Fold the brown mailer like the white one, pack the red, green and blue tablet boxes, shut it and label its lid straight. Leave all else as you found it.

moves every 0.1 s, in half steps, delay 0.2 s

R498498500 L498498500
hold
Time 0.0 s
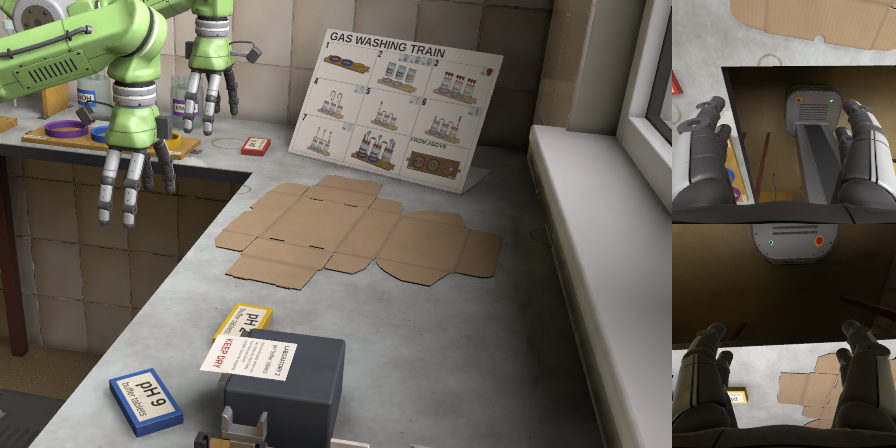C523 R435604508500600500519500598126t518426647i518574647m482574647r482426647e362558492 L451592584500600500480500402126t518574647i518426647m482426647r482574647e378552587

hold
hold
hold
hold
hold
hold
hold
R498500500
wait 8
R498498500500498500500 L496500498500496500500t500499500i500501500m500501500r500499500
R501496494500488498500t500506500i500494500m500494500r500506500 L495500491498478498500t500494500i500506500m500506500r500494500
R506494489500478498500t500512500i500489500m500489500r500511500 L492500483499456494500t500489500i500511500m500511500r500489500e486510500
R508492487500472498500t500511500i500489500m500489500r500511500 L491500477499446494500t500494502i500509503m500509503r500491503e482504500
R506492487498470498500t500509499i500490499m500490499r500510499 L491500477497446494500t500501500i500500499m500500499r500500499e484506500
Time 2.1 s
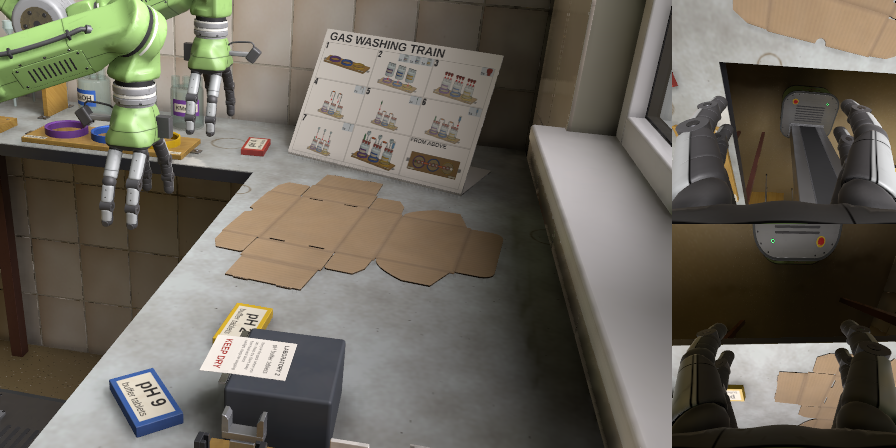C523 R436604507501600500511500599118t518433647i518567647m482567647r482433647e362557491 L451592582502600499497499400119t518567647i518433647m482433647r482567647e377554587

R506492485498472498500t500506500i500489500m500489500r500511500 L493500477497446494500t500500499i500502499m500502499r500498499
R508492487498472498500t500505500i500489500m500489500r500511500 L491500477497446496500i500501499m500501499r500499499
R508492487498472500500t500505500i500488500m500488500r500512500 L491500477495444495500t500496499i500502499m500502499r500498499
R508494487498472500500t500507500i500489498m500489498r500511498 L491500477493444495500t500491502i500514502m500514502r500486502
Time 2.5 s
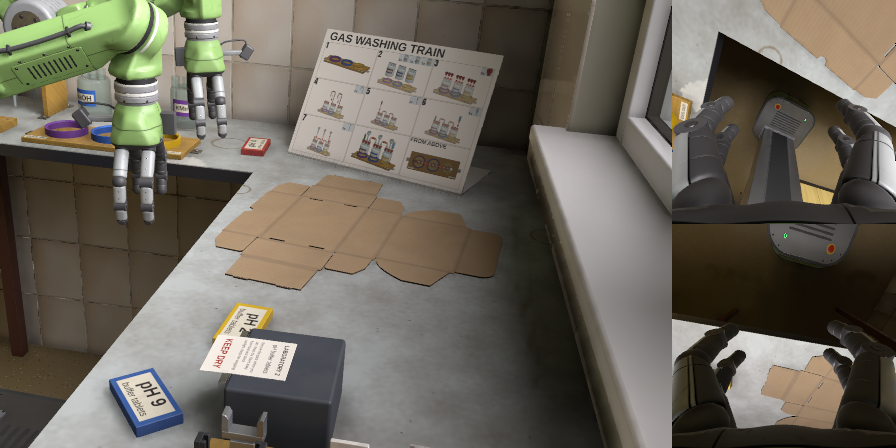C523 R438602504502600500489501599094t518443647i518554647m482554647r482446647e363556491 L450592577506600499537497407112t518565647i518437647m482437647r482563647e374556587

R508492487500472498500t500508500i500489493m500489493r500511493 L491500479493446495500t500499500i500500499m500500499r500500499
R508492487500472498500t500508500i500488487m500488487r500512487 L491500479495446495500i500497500m500497500r500503500
R508492487498472498500t500509497i500488486m500488486r500512486 L493500477493446495500
R508492487498472498500t500509493i500496493m500496493r500504493 L493500477493446495500
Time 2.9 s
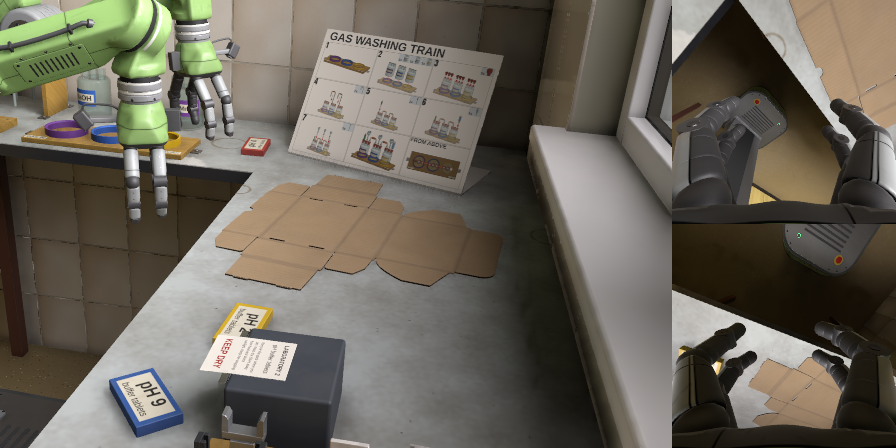C523 R440601501502600500468501595069t518452647i518538640m482538640r482462640e364554491 L448592572511599498571491430106t518562647i518440647m482440647r482560647e372560587

R506492487498472498500t500509490i500497496m500497496r500503496 L493500477491446495500
R506492487498472498500t500511487 L491502479490446497500
R508492487498472498500t500509495i500497498m500497498r500503498 L491500479490446497500
R508492487498472498500t500506501i500489496m500489496r500511496 L491500477490446497500
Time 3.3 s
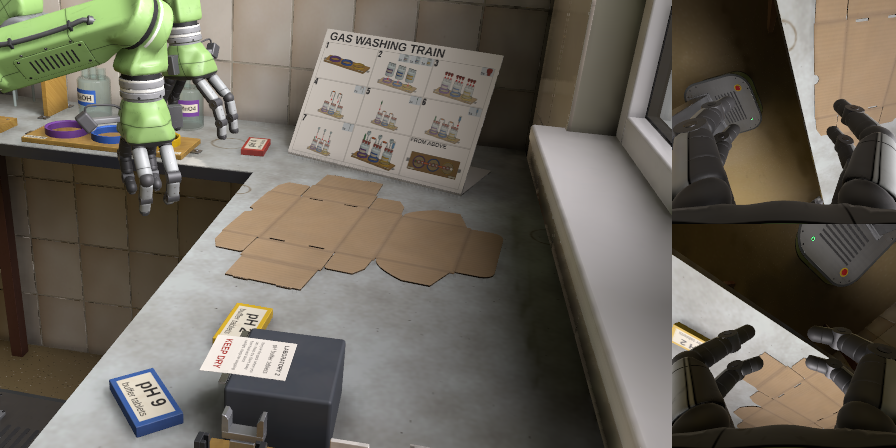C523 R442599498504600499449503586049t518465636i518531631m482531631r482469631e365553491 L447593567515599497592485464110t518563646i518437647m482437647r482563647e370564588

R508492487498470498500t500497501i500499500m500499500r500501500 L491500477488446496500
R508492487498470500500t500499496i500502501m500502501r500498501 L491500477488446496500
R508492487498472500500t500500495 L491500477486446496500
R506492487498472498500t500502497 L493500477486448496500
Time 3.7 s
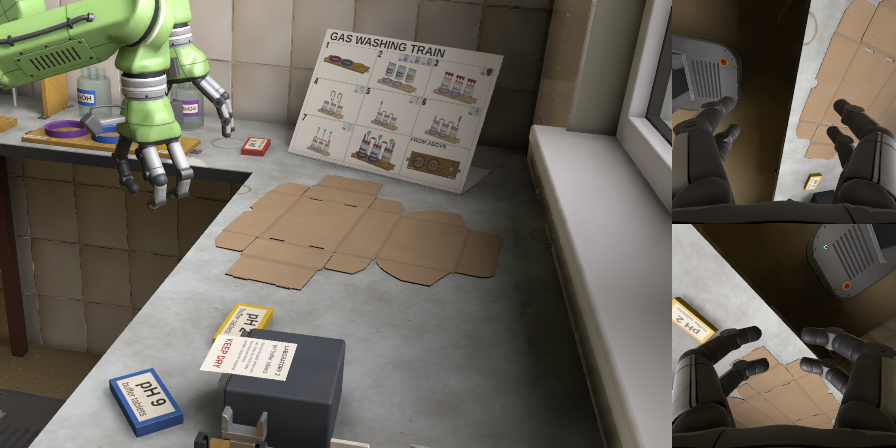C523 R444598495505600499431504572043t518468634i518527630m482527630r482473630e366551491 L445593562519598496598481505110t518563646i518437647m482437647r482563647e369567588

R506492487498472498500 L493502479486448496500
R507492489496472498500 L491500479486446496500
R508492487496472498500 L491500479486446496500
R508492487498472498500 L491500477484448496500
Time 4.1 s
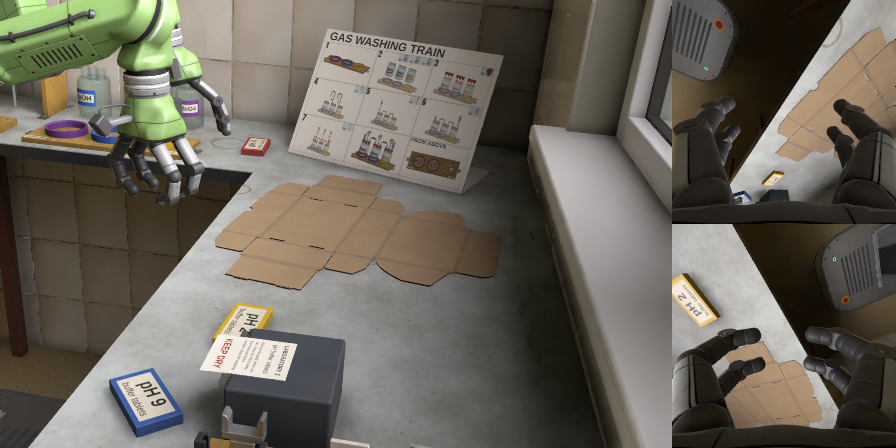C523 R446597492506600499417506556043t518470631i518529631m482529631r482471631e367550490 L444593557524597495587481545110t518563646i518437647m482437647r482563647e368569589

R508492487498472500500 L491502477482448498500
R506492489498474500500 L493500477482448498500
R506494489498476498500 L493500479484448498500
R505494491498478498500 L491500479482448498500
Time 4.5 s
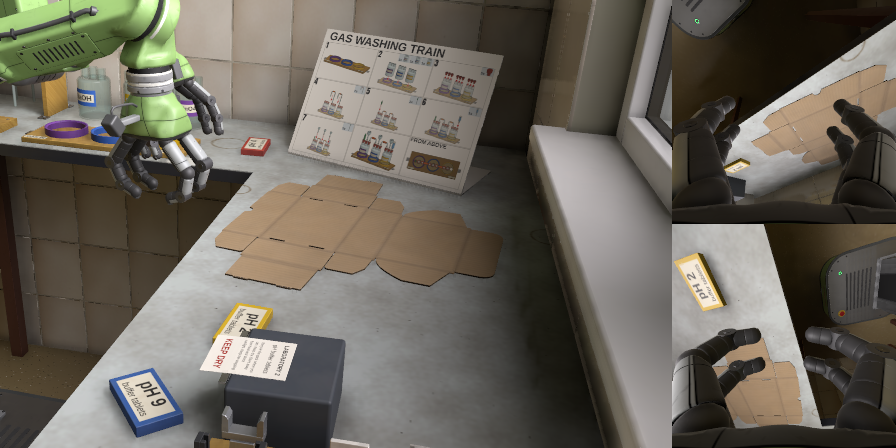C523 R448595489507600499408507538043t518470631i518529631m482529631r482471631e368549490 L443593552528596494563486577110t518563646i518437647m482437647r482563647e368571590

R503494492498482500500 L490500481482452496500
R503494494498486500500 L492500481484456498500
R503496494498488498500 L494500485488466498500
R502498496498490498500 L495500489490476499500
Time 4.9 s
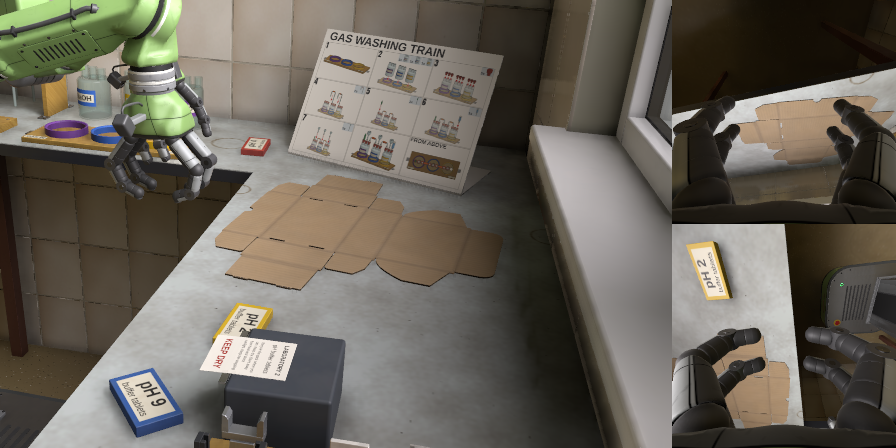C523 R450594487508600499403508524043t518470631i518529631m482529631r482471631e369548490 L442594547532594494531496595110t518563646i518437647m482437647r482563647e367572592

R498498498 L497500496494486499500
R498498500500498500500
hold
hold
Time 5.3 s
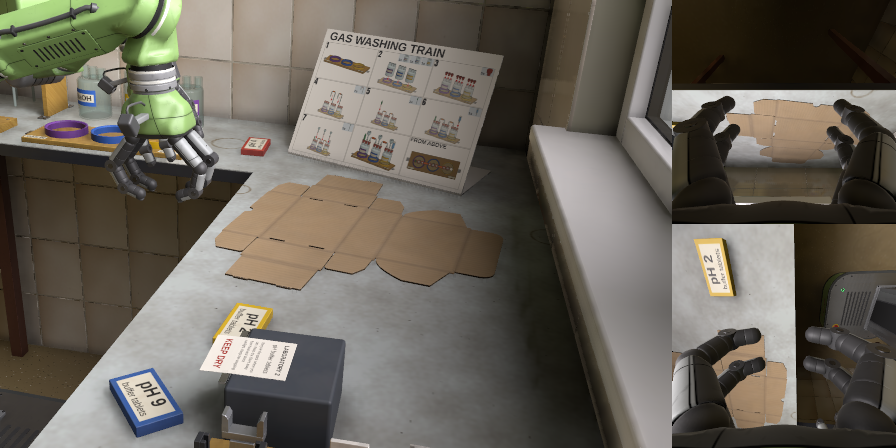C523 R450594487509600498402509519043t518470631i518529631m482529631r482471631e369547490 L441594546534594493519500598110t518563646i518437647m482437647r482563647e367572592

hold
hold
R496498501 L496498501
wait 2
R498498500 L498498500
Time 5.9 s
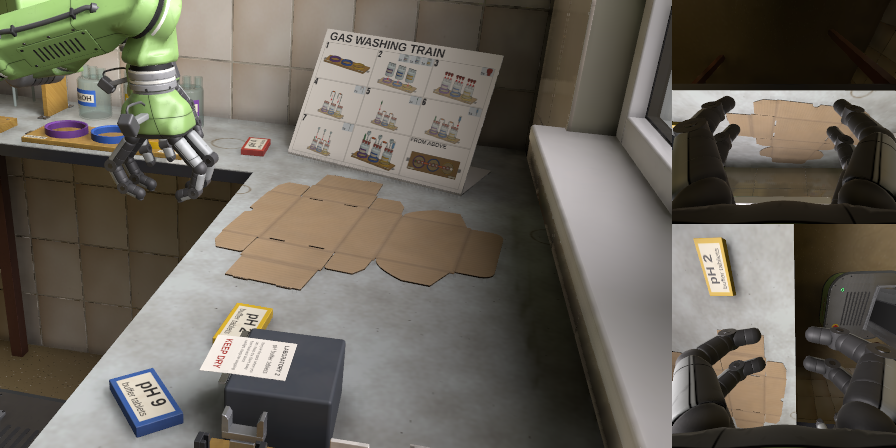C523 R450594487509600498402509519043t518470631i518529631m482529631r482471631e369547490 L441594546534594493519500598110t518563646i518437647m482437647r482563647e367572592

hold
R498498500
B506504501
B517511502
B530519503
B540525503
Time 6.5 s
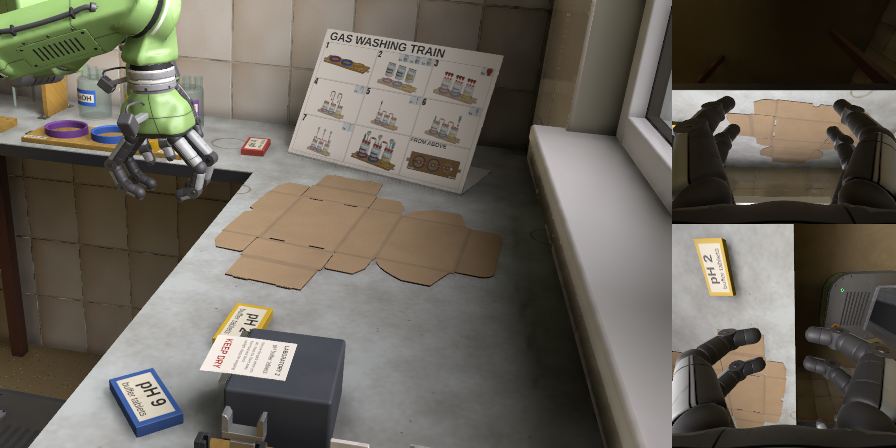C523 R451593487509600499402509519043t518470631i518529631m482529631r482471631e373547491 L442593546534594494519500598110t518563646i518437647m482437647r482563647e370572593

B547530504
B550532505
B551533506
B548531505
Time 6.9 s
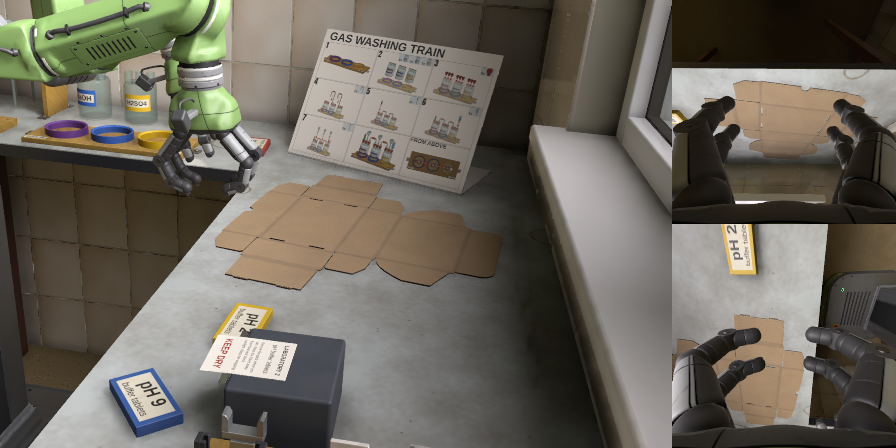C523 R472594497509600499402509518043t518470631i518529631m482529631r482471631e395547500 L463594556534594494518500598110t518563646i518437647m482437647r482563647e391572602

B541527504
B532521503
B522514502
B511506501
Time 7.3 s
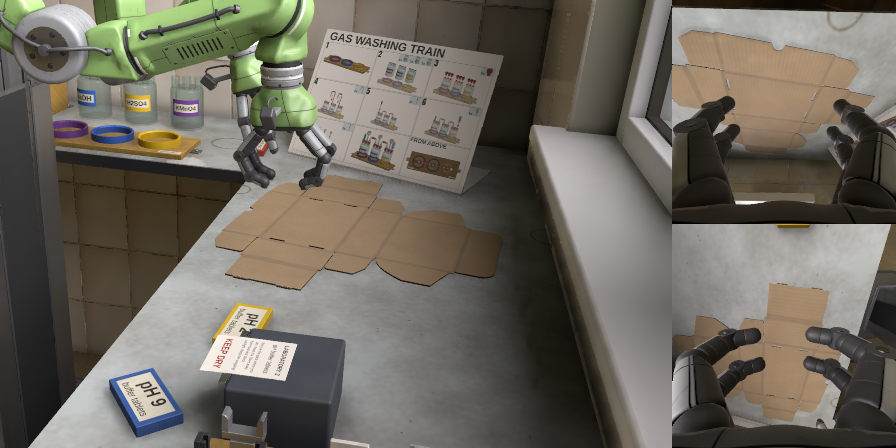C523 R495594508508600498402508517043t518470631i518529631m482529631r482471631e415547508 L485594566533594494517500599110t518563646i518437647m482437647r482563647e410572611

hold
hold
hold
hold
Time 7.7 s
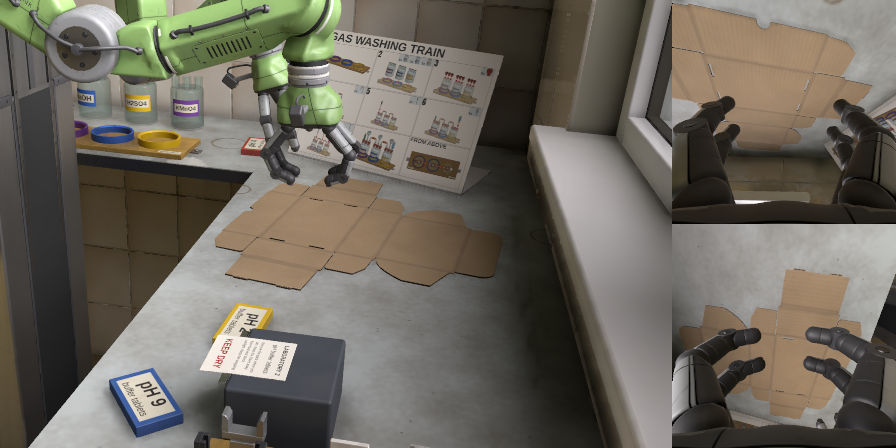C523 R499594509509600499402509516043t518470631i518529631m482529631r482471631e418547509 L489594568534594494516500599110t518563646i518437647m482437647r482563647e413572612

hold
hold
hold
hold
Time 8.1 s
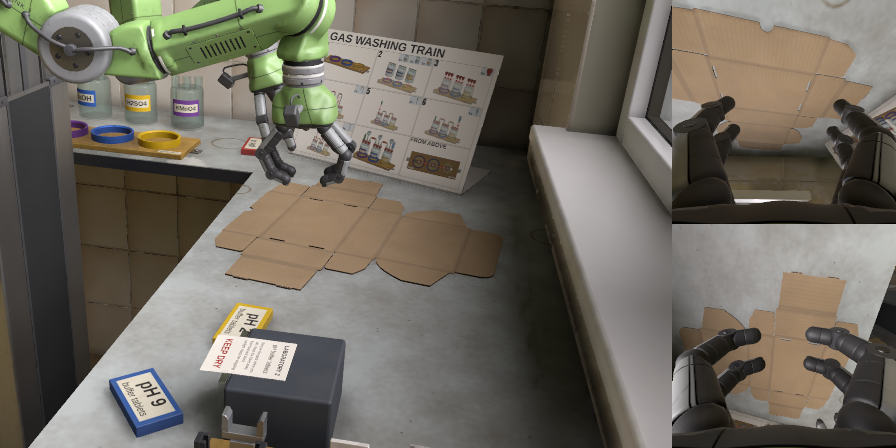C523 R499594509509600499402509516043t518470631i518529631m482529631r482471631e418547509 L489594568534594494516500599110t518563646i518437647m482437647r482563647e413572612

hold
R523526520502504502500 L511532492497506491500
R550556540501508504500 L529564482497510483500
R563568549501510504500 L536578479495512479500
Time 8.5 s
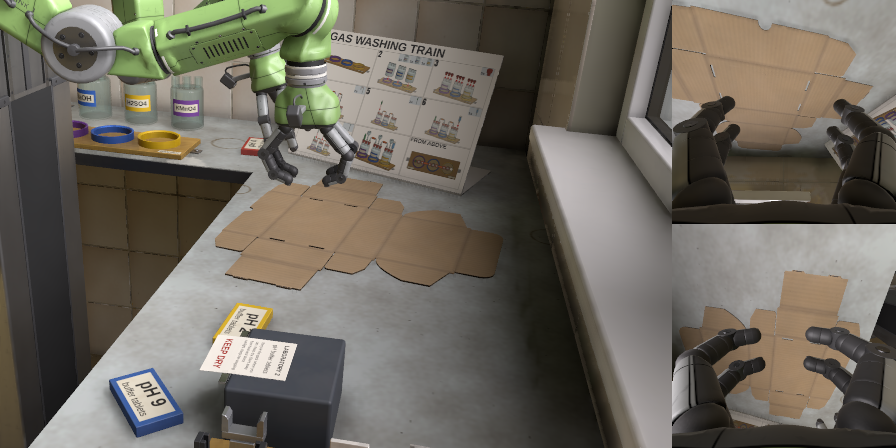C523 R499594509509600499402509517043t518470631i518529631m482529631r482471631e421548510 L489594568535594494517500599110t518563646i518437647m482437647r482563647e412572613

R563568549501510504500 L534576479493512479500
R561566548501508504500 L525572482493512481500
R555562547502508502500 L516564486493510481500
R545556538502508502500 L505556495495508483500
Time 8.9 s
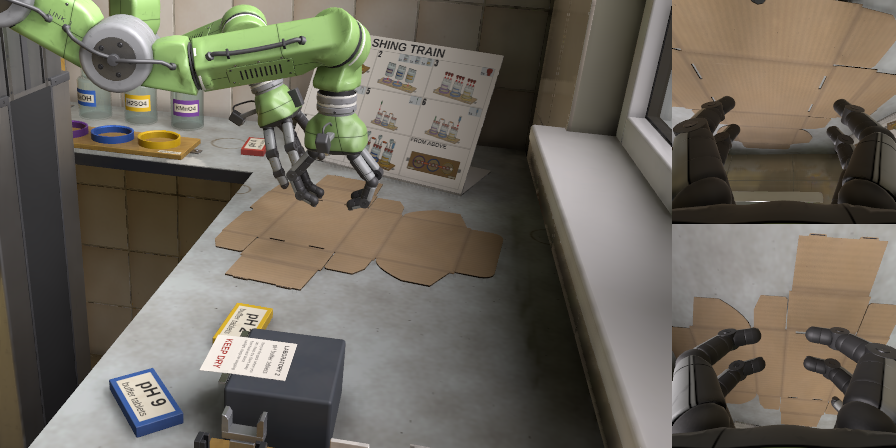C523 R513609520503600499403503524043t518470631i518529631m482529631r482471631e436551513 L497611563546588488525500597110t518563646i518437647m482437647r482563647e407572617

R534550528502508502500 L498548498496508487500
R520550517502506500500 L496534499
R509550509500504500500 L498524500
R502538502 L498520502500500498500
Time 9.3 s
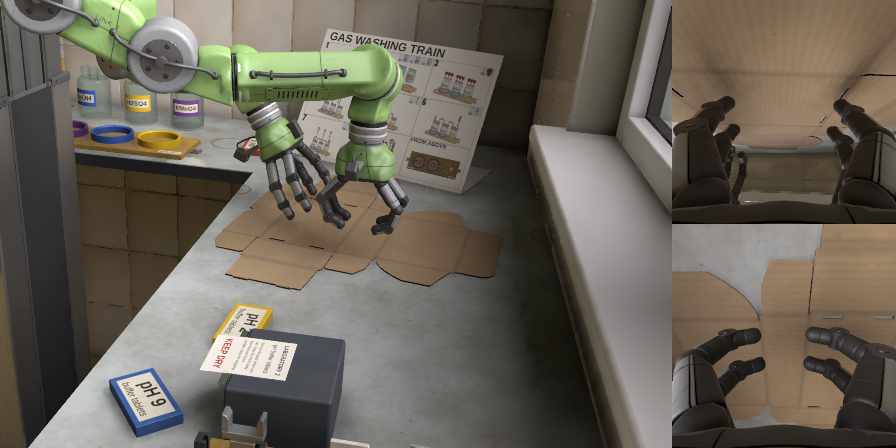C523 R522621527500600500404500529043t518470631i518529631m482529631r482471631e447551516 L498622562554582482531500595110t518563646i518437647m482437647r482563647e403571620

R502524500500502498500 L498524502
R502518498
R500514498 L496524501t501499501
R490510496502496500500 L485524495504496503500
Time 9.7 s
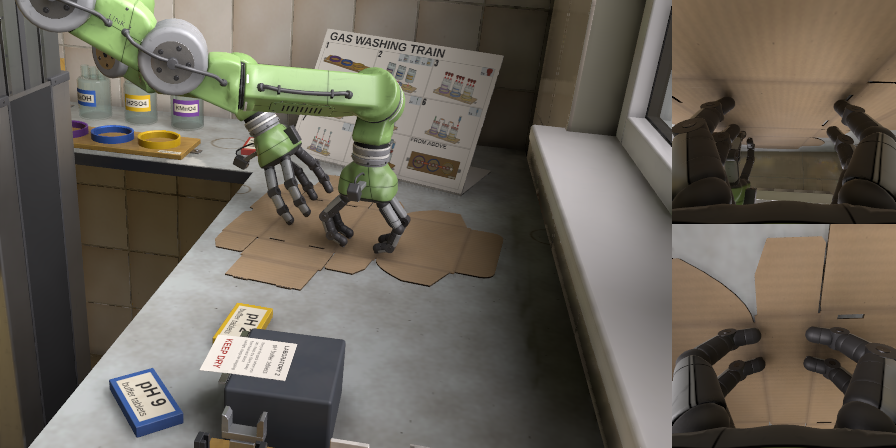C523 R523628528500600500405500531043t518470631i518529631m482529631r482471631e448552516 L498622562555581481531501595110t518564646i518437647m482437647r482563647e403571620

R477508494500492500500r500499500 L469524491504492503500t501498501i500499500
R463508490500490502500i500501501m500501501 L450526486504490503500t501496501
R455508489500488502500i500502501m500502501 L436524484506490501500t502495501i500495499
R451508488500488502500r500500501 L432524481506488503500t503494501
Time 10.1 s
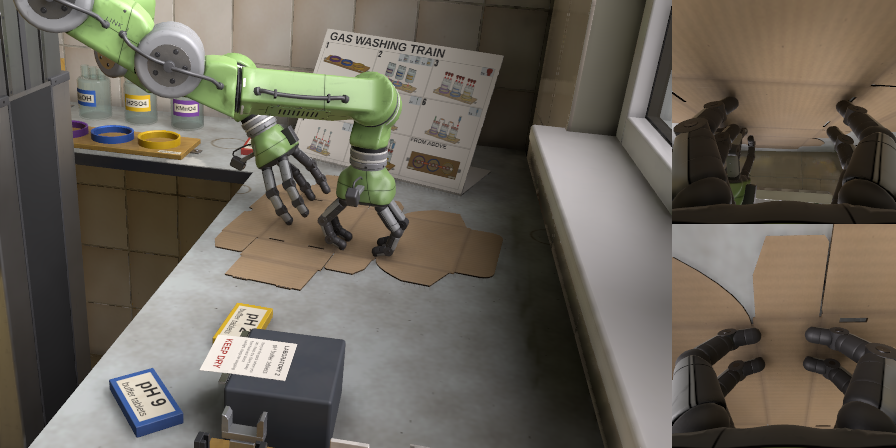C523 R520629527501600500404501528042t518470631i518528630m482528630r482470630e444554515 L496622560556581482527502596110t517566646i518440647m482437647r482563647e403571623

R451508488500488502500 L436524482504488503500t503493501i500496500
R459508489500490500500i500503501m500503501 L446524485504490503500
R469504493500492502500i500503502m500503502 L457524491504492503500t503493502
R483492495 L472524496t503493502
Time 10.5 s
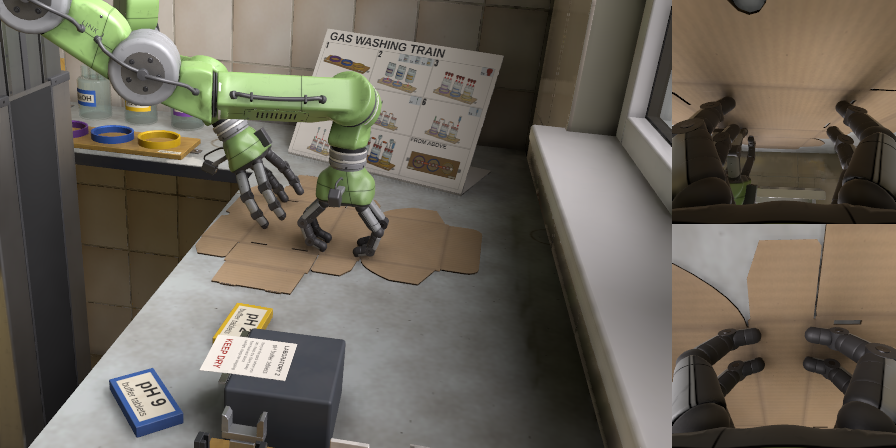C523 R511629525501600500402501519043t518470631i518529630m482529630r482470630e435556514 L483622555558581488519501598112t517565646i518437646m482437647r482563647e407570628

R495480495501498504500i500503502 Lt504493502
R512476490i500501500m500501500 Lt504492502
R521484483i500499499m500499499 Lt504491502
R532492475499500504500 Li500497501
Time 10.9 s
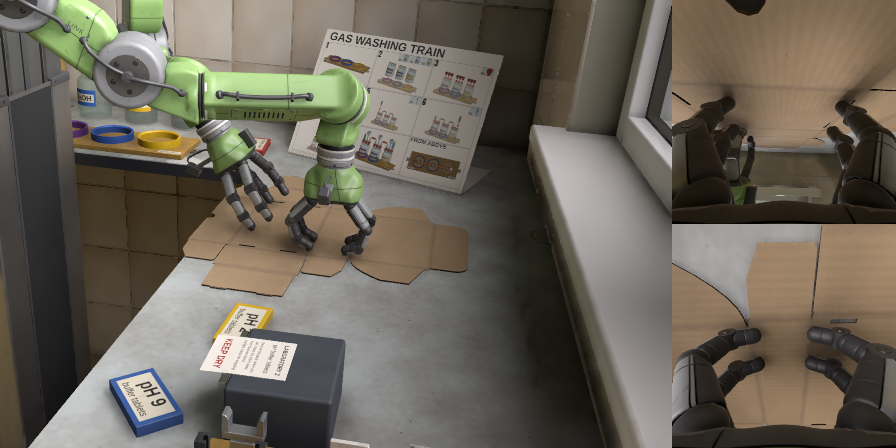C523 R509626524499600500401499516045t518470631i518532632m482531632r482470631e434556513 L480622554558581489516501599112t517565646i518437646m482437647r482563647e409570629

R544496467 Lt504490502
R564498456501500504500
R578500446501500506500i500499500 Li500496500
R582498442501500506500 Lt504490501
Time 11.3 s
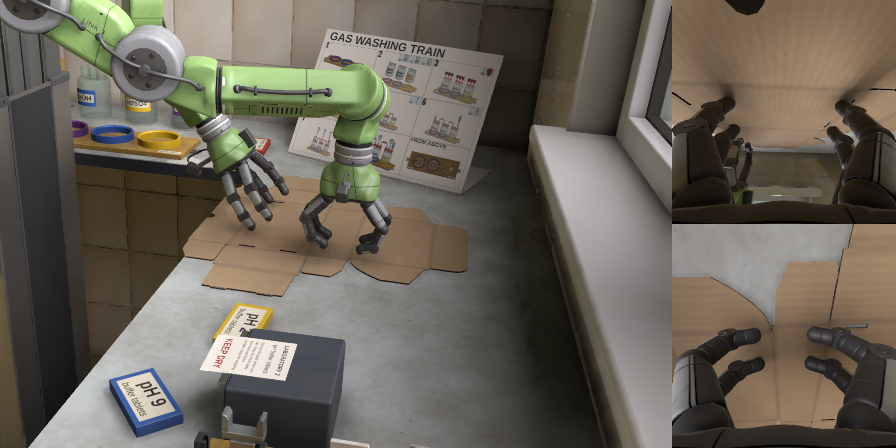C523 R517625518497600500401497516045t518470631i518531631m482531631r482470631e446551512 L480622554558581489517501599111t518565647i518437647m482437647r482563647e409570629

R576498445501500504500
R560496455 Lt504489501
R544496468500500500500 Li500497499
R521496483
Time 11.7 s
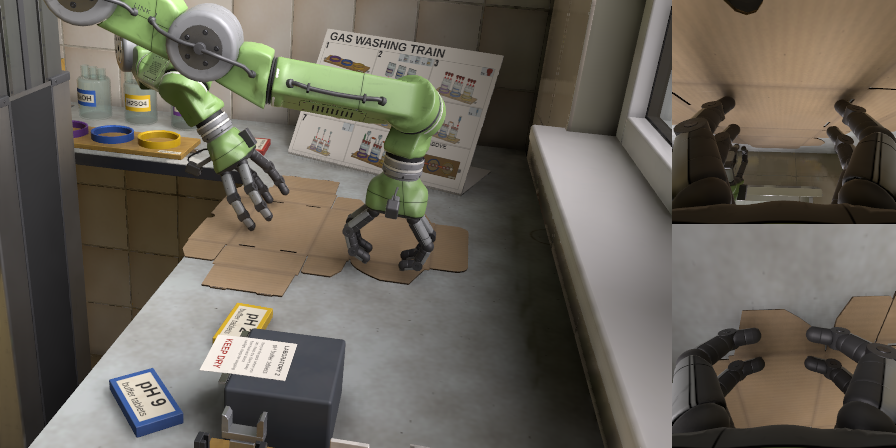C523 R534625507491600502402491516044t518470631i518530631m482531631r482470631e467540507 L480622554558581489517501599111t518564646i518437647m482437647r482563647e408570629

R507496493 Lt504489502
hold
R500498500 Lt504488502
L487526504
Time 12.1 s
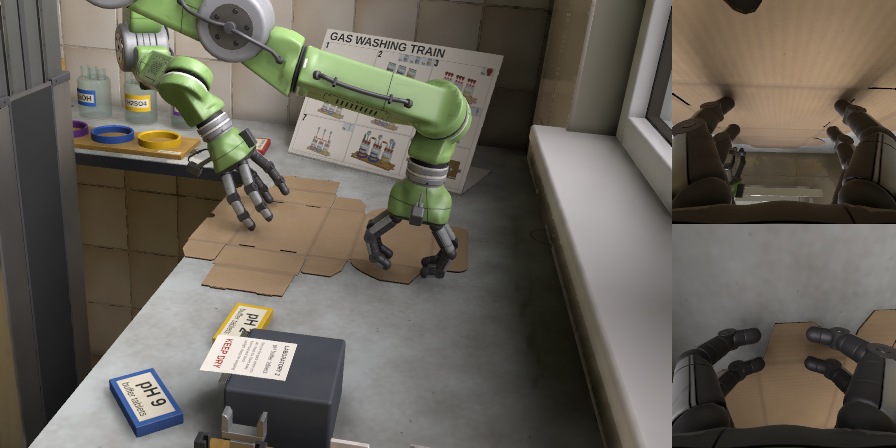C523 R538625504491600502402491516044t518470631i518530631m482531631r482470631e471536506 L480622554558581490517500599111t519564646i518437646m482437647r482563647e409570629

L481526505501498504500
R498498498500502500500 L475526506t503488502
hold
R498498500500502500500 Li500500501
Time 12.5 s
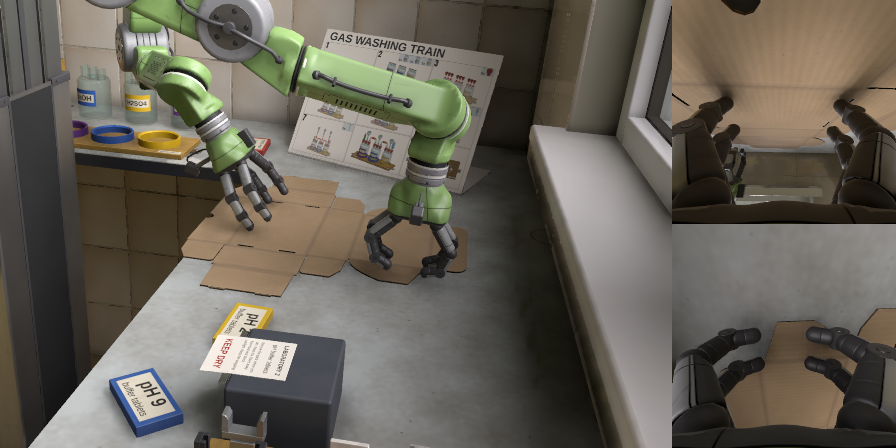C523 R538625504492600502402491517044t518470631i518530631m482531631r482470631e471536506 L479622554558581490517500599112t519562646i518435646m482437647r482563647e409570630

R498500500 Li500501501
Lt504491502i500502501
Li500503501
hold
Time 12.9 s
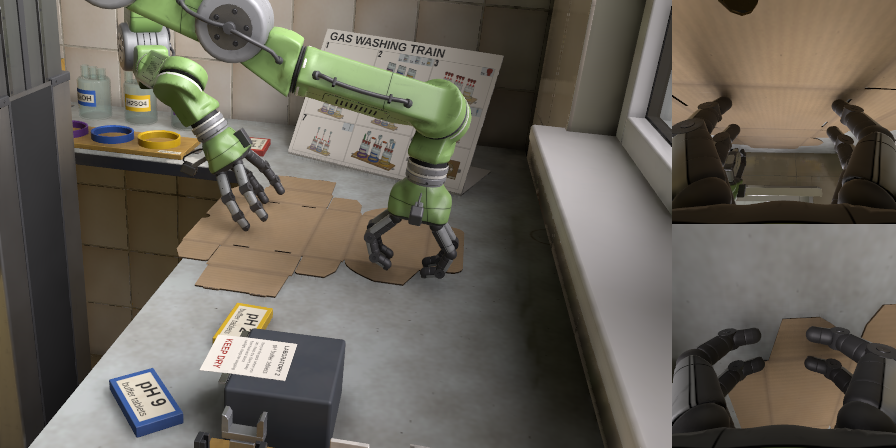C523 R538625504491600502402491518044t518470631i518530631m482531631r482470631e471536506 L478622554558581490517500599111t518561647i518434646m482437647r482563647e409570630

R498508498 Lt504492501i500504501
R497518495 Li500504501
R497520495 Lt504492501i500505501
R494518497
R490510498 Li500506502
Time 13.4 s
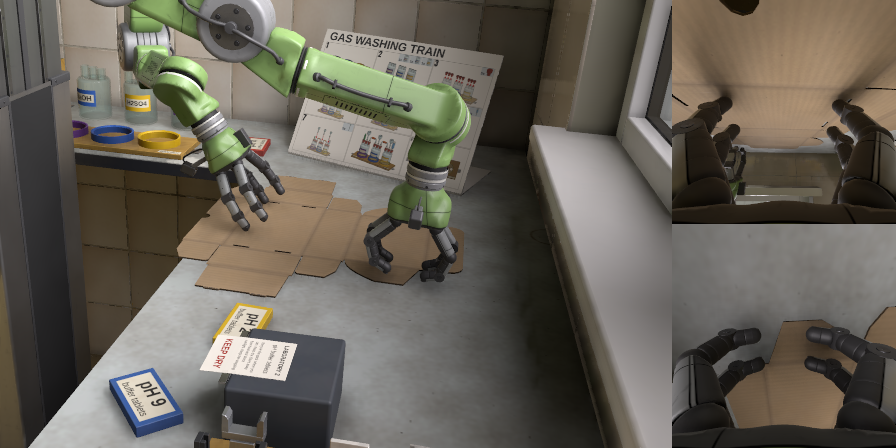C523 R538628503491600502402491518044t518470631i518530631m482531631r482470631e472536506 L478622554558581490517500599111t518562647i518434646m482437647r482563647e409570630

R486502500 Lt504492501
R482502501 Lt504493501i500507502
R483500503
R488496502 Li500508502
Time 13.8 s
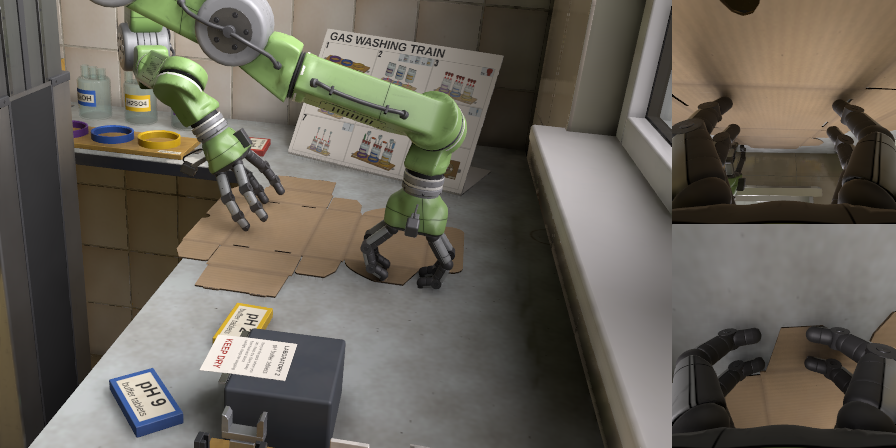C523 R536629503492600502402492518044t518470631i518530631m482531631r482470630e469539506 L478622554558581490517500599111t518562647i518435646m482437647r482563647e409570630

R492488501
R496478501r500502499
R494470501r500503499 Li500508503
R489462502r500504499e484494501 Li500509503e498500502
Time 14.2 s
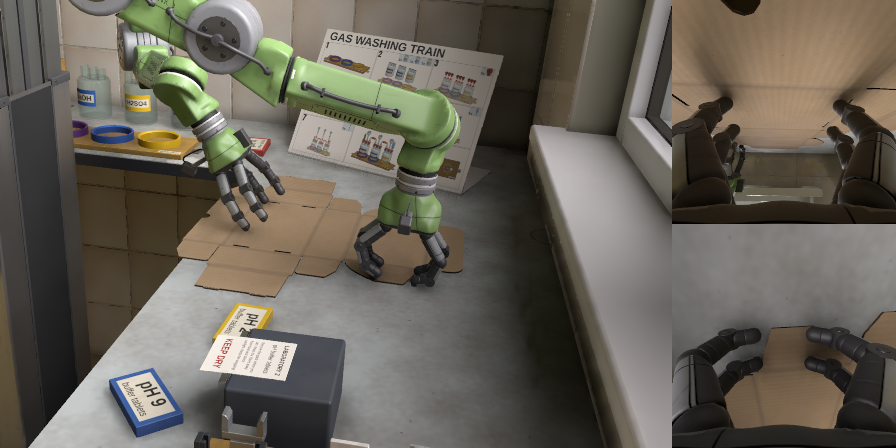C523 R534627503492600502402491518044t518470631i518530631m482531631r482467632e466541506 L478622554558581490517500599111t518563647i518435646m482437647r482563647e409570630

R483454503r500505498 Lt505493502
R477448504r500506498
R471448505r500508497 L491526509i500510502
R462452508r500510497
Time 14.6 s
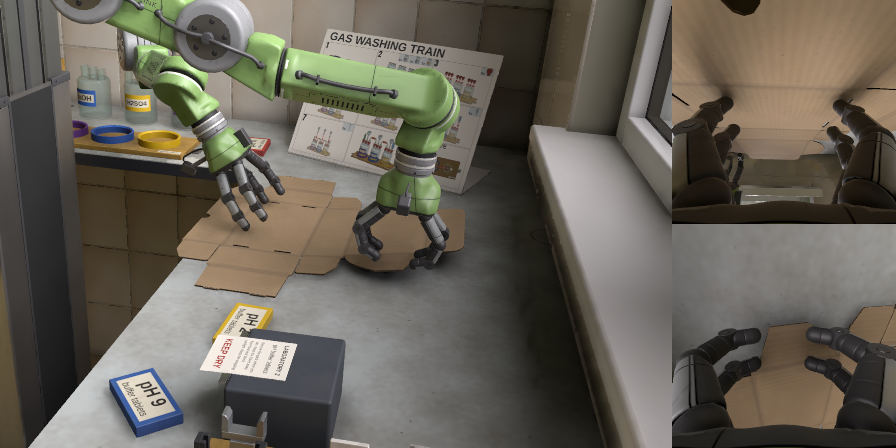C523 R533618503492600501402492518044t518470631i518530631m482531631r482465632e461540506 L478622554558581490517500598111t518563647i518435647m482437647r482563647e409570630

R456456511r500512497
R449462512r500514497
R445470514r500516496 Lt504492501i500510502
R441476515r500518496
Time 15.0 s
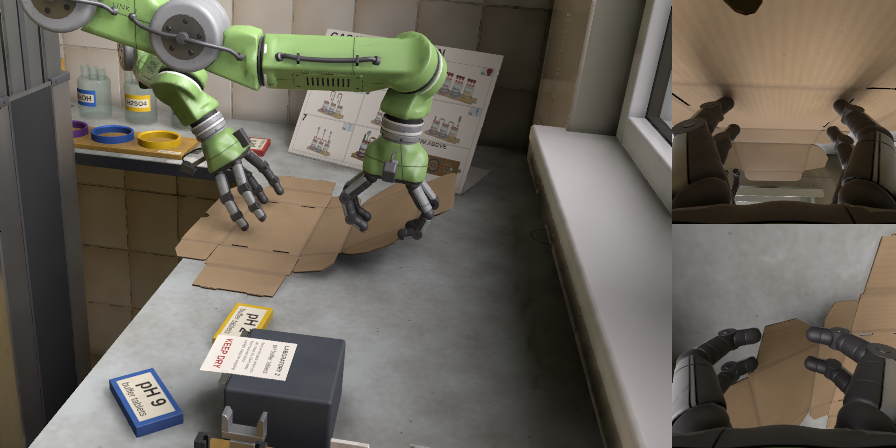C523 R526607504493600501402493519044t518470631i518530631m482531631r482462632e452541507 L477622554557581489518500598111t519564647i518436647m482437647r482563647e409570630

R449480512r500515496
R491488505r500511498
R539496494r500501501 Lt504491501
R562508490500500502500r500493503 Li500511502
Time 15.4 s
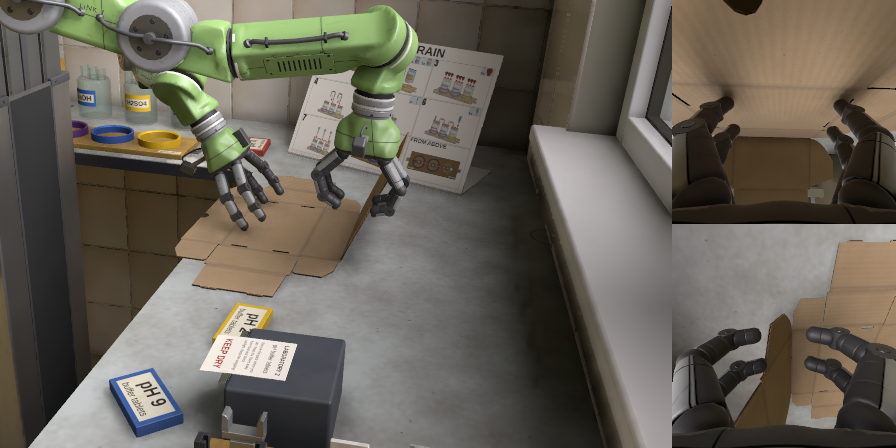C523 R515602507492600502402492518044t518470631i518530631m482531631r482478627e445541508 L477622554558581489518500598111t518563647i518436646m482437647r482563647e409570630

R560522489r500491503 Lt504492501
R554534490r500493502
R550546492 Li500512502
R542556493 Lt504493501
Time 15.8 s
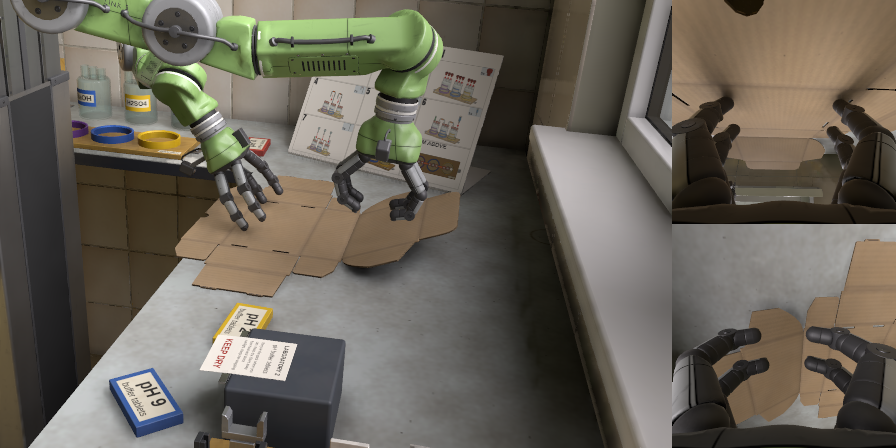C523 R527604505491600502402490518044t518470631i518530631m482531631r482473630e458538507 L477622554557581490517500599110t519562646i518436646m482437647r482563647e409570630

R531562495
R517566497
R502564500
R483540503 Li500513503
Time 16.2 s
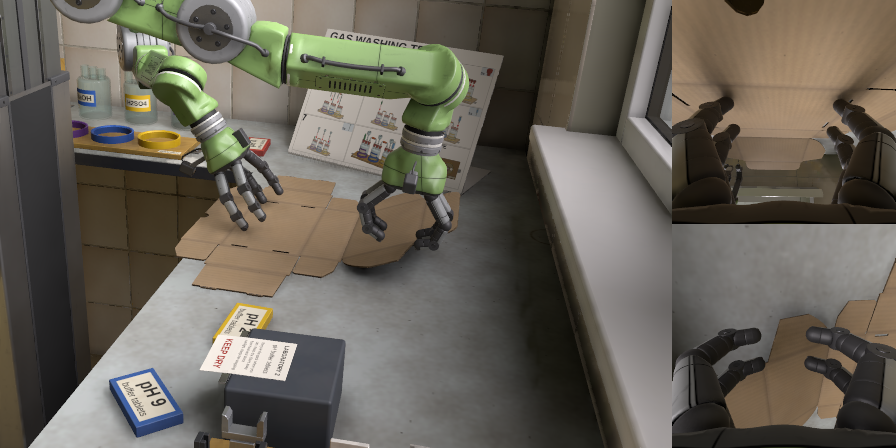C523 R535617503490600502402490518044t518470631i518530631m482531631r482470631e467537506 L477622554557581490517500599111t519563646i518436646m482437647r482563647e409570630

R471512505
R475500504 Lt503493502
hold
hold
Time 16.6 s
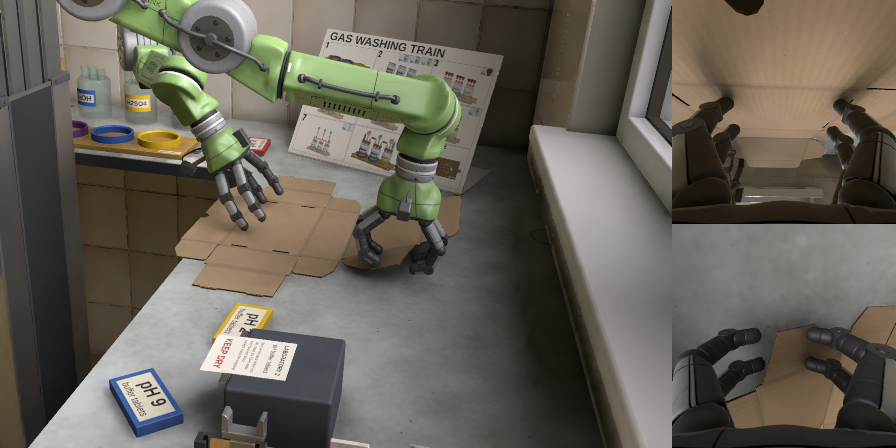C523 R532623504491600502402491518044t518470631i518530631m482530631r482470631e462542506 L477622554557581490517500598110t519563646i518436646m482437647r482563647e409570630

hold
Li500513503
hold
R502502502
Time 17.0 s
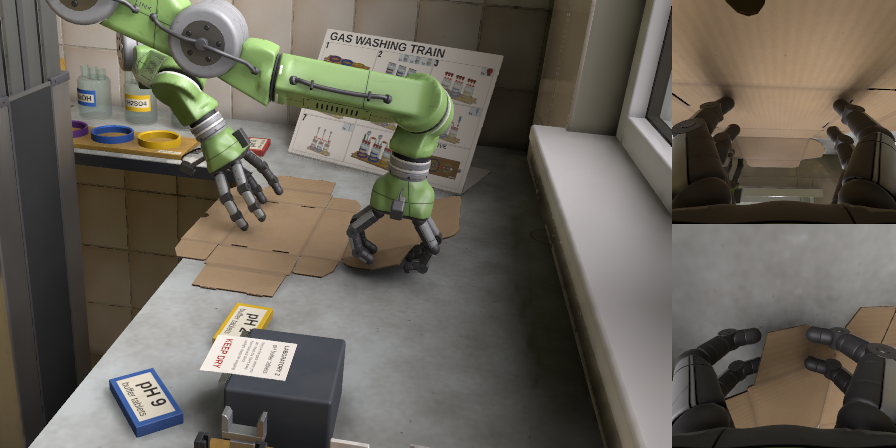C523 R531623504491600502402491518044t518470631i518530631m482530631r482470631e462542506 L477622554557581490517500599110t519563647i518436646m482437647r482563647e409570630

hold
Li500514503
hold
hold
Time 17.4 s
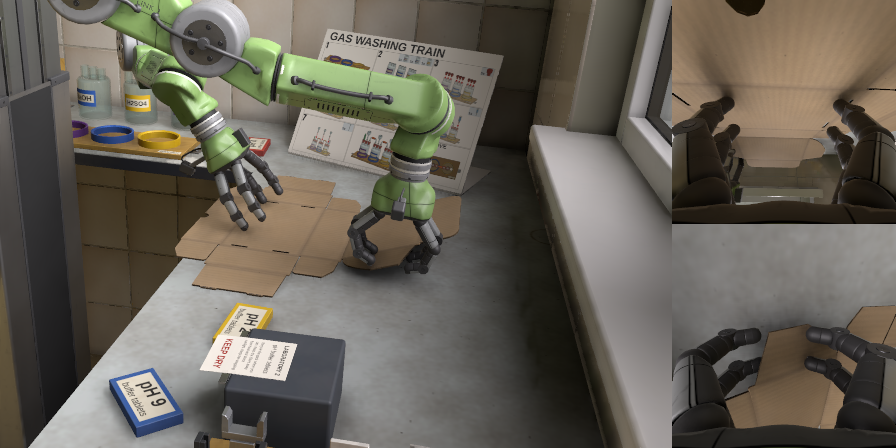C523 R532624504491600502402491518044t518470631i518530631m482530631r482470631e463542506 L477622554557581490517500599110t519563647i518437647m482437647r482563647e409570630

R475486504501500504500t500506500i500495500m500495500r500505500
R450472506503502509500 Li500514502
R440466509502502511500t500505500i500495500m500495500r500505500
R442468509500500510500i500495500m500495500r500505500
R450476510500500510500t500502500i500495500m500495500r500500499 Lt503493501
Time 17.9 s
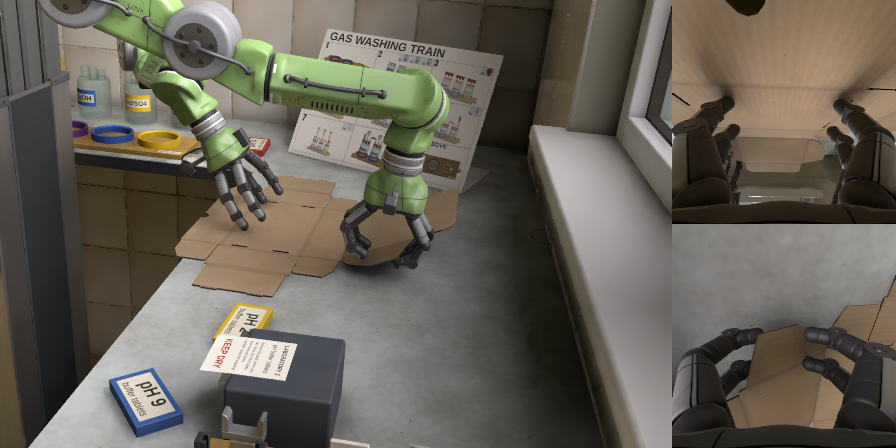C523 R525620505488599503403488519035t518475631i518526631m482526631r482474631e456544507 L477622554557581490517500599110t519563647i518437647m482437647r482563647e409570630

R460486510502500511500i500495500m500495500
R477494506t500503500i500495500m500495500
Rt500498500i500495500m500495500r500501500
Ri500495500m500495500r500501500
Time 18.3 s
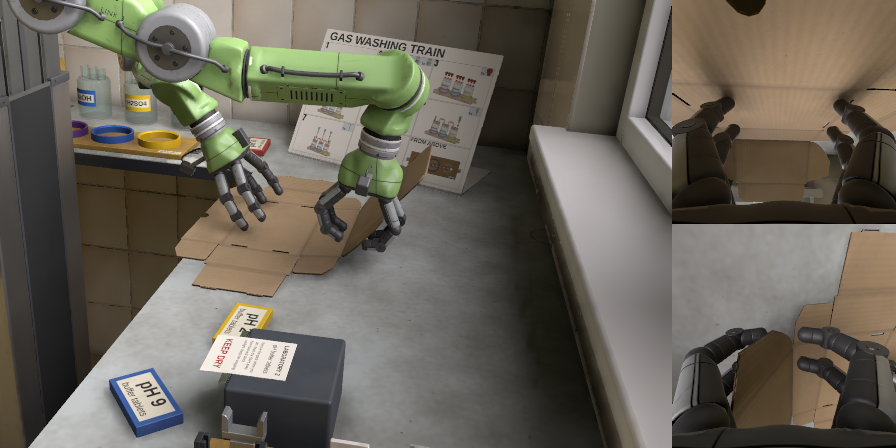C523 R515615507482598504404482519027t518477631i518520631m482521631r482473631e450545507 L477622554557581490517500599110t519563646i518437646m482437647r482563647e409570630

Ri500495500m500495500
Ri500495500m500495500r500501500 Lt502492502
Ri500495500m500495500
Ri500495500m500495500r500501500
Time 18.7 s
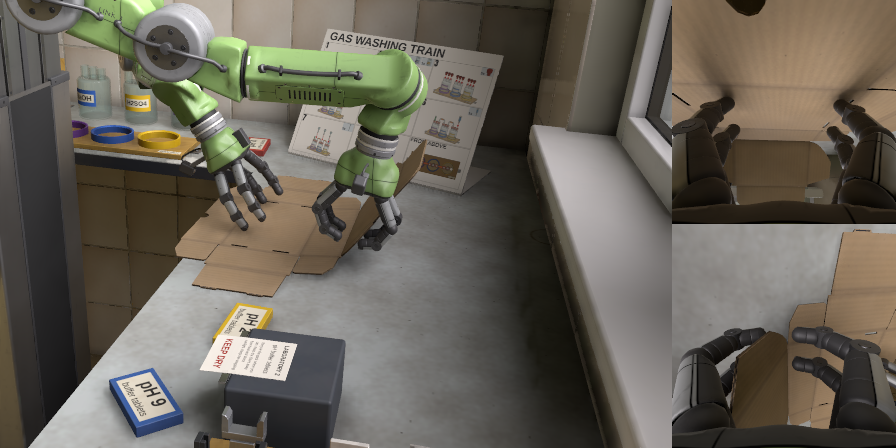C523 R515615507481598504404481519023t518475631i518514631m482515631r482472631e450544507 L477622554557581490517500599110t519563646i518437646m482437647r482563647e409570630

Ri500495500m500495500 Li500515503
Ri500495500m500495500
Ri500495500m500495500 Lt503492502
Rt500506498i500497498m500497498r500505498
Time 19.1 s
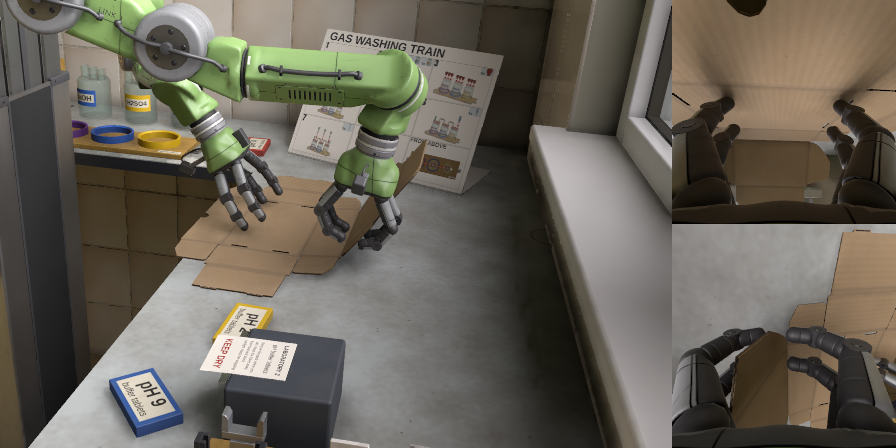C523 R515615507481598504404481519018t518475631i518509631m482509631r482472631e450544507 L477622554557581490517501599110t518563647i518437646m482437647r482563647e409570630

Rt500512496i500490493m500491493r500513495
Rt500516493i500485488m500485488r500521490
Rt500512494i500485488m500485489r500520490
Rt500512495i500484490m500488494r500516494
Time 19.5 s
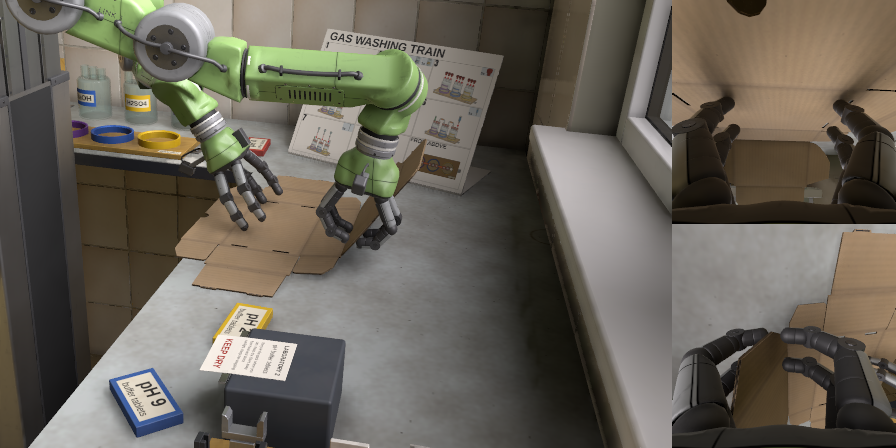C523 R515615507481598504404481519002t518483629i518501627m482502626r482478628e450544507 L477622554557581490517500599110t518563647i518437647m482437647r482563647e409570630

Ri500484490r500514495 Lt504492501
Ri500484489m500487493
Ri500484487m500487491
R494492501500500500500t500511494i500485487m500488491r500513494
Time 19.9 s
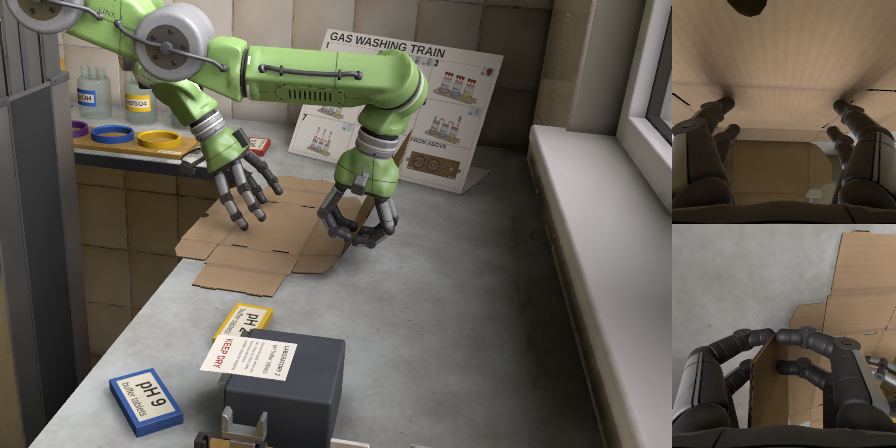C523 R515615507481598504404480519000t518484629i518500628m482499626r482482628e450544507 L477622554557581490517500599110t518563647i518437647m482437647r482563647e409570630

R473468506501500506500i500485488m500489492r500512495e486482502 Le497498504
R454448509502500514500t500510495i500486489r500511496
R444444509503500519500t500509495r500510496
R442452511503500521500t500508495 Li500516503
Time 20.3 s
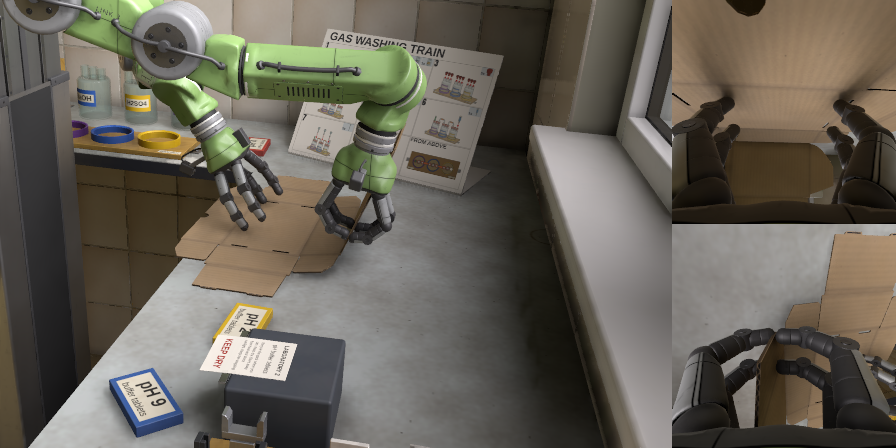C523 R511611507478597505404477519000t518485629i518500628m482498626r482483628e448541508 L477622554557581490517500599110t518563647i518437647m482437647r482563647e409570630

R437466512504500523500i500486488r500509497
R435476512504498525500t500509496i500486487
R433486514502498523500t500509496i500485486m500489490r500510498
R431498513503498521500i500484485m500488489r500509499
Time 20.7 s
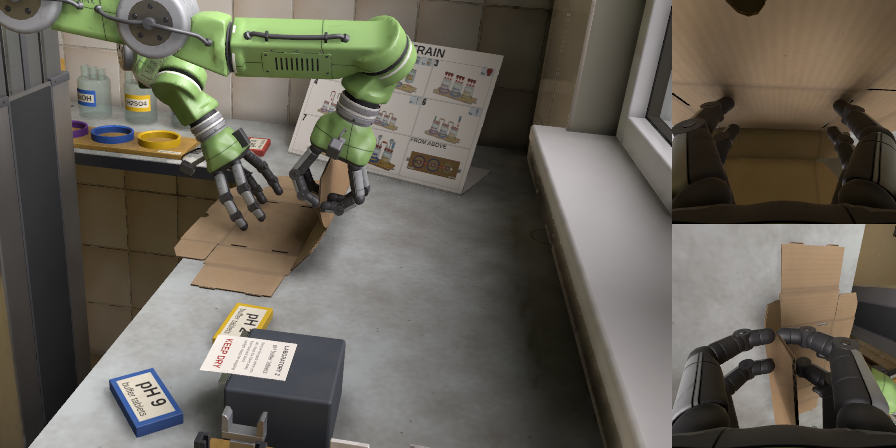C523 R498601509465593508408464518001t518484629i518501630m482499628r482481628e443535508 L477622554557581490517500598110t518563647i518436647m482437647r482563647e409570630

R429510515i500484485m500486488 Lt504493502
R429522515499498504500t500508497i500483483m500485486r500508501
R431536513497500493500
R437542512496500487500i500482482m500484485r500506503e410552506 Lt504493501i500516502e498500502
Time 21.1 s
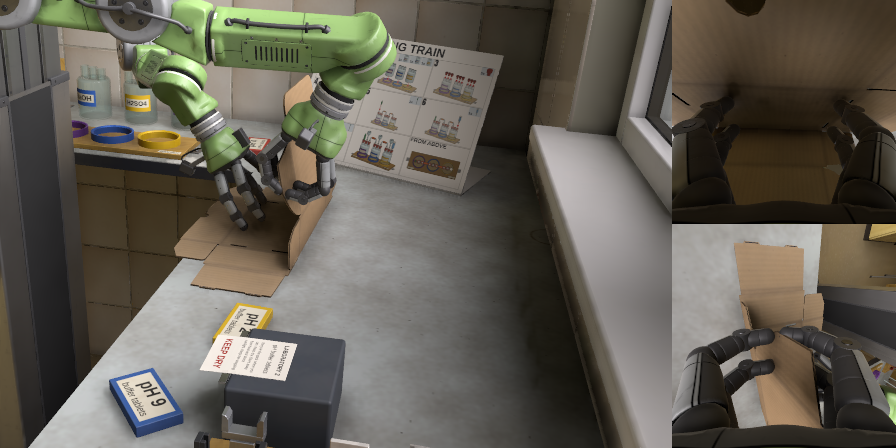C523 R484599512458590509411457517004t518484629i518503632m482502629r482482626e432534509 L477622554557581490518500598110t518563647i518437647m482437647r482563647e409570630

R452540509494498485500
R471532505496498489500t500508499i500482482m500483484
R485520504498500498500
hold
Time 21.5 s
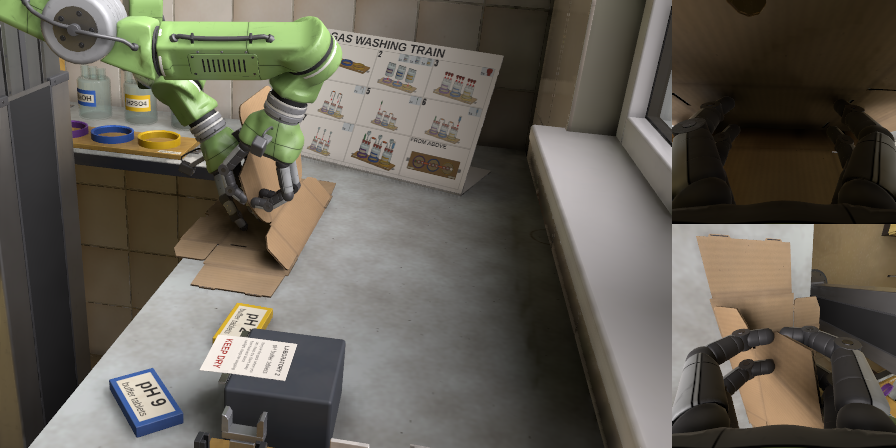C523 R474605514470595507407469518004t518483629i518503631m482502629r482482627e415543510 L477622554557581490517500598110t518563647i518437646m482437647r482563647e409570630

Ri500481480m500483483
R496512501 Li500516503
R500510500497498504500t500505500i500486487m500488489r500504502
R515498496498500500500t500501500i500496498m500496498r500502501
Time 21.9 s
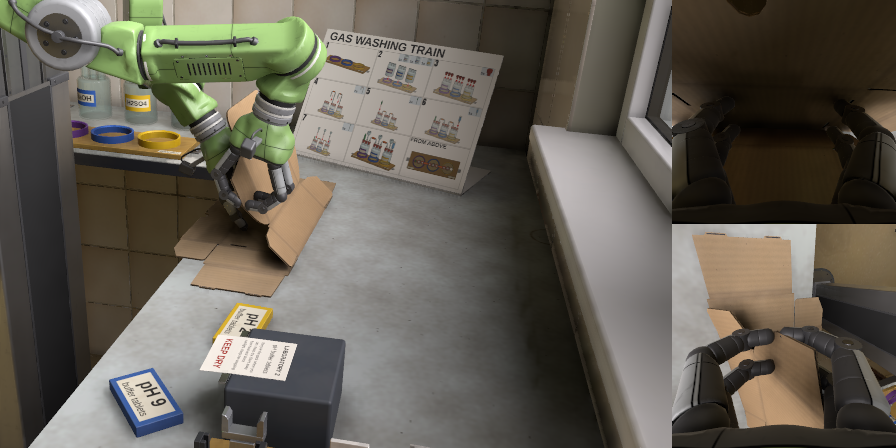C523 R473606515472596507406471519004t518484628i518503631m482502629r482482626e414543509 L477622554557581490518500598110t518563647i518437646m482437647r482563647e409570630

R530486493497500495500t500499500i500501500m500500501r500500501
R546478489497500493500t500498500i500502500m500501500r500498500
R563474486495500491500t500497500i500502500m500502499r500497500 Li500517503
R584472479496500489500t500497501i500503500m500502499r500497500
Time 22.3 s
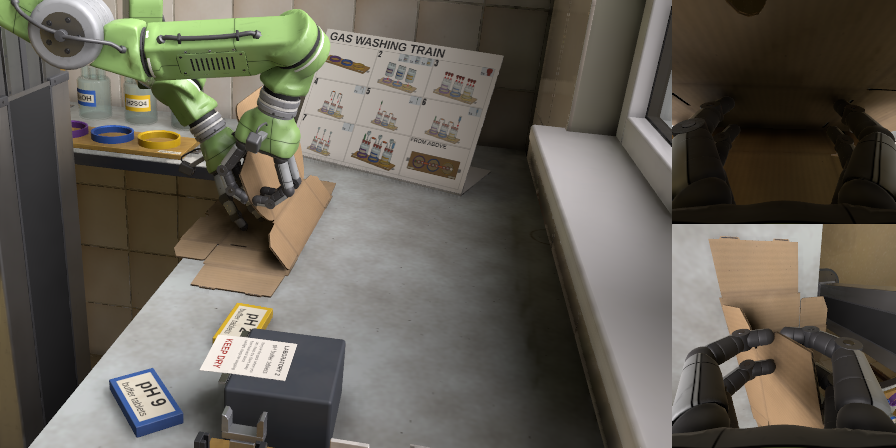C523 R478603513476597506405476519006t518483628i518505632m482504630r482482627e417543509 L477622554558581490517500598110t518563647i518437646m482437647r482563647e409570630

R596472471498500488500t500493501i500509499m500510500r500492501
R594478454498500488500t500489502i500519499m500521501r500485507
R579486438496500485500t500488504i500522499m500522501r500487510
R550494431497500483500t500494501m500516501r500490509
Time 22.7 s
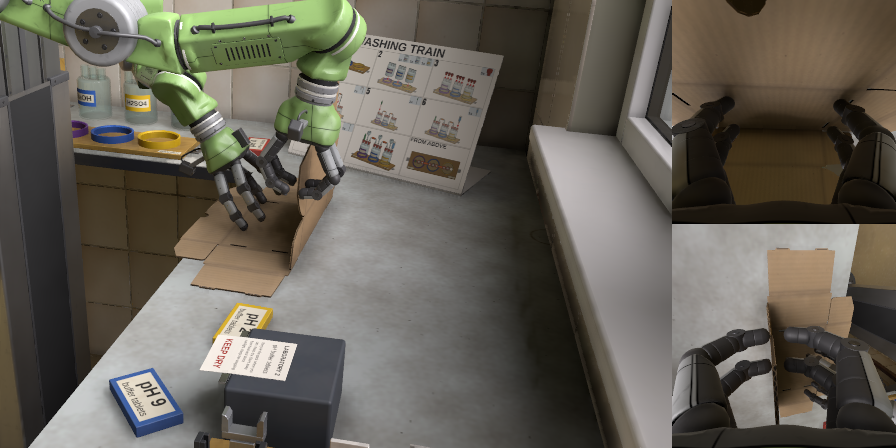C523 R497597506484599504403484520023t518475630i518514631m482513630r482473629e431540508 L477622554557581490518500598110t519563647i518437646m482437647r482563647e409570630

R517500434497500483500t500499500r500496504
R488506447497500483500r500500499
R467512466495500483500m500502500r500502496 L498520512501496504500
R449518490495500483500r500503494 L500502512504496515500i500517503
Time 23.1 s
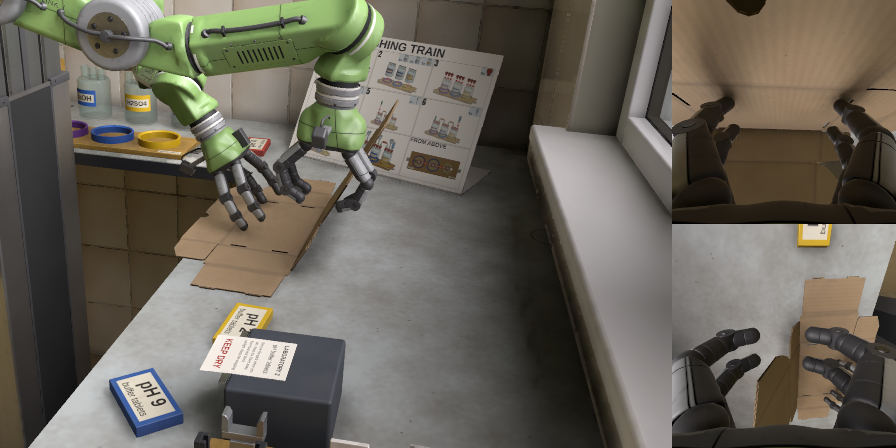C523 R503597493495600502402495520044t518469631i518530630m482529630r482464637e430543505 L477622554557581489518500598110t519563647i518437647m482437647r482563647e409570630

R437522512496500485500r500503495 L505484509506498527500
R434524534496500485500r500504497 L518476503507500532500t502497501
R436526548497500483500 L531476497505500529500t498504499i500495499
R444530558497500483500 L541490494505500529500t496506499i500487498
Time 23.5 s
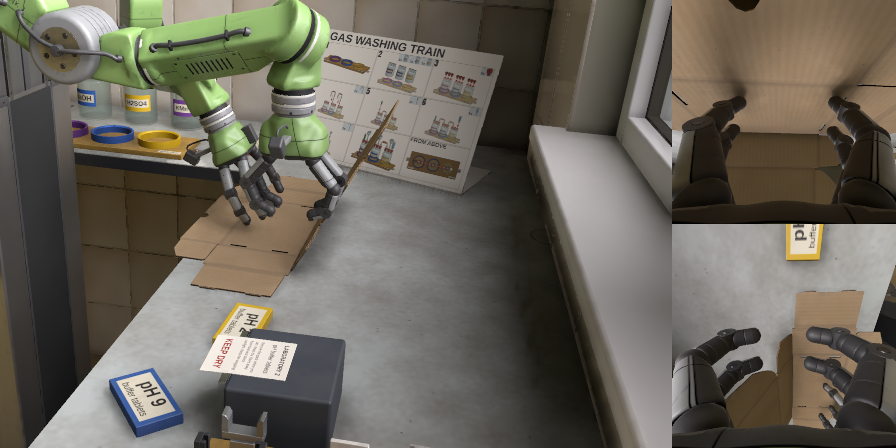C523 R491601494508600499402508520044t518470631i518530630m482530630r482468631e411549508 L479620555543590493517499598088t522557648i518452649m482437647r482563647e409572623

R456528562496500485500 L548500493505502529500i500486498
R467522551498500488500 L554504494505502529500i500491498
R478516537499500492500 L551506496505500529500
R489510518 L545510497506500527500
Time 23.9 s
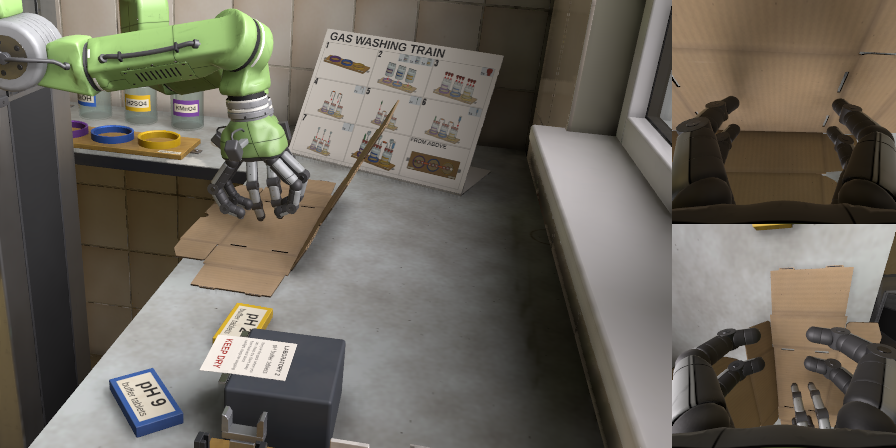C523 R481606506519598496404520519044t518470631i518530630m482530630r482470631e393552509 L488619554522598496519500598107t518562647i518439647m482437647r482563647e419574608

L533514497504502523500
L518520499503502519500
L506522501502500514500
L500520502501500508500
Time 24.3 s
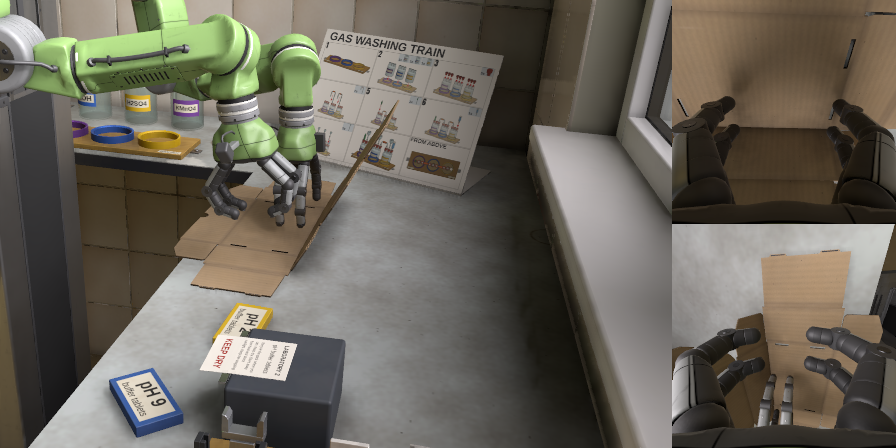C523 R480608508520598496404521519044t518470631i518530630m482530630r482470631e390552509 L495622553504600499520500598109t518562647i518437647m482437647r482563647e431572598

L498518502
L498516500
L498520502r500499500
hold
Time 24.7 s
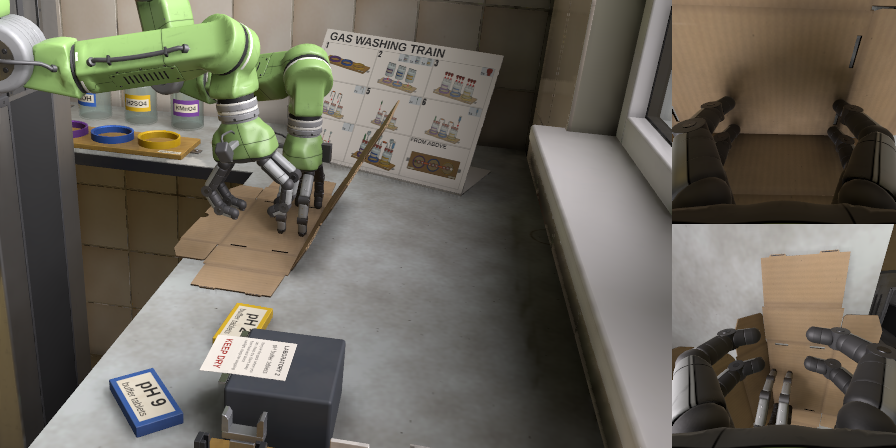C523 R480608509520598496404521519044t518470631i518530630m482530630r482470631e391552509 L495625553501600499520501598109t518563647i518438647m482438647r482564647e433572598

Lm500499499r500498500
Li500499500
hold
Lr500497501
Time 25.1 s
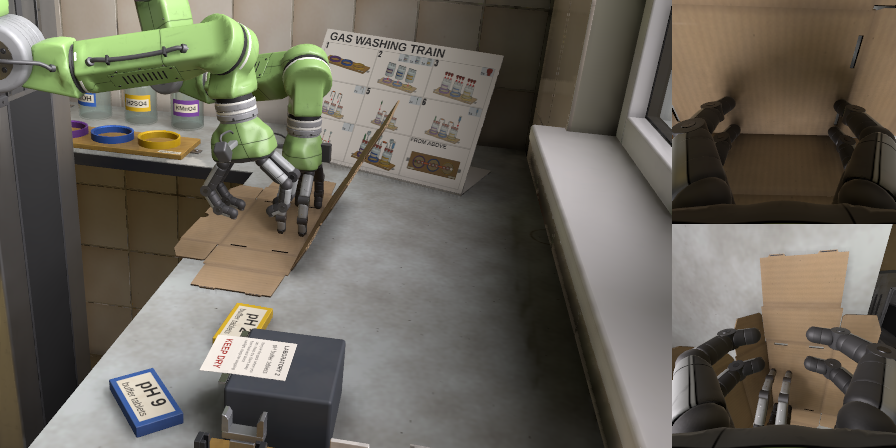C523 R480608509520598496404521519044t518470631i518530630m482530630r482470631e391552509 L495625553500600499520501598110t518564646i518438646m482438646r482565646e433572597

hold
R502500500 Lr500496501
R504500501 Lm500498500
Li500498501
Lt500498501r500495502
Lm500500501
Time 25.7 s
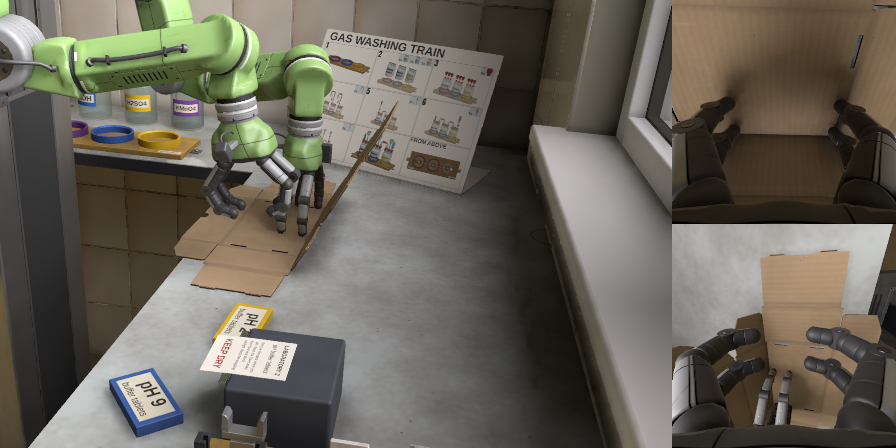C523 R480608509520598496404521519044t518470631i518530630m482530630r482470631e391553509 L495625553500600500520500598110t518564646i518438646m482437646r482565646e433572597

hold
L500520502t500498500m500501500
L504520503m500501500r500495501 B498500500
L508520501r500494501 B495501499
L512520500i500498500r500494502 B493501498
L516520501 B491502498
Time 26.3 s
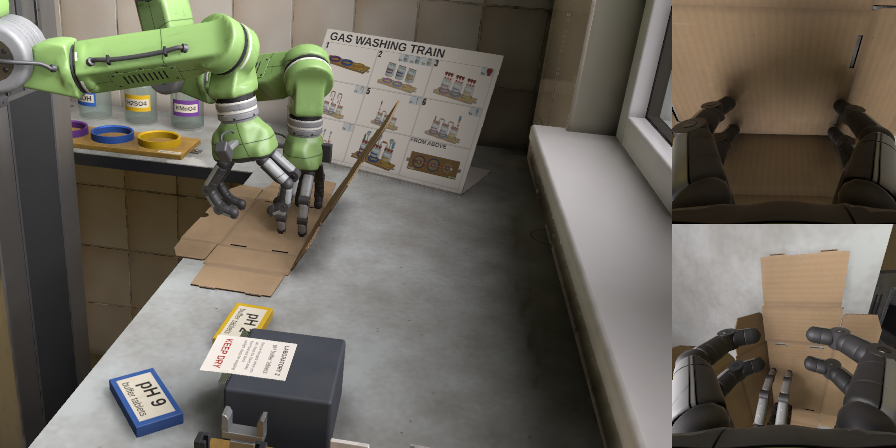C523 R479608509520598496404521519044t518470631i518530630m482530630r482470631e390553509 L495625553500600499520501598110t518563646i518437647m482437647r482564646e433572597

L518520499502498500500 B490502498
L523520497i500498500r500494502 B488502498
L525520498m500501500 B487502498
L527520498t500500501r500494502 B486502497
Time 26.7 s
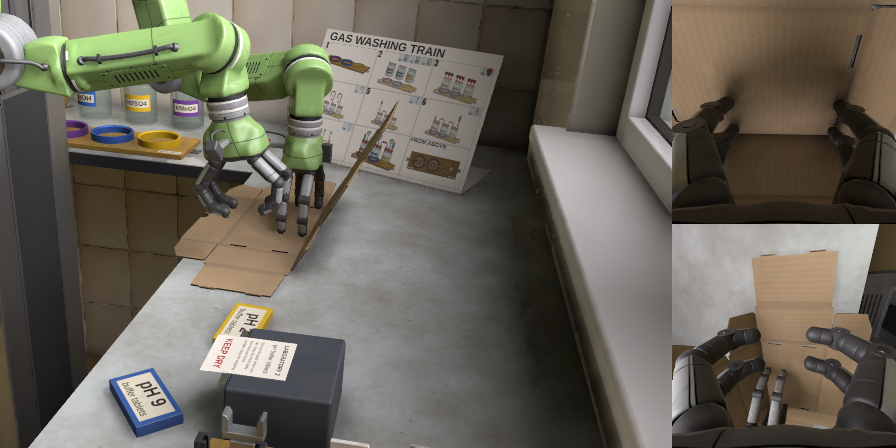C523 R475607510521598495404521520044t518470631i518530630m482530630r482470631e385553511 L495625553500600500520500598109t519562647i518437647m482436647r482564646e433571596

L529520498500498500500 B485502497
L529520496 B484503497
L529520498r500493502 B484503497
L529520498500498500500t499500500 B485503497
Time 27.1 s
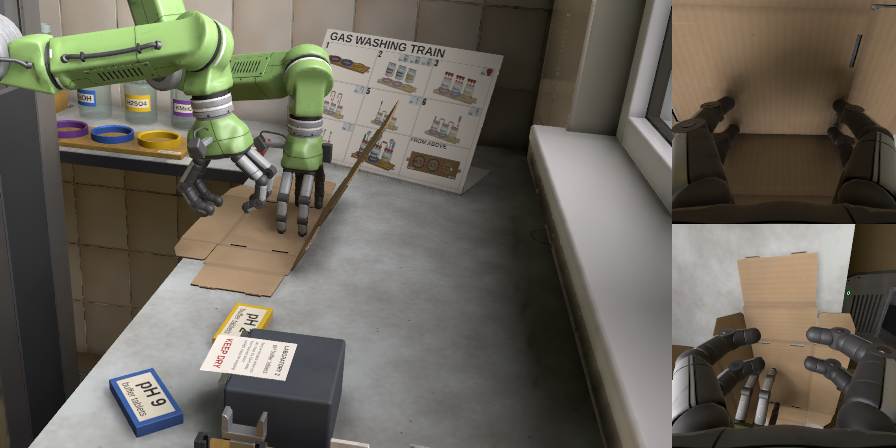C523 R469608511520598495404521521044t518470631i518530630m482530630r482470631e379553513 L496625553500600500520500598110t519563647i518436646m482437646r482564647e432569595

L526520500 B485502497
L526520500r500493501 B485502497
L524520499t500501499i500500501 B486502497
L520520499m500502501 B488502497
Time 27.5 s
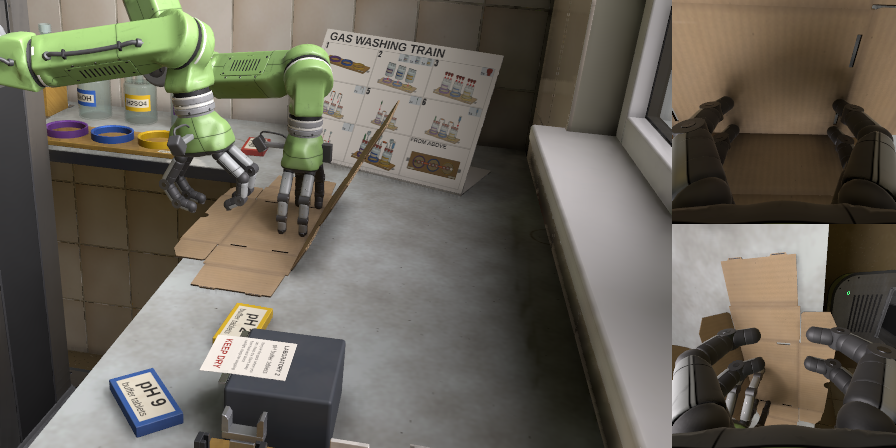C523 R462607513520598495405521522044t518470631i518530630m482530630r482470631e372553515 L496625553500600500520500598110t518563647i518436646m482436646r482563647e431567594

L518520498500500500500 B489502498
L514520498i500501501 B491502498
L510520499502500500500 B493501499
L506520501r500493502 B495501499
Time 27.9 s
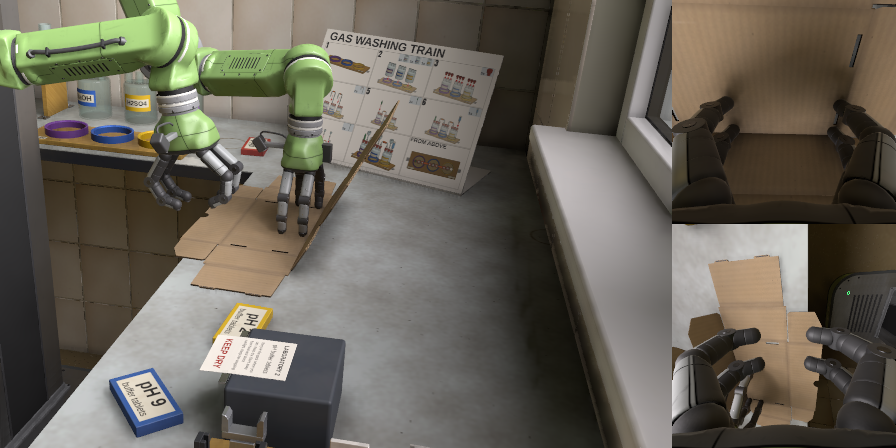C523 R456607514520598495405521522044t518470631i518530630m482530630r482470631e367553517 L496625553501600499520500598111t518563646i518436647m482437647r482563646e430565594

L504520501 B497501499
Li500502500m500502500
hold
hold
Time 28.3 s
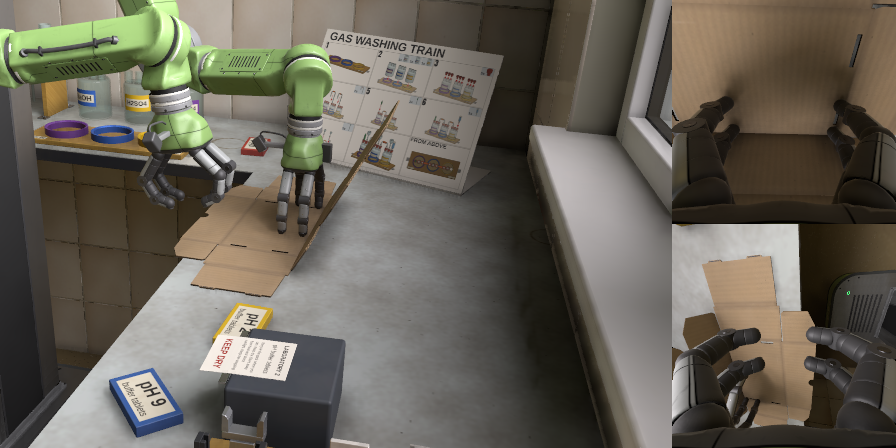C523 R454607514520598495405521523044t518470631i518530630m482530630r482470631e366553518 L496625553501600499520501598111t518563646i518436647m482437647r482563646e431565594

Li500502501r500492502
hold
Li500503501
hold
Lm500502501
hold
Li500503502r500491503
R501506508500500498500 L502504500500500500500
R493526539497498490500e471520488 L502512502500500502500i500504502e498500500
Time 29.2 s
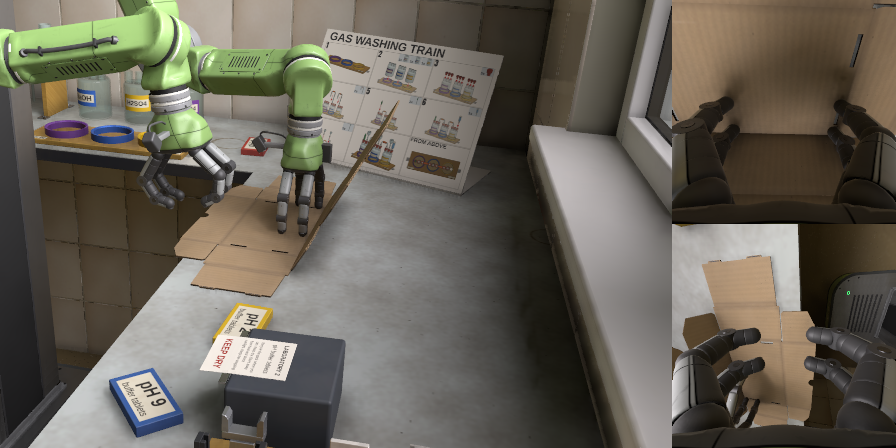C523 R455607514520598495405521523044t518470631i518530630m482530630r482470631e366553518 L496625553501600500520500598111t518563646i518436646m482437646r482564646e430565594

R484544566496496483500e453526474 L501522504m500501500e498500500
R479548570497496479500 L495524505m500499499
R484550561496496481500 Li500503500r500492501
R495560542498496484500
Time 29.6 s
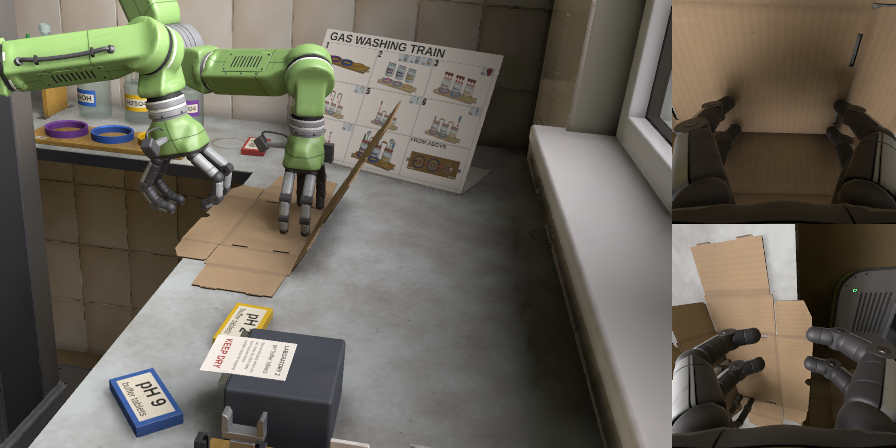C523 R453614523529596493407529521044t518470631i518530630m482530630r482470631e358556513 L496625553501600500519500598111t518563646i518437647m482438647r482562647e431564594

R501566524500498486500 Lm500499500r500493501
R503560510499498492500 Li500504501
R508546501
R523526495 Lr500493502
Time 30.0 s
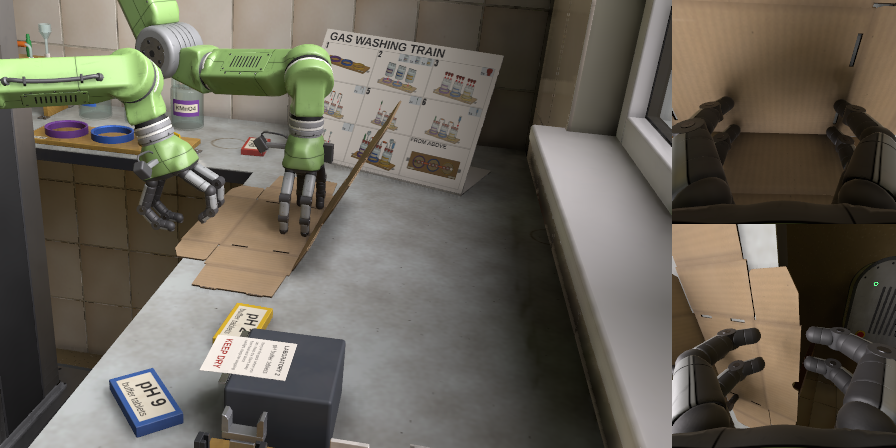C523 R451626531539592492410540518044t518470631i518530630m482530630r482470631e356559509 L496625553501600500519500598111t518563646i518436646m482438646r482562646e431564594

R537500493502500502500
R535476494503500510500
R529460496504500517500 Li500505501r500494502
R533454496503500521500 Li500505502
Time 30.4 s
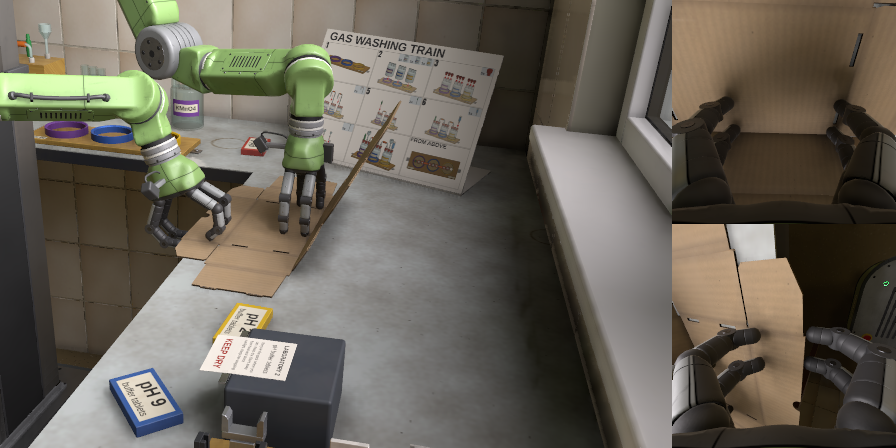C523 R456630530538592492410539518045t518470631i518530630m482530630r482470631e361561512 L496625553501600500519500598111t518563646i518436646m482438646r482562646e431564594

R543456493503500523500i500498500m500498500
R553462493505500523500i500496499m500496499 Lt500499501r500494502
R557468493505500523500i500495499m500495499 L493524507502502502500
R560478491503500521500i500494499m500494499 Li500506502
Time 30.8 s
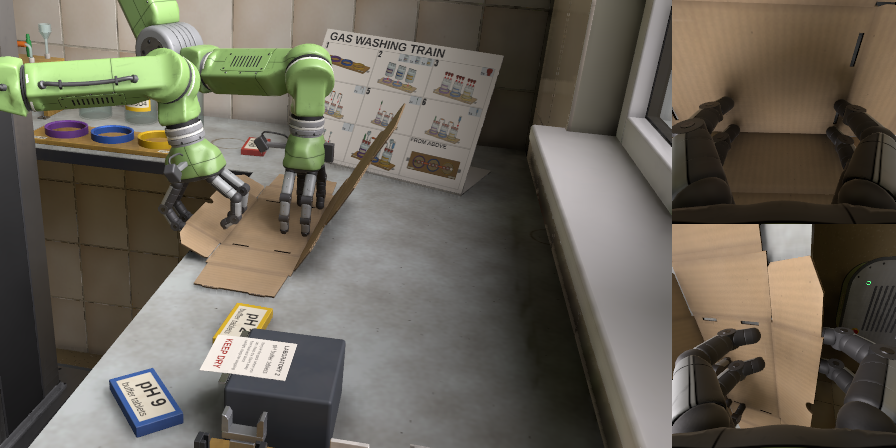C523 R462622529524597495405525519048t518470631i518534632m482534632r482470631e375560517 L497625553501600499519501598111t519563646i518436646m482437646r482562647e431564594

R558490491502502516500i500494499m500493498
R553502493501502512500i500494499m500493498
R549512492501500510500i500495499m500493499 Li500507502r500495502
R541518493501500510500m500494499
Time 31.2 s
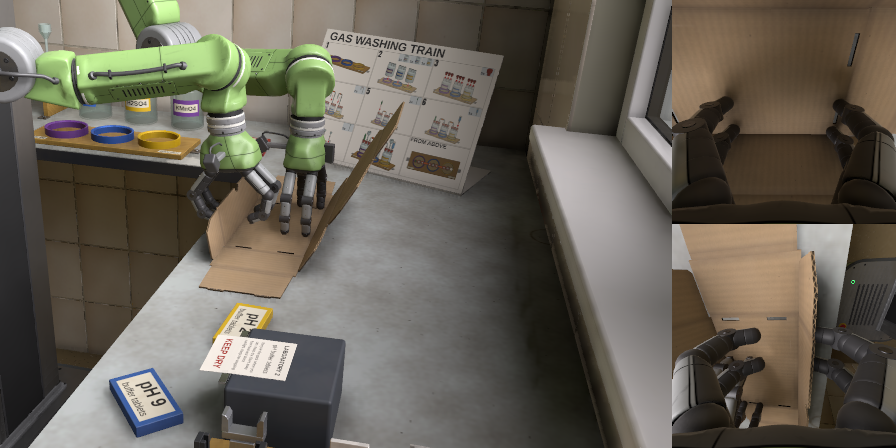C523 R473618527511599498403511520045t518470631i518531631m482532631r482470631e392558519 L497625553501600500519500598111t519562647i518436647m482437646r482562647e431564594

R531516494501500508500 Lt500501500i500508502
R502498498501500506500
R475482503500500504500 Lr500496501
R459480503500500504500
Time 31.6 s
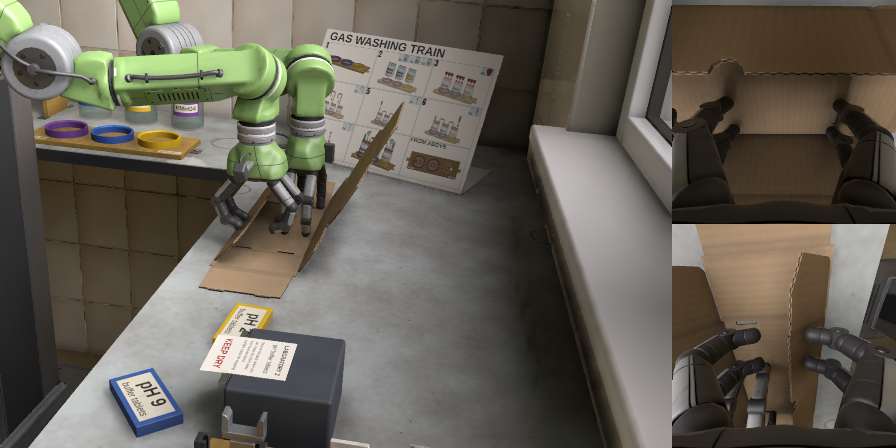C523 R480621526503600499402503519043t518470631i518529630m482530630r482470631e401557519 L497625553501600500519500598111t519563647i518436647m482437646r482562647e431564594

R458486497i500500499m500497499 Li500508502
R461498487500502504500i500502500m500498500 Li500509501
R464506479i500503501m500499500
R467514472m500501500
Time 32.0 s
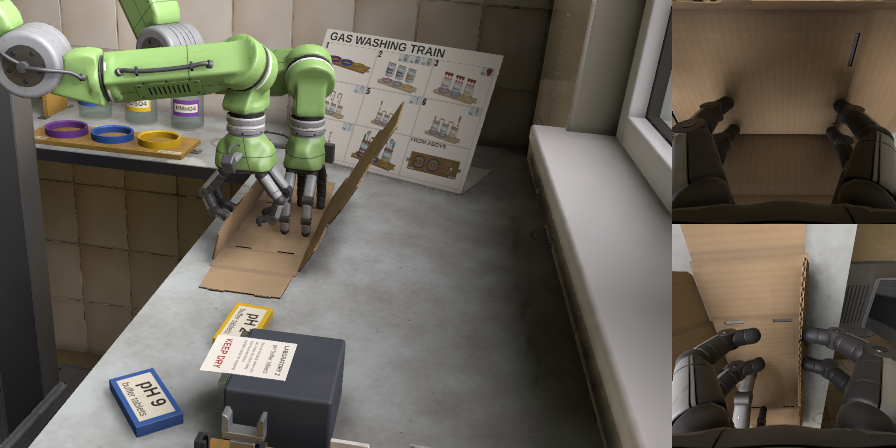C523 R472618525501600500402501520041t518470631i518527630m482527630r482470631e394557519 L497625553501600500519500598111t519563647i518436647m482437646r482562647e431564594

R472518468 Lt500499499i500509502
R478518469m500502500
R481514473m500502501 Lr500496501
R490508485m500502501 Li500509502
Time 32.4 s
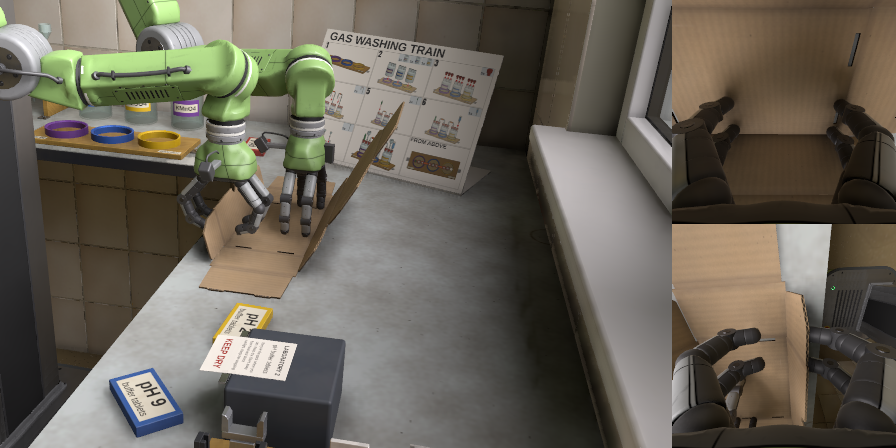C523 R465621519500600500402500520044t518470631i518529631m482527630r482470631e387558518 L497625553501600500519500598111t519563646i518436646m482437646r482563647e431564594

Lt500500501
Rm500501500 L493522507i500510503
Lm500500501r500496502
hold
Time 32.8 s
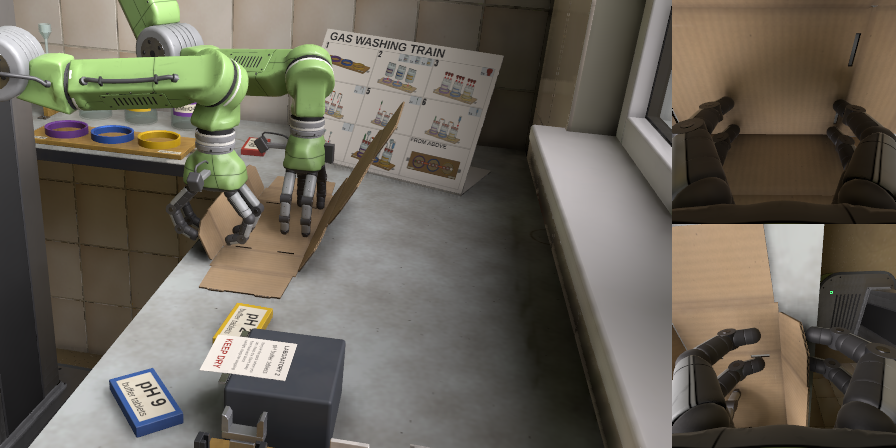C523 R463622516500600500402500520044t518470631i518530631m482529631r482470631e386558517 L497625553501600500519500598110t519563646i518436646m482437646r482563646e431564594

hold
R502508486500498500500
R505520462500496500500
R506524454 Lt500501500
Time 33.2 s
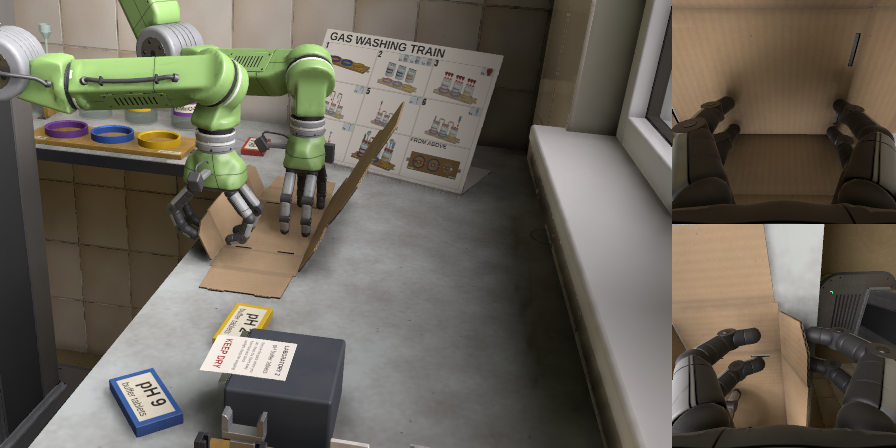C523 R463623515500600500402500519044t518470631i518530631m482530631r482470631e386558517 L497625553501600500519500598110t519563647i518437647m482437647r482563647e431564594

R505520458500498500500
R512514469
R523508481 Lm500499499r500496501
R535500490
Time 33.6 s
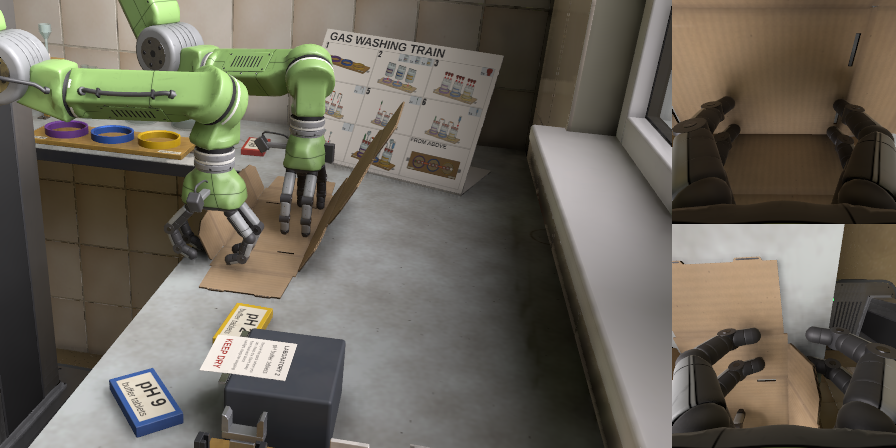C523 R464627506500600500402500518044t518470631i518530631m482530631r482470631e389559516 L497625553501600499519500598110t519563647i518437647m482437647r482563647e431564594

R544496500 Lt499500499
R549492508
R546490518
R537492527 Li500510501m500501500
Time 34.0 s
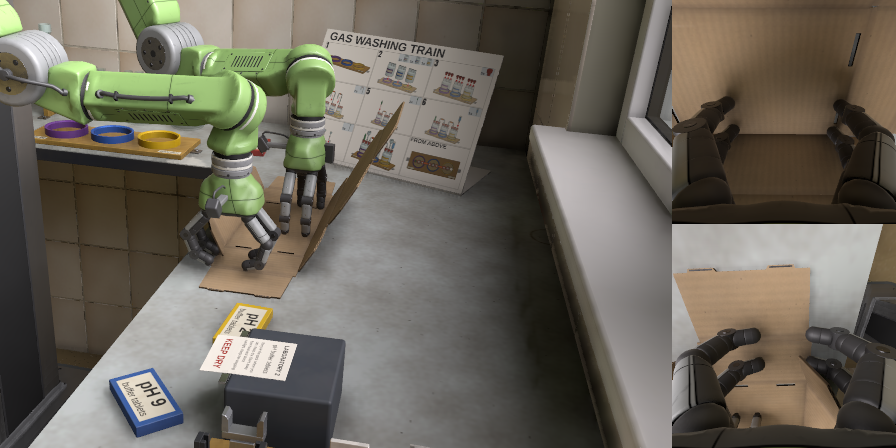C523 R473627505500600500402500518044t518470631i518530631m482531631r482470631e397558515 L497625553501600499519500598110t518563646i518437647m482436646r482563647e431564594

R528496536m500498500 Lt501500500
R519502545
R511506554 Lt501500501
R510510562 Lt500500501
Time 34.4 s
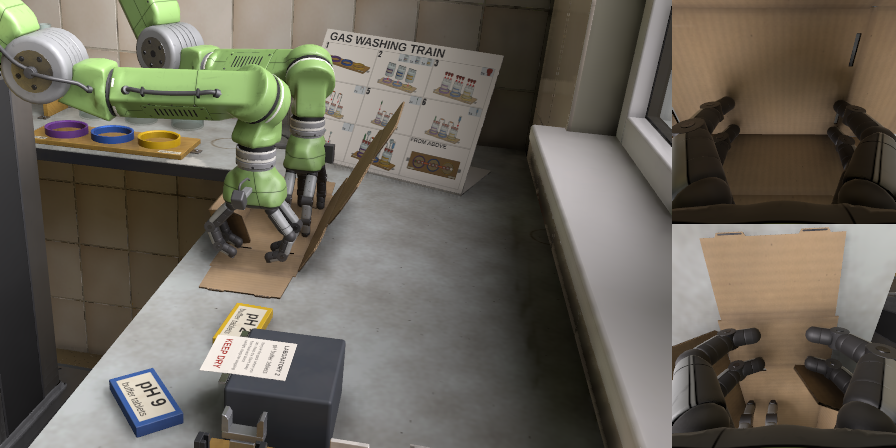C523 R479626512500600500402500518044t518470631i518530631m482530631r482470631e403557516 L497625552501600500519500598110t518563646i518437646m482437646r482564646e431564594

R510512568500500500500
R502508529 Li500509503m500500501
R493500457 Lr500495502
R485498411e483496478
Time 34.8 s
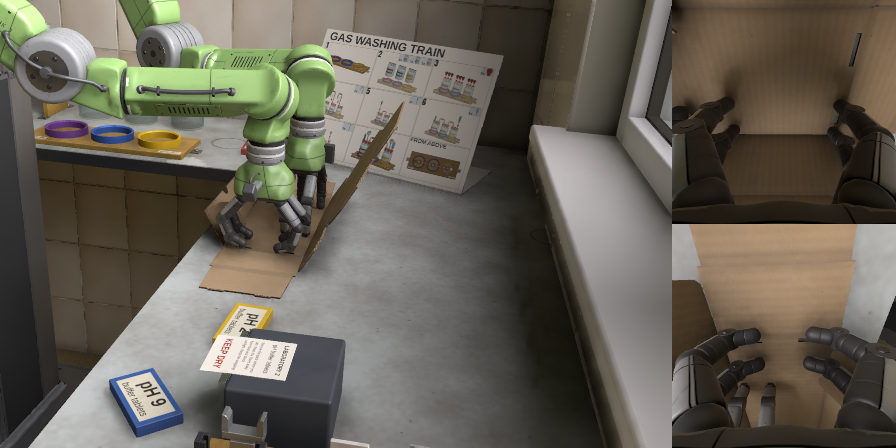C523 R481628522500600500402500517044t518470631i518530631m482529631r482470631e405558519 L497625553500600500519500598110t519563647i518437646m482437646r482563646e431564594

R482498401e485492476 Le495500505
R489498412m500501500 Li500510502
R499500429
R523498448
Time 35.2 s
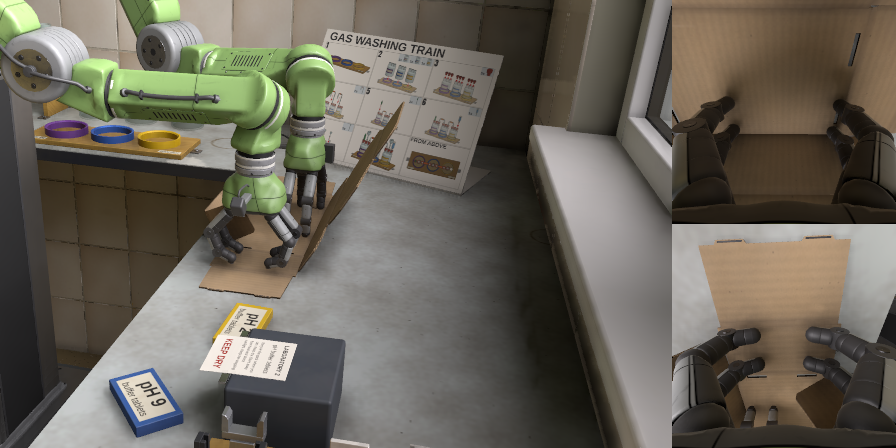C523 R478627503500600501402500518044t518470631i518530631m482529631r482470631e403557514 L497625553501600500519500598110t519563647i518437647m482437647r482563647e431564594

R544500467
R559502481 Lt500500499
R559502493 Lr500495501
R551500512
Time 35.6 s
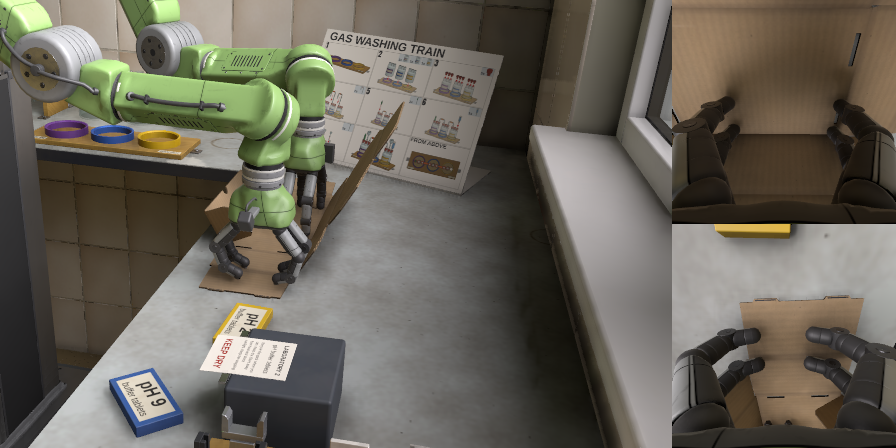C523 R486628494499600500402499517044t518470631i518530631m482530631r482470631e412554510 L497625553501600500519500598110t519563647i518437647m482437647r482563647e431564594

R534500534 Lm500500499
R503500539 Lt500500501
R470496527
R453492518
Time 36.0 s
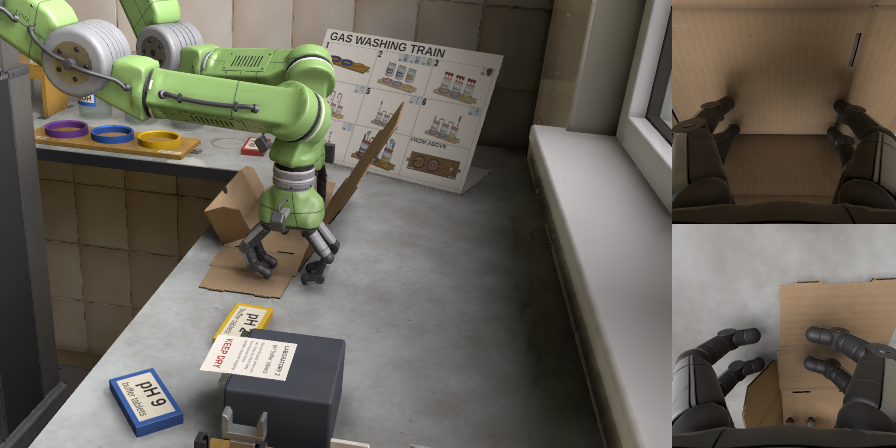C523 R493628499500600500402500517044t518470631i518530631m482530631r482470631e418553511 L497625553501600499519500598110t519563646i518437647m482437646r482563646e431564594

R455488523
R464486528
R474484533
R483488538
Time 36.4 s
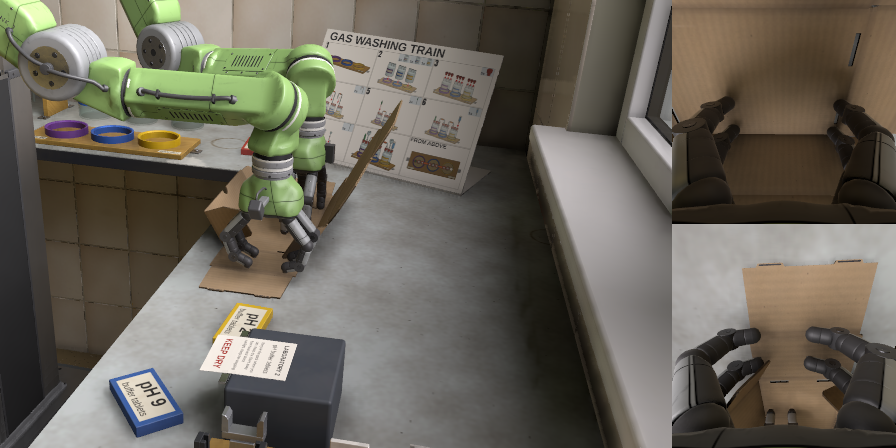C523 R484625504500600500402500518044t518470631i518530631m482530631r482469631e408555514 L497625553500600500519500598110t519563647i518437647m482437646r482563646e431564594

R495496542
R502504545
R508510551r500501500 Lt500499500
R511514560
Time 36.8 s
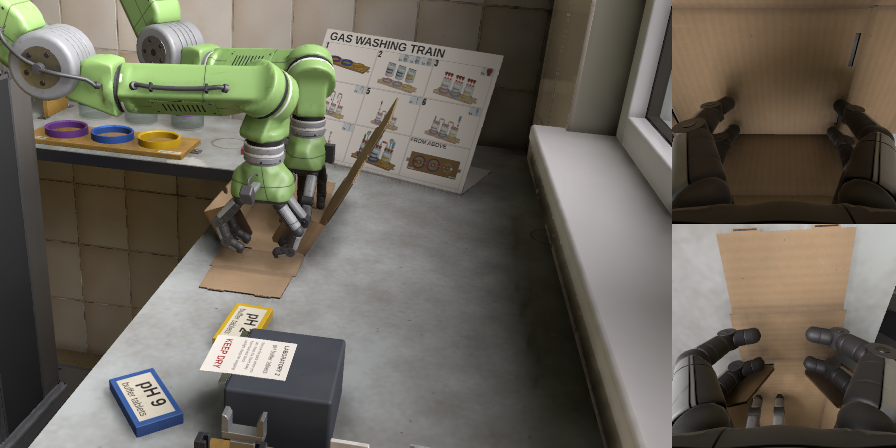C523 R482624512500600500402500518044t518470631i518530631m482530631r482470631e405556516 L497625553500600500519500598110t519563647i518437647m482437646r482563646e431564594

R510516564r500501500
R505512525
R495502463
R486496432 Lr500495502
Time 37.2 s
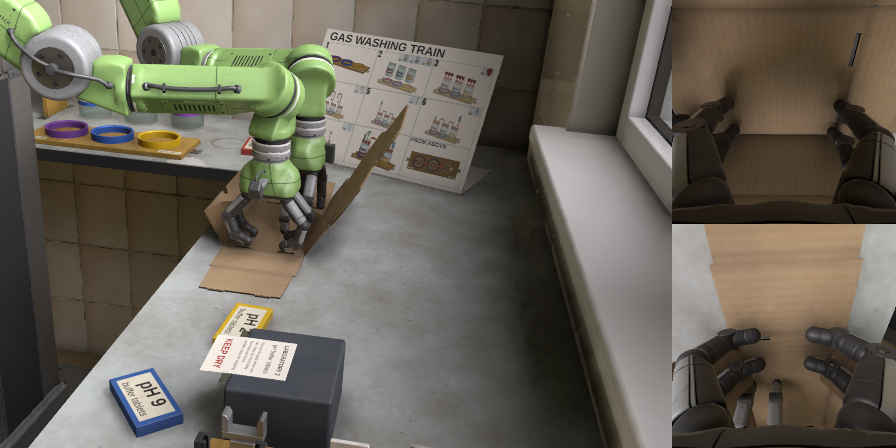C523 R484627522500600500402500518044t518470631i518530631m482530631r482471630e407556519 L497625553500600500519500598110t519563647i518437647m482437646r482563646e431564594

R488496436
R492488453r500499500 Li500511502
R494474469
R494458485
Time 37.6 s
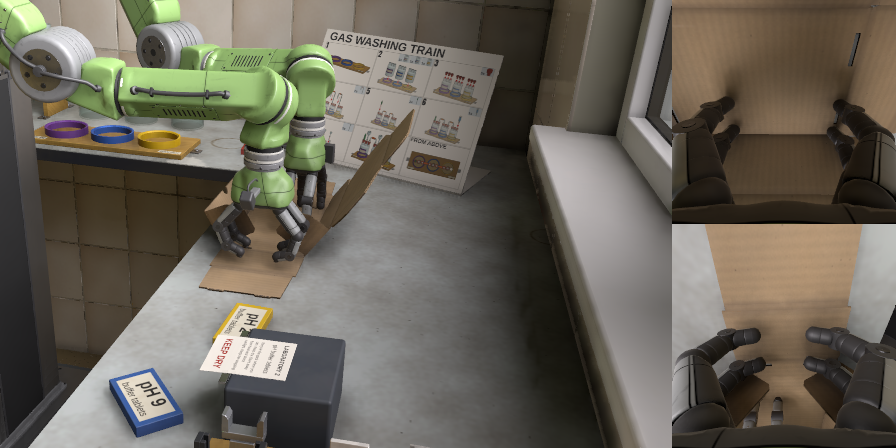C523 R481625509500600500402500517044t518470631i518530631m482530631r482471630e405556515 L497625553501600500519500598110t519563647i518437646m482437646r482563647e431564594

R494448499
R495438507 Lt499500500
R495428511
R497442510
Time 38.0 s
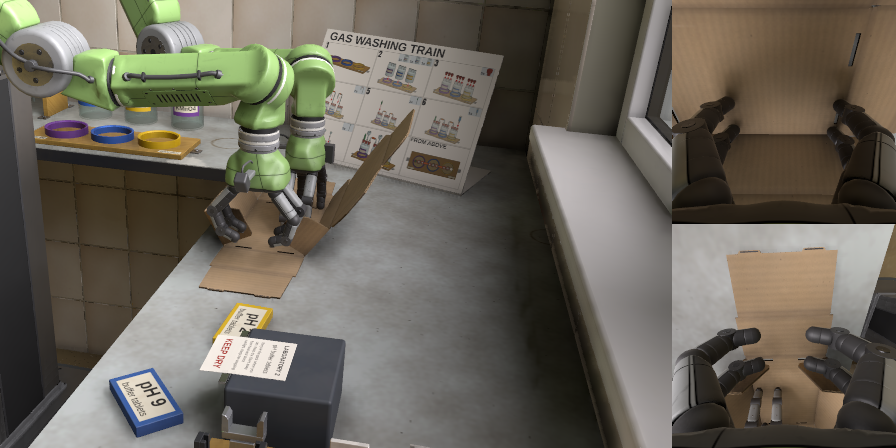C523 R480614508500600500402500518044t518470631i518530631m482530631r482470630e403554515 L497625553501600500519500598110t518563647i518437646m482437646r482563647e431564594

R499472506
hold
hold
R498500504500504500500 Lt501500500
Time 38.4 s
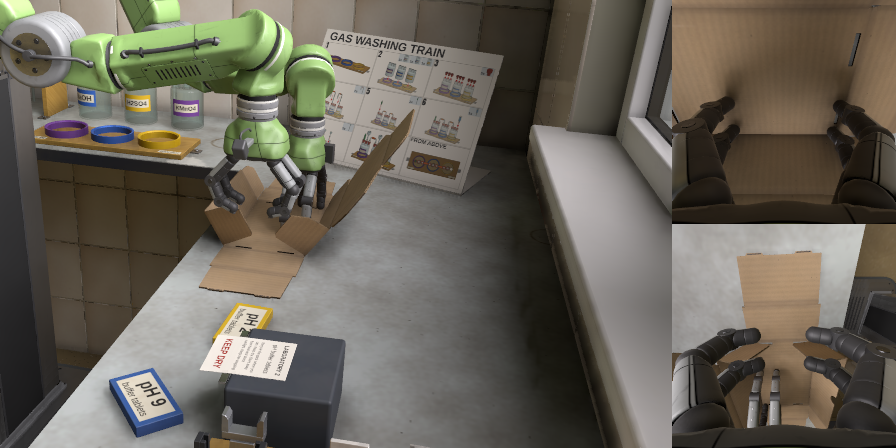C523 R479607509500600500402500518044t518470631i518530631m482530631r482470630e403551515 L497625553501600500519500598110t518563647i518437646m482437646r482563647e431564594

R486496512500522500500t500496503i500506505m500506505r500494505 Lr500494502
R473492523500542500500t500492509i500508509m500508509r500493509
R468492530500552500500t500492509i500509509m500508509r500492509e469502508 Le496506503
R470494532500554500500t500493507m500505506r500495506
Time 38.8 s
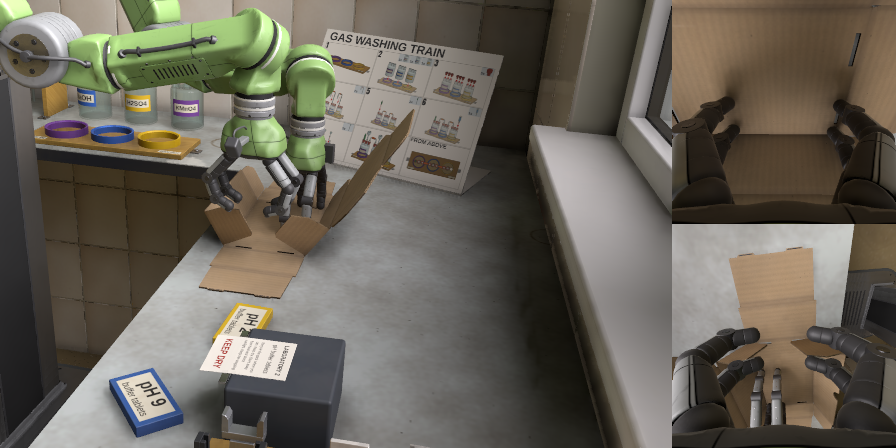C523 R476606511500600500406500533053t518465635i518535636m482535636r482465635e400552516 L497625553501600500519500598110t519563647i518437646m482437646r482563647e431564594

R472496533500552502500t500497503
R474496533500552502500t500499501
R477498537500554500500t500497501
R479502540500554500500t500501499 Li500510503
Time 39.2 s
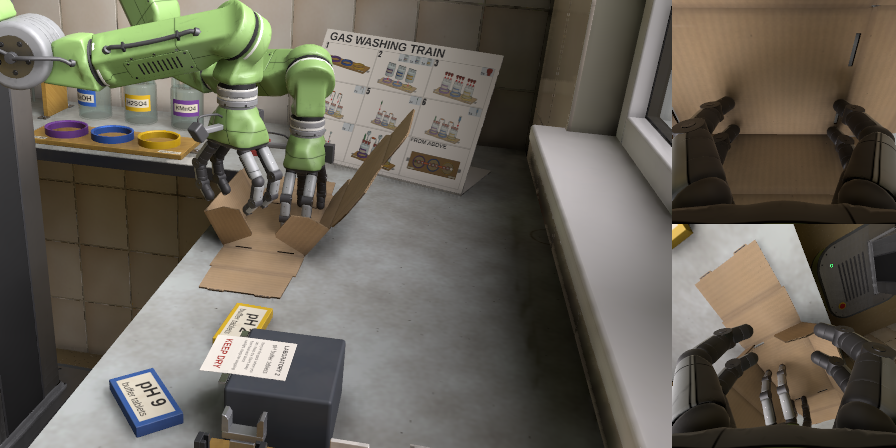C523 R470605518500600500426500567064t518460642i518540641m482540642r482460641e394553518 L497625553501600500519500598110t519563647i518437646m482437646r482563647e431564594

R481504540502552502500t500501499
R483504542502552502500
R485506542500554500500
R487506543500554500500 Li500511502
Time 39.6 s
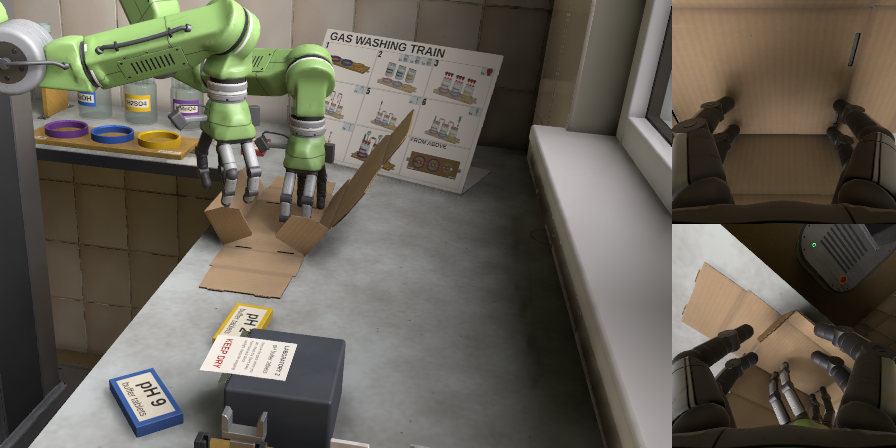C523 R465605527500600500458500591064t518460641i518540641m482540642r482460641e390556519 L497625553501600500519500598110t519563647i518437647m482437646r482563647e431564594

R487504543502552500500
R487504541502552500500
R487506539500548500500
R490504533500542500500
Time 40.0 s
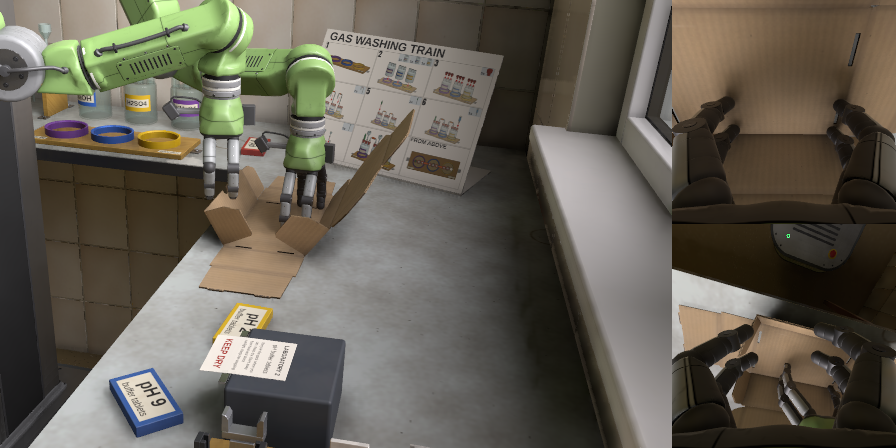C523 R462606535500600500497500600064t518460641i518540641m482540642r482460641e388559520 L497625553501600500519500598110t519563647i518437647m482437646r482563647e431564594

R494502519500524500500 Lr500494501
R497502508502508502500
hold
R502500500500500500500
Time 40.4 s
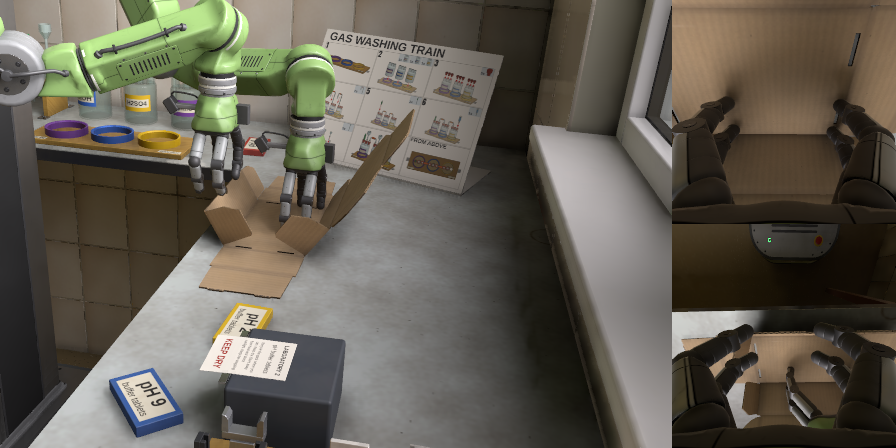C523 R460607540500600500517500599064t518460641i518540641m482540642r482460641e388560520 L497625553501600499519500598110t519563647i518437647m482437646r482563646e431564594

hold
hold
R500522500
R500544500
R502548500 Lt499500500
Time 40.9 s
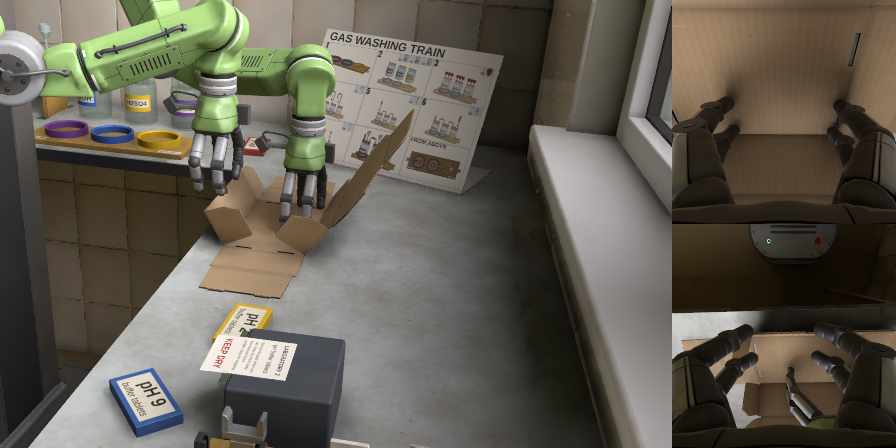C523 R460607540500600500517500599064t518460641i518540641m482540642r482460641e388561520 L497625553500600499519500598110t519563647i518437647m482437646r482563646e431564594

R506540501
R521524497 Li500512502
R535512494 Lr500495502
R531518496
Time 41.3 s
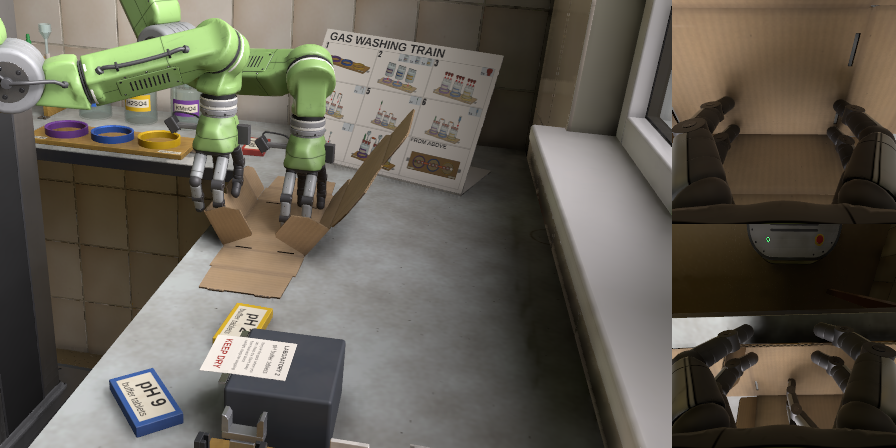C523 R461617540500600500517500599064t518460641i518540641m482540642r482460641e389563520 L497625553500600499519500598110t518563647i518437647m482437646r482563646e431564594

R518534498
R508538501 Lr500494502
R502534500
R500526500i500500501 Lt501500500
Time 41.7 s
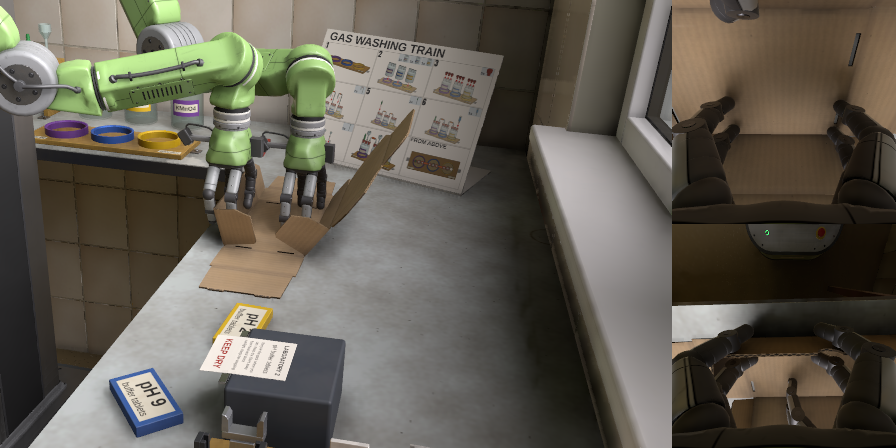C523 R466622539500600500517500599064t518460641i518540641m482540642r482460641e392564521 L497625553501600500519500598110t518563646i518437646m482437646r482563646e431564594

R500520500
R500512502
hold
R500510500
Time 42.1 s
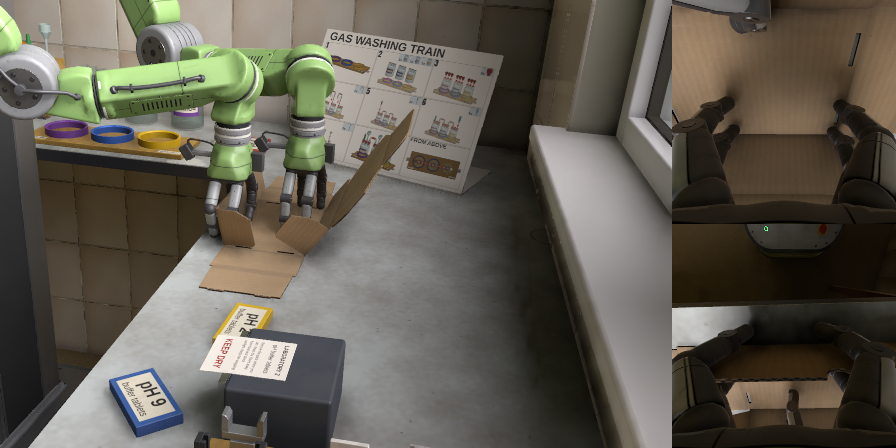C523 R467626539500600500517500599064t518460641i518540642m482540641r482460641e392565521 L497625553501600500519500598110t519563646i518437646m482437646r482563647e431564594

hold
Ri500500499 L493516509t500497500i500509501m500504500r500494501
L492482513t500491500i500510500m500510500r500491500
L492446519500504502500t500488500i500513500m500514500r500488500
Rr500501501 L499428522500522500500i500511500m500513501r500489500
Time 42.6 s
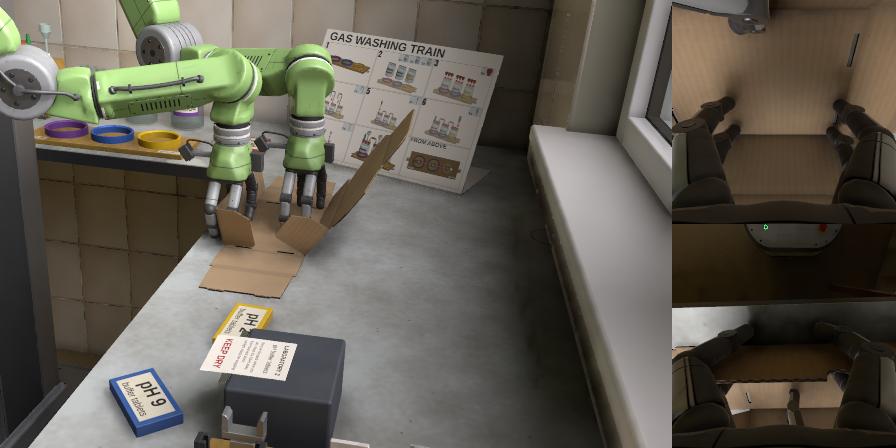C523 R467626539501600500517500599064t518460641i518540641m482540641r482460641e392565521 L496624554500600500519500598100t519559647i518443647m482441646r482558647e431564594

L495442528500542500500t500494500i500512497m500513496r500488499
L494452533500552500500t500496500i500512492m500513491r500488494
L493460541502554500500t500494500i500513487m500513486r500488489
Rm500501501 L492468545502554500500t500492497i500511487m500510488r500488486
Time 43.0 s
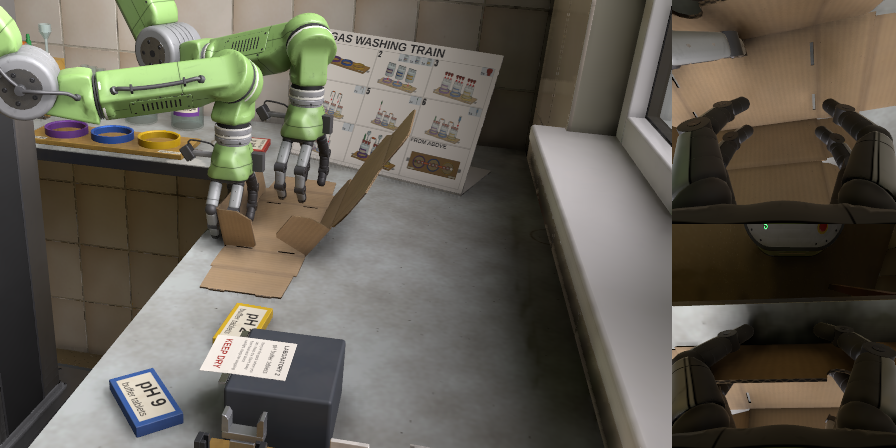C523 R467626539501600500517500599064t518460641i518540641m482540641r482460641e392565521 L495611560500600499544501590075t519549647i518459643m482460642r482543645e429565597

Ri500500501m500501502r500501502 L488476547500554500500t500491493i500504493m500504493r500494492
L484486550500552502500t500491489i500503496m500503497r500497494
R496510500501500504500 L483494552502552500500t500489487r500498497
R498508500502500514500m500502501 L481500554502554500500t500488495i500509496m500508497r500492496
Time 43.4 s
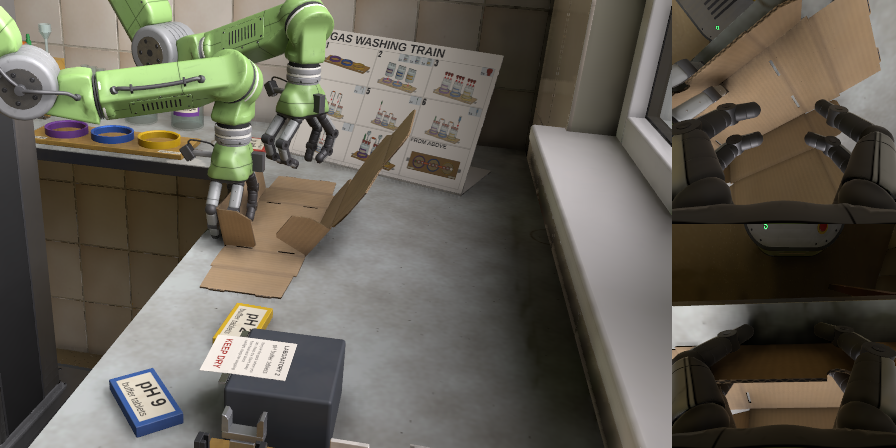C523 R467626539501600500517500599064t518460641i518540642m482540641r482460641e392565521 L493605570500600499575501566053t519538640i518468631m482469631r482532632e426565601

R498508500503500525500m500502501 L477506554502554500500t500502502i500501500m500501500r500499500
R498508500504500529500 L477510554502552500500t500502500m500499501
R496510500506500531500i500500499 L479510554500552500500t500500496
R496510500504500531500r500502501 L477508556500552500500t500496497i500505498m500505498r500494498
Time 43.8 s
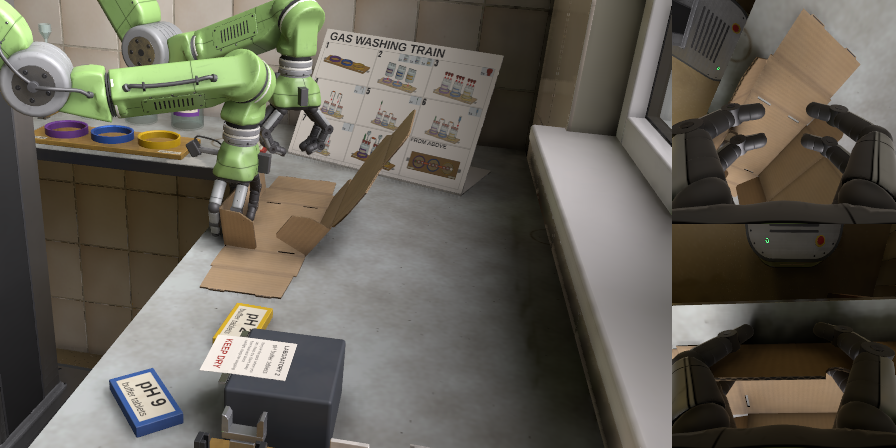C523 R467625539489599502517500599064t518460641i518540642m482539641r482459641e399563522 L488606582500600500595500532045t519533635i518472630m482472630r482529630e419566607

R494512499505500527500 L477508554502552500500t500501499i500499500m500499500r500501500
R492514499504500519500m500503502 L480508550502548500500t500499499i500503499m500502499r500497499
L483506542500542500500i500497501m500496501r500503501
L487504523500524500500t500499499
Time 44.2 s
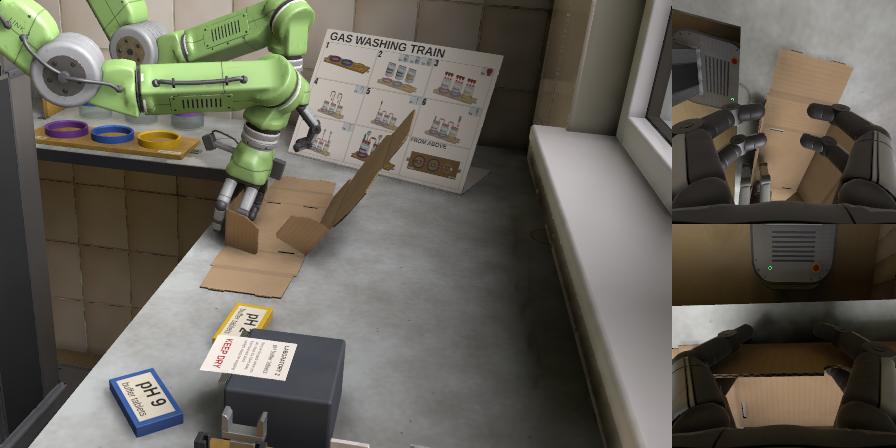C523 R468625539473596504517500599064t518460641i518540641m482539641r482459641e409559523 L484608593500600500600500494042t519531632i518473630m482473630r482528630e412567611

L495502507502508500500
hold
Rm500504502 Lr500501500
Rt500500501r500503502
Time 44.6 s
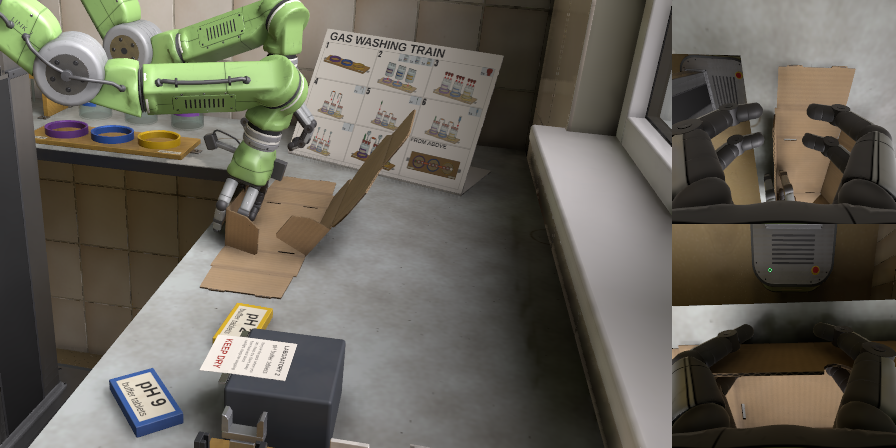C523 R468625539474596505517500599064t518460641i518540641m482539641r482459641e409559523 L482609597500600500599500483043t519530631i518471630m482470630r482529631e410567612

hold
Ri500501501 L500500498
L502500498
hold
Rt500501500m500504502
Rt500501499
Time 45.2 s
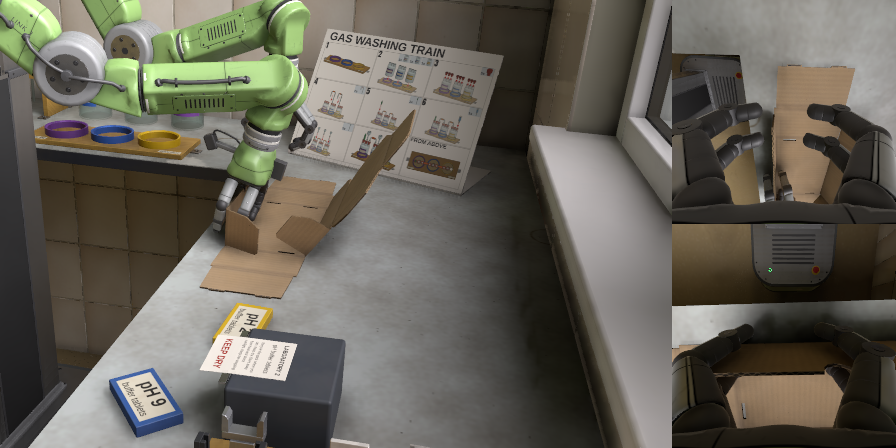C523 R468624539474596504517500599065t518460642i518541642m482540641r482460641e409559523 L483609596500600500599500483043t519530631i518471630m482470630r482530631e410567612

hold
R488516500t500500499i500499499 L498518500
L500552500
Rm500505501 L500572500
Rt500499500 L500570500
L499552494
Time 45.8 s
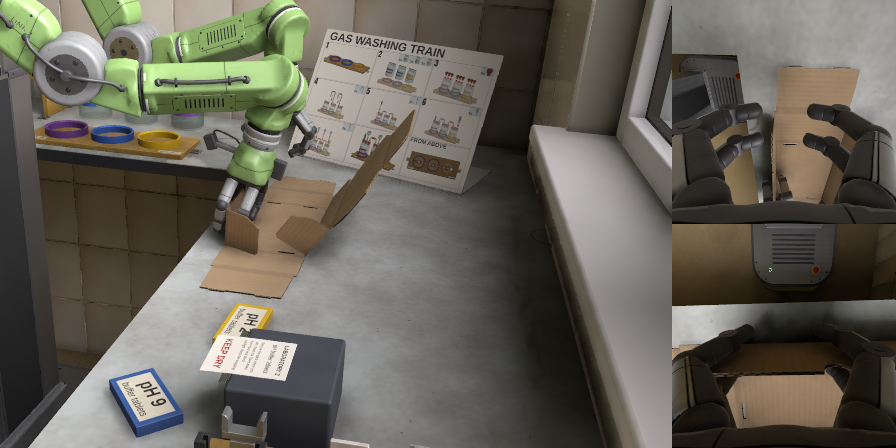C523 R468624539474596504517500599063t518461641i518540641m482540641r482460641e409559523 L483616596500600500599501483043t519530631i518471630m482470630r482530631e409569612

Rm500505502 L495526479
Rt500499500 L500510472
L509508473
L521510480
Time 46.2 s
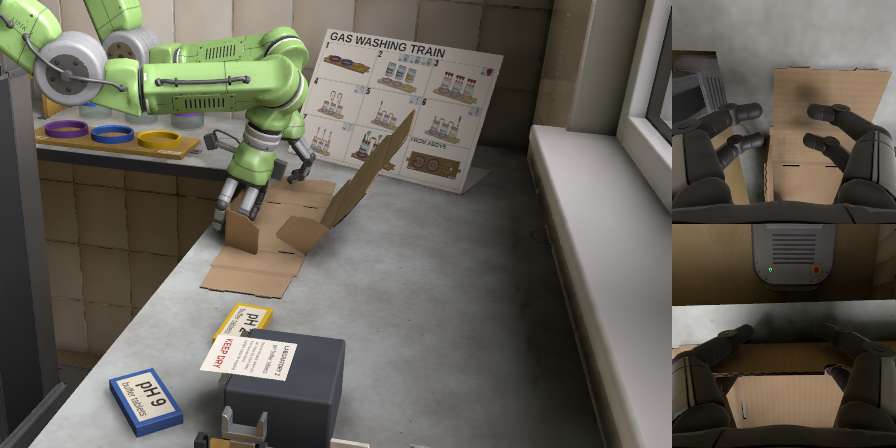C523 R468624539474596504517500599063t518460641i518540641m482540641r482460641e409559523 L482625594500600500599500483043t519530631i518471630m482470630r482530631e409570612

L530510486
Ri500501500 L536506482
L540502473m500501500
Rr500503501 L537500462
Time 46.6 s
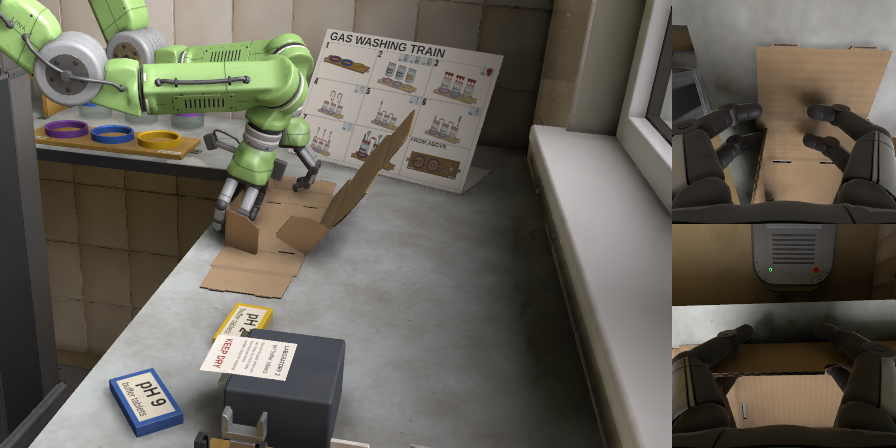C523 R468624539474596504517500599064t518460641i518540641m482540641r482460641e409559523 L487627589500600500599500483043t519530631i518471630m482469630r482530631e415570610

Rm500506502 L528500455
L517500448m500502500
Ri500500501 L505498440
L496498435m500503500
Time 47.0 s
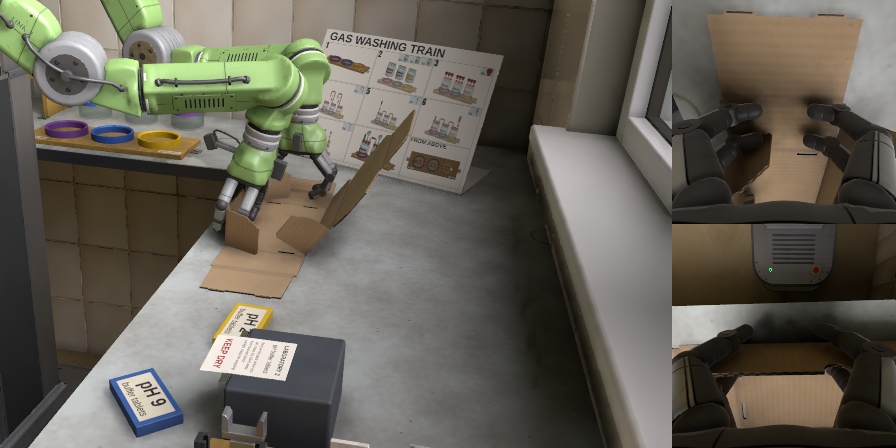C523 R468624539474596504517500599064t518460641i518540641m482540641r482460641e409559523 L494628581500600500599501483043t519530631i518471630m482469630r482530631e423568605

Rr500503501 L489498430
L492500467
Rt500500501 L504498533500500500500
Rm500506502 L512498582
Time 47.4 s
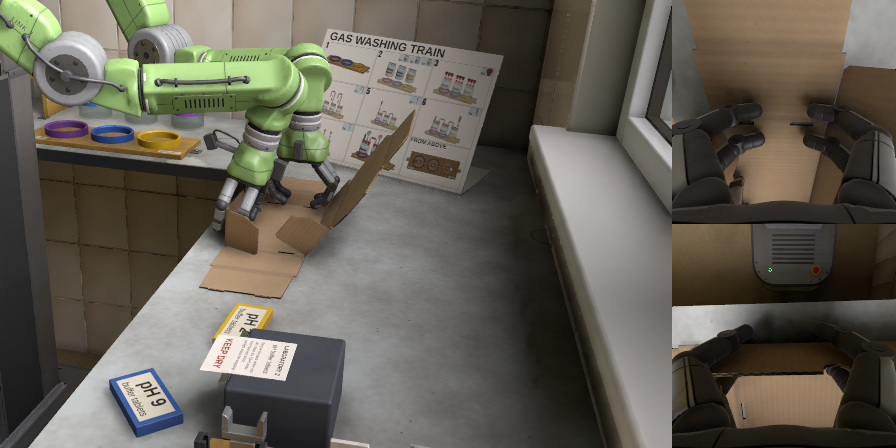C523 R468624539474596504517500599064t518460641i518540642m482540641r482460641e408559523 L494628568500600500598500483043t519530631i518471630m482472631r482530631e425566601

L514498596m500499500
Ri500500499 L515498589
L517498573m500499500
L524500549m500499500
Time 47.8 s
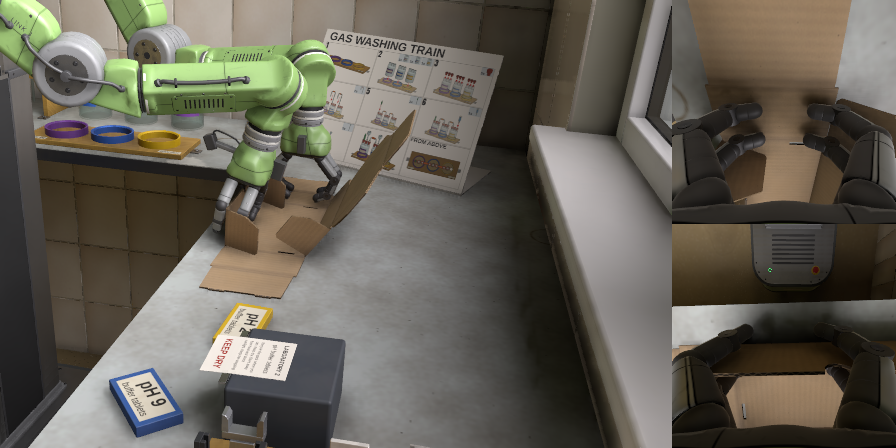C523 R468624539474596504517500599065t518459642i518540642m482540641r482460641e409559523 L497627584500600499598500483043t519530631i518471630m482471631r482530631e423567607

Rt500501499 L539500529
L549502510
L551502492
L537500474
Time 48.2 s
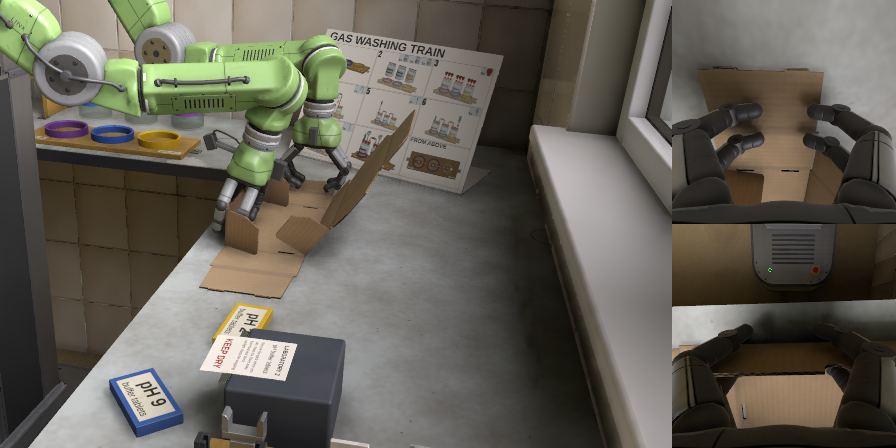C523 R468624539474596505517500599064t518460641i518540641m482540641r482460641e409559523 L503627593499600500599501483043t519530631i518471630m482470631r482530631e430565608

Rm500507502 L517500460
L492498465
L466496486
Rr500502501 L450492500
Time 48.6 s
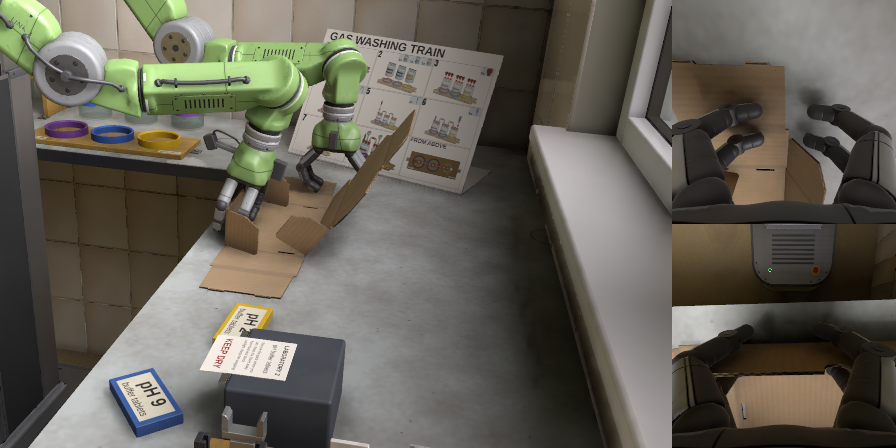C523 R468624539474596505517500599063t518460641i518540641m482540641r482460641e408559523 L510628587499600500598501483043t519530631i518471630m482470631r482530631e435563605

L448488498
L455484488
L462484479
L471488472r500498500
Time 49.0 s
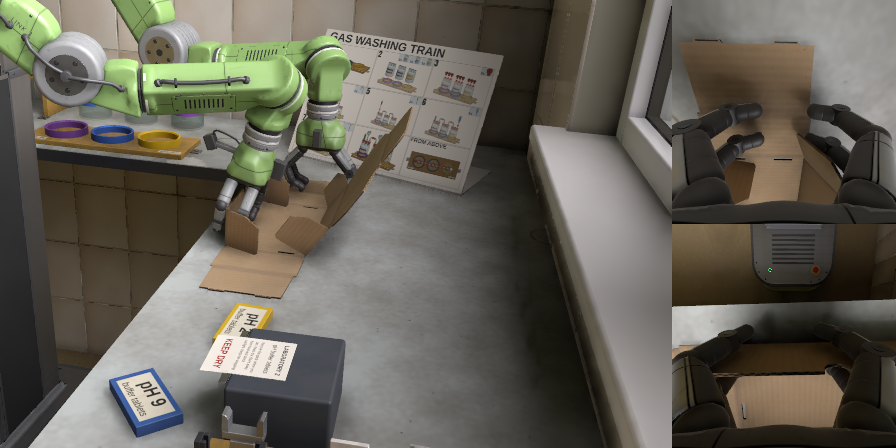C523 R468624539474596505517500599063t518460641i518540641m482540641r482460641e408559523 L500626586500600500599500483043t519530631i518471630m482470631r482531631e425567607

L480494465
Ri500501500m500507501 L487502458r500498499
Ri500501501 L490510450
L489514444r500499500
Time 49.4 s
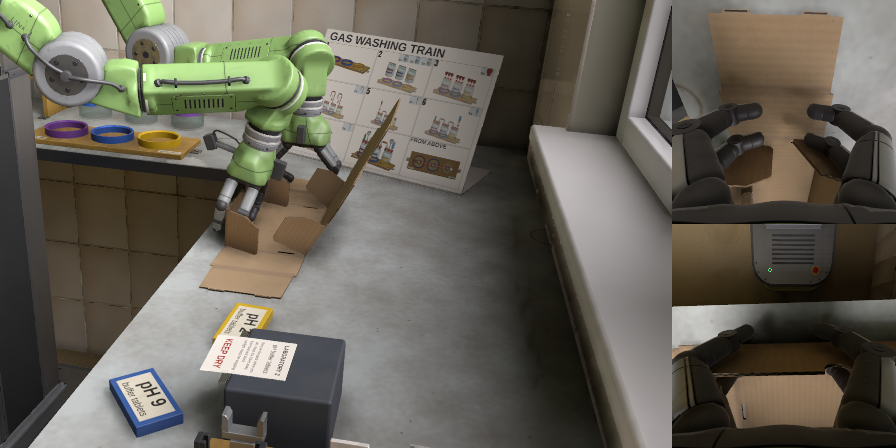C523 R468624539474596505517500599063t518460641i518540641m482540641r482460641e409559523 L495623580500600500599500483043t519530631i518471630m482470631r482530631e422567605

L486518436
L490516468
L500506528m500498500
Rm500507502 L506500567m500497500r500501500
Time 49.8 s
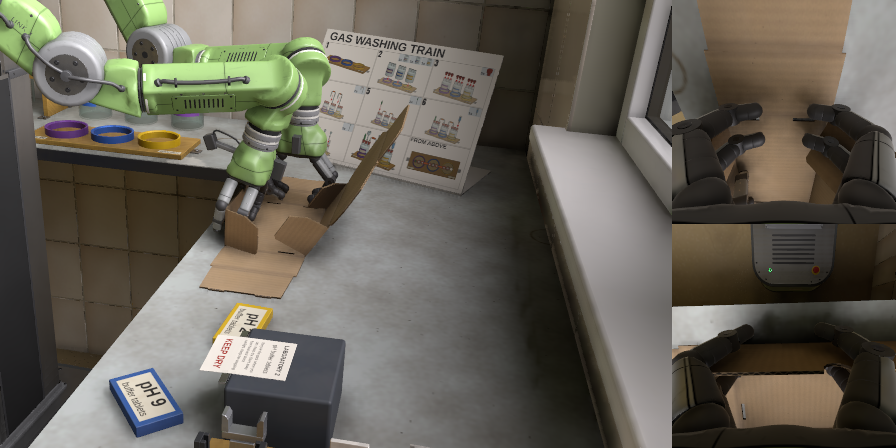C523 R468625539474596504517500599064t518460641i518541642m482540641r482460641e408560523 L493626568499600500598501482043t519530631i518471630m482472631r482528630e424566602

L507496569
Ri500499499 L505488553
L506474535r500501500
Rr500502502 L500462520m500501500e500502504
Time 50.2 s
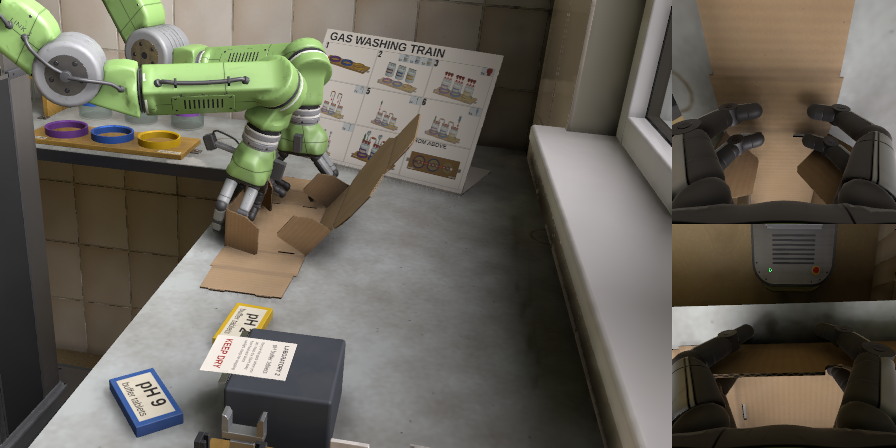C523 R468625539474596504517500599065t518460641i518541642m482540641r482460641e408559523 L494626580499600500599501483043t519530631i518471630m482470631r482529630e422567606

L495448505e502500500
Rt500501500 L492438497e504496497
Rm500507502 L493428493
Rr500501502 L493440495
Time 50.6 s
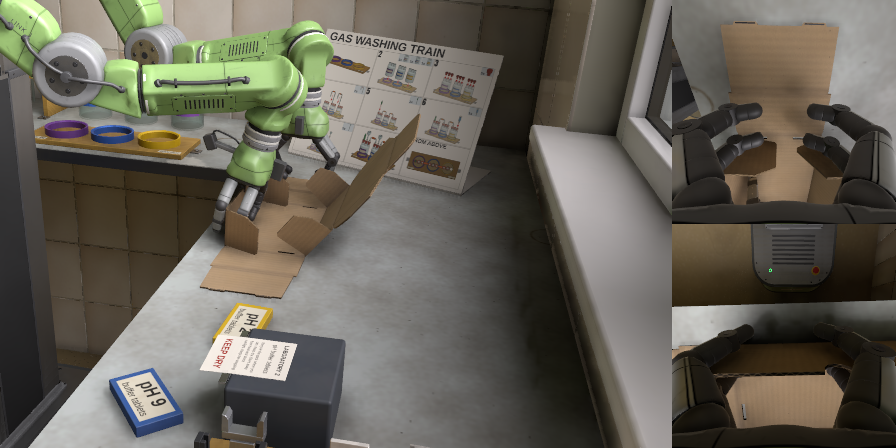C523 R468625539473596504517500599064t518460641i518540641m482540641r482460641e409560523 L494616583500600500599500483043t519530631i518471630m482470631r482530630e422567607

L496470498
hold
hold
hold
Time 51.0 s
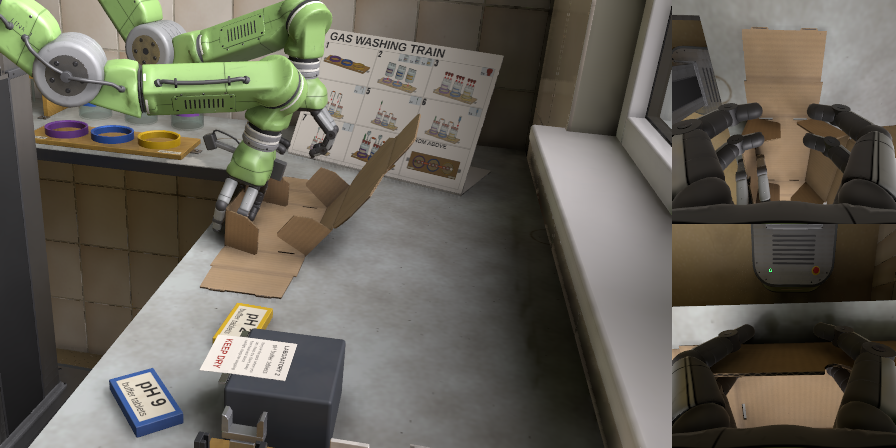C523 R468624539473596504517500599063t518461641i518540641m482540641r482460641e409560523 L493607583500600500599500483043t519530631i518471630m482470631r482530630e423565606

hold
L501496494500476500500t500496500i500502500m500503500r500497500
Rt500499500 L501492488500452500500t500497499i500503499m500503499r500497499
L500492486500442500500t500493498i500510497m500510497r500490497
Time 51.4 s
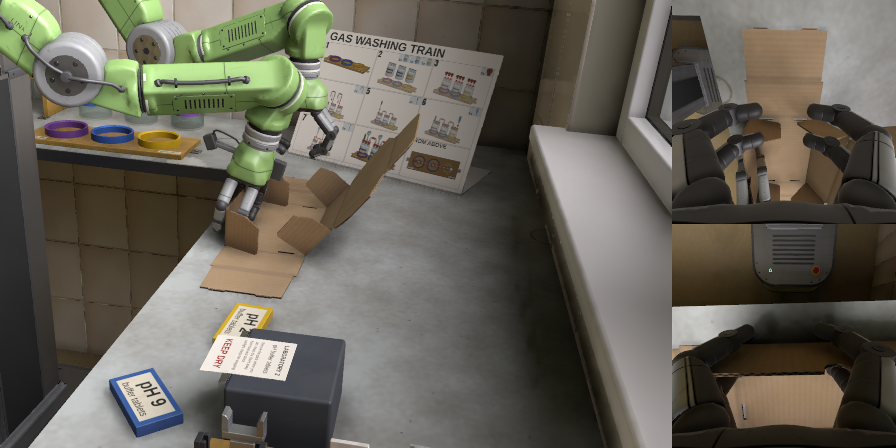C523 R468624539473596504517500599063t518461641i518540641m482540641r482460641e409560523 L493607582500600500599500485043t519530631i518471630m482470631r482530630e423565606

Ri500500501m500507503 L502494486500442500500t500500499i500501500m500501500r500499500
L502494484500442500500t500496499i500506498m500507498r500493498
Rr500500501 L502494484500442500500t500501501i500497502m500497502r500503502
L504496486500442500500
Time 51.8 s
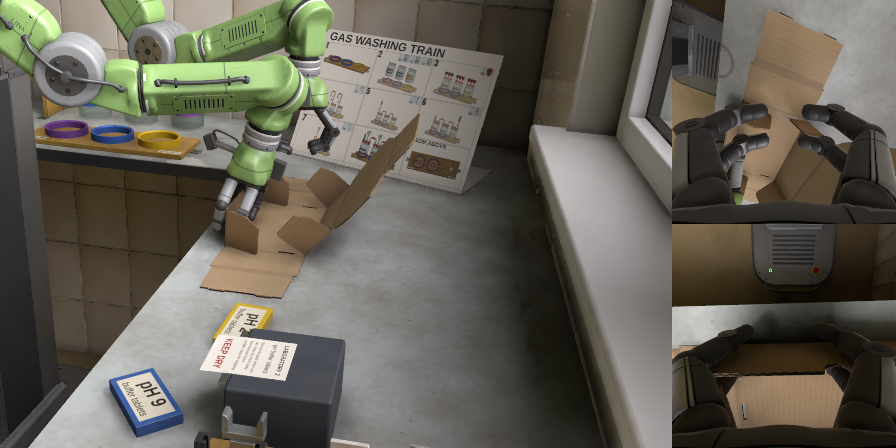C523 R468624539474596504517500599064t518460641i518540641m482540641r482460641e409560523 L493605579500600500596500527033t519525629i518476629m482476629r482524629e425565604

Rm500508502 L502498486500444500500
Rt500501500r500501501 L504498486500444500500
Ri500500499 L504500486500442500500
L504502484500442500500
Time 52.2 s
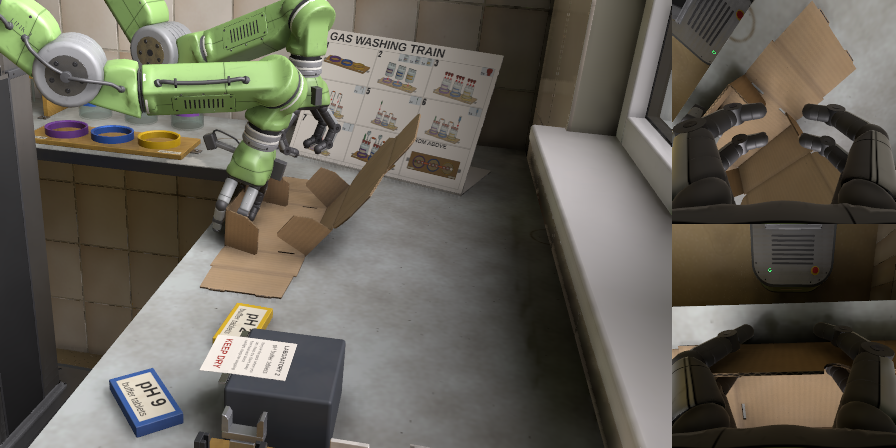C523 R468624539474596505517500599064t518460641i518540642m482540642r482460641e408560523 L494604576500600500576500565035t519526630i518474630m482474631r482526631e426566603

L504502484500444500500
L506502487500446500500
Ri500501500m500508501 L503504488500452500500
Rt500499500 L503502490500462500500
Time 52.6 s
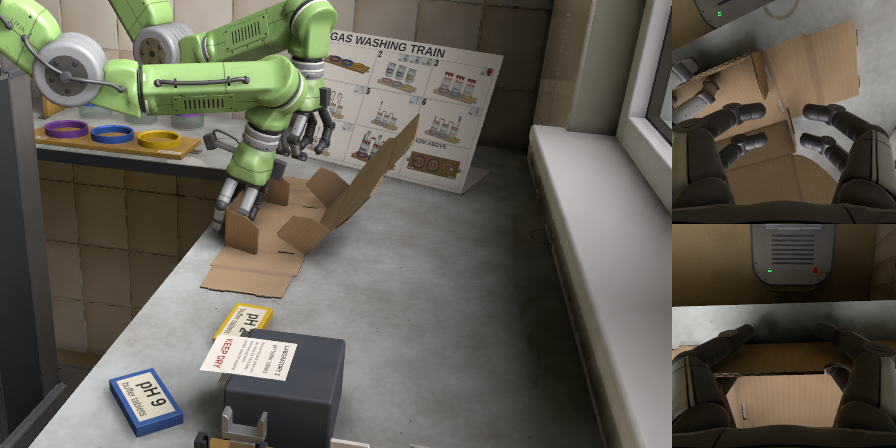C523 R468624539474596505517500599062t518461641i518539641m482540642r482460641e408560523 L495605573500600500542500591036t519526630i518474631m482474631r482526631e428566601

L503502492498472500500
L500502496498484500500
L500500500
hold
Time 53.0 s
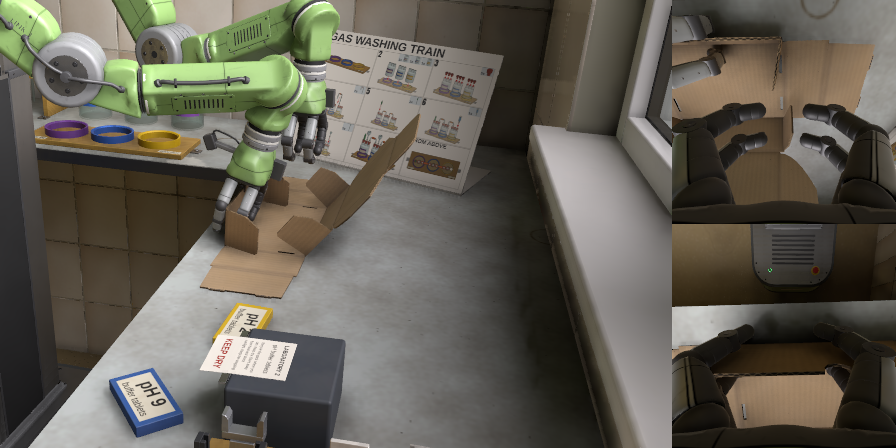C523 R468625539474596505517500599064t518460641i518540641m482540641r482460641e408560523 L495606571500600500517500599036t519526630i518474631m482474631r482526631e429566601

hold
Rm500508502
L500504502
Rr500500502 L498524502
L498544502
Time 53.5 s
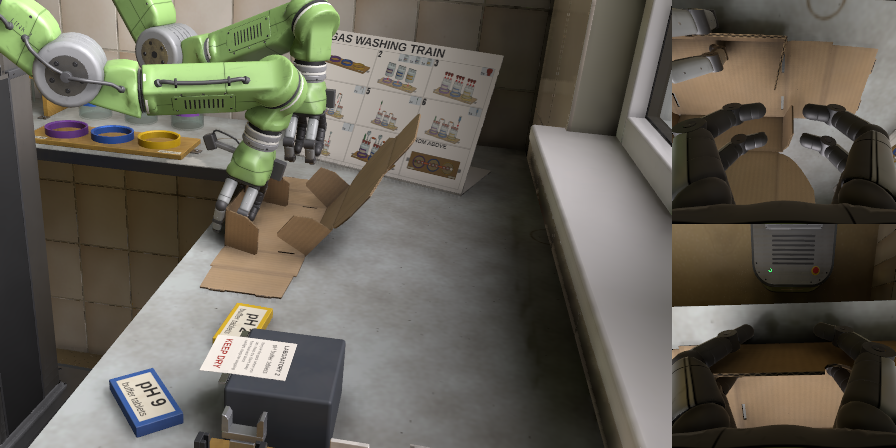C523 R468625539473596505517500599064t518460641i518540641m482540641r482460641e408560523 L496606571500600500516500599036t519526630i518474631m482474631r482526631e429566601

L494550501
Rt500501501 L492546501
Ri500501501 L490540501
Rt500501500 L492532503
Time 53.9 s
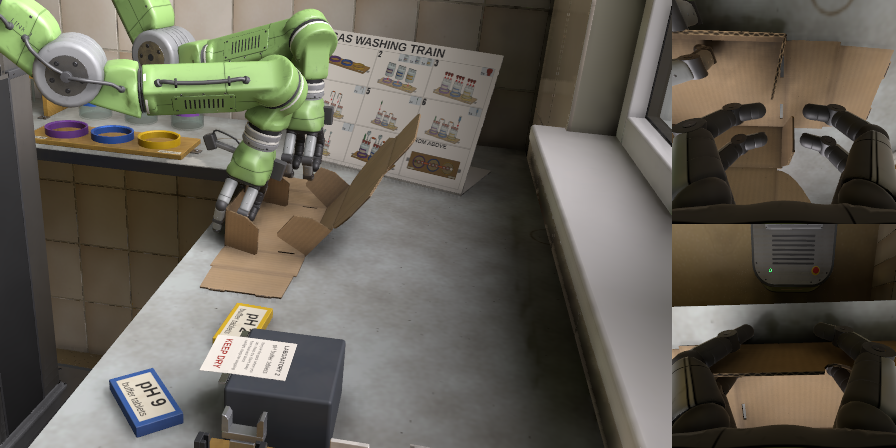C523 R468624539473596504517500599064t518460641i518540641m482540641r482460641e408560523 L494616571499600500516500599036t519526630i518474631m482474631r482526631e426568602

L494518503
L498506502
Ri500499500
Rt500499500
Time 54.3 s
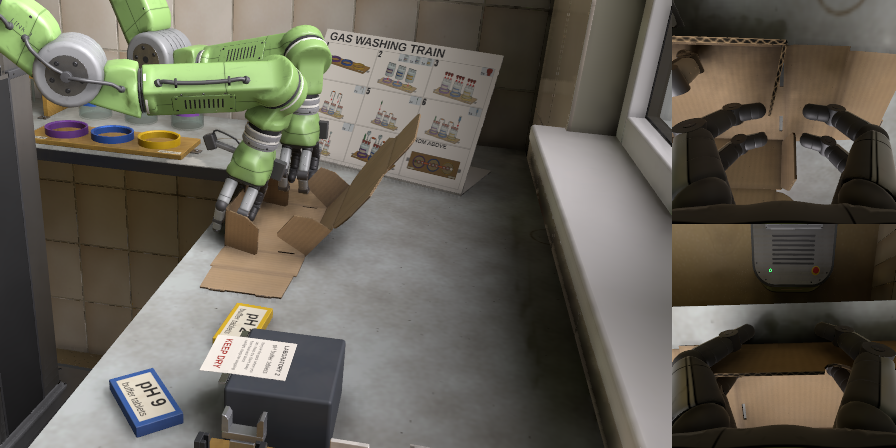C523 R468624539473596504517500599064t518461641i518541642m482540641r482460641e409560523 L493620571500600500516500599036t519526630i518474631m482474631r482526631e424569603

Lt500496500i500503500m500503500r500497500
Ri500499500 Lt500494500i500505500m500505500r500495500
Ri500499499 Li500505500m500505500r500495500
Rr500499502 Li500505500m500505500r500495500
Ri500499499 Li500505500m500505500r500495500
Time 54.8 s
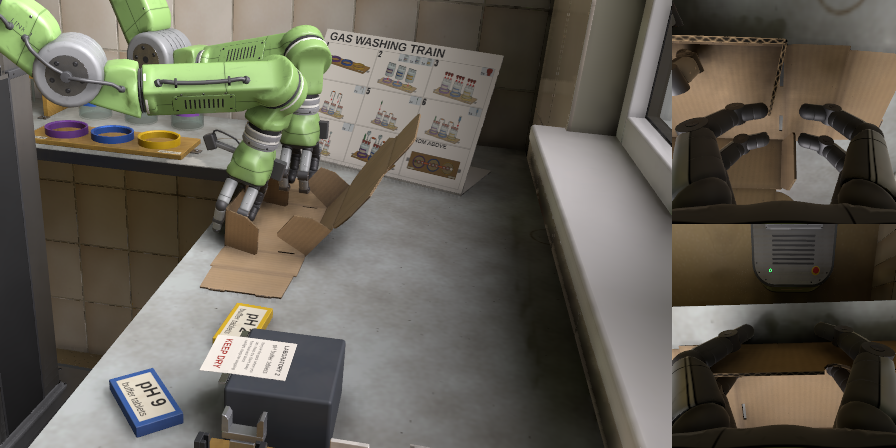C523 R468624539473596504517500599064t518460641i518540642m482540641r482460641e409560523 L493620571500600500516500599027t519520630i518478631m482478631r482522631e424569603

Lt500499500i500505500m500505500r500495500
Lt500498500i500505500m500505500r500495500
Lt500497500i500500499m500505500r500495500
Ri500501500 Lt500496500i500499500m500505500r500495500
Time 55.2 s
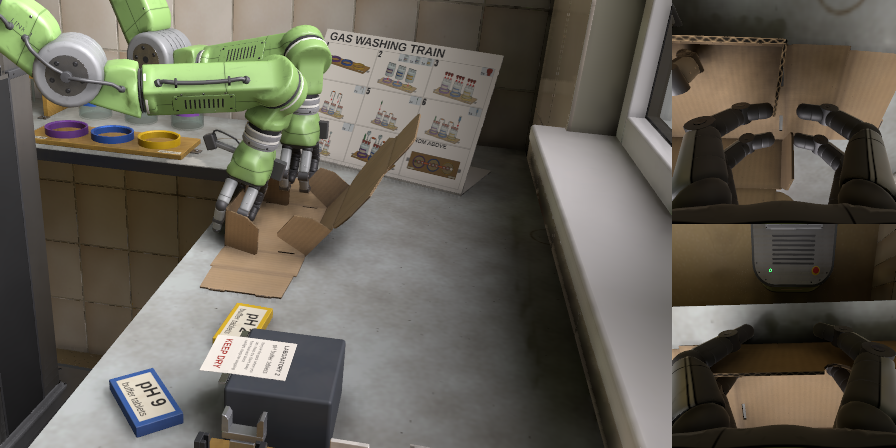C523 R468624539473596504517500599063t518460641i518539641m482540641r482460641e409560523 L493620571500600500516500599020t519519630i518483631m482484631r482517631e424569603

Rr500499501 Lt500496500m500505500r500495500
Lt500496500m500505500r500495500
Lt500496500m500505500r500495500
Rm500509502 Lt500496500m500505500r500495500
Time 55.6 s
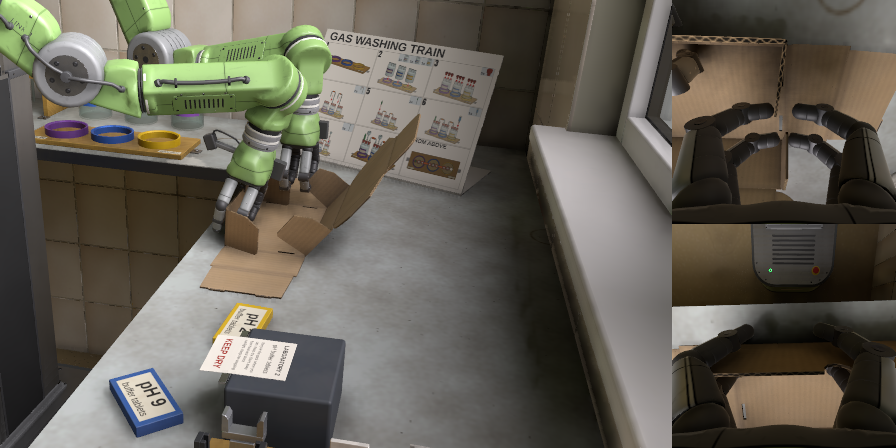C523 R468624539473596505517500599063t518460641i518539641m482540641r482460641e409560523 L493620571500600500516500599016t519514631i518482631m482489631r482511631e424569603

Lt500496500m500505500r500495500
Ri500501501 Lt500496500m500500499r500500499
Lt500496500m500500499r500500499
Rt500500499r500499502 Lt500496500
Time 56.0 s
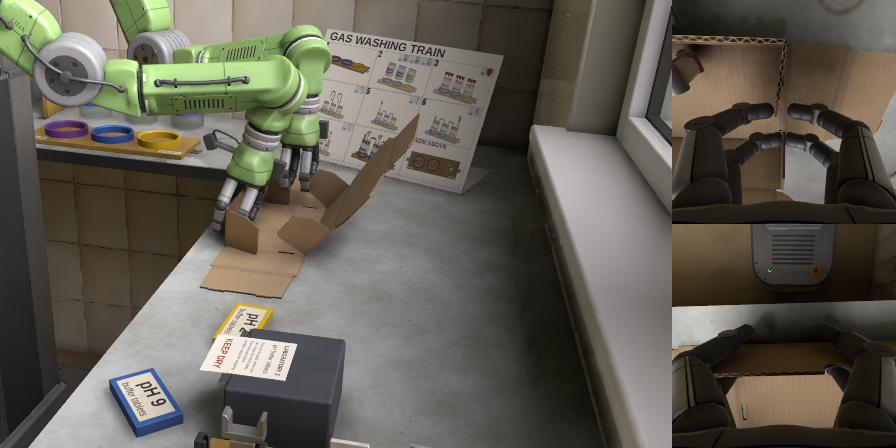C523 R468625539474596505517500599063t518460641i518540641m482540641r482460641e409560523 L493620571500600500516500599011t519509631i518482631m482492632r482508632e424569603

Lt500498500i500501500m500501499
Lt500500498i500504498m500505497r500495497
Lt500498497i500509496m500509495r500491495
Lt500495496i500512494m500512493r500487493
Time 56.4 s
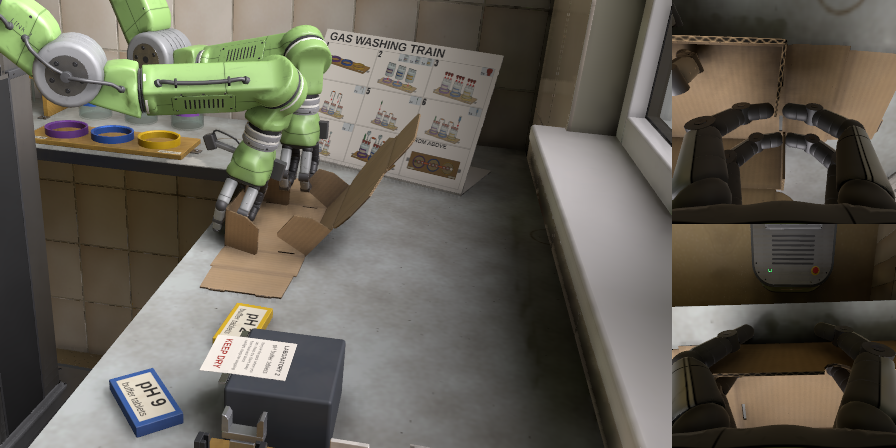C523 R468624539474596505517500599064t518461640i518541642m482540641r482460641e409560523 L493620571500600500516500599007t519506630i518483630m482492631r482509631e424569603

Lm500512493r500488493
hold
Rt500499501i500500499
L500498502m500512492
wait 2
Rt500501500 Li500505497r500488492
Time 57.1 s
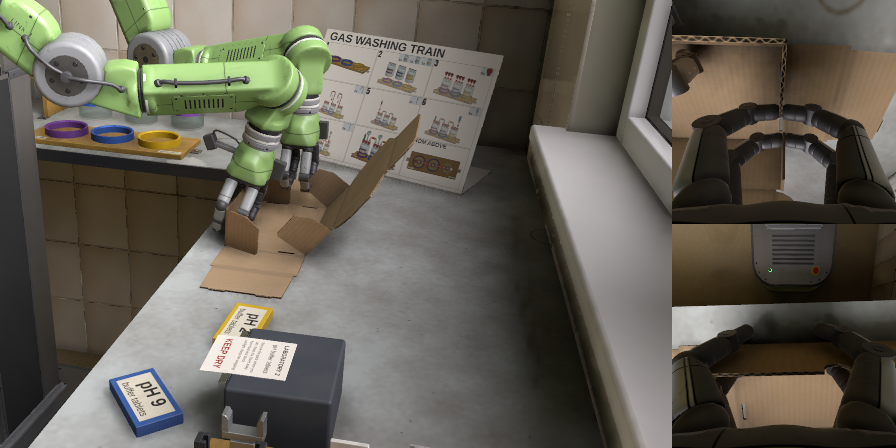C523 R468624539474596505517500599064t518460641i518540641m482540641r482460641e408560523 L493620571500600500517500599000t519504628i518489628m482493630r482507630e424569603

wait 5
Ri500500501m500510502
Rr500498502 L500498502
hold
hold
hold
L490506503m500513492
L481516504
L477526505502500500500
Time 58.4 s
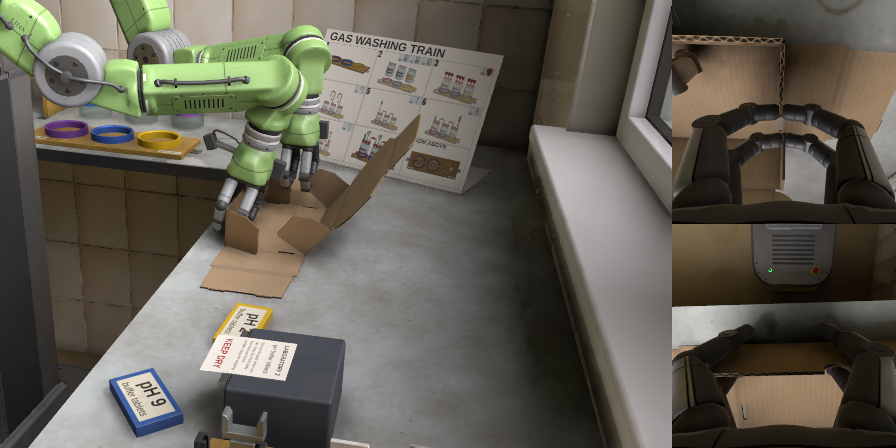C523 R468624539473596505517500599064t518461641i518540642m482540641r482460641e408560523 L493620571500600500517500599000t519504628i518489628m482493630r482507630e423569603

Ri500500499 L477532505i500505498
L481534504
L485536504i500504499
L490536503
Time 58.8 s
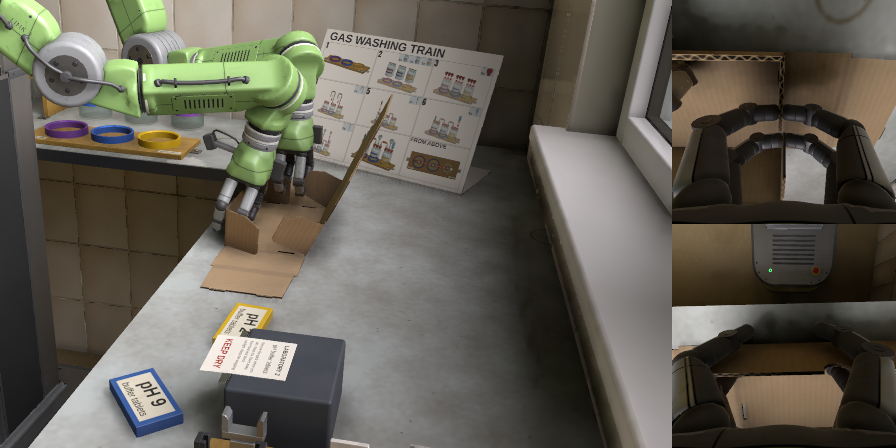C523 R468624539474596504516500599063t518461641i518540641m482540641r482460641e409560523 L490624572501600500517500599000t519504628i518489627m482493630r482508630e420570604

L494532503
L496528501
L498524502
Li500506498m500512494r500488493
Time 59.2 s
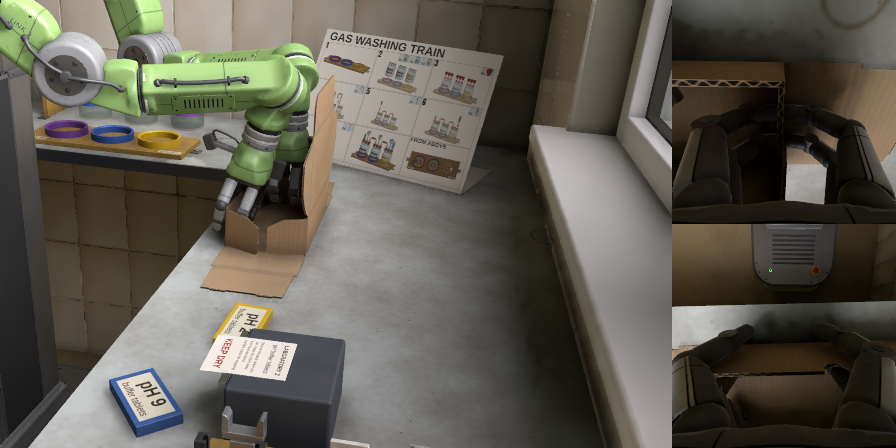C523 R468624539474596504516500599063t518461641i518540641m482540641r482460641e409560523 L489629572500600500517500599000t519504627i518489627m482493629r482508630e419571605

hold
Rt500499500
Rm500508501
R492512501500500504500t500502497i500497496m500501497r500502497
R494494501499500492500t500506493i500492490m500492490r500508490
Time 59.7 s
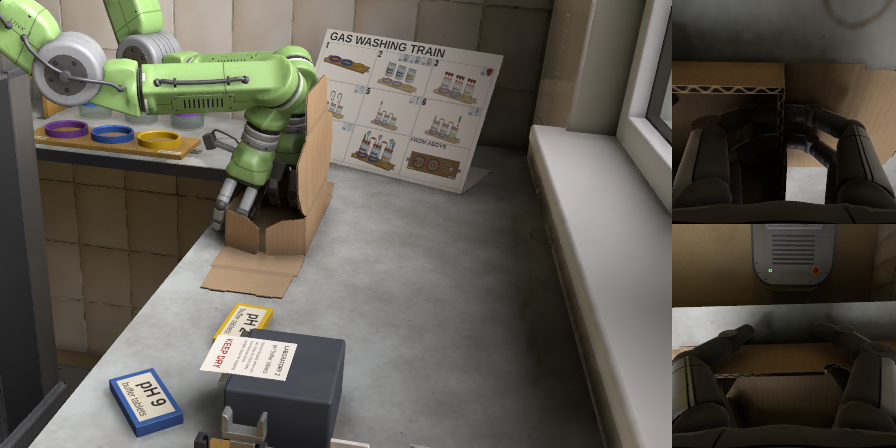C523 R467624539473596505517500599063t518460641i518540641m482541641r482460641e409560523 L489629572501600500517500599000t519504627i518489627m482493629r482508629e419571605

R496470501497500479500t500511491i500492495m500490494r500509494
R502442500497498477500t500508499i500494500m500491500r500506500e458492497 Le500498500
R502430500498500484500t500508499i500487498m500485499r500513499
R502428500498500486500t500512497i500478492m500477493r500522493
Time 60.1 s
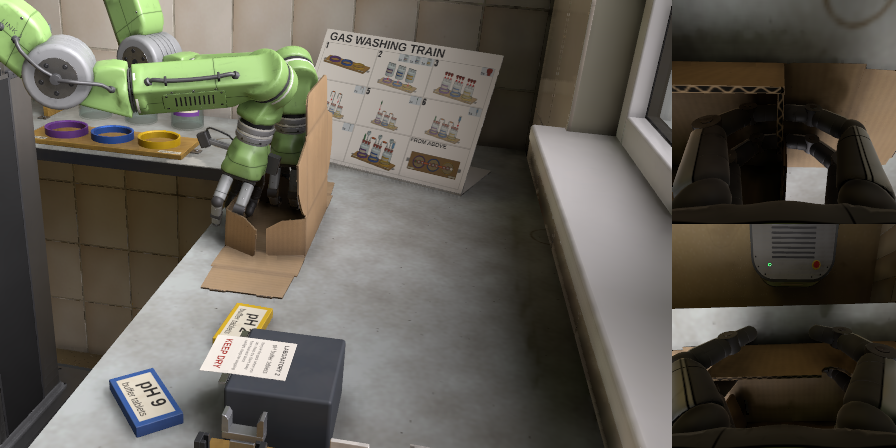C523 R467620539483599503516500599047t518469633i518532634m482534634r482468634e401560522 L489629572501600500517500599000t519504627i518489627m482493629r482508629e419571605

R505436493498498486500t500494499i500502495m500502494r500498494
R513462457501492492500t500495497i500507499m500507497r500493497
R524488420502486496500t500503498i500503501m500503500r500497500
R529502401504484499500t500503497i500502500m500502500r500498500
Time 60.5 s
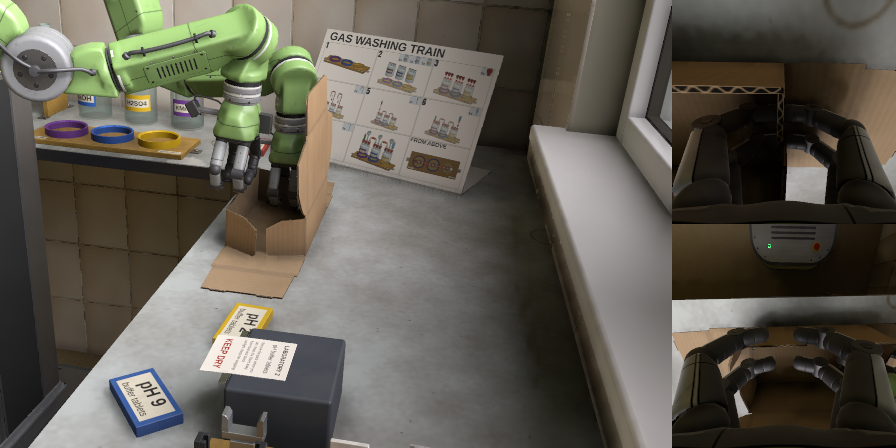C523 R468606537495600501515499599033t518473633i518521630m482522631r482478631e397557521 L489629572501600500517500599000t519504627i518489627m482493629r482508629e419570605

R529504399504482499500t500499499i500503500m500502500r500498500
R523510398504482499500r500496500
R515516399502482498500
R502528402502482496500m500501500
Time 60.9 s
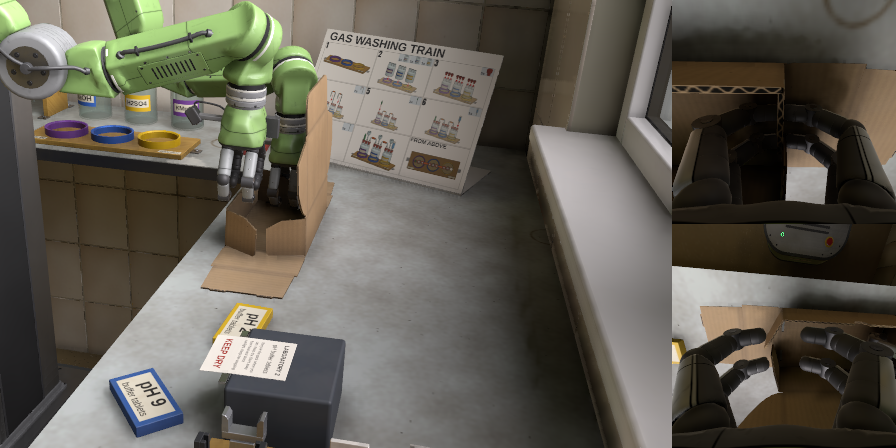C523 R473606516496600505502495600037t518473630i518526631m482526631r482474631e401556516 L489629572501600500517500599000t519504627i518489627m482493629r482508629e419570605

R492536406502482496500
R486546418502482496500
R488552432502484496500 L496518501504500502500
R489562456500490498500 L496518500516498500500
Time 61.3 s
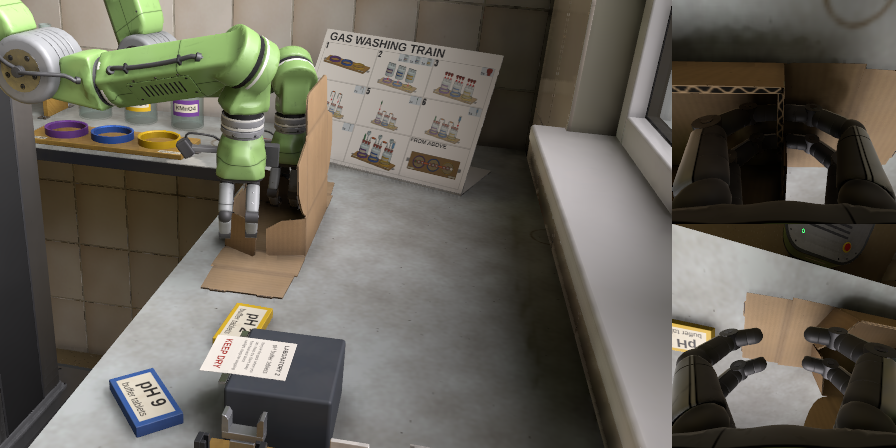C523 R473612495497600507488492599040t518472630i518528631m482528631r482472631e401557511 L489629572501600500517500599000t519504627i518489627m482493629r482508629e419570605

R491566479500494500500 L496518500529498498500
R493556493 L496514500536498499500
R496540500 L496512501536498499500
R499522508 L496514503526500499500
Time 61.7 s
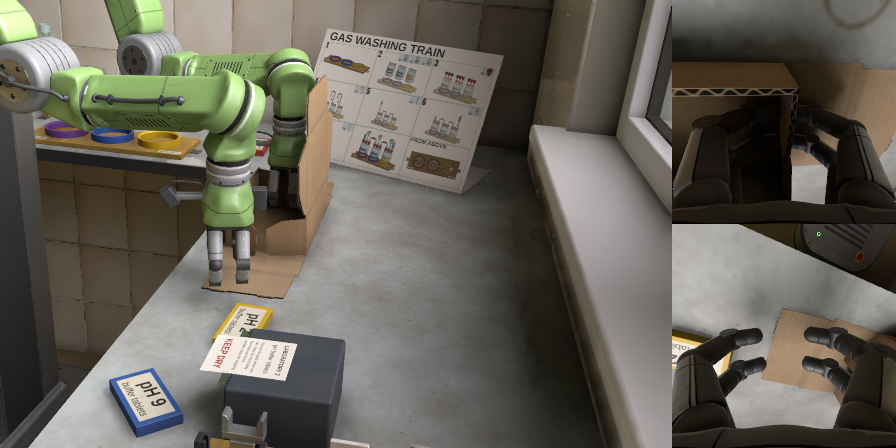C523 R470625487498600509481491598040t518472630i518528631m482528631r482472631e400561509 L489629572504599513516487598000t519505628i518490627m482494629r482509630e421569601

R502508516
R503502521 L497518506506498501500
R503500521
R502494514
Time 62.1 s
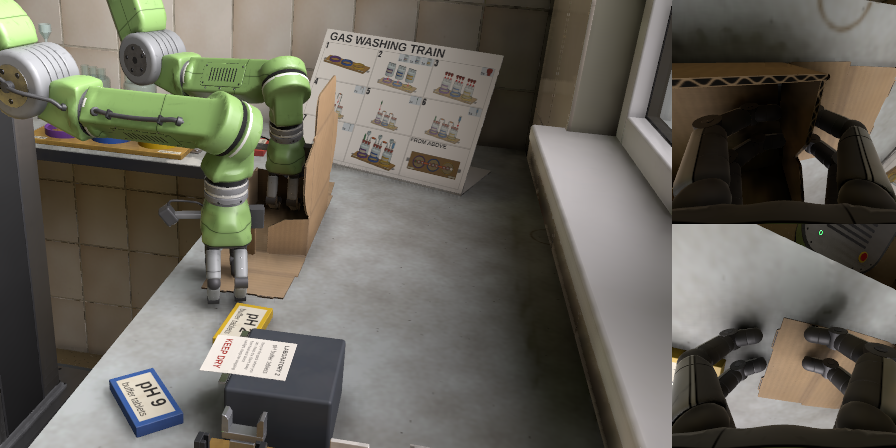C523 R470629489498600509481491598040t518472630i518528631m482528631r482472630e400562510 L489628572505597525516475595000t519506629i518490627m482495629r482510631e422569599

R503488508r500505500
R503480508r500507499
R505472511r500508498
R504464517506500501500r500510497
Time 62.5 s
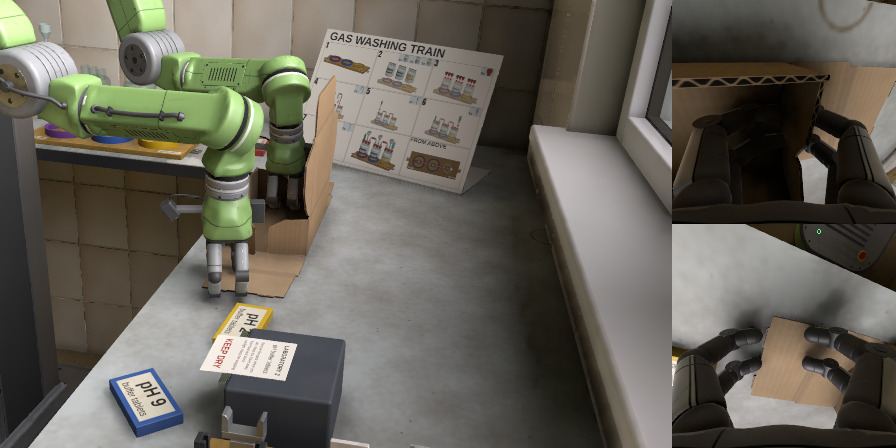C523 R470627491498600508482491598040t518472630i518528631m482528631r482466632e399561510 L489628572505597524516475596000t519506629i518490627m482495629r482510631e422569599

R505458523512498501500r500512496
R506458531520498504500r500514496
R507462537526498505500r500515496
R508470545530498506500r500516496
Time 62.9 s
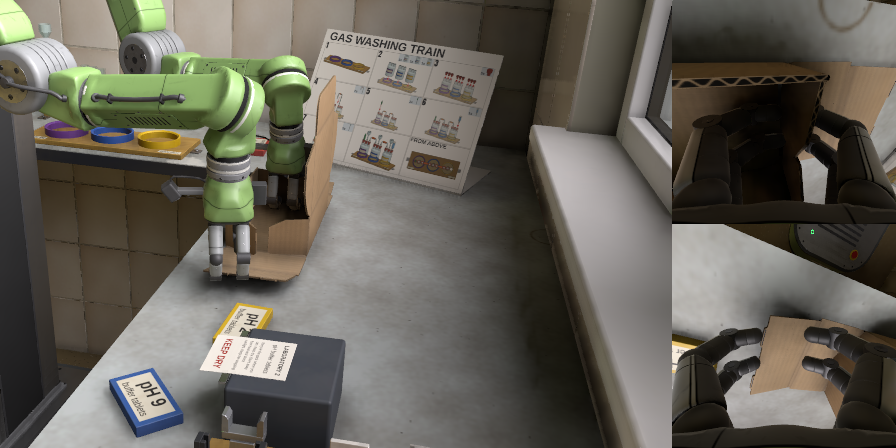C523 R471619493498599513482487598040t518472630i518528631m482528631r482465632e400559510 L489628572505597524516475596000t519506629i518490627m482495629r482510631e422569599

R508478547529498508500r500514497
R508490549519498506500
R509494543e505494507
R504498529r500502500e499496506
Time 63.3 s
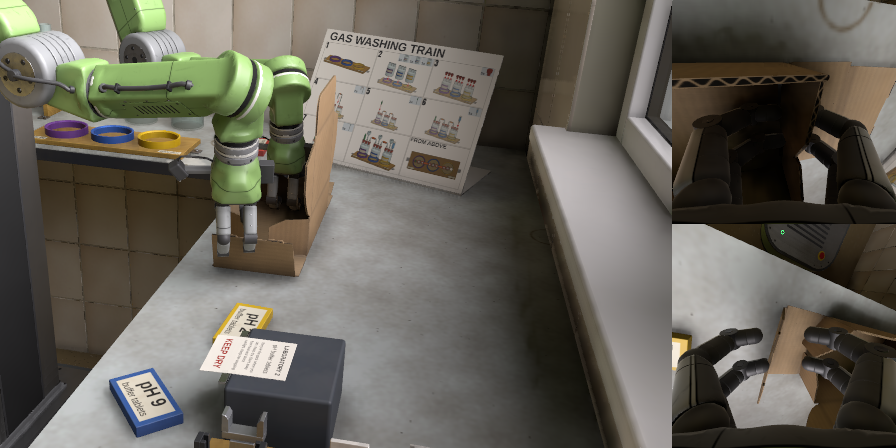C523 R472613502494595532483468593040t518472630i518528631m482528631r482478628e404557509 L489628572505597524516475596000t519506629i518490627m482494629r482510631e422569599

Rr500500501e500498502
Rr500499501
Rr500497501
Rr500497501
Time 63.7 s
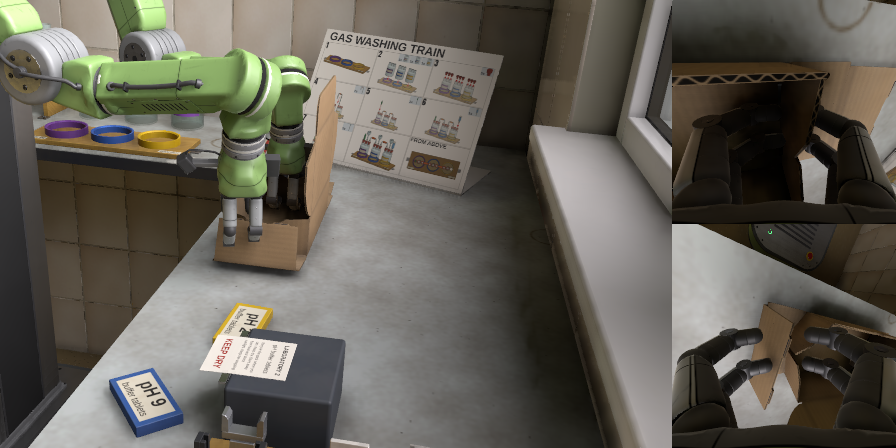C523 R473612507494594533483466593040t518472630i518528631m482528631r482479629e404556509 L489628572505597524516475596000t519506629i518490627m482494629r482510631e422568599

Rr500496501
Rr500497501
Rr500497501
hold
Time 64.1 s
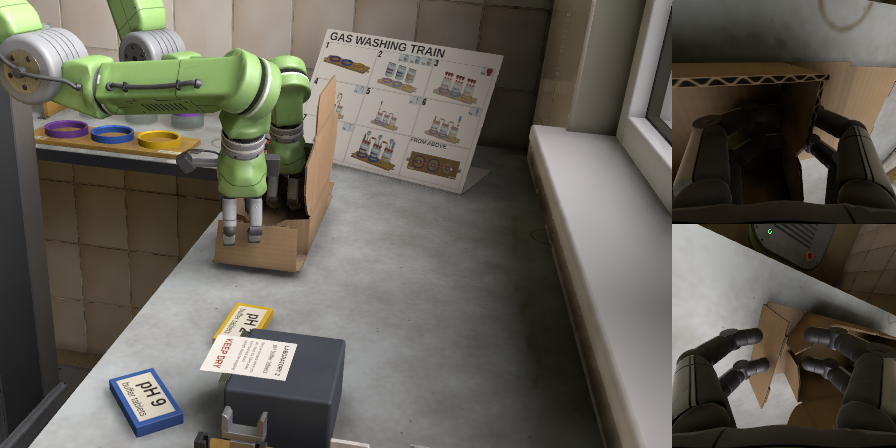C523 R473612507494594533483466593040t518472630i518528631m482528631r482474630e404556509 L489628572505597524516475596000t519506629i518490627m482494629r482510631e422568599

hold
R502502500t500501500i500499500m500499500
R501510490t500506500i500495500m500495500
R502518480500502500500
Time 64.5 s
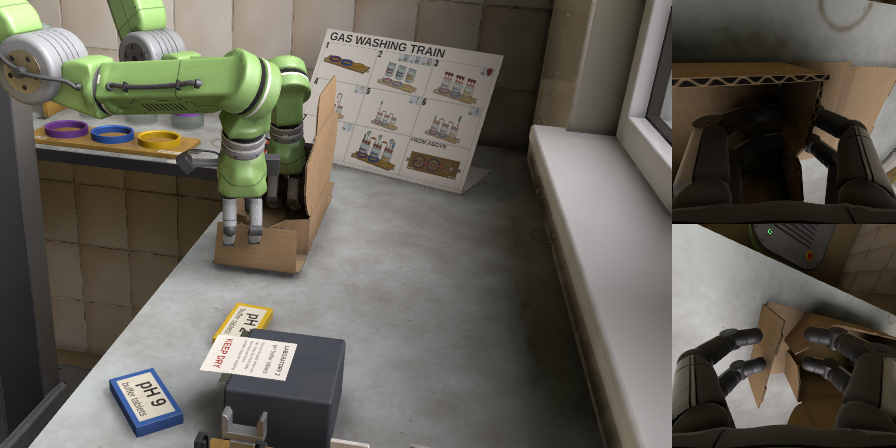C523 R473612507494594533483466593040t518472630i518528631m482528631r482471631e404556509 L489628572505597524516475596000t519506629i518490627m482494629r482510631e422568599

R509520479496514500500i500495500m500495500
R516518482492526501500i500495500m500495500
R524516483492534501500t500501500i500495500m500495500
R524516483492534499500t500502500i500495500m500495500
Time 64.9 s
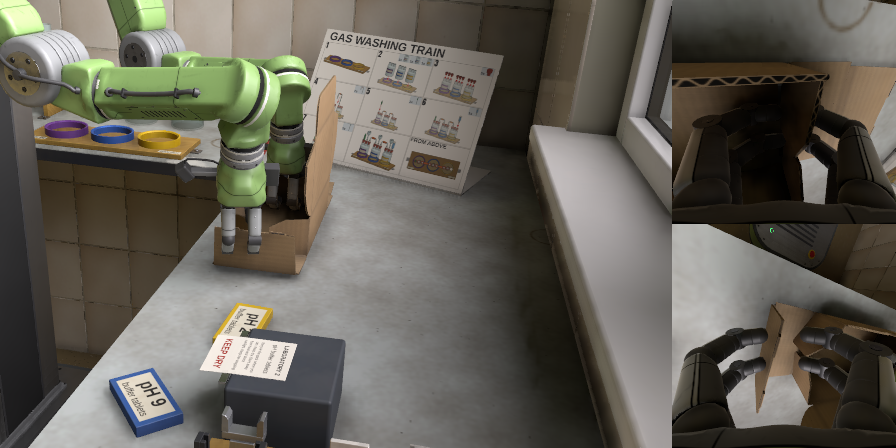C523 R474616503496595532489468594029t518477630i518523631m482522631r482471631e405558508 L489628572505597524516475596000t519506629i518490627m482495629r482510631e422568599

R520514486492528499500t500498500i500495500m500495500
R515512490494522499500i500495500m500495500
R511506493496512500500i500495500m500495500
R504502499498504500500i500495500m500495500
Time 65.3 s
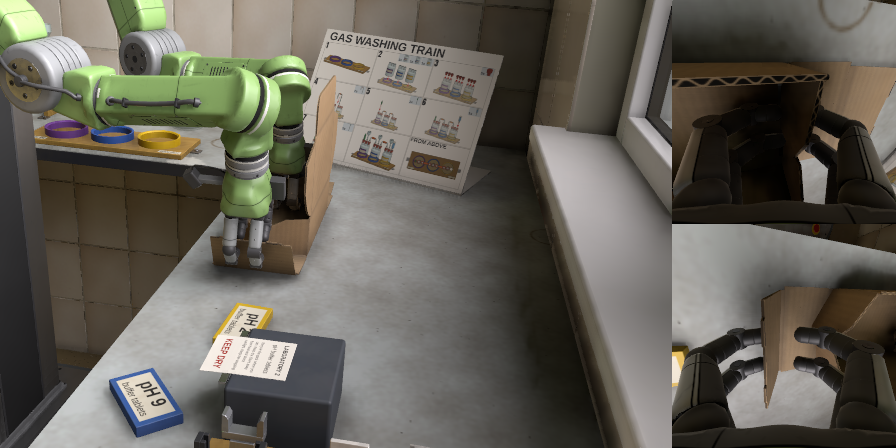C523 R479619499502596527511473596024t518477631i518517631m482516631r482472631e405559508 L489628572505597524516475596000t519506629i518490627m482494629r482510631e422568599

Ri500495500m500495500
Ri500495500m500495500
Ri500495500m500495500
Ri500495500m500495500
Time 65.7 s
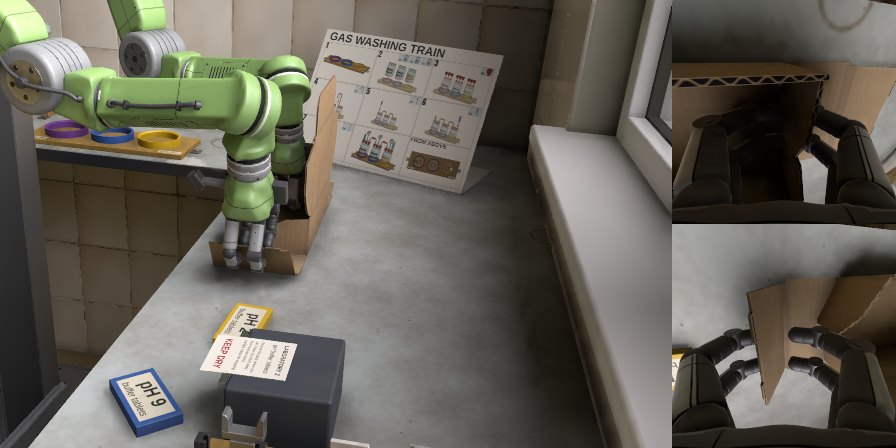C523 R480619499503597526515474596019t518475631i518511631m482511631r482472631e405559508 L489628572505597524516475596000t519506629i518490627m482494629r482510631e422568599

Rt500503500i500499500m500499500r500501500
Rt500506498i500497497m500497497r500505498
Rt500508497i500494495m500494495r500509496
Rt500508497i500492495m500492495r500511496
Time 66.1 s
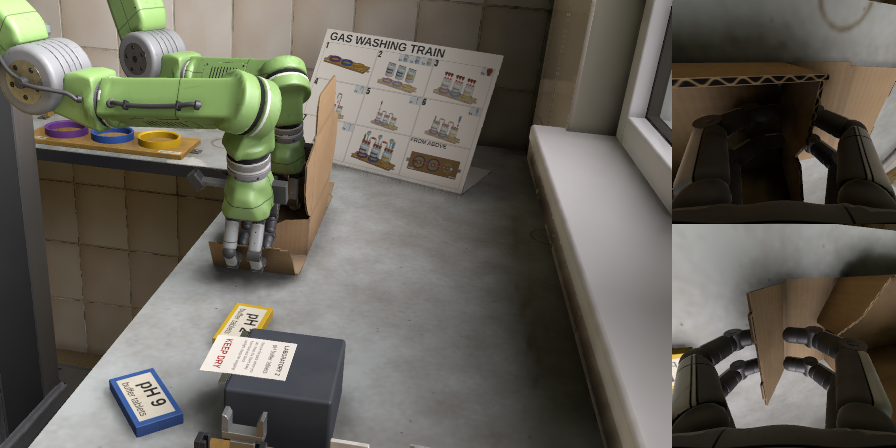C523 R480619499504597526515474596014t518477631i518507631m482506631r482472631e405559508 L489628572505597524516475596000t519506629i518490627m482495629r482510631e422568599

hold
Rt500506499i500494498m500494498r500507499
Rt500506499i500495499m500494499
Rt500507498i500494498m500493497r500505499
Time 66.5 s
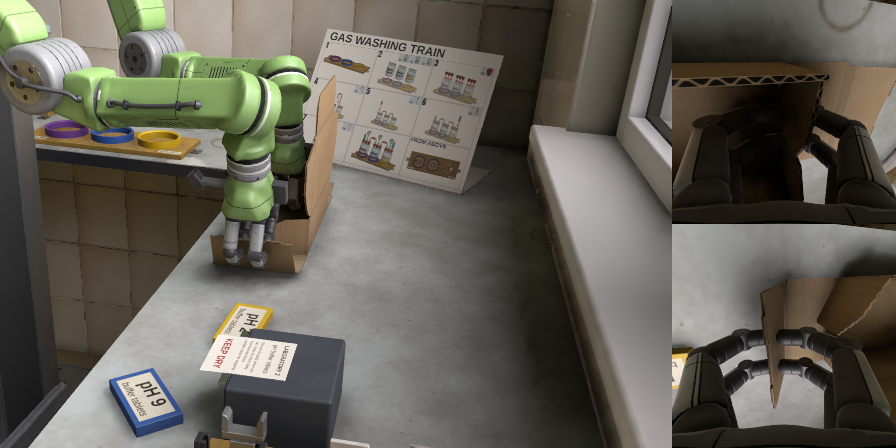C523 R480619499503597526514474596001t518484628i518500626m482500626r482483627e405559508 L489628572505597524516475596000t519506629i518490627m482495629r482510631e422568599

hold
Ri500493496
hold
hold
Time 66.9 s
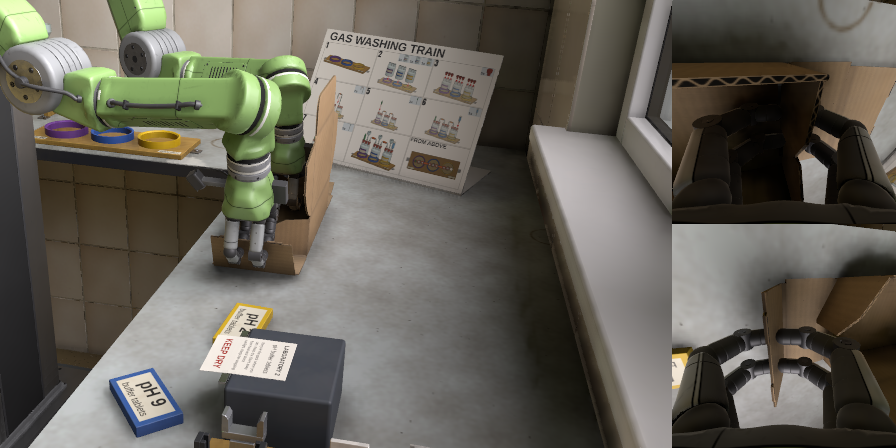C523 R480619499503597526514474596000t518484630i518500628m482500628r482484628e405559508 L489628572505597524516475596000t519506629i518490627m482494629r482510631e422568599

R503480506
R504458517498502500500
R505452527494502499500
R506452533492500501500
R507454541492500503500 L495520505
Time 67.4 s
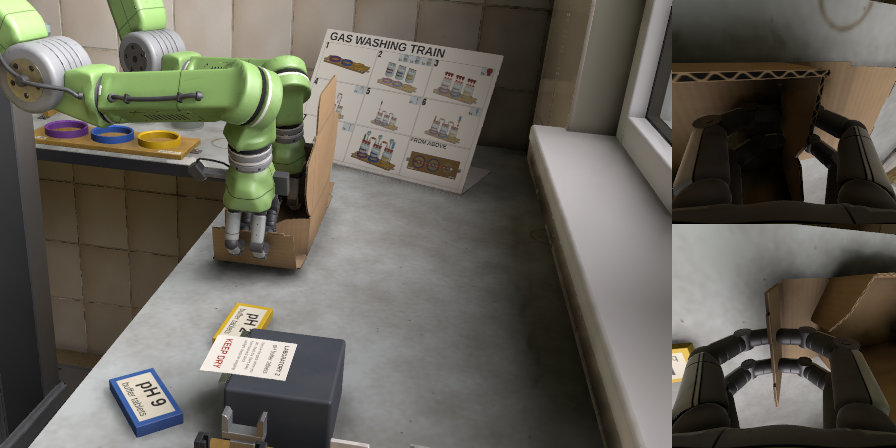C523 R480614501504597525515475596000t518485630i518499628m482500628r482484628e405558510 L489628572505597524516475596000t519506629i518490626m482495629r482510631e422568599

R510460550492500503500
R511470558492500501500
R510478562494500501500
R509486558494502501500
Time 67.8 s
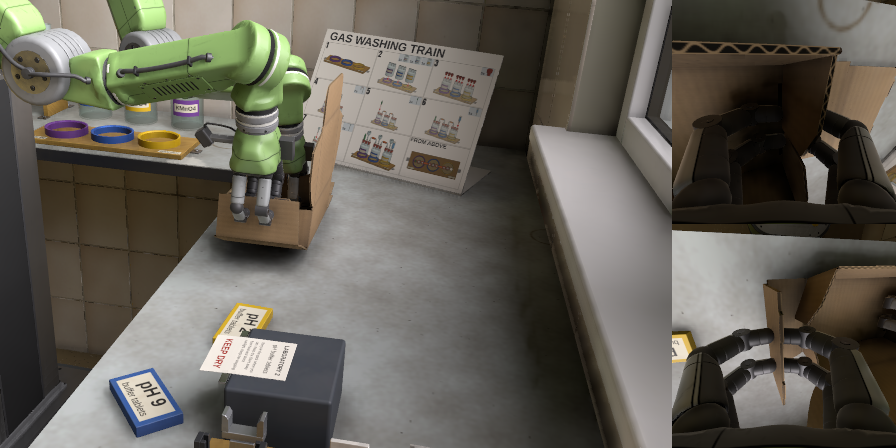C523 R481605510503598518515482597000t518484630i518500629m482500629r482484628e406556513 L489628572505597525516475595000t519507629i518491626m482495629r482511631e422568599

R508494551
R504500533500500500500i500492494m500492494r500503500
hold
hold
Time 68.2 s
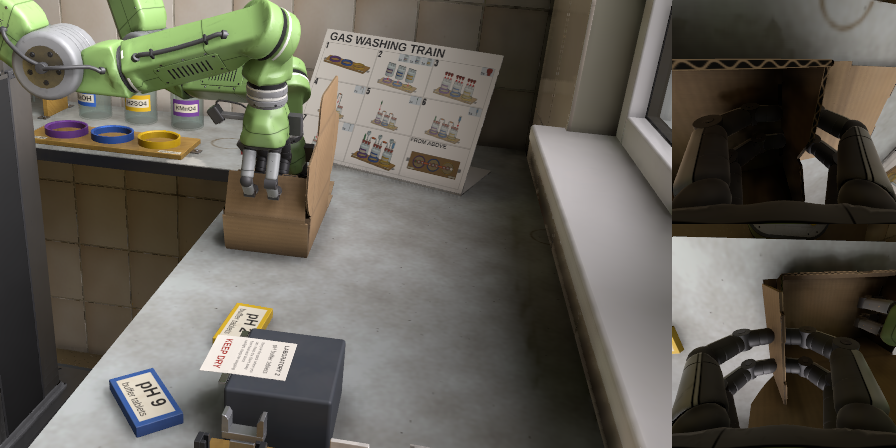C523 R483602520502599513515487598001t518484629i518501629m482501629r482484628e407555516 L489628572505597525516475595000t519507630i518491626m482495629r482511631e422568599

hold
R498512484t500503499i500495497m500495497r500501500
R496516467506500501500t500499500i500499500m500499500r500501500
R495518457508500499500i500501500m500501500r500499500
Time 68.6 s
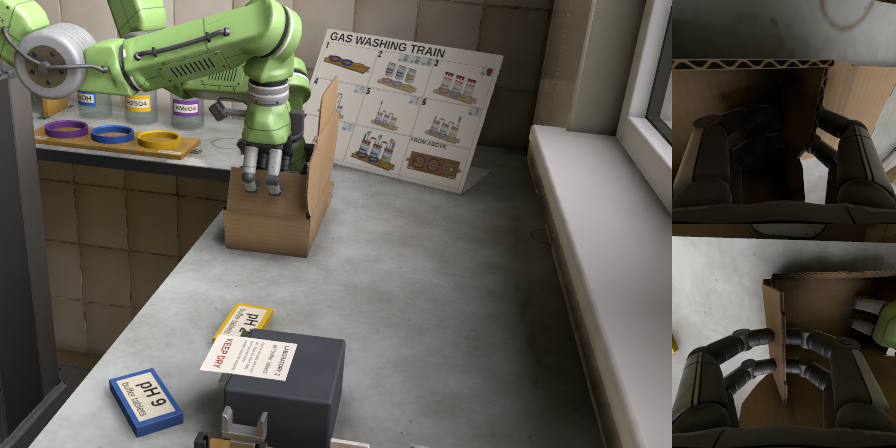C523 R483602521502599513514486598001t518484629i518501629m482501629r482484628e407556516 L489628572505597525516475595000t519507630i518491626m482495629r482511631e422568599

R495516457510500499500t500499500i500502500m500502500r500499500
R495512461508500499500t500498500i500502499m500502499r500498500
R495504461t500497500i500503500m500503500r500497500
R492484449504500500500t500493501i500513500m500513500r500491501
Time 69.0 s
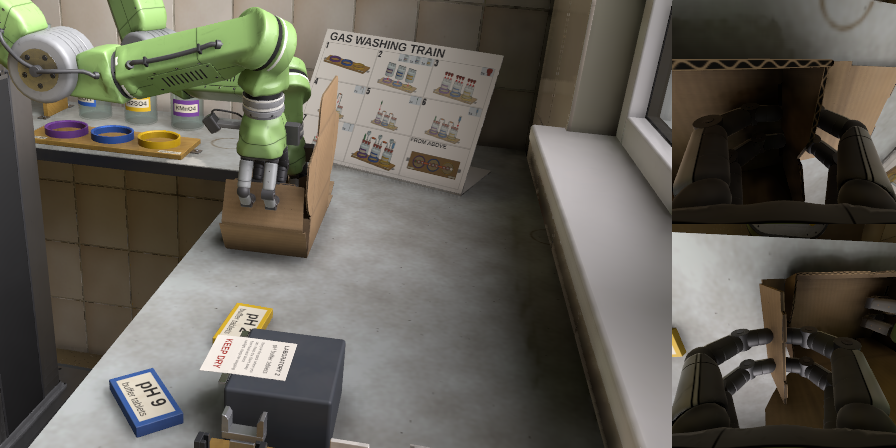C523 R482605512503598519514481597004t518482629i518502630m482502630r482482628e406556513 L489628572505597525516475595000t519507630i518491626m482495629r482511631e422568599

R490468432t500489501i500523501m500523501r500485506
R490474422502500500500i500521501m500521501
R490490420502500500500t500496500i500514501m500514501r500493502
R491506428502500500500t500501500r500499497
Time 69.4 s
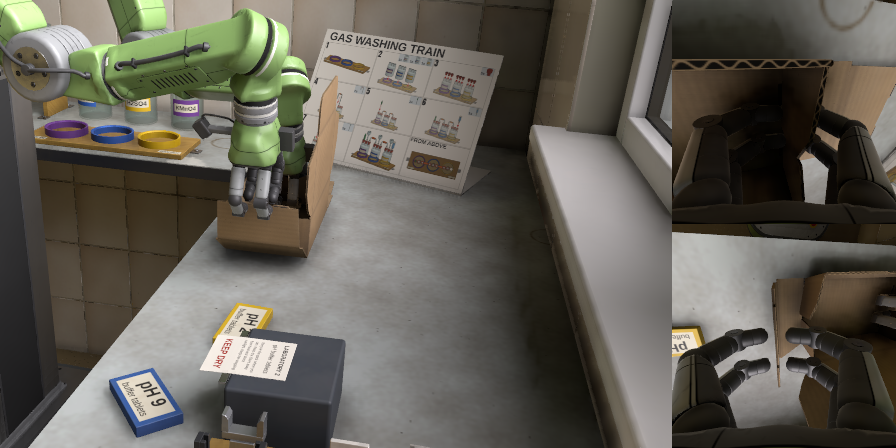C523 R480601500503598522514478597029t518473630i518518630m482518630r482471632e406554508 L489628572505597525516475595000t519507630i518491626m482495629r482511631e422568599

R491520440502502500500r500502497
R495540463502500500500r500503498
R498556482r500504500
R499564496500500498500
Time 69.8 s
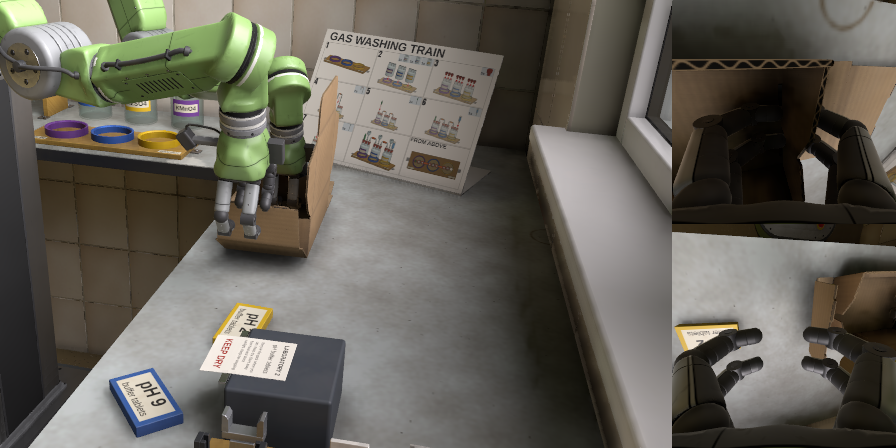C523 R478603485503597524515476596039t518472630i518527631m482527631r482469631e408554503 L489628572505597525516475595000t519507630i518491626m482495629r482511631e422568599

R500566504502502498500
R503556521
R507542539
R507520555508500497500
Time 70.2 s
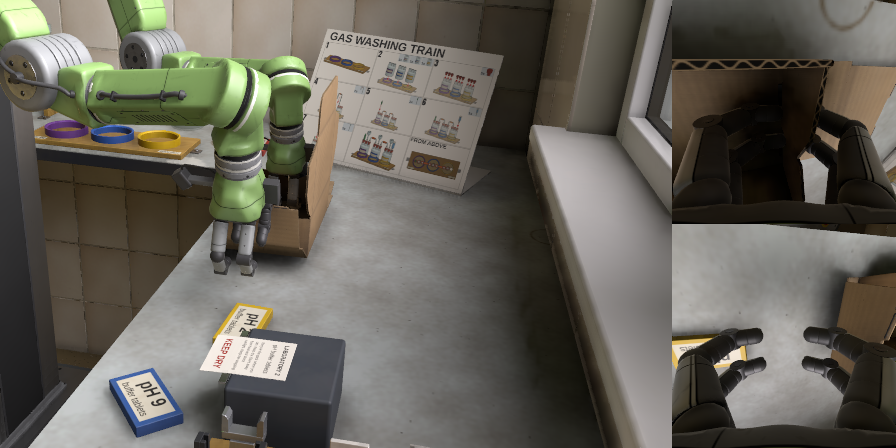C523 R478617484504596526515474595039t518472630i518527631m482527631r482472631e407558503 L489628572505597525516475595000t519507630i518491626m482495629r482511631e422568599

R508500564519500496500
R508488564523500497500i500501500
R510484564523500497500
R512482566523500497500
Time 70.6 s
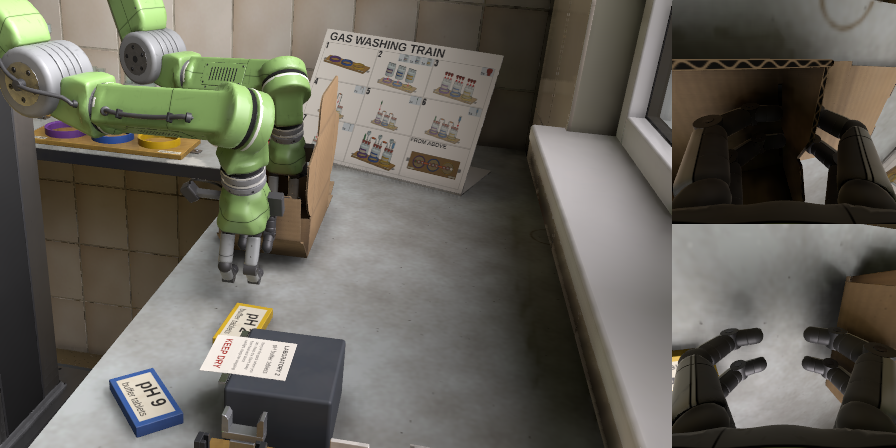C523 R480620496505594534514465593039t518472630i518527631m482527631r482472631e406560506 L489628572505597525516475595000t519507630i518491626m482495629r482511631e422568599

R514484566519500496500m500501500
R512488562513500496500e497530512 Le500502498
R511494558507500495500e492548515 Le498502498
R507498553495500491500e479544522 Le500500498
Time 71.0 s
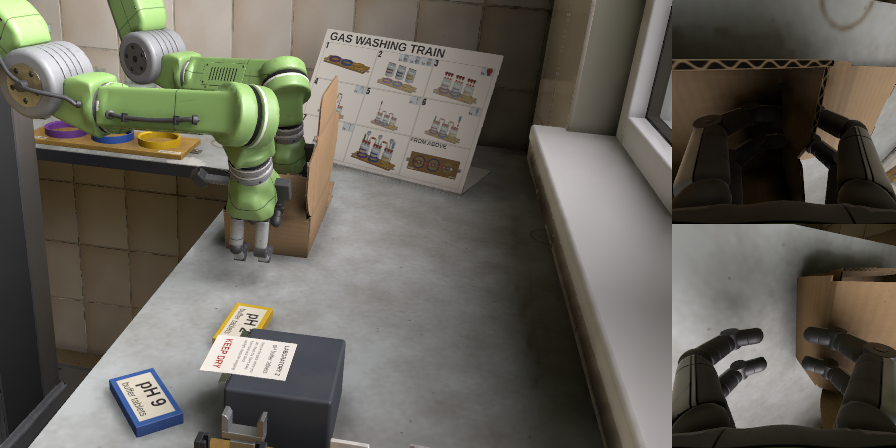C523 R482616510508588547513452587039t518472630i518528630m482528631r482472631e405563508 L489628572505597525516475595000t519507630i518491626m482495629r482511631e422568599

R505506557484500486500i500507504m500506503e466530528
R502512553480502485500i500511506m500509504e460520529
R499516544481502488500i500515508m500511505
R498516530489500493500i500519510m500510505
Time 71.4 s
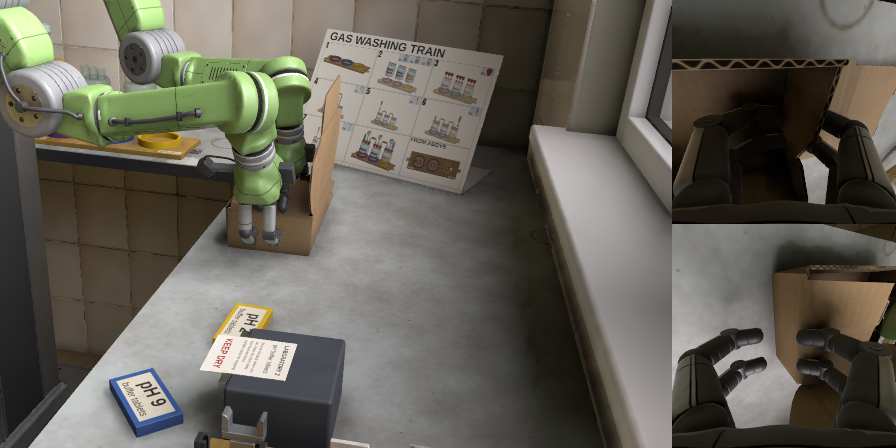C523 R484614519516589543509456589029t518472630i518517623m482522627r482472631e400569512 L490628572505597525515474595001t519508630i518491626m482496629r482512631e422569599

Ri500520511m500501501
Ri500514507m500498499
Rm500497499
Ri500502502
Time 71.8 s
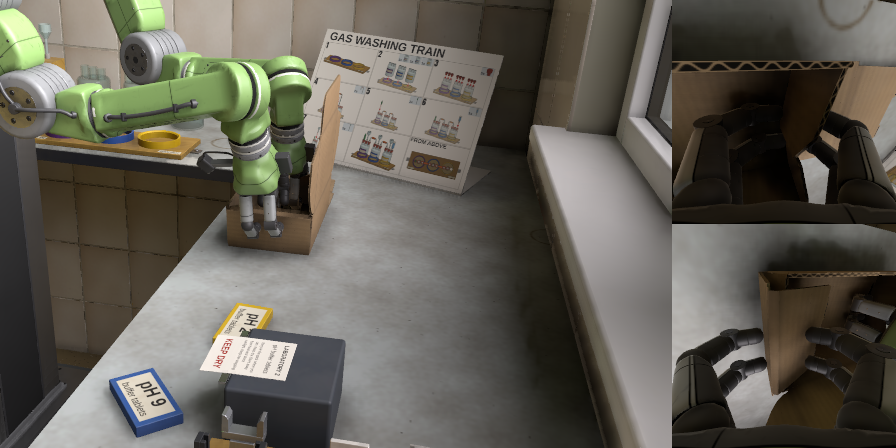C523 R485616524519591537507461592045t518472630i518534632m482531631r482472631e397570514 L490628572505597525515475596001t519508630i518491626m482496629r482512631e422569599

Ri500498500
R498500498i500495499
R496502498i500493499
Ri500492498
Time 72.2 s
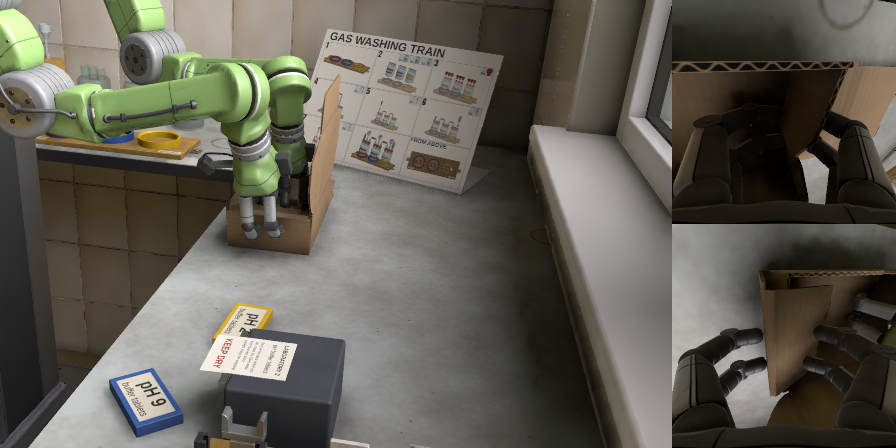C523 R484616524520591537507461592050t518472630i518538634m482528631r482472631e397570514 L490628572505597525515475596001t519508630i518491626m482496629r482512631e422569599

Ri500491497
Ri500490497
Ri500490497
Ri500490497
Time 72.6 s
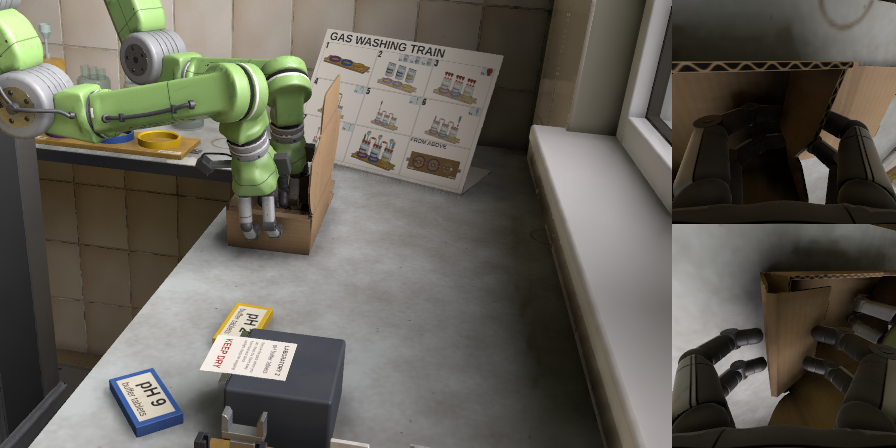C523 R484616523520591537507461592046t518472630i518534633m482528631r482472631e397570514 L490628572505597525515475596001t519508630i518491626m482496629r482512631e422569599

Ri500490497
Ri500490497
R501502504
R502504514i500490497
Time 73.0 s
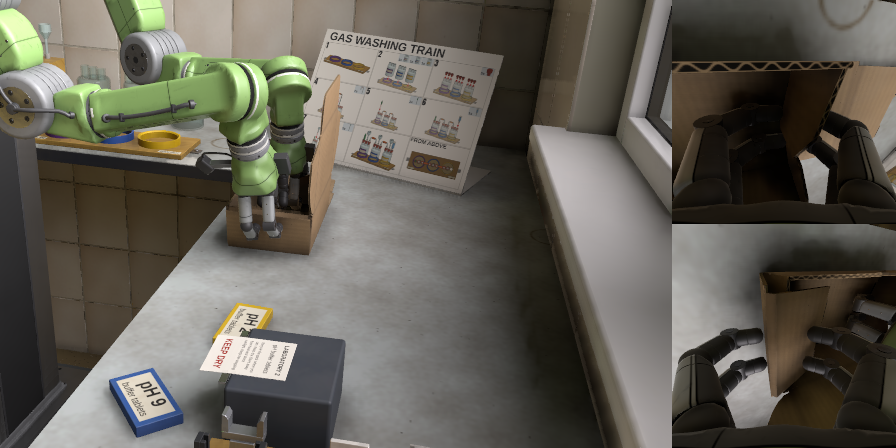C523 R484616524520591537508461592042t518472630i518531631m482528631r482472631e397570514 L490628572505597525515475596001t519508630i518491626m482496629r482512631e422569599

R502504516
R502502512500500500500
Ri500498500
Ri500499500
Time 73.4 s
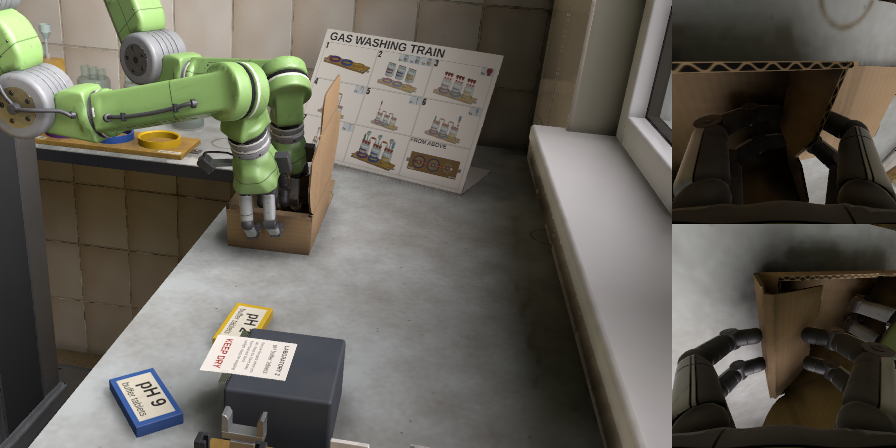C523 R484616526520591537508461592036t518471630i518523629m482528631r482472631e397570515 L490628572505597525515475596001t519508630i518491626m482496629r482512631e422569599

Ri500500501
Ri500501501
R502500498493500491500m500495500
R506498497481504475500i500501501
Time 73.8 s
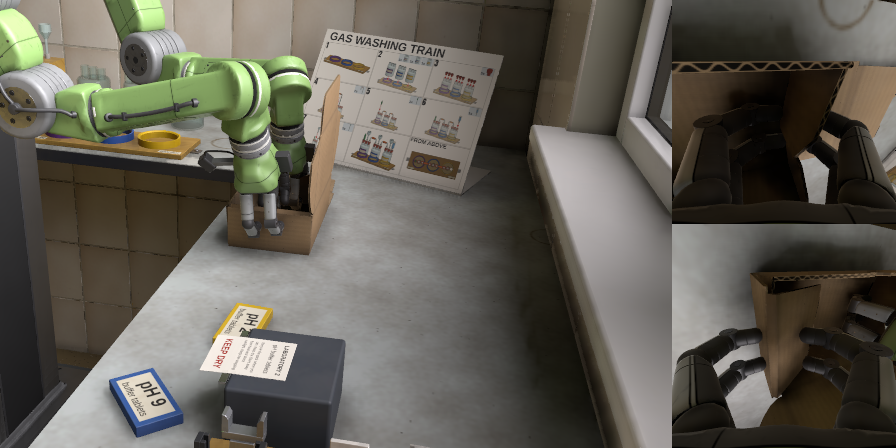C523 R484616526520591537508461592036t518471630i518523629m482528631r482472631e397570515 L490628572505597525515475596001t519508630i518491626m482496629r482512631e422569599

R508496497470506462500m500495500
R502496498469508456500m500495500
R498496500473510454500m500495500
R496496498477510455500m500495500
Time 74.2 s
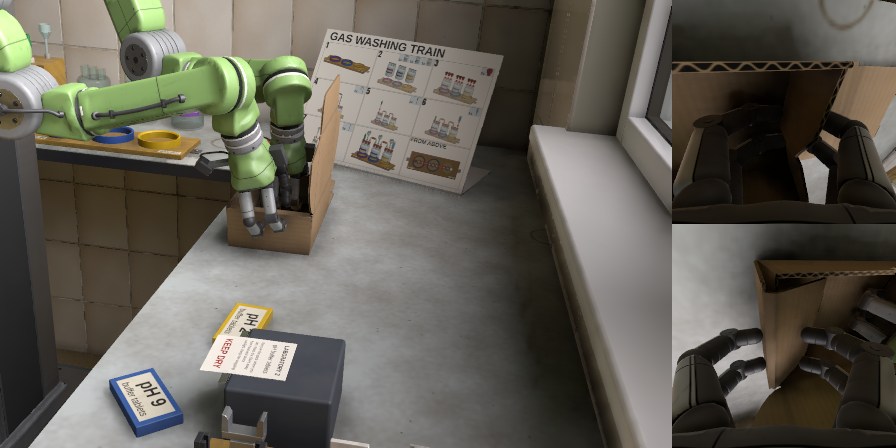C523 R486616525539590522504475597037t518472630i518525630m482523631r482472631e384572517 L490628572505597525515475596001t519508630i518491626m482496629r482512631e422569599

R497496496482508464500m500495500
R497496496486508480500m500495500
R499498496489508493500i500500501m500495500
R500500496492506497500i500499500m500495500
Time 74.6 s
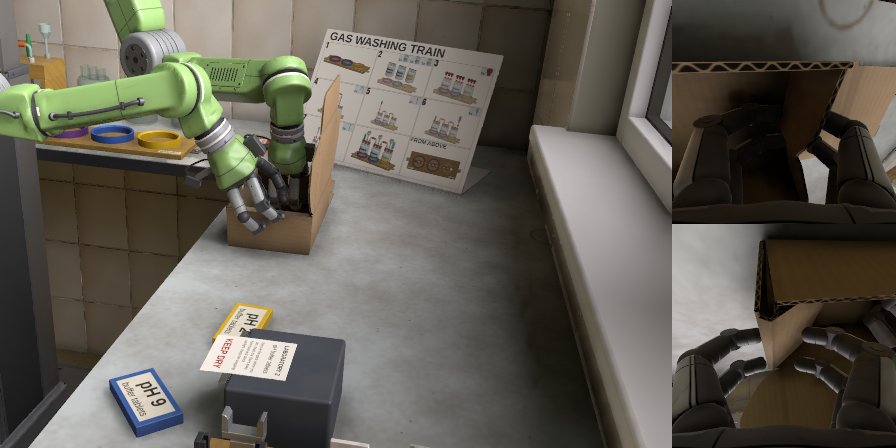C523 R486614524563577505505489599037t518472630i518526631m482517631r482472631e370573517 L490628572505597525515475596001t519508630i518491626m482496629r482512631e422569599

R501500494496504500500i500499500m500495500
R501502494496502500500m500495500
R501502494498502500500i500499499m500495500
Rm500495500
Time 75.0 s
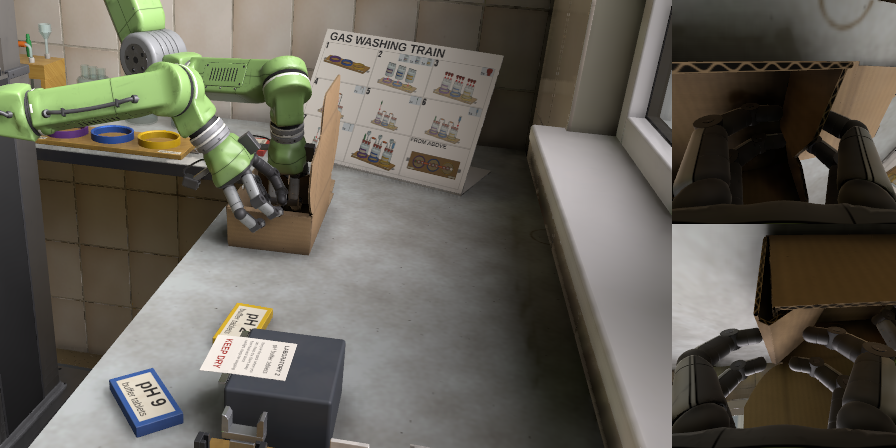C523 R486613523565576499509494599039t518472630i518527631m482511631r482472631e369573517 L490628572505597525515475596001t519508630i518491626m482496629r482512631e422569599

R500502496i500499499m500495500
Rt500506499i500493498m500496497r500506498
R500500498m500497497
Rt500506499i500491498m500498498r500506498
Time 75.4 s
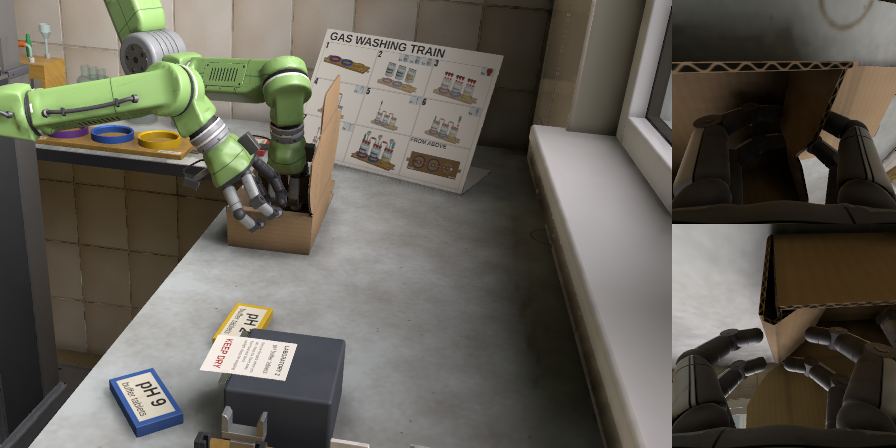C523 R486614523565576498510494599040t518473630i518529631m482506631r482472631e369573517 L490628572505597525515475596001t519508630i518491626m482496629r482512631e422569599

Rm500498499r500504499
Rt500503500i500493498
Ri500493498
Rt500501500m500499500
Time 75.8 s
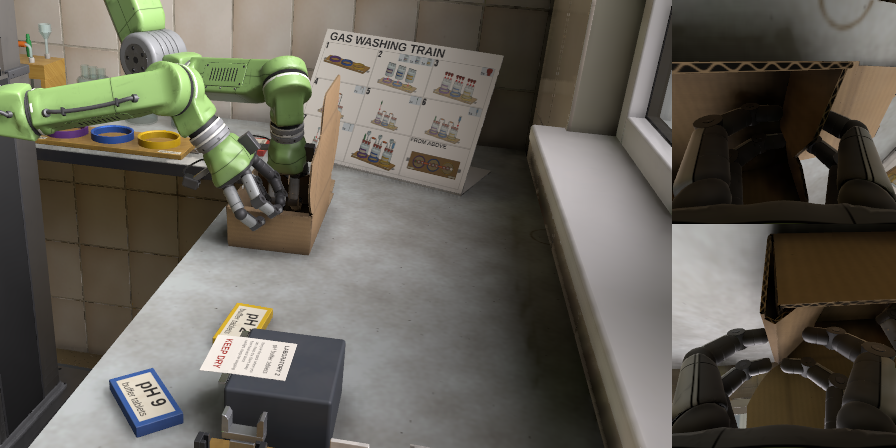C523 R486613523565576498510494599030t518479629i518526631m482503628r482479629e369573517 L490628572505597525515475596001t519508630i518491626m482496629r482512631e422569599

R500504498
R500504500
hold
Ri500495498
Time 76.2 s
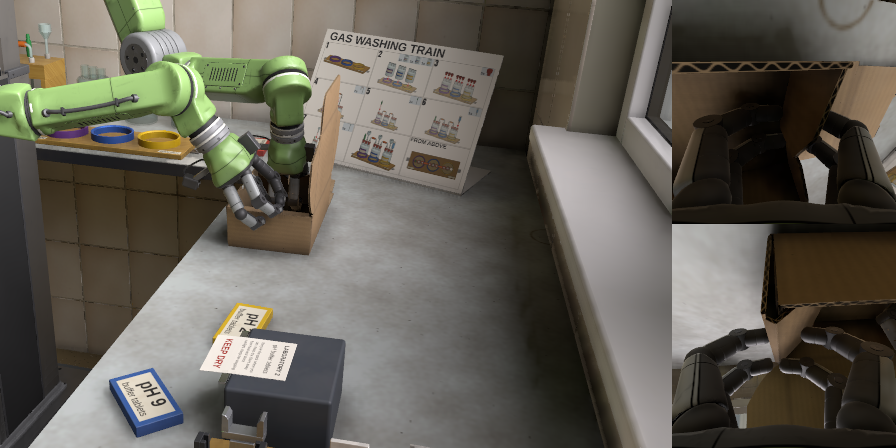C523 R486614523565576498510494599028t518480629i518524630m482502628r482480629e369573517 L490628572505597525515475596001t519508630i518491626m482496629r482512631e422569599

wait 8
R500500498
hold
Rt500504499i500493498m500497500r500503500
hold
Ri500492499m500497500r500503500
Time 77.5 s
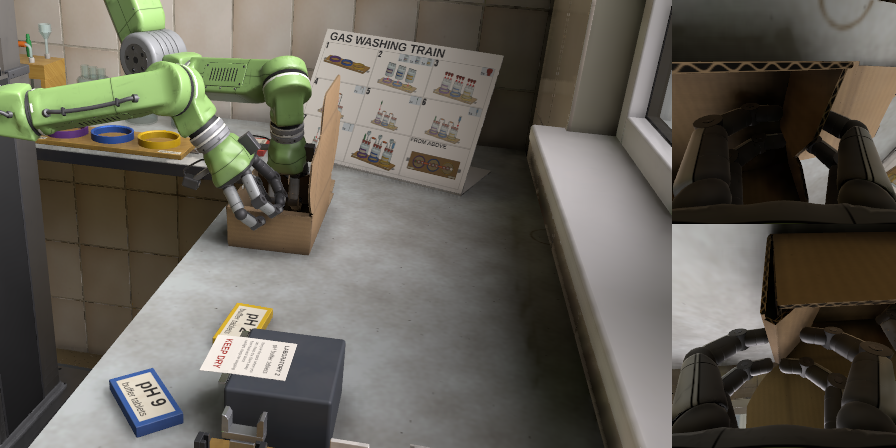C523 R486613523565576498510494599027t518481629i518524630m482501628r482480629e369573517 L490628572505597525515475596001t519508630i518491626m482496629r482512631e422569599

Rt500504499i500492498m500497499r500504499
Rt500505499i500491498m500496499r500504499
Rt500506498i500491497m500495498r500505499
Rt500506498i500490497m500494498r500506499
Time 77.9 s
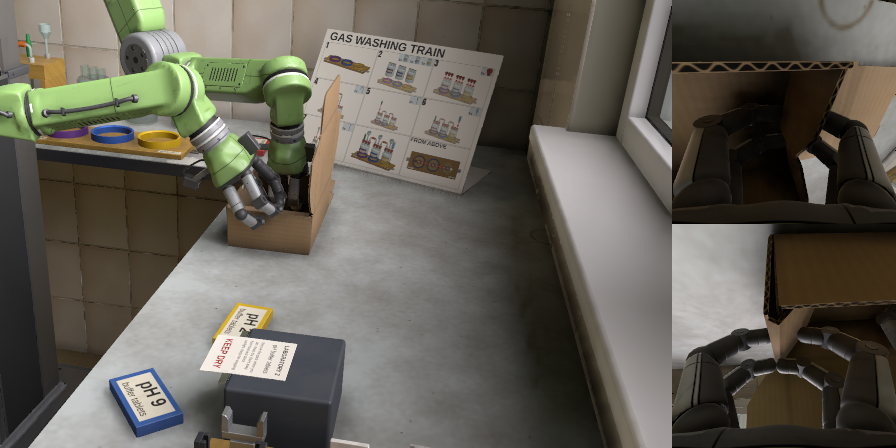C523 R486614523565576498510494599020t518483630i518520630m482498628r482484628e369573517 L490628572505597525515475596001t519508630i518491626m482496629r482512631e422569599

Rt500507498i500491497m500494497r500507498
R500500500t500507497i500491496m500494496r500507497
Rt500507497i500492497r500508497
Ri500492497
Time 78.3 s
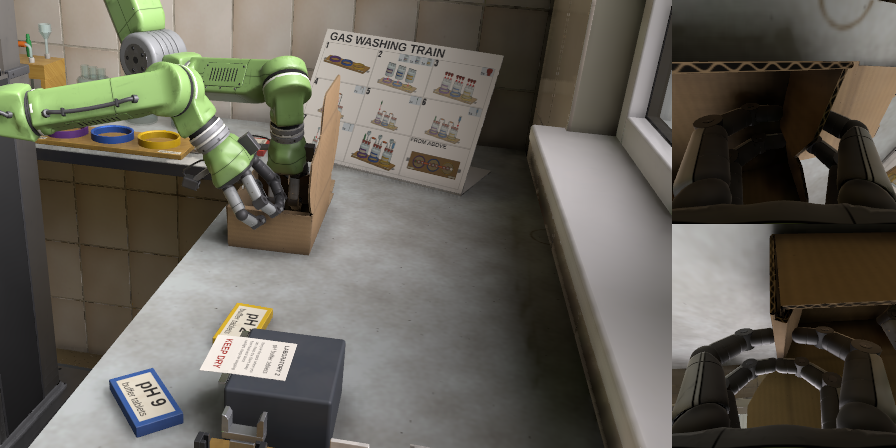C523 R486614523565576498510494599012t518487629i518515630m482497628r482485629e369573517 L490628572505597525515475596001t519508630i518491626m482496629r482512631e422569599

Rt500506497r500508497
R500500500t500506497r500509497
R499502496i500493497
Rt500506497
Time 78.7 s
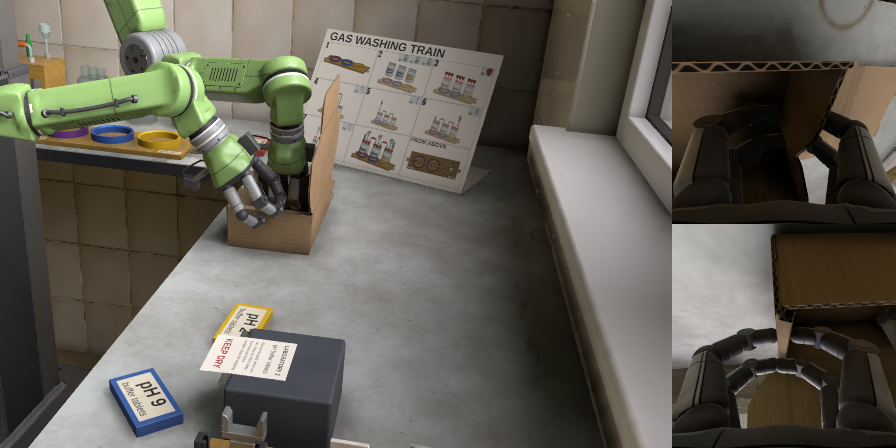C523 R486614522565576498510494599010t518488629i518514630m482497628r482486629e369573517 L490628572505597525515475596001t519508630i518491626m482496629r482512631e422569599

Rt500506497i500492497r500509496
R500502500t500507497i500491496m500491494r500511495
Rt500508495i500489494m500489492r500513493
Rt500509495i500487493m500487491r500514492
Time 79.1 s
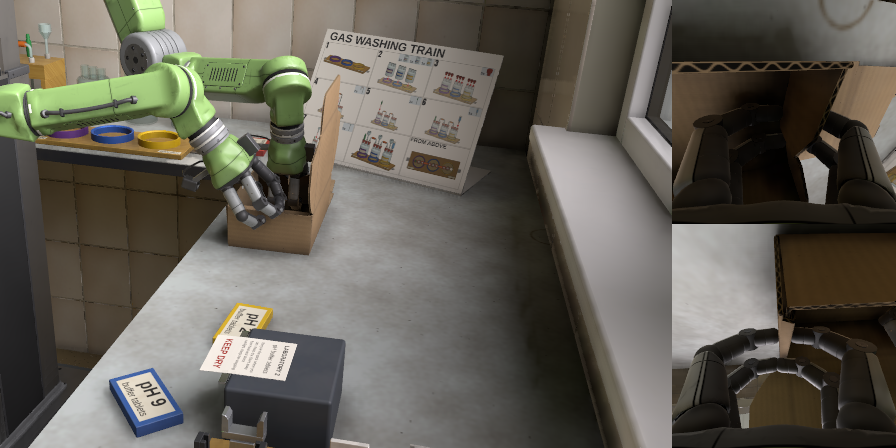C523 R486614522565576498510494599006t518490629i518512630m482498629r482487629e369573517 L490628572505597525515475596001t519508630i518491626m482496629r482512631e422569599

Rt500510494i500486492m500485489r500516491
Rt500510493i500485491m500484487r500517490
Rt500512493i500484490m500483487r500519489
R500502502498502500500t500511493i500484491m500484487r500518489
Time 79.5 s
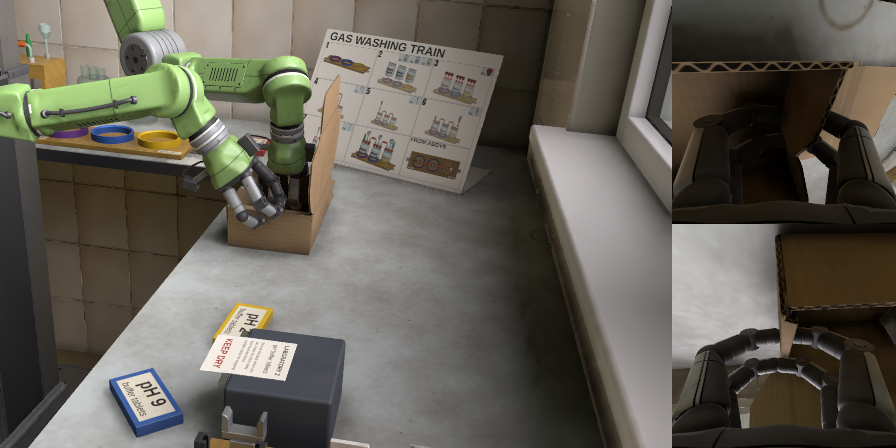C523 R486614522565576498510494599004t518491629i518511629m482498629r482487629e369573517 L490628572505597525515475596001t519508630i518491626m482496629r482512631e422569599

R500508500496504501500t500509494i500486492m500486489r500516491
R500514500494504501500t500508495i500488494m500487491r500514493
R500522500492508503500t500507496i500489494m500488491r500513493
R498528500489512507500i500490495m500489492
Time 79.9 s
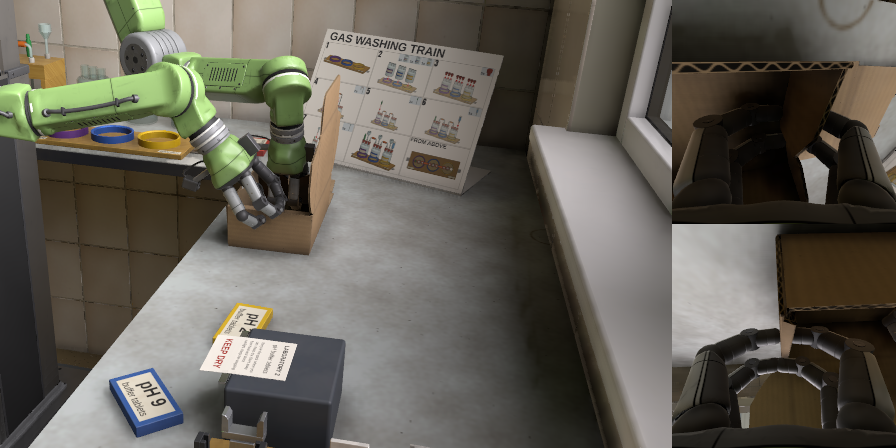C523 R486614522564576494512497599004t518491628i518511629m482498629r482487629e370573517 L490628572505597525515475596001t519508630i518491626m482496629r482512631e422569599

R498532500487512508500t500506497m500490493r500512494
R498536498487512510500r500511495
R498540498487512510500t500506498
R498542498489510511500m500491495
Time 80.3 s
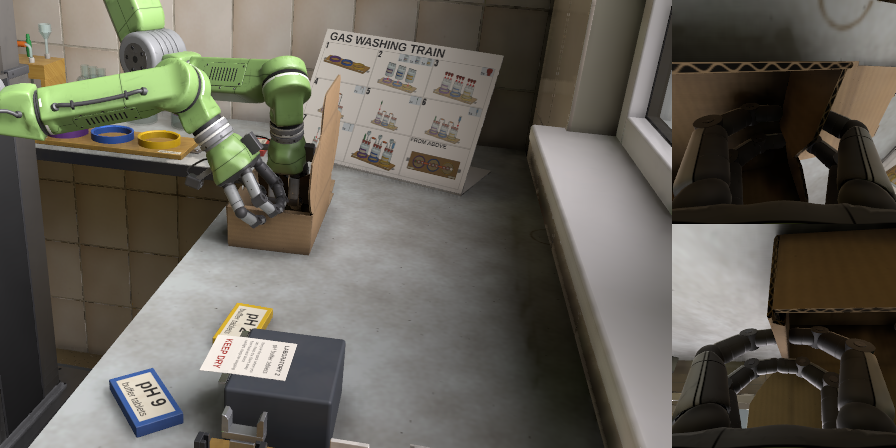C523 R486614522561577482520507598005t518490628i518511628m482498628r482487628e373573517 L490628572505597525515475596001t519508630i518491626m482495629r482511631e422568598

R497540496495506509500r500511497
R497540496i500491496
Rm500492496
hold
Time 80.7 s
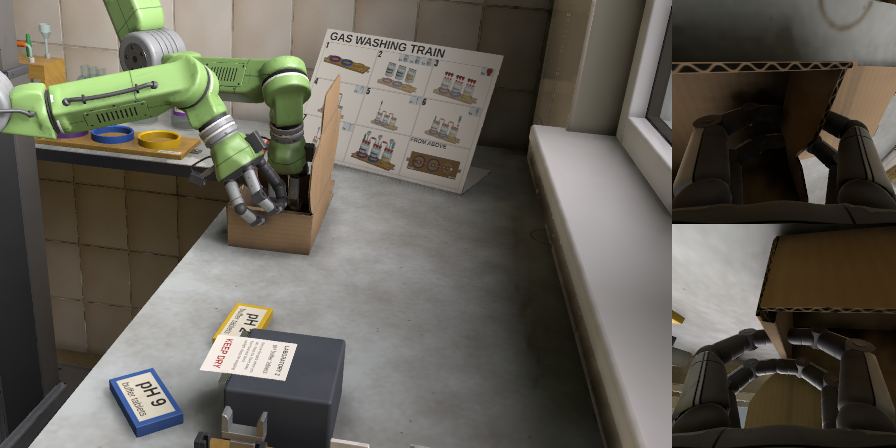C523 R486615522559577476523512597005t518489629i518511628m482497627r482486627e376573517 L489628572506597525515475596001t519508630i518491626m482495629r482511631e422568598

R497538496 L495518505t500495497i500503499m500507496r500488494
R497530496503500504500 L498512516500498504500t500499499i500501500m500502499r500496499
R497522496506498503500 L499506522493498505500t500501500i500499500m500499500r500501500
L500502518485498504500t500502500i500499500m500499500r500502500
R496522498500500502500 L499498508481498504500t500503500i500498500m500498500r500503500
R496522498500500502500 L500496502481500504500t500503500i500497500m500497500r500503500
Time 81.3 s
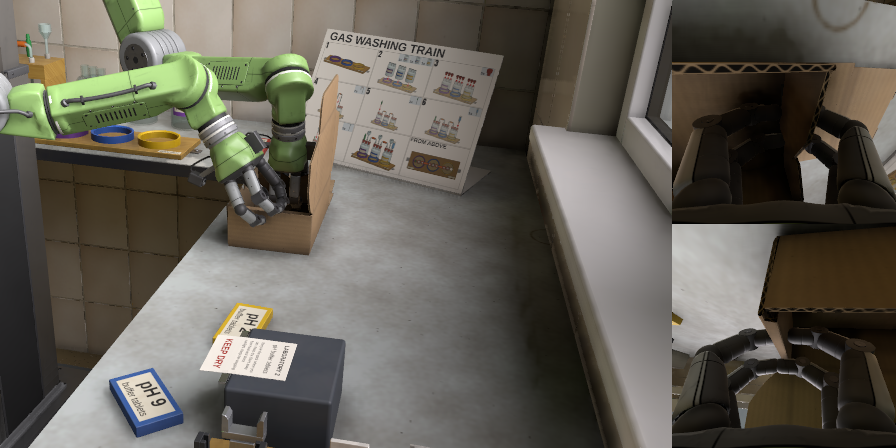C523 R486614521559578479522509597005t518490629i518511629m482498627r482487628e375573517 L490628575503598520514480597002t519508630i518490627m482494629r482512632e421569601

L502488500484500502500t500507500i500493501m500491500r500506500
L502462500488500502500t500512501i500486503m500485501r500510500
L500432500490500503500t500516500i500482504m500482501r500514499
L502410498490500501500i500487502r500510499
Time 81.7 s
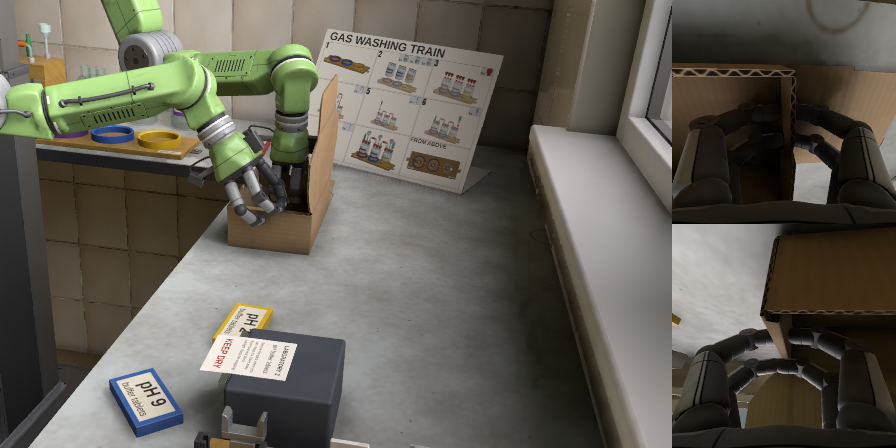C523 R486614522560577479521509597005t518490629i518511629m482498628r482487628e374573517 L489626575501600507514493599013t519514630i518485627m482489629r482517632e420570604

L501408508492502501500i500494501
L497438542494510503500i500500501
L495478574496518503500t500500501i500502500m500498500
L501506591496522503500
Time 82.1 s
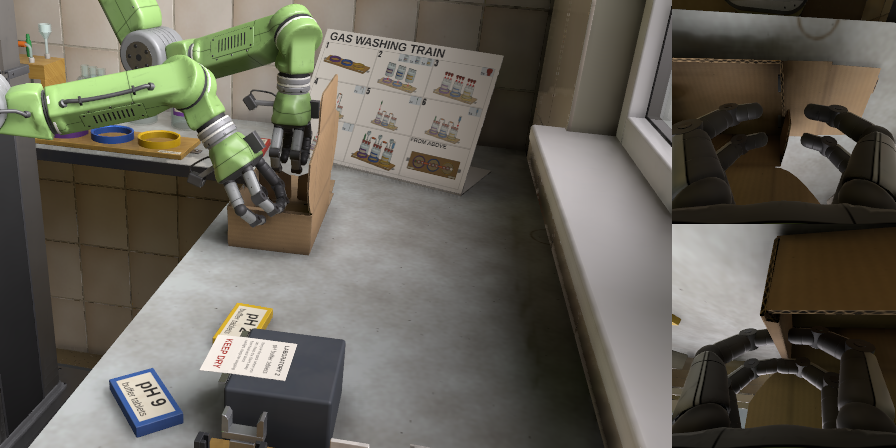C523 R486614521560577479521509597005t518490629i518511629m482498628r482487628e374573517 L489608577501600500516500599041t519528630i518470630m482473630r482528631e421568606

L507520590496524503500i500501500
L509530586498522504500
L510538578498520502500t500500499
L508548564496520501500
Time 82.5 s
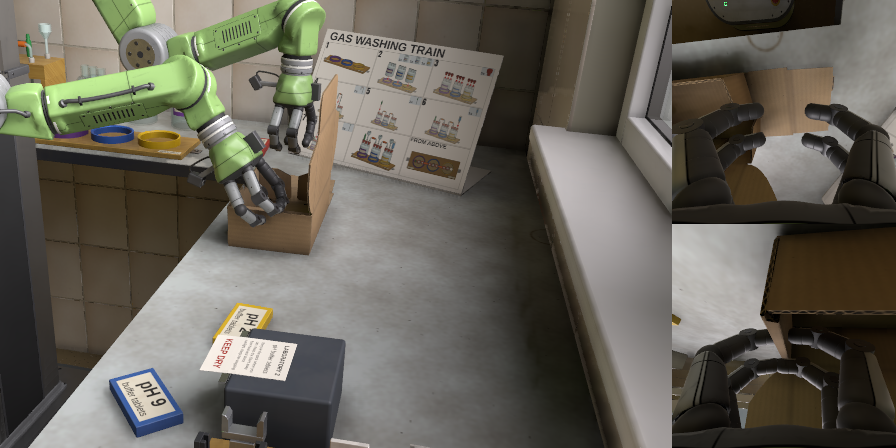C523 R486614522560577479521509597005t518490629i518511629m482498628r482487628e374573517 L489609595498600495532505595040t519528631i518472631m482472630r482528631e418568611

L504556547496520501500
L500558528498514500500
L496556514500508500500
L495546505
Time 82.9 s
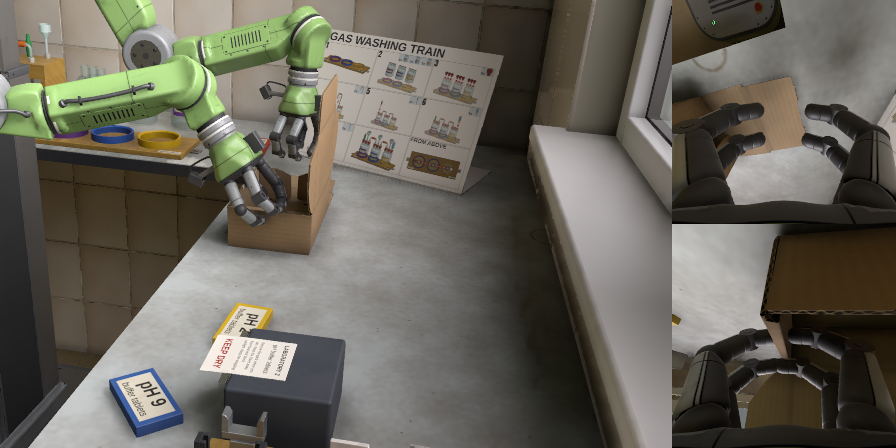C523 R486614522560577479521509597005t518490629i518511629m482498628r482487628e374573517 L491620608496600492546509589039t519528630i518472631m482472630r482528631e417570614

L498532500
L497518492
L498506484
L497502479
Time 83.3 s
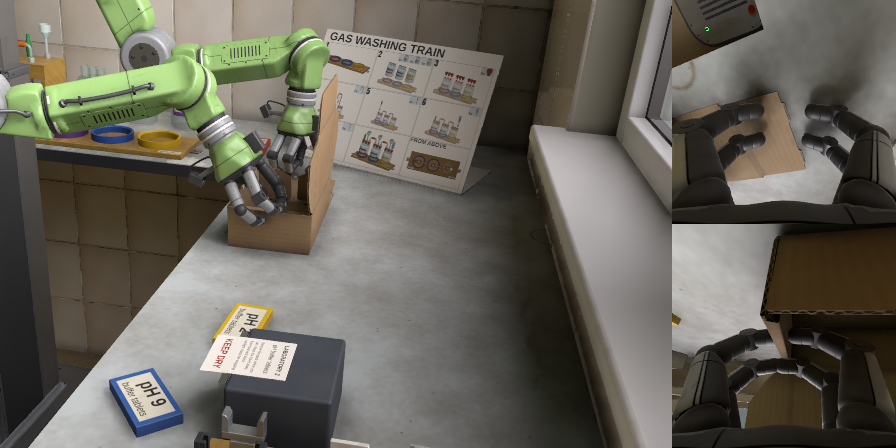C523 R486614522560577479521509597005t518490629i518511629m482498628r482487628e374573517 L490629609495600492547509588039t519528630i518472631m482472630r482528631e416571614

L498498482
L500492488
L501486492
L501478492r500495499
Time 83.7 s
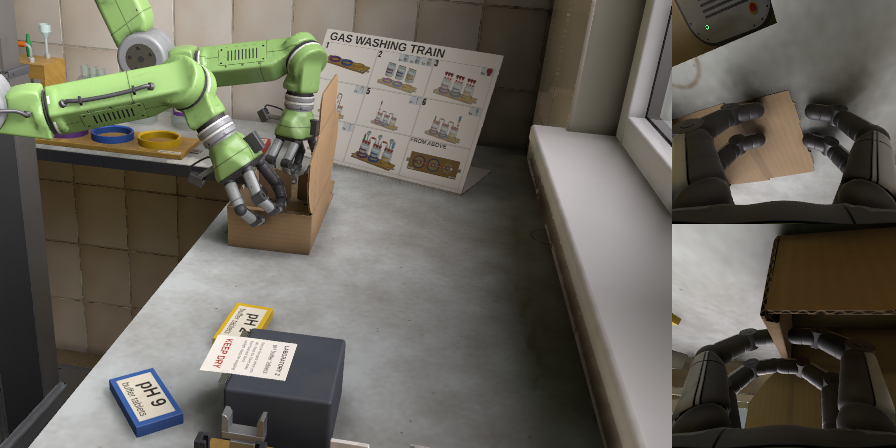C523 R486614522560577479521509597005t518490629i518511629m482498628r482487628e374573517 L489629606496600493547509588039t519528630i518472631m482472630r482531631e415571614

L501470488498500500500
L500462484494500501500r500493498
L499460478489502507500r500492498
L498460469483502510500r500491497
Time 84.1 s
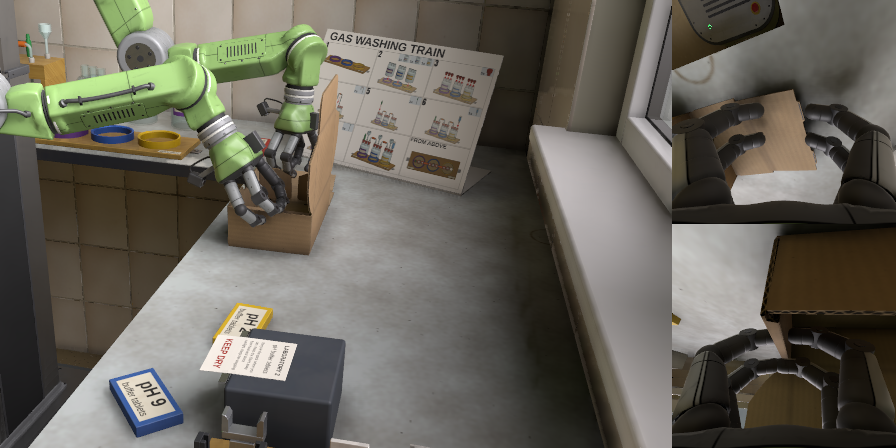C523 R486614522560577479522510597005t518490629i518511629m482498628r482487628e374573517 L489623605496600492547509588040t519528630i518472631m482472630r482533632e416570614

L497462463476502513500r500490497
L495468457474502515500r500489497
L494478453476502515500
L494490453485500510500r500492499
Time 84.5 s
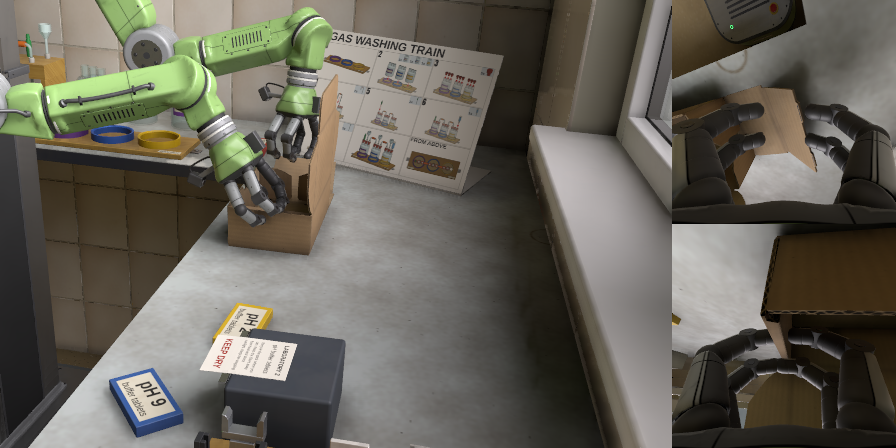C523 R486614522560577479522510597005t518490629i518511629m482498628r482487628e374573517 L488614599489597479546524586040t519528630i518472631m482472630r482531630e420568614

L495496457r500495500
L497498473r500497501
Lr500499501
L500500496r500500501
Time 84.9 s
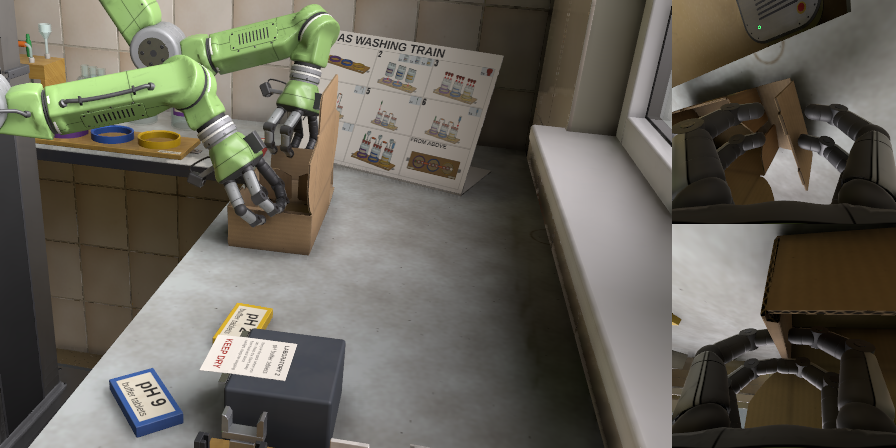C523 R486614522560577479522509597005t518490629i518511629m482498628r482487628e374573517 L487612590484594470544534583039t519528630i518472631m482472630r482523629e421568613

Lr500501501
L500504500t500496500i500503500m500503500r500499501
L503510508t500495500i500505500m500505500r500500501
L506516515t500495500i500505500
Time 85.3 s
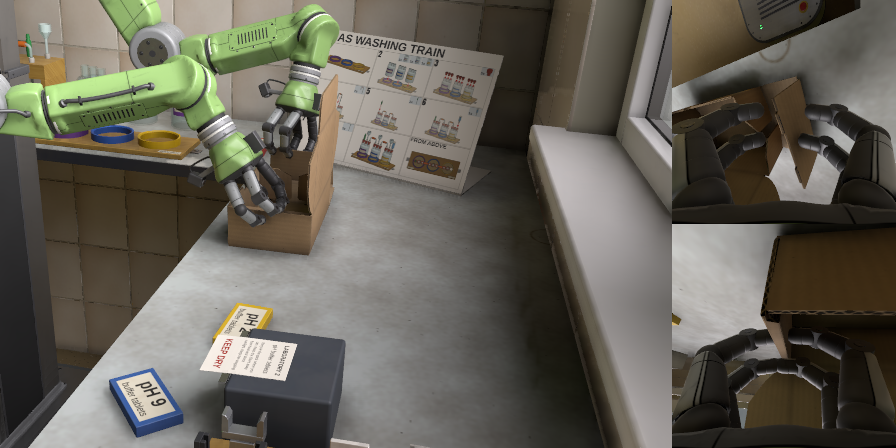C523 R486614522560577479522509597005t518490629i518511629m482498628r482487628e374573517 L487612589484594470544534583039t519528630i518472631m482472630r482525630e421568613

L510516513502492500500i500505500m500505500
L515516510506482499500t500498500i500505500m500505500
L519516506508476497500t500498500i500505500m500505500
L522516505508472497500t500498500i500505500m500505500
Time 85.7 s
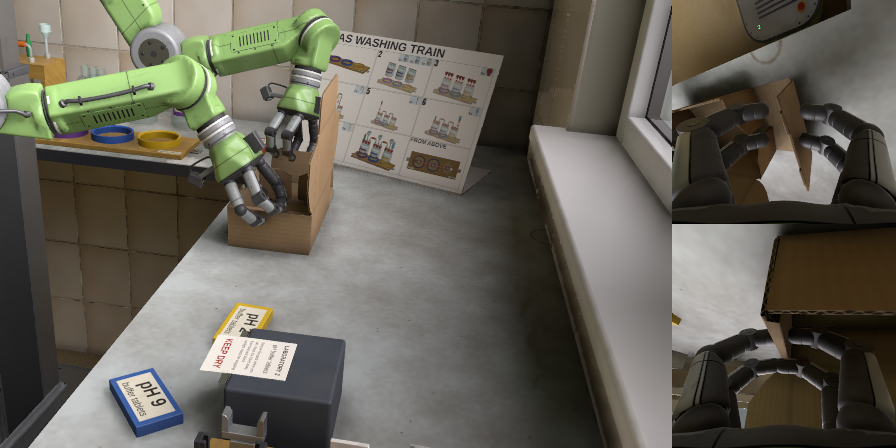C523 R486614522560577479522509597005t518490629i518511629m482498628r482487628e374573517 L488615592485594470541533585028t519522630i518478631m482478630r482526631e422568614

L522514505506472499500t500497500i500505500m500505500
L522514505504474499500t500497500i500505500m500505500
L518512504504478497500t500502500i500505500m500505500
L512508501504484497500i500505500m500505500
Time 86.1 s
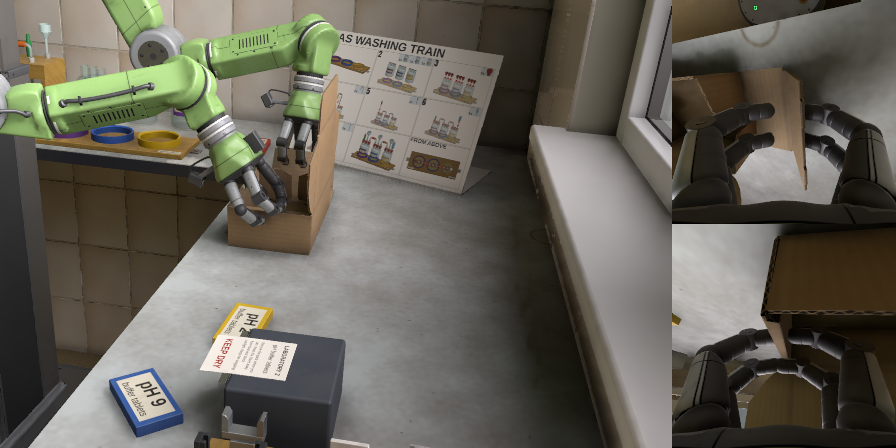C523 R486614522560577479522509597005t518490629i518511629m482498628r482487628e374573517 L493618594492596473523528593019t519520631i518484631m482484630r482525631e422569614

L506504501i500505500m500505500
Li500505500m500505500
L502500498500500500500i500505500m500505500
Li500505500m500505500
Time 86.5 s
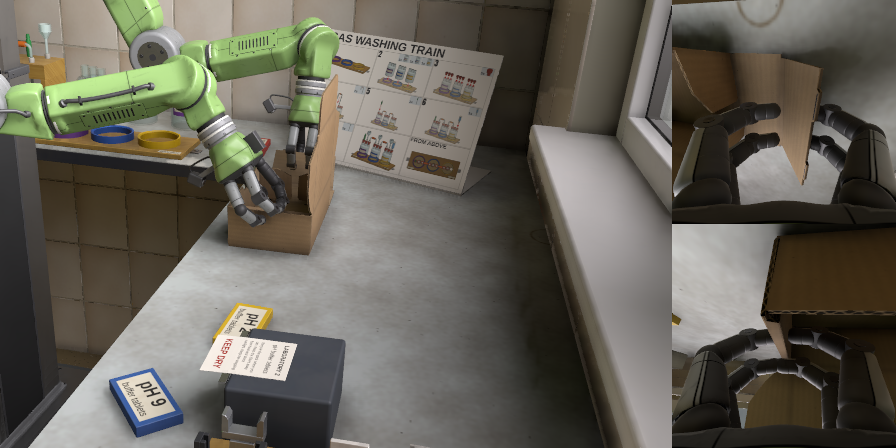C523 R486614522560577479522509597005t518490629i518511629m482498628r482487628e374573517 L495620595496597474514526595016t519522631i518490631m482489630r482525631e421570614

Lt500497499i500501499m500500499r500498499
Lt500494498i500503497m500503497r500494497
Lt500492497i500506495m500506495r500490496
Lt500492497i500508495m500508495r500490496
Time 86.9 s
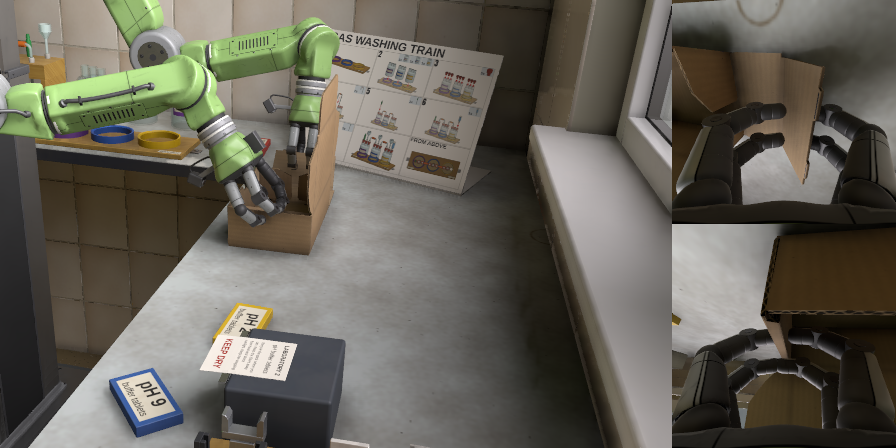C523 R486614522560577479522509597005t518490629i518511629m482498628r482487628e374573517 L495620595496597474514526595011t519522630i518494630m482493630r482524631e421570614

L502502496m500506497
Lt500494499i500507498m500505499r500494499
Lm500505499
L500502498i500507497
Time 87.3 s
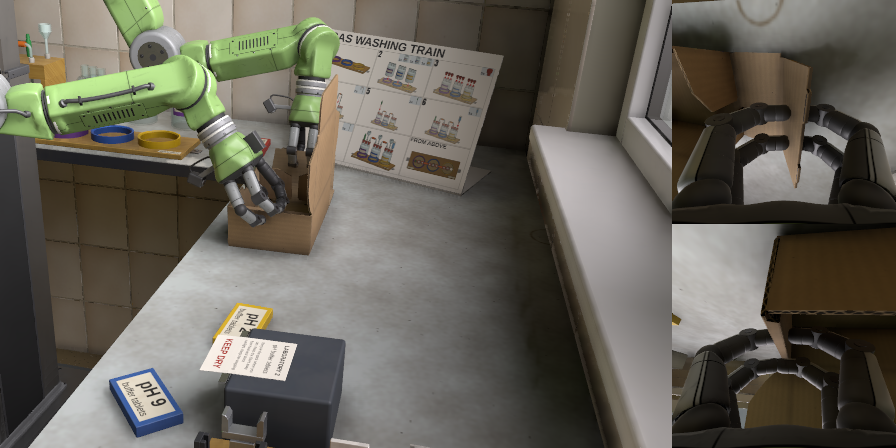C523 R486614522560577479522509597005t518490629i518511629m482498628r482487628e374573517 L495620594496597474514526595001t519515628i518499627m482499626r482516627e421570613

Lm500506497
Li500507495r500495497
L500498498
L499480492
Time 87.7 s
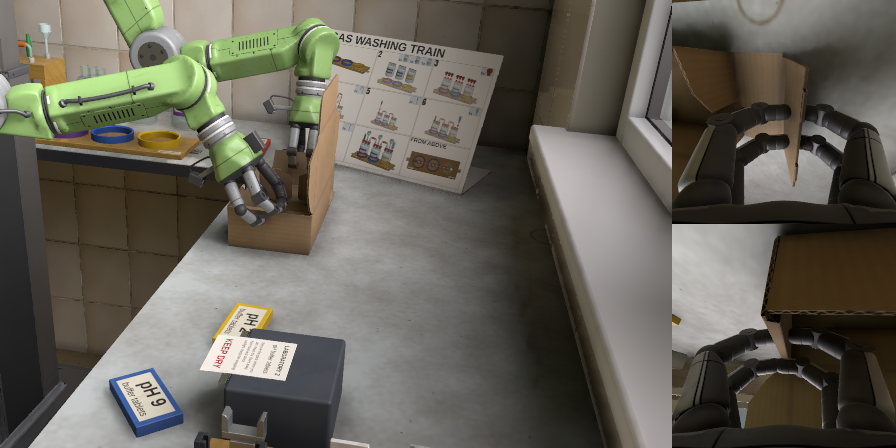C523 R486614522560577479522509597005t518490629i518511629m482498628r482487628e374573517 L495620594496597474514526595000t519515630i518499628m482499628r482515629e421570613

L498460484504500500500
L497452473506500499500
L496454465508498499500
L497458457508500499500
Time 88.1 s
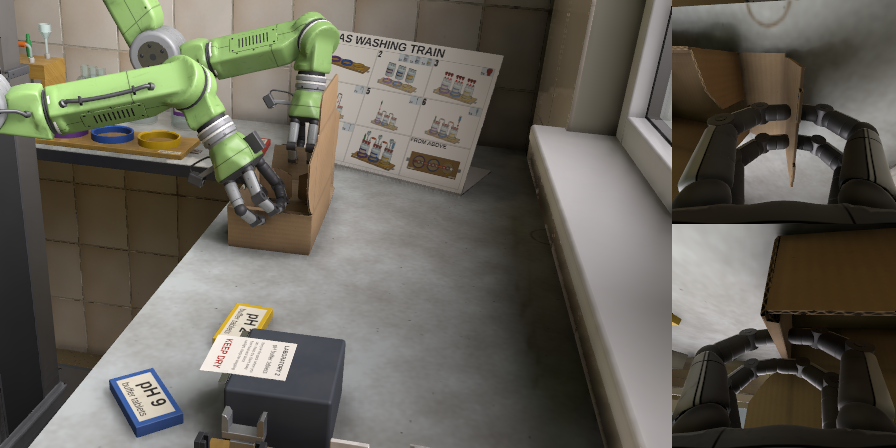C523 R486614521560577479522509597005t518490629i518511629m482498628r482487628e374573517 L494614592496597476515525596000t519514629i518499628m482499628r482515628e422569612

L496464451508500501500
L495470445508500501500
L493478441508500499500
L493486443506500499500
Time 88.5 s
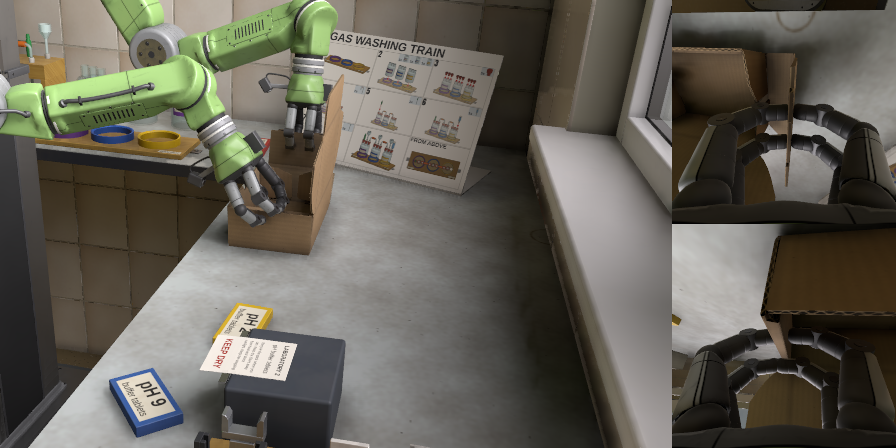C523 R486614522560577479522509597005t518490629i518511629m482498628r482487628e374573517 L493606583497598482514518597000t519515629i518500628m482500628r482515628e424567609

L494492449504498500500
L496498469m500506495r500496499
L500500488500500500500
hold
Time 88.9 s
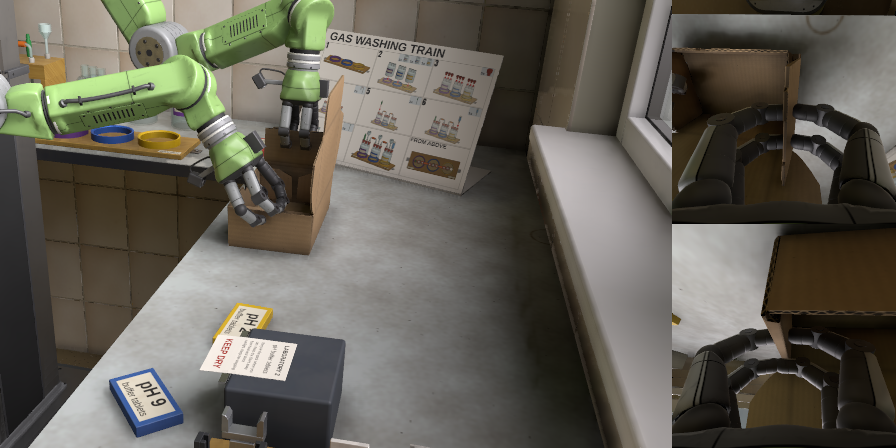C523 R486614522560577479522509597005t518490629i518511629m482498628r482487628e374573517 L492603572498599487515513598000t519515630i518499629m482499628r482515628e425566605

hold
L504504515496500500500t500496498i500506496m500505496r500497499
L508504531494502501500t500499500i500502499m500502499r500499500
L511508540494500501500t500501500i500499500m500499500r500501500
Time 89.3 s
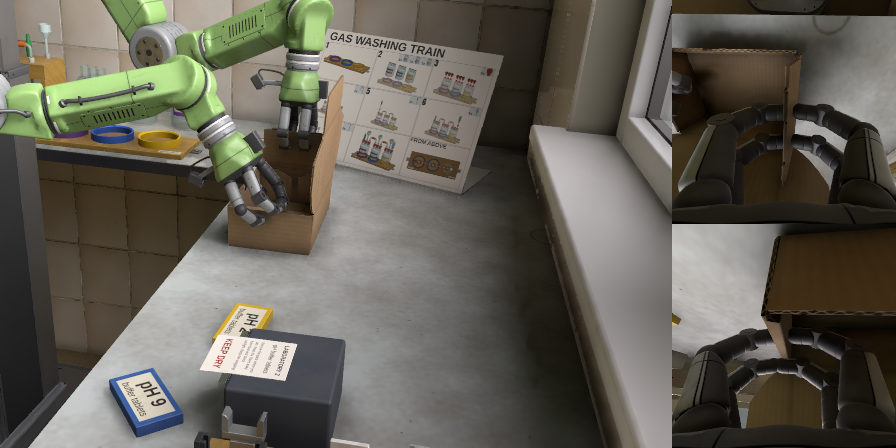C523 R486614522560577479522509597005t518490629i518511629m482498628r482487628e374573517 L492603572498599487515514598000t519515629i518499629m482499628r482515628e425566605

L511510542492500501500t500502500m500498500r500501500
L509510539492500501500t500502500i500498500m500498500r500502500
L507504539494500501500t500503500i500497500m500497500r500503500
L510484552t500505500i500492500m500492500r500506500
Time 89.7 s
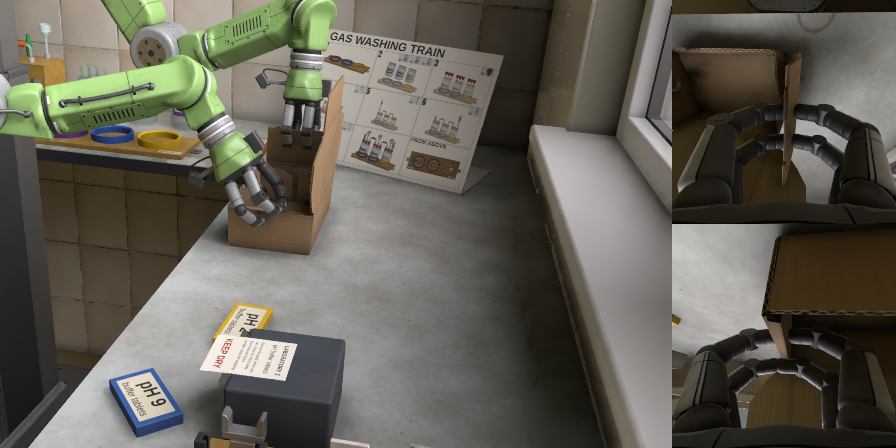C523 R486614522560577479522509597005t518490629i518511629m482498628r482487628e374573517 L493604581497598481515519597003t519517630i518498629m482498628r482517629e424567609

L512468566498500502500t500509500i500481501m500481501r500512501
L513474576t500511501i500478501m500478502r500515505
Re500502500 L512490580498500500500t500507501i500483501r500510504e505476523
Re500504500 L511508572498500500500t500502501m500491501r500504500e501476520
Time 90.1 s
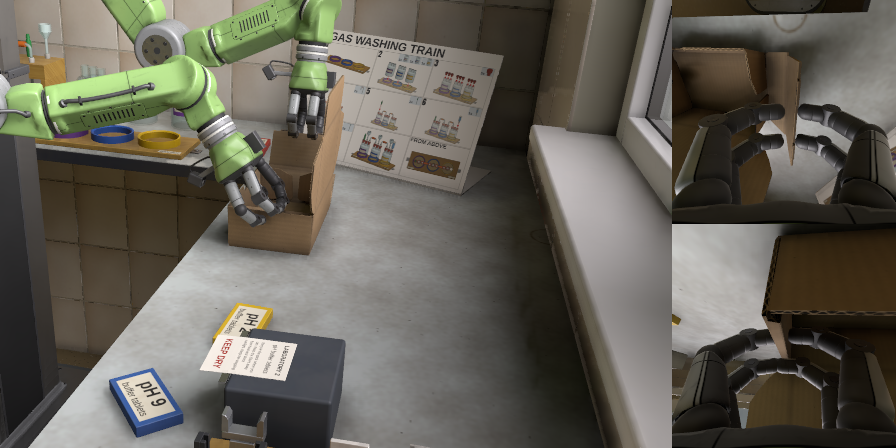C523 R486614522560577479522509597005t518490629i518511629m482498628r482487628e374573517 L495600593497597478515522596023t519524630i518486630m482485629r482525629e426564613

L511520558r500499498
L507538537500500500500i500498500r500497498
L504556519498500500500r500496499
L501566504r500497500
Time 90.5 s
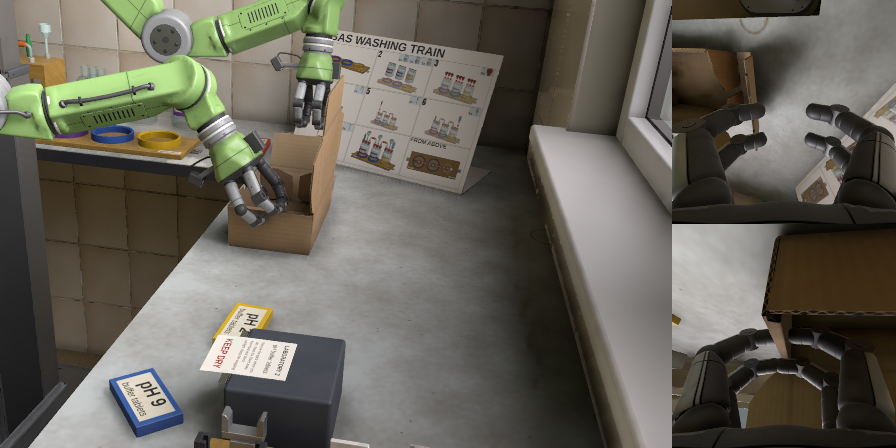C523 R486614522560577479522509597005t518490629i518511629m482498628r482487628e374573517 L498603607496597476515524596039t519529631i518473630m482473630r482531631e426562617

L501566494498500500500
L499556478
L495544461498500500500
L493520445492500501500
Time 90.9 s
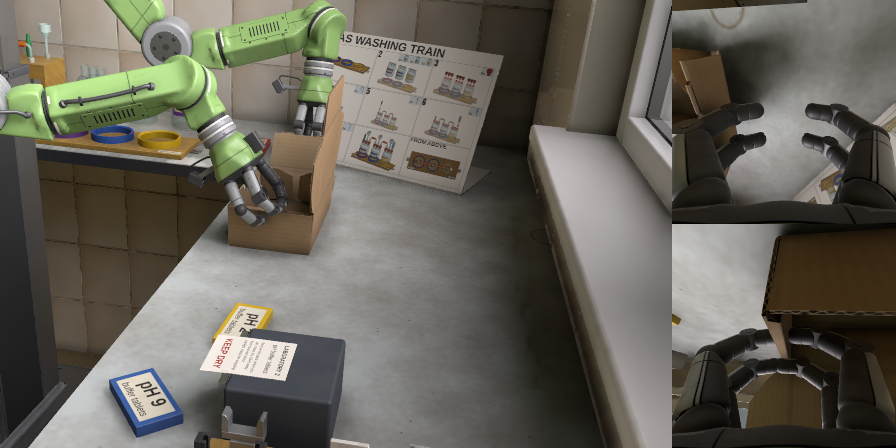C523 R486614522560577479522509597005t518490629i518511629m482498628r482487628e374573517 L498616608496597474515526595040t519528631i518472630m482473630r482528631e424566617

L492500438484500502500
L490488436477500503500
L490484436475500503500m500499500
L492482435477500503500
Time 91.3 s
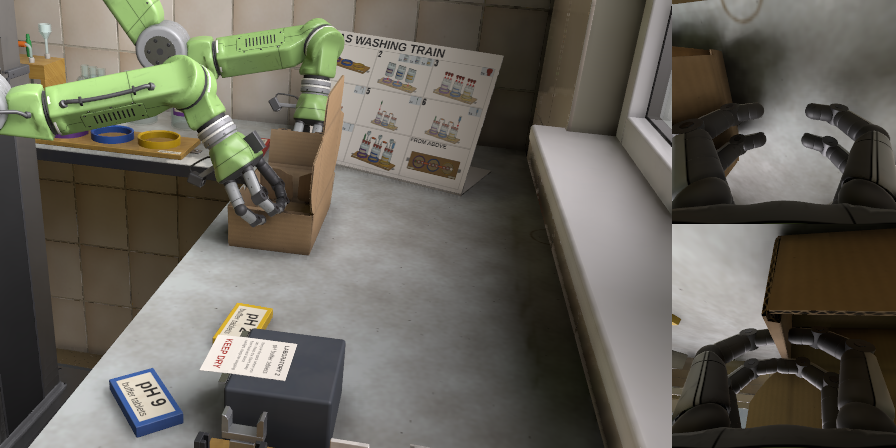C523 R486614522560577479522509597005t518490629i518511629m482498628r482487628e374573517 L496620596494594466515534593040t519528631i518472630m482473630r482528631e423567615

L494484435481500504500
L496488439488500500500
Re500498500 L495494443494500497500e491514491
L493500447503500490500i500499501m500498501e477518487
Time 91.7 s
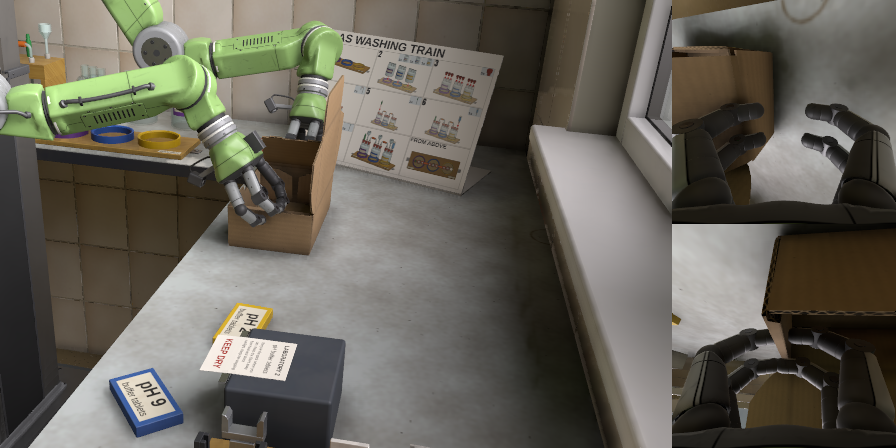C523 R486614522560577479522509597005t518490629i518511629m482498628r482487628e374573517 L494616582492588453514548587040t519528631i518472630m482473630r482528631e422568614

L489506444510498483500i500494504e463516487
L486510448513498479500i500488507m500490506
L489514460512498481500i500485510
L496510481508498487500i500489506m500499501
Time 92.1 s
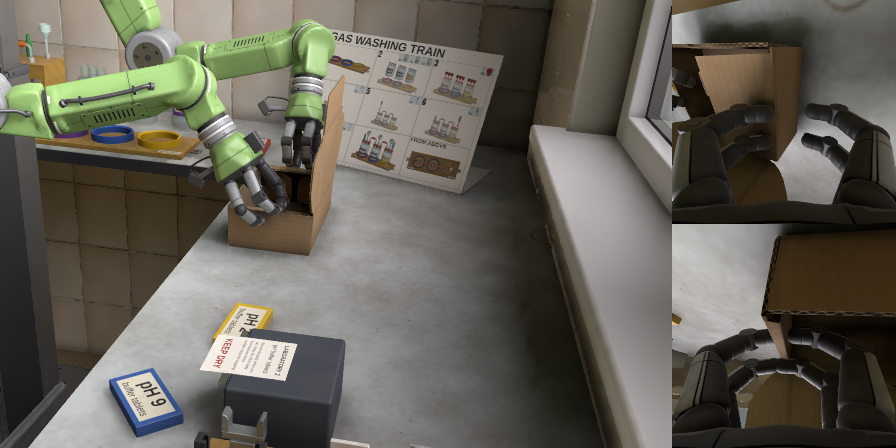C523 R486614521560577479522510597005t518490629i518511629m482498628r482487628e374573517 L493614573501589455518544588031t519528631i518481624m482474630r482528631e416571611

L500504496503500494500i500494503m500501499
Li500497501m500502499
Lt499498500i500499500
L502502498502500496500i500497501m500503500
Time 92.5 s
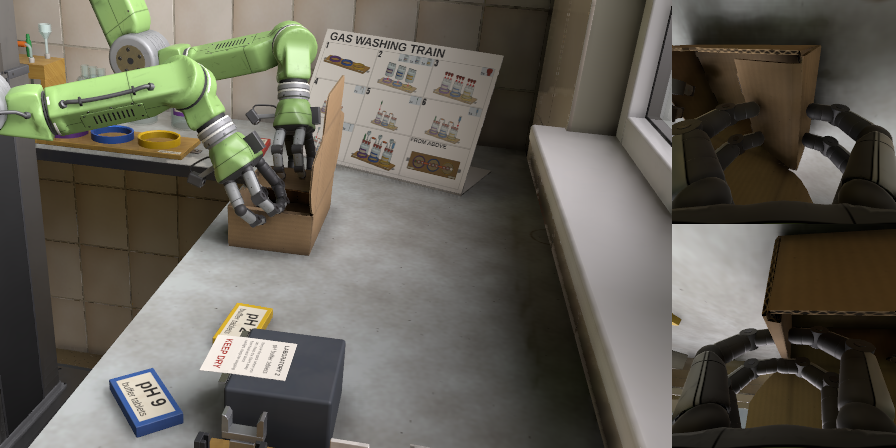C523 R486614521560577479522509597005t518490629i518511629m482498628r482487628e374573517 L492615569508591459521539590047t519529631i518466633m482471631r482529631e413571611

L504504499511496479500t500499500i500500501m500505500
L506504499517494460500i500501500m500505500
L504500500514492449500m500505500
L502498502511492447500m500505500
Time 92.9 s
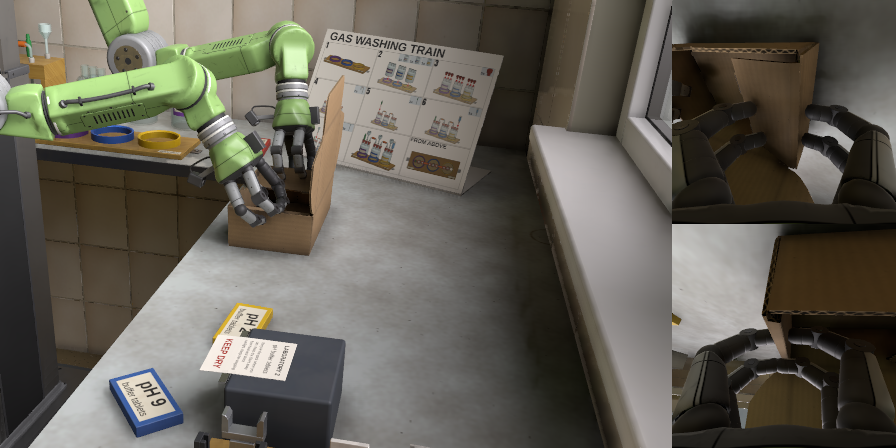C523 R486614521560577479522509597005t518490629i518511629m482498628r482487628e374573517 L493616569518591464523532592048t518528631i518464634m482475631r482528631e407573612

L498498504508490449500m500505500
L498496504510490455500m500505500
L500496504510490471500m500505500
L501498504508492485500t500501500m500505500
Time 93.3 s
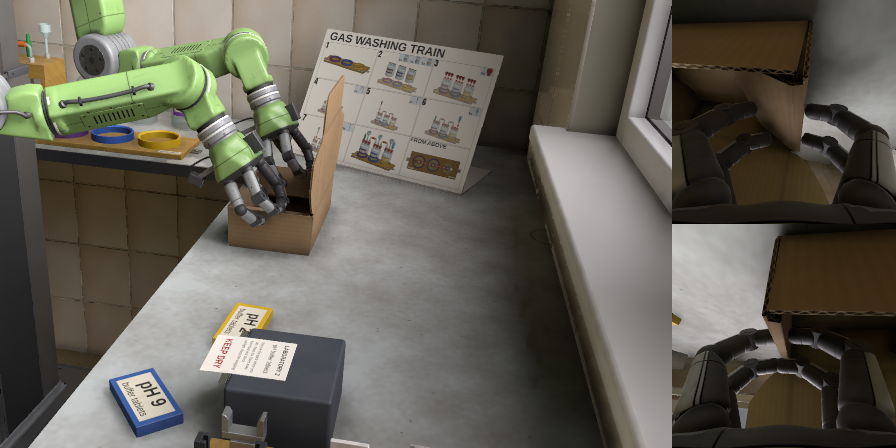C523 R486614521560577479522509597005t518490629i518511629m482498628r482487628e374573517 L493615570552581473526515595047t519528631i518465633m482480631r482528631e390573618

L503500504507494493500m500505500
L503500504506496497500m500505500
L503500504504496499500m500505500
L503502504504496500500m500505500
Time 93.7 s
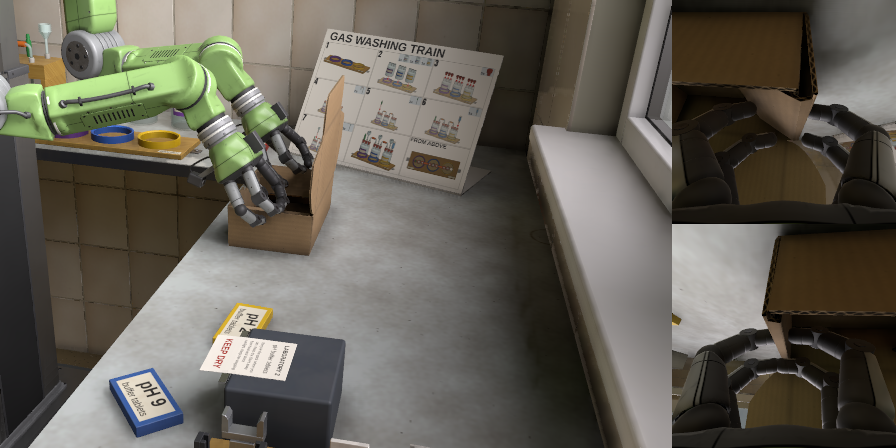C523 R486614521560577479522509597005t518490629i518511629m482498628r482487628e374573517 L494614571562576480522507597049t519529631i518464633m482486631r482528631e388573620

Lm500505500
L502502502m500506500
Lt500496499i500506499m500503498r500497499
Lt500494498i500510498m500504497r500494498
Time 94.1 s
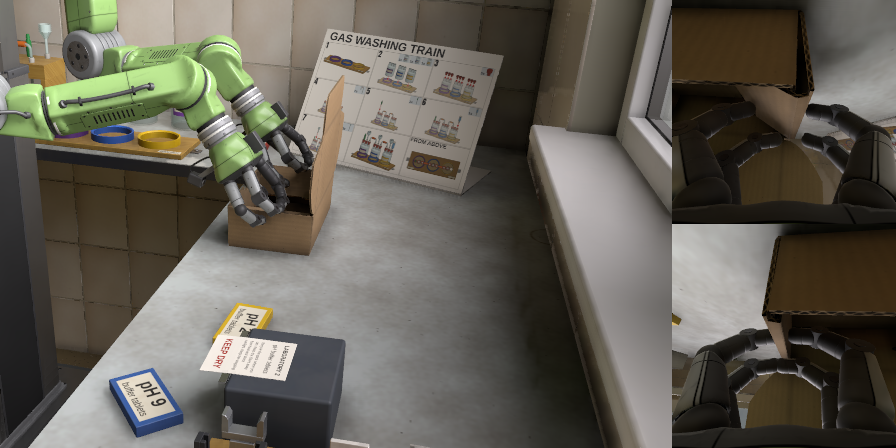C523 R486614521560577479522509597005t518490629i518511629m482498628r482487628e374573517 L494614572562576483520506598049t519529631i518463634m482492631r482528631e388573620

Li500510497m500503497r500493498
Lt500497499i500509496
Lt500498500m500502499
Lt500498500i500507497m500502500r500498500
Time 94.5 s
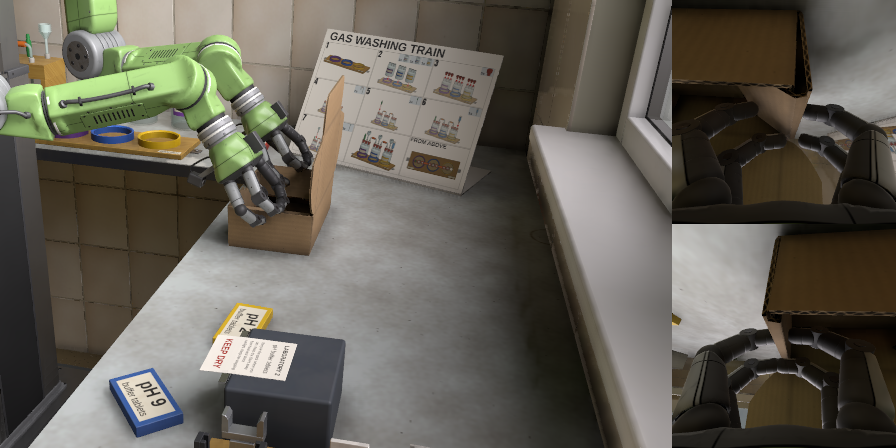C523 R486614521560577479522509597005t518490629i518511629m482498628r482487628e374573517 L494614572562576483520506598039t519523629i518468632m482497628r482522629e388573620

Lt500497500m500503500r500497500
L502504502t500497500i500507498m500503500
hold
L502504502
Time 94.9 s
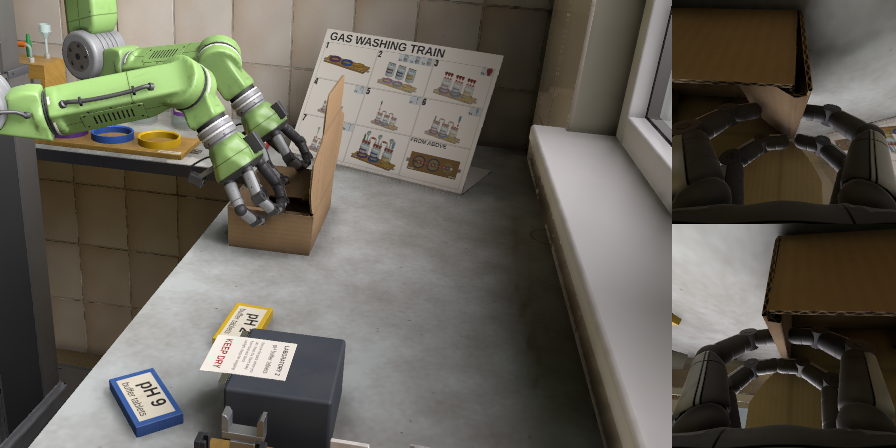C523 R486614521560577479522509597005t518490629i518511629m482498628r482487628e374573517 L494614572562576483520506598034t519521629i518470630m482500628r482519629e388573620

hold
hold
hold
hold
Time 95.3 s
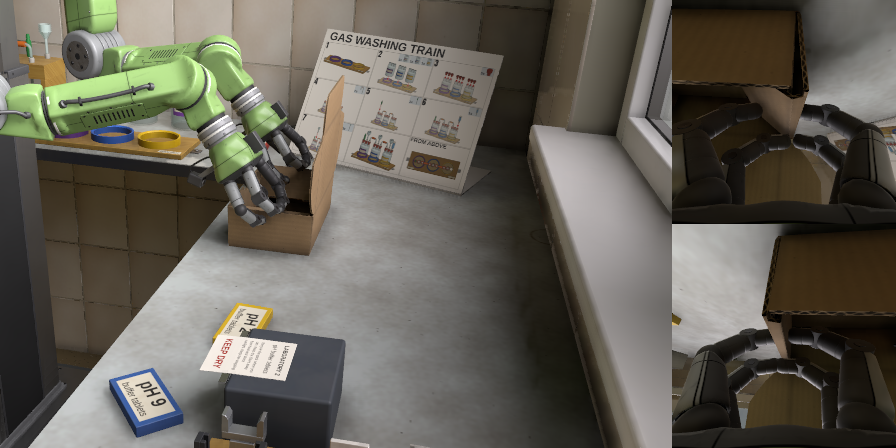C523 R486614521560577479522509597005t518490629i518511629m482498628r482487628e374573517 L494614572562576483520506598033t519520629i518471630m482501628r482518629e388573620

hold
hold
hold
Li500505499
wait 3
L502502502
L503502504
hold
hold
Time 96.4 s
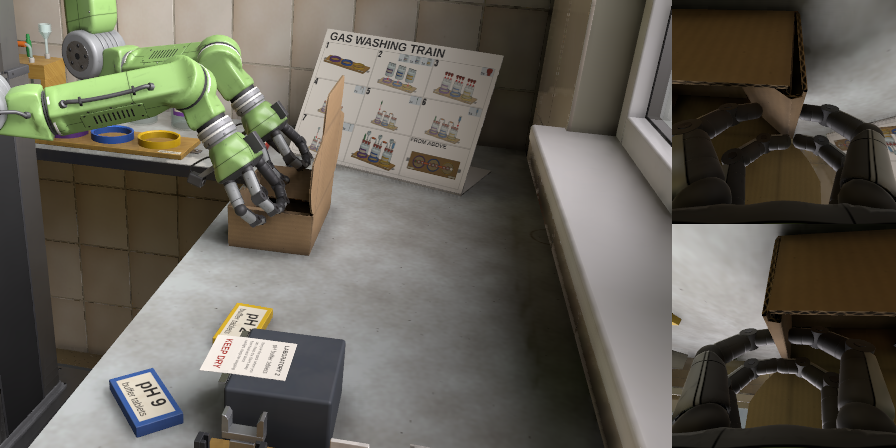C523 R486614521560577479522509597005t518490629i518511629m482498628r482487628e374573517 L494614572562577483520506598032t519519629i518471630m482501628r482518629e388573620

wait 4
R502502500500500500500 L502502500500500500500
hold
Lt500497500i500508499m500503500r500497500
L500500500i500507499
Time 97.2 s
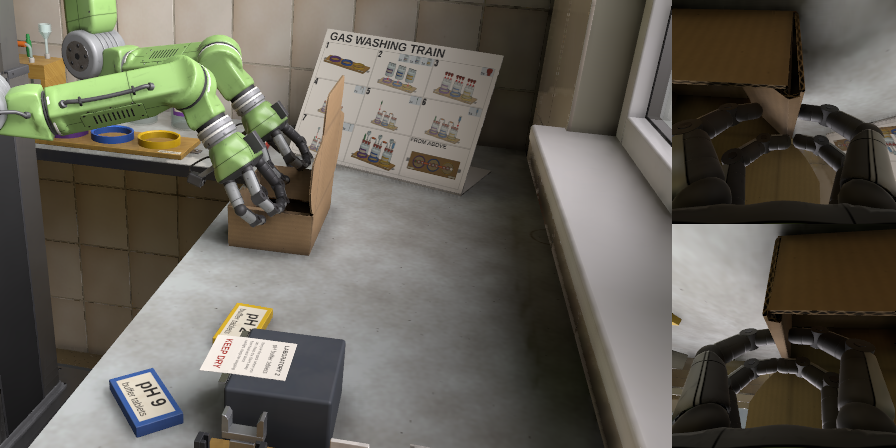C523 R486614521560577480522509597005t518490629i518512630m482498629r482487629e374573517 L494614573562577483519506598031t519519629i518472630m482501628r482518629e388573620

Lt500496500r500497500
Lt500495499i500508498m500503499r500496499
R498506498t500508495i500487492m500488492r500514493 Lt500495498i500508498m500504498r500495498
R496516498500500502500t500512493i500481488m500483487r500519489 L498498498t500494498i500508498m500505498r500494498
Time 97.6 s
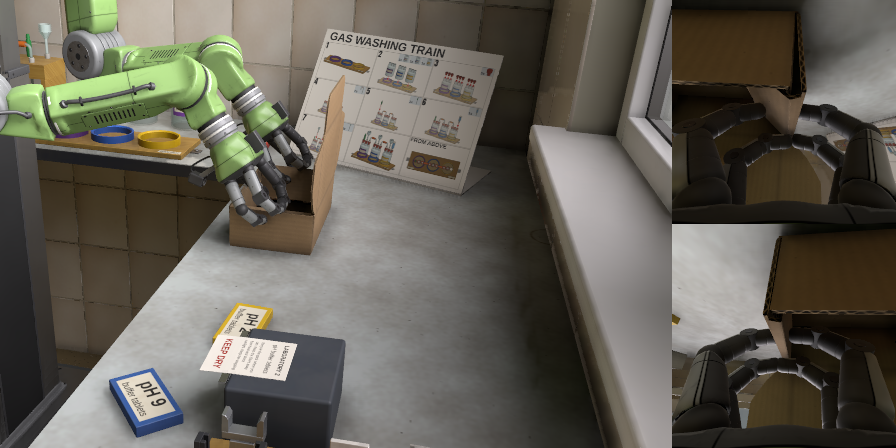C523 R487614522560577479522509597005t518490629i518512630m482498629r482487629e374573517 L494614573562577483519506598026t519518630i518475630m482503628r482516629e388573620

R494524497500502504500t500512492m500483486 L496496498t500494498i500508498m500505497r500493498
R492524497i500481488r500519489 Lt500493497i500508497m500506496r500492497
Lt500493496i500509497m500507495r500491496
Lt500492496i500509497r500490496
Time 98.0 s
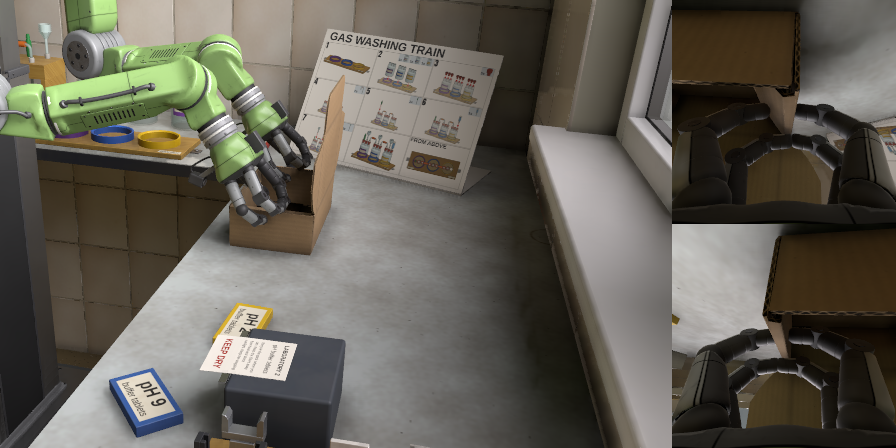C523 R487614522560577479522509597005t518490629i518511629m482498628r482487629e375573517 L494613573562576483520506598020t519515630i518479630m482503629r482515629e388573620

Lt500492495i500509496m500508494r500489495
Lt500491495i500509496m500509493r500488494
Lt500491495i500509496m500510493r500487494
Lt500490494i500509496m500511492r500486493
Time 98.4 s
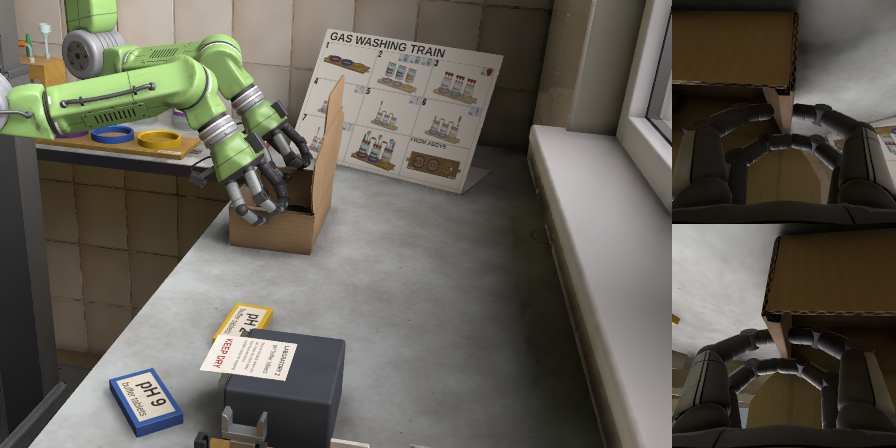C523 R487614522560577479522509597005t518490629i518511629m482498628r482487628e375573517 L494613573562576483520506598014t519513630i518483629m482503629r482514629e388573620

L500500498t500490494i500510496r500486493
L500502500t500489494m500512491r500485493
L500502500t500489493i500510495m500513490r500484492
Lt499488492i500512494m500514489r500483491
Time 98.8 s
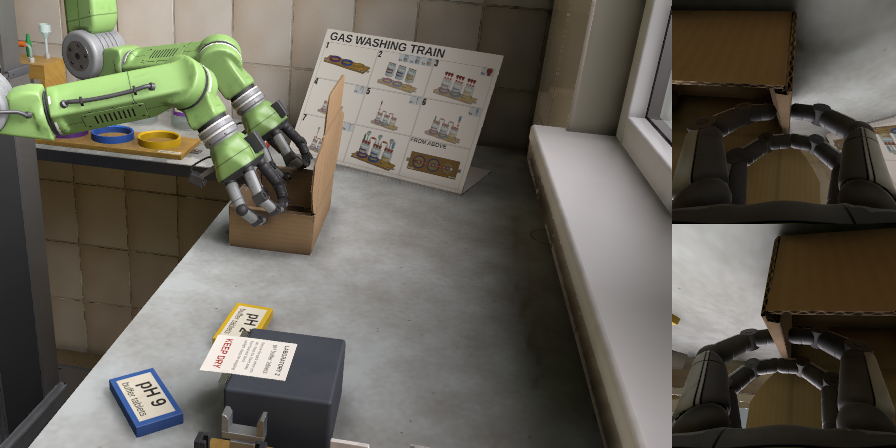C523 R487614522560577479522509597005t518490629i518511629m482498628r482487628e375573517 L494614573562576483520506598011t519512630i518485629m482503629r482513629e388573620

Li500513494r500482490
Lt500488491i500514493m500515487
Lt501487491m500516487r500481489
Li500515492m500517486r500480488
hold
L500506498504500499500t499489492i500513494m500515488r500483490
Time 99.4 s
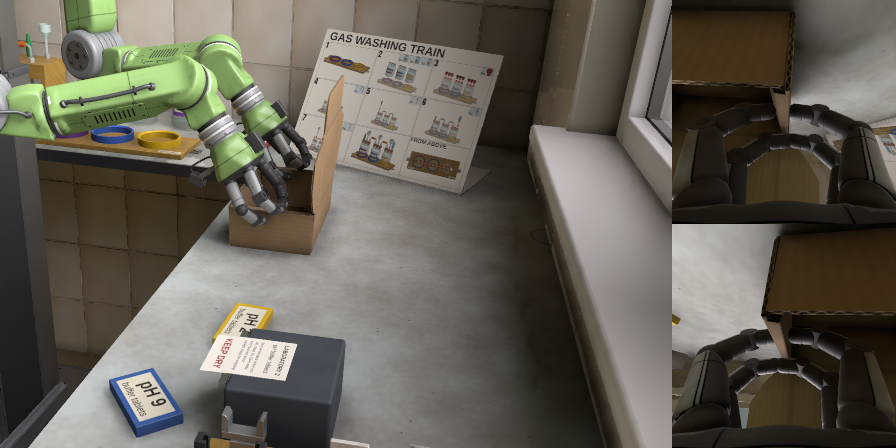C523 R486614522560577479522509597005t518490629i518511629m482498628r482487628e374573517 L494614573562576483520506598011t519511630i518484629m482502629r482513629e388573620

L500512498506496499500t499490493i500511495m500513490r500485492
L500518498510492499500t499491494i500510496m500512491r500486493
L502524498514490502500i500509497m500511492r500487493
L502528500516488504500t500492495i500509497m500510492r500487494
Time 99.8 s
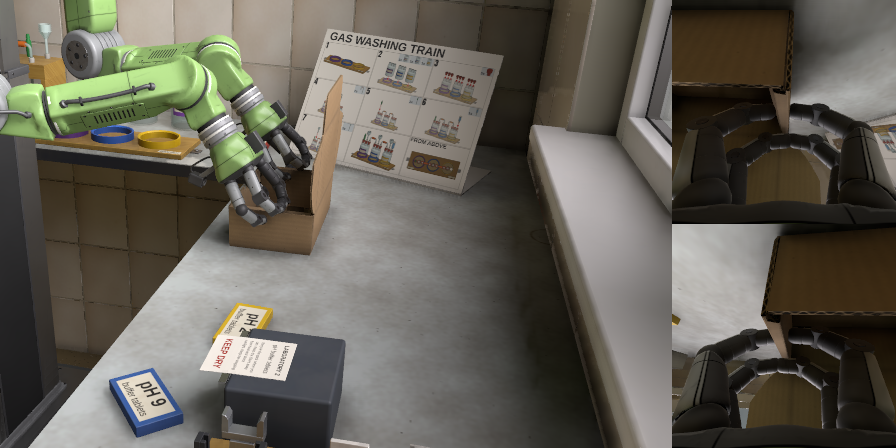C523 R486614522560577479522509597005t518490629i518511629m482498628r482487628e375573517 L494614573563576486518503598011t519511629i518484629m482502629r482513629e389573620

L500530500516488504500t500493497i500511496m500510493r500488494
L500534500516488504500
L500538502515490506500i500510497
L500538502511494505500t500493497m500509494r500488495
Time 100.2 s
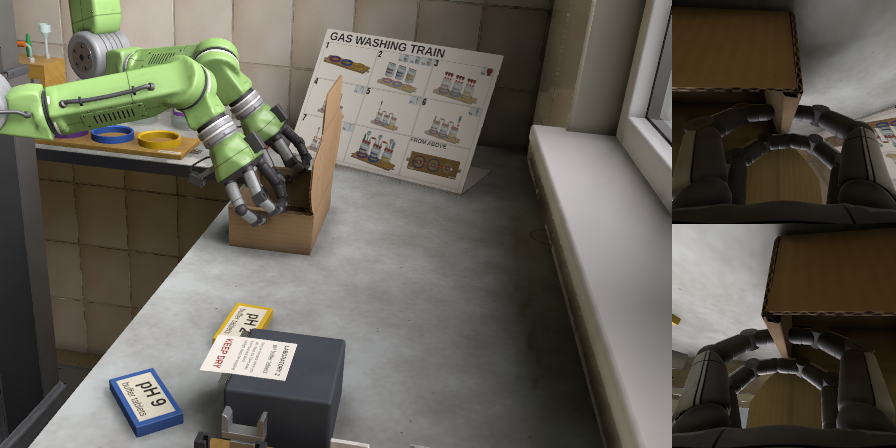C523 R486614522560577479522509597005t518490629i518511629m482498628r482488628e375573517 L494615573563577499510494599012t518512629i518483627m482502629r482513629e393573618

L500538504507496505500r500488496
Li500509499r500488496
hold
hold
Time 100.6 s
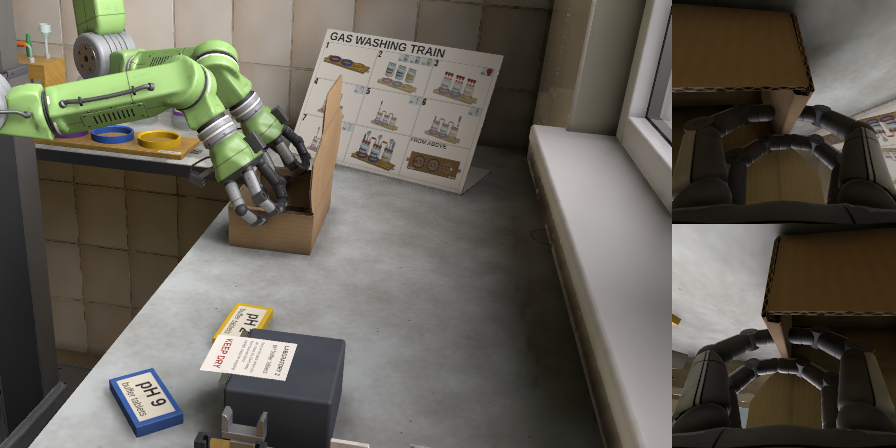C523 R486614522560577479522509597005t518490629i518511629m482498628r482488628e375573517 L494615573562578505506489599013t518513629i518484627m482503628r482513628e395573617

L500540504506498503500
L500546504510496503500
L500546504510496503500
hold
hold
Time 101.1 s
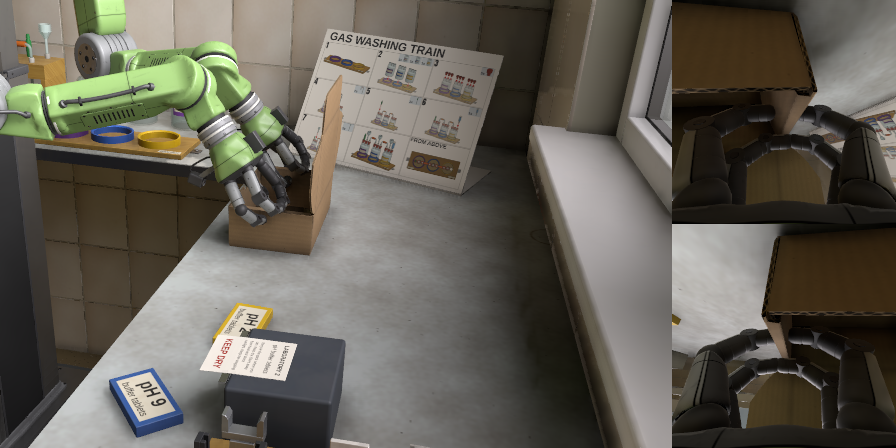C523 R486614522560577479522509597005t518490629i518511629m482498628r482488628e375573517 L494615573563577508504486599013t518513629i518484626m482503628r482513628e396573616

hold
hold
L499550508505496505500
L499554508507494505500
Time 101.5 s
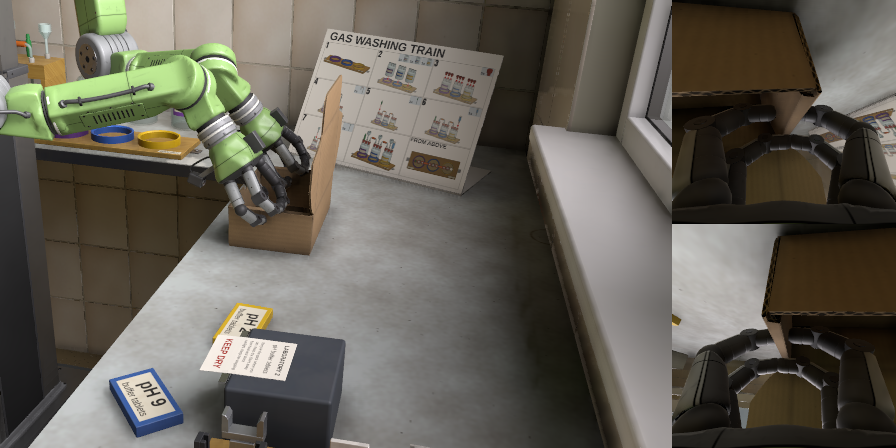C523 R486614522560577479522509597005t518490629i518511629m482498628r482488628e375573517 L494615573563577509504485599013t518514629i518484626m482502627r482513628e396573616

L499554508507494505500
hold
L499554510
hold
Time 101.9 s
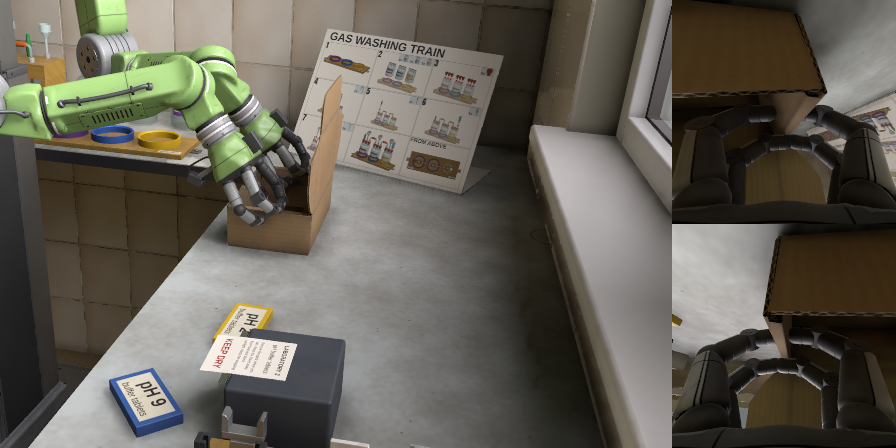C523 R486614521560577479522509597005t518491629i518511629m482498628r482487628e375573517 L494615573564576512502483599014t518515630i518485626m482502627r482513628e398573615

L499552510t500488496i500509499m500511495r500487496
L499544510499502506500t500484492i500515495m500516489r500481491
L499534510497504508500i500516495m500517489r500480491
L497524510493506505500i500516494m500517488r500480490
L497514508492506501500i500517493
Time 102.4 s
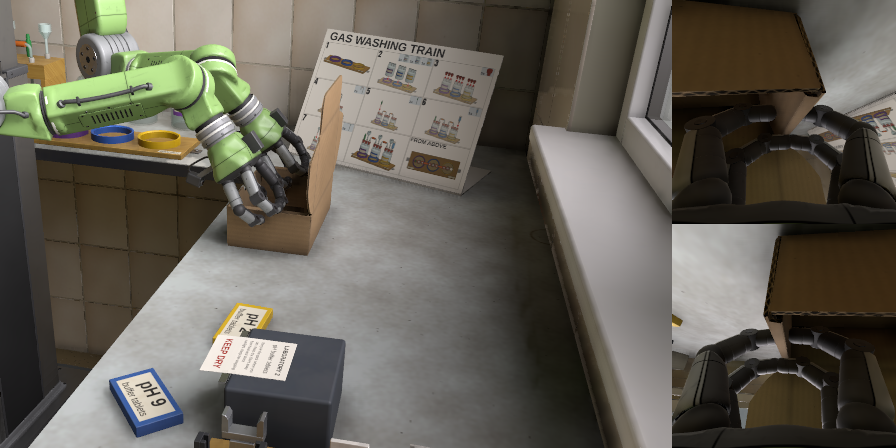C523 R486614521560577479522509597005t518491629i518511629m482498628r482487628e375573517 L494615573563577509504485599013t518514630i518484626m482502628r482512628e397574615

L497508506488508499500
L498502504487510494500
L500500502489508495500
L500498500493506495500i500519489m500518486
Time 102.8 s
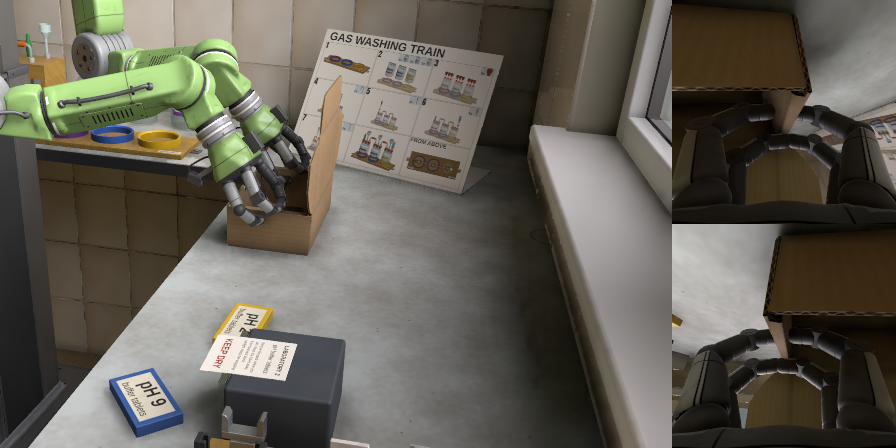C523 R486614521560577479522509597005t518490629i518511629m482498628r482487628e374573517 L494614573564577498510494599012t518511630i518483629m482501629r482512629e392573619

hold
hold
hold
hold
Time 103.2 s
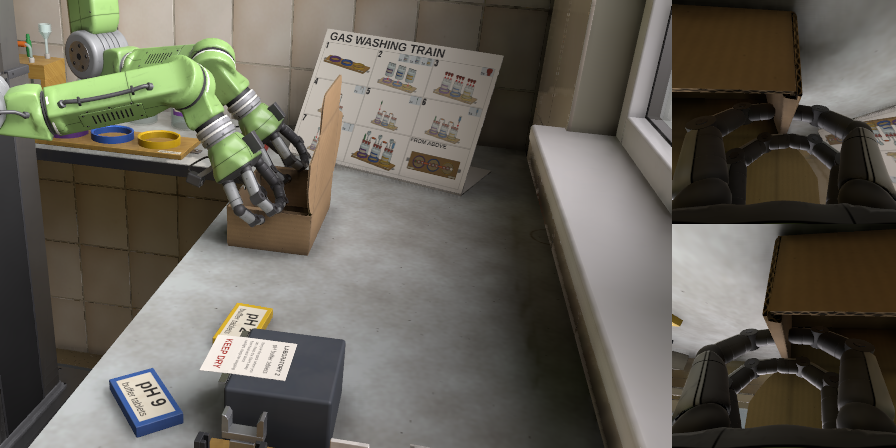C523 R486614521560577479522509597005t518490629i518511629m482498628r482487628e374573517 L494614573566575493513498599011t518511630i518483629m482501629r482512629e390573620

hold
Lt500494497i500511495m500510494r500490495
L502500498t500501500i500501500m500501500r500499500
L502500496501502492500i500499500m500499500r500501500
L505502495502504484500t500501500i500498500m500499500
L505504495502504480500t500501499i500498500m500498499r500501499
L507504495502504480500t500502499i500497500m500498499r500502499
L509504495502504480500t500504499i500495500m500491500r500503500
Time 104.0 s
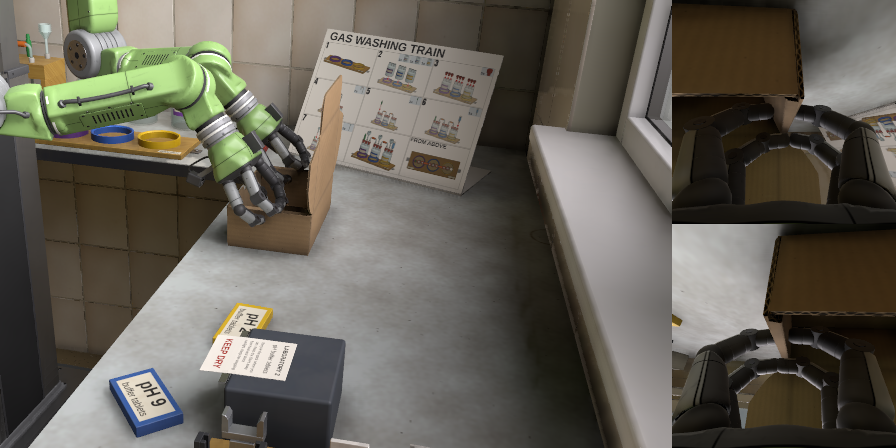C523 R486614522560577479522509597005t518491629i518511629m482498628r482487628e374573517 L494613573571570493515496599017t518514631i518481630m482500630r482514630e387573622

L508504497503502478500i500495501m500485501r500502501
L506504497503502478500i500496501
L504506497502502482500t501501500i500497501r500501501
L504504497501502488500m500496501
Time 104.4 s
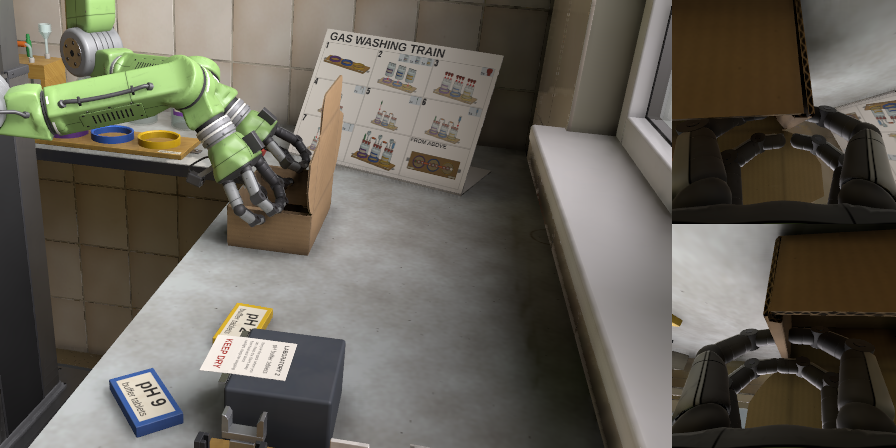C523 R486614522560577479522509597005t518491629i518511629m482498628r482487628e374573517 L495613572581558492516492598026t518518630i518476630m482489630r482516630e385573625

Lt501498500m500501500r500499500
Lt500495499i500505498m500505498r500496498
Lt500492498i500510497m500509496r500492496
L504504500t500492497i500512496m500509496r500491496
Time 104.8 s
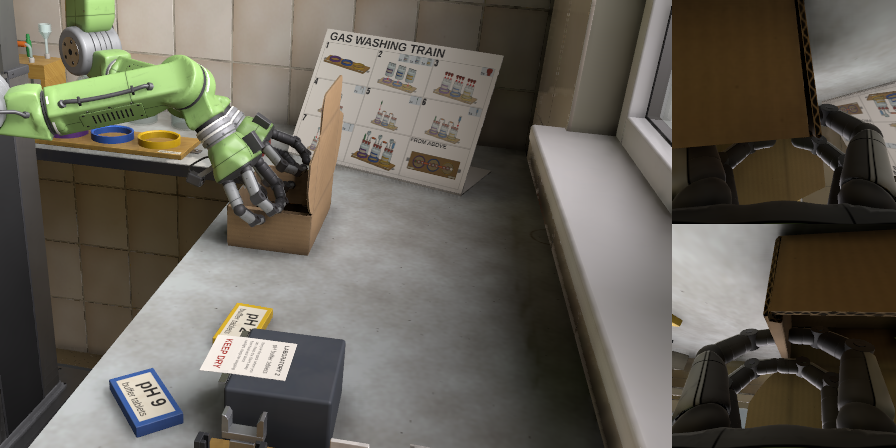C523 R486614522560577479522509597005t518491629i518511629m482498628r482487628e374573517 L496613571585552492516490598029t519519630i518473631m482485630r482516630e384572626

L506506501i500509497
L506506501t500494497i500508497m500505498r500495498
L506506499t499493496i500508496m500505497r500495497
Lt499492496i500510496m500506496r500494496
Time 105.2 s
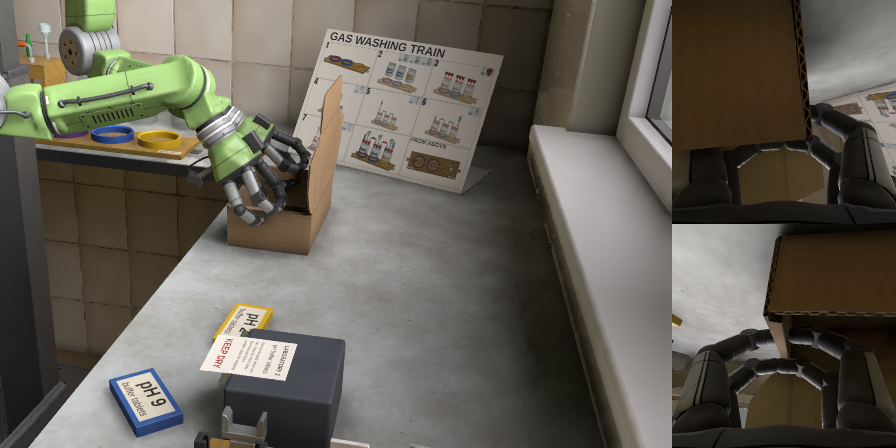C523 R486614522560577479522509597005t518491629i518511629m482498628r482487628e374573517 L496613572585552492516490598017t519514629i518481628m482493626r482508627e384572626

L504504499t500492496i500510495m500508495r500492495
Lt500490495i500512494m500509494r500491494
Li500514493m500510493r500490493
L504504499496500501500t500486493i500517492m500513493r500487493
L504504500490500503500
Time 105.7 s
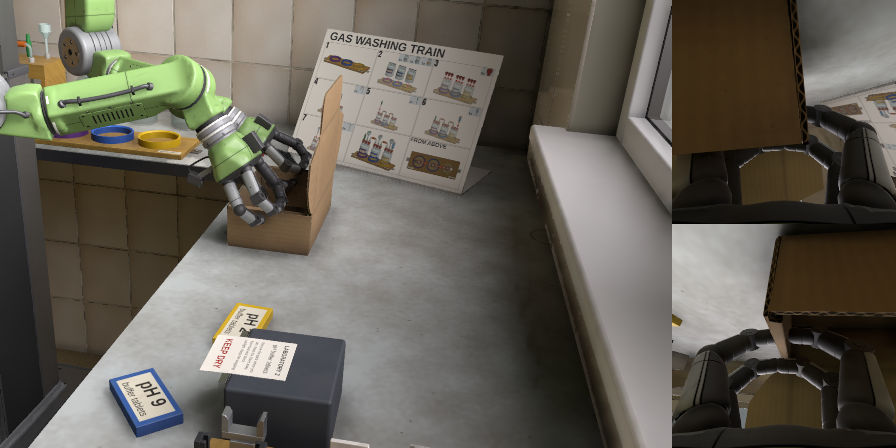C523 R486614522560577479522509597005t518491629i518511629m482498628r482487628e374573517 L496614572585552491516490598014t518513628i518482628m482495625r482507626e384572626

L504504502486500502500
L504506500483500504500r500486492
L504506500481500504500
L504506500481500504500
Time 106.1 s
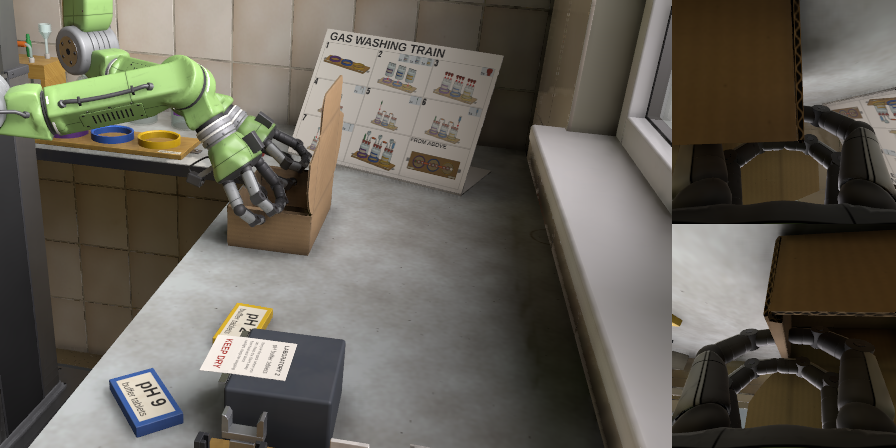C523 R486614522560577479522509597005t518491629i518511629m482498628r482487628e374573517 L496613573584553487517498599013t518511629i518482628m482495627r482506627e382572626

L504504500484498502500
L504504500490498501500
hold
L504506497498500502500
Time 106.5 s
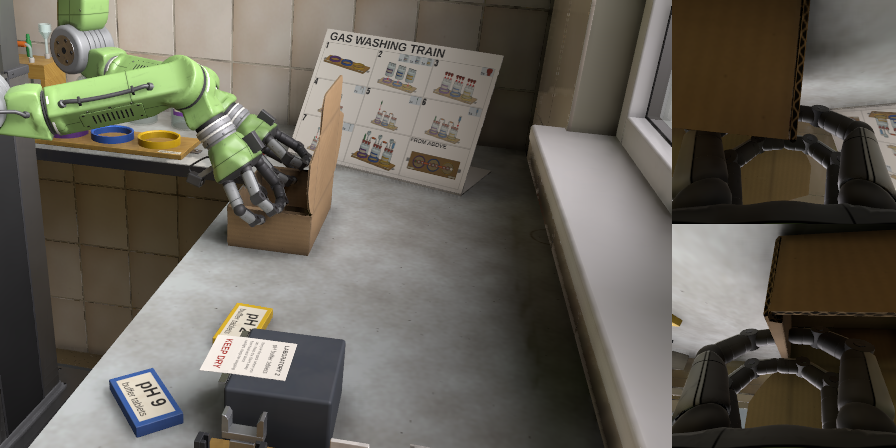C523 R486614521560577479522509597005t518491629i518511629m482498628r482487628e374573517 L496613573583552481516511598012t518511629i518483629m482495627r482506627e380572626

hold
hold
L506504501490494501500
L505504505481490504500
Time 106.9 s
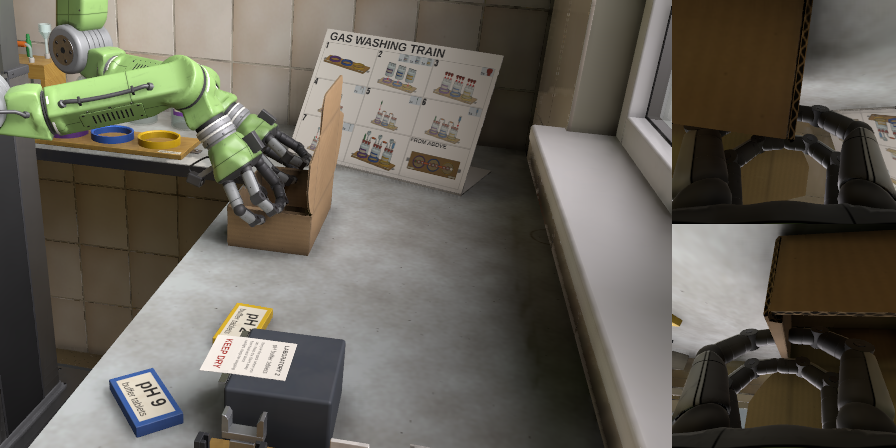C523 R486614521560577479522509597005t518491629i518511629m482498628r482487628e374573517 L496613573583553480516512598012t518511629i518483629m482495627r482506627e380572625

L505504505477488505500
L505504505475488507500
L505504505475488507500
L505504505475488505500
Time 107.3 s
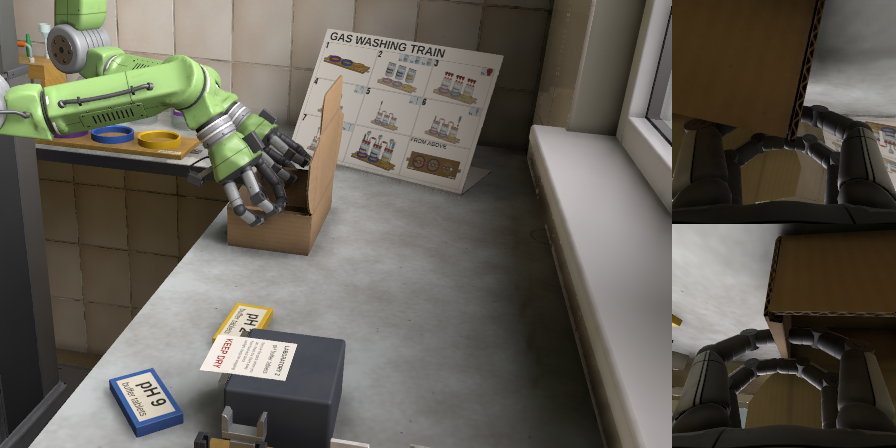C523 R486614521560577479522509597005t518491629i518511629m482498628r482487628e374573517 L497613574582552478509525596011t518510629i518483629m482495627r482506627e379571625

L505504505475488505500
L505504505477490505500
L506504503485492504500
hold
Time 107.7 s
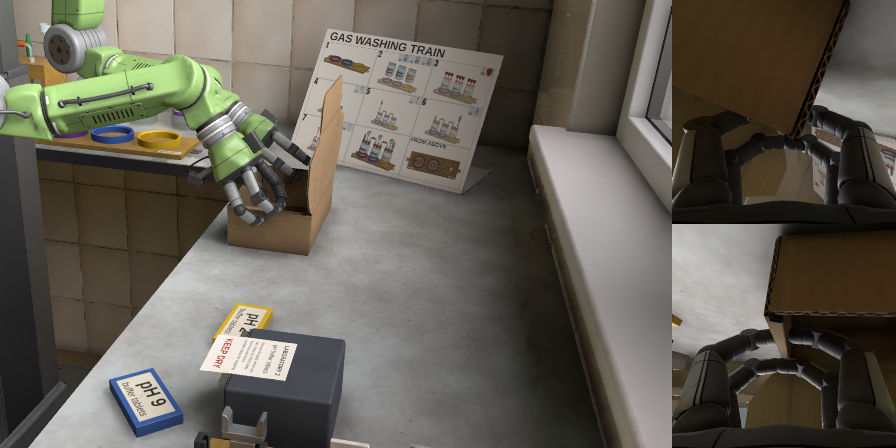C523 R486614521560577479522509597005t518491629i518511629m482498628r482487628e374573517 L497613575582552476501541591012t518510629i518482629m482495627r482506627e377571625

hold
L505502495505502507500t500491494i500514494m500510494r500490494
L505500491513504512500t500497498i500505498m500504498r500496498
L505500491515504510500t500501500i500499500m500499500r500501500
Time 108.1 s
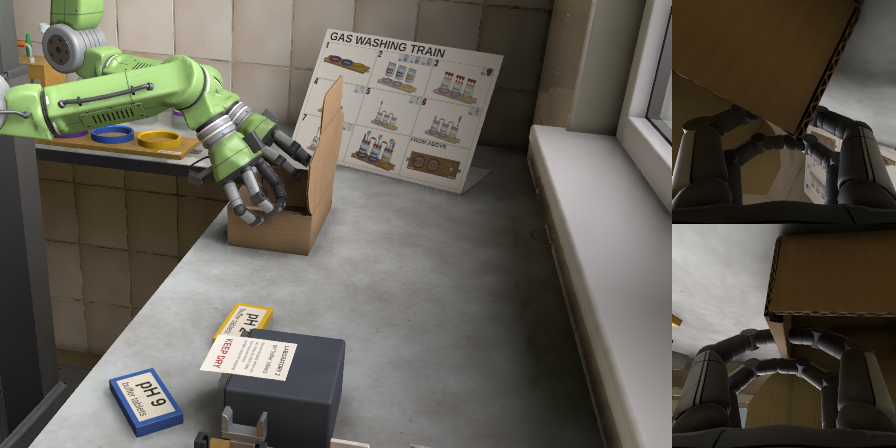C523 R486614522560577479522509597005t518491629i518511629m482498628r482487628e374573517 L497613576582552476499544590013t518510629i518481629m482495627r482506627e378571624

L503500490515504508500i500498500
L501502490515504508500t500502500i500497501m500498500r500502500
L501504490517504510500t500502499i500497500m500498499
L501504490517504512500t500506500i500494500m500493500r500507500
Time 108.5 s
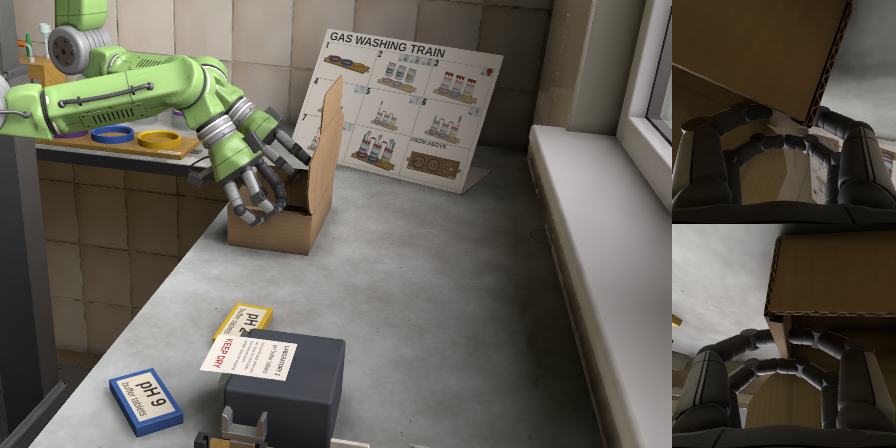C523 R486614522560577479522509597005t518491629i518511629m482498628r482487628e374573517 L497613574577560479499533594017t518513630i518480629m482493628r482508628e382572623

L501504490515506512500t501512500i500488501m500485502r500514502
L501506490516506516500t501514501i500486504m500484503r500515502
L499508492518506520500t501512501i500487504r500511502
L499512492517506522500t500503501i500491503m500494502r500506501
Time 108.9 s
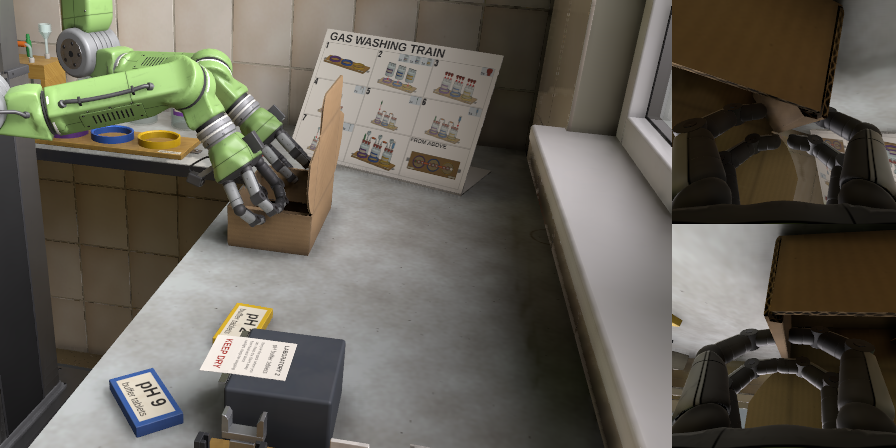C523 R486614522560577479522509597005t518491629i518511629m482498628r482487628e374573517 L496614573571568484501522598036t518523631i518471630m482483628r482517629e387573621

L501518492517506524500t500498500m500497501
L501522492521506527500t500496499i500499500
L499522494525504525500t500497499i500501500
L497522496529502524500i500503500
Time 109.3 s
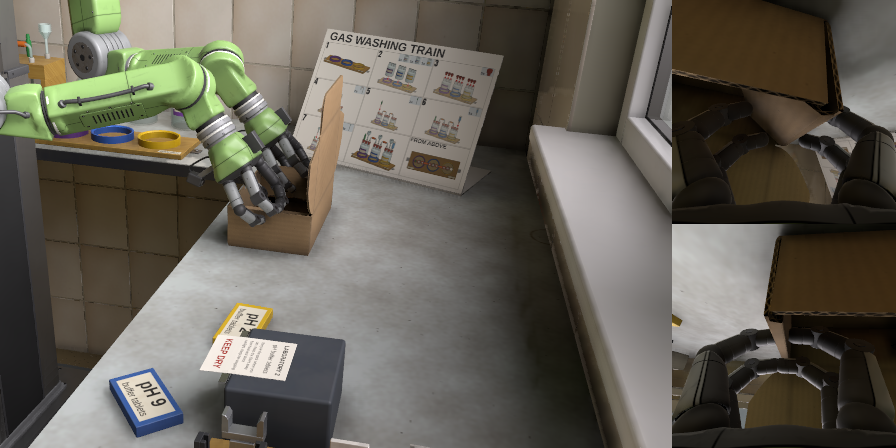C523 R486614522560577479522509597005t518491629i518511629m482498628r482487628e374573517 L495617571558581491503509600053t519528631i518459634m482475631r482525630e395573616

L499520496533504522500i500507501m500502500r500499500
L500518496533504522500t500498499i500512499m500506498r500494498
L500514498530504520500
L500508498517502512500t500498499i500508498m500505498
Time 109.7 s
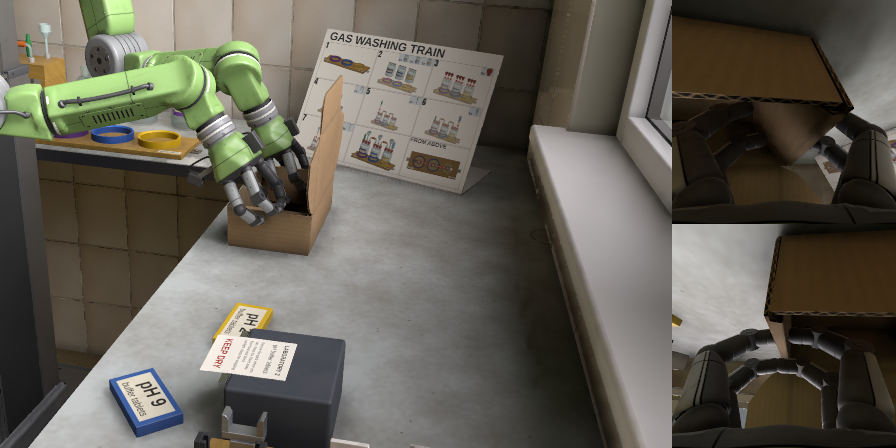C523 R486614522560577479522509597005t518491629i518511629m482498628r482487628e374573517 L494622571544590509506487599047t519526631i518463634m482475630r482525630e406572609

L500506498505500505500t500497499i500506498m500504499r500495499
Li500506498m500504499r500494498
Lt500496499i500506497m500505499r500492498
Lt500494499i500506496m500506499r500490498
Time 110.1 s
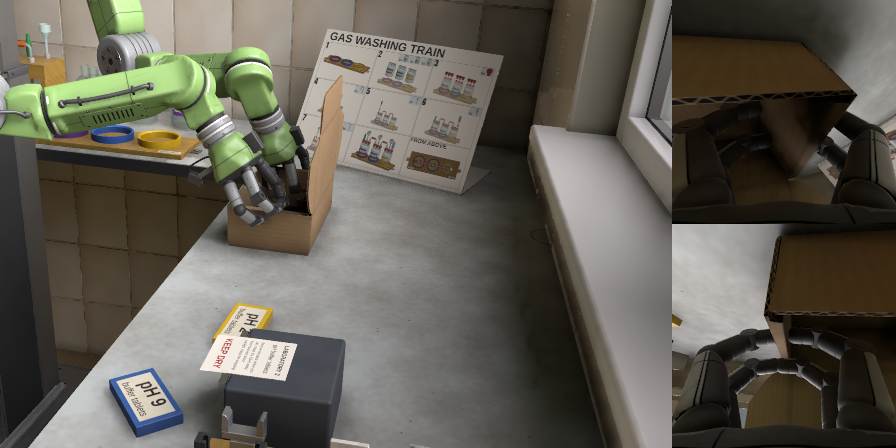C523 R486614522560577479522509597005t518491629i518511629m482498628r482487628e374573517 L494623571537591518508477597036t519524630i518471633m482481629r482523629e409572606

Li500503497
L500502498t500494498i500505496m500506498r500488496
L500502500i500505497m500506497r500488495
L502502500t500494497m500507496r500488495
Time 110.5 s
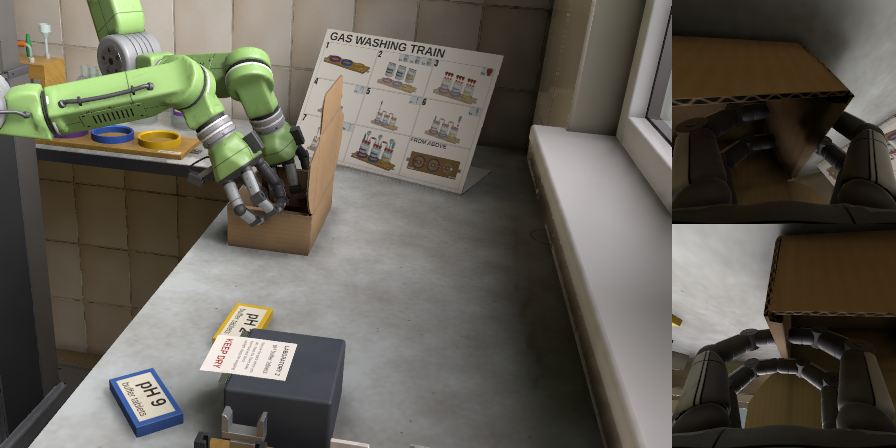C523 R486614521560577479522509597005t518491629i518511629m482498628r482487628e374573517 L494623572537591518508477597028t519521630i518477629m482484629r482521629e409572606

L502502502i500504499m500509496r500488495
L501502504t500494497i500505498m500510495r500487494
L503500504i500506498m500511495r500487494
L501500504t500495497i500507497m500512494
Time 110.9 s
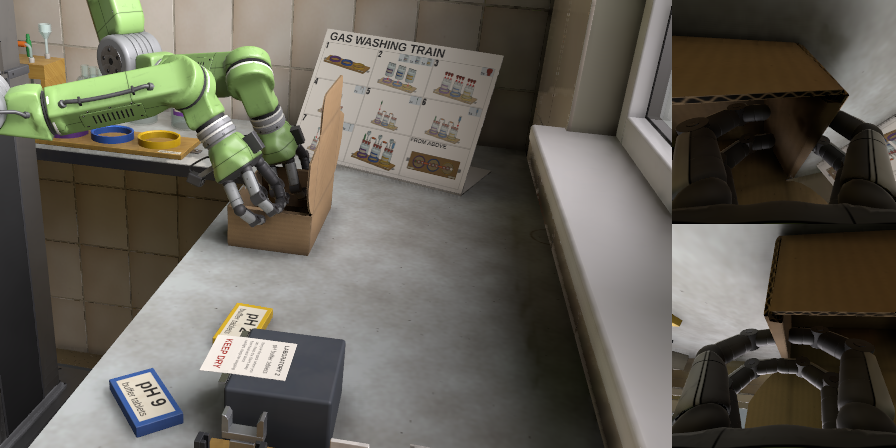C523 R486614521560577479522509597005t518491629i518511629m482498628r482487628e374573517 L494623572537591518508478597024t519519629i518479627m482483629r482519629e409572606

L501500504502500500500t500495497i500508497r500487493
L503500504m500513493r500487493
L503500504t500495498i500508497m500514493
L501498504m500514493r500488494
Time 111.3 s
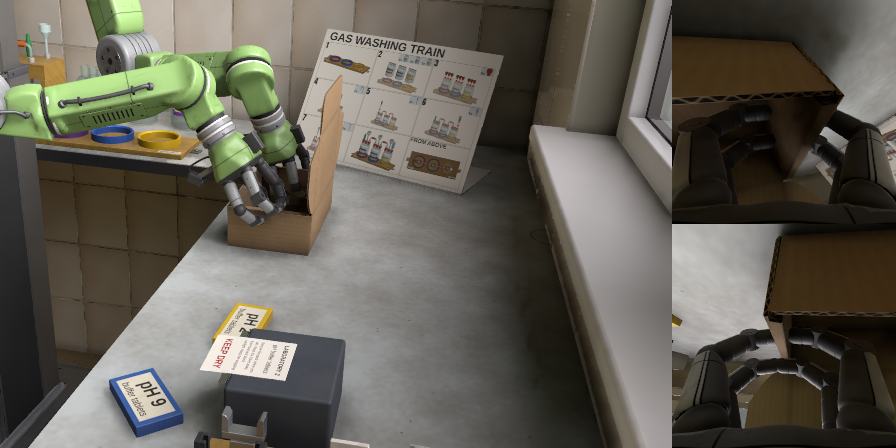C523 R486614521560577479522509597005t518491629i518511629m482498628r482487628e374573517 L494623573537591518509477597019t519517628i518481627m482484628r482516628e409572607

Li500506497r500488494
Lt500497498m500513492
L502500500t500497498i500504498m500513492r500489494
Lt500501500i500497502m500508495r500494497
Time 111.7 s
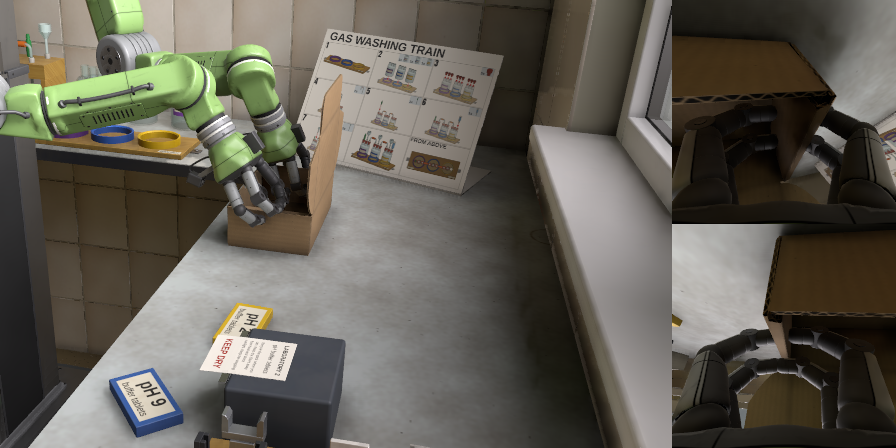C523 R486614521560577479522509597005t518491629i518511629m482498628r482487628e374573517 L494622574537591518508477597011t519514627i518487625m482487627r482512627e409572607

Lt500502501i500494503m500506497r500495498
Lt500501500i500498501m500507496r500494497
Lt500501500i500497501m500503498r500497498
Li500499500m500504498r500496498
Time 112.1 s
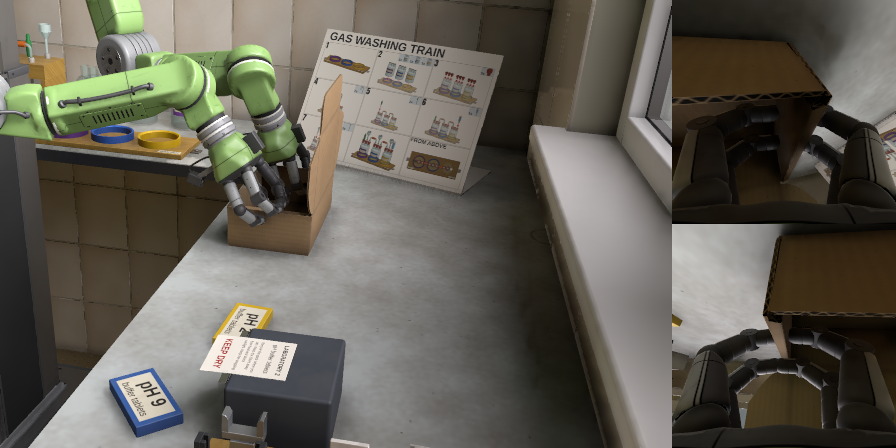C523 R486614521560577479522509597005t518491629i518511629m482498628r482487628e374573517 L494623574537591518509477597014t519514627i518485626m482489627r482512627e409572607

Lt500499499i500501499m500506496r500494496
Lt500497499i500504498m500508496r500492495
Lt500496498i500506497m500509494r500490494
R502500500500500500500 Lm500510493r500489493
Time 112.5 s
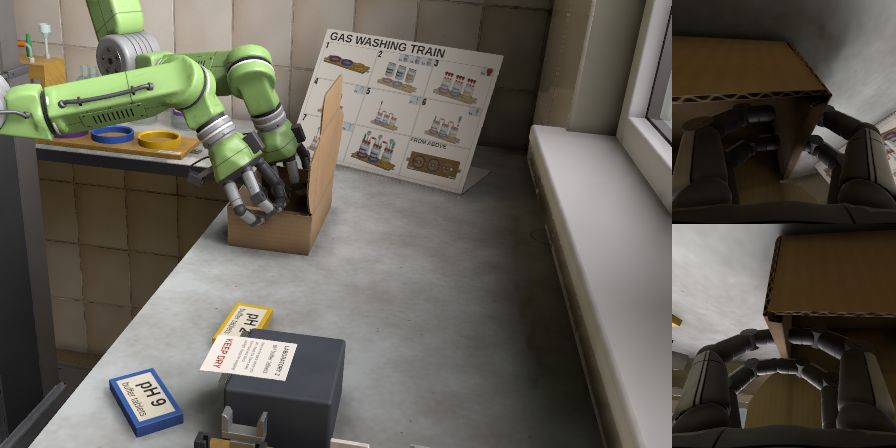C523 R486614521560577479522509597005t518491629i518511629m482498628r482487628e374573517 L494622574537591518508477597014t519514626i518484626m482489627r482512627e409572607

Lt500490497i500510497m500518492r500482491
hold
R498502500 Lm500518491
Lt499491495i500509495r500482489
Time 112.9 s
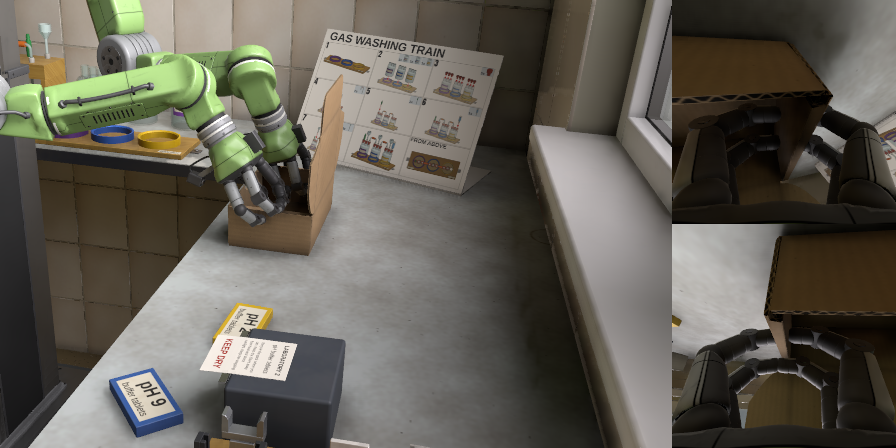C523 R486614521560577480522508597005t518491629i518511630m482498628r482488628e374573517 L495623574537591518509477597006t519512627i518489625m482489627r482511628e409572607

Lm500519488
R496508500498500502500 L496500501
R492518501498500504500 L494498501
R492522501 L494498501502498500500t501493496i500507497m500516491r500485491
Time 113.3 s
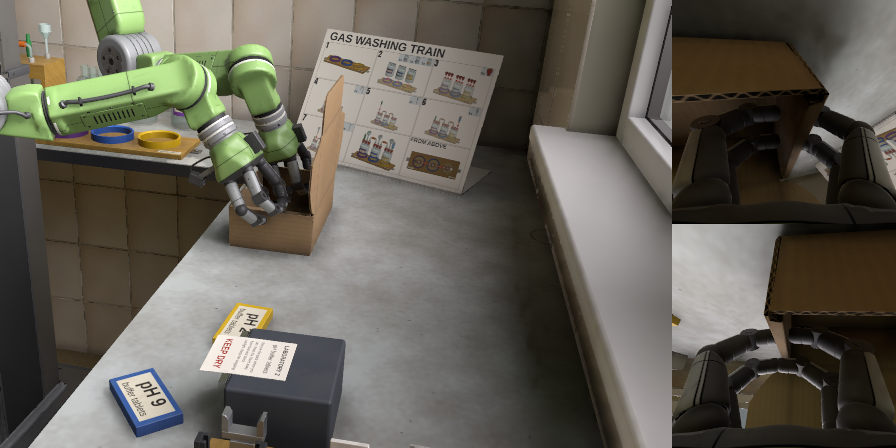C523 R486614521560577480522508597005t518491629i518511629m482498628r482488628e374573517 L494622574537591518509478597006t518511628i518489626m482489628r482511629e408572607

Lt501494497i500505498m500514492r500486492
Lt500493496i500507496m500516490r500484490
L498500500t500492495i500509495m500518489r500483489
Lt500491494i500510494m500519488r500482488
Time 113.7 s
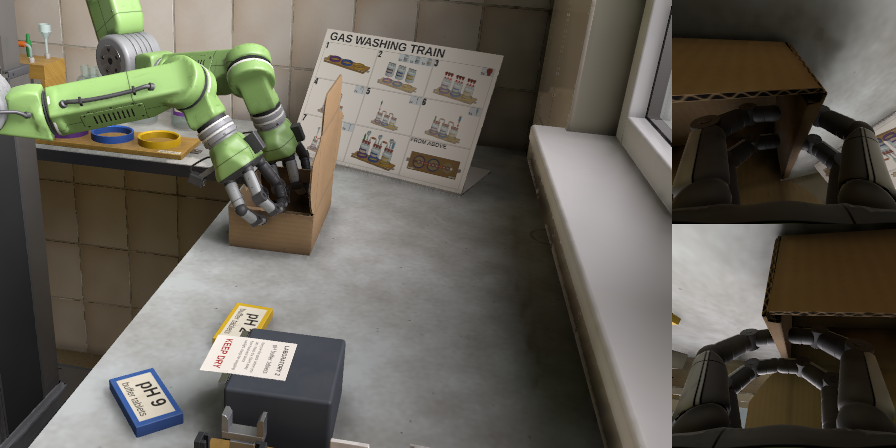C523 R486614521560577479522509597005t518490629i518511629m482498628r482488628e374573517 L494622574537591518508477597006t518511628i518489626m482489629r482511629e408572607

L498502500
L496506500504498499500
L496512500506498499500
R492522499500502504500 L496516500506498501500
L496520501506498501500
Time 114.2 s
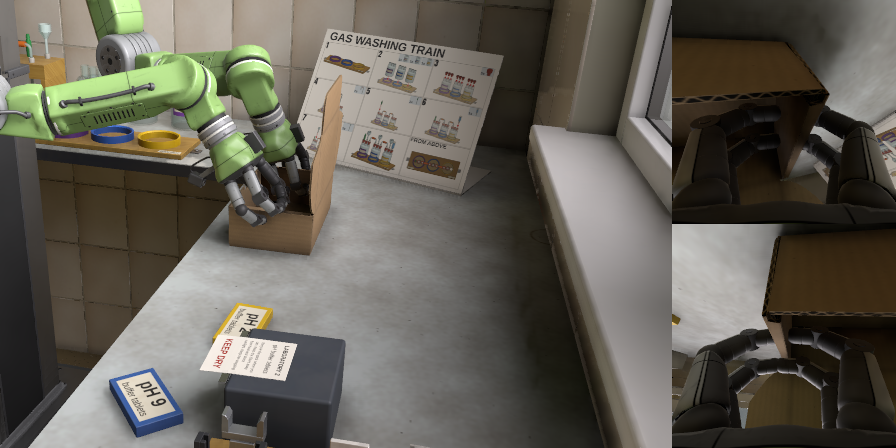C523 R486614522560577479522509597005t518490629i518511629m482498628r482488628e374573517 L494623574537591520507476597006t519511628i518489625m482489628r482511629e408572607

L496524501506498501500
L496526501506498501500i500508497m500517491r500482489
hold
R492522499
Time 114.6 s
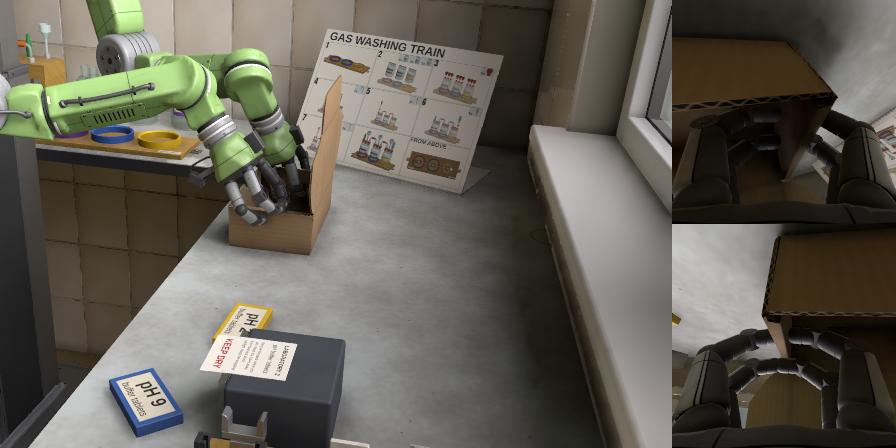C523 R486614522560577479522509597005t518490629i518511629m482498628r482488628e375573517 L494623574538590522506474596006t519512627i518490624m482490627r482512628e409572606

hold
Ri500482489m500483488r500518490 Lt500491496i500507498m500516492r500482490
R492520499t500506497i500491495m500491495r500509496 Lt500495498i500504499m500508497r500491496
R492518499t500499500i500499500m500499500r500501500 L496520501t500501500i500501500m500501500r500499500
R492516499i500501500m500501500r500499500 L496518503i500499500m500499500r500500501
R492514499t500498500i500502500m500502500r500499500 L496514503t500501500i500498500m500498500r500501500
R492510499t500498500i500503500m500503501r500499500 L498500500t500502500i500497500m500497500
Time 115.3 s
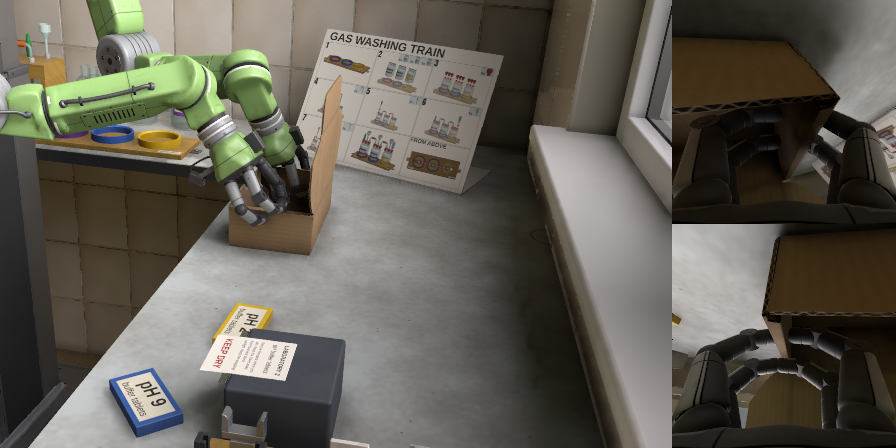C523 R486614521560577479522509597006t518489630i518511629m482498628r482486629e374573517 L493624574538590523506473596008t519514628i518490624m482490627r482513629e409572606

R492506501t500497500i500504500m500505502r500499499 L498494500t500503500i500497501m500497501r500502500
R492504501t500491500i500509501m500519504r500493500 L498494500t500510502i500489504m500489502r500511500
R494502499t500487501i500514501m500532504r500487501 L498494500t500514502i500482507m500483503r500519500
Rt500484502i500517504m500540504r500482507 Lt500516506i500480512m500480508r500521506
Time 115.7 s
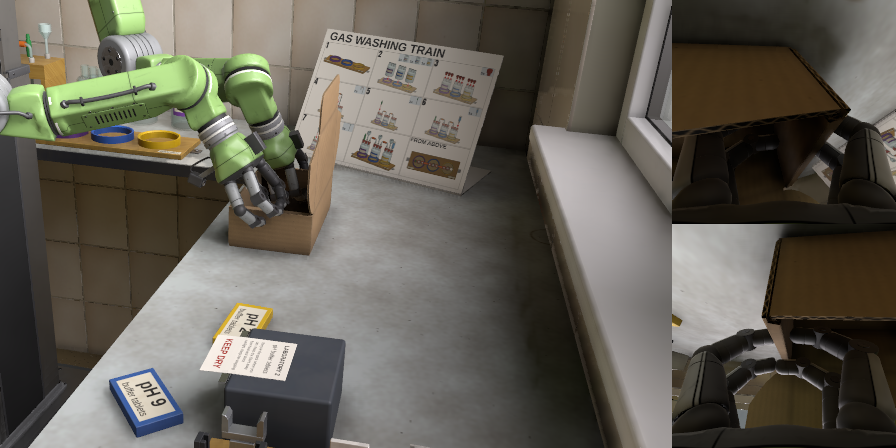C523 R486615521559578479522510597013t518486630i518515629m482499626r482483629e374573517 L493624574537590524506472596014t519516628i518486624m482486627r482516630e409572606

Rt500485506i500520511m500546507r500483512 Lt500514511i500482517m500479515r500520513
R498500502t500485513i500524517m500552514r500484514 L500494502t500520516i500481514m500481515r500518515
R498492502t500483513i500516511m500538513r500483510 L500488502t500519511i500476510m500486508
R502468502t500483509i500515505m500510510r500482505 L500478504t500518505i500466506m500483504r500515505
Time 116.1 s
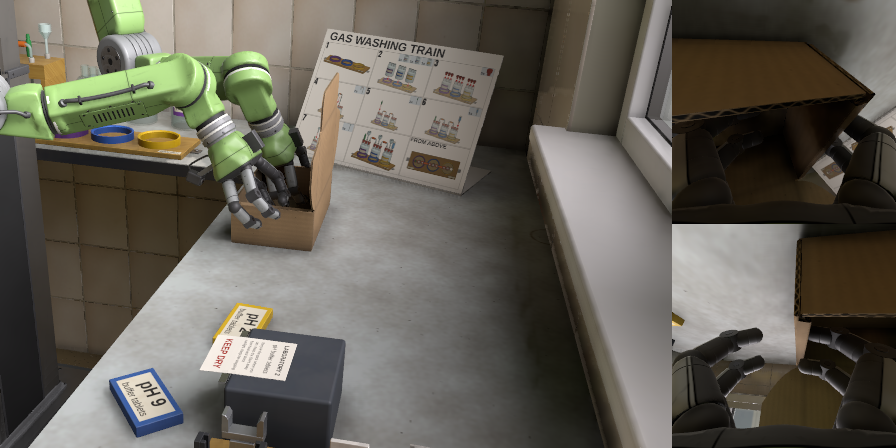C523 R485615521559578479522509597055t518467635i518538638m482540632r482463639e374573517 L493623574537590523506473596052t519536638i518469639m482462640r482541639e409572606

R500452500t500483504i500513501m500498507r500481502 L498460502t500515501i500456500m500482501r500516501
R498444498501500506500t500482501i500516500m500500505r500481501 L496438503500500504500t500516500i500461495m500481501r500517500
R495444493504502513500t500484499i500514499m500506502r500484500 L493416505495502511500i500487498
R490456487508504519500t500489500i500508500r500492500 L482420518490502519500i500505502r500506500
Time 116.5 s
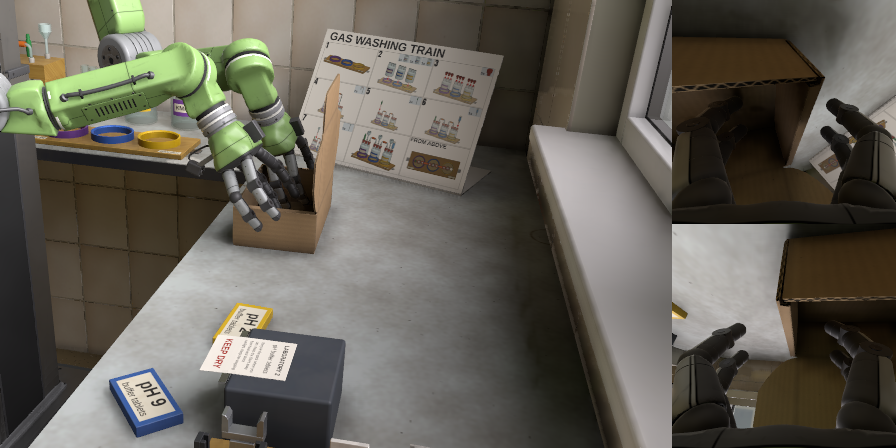C523 R485607521558579479522510597099t518444647i518559647m482563645r482440647e376573517 L493616574537590523507473596114t519560647i518430646m482440647r482560647e410571606

R486474482511504526500t500494500i500503500r500499500 L470436532487504527500i500511503
R481486477512504530500t500499500r500502500 L454460549484506530500t500501500
R477492473512504532500 L440478559482506532500
R473496470512504532500e528494500 L436492564484506530500e466476530
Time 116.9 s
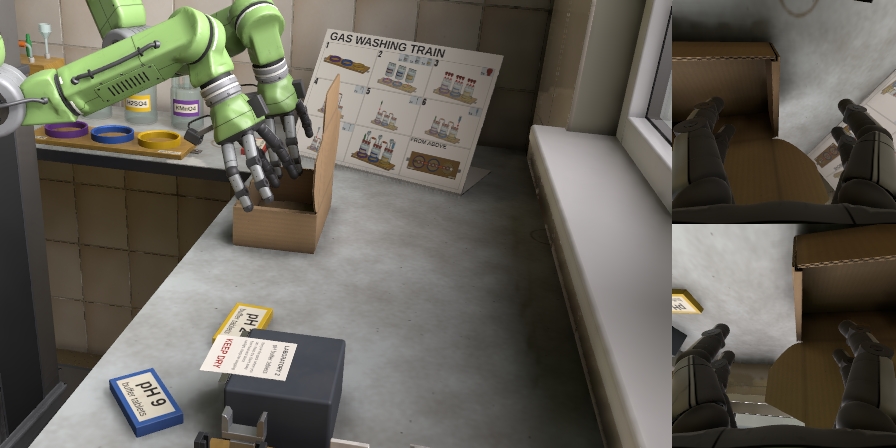C523 R483600518545588484523507597124t518430647i518570647m482569646r482430647e384571518 L488601579523596514513482598124t519569647i518429646m482431647r482569647e411567607

R474498468512504532500 L438496561485506526500
R474498467512504532500 L447498552489504521500
R474500467512506532500 L459500539495500511500
R476500469510506530500 L473500523
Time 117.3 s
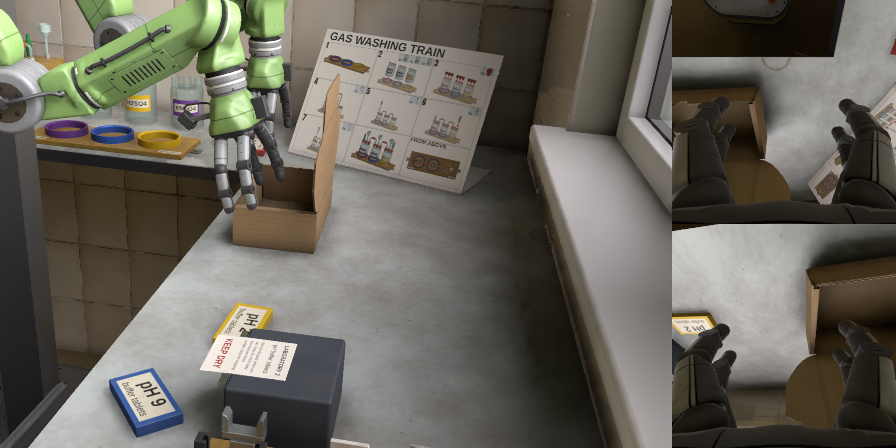C523 R477599512523597492524503597122t518431647i518569647m482569646r482431647e392568517 L475599592504600501519498598123t519570647i518431647m482431647r482569647e403563613

R479498475509504525500
R481498477506502519500
R480498479503502510500
R484498484501500506500
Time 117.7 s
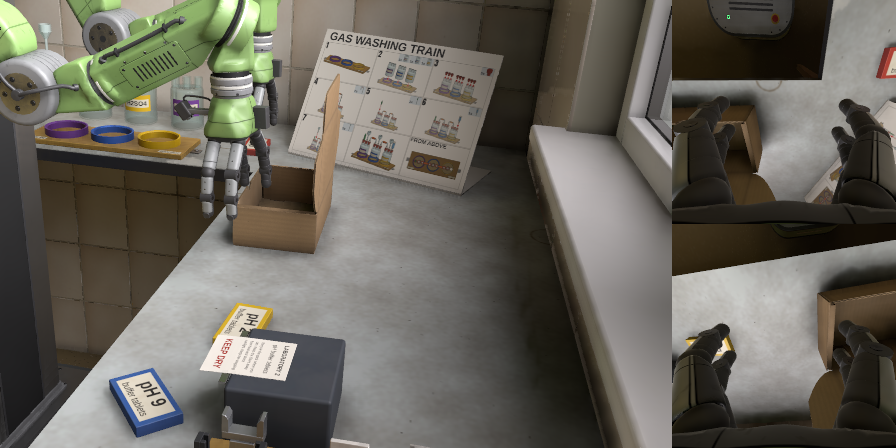C523 R472599506504600499527500596122t518431647i518569647m482569646r482431647e398564515 L470599596500600500519500598123t519570647i518431647m482431647r482569647e400562614

hold
hold
hold
hold
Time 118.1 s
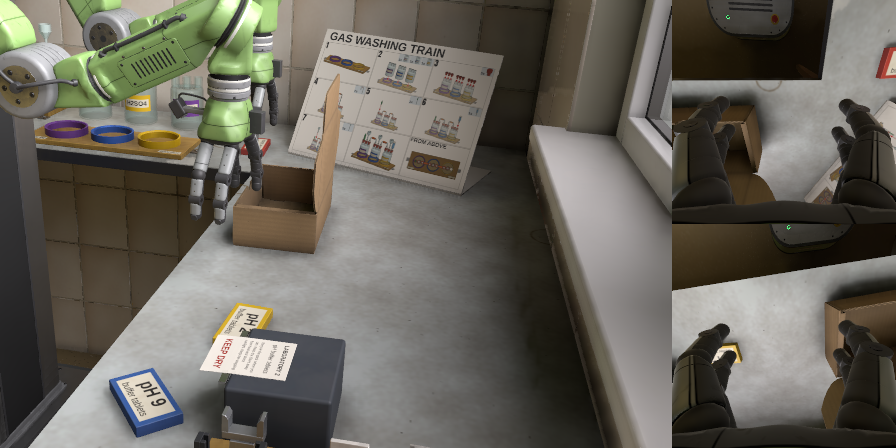C523 R469599503499600500527500596122t518431647i518569647m482569646r482431647e398563515 L470599596500600500519500598123t519570647i518431647m482431647r482569647e400562614

hold
L498500502
R496498501 L496498503
hold
R498498502
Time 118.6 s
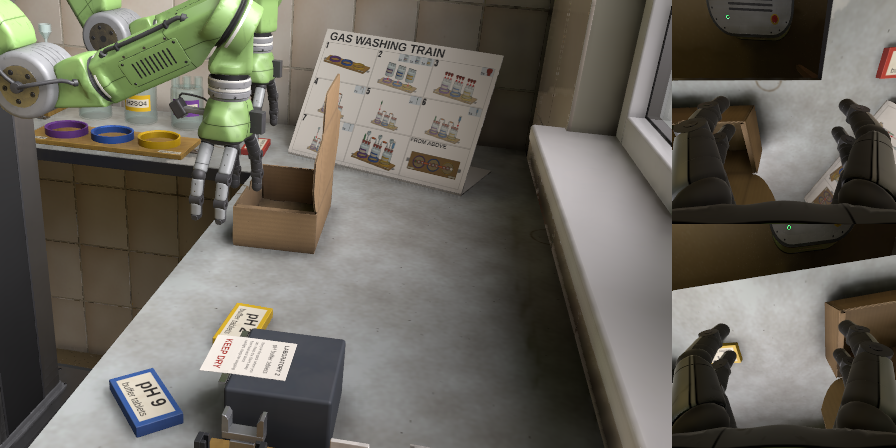C523 R469599503499600500527500596122t518431647i518569647m482569646r482431647e398563515 L470599596500600500519500598123t519570647i518431647m482431647r482569647e400562614

hold
hold
B500499502
B502490513
B505478529
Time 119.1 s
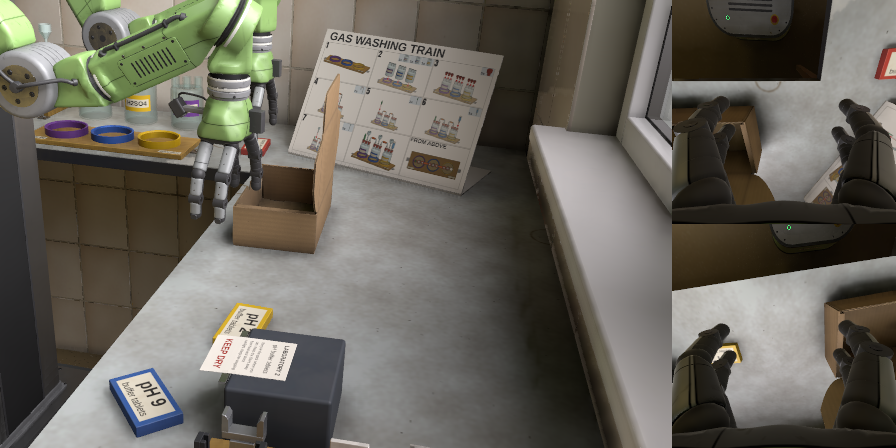C523 R469599504499600500527500596122t518431647i518569647m482569646r482431647e398562515 L470599596500600500519500598123t519570647i518431647m482431647r482569647e400562614

B508469541
B508469540
B506477528
hold
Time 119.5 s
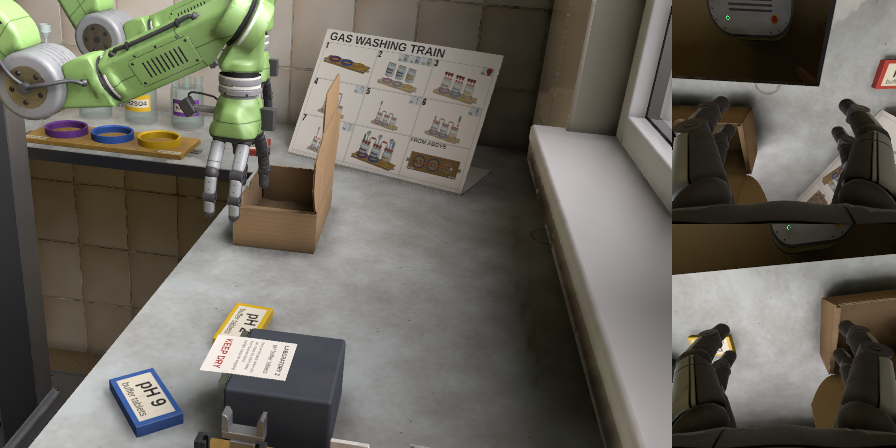C523 R475598504500600499518501598122t518431647i518569647m482569646r482431647e404563506 L468599596500600500510500599123t519570647i518431647m482431647r482569647e396562605

hold
hold
hold
hold
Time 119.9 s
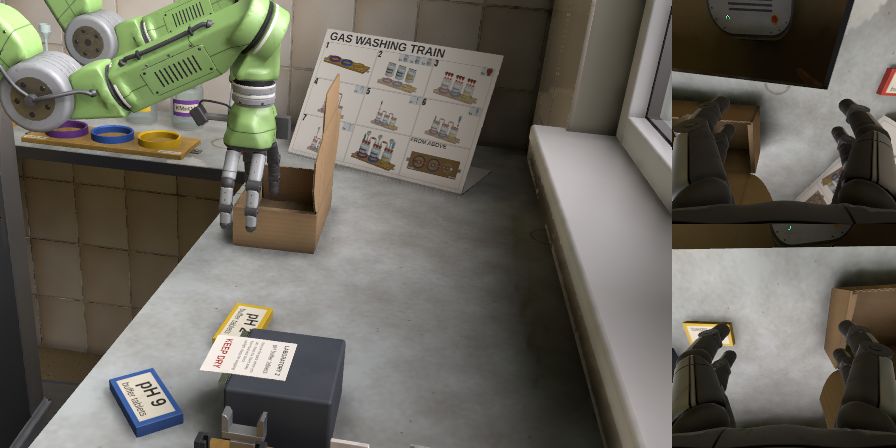C523 R478599502499600500515500599122t518431647i518569647m482569646r482431647e405562505 L468599594500600501507499600123t519570647i518431647m482431647r482569647e395562603

hold
hold
hold
hold
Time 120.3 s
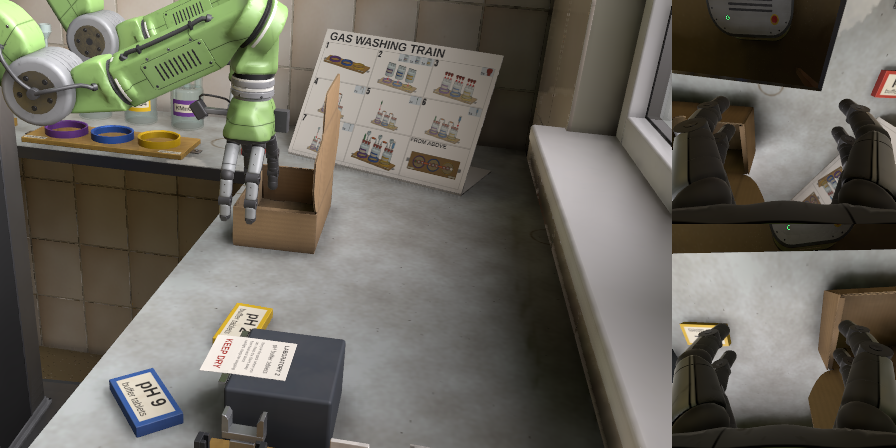C523 R477599503499600500515500599122t518431647i518569647m482569646r482431647e406562505 L467599595500600500507500600123t519570647i518431647m482431647r482569647e395562604

hold
L533498531e531490500
L568496556
L575494564
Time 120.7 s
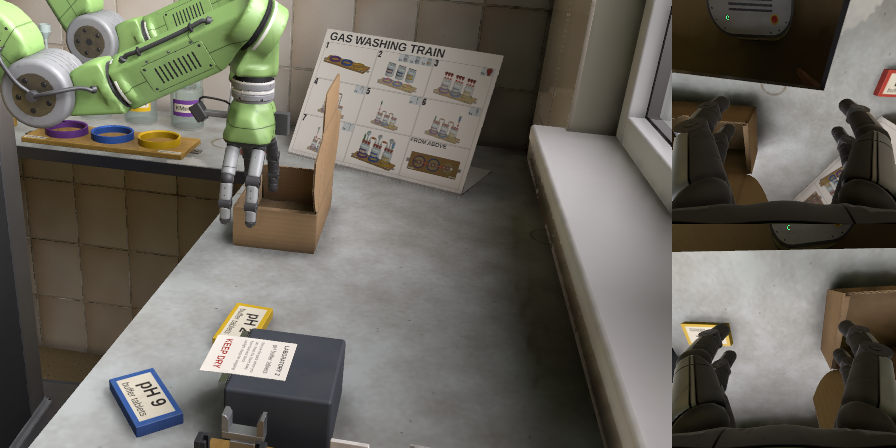C523 R477599503500600500515500599122t518431647i518569647m482569646r482431647e405562505 L468599595500600500507500600123t519570647i518431647m482431647r482569647e398562603

L558496564
L523494574
L486492587
L463492596500502498500
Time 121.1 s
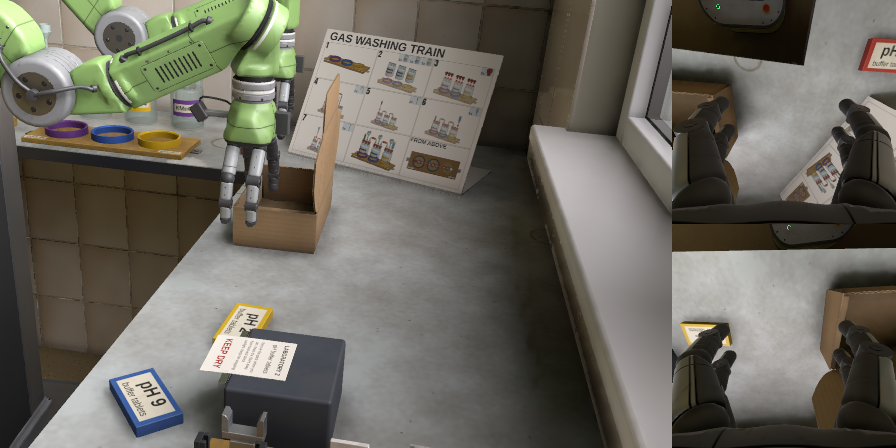C523 R478599502499600500515500599122t518431647i518569647m482569646r482431647e405562505 L482598609500600500507500600123t519570647i518431647m482431647r482569647e409559605

L458492599
L458492599
L460494599
L462500600
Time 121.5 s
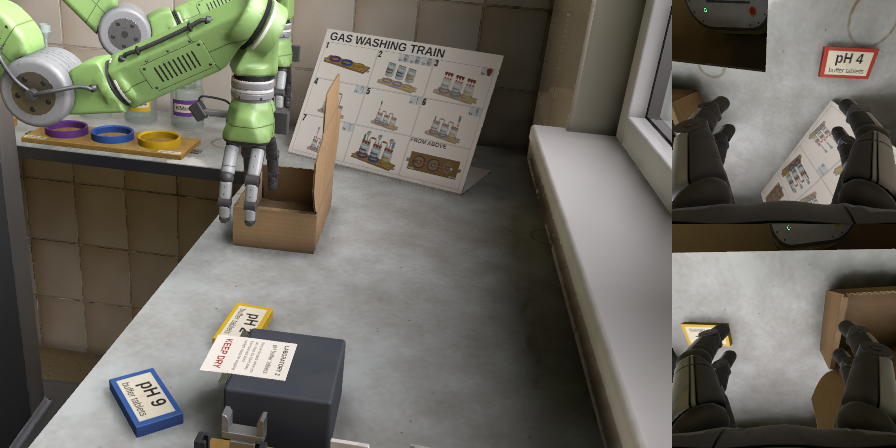C523 R477598503500600500515500599122t518431647i518569647m482569646r482431647e405562505 L475597630501600499508501600123t519570647i518431647m482431647r482569647e405558608

L463510596
Re500502500 L469536573502502500500e497500512
L480556547
L491558520
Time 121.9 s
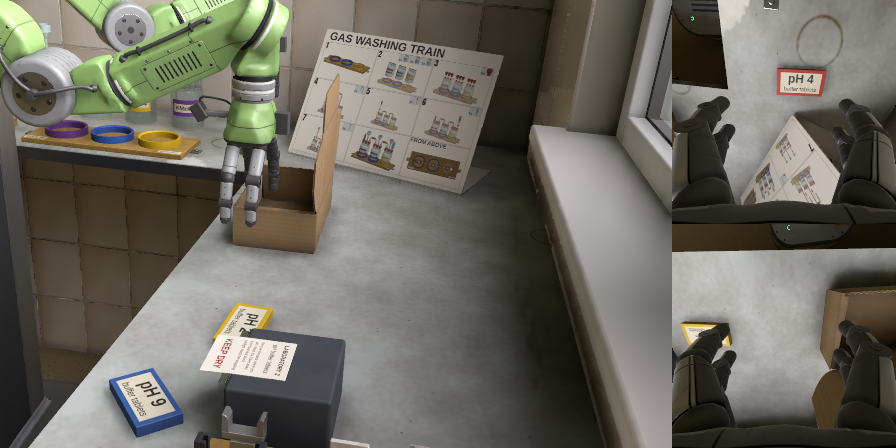C523 R478599503499600500515500599122t518431647i518569647m482569646r482431647e405562505 L468598651501600499508501600123t519570647i518431647m482431647r482569647e405557611

L497546505
L498524500
L499506498
hold
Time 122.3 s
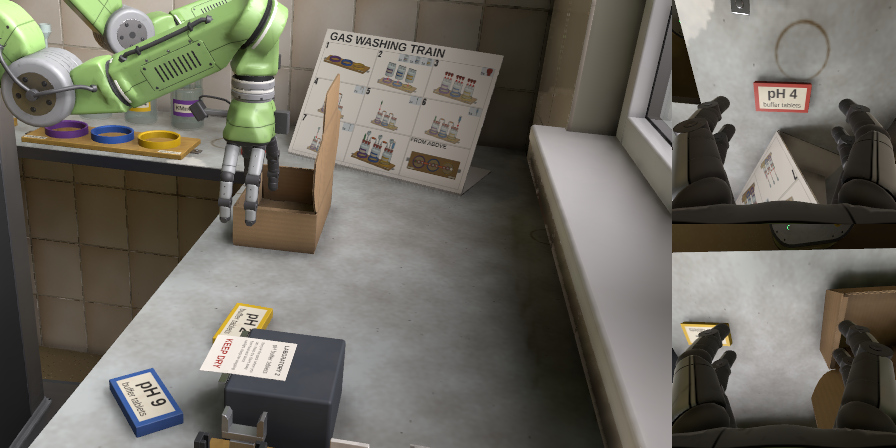C523 R478599503500600500515501599122t518431647i518569647m482569646r482431647e405562505 L466609655500600499509500600123t519570647i518431647m482431647r482569647e404560611

hold
hold
L498500500
hold
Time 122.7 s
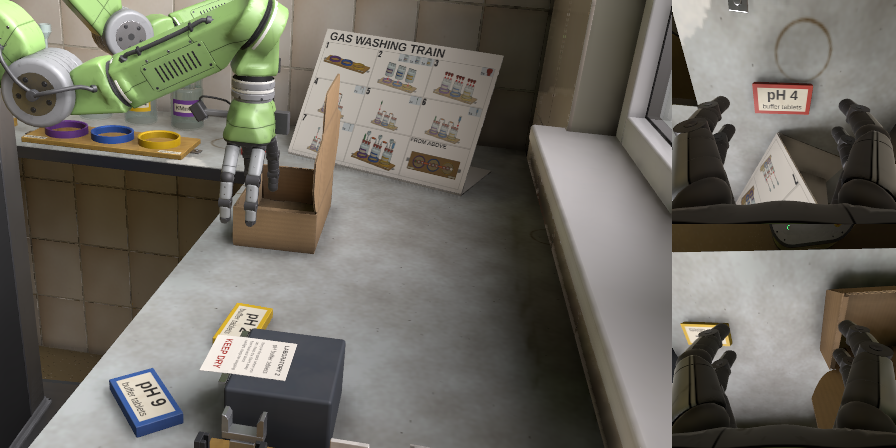C523 R478599503500600500515500599122t518431647i518569647m482569646r482431647e405562505 L466610655500600500509500600123t519570647i518431647m482431647r482569647e404560611

Lt500501500i500499500m500499500r500501500
Lt500503500i500497500m500497500r500503500
Lt500504500i500496500m500496500r500504500
Li500497500m500497500r500503500
Lm500498500
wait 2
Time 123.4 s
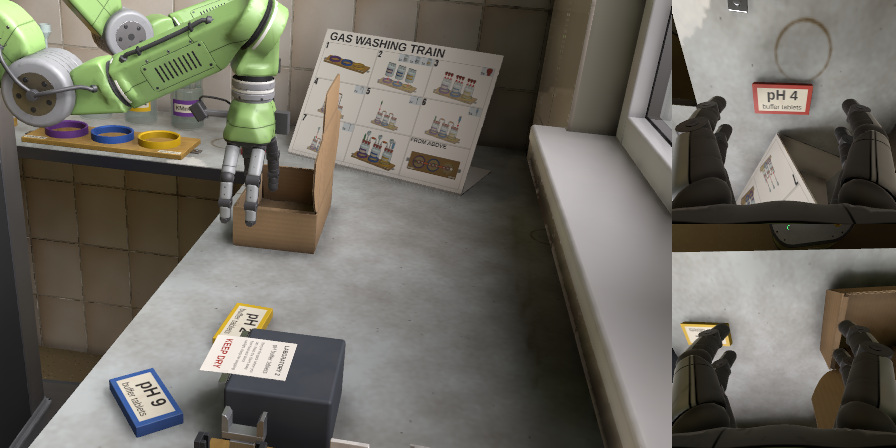C523 R478599503499600500515500599122t518431647i518569647m482569646r482431647e405562505 L466610655500600500509500600126t519574647i518426646m482426646r482574646e404560611

hold
L499524498t500495500i500505500m500505500r500495500
L499548496
L499556496t500496500i500505500m500505500r500495500
L497550497t500497500i500505500m500504500r500495500
L499542498t500497500i500505500m500505500r500495500
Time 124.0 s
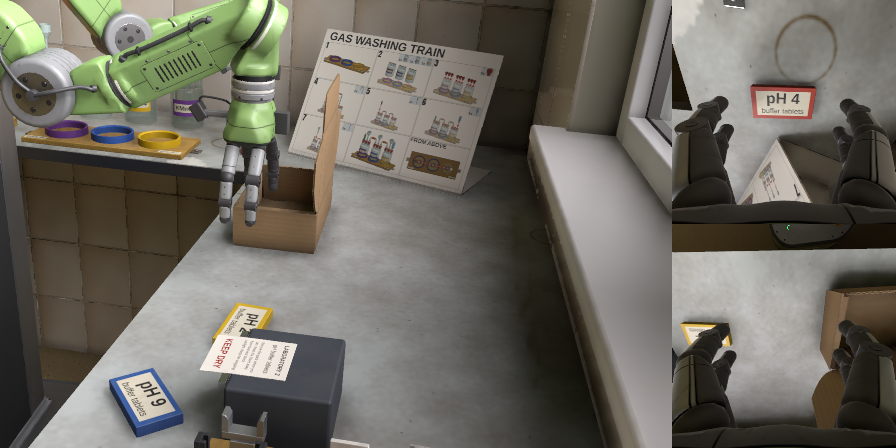C523 R478599503500600500515500599122t518431647i518569647m482569646r482431647e405562505 L466617654500600500509500600122t519569647i518431647m482431647r482569647e403563611

L498532500t500497500i500504500m500504500r500495500
L498518500t500497500i500504500m500504500r500496500
Lt500497500i500504500m500504500r500496500
Lt500497500i500504500m500504500r500496500
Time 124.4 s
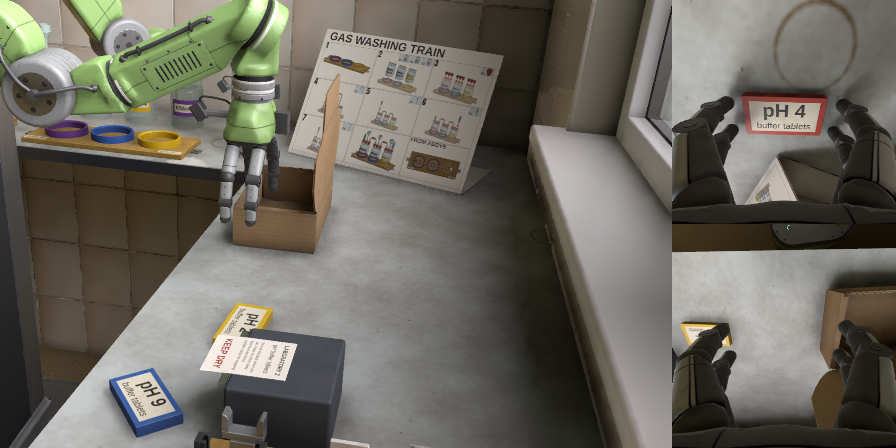C523 R478599503499600500515500599122t518431647i518569647m482569646r482431647e405562505 L466625654500600500509500600112t519565647i518437647m482436647r482563647e403565610

Lt500497500i500504500m500504500r500496500
Lt500497500i500505500m500504500r500495500
Lt500497500i500505500m500504500r500495500
Lt500497500i500505500m500504500r500495500
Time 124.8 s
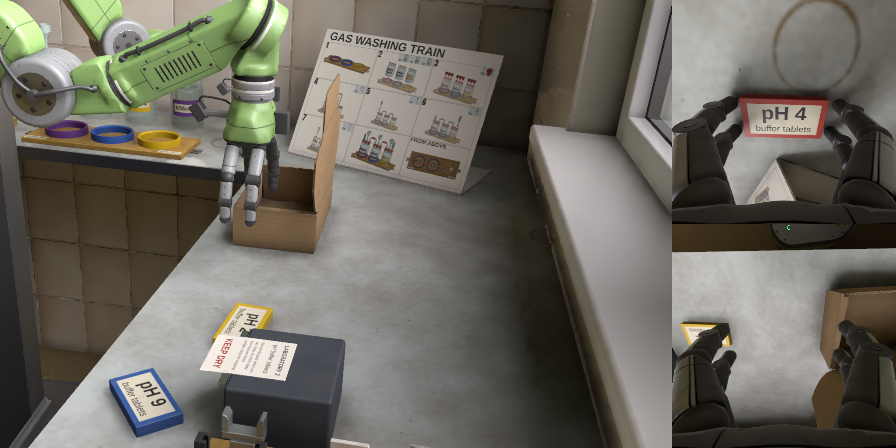C523 R478599503499600500515500599122t518431647i518569647m482569646r482431647e405562505 L466625654500600500509500600104t519561647i518441647m482441647r482558647e403565610

Lt500496500i500505500m500505500r500495500
Li500505500m500505500r500495500
Lt500496499i500501500m500505500r500500501
Lt500496499m500499500r500501500
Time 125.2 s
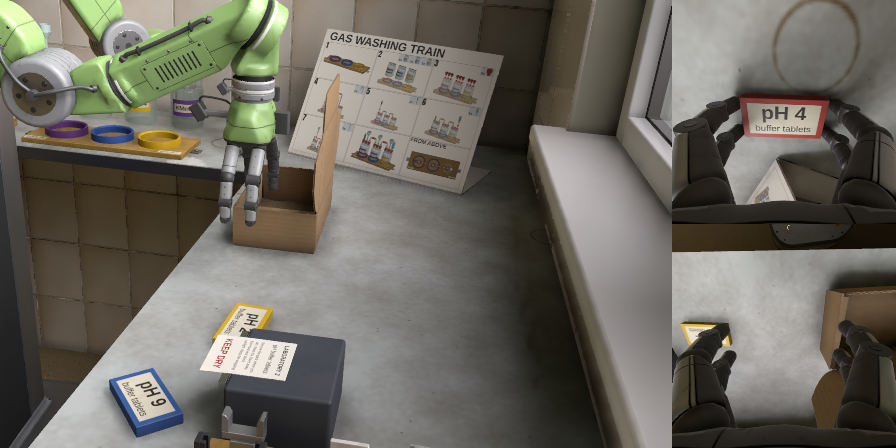C523 R478599503499600500515500599122t518431647i518569647m482569646r482431647e405562505 L466625654500600500509500600095t519557647i518446646m482445647r482554647e403565610

Lt500501500i500501500m500501500r500499500
Lt500497501i500508501m500507501r500492501
Lt500493501i500515501m500515501r500486501
Lt500489500i500518500m500518500r500482500
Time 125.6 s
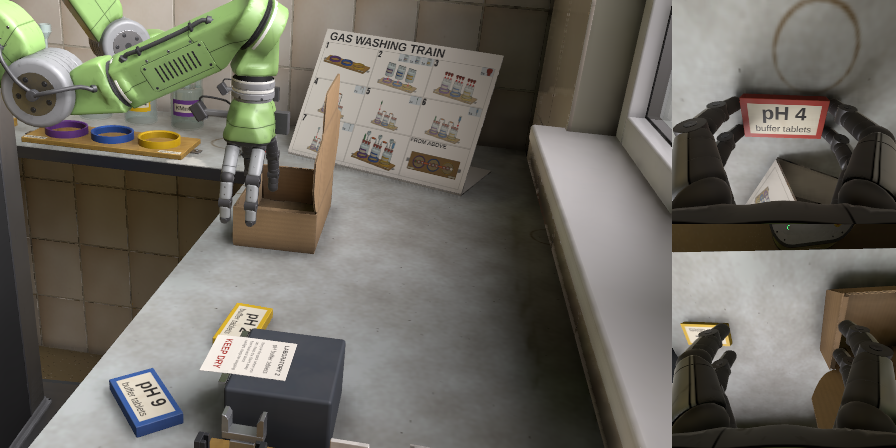C523 R478599503499600500515500599122t518431647i518569647m482569646r482431647e405562505 L466625654500600500509500600094t519555647i518446646m482445646r482555647e403565610

Lm500516500
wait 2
L498454500
L499408498
L501386494
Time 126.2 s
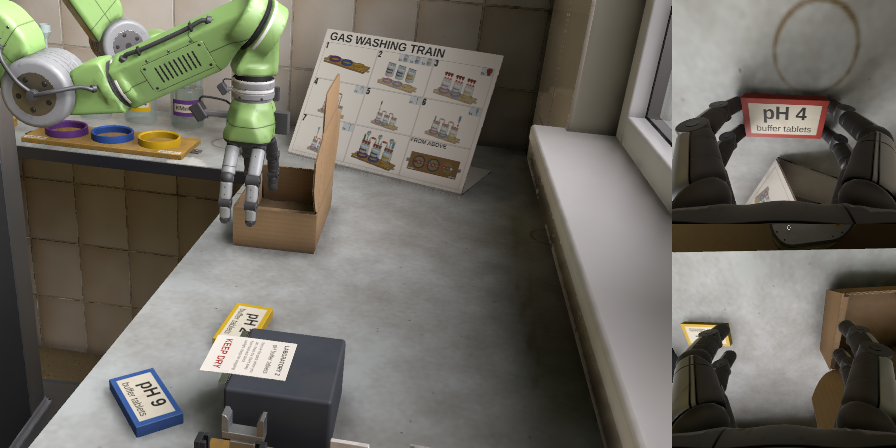C523 R478599503499600500515500599122t518431647i518569647m482569646r482431647e405562505 L466625654500600500509500600089t519553647i518448647m482448647r482553647e403564610

L504390484
L517412457500502502500
L530438429
L539468411
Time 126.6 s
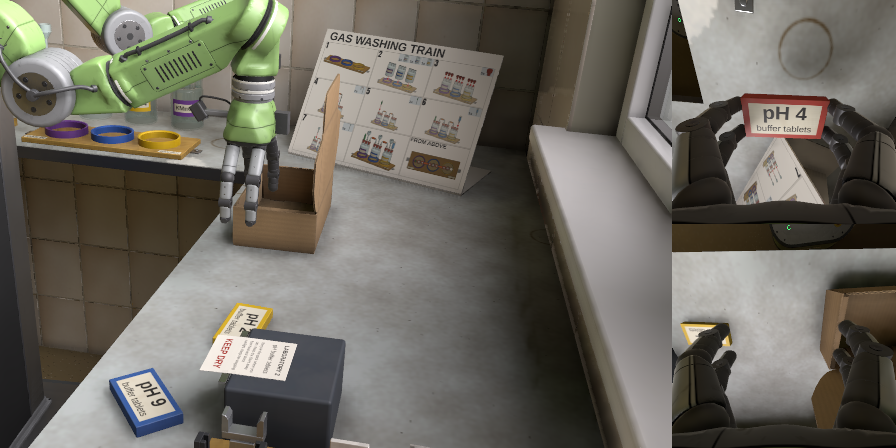C523 R477599503499600500515501599122t518431647i518569647m482569646r482431647e405562505 L467602652501600501509499600089t519554647i518448647m482448647r482553647e404558611

L543492402
L542504399
L539504396
L533504395499502498500
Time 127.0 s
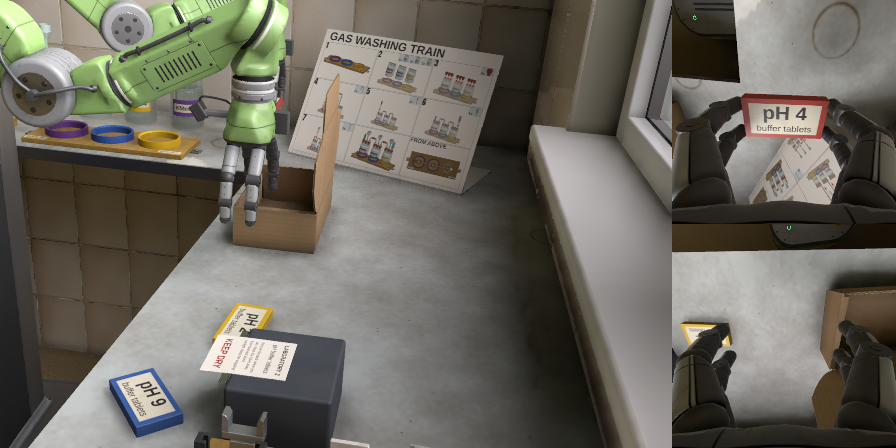C523 R478599503499600500515501599122t518431647i518569647m482569646r482431647e405562505 L476597632500600501510499600089t519553647i518448647m482448647r482553647e407557608

L525506393
L519506391
L515504390
L513504390498502500500
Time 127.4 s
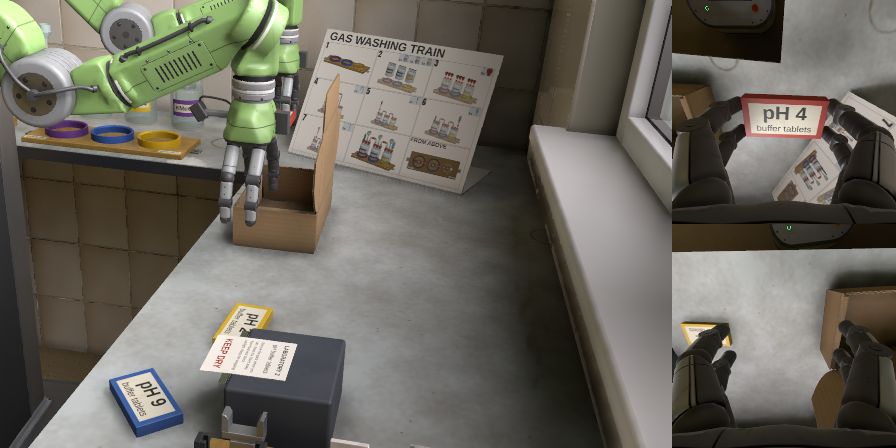C523 R478599503499600500515501599122t518431647i518569647m482569646r482431647e405562505 L483598610500600501510499599089t519553647i518448647m482448647r482553647e409559604

L511506389
L511506389
L511504391
L511504391
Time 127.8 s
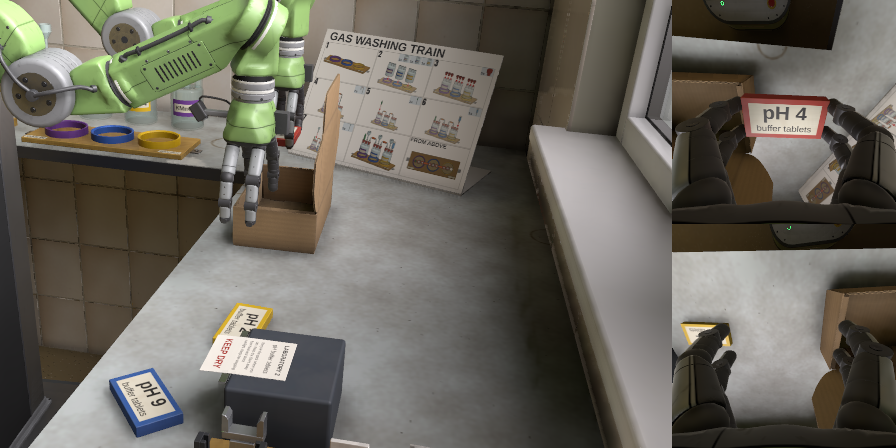C523 R478599503499600500515501599122t518431647i518569647m482569646r482431647e405562505 L486600586500600501511499599089t519553647i518448647m482448647r482553647e414560599

L511506391498502500500
L509504399
L508502411
L507502430
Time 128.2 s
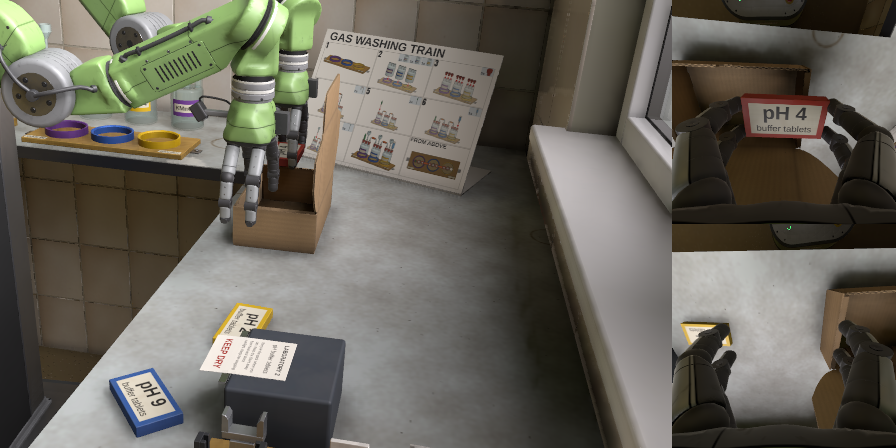C523 R478599502500600500515501599122t518431647i518569647m482569646r482431647e405562505 L488601563500600501512499599089t519553647i518448647m482448647r482553647e421560591

L505502450
L502500476
L500498494
hold
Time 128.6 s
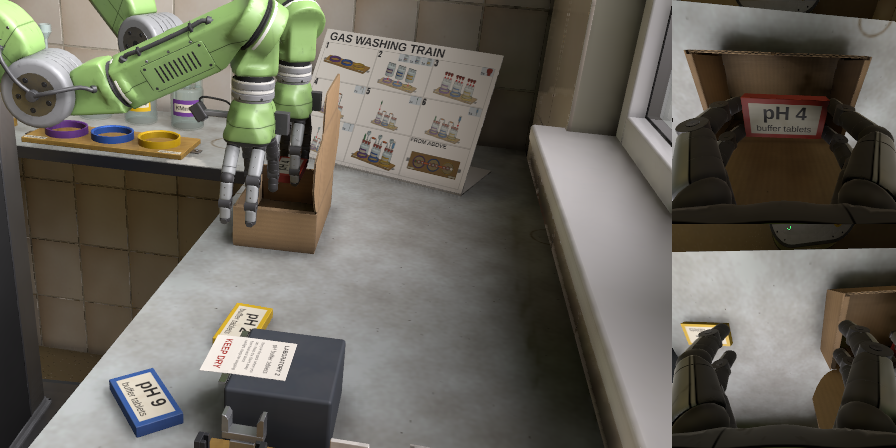C523 R478599502499600500515500599122t518431647i518569647m482569646r482431647e405562505 L490602549500600501512499599089t519553647i518448647m482448647r482553647e425559586

hold
hold
L497528503
L497558503
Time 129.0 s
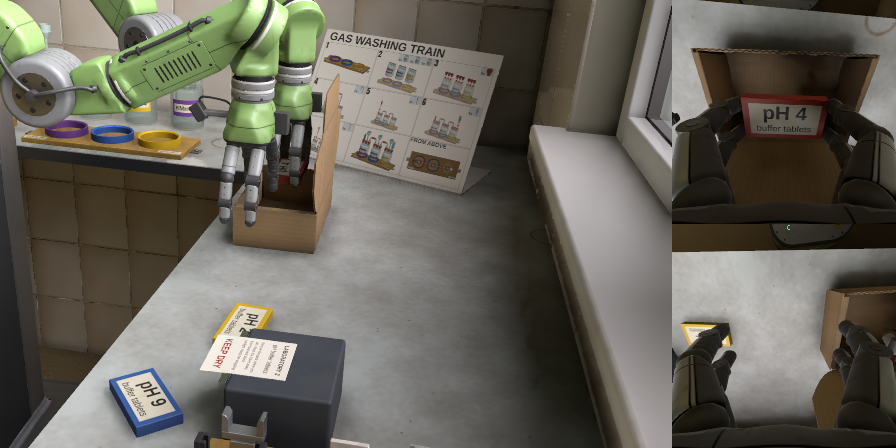C523 R477599502500600500515500599122t518431647i518569647m482569646r482431647e405562505 L490602549500600501512499599089t519553647i518448647m482448647r482553647e425559586

L497568503
L497564503
L495556503
L496544501
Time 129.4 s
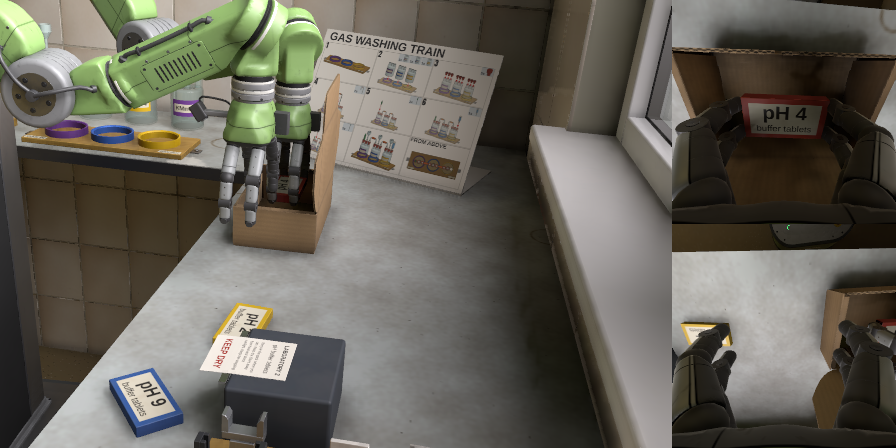C523 R478599502499600500515500599122t518431647i518569647m482569646r482431647e405562505 L489614549500600501512499599089t519553647i518449647m482448647r482553647e423563587

L498534501
L498526501
hold
L498502501
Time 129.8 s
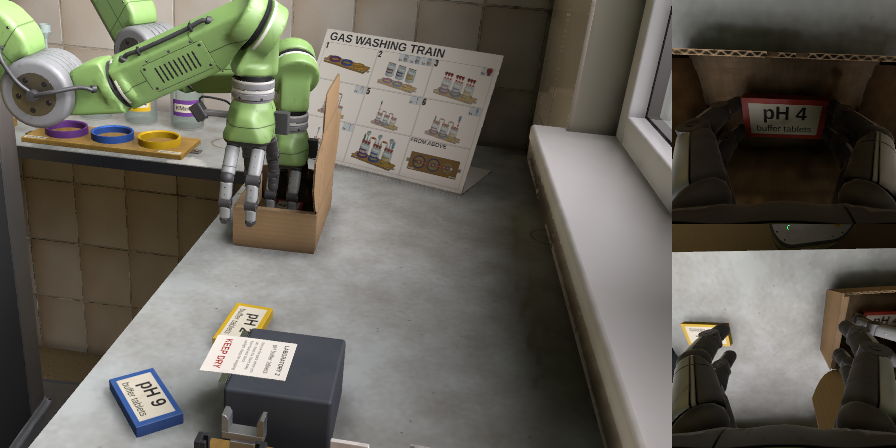C523 R478599502500600500515500599122t518431647i518569647m482569646r482431647e405562505 L489624549500600501512499599089t519553647i518449647m482448647r482553647e422564587

hold
hold
R488498456 Lt500495500i500508500m500508500r500492500
R477496412500498500500 L500498500t499500500i500500501m500500501r500500501
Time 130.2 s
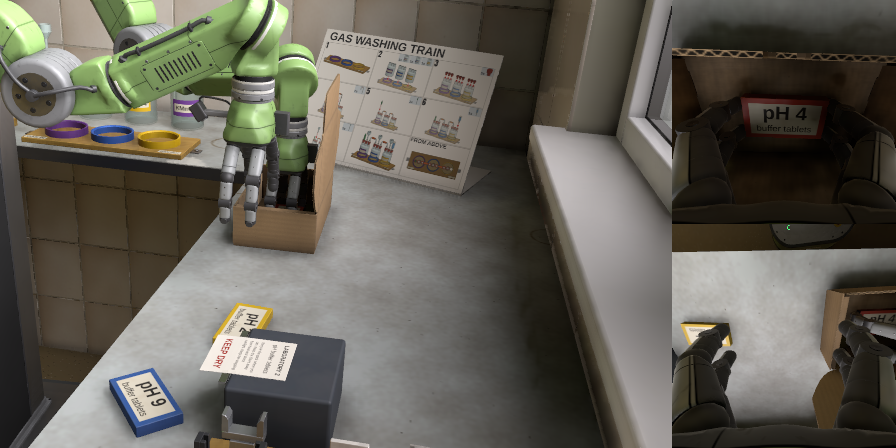C523 R478599502499600500515500599122t518431647i518569647m482569646r482431647e405562505 L489625549500600500512500599089t519554647i518449647m482448647r482553647e422564588

R472494398500492500500 L498496500t500501500i500499500m500499500r500501500
R472496400500482500500 Lt500501500i500499500m500499500r500501500
R475496405498472500500 Lt500502500i500499500m500499500r500502500
R476496407498466500500 L500496502t500503500i500498500m500498500r500502500
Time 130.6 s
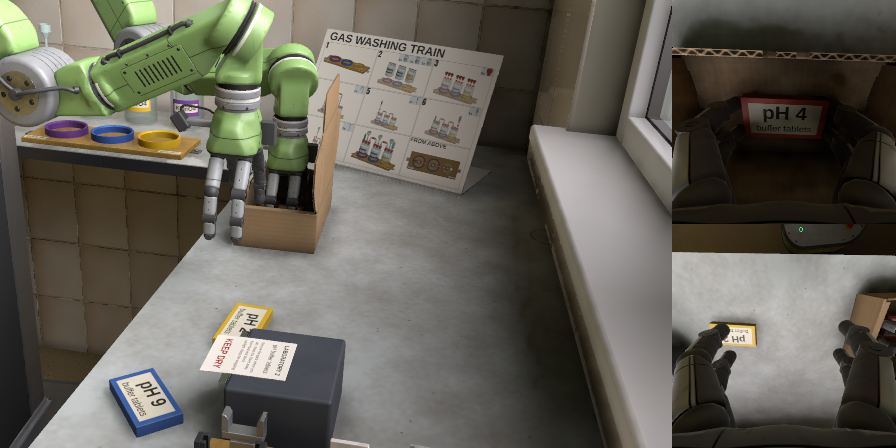C523 R472598482500600501508499600122t518431647i518569647m482569646r482431647e402561501 L489624549500600500512500599093t519555646i518446647m482446647r482555647e422564587

R477494410498464500500 L500488502t500508500i500491500m500492500r500508500
R475496411498464500500 L500474502t500511500i500486500m500487500r500513500
R475496411498464500500 L498444501t500508501i500488500m500488500
R477494412498464501500 L497416505t500506500
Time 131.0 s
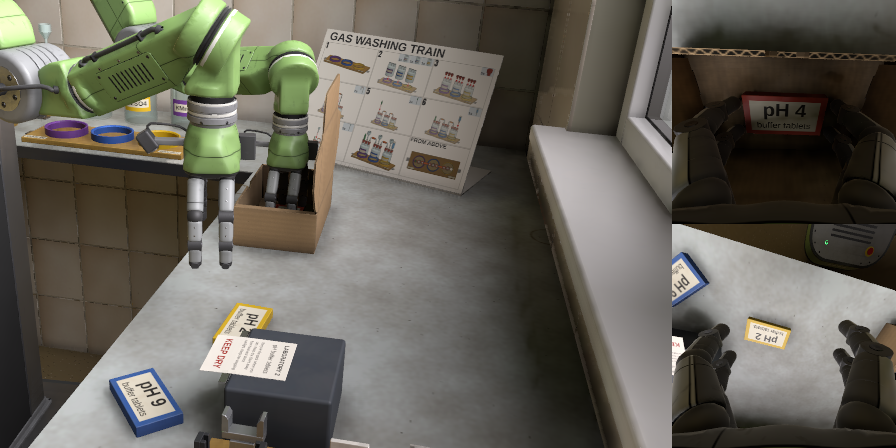C523 R468598462500600501482499598122t518431647i518569647m482569646r482431647e403559496 L489622549500600500512500599110t518564647i518438647m482438647r482563647e422564587

R477494412498464501500 L489406518500498500500
R477494410498464500500 L480414536500496500500t500501500
R475494411498464500500 L468440560
R475494411498464500500 L459466580501498502500
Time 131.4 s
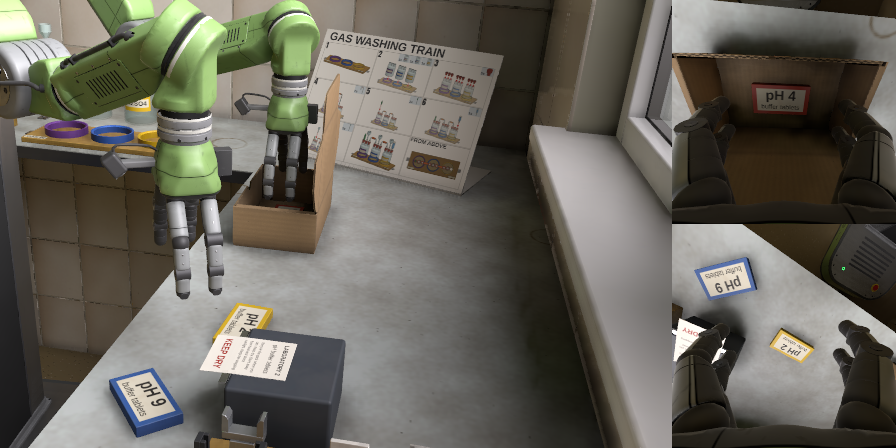C523 R463597442499600501456499590122t518431647i518569647m482569646r482431647e405555489 L487603553501600500511500599122t518570647i518431647m482431647r482569647e421561589

R475494411498462500500 L454486592501496502500
R477494412498462500500 L454496593
R477494412498464500500 L454500593
R477494412498464500500 L456500592502498500500
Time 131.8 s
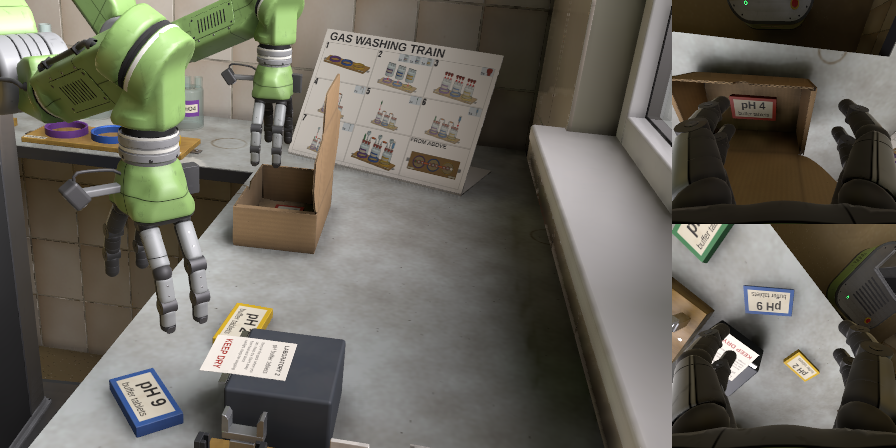C523 R458596423500600501433499574122t518431647i518569647m482569646r482431647e409551479 L478599571501600500509500600122t518569647i518431647m482431647r482569647e410562597

R477496412498464500500 L459500582
R477496412498464500500 L463500571501498502500
R477496412498464500500 L471500559
R478496414498464500500 L479500542
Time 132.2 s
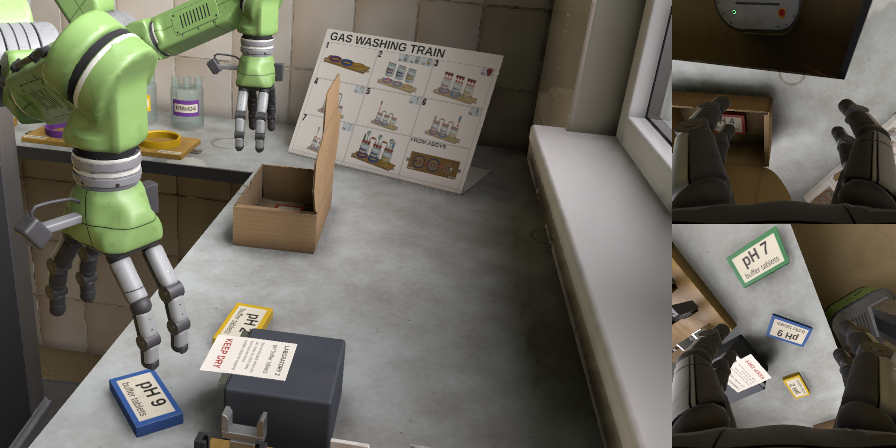C523 R453596403499600501415499553122t518431647i518569647m482569646r482431647e411545466 L470599588501600500508500600122t518569647i518431647m482431647r482569647e398562603

R481504421498464500500 L488502524
R484518434498466500500
R488538451499474498500
R491552471497482497500
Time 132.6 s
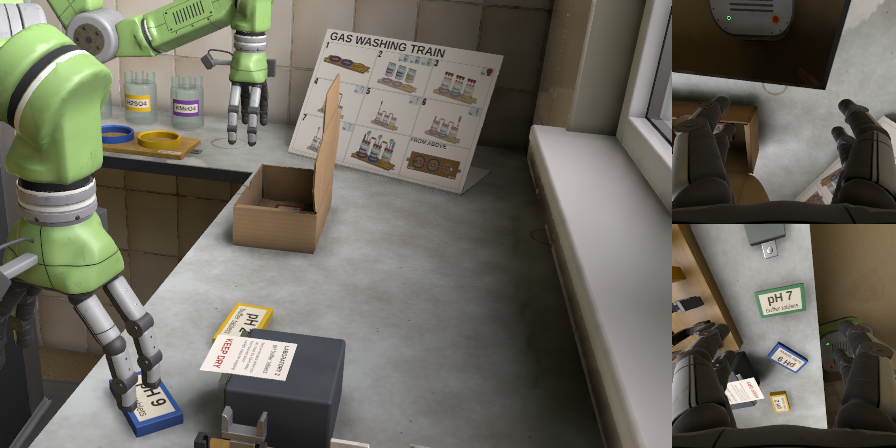C523 R448598386499600501404499529122t518431647i518569647m482569646r482431647e413539453 L467599594500600500507500600122t518569647i518431647m482431647r482569647e395561604

R495554486
R500544500498498500500
R501524504
hold
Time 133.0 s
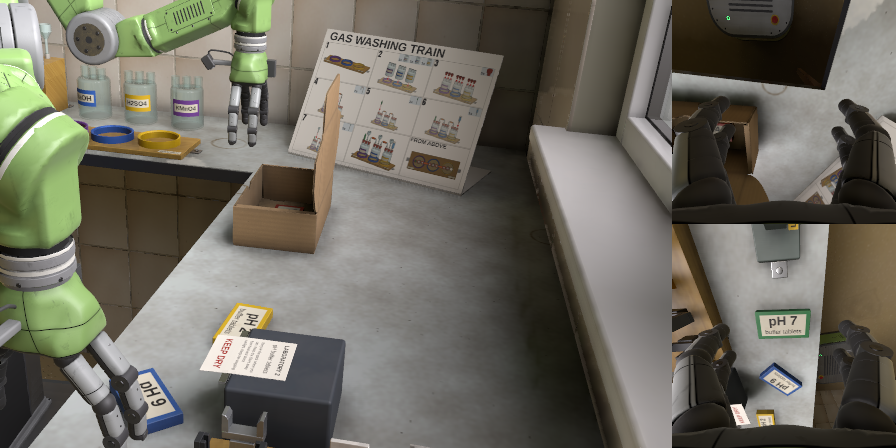C523 R447609381500600501402500521122t518431647i518569647m482569646r482431647e413539450 L468599594500600500507500600122t518569647i518431647m482431647r482569647e395561604

R500498502
hold
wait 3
R499496504
hold
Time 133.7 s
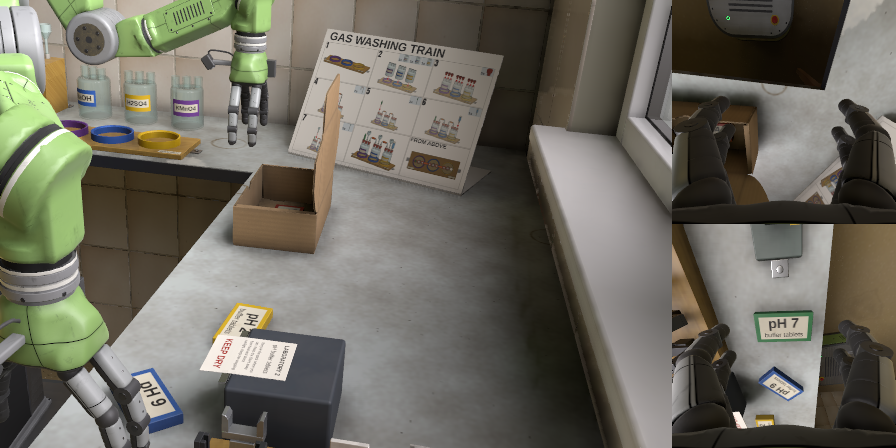C523 R447610381500600500402500521122t518431647i518569647m482569646r482431647e413540450 L468599594500600500507500600122t518569647i518431647m482431647r482569647e395561604

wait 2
R498498501
Rt500498500i500501500m500501501r500499500
Rt500497500i500503500m500503501r500497500
Rt500496500i500504500m500504500r500496500
Rr500497500
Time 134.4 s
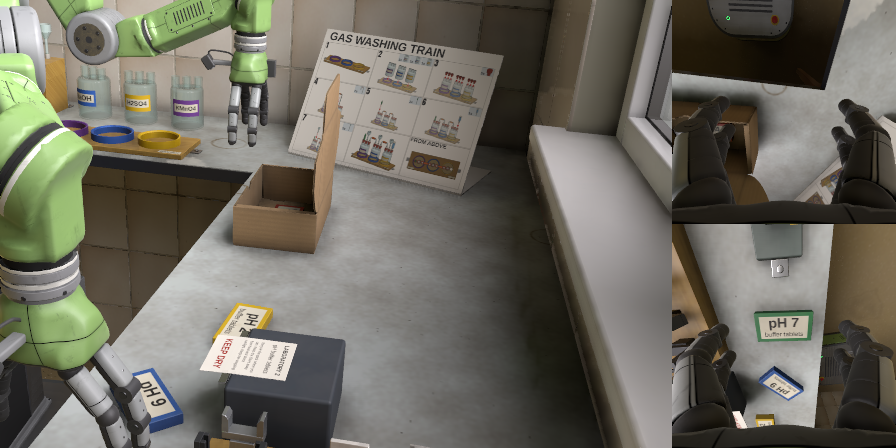C523 R447610381500600500402500521126t518428647i518573647m482573647r482428647e413540450 L468599594500600500507500600122t518569647i518431647m482431647r482569647e395561604

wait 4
R499522506t500505500i500495500m500495500r500505500
R500546508
R502556509t500505500m500495500r500505500
R501550504t500503500i500496500m500495500r500504500
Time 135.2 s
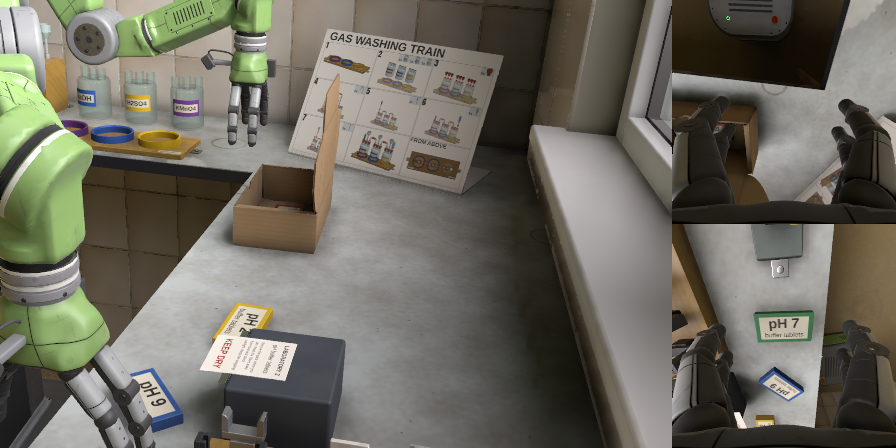C523 R447613382500600500402500521125t518429647i518570647m482570647r482429647e413541450 L467599594500600500507500600122t518569647i518431647m482431647r482569647e395561604

R499544506t500503500i500496500m500495500r500504500
R500532502t500502500i500496500m500495500r500504500
R498516501t500503500i500497500m500496500r500504500
Rt500503500i500497500m500496500r500504500
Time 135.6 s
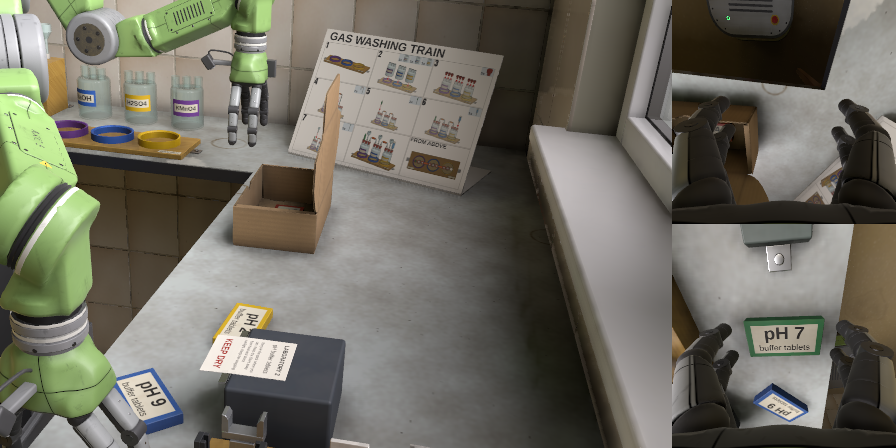C523 R448624383500600501402500521115t518434647i518565647m482564647r482435647e414542449 L468599594500600500507500600122t518569647i518431647m482431647r482569647e395561604

Rt500503500i500497500m500496500r500504500
Rt500503500i500497500m500496500r500504500
Rt500503500i500497500m500496500r500504500
Rt500503500i500497500m500495500r500504500
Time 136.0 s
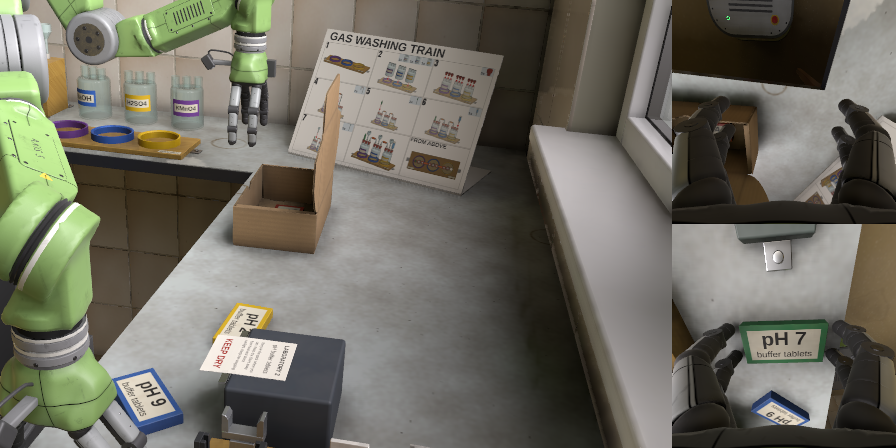C523 R448625382500600500402500521107t518438647i518561647m482559647r482440647e414542449 L467599594500600500507500600122t518569647i518431647m482431647r482569647e395561604

Rt500503500i500496500m500495500r500504500
Rt500503500m500495500r500504500
Rt500503500i500496500m500495500r500504500
Rt500503500i500496500m500501500r500499500
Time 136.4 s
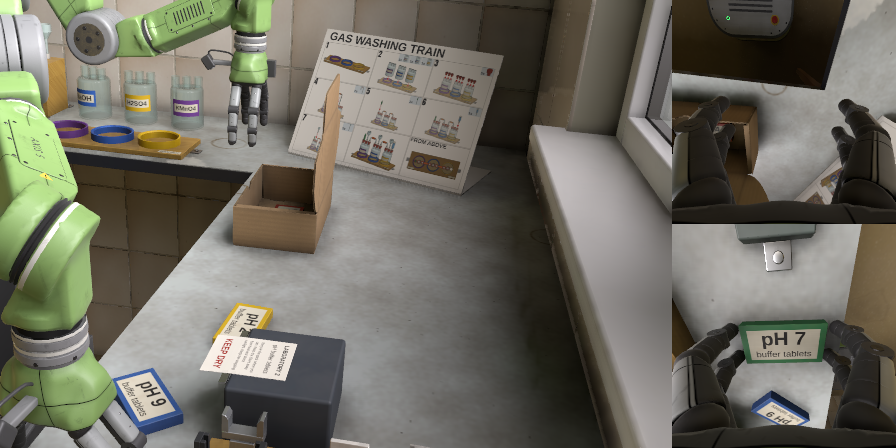C523 R448625382500600500402500521100t518442647i518558647m482554647r482444647e414542449 L468599594500600500507500600122t518569647i518431647m482431647r482569647e395561604

Rt500504500i500496500m500501500r500499500
Ri500496500
Rt500499500i500495500
Rt501500500i500499500m500498500r500502500
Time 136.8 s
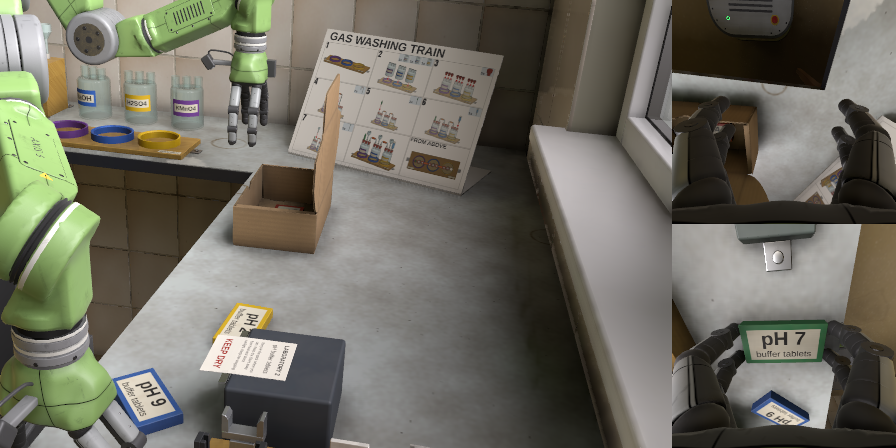C523 R448625382500600500402500521093t518446647i518555647m482555647r482444647e414542449 L468599594500600500507500600122t518569647i518431647m482431647r482569647e395561604

Rt500505501i500494501m500492501r500508501
Rt500510501i500488501m500486501r500514501
Rt500512500i500485500m500484500r500516500
Ri500485500r500515500
R499490504t500510500
R500452502m500485500
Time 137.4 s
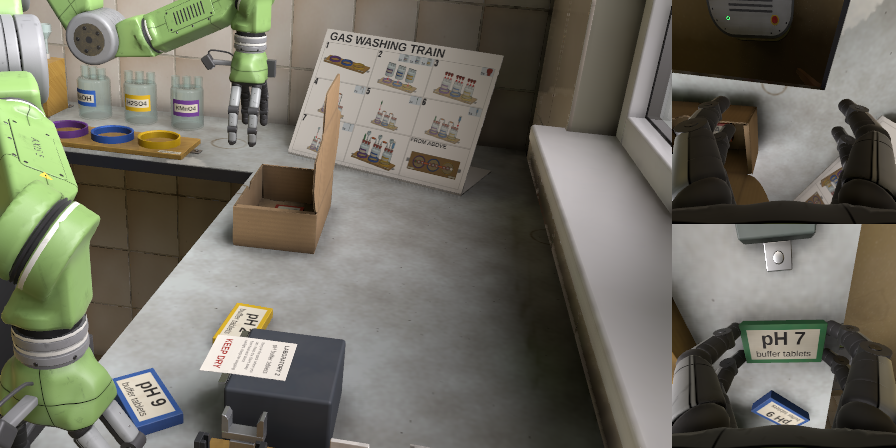C523 R448625382500600500402500521089t518447647i518553647m482552647r482447647e414542449 L468599594500600500507500600122t518569647i518431647m482431647r482569647e395561604

R500408502
R500386508
R501388521500504500500
R509410546500518500500
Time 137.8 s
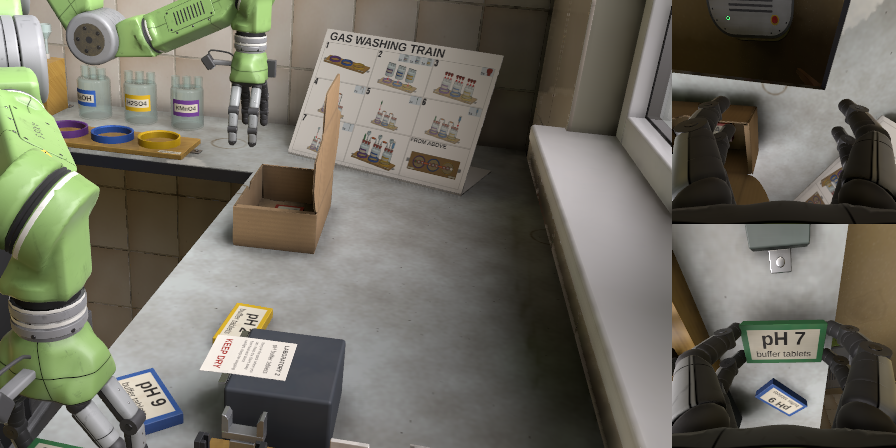C523 R448613382500600500402500521089t518447647i518552647m482552647r482447647e413541452 L468599594500600500507500600122t518569647i518431647m482431647r482569647e395561604

R517438572502530500500
R521468596502534500500
R524490607502532500500
R525502612502530500500
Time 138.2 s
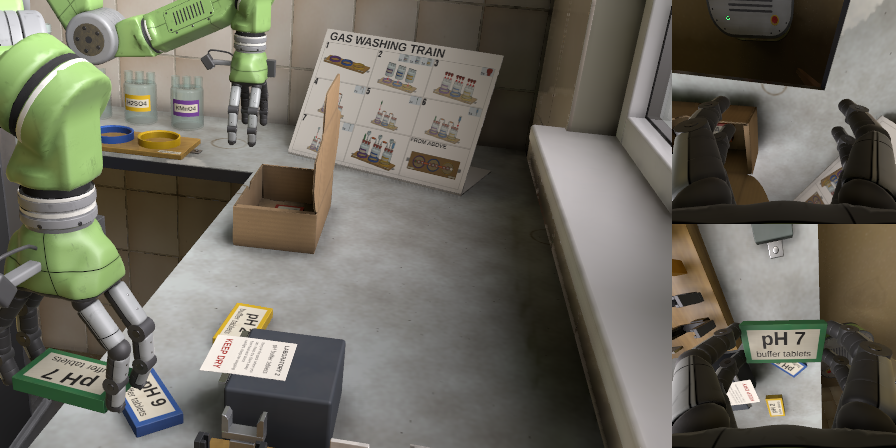C523 R451596394501600499407501536089t518447647i518552647m482552647r482447647e411544463 L467599594500600501507500600122t518569647i518431647m482431647r482569647e395561604

R525504612502530500500
R525504614504530501500
R527504614504530501500
R527504612502530500500
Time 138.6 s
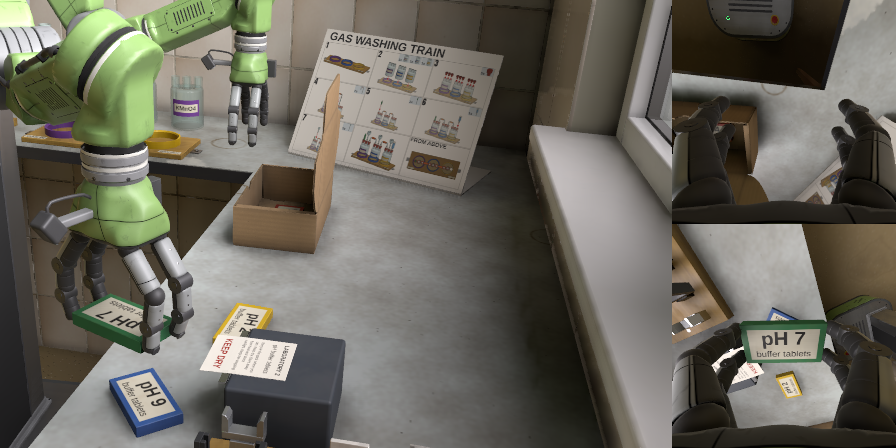C523 R456597417500600499417501556089t518447647i518552647m482552647r482447647e408551478 L468599594500600500507500600122t518569647i518431647m482431647r482569647e395561604

R525504612502532500500
R525504614502532500500
R525502614502530500500
R525504614502528500500
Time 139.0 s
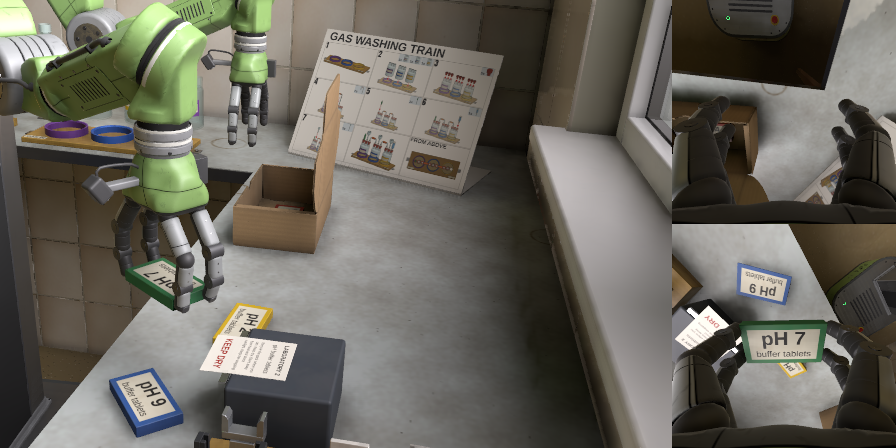C523 R462597441500600499432500573089t518447647i518552647m482552647r482447647e405555490 L468599594500600500507500600122t518569647i518431647m482431647r482569647e395561603

R525504612502530499500
R525504612502530499500
R526504610502530500500
R525504612502530500500e498506522
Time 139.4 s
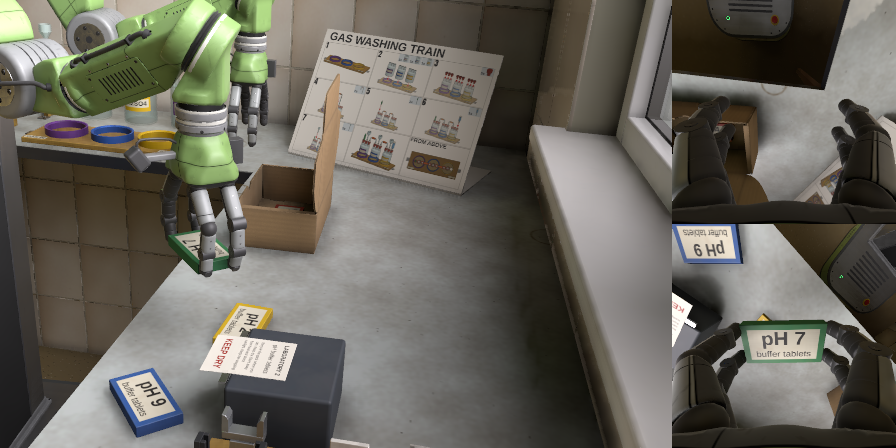C523 R468598464500600499450501586089t518447647i518552647m482552647r482447647e402559498 L468599594500600500507500600122t518569647i518431647m482431647r482569647e395561604

R525504612502530499500e501502521
R523502611502530499500
R524504609502530500500 L498498501
R526504610502530500500
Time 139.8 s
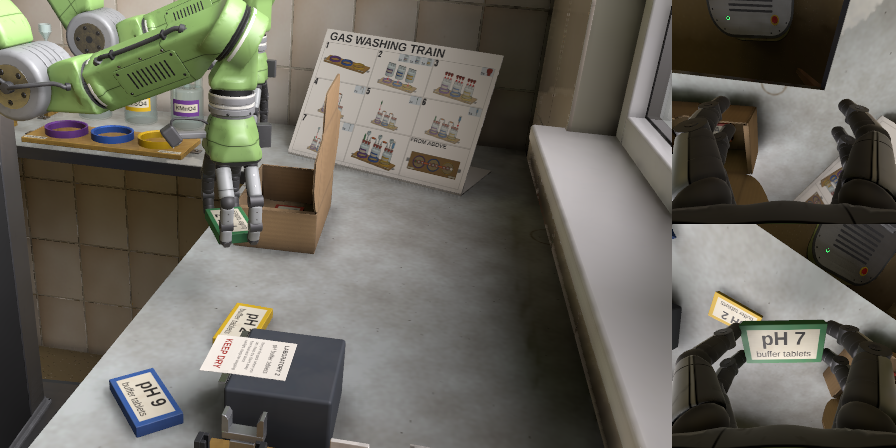C523 R474599488500600499470501595089t518447647i518552647m482552647r482447647e402560503 L468599594500600500507500600122t518569647i518431647m482431647r482569647e395561603

R526502610502530499500e525502523
R526502610500528498500e527498525
R525502612502528499500
R525502612502528499500
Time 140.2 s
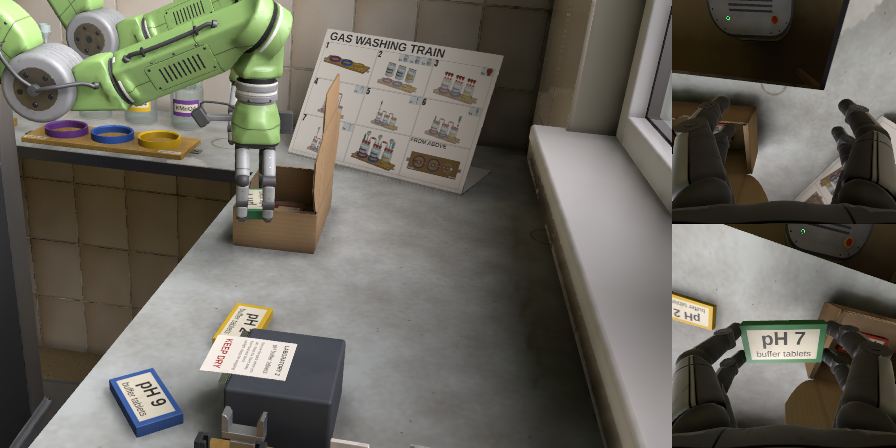C523 R480600512500600499492501600089t518447647i518552647m482552647r482447647e408560508 L468599594500600500507500600122t518569647i518431647m482431647r482569647e395561604

R524502607502526499500
R524502601502516499500
R520502592
R515500572
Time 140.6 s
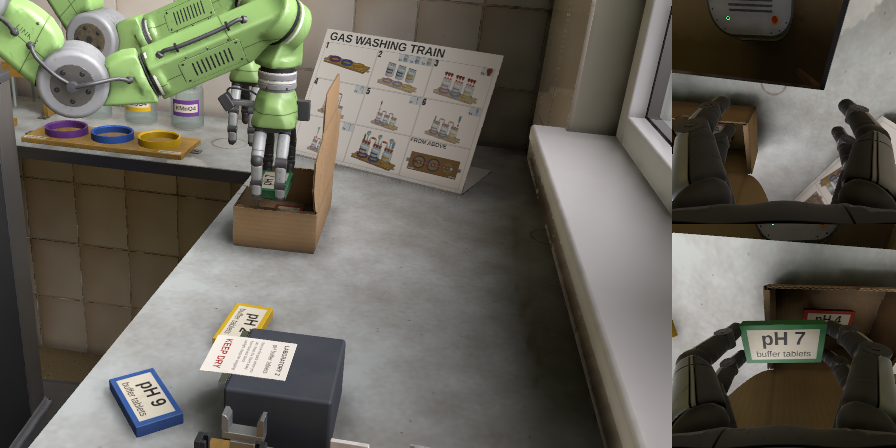C523 R486601535500600499511501599089t518447647i518552647m482552647r482447647e416560515 L468599594500600500507500600122t518569647i518431647m482431647r482569647e395561604

R510500552
R506498526
hold
hold
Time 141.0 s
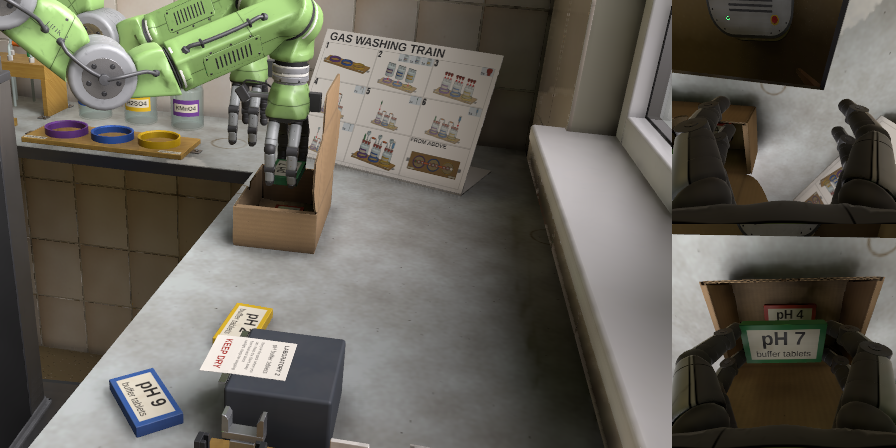C523 R489602549500600499512501599089t518447647i518552647m482552647r482447647e420559520 L468599594500600500507500600122t518569647i518431647m482431647r482569647e395561604

hold
hold
hold
R499500498
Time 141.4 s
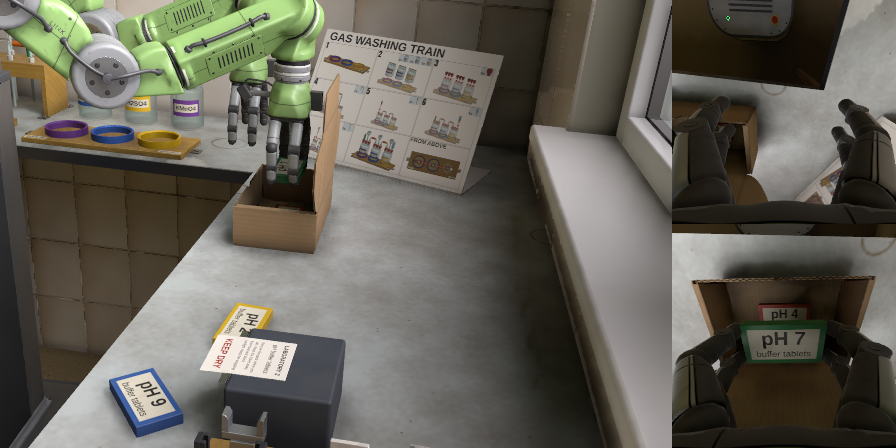C523 R489602549500600500512500599089t518447647i518552647m482552647r482447647e420559520 L467599594500600500507500600122t518569647i518431647m482431647r482569647e395561604

hold
R499500498
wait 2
R498534500
R496568499
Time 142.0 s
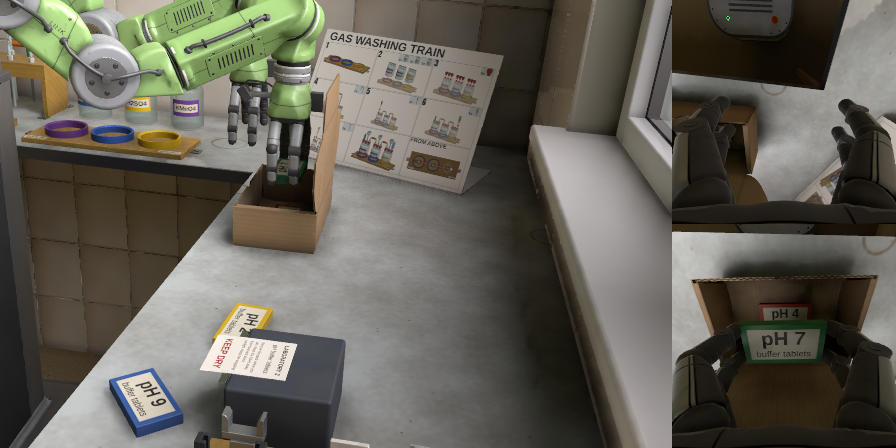C523 R489602549500600500512500599089t518447647i518552647m482552647r482447647e420559520 L468599594500600500507500600122t518569647i518431647m482431647r482569647e395561604

R497576497
R499564498500502500500
R498550500
R496534499
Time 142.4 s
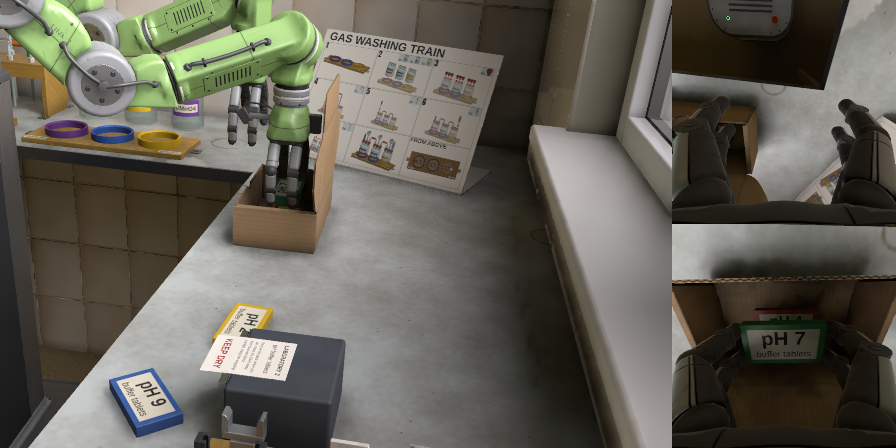C523 R489615549500600500512500599089t518447647i518552647m482552647r482447647e419563519 L468599594500600500507500600122t518569647i518431647m482431647r482569647e395561604

R496516499
R498504500
hold
hold
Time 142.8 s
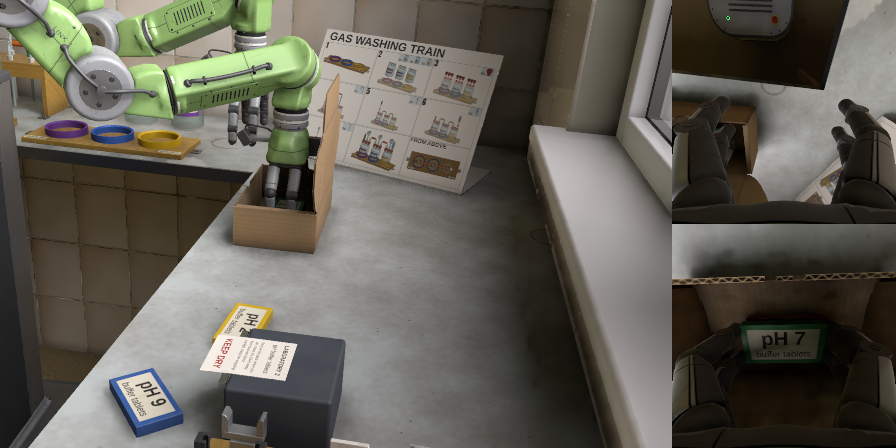C523 R489621549500600500513500599089t518447647i518552647m482552647r482447647e418563519 L467599594500600500507500600122t518569647i518431647m482431647r482569647e395561604

Rt500507500i501489500m501489500r501510500
R498498500t500502500i500496500m500496500r500503500
Rt500499500i500501500m500501500r500499500
Rt500499500i500501500m500501500r500499500
Rt500499500i500502500m500502500r500499500
R498496500t500498500i500502500m500502500r500498500
R498488500t500494500i500506500m500506500r500495500
R499474498t500490500i500511500m500511500r500489500
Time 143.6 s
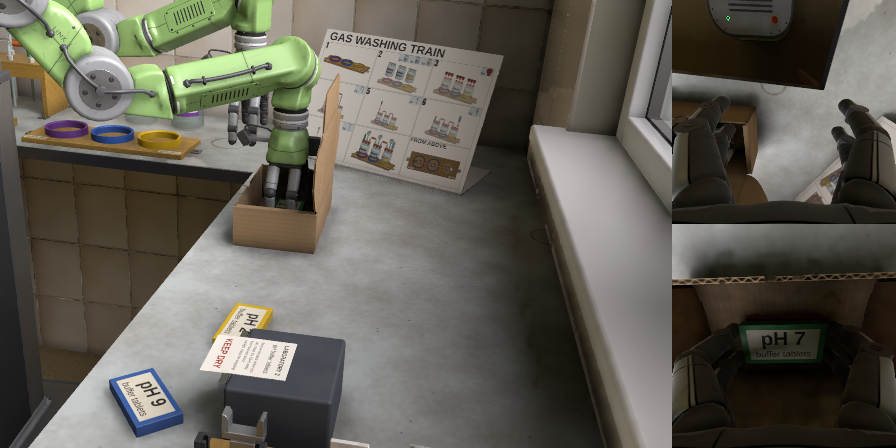C523 R489621549500600500513500599094t518445647i518555647m482554647r482444647e418563519 L468599594500600500507500600122t518569647i518431647m482431647r482569647e395561604

R497440495t500488500i500512500m500513500r500488500
R495410486500498500500r500492500
R488410458500494500500i500504500
R481428429500490500500
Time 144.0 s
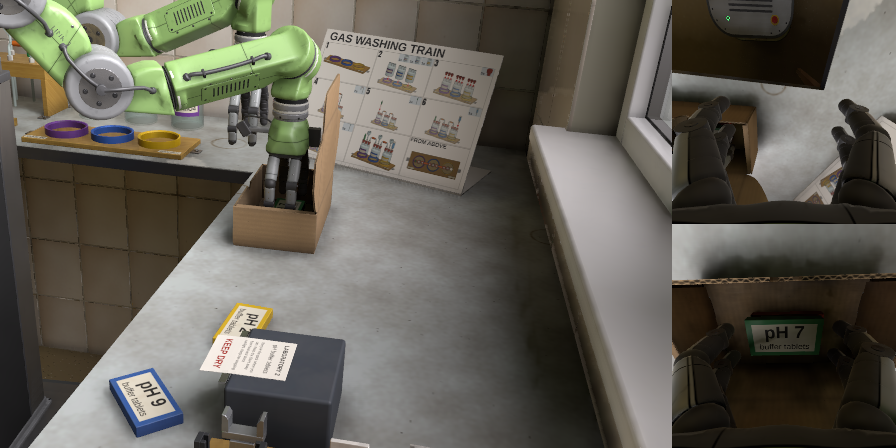C523 R489612548500600500513500599118t518432647i518567647m482567647r482432647e419562519 L468599594500600500507500600122t518569647i518431647m482431647r482569647e395561604

R477458405500488502500
R474482392500484502500t500501500
R472494390498484501500
R472496390498484501500e463488468 Le502502500
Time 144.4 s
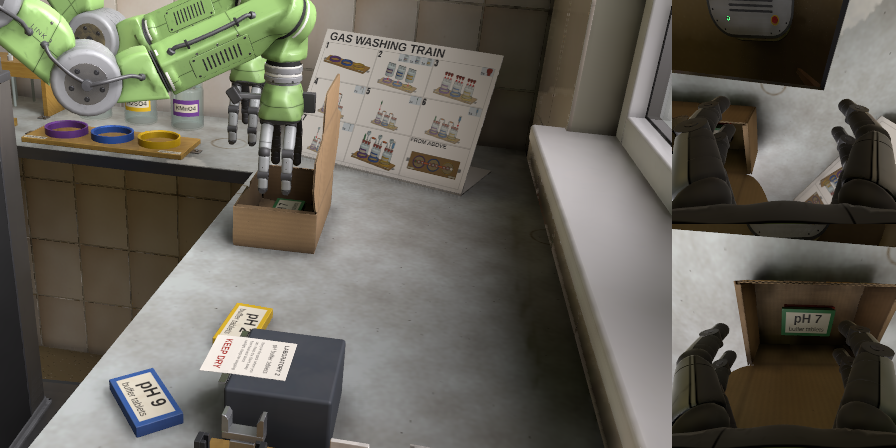C523 R485599532500600501505499600122t518430647i518569647m482569647r482431647e413561512 L467599594500600500507500600122t518569647i518431647m482431647r482569647e395561604

R472496390498484501500
R472496390498484500500
R472498390498484500500
R472496390498484501500
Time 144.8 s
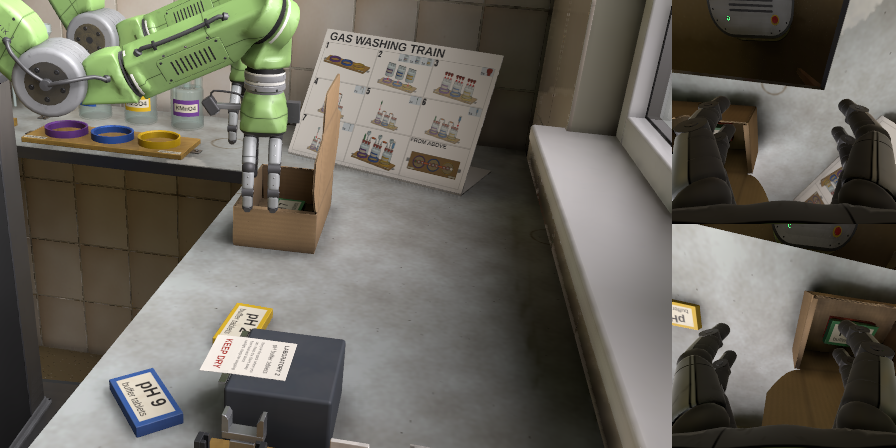C523 R479598509500600500493500600121t518431647i518569647m482569647r482431647e405559505 L467599594500600500507500600122t518569647i518431647m482431647r482569647e395562604

R472496390498482501500
R472496390498482501500
R472496390498484500500
R472496390498484500500
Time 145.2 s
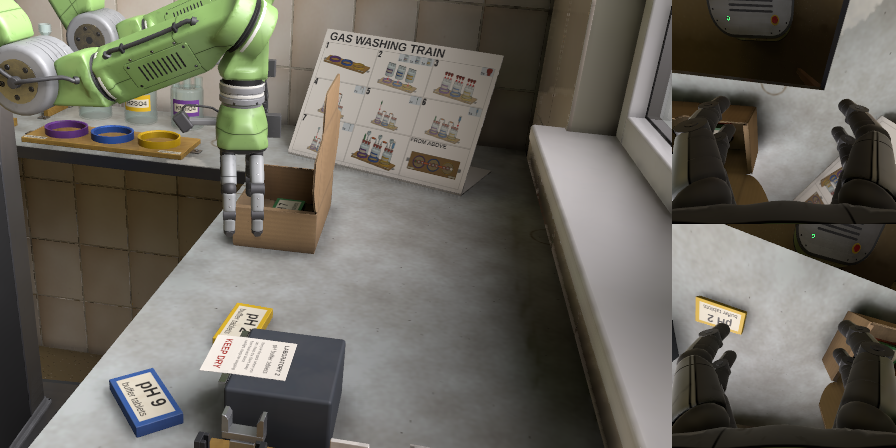C523 R474597485500600500480500598121t518431647i518569647m482569647r482431647e402557501 L467599594500600500507500600122t518569647i518431647m482431647r482569647e395562604

R472498390498484501500
R472496390498484501500
R472496390498484500500
R472494390498484500500
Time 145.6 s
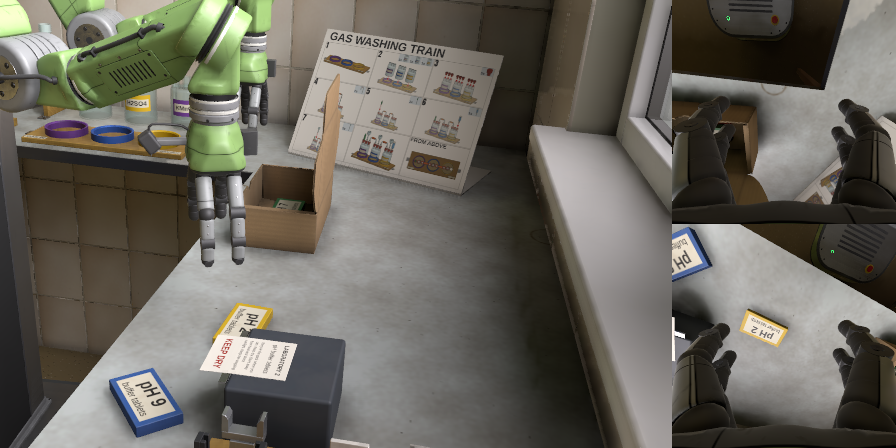C523 R468597462500600501469499595121t518431647i518569647m482569647r482431647e403555495 L467599594500600500507500600122t518569647i518431647m482431647r482569647e395562604

R472494392498484500500
R472496392498484501500
R474502392498484501500
R475510397498484500500
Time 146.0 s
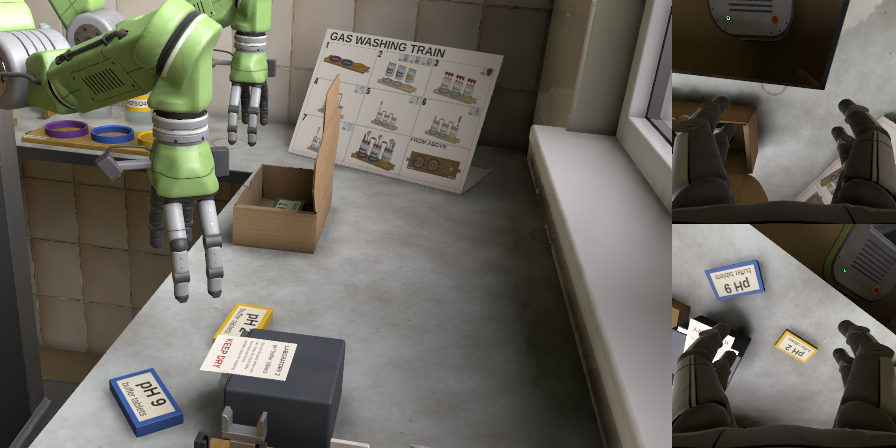C523 R462596438500600501457499591121t518431647i518569647m482569647r482431647e407552486 L467599594500600500507500600122t518569647i518431647m482431647r482569647e395562604

R479534420498486500500
R485556447498492500500
R492560475498496500500
R496548493
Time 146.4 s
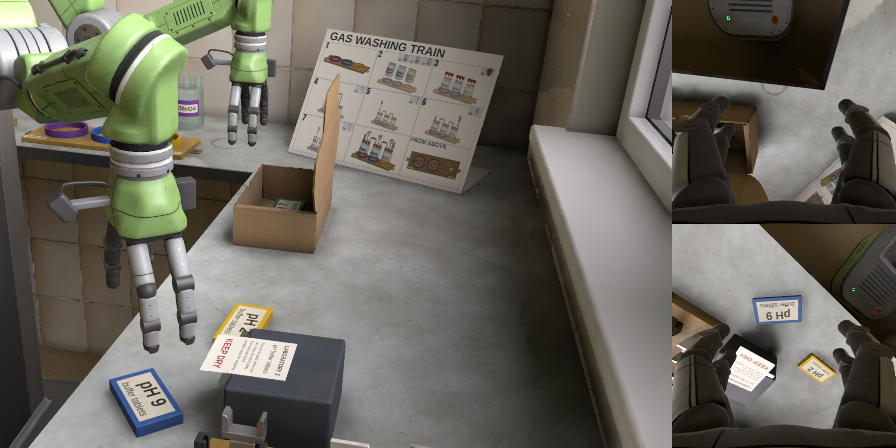C523 R458601419499600501448499585121t518431647i518569647m482569647r482431647e409551476 L467599594500600500507500600122t518569647i518431647m482431647r482569647e395562604

R499526504
R499506504
hold
hold
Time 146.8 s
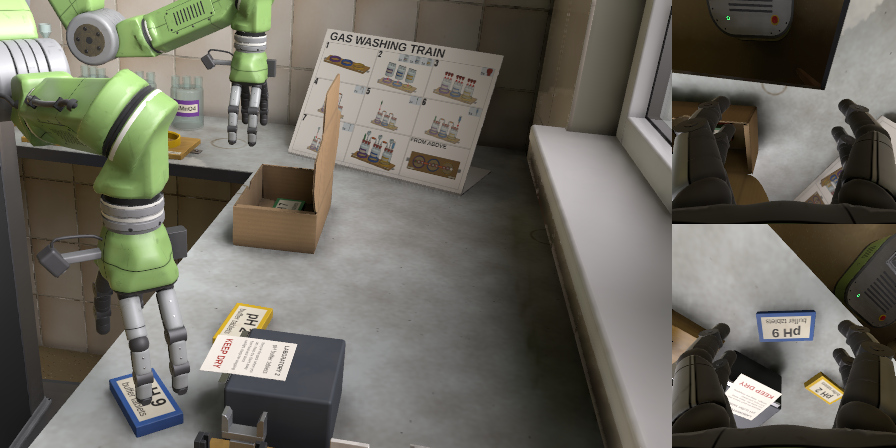C523 R457610416500600500447499585121t518431647i518569647m482569647r482431647e409553476 L468599594500600500507500600122t518569647i518431647m482431647r482569647e395561604

hold
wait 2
R499498504
hold
hold
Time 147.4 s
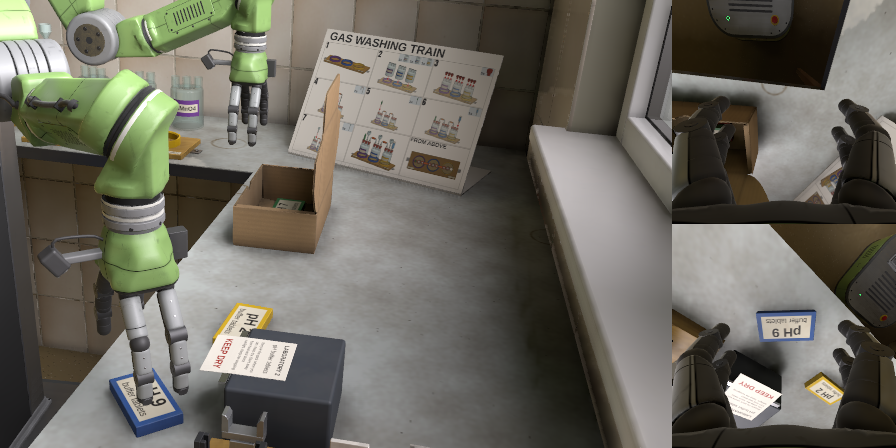C523 R457610416500600500447500585121t518431647i518569647m482569647r482431647e409553476 L467599594500600500507500600122t518569647i518431647m482431647r482569647e395562604

hold
R499522506t500504500i500496500m500495500r500505500e499522504
R502548509e499528506
R502556509t500504500i500496500m500495500r500504500e499520506
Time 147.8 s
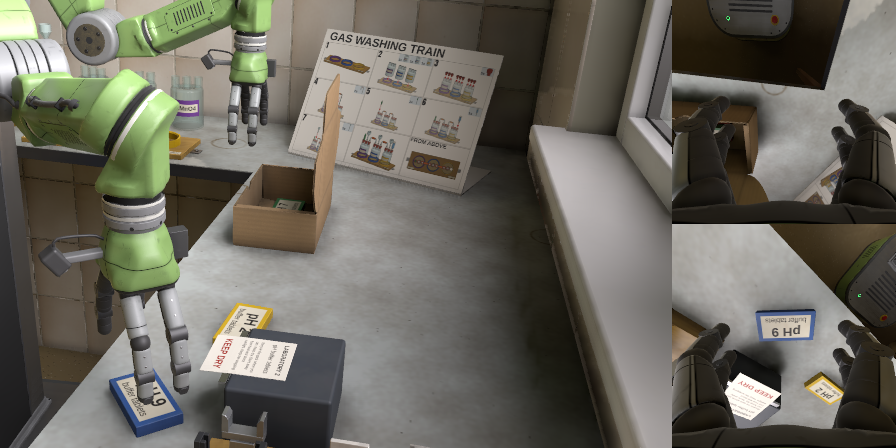C523 R457612417500600500447500585119t518432647i518568647m482568647r482432647e409555477 L468599594500600500507500600122t518569647i518431647m482431647r482569647e396562603

R501548504t500502500i500496500m500495500r500504500
R497542503t500502500i500496500m500495500r500504500
R498532501t500502500i500496500m500495500r500504500
R498516501t500503500i500496500m500495500r500504500
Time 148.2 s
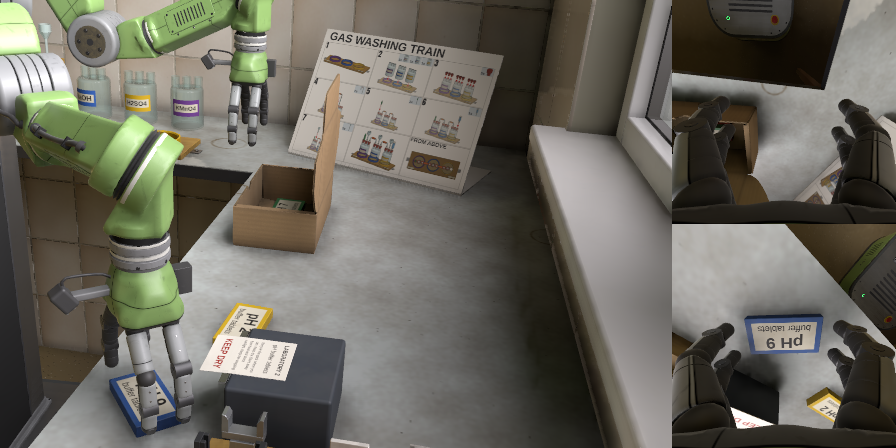C523 R458623418499600500447499585109t518437647i518562647m482561647r482438647e409558477 L467599594500600500507500600122t518569647i518431647m482431647r482569647e396562603

Rt500503500i500496500m500495500r500504500
Rt500503500i500496500m500495500r500504500
Rt500503500i500496500m500495500r500505500
Rt500503500i500496500m500495500r500505500
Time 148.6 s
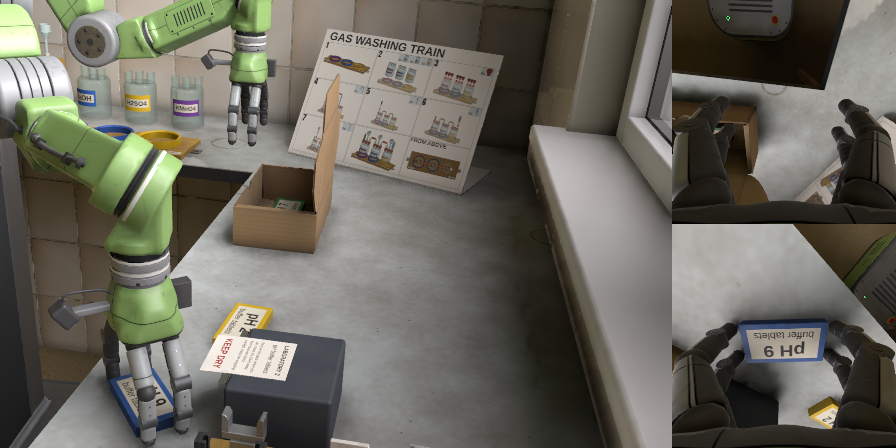C523 R458625418500600500447500585099t518441647i518557647m482554647r482443647e409559477 L467599594500600500507500600122t518569647i518431647m482431647r482569647e396562603

Rt500504500i500496500m500495500r500505500
Rt500504500i500496500m500500501r500499500
Rt500504500i500496500m500501500r500499500
Rt500501500i500498500m500496500r500503500
Rt500504500i500492501m500489500r500510501
Rt500509500i500486500m500484500r500516501
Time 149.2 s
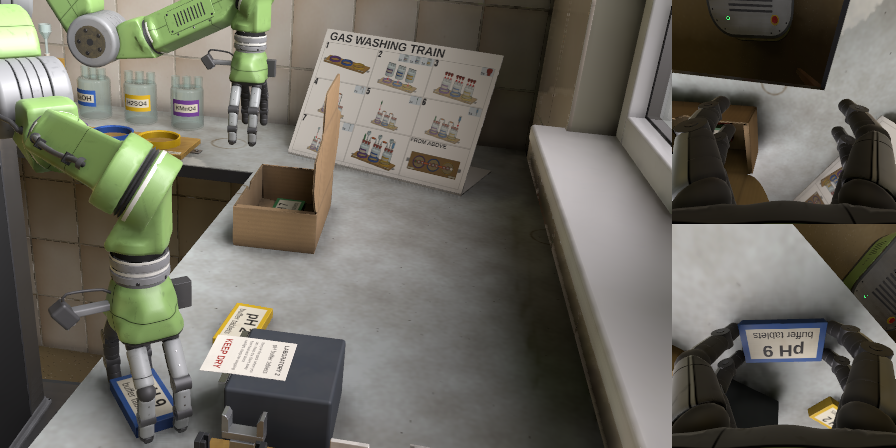C523 R458625418500600500447500585092t518445647i518553647m482552647r482445646e409559477 L467599594500600500507500600122t518569647i518431647m482431647r482569647e396562603

Rt500511500i500484500m500483500r500517500
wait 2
R500452502
R500406502
R500386508500502500500
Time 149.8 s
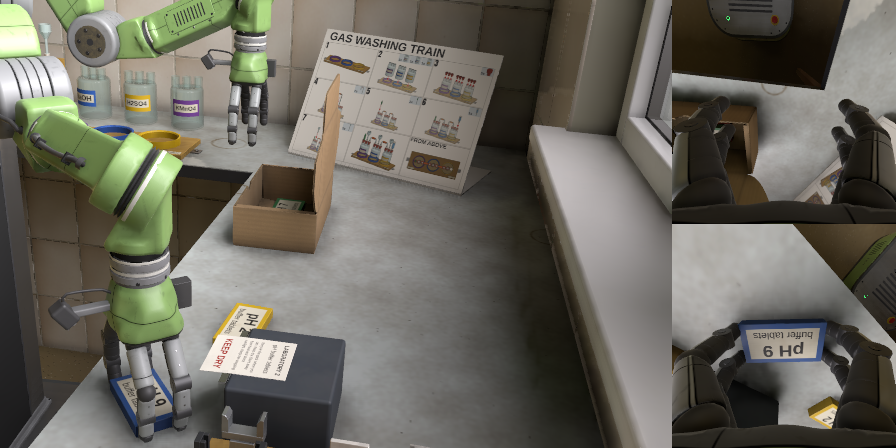C523 R458625418499600500447499585089t518446647i518552647m482551647r482446646e409558477 L467599594500600500507500600122t518569647i518431647m482431647r482569647e396562603

R501390519500508500500
R509410548500514500500
R517438579502518500500
R522470600502520500500
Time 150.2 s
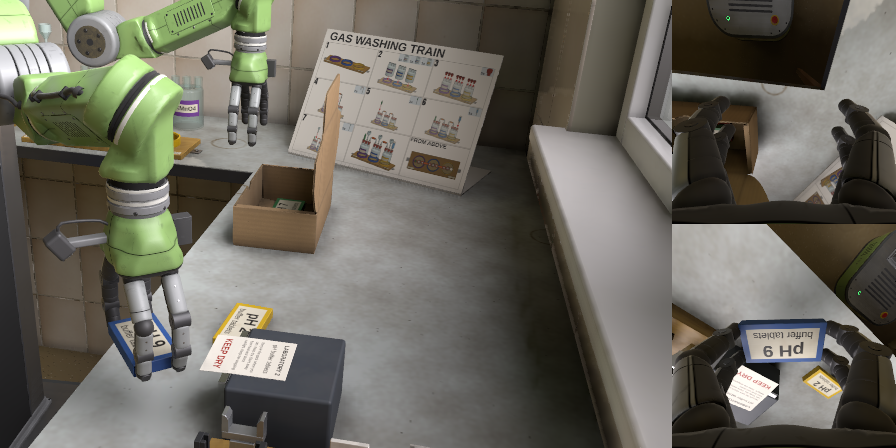C523 R458602420501600499451501587089t518446647i518552647m482551647r482446646e408553480 L467599594500600500507500600122t518569647i518431647m482431647r482569647e396562603

R524492609502518500500
R525502612502516500500
R525504612502516500500
R523504611502516500500
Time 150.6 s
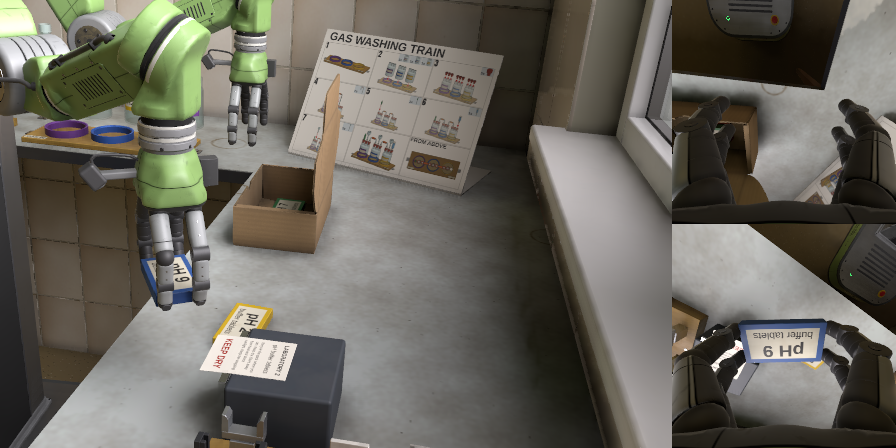C523 R463596441500600499463501593089t518446647i518552647m482551647r482446646e405555490 L468599594500600500507500600122t518569647i518431647m482431647r482569647e396562603

R523504611502516500500
R523506611502518500500
R523506611502518500500e491506527
R524504609502516499500e494502523
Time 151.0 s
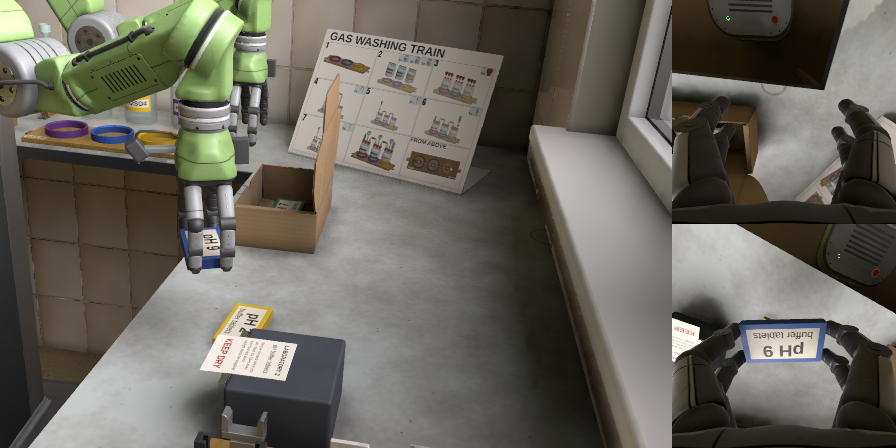C523 R469597465500600499475501597089t518446647i518552647m482551647r482446646e403558498 L467599594500600500507500600122t518569647i518431647m482431647r482569647e396562603

R524504609502516499500e501504521
R523506611502516500500
R523504611502516500500
R524504609502516499500
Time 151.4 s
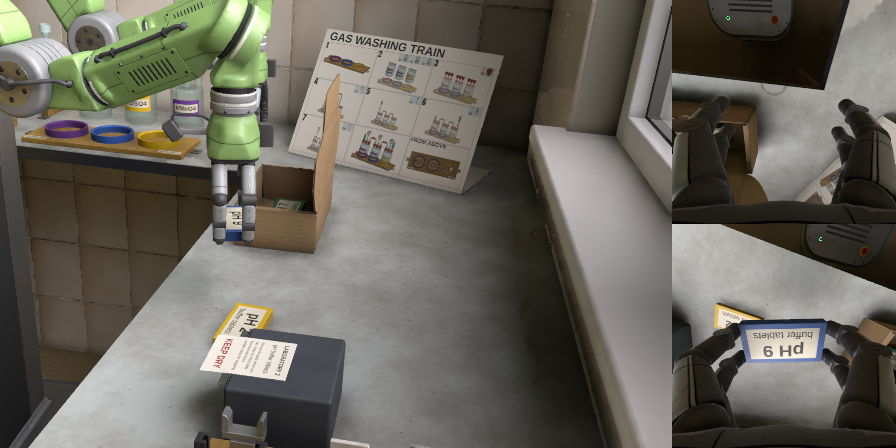C523 R475599488500600499487501599089t518446647i518552647m482551647r482446646e403559503 L467599594500600500507500600122t518569647i518431647m482431647r482569647e396562603

R523504611502516499500
R523504611502516499500
R524504609502518499500
R524504609502518500500
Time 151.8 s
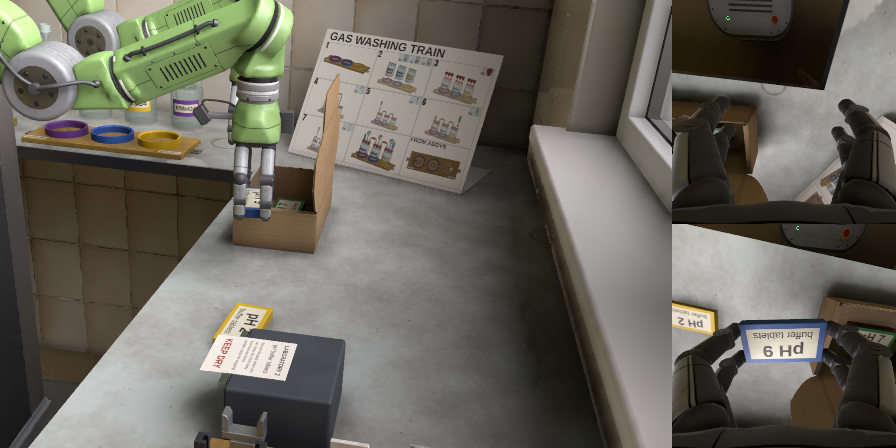C523 R480600512500600499499501600089t518446647i518552647m482551647r482446646e408561508 L468599594500600500507500600122t518569647i518431647m482431647r482569647e396562603

R522504609502516500500
R522502600502510499500
R519502589
R515502572
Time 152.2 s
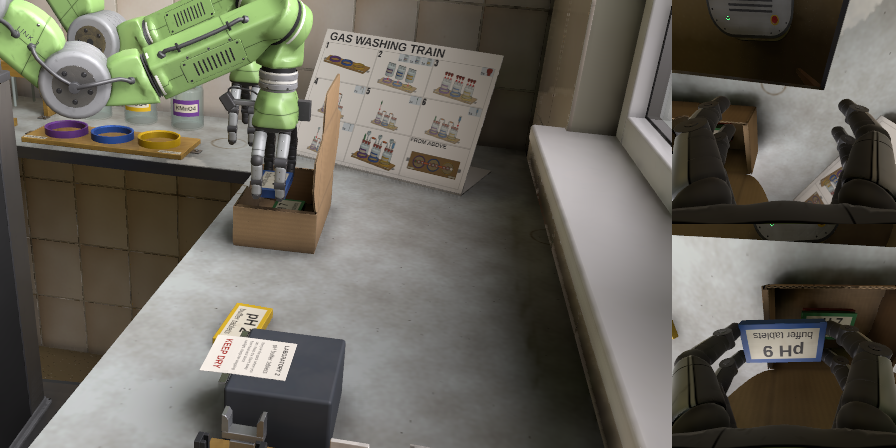C523 R486601535499600499512501599089t518446647i518552647m482551647r482447646e416561515 L468599594500600500507500600122t518569647i518431647m482431647r482569647e396562603

R510500550
R504498526
hold
hold
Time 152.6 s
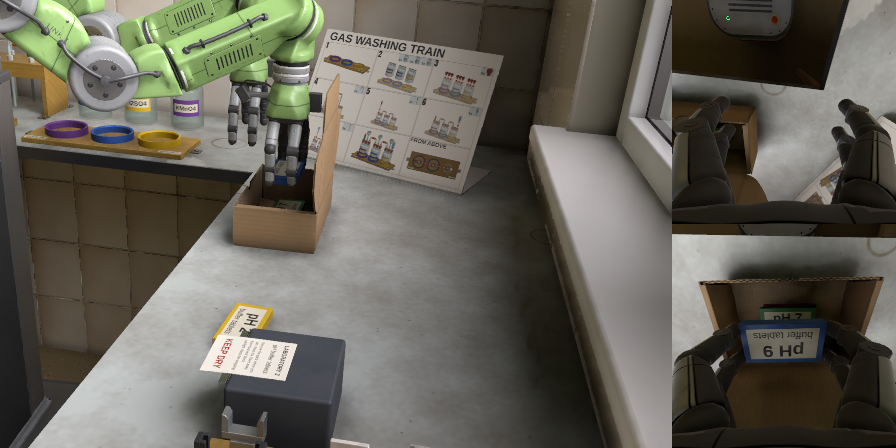C523 R489602549500600499512501599089t518446647i518552647m482551647r482447646e421559520 L468599594500600500507500600122t518569647i518431647m482431647r482569647e396562603

hold
hold
hold
R499500498
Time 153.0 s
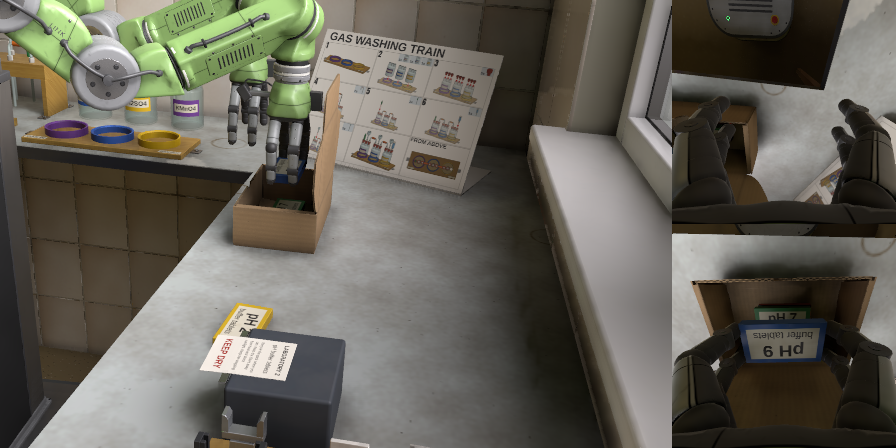C523 R489602549500600500512500599089t518446647i518552647m482551647r482446646e420560520 L468599594500600500507500600122t518569647i518431647m482431647r482569647e396562603

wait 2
R499498498
hold
R498504500
R498530500
R498554500
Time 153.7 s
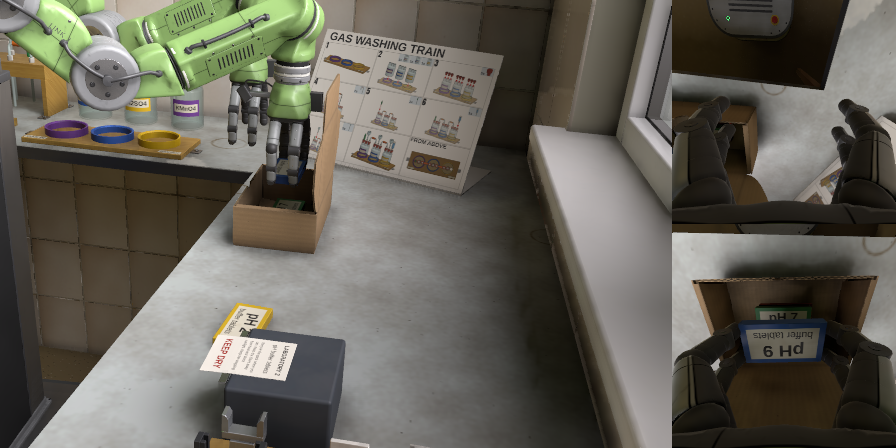C523 R489602549500600500512500599089t518446647i518552647m482551647r482446646e420560520 L467599594500600500507500600122t518569647i518431647m482431647r482569647e396562603

R498558500
R498550500
R498538500
R496526499
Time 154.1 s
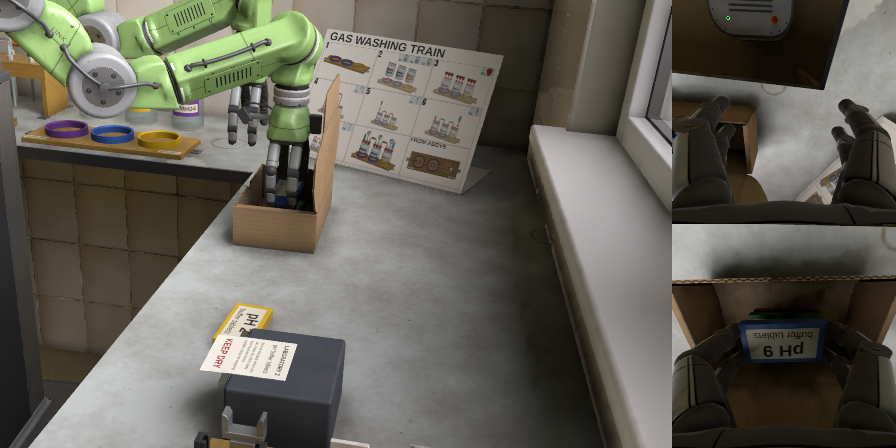C523 R489614549500600500512500599089t518446647i518552647m482551647r482446646e419563519 L468599594500600500507500600122t518569647i518431647m482431647r482569647e396562603

R497514497
hold
R498500500500502500500
R498500500
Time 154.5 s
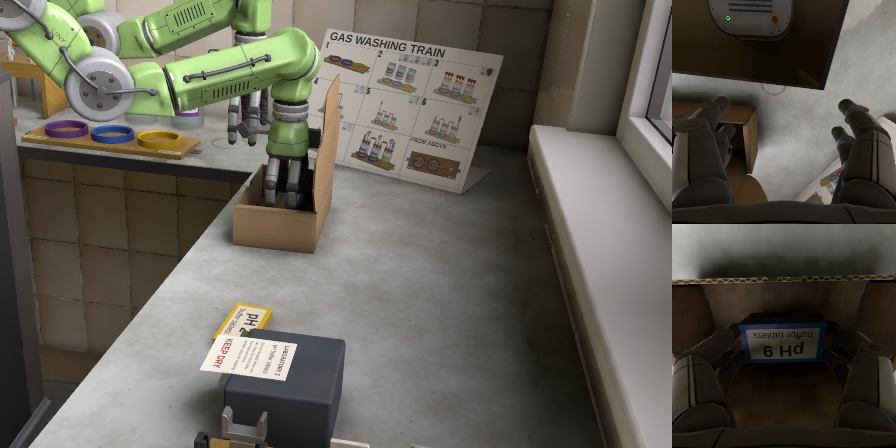C523 R489618549500600500512500599089t518447647i518552647m482551647r482447646e418564519 L467599594500600500507500600122t518569647i518431647m482431647r482569647e396562603

hold
Rt500507500i500489500m500488500r500512500 Lt500497500i500502500m500502500r500498500
Rt500502500i500496500m500496500r500504500 Lt500492500i500508500m500507500r500492500
R499498498t500499500i500501500m500501500r500499500 Lt500489500i500511500m500511500r500489500
Rt500499500i500501500m500501500r500499500 Lt500491499i500511499m500510499r500489499
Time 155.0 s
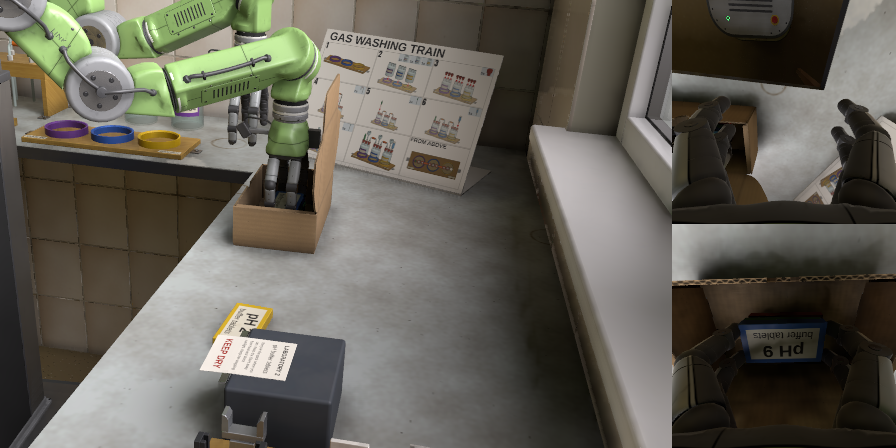C523 R489618549500600500513500599090t518446647i518552647m482552647r482446646e418564519 L468599594500600500507500600115t518565647i518434647m482434647r482566647e396562603

R498498500t500498500i500501500m500501500r500499500 Lt500494499i500511499m500510499r500489499
Rt500498500i500502500m500502500r500498500 Lt500496500i500511500m500511500r500489500
R498496500t500495500i500506500m500506500r500495500 Lt500495500i500513500m500512500r500487500
R498488500t500495500i500506500m500507500r500494500 Lt500493500i500513500m500512500r500487500
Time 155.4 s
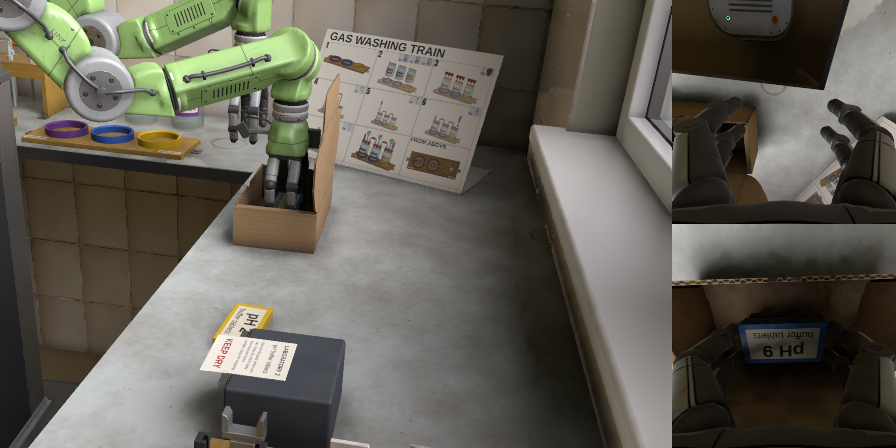C523 R489618549500600500513500599095t518443647i518554647m482554646r482444646e418564519 L468599594500600500507500600090t518555646i518449646m482447646r482551646e396562603

R498476500t500497500m500505500r500497500 Lt500492500i500512500m500512500r500488500
R498456500i500502500 Lt500491500i500512500m500512500r500488500
R500438500 Lt500491500i500512500m500512500r500488500
R498430500 Lt500491500i500510500m500512500r500490500
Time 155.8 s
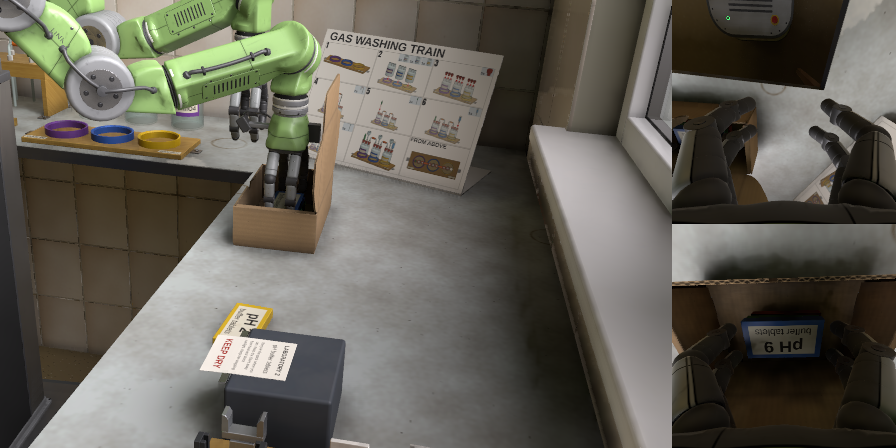C523 R489613549500600500513500599104t518439647i518560647m482560647r482439646e419563519 L468599594500600500507500600066t518546647i518464647m482462647r482537647e396562603

R498434500 Lt500490500i500505500m500505500r500495500
R498458500 Lt500488500i500503500m500505500r500496500
Lt500495500m500501500r500499500
Lt500495499i500511498m500512498r500489498
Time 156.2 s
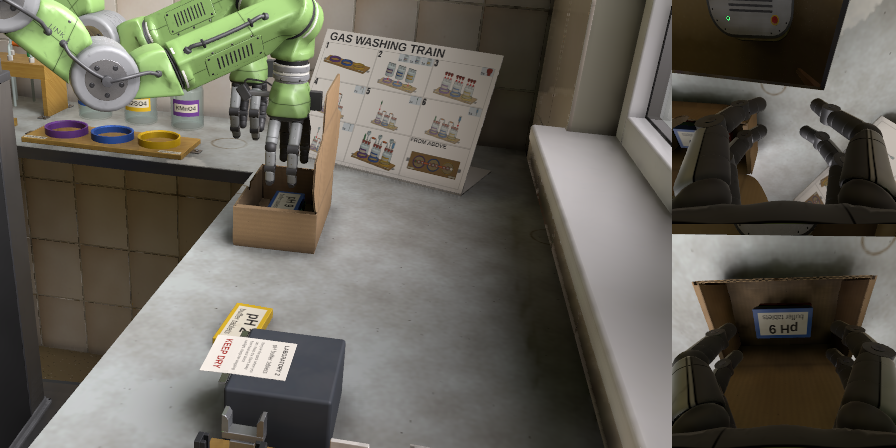C523 R489600549500600500513500599105t518439647i518560647m482560647r482439646e421559520 L467599594500600500507500600044t518533647i518473647m482472647r482527647e396562603

Lt500498500i500501500m500501500r500499500
Lt500496499i500504499m500505499r500495499
Lt500497501i500496501m500496501r500504501
hold
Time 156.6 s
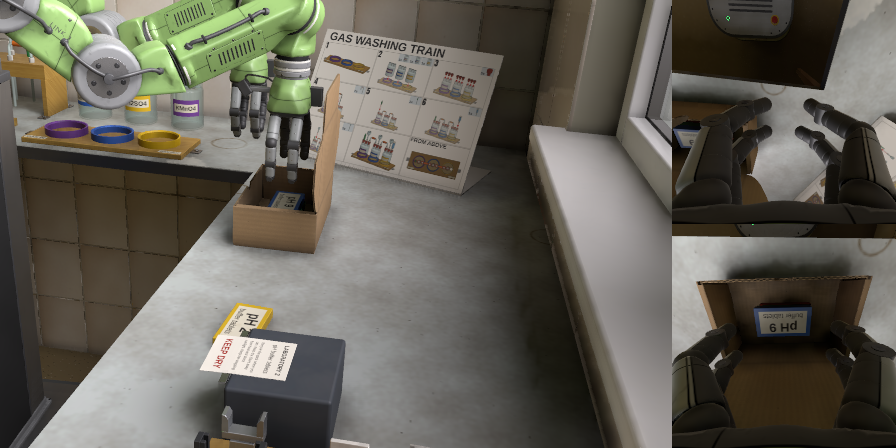C523 R489600549500600500513500599105t518439647i518560647m482560647r482439646e421559520 L468599594500600500507500600035t518528646i518477646m482477646r482523646e396562603

L499498498
hold
Li500499500
hold
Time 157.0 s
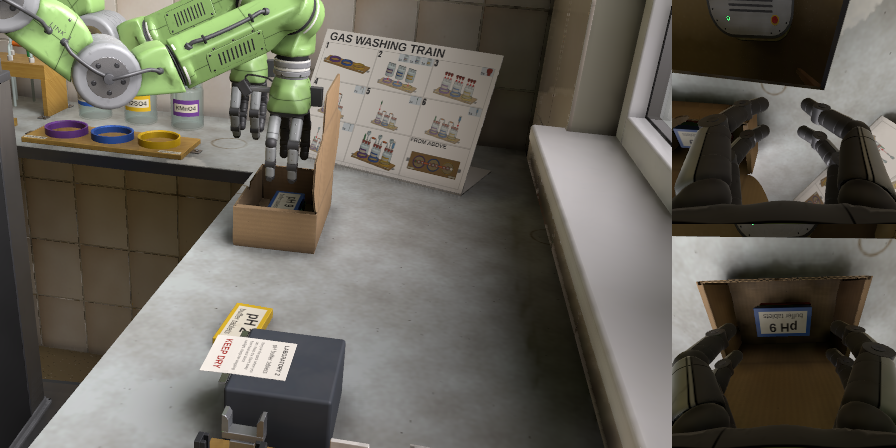C523 R489600549500600500513500599105t518439647i518560647m482560647r482439646e421559520 L468599594500600500507500600035t518526647i518474647m482474647r482525647e396562603

hold
R494498482502478499500t500507500i500495500m500494500r500506500 L510470486499522496500
R492498467504456499500t500513500i500489500m500489500r500512500 L521442472500544492500
R489498460507448498500i500488500m500488500r500513500 L525430467502552490500
R487498460507450498500t500507500i500488500m500488500r500513500 L525430465502552490500
R488498460507450498500t500503500i500488500m500488500r500513500 L527430468502552490500
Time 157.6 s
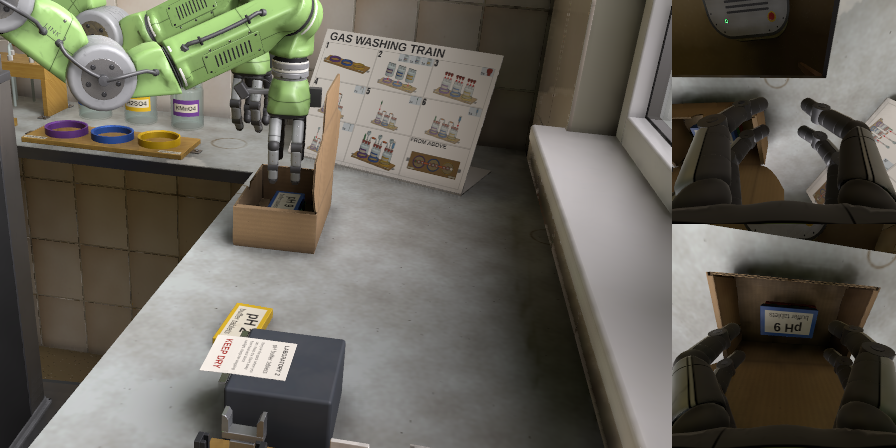C523 R488600545500600502492498600088t518449647i518553647m482553647r482447646e418560517 L471591591504600500528499596036t518526647i518474647m482474647r482525647e399557603

R489498460507450498500t500503500i500488500m500488500r500513500 L529432468502552490500
R491500463505450495500t500506500i500488500m500488500r500512500 L531436467502552490500
R491500463506448493500t500508500i500488500m500488500r500511500 L534440463504552491500
R489498462506448493500t500509500i500495500m500495500r500505500e490502489 L537446458504552491500e526444486
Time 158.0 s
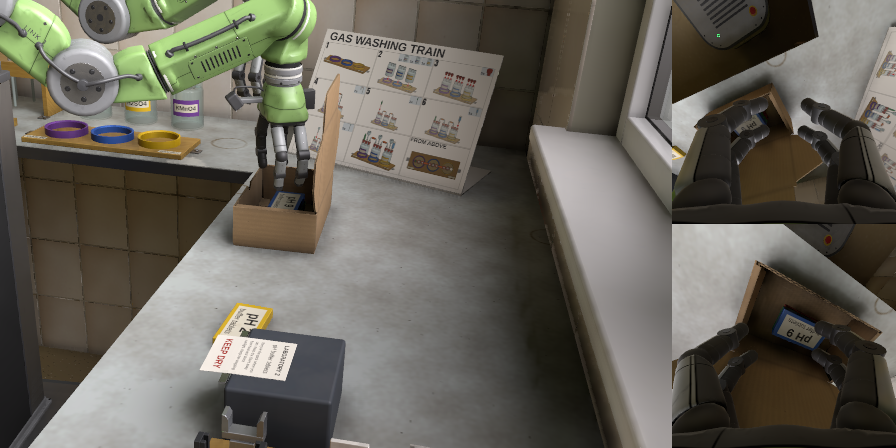C523 R486599536501600508456493589069t518454647i518539647m482539647r482463646e414560512 L478576583510599499562494578036t518526647i518474647m482474647r482525647e405547601

R489498462506450493500t500512500i500495500m500495500r500504500e494506492 L542452455507552489500e531456483
R489500462506450493500t500505500i500498500m500499500r500501500e494508492 L545458452507550487500e540476479
R489504462504450493500t500505499i500488498m500488498r500512498 L549464453507550487500
R490506465504450491500t500502500i500498500m500498500r500501500 L552466451507550489500
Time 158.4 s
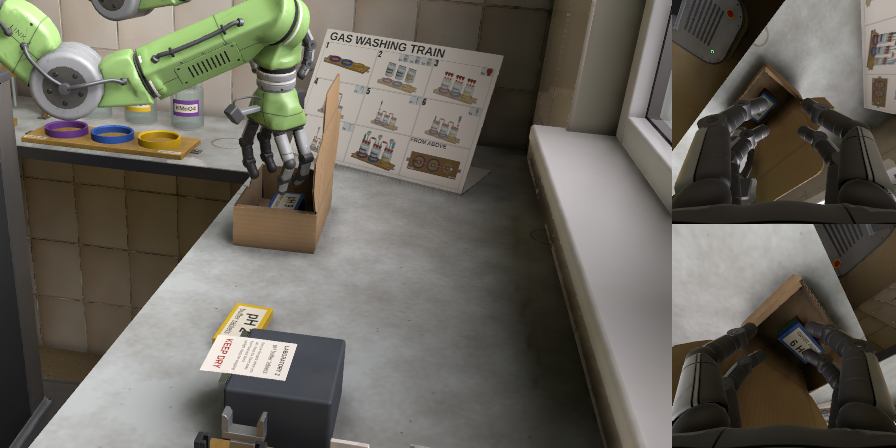C523 R484599528502599513425493566048t518467647i518530647m482530647r482470646e411562509 L487565574517599499587486548036t518526647i518474647m482474647r482525647e413538597

R491510469506450491500t500504499i500496499m500496499r500503499 L551470453509550490500
R494514474504454491500t500512498i500488497m500487497r500512497 L550478457509546490500
R495516480504460493500t500502501i500503501m500503501r500497501 L548486465509542490500
R496516484503470495500t500499501i500506501 L540494473506532491500
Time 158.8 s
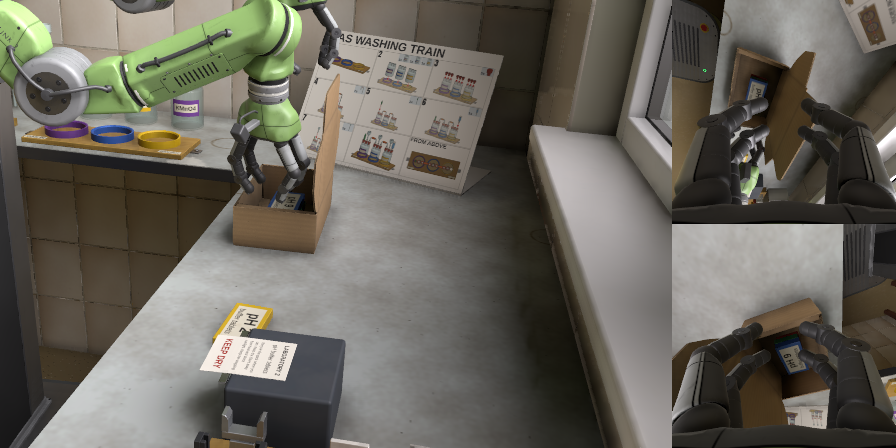C523 R483601521502598518406496534037t518471646i518524646m482525646r482475646e407562506 L498559564523597498597478511036t518526647i518474647m482474647r482525647e423534591

R497512489501478494500 L529498483504522493500
R497506497501488496500 L515500491503512495500
R498500500m500501500
hold
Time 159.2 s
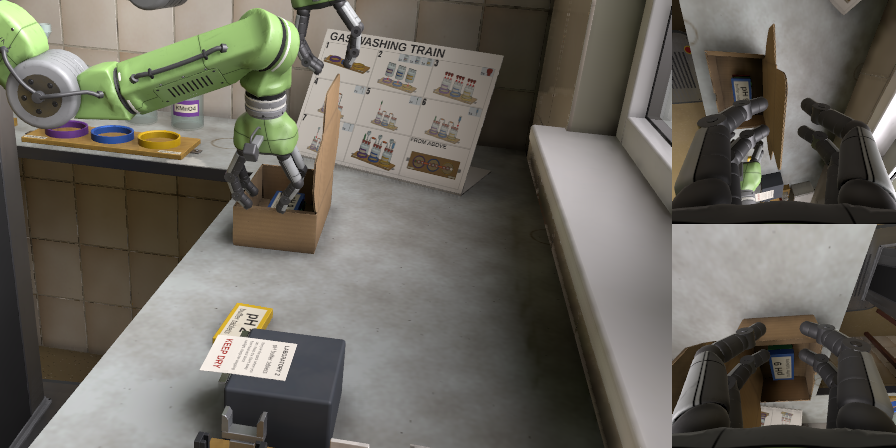C523 R482605518502598520401500513039t518472647i518527646m482527647r482473647e406563505 L507557558527596497596473489036t518526647i518474647m482474647r482525647e427533588

L497500503498500500500
hold
hold
L498498500
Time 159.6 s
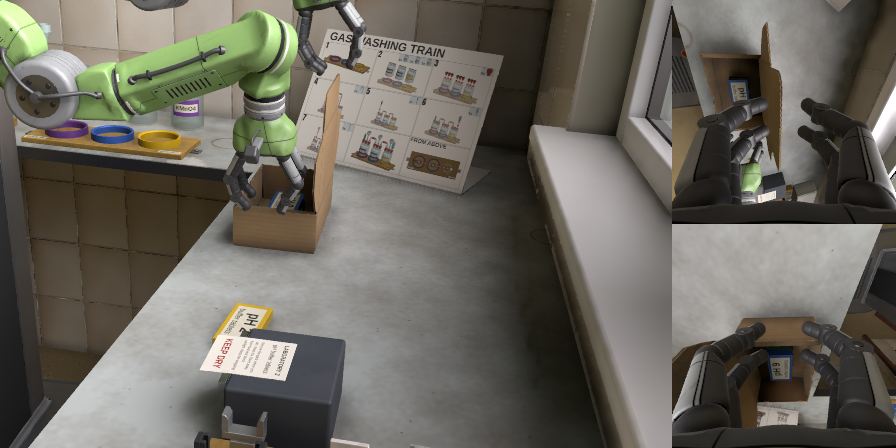C523 R482605518502598521401500513040t518472647i518528646m482528647r482472647e406563505 L507558558528596497595472488036t518526647i518474647m482474647r482525647e427533588

hold
R498498501
R497498503
hold
hold
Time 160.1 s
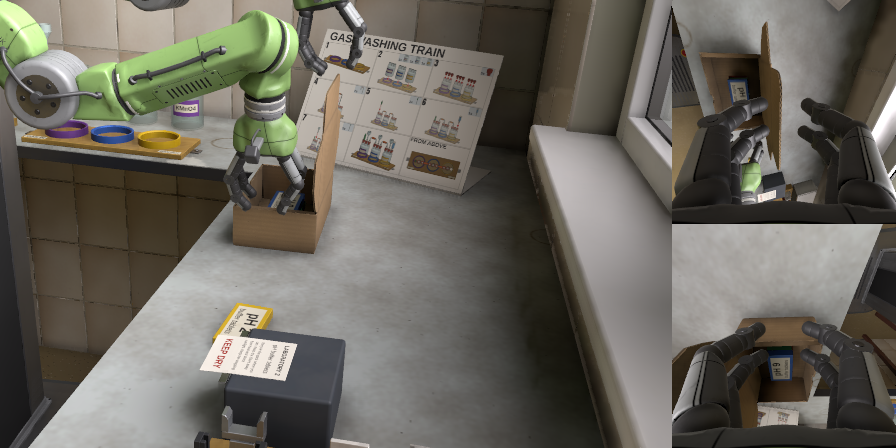C523 R482605518502598521401500513040t518472647i518528646m482528647r482472647e406563505 L507558558528596497595472488036t518526647i518474647m482474647r482525647e427533588

hold
R497512503 L499520506t500494500i500505500m500505500r500495500
R497524505 L498542508
R497526503 L494548507t500494500i500505500m500505500r500495500
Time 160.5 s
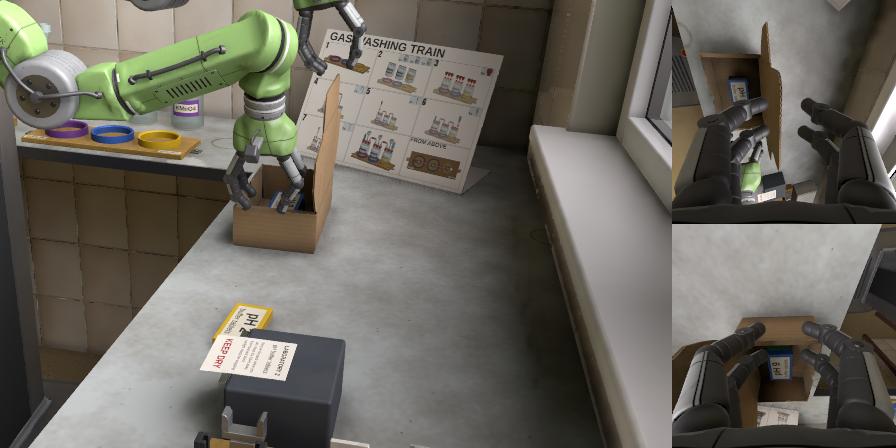C523 R482606519502598521401500513040t518472647i518528646m482528647r482472647e406563505 L507559558528596497595472488033t518525647i518475647m482475647r482525647e427534589

R500522502 L491540502t500494500i500505500m500506500r500495500
R498516500 L494522500t500494500i500505500m500505500r500495500
R496516499 Lt500494500i500505500m500506500r500495500
Lt500494500i500505500m500506500r500495500
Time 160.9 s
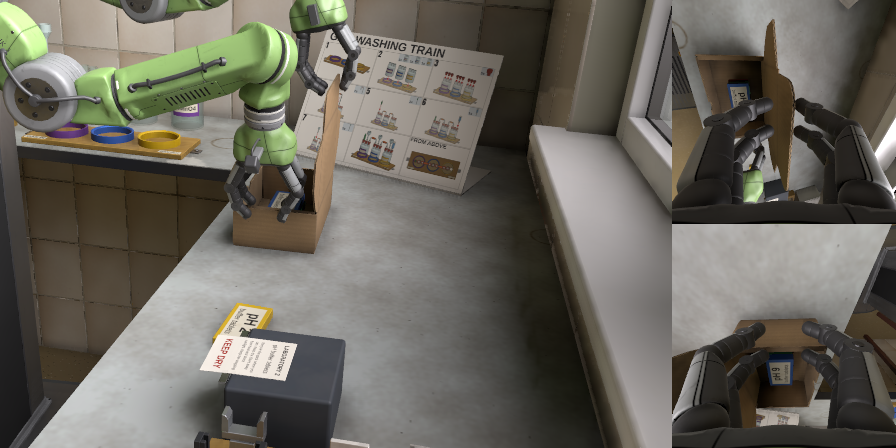C523 R482608519503598521401500513040t518472647i518528646m482529646r482473646e406564505 L506567559528596496595472488019t518516647i518481647m482482647r482518647e425539590

Lt500494500i500505500m500506500r500495500
L500500500t500494500i500505500m500506500r500495500
Rm500498501r500498501 Lt500494500i500505500m500506500r500495500
Li500505500m500506500r500495500
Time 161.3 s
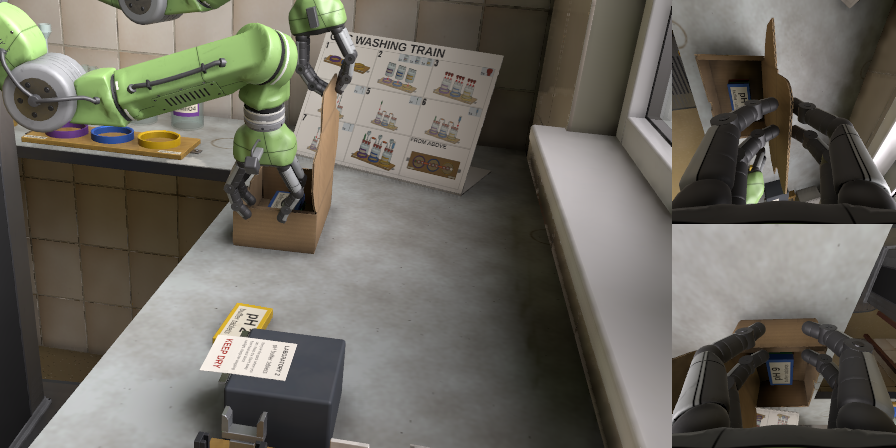C523 R483609519503598522401500513040t518472647i518528646m482529646r482473646e406564505 L506568559528596496595472488006t518509647i518487647m482489647r482512647e425539590

Lt500499499i500505500m500501499r500495500
Rm500497502r500497502 Li500506500r500495500
Lt500493497i500504498m500507497r500496498
Lt500489496i500510495m500513495r500491495
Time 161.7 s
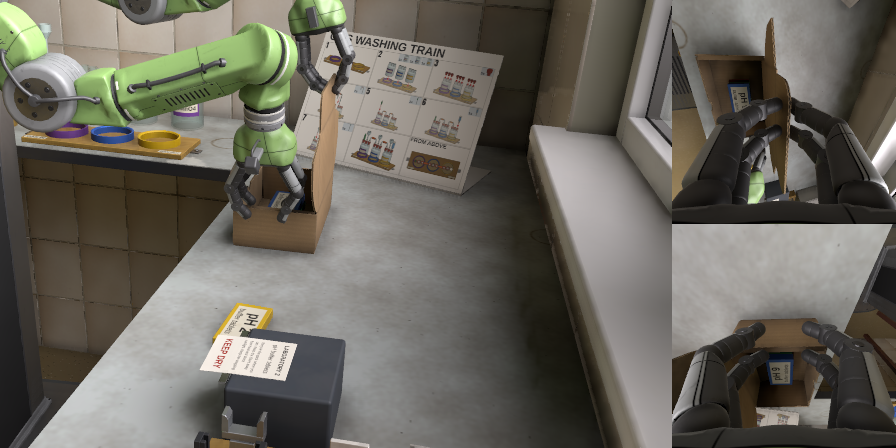C523 R482608519503598522401500513040t518472647i518528646m482529646r482473646e406564505 L506567559528596496595472488001t518508647i518491648m482490647r482508647e425539590

Lt500485493i500516491m500518492r500485491
Li500517491m500519491r500485492
Li500516492m500518492
Rr500496501 L502498500
Rm500497501 L504498501500500500500
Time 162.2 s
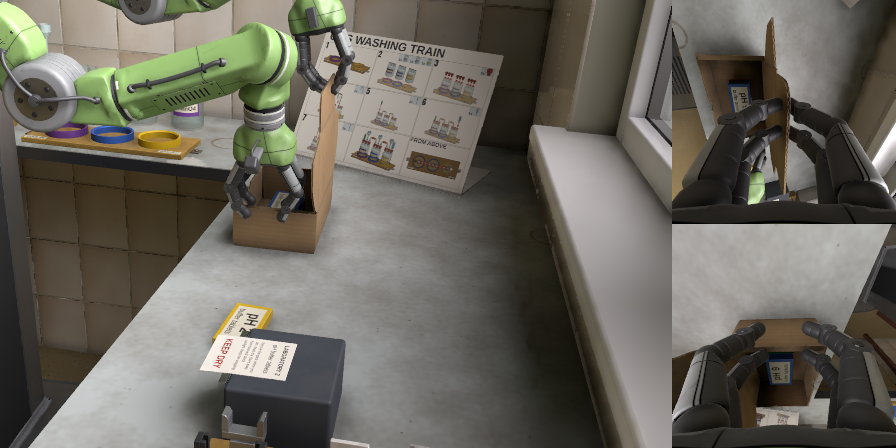C523 R482608519503598522401500513040t518472647i518528646m482529647r482473646e406564505 L506568559528596496595472488000t518506647i518492646m482492646r482506646e425539590

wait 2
Rr500496502
hold
L495500503500500492500
L487504503498500477500
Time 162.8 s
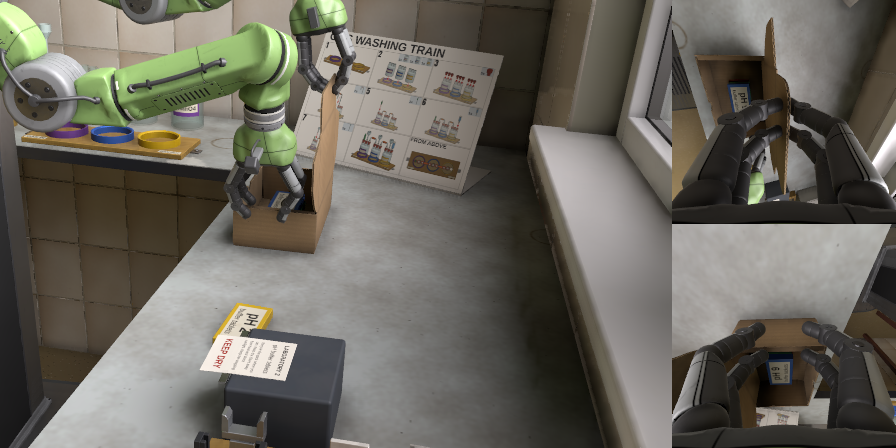C523 R482608519503598522401500513040t518472647i518528646m482528647r482473646e406564505 L506568559527596496595472488000t518506647i518492646m482492647r482506646e425539590

L480506505496500466500
Rr500495501 L478508505495500464500
L481512503495498464500
Rm500497501r500495501 L484514504495498464500
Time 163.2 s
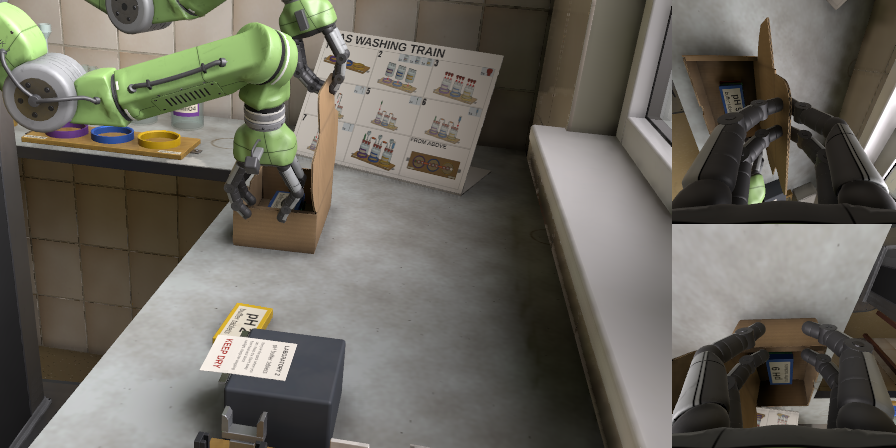C523 R482608519503597522401500513040t518472647i518528646m482528647r482473647e406564505 L503568559544590494589455488000t518506647i518492646m482492646r482507646e413548594

R498516500 L486516505497500464500
L486520505497500464500
L484526504495498464500m500516493r500484492
Rm500499501 L484532504495498464500
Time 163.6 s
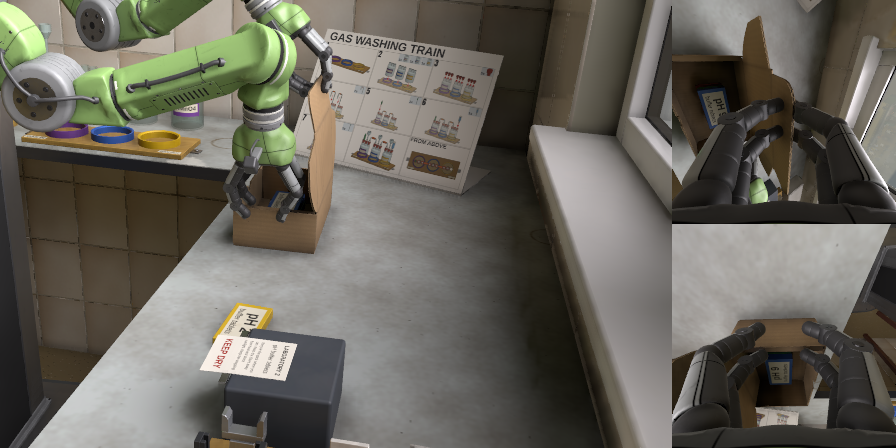C523 R482608519503598522401500513040t518472647i518528646m482527647r482471647e406564505 L500569560567574492573433490000t518507647i518493646m482493646r482508646e398557601

Rr500497501 L486542505496500466500
L488554505498500468500i500513494m500514494r500483492
Rm500501501 L493566504496500474500i500514493m500516492
Rr500498501 L501570502497500481500
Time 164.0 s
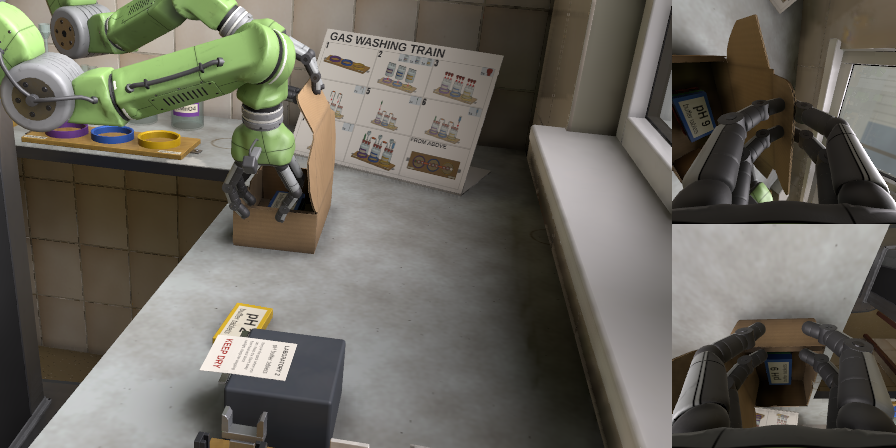C523 R482608519503598522401500513040t518472647i518528646m482526647r482470647e406564505 L497572560584553489552415493000t518508647i518494645m482495646r482509646e384562611

Rr500499501 L506548501i500515492m500518491r500485493
Rm500501501 L501512502501498504500
Rm500501501 L501490502502498515500
Rm500501501 L506482501501500519500t500487495i500518491r500487495
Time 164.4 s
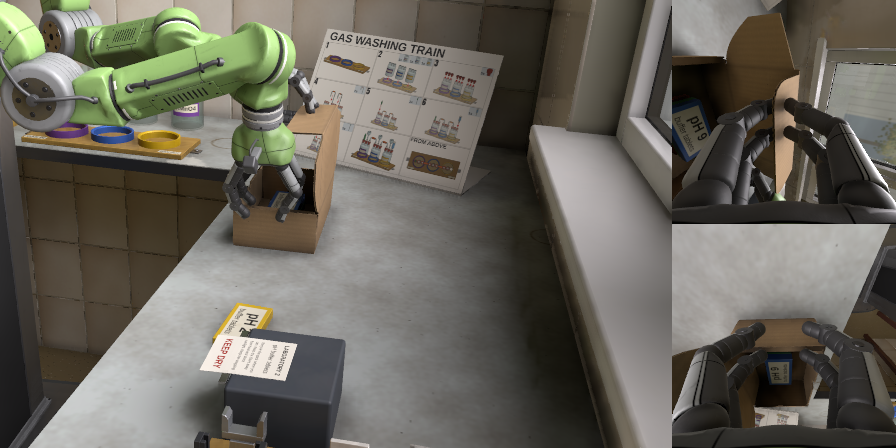C523 R482608519503598522401500513040t518472647i518528646m482527647r482471647e406564505 L496579560590541488541409494000t518506647i518492647m482492647r482507645e380563614

L508480502501500519500i500519490r500488495
Rm500501501 L510480501502500515500
L508486500501500511500
hold
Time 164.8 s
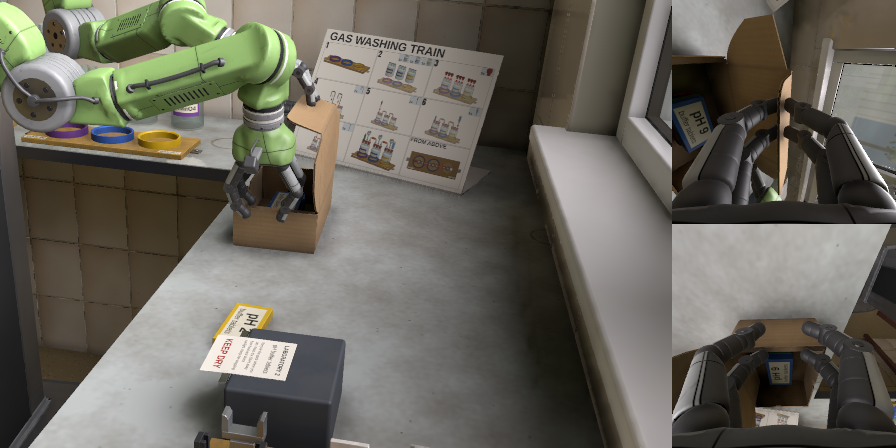C523 R482608519503598522401500513040t518472647i518528646m482528646r482472647e406564505 L497574560585551489551414493000t518506647i518492646m482493647r482506646e384562611

hold
hold
R498510500t500501500i500499500m500499500r500500501 L498500501t500493497i500509496m500510496r500493497
R498506500t500506498i500491498m500491498r500509498 L495498503t500499500i500501500m500501500r500499500
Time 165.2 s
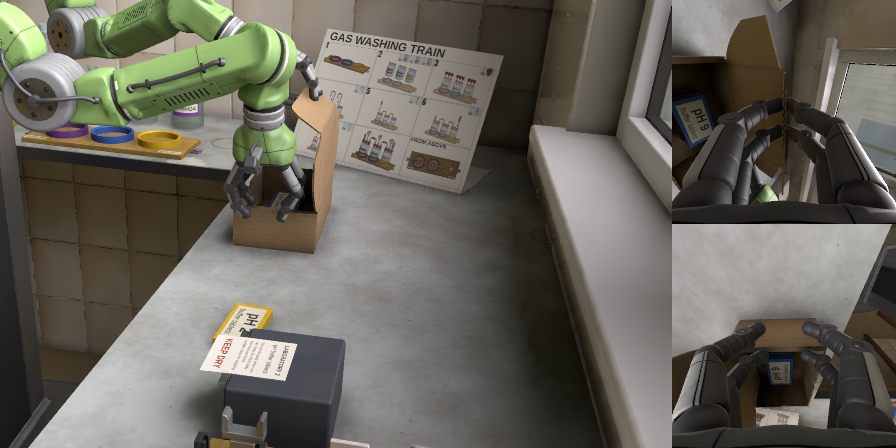C523 R482608519503598522401500513040t518472647i518528646m482528646r482472646e406564505 L497573560584554489553416492000t518506647i518493646m482493647r482507646e385562610

R498500500t500515496i500479494m500479494r500521494 L495496503t500501500i500499500m500499500r500501500
R496494499t500522492i500469488m500468488r500533487 L489492503t500501500i500499500m500499500r500501500
R500476494500502498500t500518494i500475490r500526489 L468476504499500504500t500502499i500498499m500498499r500502499
R503462486504502499500t500489505i500515506m500515506r500484506 L450460508500500508500t500503499i500497499m500498499r500502499
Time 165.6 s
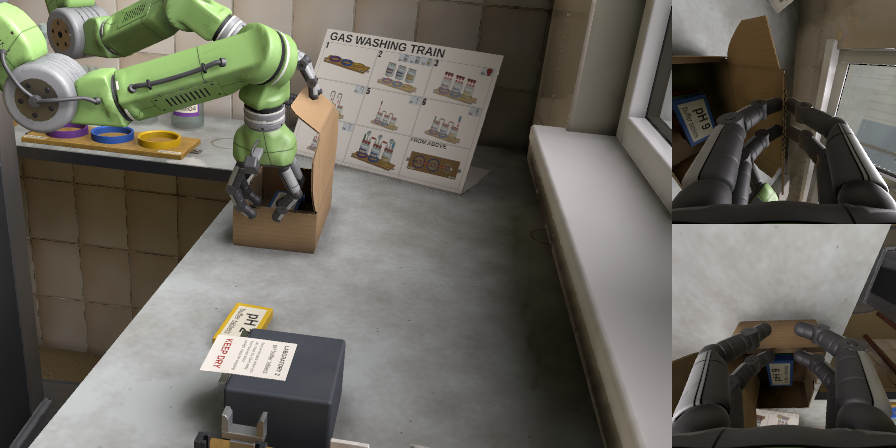C523 R482608519502598521401500513006t518487642i518509641m482509641r482492641e406564505 L496572560583554490554416493001t518508648i518491647m482491647r482509647e384561611

R505456481504502499500t500485506m500518507r500481507 L466466514501500519500t500509499i500491499m500492499r500508500
R505458479504502499500 L491482520500502531500t500513499i500486500m500487500r500513500
R508460477506502500500 L504490524499504535500t500512500i500487501m500487500r500513501
R509458480506502500500 L509490523499504535500t500507500i500493501r500508501
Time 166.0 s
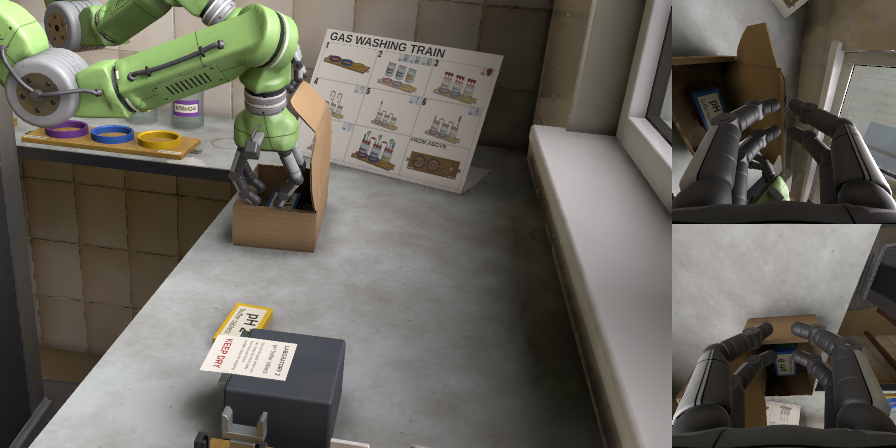C523 R483600515504597524401500514027t518477647i518521646m482521646r482479646e408562504 L489567564575565489565424492018t518517647i518483646m482484646r482516646e385558610

R509458480504502499500 L509492523499504535500m500496500
R509458482504502499500 L506492524499504535500r500501500
R510456486506502500500 L504492524499502535500
R514458487506502500500 L506492524501502535500
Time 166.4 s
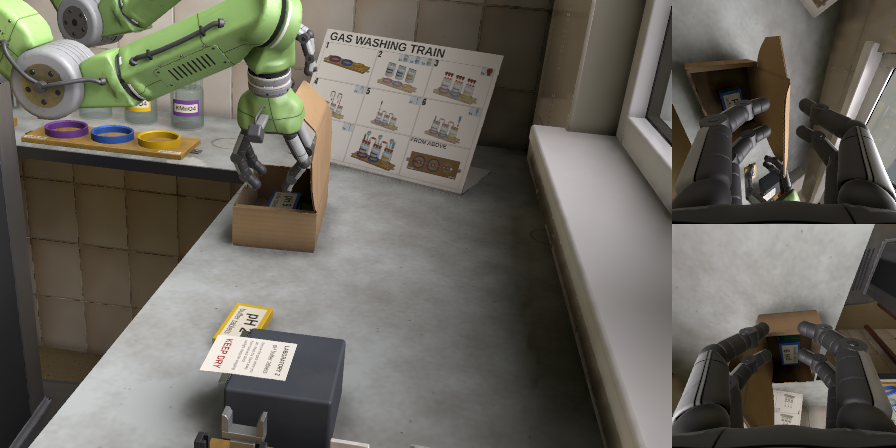C523 R486591511505596528401500516031t518476647i518523647m482524647r482476646e411558502 L491565568555582486582443490032t518524647i518476647m482476646r482524647e395553603

R519462490506502500500 L511496523501504535500
R520464493 L514498524499504535500
R520470495504500501500 L529506538494504533500
R519474497504502499500 L546516553486504531500
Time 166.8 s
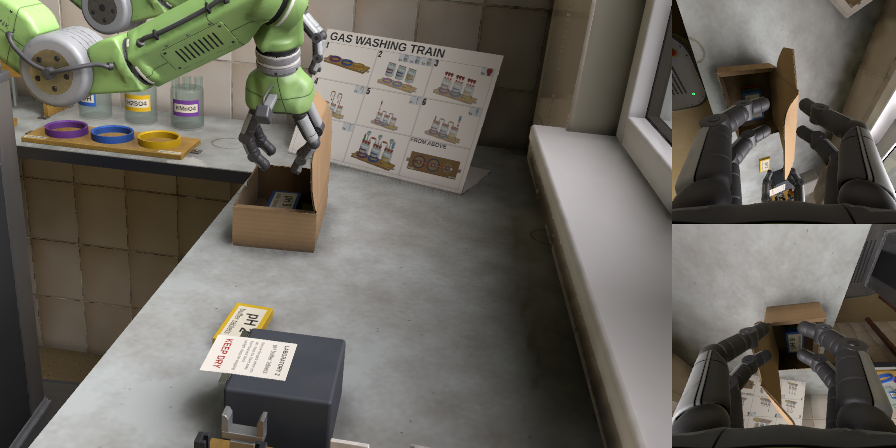C523 R490582509506595532402500517031t518476647i518523647m482524647r482476646e416552500 L493565574531594486594467488032t518524647i518476647m482476646r482524647e408544600

R521480497504502499500 L556526555482504531500
R523486500 L558534550482502529500
R523492500502500499500 L550538537483500525500
R519496497504502499500 L539538526482498520500
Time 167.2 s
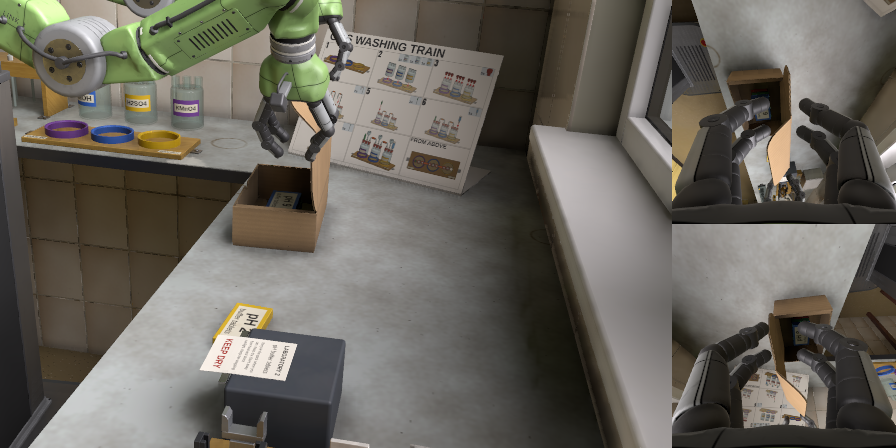C523 R495578508506594535402499518031t518476647i518523647m482524647r482476646e421549499 L504570584508596474599488488032t518524647i518476647m482476646r482524647e426537603

R516498496 L525534517486498515500
R511500497 L516526508491498510500
R504500499 L507514504495498505500
hold
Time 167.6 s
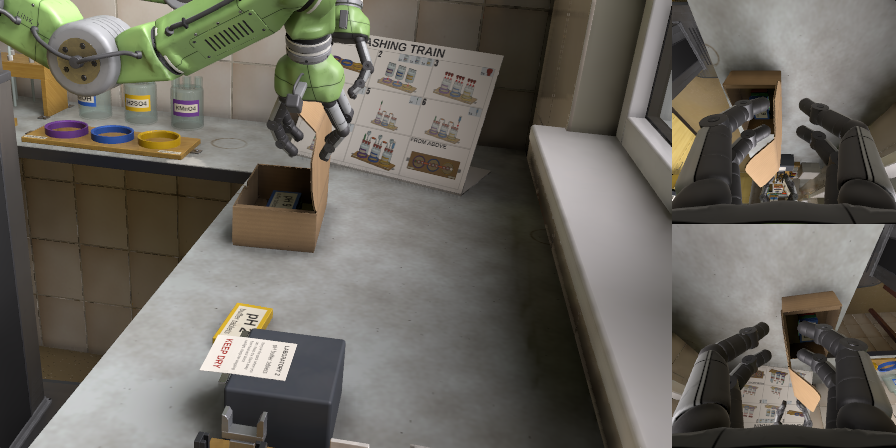C523 R499578508506593536402499519031t518476647i518523647m482524647r482476646e425549498 L511577588496593463599500489032t518524647i518476647m482476646r482524647e438535606

hold
hold
hold
hold
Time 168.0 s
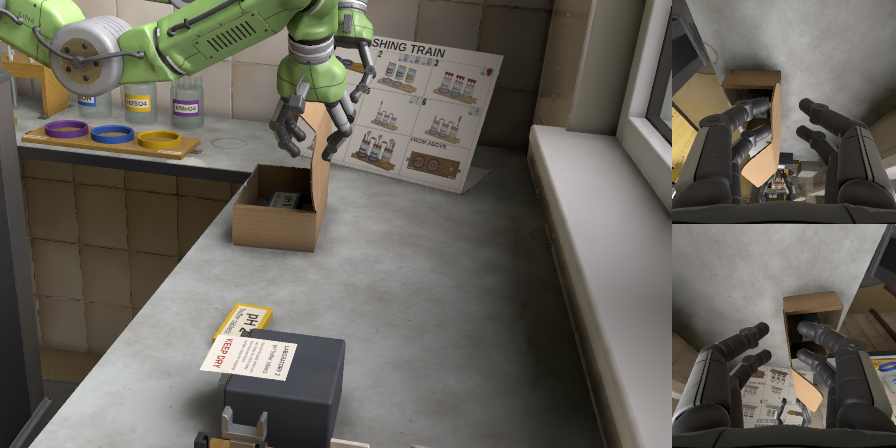C523 R500578508506593536402499519031t518476647i518523647m482524647r482476646e425549498 L511578588496593463599501490032t518524647i518476647m482476646r482524647e438535607

L496500499
hold
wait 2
R495520511500492492500t500503500i500497500m500497500r500502500 L484516496500498494500t500497500i500503500m500502500r500497500
R492544523500486485500t500505500i500495500m500495500r500505500 L473534491499496487500t500495500i500505500m500505500r500495500
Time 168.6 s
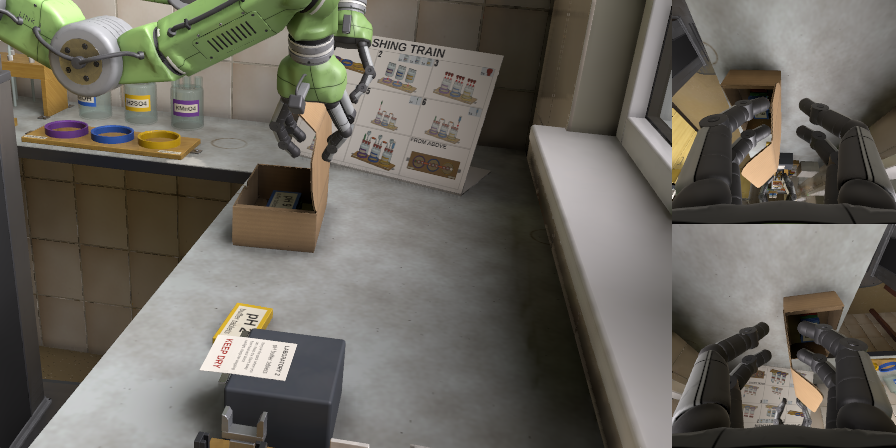C523 R500578508506593536402499519031t518476647i518523647m482524647r482476646e425549498 L511578588496593463599500490032t518524647i518476647m482476646r482524647e438535607

R492552525499490487500t500505500i500495500m500495500 L472538489499494489500t500495500i500505500r500495500
R496548524500494492500t500505500i500495500m500495500r500505500 L478530488500496492500t500495500i500505500m500505500r500495500
R501544519t500505500i500495500m500495500r500505500 L488532489t500495500i500505500m500505500r500495500
R505536514t500505500i500495500m500495500r500505500 L495536486t500495500i500505500m500505500r500495500
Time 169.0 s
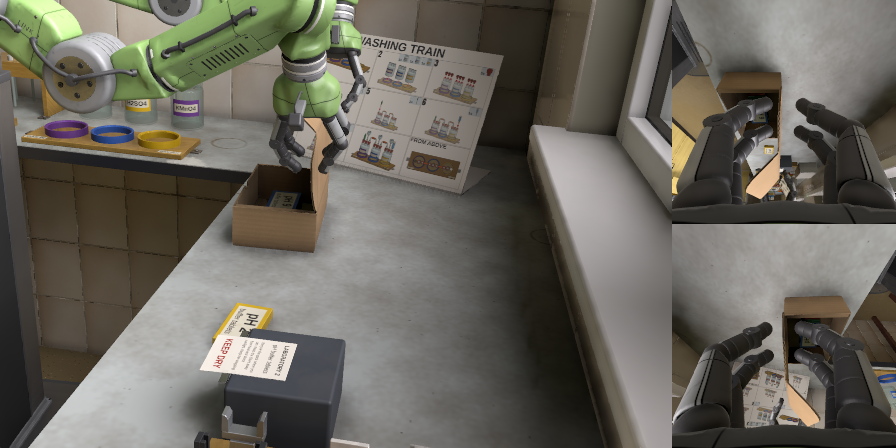C523 R499587512511592536401507512021t518481647i518519647m482519647r482480646e421557500 L507584586503592462600493493022t518519647i518480647m482480646r482519647e428544606

R502520507t500505500i500494500m500495500r500505500 L501534486t500495500i500505500m500505500r500495500
R500506502t500505500i500494500m500495500r500505500 L501530488t500495500i500505500m500505500r500495500
Rt500505500i500494500m500495500r500505500 L498518491t500495500i500505500m500505500r500495500
Rt500505500i500494500m500495500r500505500 Lt500495500i500505500m500505500r500495500
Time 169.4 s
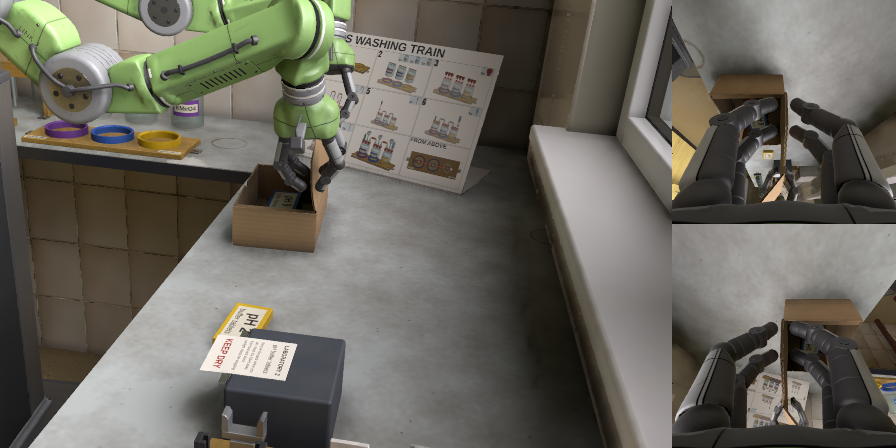C523 R500593514511592537401507511009t518488647i518513647m482513647r482486646e420559501 L506592583504593462599493493010t518512647i518486647m482486646r482513647e427547605

Rt500505500i500494500m500495500r500505500 Lt500495500i500505500m500505500r500495500
Rt500501500i500498500m500495500r500505500 Lt500495500i500506500m500505500r500495500
Ri500499499m500495500r500502500 Lt500500499i500501500m500502500r500495500
Rt500507496i500490495m500492496r500507496 Lt500494497i500508496m500507496r500492496
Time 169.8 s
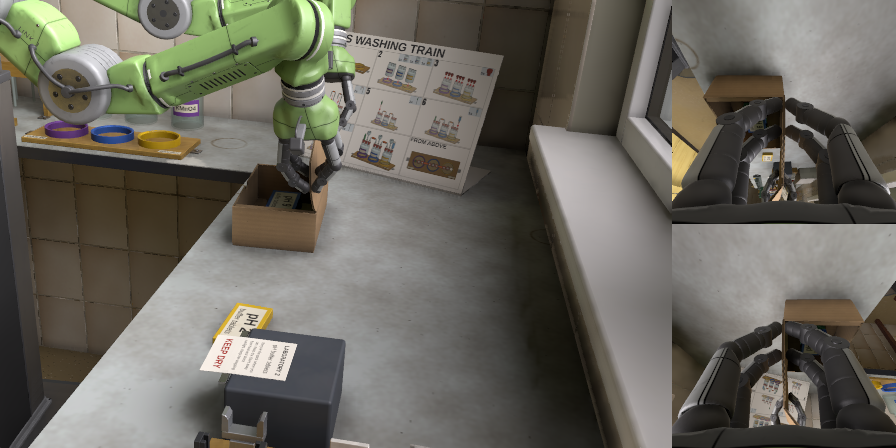C523 R500593514511592537401508511000t518492648i518508648m482508647r482491647e420559501 L506593582504593462599492493001t518507647i518491647m482491647r482508647e427547605

Rt500513494i500483492m500486492r500514493 Lt500489494i500516491m500515492r500486492
Rt500516493i500478489m500481489r500520490 Lt500485493i500521489m500520490r500481489
Rt500515493r500519490 Li500520490
Li500519490m500518491
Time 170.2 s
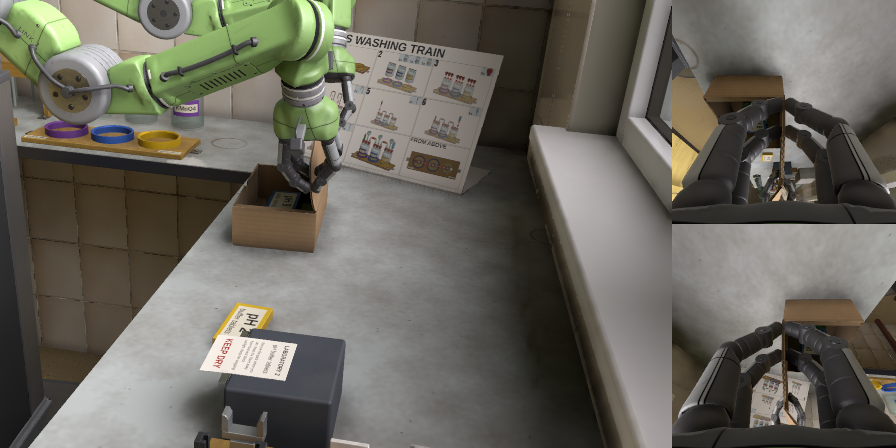C523 R500593514511592537401508511000t518493647i518507647m482507646r482493646e420559501 L506593582504593462599493493000t518506646i518493646m482493646r482506646e427547604

hold
hold
L498498501
L498496501
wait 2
L498498501
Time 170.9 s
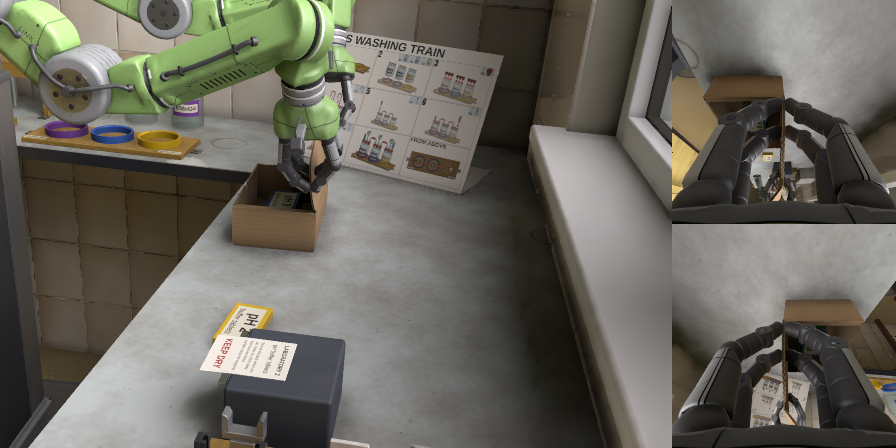C523 R500593514511592537401508511000t518493647i518507647m482507646r482493646e420559501 L506593582504593462599492493000t518506646i518493646m482493646r482506646e427547604

hold
R496498501500508500500 L496498501498490500500
R489498501500522500500 L490498499498476500500
R484498504500532500500 L484500498498466500500
R482500506502536499500 L482498498498462500500
R484500506502536499500 L482498498498462500500
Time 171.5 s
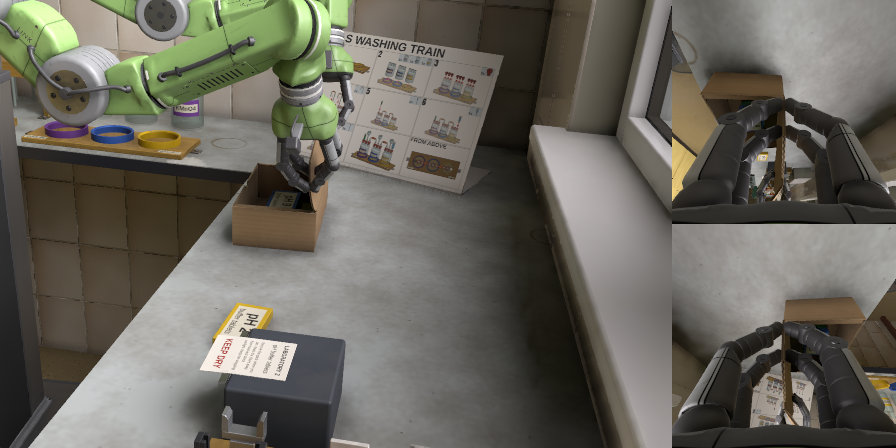C523 R499593515515592535403507522000t518493647i518506647m482507646r482493646e416561502 L505593582509592463600492504000t518506646i518493646m482493646r482506646e422550604

R486500507504536499500 L483500496496462499500
R486500507504536499500 L484500496496462501500
R486500507504536499500 L487500495496462501500
R488500507504536501500 L487500493496462501500
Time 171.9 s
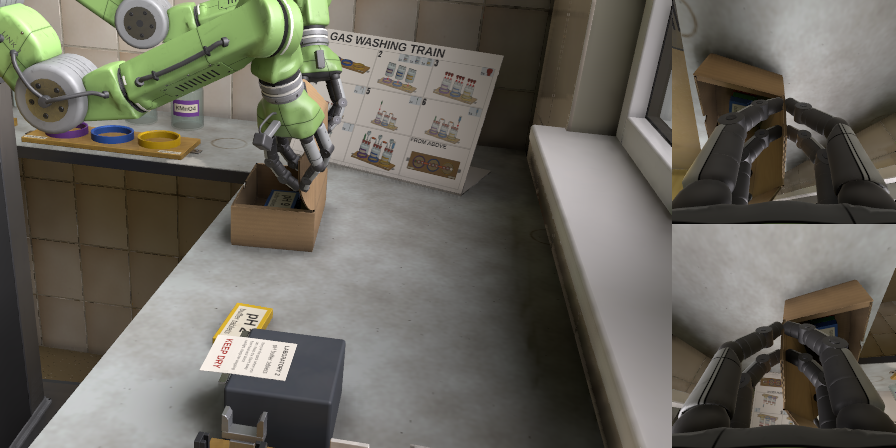C523 R496593516525592532412508547000t518493647i518506647m482507646r482493646e408565503 L502593582520592465594492533000t518506646i518493646m482493646r482506646e414554604

R489500510504536501500 L486500490498462501500
R489500510502536500500 L486498490498462501500
R489500512502536500500 L486498488496462499500
R491500512504536501500 L488500491496462499500
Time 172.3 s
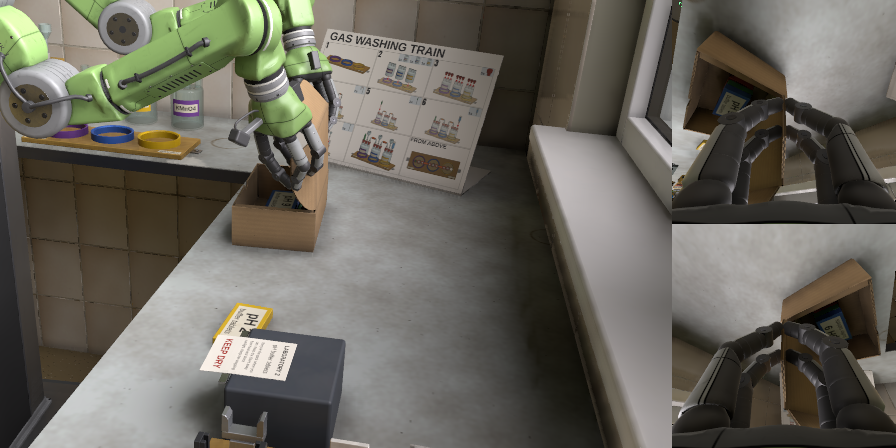C523 R494593517532591526428506569000t518493647i518506647m482507646r482493646e402567505 L500593581528591470581494558000t518506646i518493646m482493646r482506646e407556603

R491500512504536499500 L488500489496462501500
R491500512504536499500 L488500489496462501500
R491498512504536499500 L491498487496462499500
R493500513502536499500 L491498487496462499500
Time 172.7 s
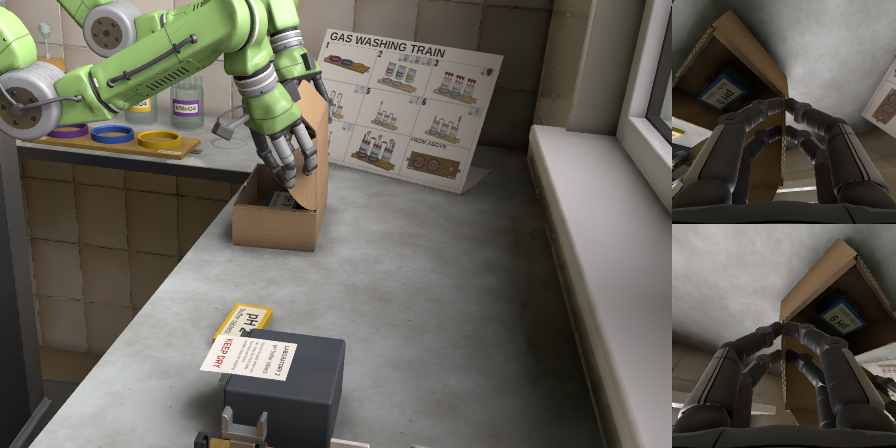C523 R493594519538591518449505586000t518493647i518506647m482507646r482493646e398568506 L498594579535591477562496579000t518506646i518493646m482493646r482506646e402558603

R495500513502536500500 L491498485496462501500
R495498513504536501500 L493500486498464501500
R497498514504536499500 L493500486496464499500
R497500514502534499500 L491502487495464495500
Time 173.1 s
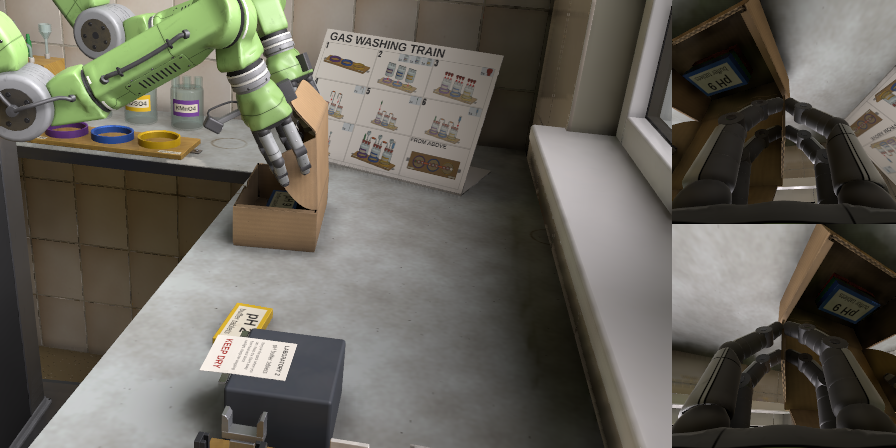C523 R492594522542590509474503596000t518493647i518506647m482507646r482493646e396569507 L497594576541590486537498593000t518506646i518493646m482493646r482506646e399559602

R495500513503534497500 L486504488495466488500
R490502514502534492500 L482508491495472480500
R486506513502532484500 L479512495494480474500
R483510510502524478500i500480490m500481490r500517492 L476516498494488467500
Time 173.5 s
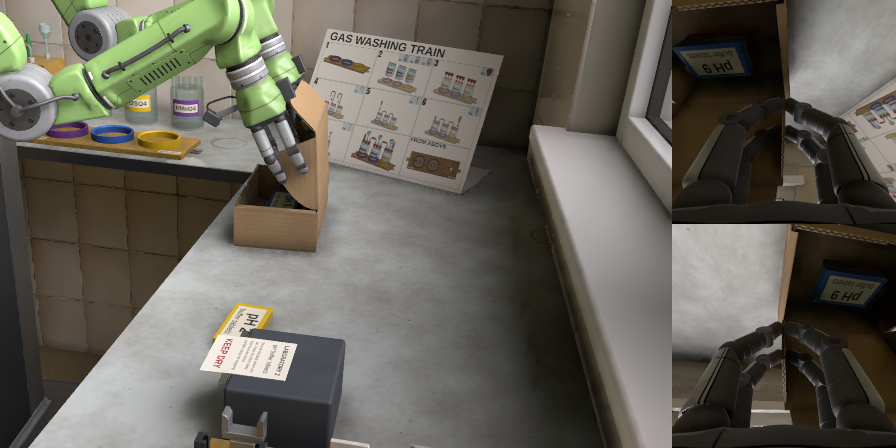C523 R491594524545590499500501600000t518493647i518506647m482507646r482493646e394569508 L495594574548587494512499599000t518506646i518493646m482492646r482506646e394561604

R480514507501514471500 L475520500495494464500
R478516505498506467500 L477524500495498462500
R477520502498502467500 L479528501496500460500
R479522501498500467500 L481528501495500462500
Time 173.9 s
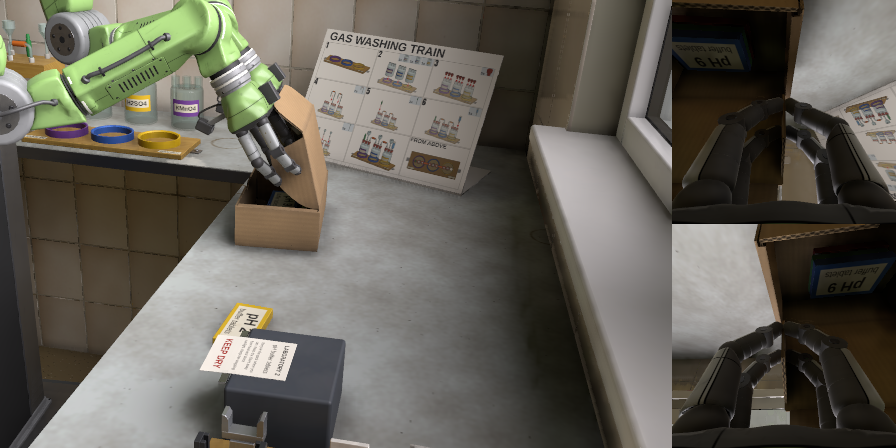C523 R488596526560580492515499599000t518493647i518506647m482507646r482493646e381571503 L491597574568574496504501600000t518506646i518493646m482492646r482506646e379564611

R483522502499500465500 L485526502496502466500
R485522502498500467500 L489522503497502472500
R487520501499500471500 L491518502499500479500
R489516501498500477500 L494512500500500485500i500518491m500519490
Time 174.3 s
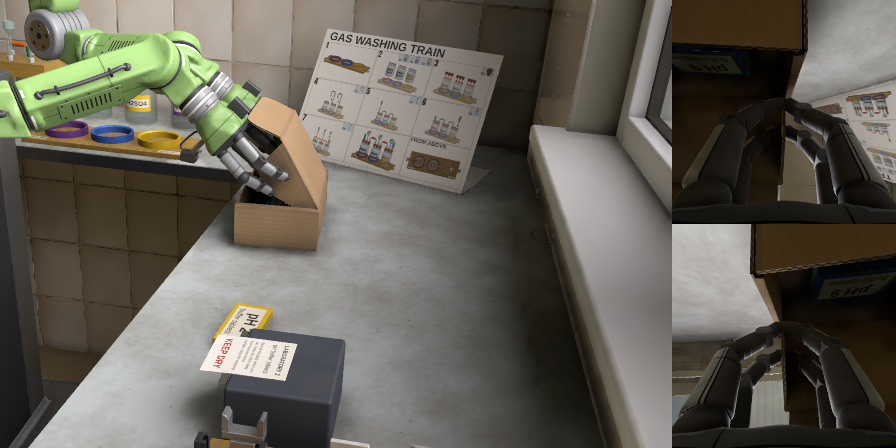C523 R485601526579561490514498599000t518493647i518506647m482506646r482493646e367570495 L488602574584554494506503600000t518506646i518493646m482492646r482506646e370564619

R491512502498500483500
R494508500501500490500
hold
hold
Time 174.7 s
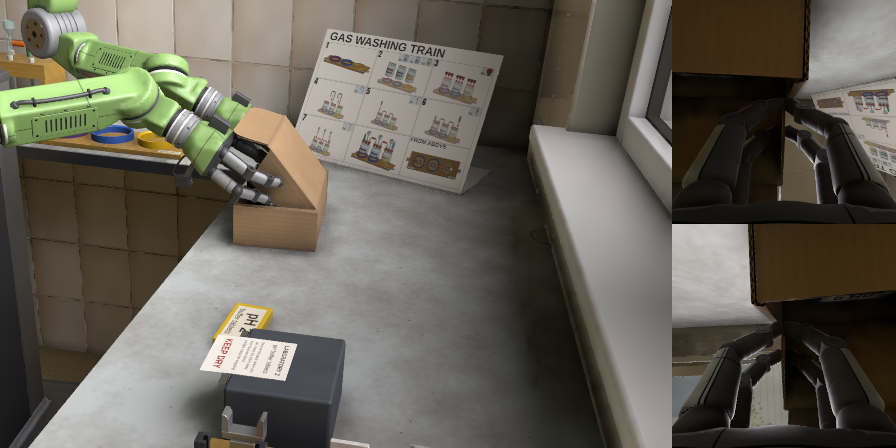C523 R483603527587548489514497599000t518493647i518506647m482506646r482493646e364569491 L487604574588547493506503600000t518506646i518493646m482492646r482506646e368564621

hold
hold
hold
R500500500 L502500499
hold
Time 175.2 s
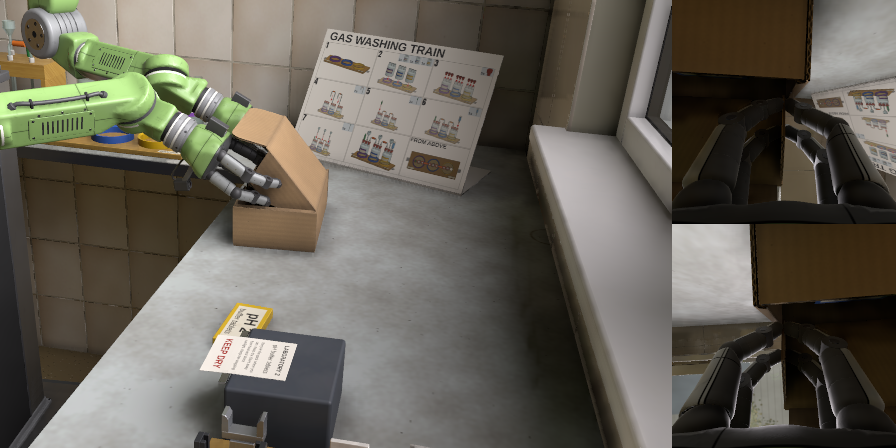C523 R483604527587547489514497599000t518493647i518506647m482507646r482493646e364569491 L487604574588547493506503600000t518506646i518493646m482492646r482506646e369564620

hold
R500500500
hold
Rt500512494i500485492m500486493r500513493
Rt500504498i500495498m500495498r500505498
R498498500t500499500i500501500m500501500r500499500
Rt500499500i500501500m500501500r500499500
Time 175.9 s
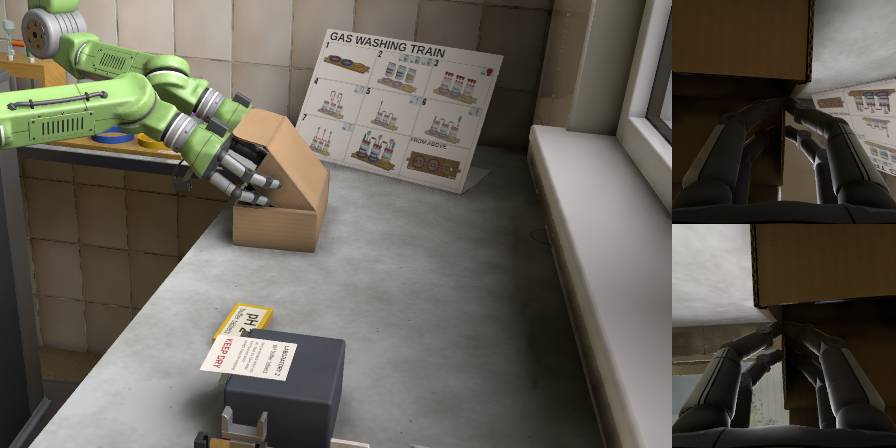C523 R483604526587547489514497599000t518492647i518507647m482507646r482493646e364569491 L487604574588547493506503600000t518506646i518493646m482492646r482506646e369564620

Rt500499500i500502500m500501500r500498500
Rt500498500i500502500m500502500r500498500
Rt500495500i500507500m500505500r500495500
Rt500489499i500511500m500511500r500490500
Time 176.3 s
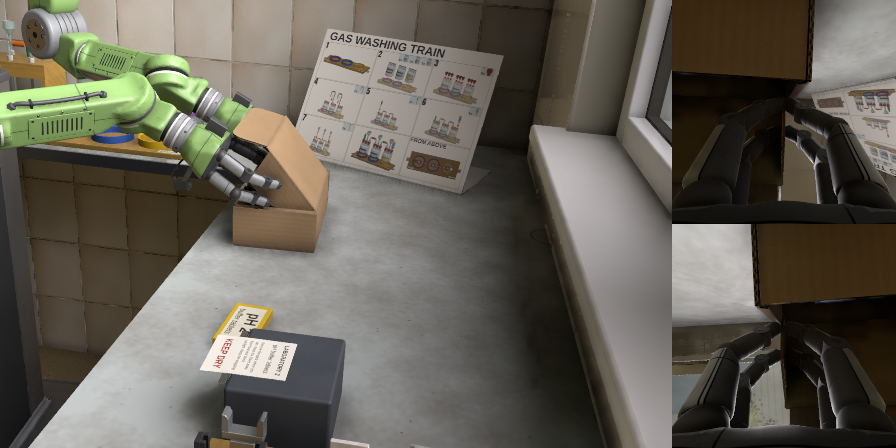C523 R483604526587547489514497599003t518489648i518509647m482509647r482490647e364569491 L487604574588547493506503600000t518506646i518493646m482493646r482506646e369564620

R498498501t500484498i500515500m500515500r500485500
Rt500483499i500517500m500517500r500482500
R496498501t500490500r500488500
R489494501t500497500
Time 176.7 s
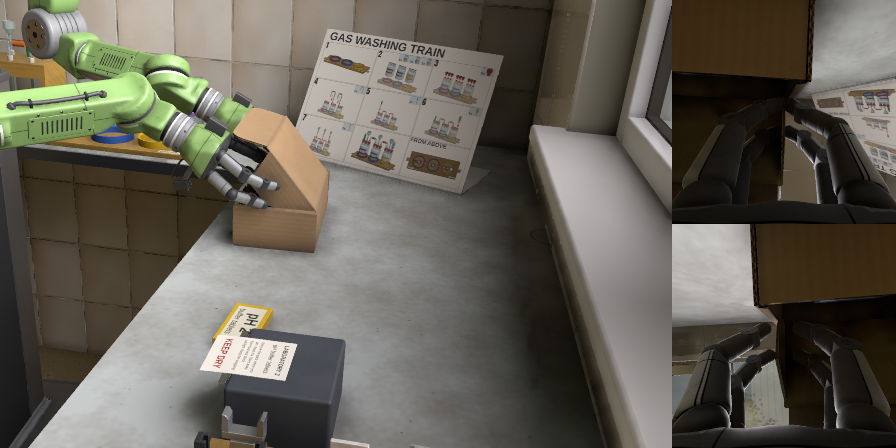C523 R482603527588547489514496599035t518473646i518523647m482524647r482476647e364569490 L487604574588547493506503600000t518506646i518493646m482492646r482506646e369564620

R477488502
R451476504
R430462507
R419456509
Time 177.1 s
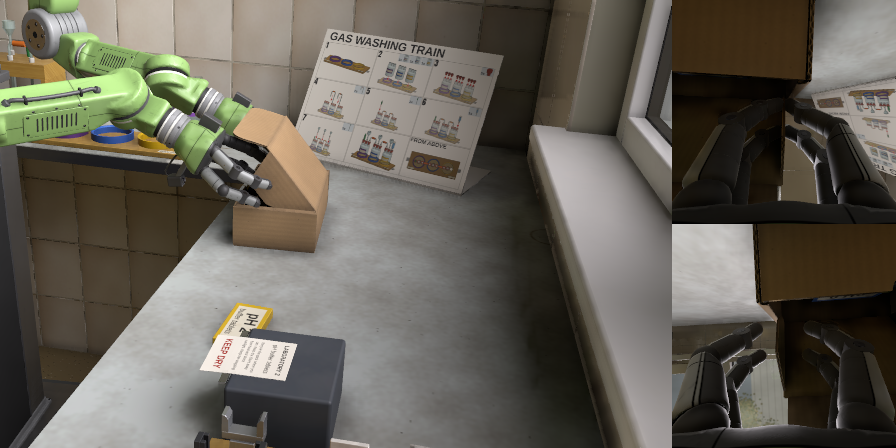C523 R477601527587547489514497599045t518469646i518530647m482530647r482470647e362567486 L487604574588547493506503600000t518506646i518493646m482492646r482506646e369564620

R421456509498498501500
R444458511484490513500
R468460511471482526500
R484460513465476532500
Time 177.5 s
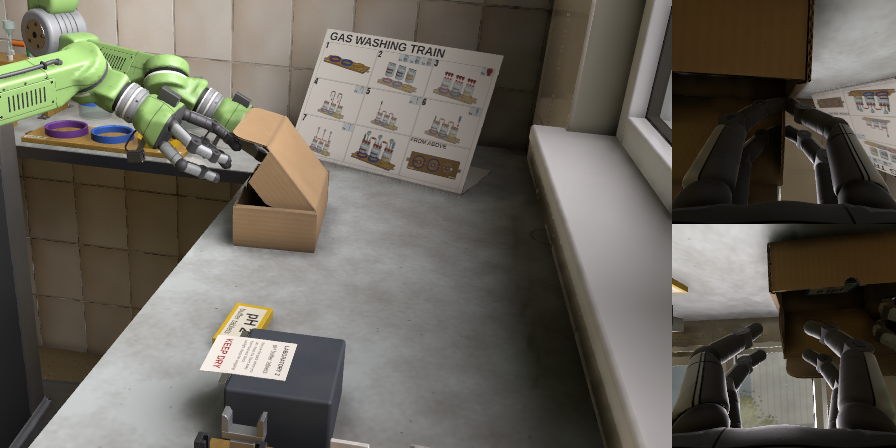C523 R461591529586550490511502599045t518469646i518531647m482530647r482470647e363563473 L487604574588547494506503600000t518506646i518493646m482492646r482506646e369564620

R490460514465474532500
R498460516467472533500
R506460516469468533500
R515460516471466532500
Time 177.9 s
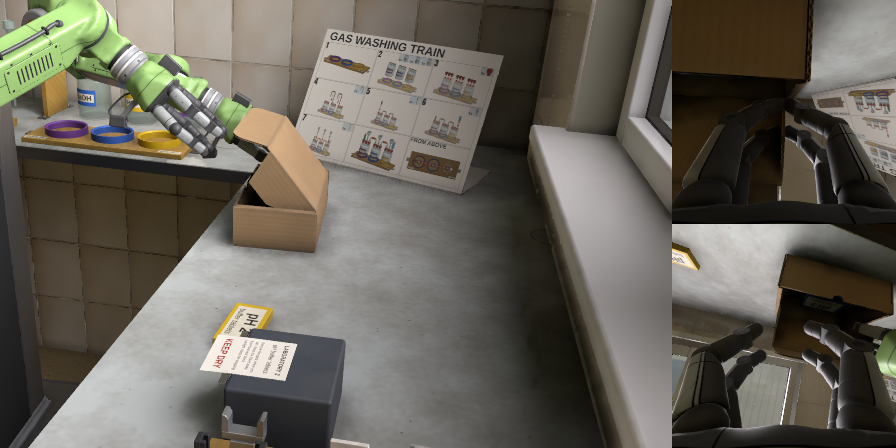C523 R458583532574567491488526596045t518469646i518531647m482530647r482470647e366565481 L487604574588547493506503600000t518506646i518493646m482492646r482506646e369564620

R520460518473466532500
R522466518475464533500
R526470521476462531500
R530478520478460531500
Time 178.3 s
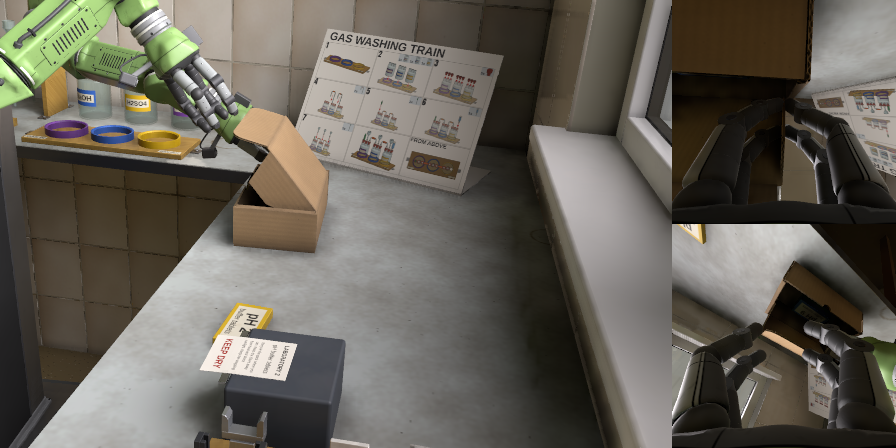C523 R462576536558581493457537582045t518469646i518531647m482530647r482470647e377565497 L487604574588547494506503600000t518506646i518493646m482492646r482506646e369564620

R532484519482460531500
R534492519484458529500
R538500520484456529500
R540506520488456530500
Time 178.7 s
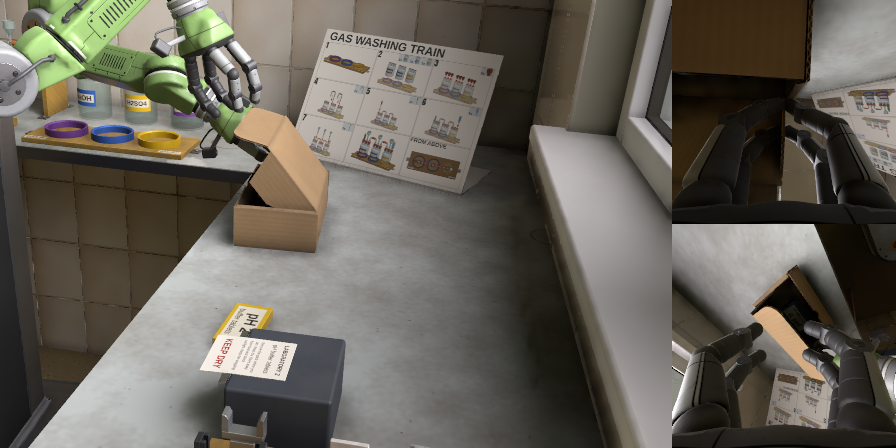C523 R468573540540592495427534560045t518469646i518531647m482530647r482470647e391559508 L487604574588547494506503600000t518506646i518493646m482492646r482506646e369564620

R542508521491456529500e559446527 Le500502500
R541508519493456527500e556440522 Le500504500
R537508518496458526500e555442520 Le500504500
R531508516498464522500
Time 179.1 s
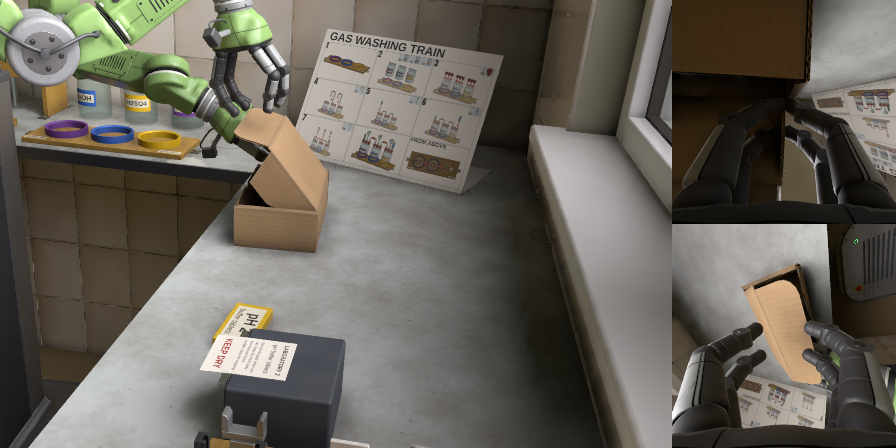C523 R477574545519598498406519530045t518469646i518531647m482530647r482470647e404547515 L487604574588547494506503600000t518506646i518493646m482492646r482506646e369564620

R522506512500472515500
R511502505500484506500
R502500500
hold
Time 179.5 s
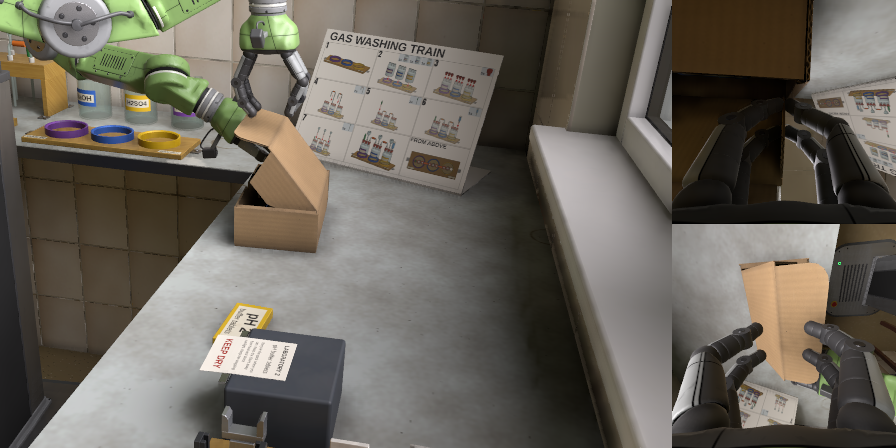C523 R482576548507600500401507510045t518469646i518531647m482530647r482470647e412540518 L488604574588547493506503600000t518506646i518493646m482492646r482506646e369565620

R496500499500500500500
hold
hold
R496510499 L498498500t500490495i500513494m500515493r500487493
R492522500 L496498501t500496498i500505498m500505498r500495498
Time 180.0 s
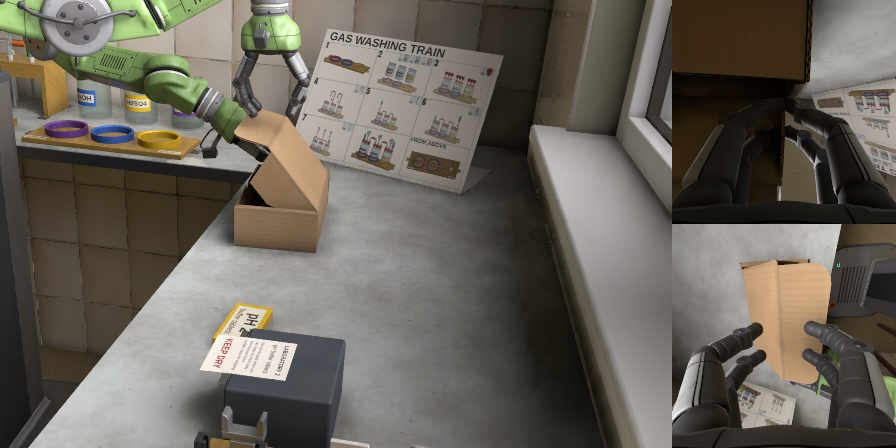C523 R482576548507600500401507510045t518469646i518531647m482530647r482470647e412540518 L488604574588547493506503600000t518506646i518493646m482492646r482506646e369565620

R491524502 Lt500501500i500499500m500499500r500501500
R491520502 Lt500501500i500499500m500499500r500501500
R492516500500498500500 L498498500t500501500i500498500m500499500r500502500
R492514500 Lt500502500i500498500m500498500r500502500
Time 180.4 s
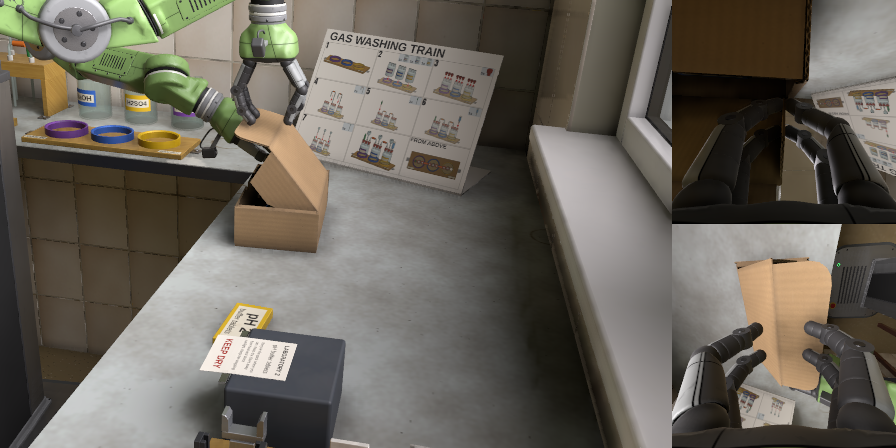C523 R481580548507600499401507509045t518469646i518530647m482530647r482470647e411543517 L487604574588547493506503600001t518508647i518491647m482491647r482507647e368565621

R496508499i500501500 Lt500506500i500495500m500495500r500506500
L497498497t500512499i500489500m500489500r500511500
L497496497t500517499i500485500m500482499r500515500
L496496499i500486500m500479499r500515500
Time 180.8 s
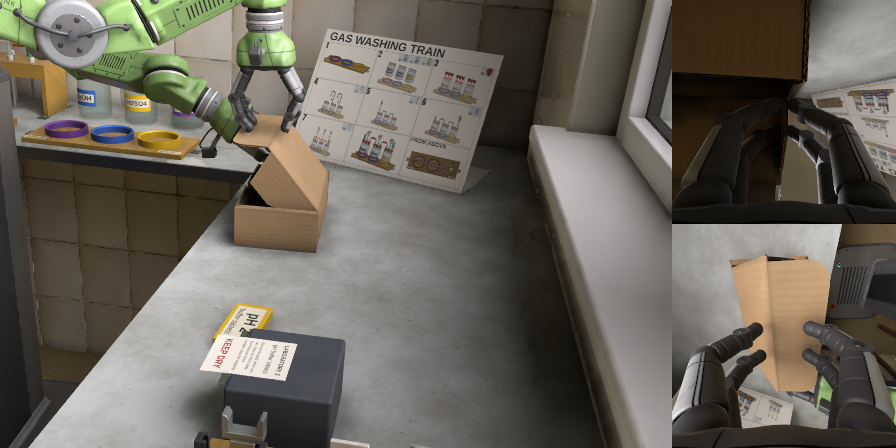C523 R480582548507600500401507509044t518469646i518530647m482530647r482470647e410545517 L487604574588547494506503600009t518513647i518488646m482487647r482511646e368565621

Ri500502500 L488492499t500507500m500482498r500510500
L475486500m500488499
L452472502
L429460505m500499500
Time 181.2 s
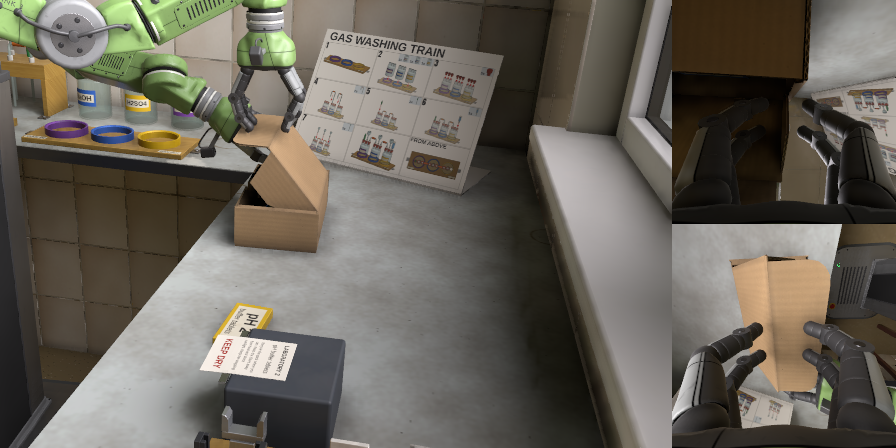C523 R480582548506600500401506509044t518469646i518530647m482531647r482470647e410544517 L485603574588547493506503600039t518528646i518473647m482465645r482527647e367564623

L416456506m500501501
L422458507501502502500m500503501
R498502500 L456476518515512512500m500505501
L493496527529524524500m500506501
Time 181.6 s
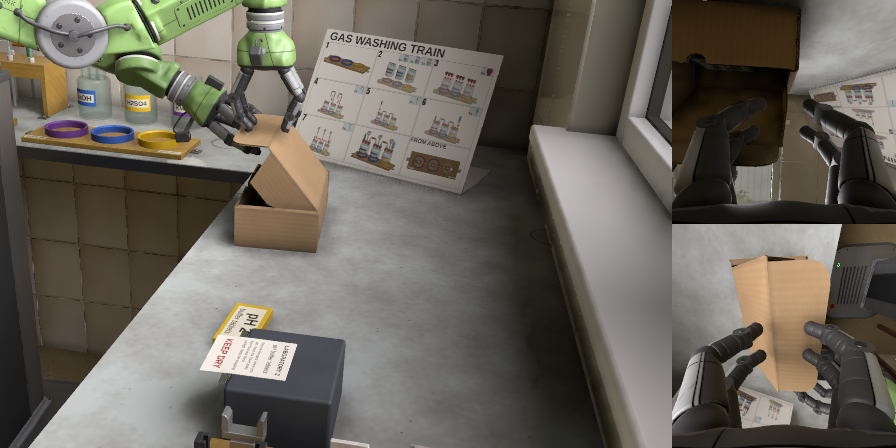C523 R480582548506600500401506509045t518469646i518530646m482530646r482470647e410545517 L470595575588547493506503600040t518528646i518472647m482463646r482528647e364557639

L509504529536530528500m500507500
L512504526534534527500m500505500e466506407
L515506522532538529500e493520405
Ri500499500 L520506518530542528500
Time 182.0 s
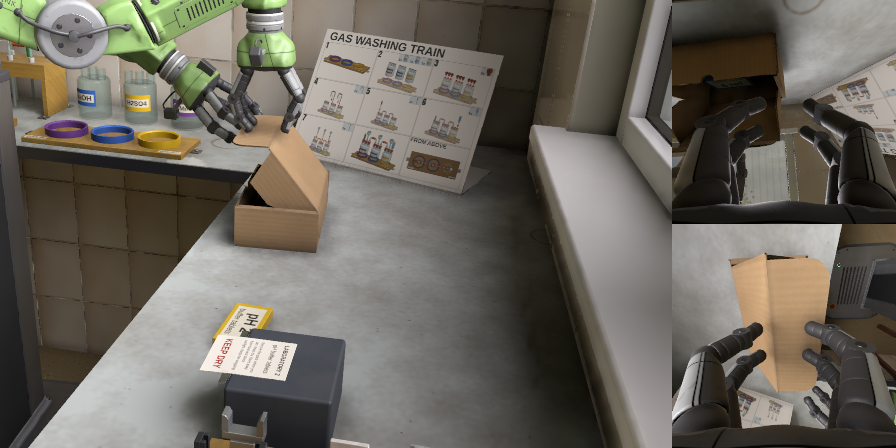C523 R480582548506600499401506509046t518469646i518531647m482530647r482470647e410545517 L468594581577563490524485596040t518528646i518472647m482470646r482528647e354555626

L524506512530544526500
L525508508529544526500
L528508503524546527500
L531510500522548526500
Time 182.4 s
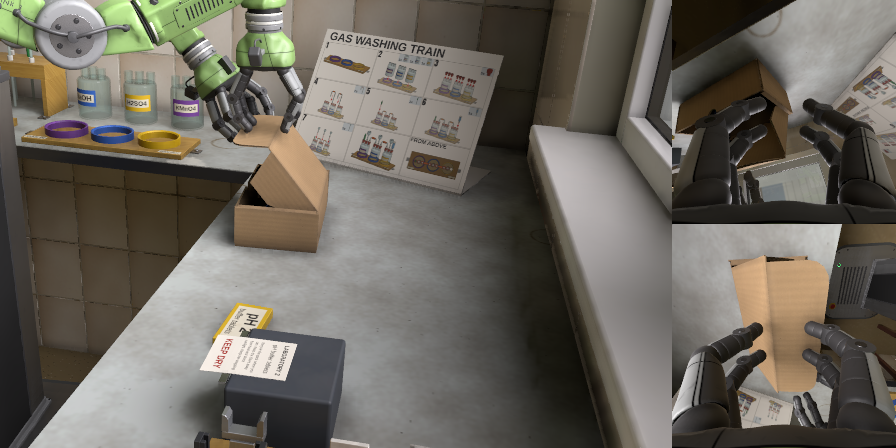C523 R480582548507600500401507509045t518469646i518531647m482530647r482470647e410545517 L473596585559579485556473579040t518528646i518472647m482472646r482528647e364560610

L532510496520548526500
L533510494518548525500
L533512494514550524500
L533514494513550524500
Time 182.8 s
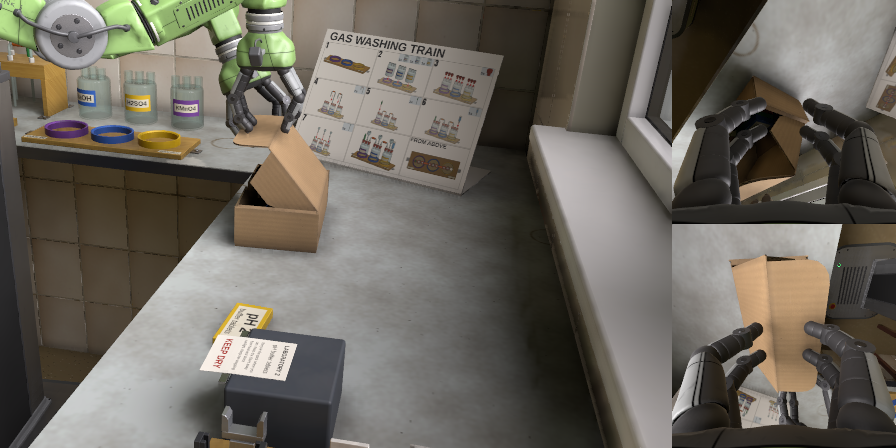C523 R480582548507600500401507509045t518469646i518530647m482531647r482470647e410545517 L479599584537591482583476550040t518528646i518472647m482472646r482528647e385562605

L530514495508550525500
L528516495506550524500
L522516495503546519500
L518516494502538515500
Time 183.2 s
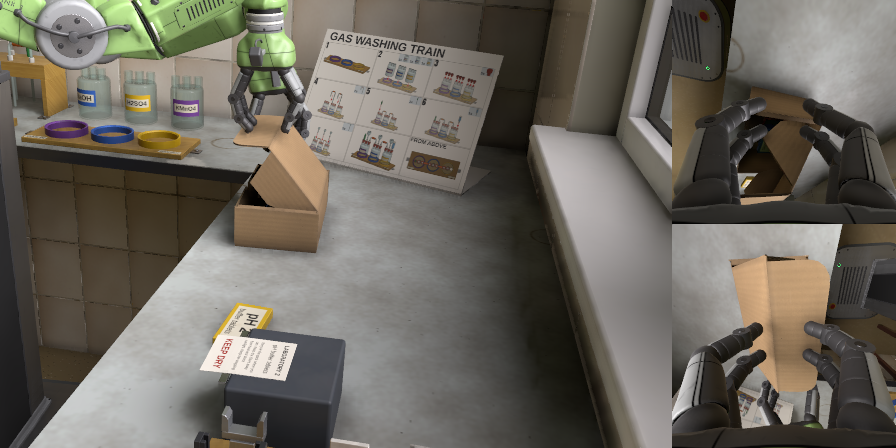C523 R480582548507600500401507509045t518469646i518530647m482531647r482470647e410545517 L486602583512597479599490514040t518528646i518472647m482472646r482528647e406559603

L508520494500520508500
L500524494500506502500
L497524497
L496520499
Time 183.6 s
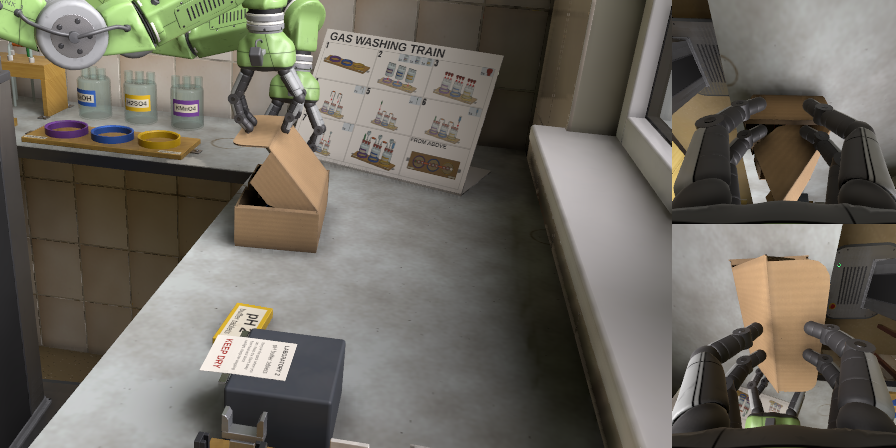C523 R480582548506600500401506509045t518469646i518530647m482531647r482470647e410545517 L489607582498598479600500492040t518528646i518472647m482472646r482528647e414557602

L496514499
Lm500501501
hold
hold
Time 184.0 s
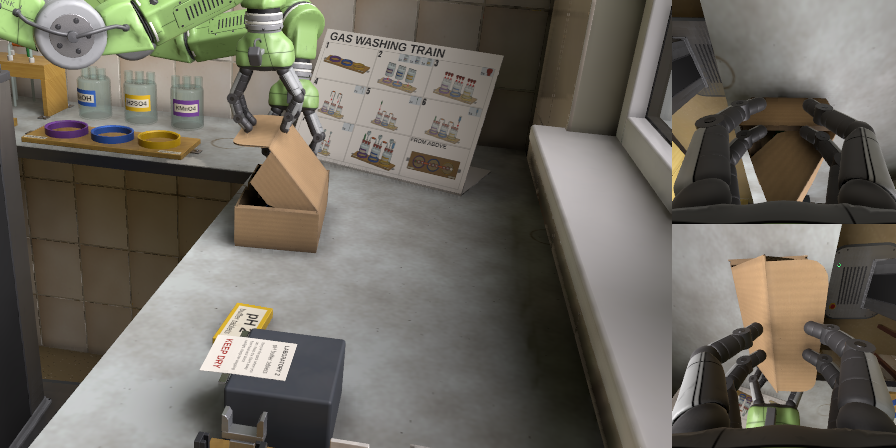C523 R480582548507600499401507509045t518469646i518530647m482530647r482470647e410545517 L489609582499598479600499491040t518528646i518472647m482471646r482528646e414558602

hold
R496516499499500496500 Lm500501502r500501501
R492530500498500491500
R492532500498498483500 Lm500502502
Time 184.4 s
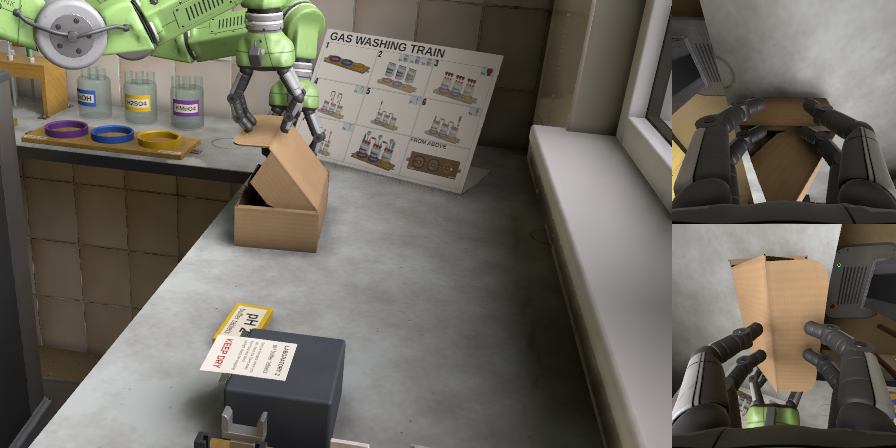C523 R480582548507600500401507509045t518469646i518530647m482531647r482470647e410546517 L489609582499598478600499491040t518528646i518472647m482471646r482528646e414558602

R497526497498498475500 Lr500501501
R507530498499500479500
R515538498 L498514500r500501501
R521536497501500504500
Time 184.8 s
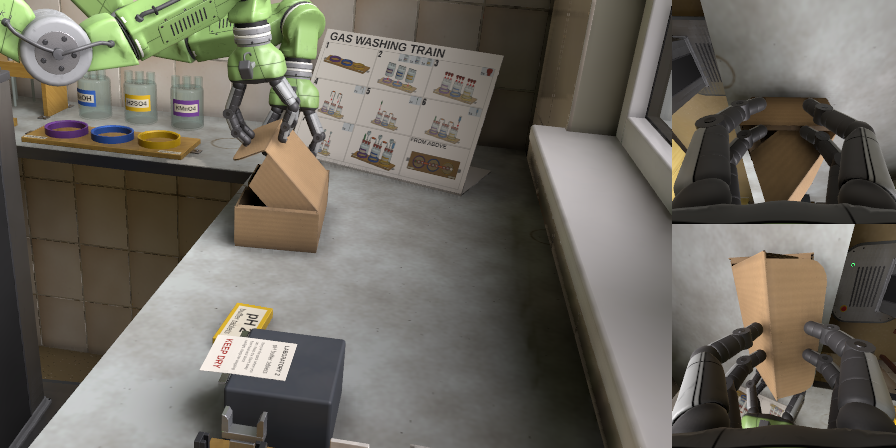C523 R479589548520598498402520508045t518469646i518530646m482531647r482470647e403553514 L489609582498598478600500491040t518528646i518472647m482472646r482528646e414558602

R523530498501500511500m500499500 Lr500500501
R513526497500500502500
R502526499499500489500m500498500
R490532499498500477500
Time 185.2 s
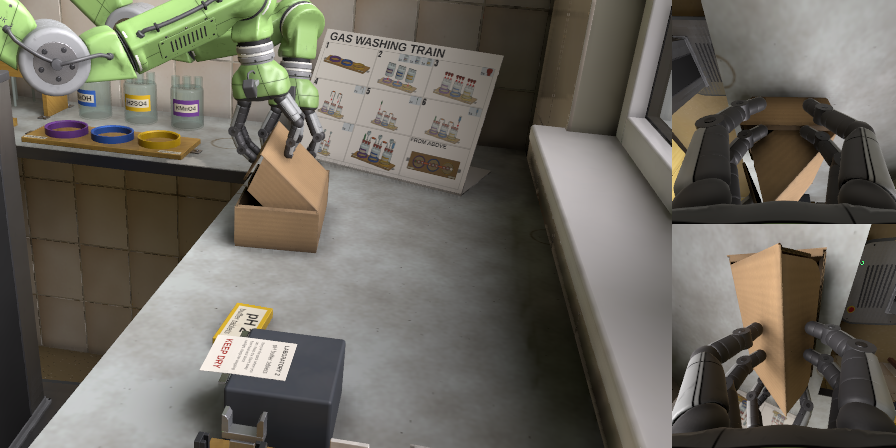C523 R483595548517598499402518508046t518469646i518532646m482532647r482470647e405555515 L489609581499598478600500491040t518528646i518472647m482472647r482528647e414558602

R485532500498500468500
R484534500498500468500i500498500m500497500
R488532499499500473500
R494522500498500483500r500502500 Lr500501501
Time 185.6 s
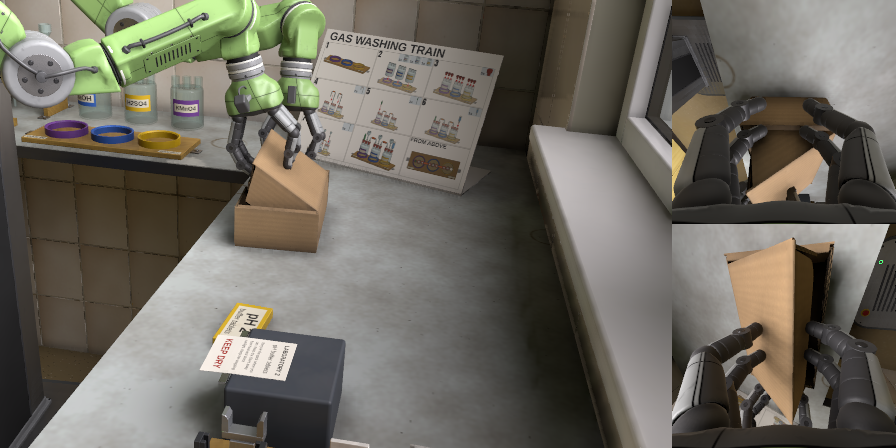C523 R481601548534594497406534508046t518469646i518532646m482532647r482469647e394561510 L489609581499598478600500491040t518528646i518472647m482472647r482528647e414558602

R498510500500500494500t500505500i500493499m500493499r500507499
Rt500506499i500490498m500490498r500510498
Ri500491498
R502504499500500500500m500492498
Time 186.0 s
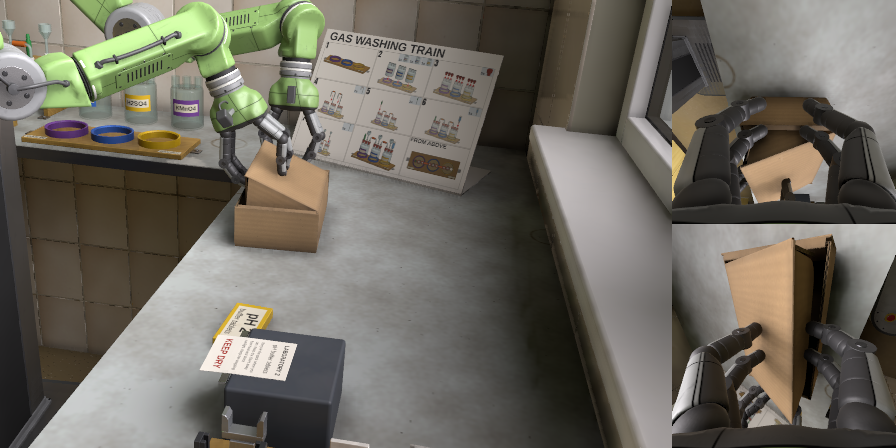C523 R480604548544590496410544507046t518469647i518531647m482531647r482469647e390562508 L489609581499598478600499491040t518528646i518472647m482472647r482528647e414558602

Ri500495499m500494499r500507499
Rt500502500i500497500m500497500r500505500 Lr500502500
Rt500501500i500499500m500498500r500503500
R492502500501500504500i500499500m500499500r500502500
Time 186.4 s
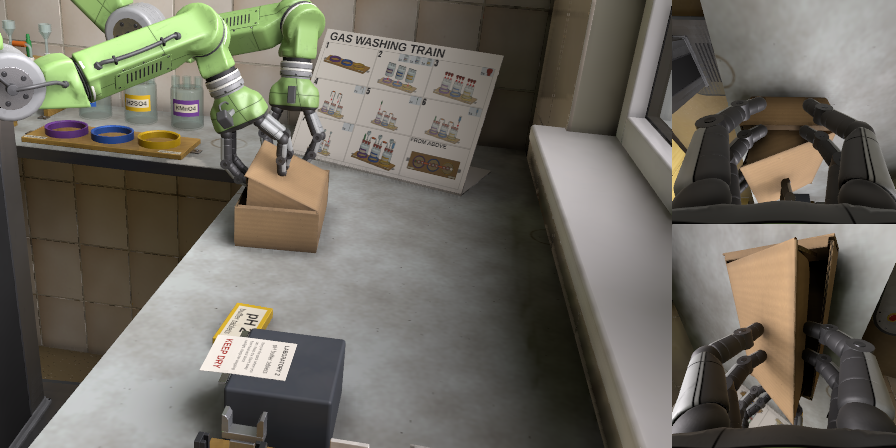C523 R480604548545589496411545507042t518471646i518529646m482529646r482470646e390562508 L489609581499598478600499491040t518528646i518472647m482472647r482527647e414558602

R479502501500502506500t500501500i500500499m500500499r500501500
R475502502501502513500t500501500i500501500
R479506503501500519500t500506499i500496500m500495499r500508499
R485510500501500527500t500508499i500492499m500492499r500511498 Lm500501501
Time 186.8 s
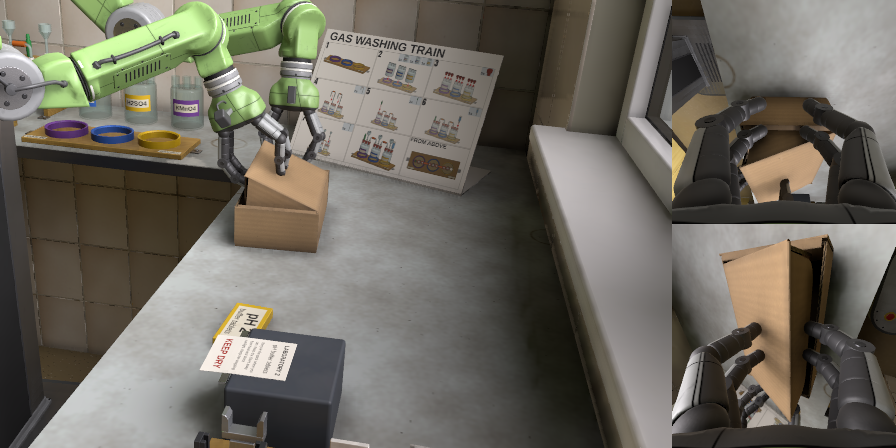C523 R477604548542591496410542508047t518467647i518531646m482531647r482467647e389562508 L489609581498598478600500491040t518528646i518472647m482472647r482528646e414558602

R492512500502500533500
R496512501503500536500i500494499m500495499r500510498
R500514500504500534500i500498500r500506499
R500516500501500527500t500495501i500507501m500507501r500497501 Lr500501501
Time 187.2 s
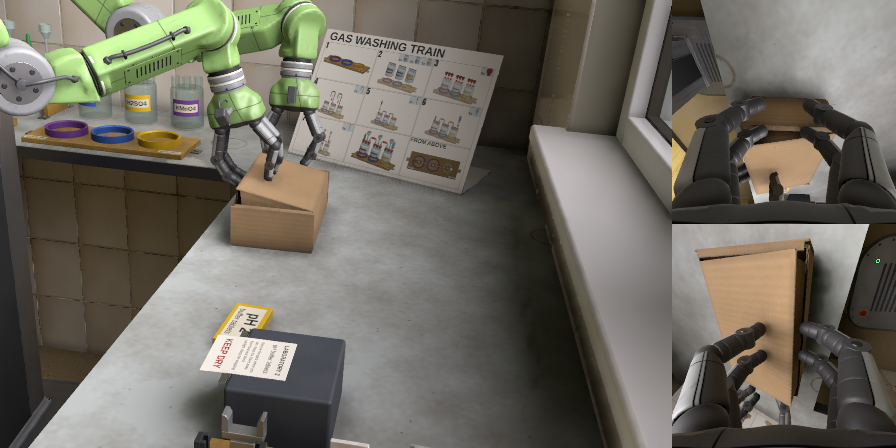C523 R474606548523597498403523509033t518474646i518524645m482524645r482472646e396560512 L489609581498598478600500491040t518528646i518472647m482472646r482528646e414558602

R498518500502500517500r500494502
R498514500500500508500i500507501r500493501
Rt500498500r500493501
R500500500500500498500t500498500 L500500500500500500500
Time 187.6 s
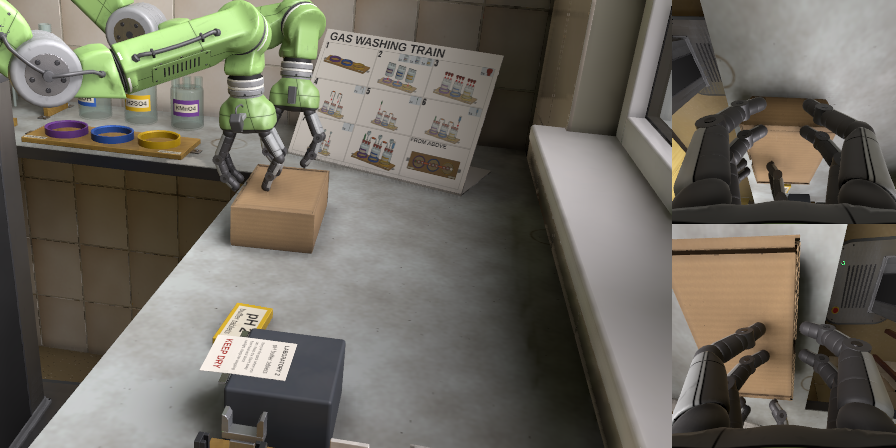C523 R473609549507600500401507509041t518471646i518528646m482528646r482473646e402558514 L489609581498598478600500491040t518528646i518472647m482472646r482528647e414558602

R502500499t500498500r500494501
Rt500499500r500495501 Lm500499501
hold
Rt500501500
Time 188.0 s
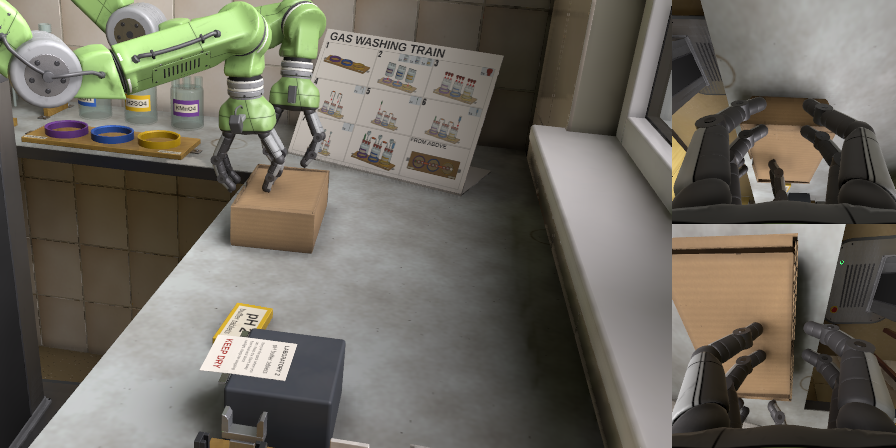C523 R474609549507600500401507509045t518469646i518530647m482530646r482469646e402558514 L489608581498597477600500491040t518528646i518472647m482472647r482529647e414558602

R498502500500500502500r500496501 L496504499m500501500r500499499
R498504500499500504500 L496510499502500499500
Rr500497501 L494514500504500499500
R498506500 L496514501
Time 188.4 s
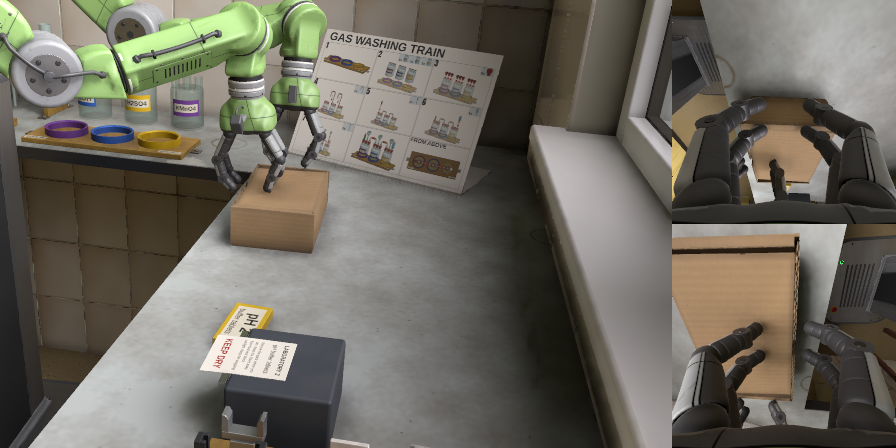C523 R473609549506600500401506509045t518469646i518530647m482530646r482468646e402558514 L489608581498597478600500491040t518528646i518472647m482472647r482528647e414558602

Rr500499501 Lm500499501
hold
hold
R501474496t500504500i500496500m500496500r500503500 L498482501t500496500i500504500m500503501r500496501
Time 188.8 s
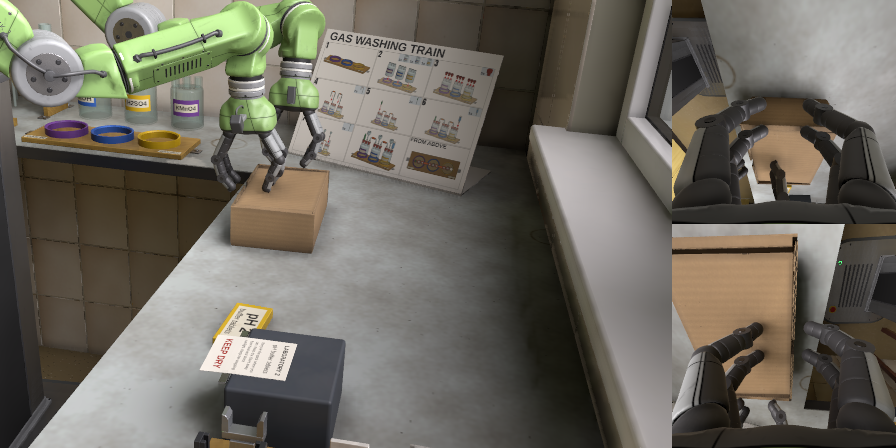C523 R473609549506600500401506509045t518470646i518530647m482530646r482467646e402558514 L488609581498598479600500491040t518528646i518472647m482473646r482529646e414558602

R502446492498500500500r500505500 L497456503502498500500i500505500m500504501
R502444482498500483500 L502448509504490501500t500496500i500505500m500505500r500495500
R501462471497500464500i500499500m500500501r500501500 L499464512505480503500t500496500i500505500m500505500r500494500
R501474463496500451500t500504499i500494499m500494499r500506499 L499476512505472505500t501500500i500501500m500502499r500498499
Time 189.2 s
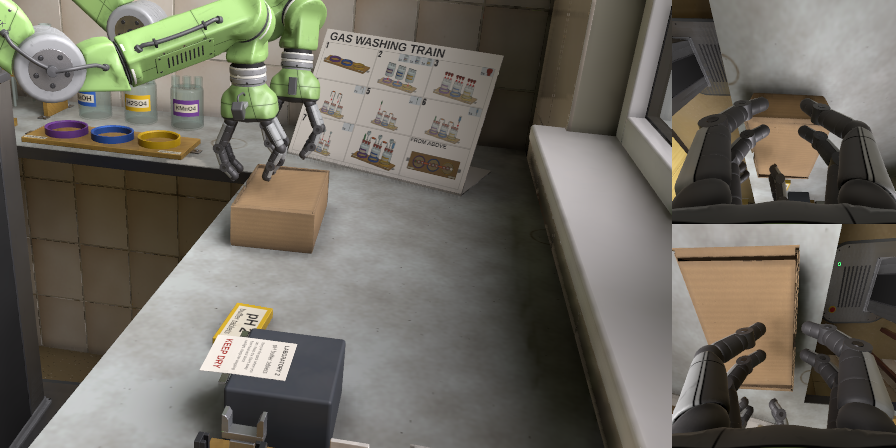C523 R474601547511599499401511509037t518473646i518527647m482526646r482471647e400556513 L489602583498598480600501494032t518524646i518476646m482476647r482525647e414555602

R504482458495498447500t500501500i500499500m500499500r500502500 L499486510504468507500t500494498i500509497m500510497r500490497
R507488454495498445500r500502500 L501492511506466508500t500498500i500502500m500501500r500498500
R510490453496500443500m500502501 L503494513506466508500t500497500i500506499m500505499r500495499
R510492453496500441500t500499500 L503496513506466508500t500491498i500513496m500513496r500487496
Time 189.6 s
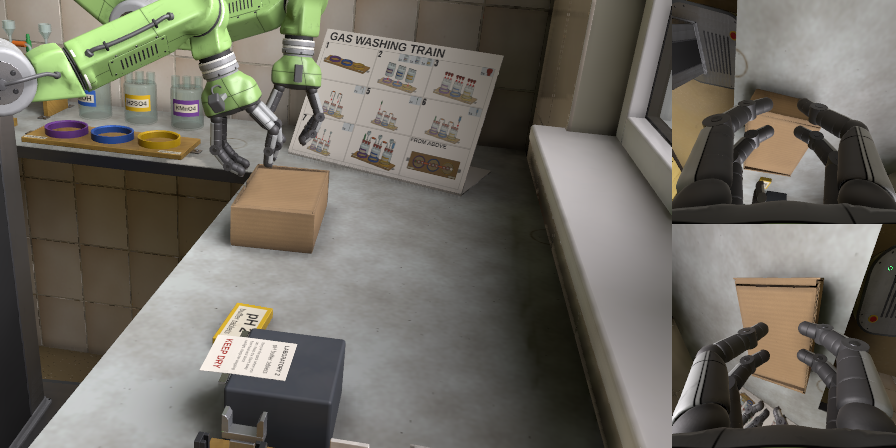C523 R476596538546588496412547507033t518475646i518525646m482524646r482474646e383561504 L489599585497599483598505517021t519520645i518483645m482483645r482518645e416554602

R509492455496500443500i500501500m500501500 L502496515507466506500t500500501i500498501m500498501r500502501
R506492458495500447500 L502496517507464506500m500494502
R505492462496500451500 L502494517507464506500i500491503
R503494470498500460500 L502496515507466506500
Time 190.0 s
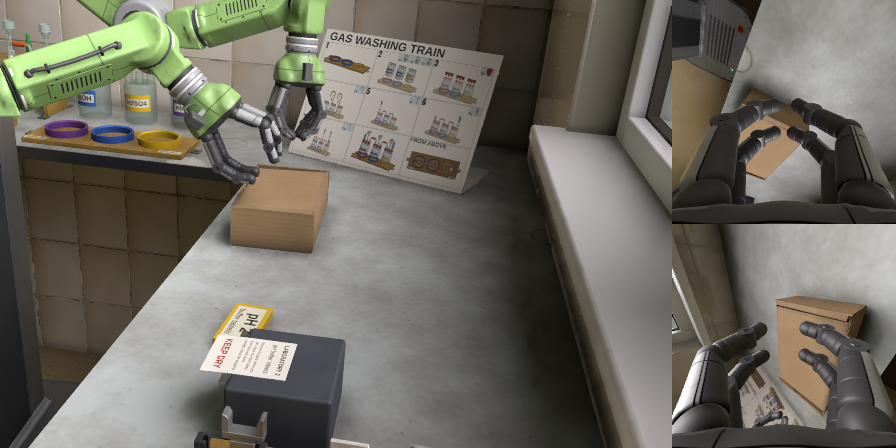C523 R480594528578563494437578505035t518474646i518526646m482526647r482474646e365562493 L490598589496599487590509543018t519518646i518484646m482484646r482516646e418554602

R503498478497500470500 L502496515507466506500
R503500488 L502496517505466505500
R501500496500500494500 L502496517505466503500
L502496517507466504500
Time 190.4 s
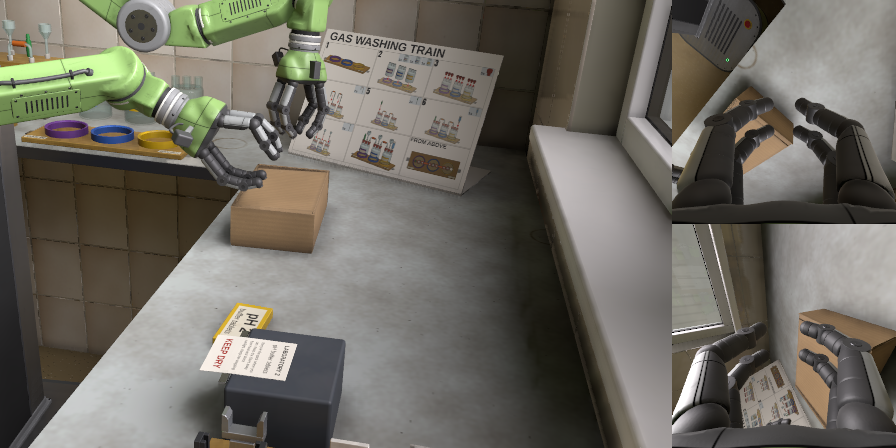C523 R481592523589545493455589504036t518474646i518526646m482526646r482474646e358562490 L491597592495599490576510565023t519520647i518480647m482481646r482520647e419553602

L502496515507466504500
L502496515507466504500
Re500502500 L502496517507466504500e506488501
L502496517507466504500e508488502
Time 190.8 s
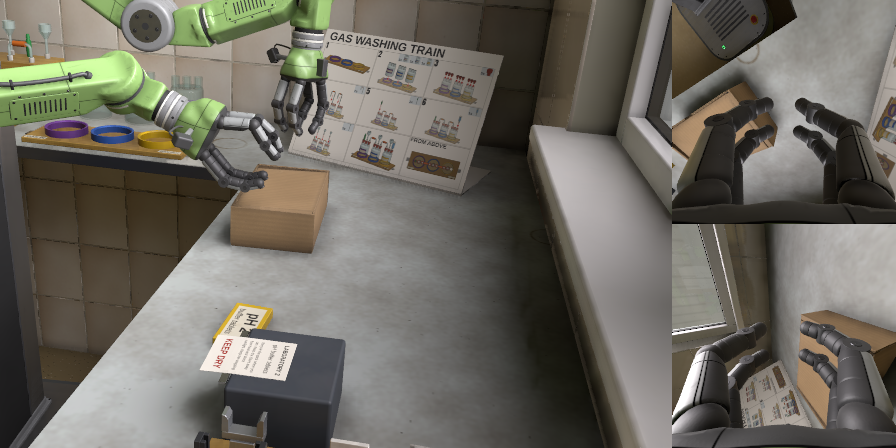C523 R481592523590544493456590504036t518474646i518526646m482526646r482474646e358562490 L492596596494600494556508582023t519520647i518480647m482481646r482520647e421553603

L500496515507464504500e508490502
Re500498500 L502496515508464502500e504488501
L502496517508466502500
L500496515506470501500
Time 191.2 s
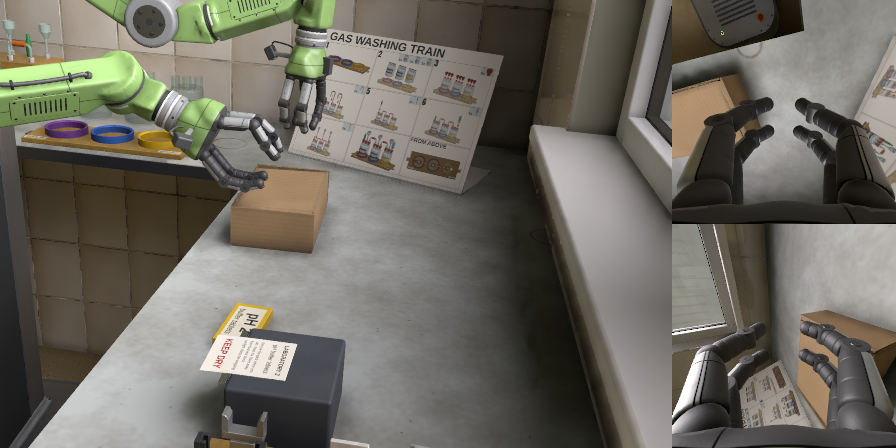C523 R481592523590544493456590504036t518474646i518526646m482526646r482474646e358562490 L493596599493600498532505595023t519520647i518480647m482481646r482520647e422550603

Re500502500 L501494513506472500500e504490501
L501496511506478500500
L498498508504484501500
L499498504502490500500
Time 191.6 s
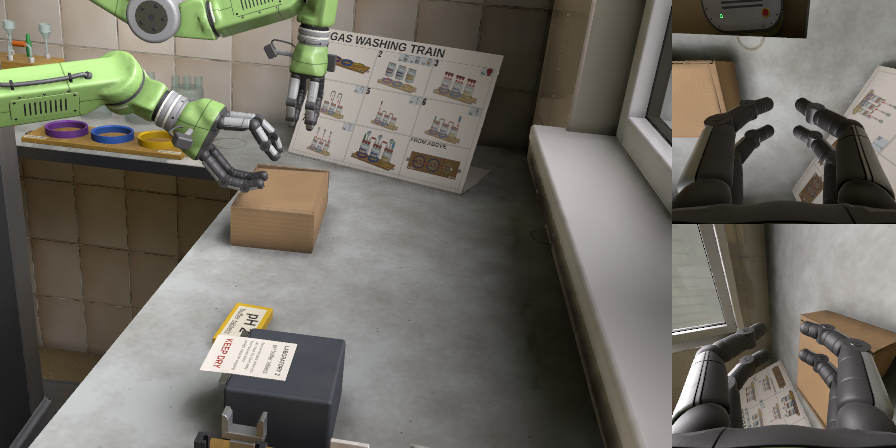C523 R481592523590544493456590504036t518474646i518526646m482526646r482474646e358562490 L493595602492600501512500599023t519520647i518480647m482481646r482520647e423549603

hold
hold
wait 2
R496498501
L496500501
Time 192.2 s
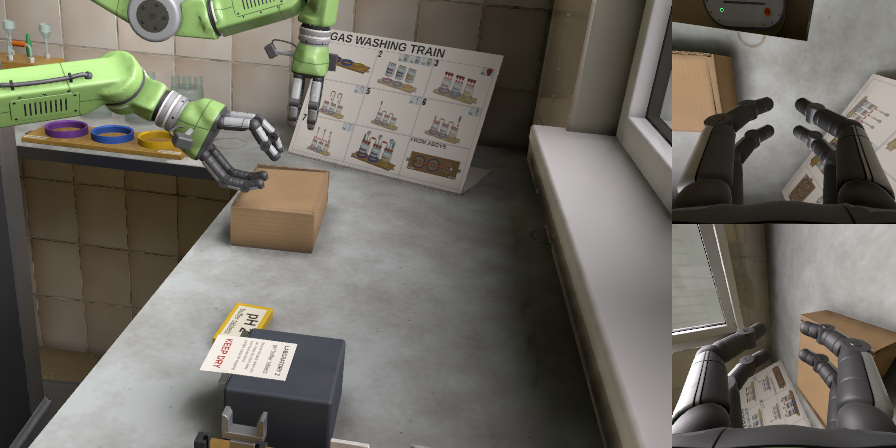C523 R481592523590544493456590504036t518474646i518526646m482526646r482474646e358562490 L493595603492600501507499600023t519520647i518480647m482481646r482520647e423549603

hold
hold
hold
B500498499
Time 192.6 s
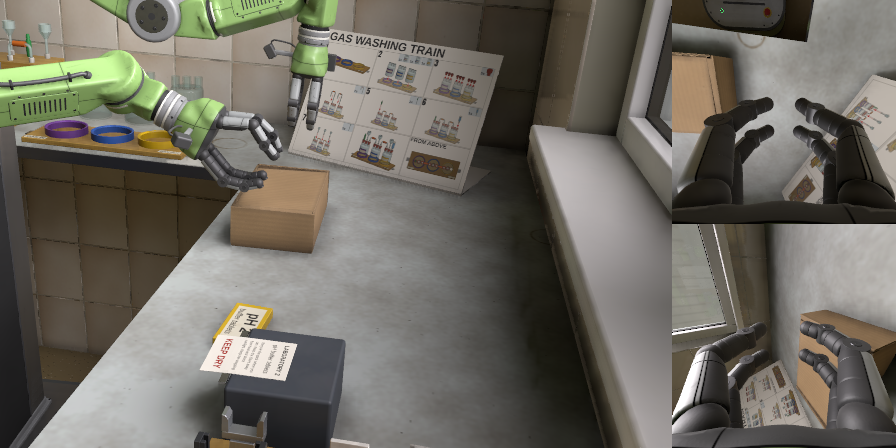C523 R481592523590544493456590504036t518474646i518526646m482526646r482474646e358562489 L493595603492600501507499600023t519520647i518480647m482481646r482520647e423549603

B501492497
B501483493
R497500495 B502474489
B503466485
L496496491 B504459482
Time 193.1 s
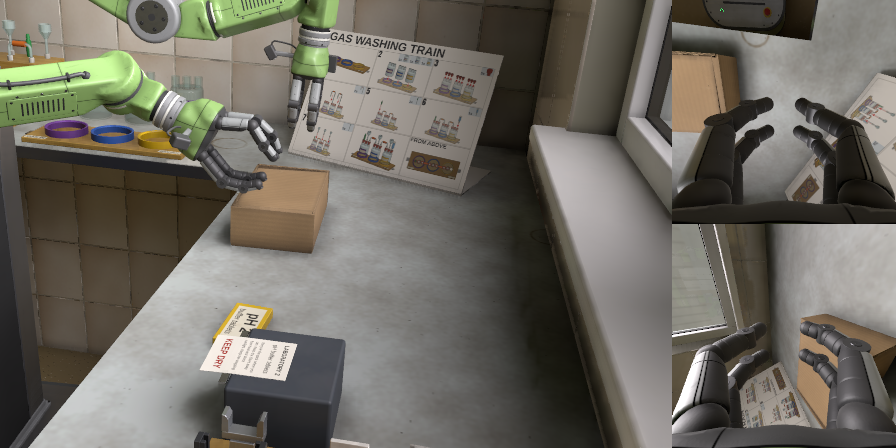C523 R481592518589544491456590504036t518474646i518526646m482526646r482474646e356562483 L494595598492600501509500600023t519520647i518480647m482481646r482520647e424549596

B503452480
B503446478
B504442476
B505439474
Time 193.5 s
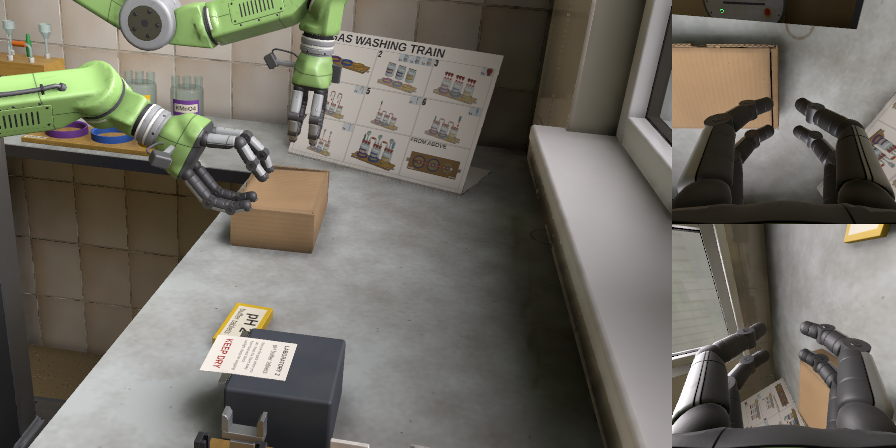C523 R478592492589544487457590507036t518474646i518526646m482526646r482474646e352562464 L495595571492600502514500599023t519520647i518480647m482481646r482520647e425549572

B504437473
B504436472
B504436472
B504438474
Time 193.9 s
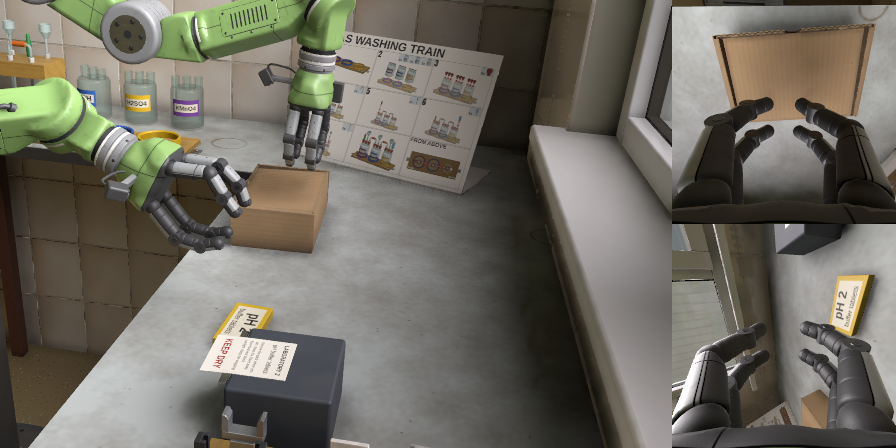C523 R472592457587544480457590510036t518474646i518526646m482526646r482474646e344562438 L496595534492600502522499598023t519520647i518480647m482481646r482520647e426549540

B504441475
B504446477
B504451479
B503457482
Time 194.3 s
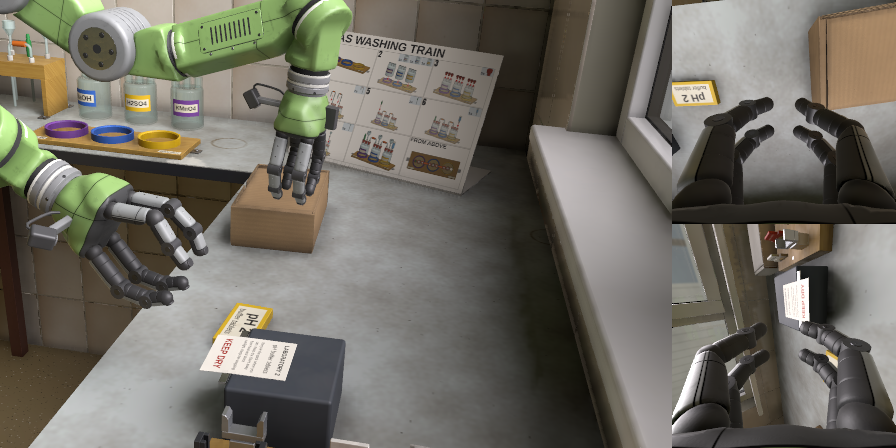C523 R463592422586544473458590514036t518474646i518526646m482526646r482474646e334562415 L492595497492600503530499595023t519520647i518480647m482481646r482520647e424549510

B503464484
B502472488
B501480491
B501489495
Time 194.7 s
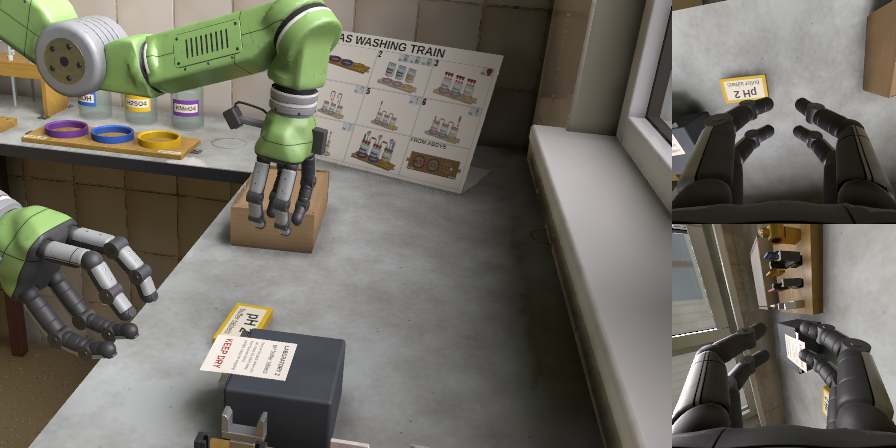C523 R455592399584544469459590516036t518474646i518526646m482526646r482474646e327562400 L489595473492600504535499594023t519520647i518480647m482481646r482520647e422549492

hold
hold
hold
hold
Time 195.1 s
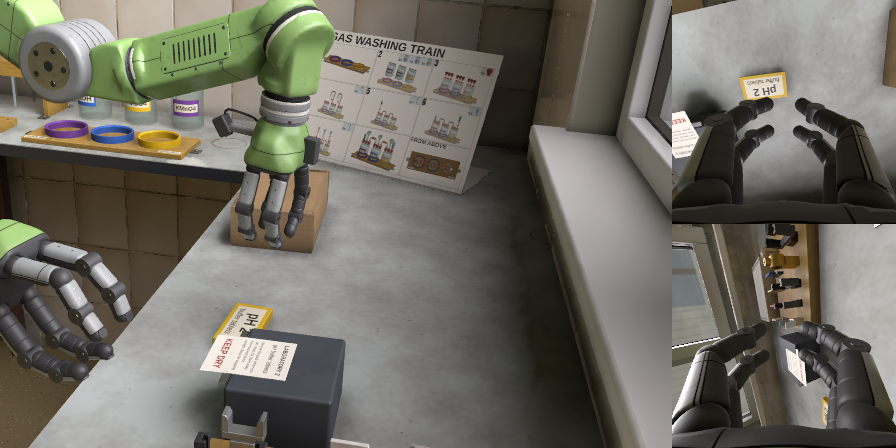C523 R453592394584544467459590516036t518474646i518526646m482526646r482474646e326562398 L488595467492600504536499593023t519520647i518480647m482481646r482520647e421549488

hold
hold
R508500534500490498500e510518490
R519502571498480494500
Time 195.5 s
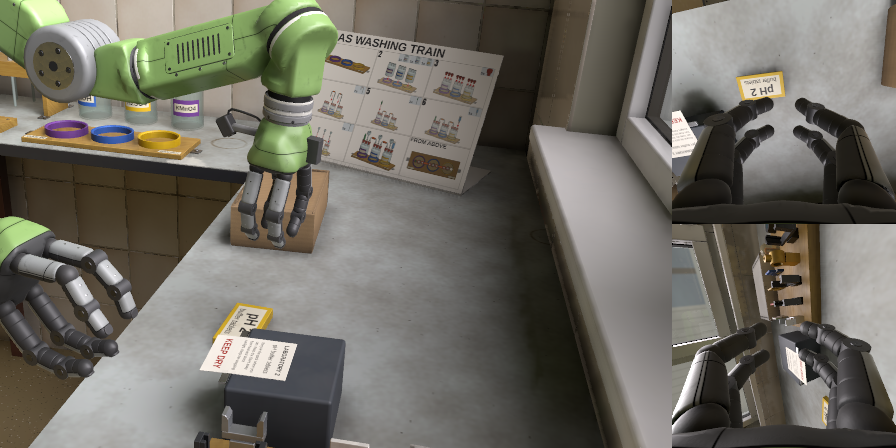C523 R454592395584544467459590516036t518474646i518526646m482526646r482474646e326562398 L488595468492600504536499593023t519520647i518480647m482481646r482520647e421549489

R522502583498478494500
R522504581500478494500
R521520569500480494500
R523534555500482494500
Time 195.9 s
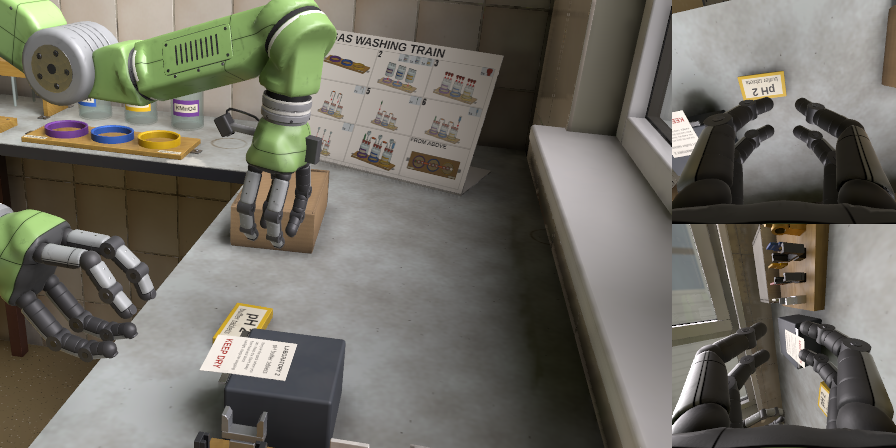C523 R458593409589541478461591510036t518474646i518526646m482526646r482474646e331566394 L488595468492600504536499593023t519520647i518480647m482481646r482520647e421550488

R518550533
R515554513500496498500
R510548502
R506538500
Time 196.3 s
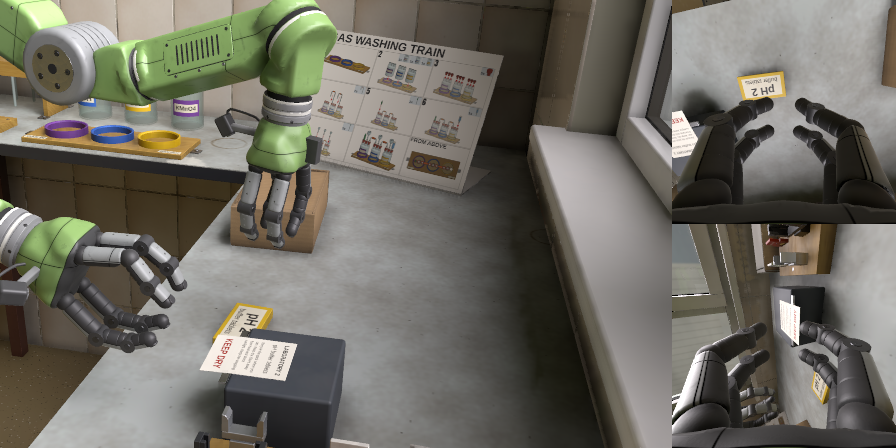C523 R463601419592538486463593506036t518474646i518526646m482526646r482474646e337568396 L488595468492600504536499593023t519520647i518480647m482481646r482520647e421550488

R502520500
hold
hold
R516502499t500502500i500497500m500497500r500502500
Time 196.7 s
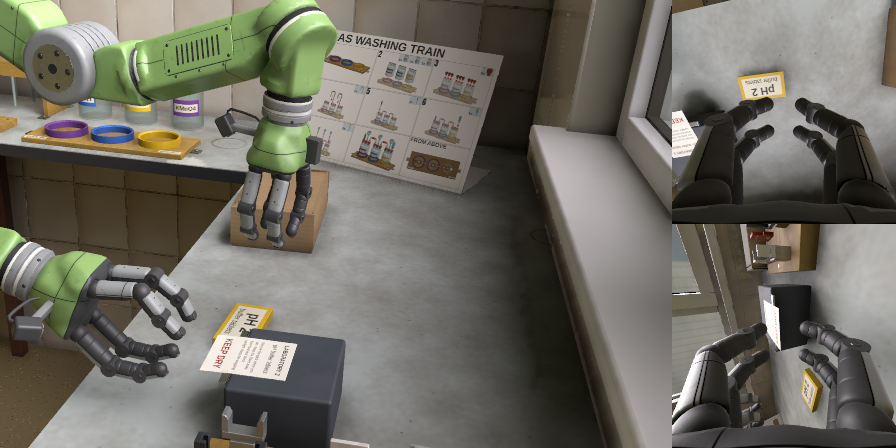C523 R465608419592537487463593506036t518474646i518526646m482526646r482474646e338569396 L488595468492600504536499593023t519520647i518480647m482481646r482520647e421550488

R536506496t500504500i500495500m500495500r500505500
R544506496t500504500
R540502496t500504500i500495500m500495500r500505500
R534500496t500504500i500495500m500495500r500505500
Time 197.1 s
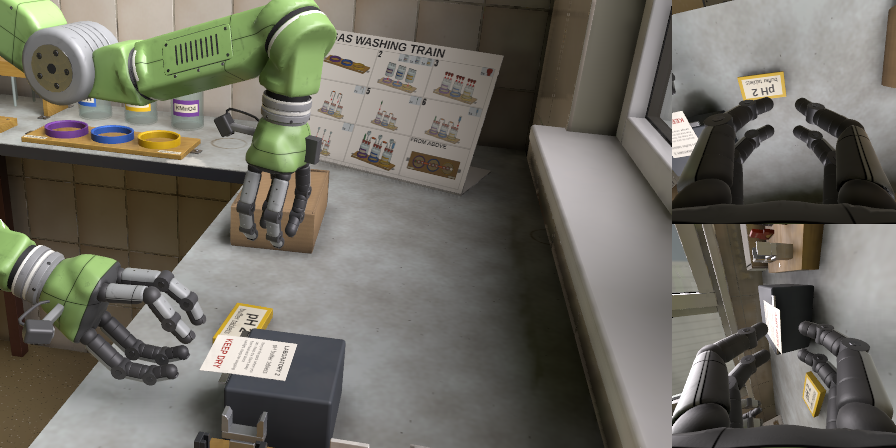C523 R470609418592537487463593506030t518477646i518523646m482523646r482477646e343570400 L488595468492600504536499593023t519520647i518480647m482481646r482520647e421550488

R526500497t500504500i500495500m500495500r500505500
R512498497t500504500i500495500m500495500r500505500
Rt500504500i500495500m500495500r500505500
Rt500504500i500495500m500495500r500505500
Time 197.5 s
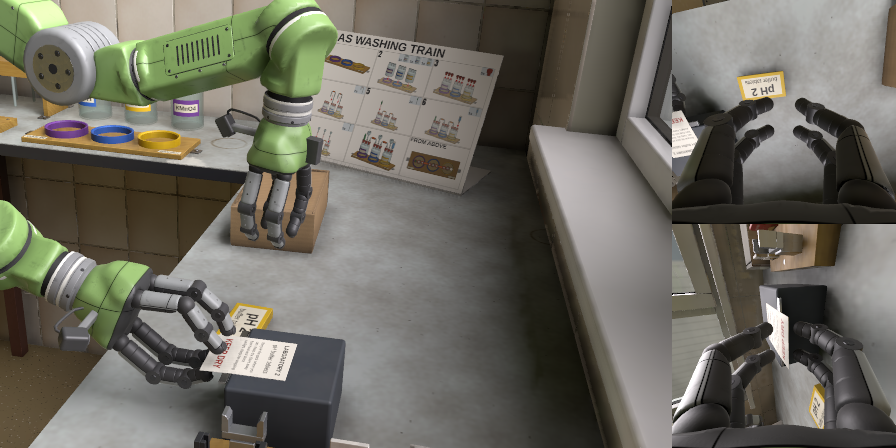C523 R477609418592537487463593506019t518482646i518517646m482517646r482482646e347571402 L488595468492600504536499593023t519520647i518480647m482481646r482520647e421550488

Rt500504500i500495500m500495500r500505500
Rt500504500i500495500m500495500r500505500
Rt500504500i500495500m500495500r500505500
Rt500504500i500495500m500495500r500505500
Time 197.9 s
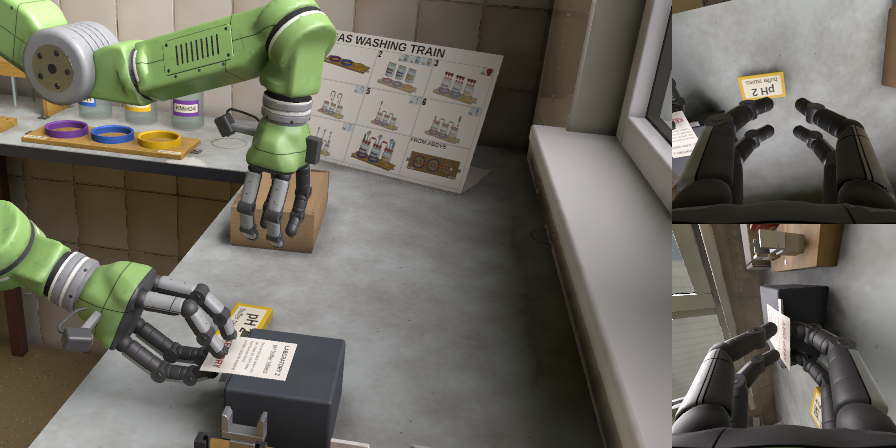C523 R477609418592537487463593506008t518487646i518511647m482511647r482488647e347571402 L488595468492600504536499593023t519520647i518480647m482481646r482520647e421550488

Rt500504500i500495500m500495500r500505500
Rt500504500r500504500
Rt500502501i500499500m500499500r500500499
Rt500503499i500494497m500494497r500507497
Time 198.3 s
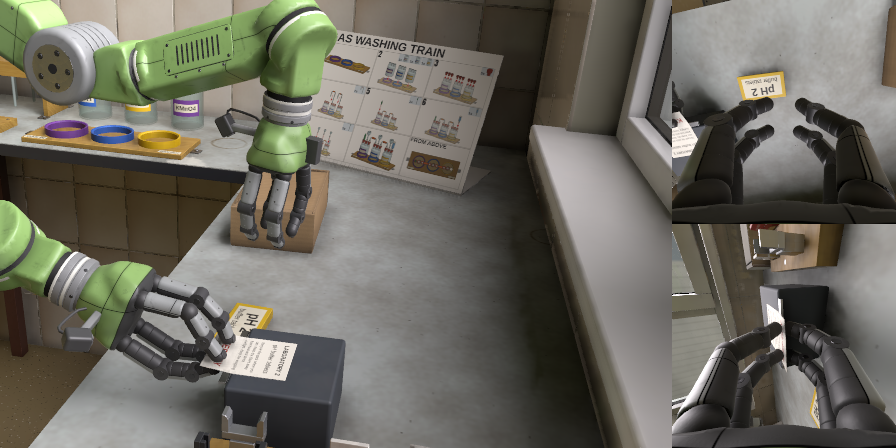C523 R477609418592537487463593506000t518491646i518507647m482507647r482492647e347571402 L488595468492600504536499593023t519520647i518480647m482481646r482520647e421550488

Rt500506496i500488494m500488494r500512494
Rt500509495i500485492m500485492r500516492
Ri500486493m500486493r500515493
R498500502t500508496i500487494
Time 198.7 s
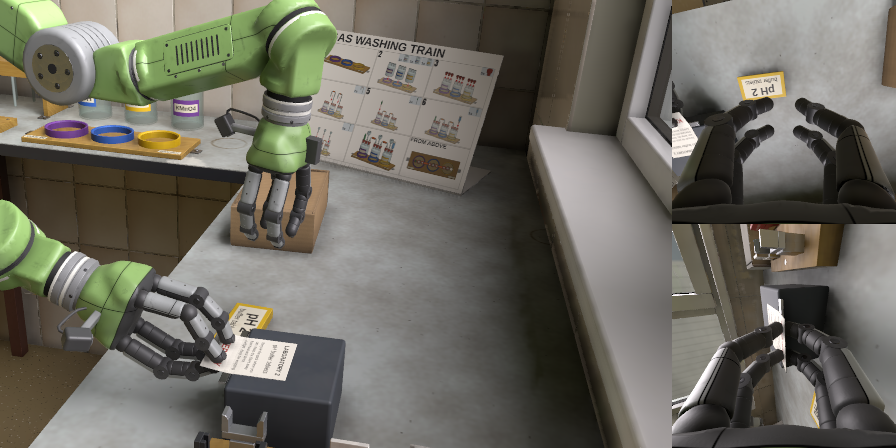C523 R477609418592537487463593506000t518493646i518505646m482505646r482493647e347571402 L488595468492600504536499593023t519520647i518480647m482481646r482520647e421550488

R498502502m500487494
hold
hold
R494480502
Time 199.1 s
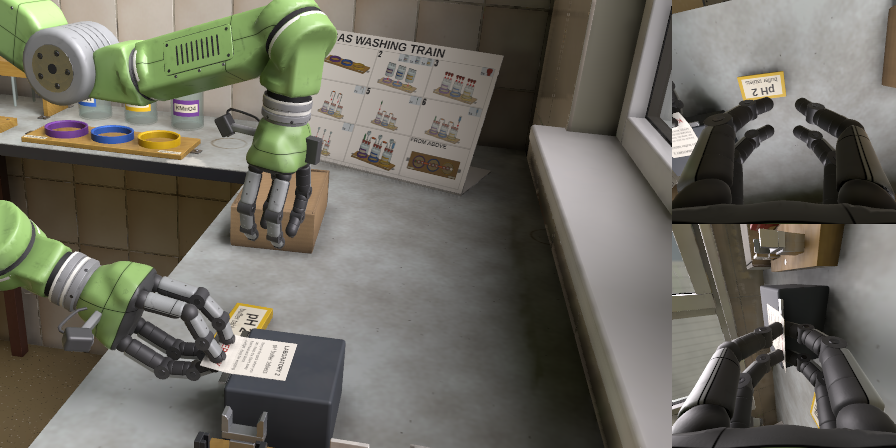C523 R477609418592537487463593506000t518493646i518505646m482505646r482493646e348571402 L488595468492600504536499593023t519520647i518480647m482481646r482520647e421550488

R488460503
R478444505
R470438503
R468442499
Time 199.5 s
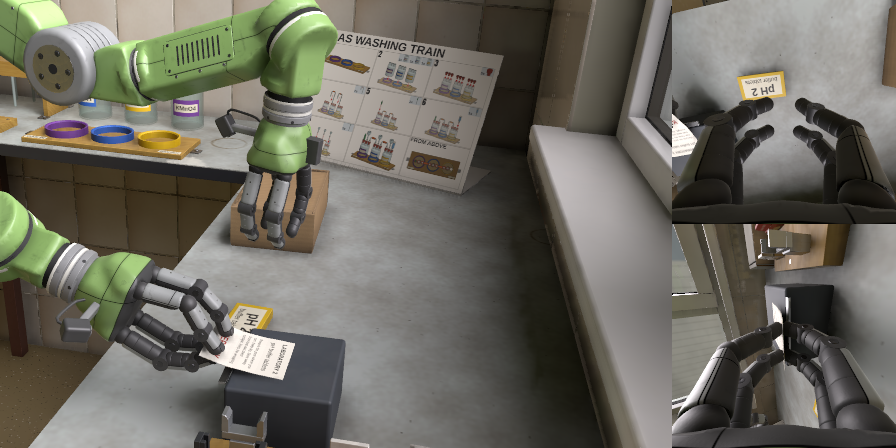C523 R476604418592537487463593506000t518493646i518504646m482505646r482493646e345570401 L488595468492600504536499593023t519520647i518480647m482481646r482520647e421550488

R468454493500502500500
R469470479500506502500
R468484465500510504500
R462494450500516504500
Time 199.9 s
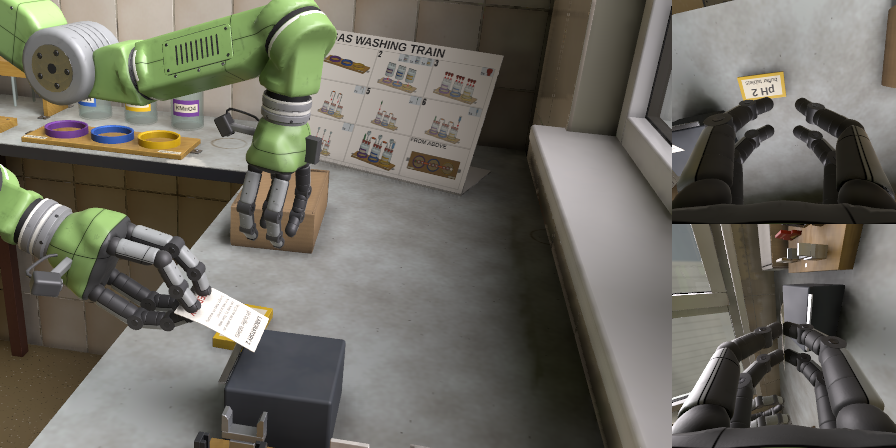C523 R469593417591538486463593506000t518493646i518504646m482505646r482493646e339568398 L488595468492600504536499593023t519520647i518480647m482481646r482520647e421550488

R455496438500520504500
R451498434502520504500
R455498436502518504500
R464498448500516504500
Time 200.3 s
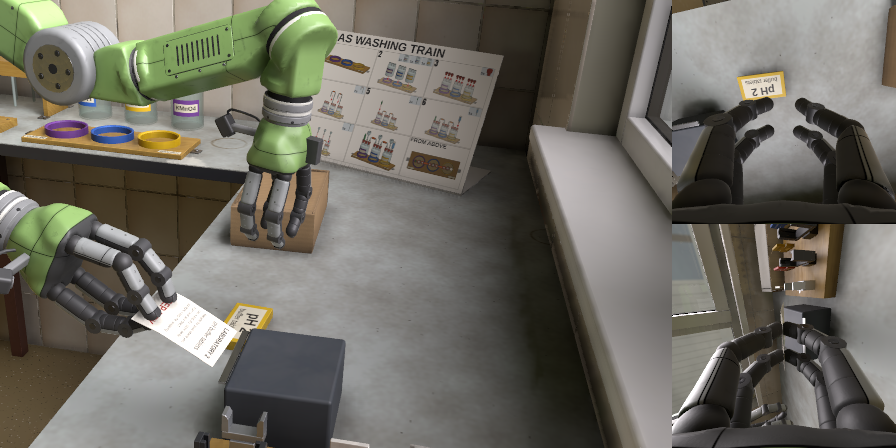C523 R460592405588541476460591511000t518493646i518504646m482505646r482493646e330565397 L488595468492600504536499593023t519520647i518480647m482481646r482520647e421550488

R474498463500512504500
R485500481
R494500494
hold
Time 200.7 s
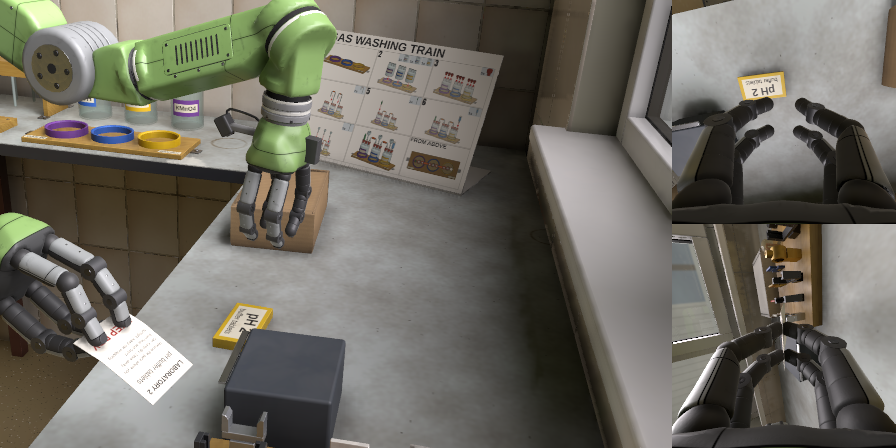C523 R453592395584544468459590516000t518493646i518504646m482505646r482493646e325563398 L488595468492600504536499593023t519520647i518480647m482481646r482520647e421550488

hold
hold
hold
B500502501
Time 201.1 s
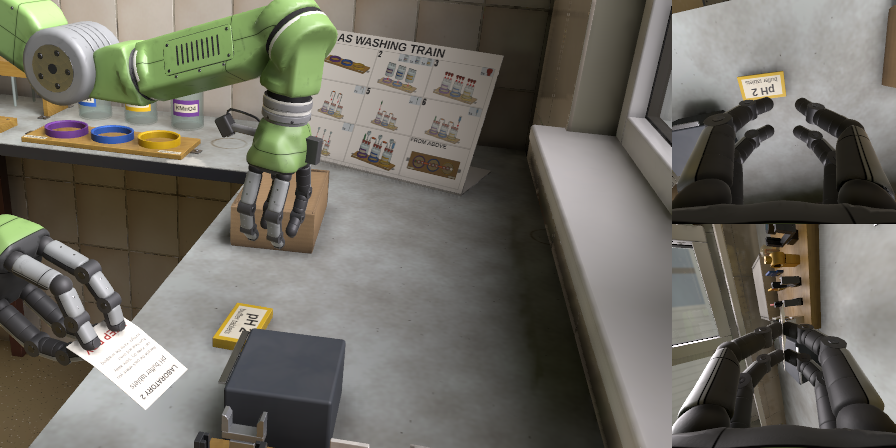C523 R453592395584544468459590516000t518493646i518504646m482505646r482493646e325563398 L488595468492600504536499593023t519520647i518480647m482481646r482520647e421550488

B499508503
B498516505
B497524508
B496532512
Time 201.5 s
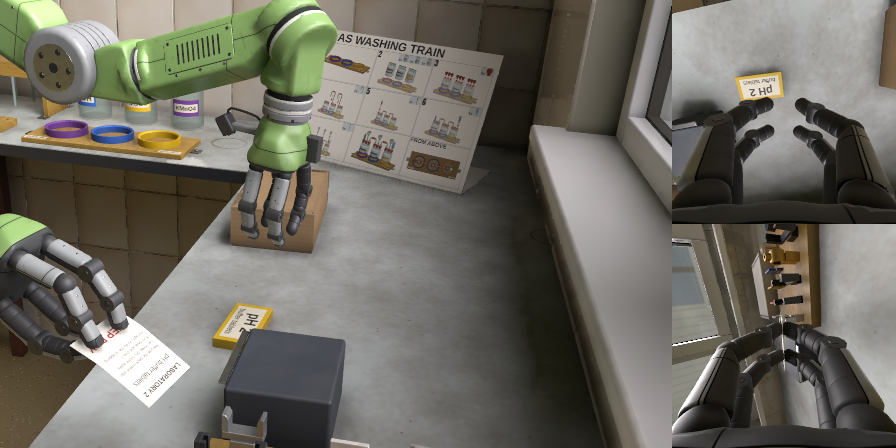C523 R454592398584544469459590516000t518493646i518504646m482505646r482493646e327563401 L489595471492600504535499594023t519520647i518480647m482481646r482520647e422550492

B495540514
B494546516
B493551518
B492555520
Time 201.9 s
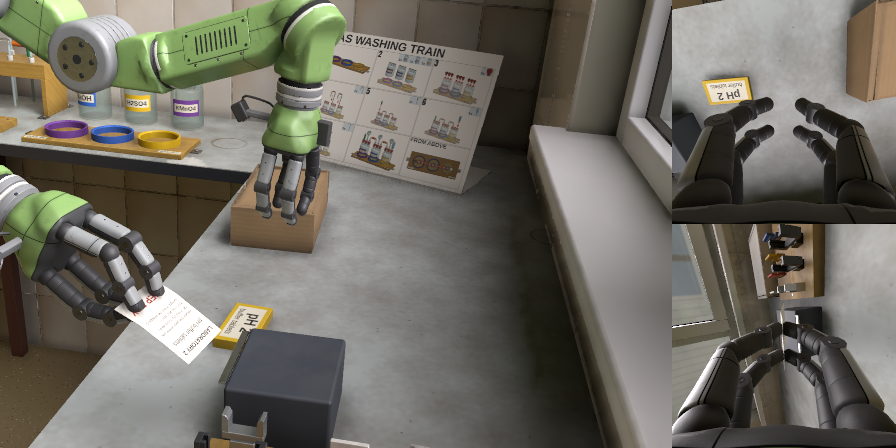C523 R461592419585544472458590514000t518493646i518504646m482505646r482493646e333563415 L492595493492600503531499595023t519520647i518480647m482481646r482520647e424550511

B492559521
B491562522
B491564523
B491564523
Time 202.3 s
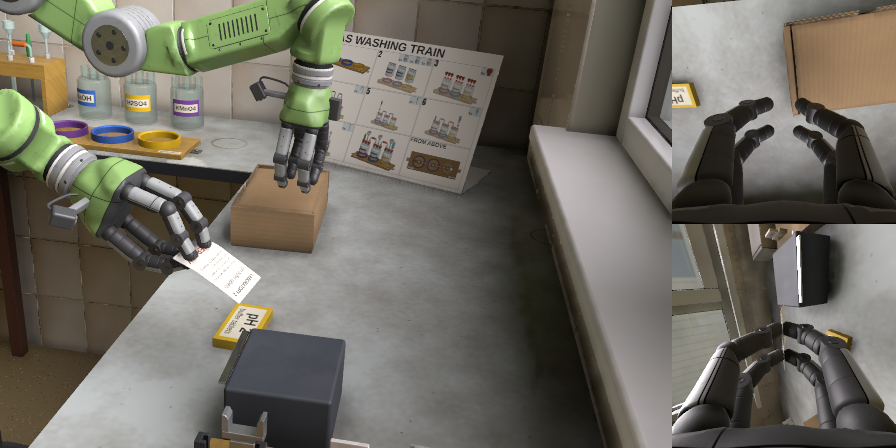C523 R468592450587544477457590512000t518493646i518504646m482505646r482493646e341563439 L495595526492600503525499597023t519520647i518480647m482481646r482520647e426550540

B492563523
B492561522
B492559521
B492555520
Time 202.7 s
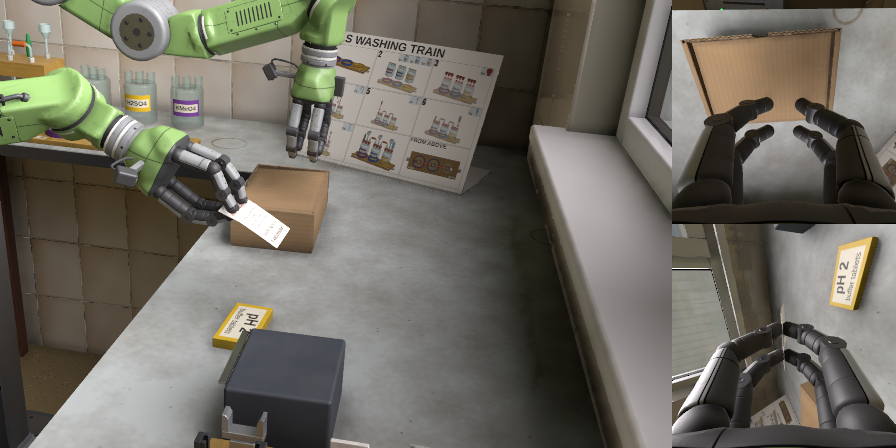C523 R475592486588544483457590508000t518493646i518504646m482505646r482493646e349563465 L496595564492600502518500598023t519520647i518480647m482481646r482520647e427550571

B493549518
B494544516
B495538513
B496530511
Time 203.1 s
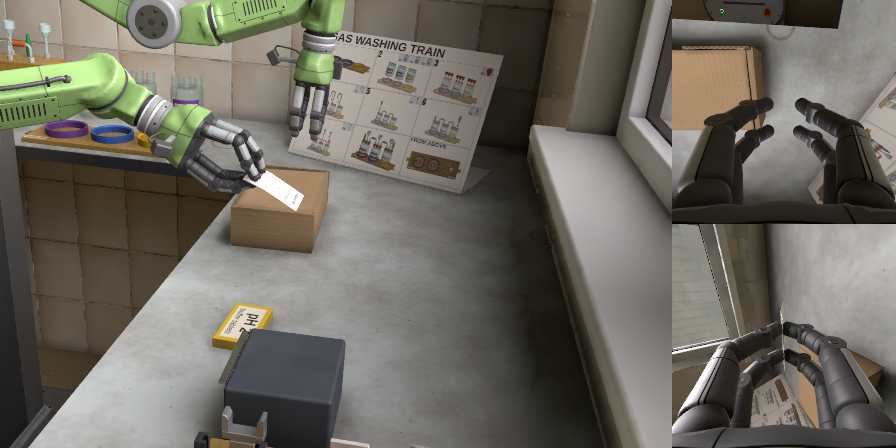C523 R478591514589544488456590506000t518493646i518504646m482505646r482493646e353563486 L495595593492600501513500599023t519520647i518480647m482481646r482520647e425550597

B497522508
B498514505
B499506502
hold
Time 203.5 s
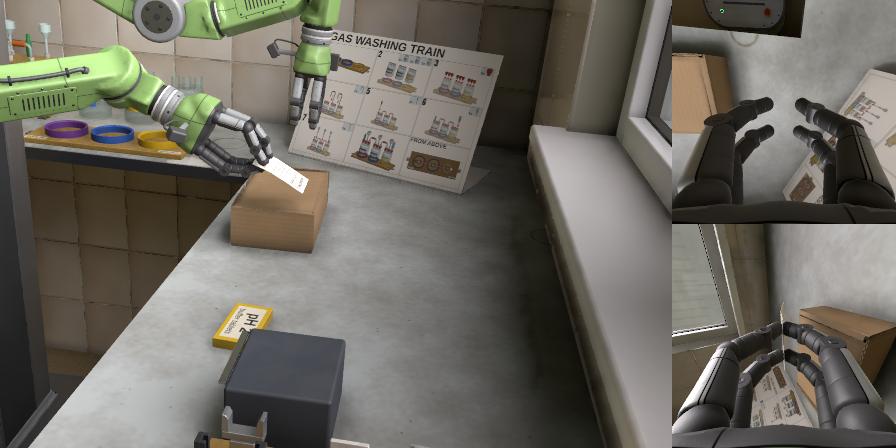C523 R479592527589544490456590505000t518493646i518504646m482505646r482493646e355563496 L494595607492600501510500599023t519520647i518480647m482481646r482520647e424550609

hold
R500500510500500502500 L502498482500500502500
R502502529e513506499 L507498467501500506500e517480489
R504504540501500504500e515506497 L511498451500500508500e527468481
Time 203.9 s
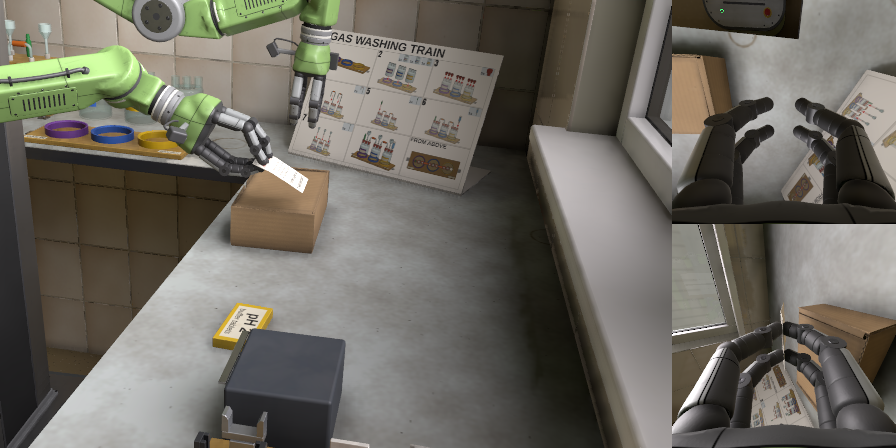C523 R479592527589545490456590505000t518493646i518504646m482505646r482493646e356563496 L494595605491600501510500599023t519520647i518480647m482481646r482520647e425549609

R504506546501500506500e538514504 L514498437500500510500e534468477
R505506552500502508500e547516510 L515496423502500511500e543466471
R504506556502500509500 L516494418501502513500
R503506550502500509500 L515494423500502510500
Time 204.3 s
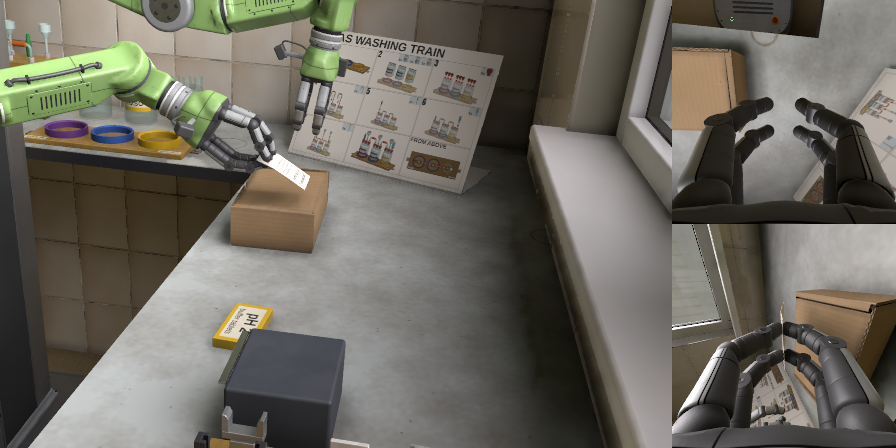C523 R480593537587548490452588505000t518493646i518504646m482505646r482493646e364566497 L497595592483599503510499599023t519520647i518480647m482481646r482520647e432542603

R503504544501500506500 L512496437500500508500
R501502535501500504500 L509496451498500508500
R500502529501500504500 L506496464499500506500
R499500516e510504508 L500498482e512482490
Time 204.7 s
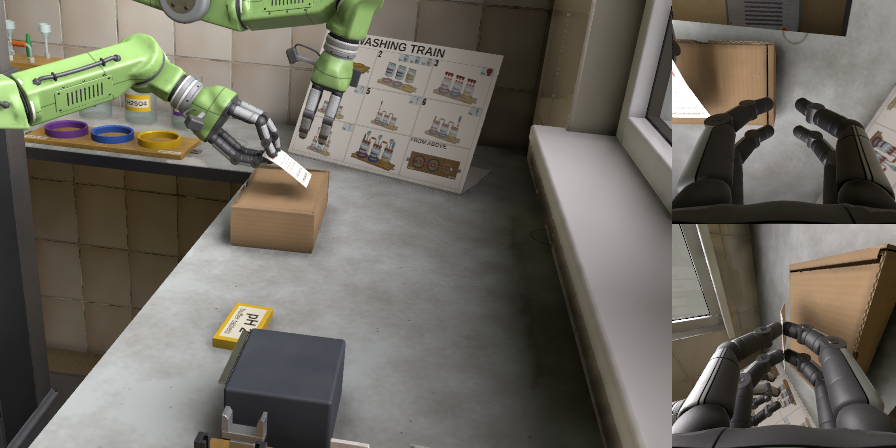C523 R481595547585552490448585506000t518493646i518504646m482505646r482493646e372568500 L500594577475597503511499599023t519520647i518480647m482481646r482520647e441538597

hold
hold
hold
hold
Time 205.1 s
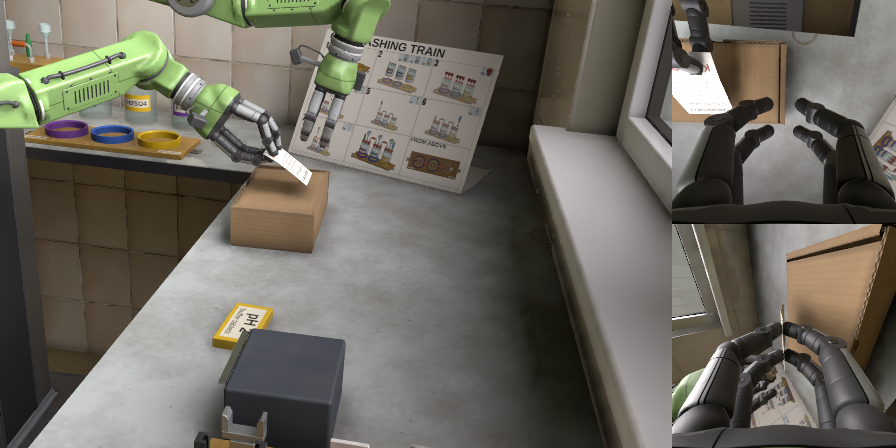C523 R481595549584553490447585507000t518493646i518504646m482505646r482493646e373568501 L500594575474597503511500599023t519520647i518480647m482481646r482520647e443536595

hold
R500498500 L500500502
R502498500
L500498502
hold
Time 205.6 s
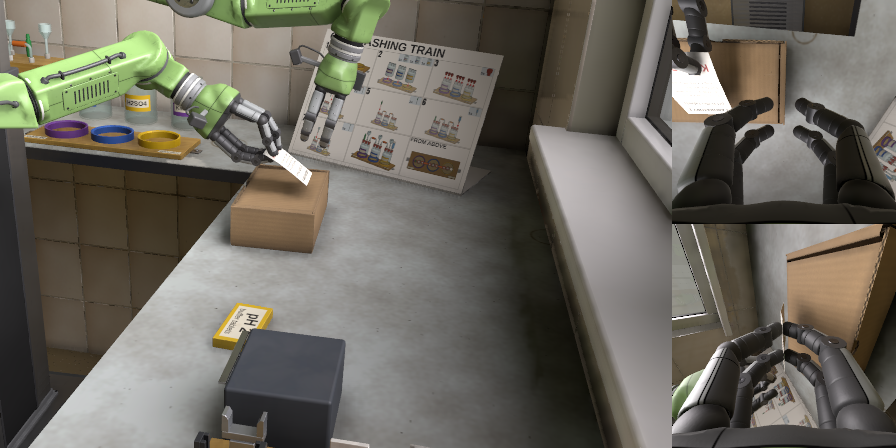C523 R482595549584553490447585507000t518493646i518504646m482505646r482493646e373568502 L501594575474597503511500599023t519520647i518480647m482481646r482520647e443536596

hold
hold
R497512505502500498500 L493506459500500502500
R494524509506502499500 L489514420501500504500
R492530507 L489514410501500506500
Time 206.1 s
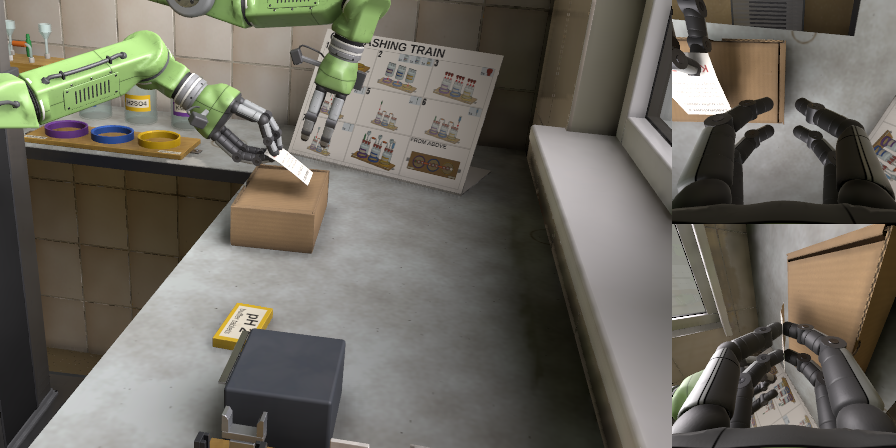C523 R482595549584553491447585507000t518493646i518504646m482505646r482493646e373568502 L501594574474597503511500599023t519520647i518480647m482481646r482520647e443536594

R493530503 L489514418
R492528500 L486514433499500504500
R489524502 L482516451499500504500
R491514502t500509496i500488494r500513494 L477520466499498504500
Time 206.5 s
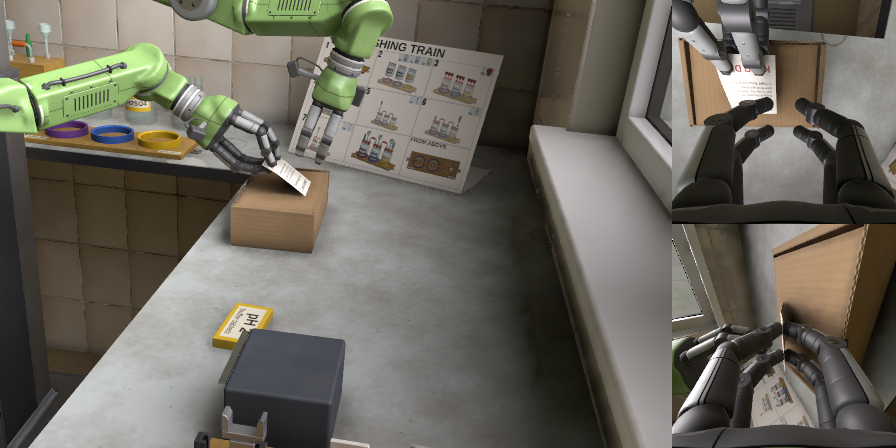C523 R481602550584553491447584509000t518493646i518504646m482505646r482493646e373569501 L498598556470595504511499599023t519520647i518480647m482481646r482520647e447536585

L472526477499498506500
L474528488499500504500
L482524498
L489522502
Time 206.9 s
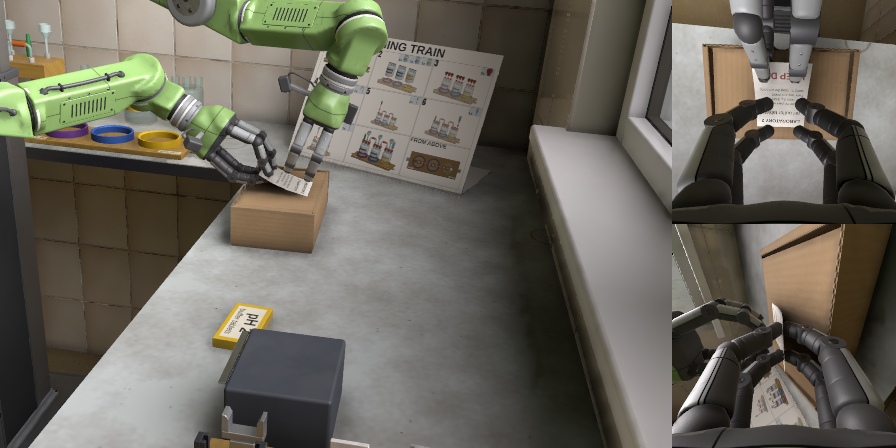C523 R479604550584553491447585509000t518493646i518504646m482505646r482493646e373569501 L493603549466594504511500599023t519520647i518480647m482481646r482520647e446539583

L493518503
L495514503
R498498502
Lm500498501
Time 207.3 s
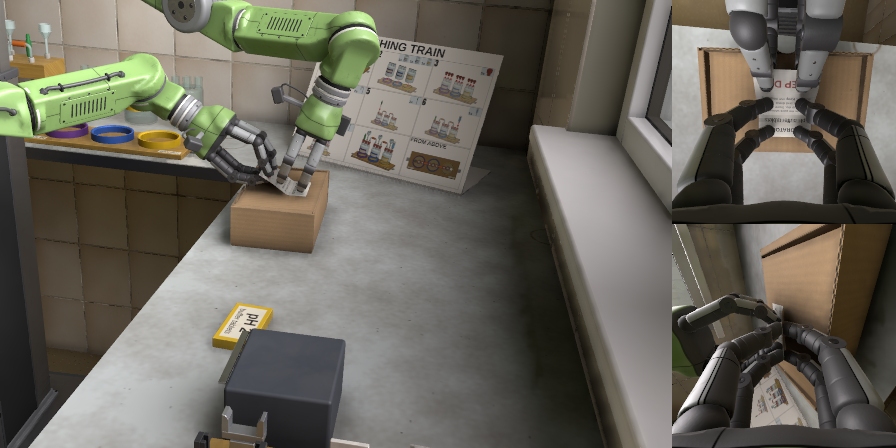C523 R480605550584553491447584509000t518493646i518504646m482505646r482493646e373569501 L492606548467594504511500599023t519520647i518480647m482481646r482520646e445541583

hold
Rt500507497i500491496m500490496r500510496
R498496502t500502499i500497499m500497499r500504499
R498494502t500499500i500501500m500501500r500499500 Lm500497502
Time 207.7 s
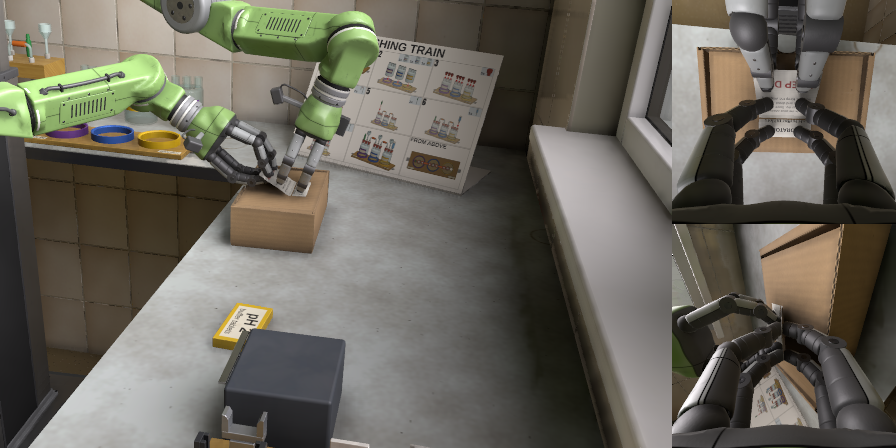C523 R480605550584553491447584509000t518493646i518504646m482505646r482493647e373569501 L492606548467594503511500599023t519520647i518480647m482481646r482520646e445541583

Rt500499500i500501500m500501500 Lr500500502
Rt500498499i500502499m500502499r500498499
Rt500498499i500502499m500502499r500497499 Lm500496502
Rt500495500i500507500m500507499r500493500
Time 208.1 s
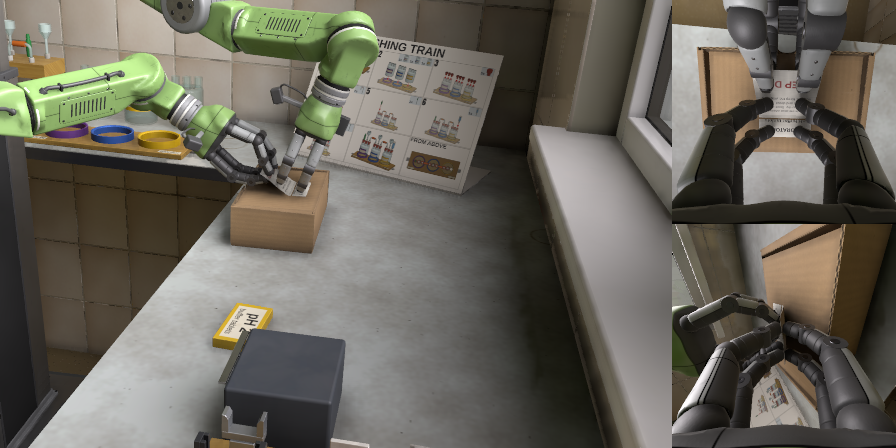C523 R479604550584553491447585509000t518491646i518507647m482508647r482492646e373569501 L492606548467594503511500599023t519520647i518480647m482481646r482520646e445541583

Rt500494501i500508501m500508499r500493501
Rt500496501m500507499
R496496501i500504500m500505498r500497500 Lm500496502r500501502
R491494502m500502499 Lm500495502
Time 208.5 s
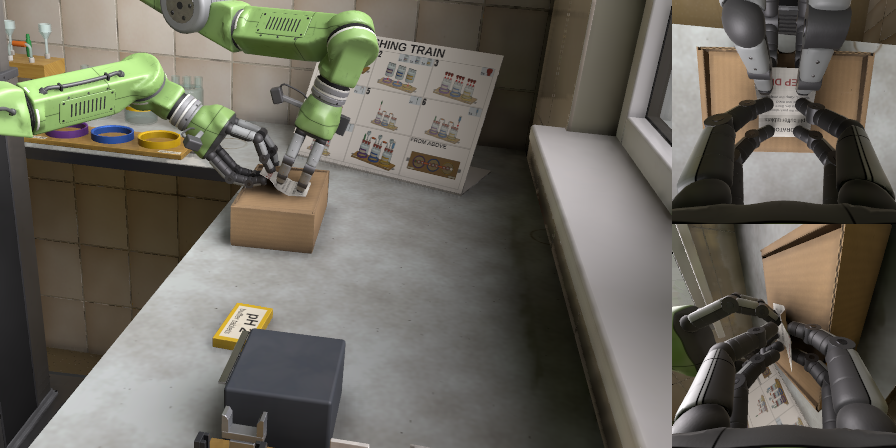C523 R479604550584553491447585509013t518485646i518514647m482517647r482485647e373569501 L492606549468595504511500599023t519520647i518480647m482481646r482520646e445541583

R487494503
R481492504m500498498 Lr500502501
R474492505m500497498
R468492505m500496498
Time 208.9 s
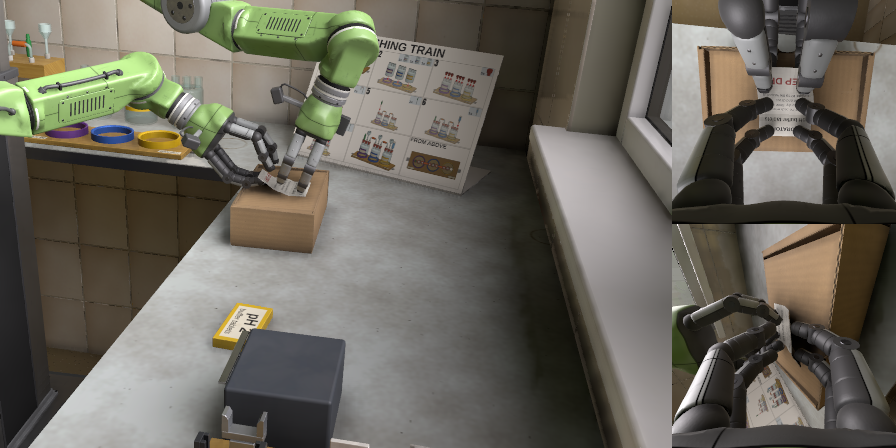C523 R478603550584553491448585509015t518484647i518516646m482520647r482484646e373568500 L492606548467594504511500599023t519520647i518480647m482481647r482519647e445541583

R464492506
R464494504m500497500
R477496501 Lm500495502r500504502
hold
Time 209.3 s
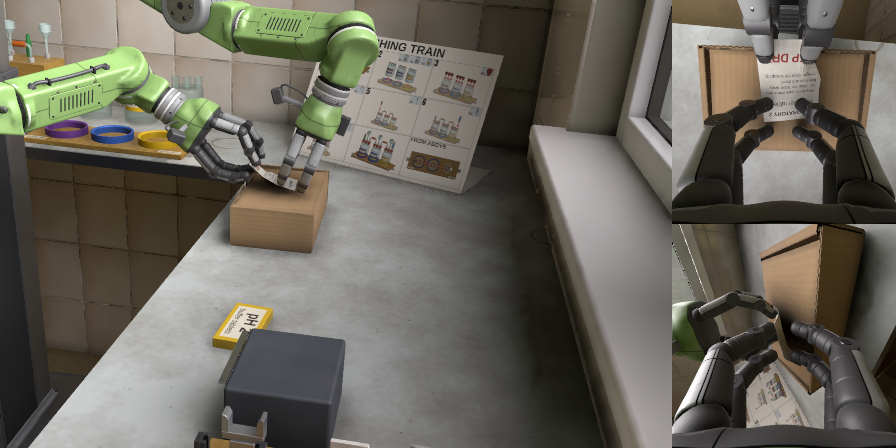C523 R471602551584553491447585509015t518484647i518516646m482516645r482484646e371567495 L492606548468595503511500599023t519520647i518480647m482480647r482519646e445541583

hold
R500500502
Rm500500501 Lr500505502
hold
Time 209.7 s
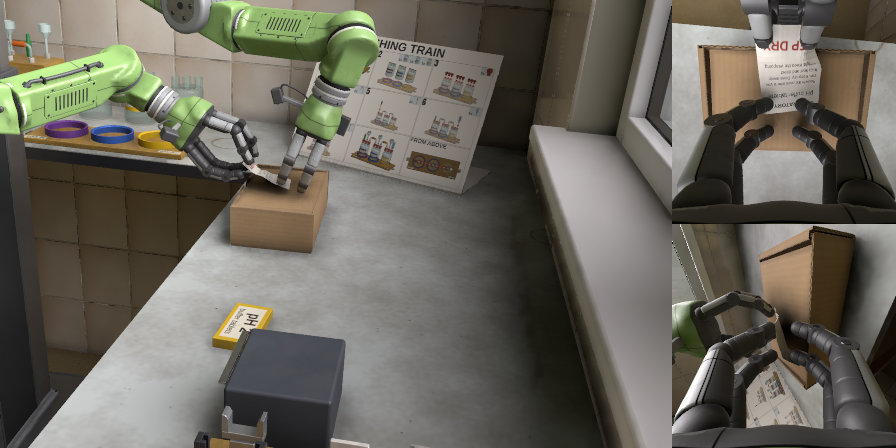C523 R470601551584553491447585509015t518484647i518516646m482515646r482484646e371567495 L492606548468595503511500599023t519520647i518480647m482480647r482518647e445541583

R496496499t500497500i500503500m500503501r500497500 L493510505502500502500r500506502
R482482488t500491500i500509500m500510500r500492500 L490502506501500494500
R471468473t500486500i500514500m500518500r500487500 L487492505499500485500m500495501r500507501
R477462456500500510500t500486500i500514500m500521499r500486500 L483490504498500481500m500496501
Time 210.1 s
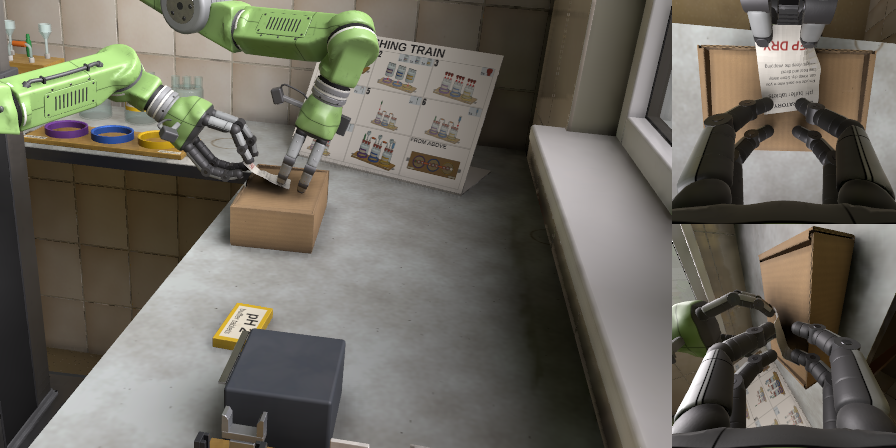C523 R469600550584554491447584509022t518481647i518519646m482518647r482481646e370567493 L492606549470595503511500599023t519520647i518480647m482479647r482520647e443542584

R492464443501500523500m500518499 L485490503498500479500m500501500r500500499
R509466430502498529500m500512499 L485492503498500479500m500504499r500496499
R521468423501498533500 L487496503498500479500
R525470424499500533500m500501500 L487506503498500473500
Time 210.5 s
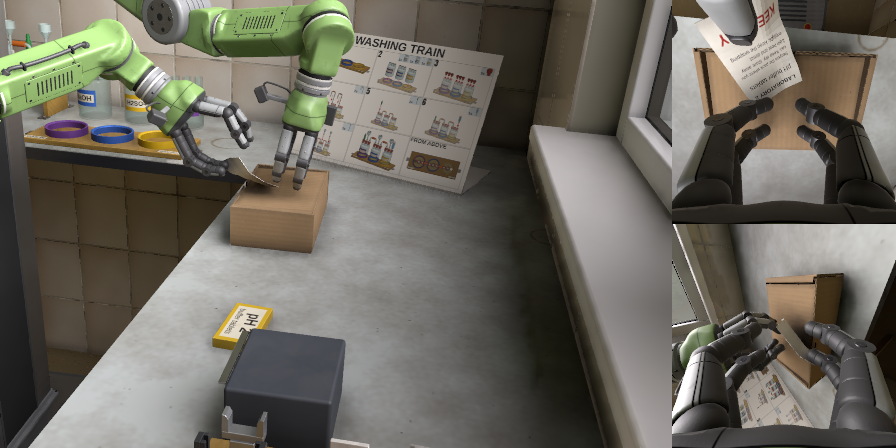C523 R466593538576565493436576510049t518467647i518532647m482540646r482468646e362563493 L489604549485599502511500599023t519520647i518480647m482477648r482523647e433548587

R524474429500498529500m500498500 L489514502497500469500
R519478443499498522500m500496500 L491518502498500479500
R511482459499500516500m500495500 L496518501
R505490479498500510500m500495501 L498516502
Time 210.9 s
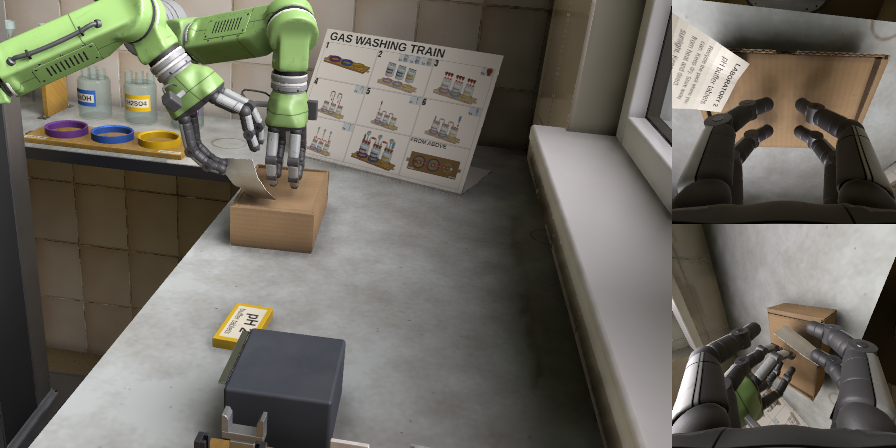C523 R471588523560580495421560509050t518467647i518533647m482540646r482467646e363563506 L488607549503600500510500599023t519520647i518480647m482479647r482521647e423555592

R502498492m500495501 L498512500
Rm500495501 L498512502500500500500
Rm500496500 L497510503r500499500
R500500500 L497502503
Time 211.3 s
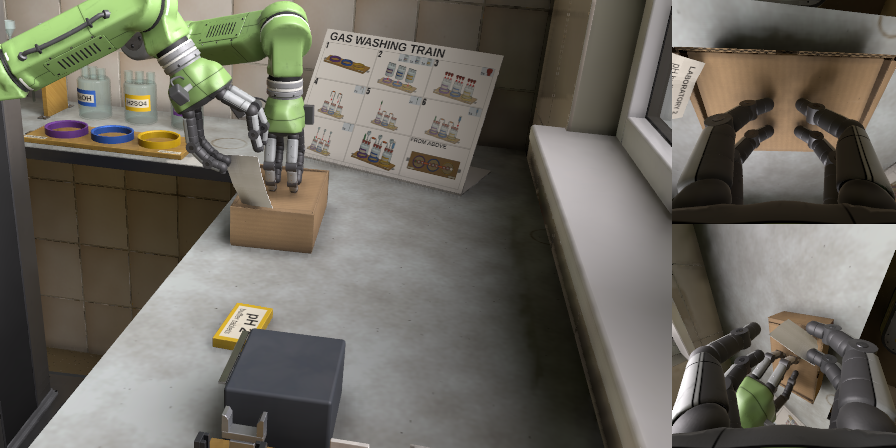C523 R472586520557582494418557509050t518467647i518533647m482534647r482467646e366563508 L488608549504600500511500599023t519520647i518481646m482480646r482521647e422556592

L493494503
Rm500499500 L481490504i500499500
L471492504
L475508503
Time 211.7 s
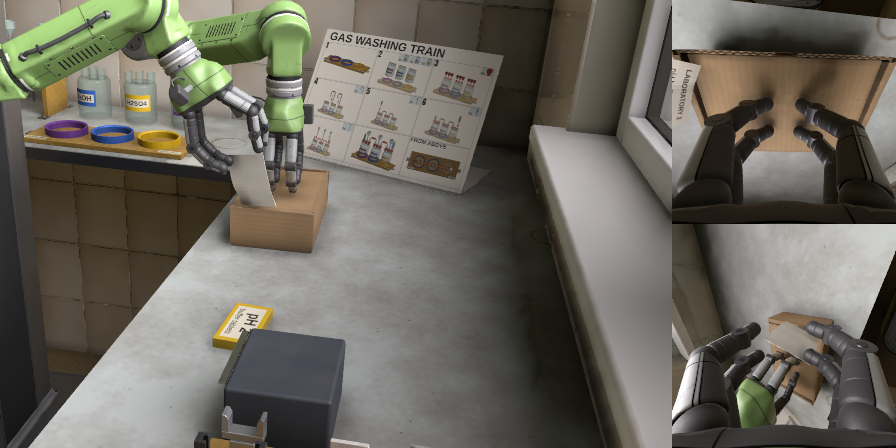C523 R472587520557582494418557509050t518467647i518533647m482532647r482467646e366563508 L487607549504600500510500599024t519520647i518480647m482480647r482520647e421556592

L487518501
Rm500501500 L496514501
L498508502
L499490504
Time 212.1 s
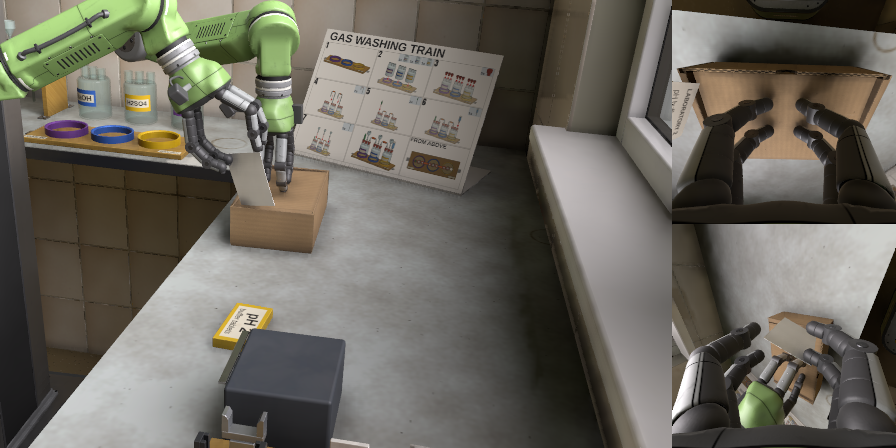C523 R472586520557582494418557509050t518467647i518533647m482532647r482467646e366563508 L483608550504600500511500599024t519520647i518480646m482480647r482520647e419557593

Rm500501500 L500468510
L502450527
Rm500501500 L504446548
L507454571500500502500
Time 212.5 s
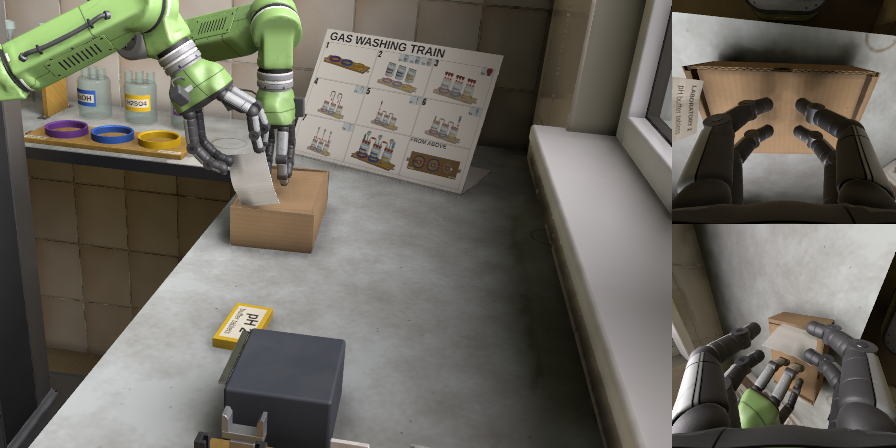C523 R472587520557582494418557509050t518467647i518533647m482533647r482467646e366563508 L484603552504600500511500599024t519520647i518480646m482480647r482520647e418555594

L511464588
L513468597501500504500
L515468598
L515472591502500502500
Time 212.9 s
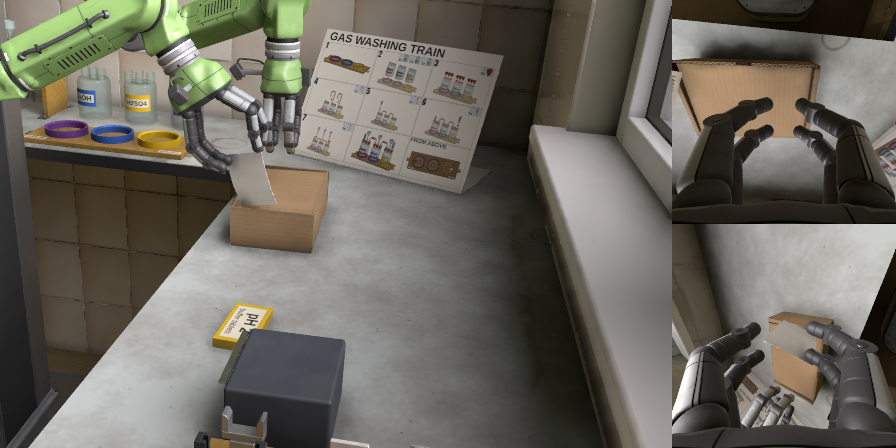C523 R472587520557582494418557509050t518467647i518533647m482533647r482467646e366563508 L486594570502600499511501599024t519520647i518480646m482480647r482520647e417552600

L512474585503500503500
L508478567
L504484548
L501492525
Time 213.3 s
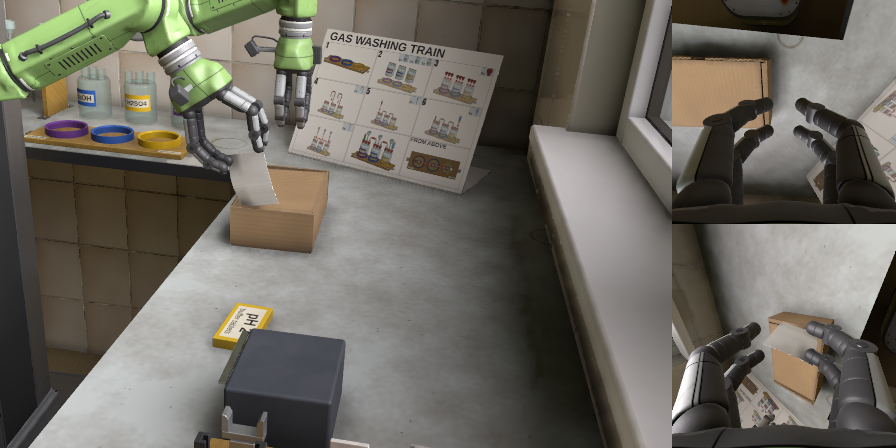C523 R472587520557582494418557509050t518467647i518533647m482533647r482467646e366563508 L489589587501600500511500599024t519520647i518480646m482480647r482520647e417548605

L500498508
L500500502500500500500
hold
L498498500
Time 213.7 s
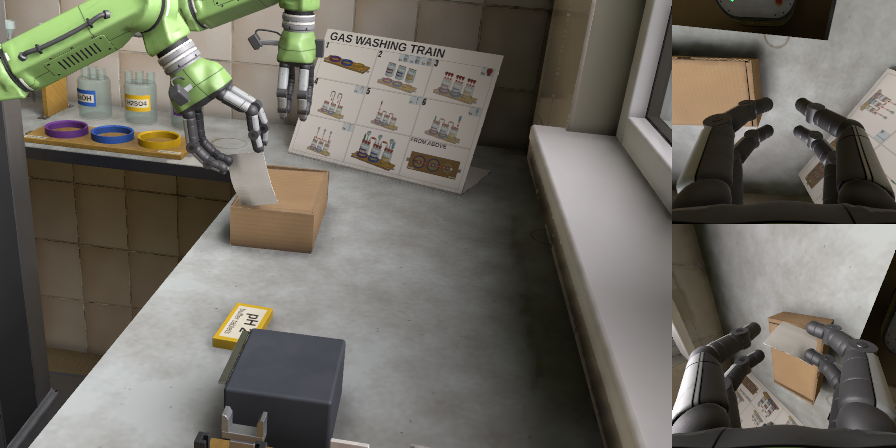C523 R472587520557582494418557509050t518467647i518533647m482533647r482467646e366563508 L490588591500600500511500599024t519520647i518480646m482480647r482520647e417548606

hold
hold
hold
L496498499
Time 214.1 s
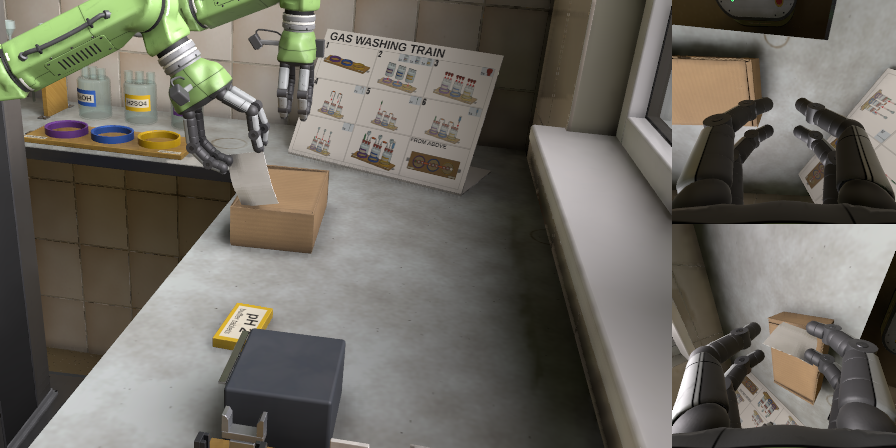C523 R472587520557582494418557509050t518467647i518533647m482533647r482467646e366563508 L490588591500600500511500599024t519520647i518480646m482480647r482520647e417548606

hold
hold
hold
R498486500
R500472500502502498500
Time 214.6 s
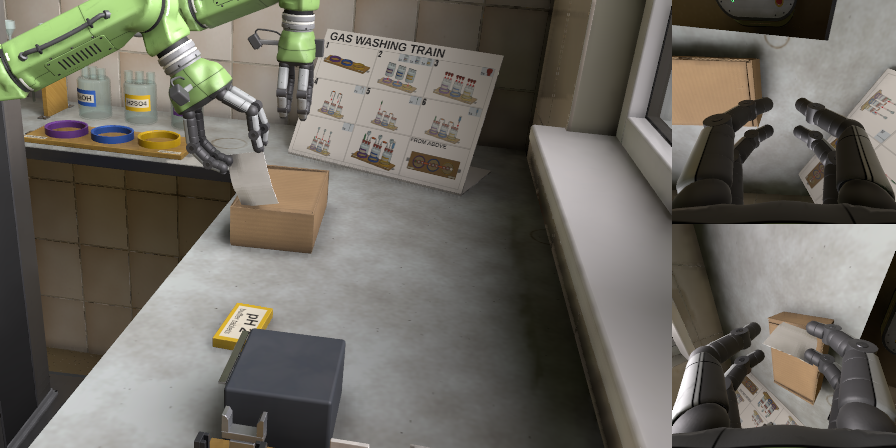C523 R472587520557582494418557509050t518467647i518533647m482533647r482467646e366563508 L489587590500600500511500599024t519520647i518480646m482480647r482520647e417547606

R502466500504506499500
R502470500509512498500
R502478502515520495500
R501486504522524495500m500500501
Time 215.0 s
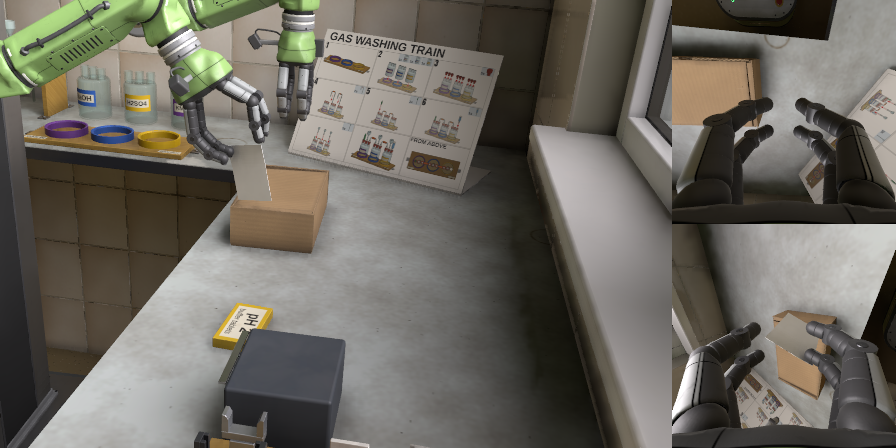C523 R472581520557582494419557513050t518467647i518533647m482533647r482467646e369562509 L489588591500600500511500599024t519520647i518480646m482480647r482520647e417547606

R503492507522526495500
R504498509521526496500
R505504513521526496500
R505506515524526495500
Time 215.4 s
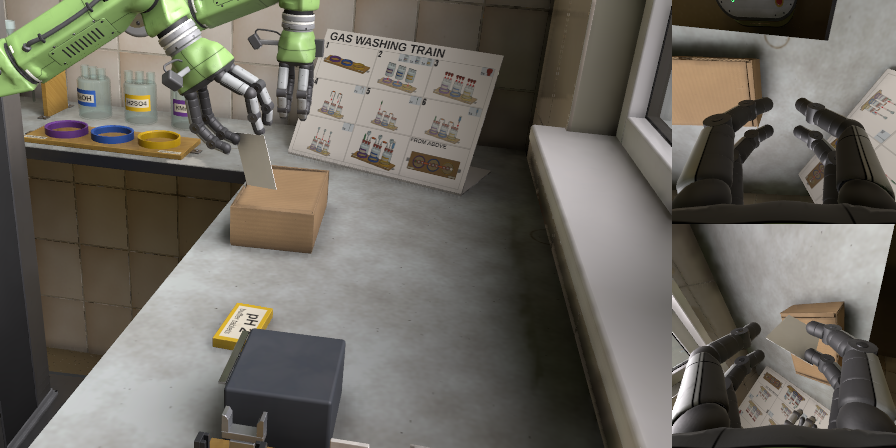C523 R473579521559580496426557536050t518467647i518533647m482533647r482467646e370563509 L489587591500600500511500599024t519520647i518480646m482480647r482520647e417547606

R507504516524526495500m500500499
R504506517524526495500
R504506519522526495500m500500499
R506506520523524497500
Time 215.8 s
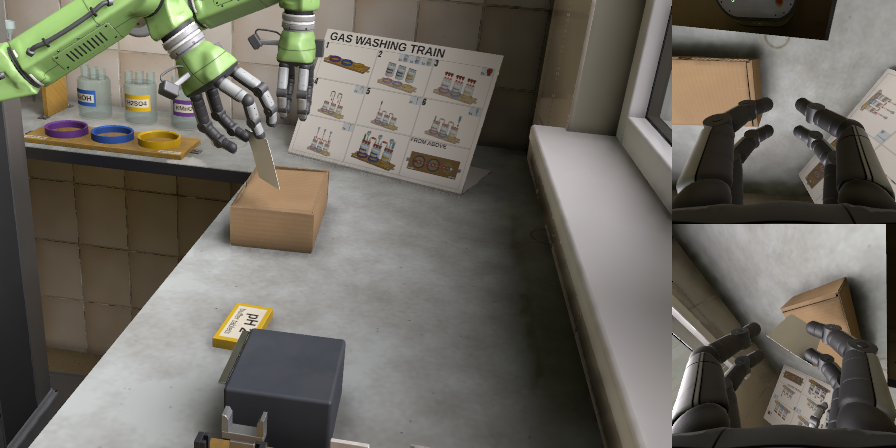C523 R475580524561579497437551559050t518467647i518533647m482533647r482467646e370565508 L489588591500600500511500599024t519520647i518480646m482480647r482520647e417547606

R506506518523524497500
R506506520524524495500
R505508522524524495500
R505508522523526497500
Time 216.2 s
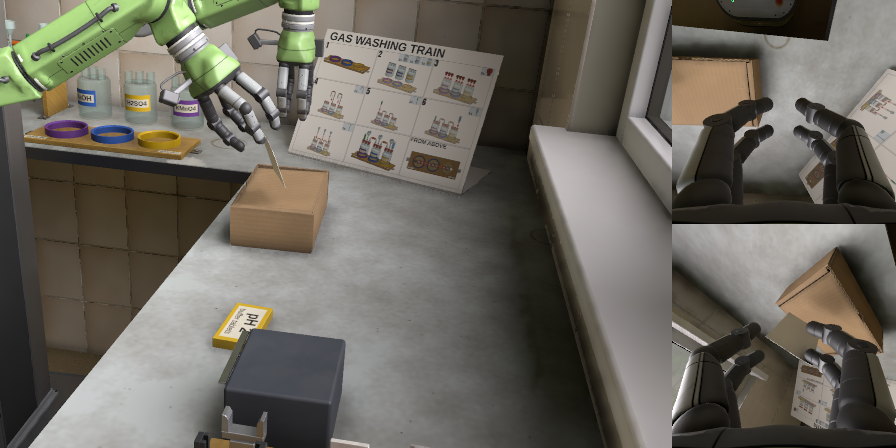C523 R477582528563578499451541577050t518467647i518533647m482533646r482467646e371566508 L489588591500600500511500599024t519520647i518480646m482480647r482520647e417547606

R505506522525526497500
R505506522525524497500
R505508524523522497500
R505508524523522497500
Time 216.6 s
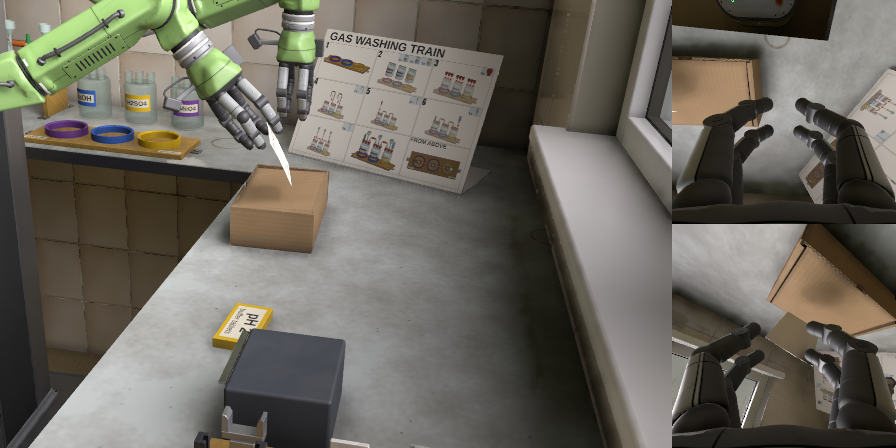C523 R479583533565576501468526591050t518467647i518533647m482533646r482467646e372567508 L489587591500600500511500599024t519520647i518480646m482480647r482520647e417547606

R504506519521520496500
R503506515517516498500
R502502509
R499500504502502500500
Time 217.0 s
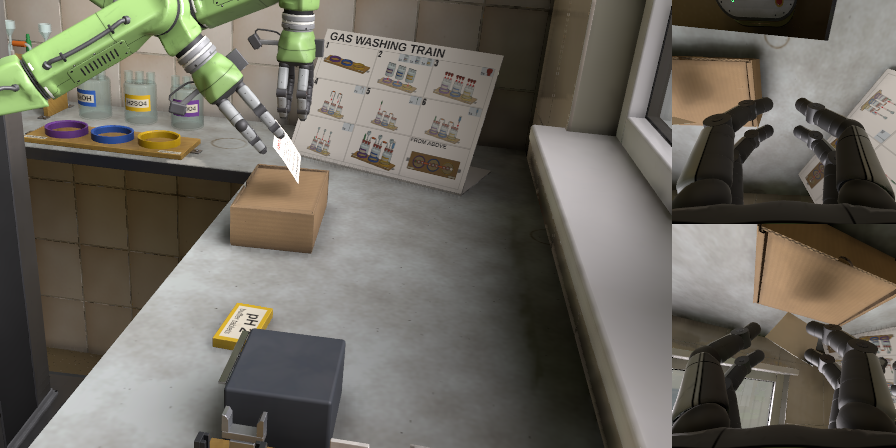C523 R480585538567574502484511598050t518467647i518533647m482533646r482467646e373568507 L489588591500600500511500599024t519520647i518480646m482480647r482520647e417547606

Rm500500501
hold
hold
hold
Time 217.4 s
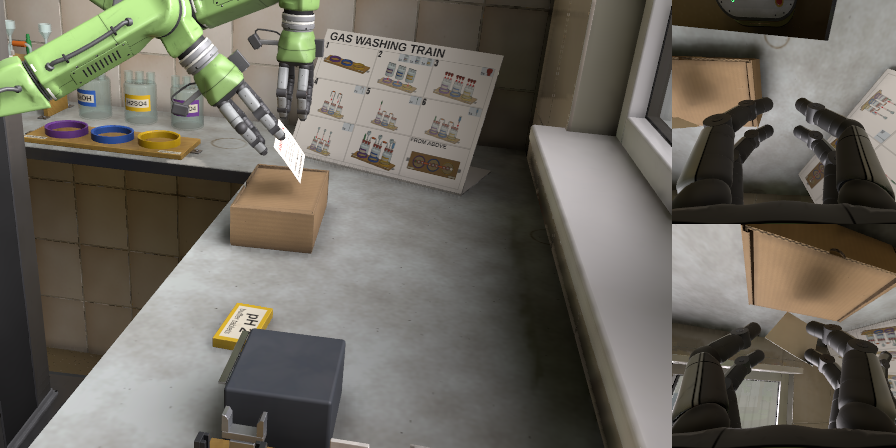C523 R481585539567574503486509599050t518467647i518533647m482533647r482467646e374568507 L489588591500600500511500599024t519520647i518480646m482480647r482520647e417547606

hold
Rm500500499
hold
hold
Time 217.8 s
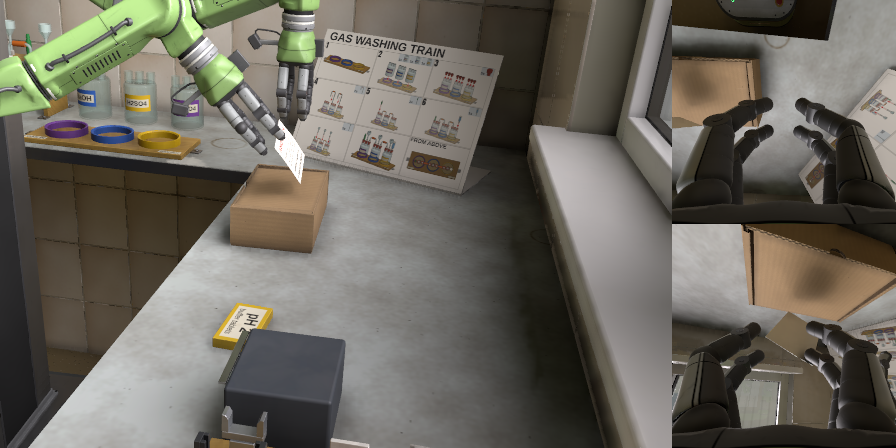C523 R481585538567574503486509599050t518467647i518533647m482533647r482467646e374568507 L489588591500600500511500599024t519520647i518480646m482480647r482520647e417547606

hold
hold
hold
R507510497
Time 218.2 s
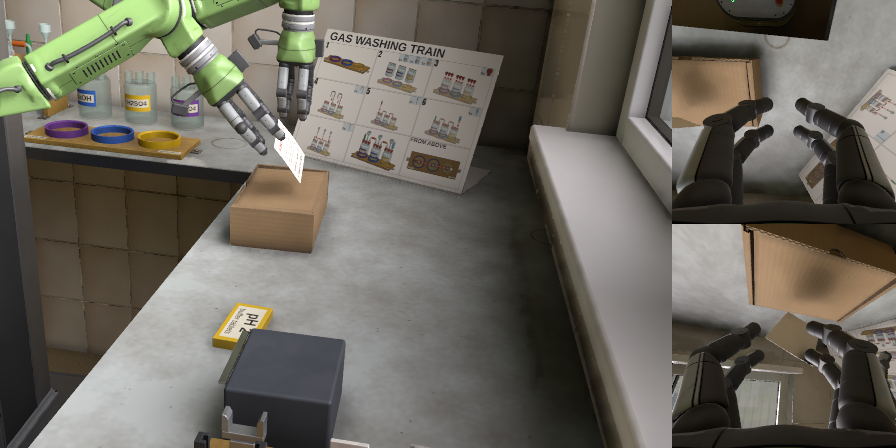C523 R481585538567574503486509599050t518467647i518533647m482533646r482467646e374568507 L489588591500600500511500599024t519520647i518480646m482480647r482520647e417547606

R513522495
R513524495
R509520496
R503516503e500504500 Le500488500
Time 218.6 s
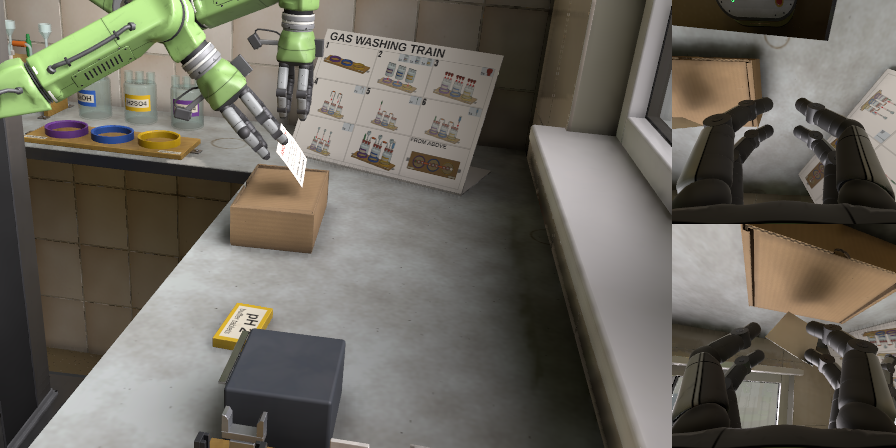C523 R483589538567574503486509599050t518467647i518533647m482533646r482467646e374568508 L489588591500600500511500599024t519520647i518480646m482480647r482520647e417547606

R500514510
R500512520
R498512526m500500501 L498498500500500500500
R500514529
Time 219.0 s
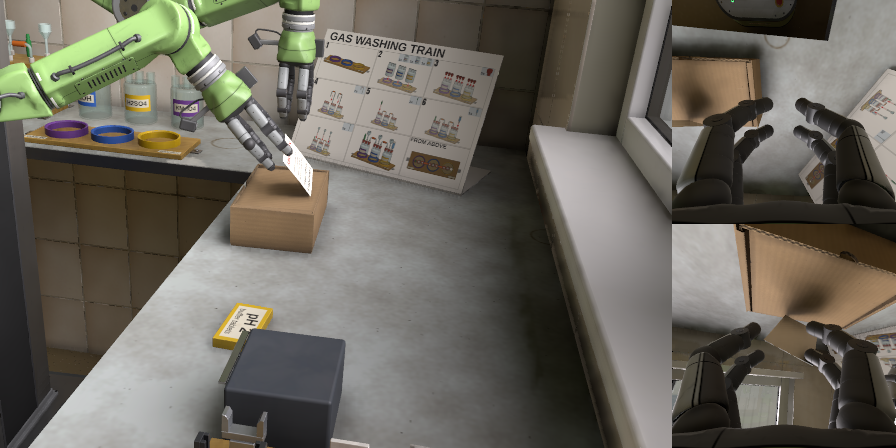C523 R484592539567574502486509599050t518467647i518533647m482533646r482467646e375569508 L489588591500600500511500599024t519520647i518480646m482480647r482520647e417546606

R500516527 L500500500
R501516525m500499500
R500514520
R497514512
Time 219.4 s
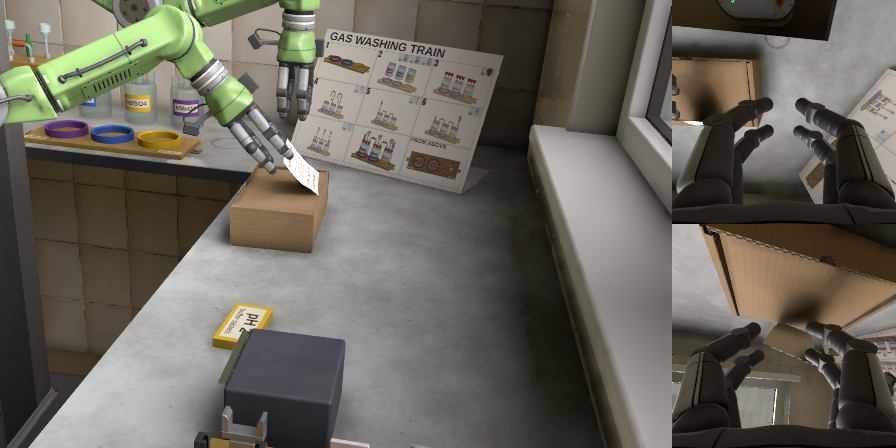C523 R484595545567574502486509599050t518467647i518533647m482533647r482467646e377569508 L490588590500600500511500599024t519520647i518480646m482480647r482520647e417546606

R495510505
hold
Rm500500499
R498500500
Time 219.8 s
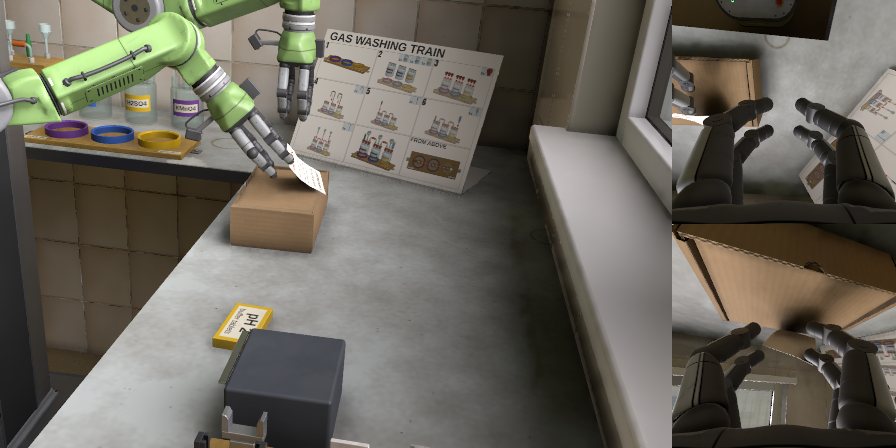C523 R484598547567574502486509599050t518467647i518533647m482533647r482467646e377570508 L490588591500600500511500599024t519520647i518480646m482480647r482520647e417546606

hold
hold
R491502502499508496500 L512506482500500508500
R485504503498516491500 L525516462503500515500
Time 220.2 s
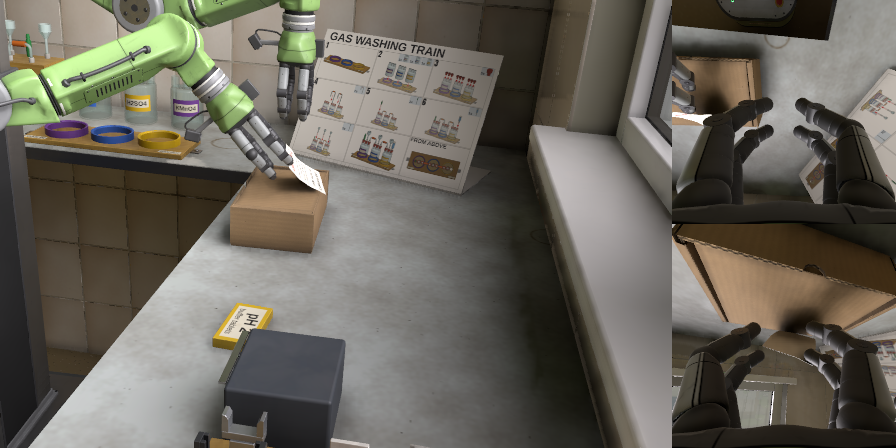C523 R484599547567574503486509599050t518467647i518533647m482533646r482467646e377570508 L490588590500600500511500599024t519520647i518480646m482480647r482520647e417546606

R483508502496520489500 L533520454502500519500
R485510503496520489500 L533520454502500519500
R485508503496518489500m500500501 L529518459500500516500
R483506504496518489500 L522514464501500513500
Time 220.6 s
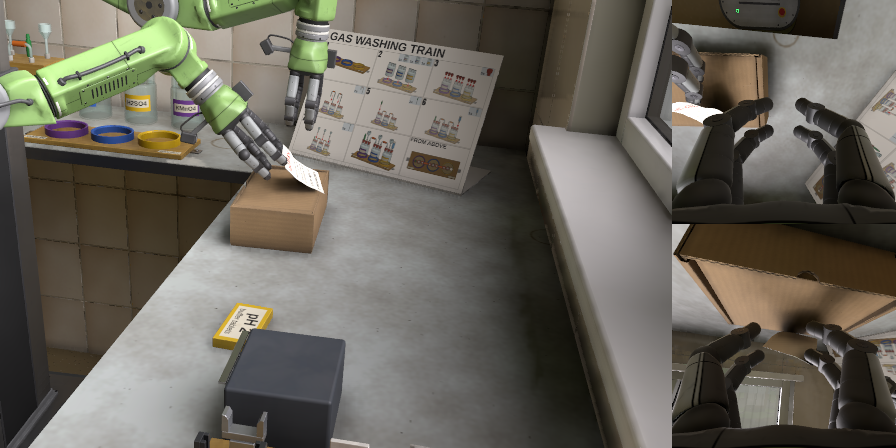C523 R481600547571570493498512599050t518467647i518533647m482533646r482467646e376570506 L495591583488599502511500599024t519520647i518480646m482480647r482520647e431542601

R482506506496518489500 L517510471500500510500
R484506507499518487500 L515510477500500508500
R487508505498518489500 L513508480500500508500
R487510503496516491500 L510506484499500506500
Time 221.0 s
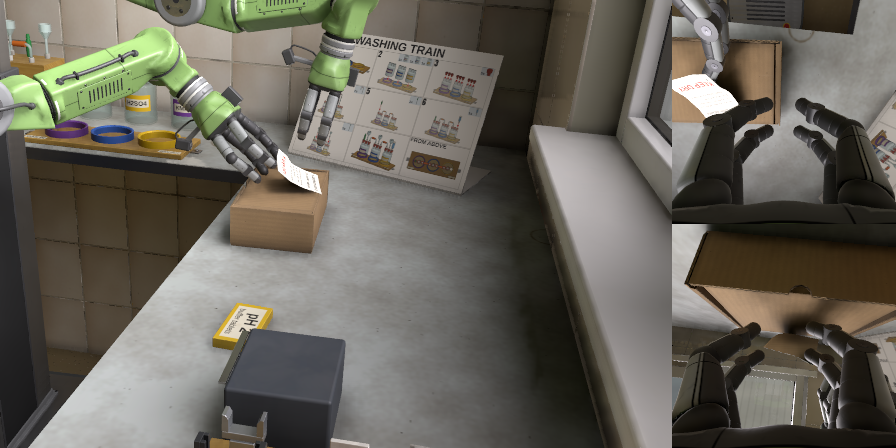C523 R479601548575563481513514598050t518467647i518533647m482533647r482467646e378570506 L500595576478597503511500599024t519520647i518480646m482480647r482520647e441539596

R491506502497510493500m500501500 L506504491500500502500
hold
Rm500501499
Rm500500499
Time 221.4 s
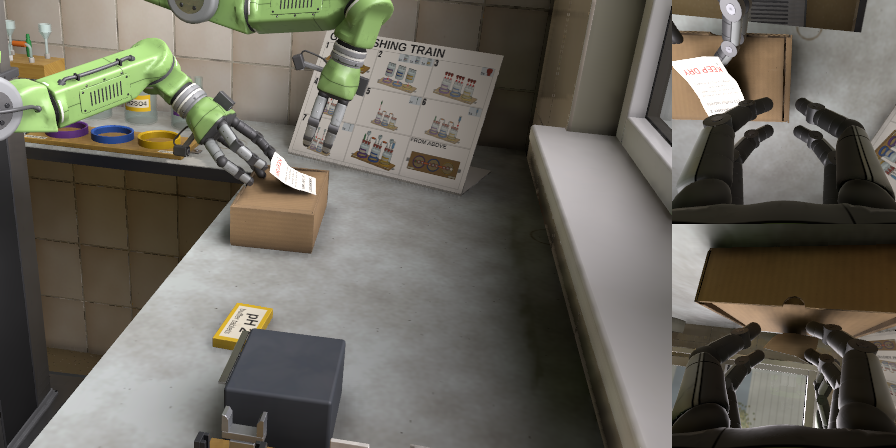C523 R477603549577558473523514596050t518467647i518533647m482533647r482467646e379571506 L502596573474596503511500599024t519520647i518480646m482480647r482520647e444538594

hold
hold
hold
R500498502498502500500
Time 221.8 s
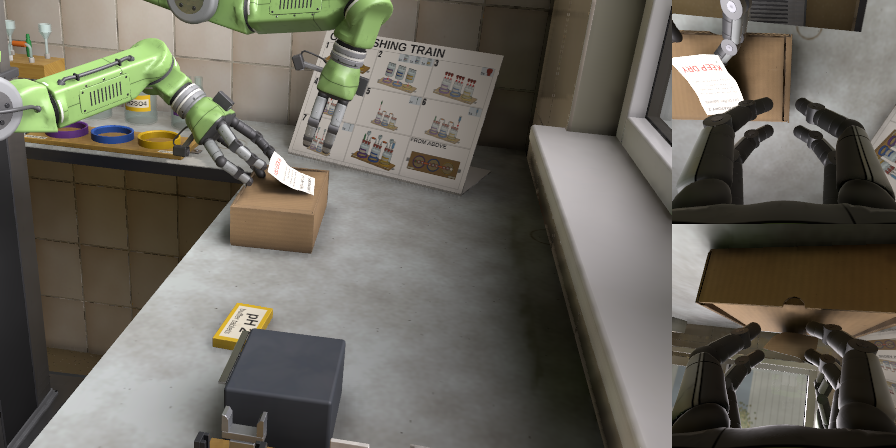C523 R477603549577558473523514596050t518467647i518533647m482533646r482467646e379571506 L502596573474597503511500599024t519520647i518480646m482480647r482520647e444538594

R497498503494504501500
R495498505490506500500
R494498507487508501500m500500501
R494496509485510501500
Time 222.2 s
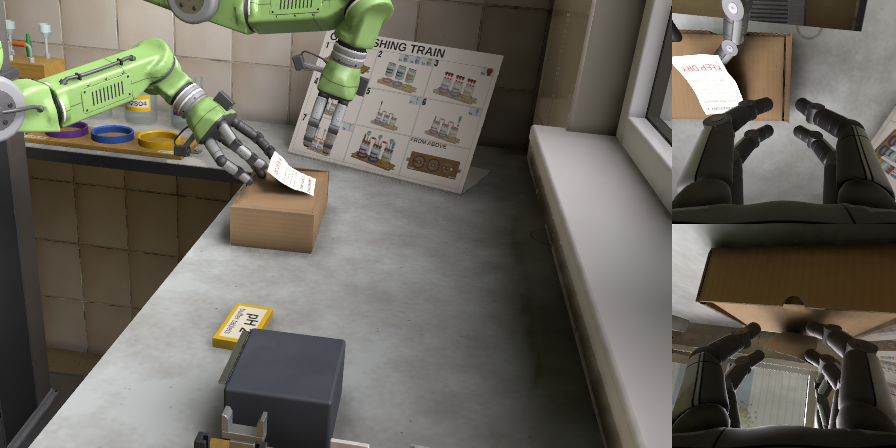C523 R477603549576558470525517595050t518467647i518533647m482533646r482467646e381571508 L502596573474597503511500599024t519520647i518480646m482480647r482520647e444538594

R494496509485510501500
R492498507485508501500
R493498505490508500500
R495498503494504499500
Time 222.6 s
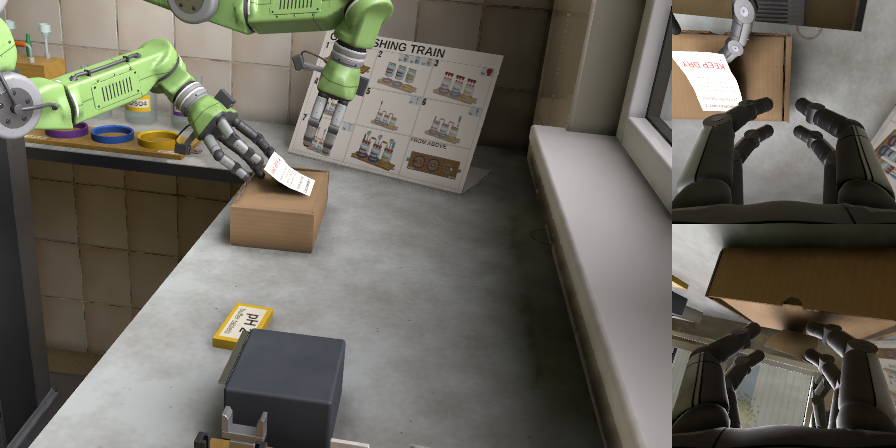C523 R476602550573554459531527591050t518467647i518533647m482533647r482467646e385571514 L502596573474597503511500599024t519520647i518480646m482480647r482520647e444538594

R498498500
hold
Rm500499499
L497498493
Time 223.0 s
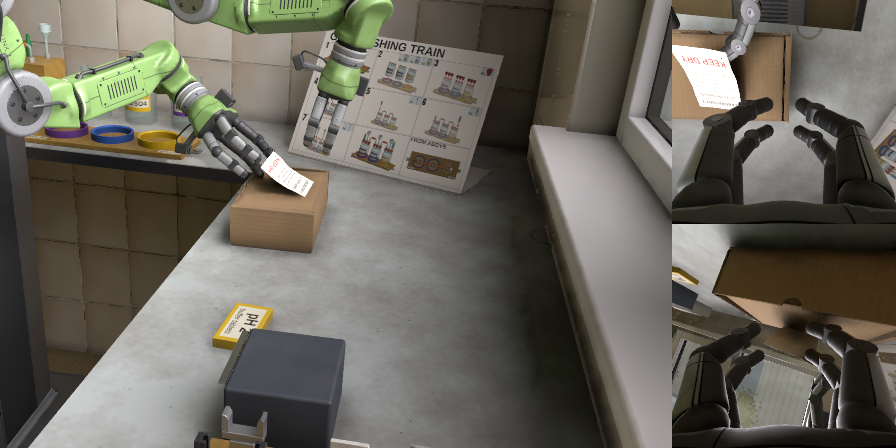C523 R475602551572552455533531589050t518467647i518533647m482533647r482467646e386571515 L502596573474597503511500599024t519520647i518480646m482480647r482520647e444538594

R498500498500498500500 L490500463500500502500
R498500498500496500500 L481504430501500506500
R499498496500494500500m500501500 L479506420501500506500
R501498496500494500500 L481504426499500504500
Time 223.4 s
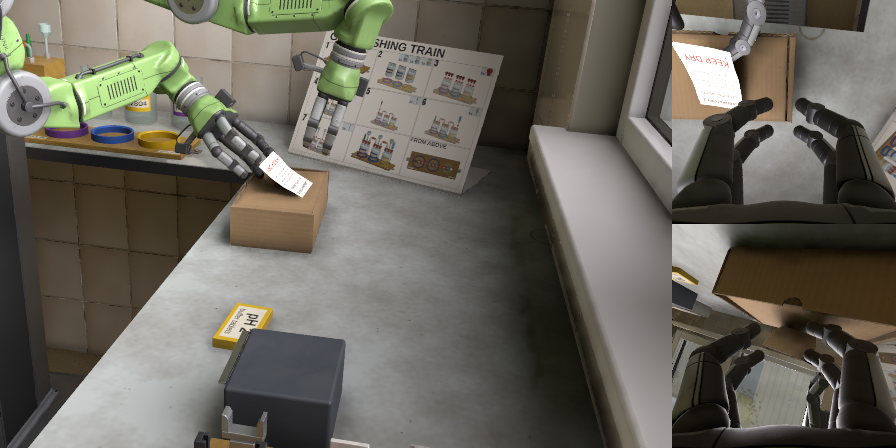C523 R475602550573553456532531589050t518467647i518533647m482532646r482467646e386571514 L501596568473596503511500599024t519520647i518480646m482480647r482520647e445538591

L480508440499500504500
L479514454499500504500
Rm500501501 L479520467499500506500
L480522477501500506500
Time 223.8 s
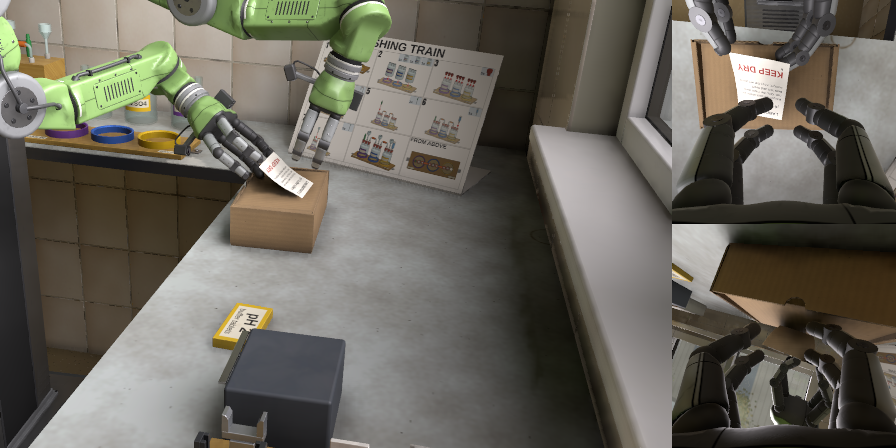C523 R476602550574553458530531590050t518467647i518533647m482533646r482467646e385571513 L497598553469595504511500599024t519520647i518480646m482480647r482520647e446538584

L484524488
L491522496
Rm500499500 L494520501
L496516501
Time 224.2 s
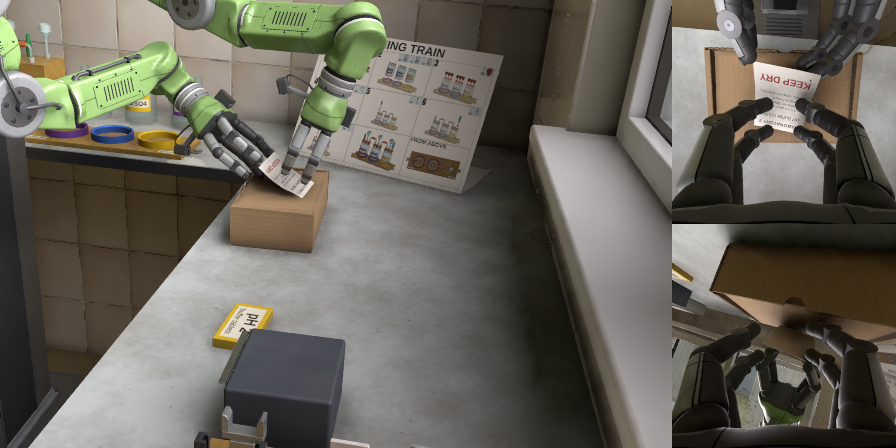C523 R476602550574553458530531590050t518467647i518533647m482534647r482467646e385571513 L493604549466594504511499599024t519520647i518480646m482480647r482520647e446540582

L495516503
L495516503
Rm500500499 L495516503r500501501
hold
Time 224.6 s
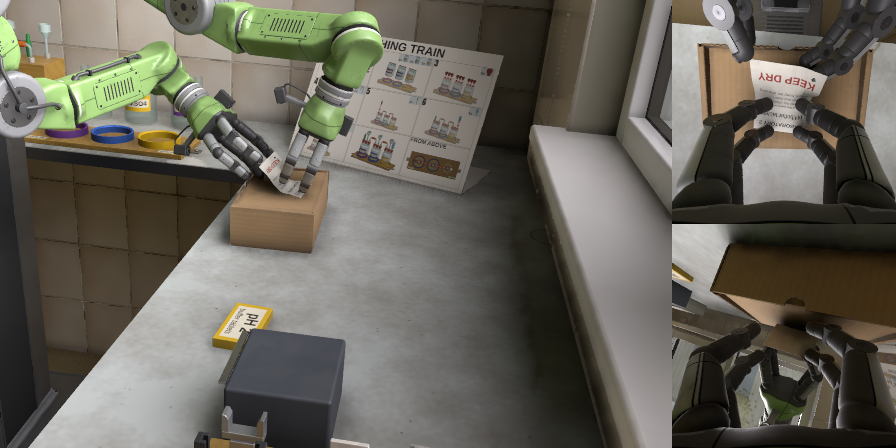C523 R475602550574553458530531590050t518467647i518533647m482533647r482467646e385571513 L493606548467594504511500599024t519520647i518480646m482480646r482519646e446541582

Lr500502502
hold
Lt500500499
Lr500503503
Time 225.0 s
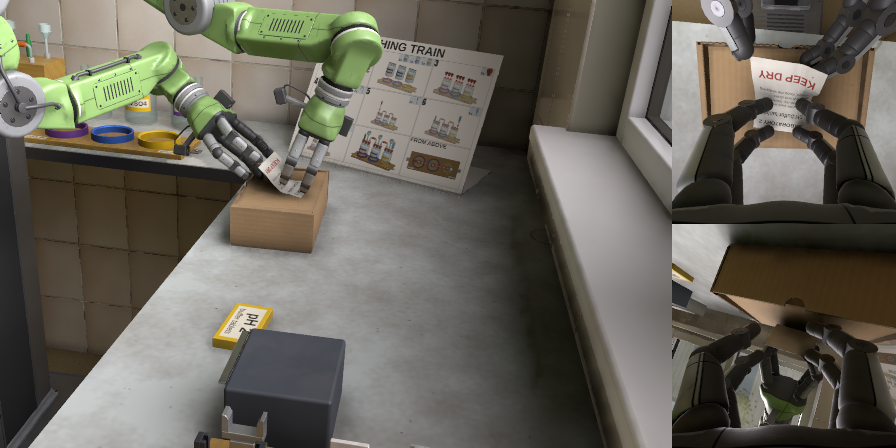C523 R475602550574553458530531590050t518467647i518533647m482533646r482467646e385571514 L493606548467594504511500599024t519520647i518480646m482481646r482519645e446541582

hold
Lm500498501r500504503
Li500501500m500501500r500502502
L495510503t500496499i500507498m500506498r500495499
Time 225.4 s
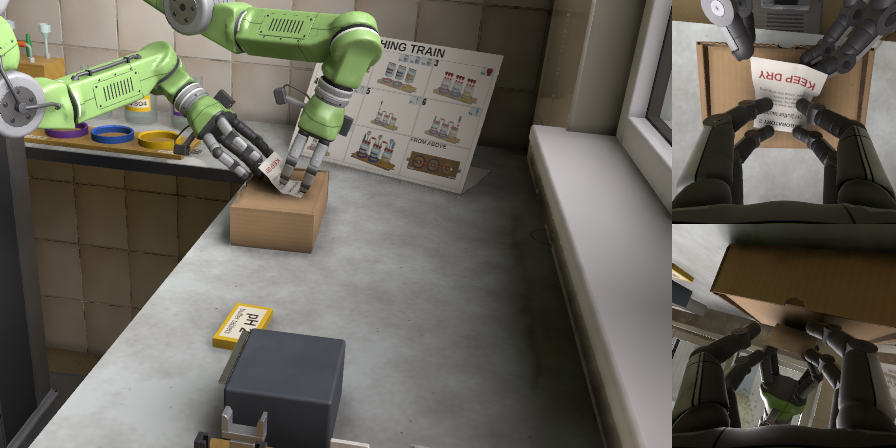C523 R475602550574553458530531590050t518467647i518533647m482533646r482467646e385571514 L493606548467594504511500599024t519520646i518480646m482481646r482518646e446542582

L495506503499500504500t500494498i500510497m500510497r500491497
R498500498500496500500 L493504503499498504500t500501501i500498501m500498501r500502501
R499498496500494500500 L495502503500494502500
R497498493500490500500 L495500503500490500500i500494502m500494503r500509504
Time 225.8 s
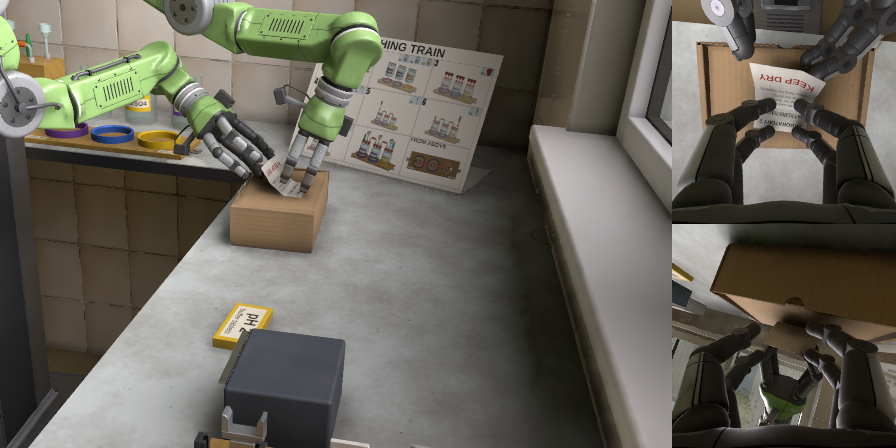C523 R476602550574553458529531591050t518467647i518533647m482533646r482467646e385571513 L493607548467594504511500599013t519516645i518487644m482485645r482514644e446542583

R496498491500488500500 L495502503500488500500m500493502r500509503
R496500491500488500500 L494502501500488502500m500494502r500508503
R498500491500490500500 L496504501500488502500r500508502
R499500494500494500500 Lm500496501r500507502
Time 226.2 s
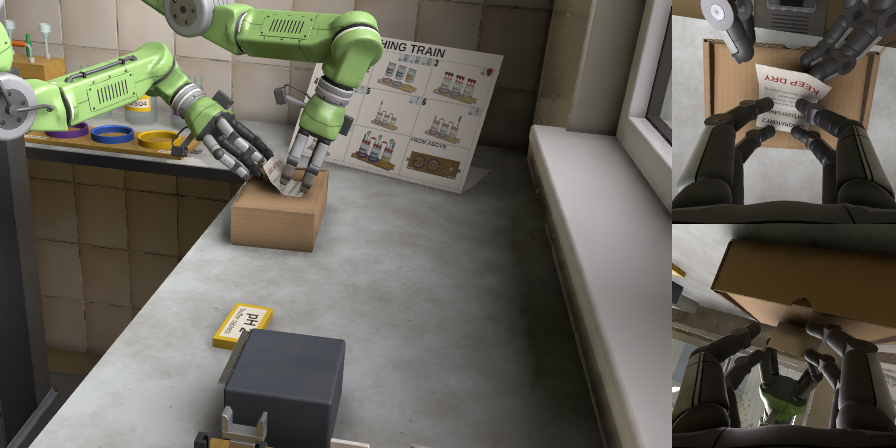C523 R475602548577553464522531593050t518467647i518533647m482533646r482467646e381571508 L493606548467594501504500600023t519520647i518480647m482481646r482517646e446543584

Lr500507502
Lm500497501r500507502
hold
Lm500498501r500508502
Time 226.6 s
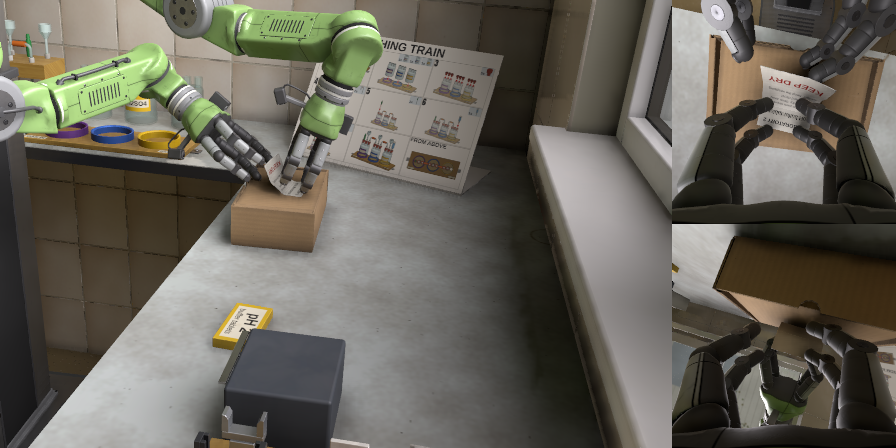C523 R475602547578553467519531593050t518467647i518533647m482533646r482467646e380571507 L493606548467594499499501600023t519520647i518480647m482479647r482519646e446543584

hold
R500498502
Lm500498500
hold
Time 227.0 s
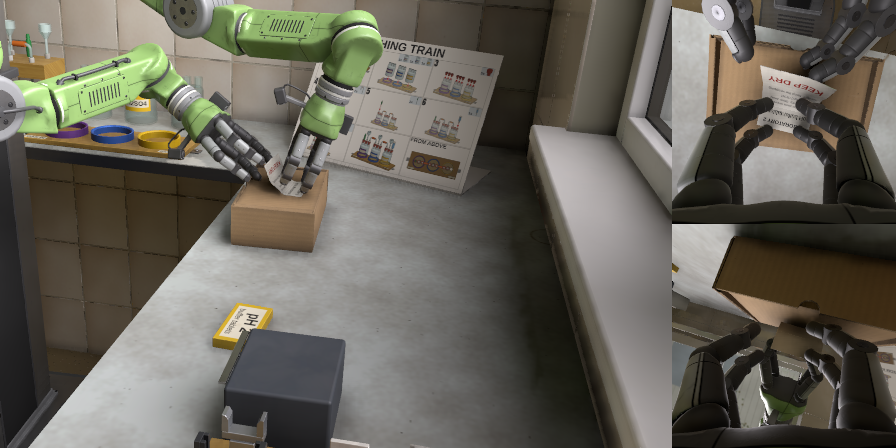C523 R475602547578553467519531593050t518467647i518533647m482533646r482467646e380571507 L493606548466594499499501600023t519520647i518480647m482479647r482520646e446543584

Lm500499500
hold
hold
R493496505t500505500i500495500m500496500r500505500 L499488506r500508503
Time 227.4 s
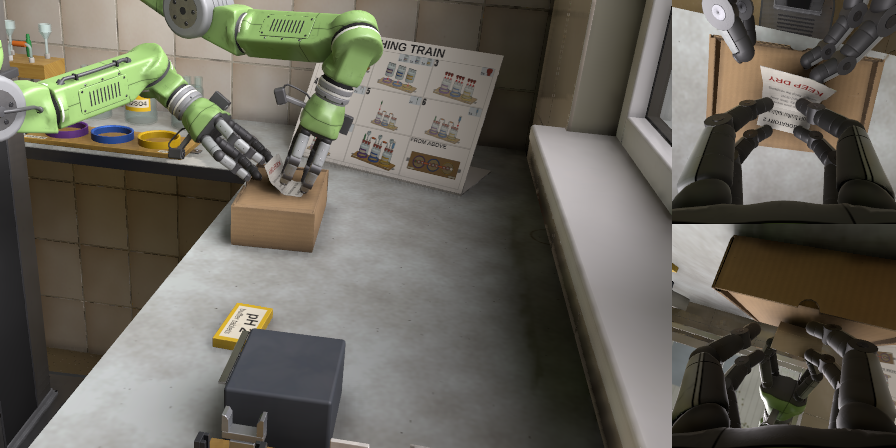C523 R475602548578553467519531593050t518467647i518533647m482533646r482467646e380571507 L493606548466594499499500600023t519520647i518480647m482479647r482520646e446543584

R486490507 L499474512502502502500
R482486508t500505500i500495500m500496500r500505500 L504468521500506498500m500501500r500500501
R480486508500498500500t500505500i500495500m500496500r500505500 L506470530499510496500r500495498
R487488505492490508500t500504500i500496500m500496500r500504500 L504478540497510495500r500494498
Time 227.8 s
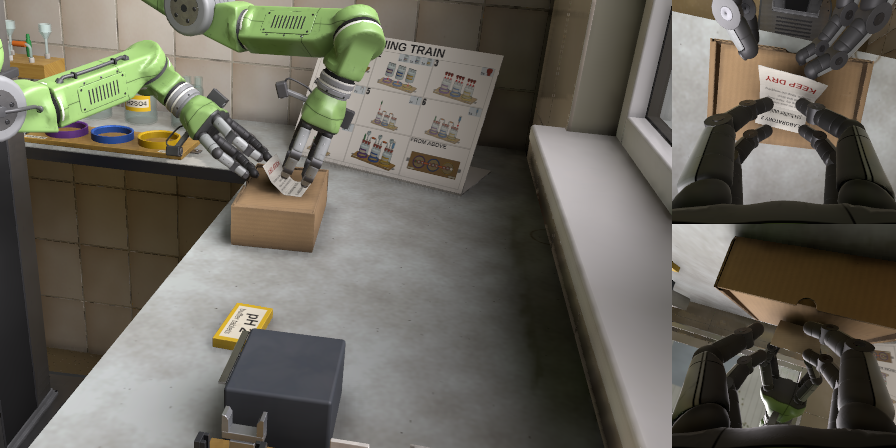C523 R473600549578553467519531593041t518472647i518528647m482530646r482472646e380570507 L494602550467594500501500600024t519520647i518480647m482479647r482527649e445541585

R499490504484484517500t500503500i500497500m500496500r500503500 L503484544493506496500m500501500
R505492503481480522500t500503499i500496499r500503499 L500492539480500496500r500498499
R508494502481480522500t500507498i500491498m500492498r500509498 L499498533470496497500
R505494503481478522500t500499500i500500501m500499500r500500501 L496502530464494498500
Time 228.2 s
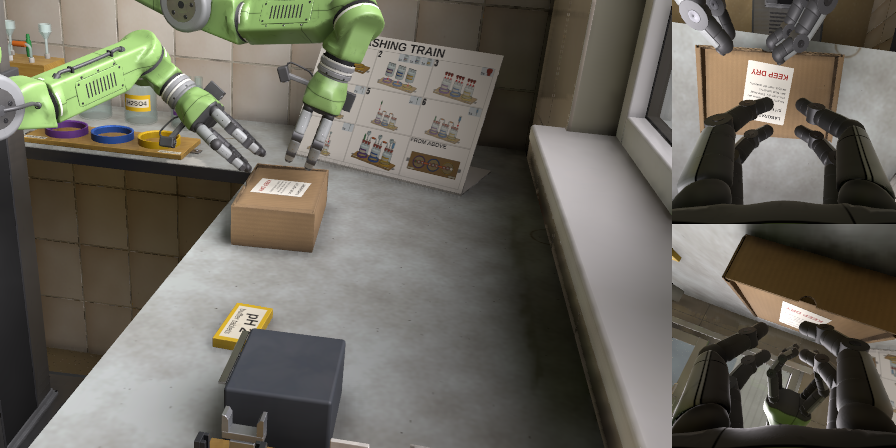C523 R473598550575558470505541591032t518476647i518524646m482525646r482476646e380570507 L495598558470595494506508600024t519520647i518480647m482480647r482521647e442543591

R505494503481478522500t500498501i500502501r500498501 L492502529464494496500
R506492501481476520500i500504501 L490502526464492496500
R504492501483476521500m500501501 L492504525464492496500
R504492501483476521500 L493506521468494497500
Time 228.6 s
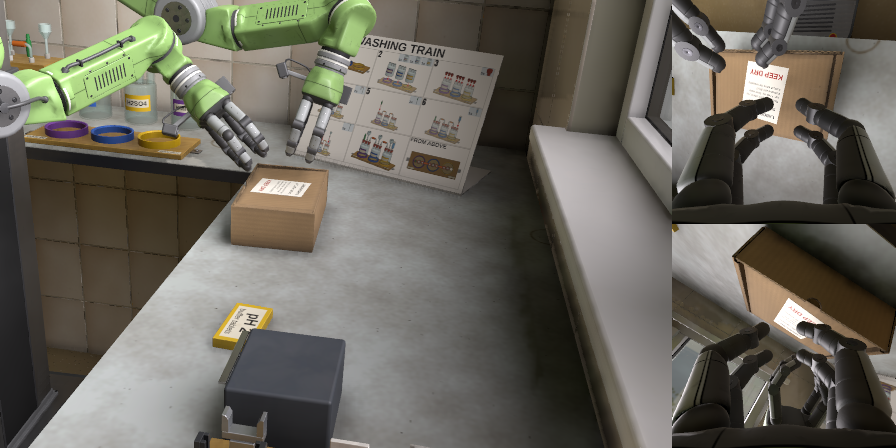C523 R474597550570566473482552584030t518476647i518523647m482524646r482477647e381569509 L494599564473591468501534594024t519520647i518480647m482480647r482520646e436550601

R506492501483476521500 L494508517474494498500
R506494499484474519500 L495516513484496499500
R506494501486474519500 L494524511
R506494501486474519500 L495522505
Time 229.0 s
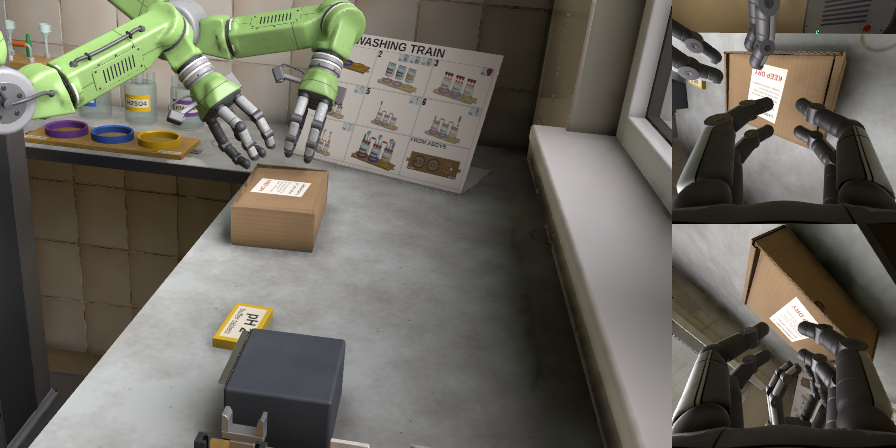C523 R476596551564574477459557571031t518476647i518524647m482524647r482476647e383568511 L493601567476583450498552586024t519520647i518480647m482480647r482520646e431555607

R506492501486472519500 L498514502
R506492501486472517500 L498508500
R506492499488472518500
R506492501488470518500
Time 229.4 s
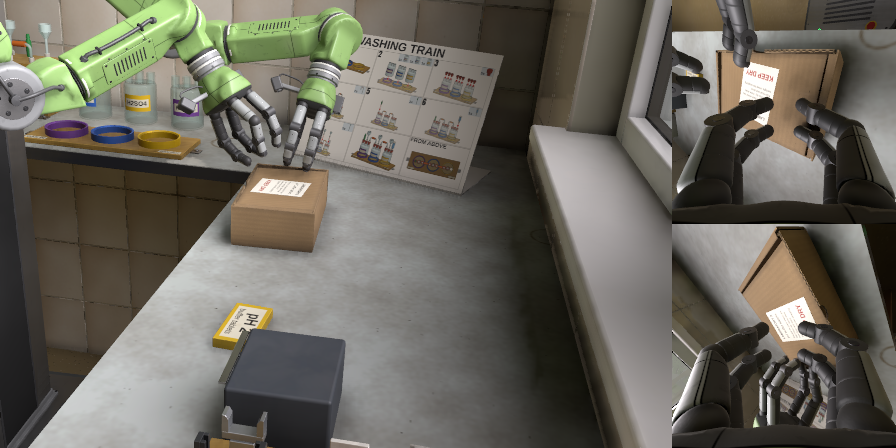C523 R477595551557580481438556554031t518476647i518524647m482524647r482476647e386567514 L493605568477583449498552586024t519520647i518480647m482480647r482520646e431557607

R504492501488470518500
R504494501490472516500
R504494501491476514500
R504494501494480511500 L498498500
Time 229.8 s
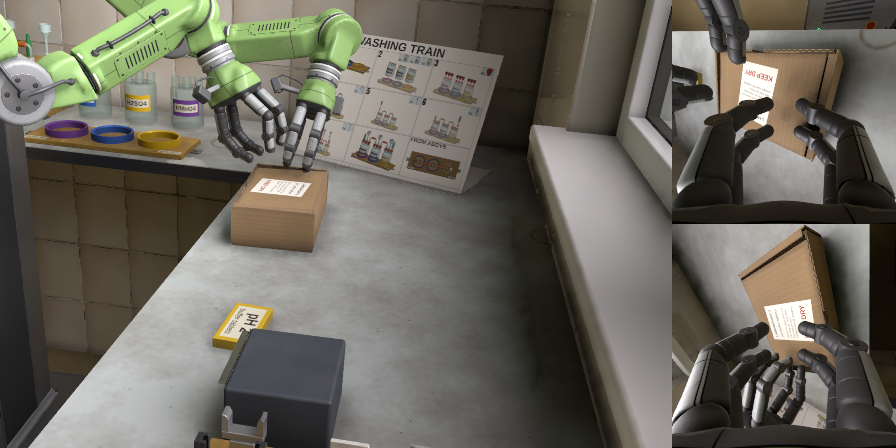C523 R478594552549586486421551534031t518476647i518524647m482524647r482476647e390566516 L493605568477583449498552586024t519520647i518480647m482480647r482520646e430557607

R502496500496486507500
R500498500497492503500
hold
hold
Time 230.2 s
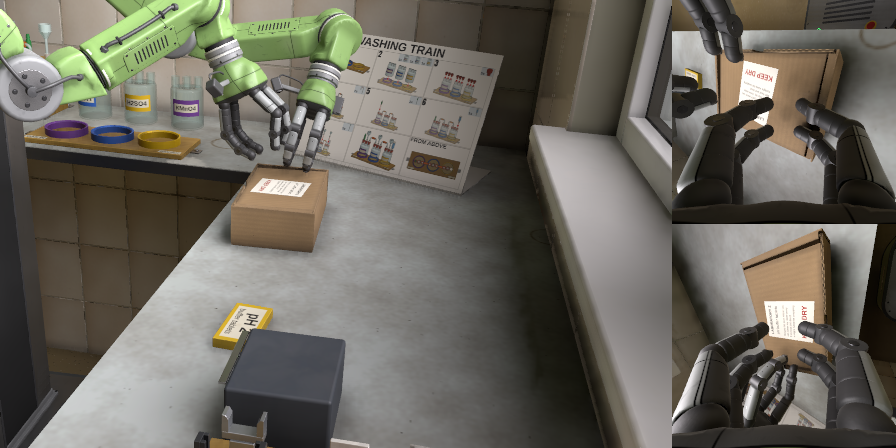C523 R479593552545588488415547523031t518476647i518524647m482524647r482476647e392565518 L493605568477583449498552586024t519520647i518480647m482480647r482520646e430557607

hold
hold
R497500497
hold
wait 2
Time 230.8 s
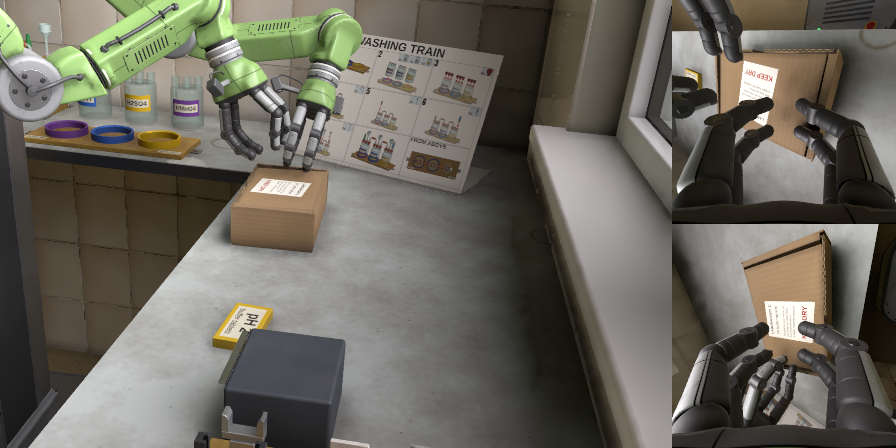C523 R479593552545588488415547523031t518476647i518524647m482524647r482476647e391565517 L493605568477583449498552586024t519520647i518480647m482480647r482520646e430557607

R505508497503500515500 L498500500
R511520496506498530500 L498502500
R515524495509496535500 L500504500
R513524497509496535500 L500504500
R513522497509496535500
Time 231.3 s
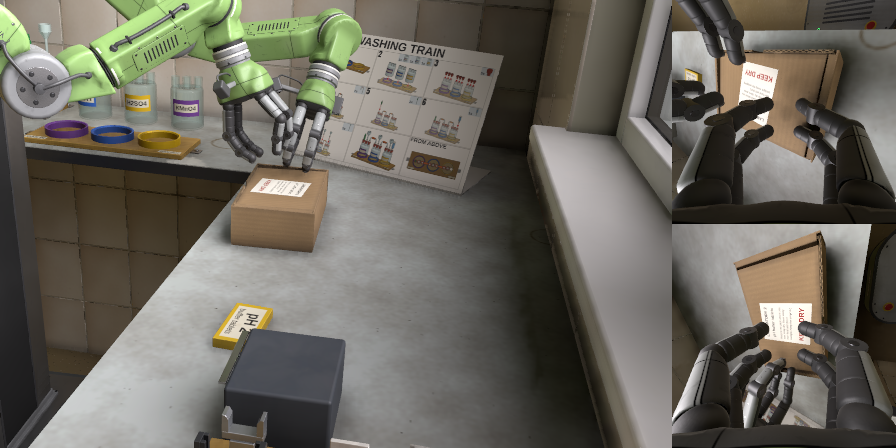C523 R480597551532594491409534523031t518476647i518524647m482524647r482476647e399563520 L492605568477583449498552586024t519520647i518480647m482480647r482520646e431557607

R511520496509496533500 Lr500502501
R509520496509496526500
R505520497506498518500 Lr500503502
R500524498502500509500
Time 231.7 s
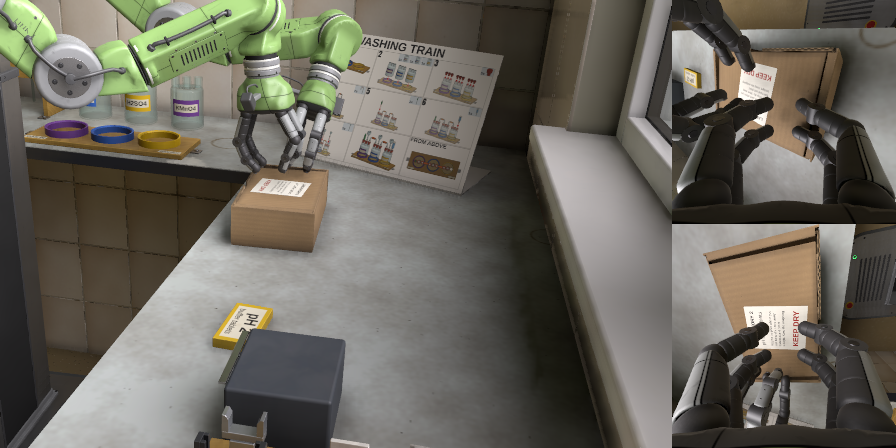C523 R482602551508600498403508522031t518476647i518524647m482524647r482476647e410559523 L493605568477583450498552586024t519520647i518480647m482480647r482518646e430557607

R498524498 Lr500504502
R500518498
R500510498
R498506500 Lr500505501
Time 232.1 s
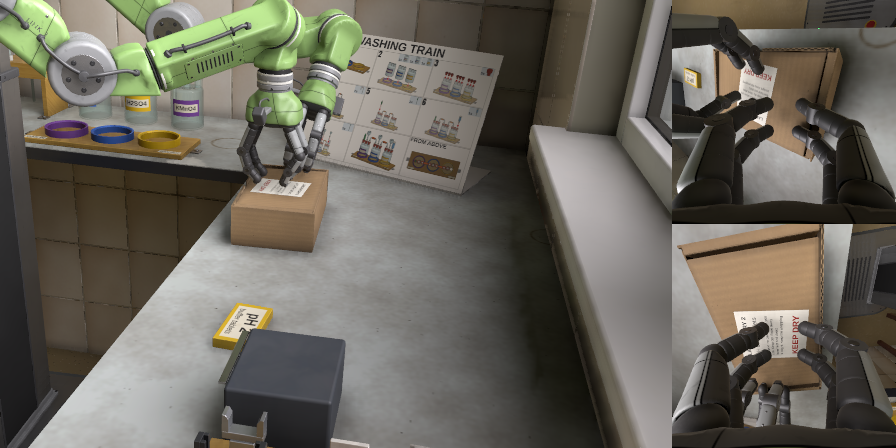C523 R483607551502600500402502521031t518476647i518524647m482524647r482476647e411560523 L493605568477583450498551586024t519520647i518480647m482480647r482518646e430557607

R496504499500498500500
R497502497500494500500
R497500495500492500500 Lr500506502
R497500493500492500500
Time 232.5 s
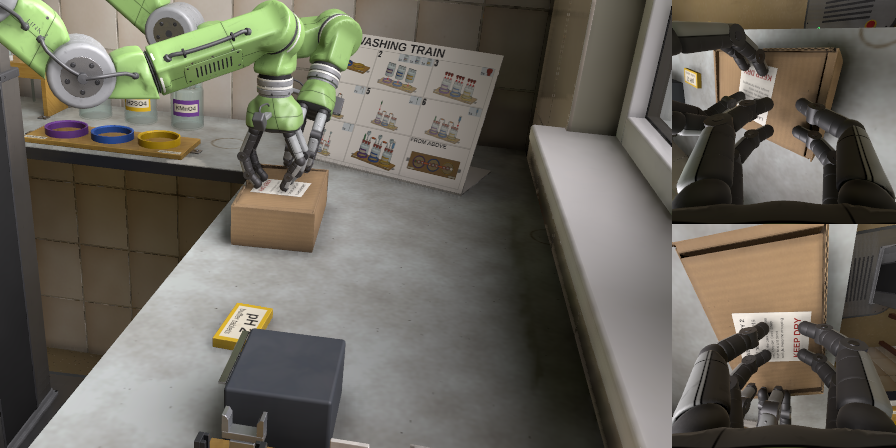C523 R483608550502600500402502520031t518476647i518524647m482524647r482476647e411560523 L493605568477583450498552586024t519520647i518480647m482480647r482519646e430557607

R497500493500492500500
R499500496500494500500
Lr500506502
R498500500t500499500 Lr500507502
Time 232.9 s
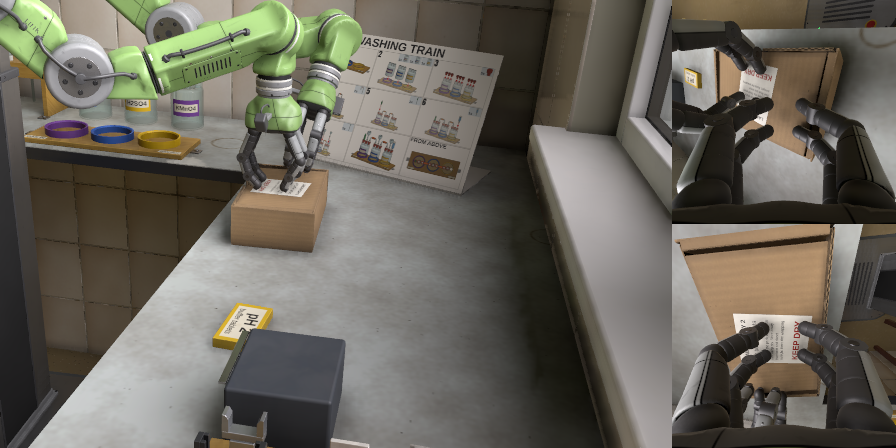C523 R483608549502600500401502515031t518476647i518524647m482524647r482476647e411560522 L493605568477583450499552586024t519520647i518480647m482480647r482519646e430557607

hold
hold
R498498500499500494500
R496496499499500487500
R494498501498500489500 Lr500508502
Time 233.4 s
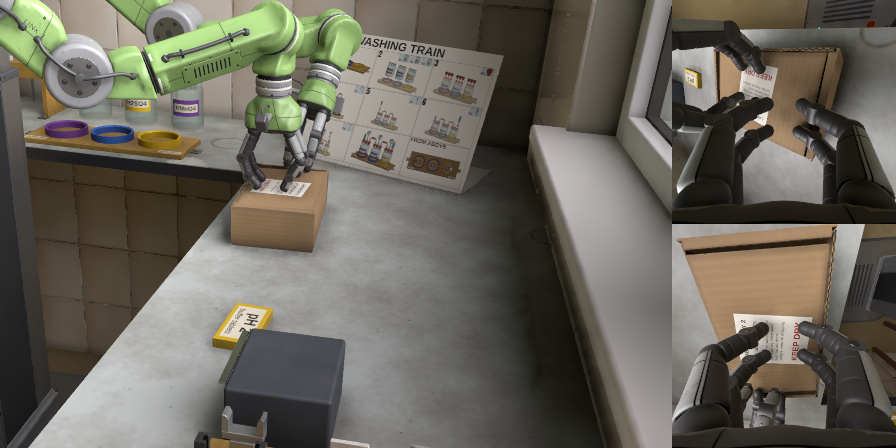C523 R483608549504600500401504514032t518476647i518524647m482524647r482476647e410560522 L493605568477583450498552586024t519520647i518480647m482480647r482519646e430557607

R496502499
R498502498500496500500
R499502496500492500500
R499502496500490500500
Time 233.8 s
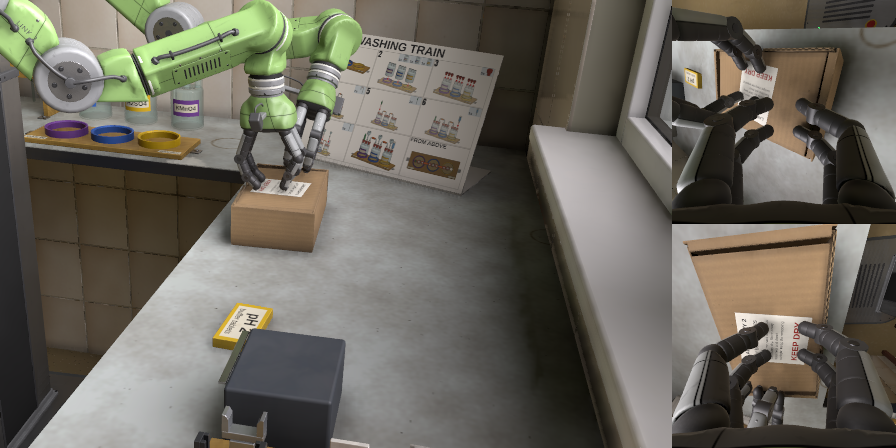C523 R482608549509600499401509513032t518476647i518524647m482524647r482476647e407562521 L493605568477583450499552586024t519520647i518480647m482480647r482519647e431557607

R497502493498492500500 Lr500508502
R497502495498494500500
Lr500509502
Ri500501500
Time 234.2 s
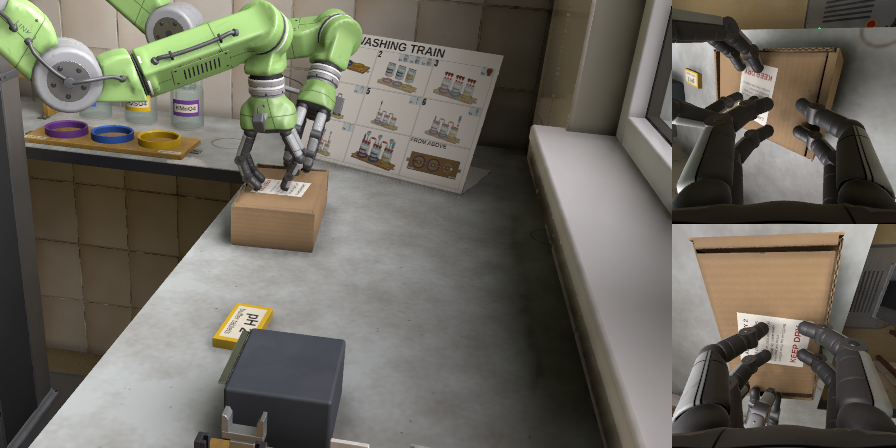C523 R482608549509600499401509507032t518476647i518523646m482523646r482476647e407562521 L493605568477583449499552586024t519520647i518480647m482480647r482519647e431557607

hold
R500500498500502502500m500502500 L498502502
R502498498503514507500 L498488510
R505496497504526509500 L498470518
R502502498503520507500 L497460524505500497500r500503500
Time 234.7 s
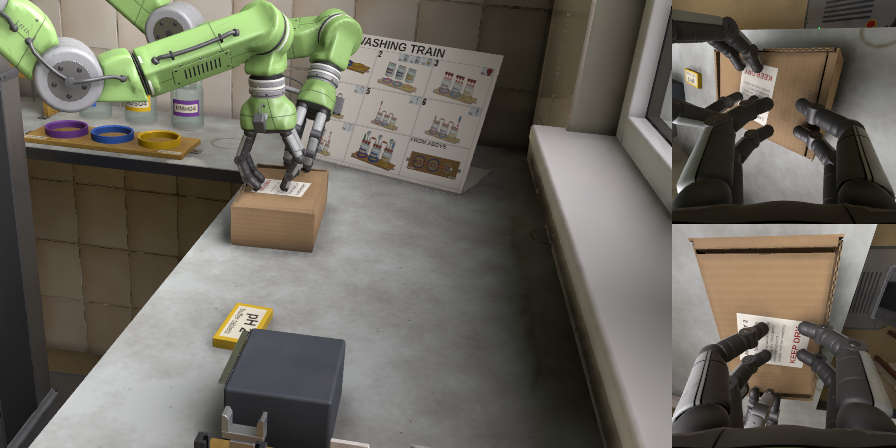C523 R483608548506600499401506511032t518476647i518524646m482524646r482476647e408561521 L493604569477583450499552586024t519520647i518480647m482480647r482523648e430556607

R498510500500508502500m500499500 L496460530514502493500r500495499
R496510499m500499500 L491466531523502491500r500493499
R494508499 L491472531527504488500r500494499
R496500499 L491478531530504486500r500497499
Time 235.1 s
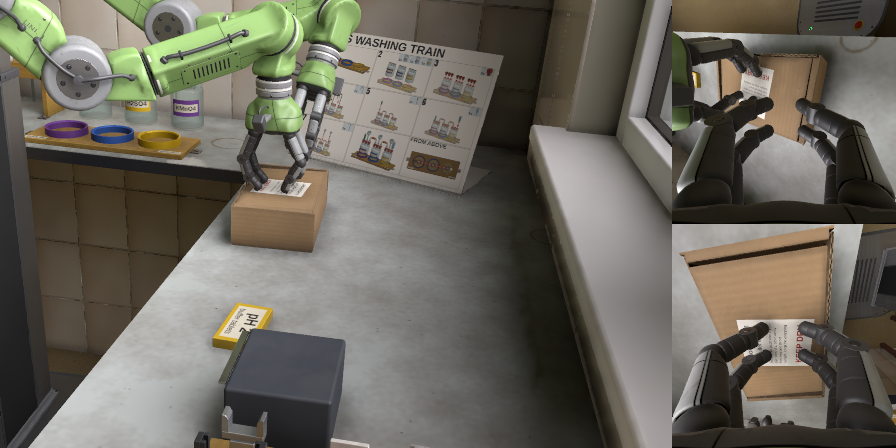C523 R483608548504600500402504520032t518476647i518524646m482524646r482476646e410561522 L492596575481588458501544590024t519520647i518480647m482480647r482523648e428554608

R498492502t500501500 L493478533530504486500
R501490515 L491478533530504486500
R502494527e507498506 L491478533530504486500e473476494
R502506521 L489480530529502488500
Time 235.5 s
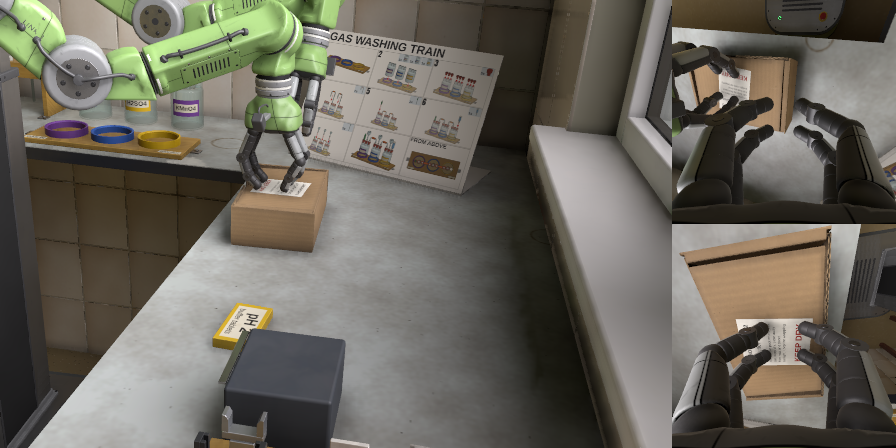C523 R483607550503600500402503520032t518476647i518524646m482524646r482476647e411560522 L491592583490597478508523597024t519520647i518480647m482480647r482520647e423551607

R498516508 L490482526525502489500
R498512500 L494486519519502490500
L497490514514502493500
R498500498 L498496508509502498500
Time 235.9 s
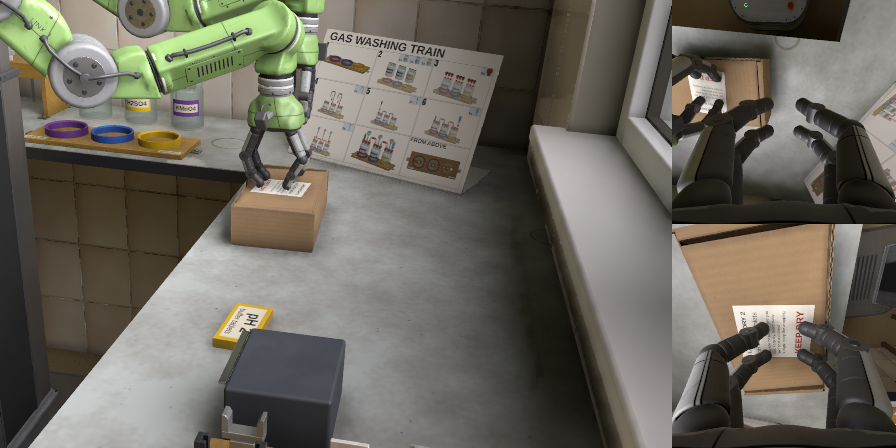C523 R484608552504600500402504520032t518476647i518524646m482523646r482476646e412560524 L490588590499600496510504599024t519520647i518480647m482480647r482520647e418548606

R500492498i500500501m500501501
R522490493
R541492489
R532504493
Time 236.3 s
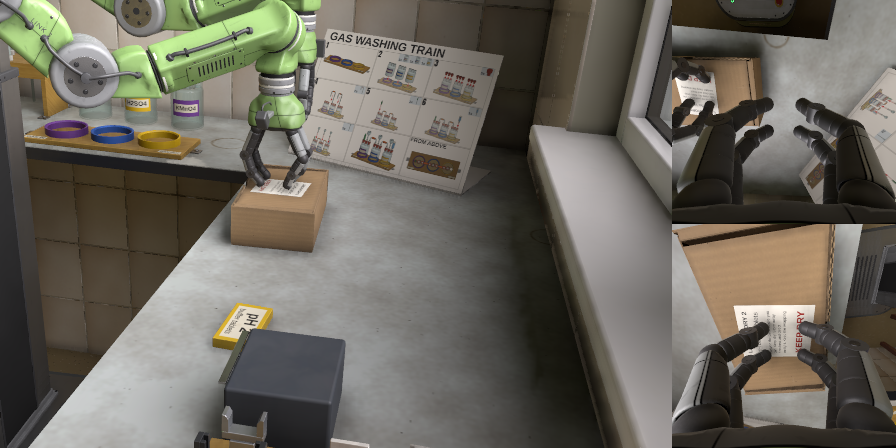C523 R486607552503600500402503520032t518476647i518524647m482525647r482476647e413559524 L490588591500600500511500599024t519520647i518480647m482480647r482520647e417547606

R511514498
R500512500
R496510499m500499500
R496502499
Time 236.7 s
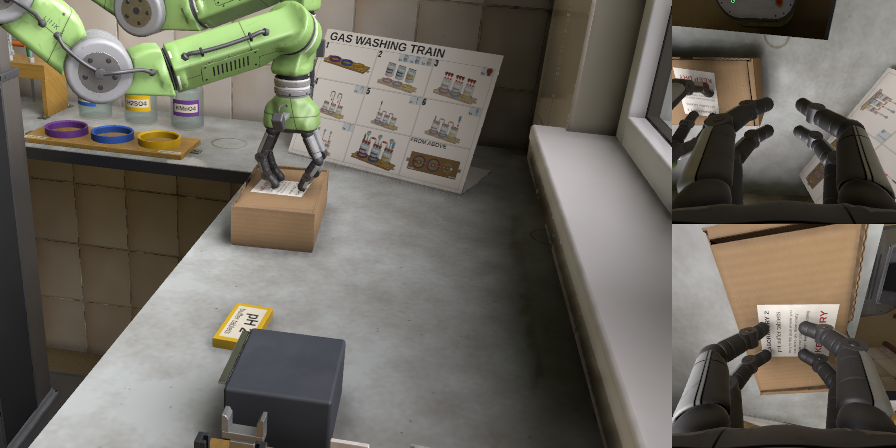C523 R491608551503600500402503520032t518476647i518524647m482525647r482476647e417558525 L489587591500600500511500599024t519520647i518480647m482480647r482520647e417547606

R497492495
R496492483
R491496474
R490506479
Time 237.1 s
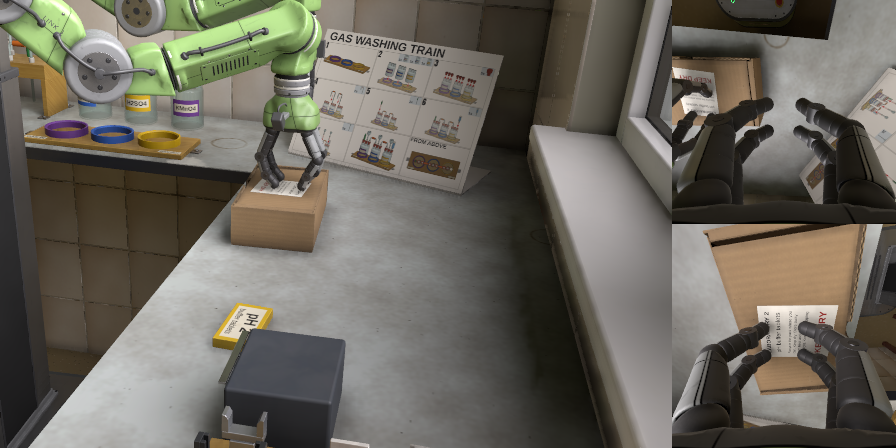C523 R490607550503600500402503520031t518476647i518524647m482524647r482476647e417558524 L490588591500600500511500599024t519520647i518480647m482480647r482520647e417547606

R494514490
hold
R498510498
hold
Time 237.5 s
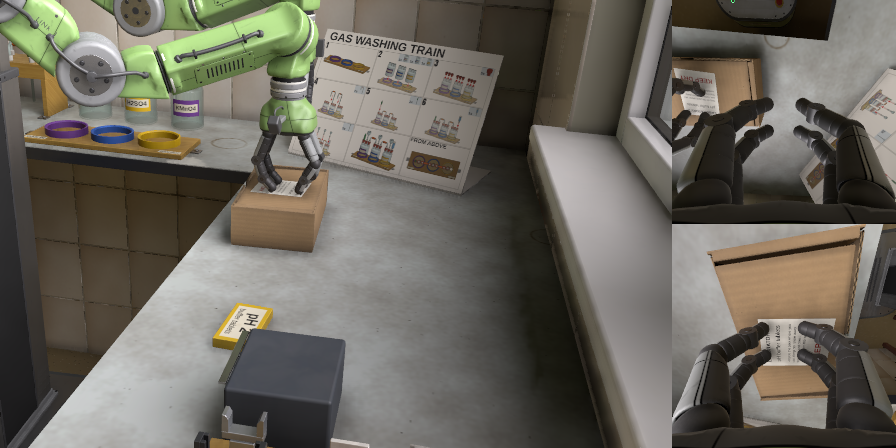C523 R489608547504600500402504520031t518476647i518524646m482524647r482476647e415559523 L489587591500600500511500599024t519520647i518480647m482480647r482520647e417547606

hold
hold
Rt500499500
hold
hold
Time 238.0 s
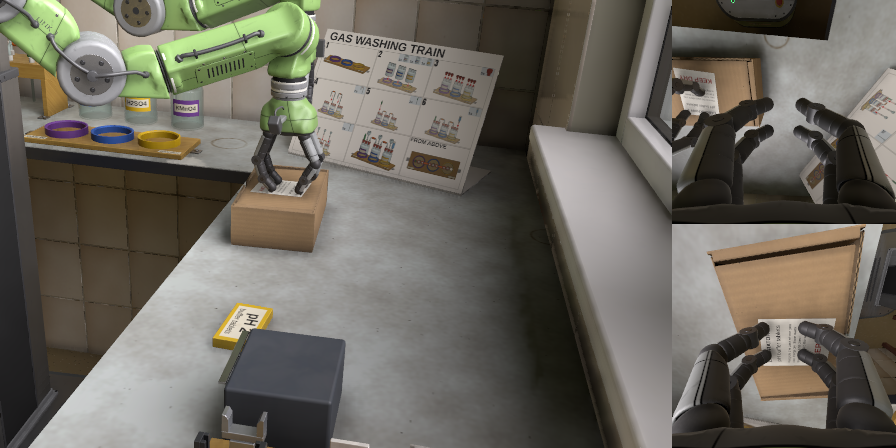C523 R490608547503600500402503520032t518476646i518524646m482524647r482476646e416559523 L490588591500600500511500599024t519520647i518480647m482480647r482520647e418547606

L500500498
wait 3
R498490500t500493500i500507500m500507500r500493500 L497494503t500505500i500494500m500495500r500505500
R497468497t500486500i500514500m500514500r500485500 L496488507t500511500i500489500m500489500r500511500
R494446490t500487500i500515500m500515500r500485500 L497490505t500514500i500485500m500485500r500515500
R486440479499498496500i500509500m500509500r500491500 Lr500511500
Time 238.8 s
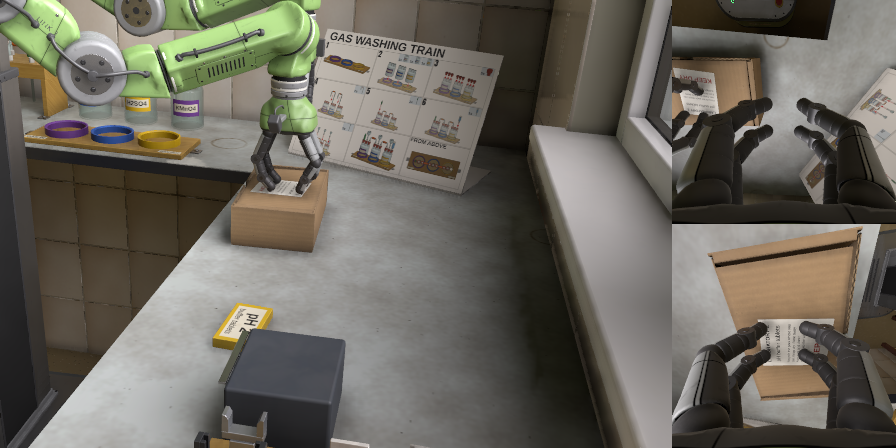C523 R490605547503600500402503520045t518469647i518530647m482530647r482470647e416558523 L490587591500600500511500599034t519525647i518475647m482476647r482524647e417547606

R474448459498496491500t500498500i500503500m500503500r500497500
R466460441499494487500
R459466425497494485500 L496498499
R456466419498494483500
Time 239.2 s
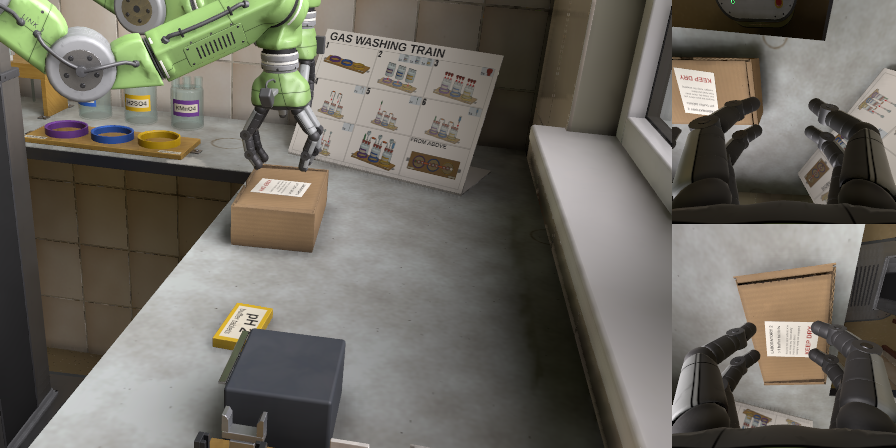C523 R485594539510600499402510517060t518462647i518538647m482538647r482462647e409558519 L490586592500600500511500599054t519535647i518465647m482465647r482535647e417546606

R458468421496494483500
R461472428495494485500
R469478444496494489500
R476484460497496493500
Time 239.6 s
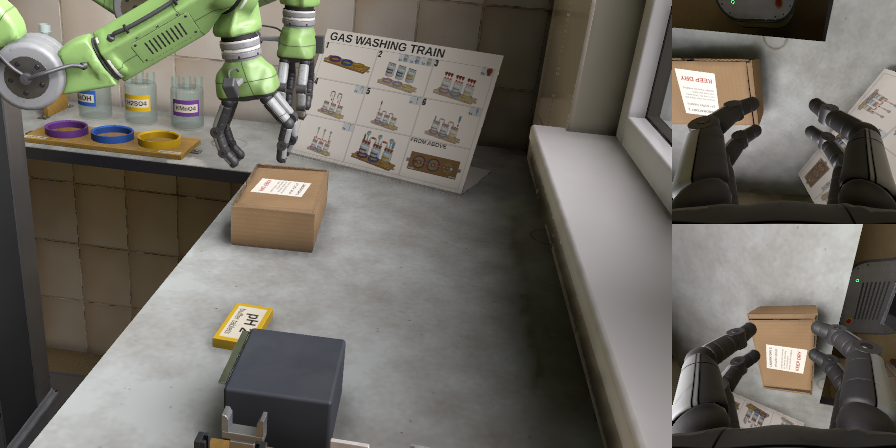C523 R477587522523597498403523513060t518462647i518538647m482538647r482462647e394560514 L489586592500600500511500599054t519535647i518465647m482464647r482535647e417546606

R486492479
R495496493498500500500
hold
hold
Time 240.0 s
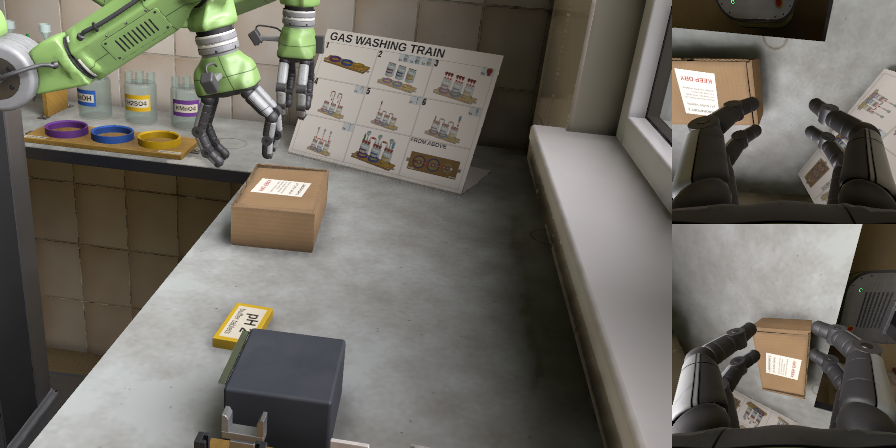C523 R474585517526597498404526511060t518462647i518538647m482538647r482462647e389560513 L489586592500600500511500599054t519535647i518465647m482464647r482535647e417546606

hold
hold
R498500500
L496498501
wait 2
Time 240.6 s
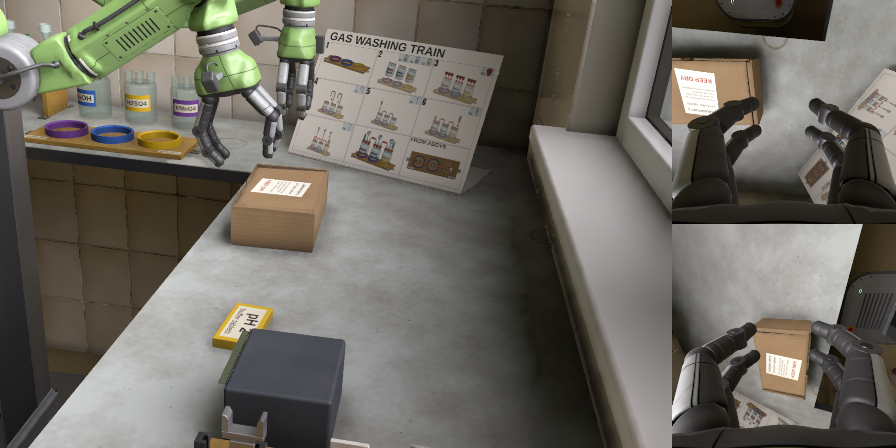C523 R474585517525597497404526510060t518462647i518538647m482538647r482462647e390560513 L489586592500600500511500599054t519535647i518465647m482464647r482535647e417546606

hold
hold
hold
hold
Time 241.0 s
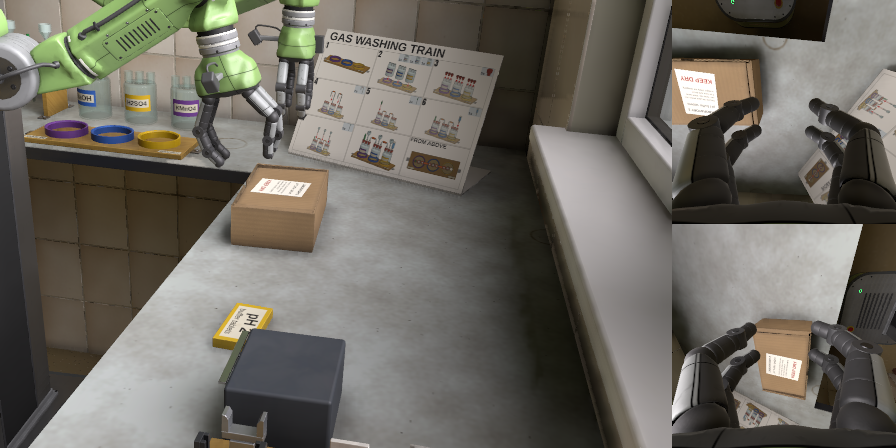C523 R474585517525597497404526510060t518462647i518538647m482538647r482462647e390560513 L489586592500600500511500599054t519535647i518465647m482464647r482535647e417546606

hold
hold
hold
hold
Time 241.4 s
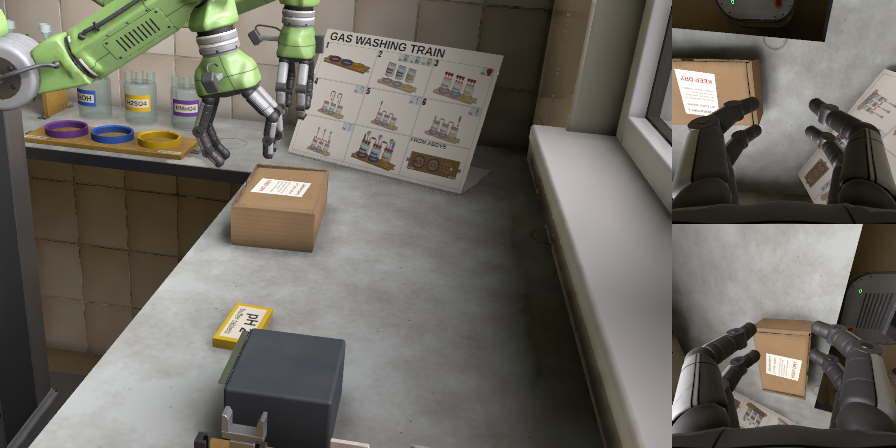C523 R474585517525597497404526510060t518462647i518538647m482538647r482462647e390560513 L489586592500600500511500599054t519535647i518465647m482464647r482535647e417546606

done
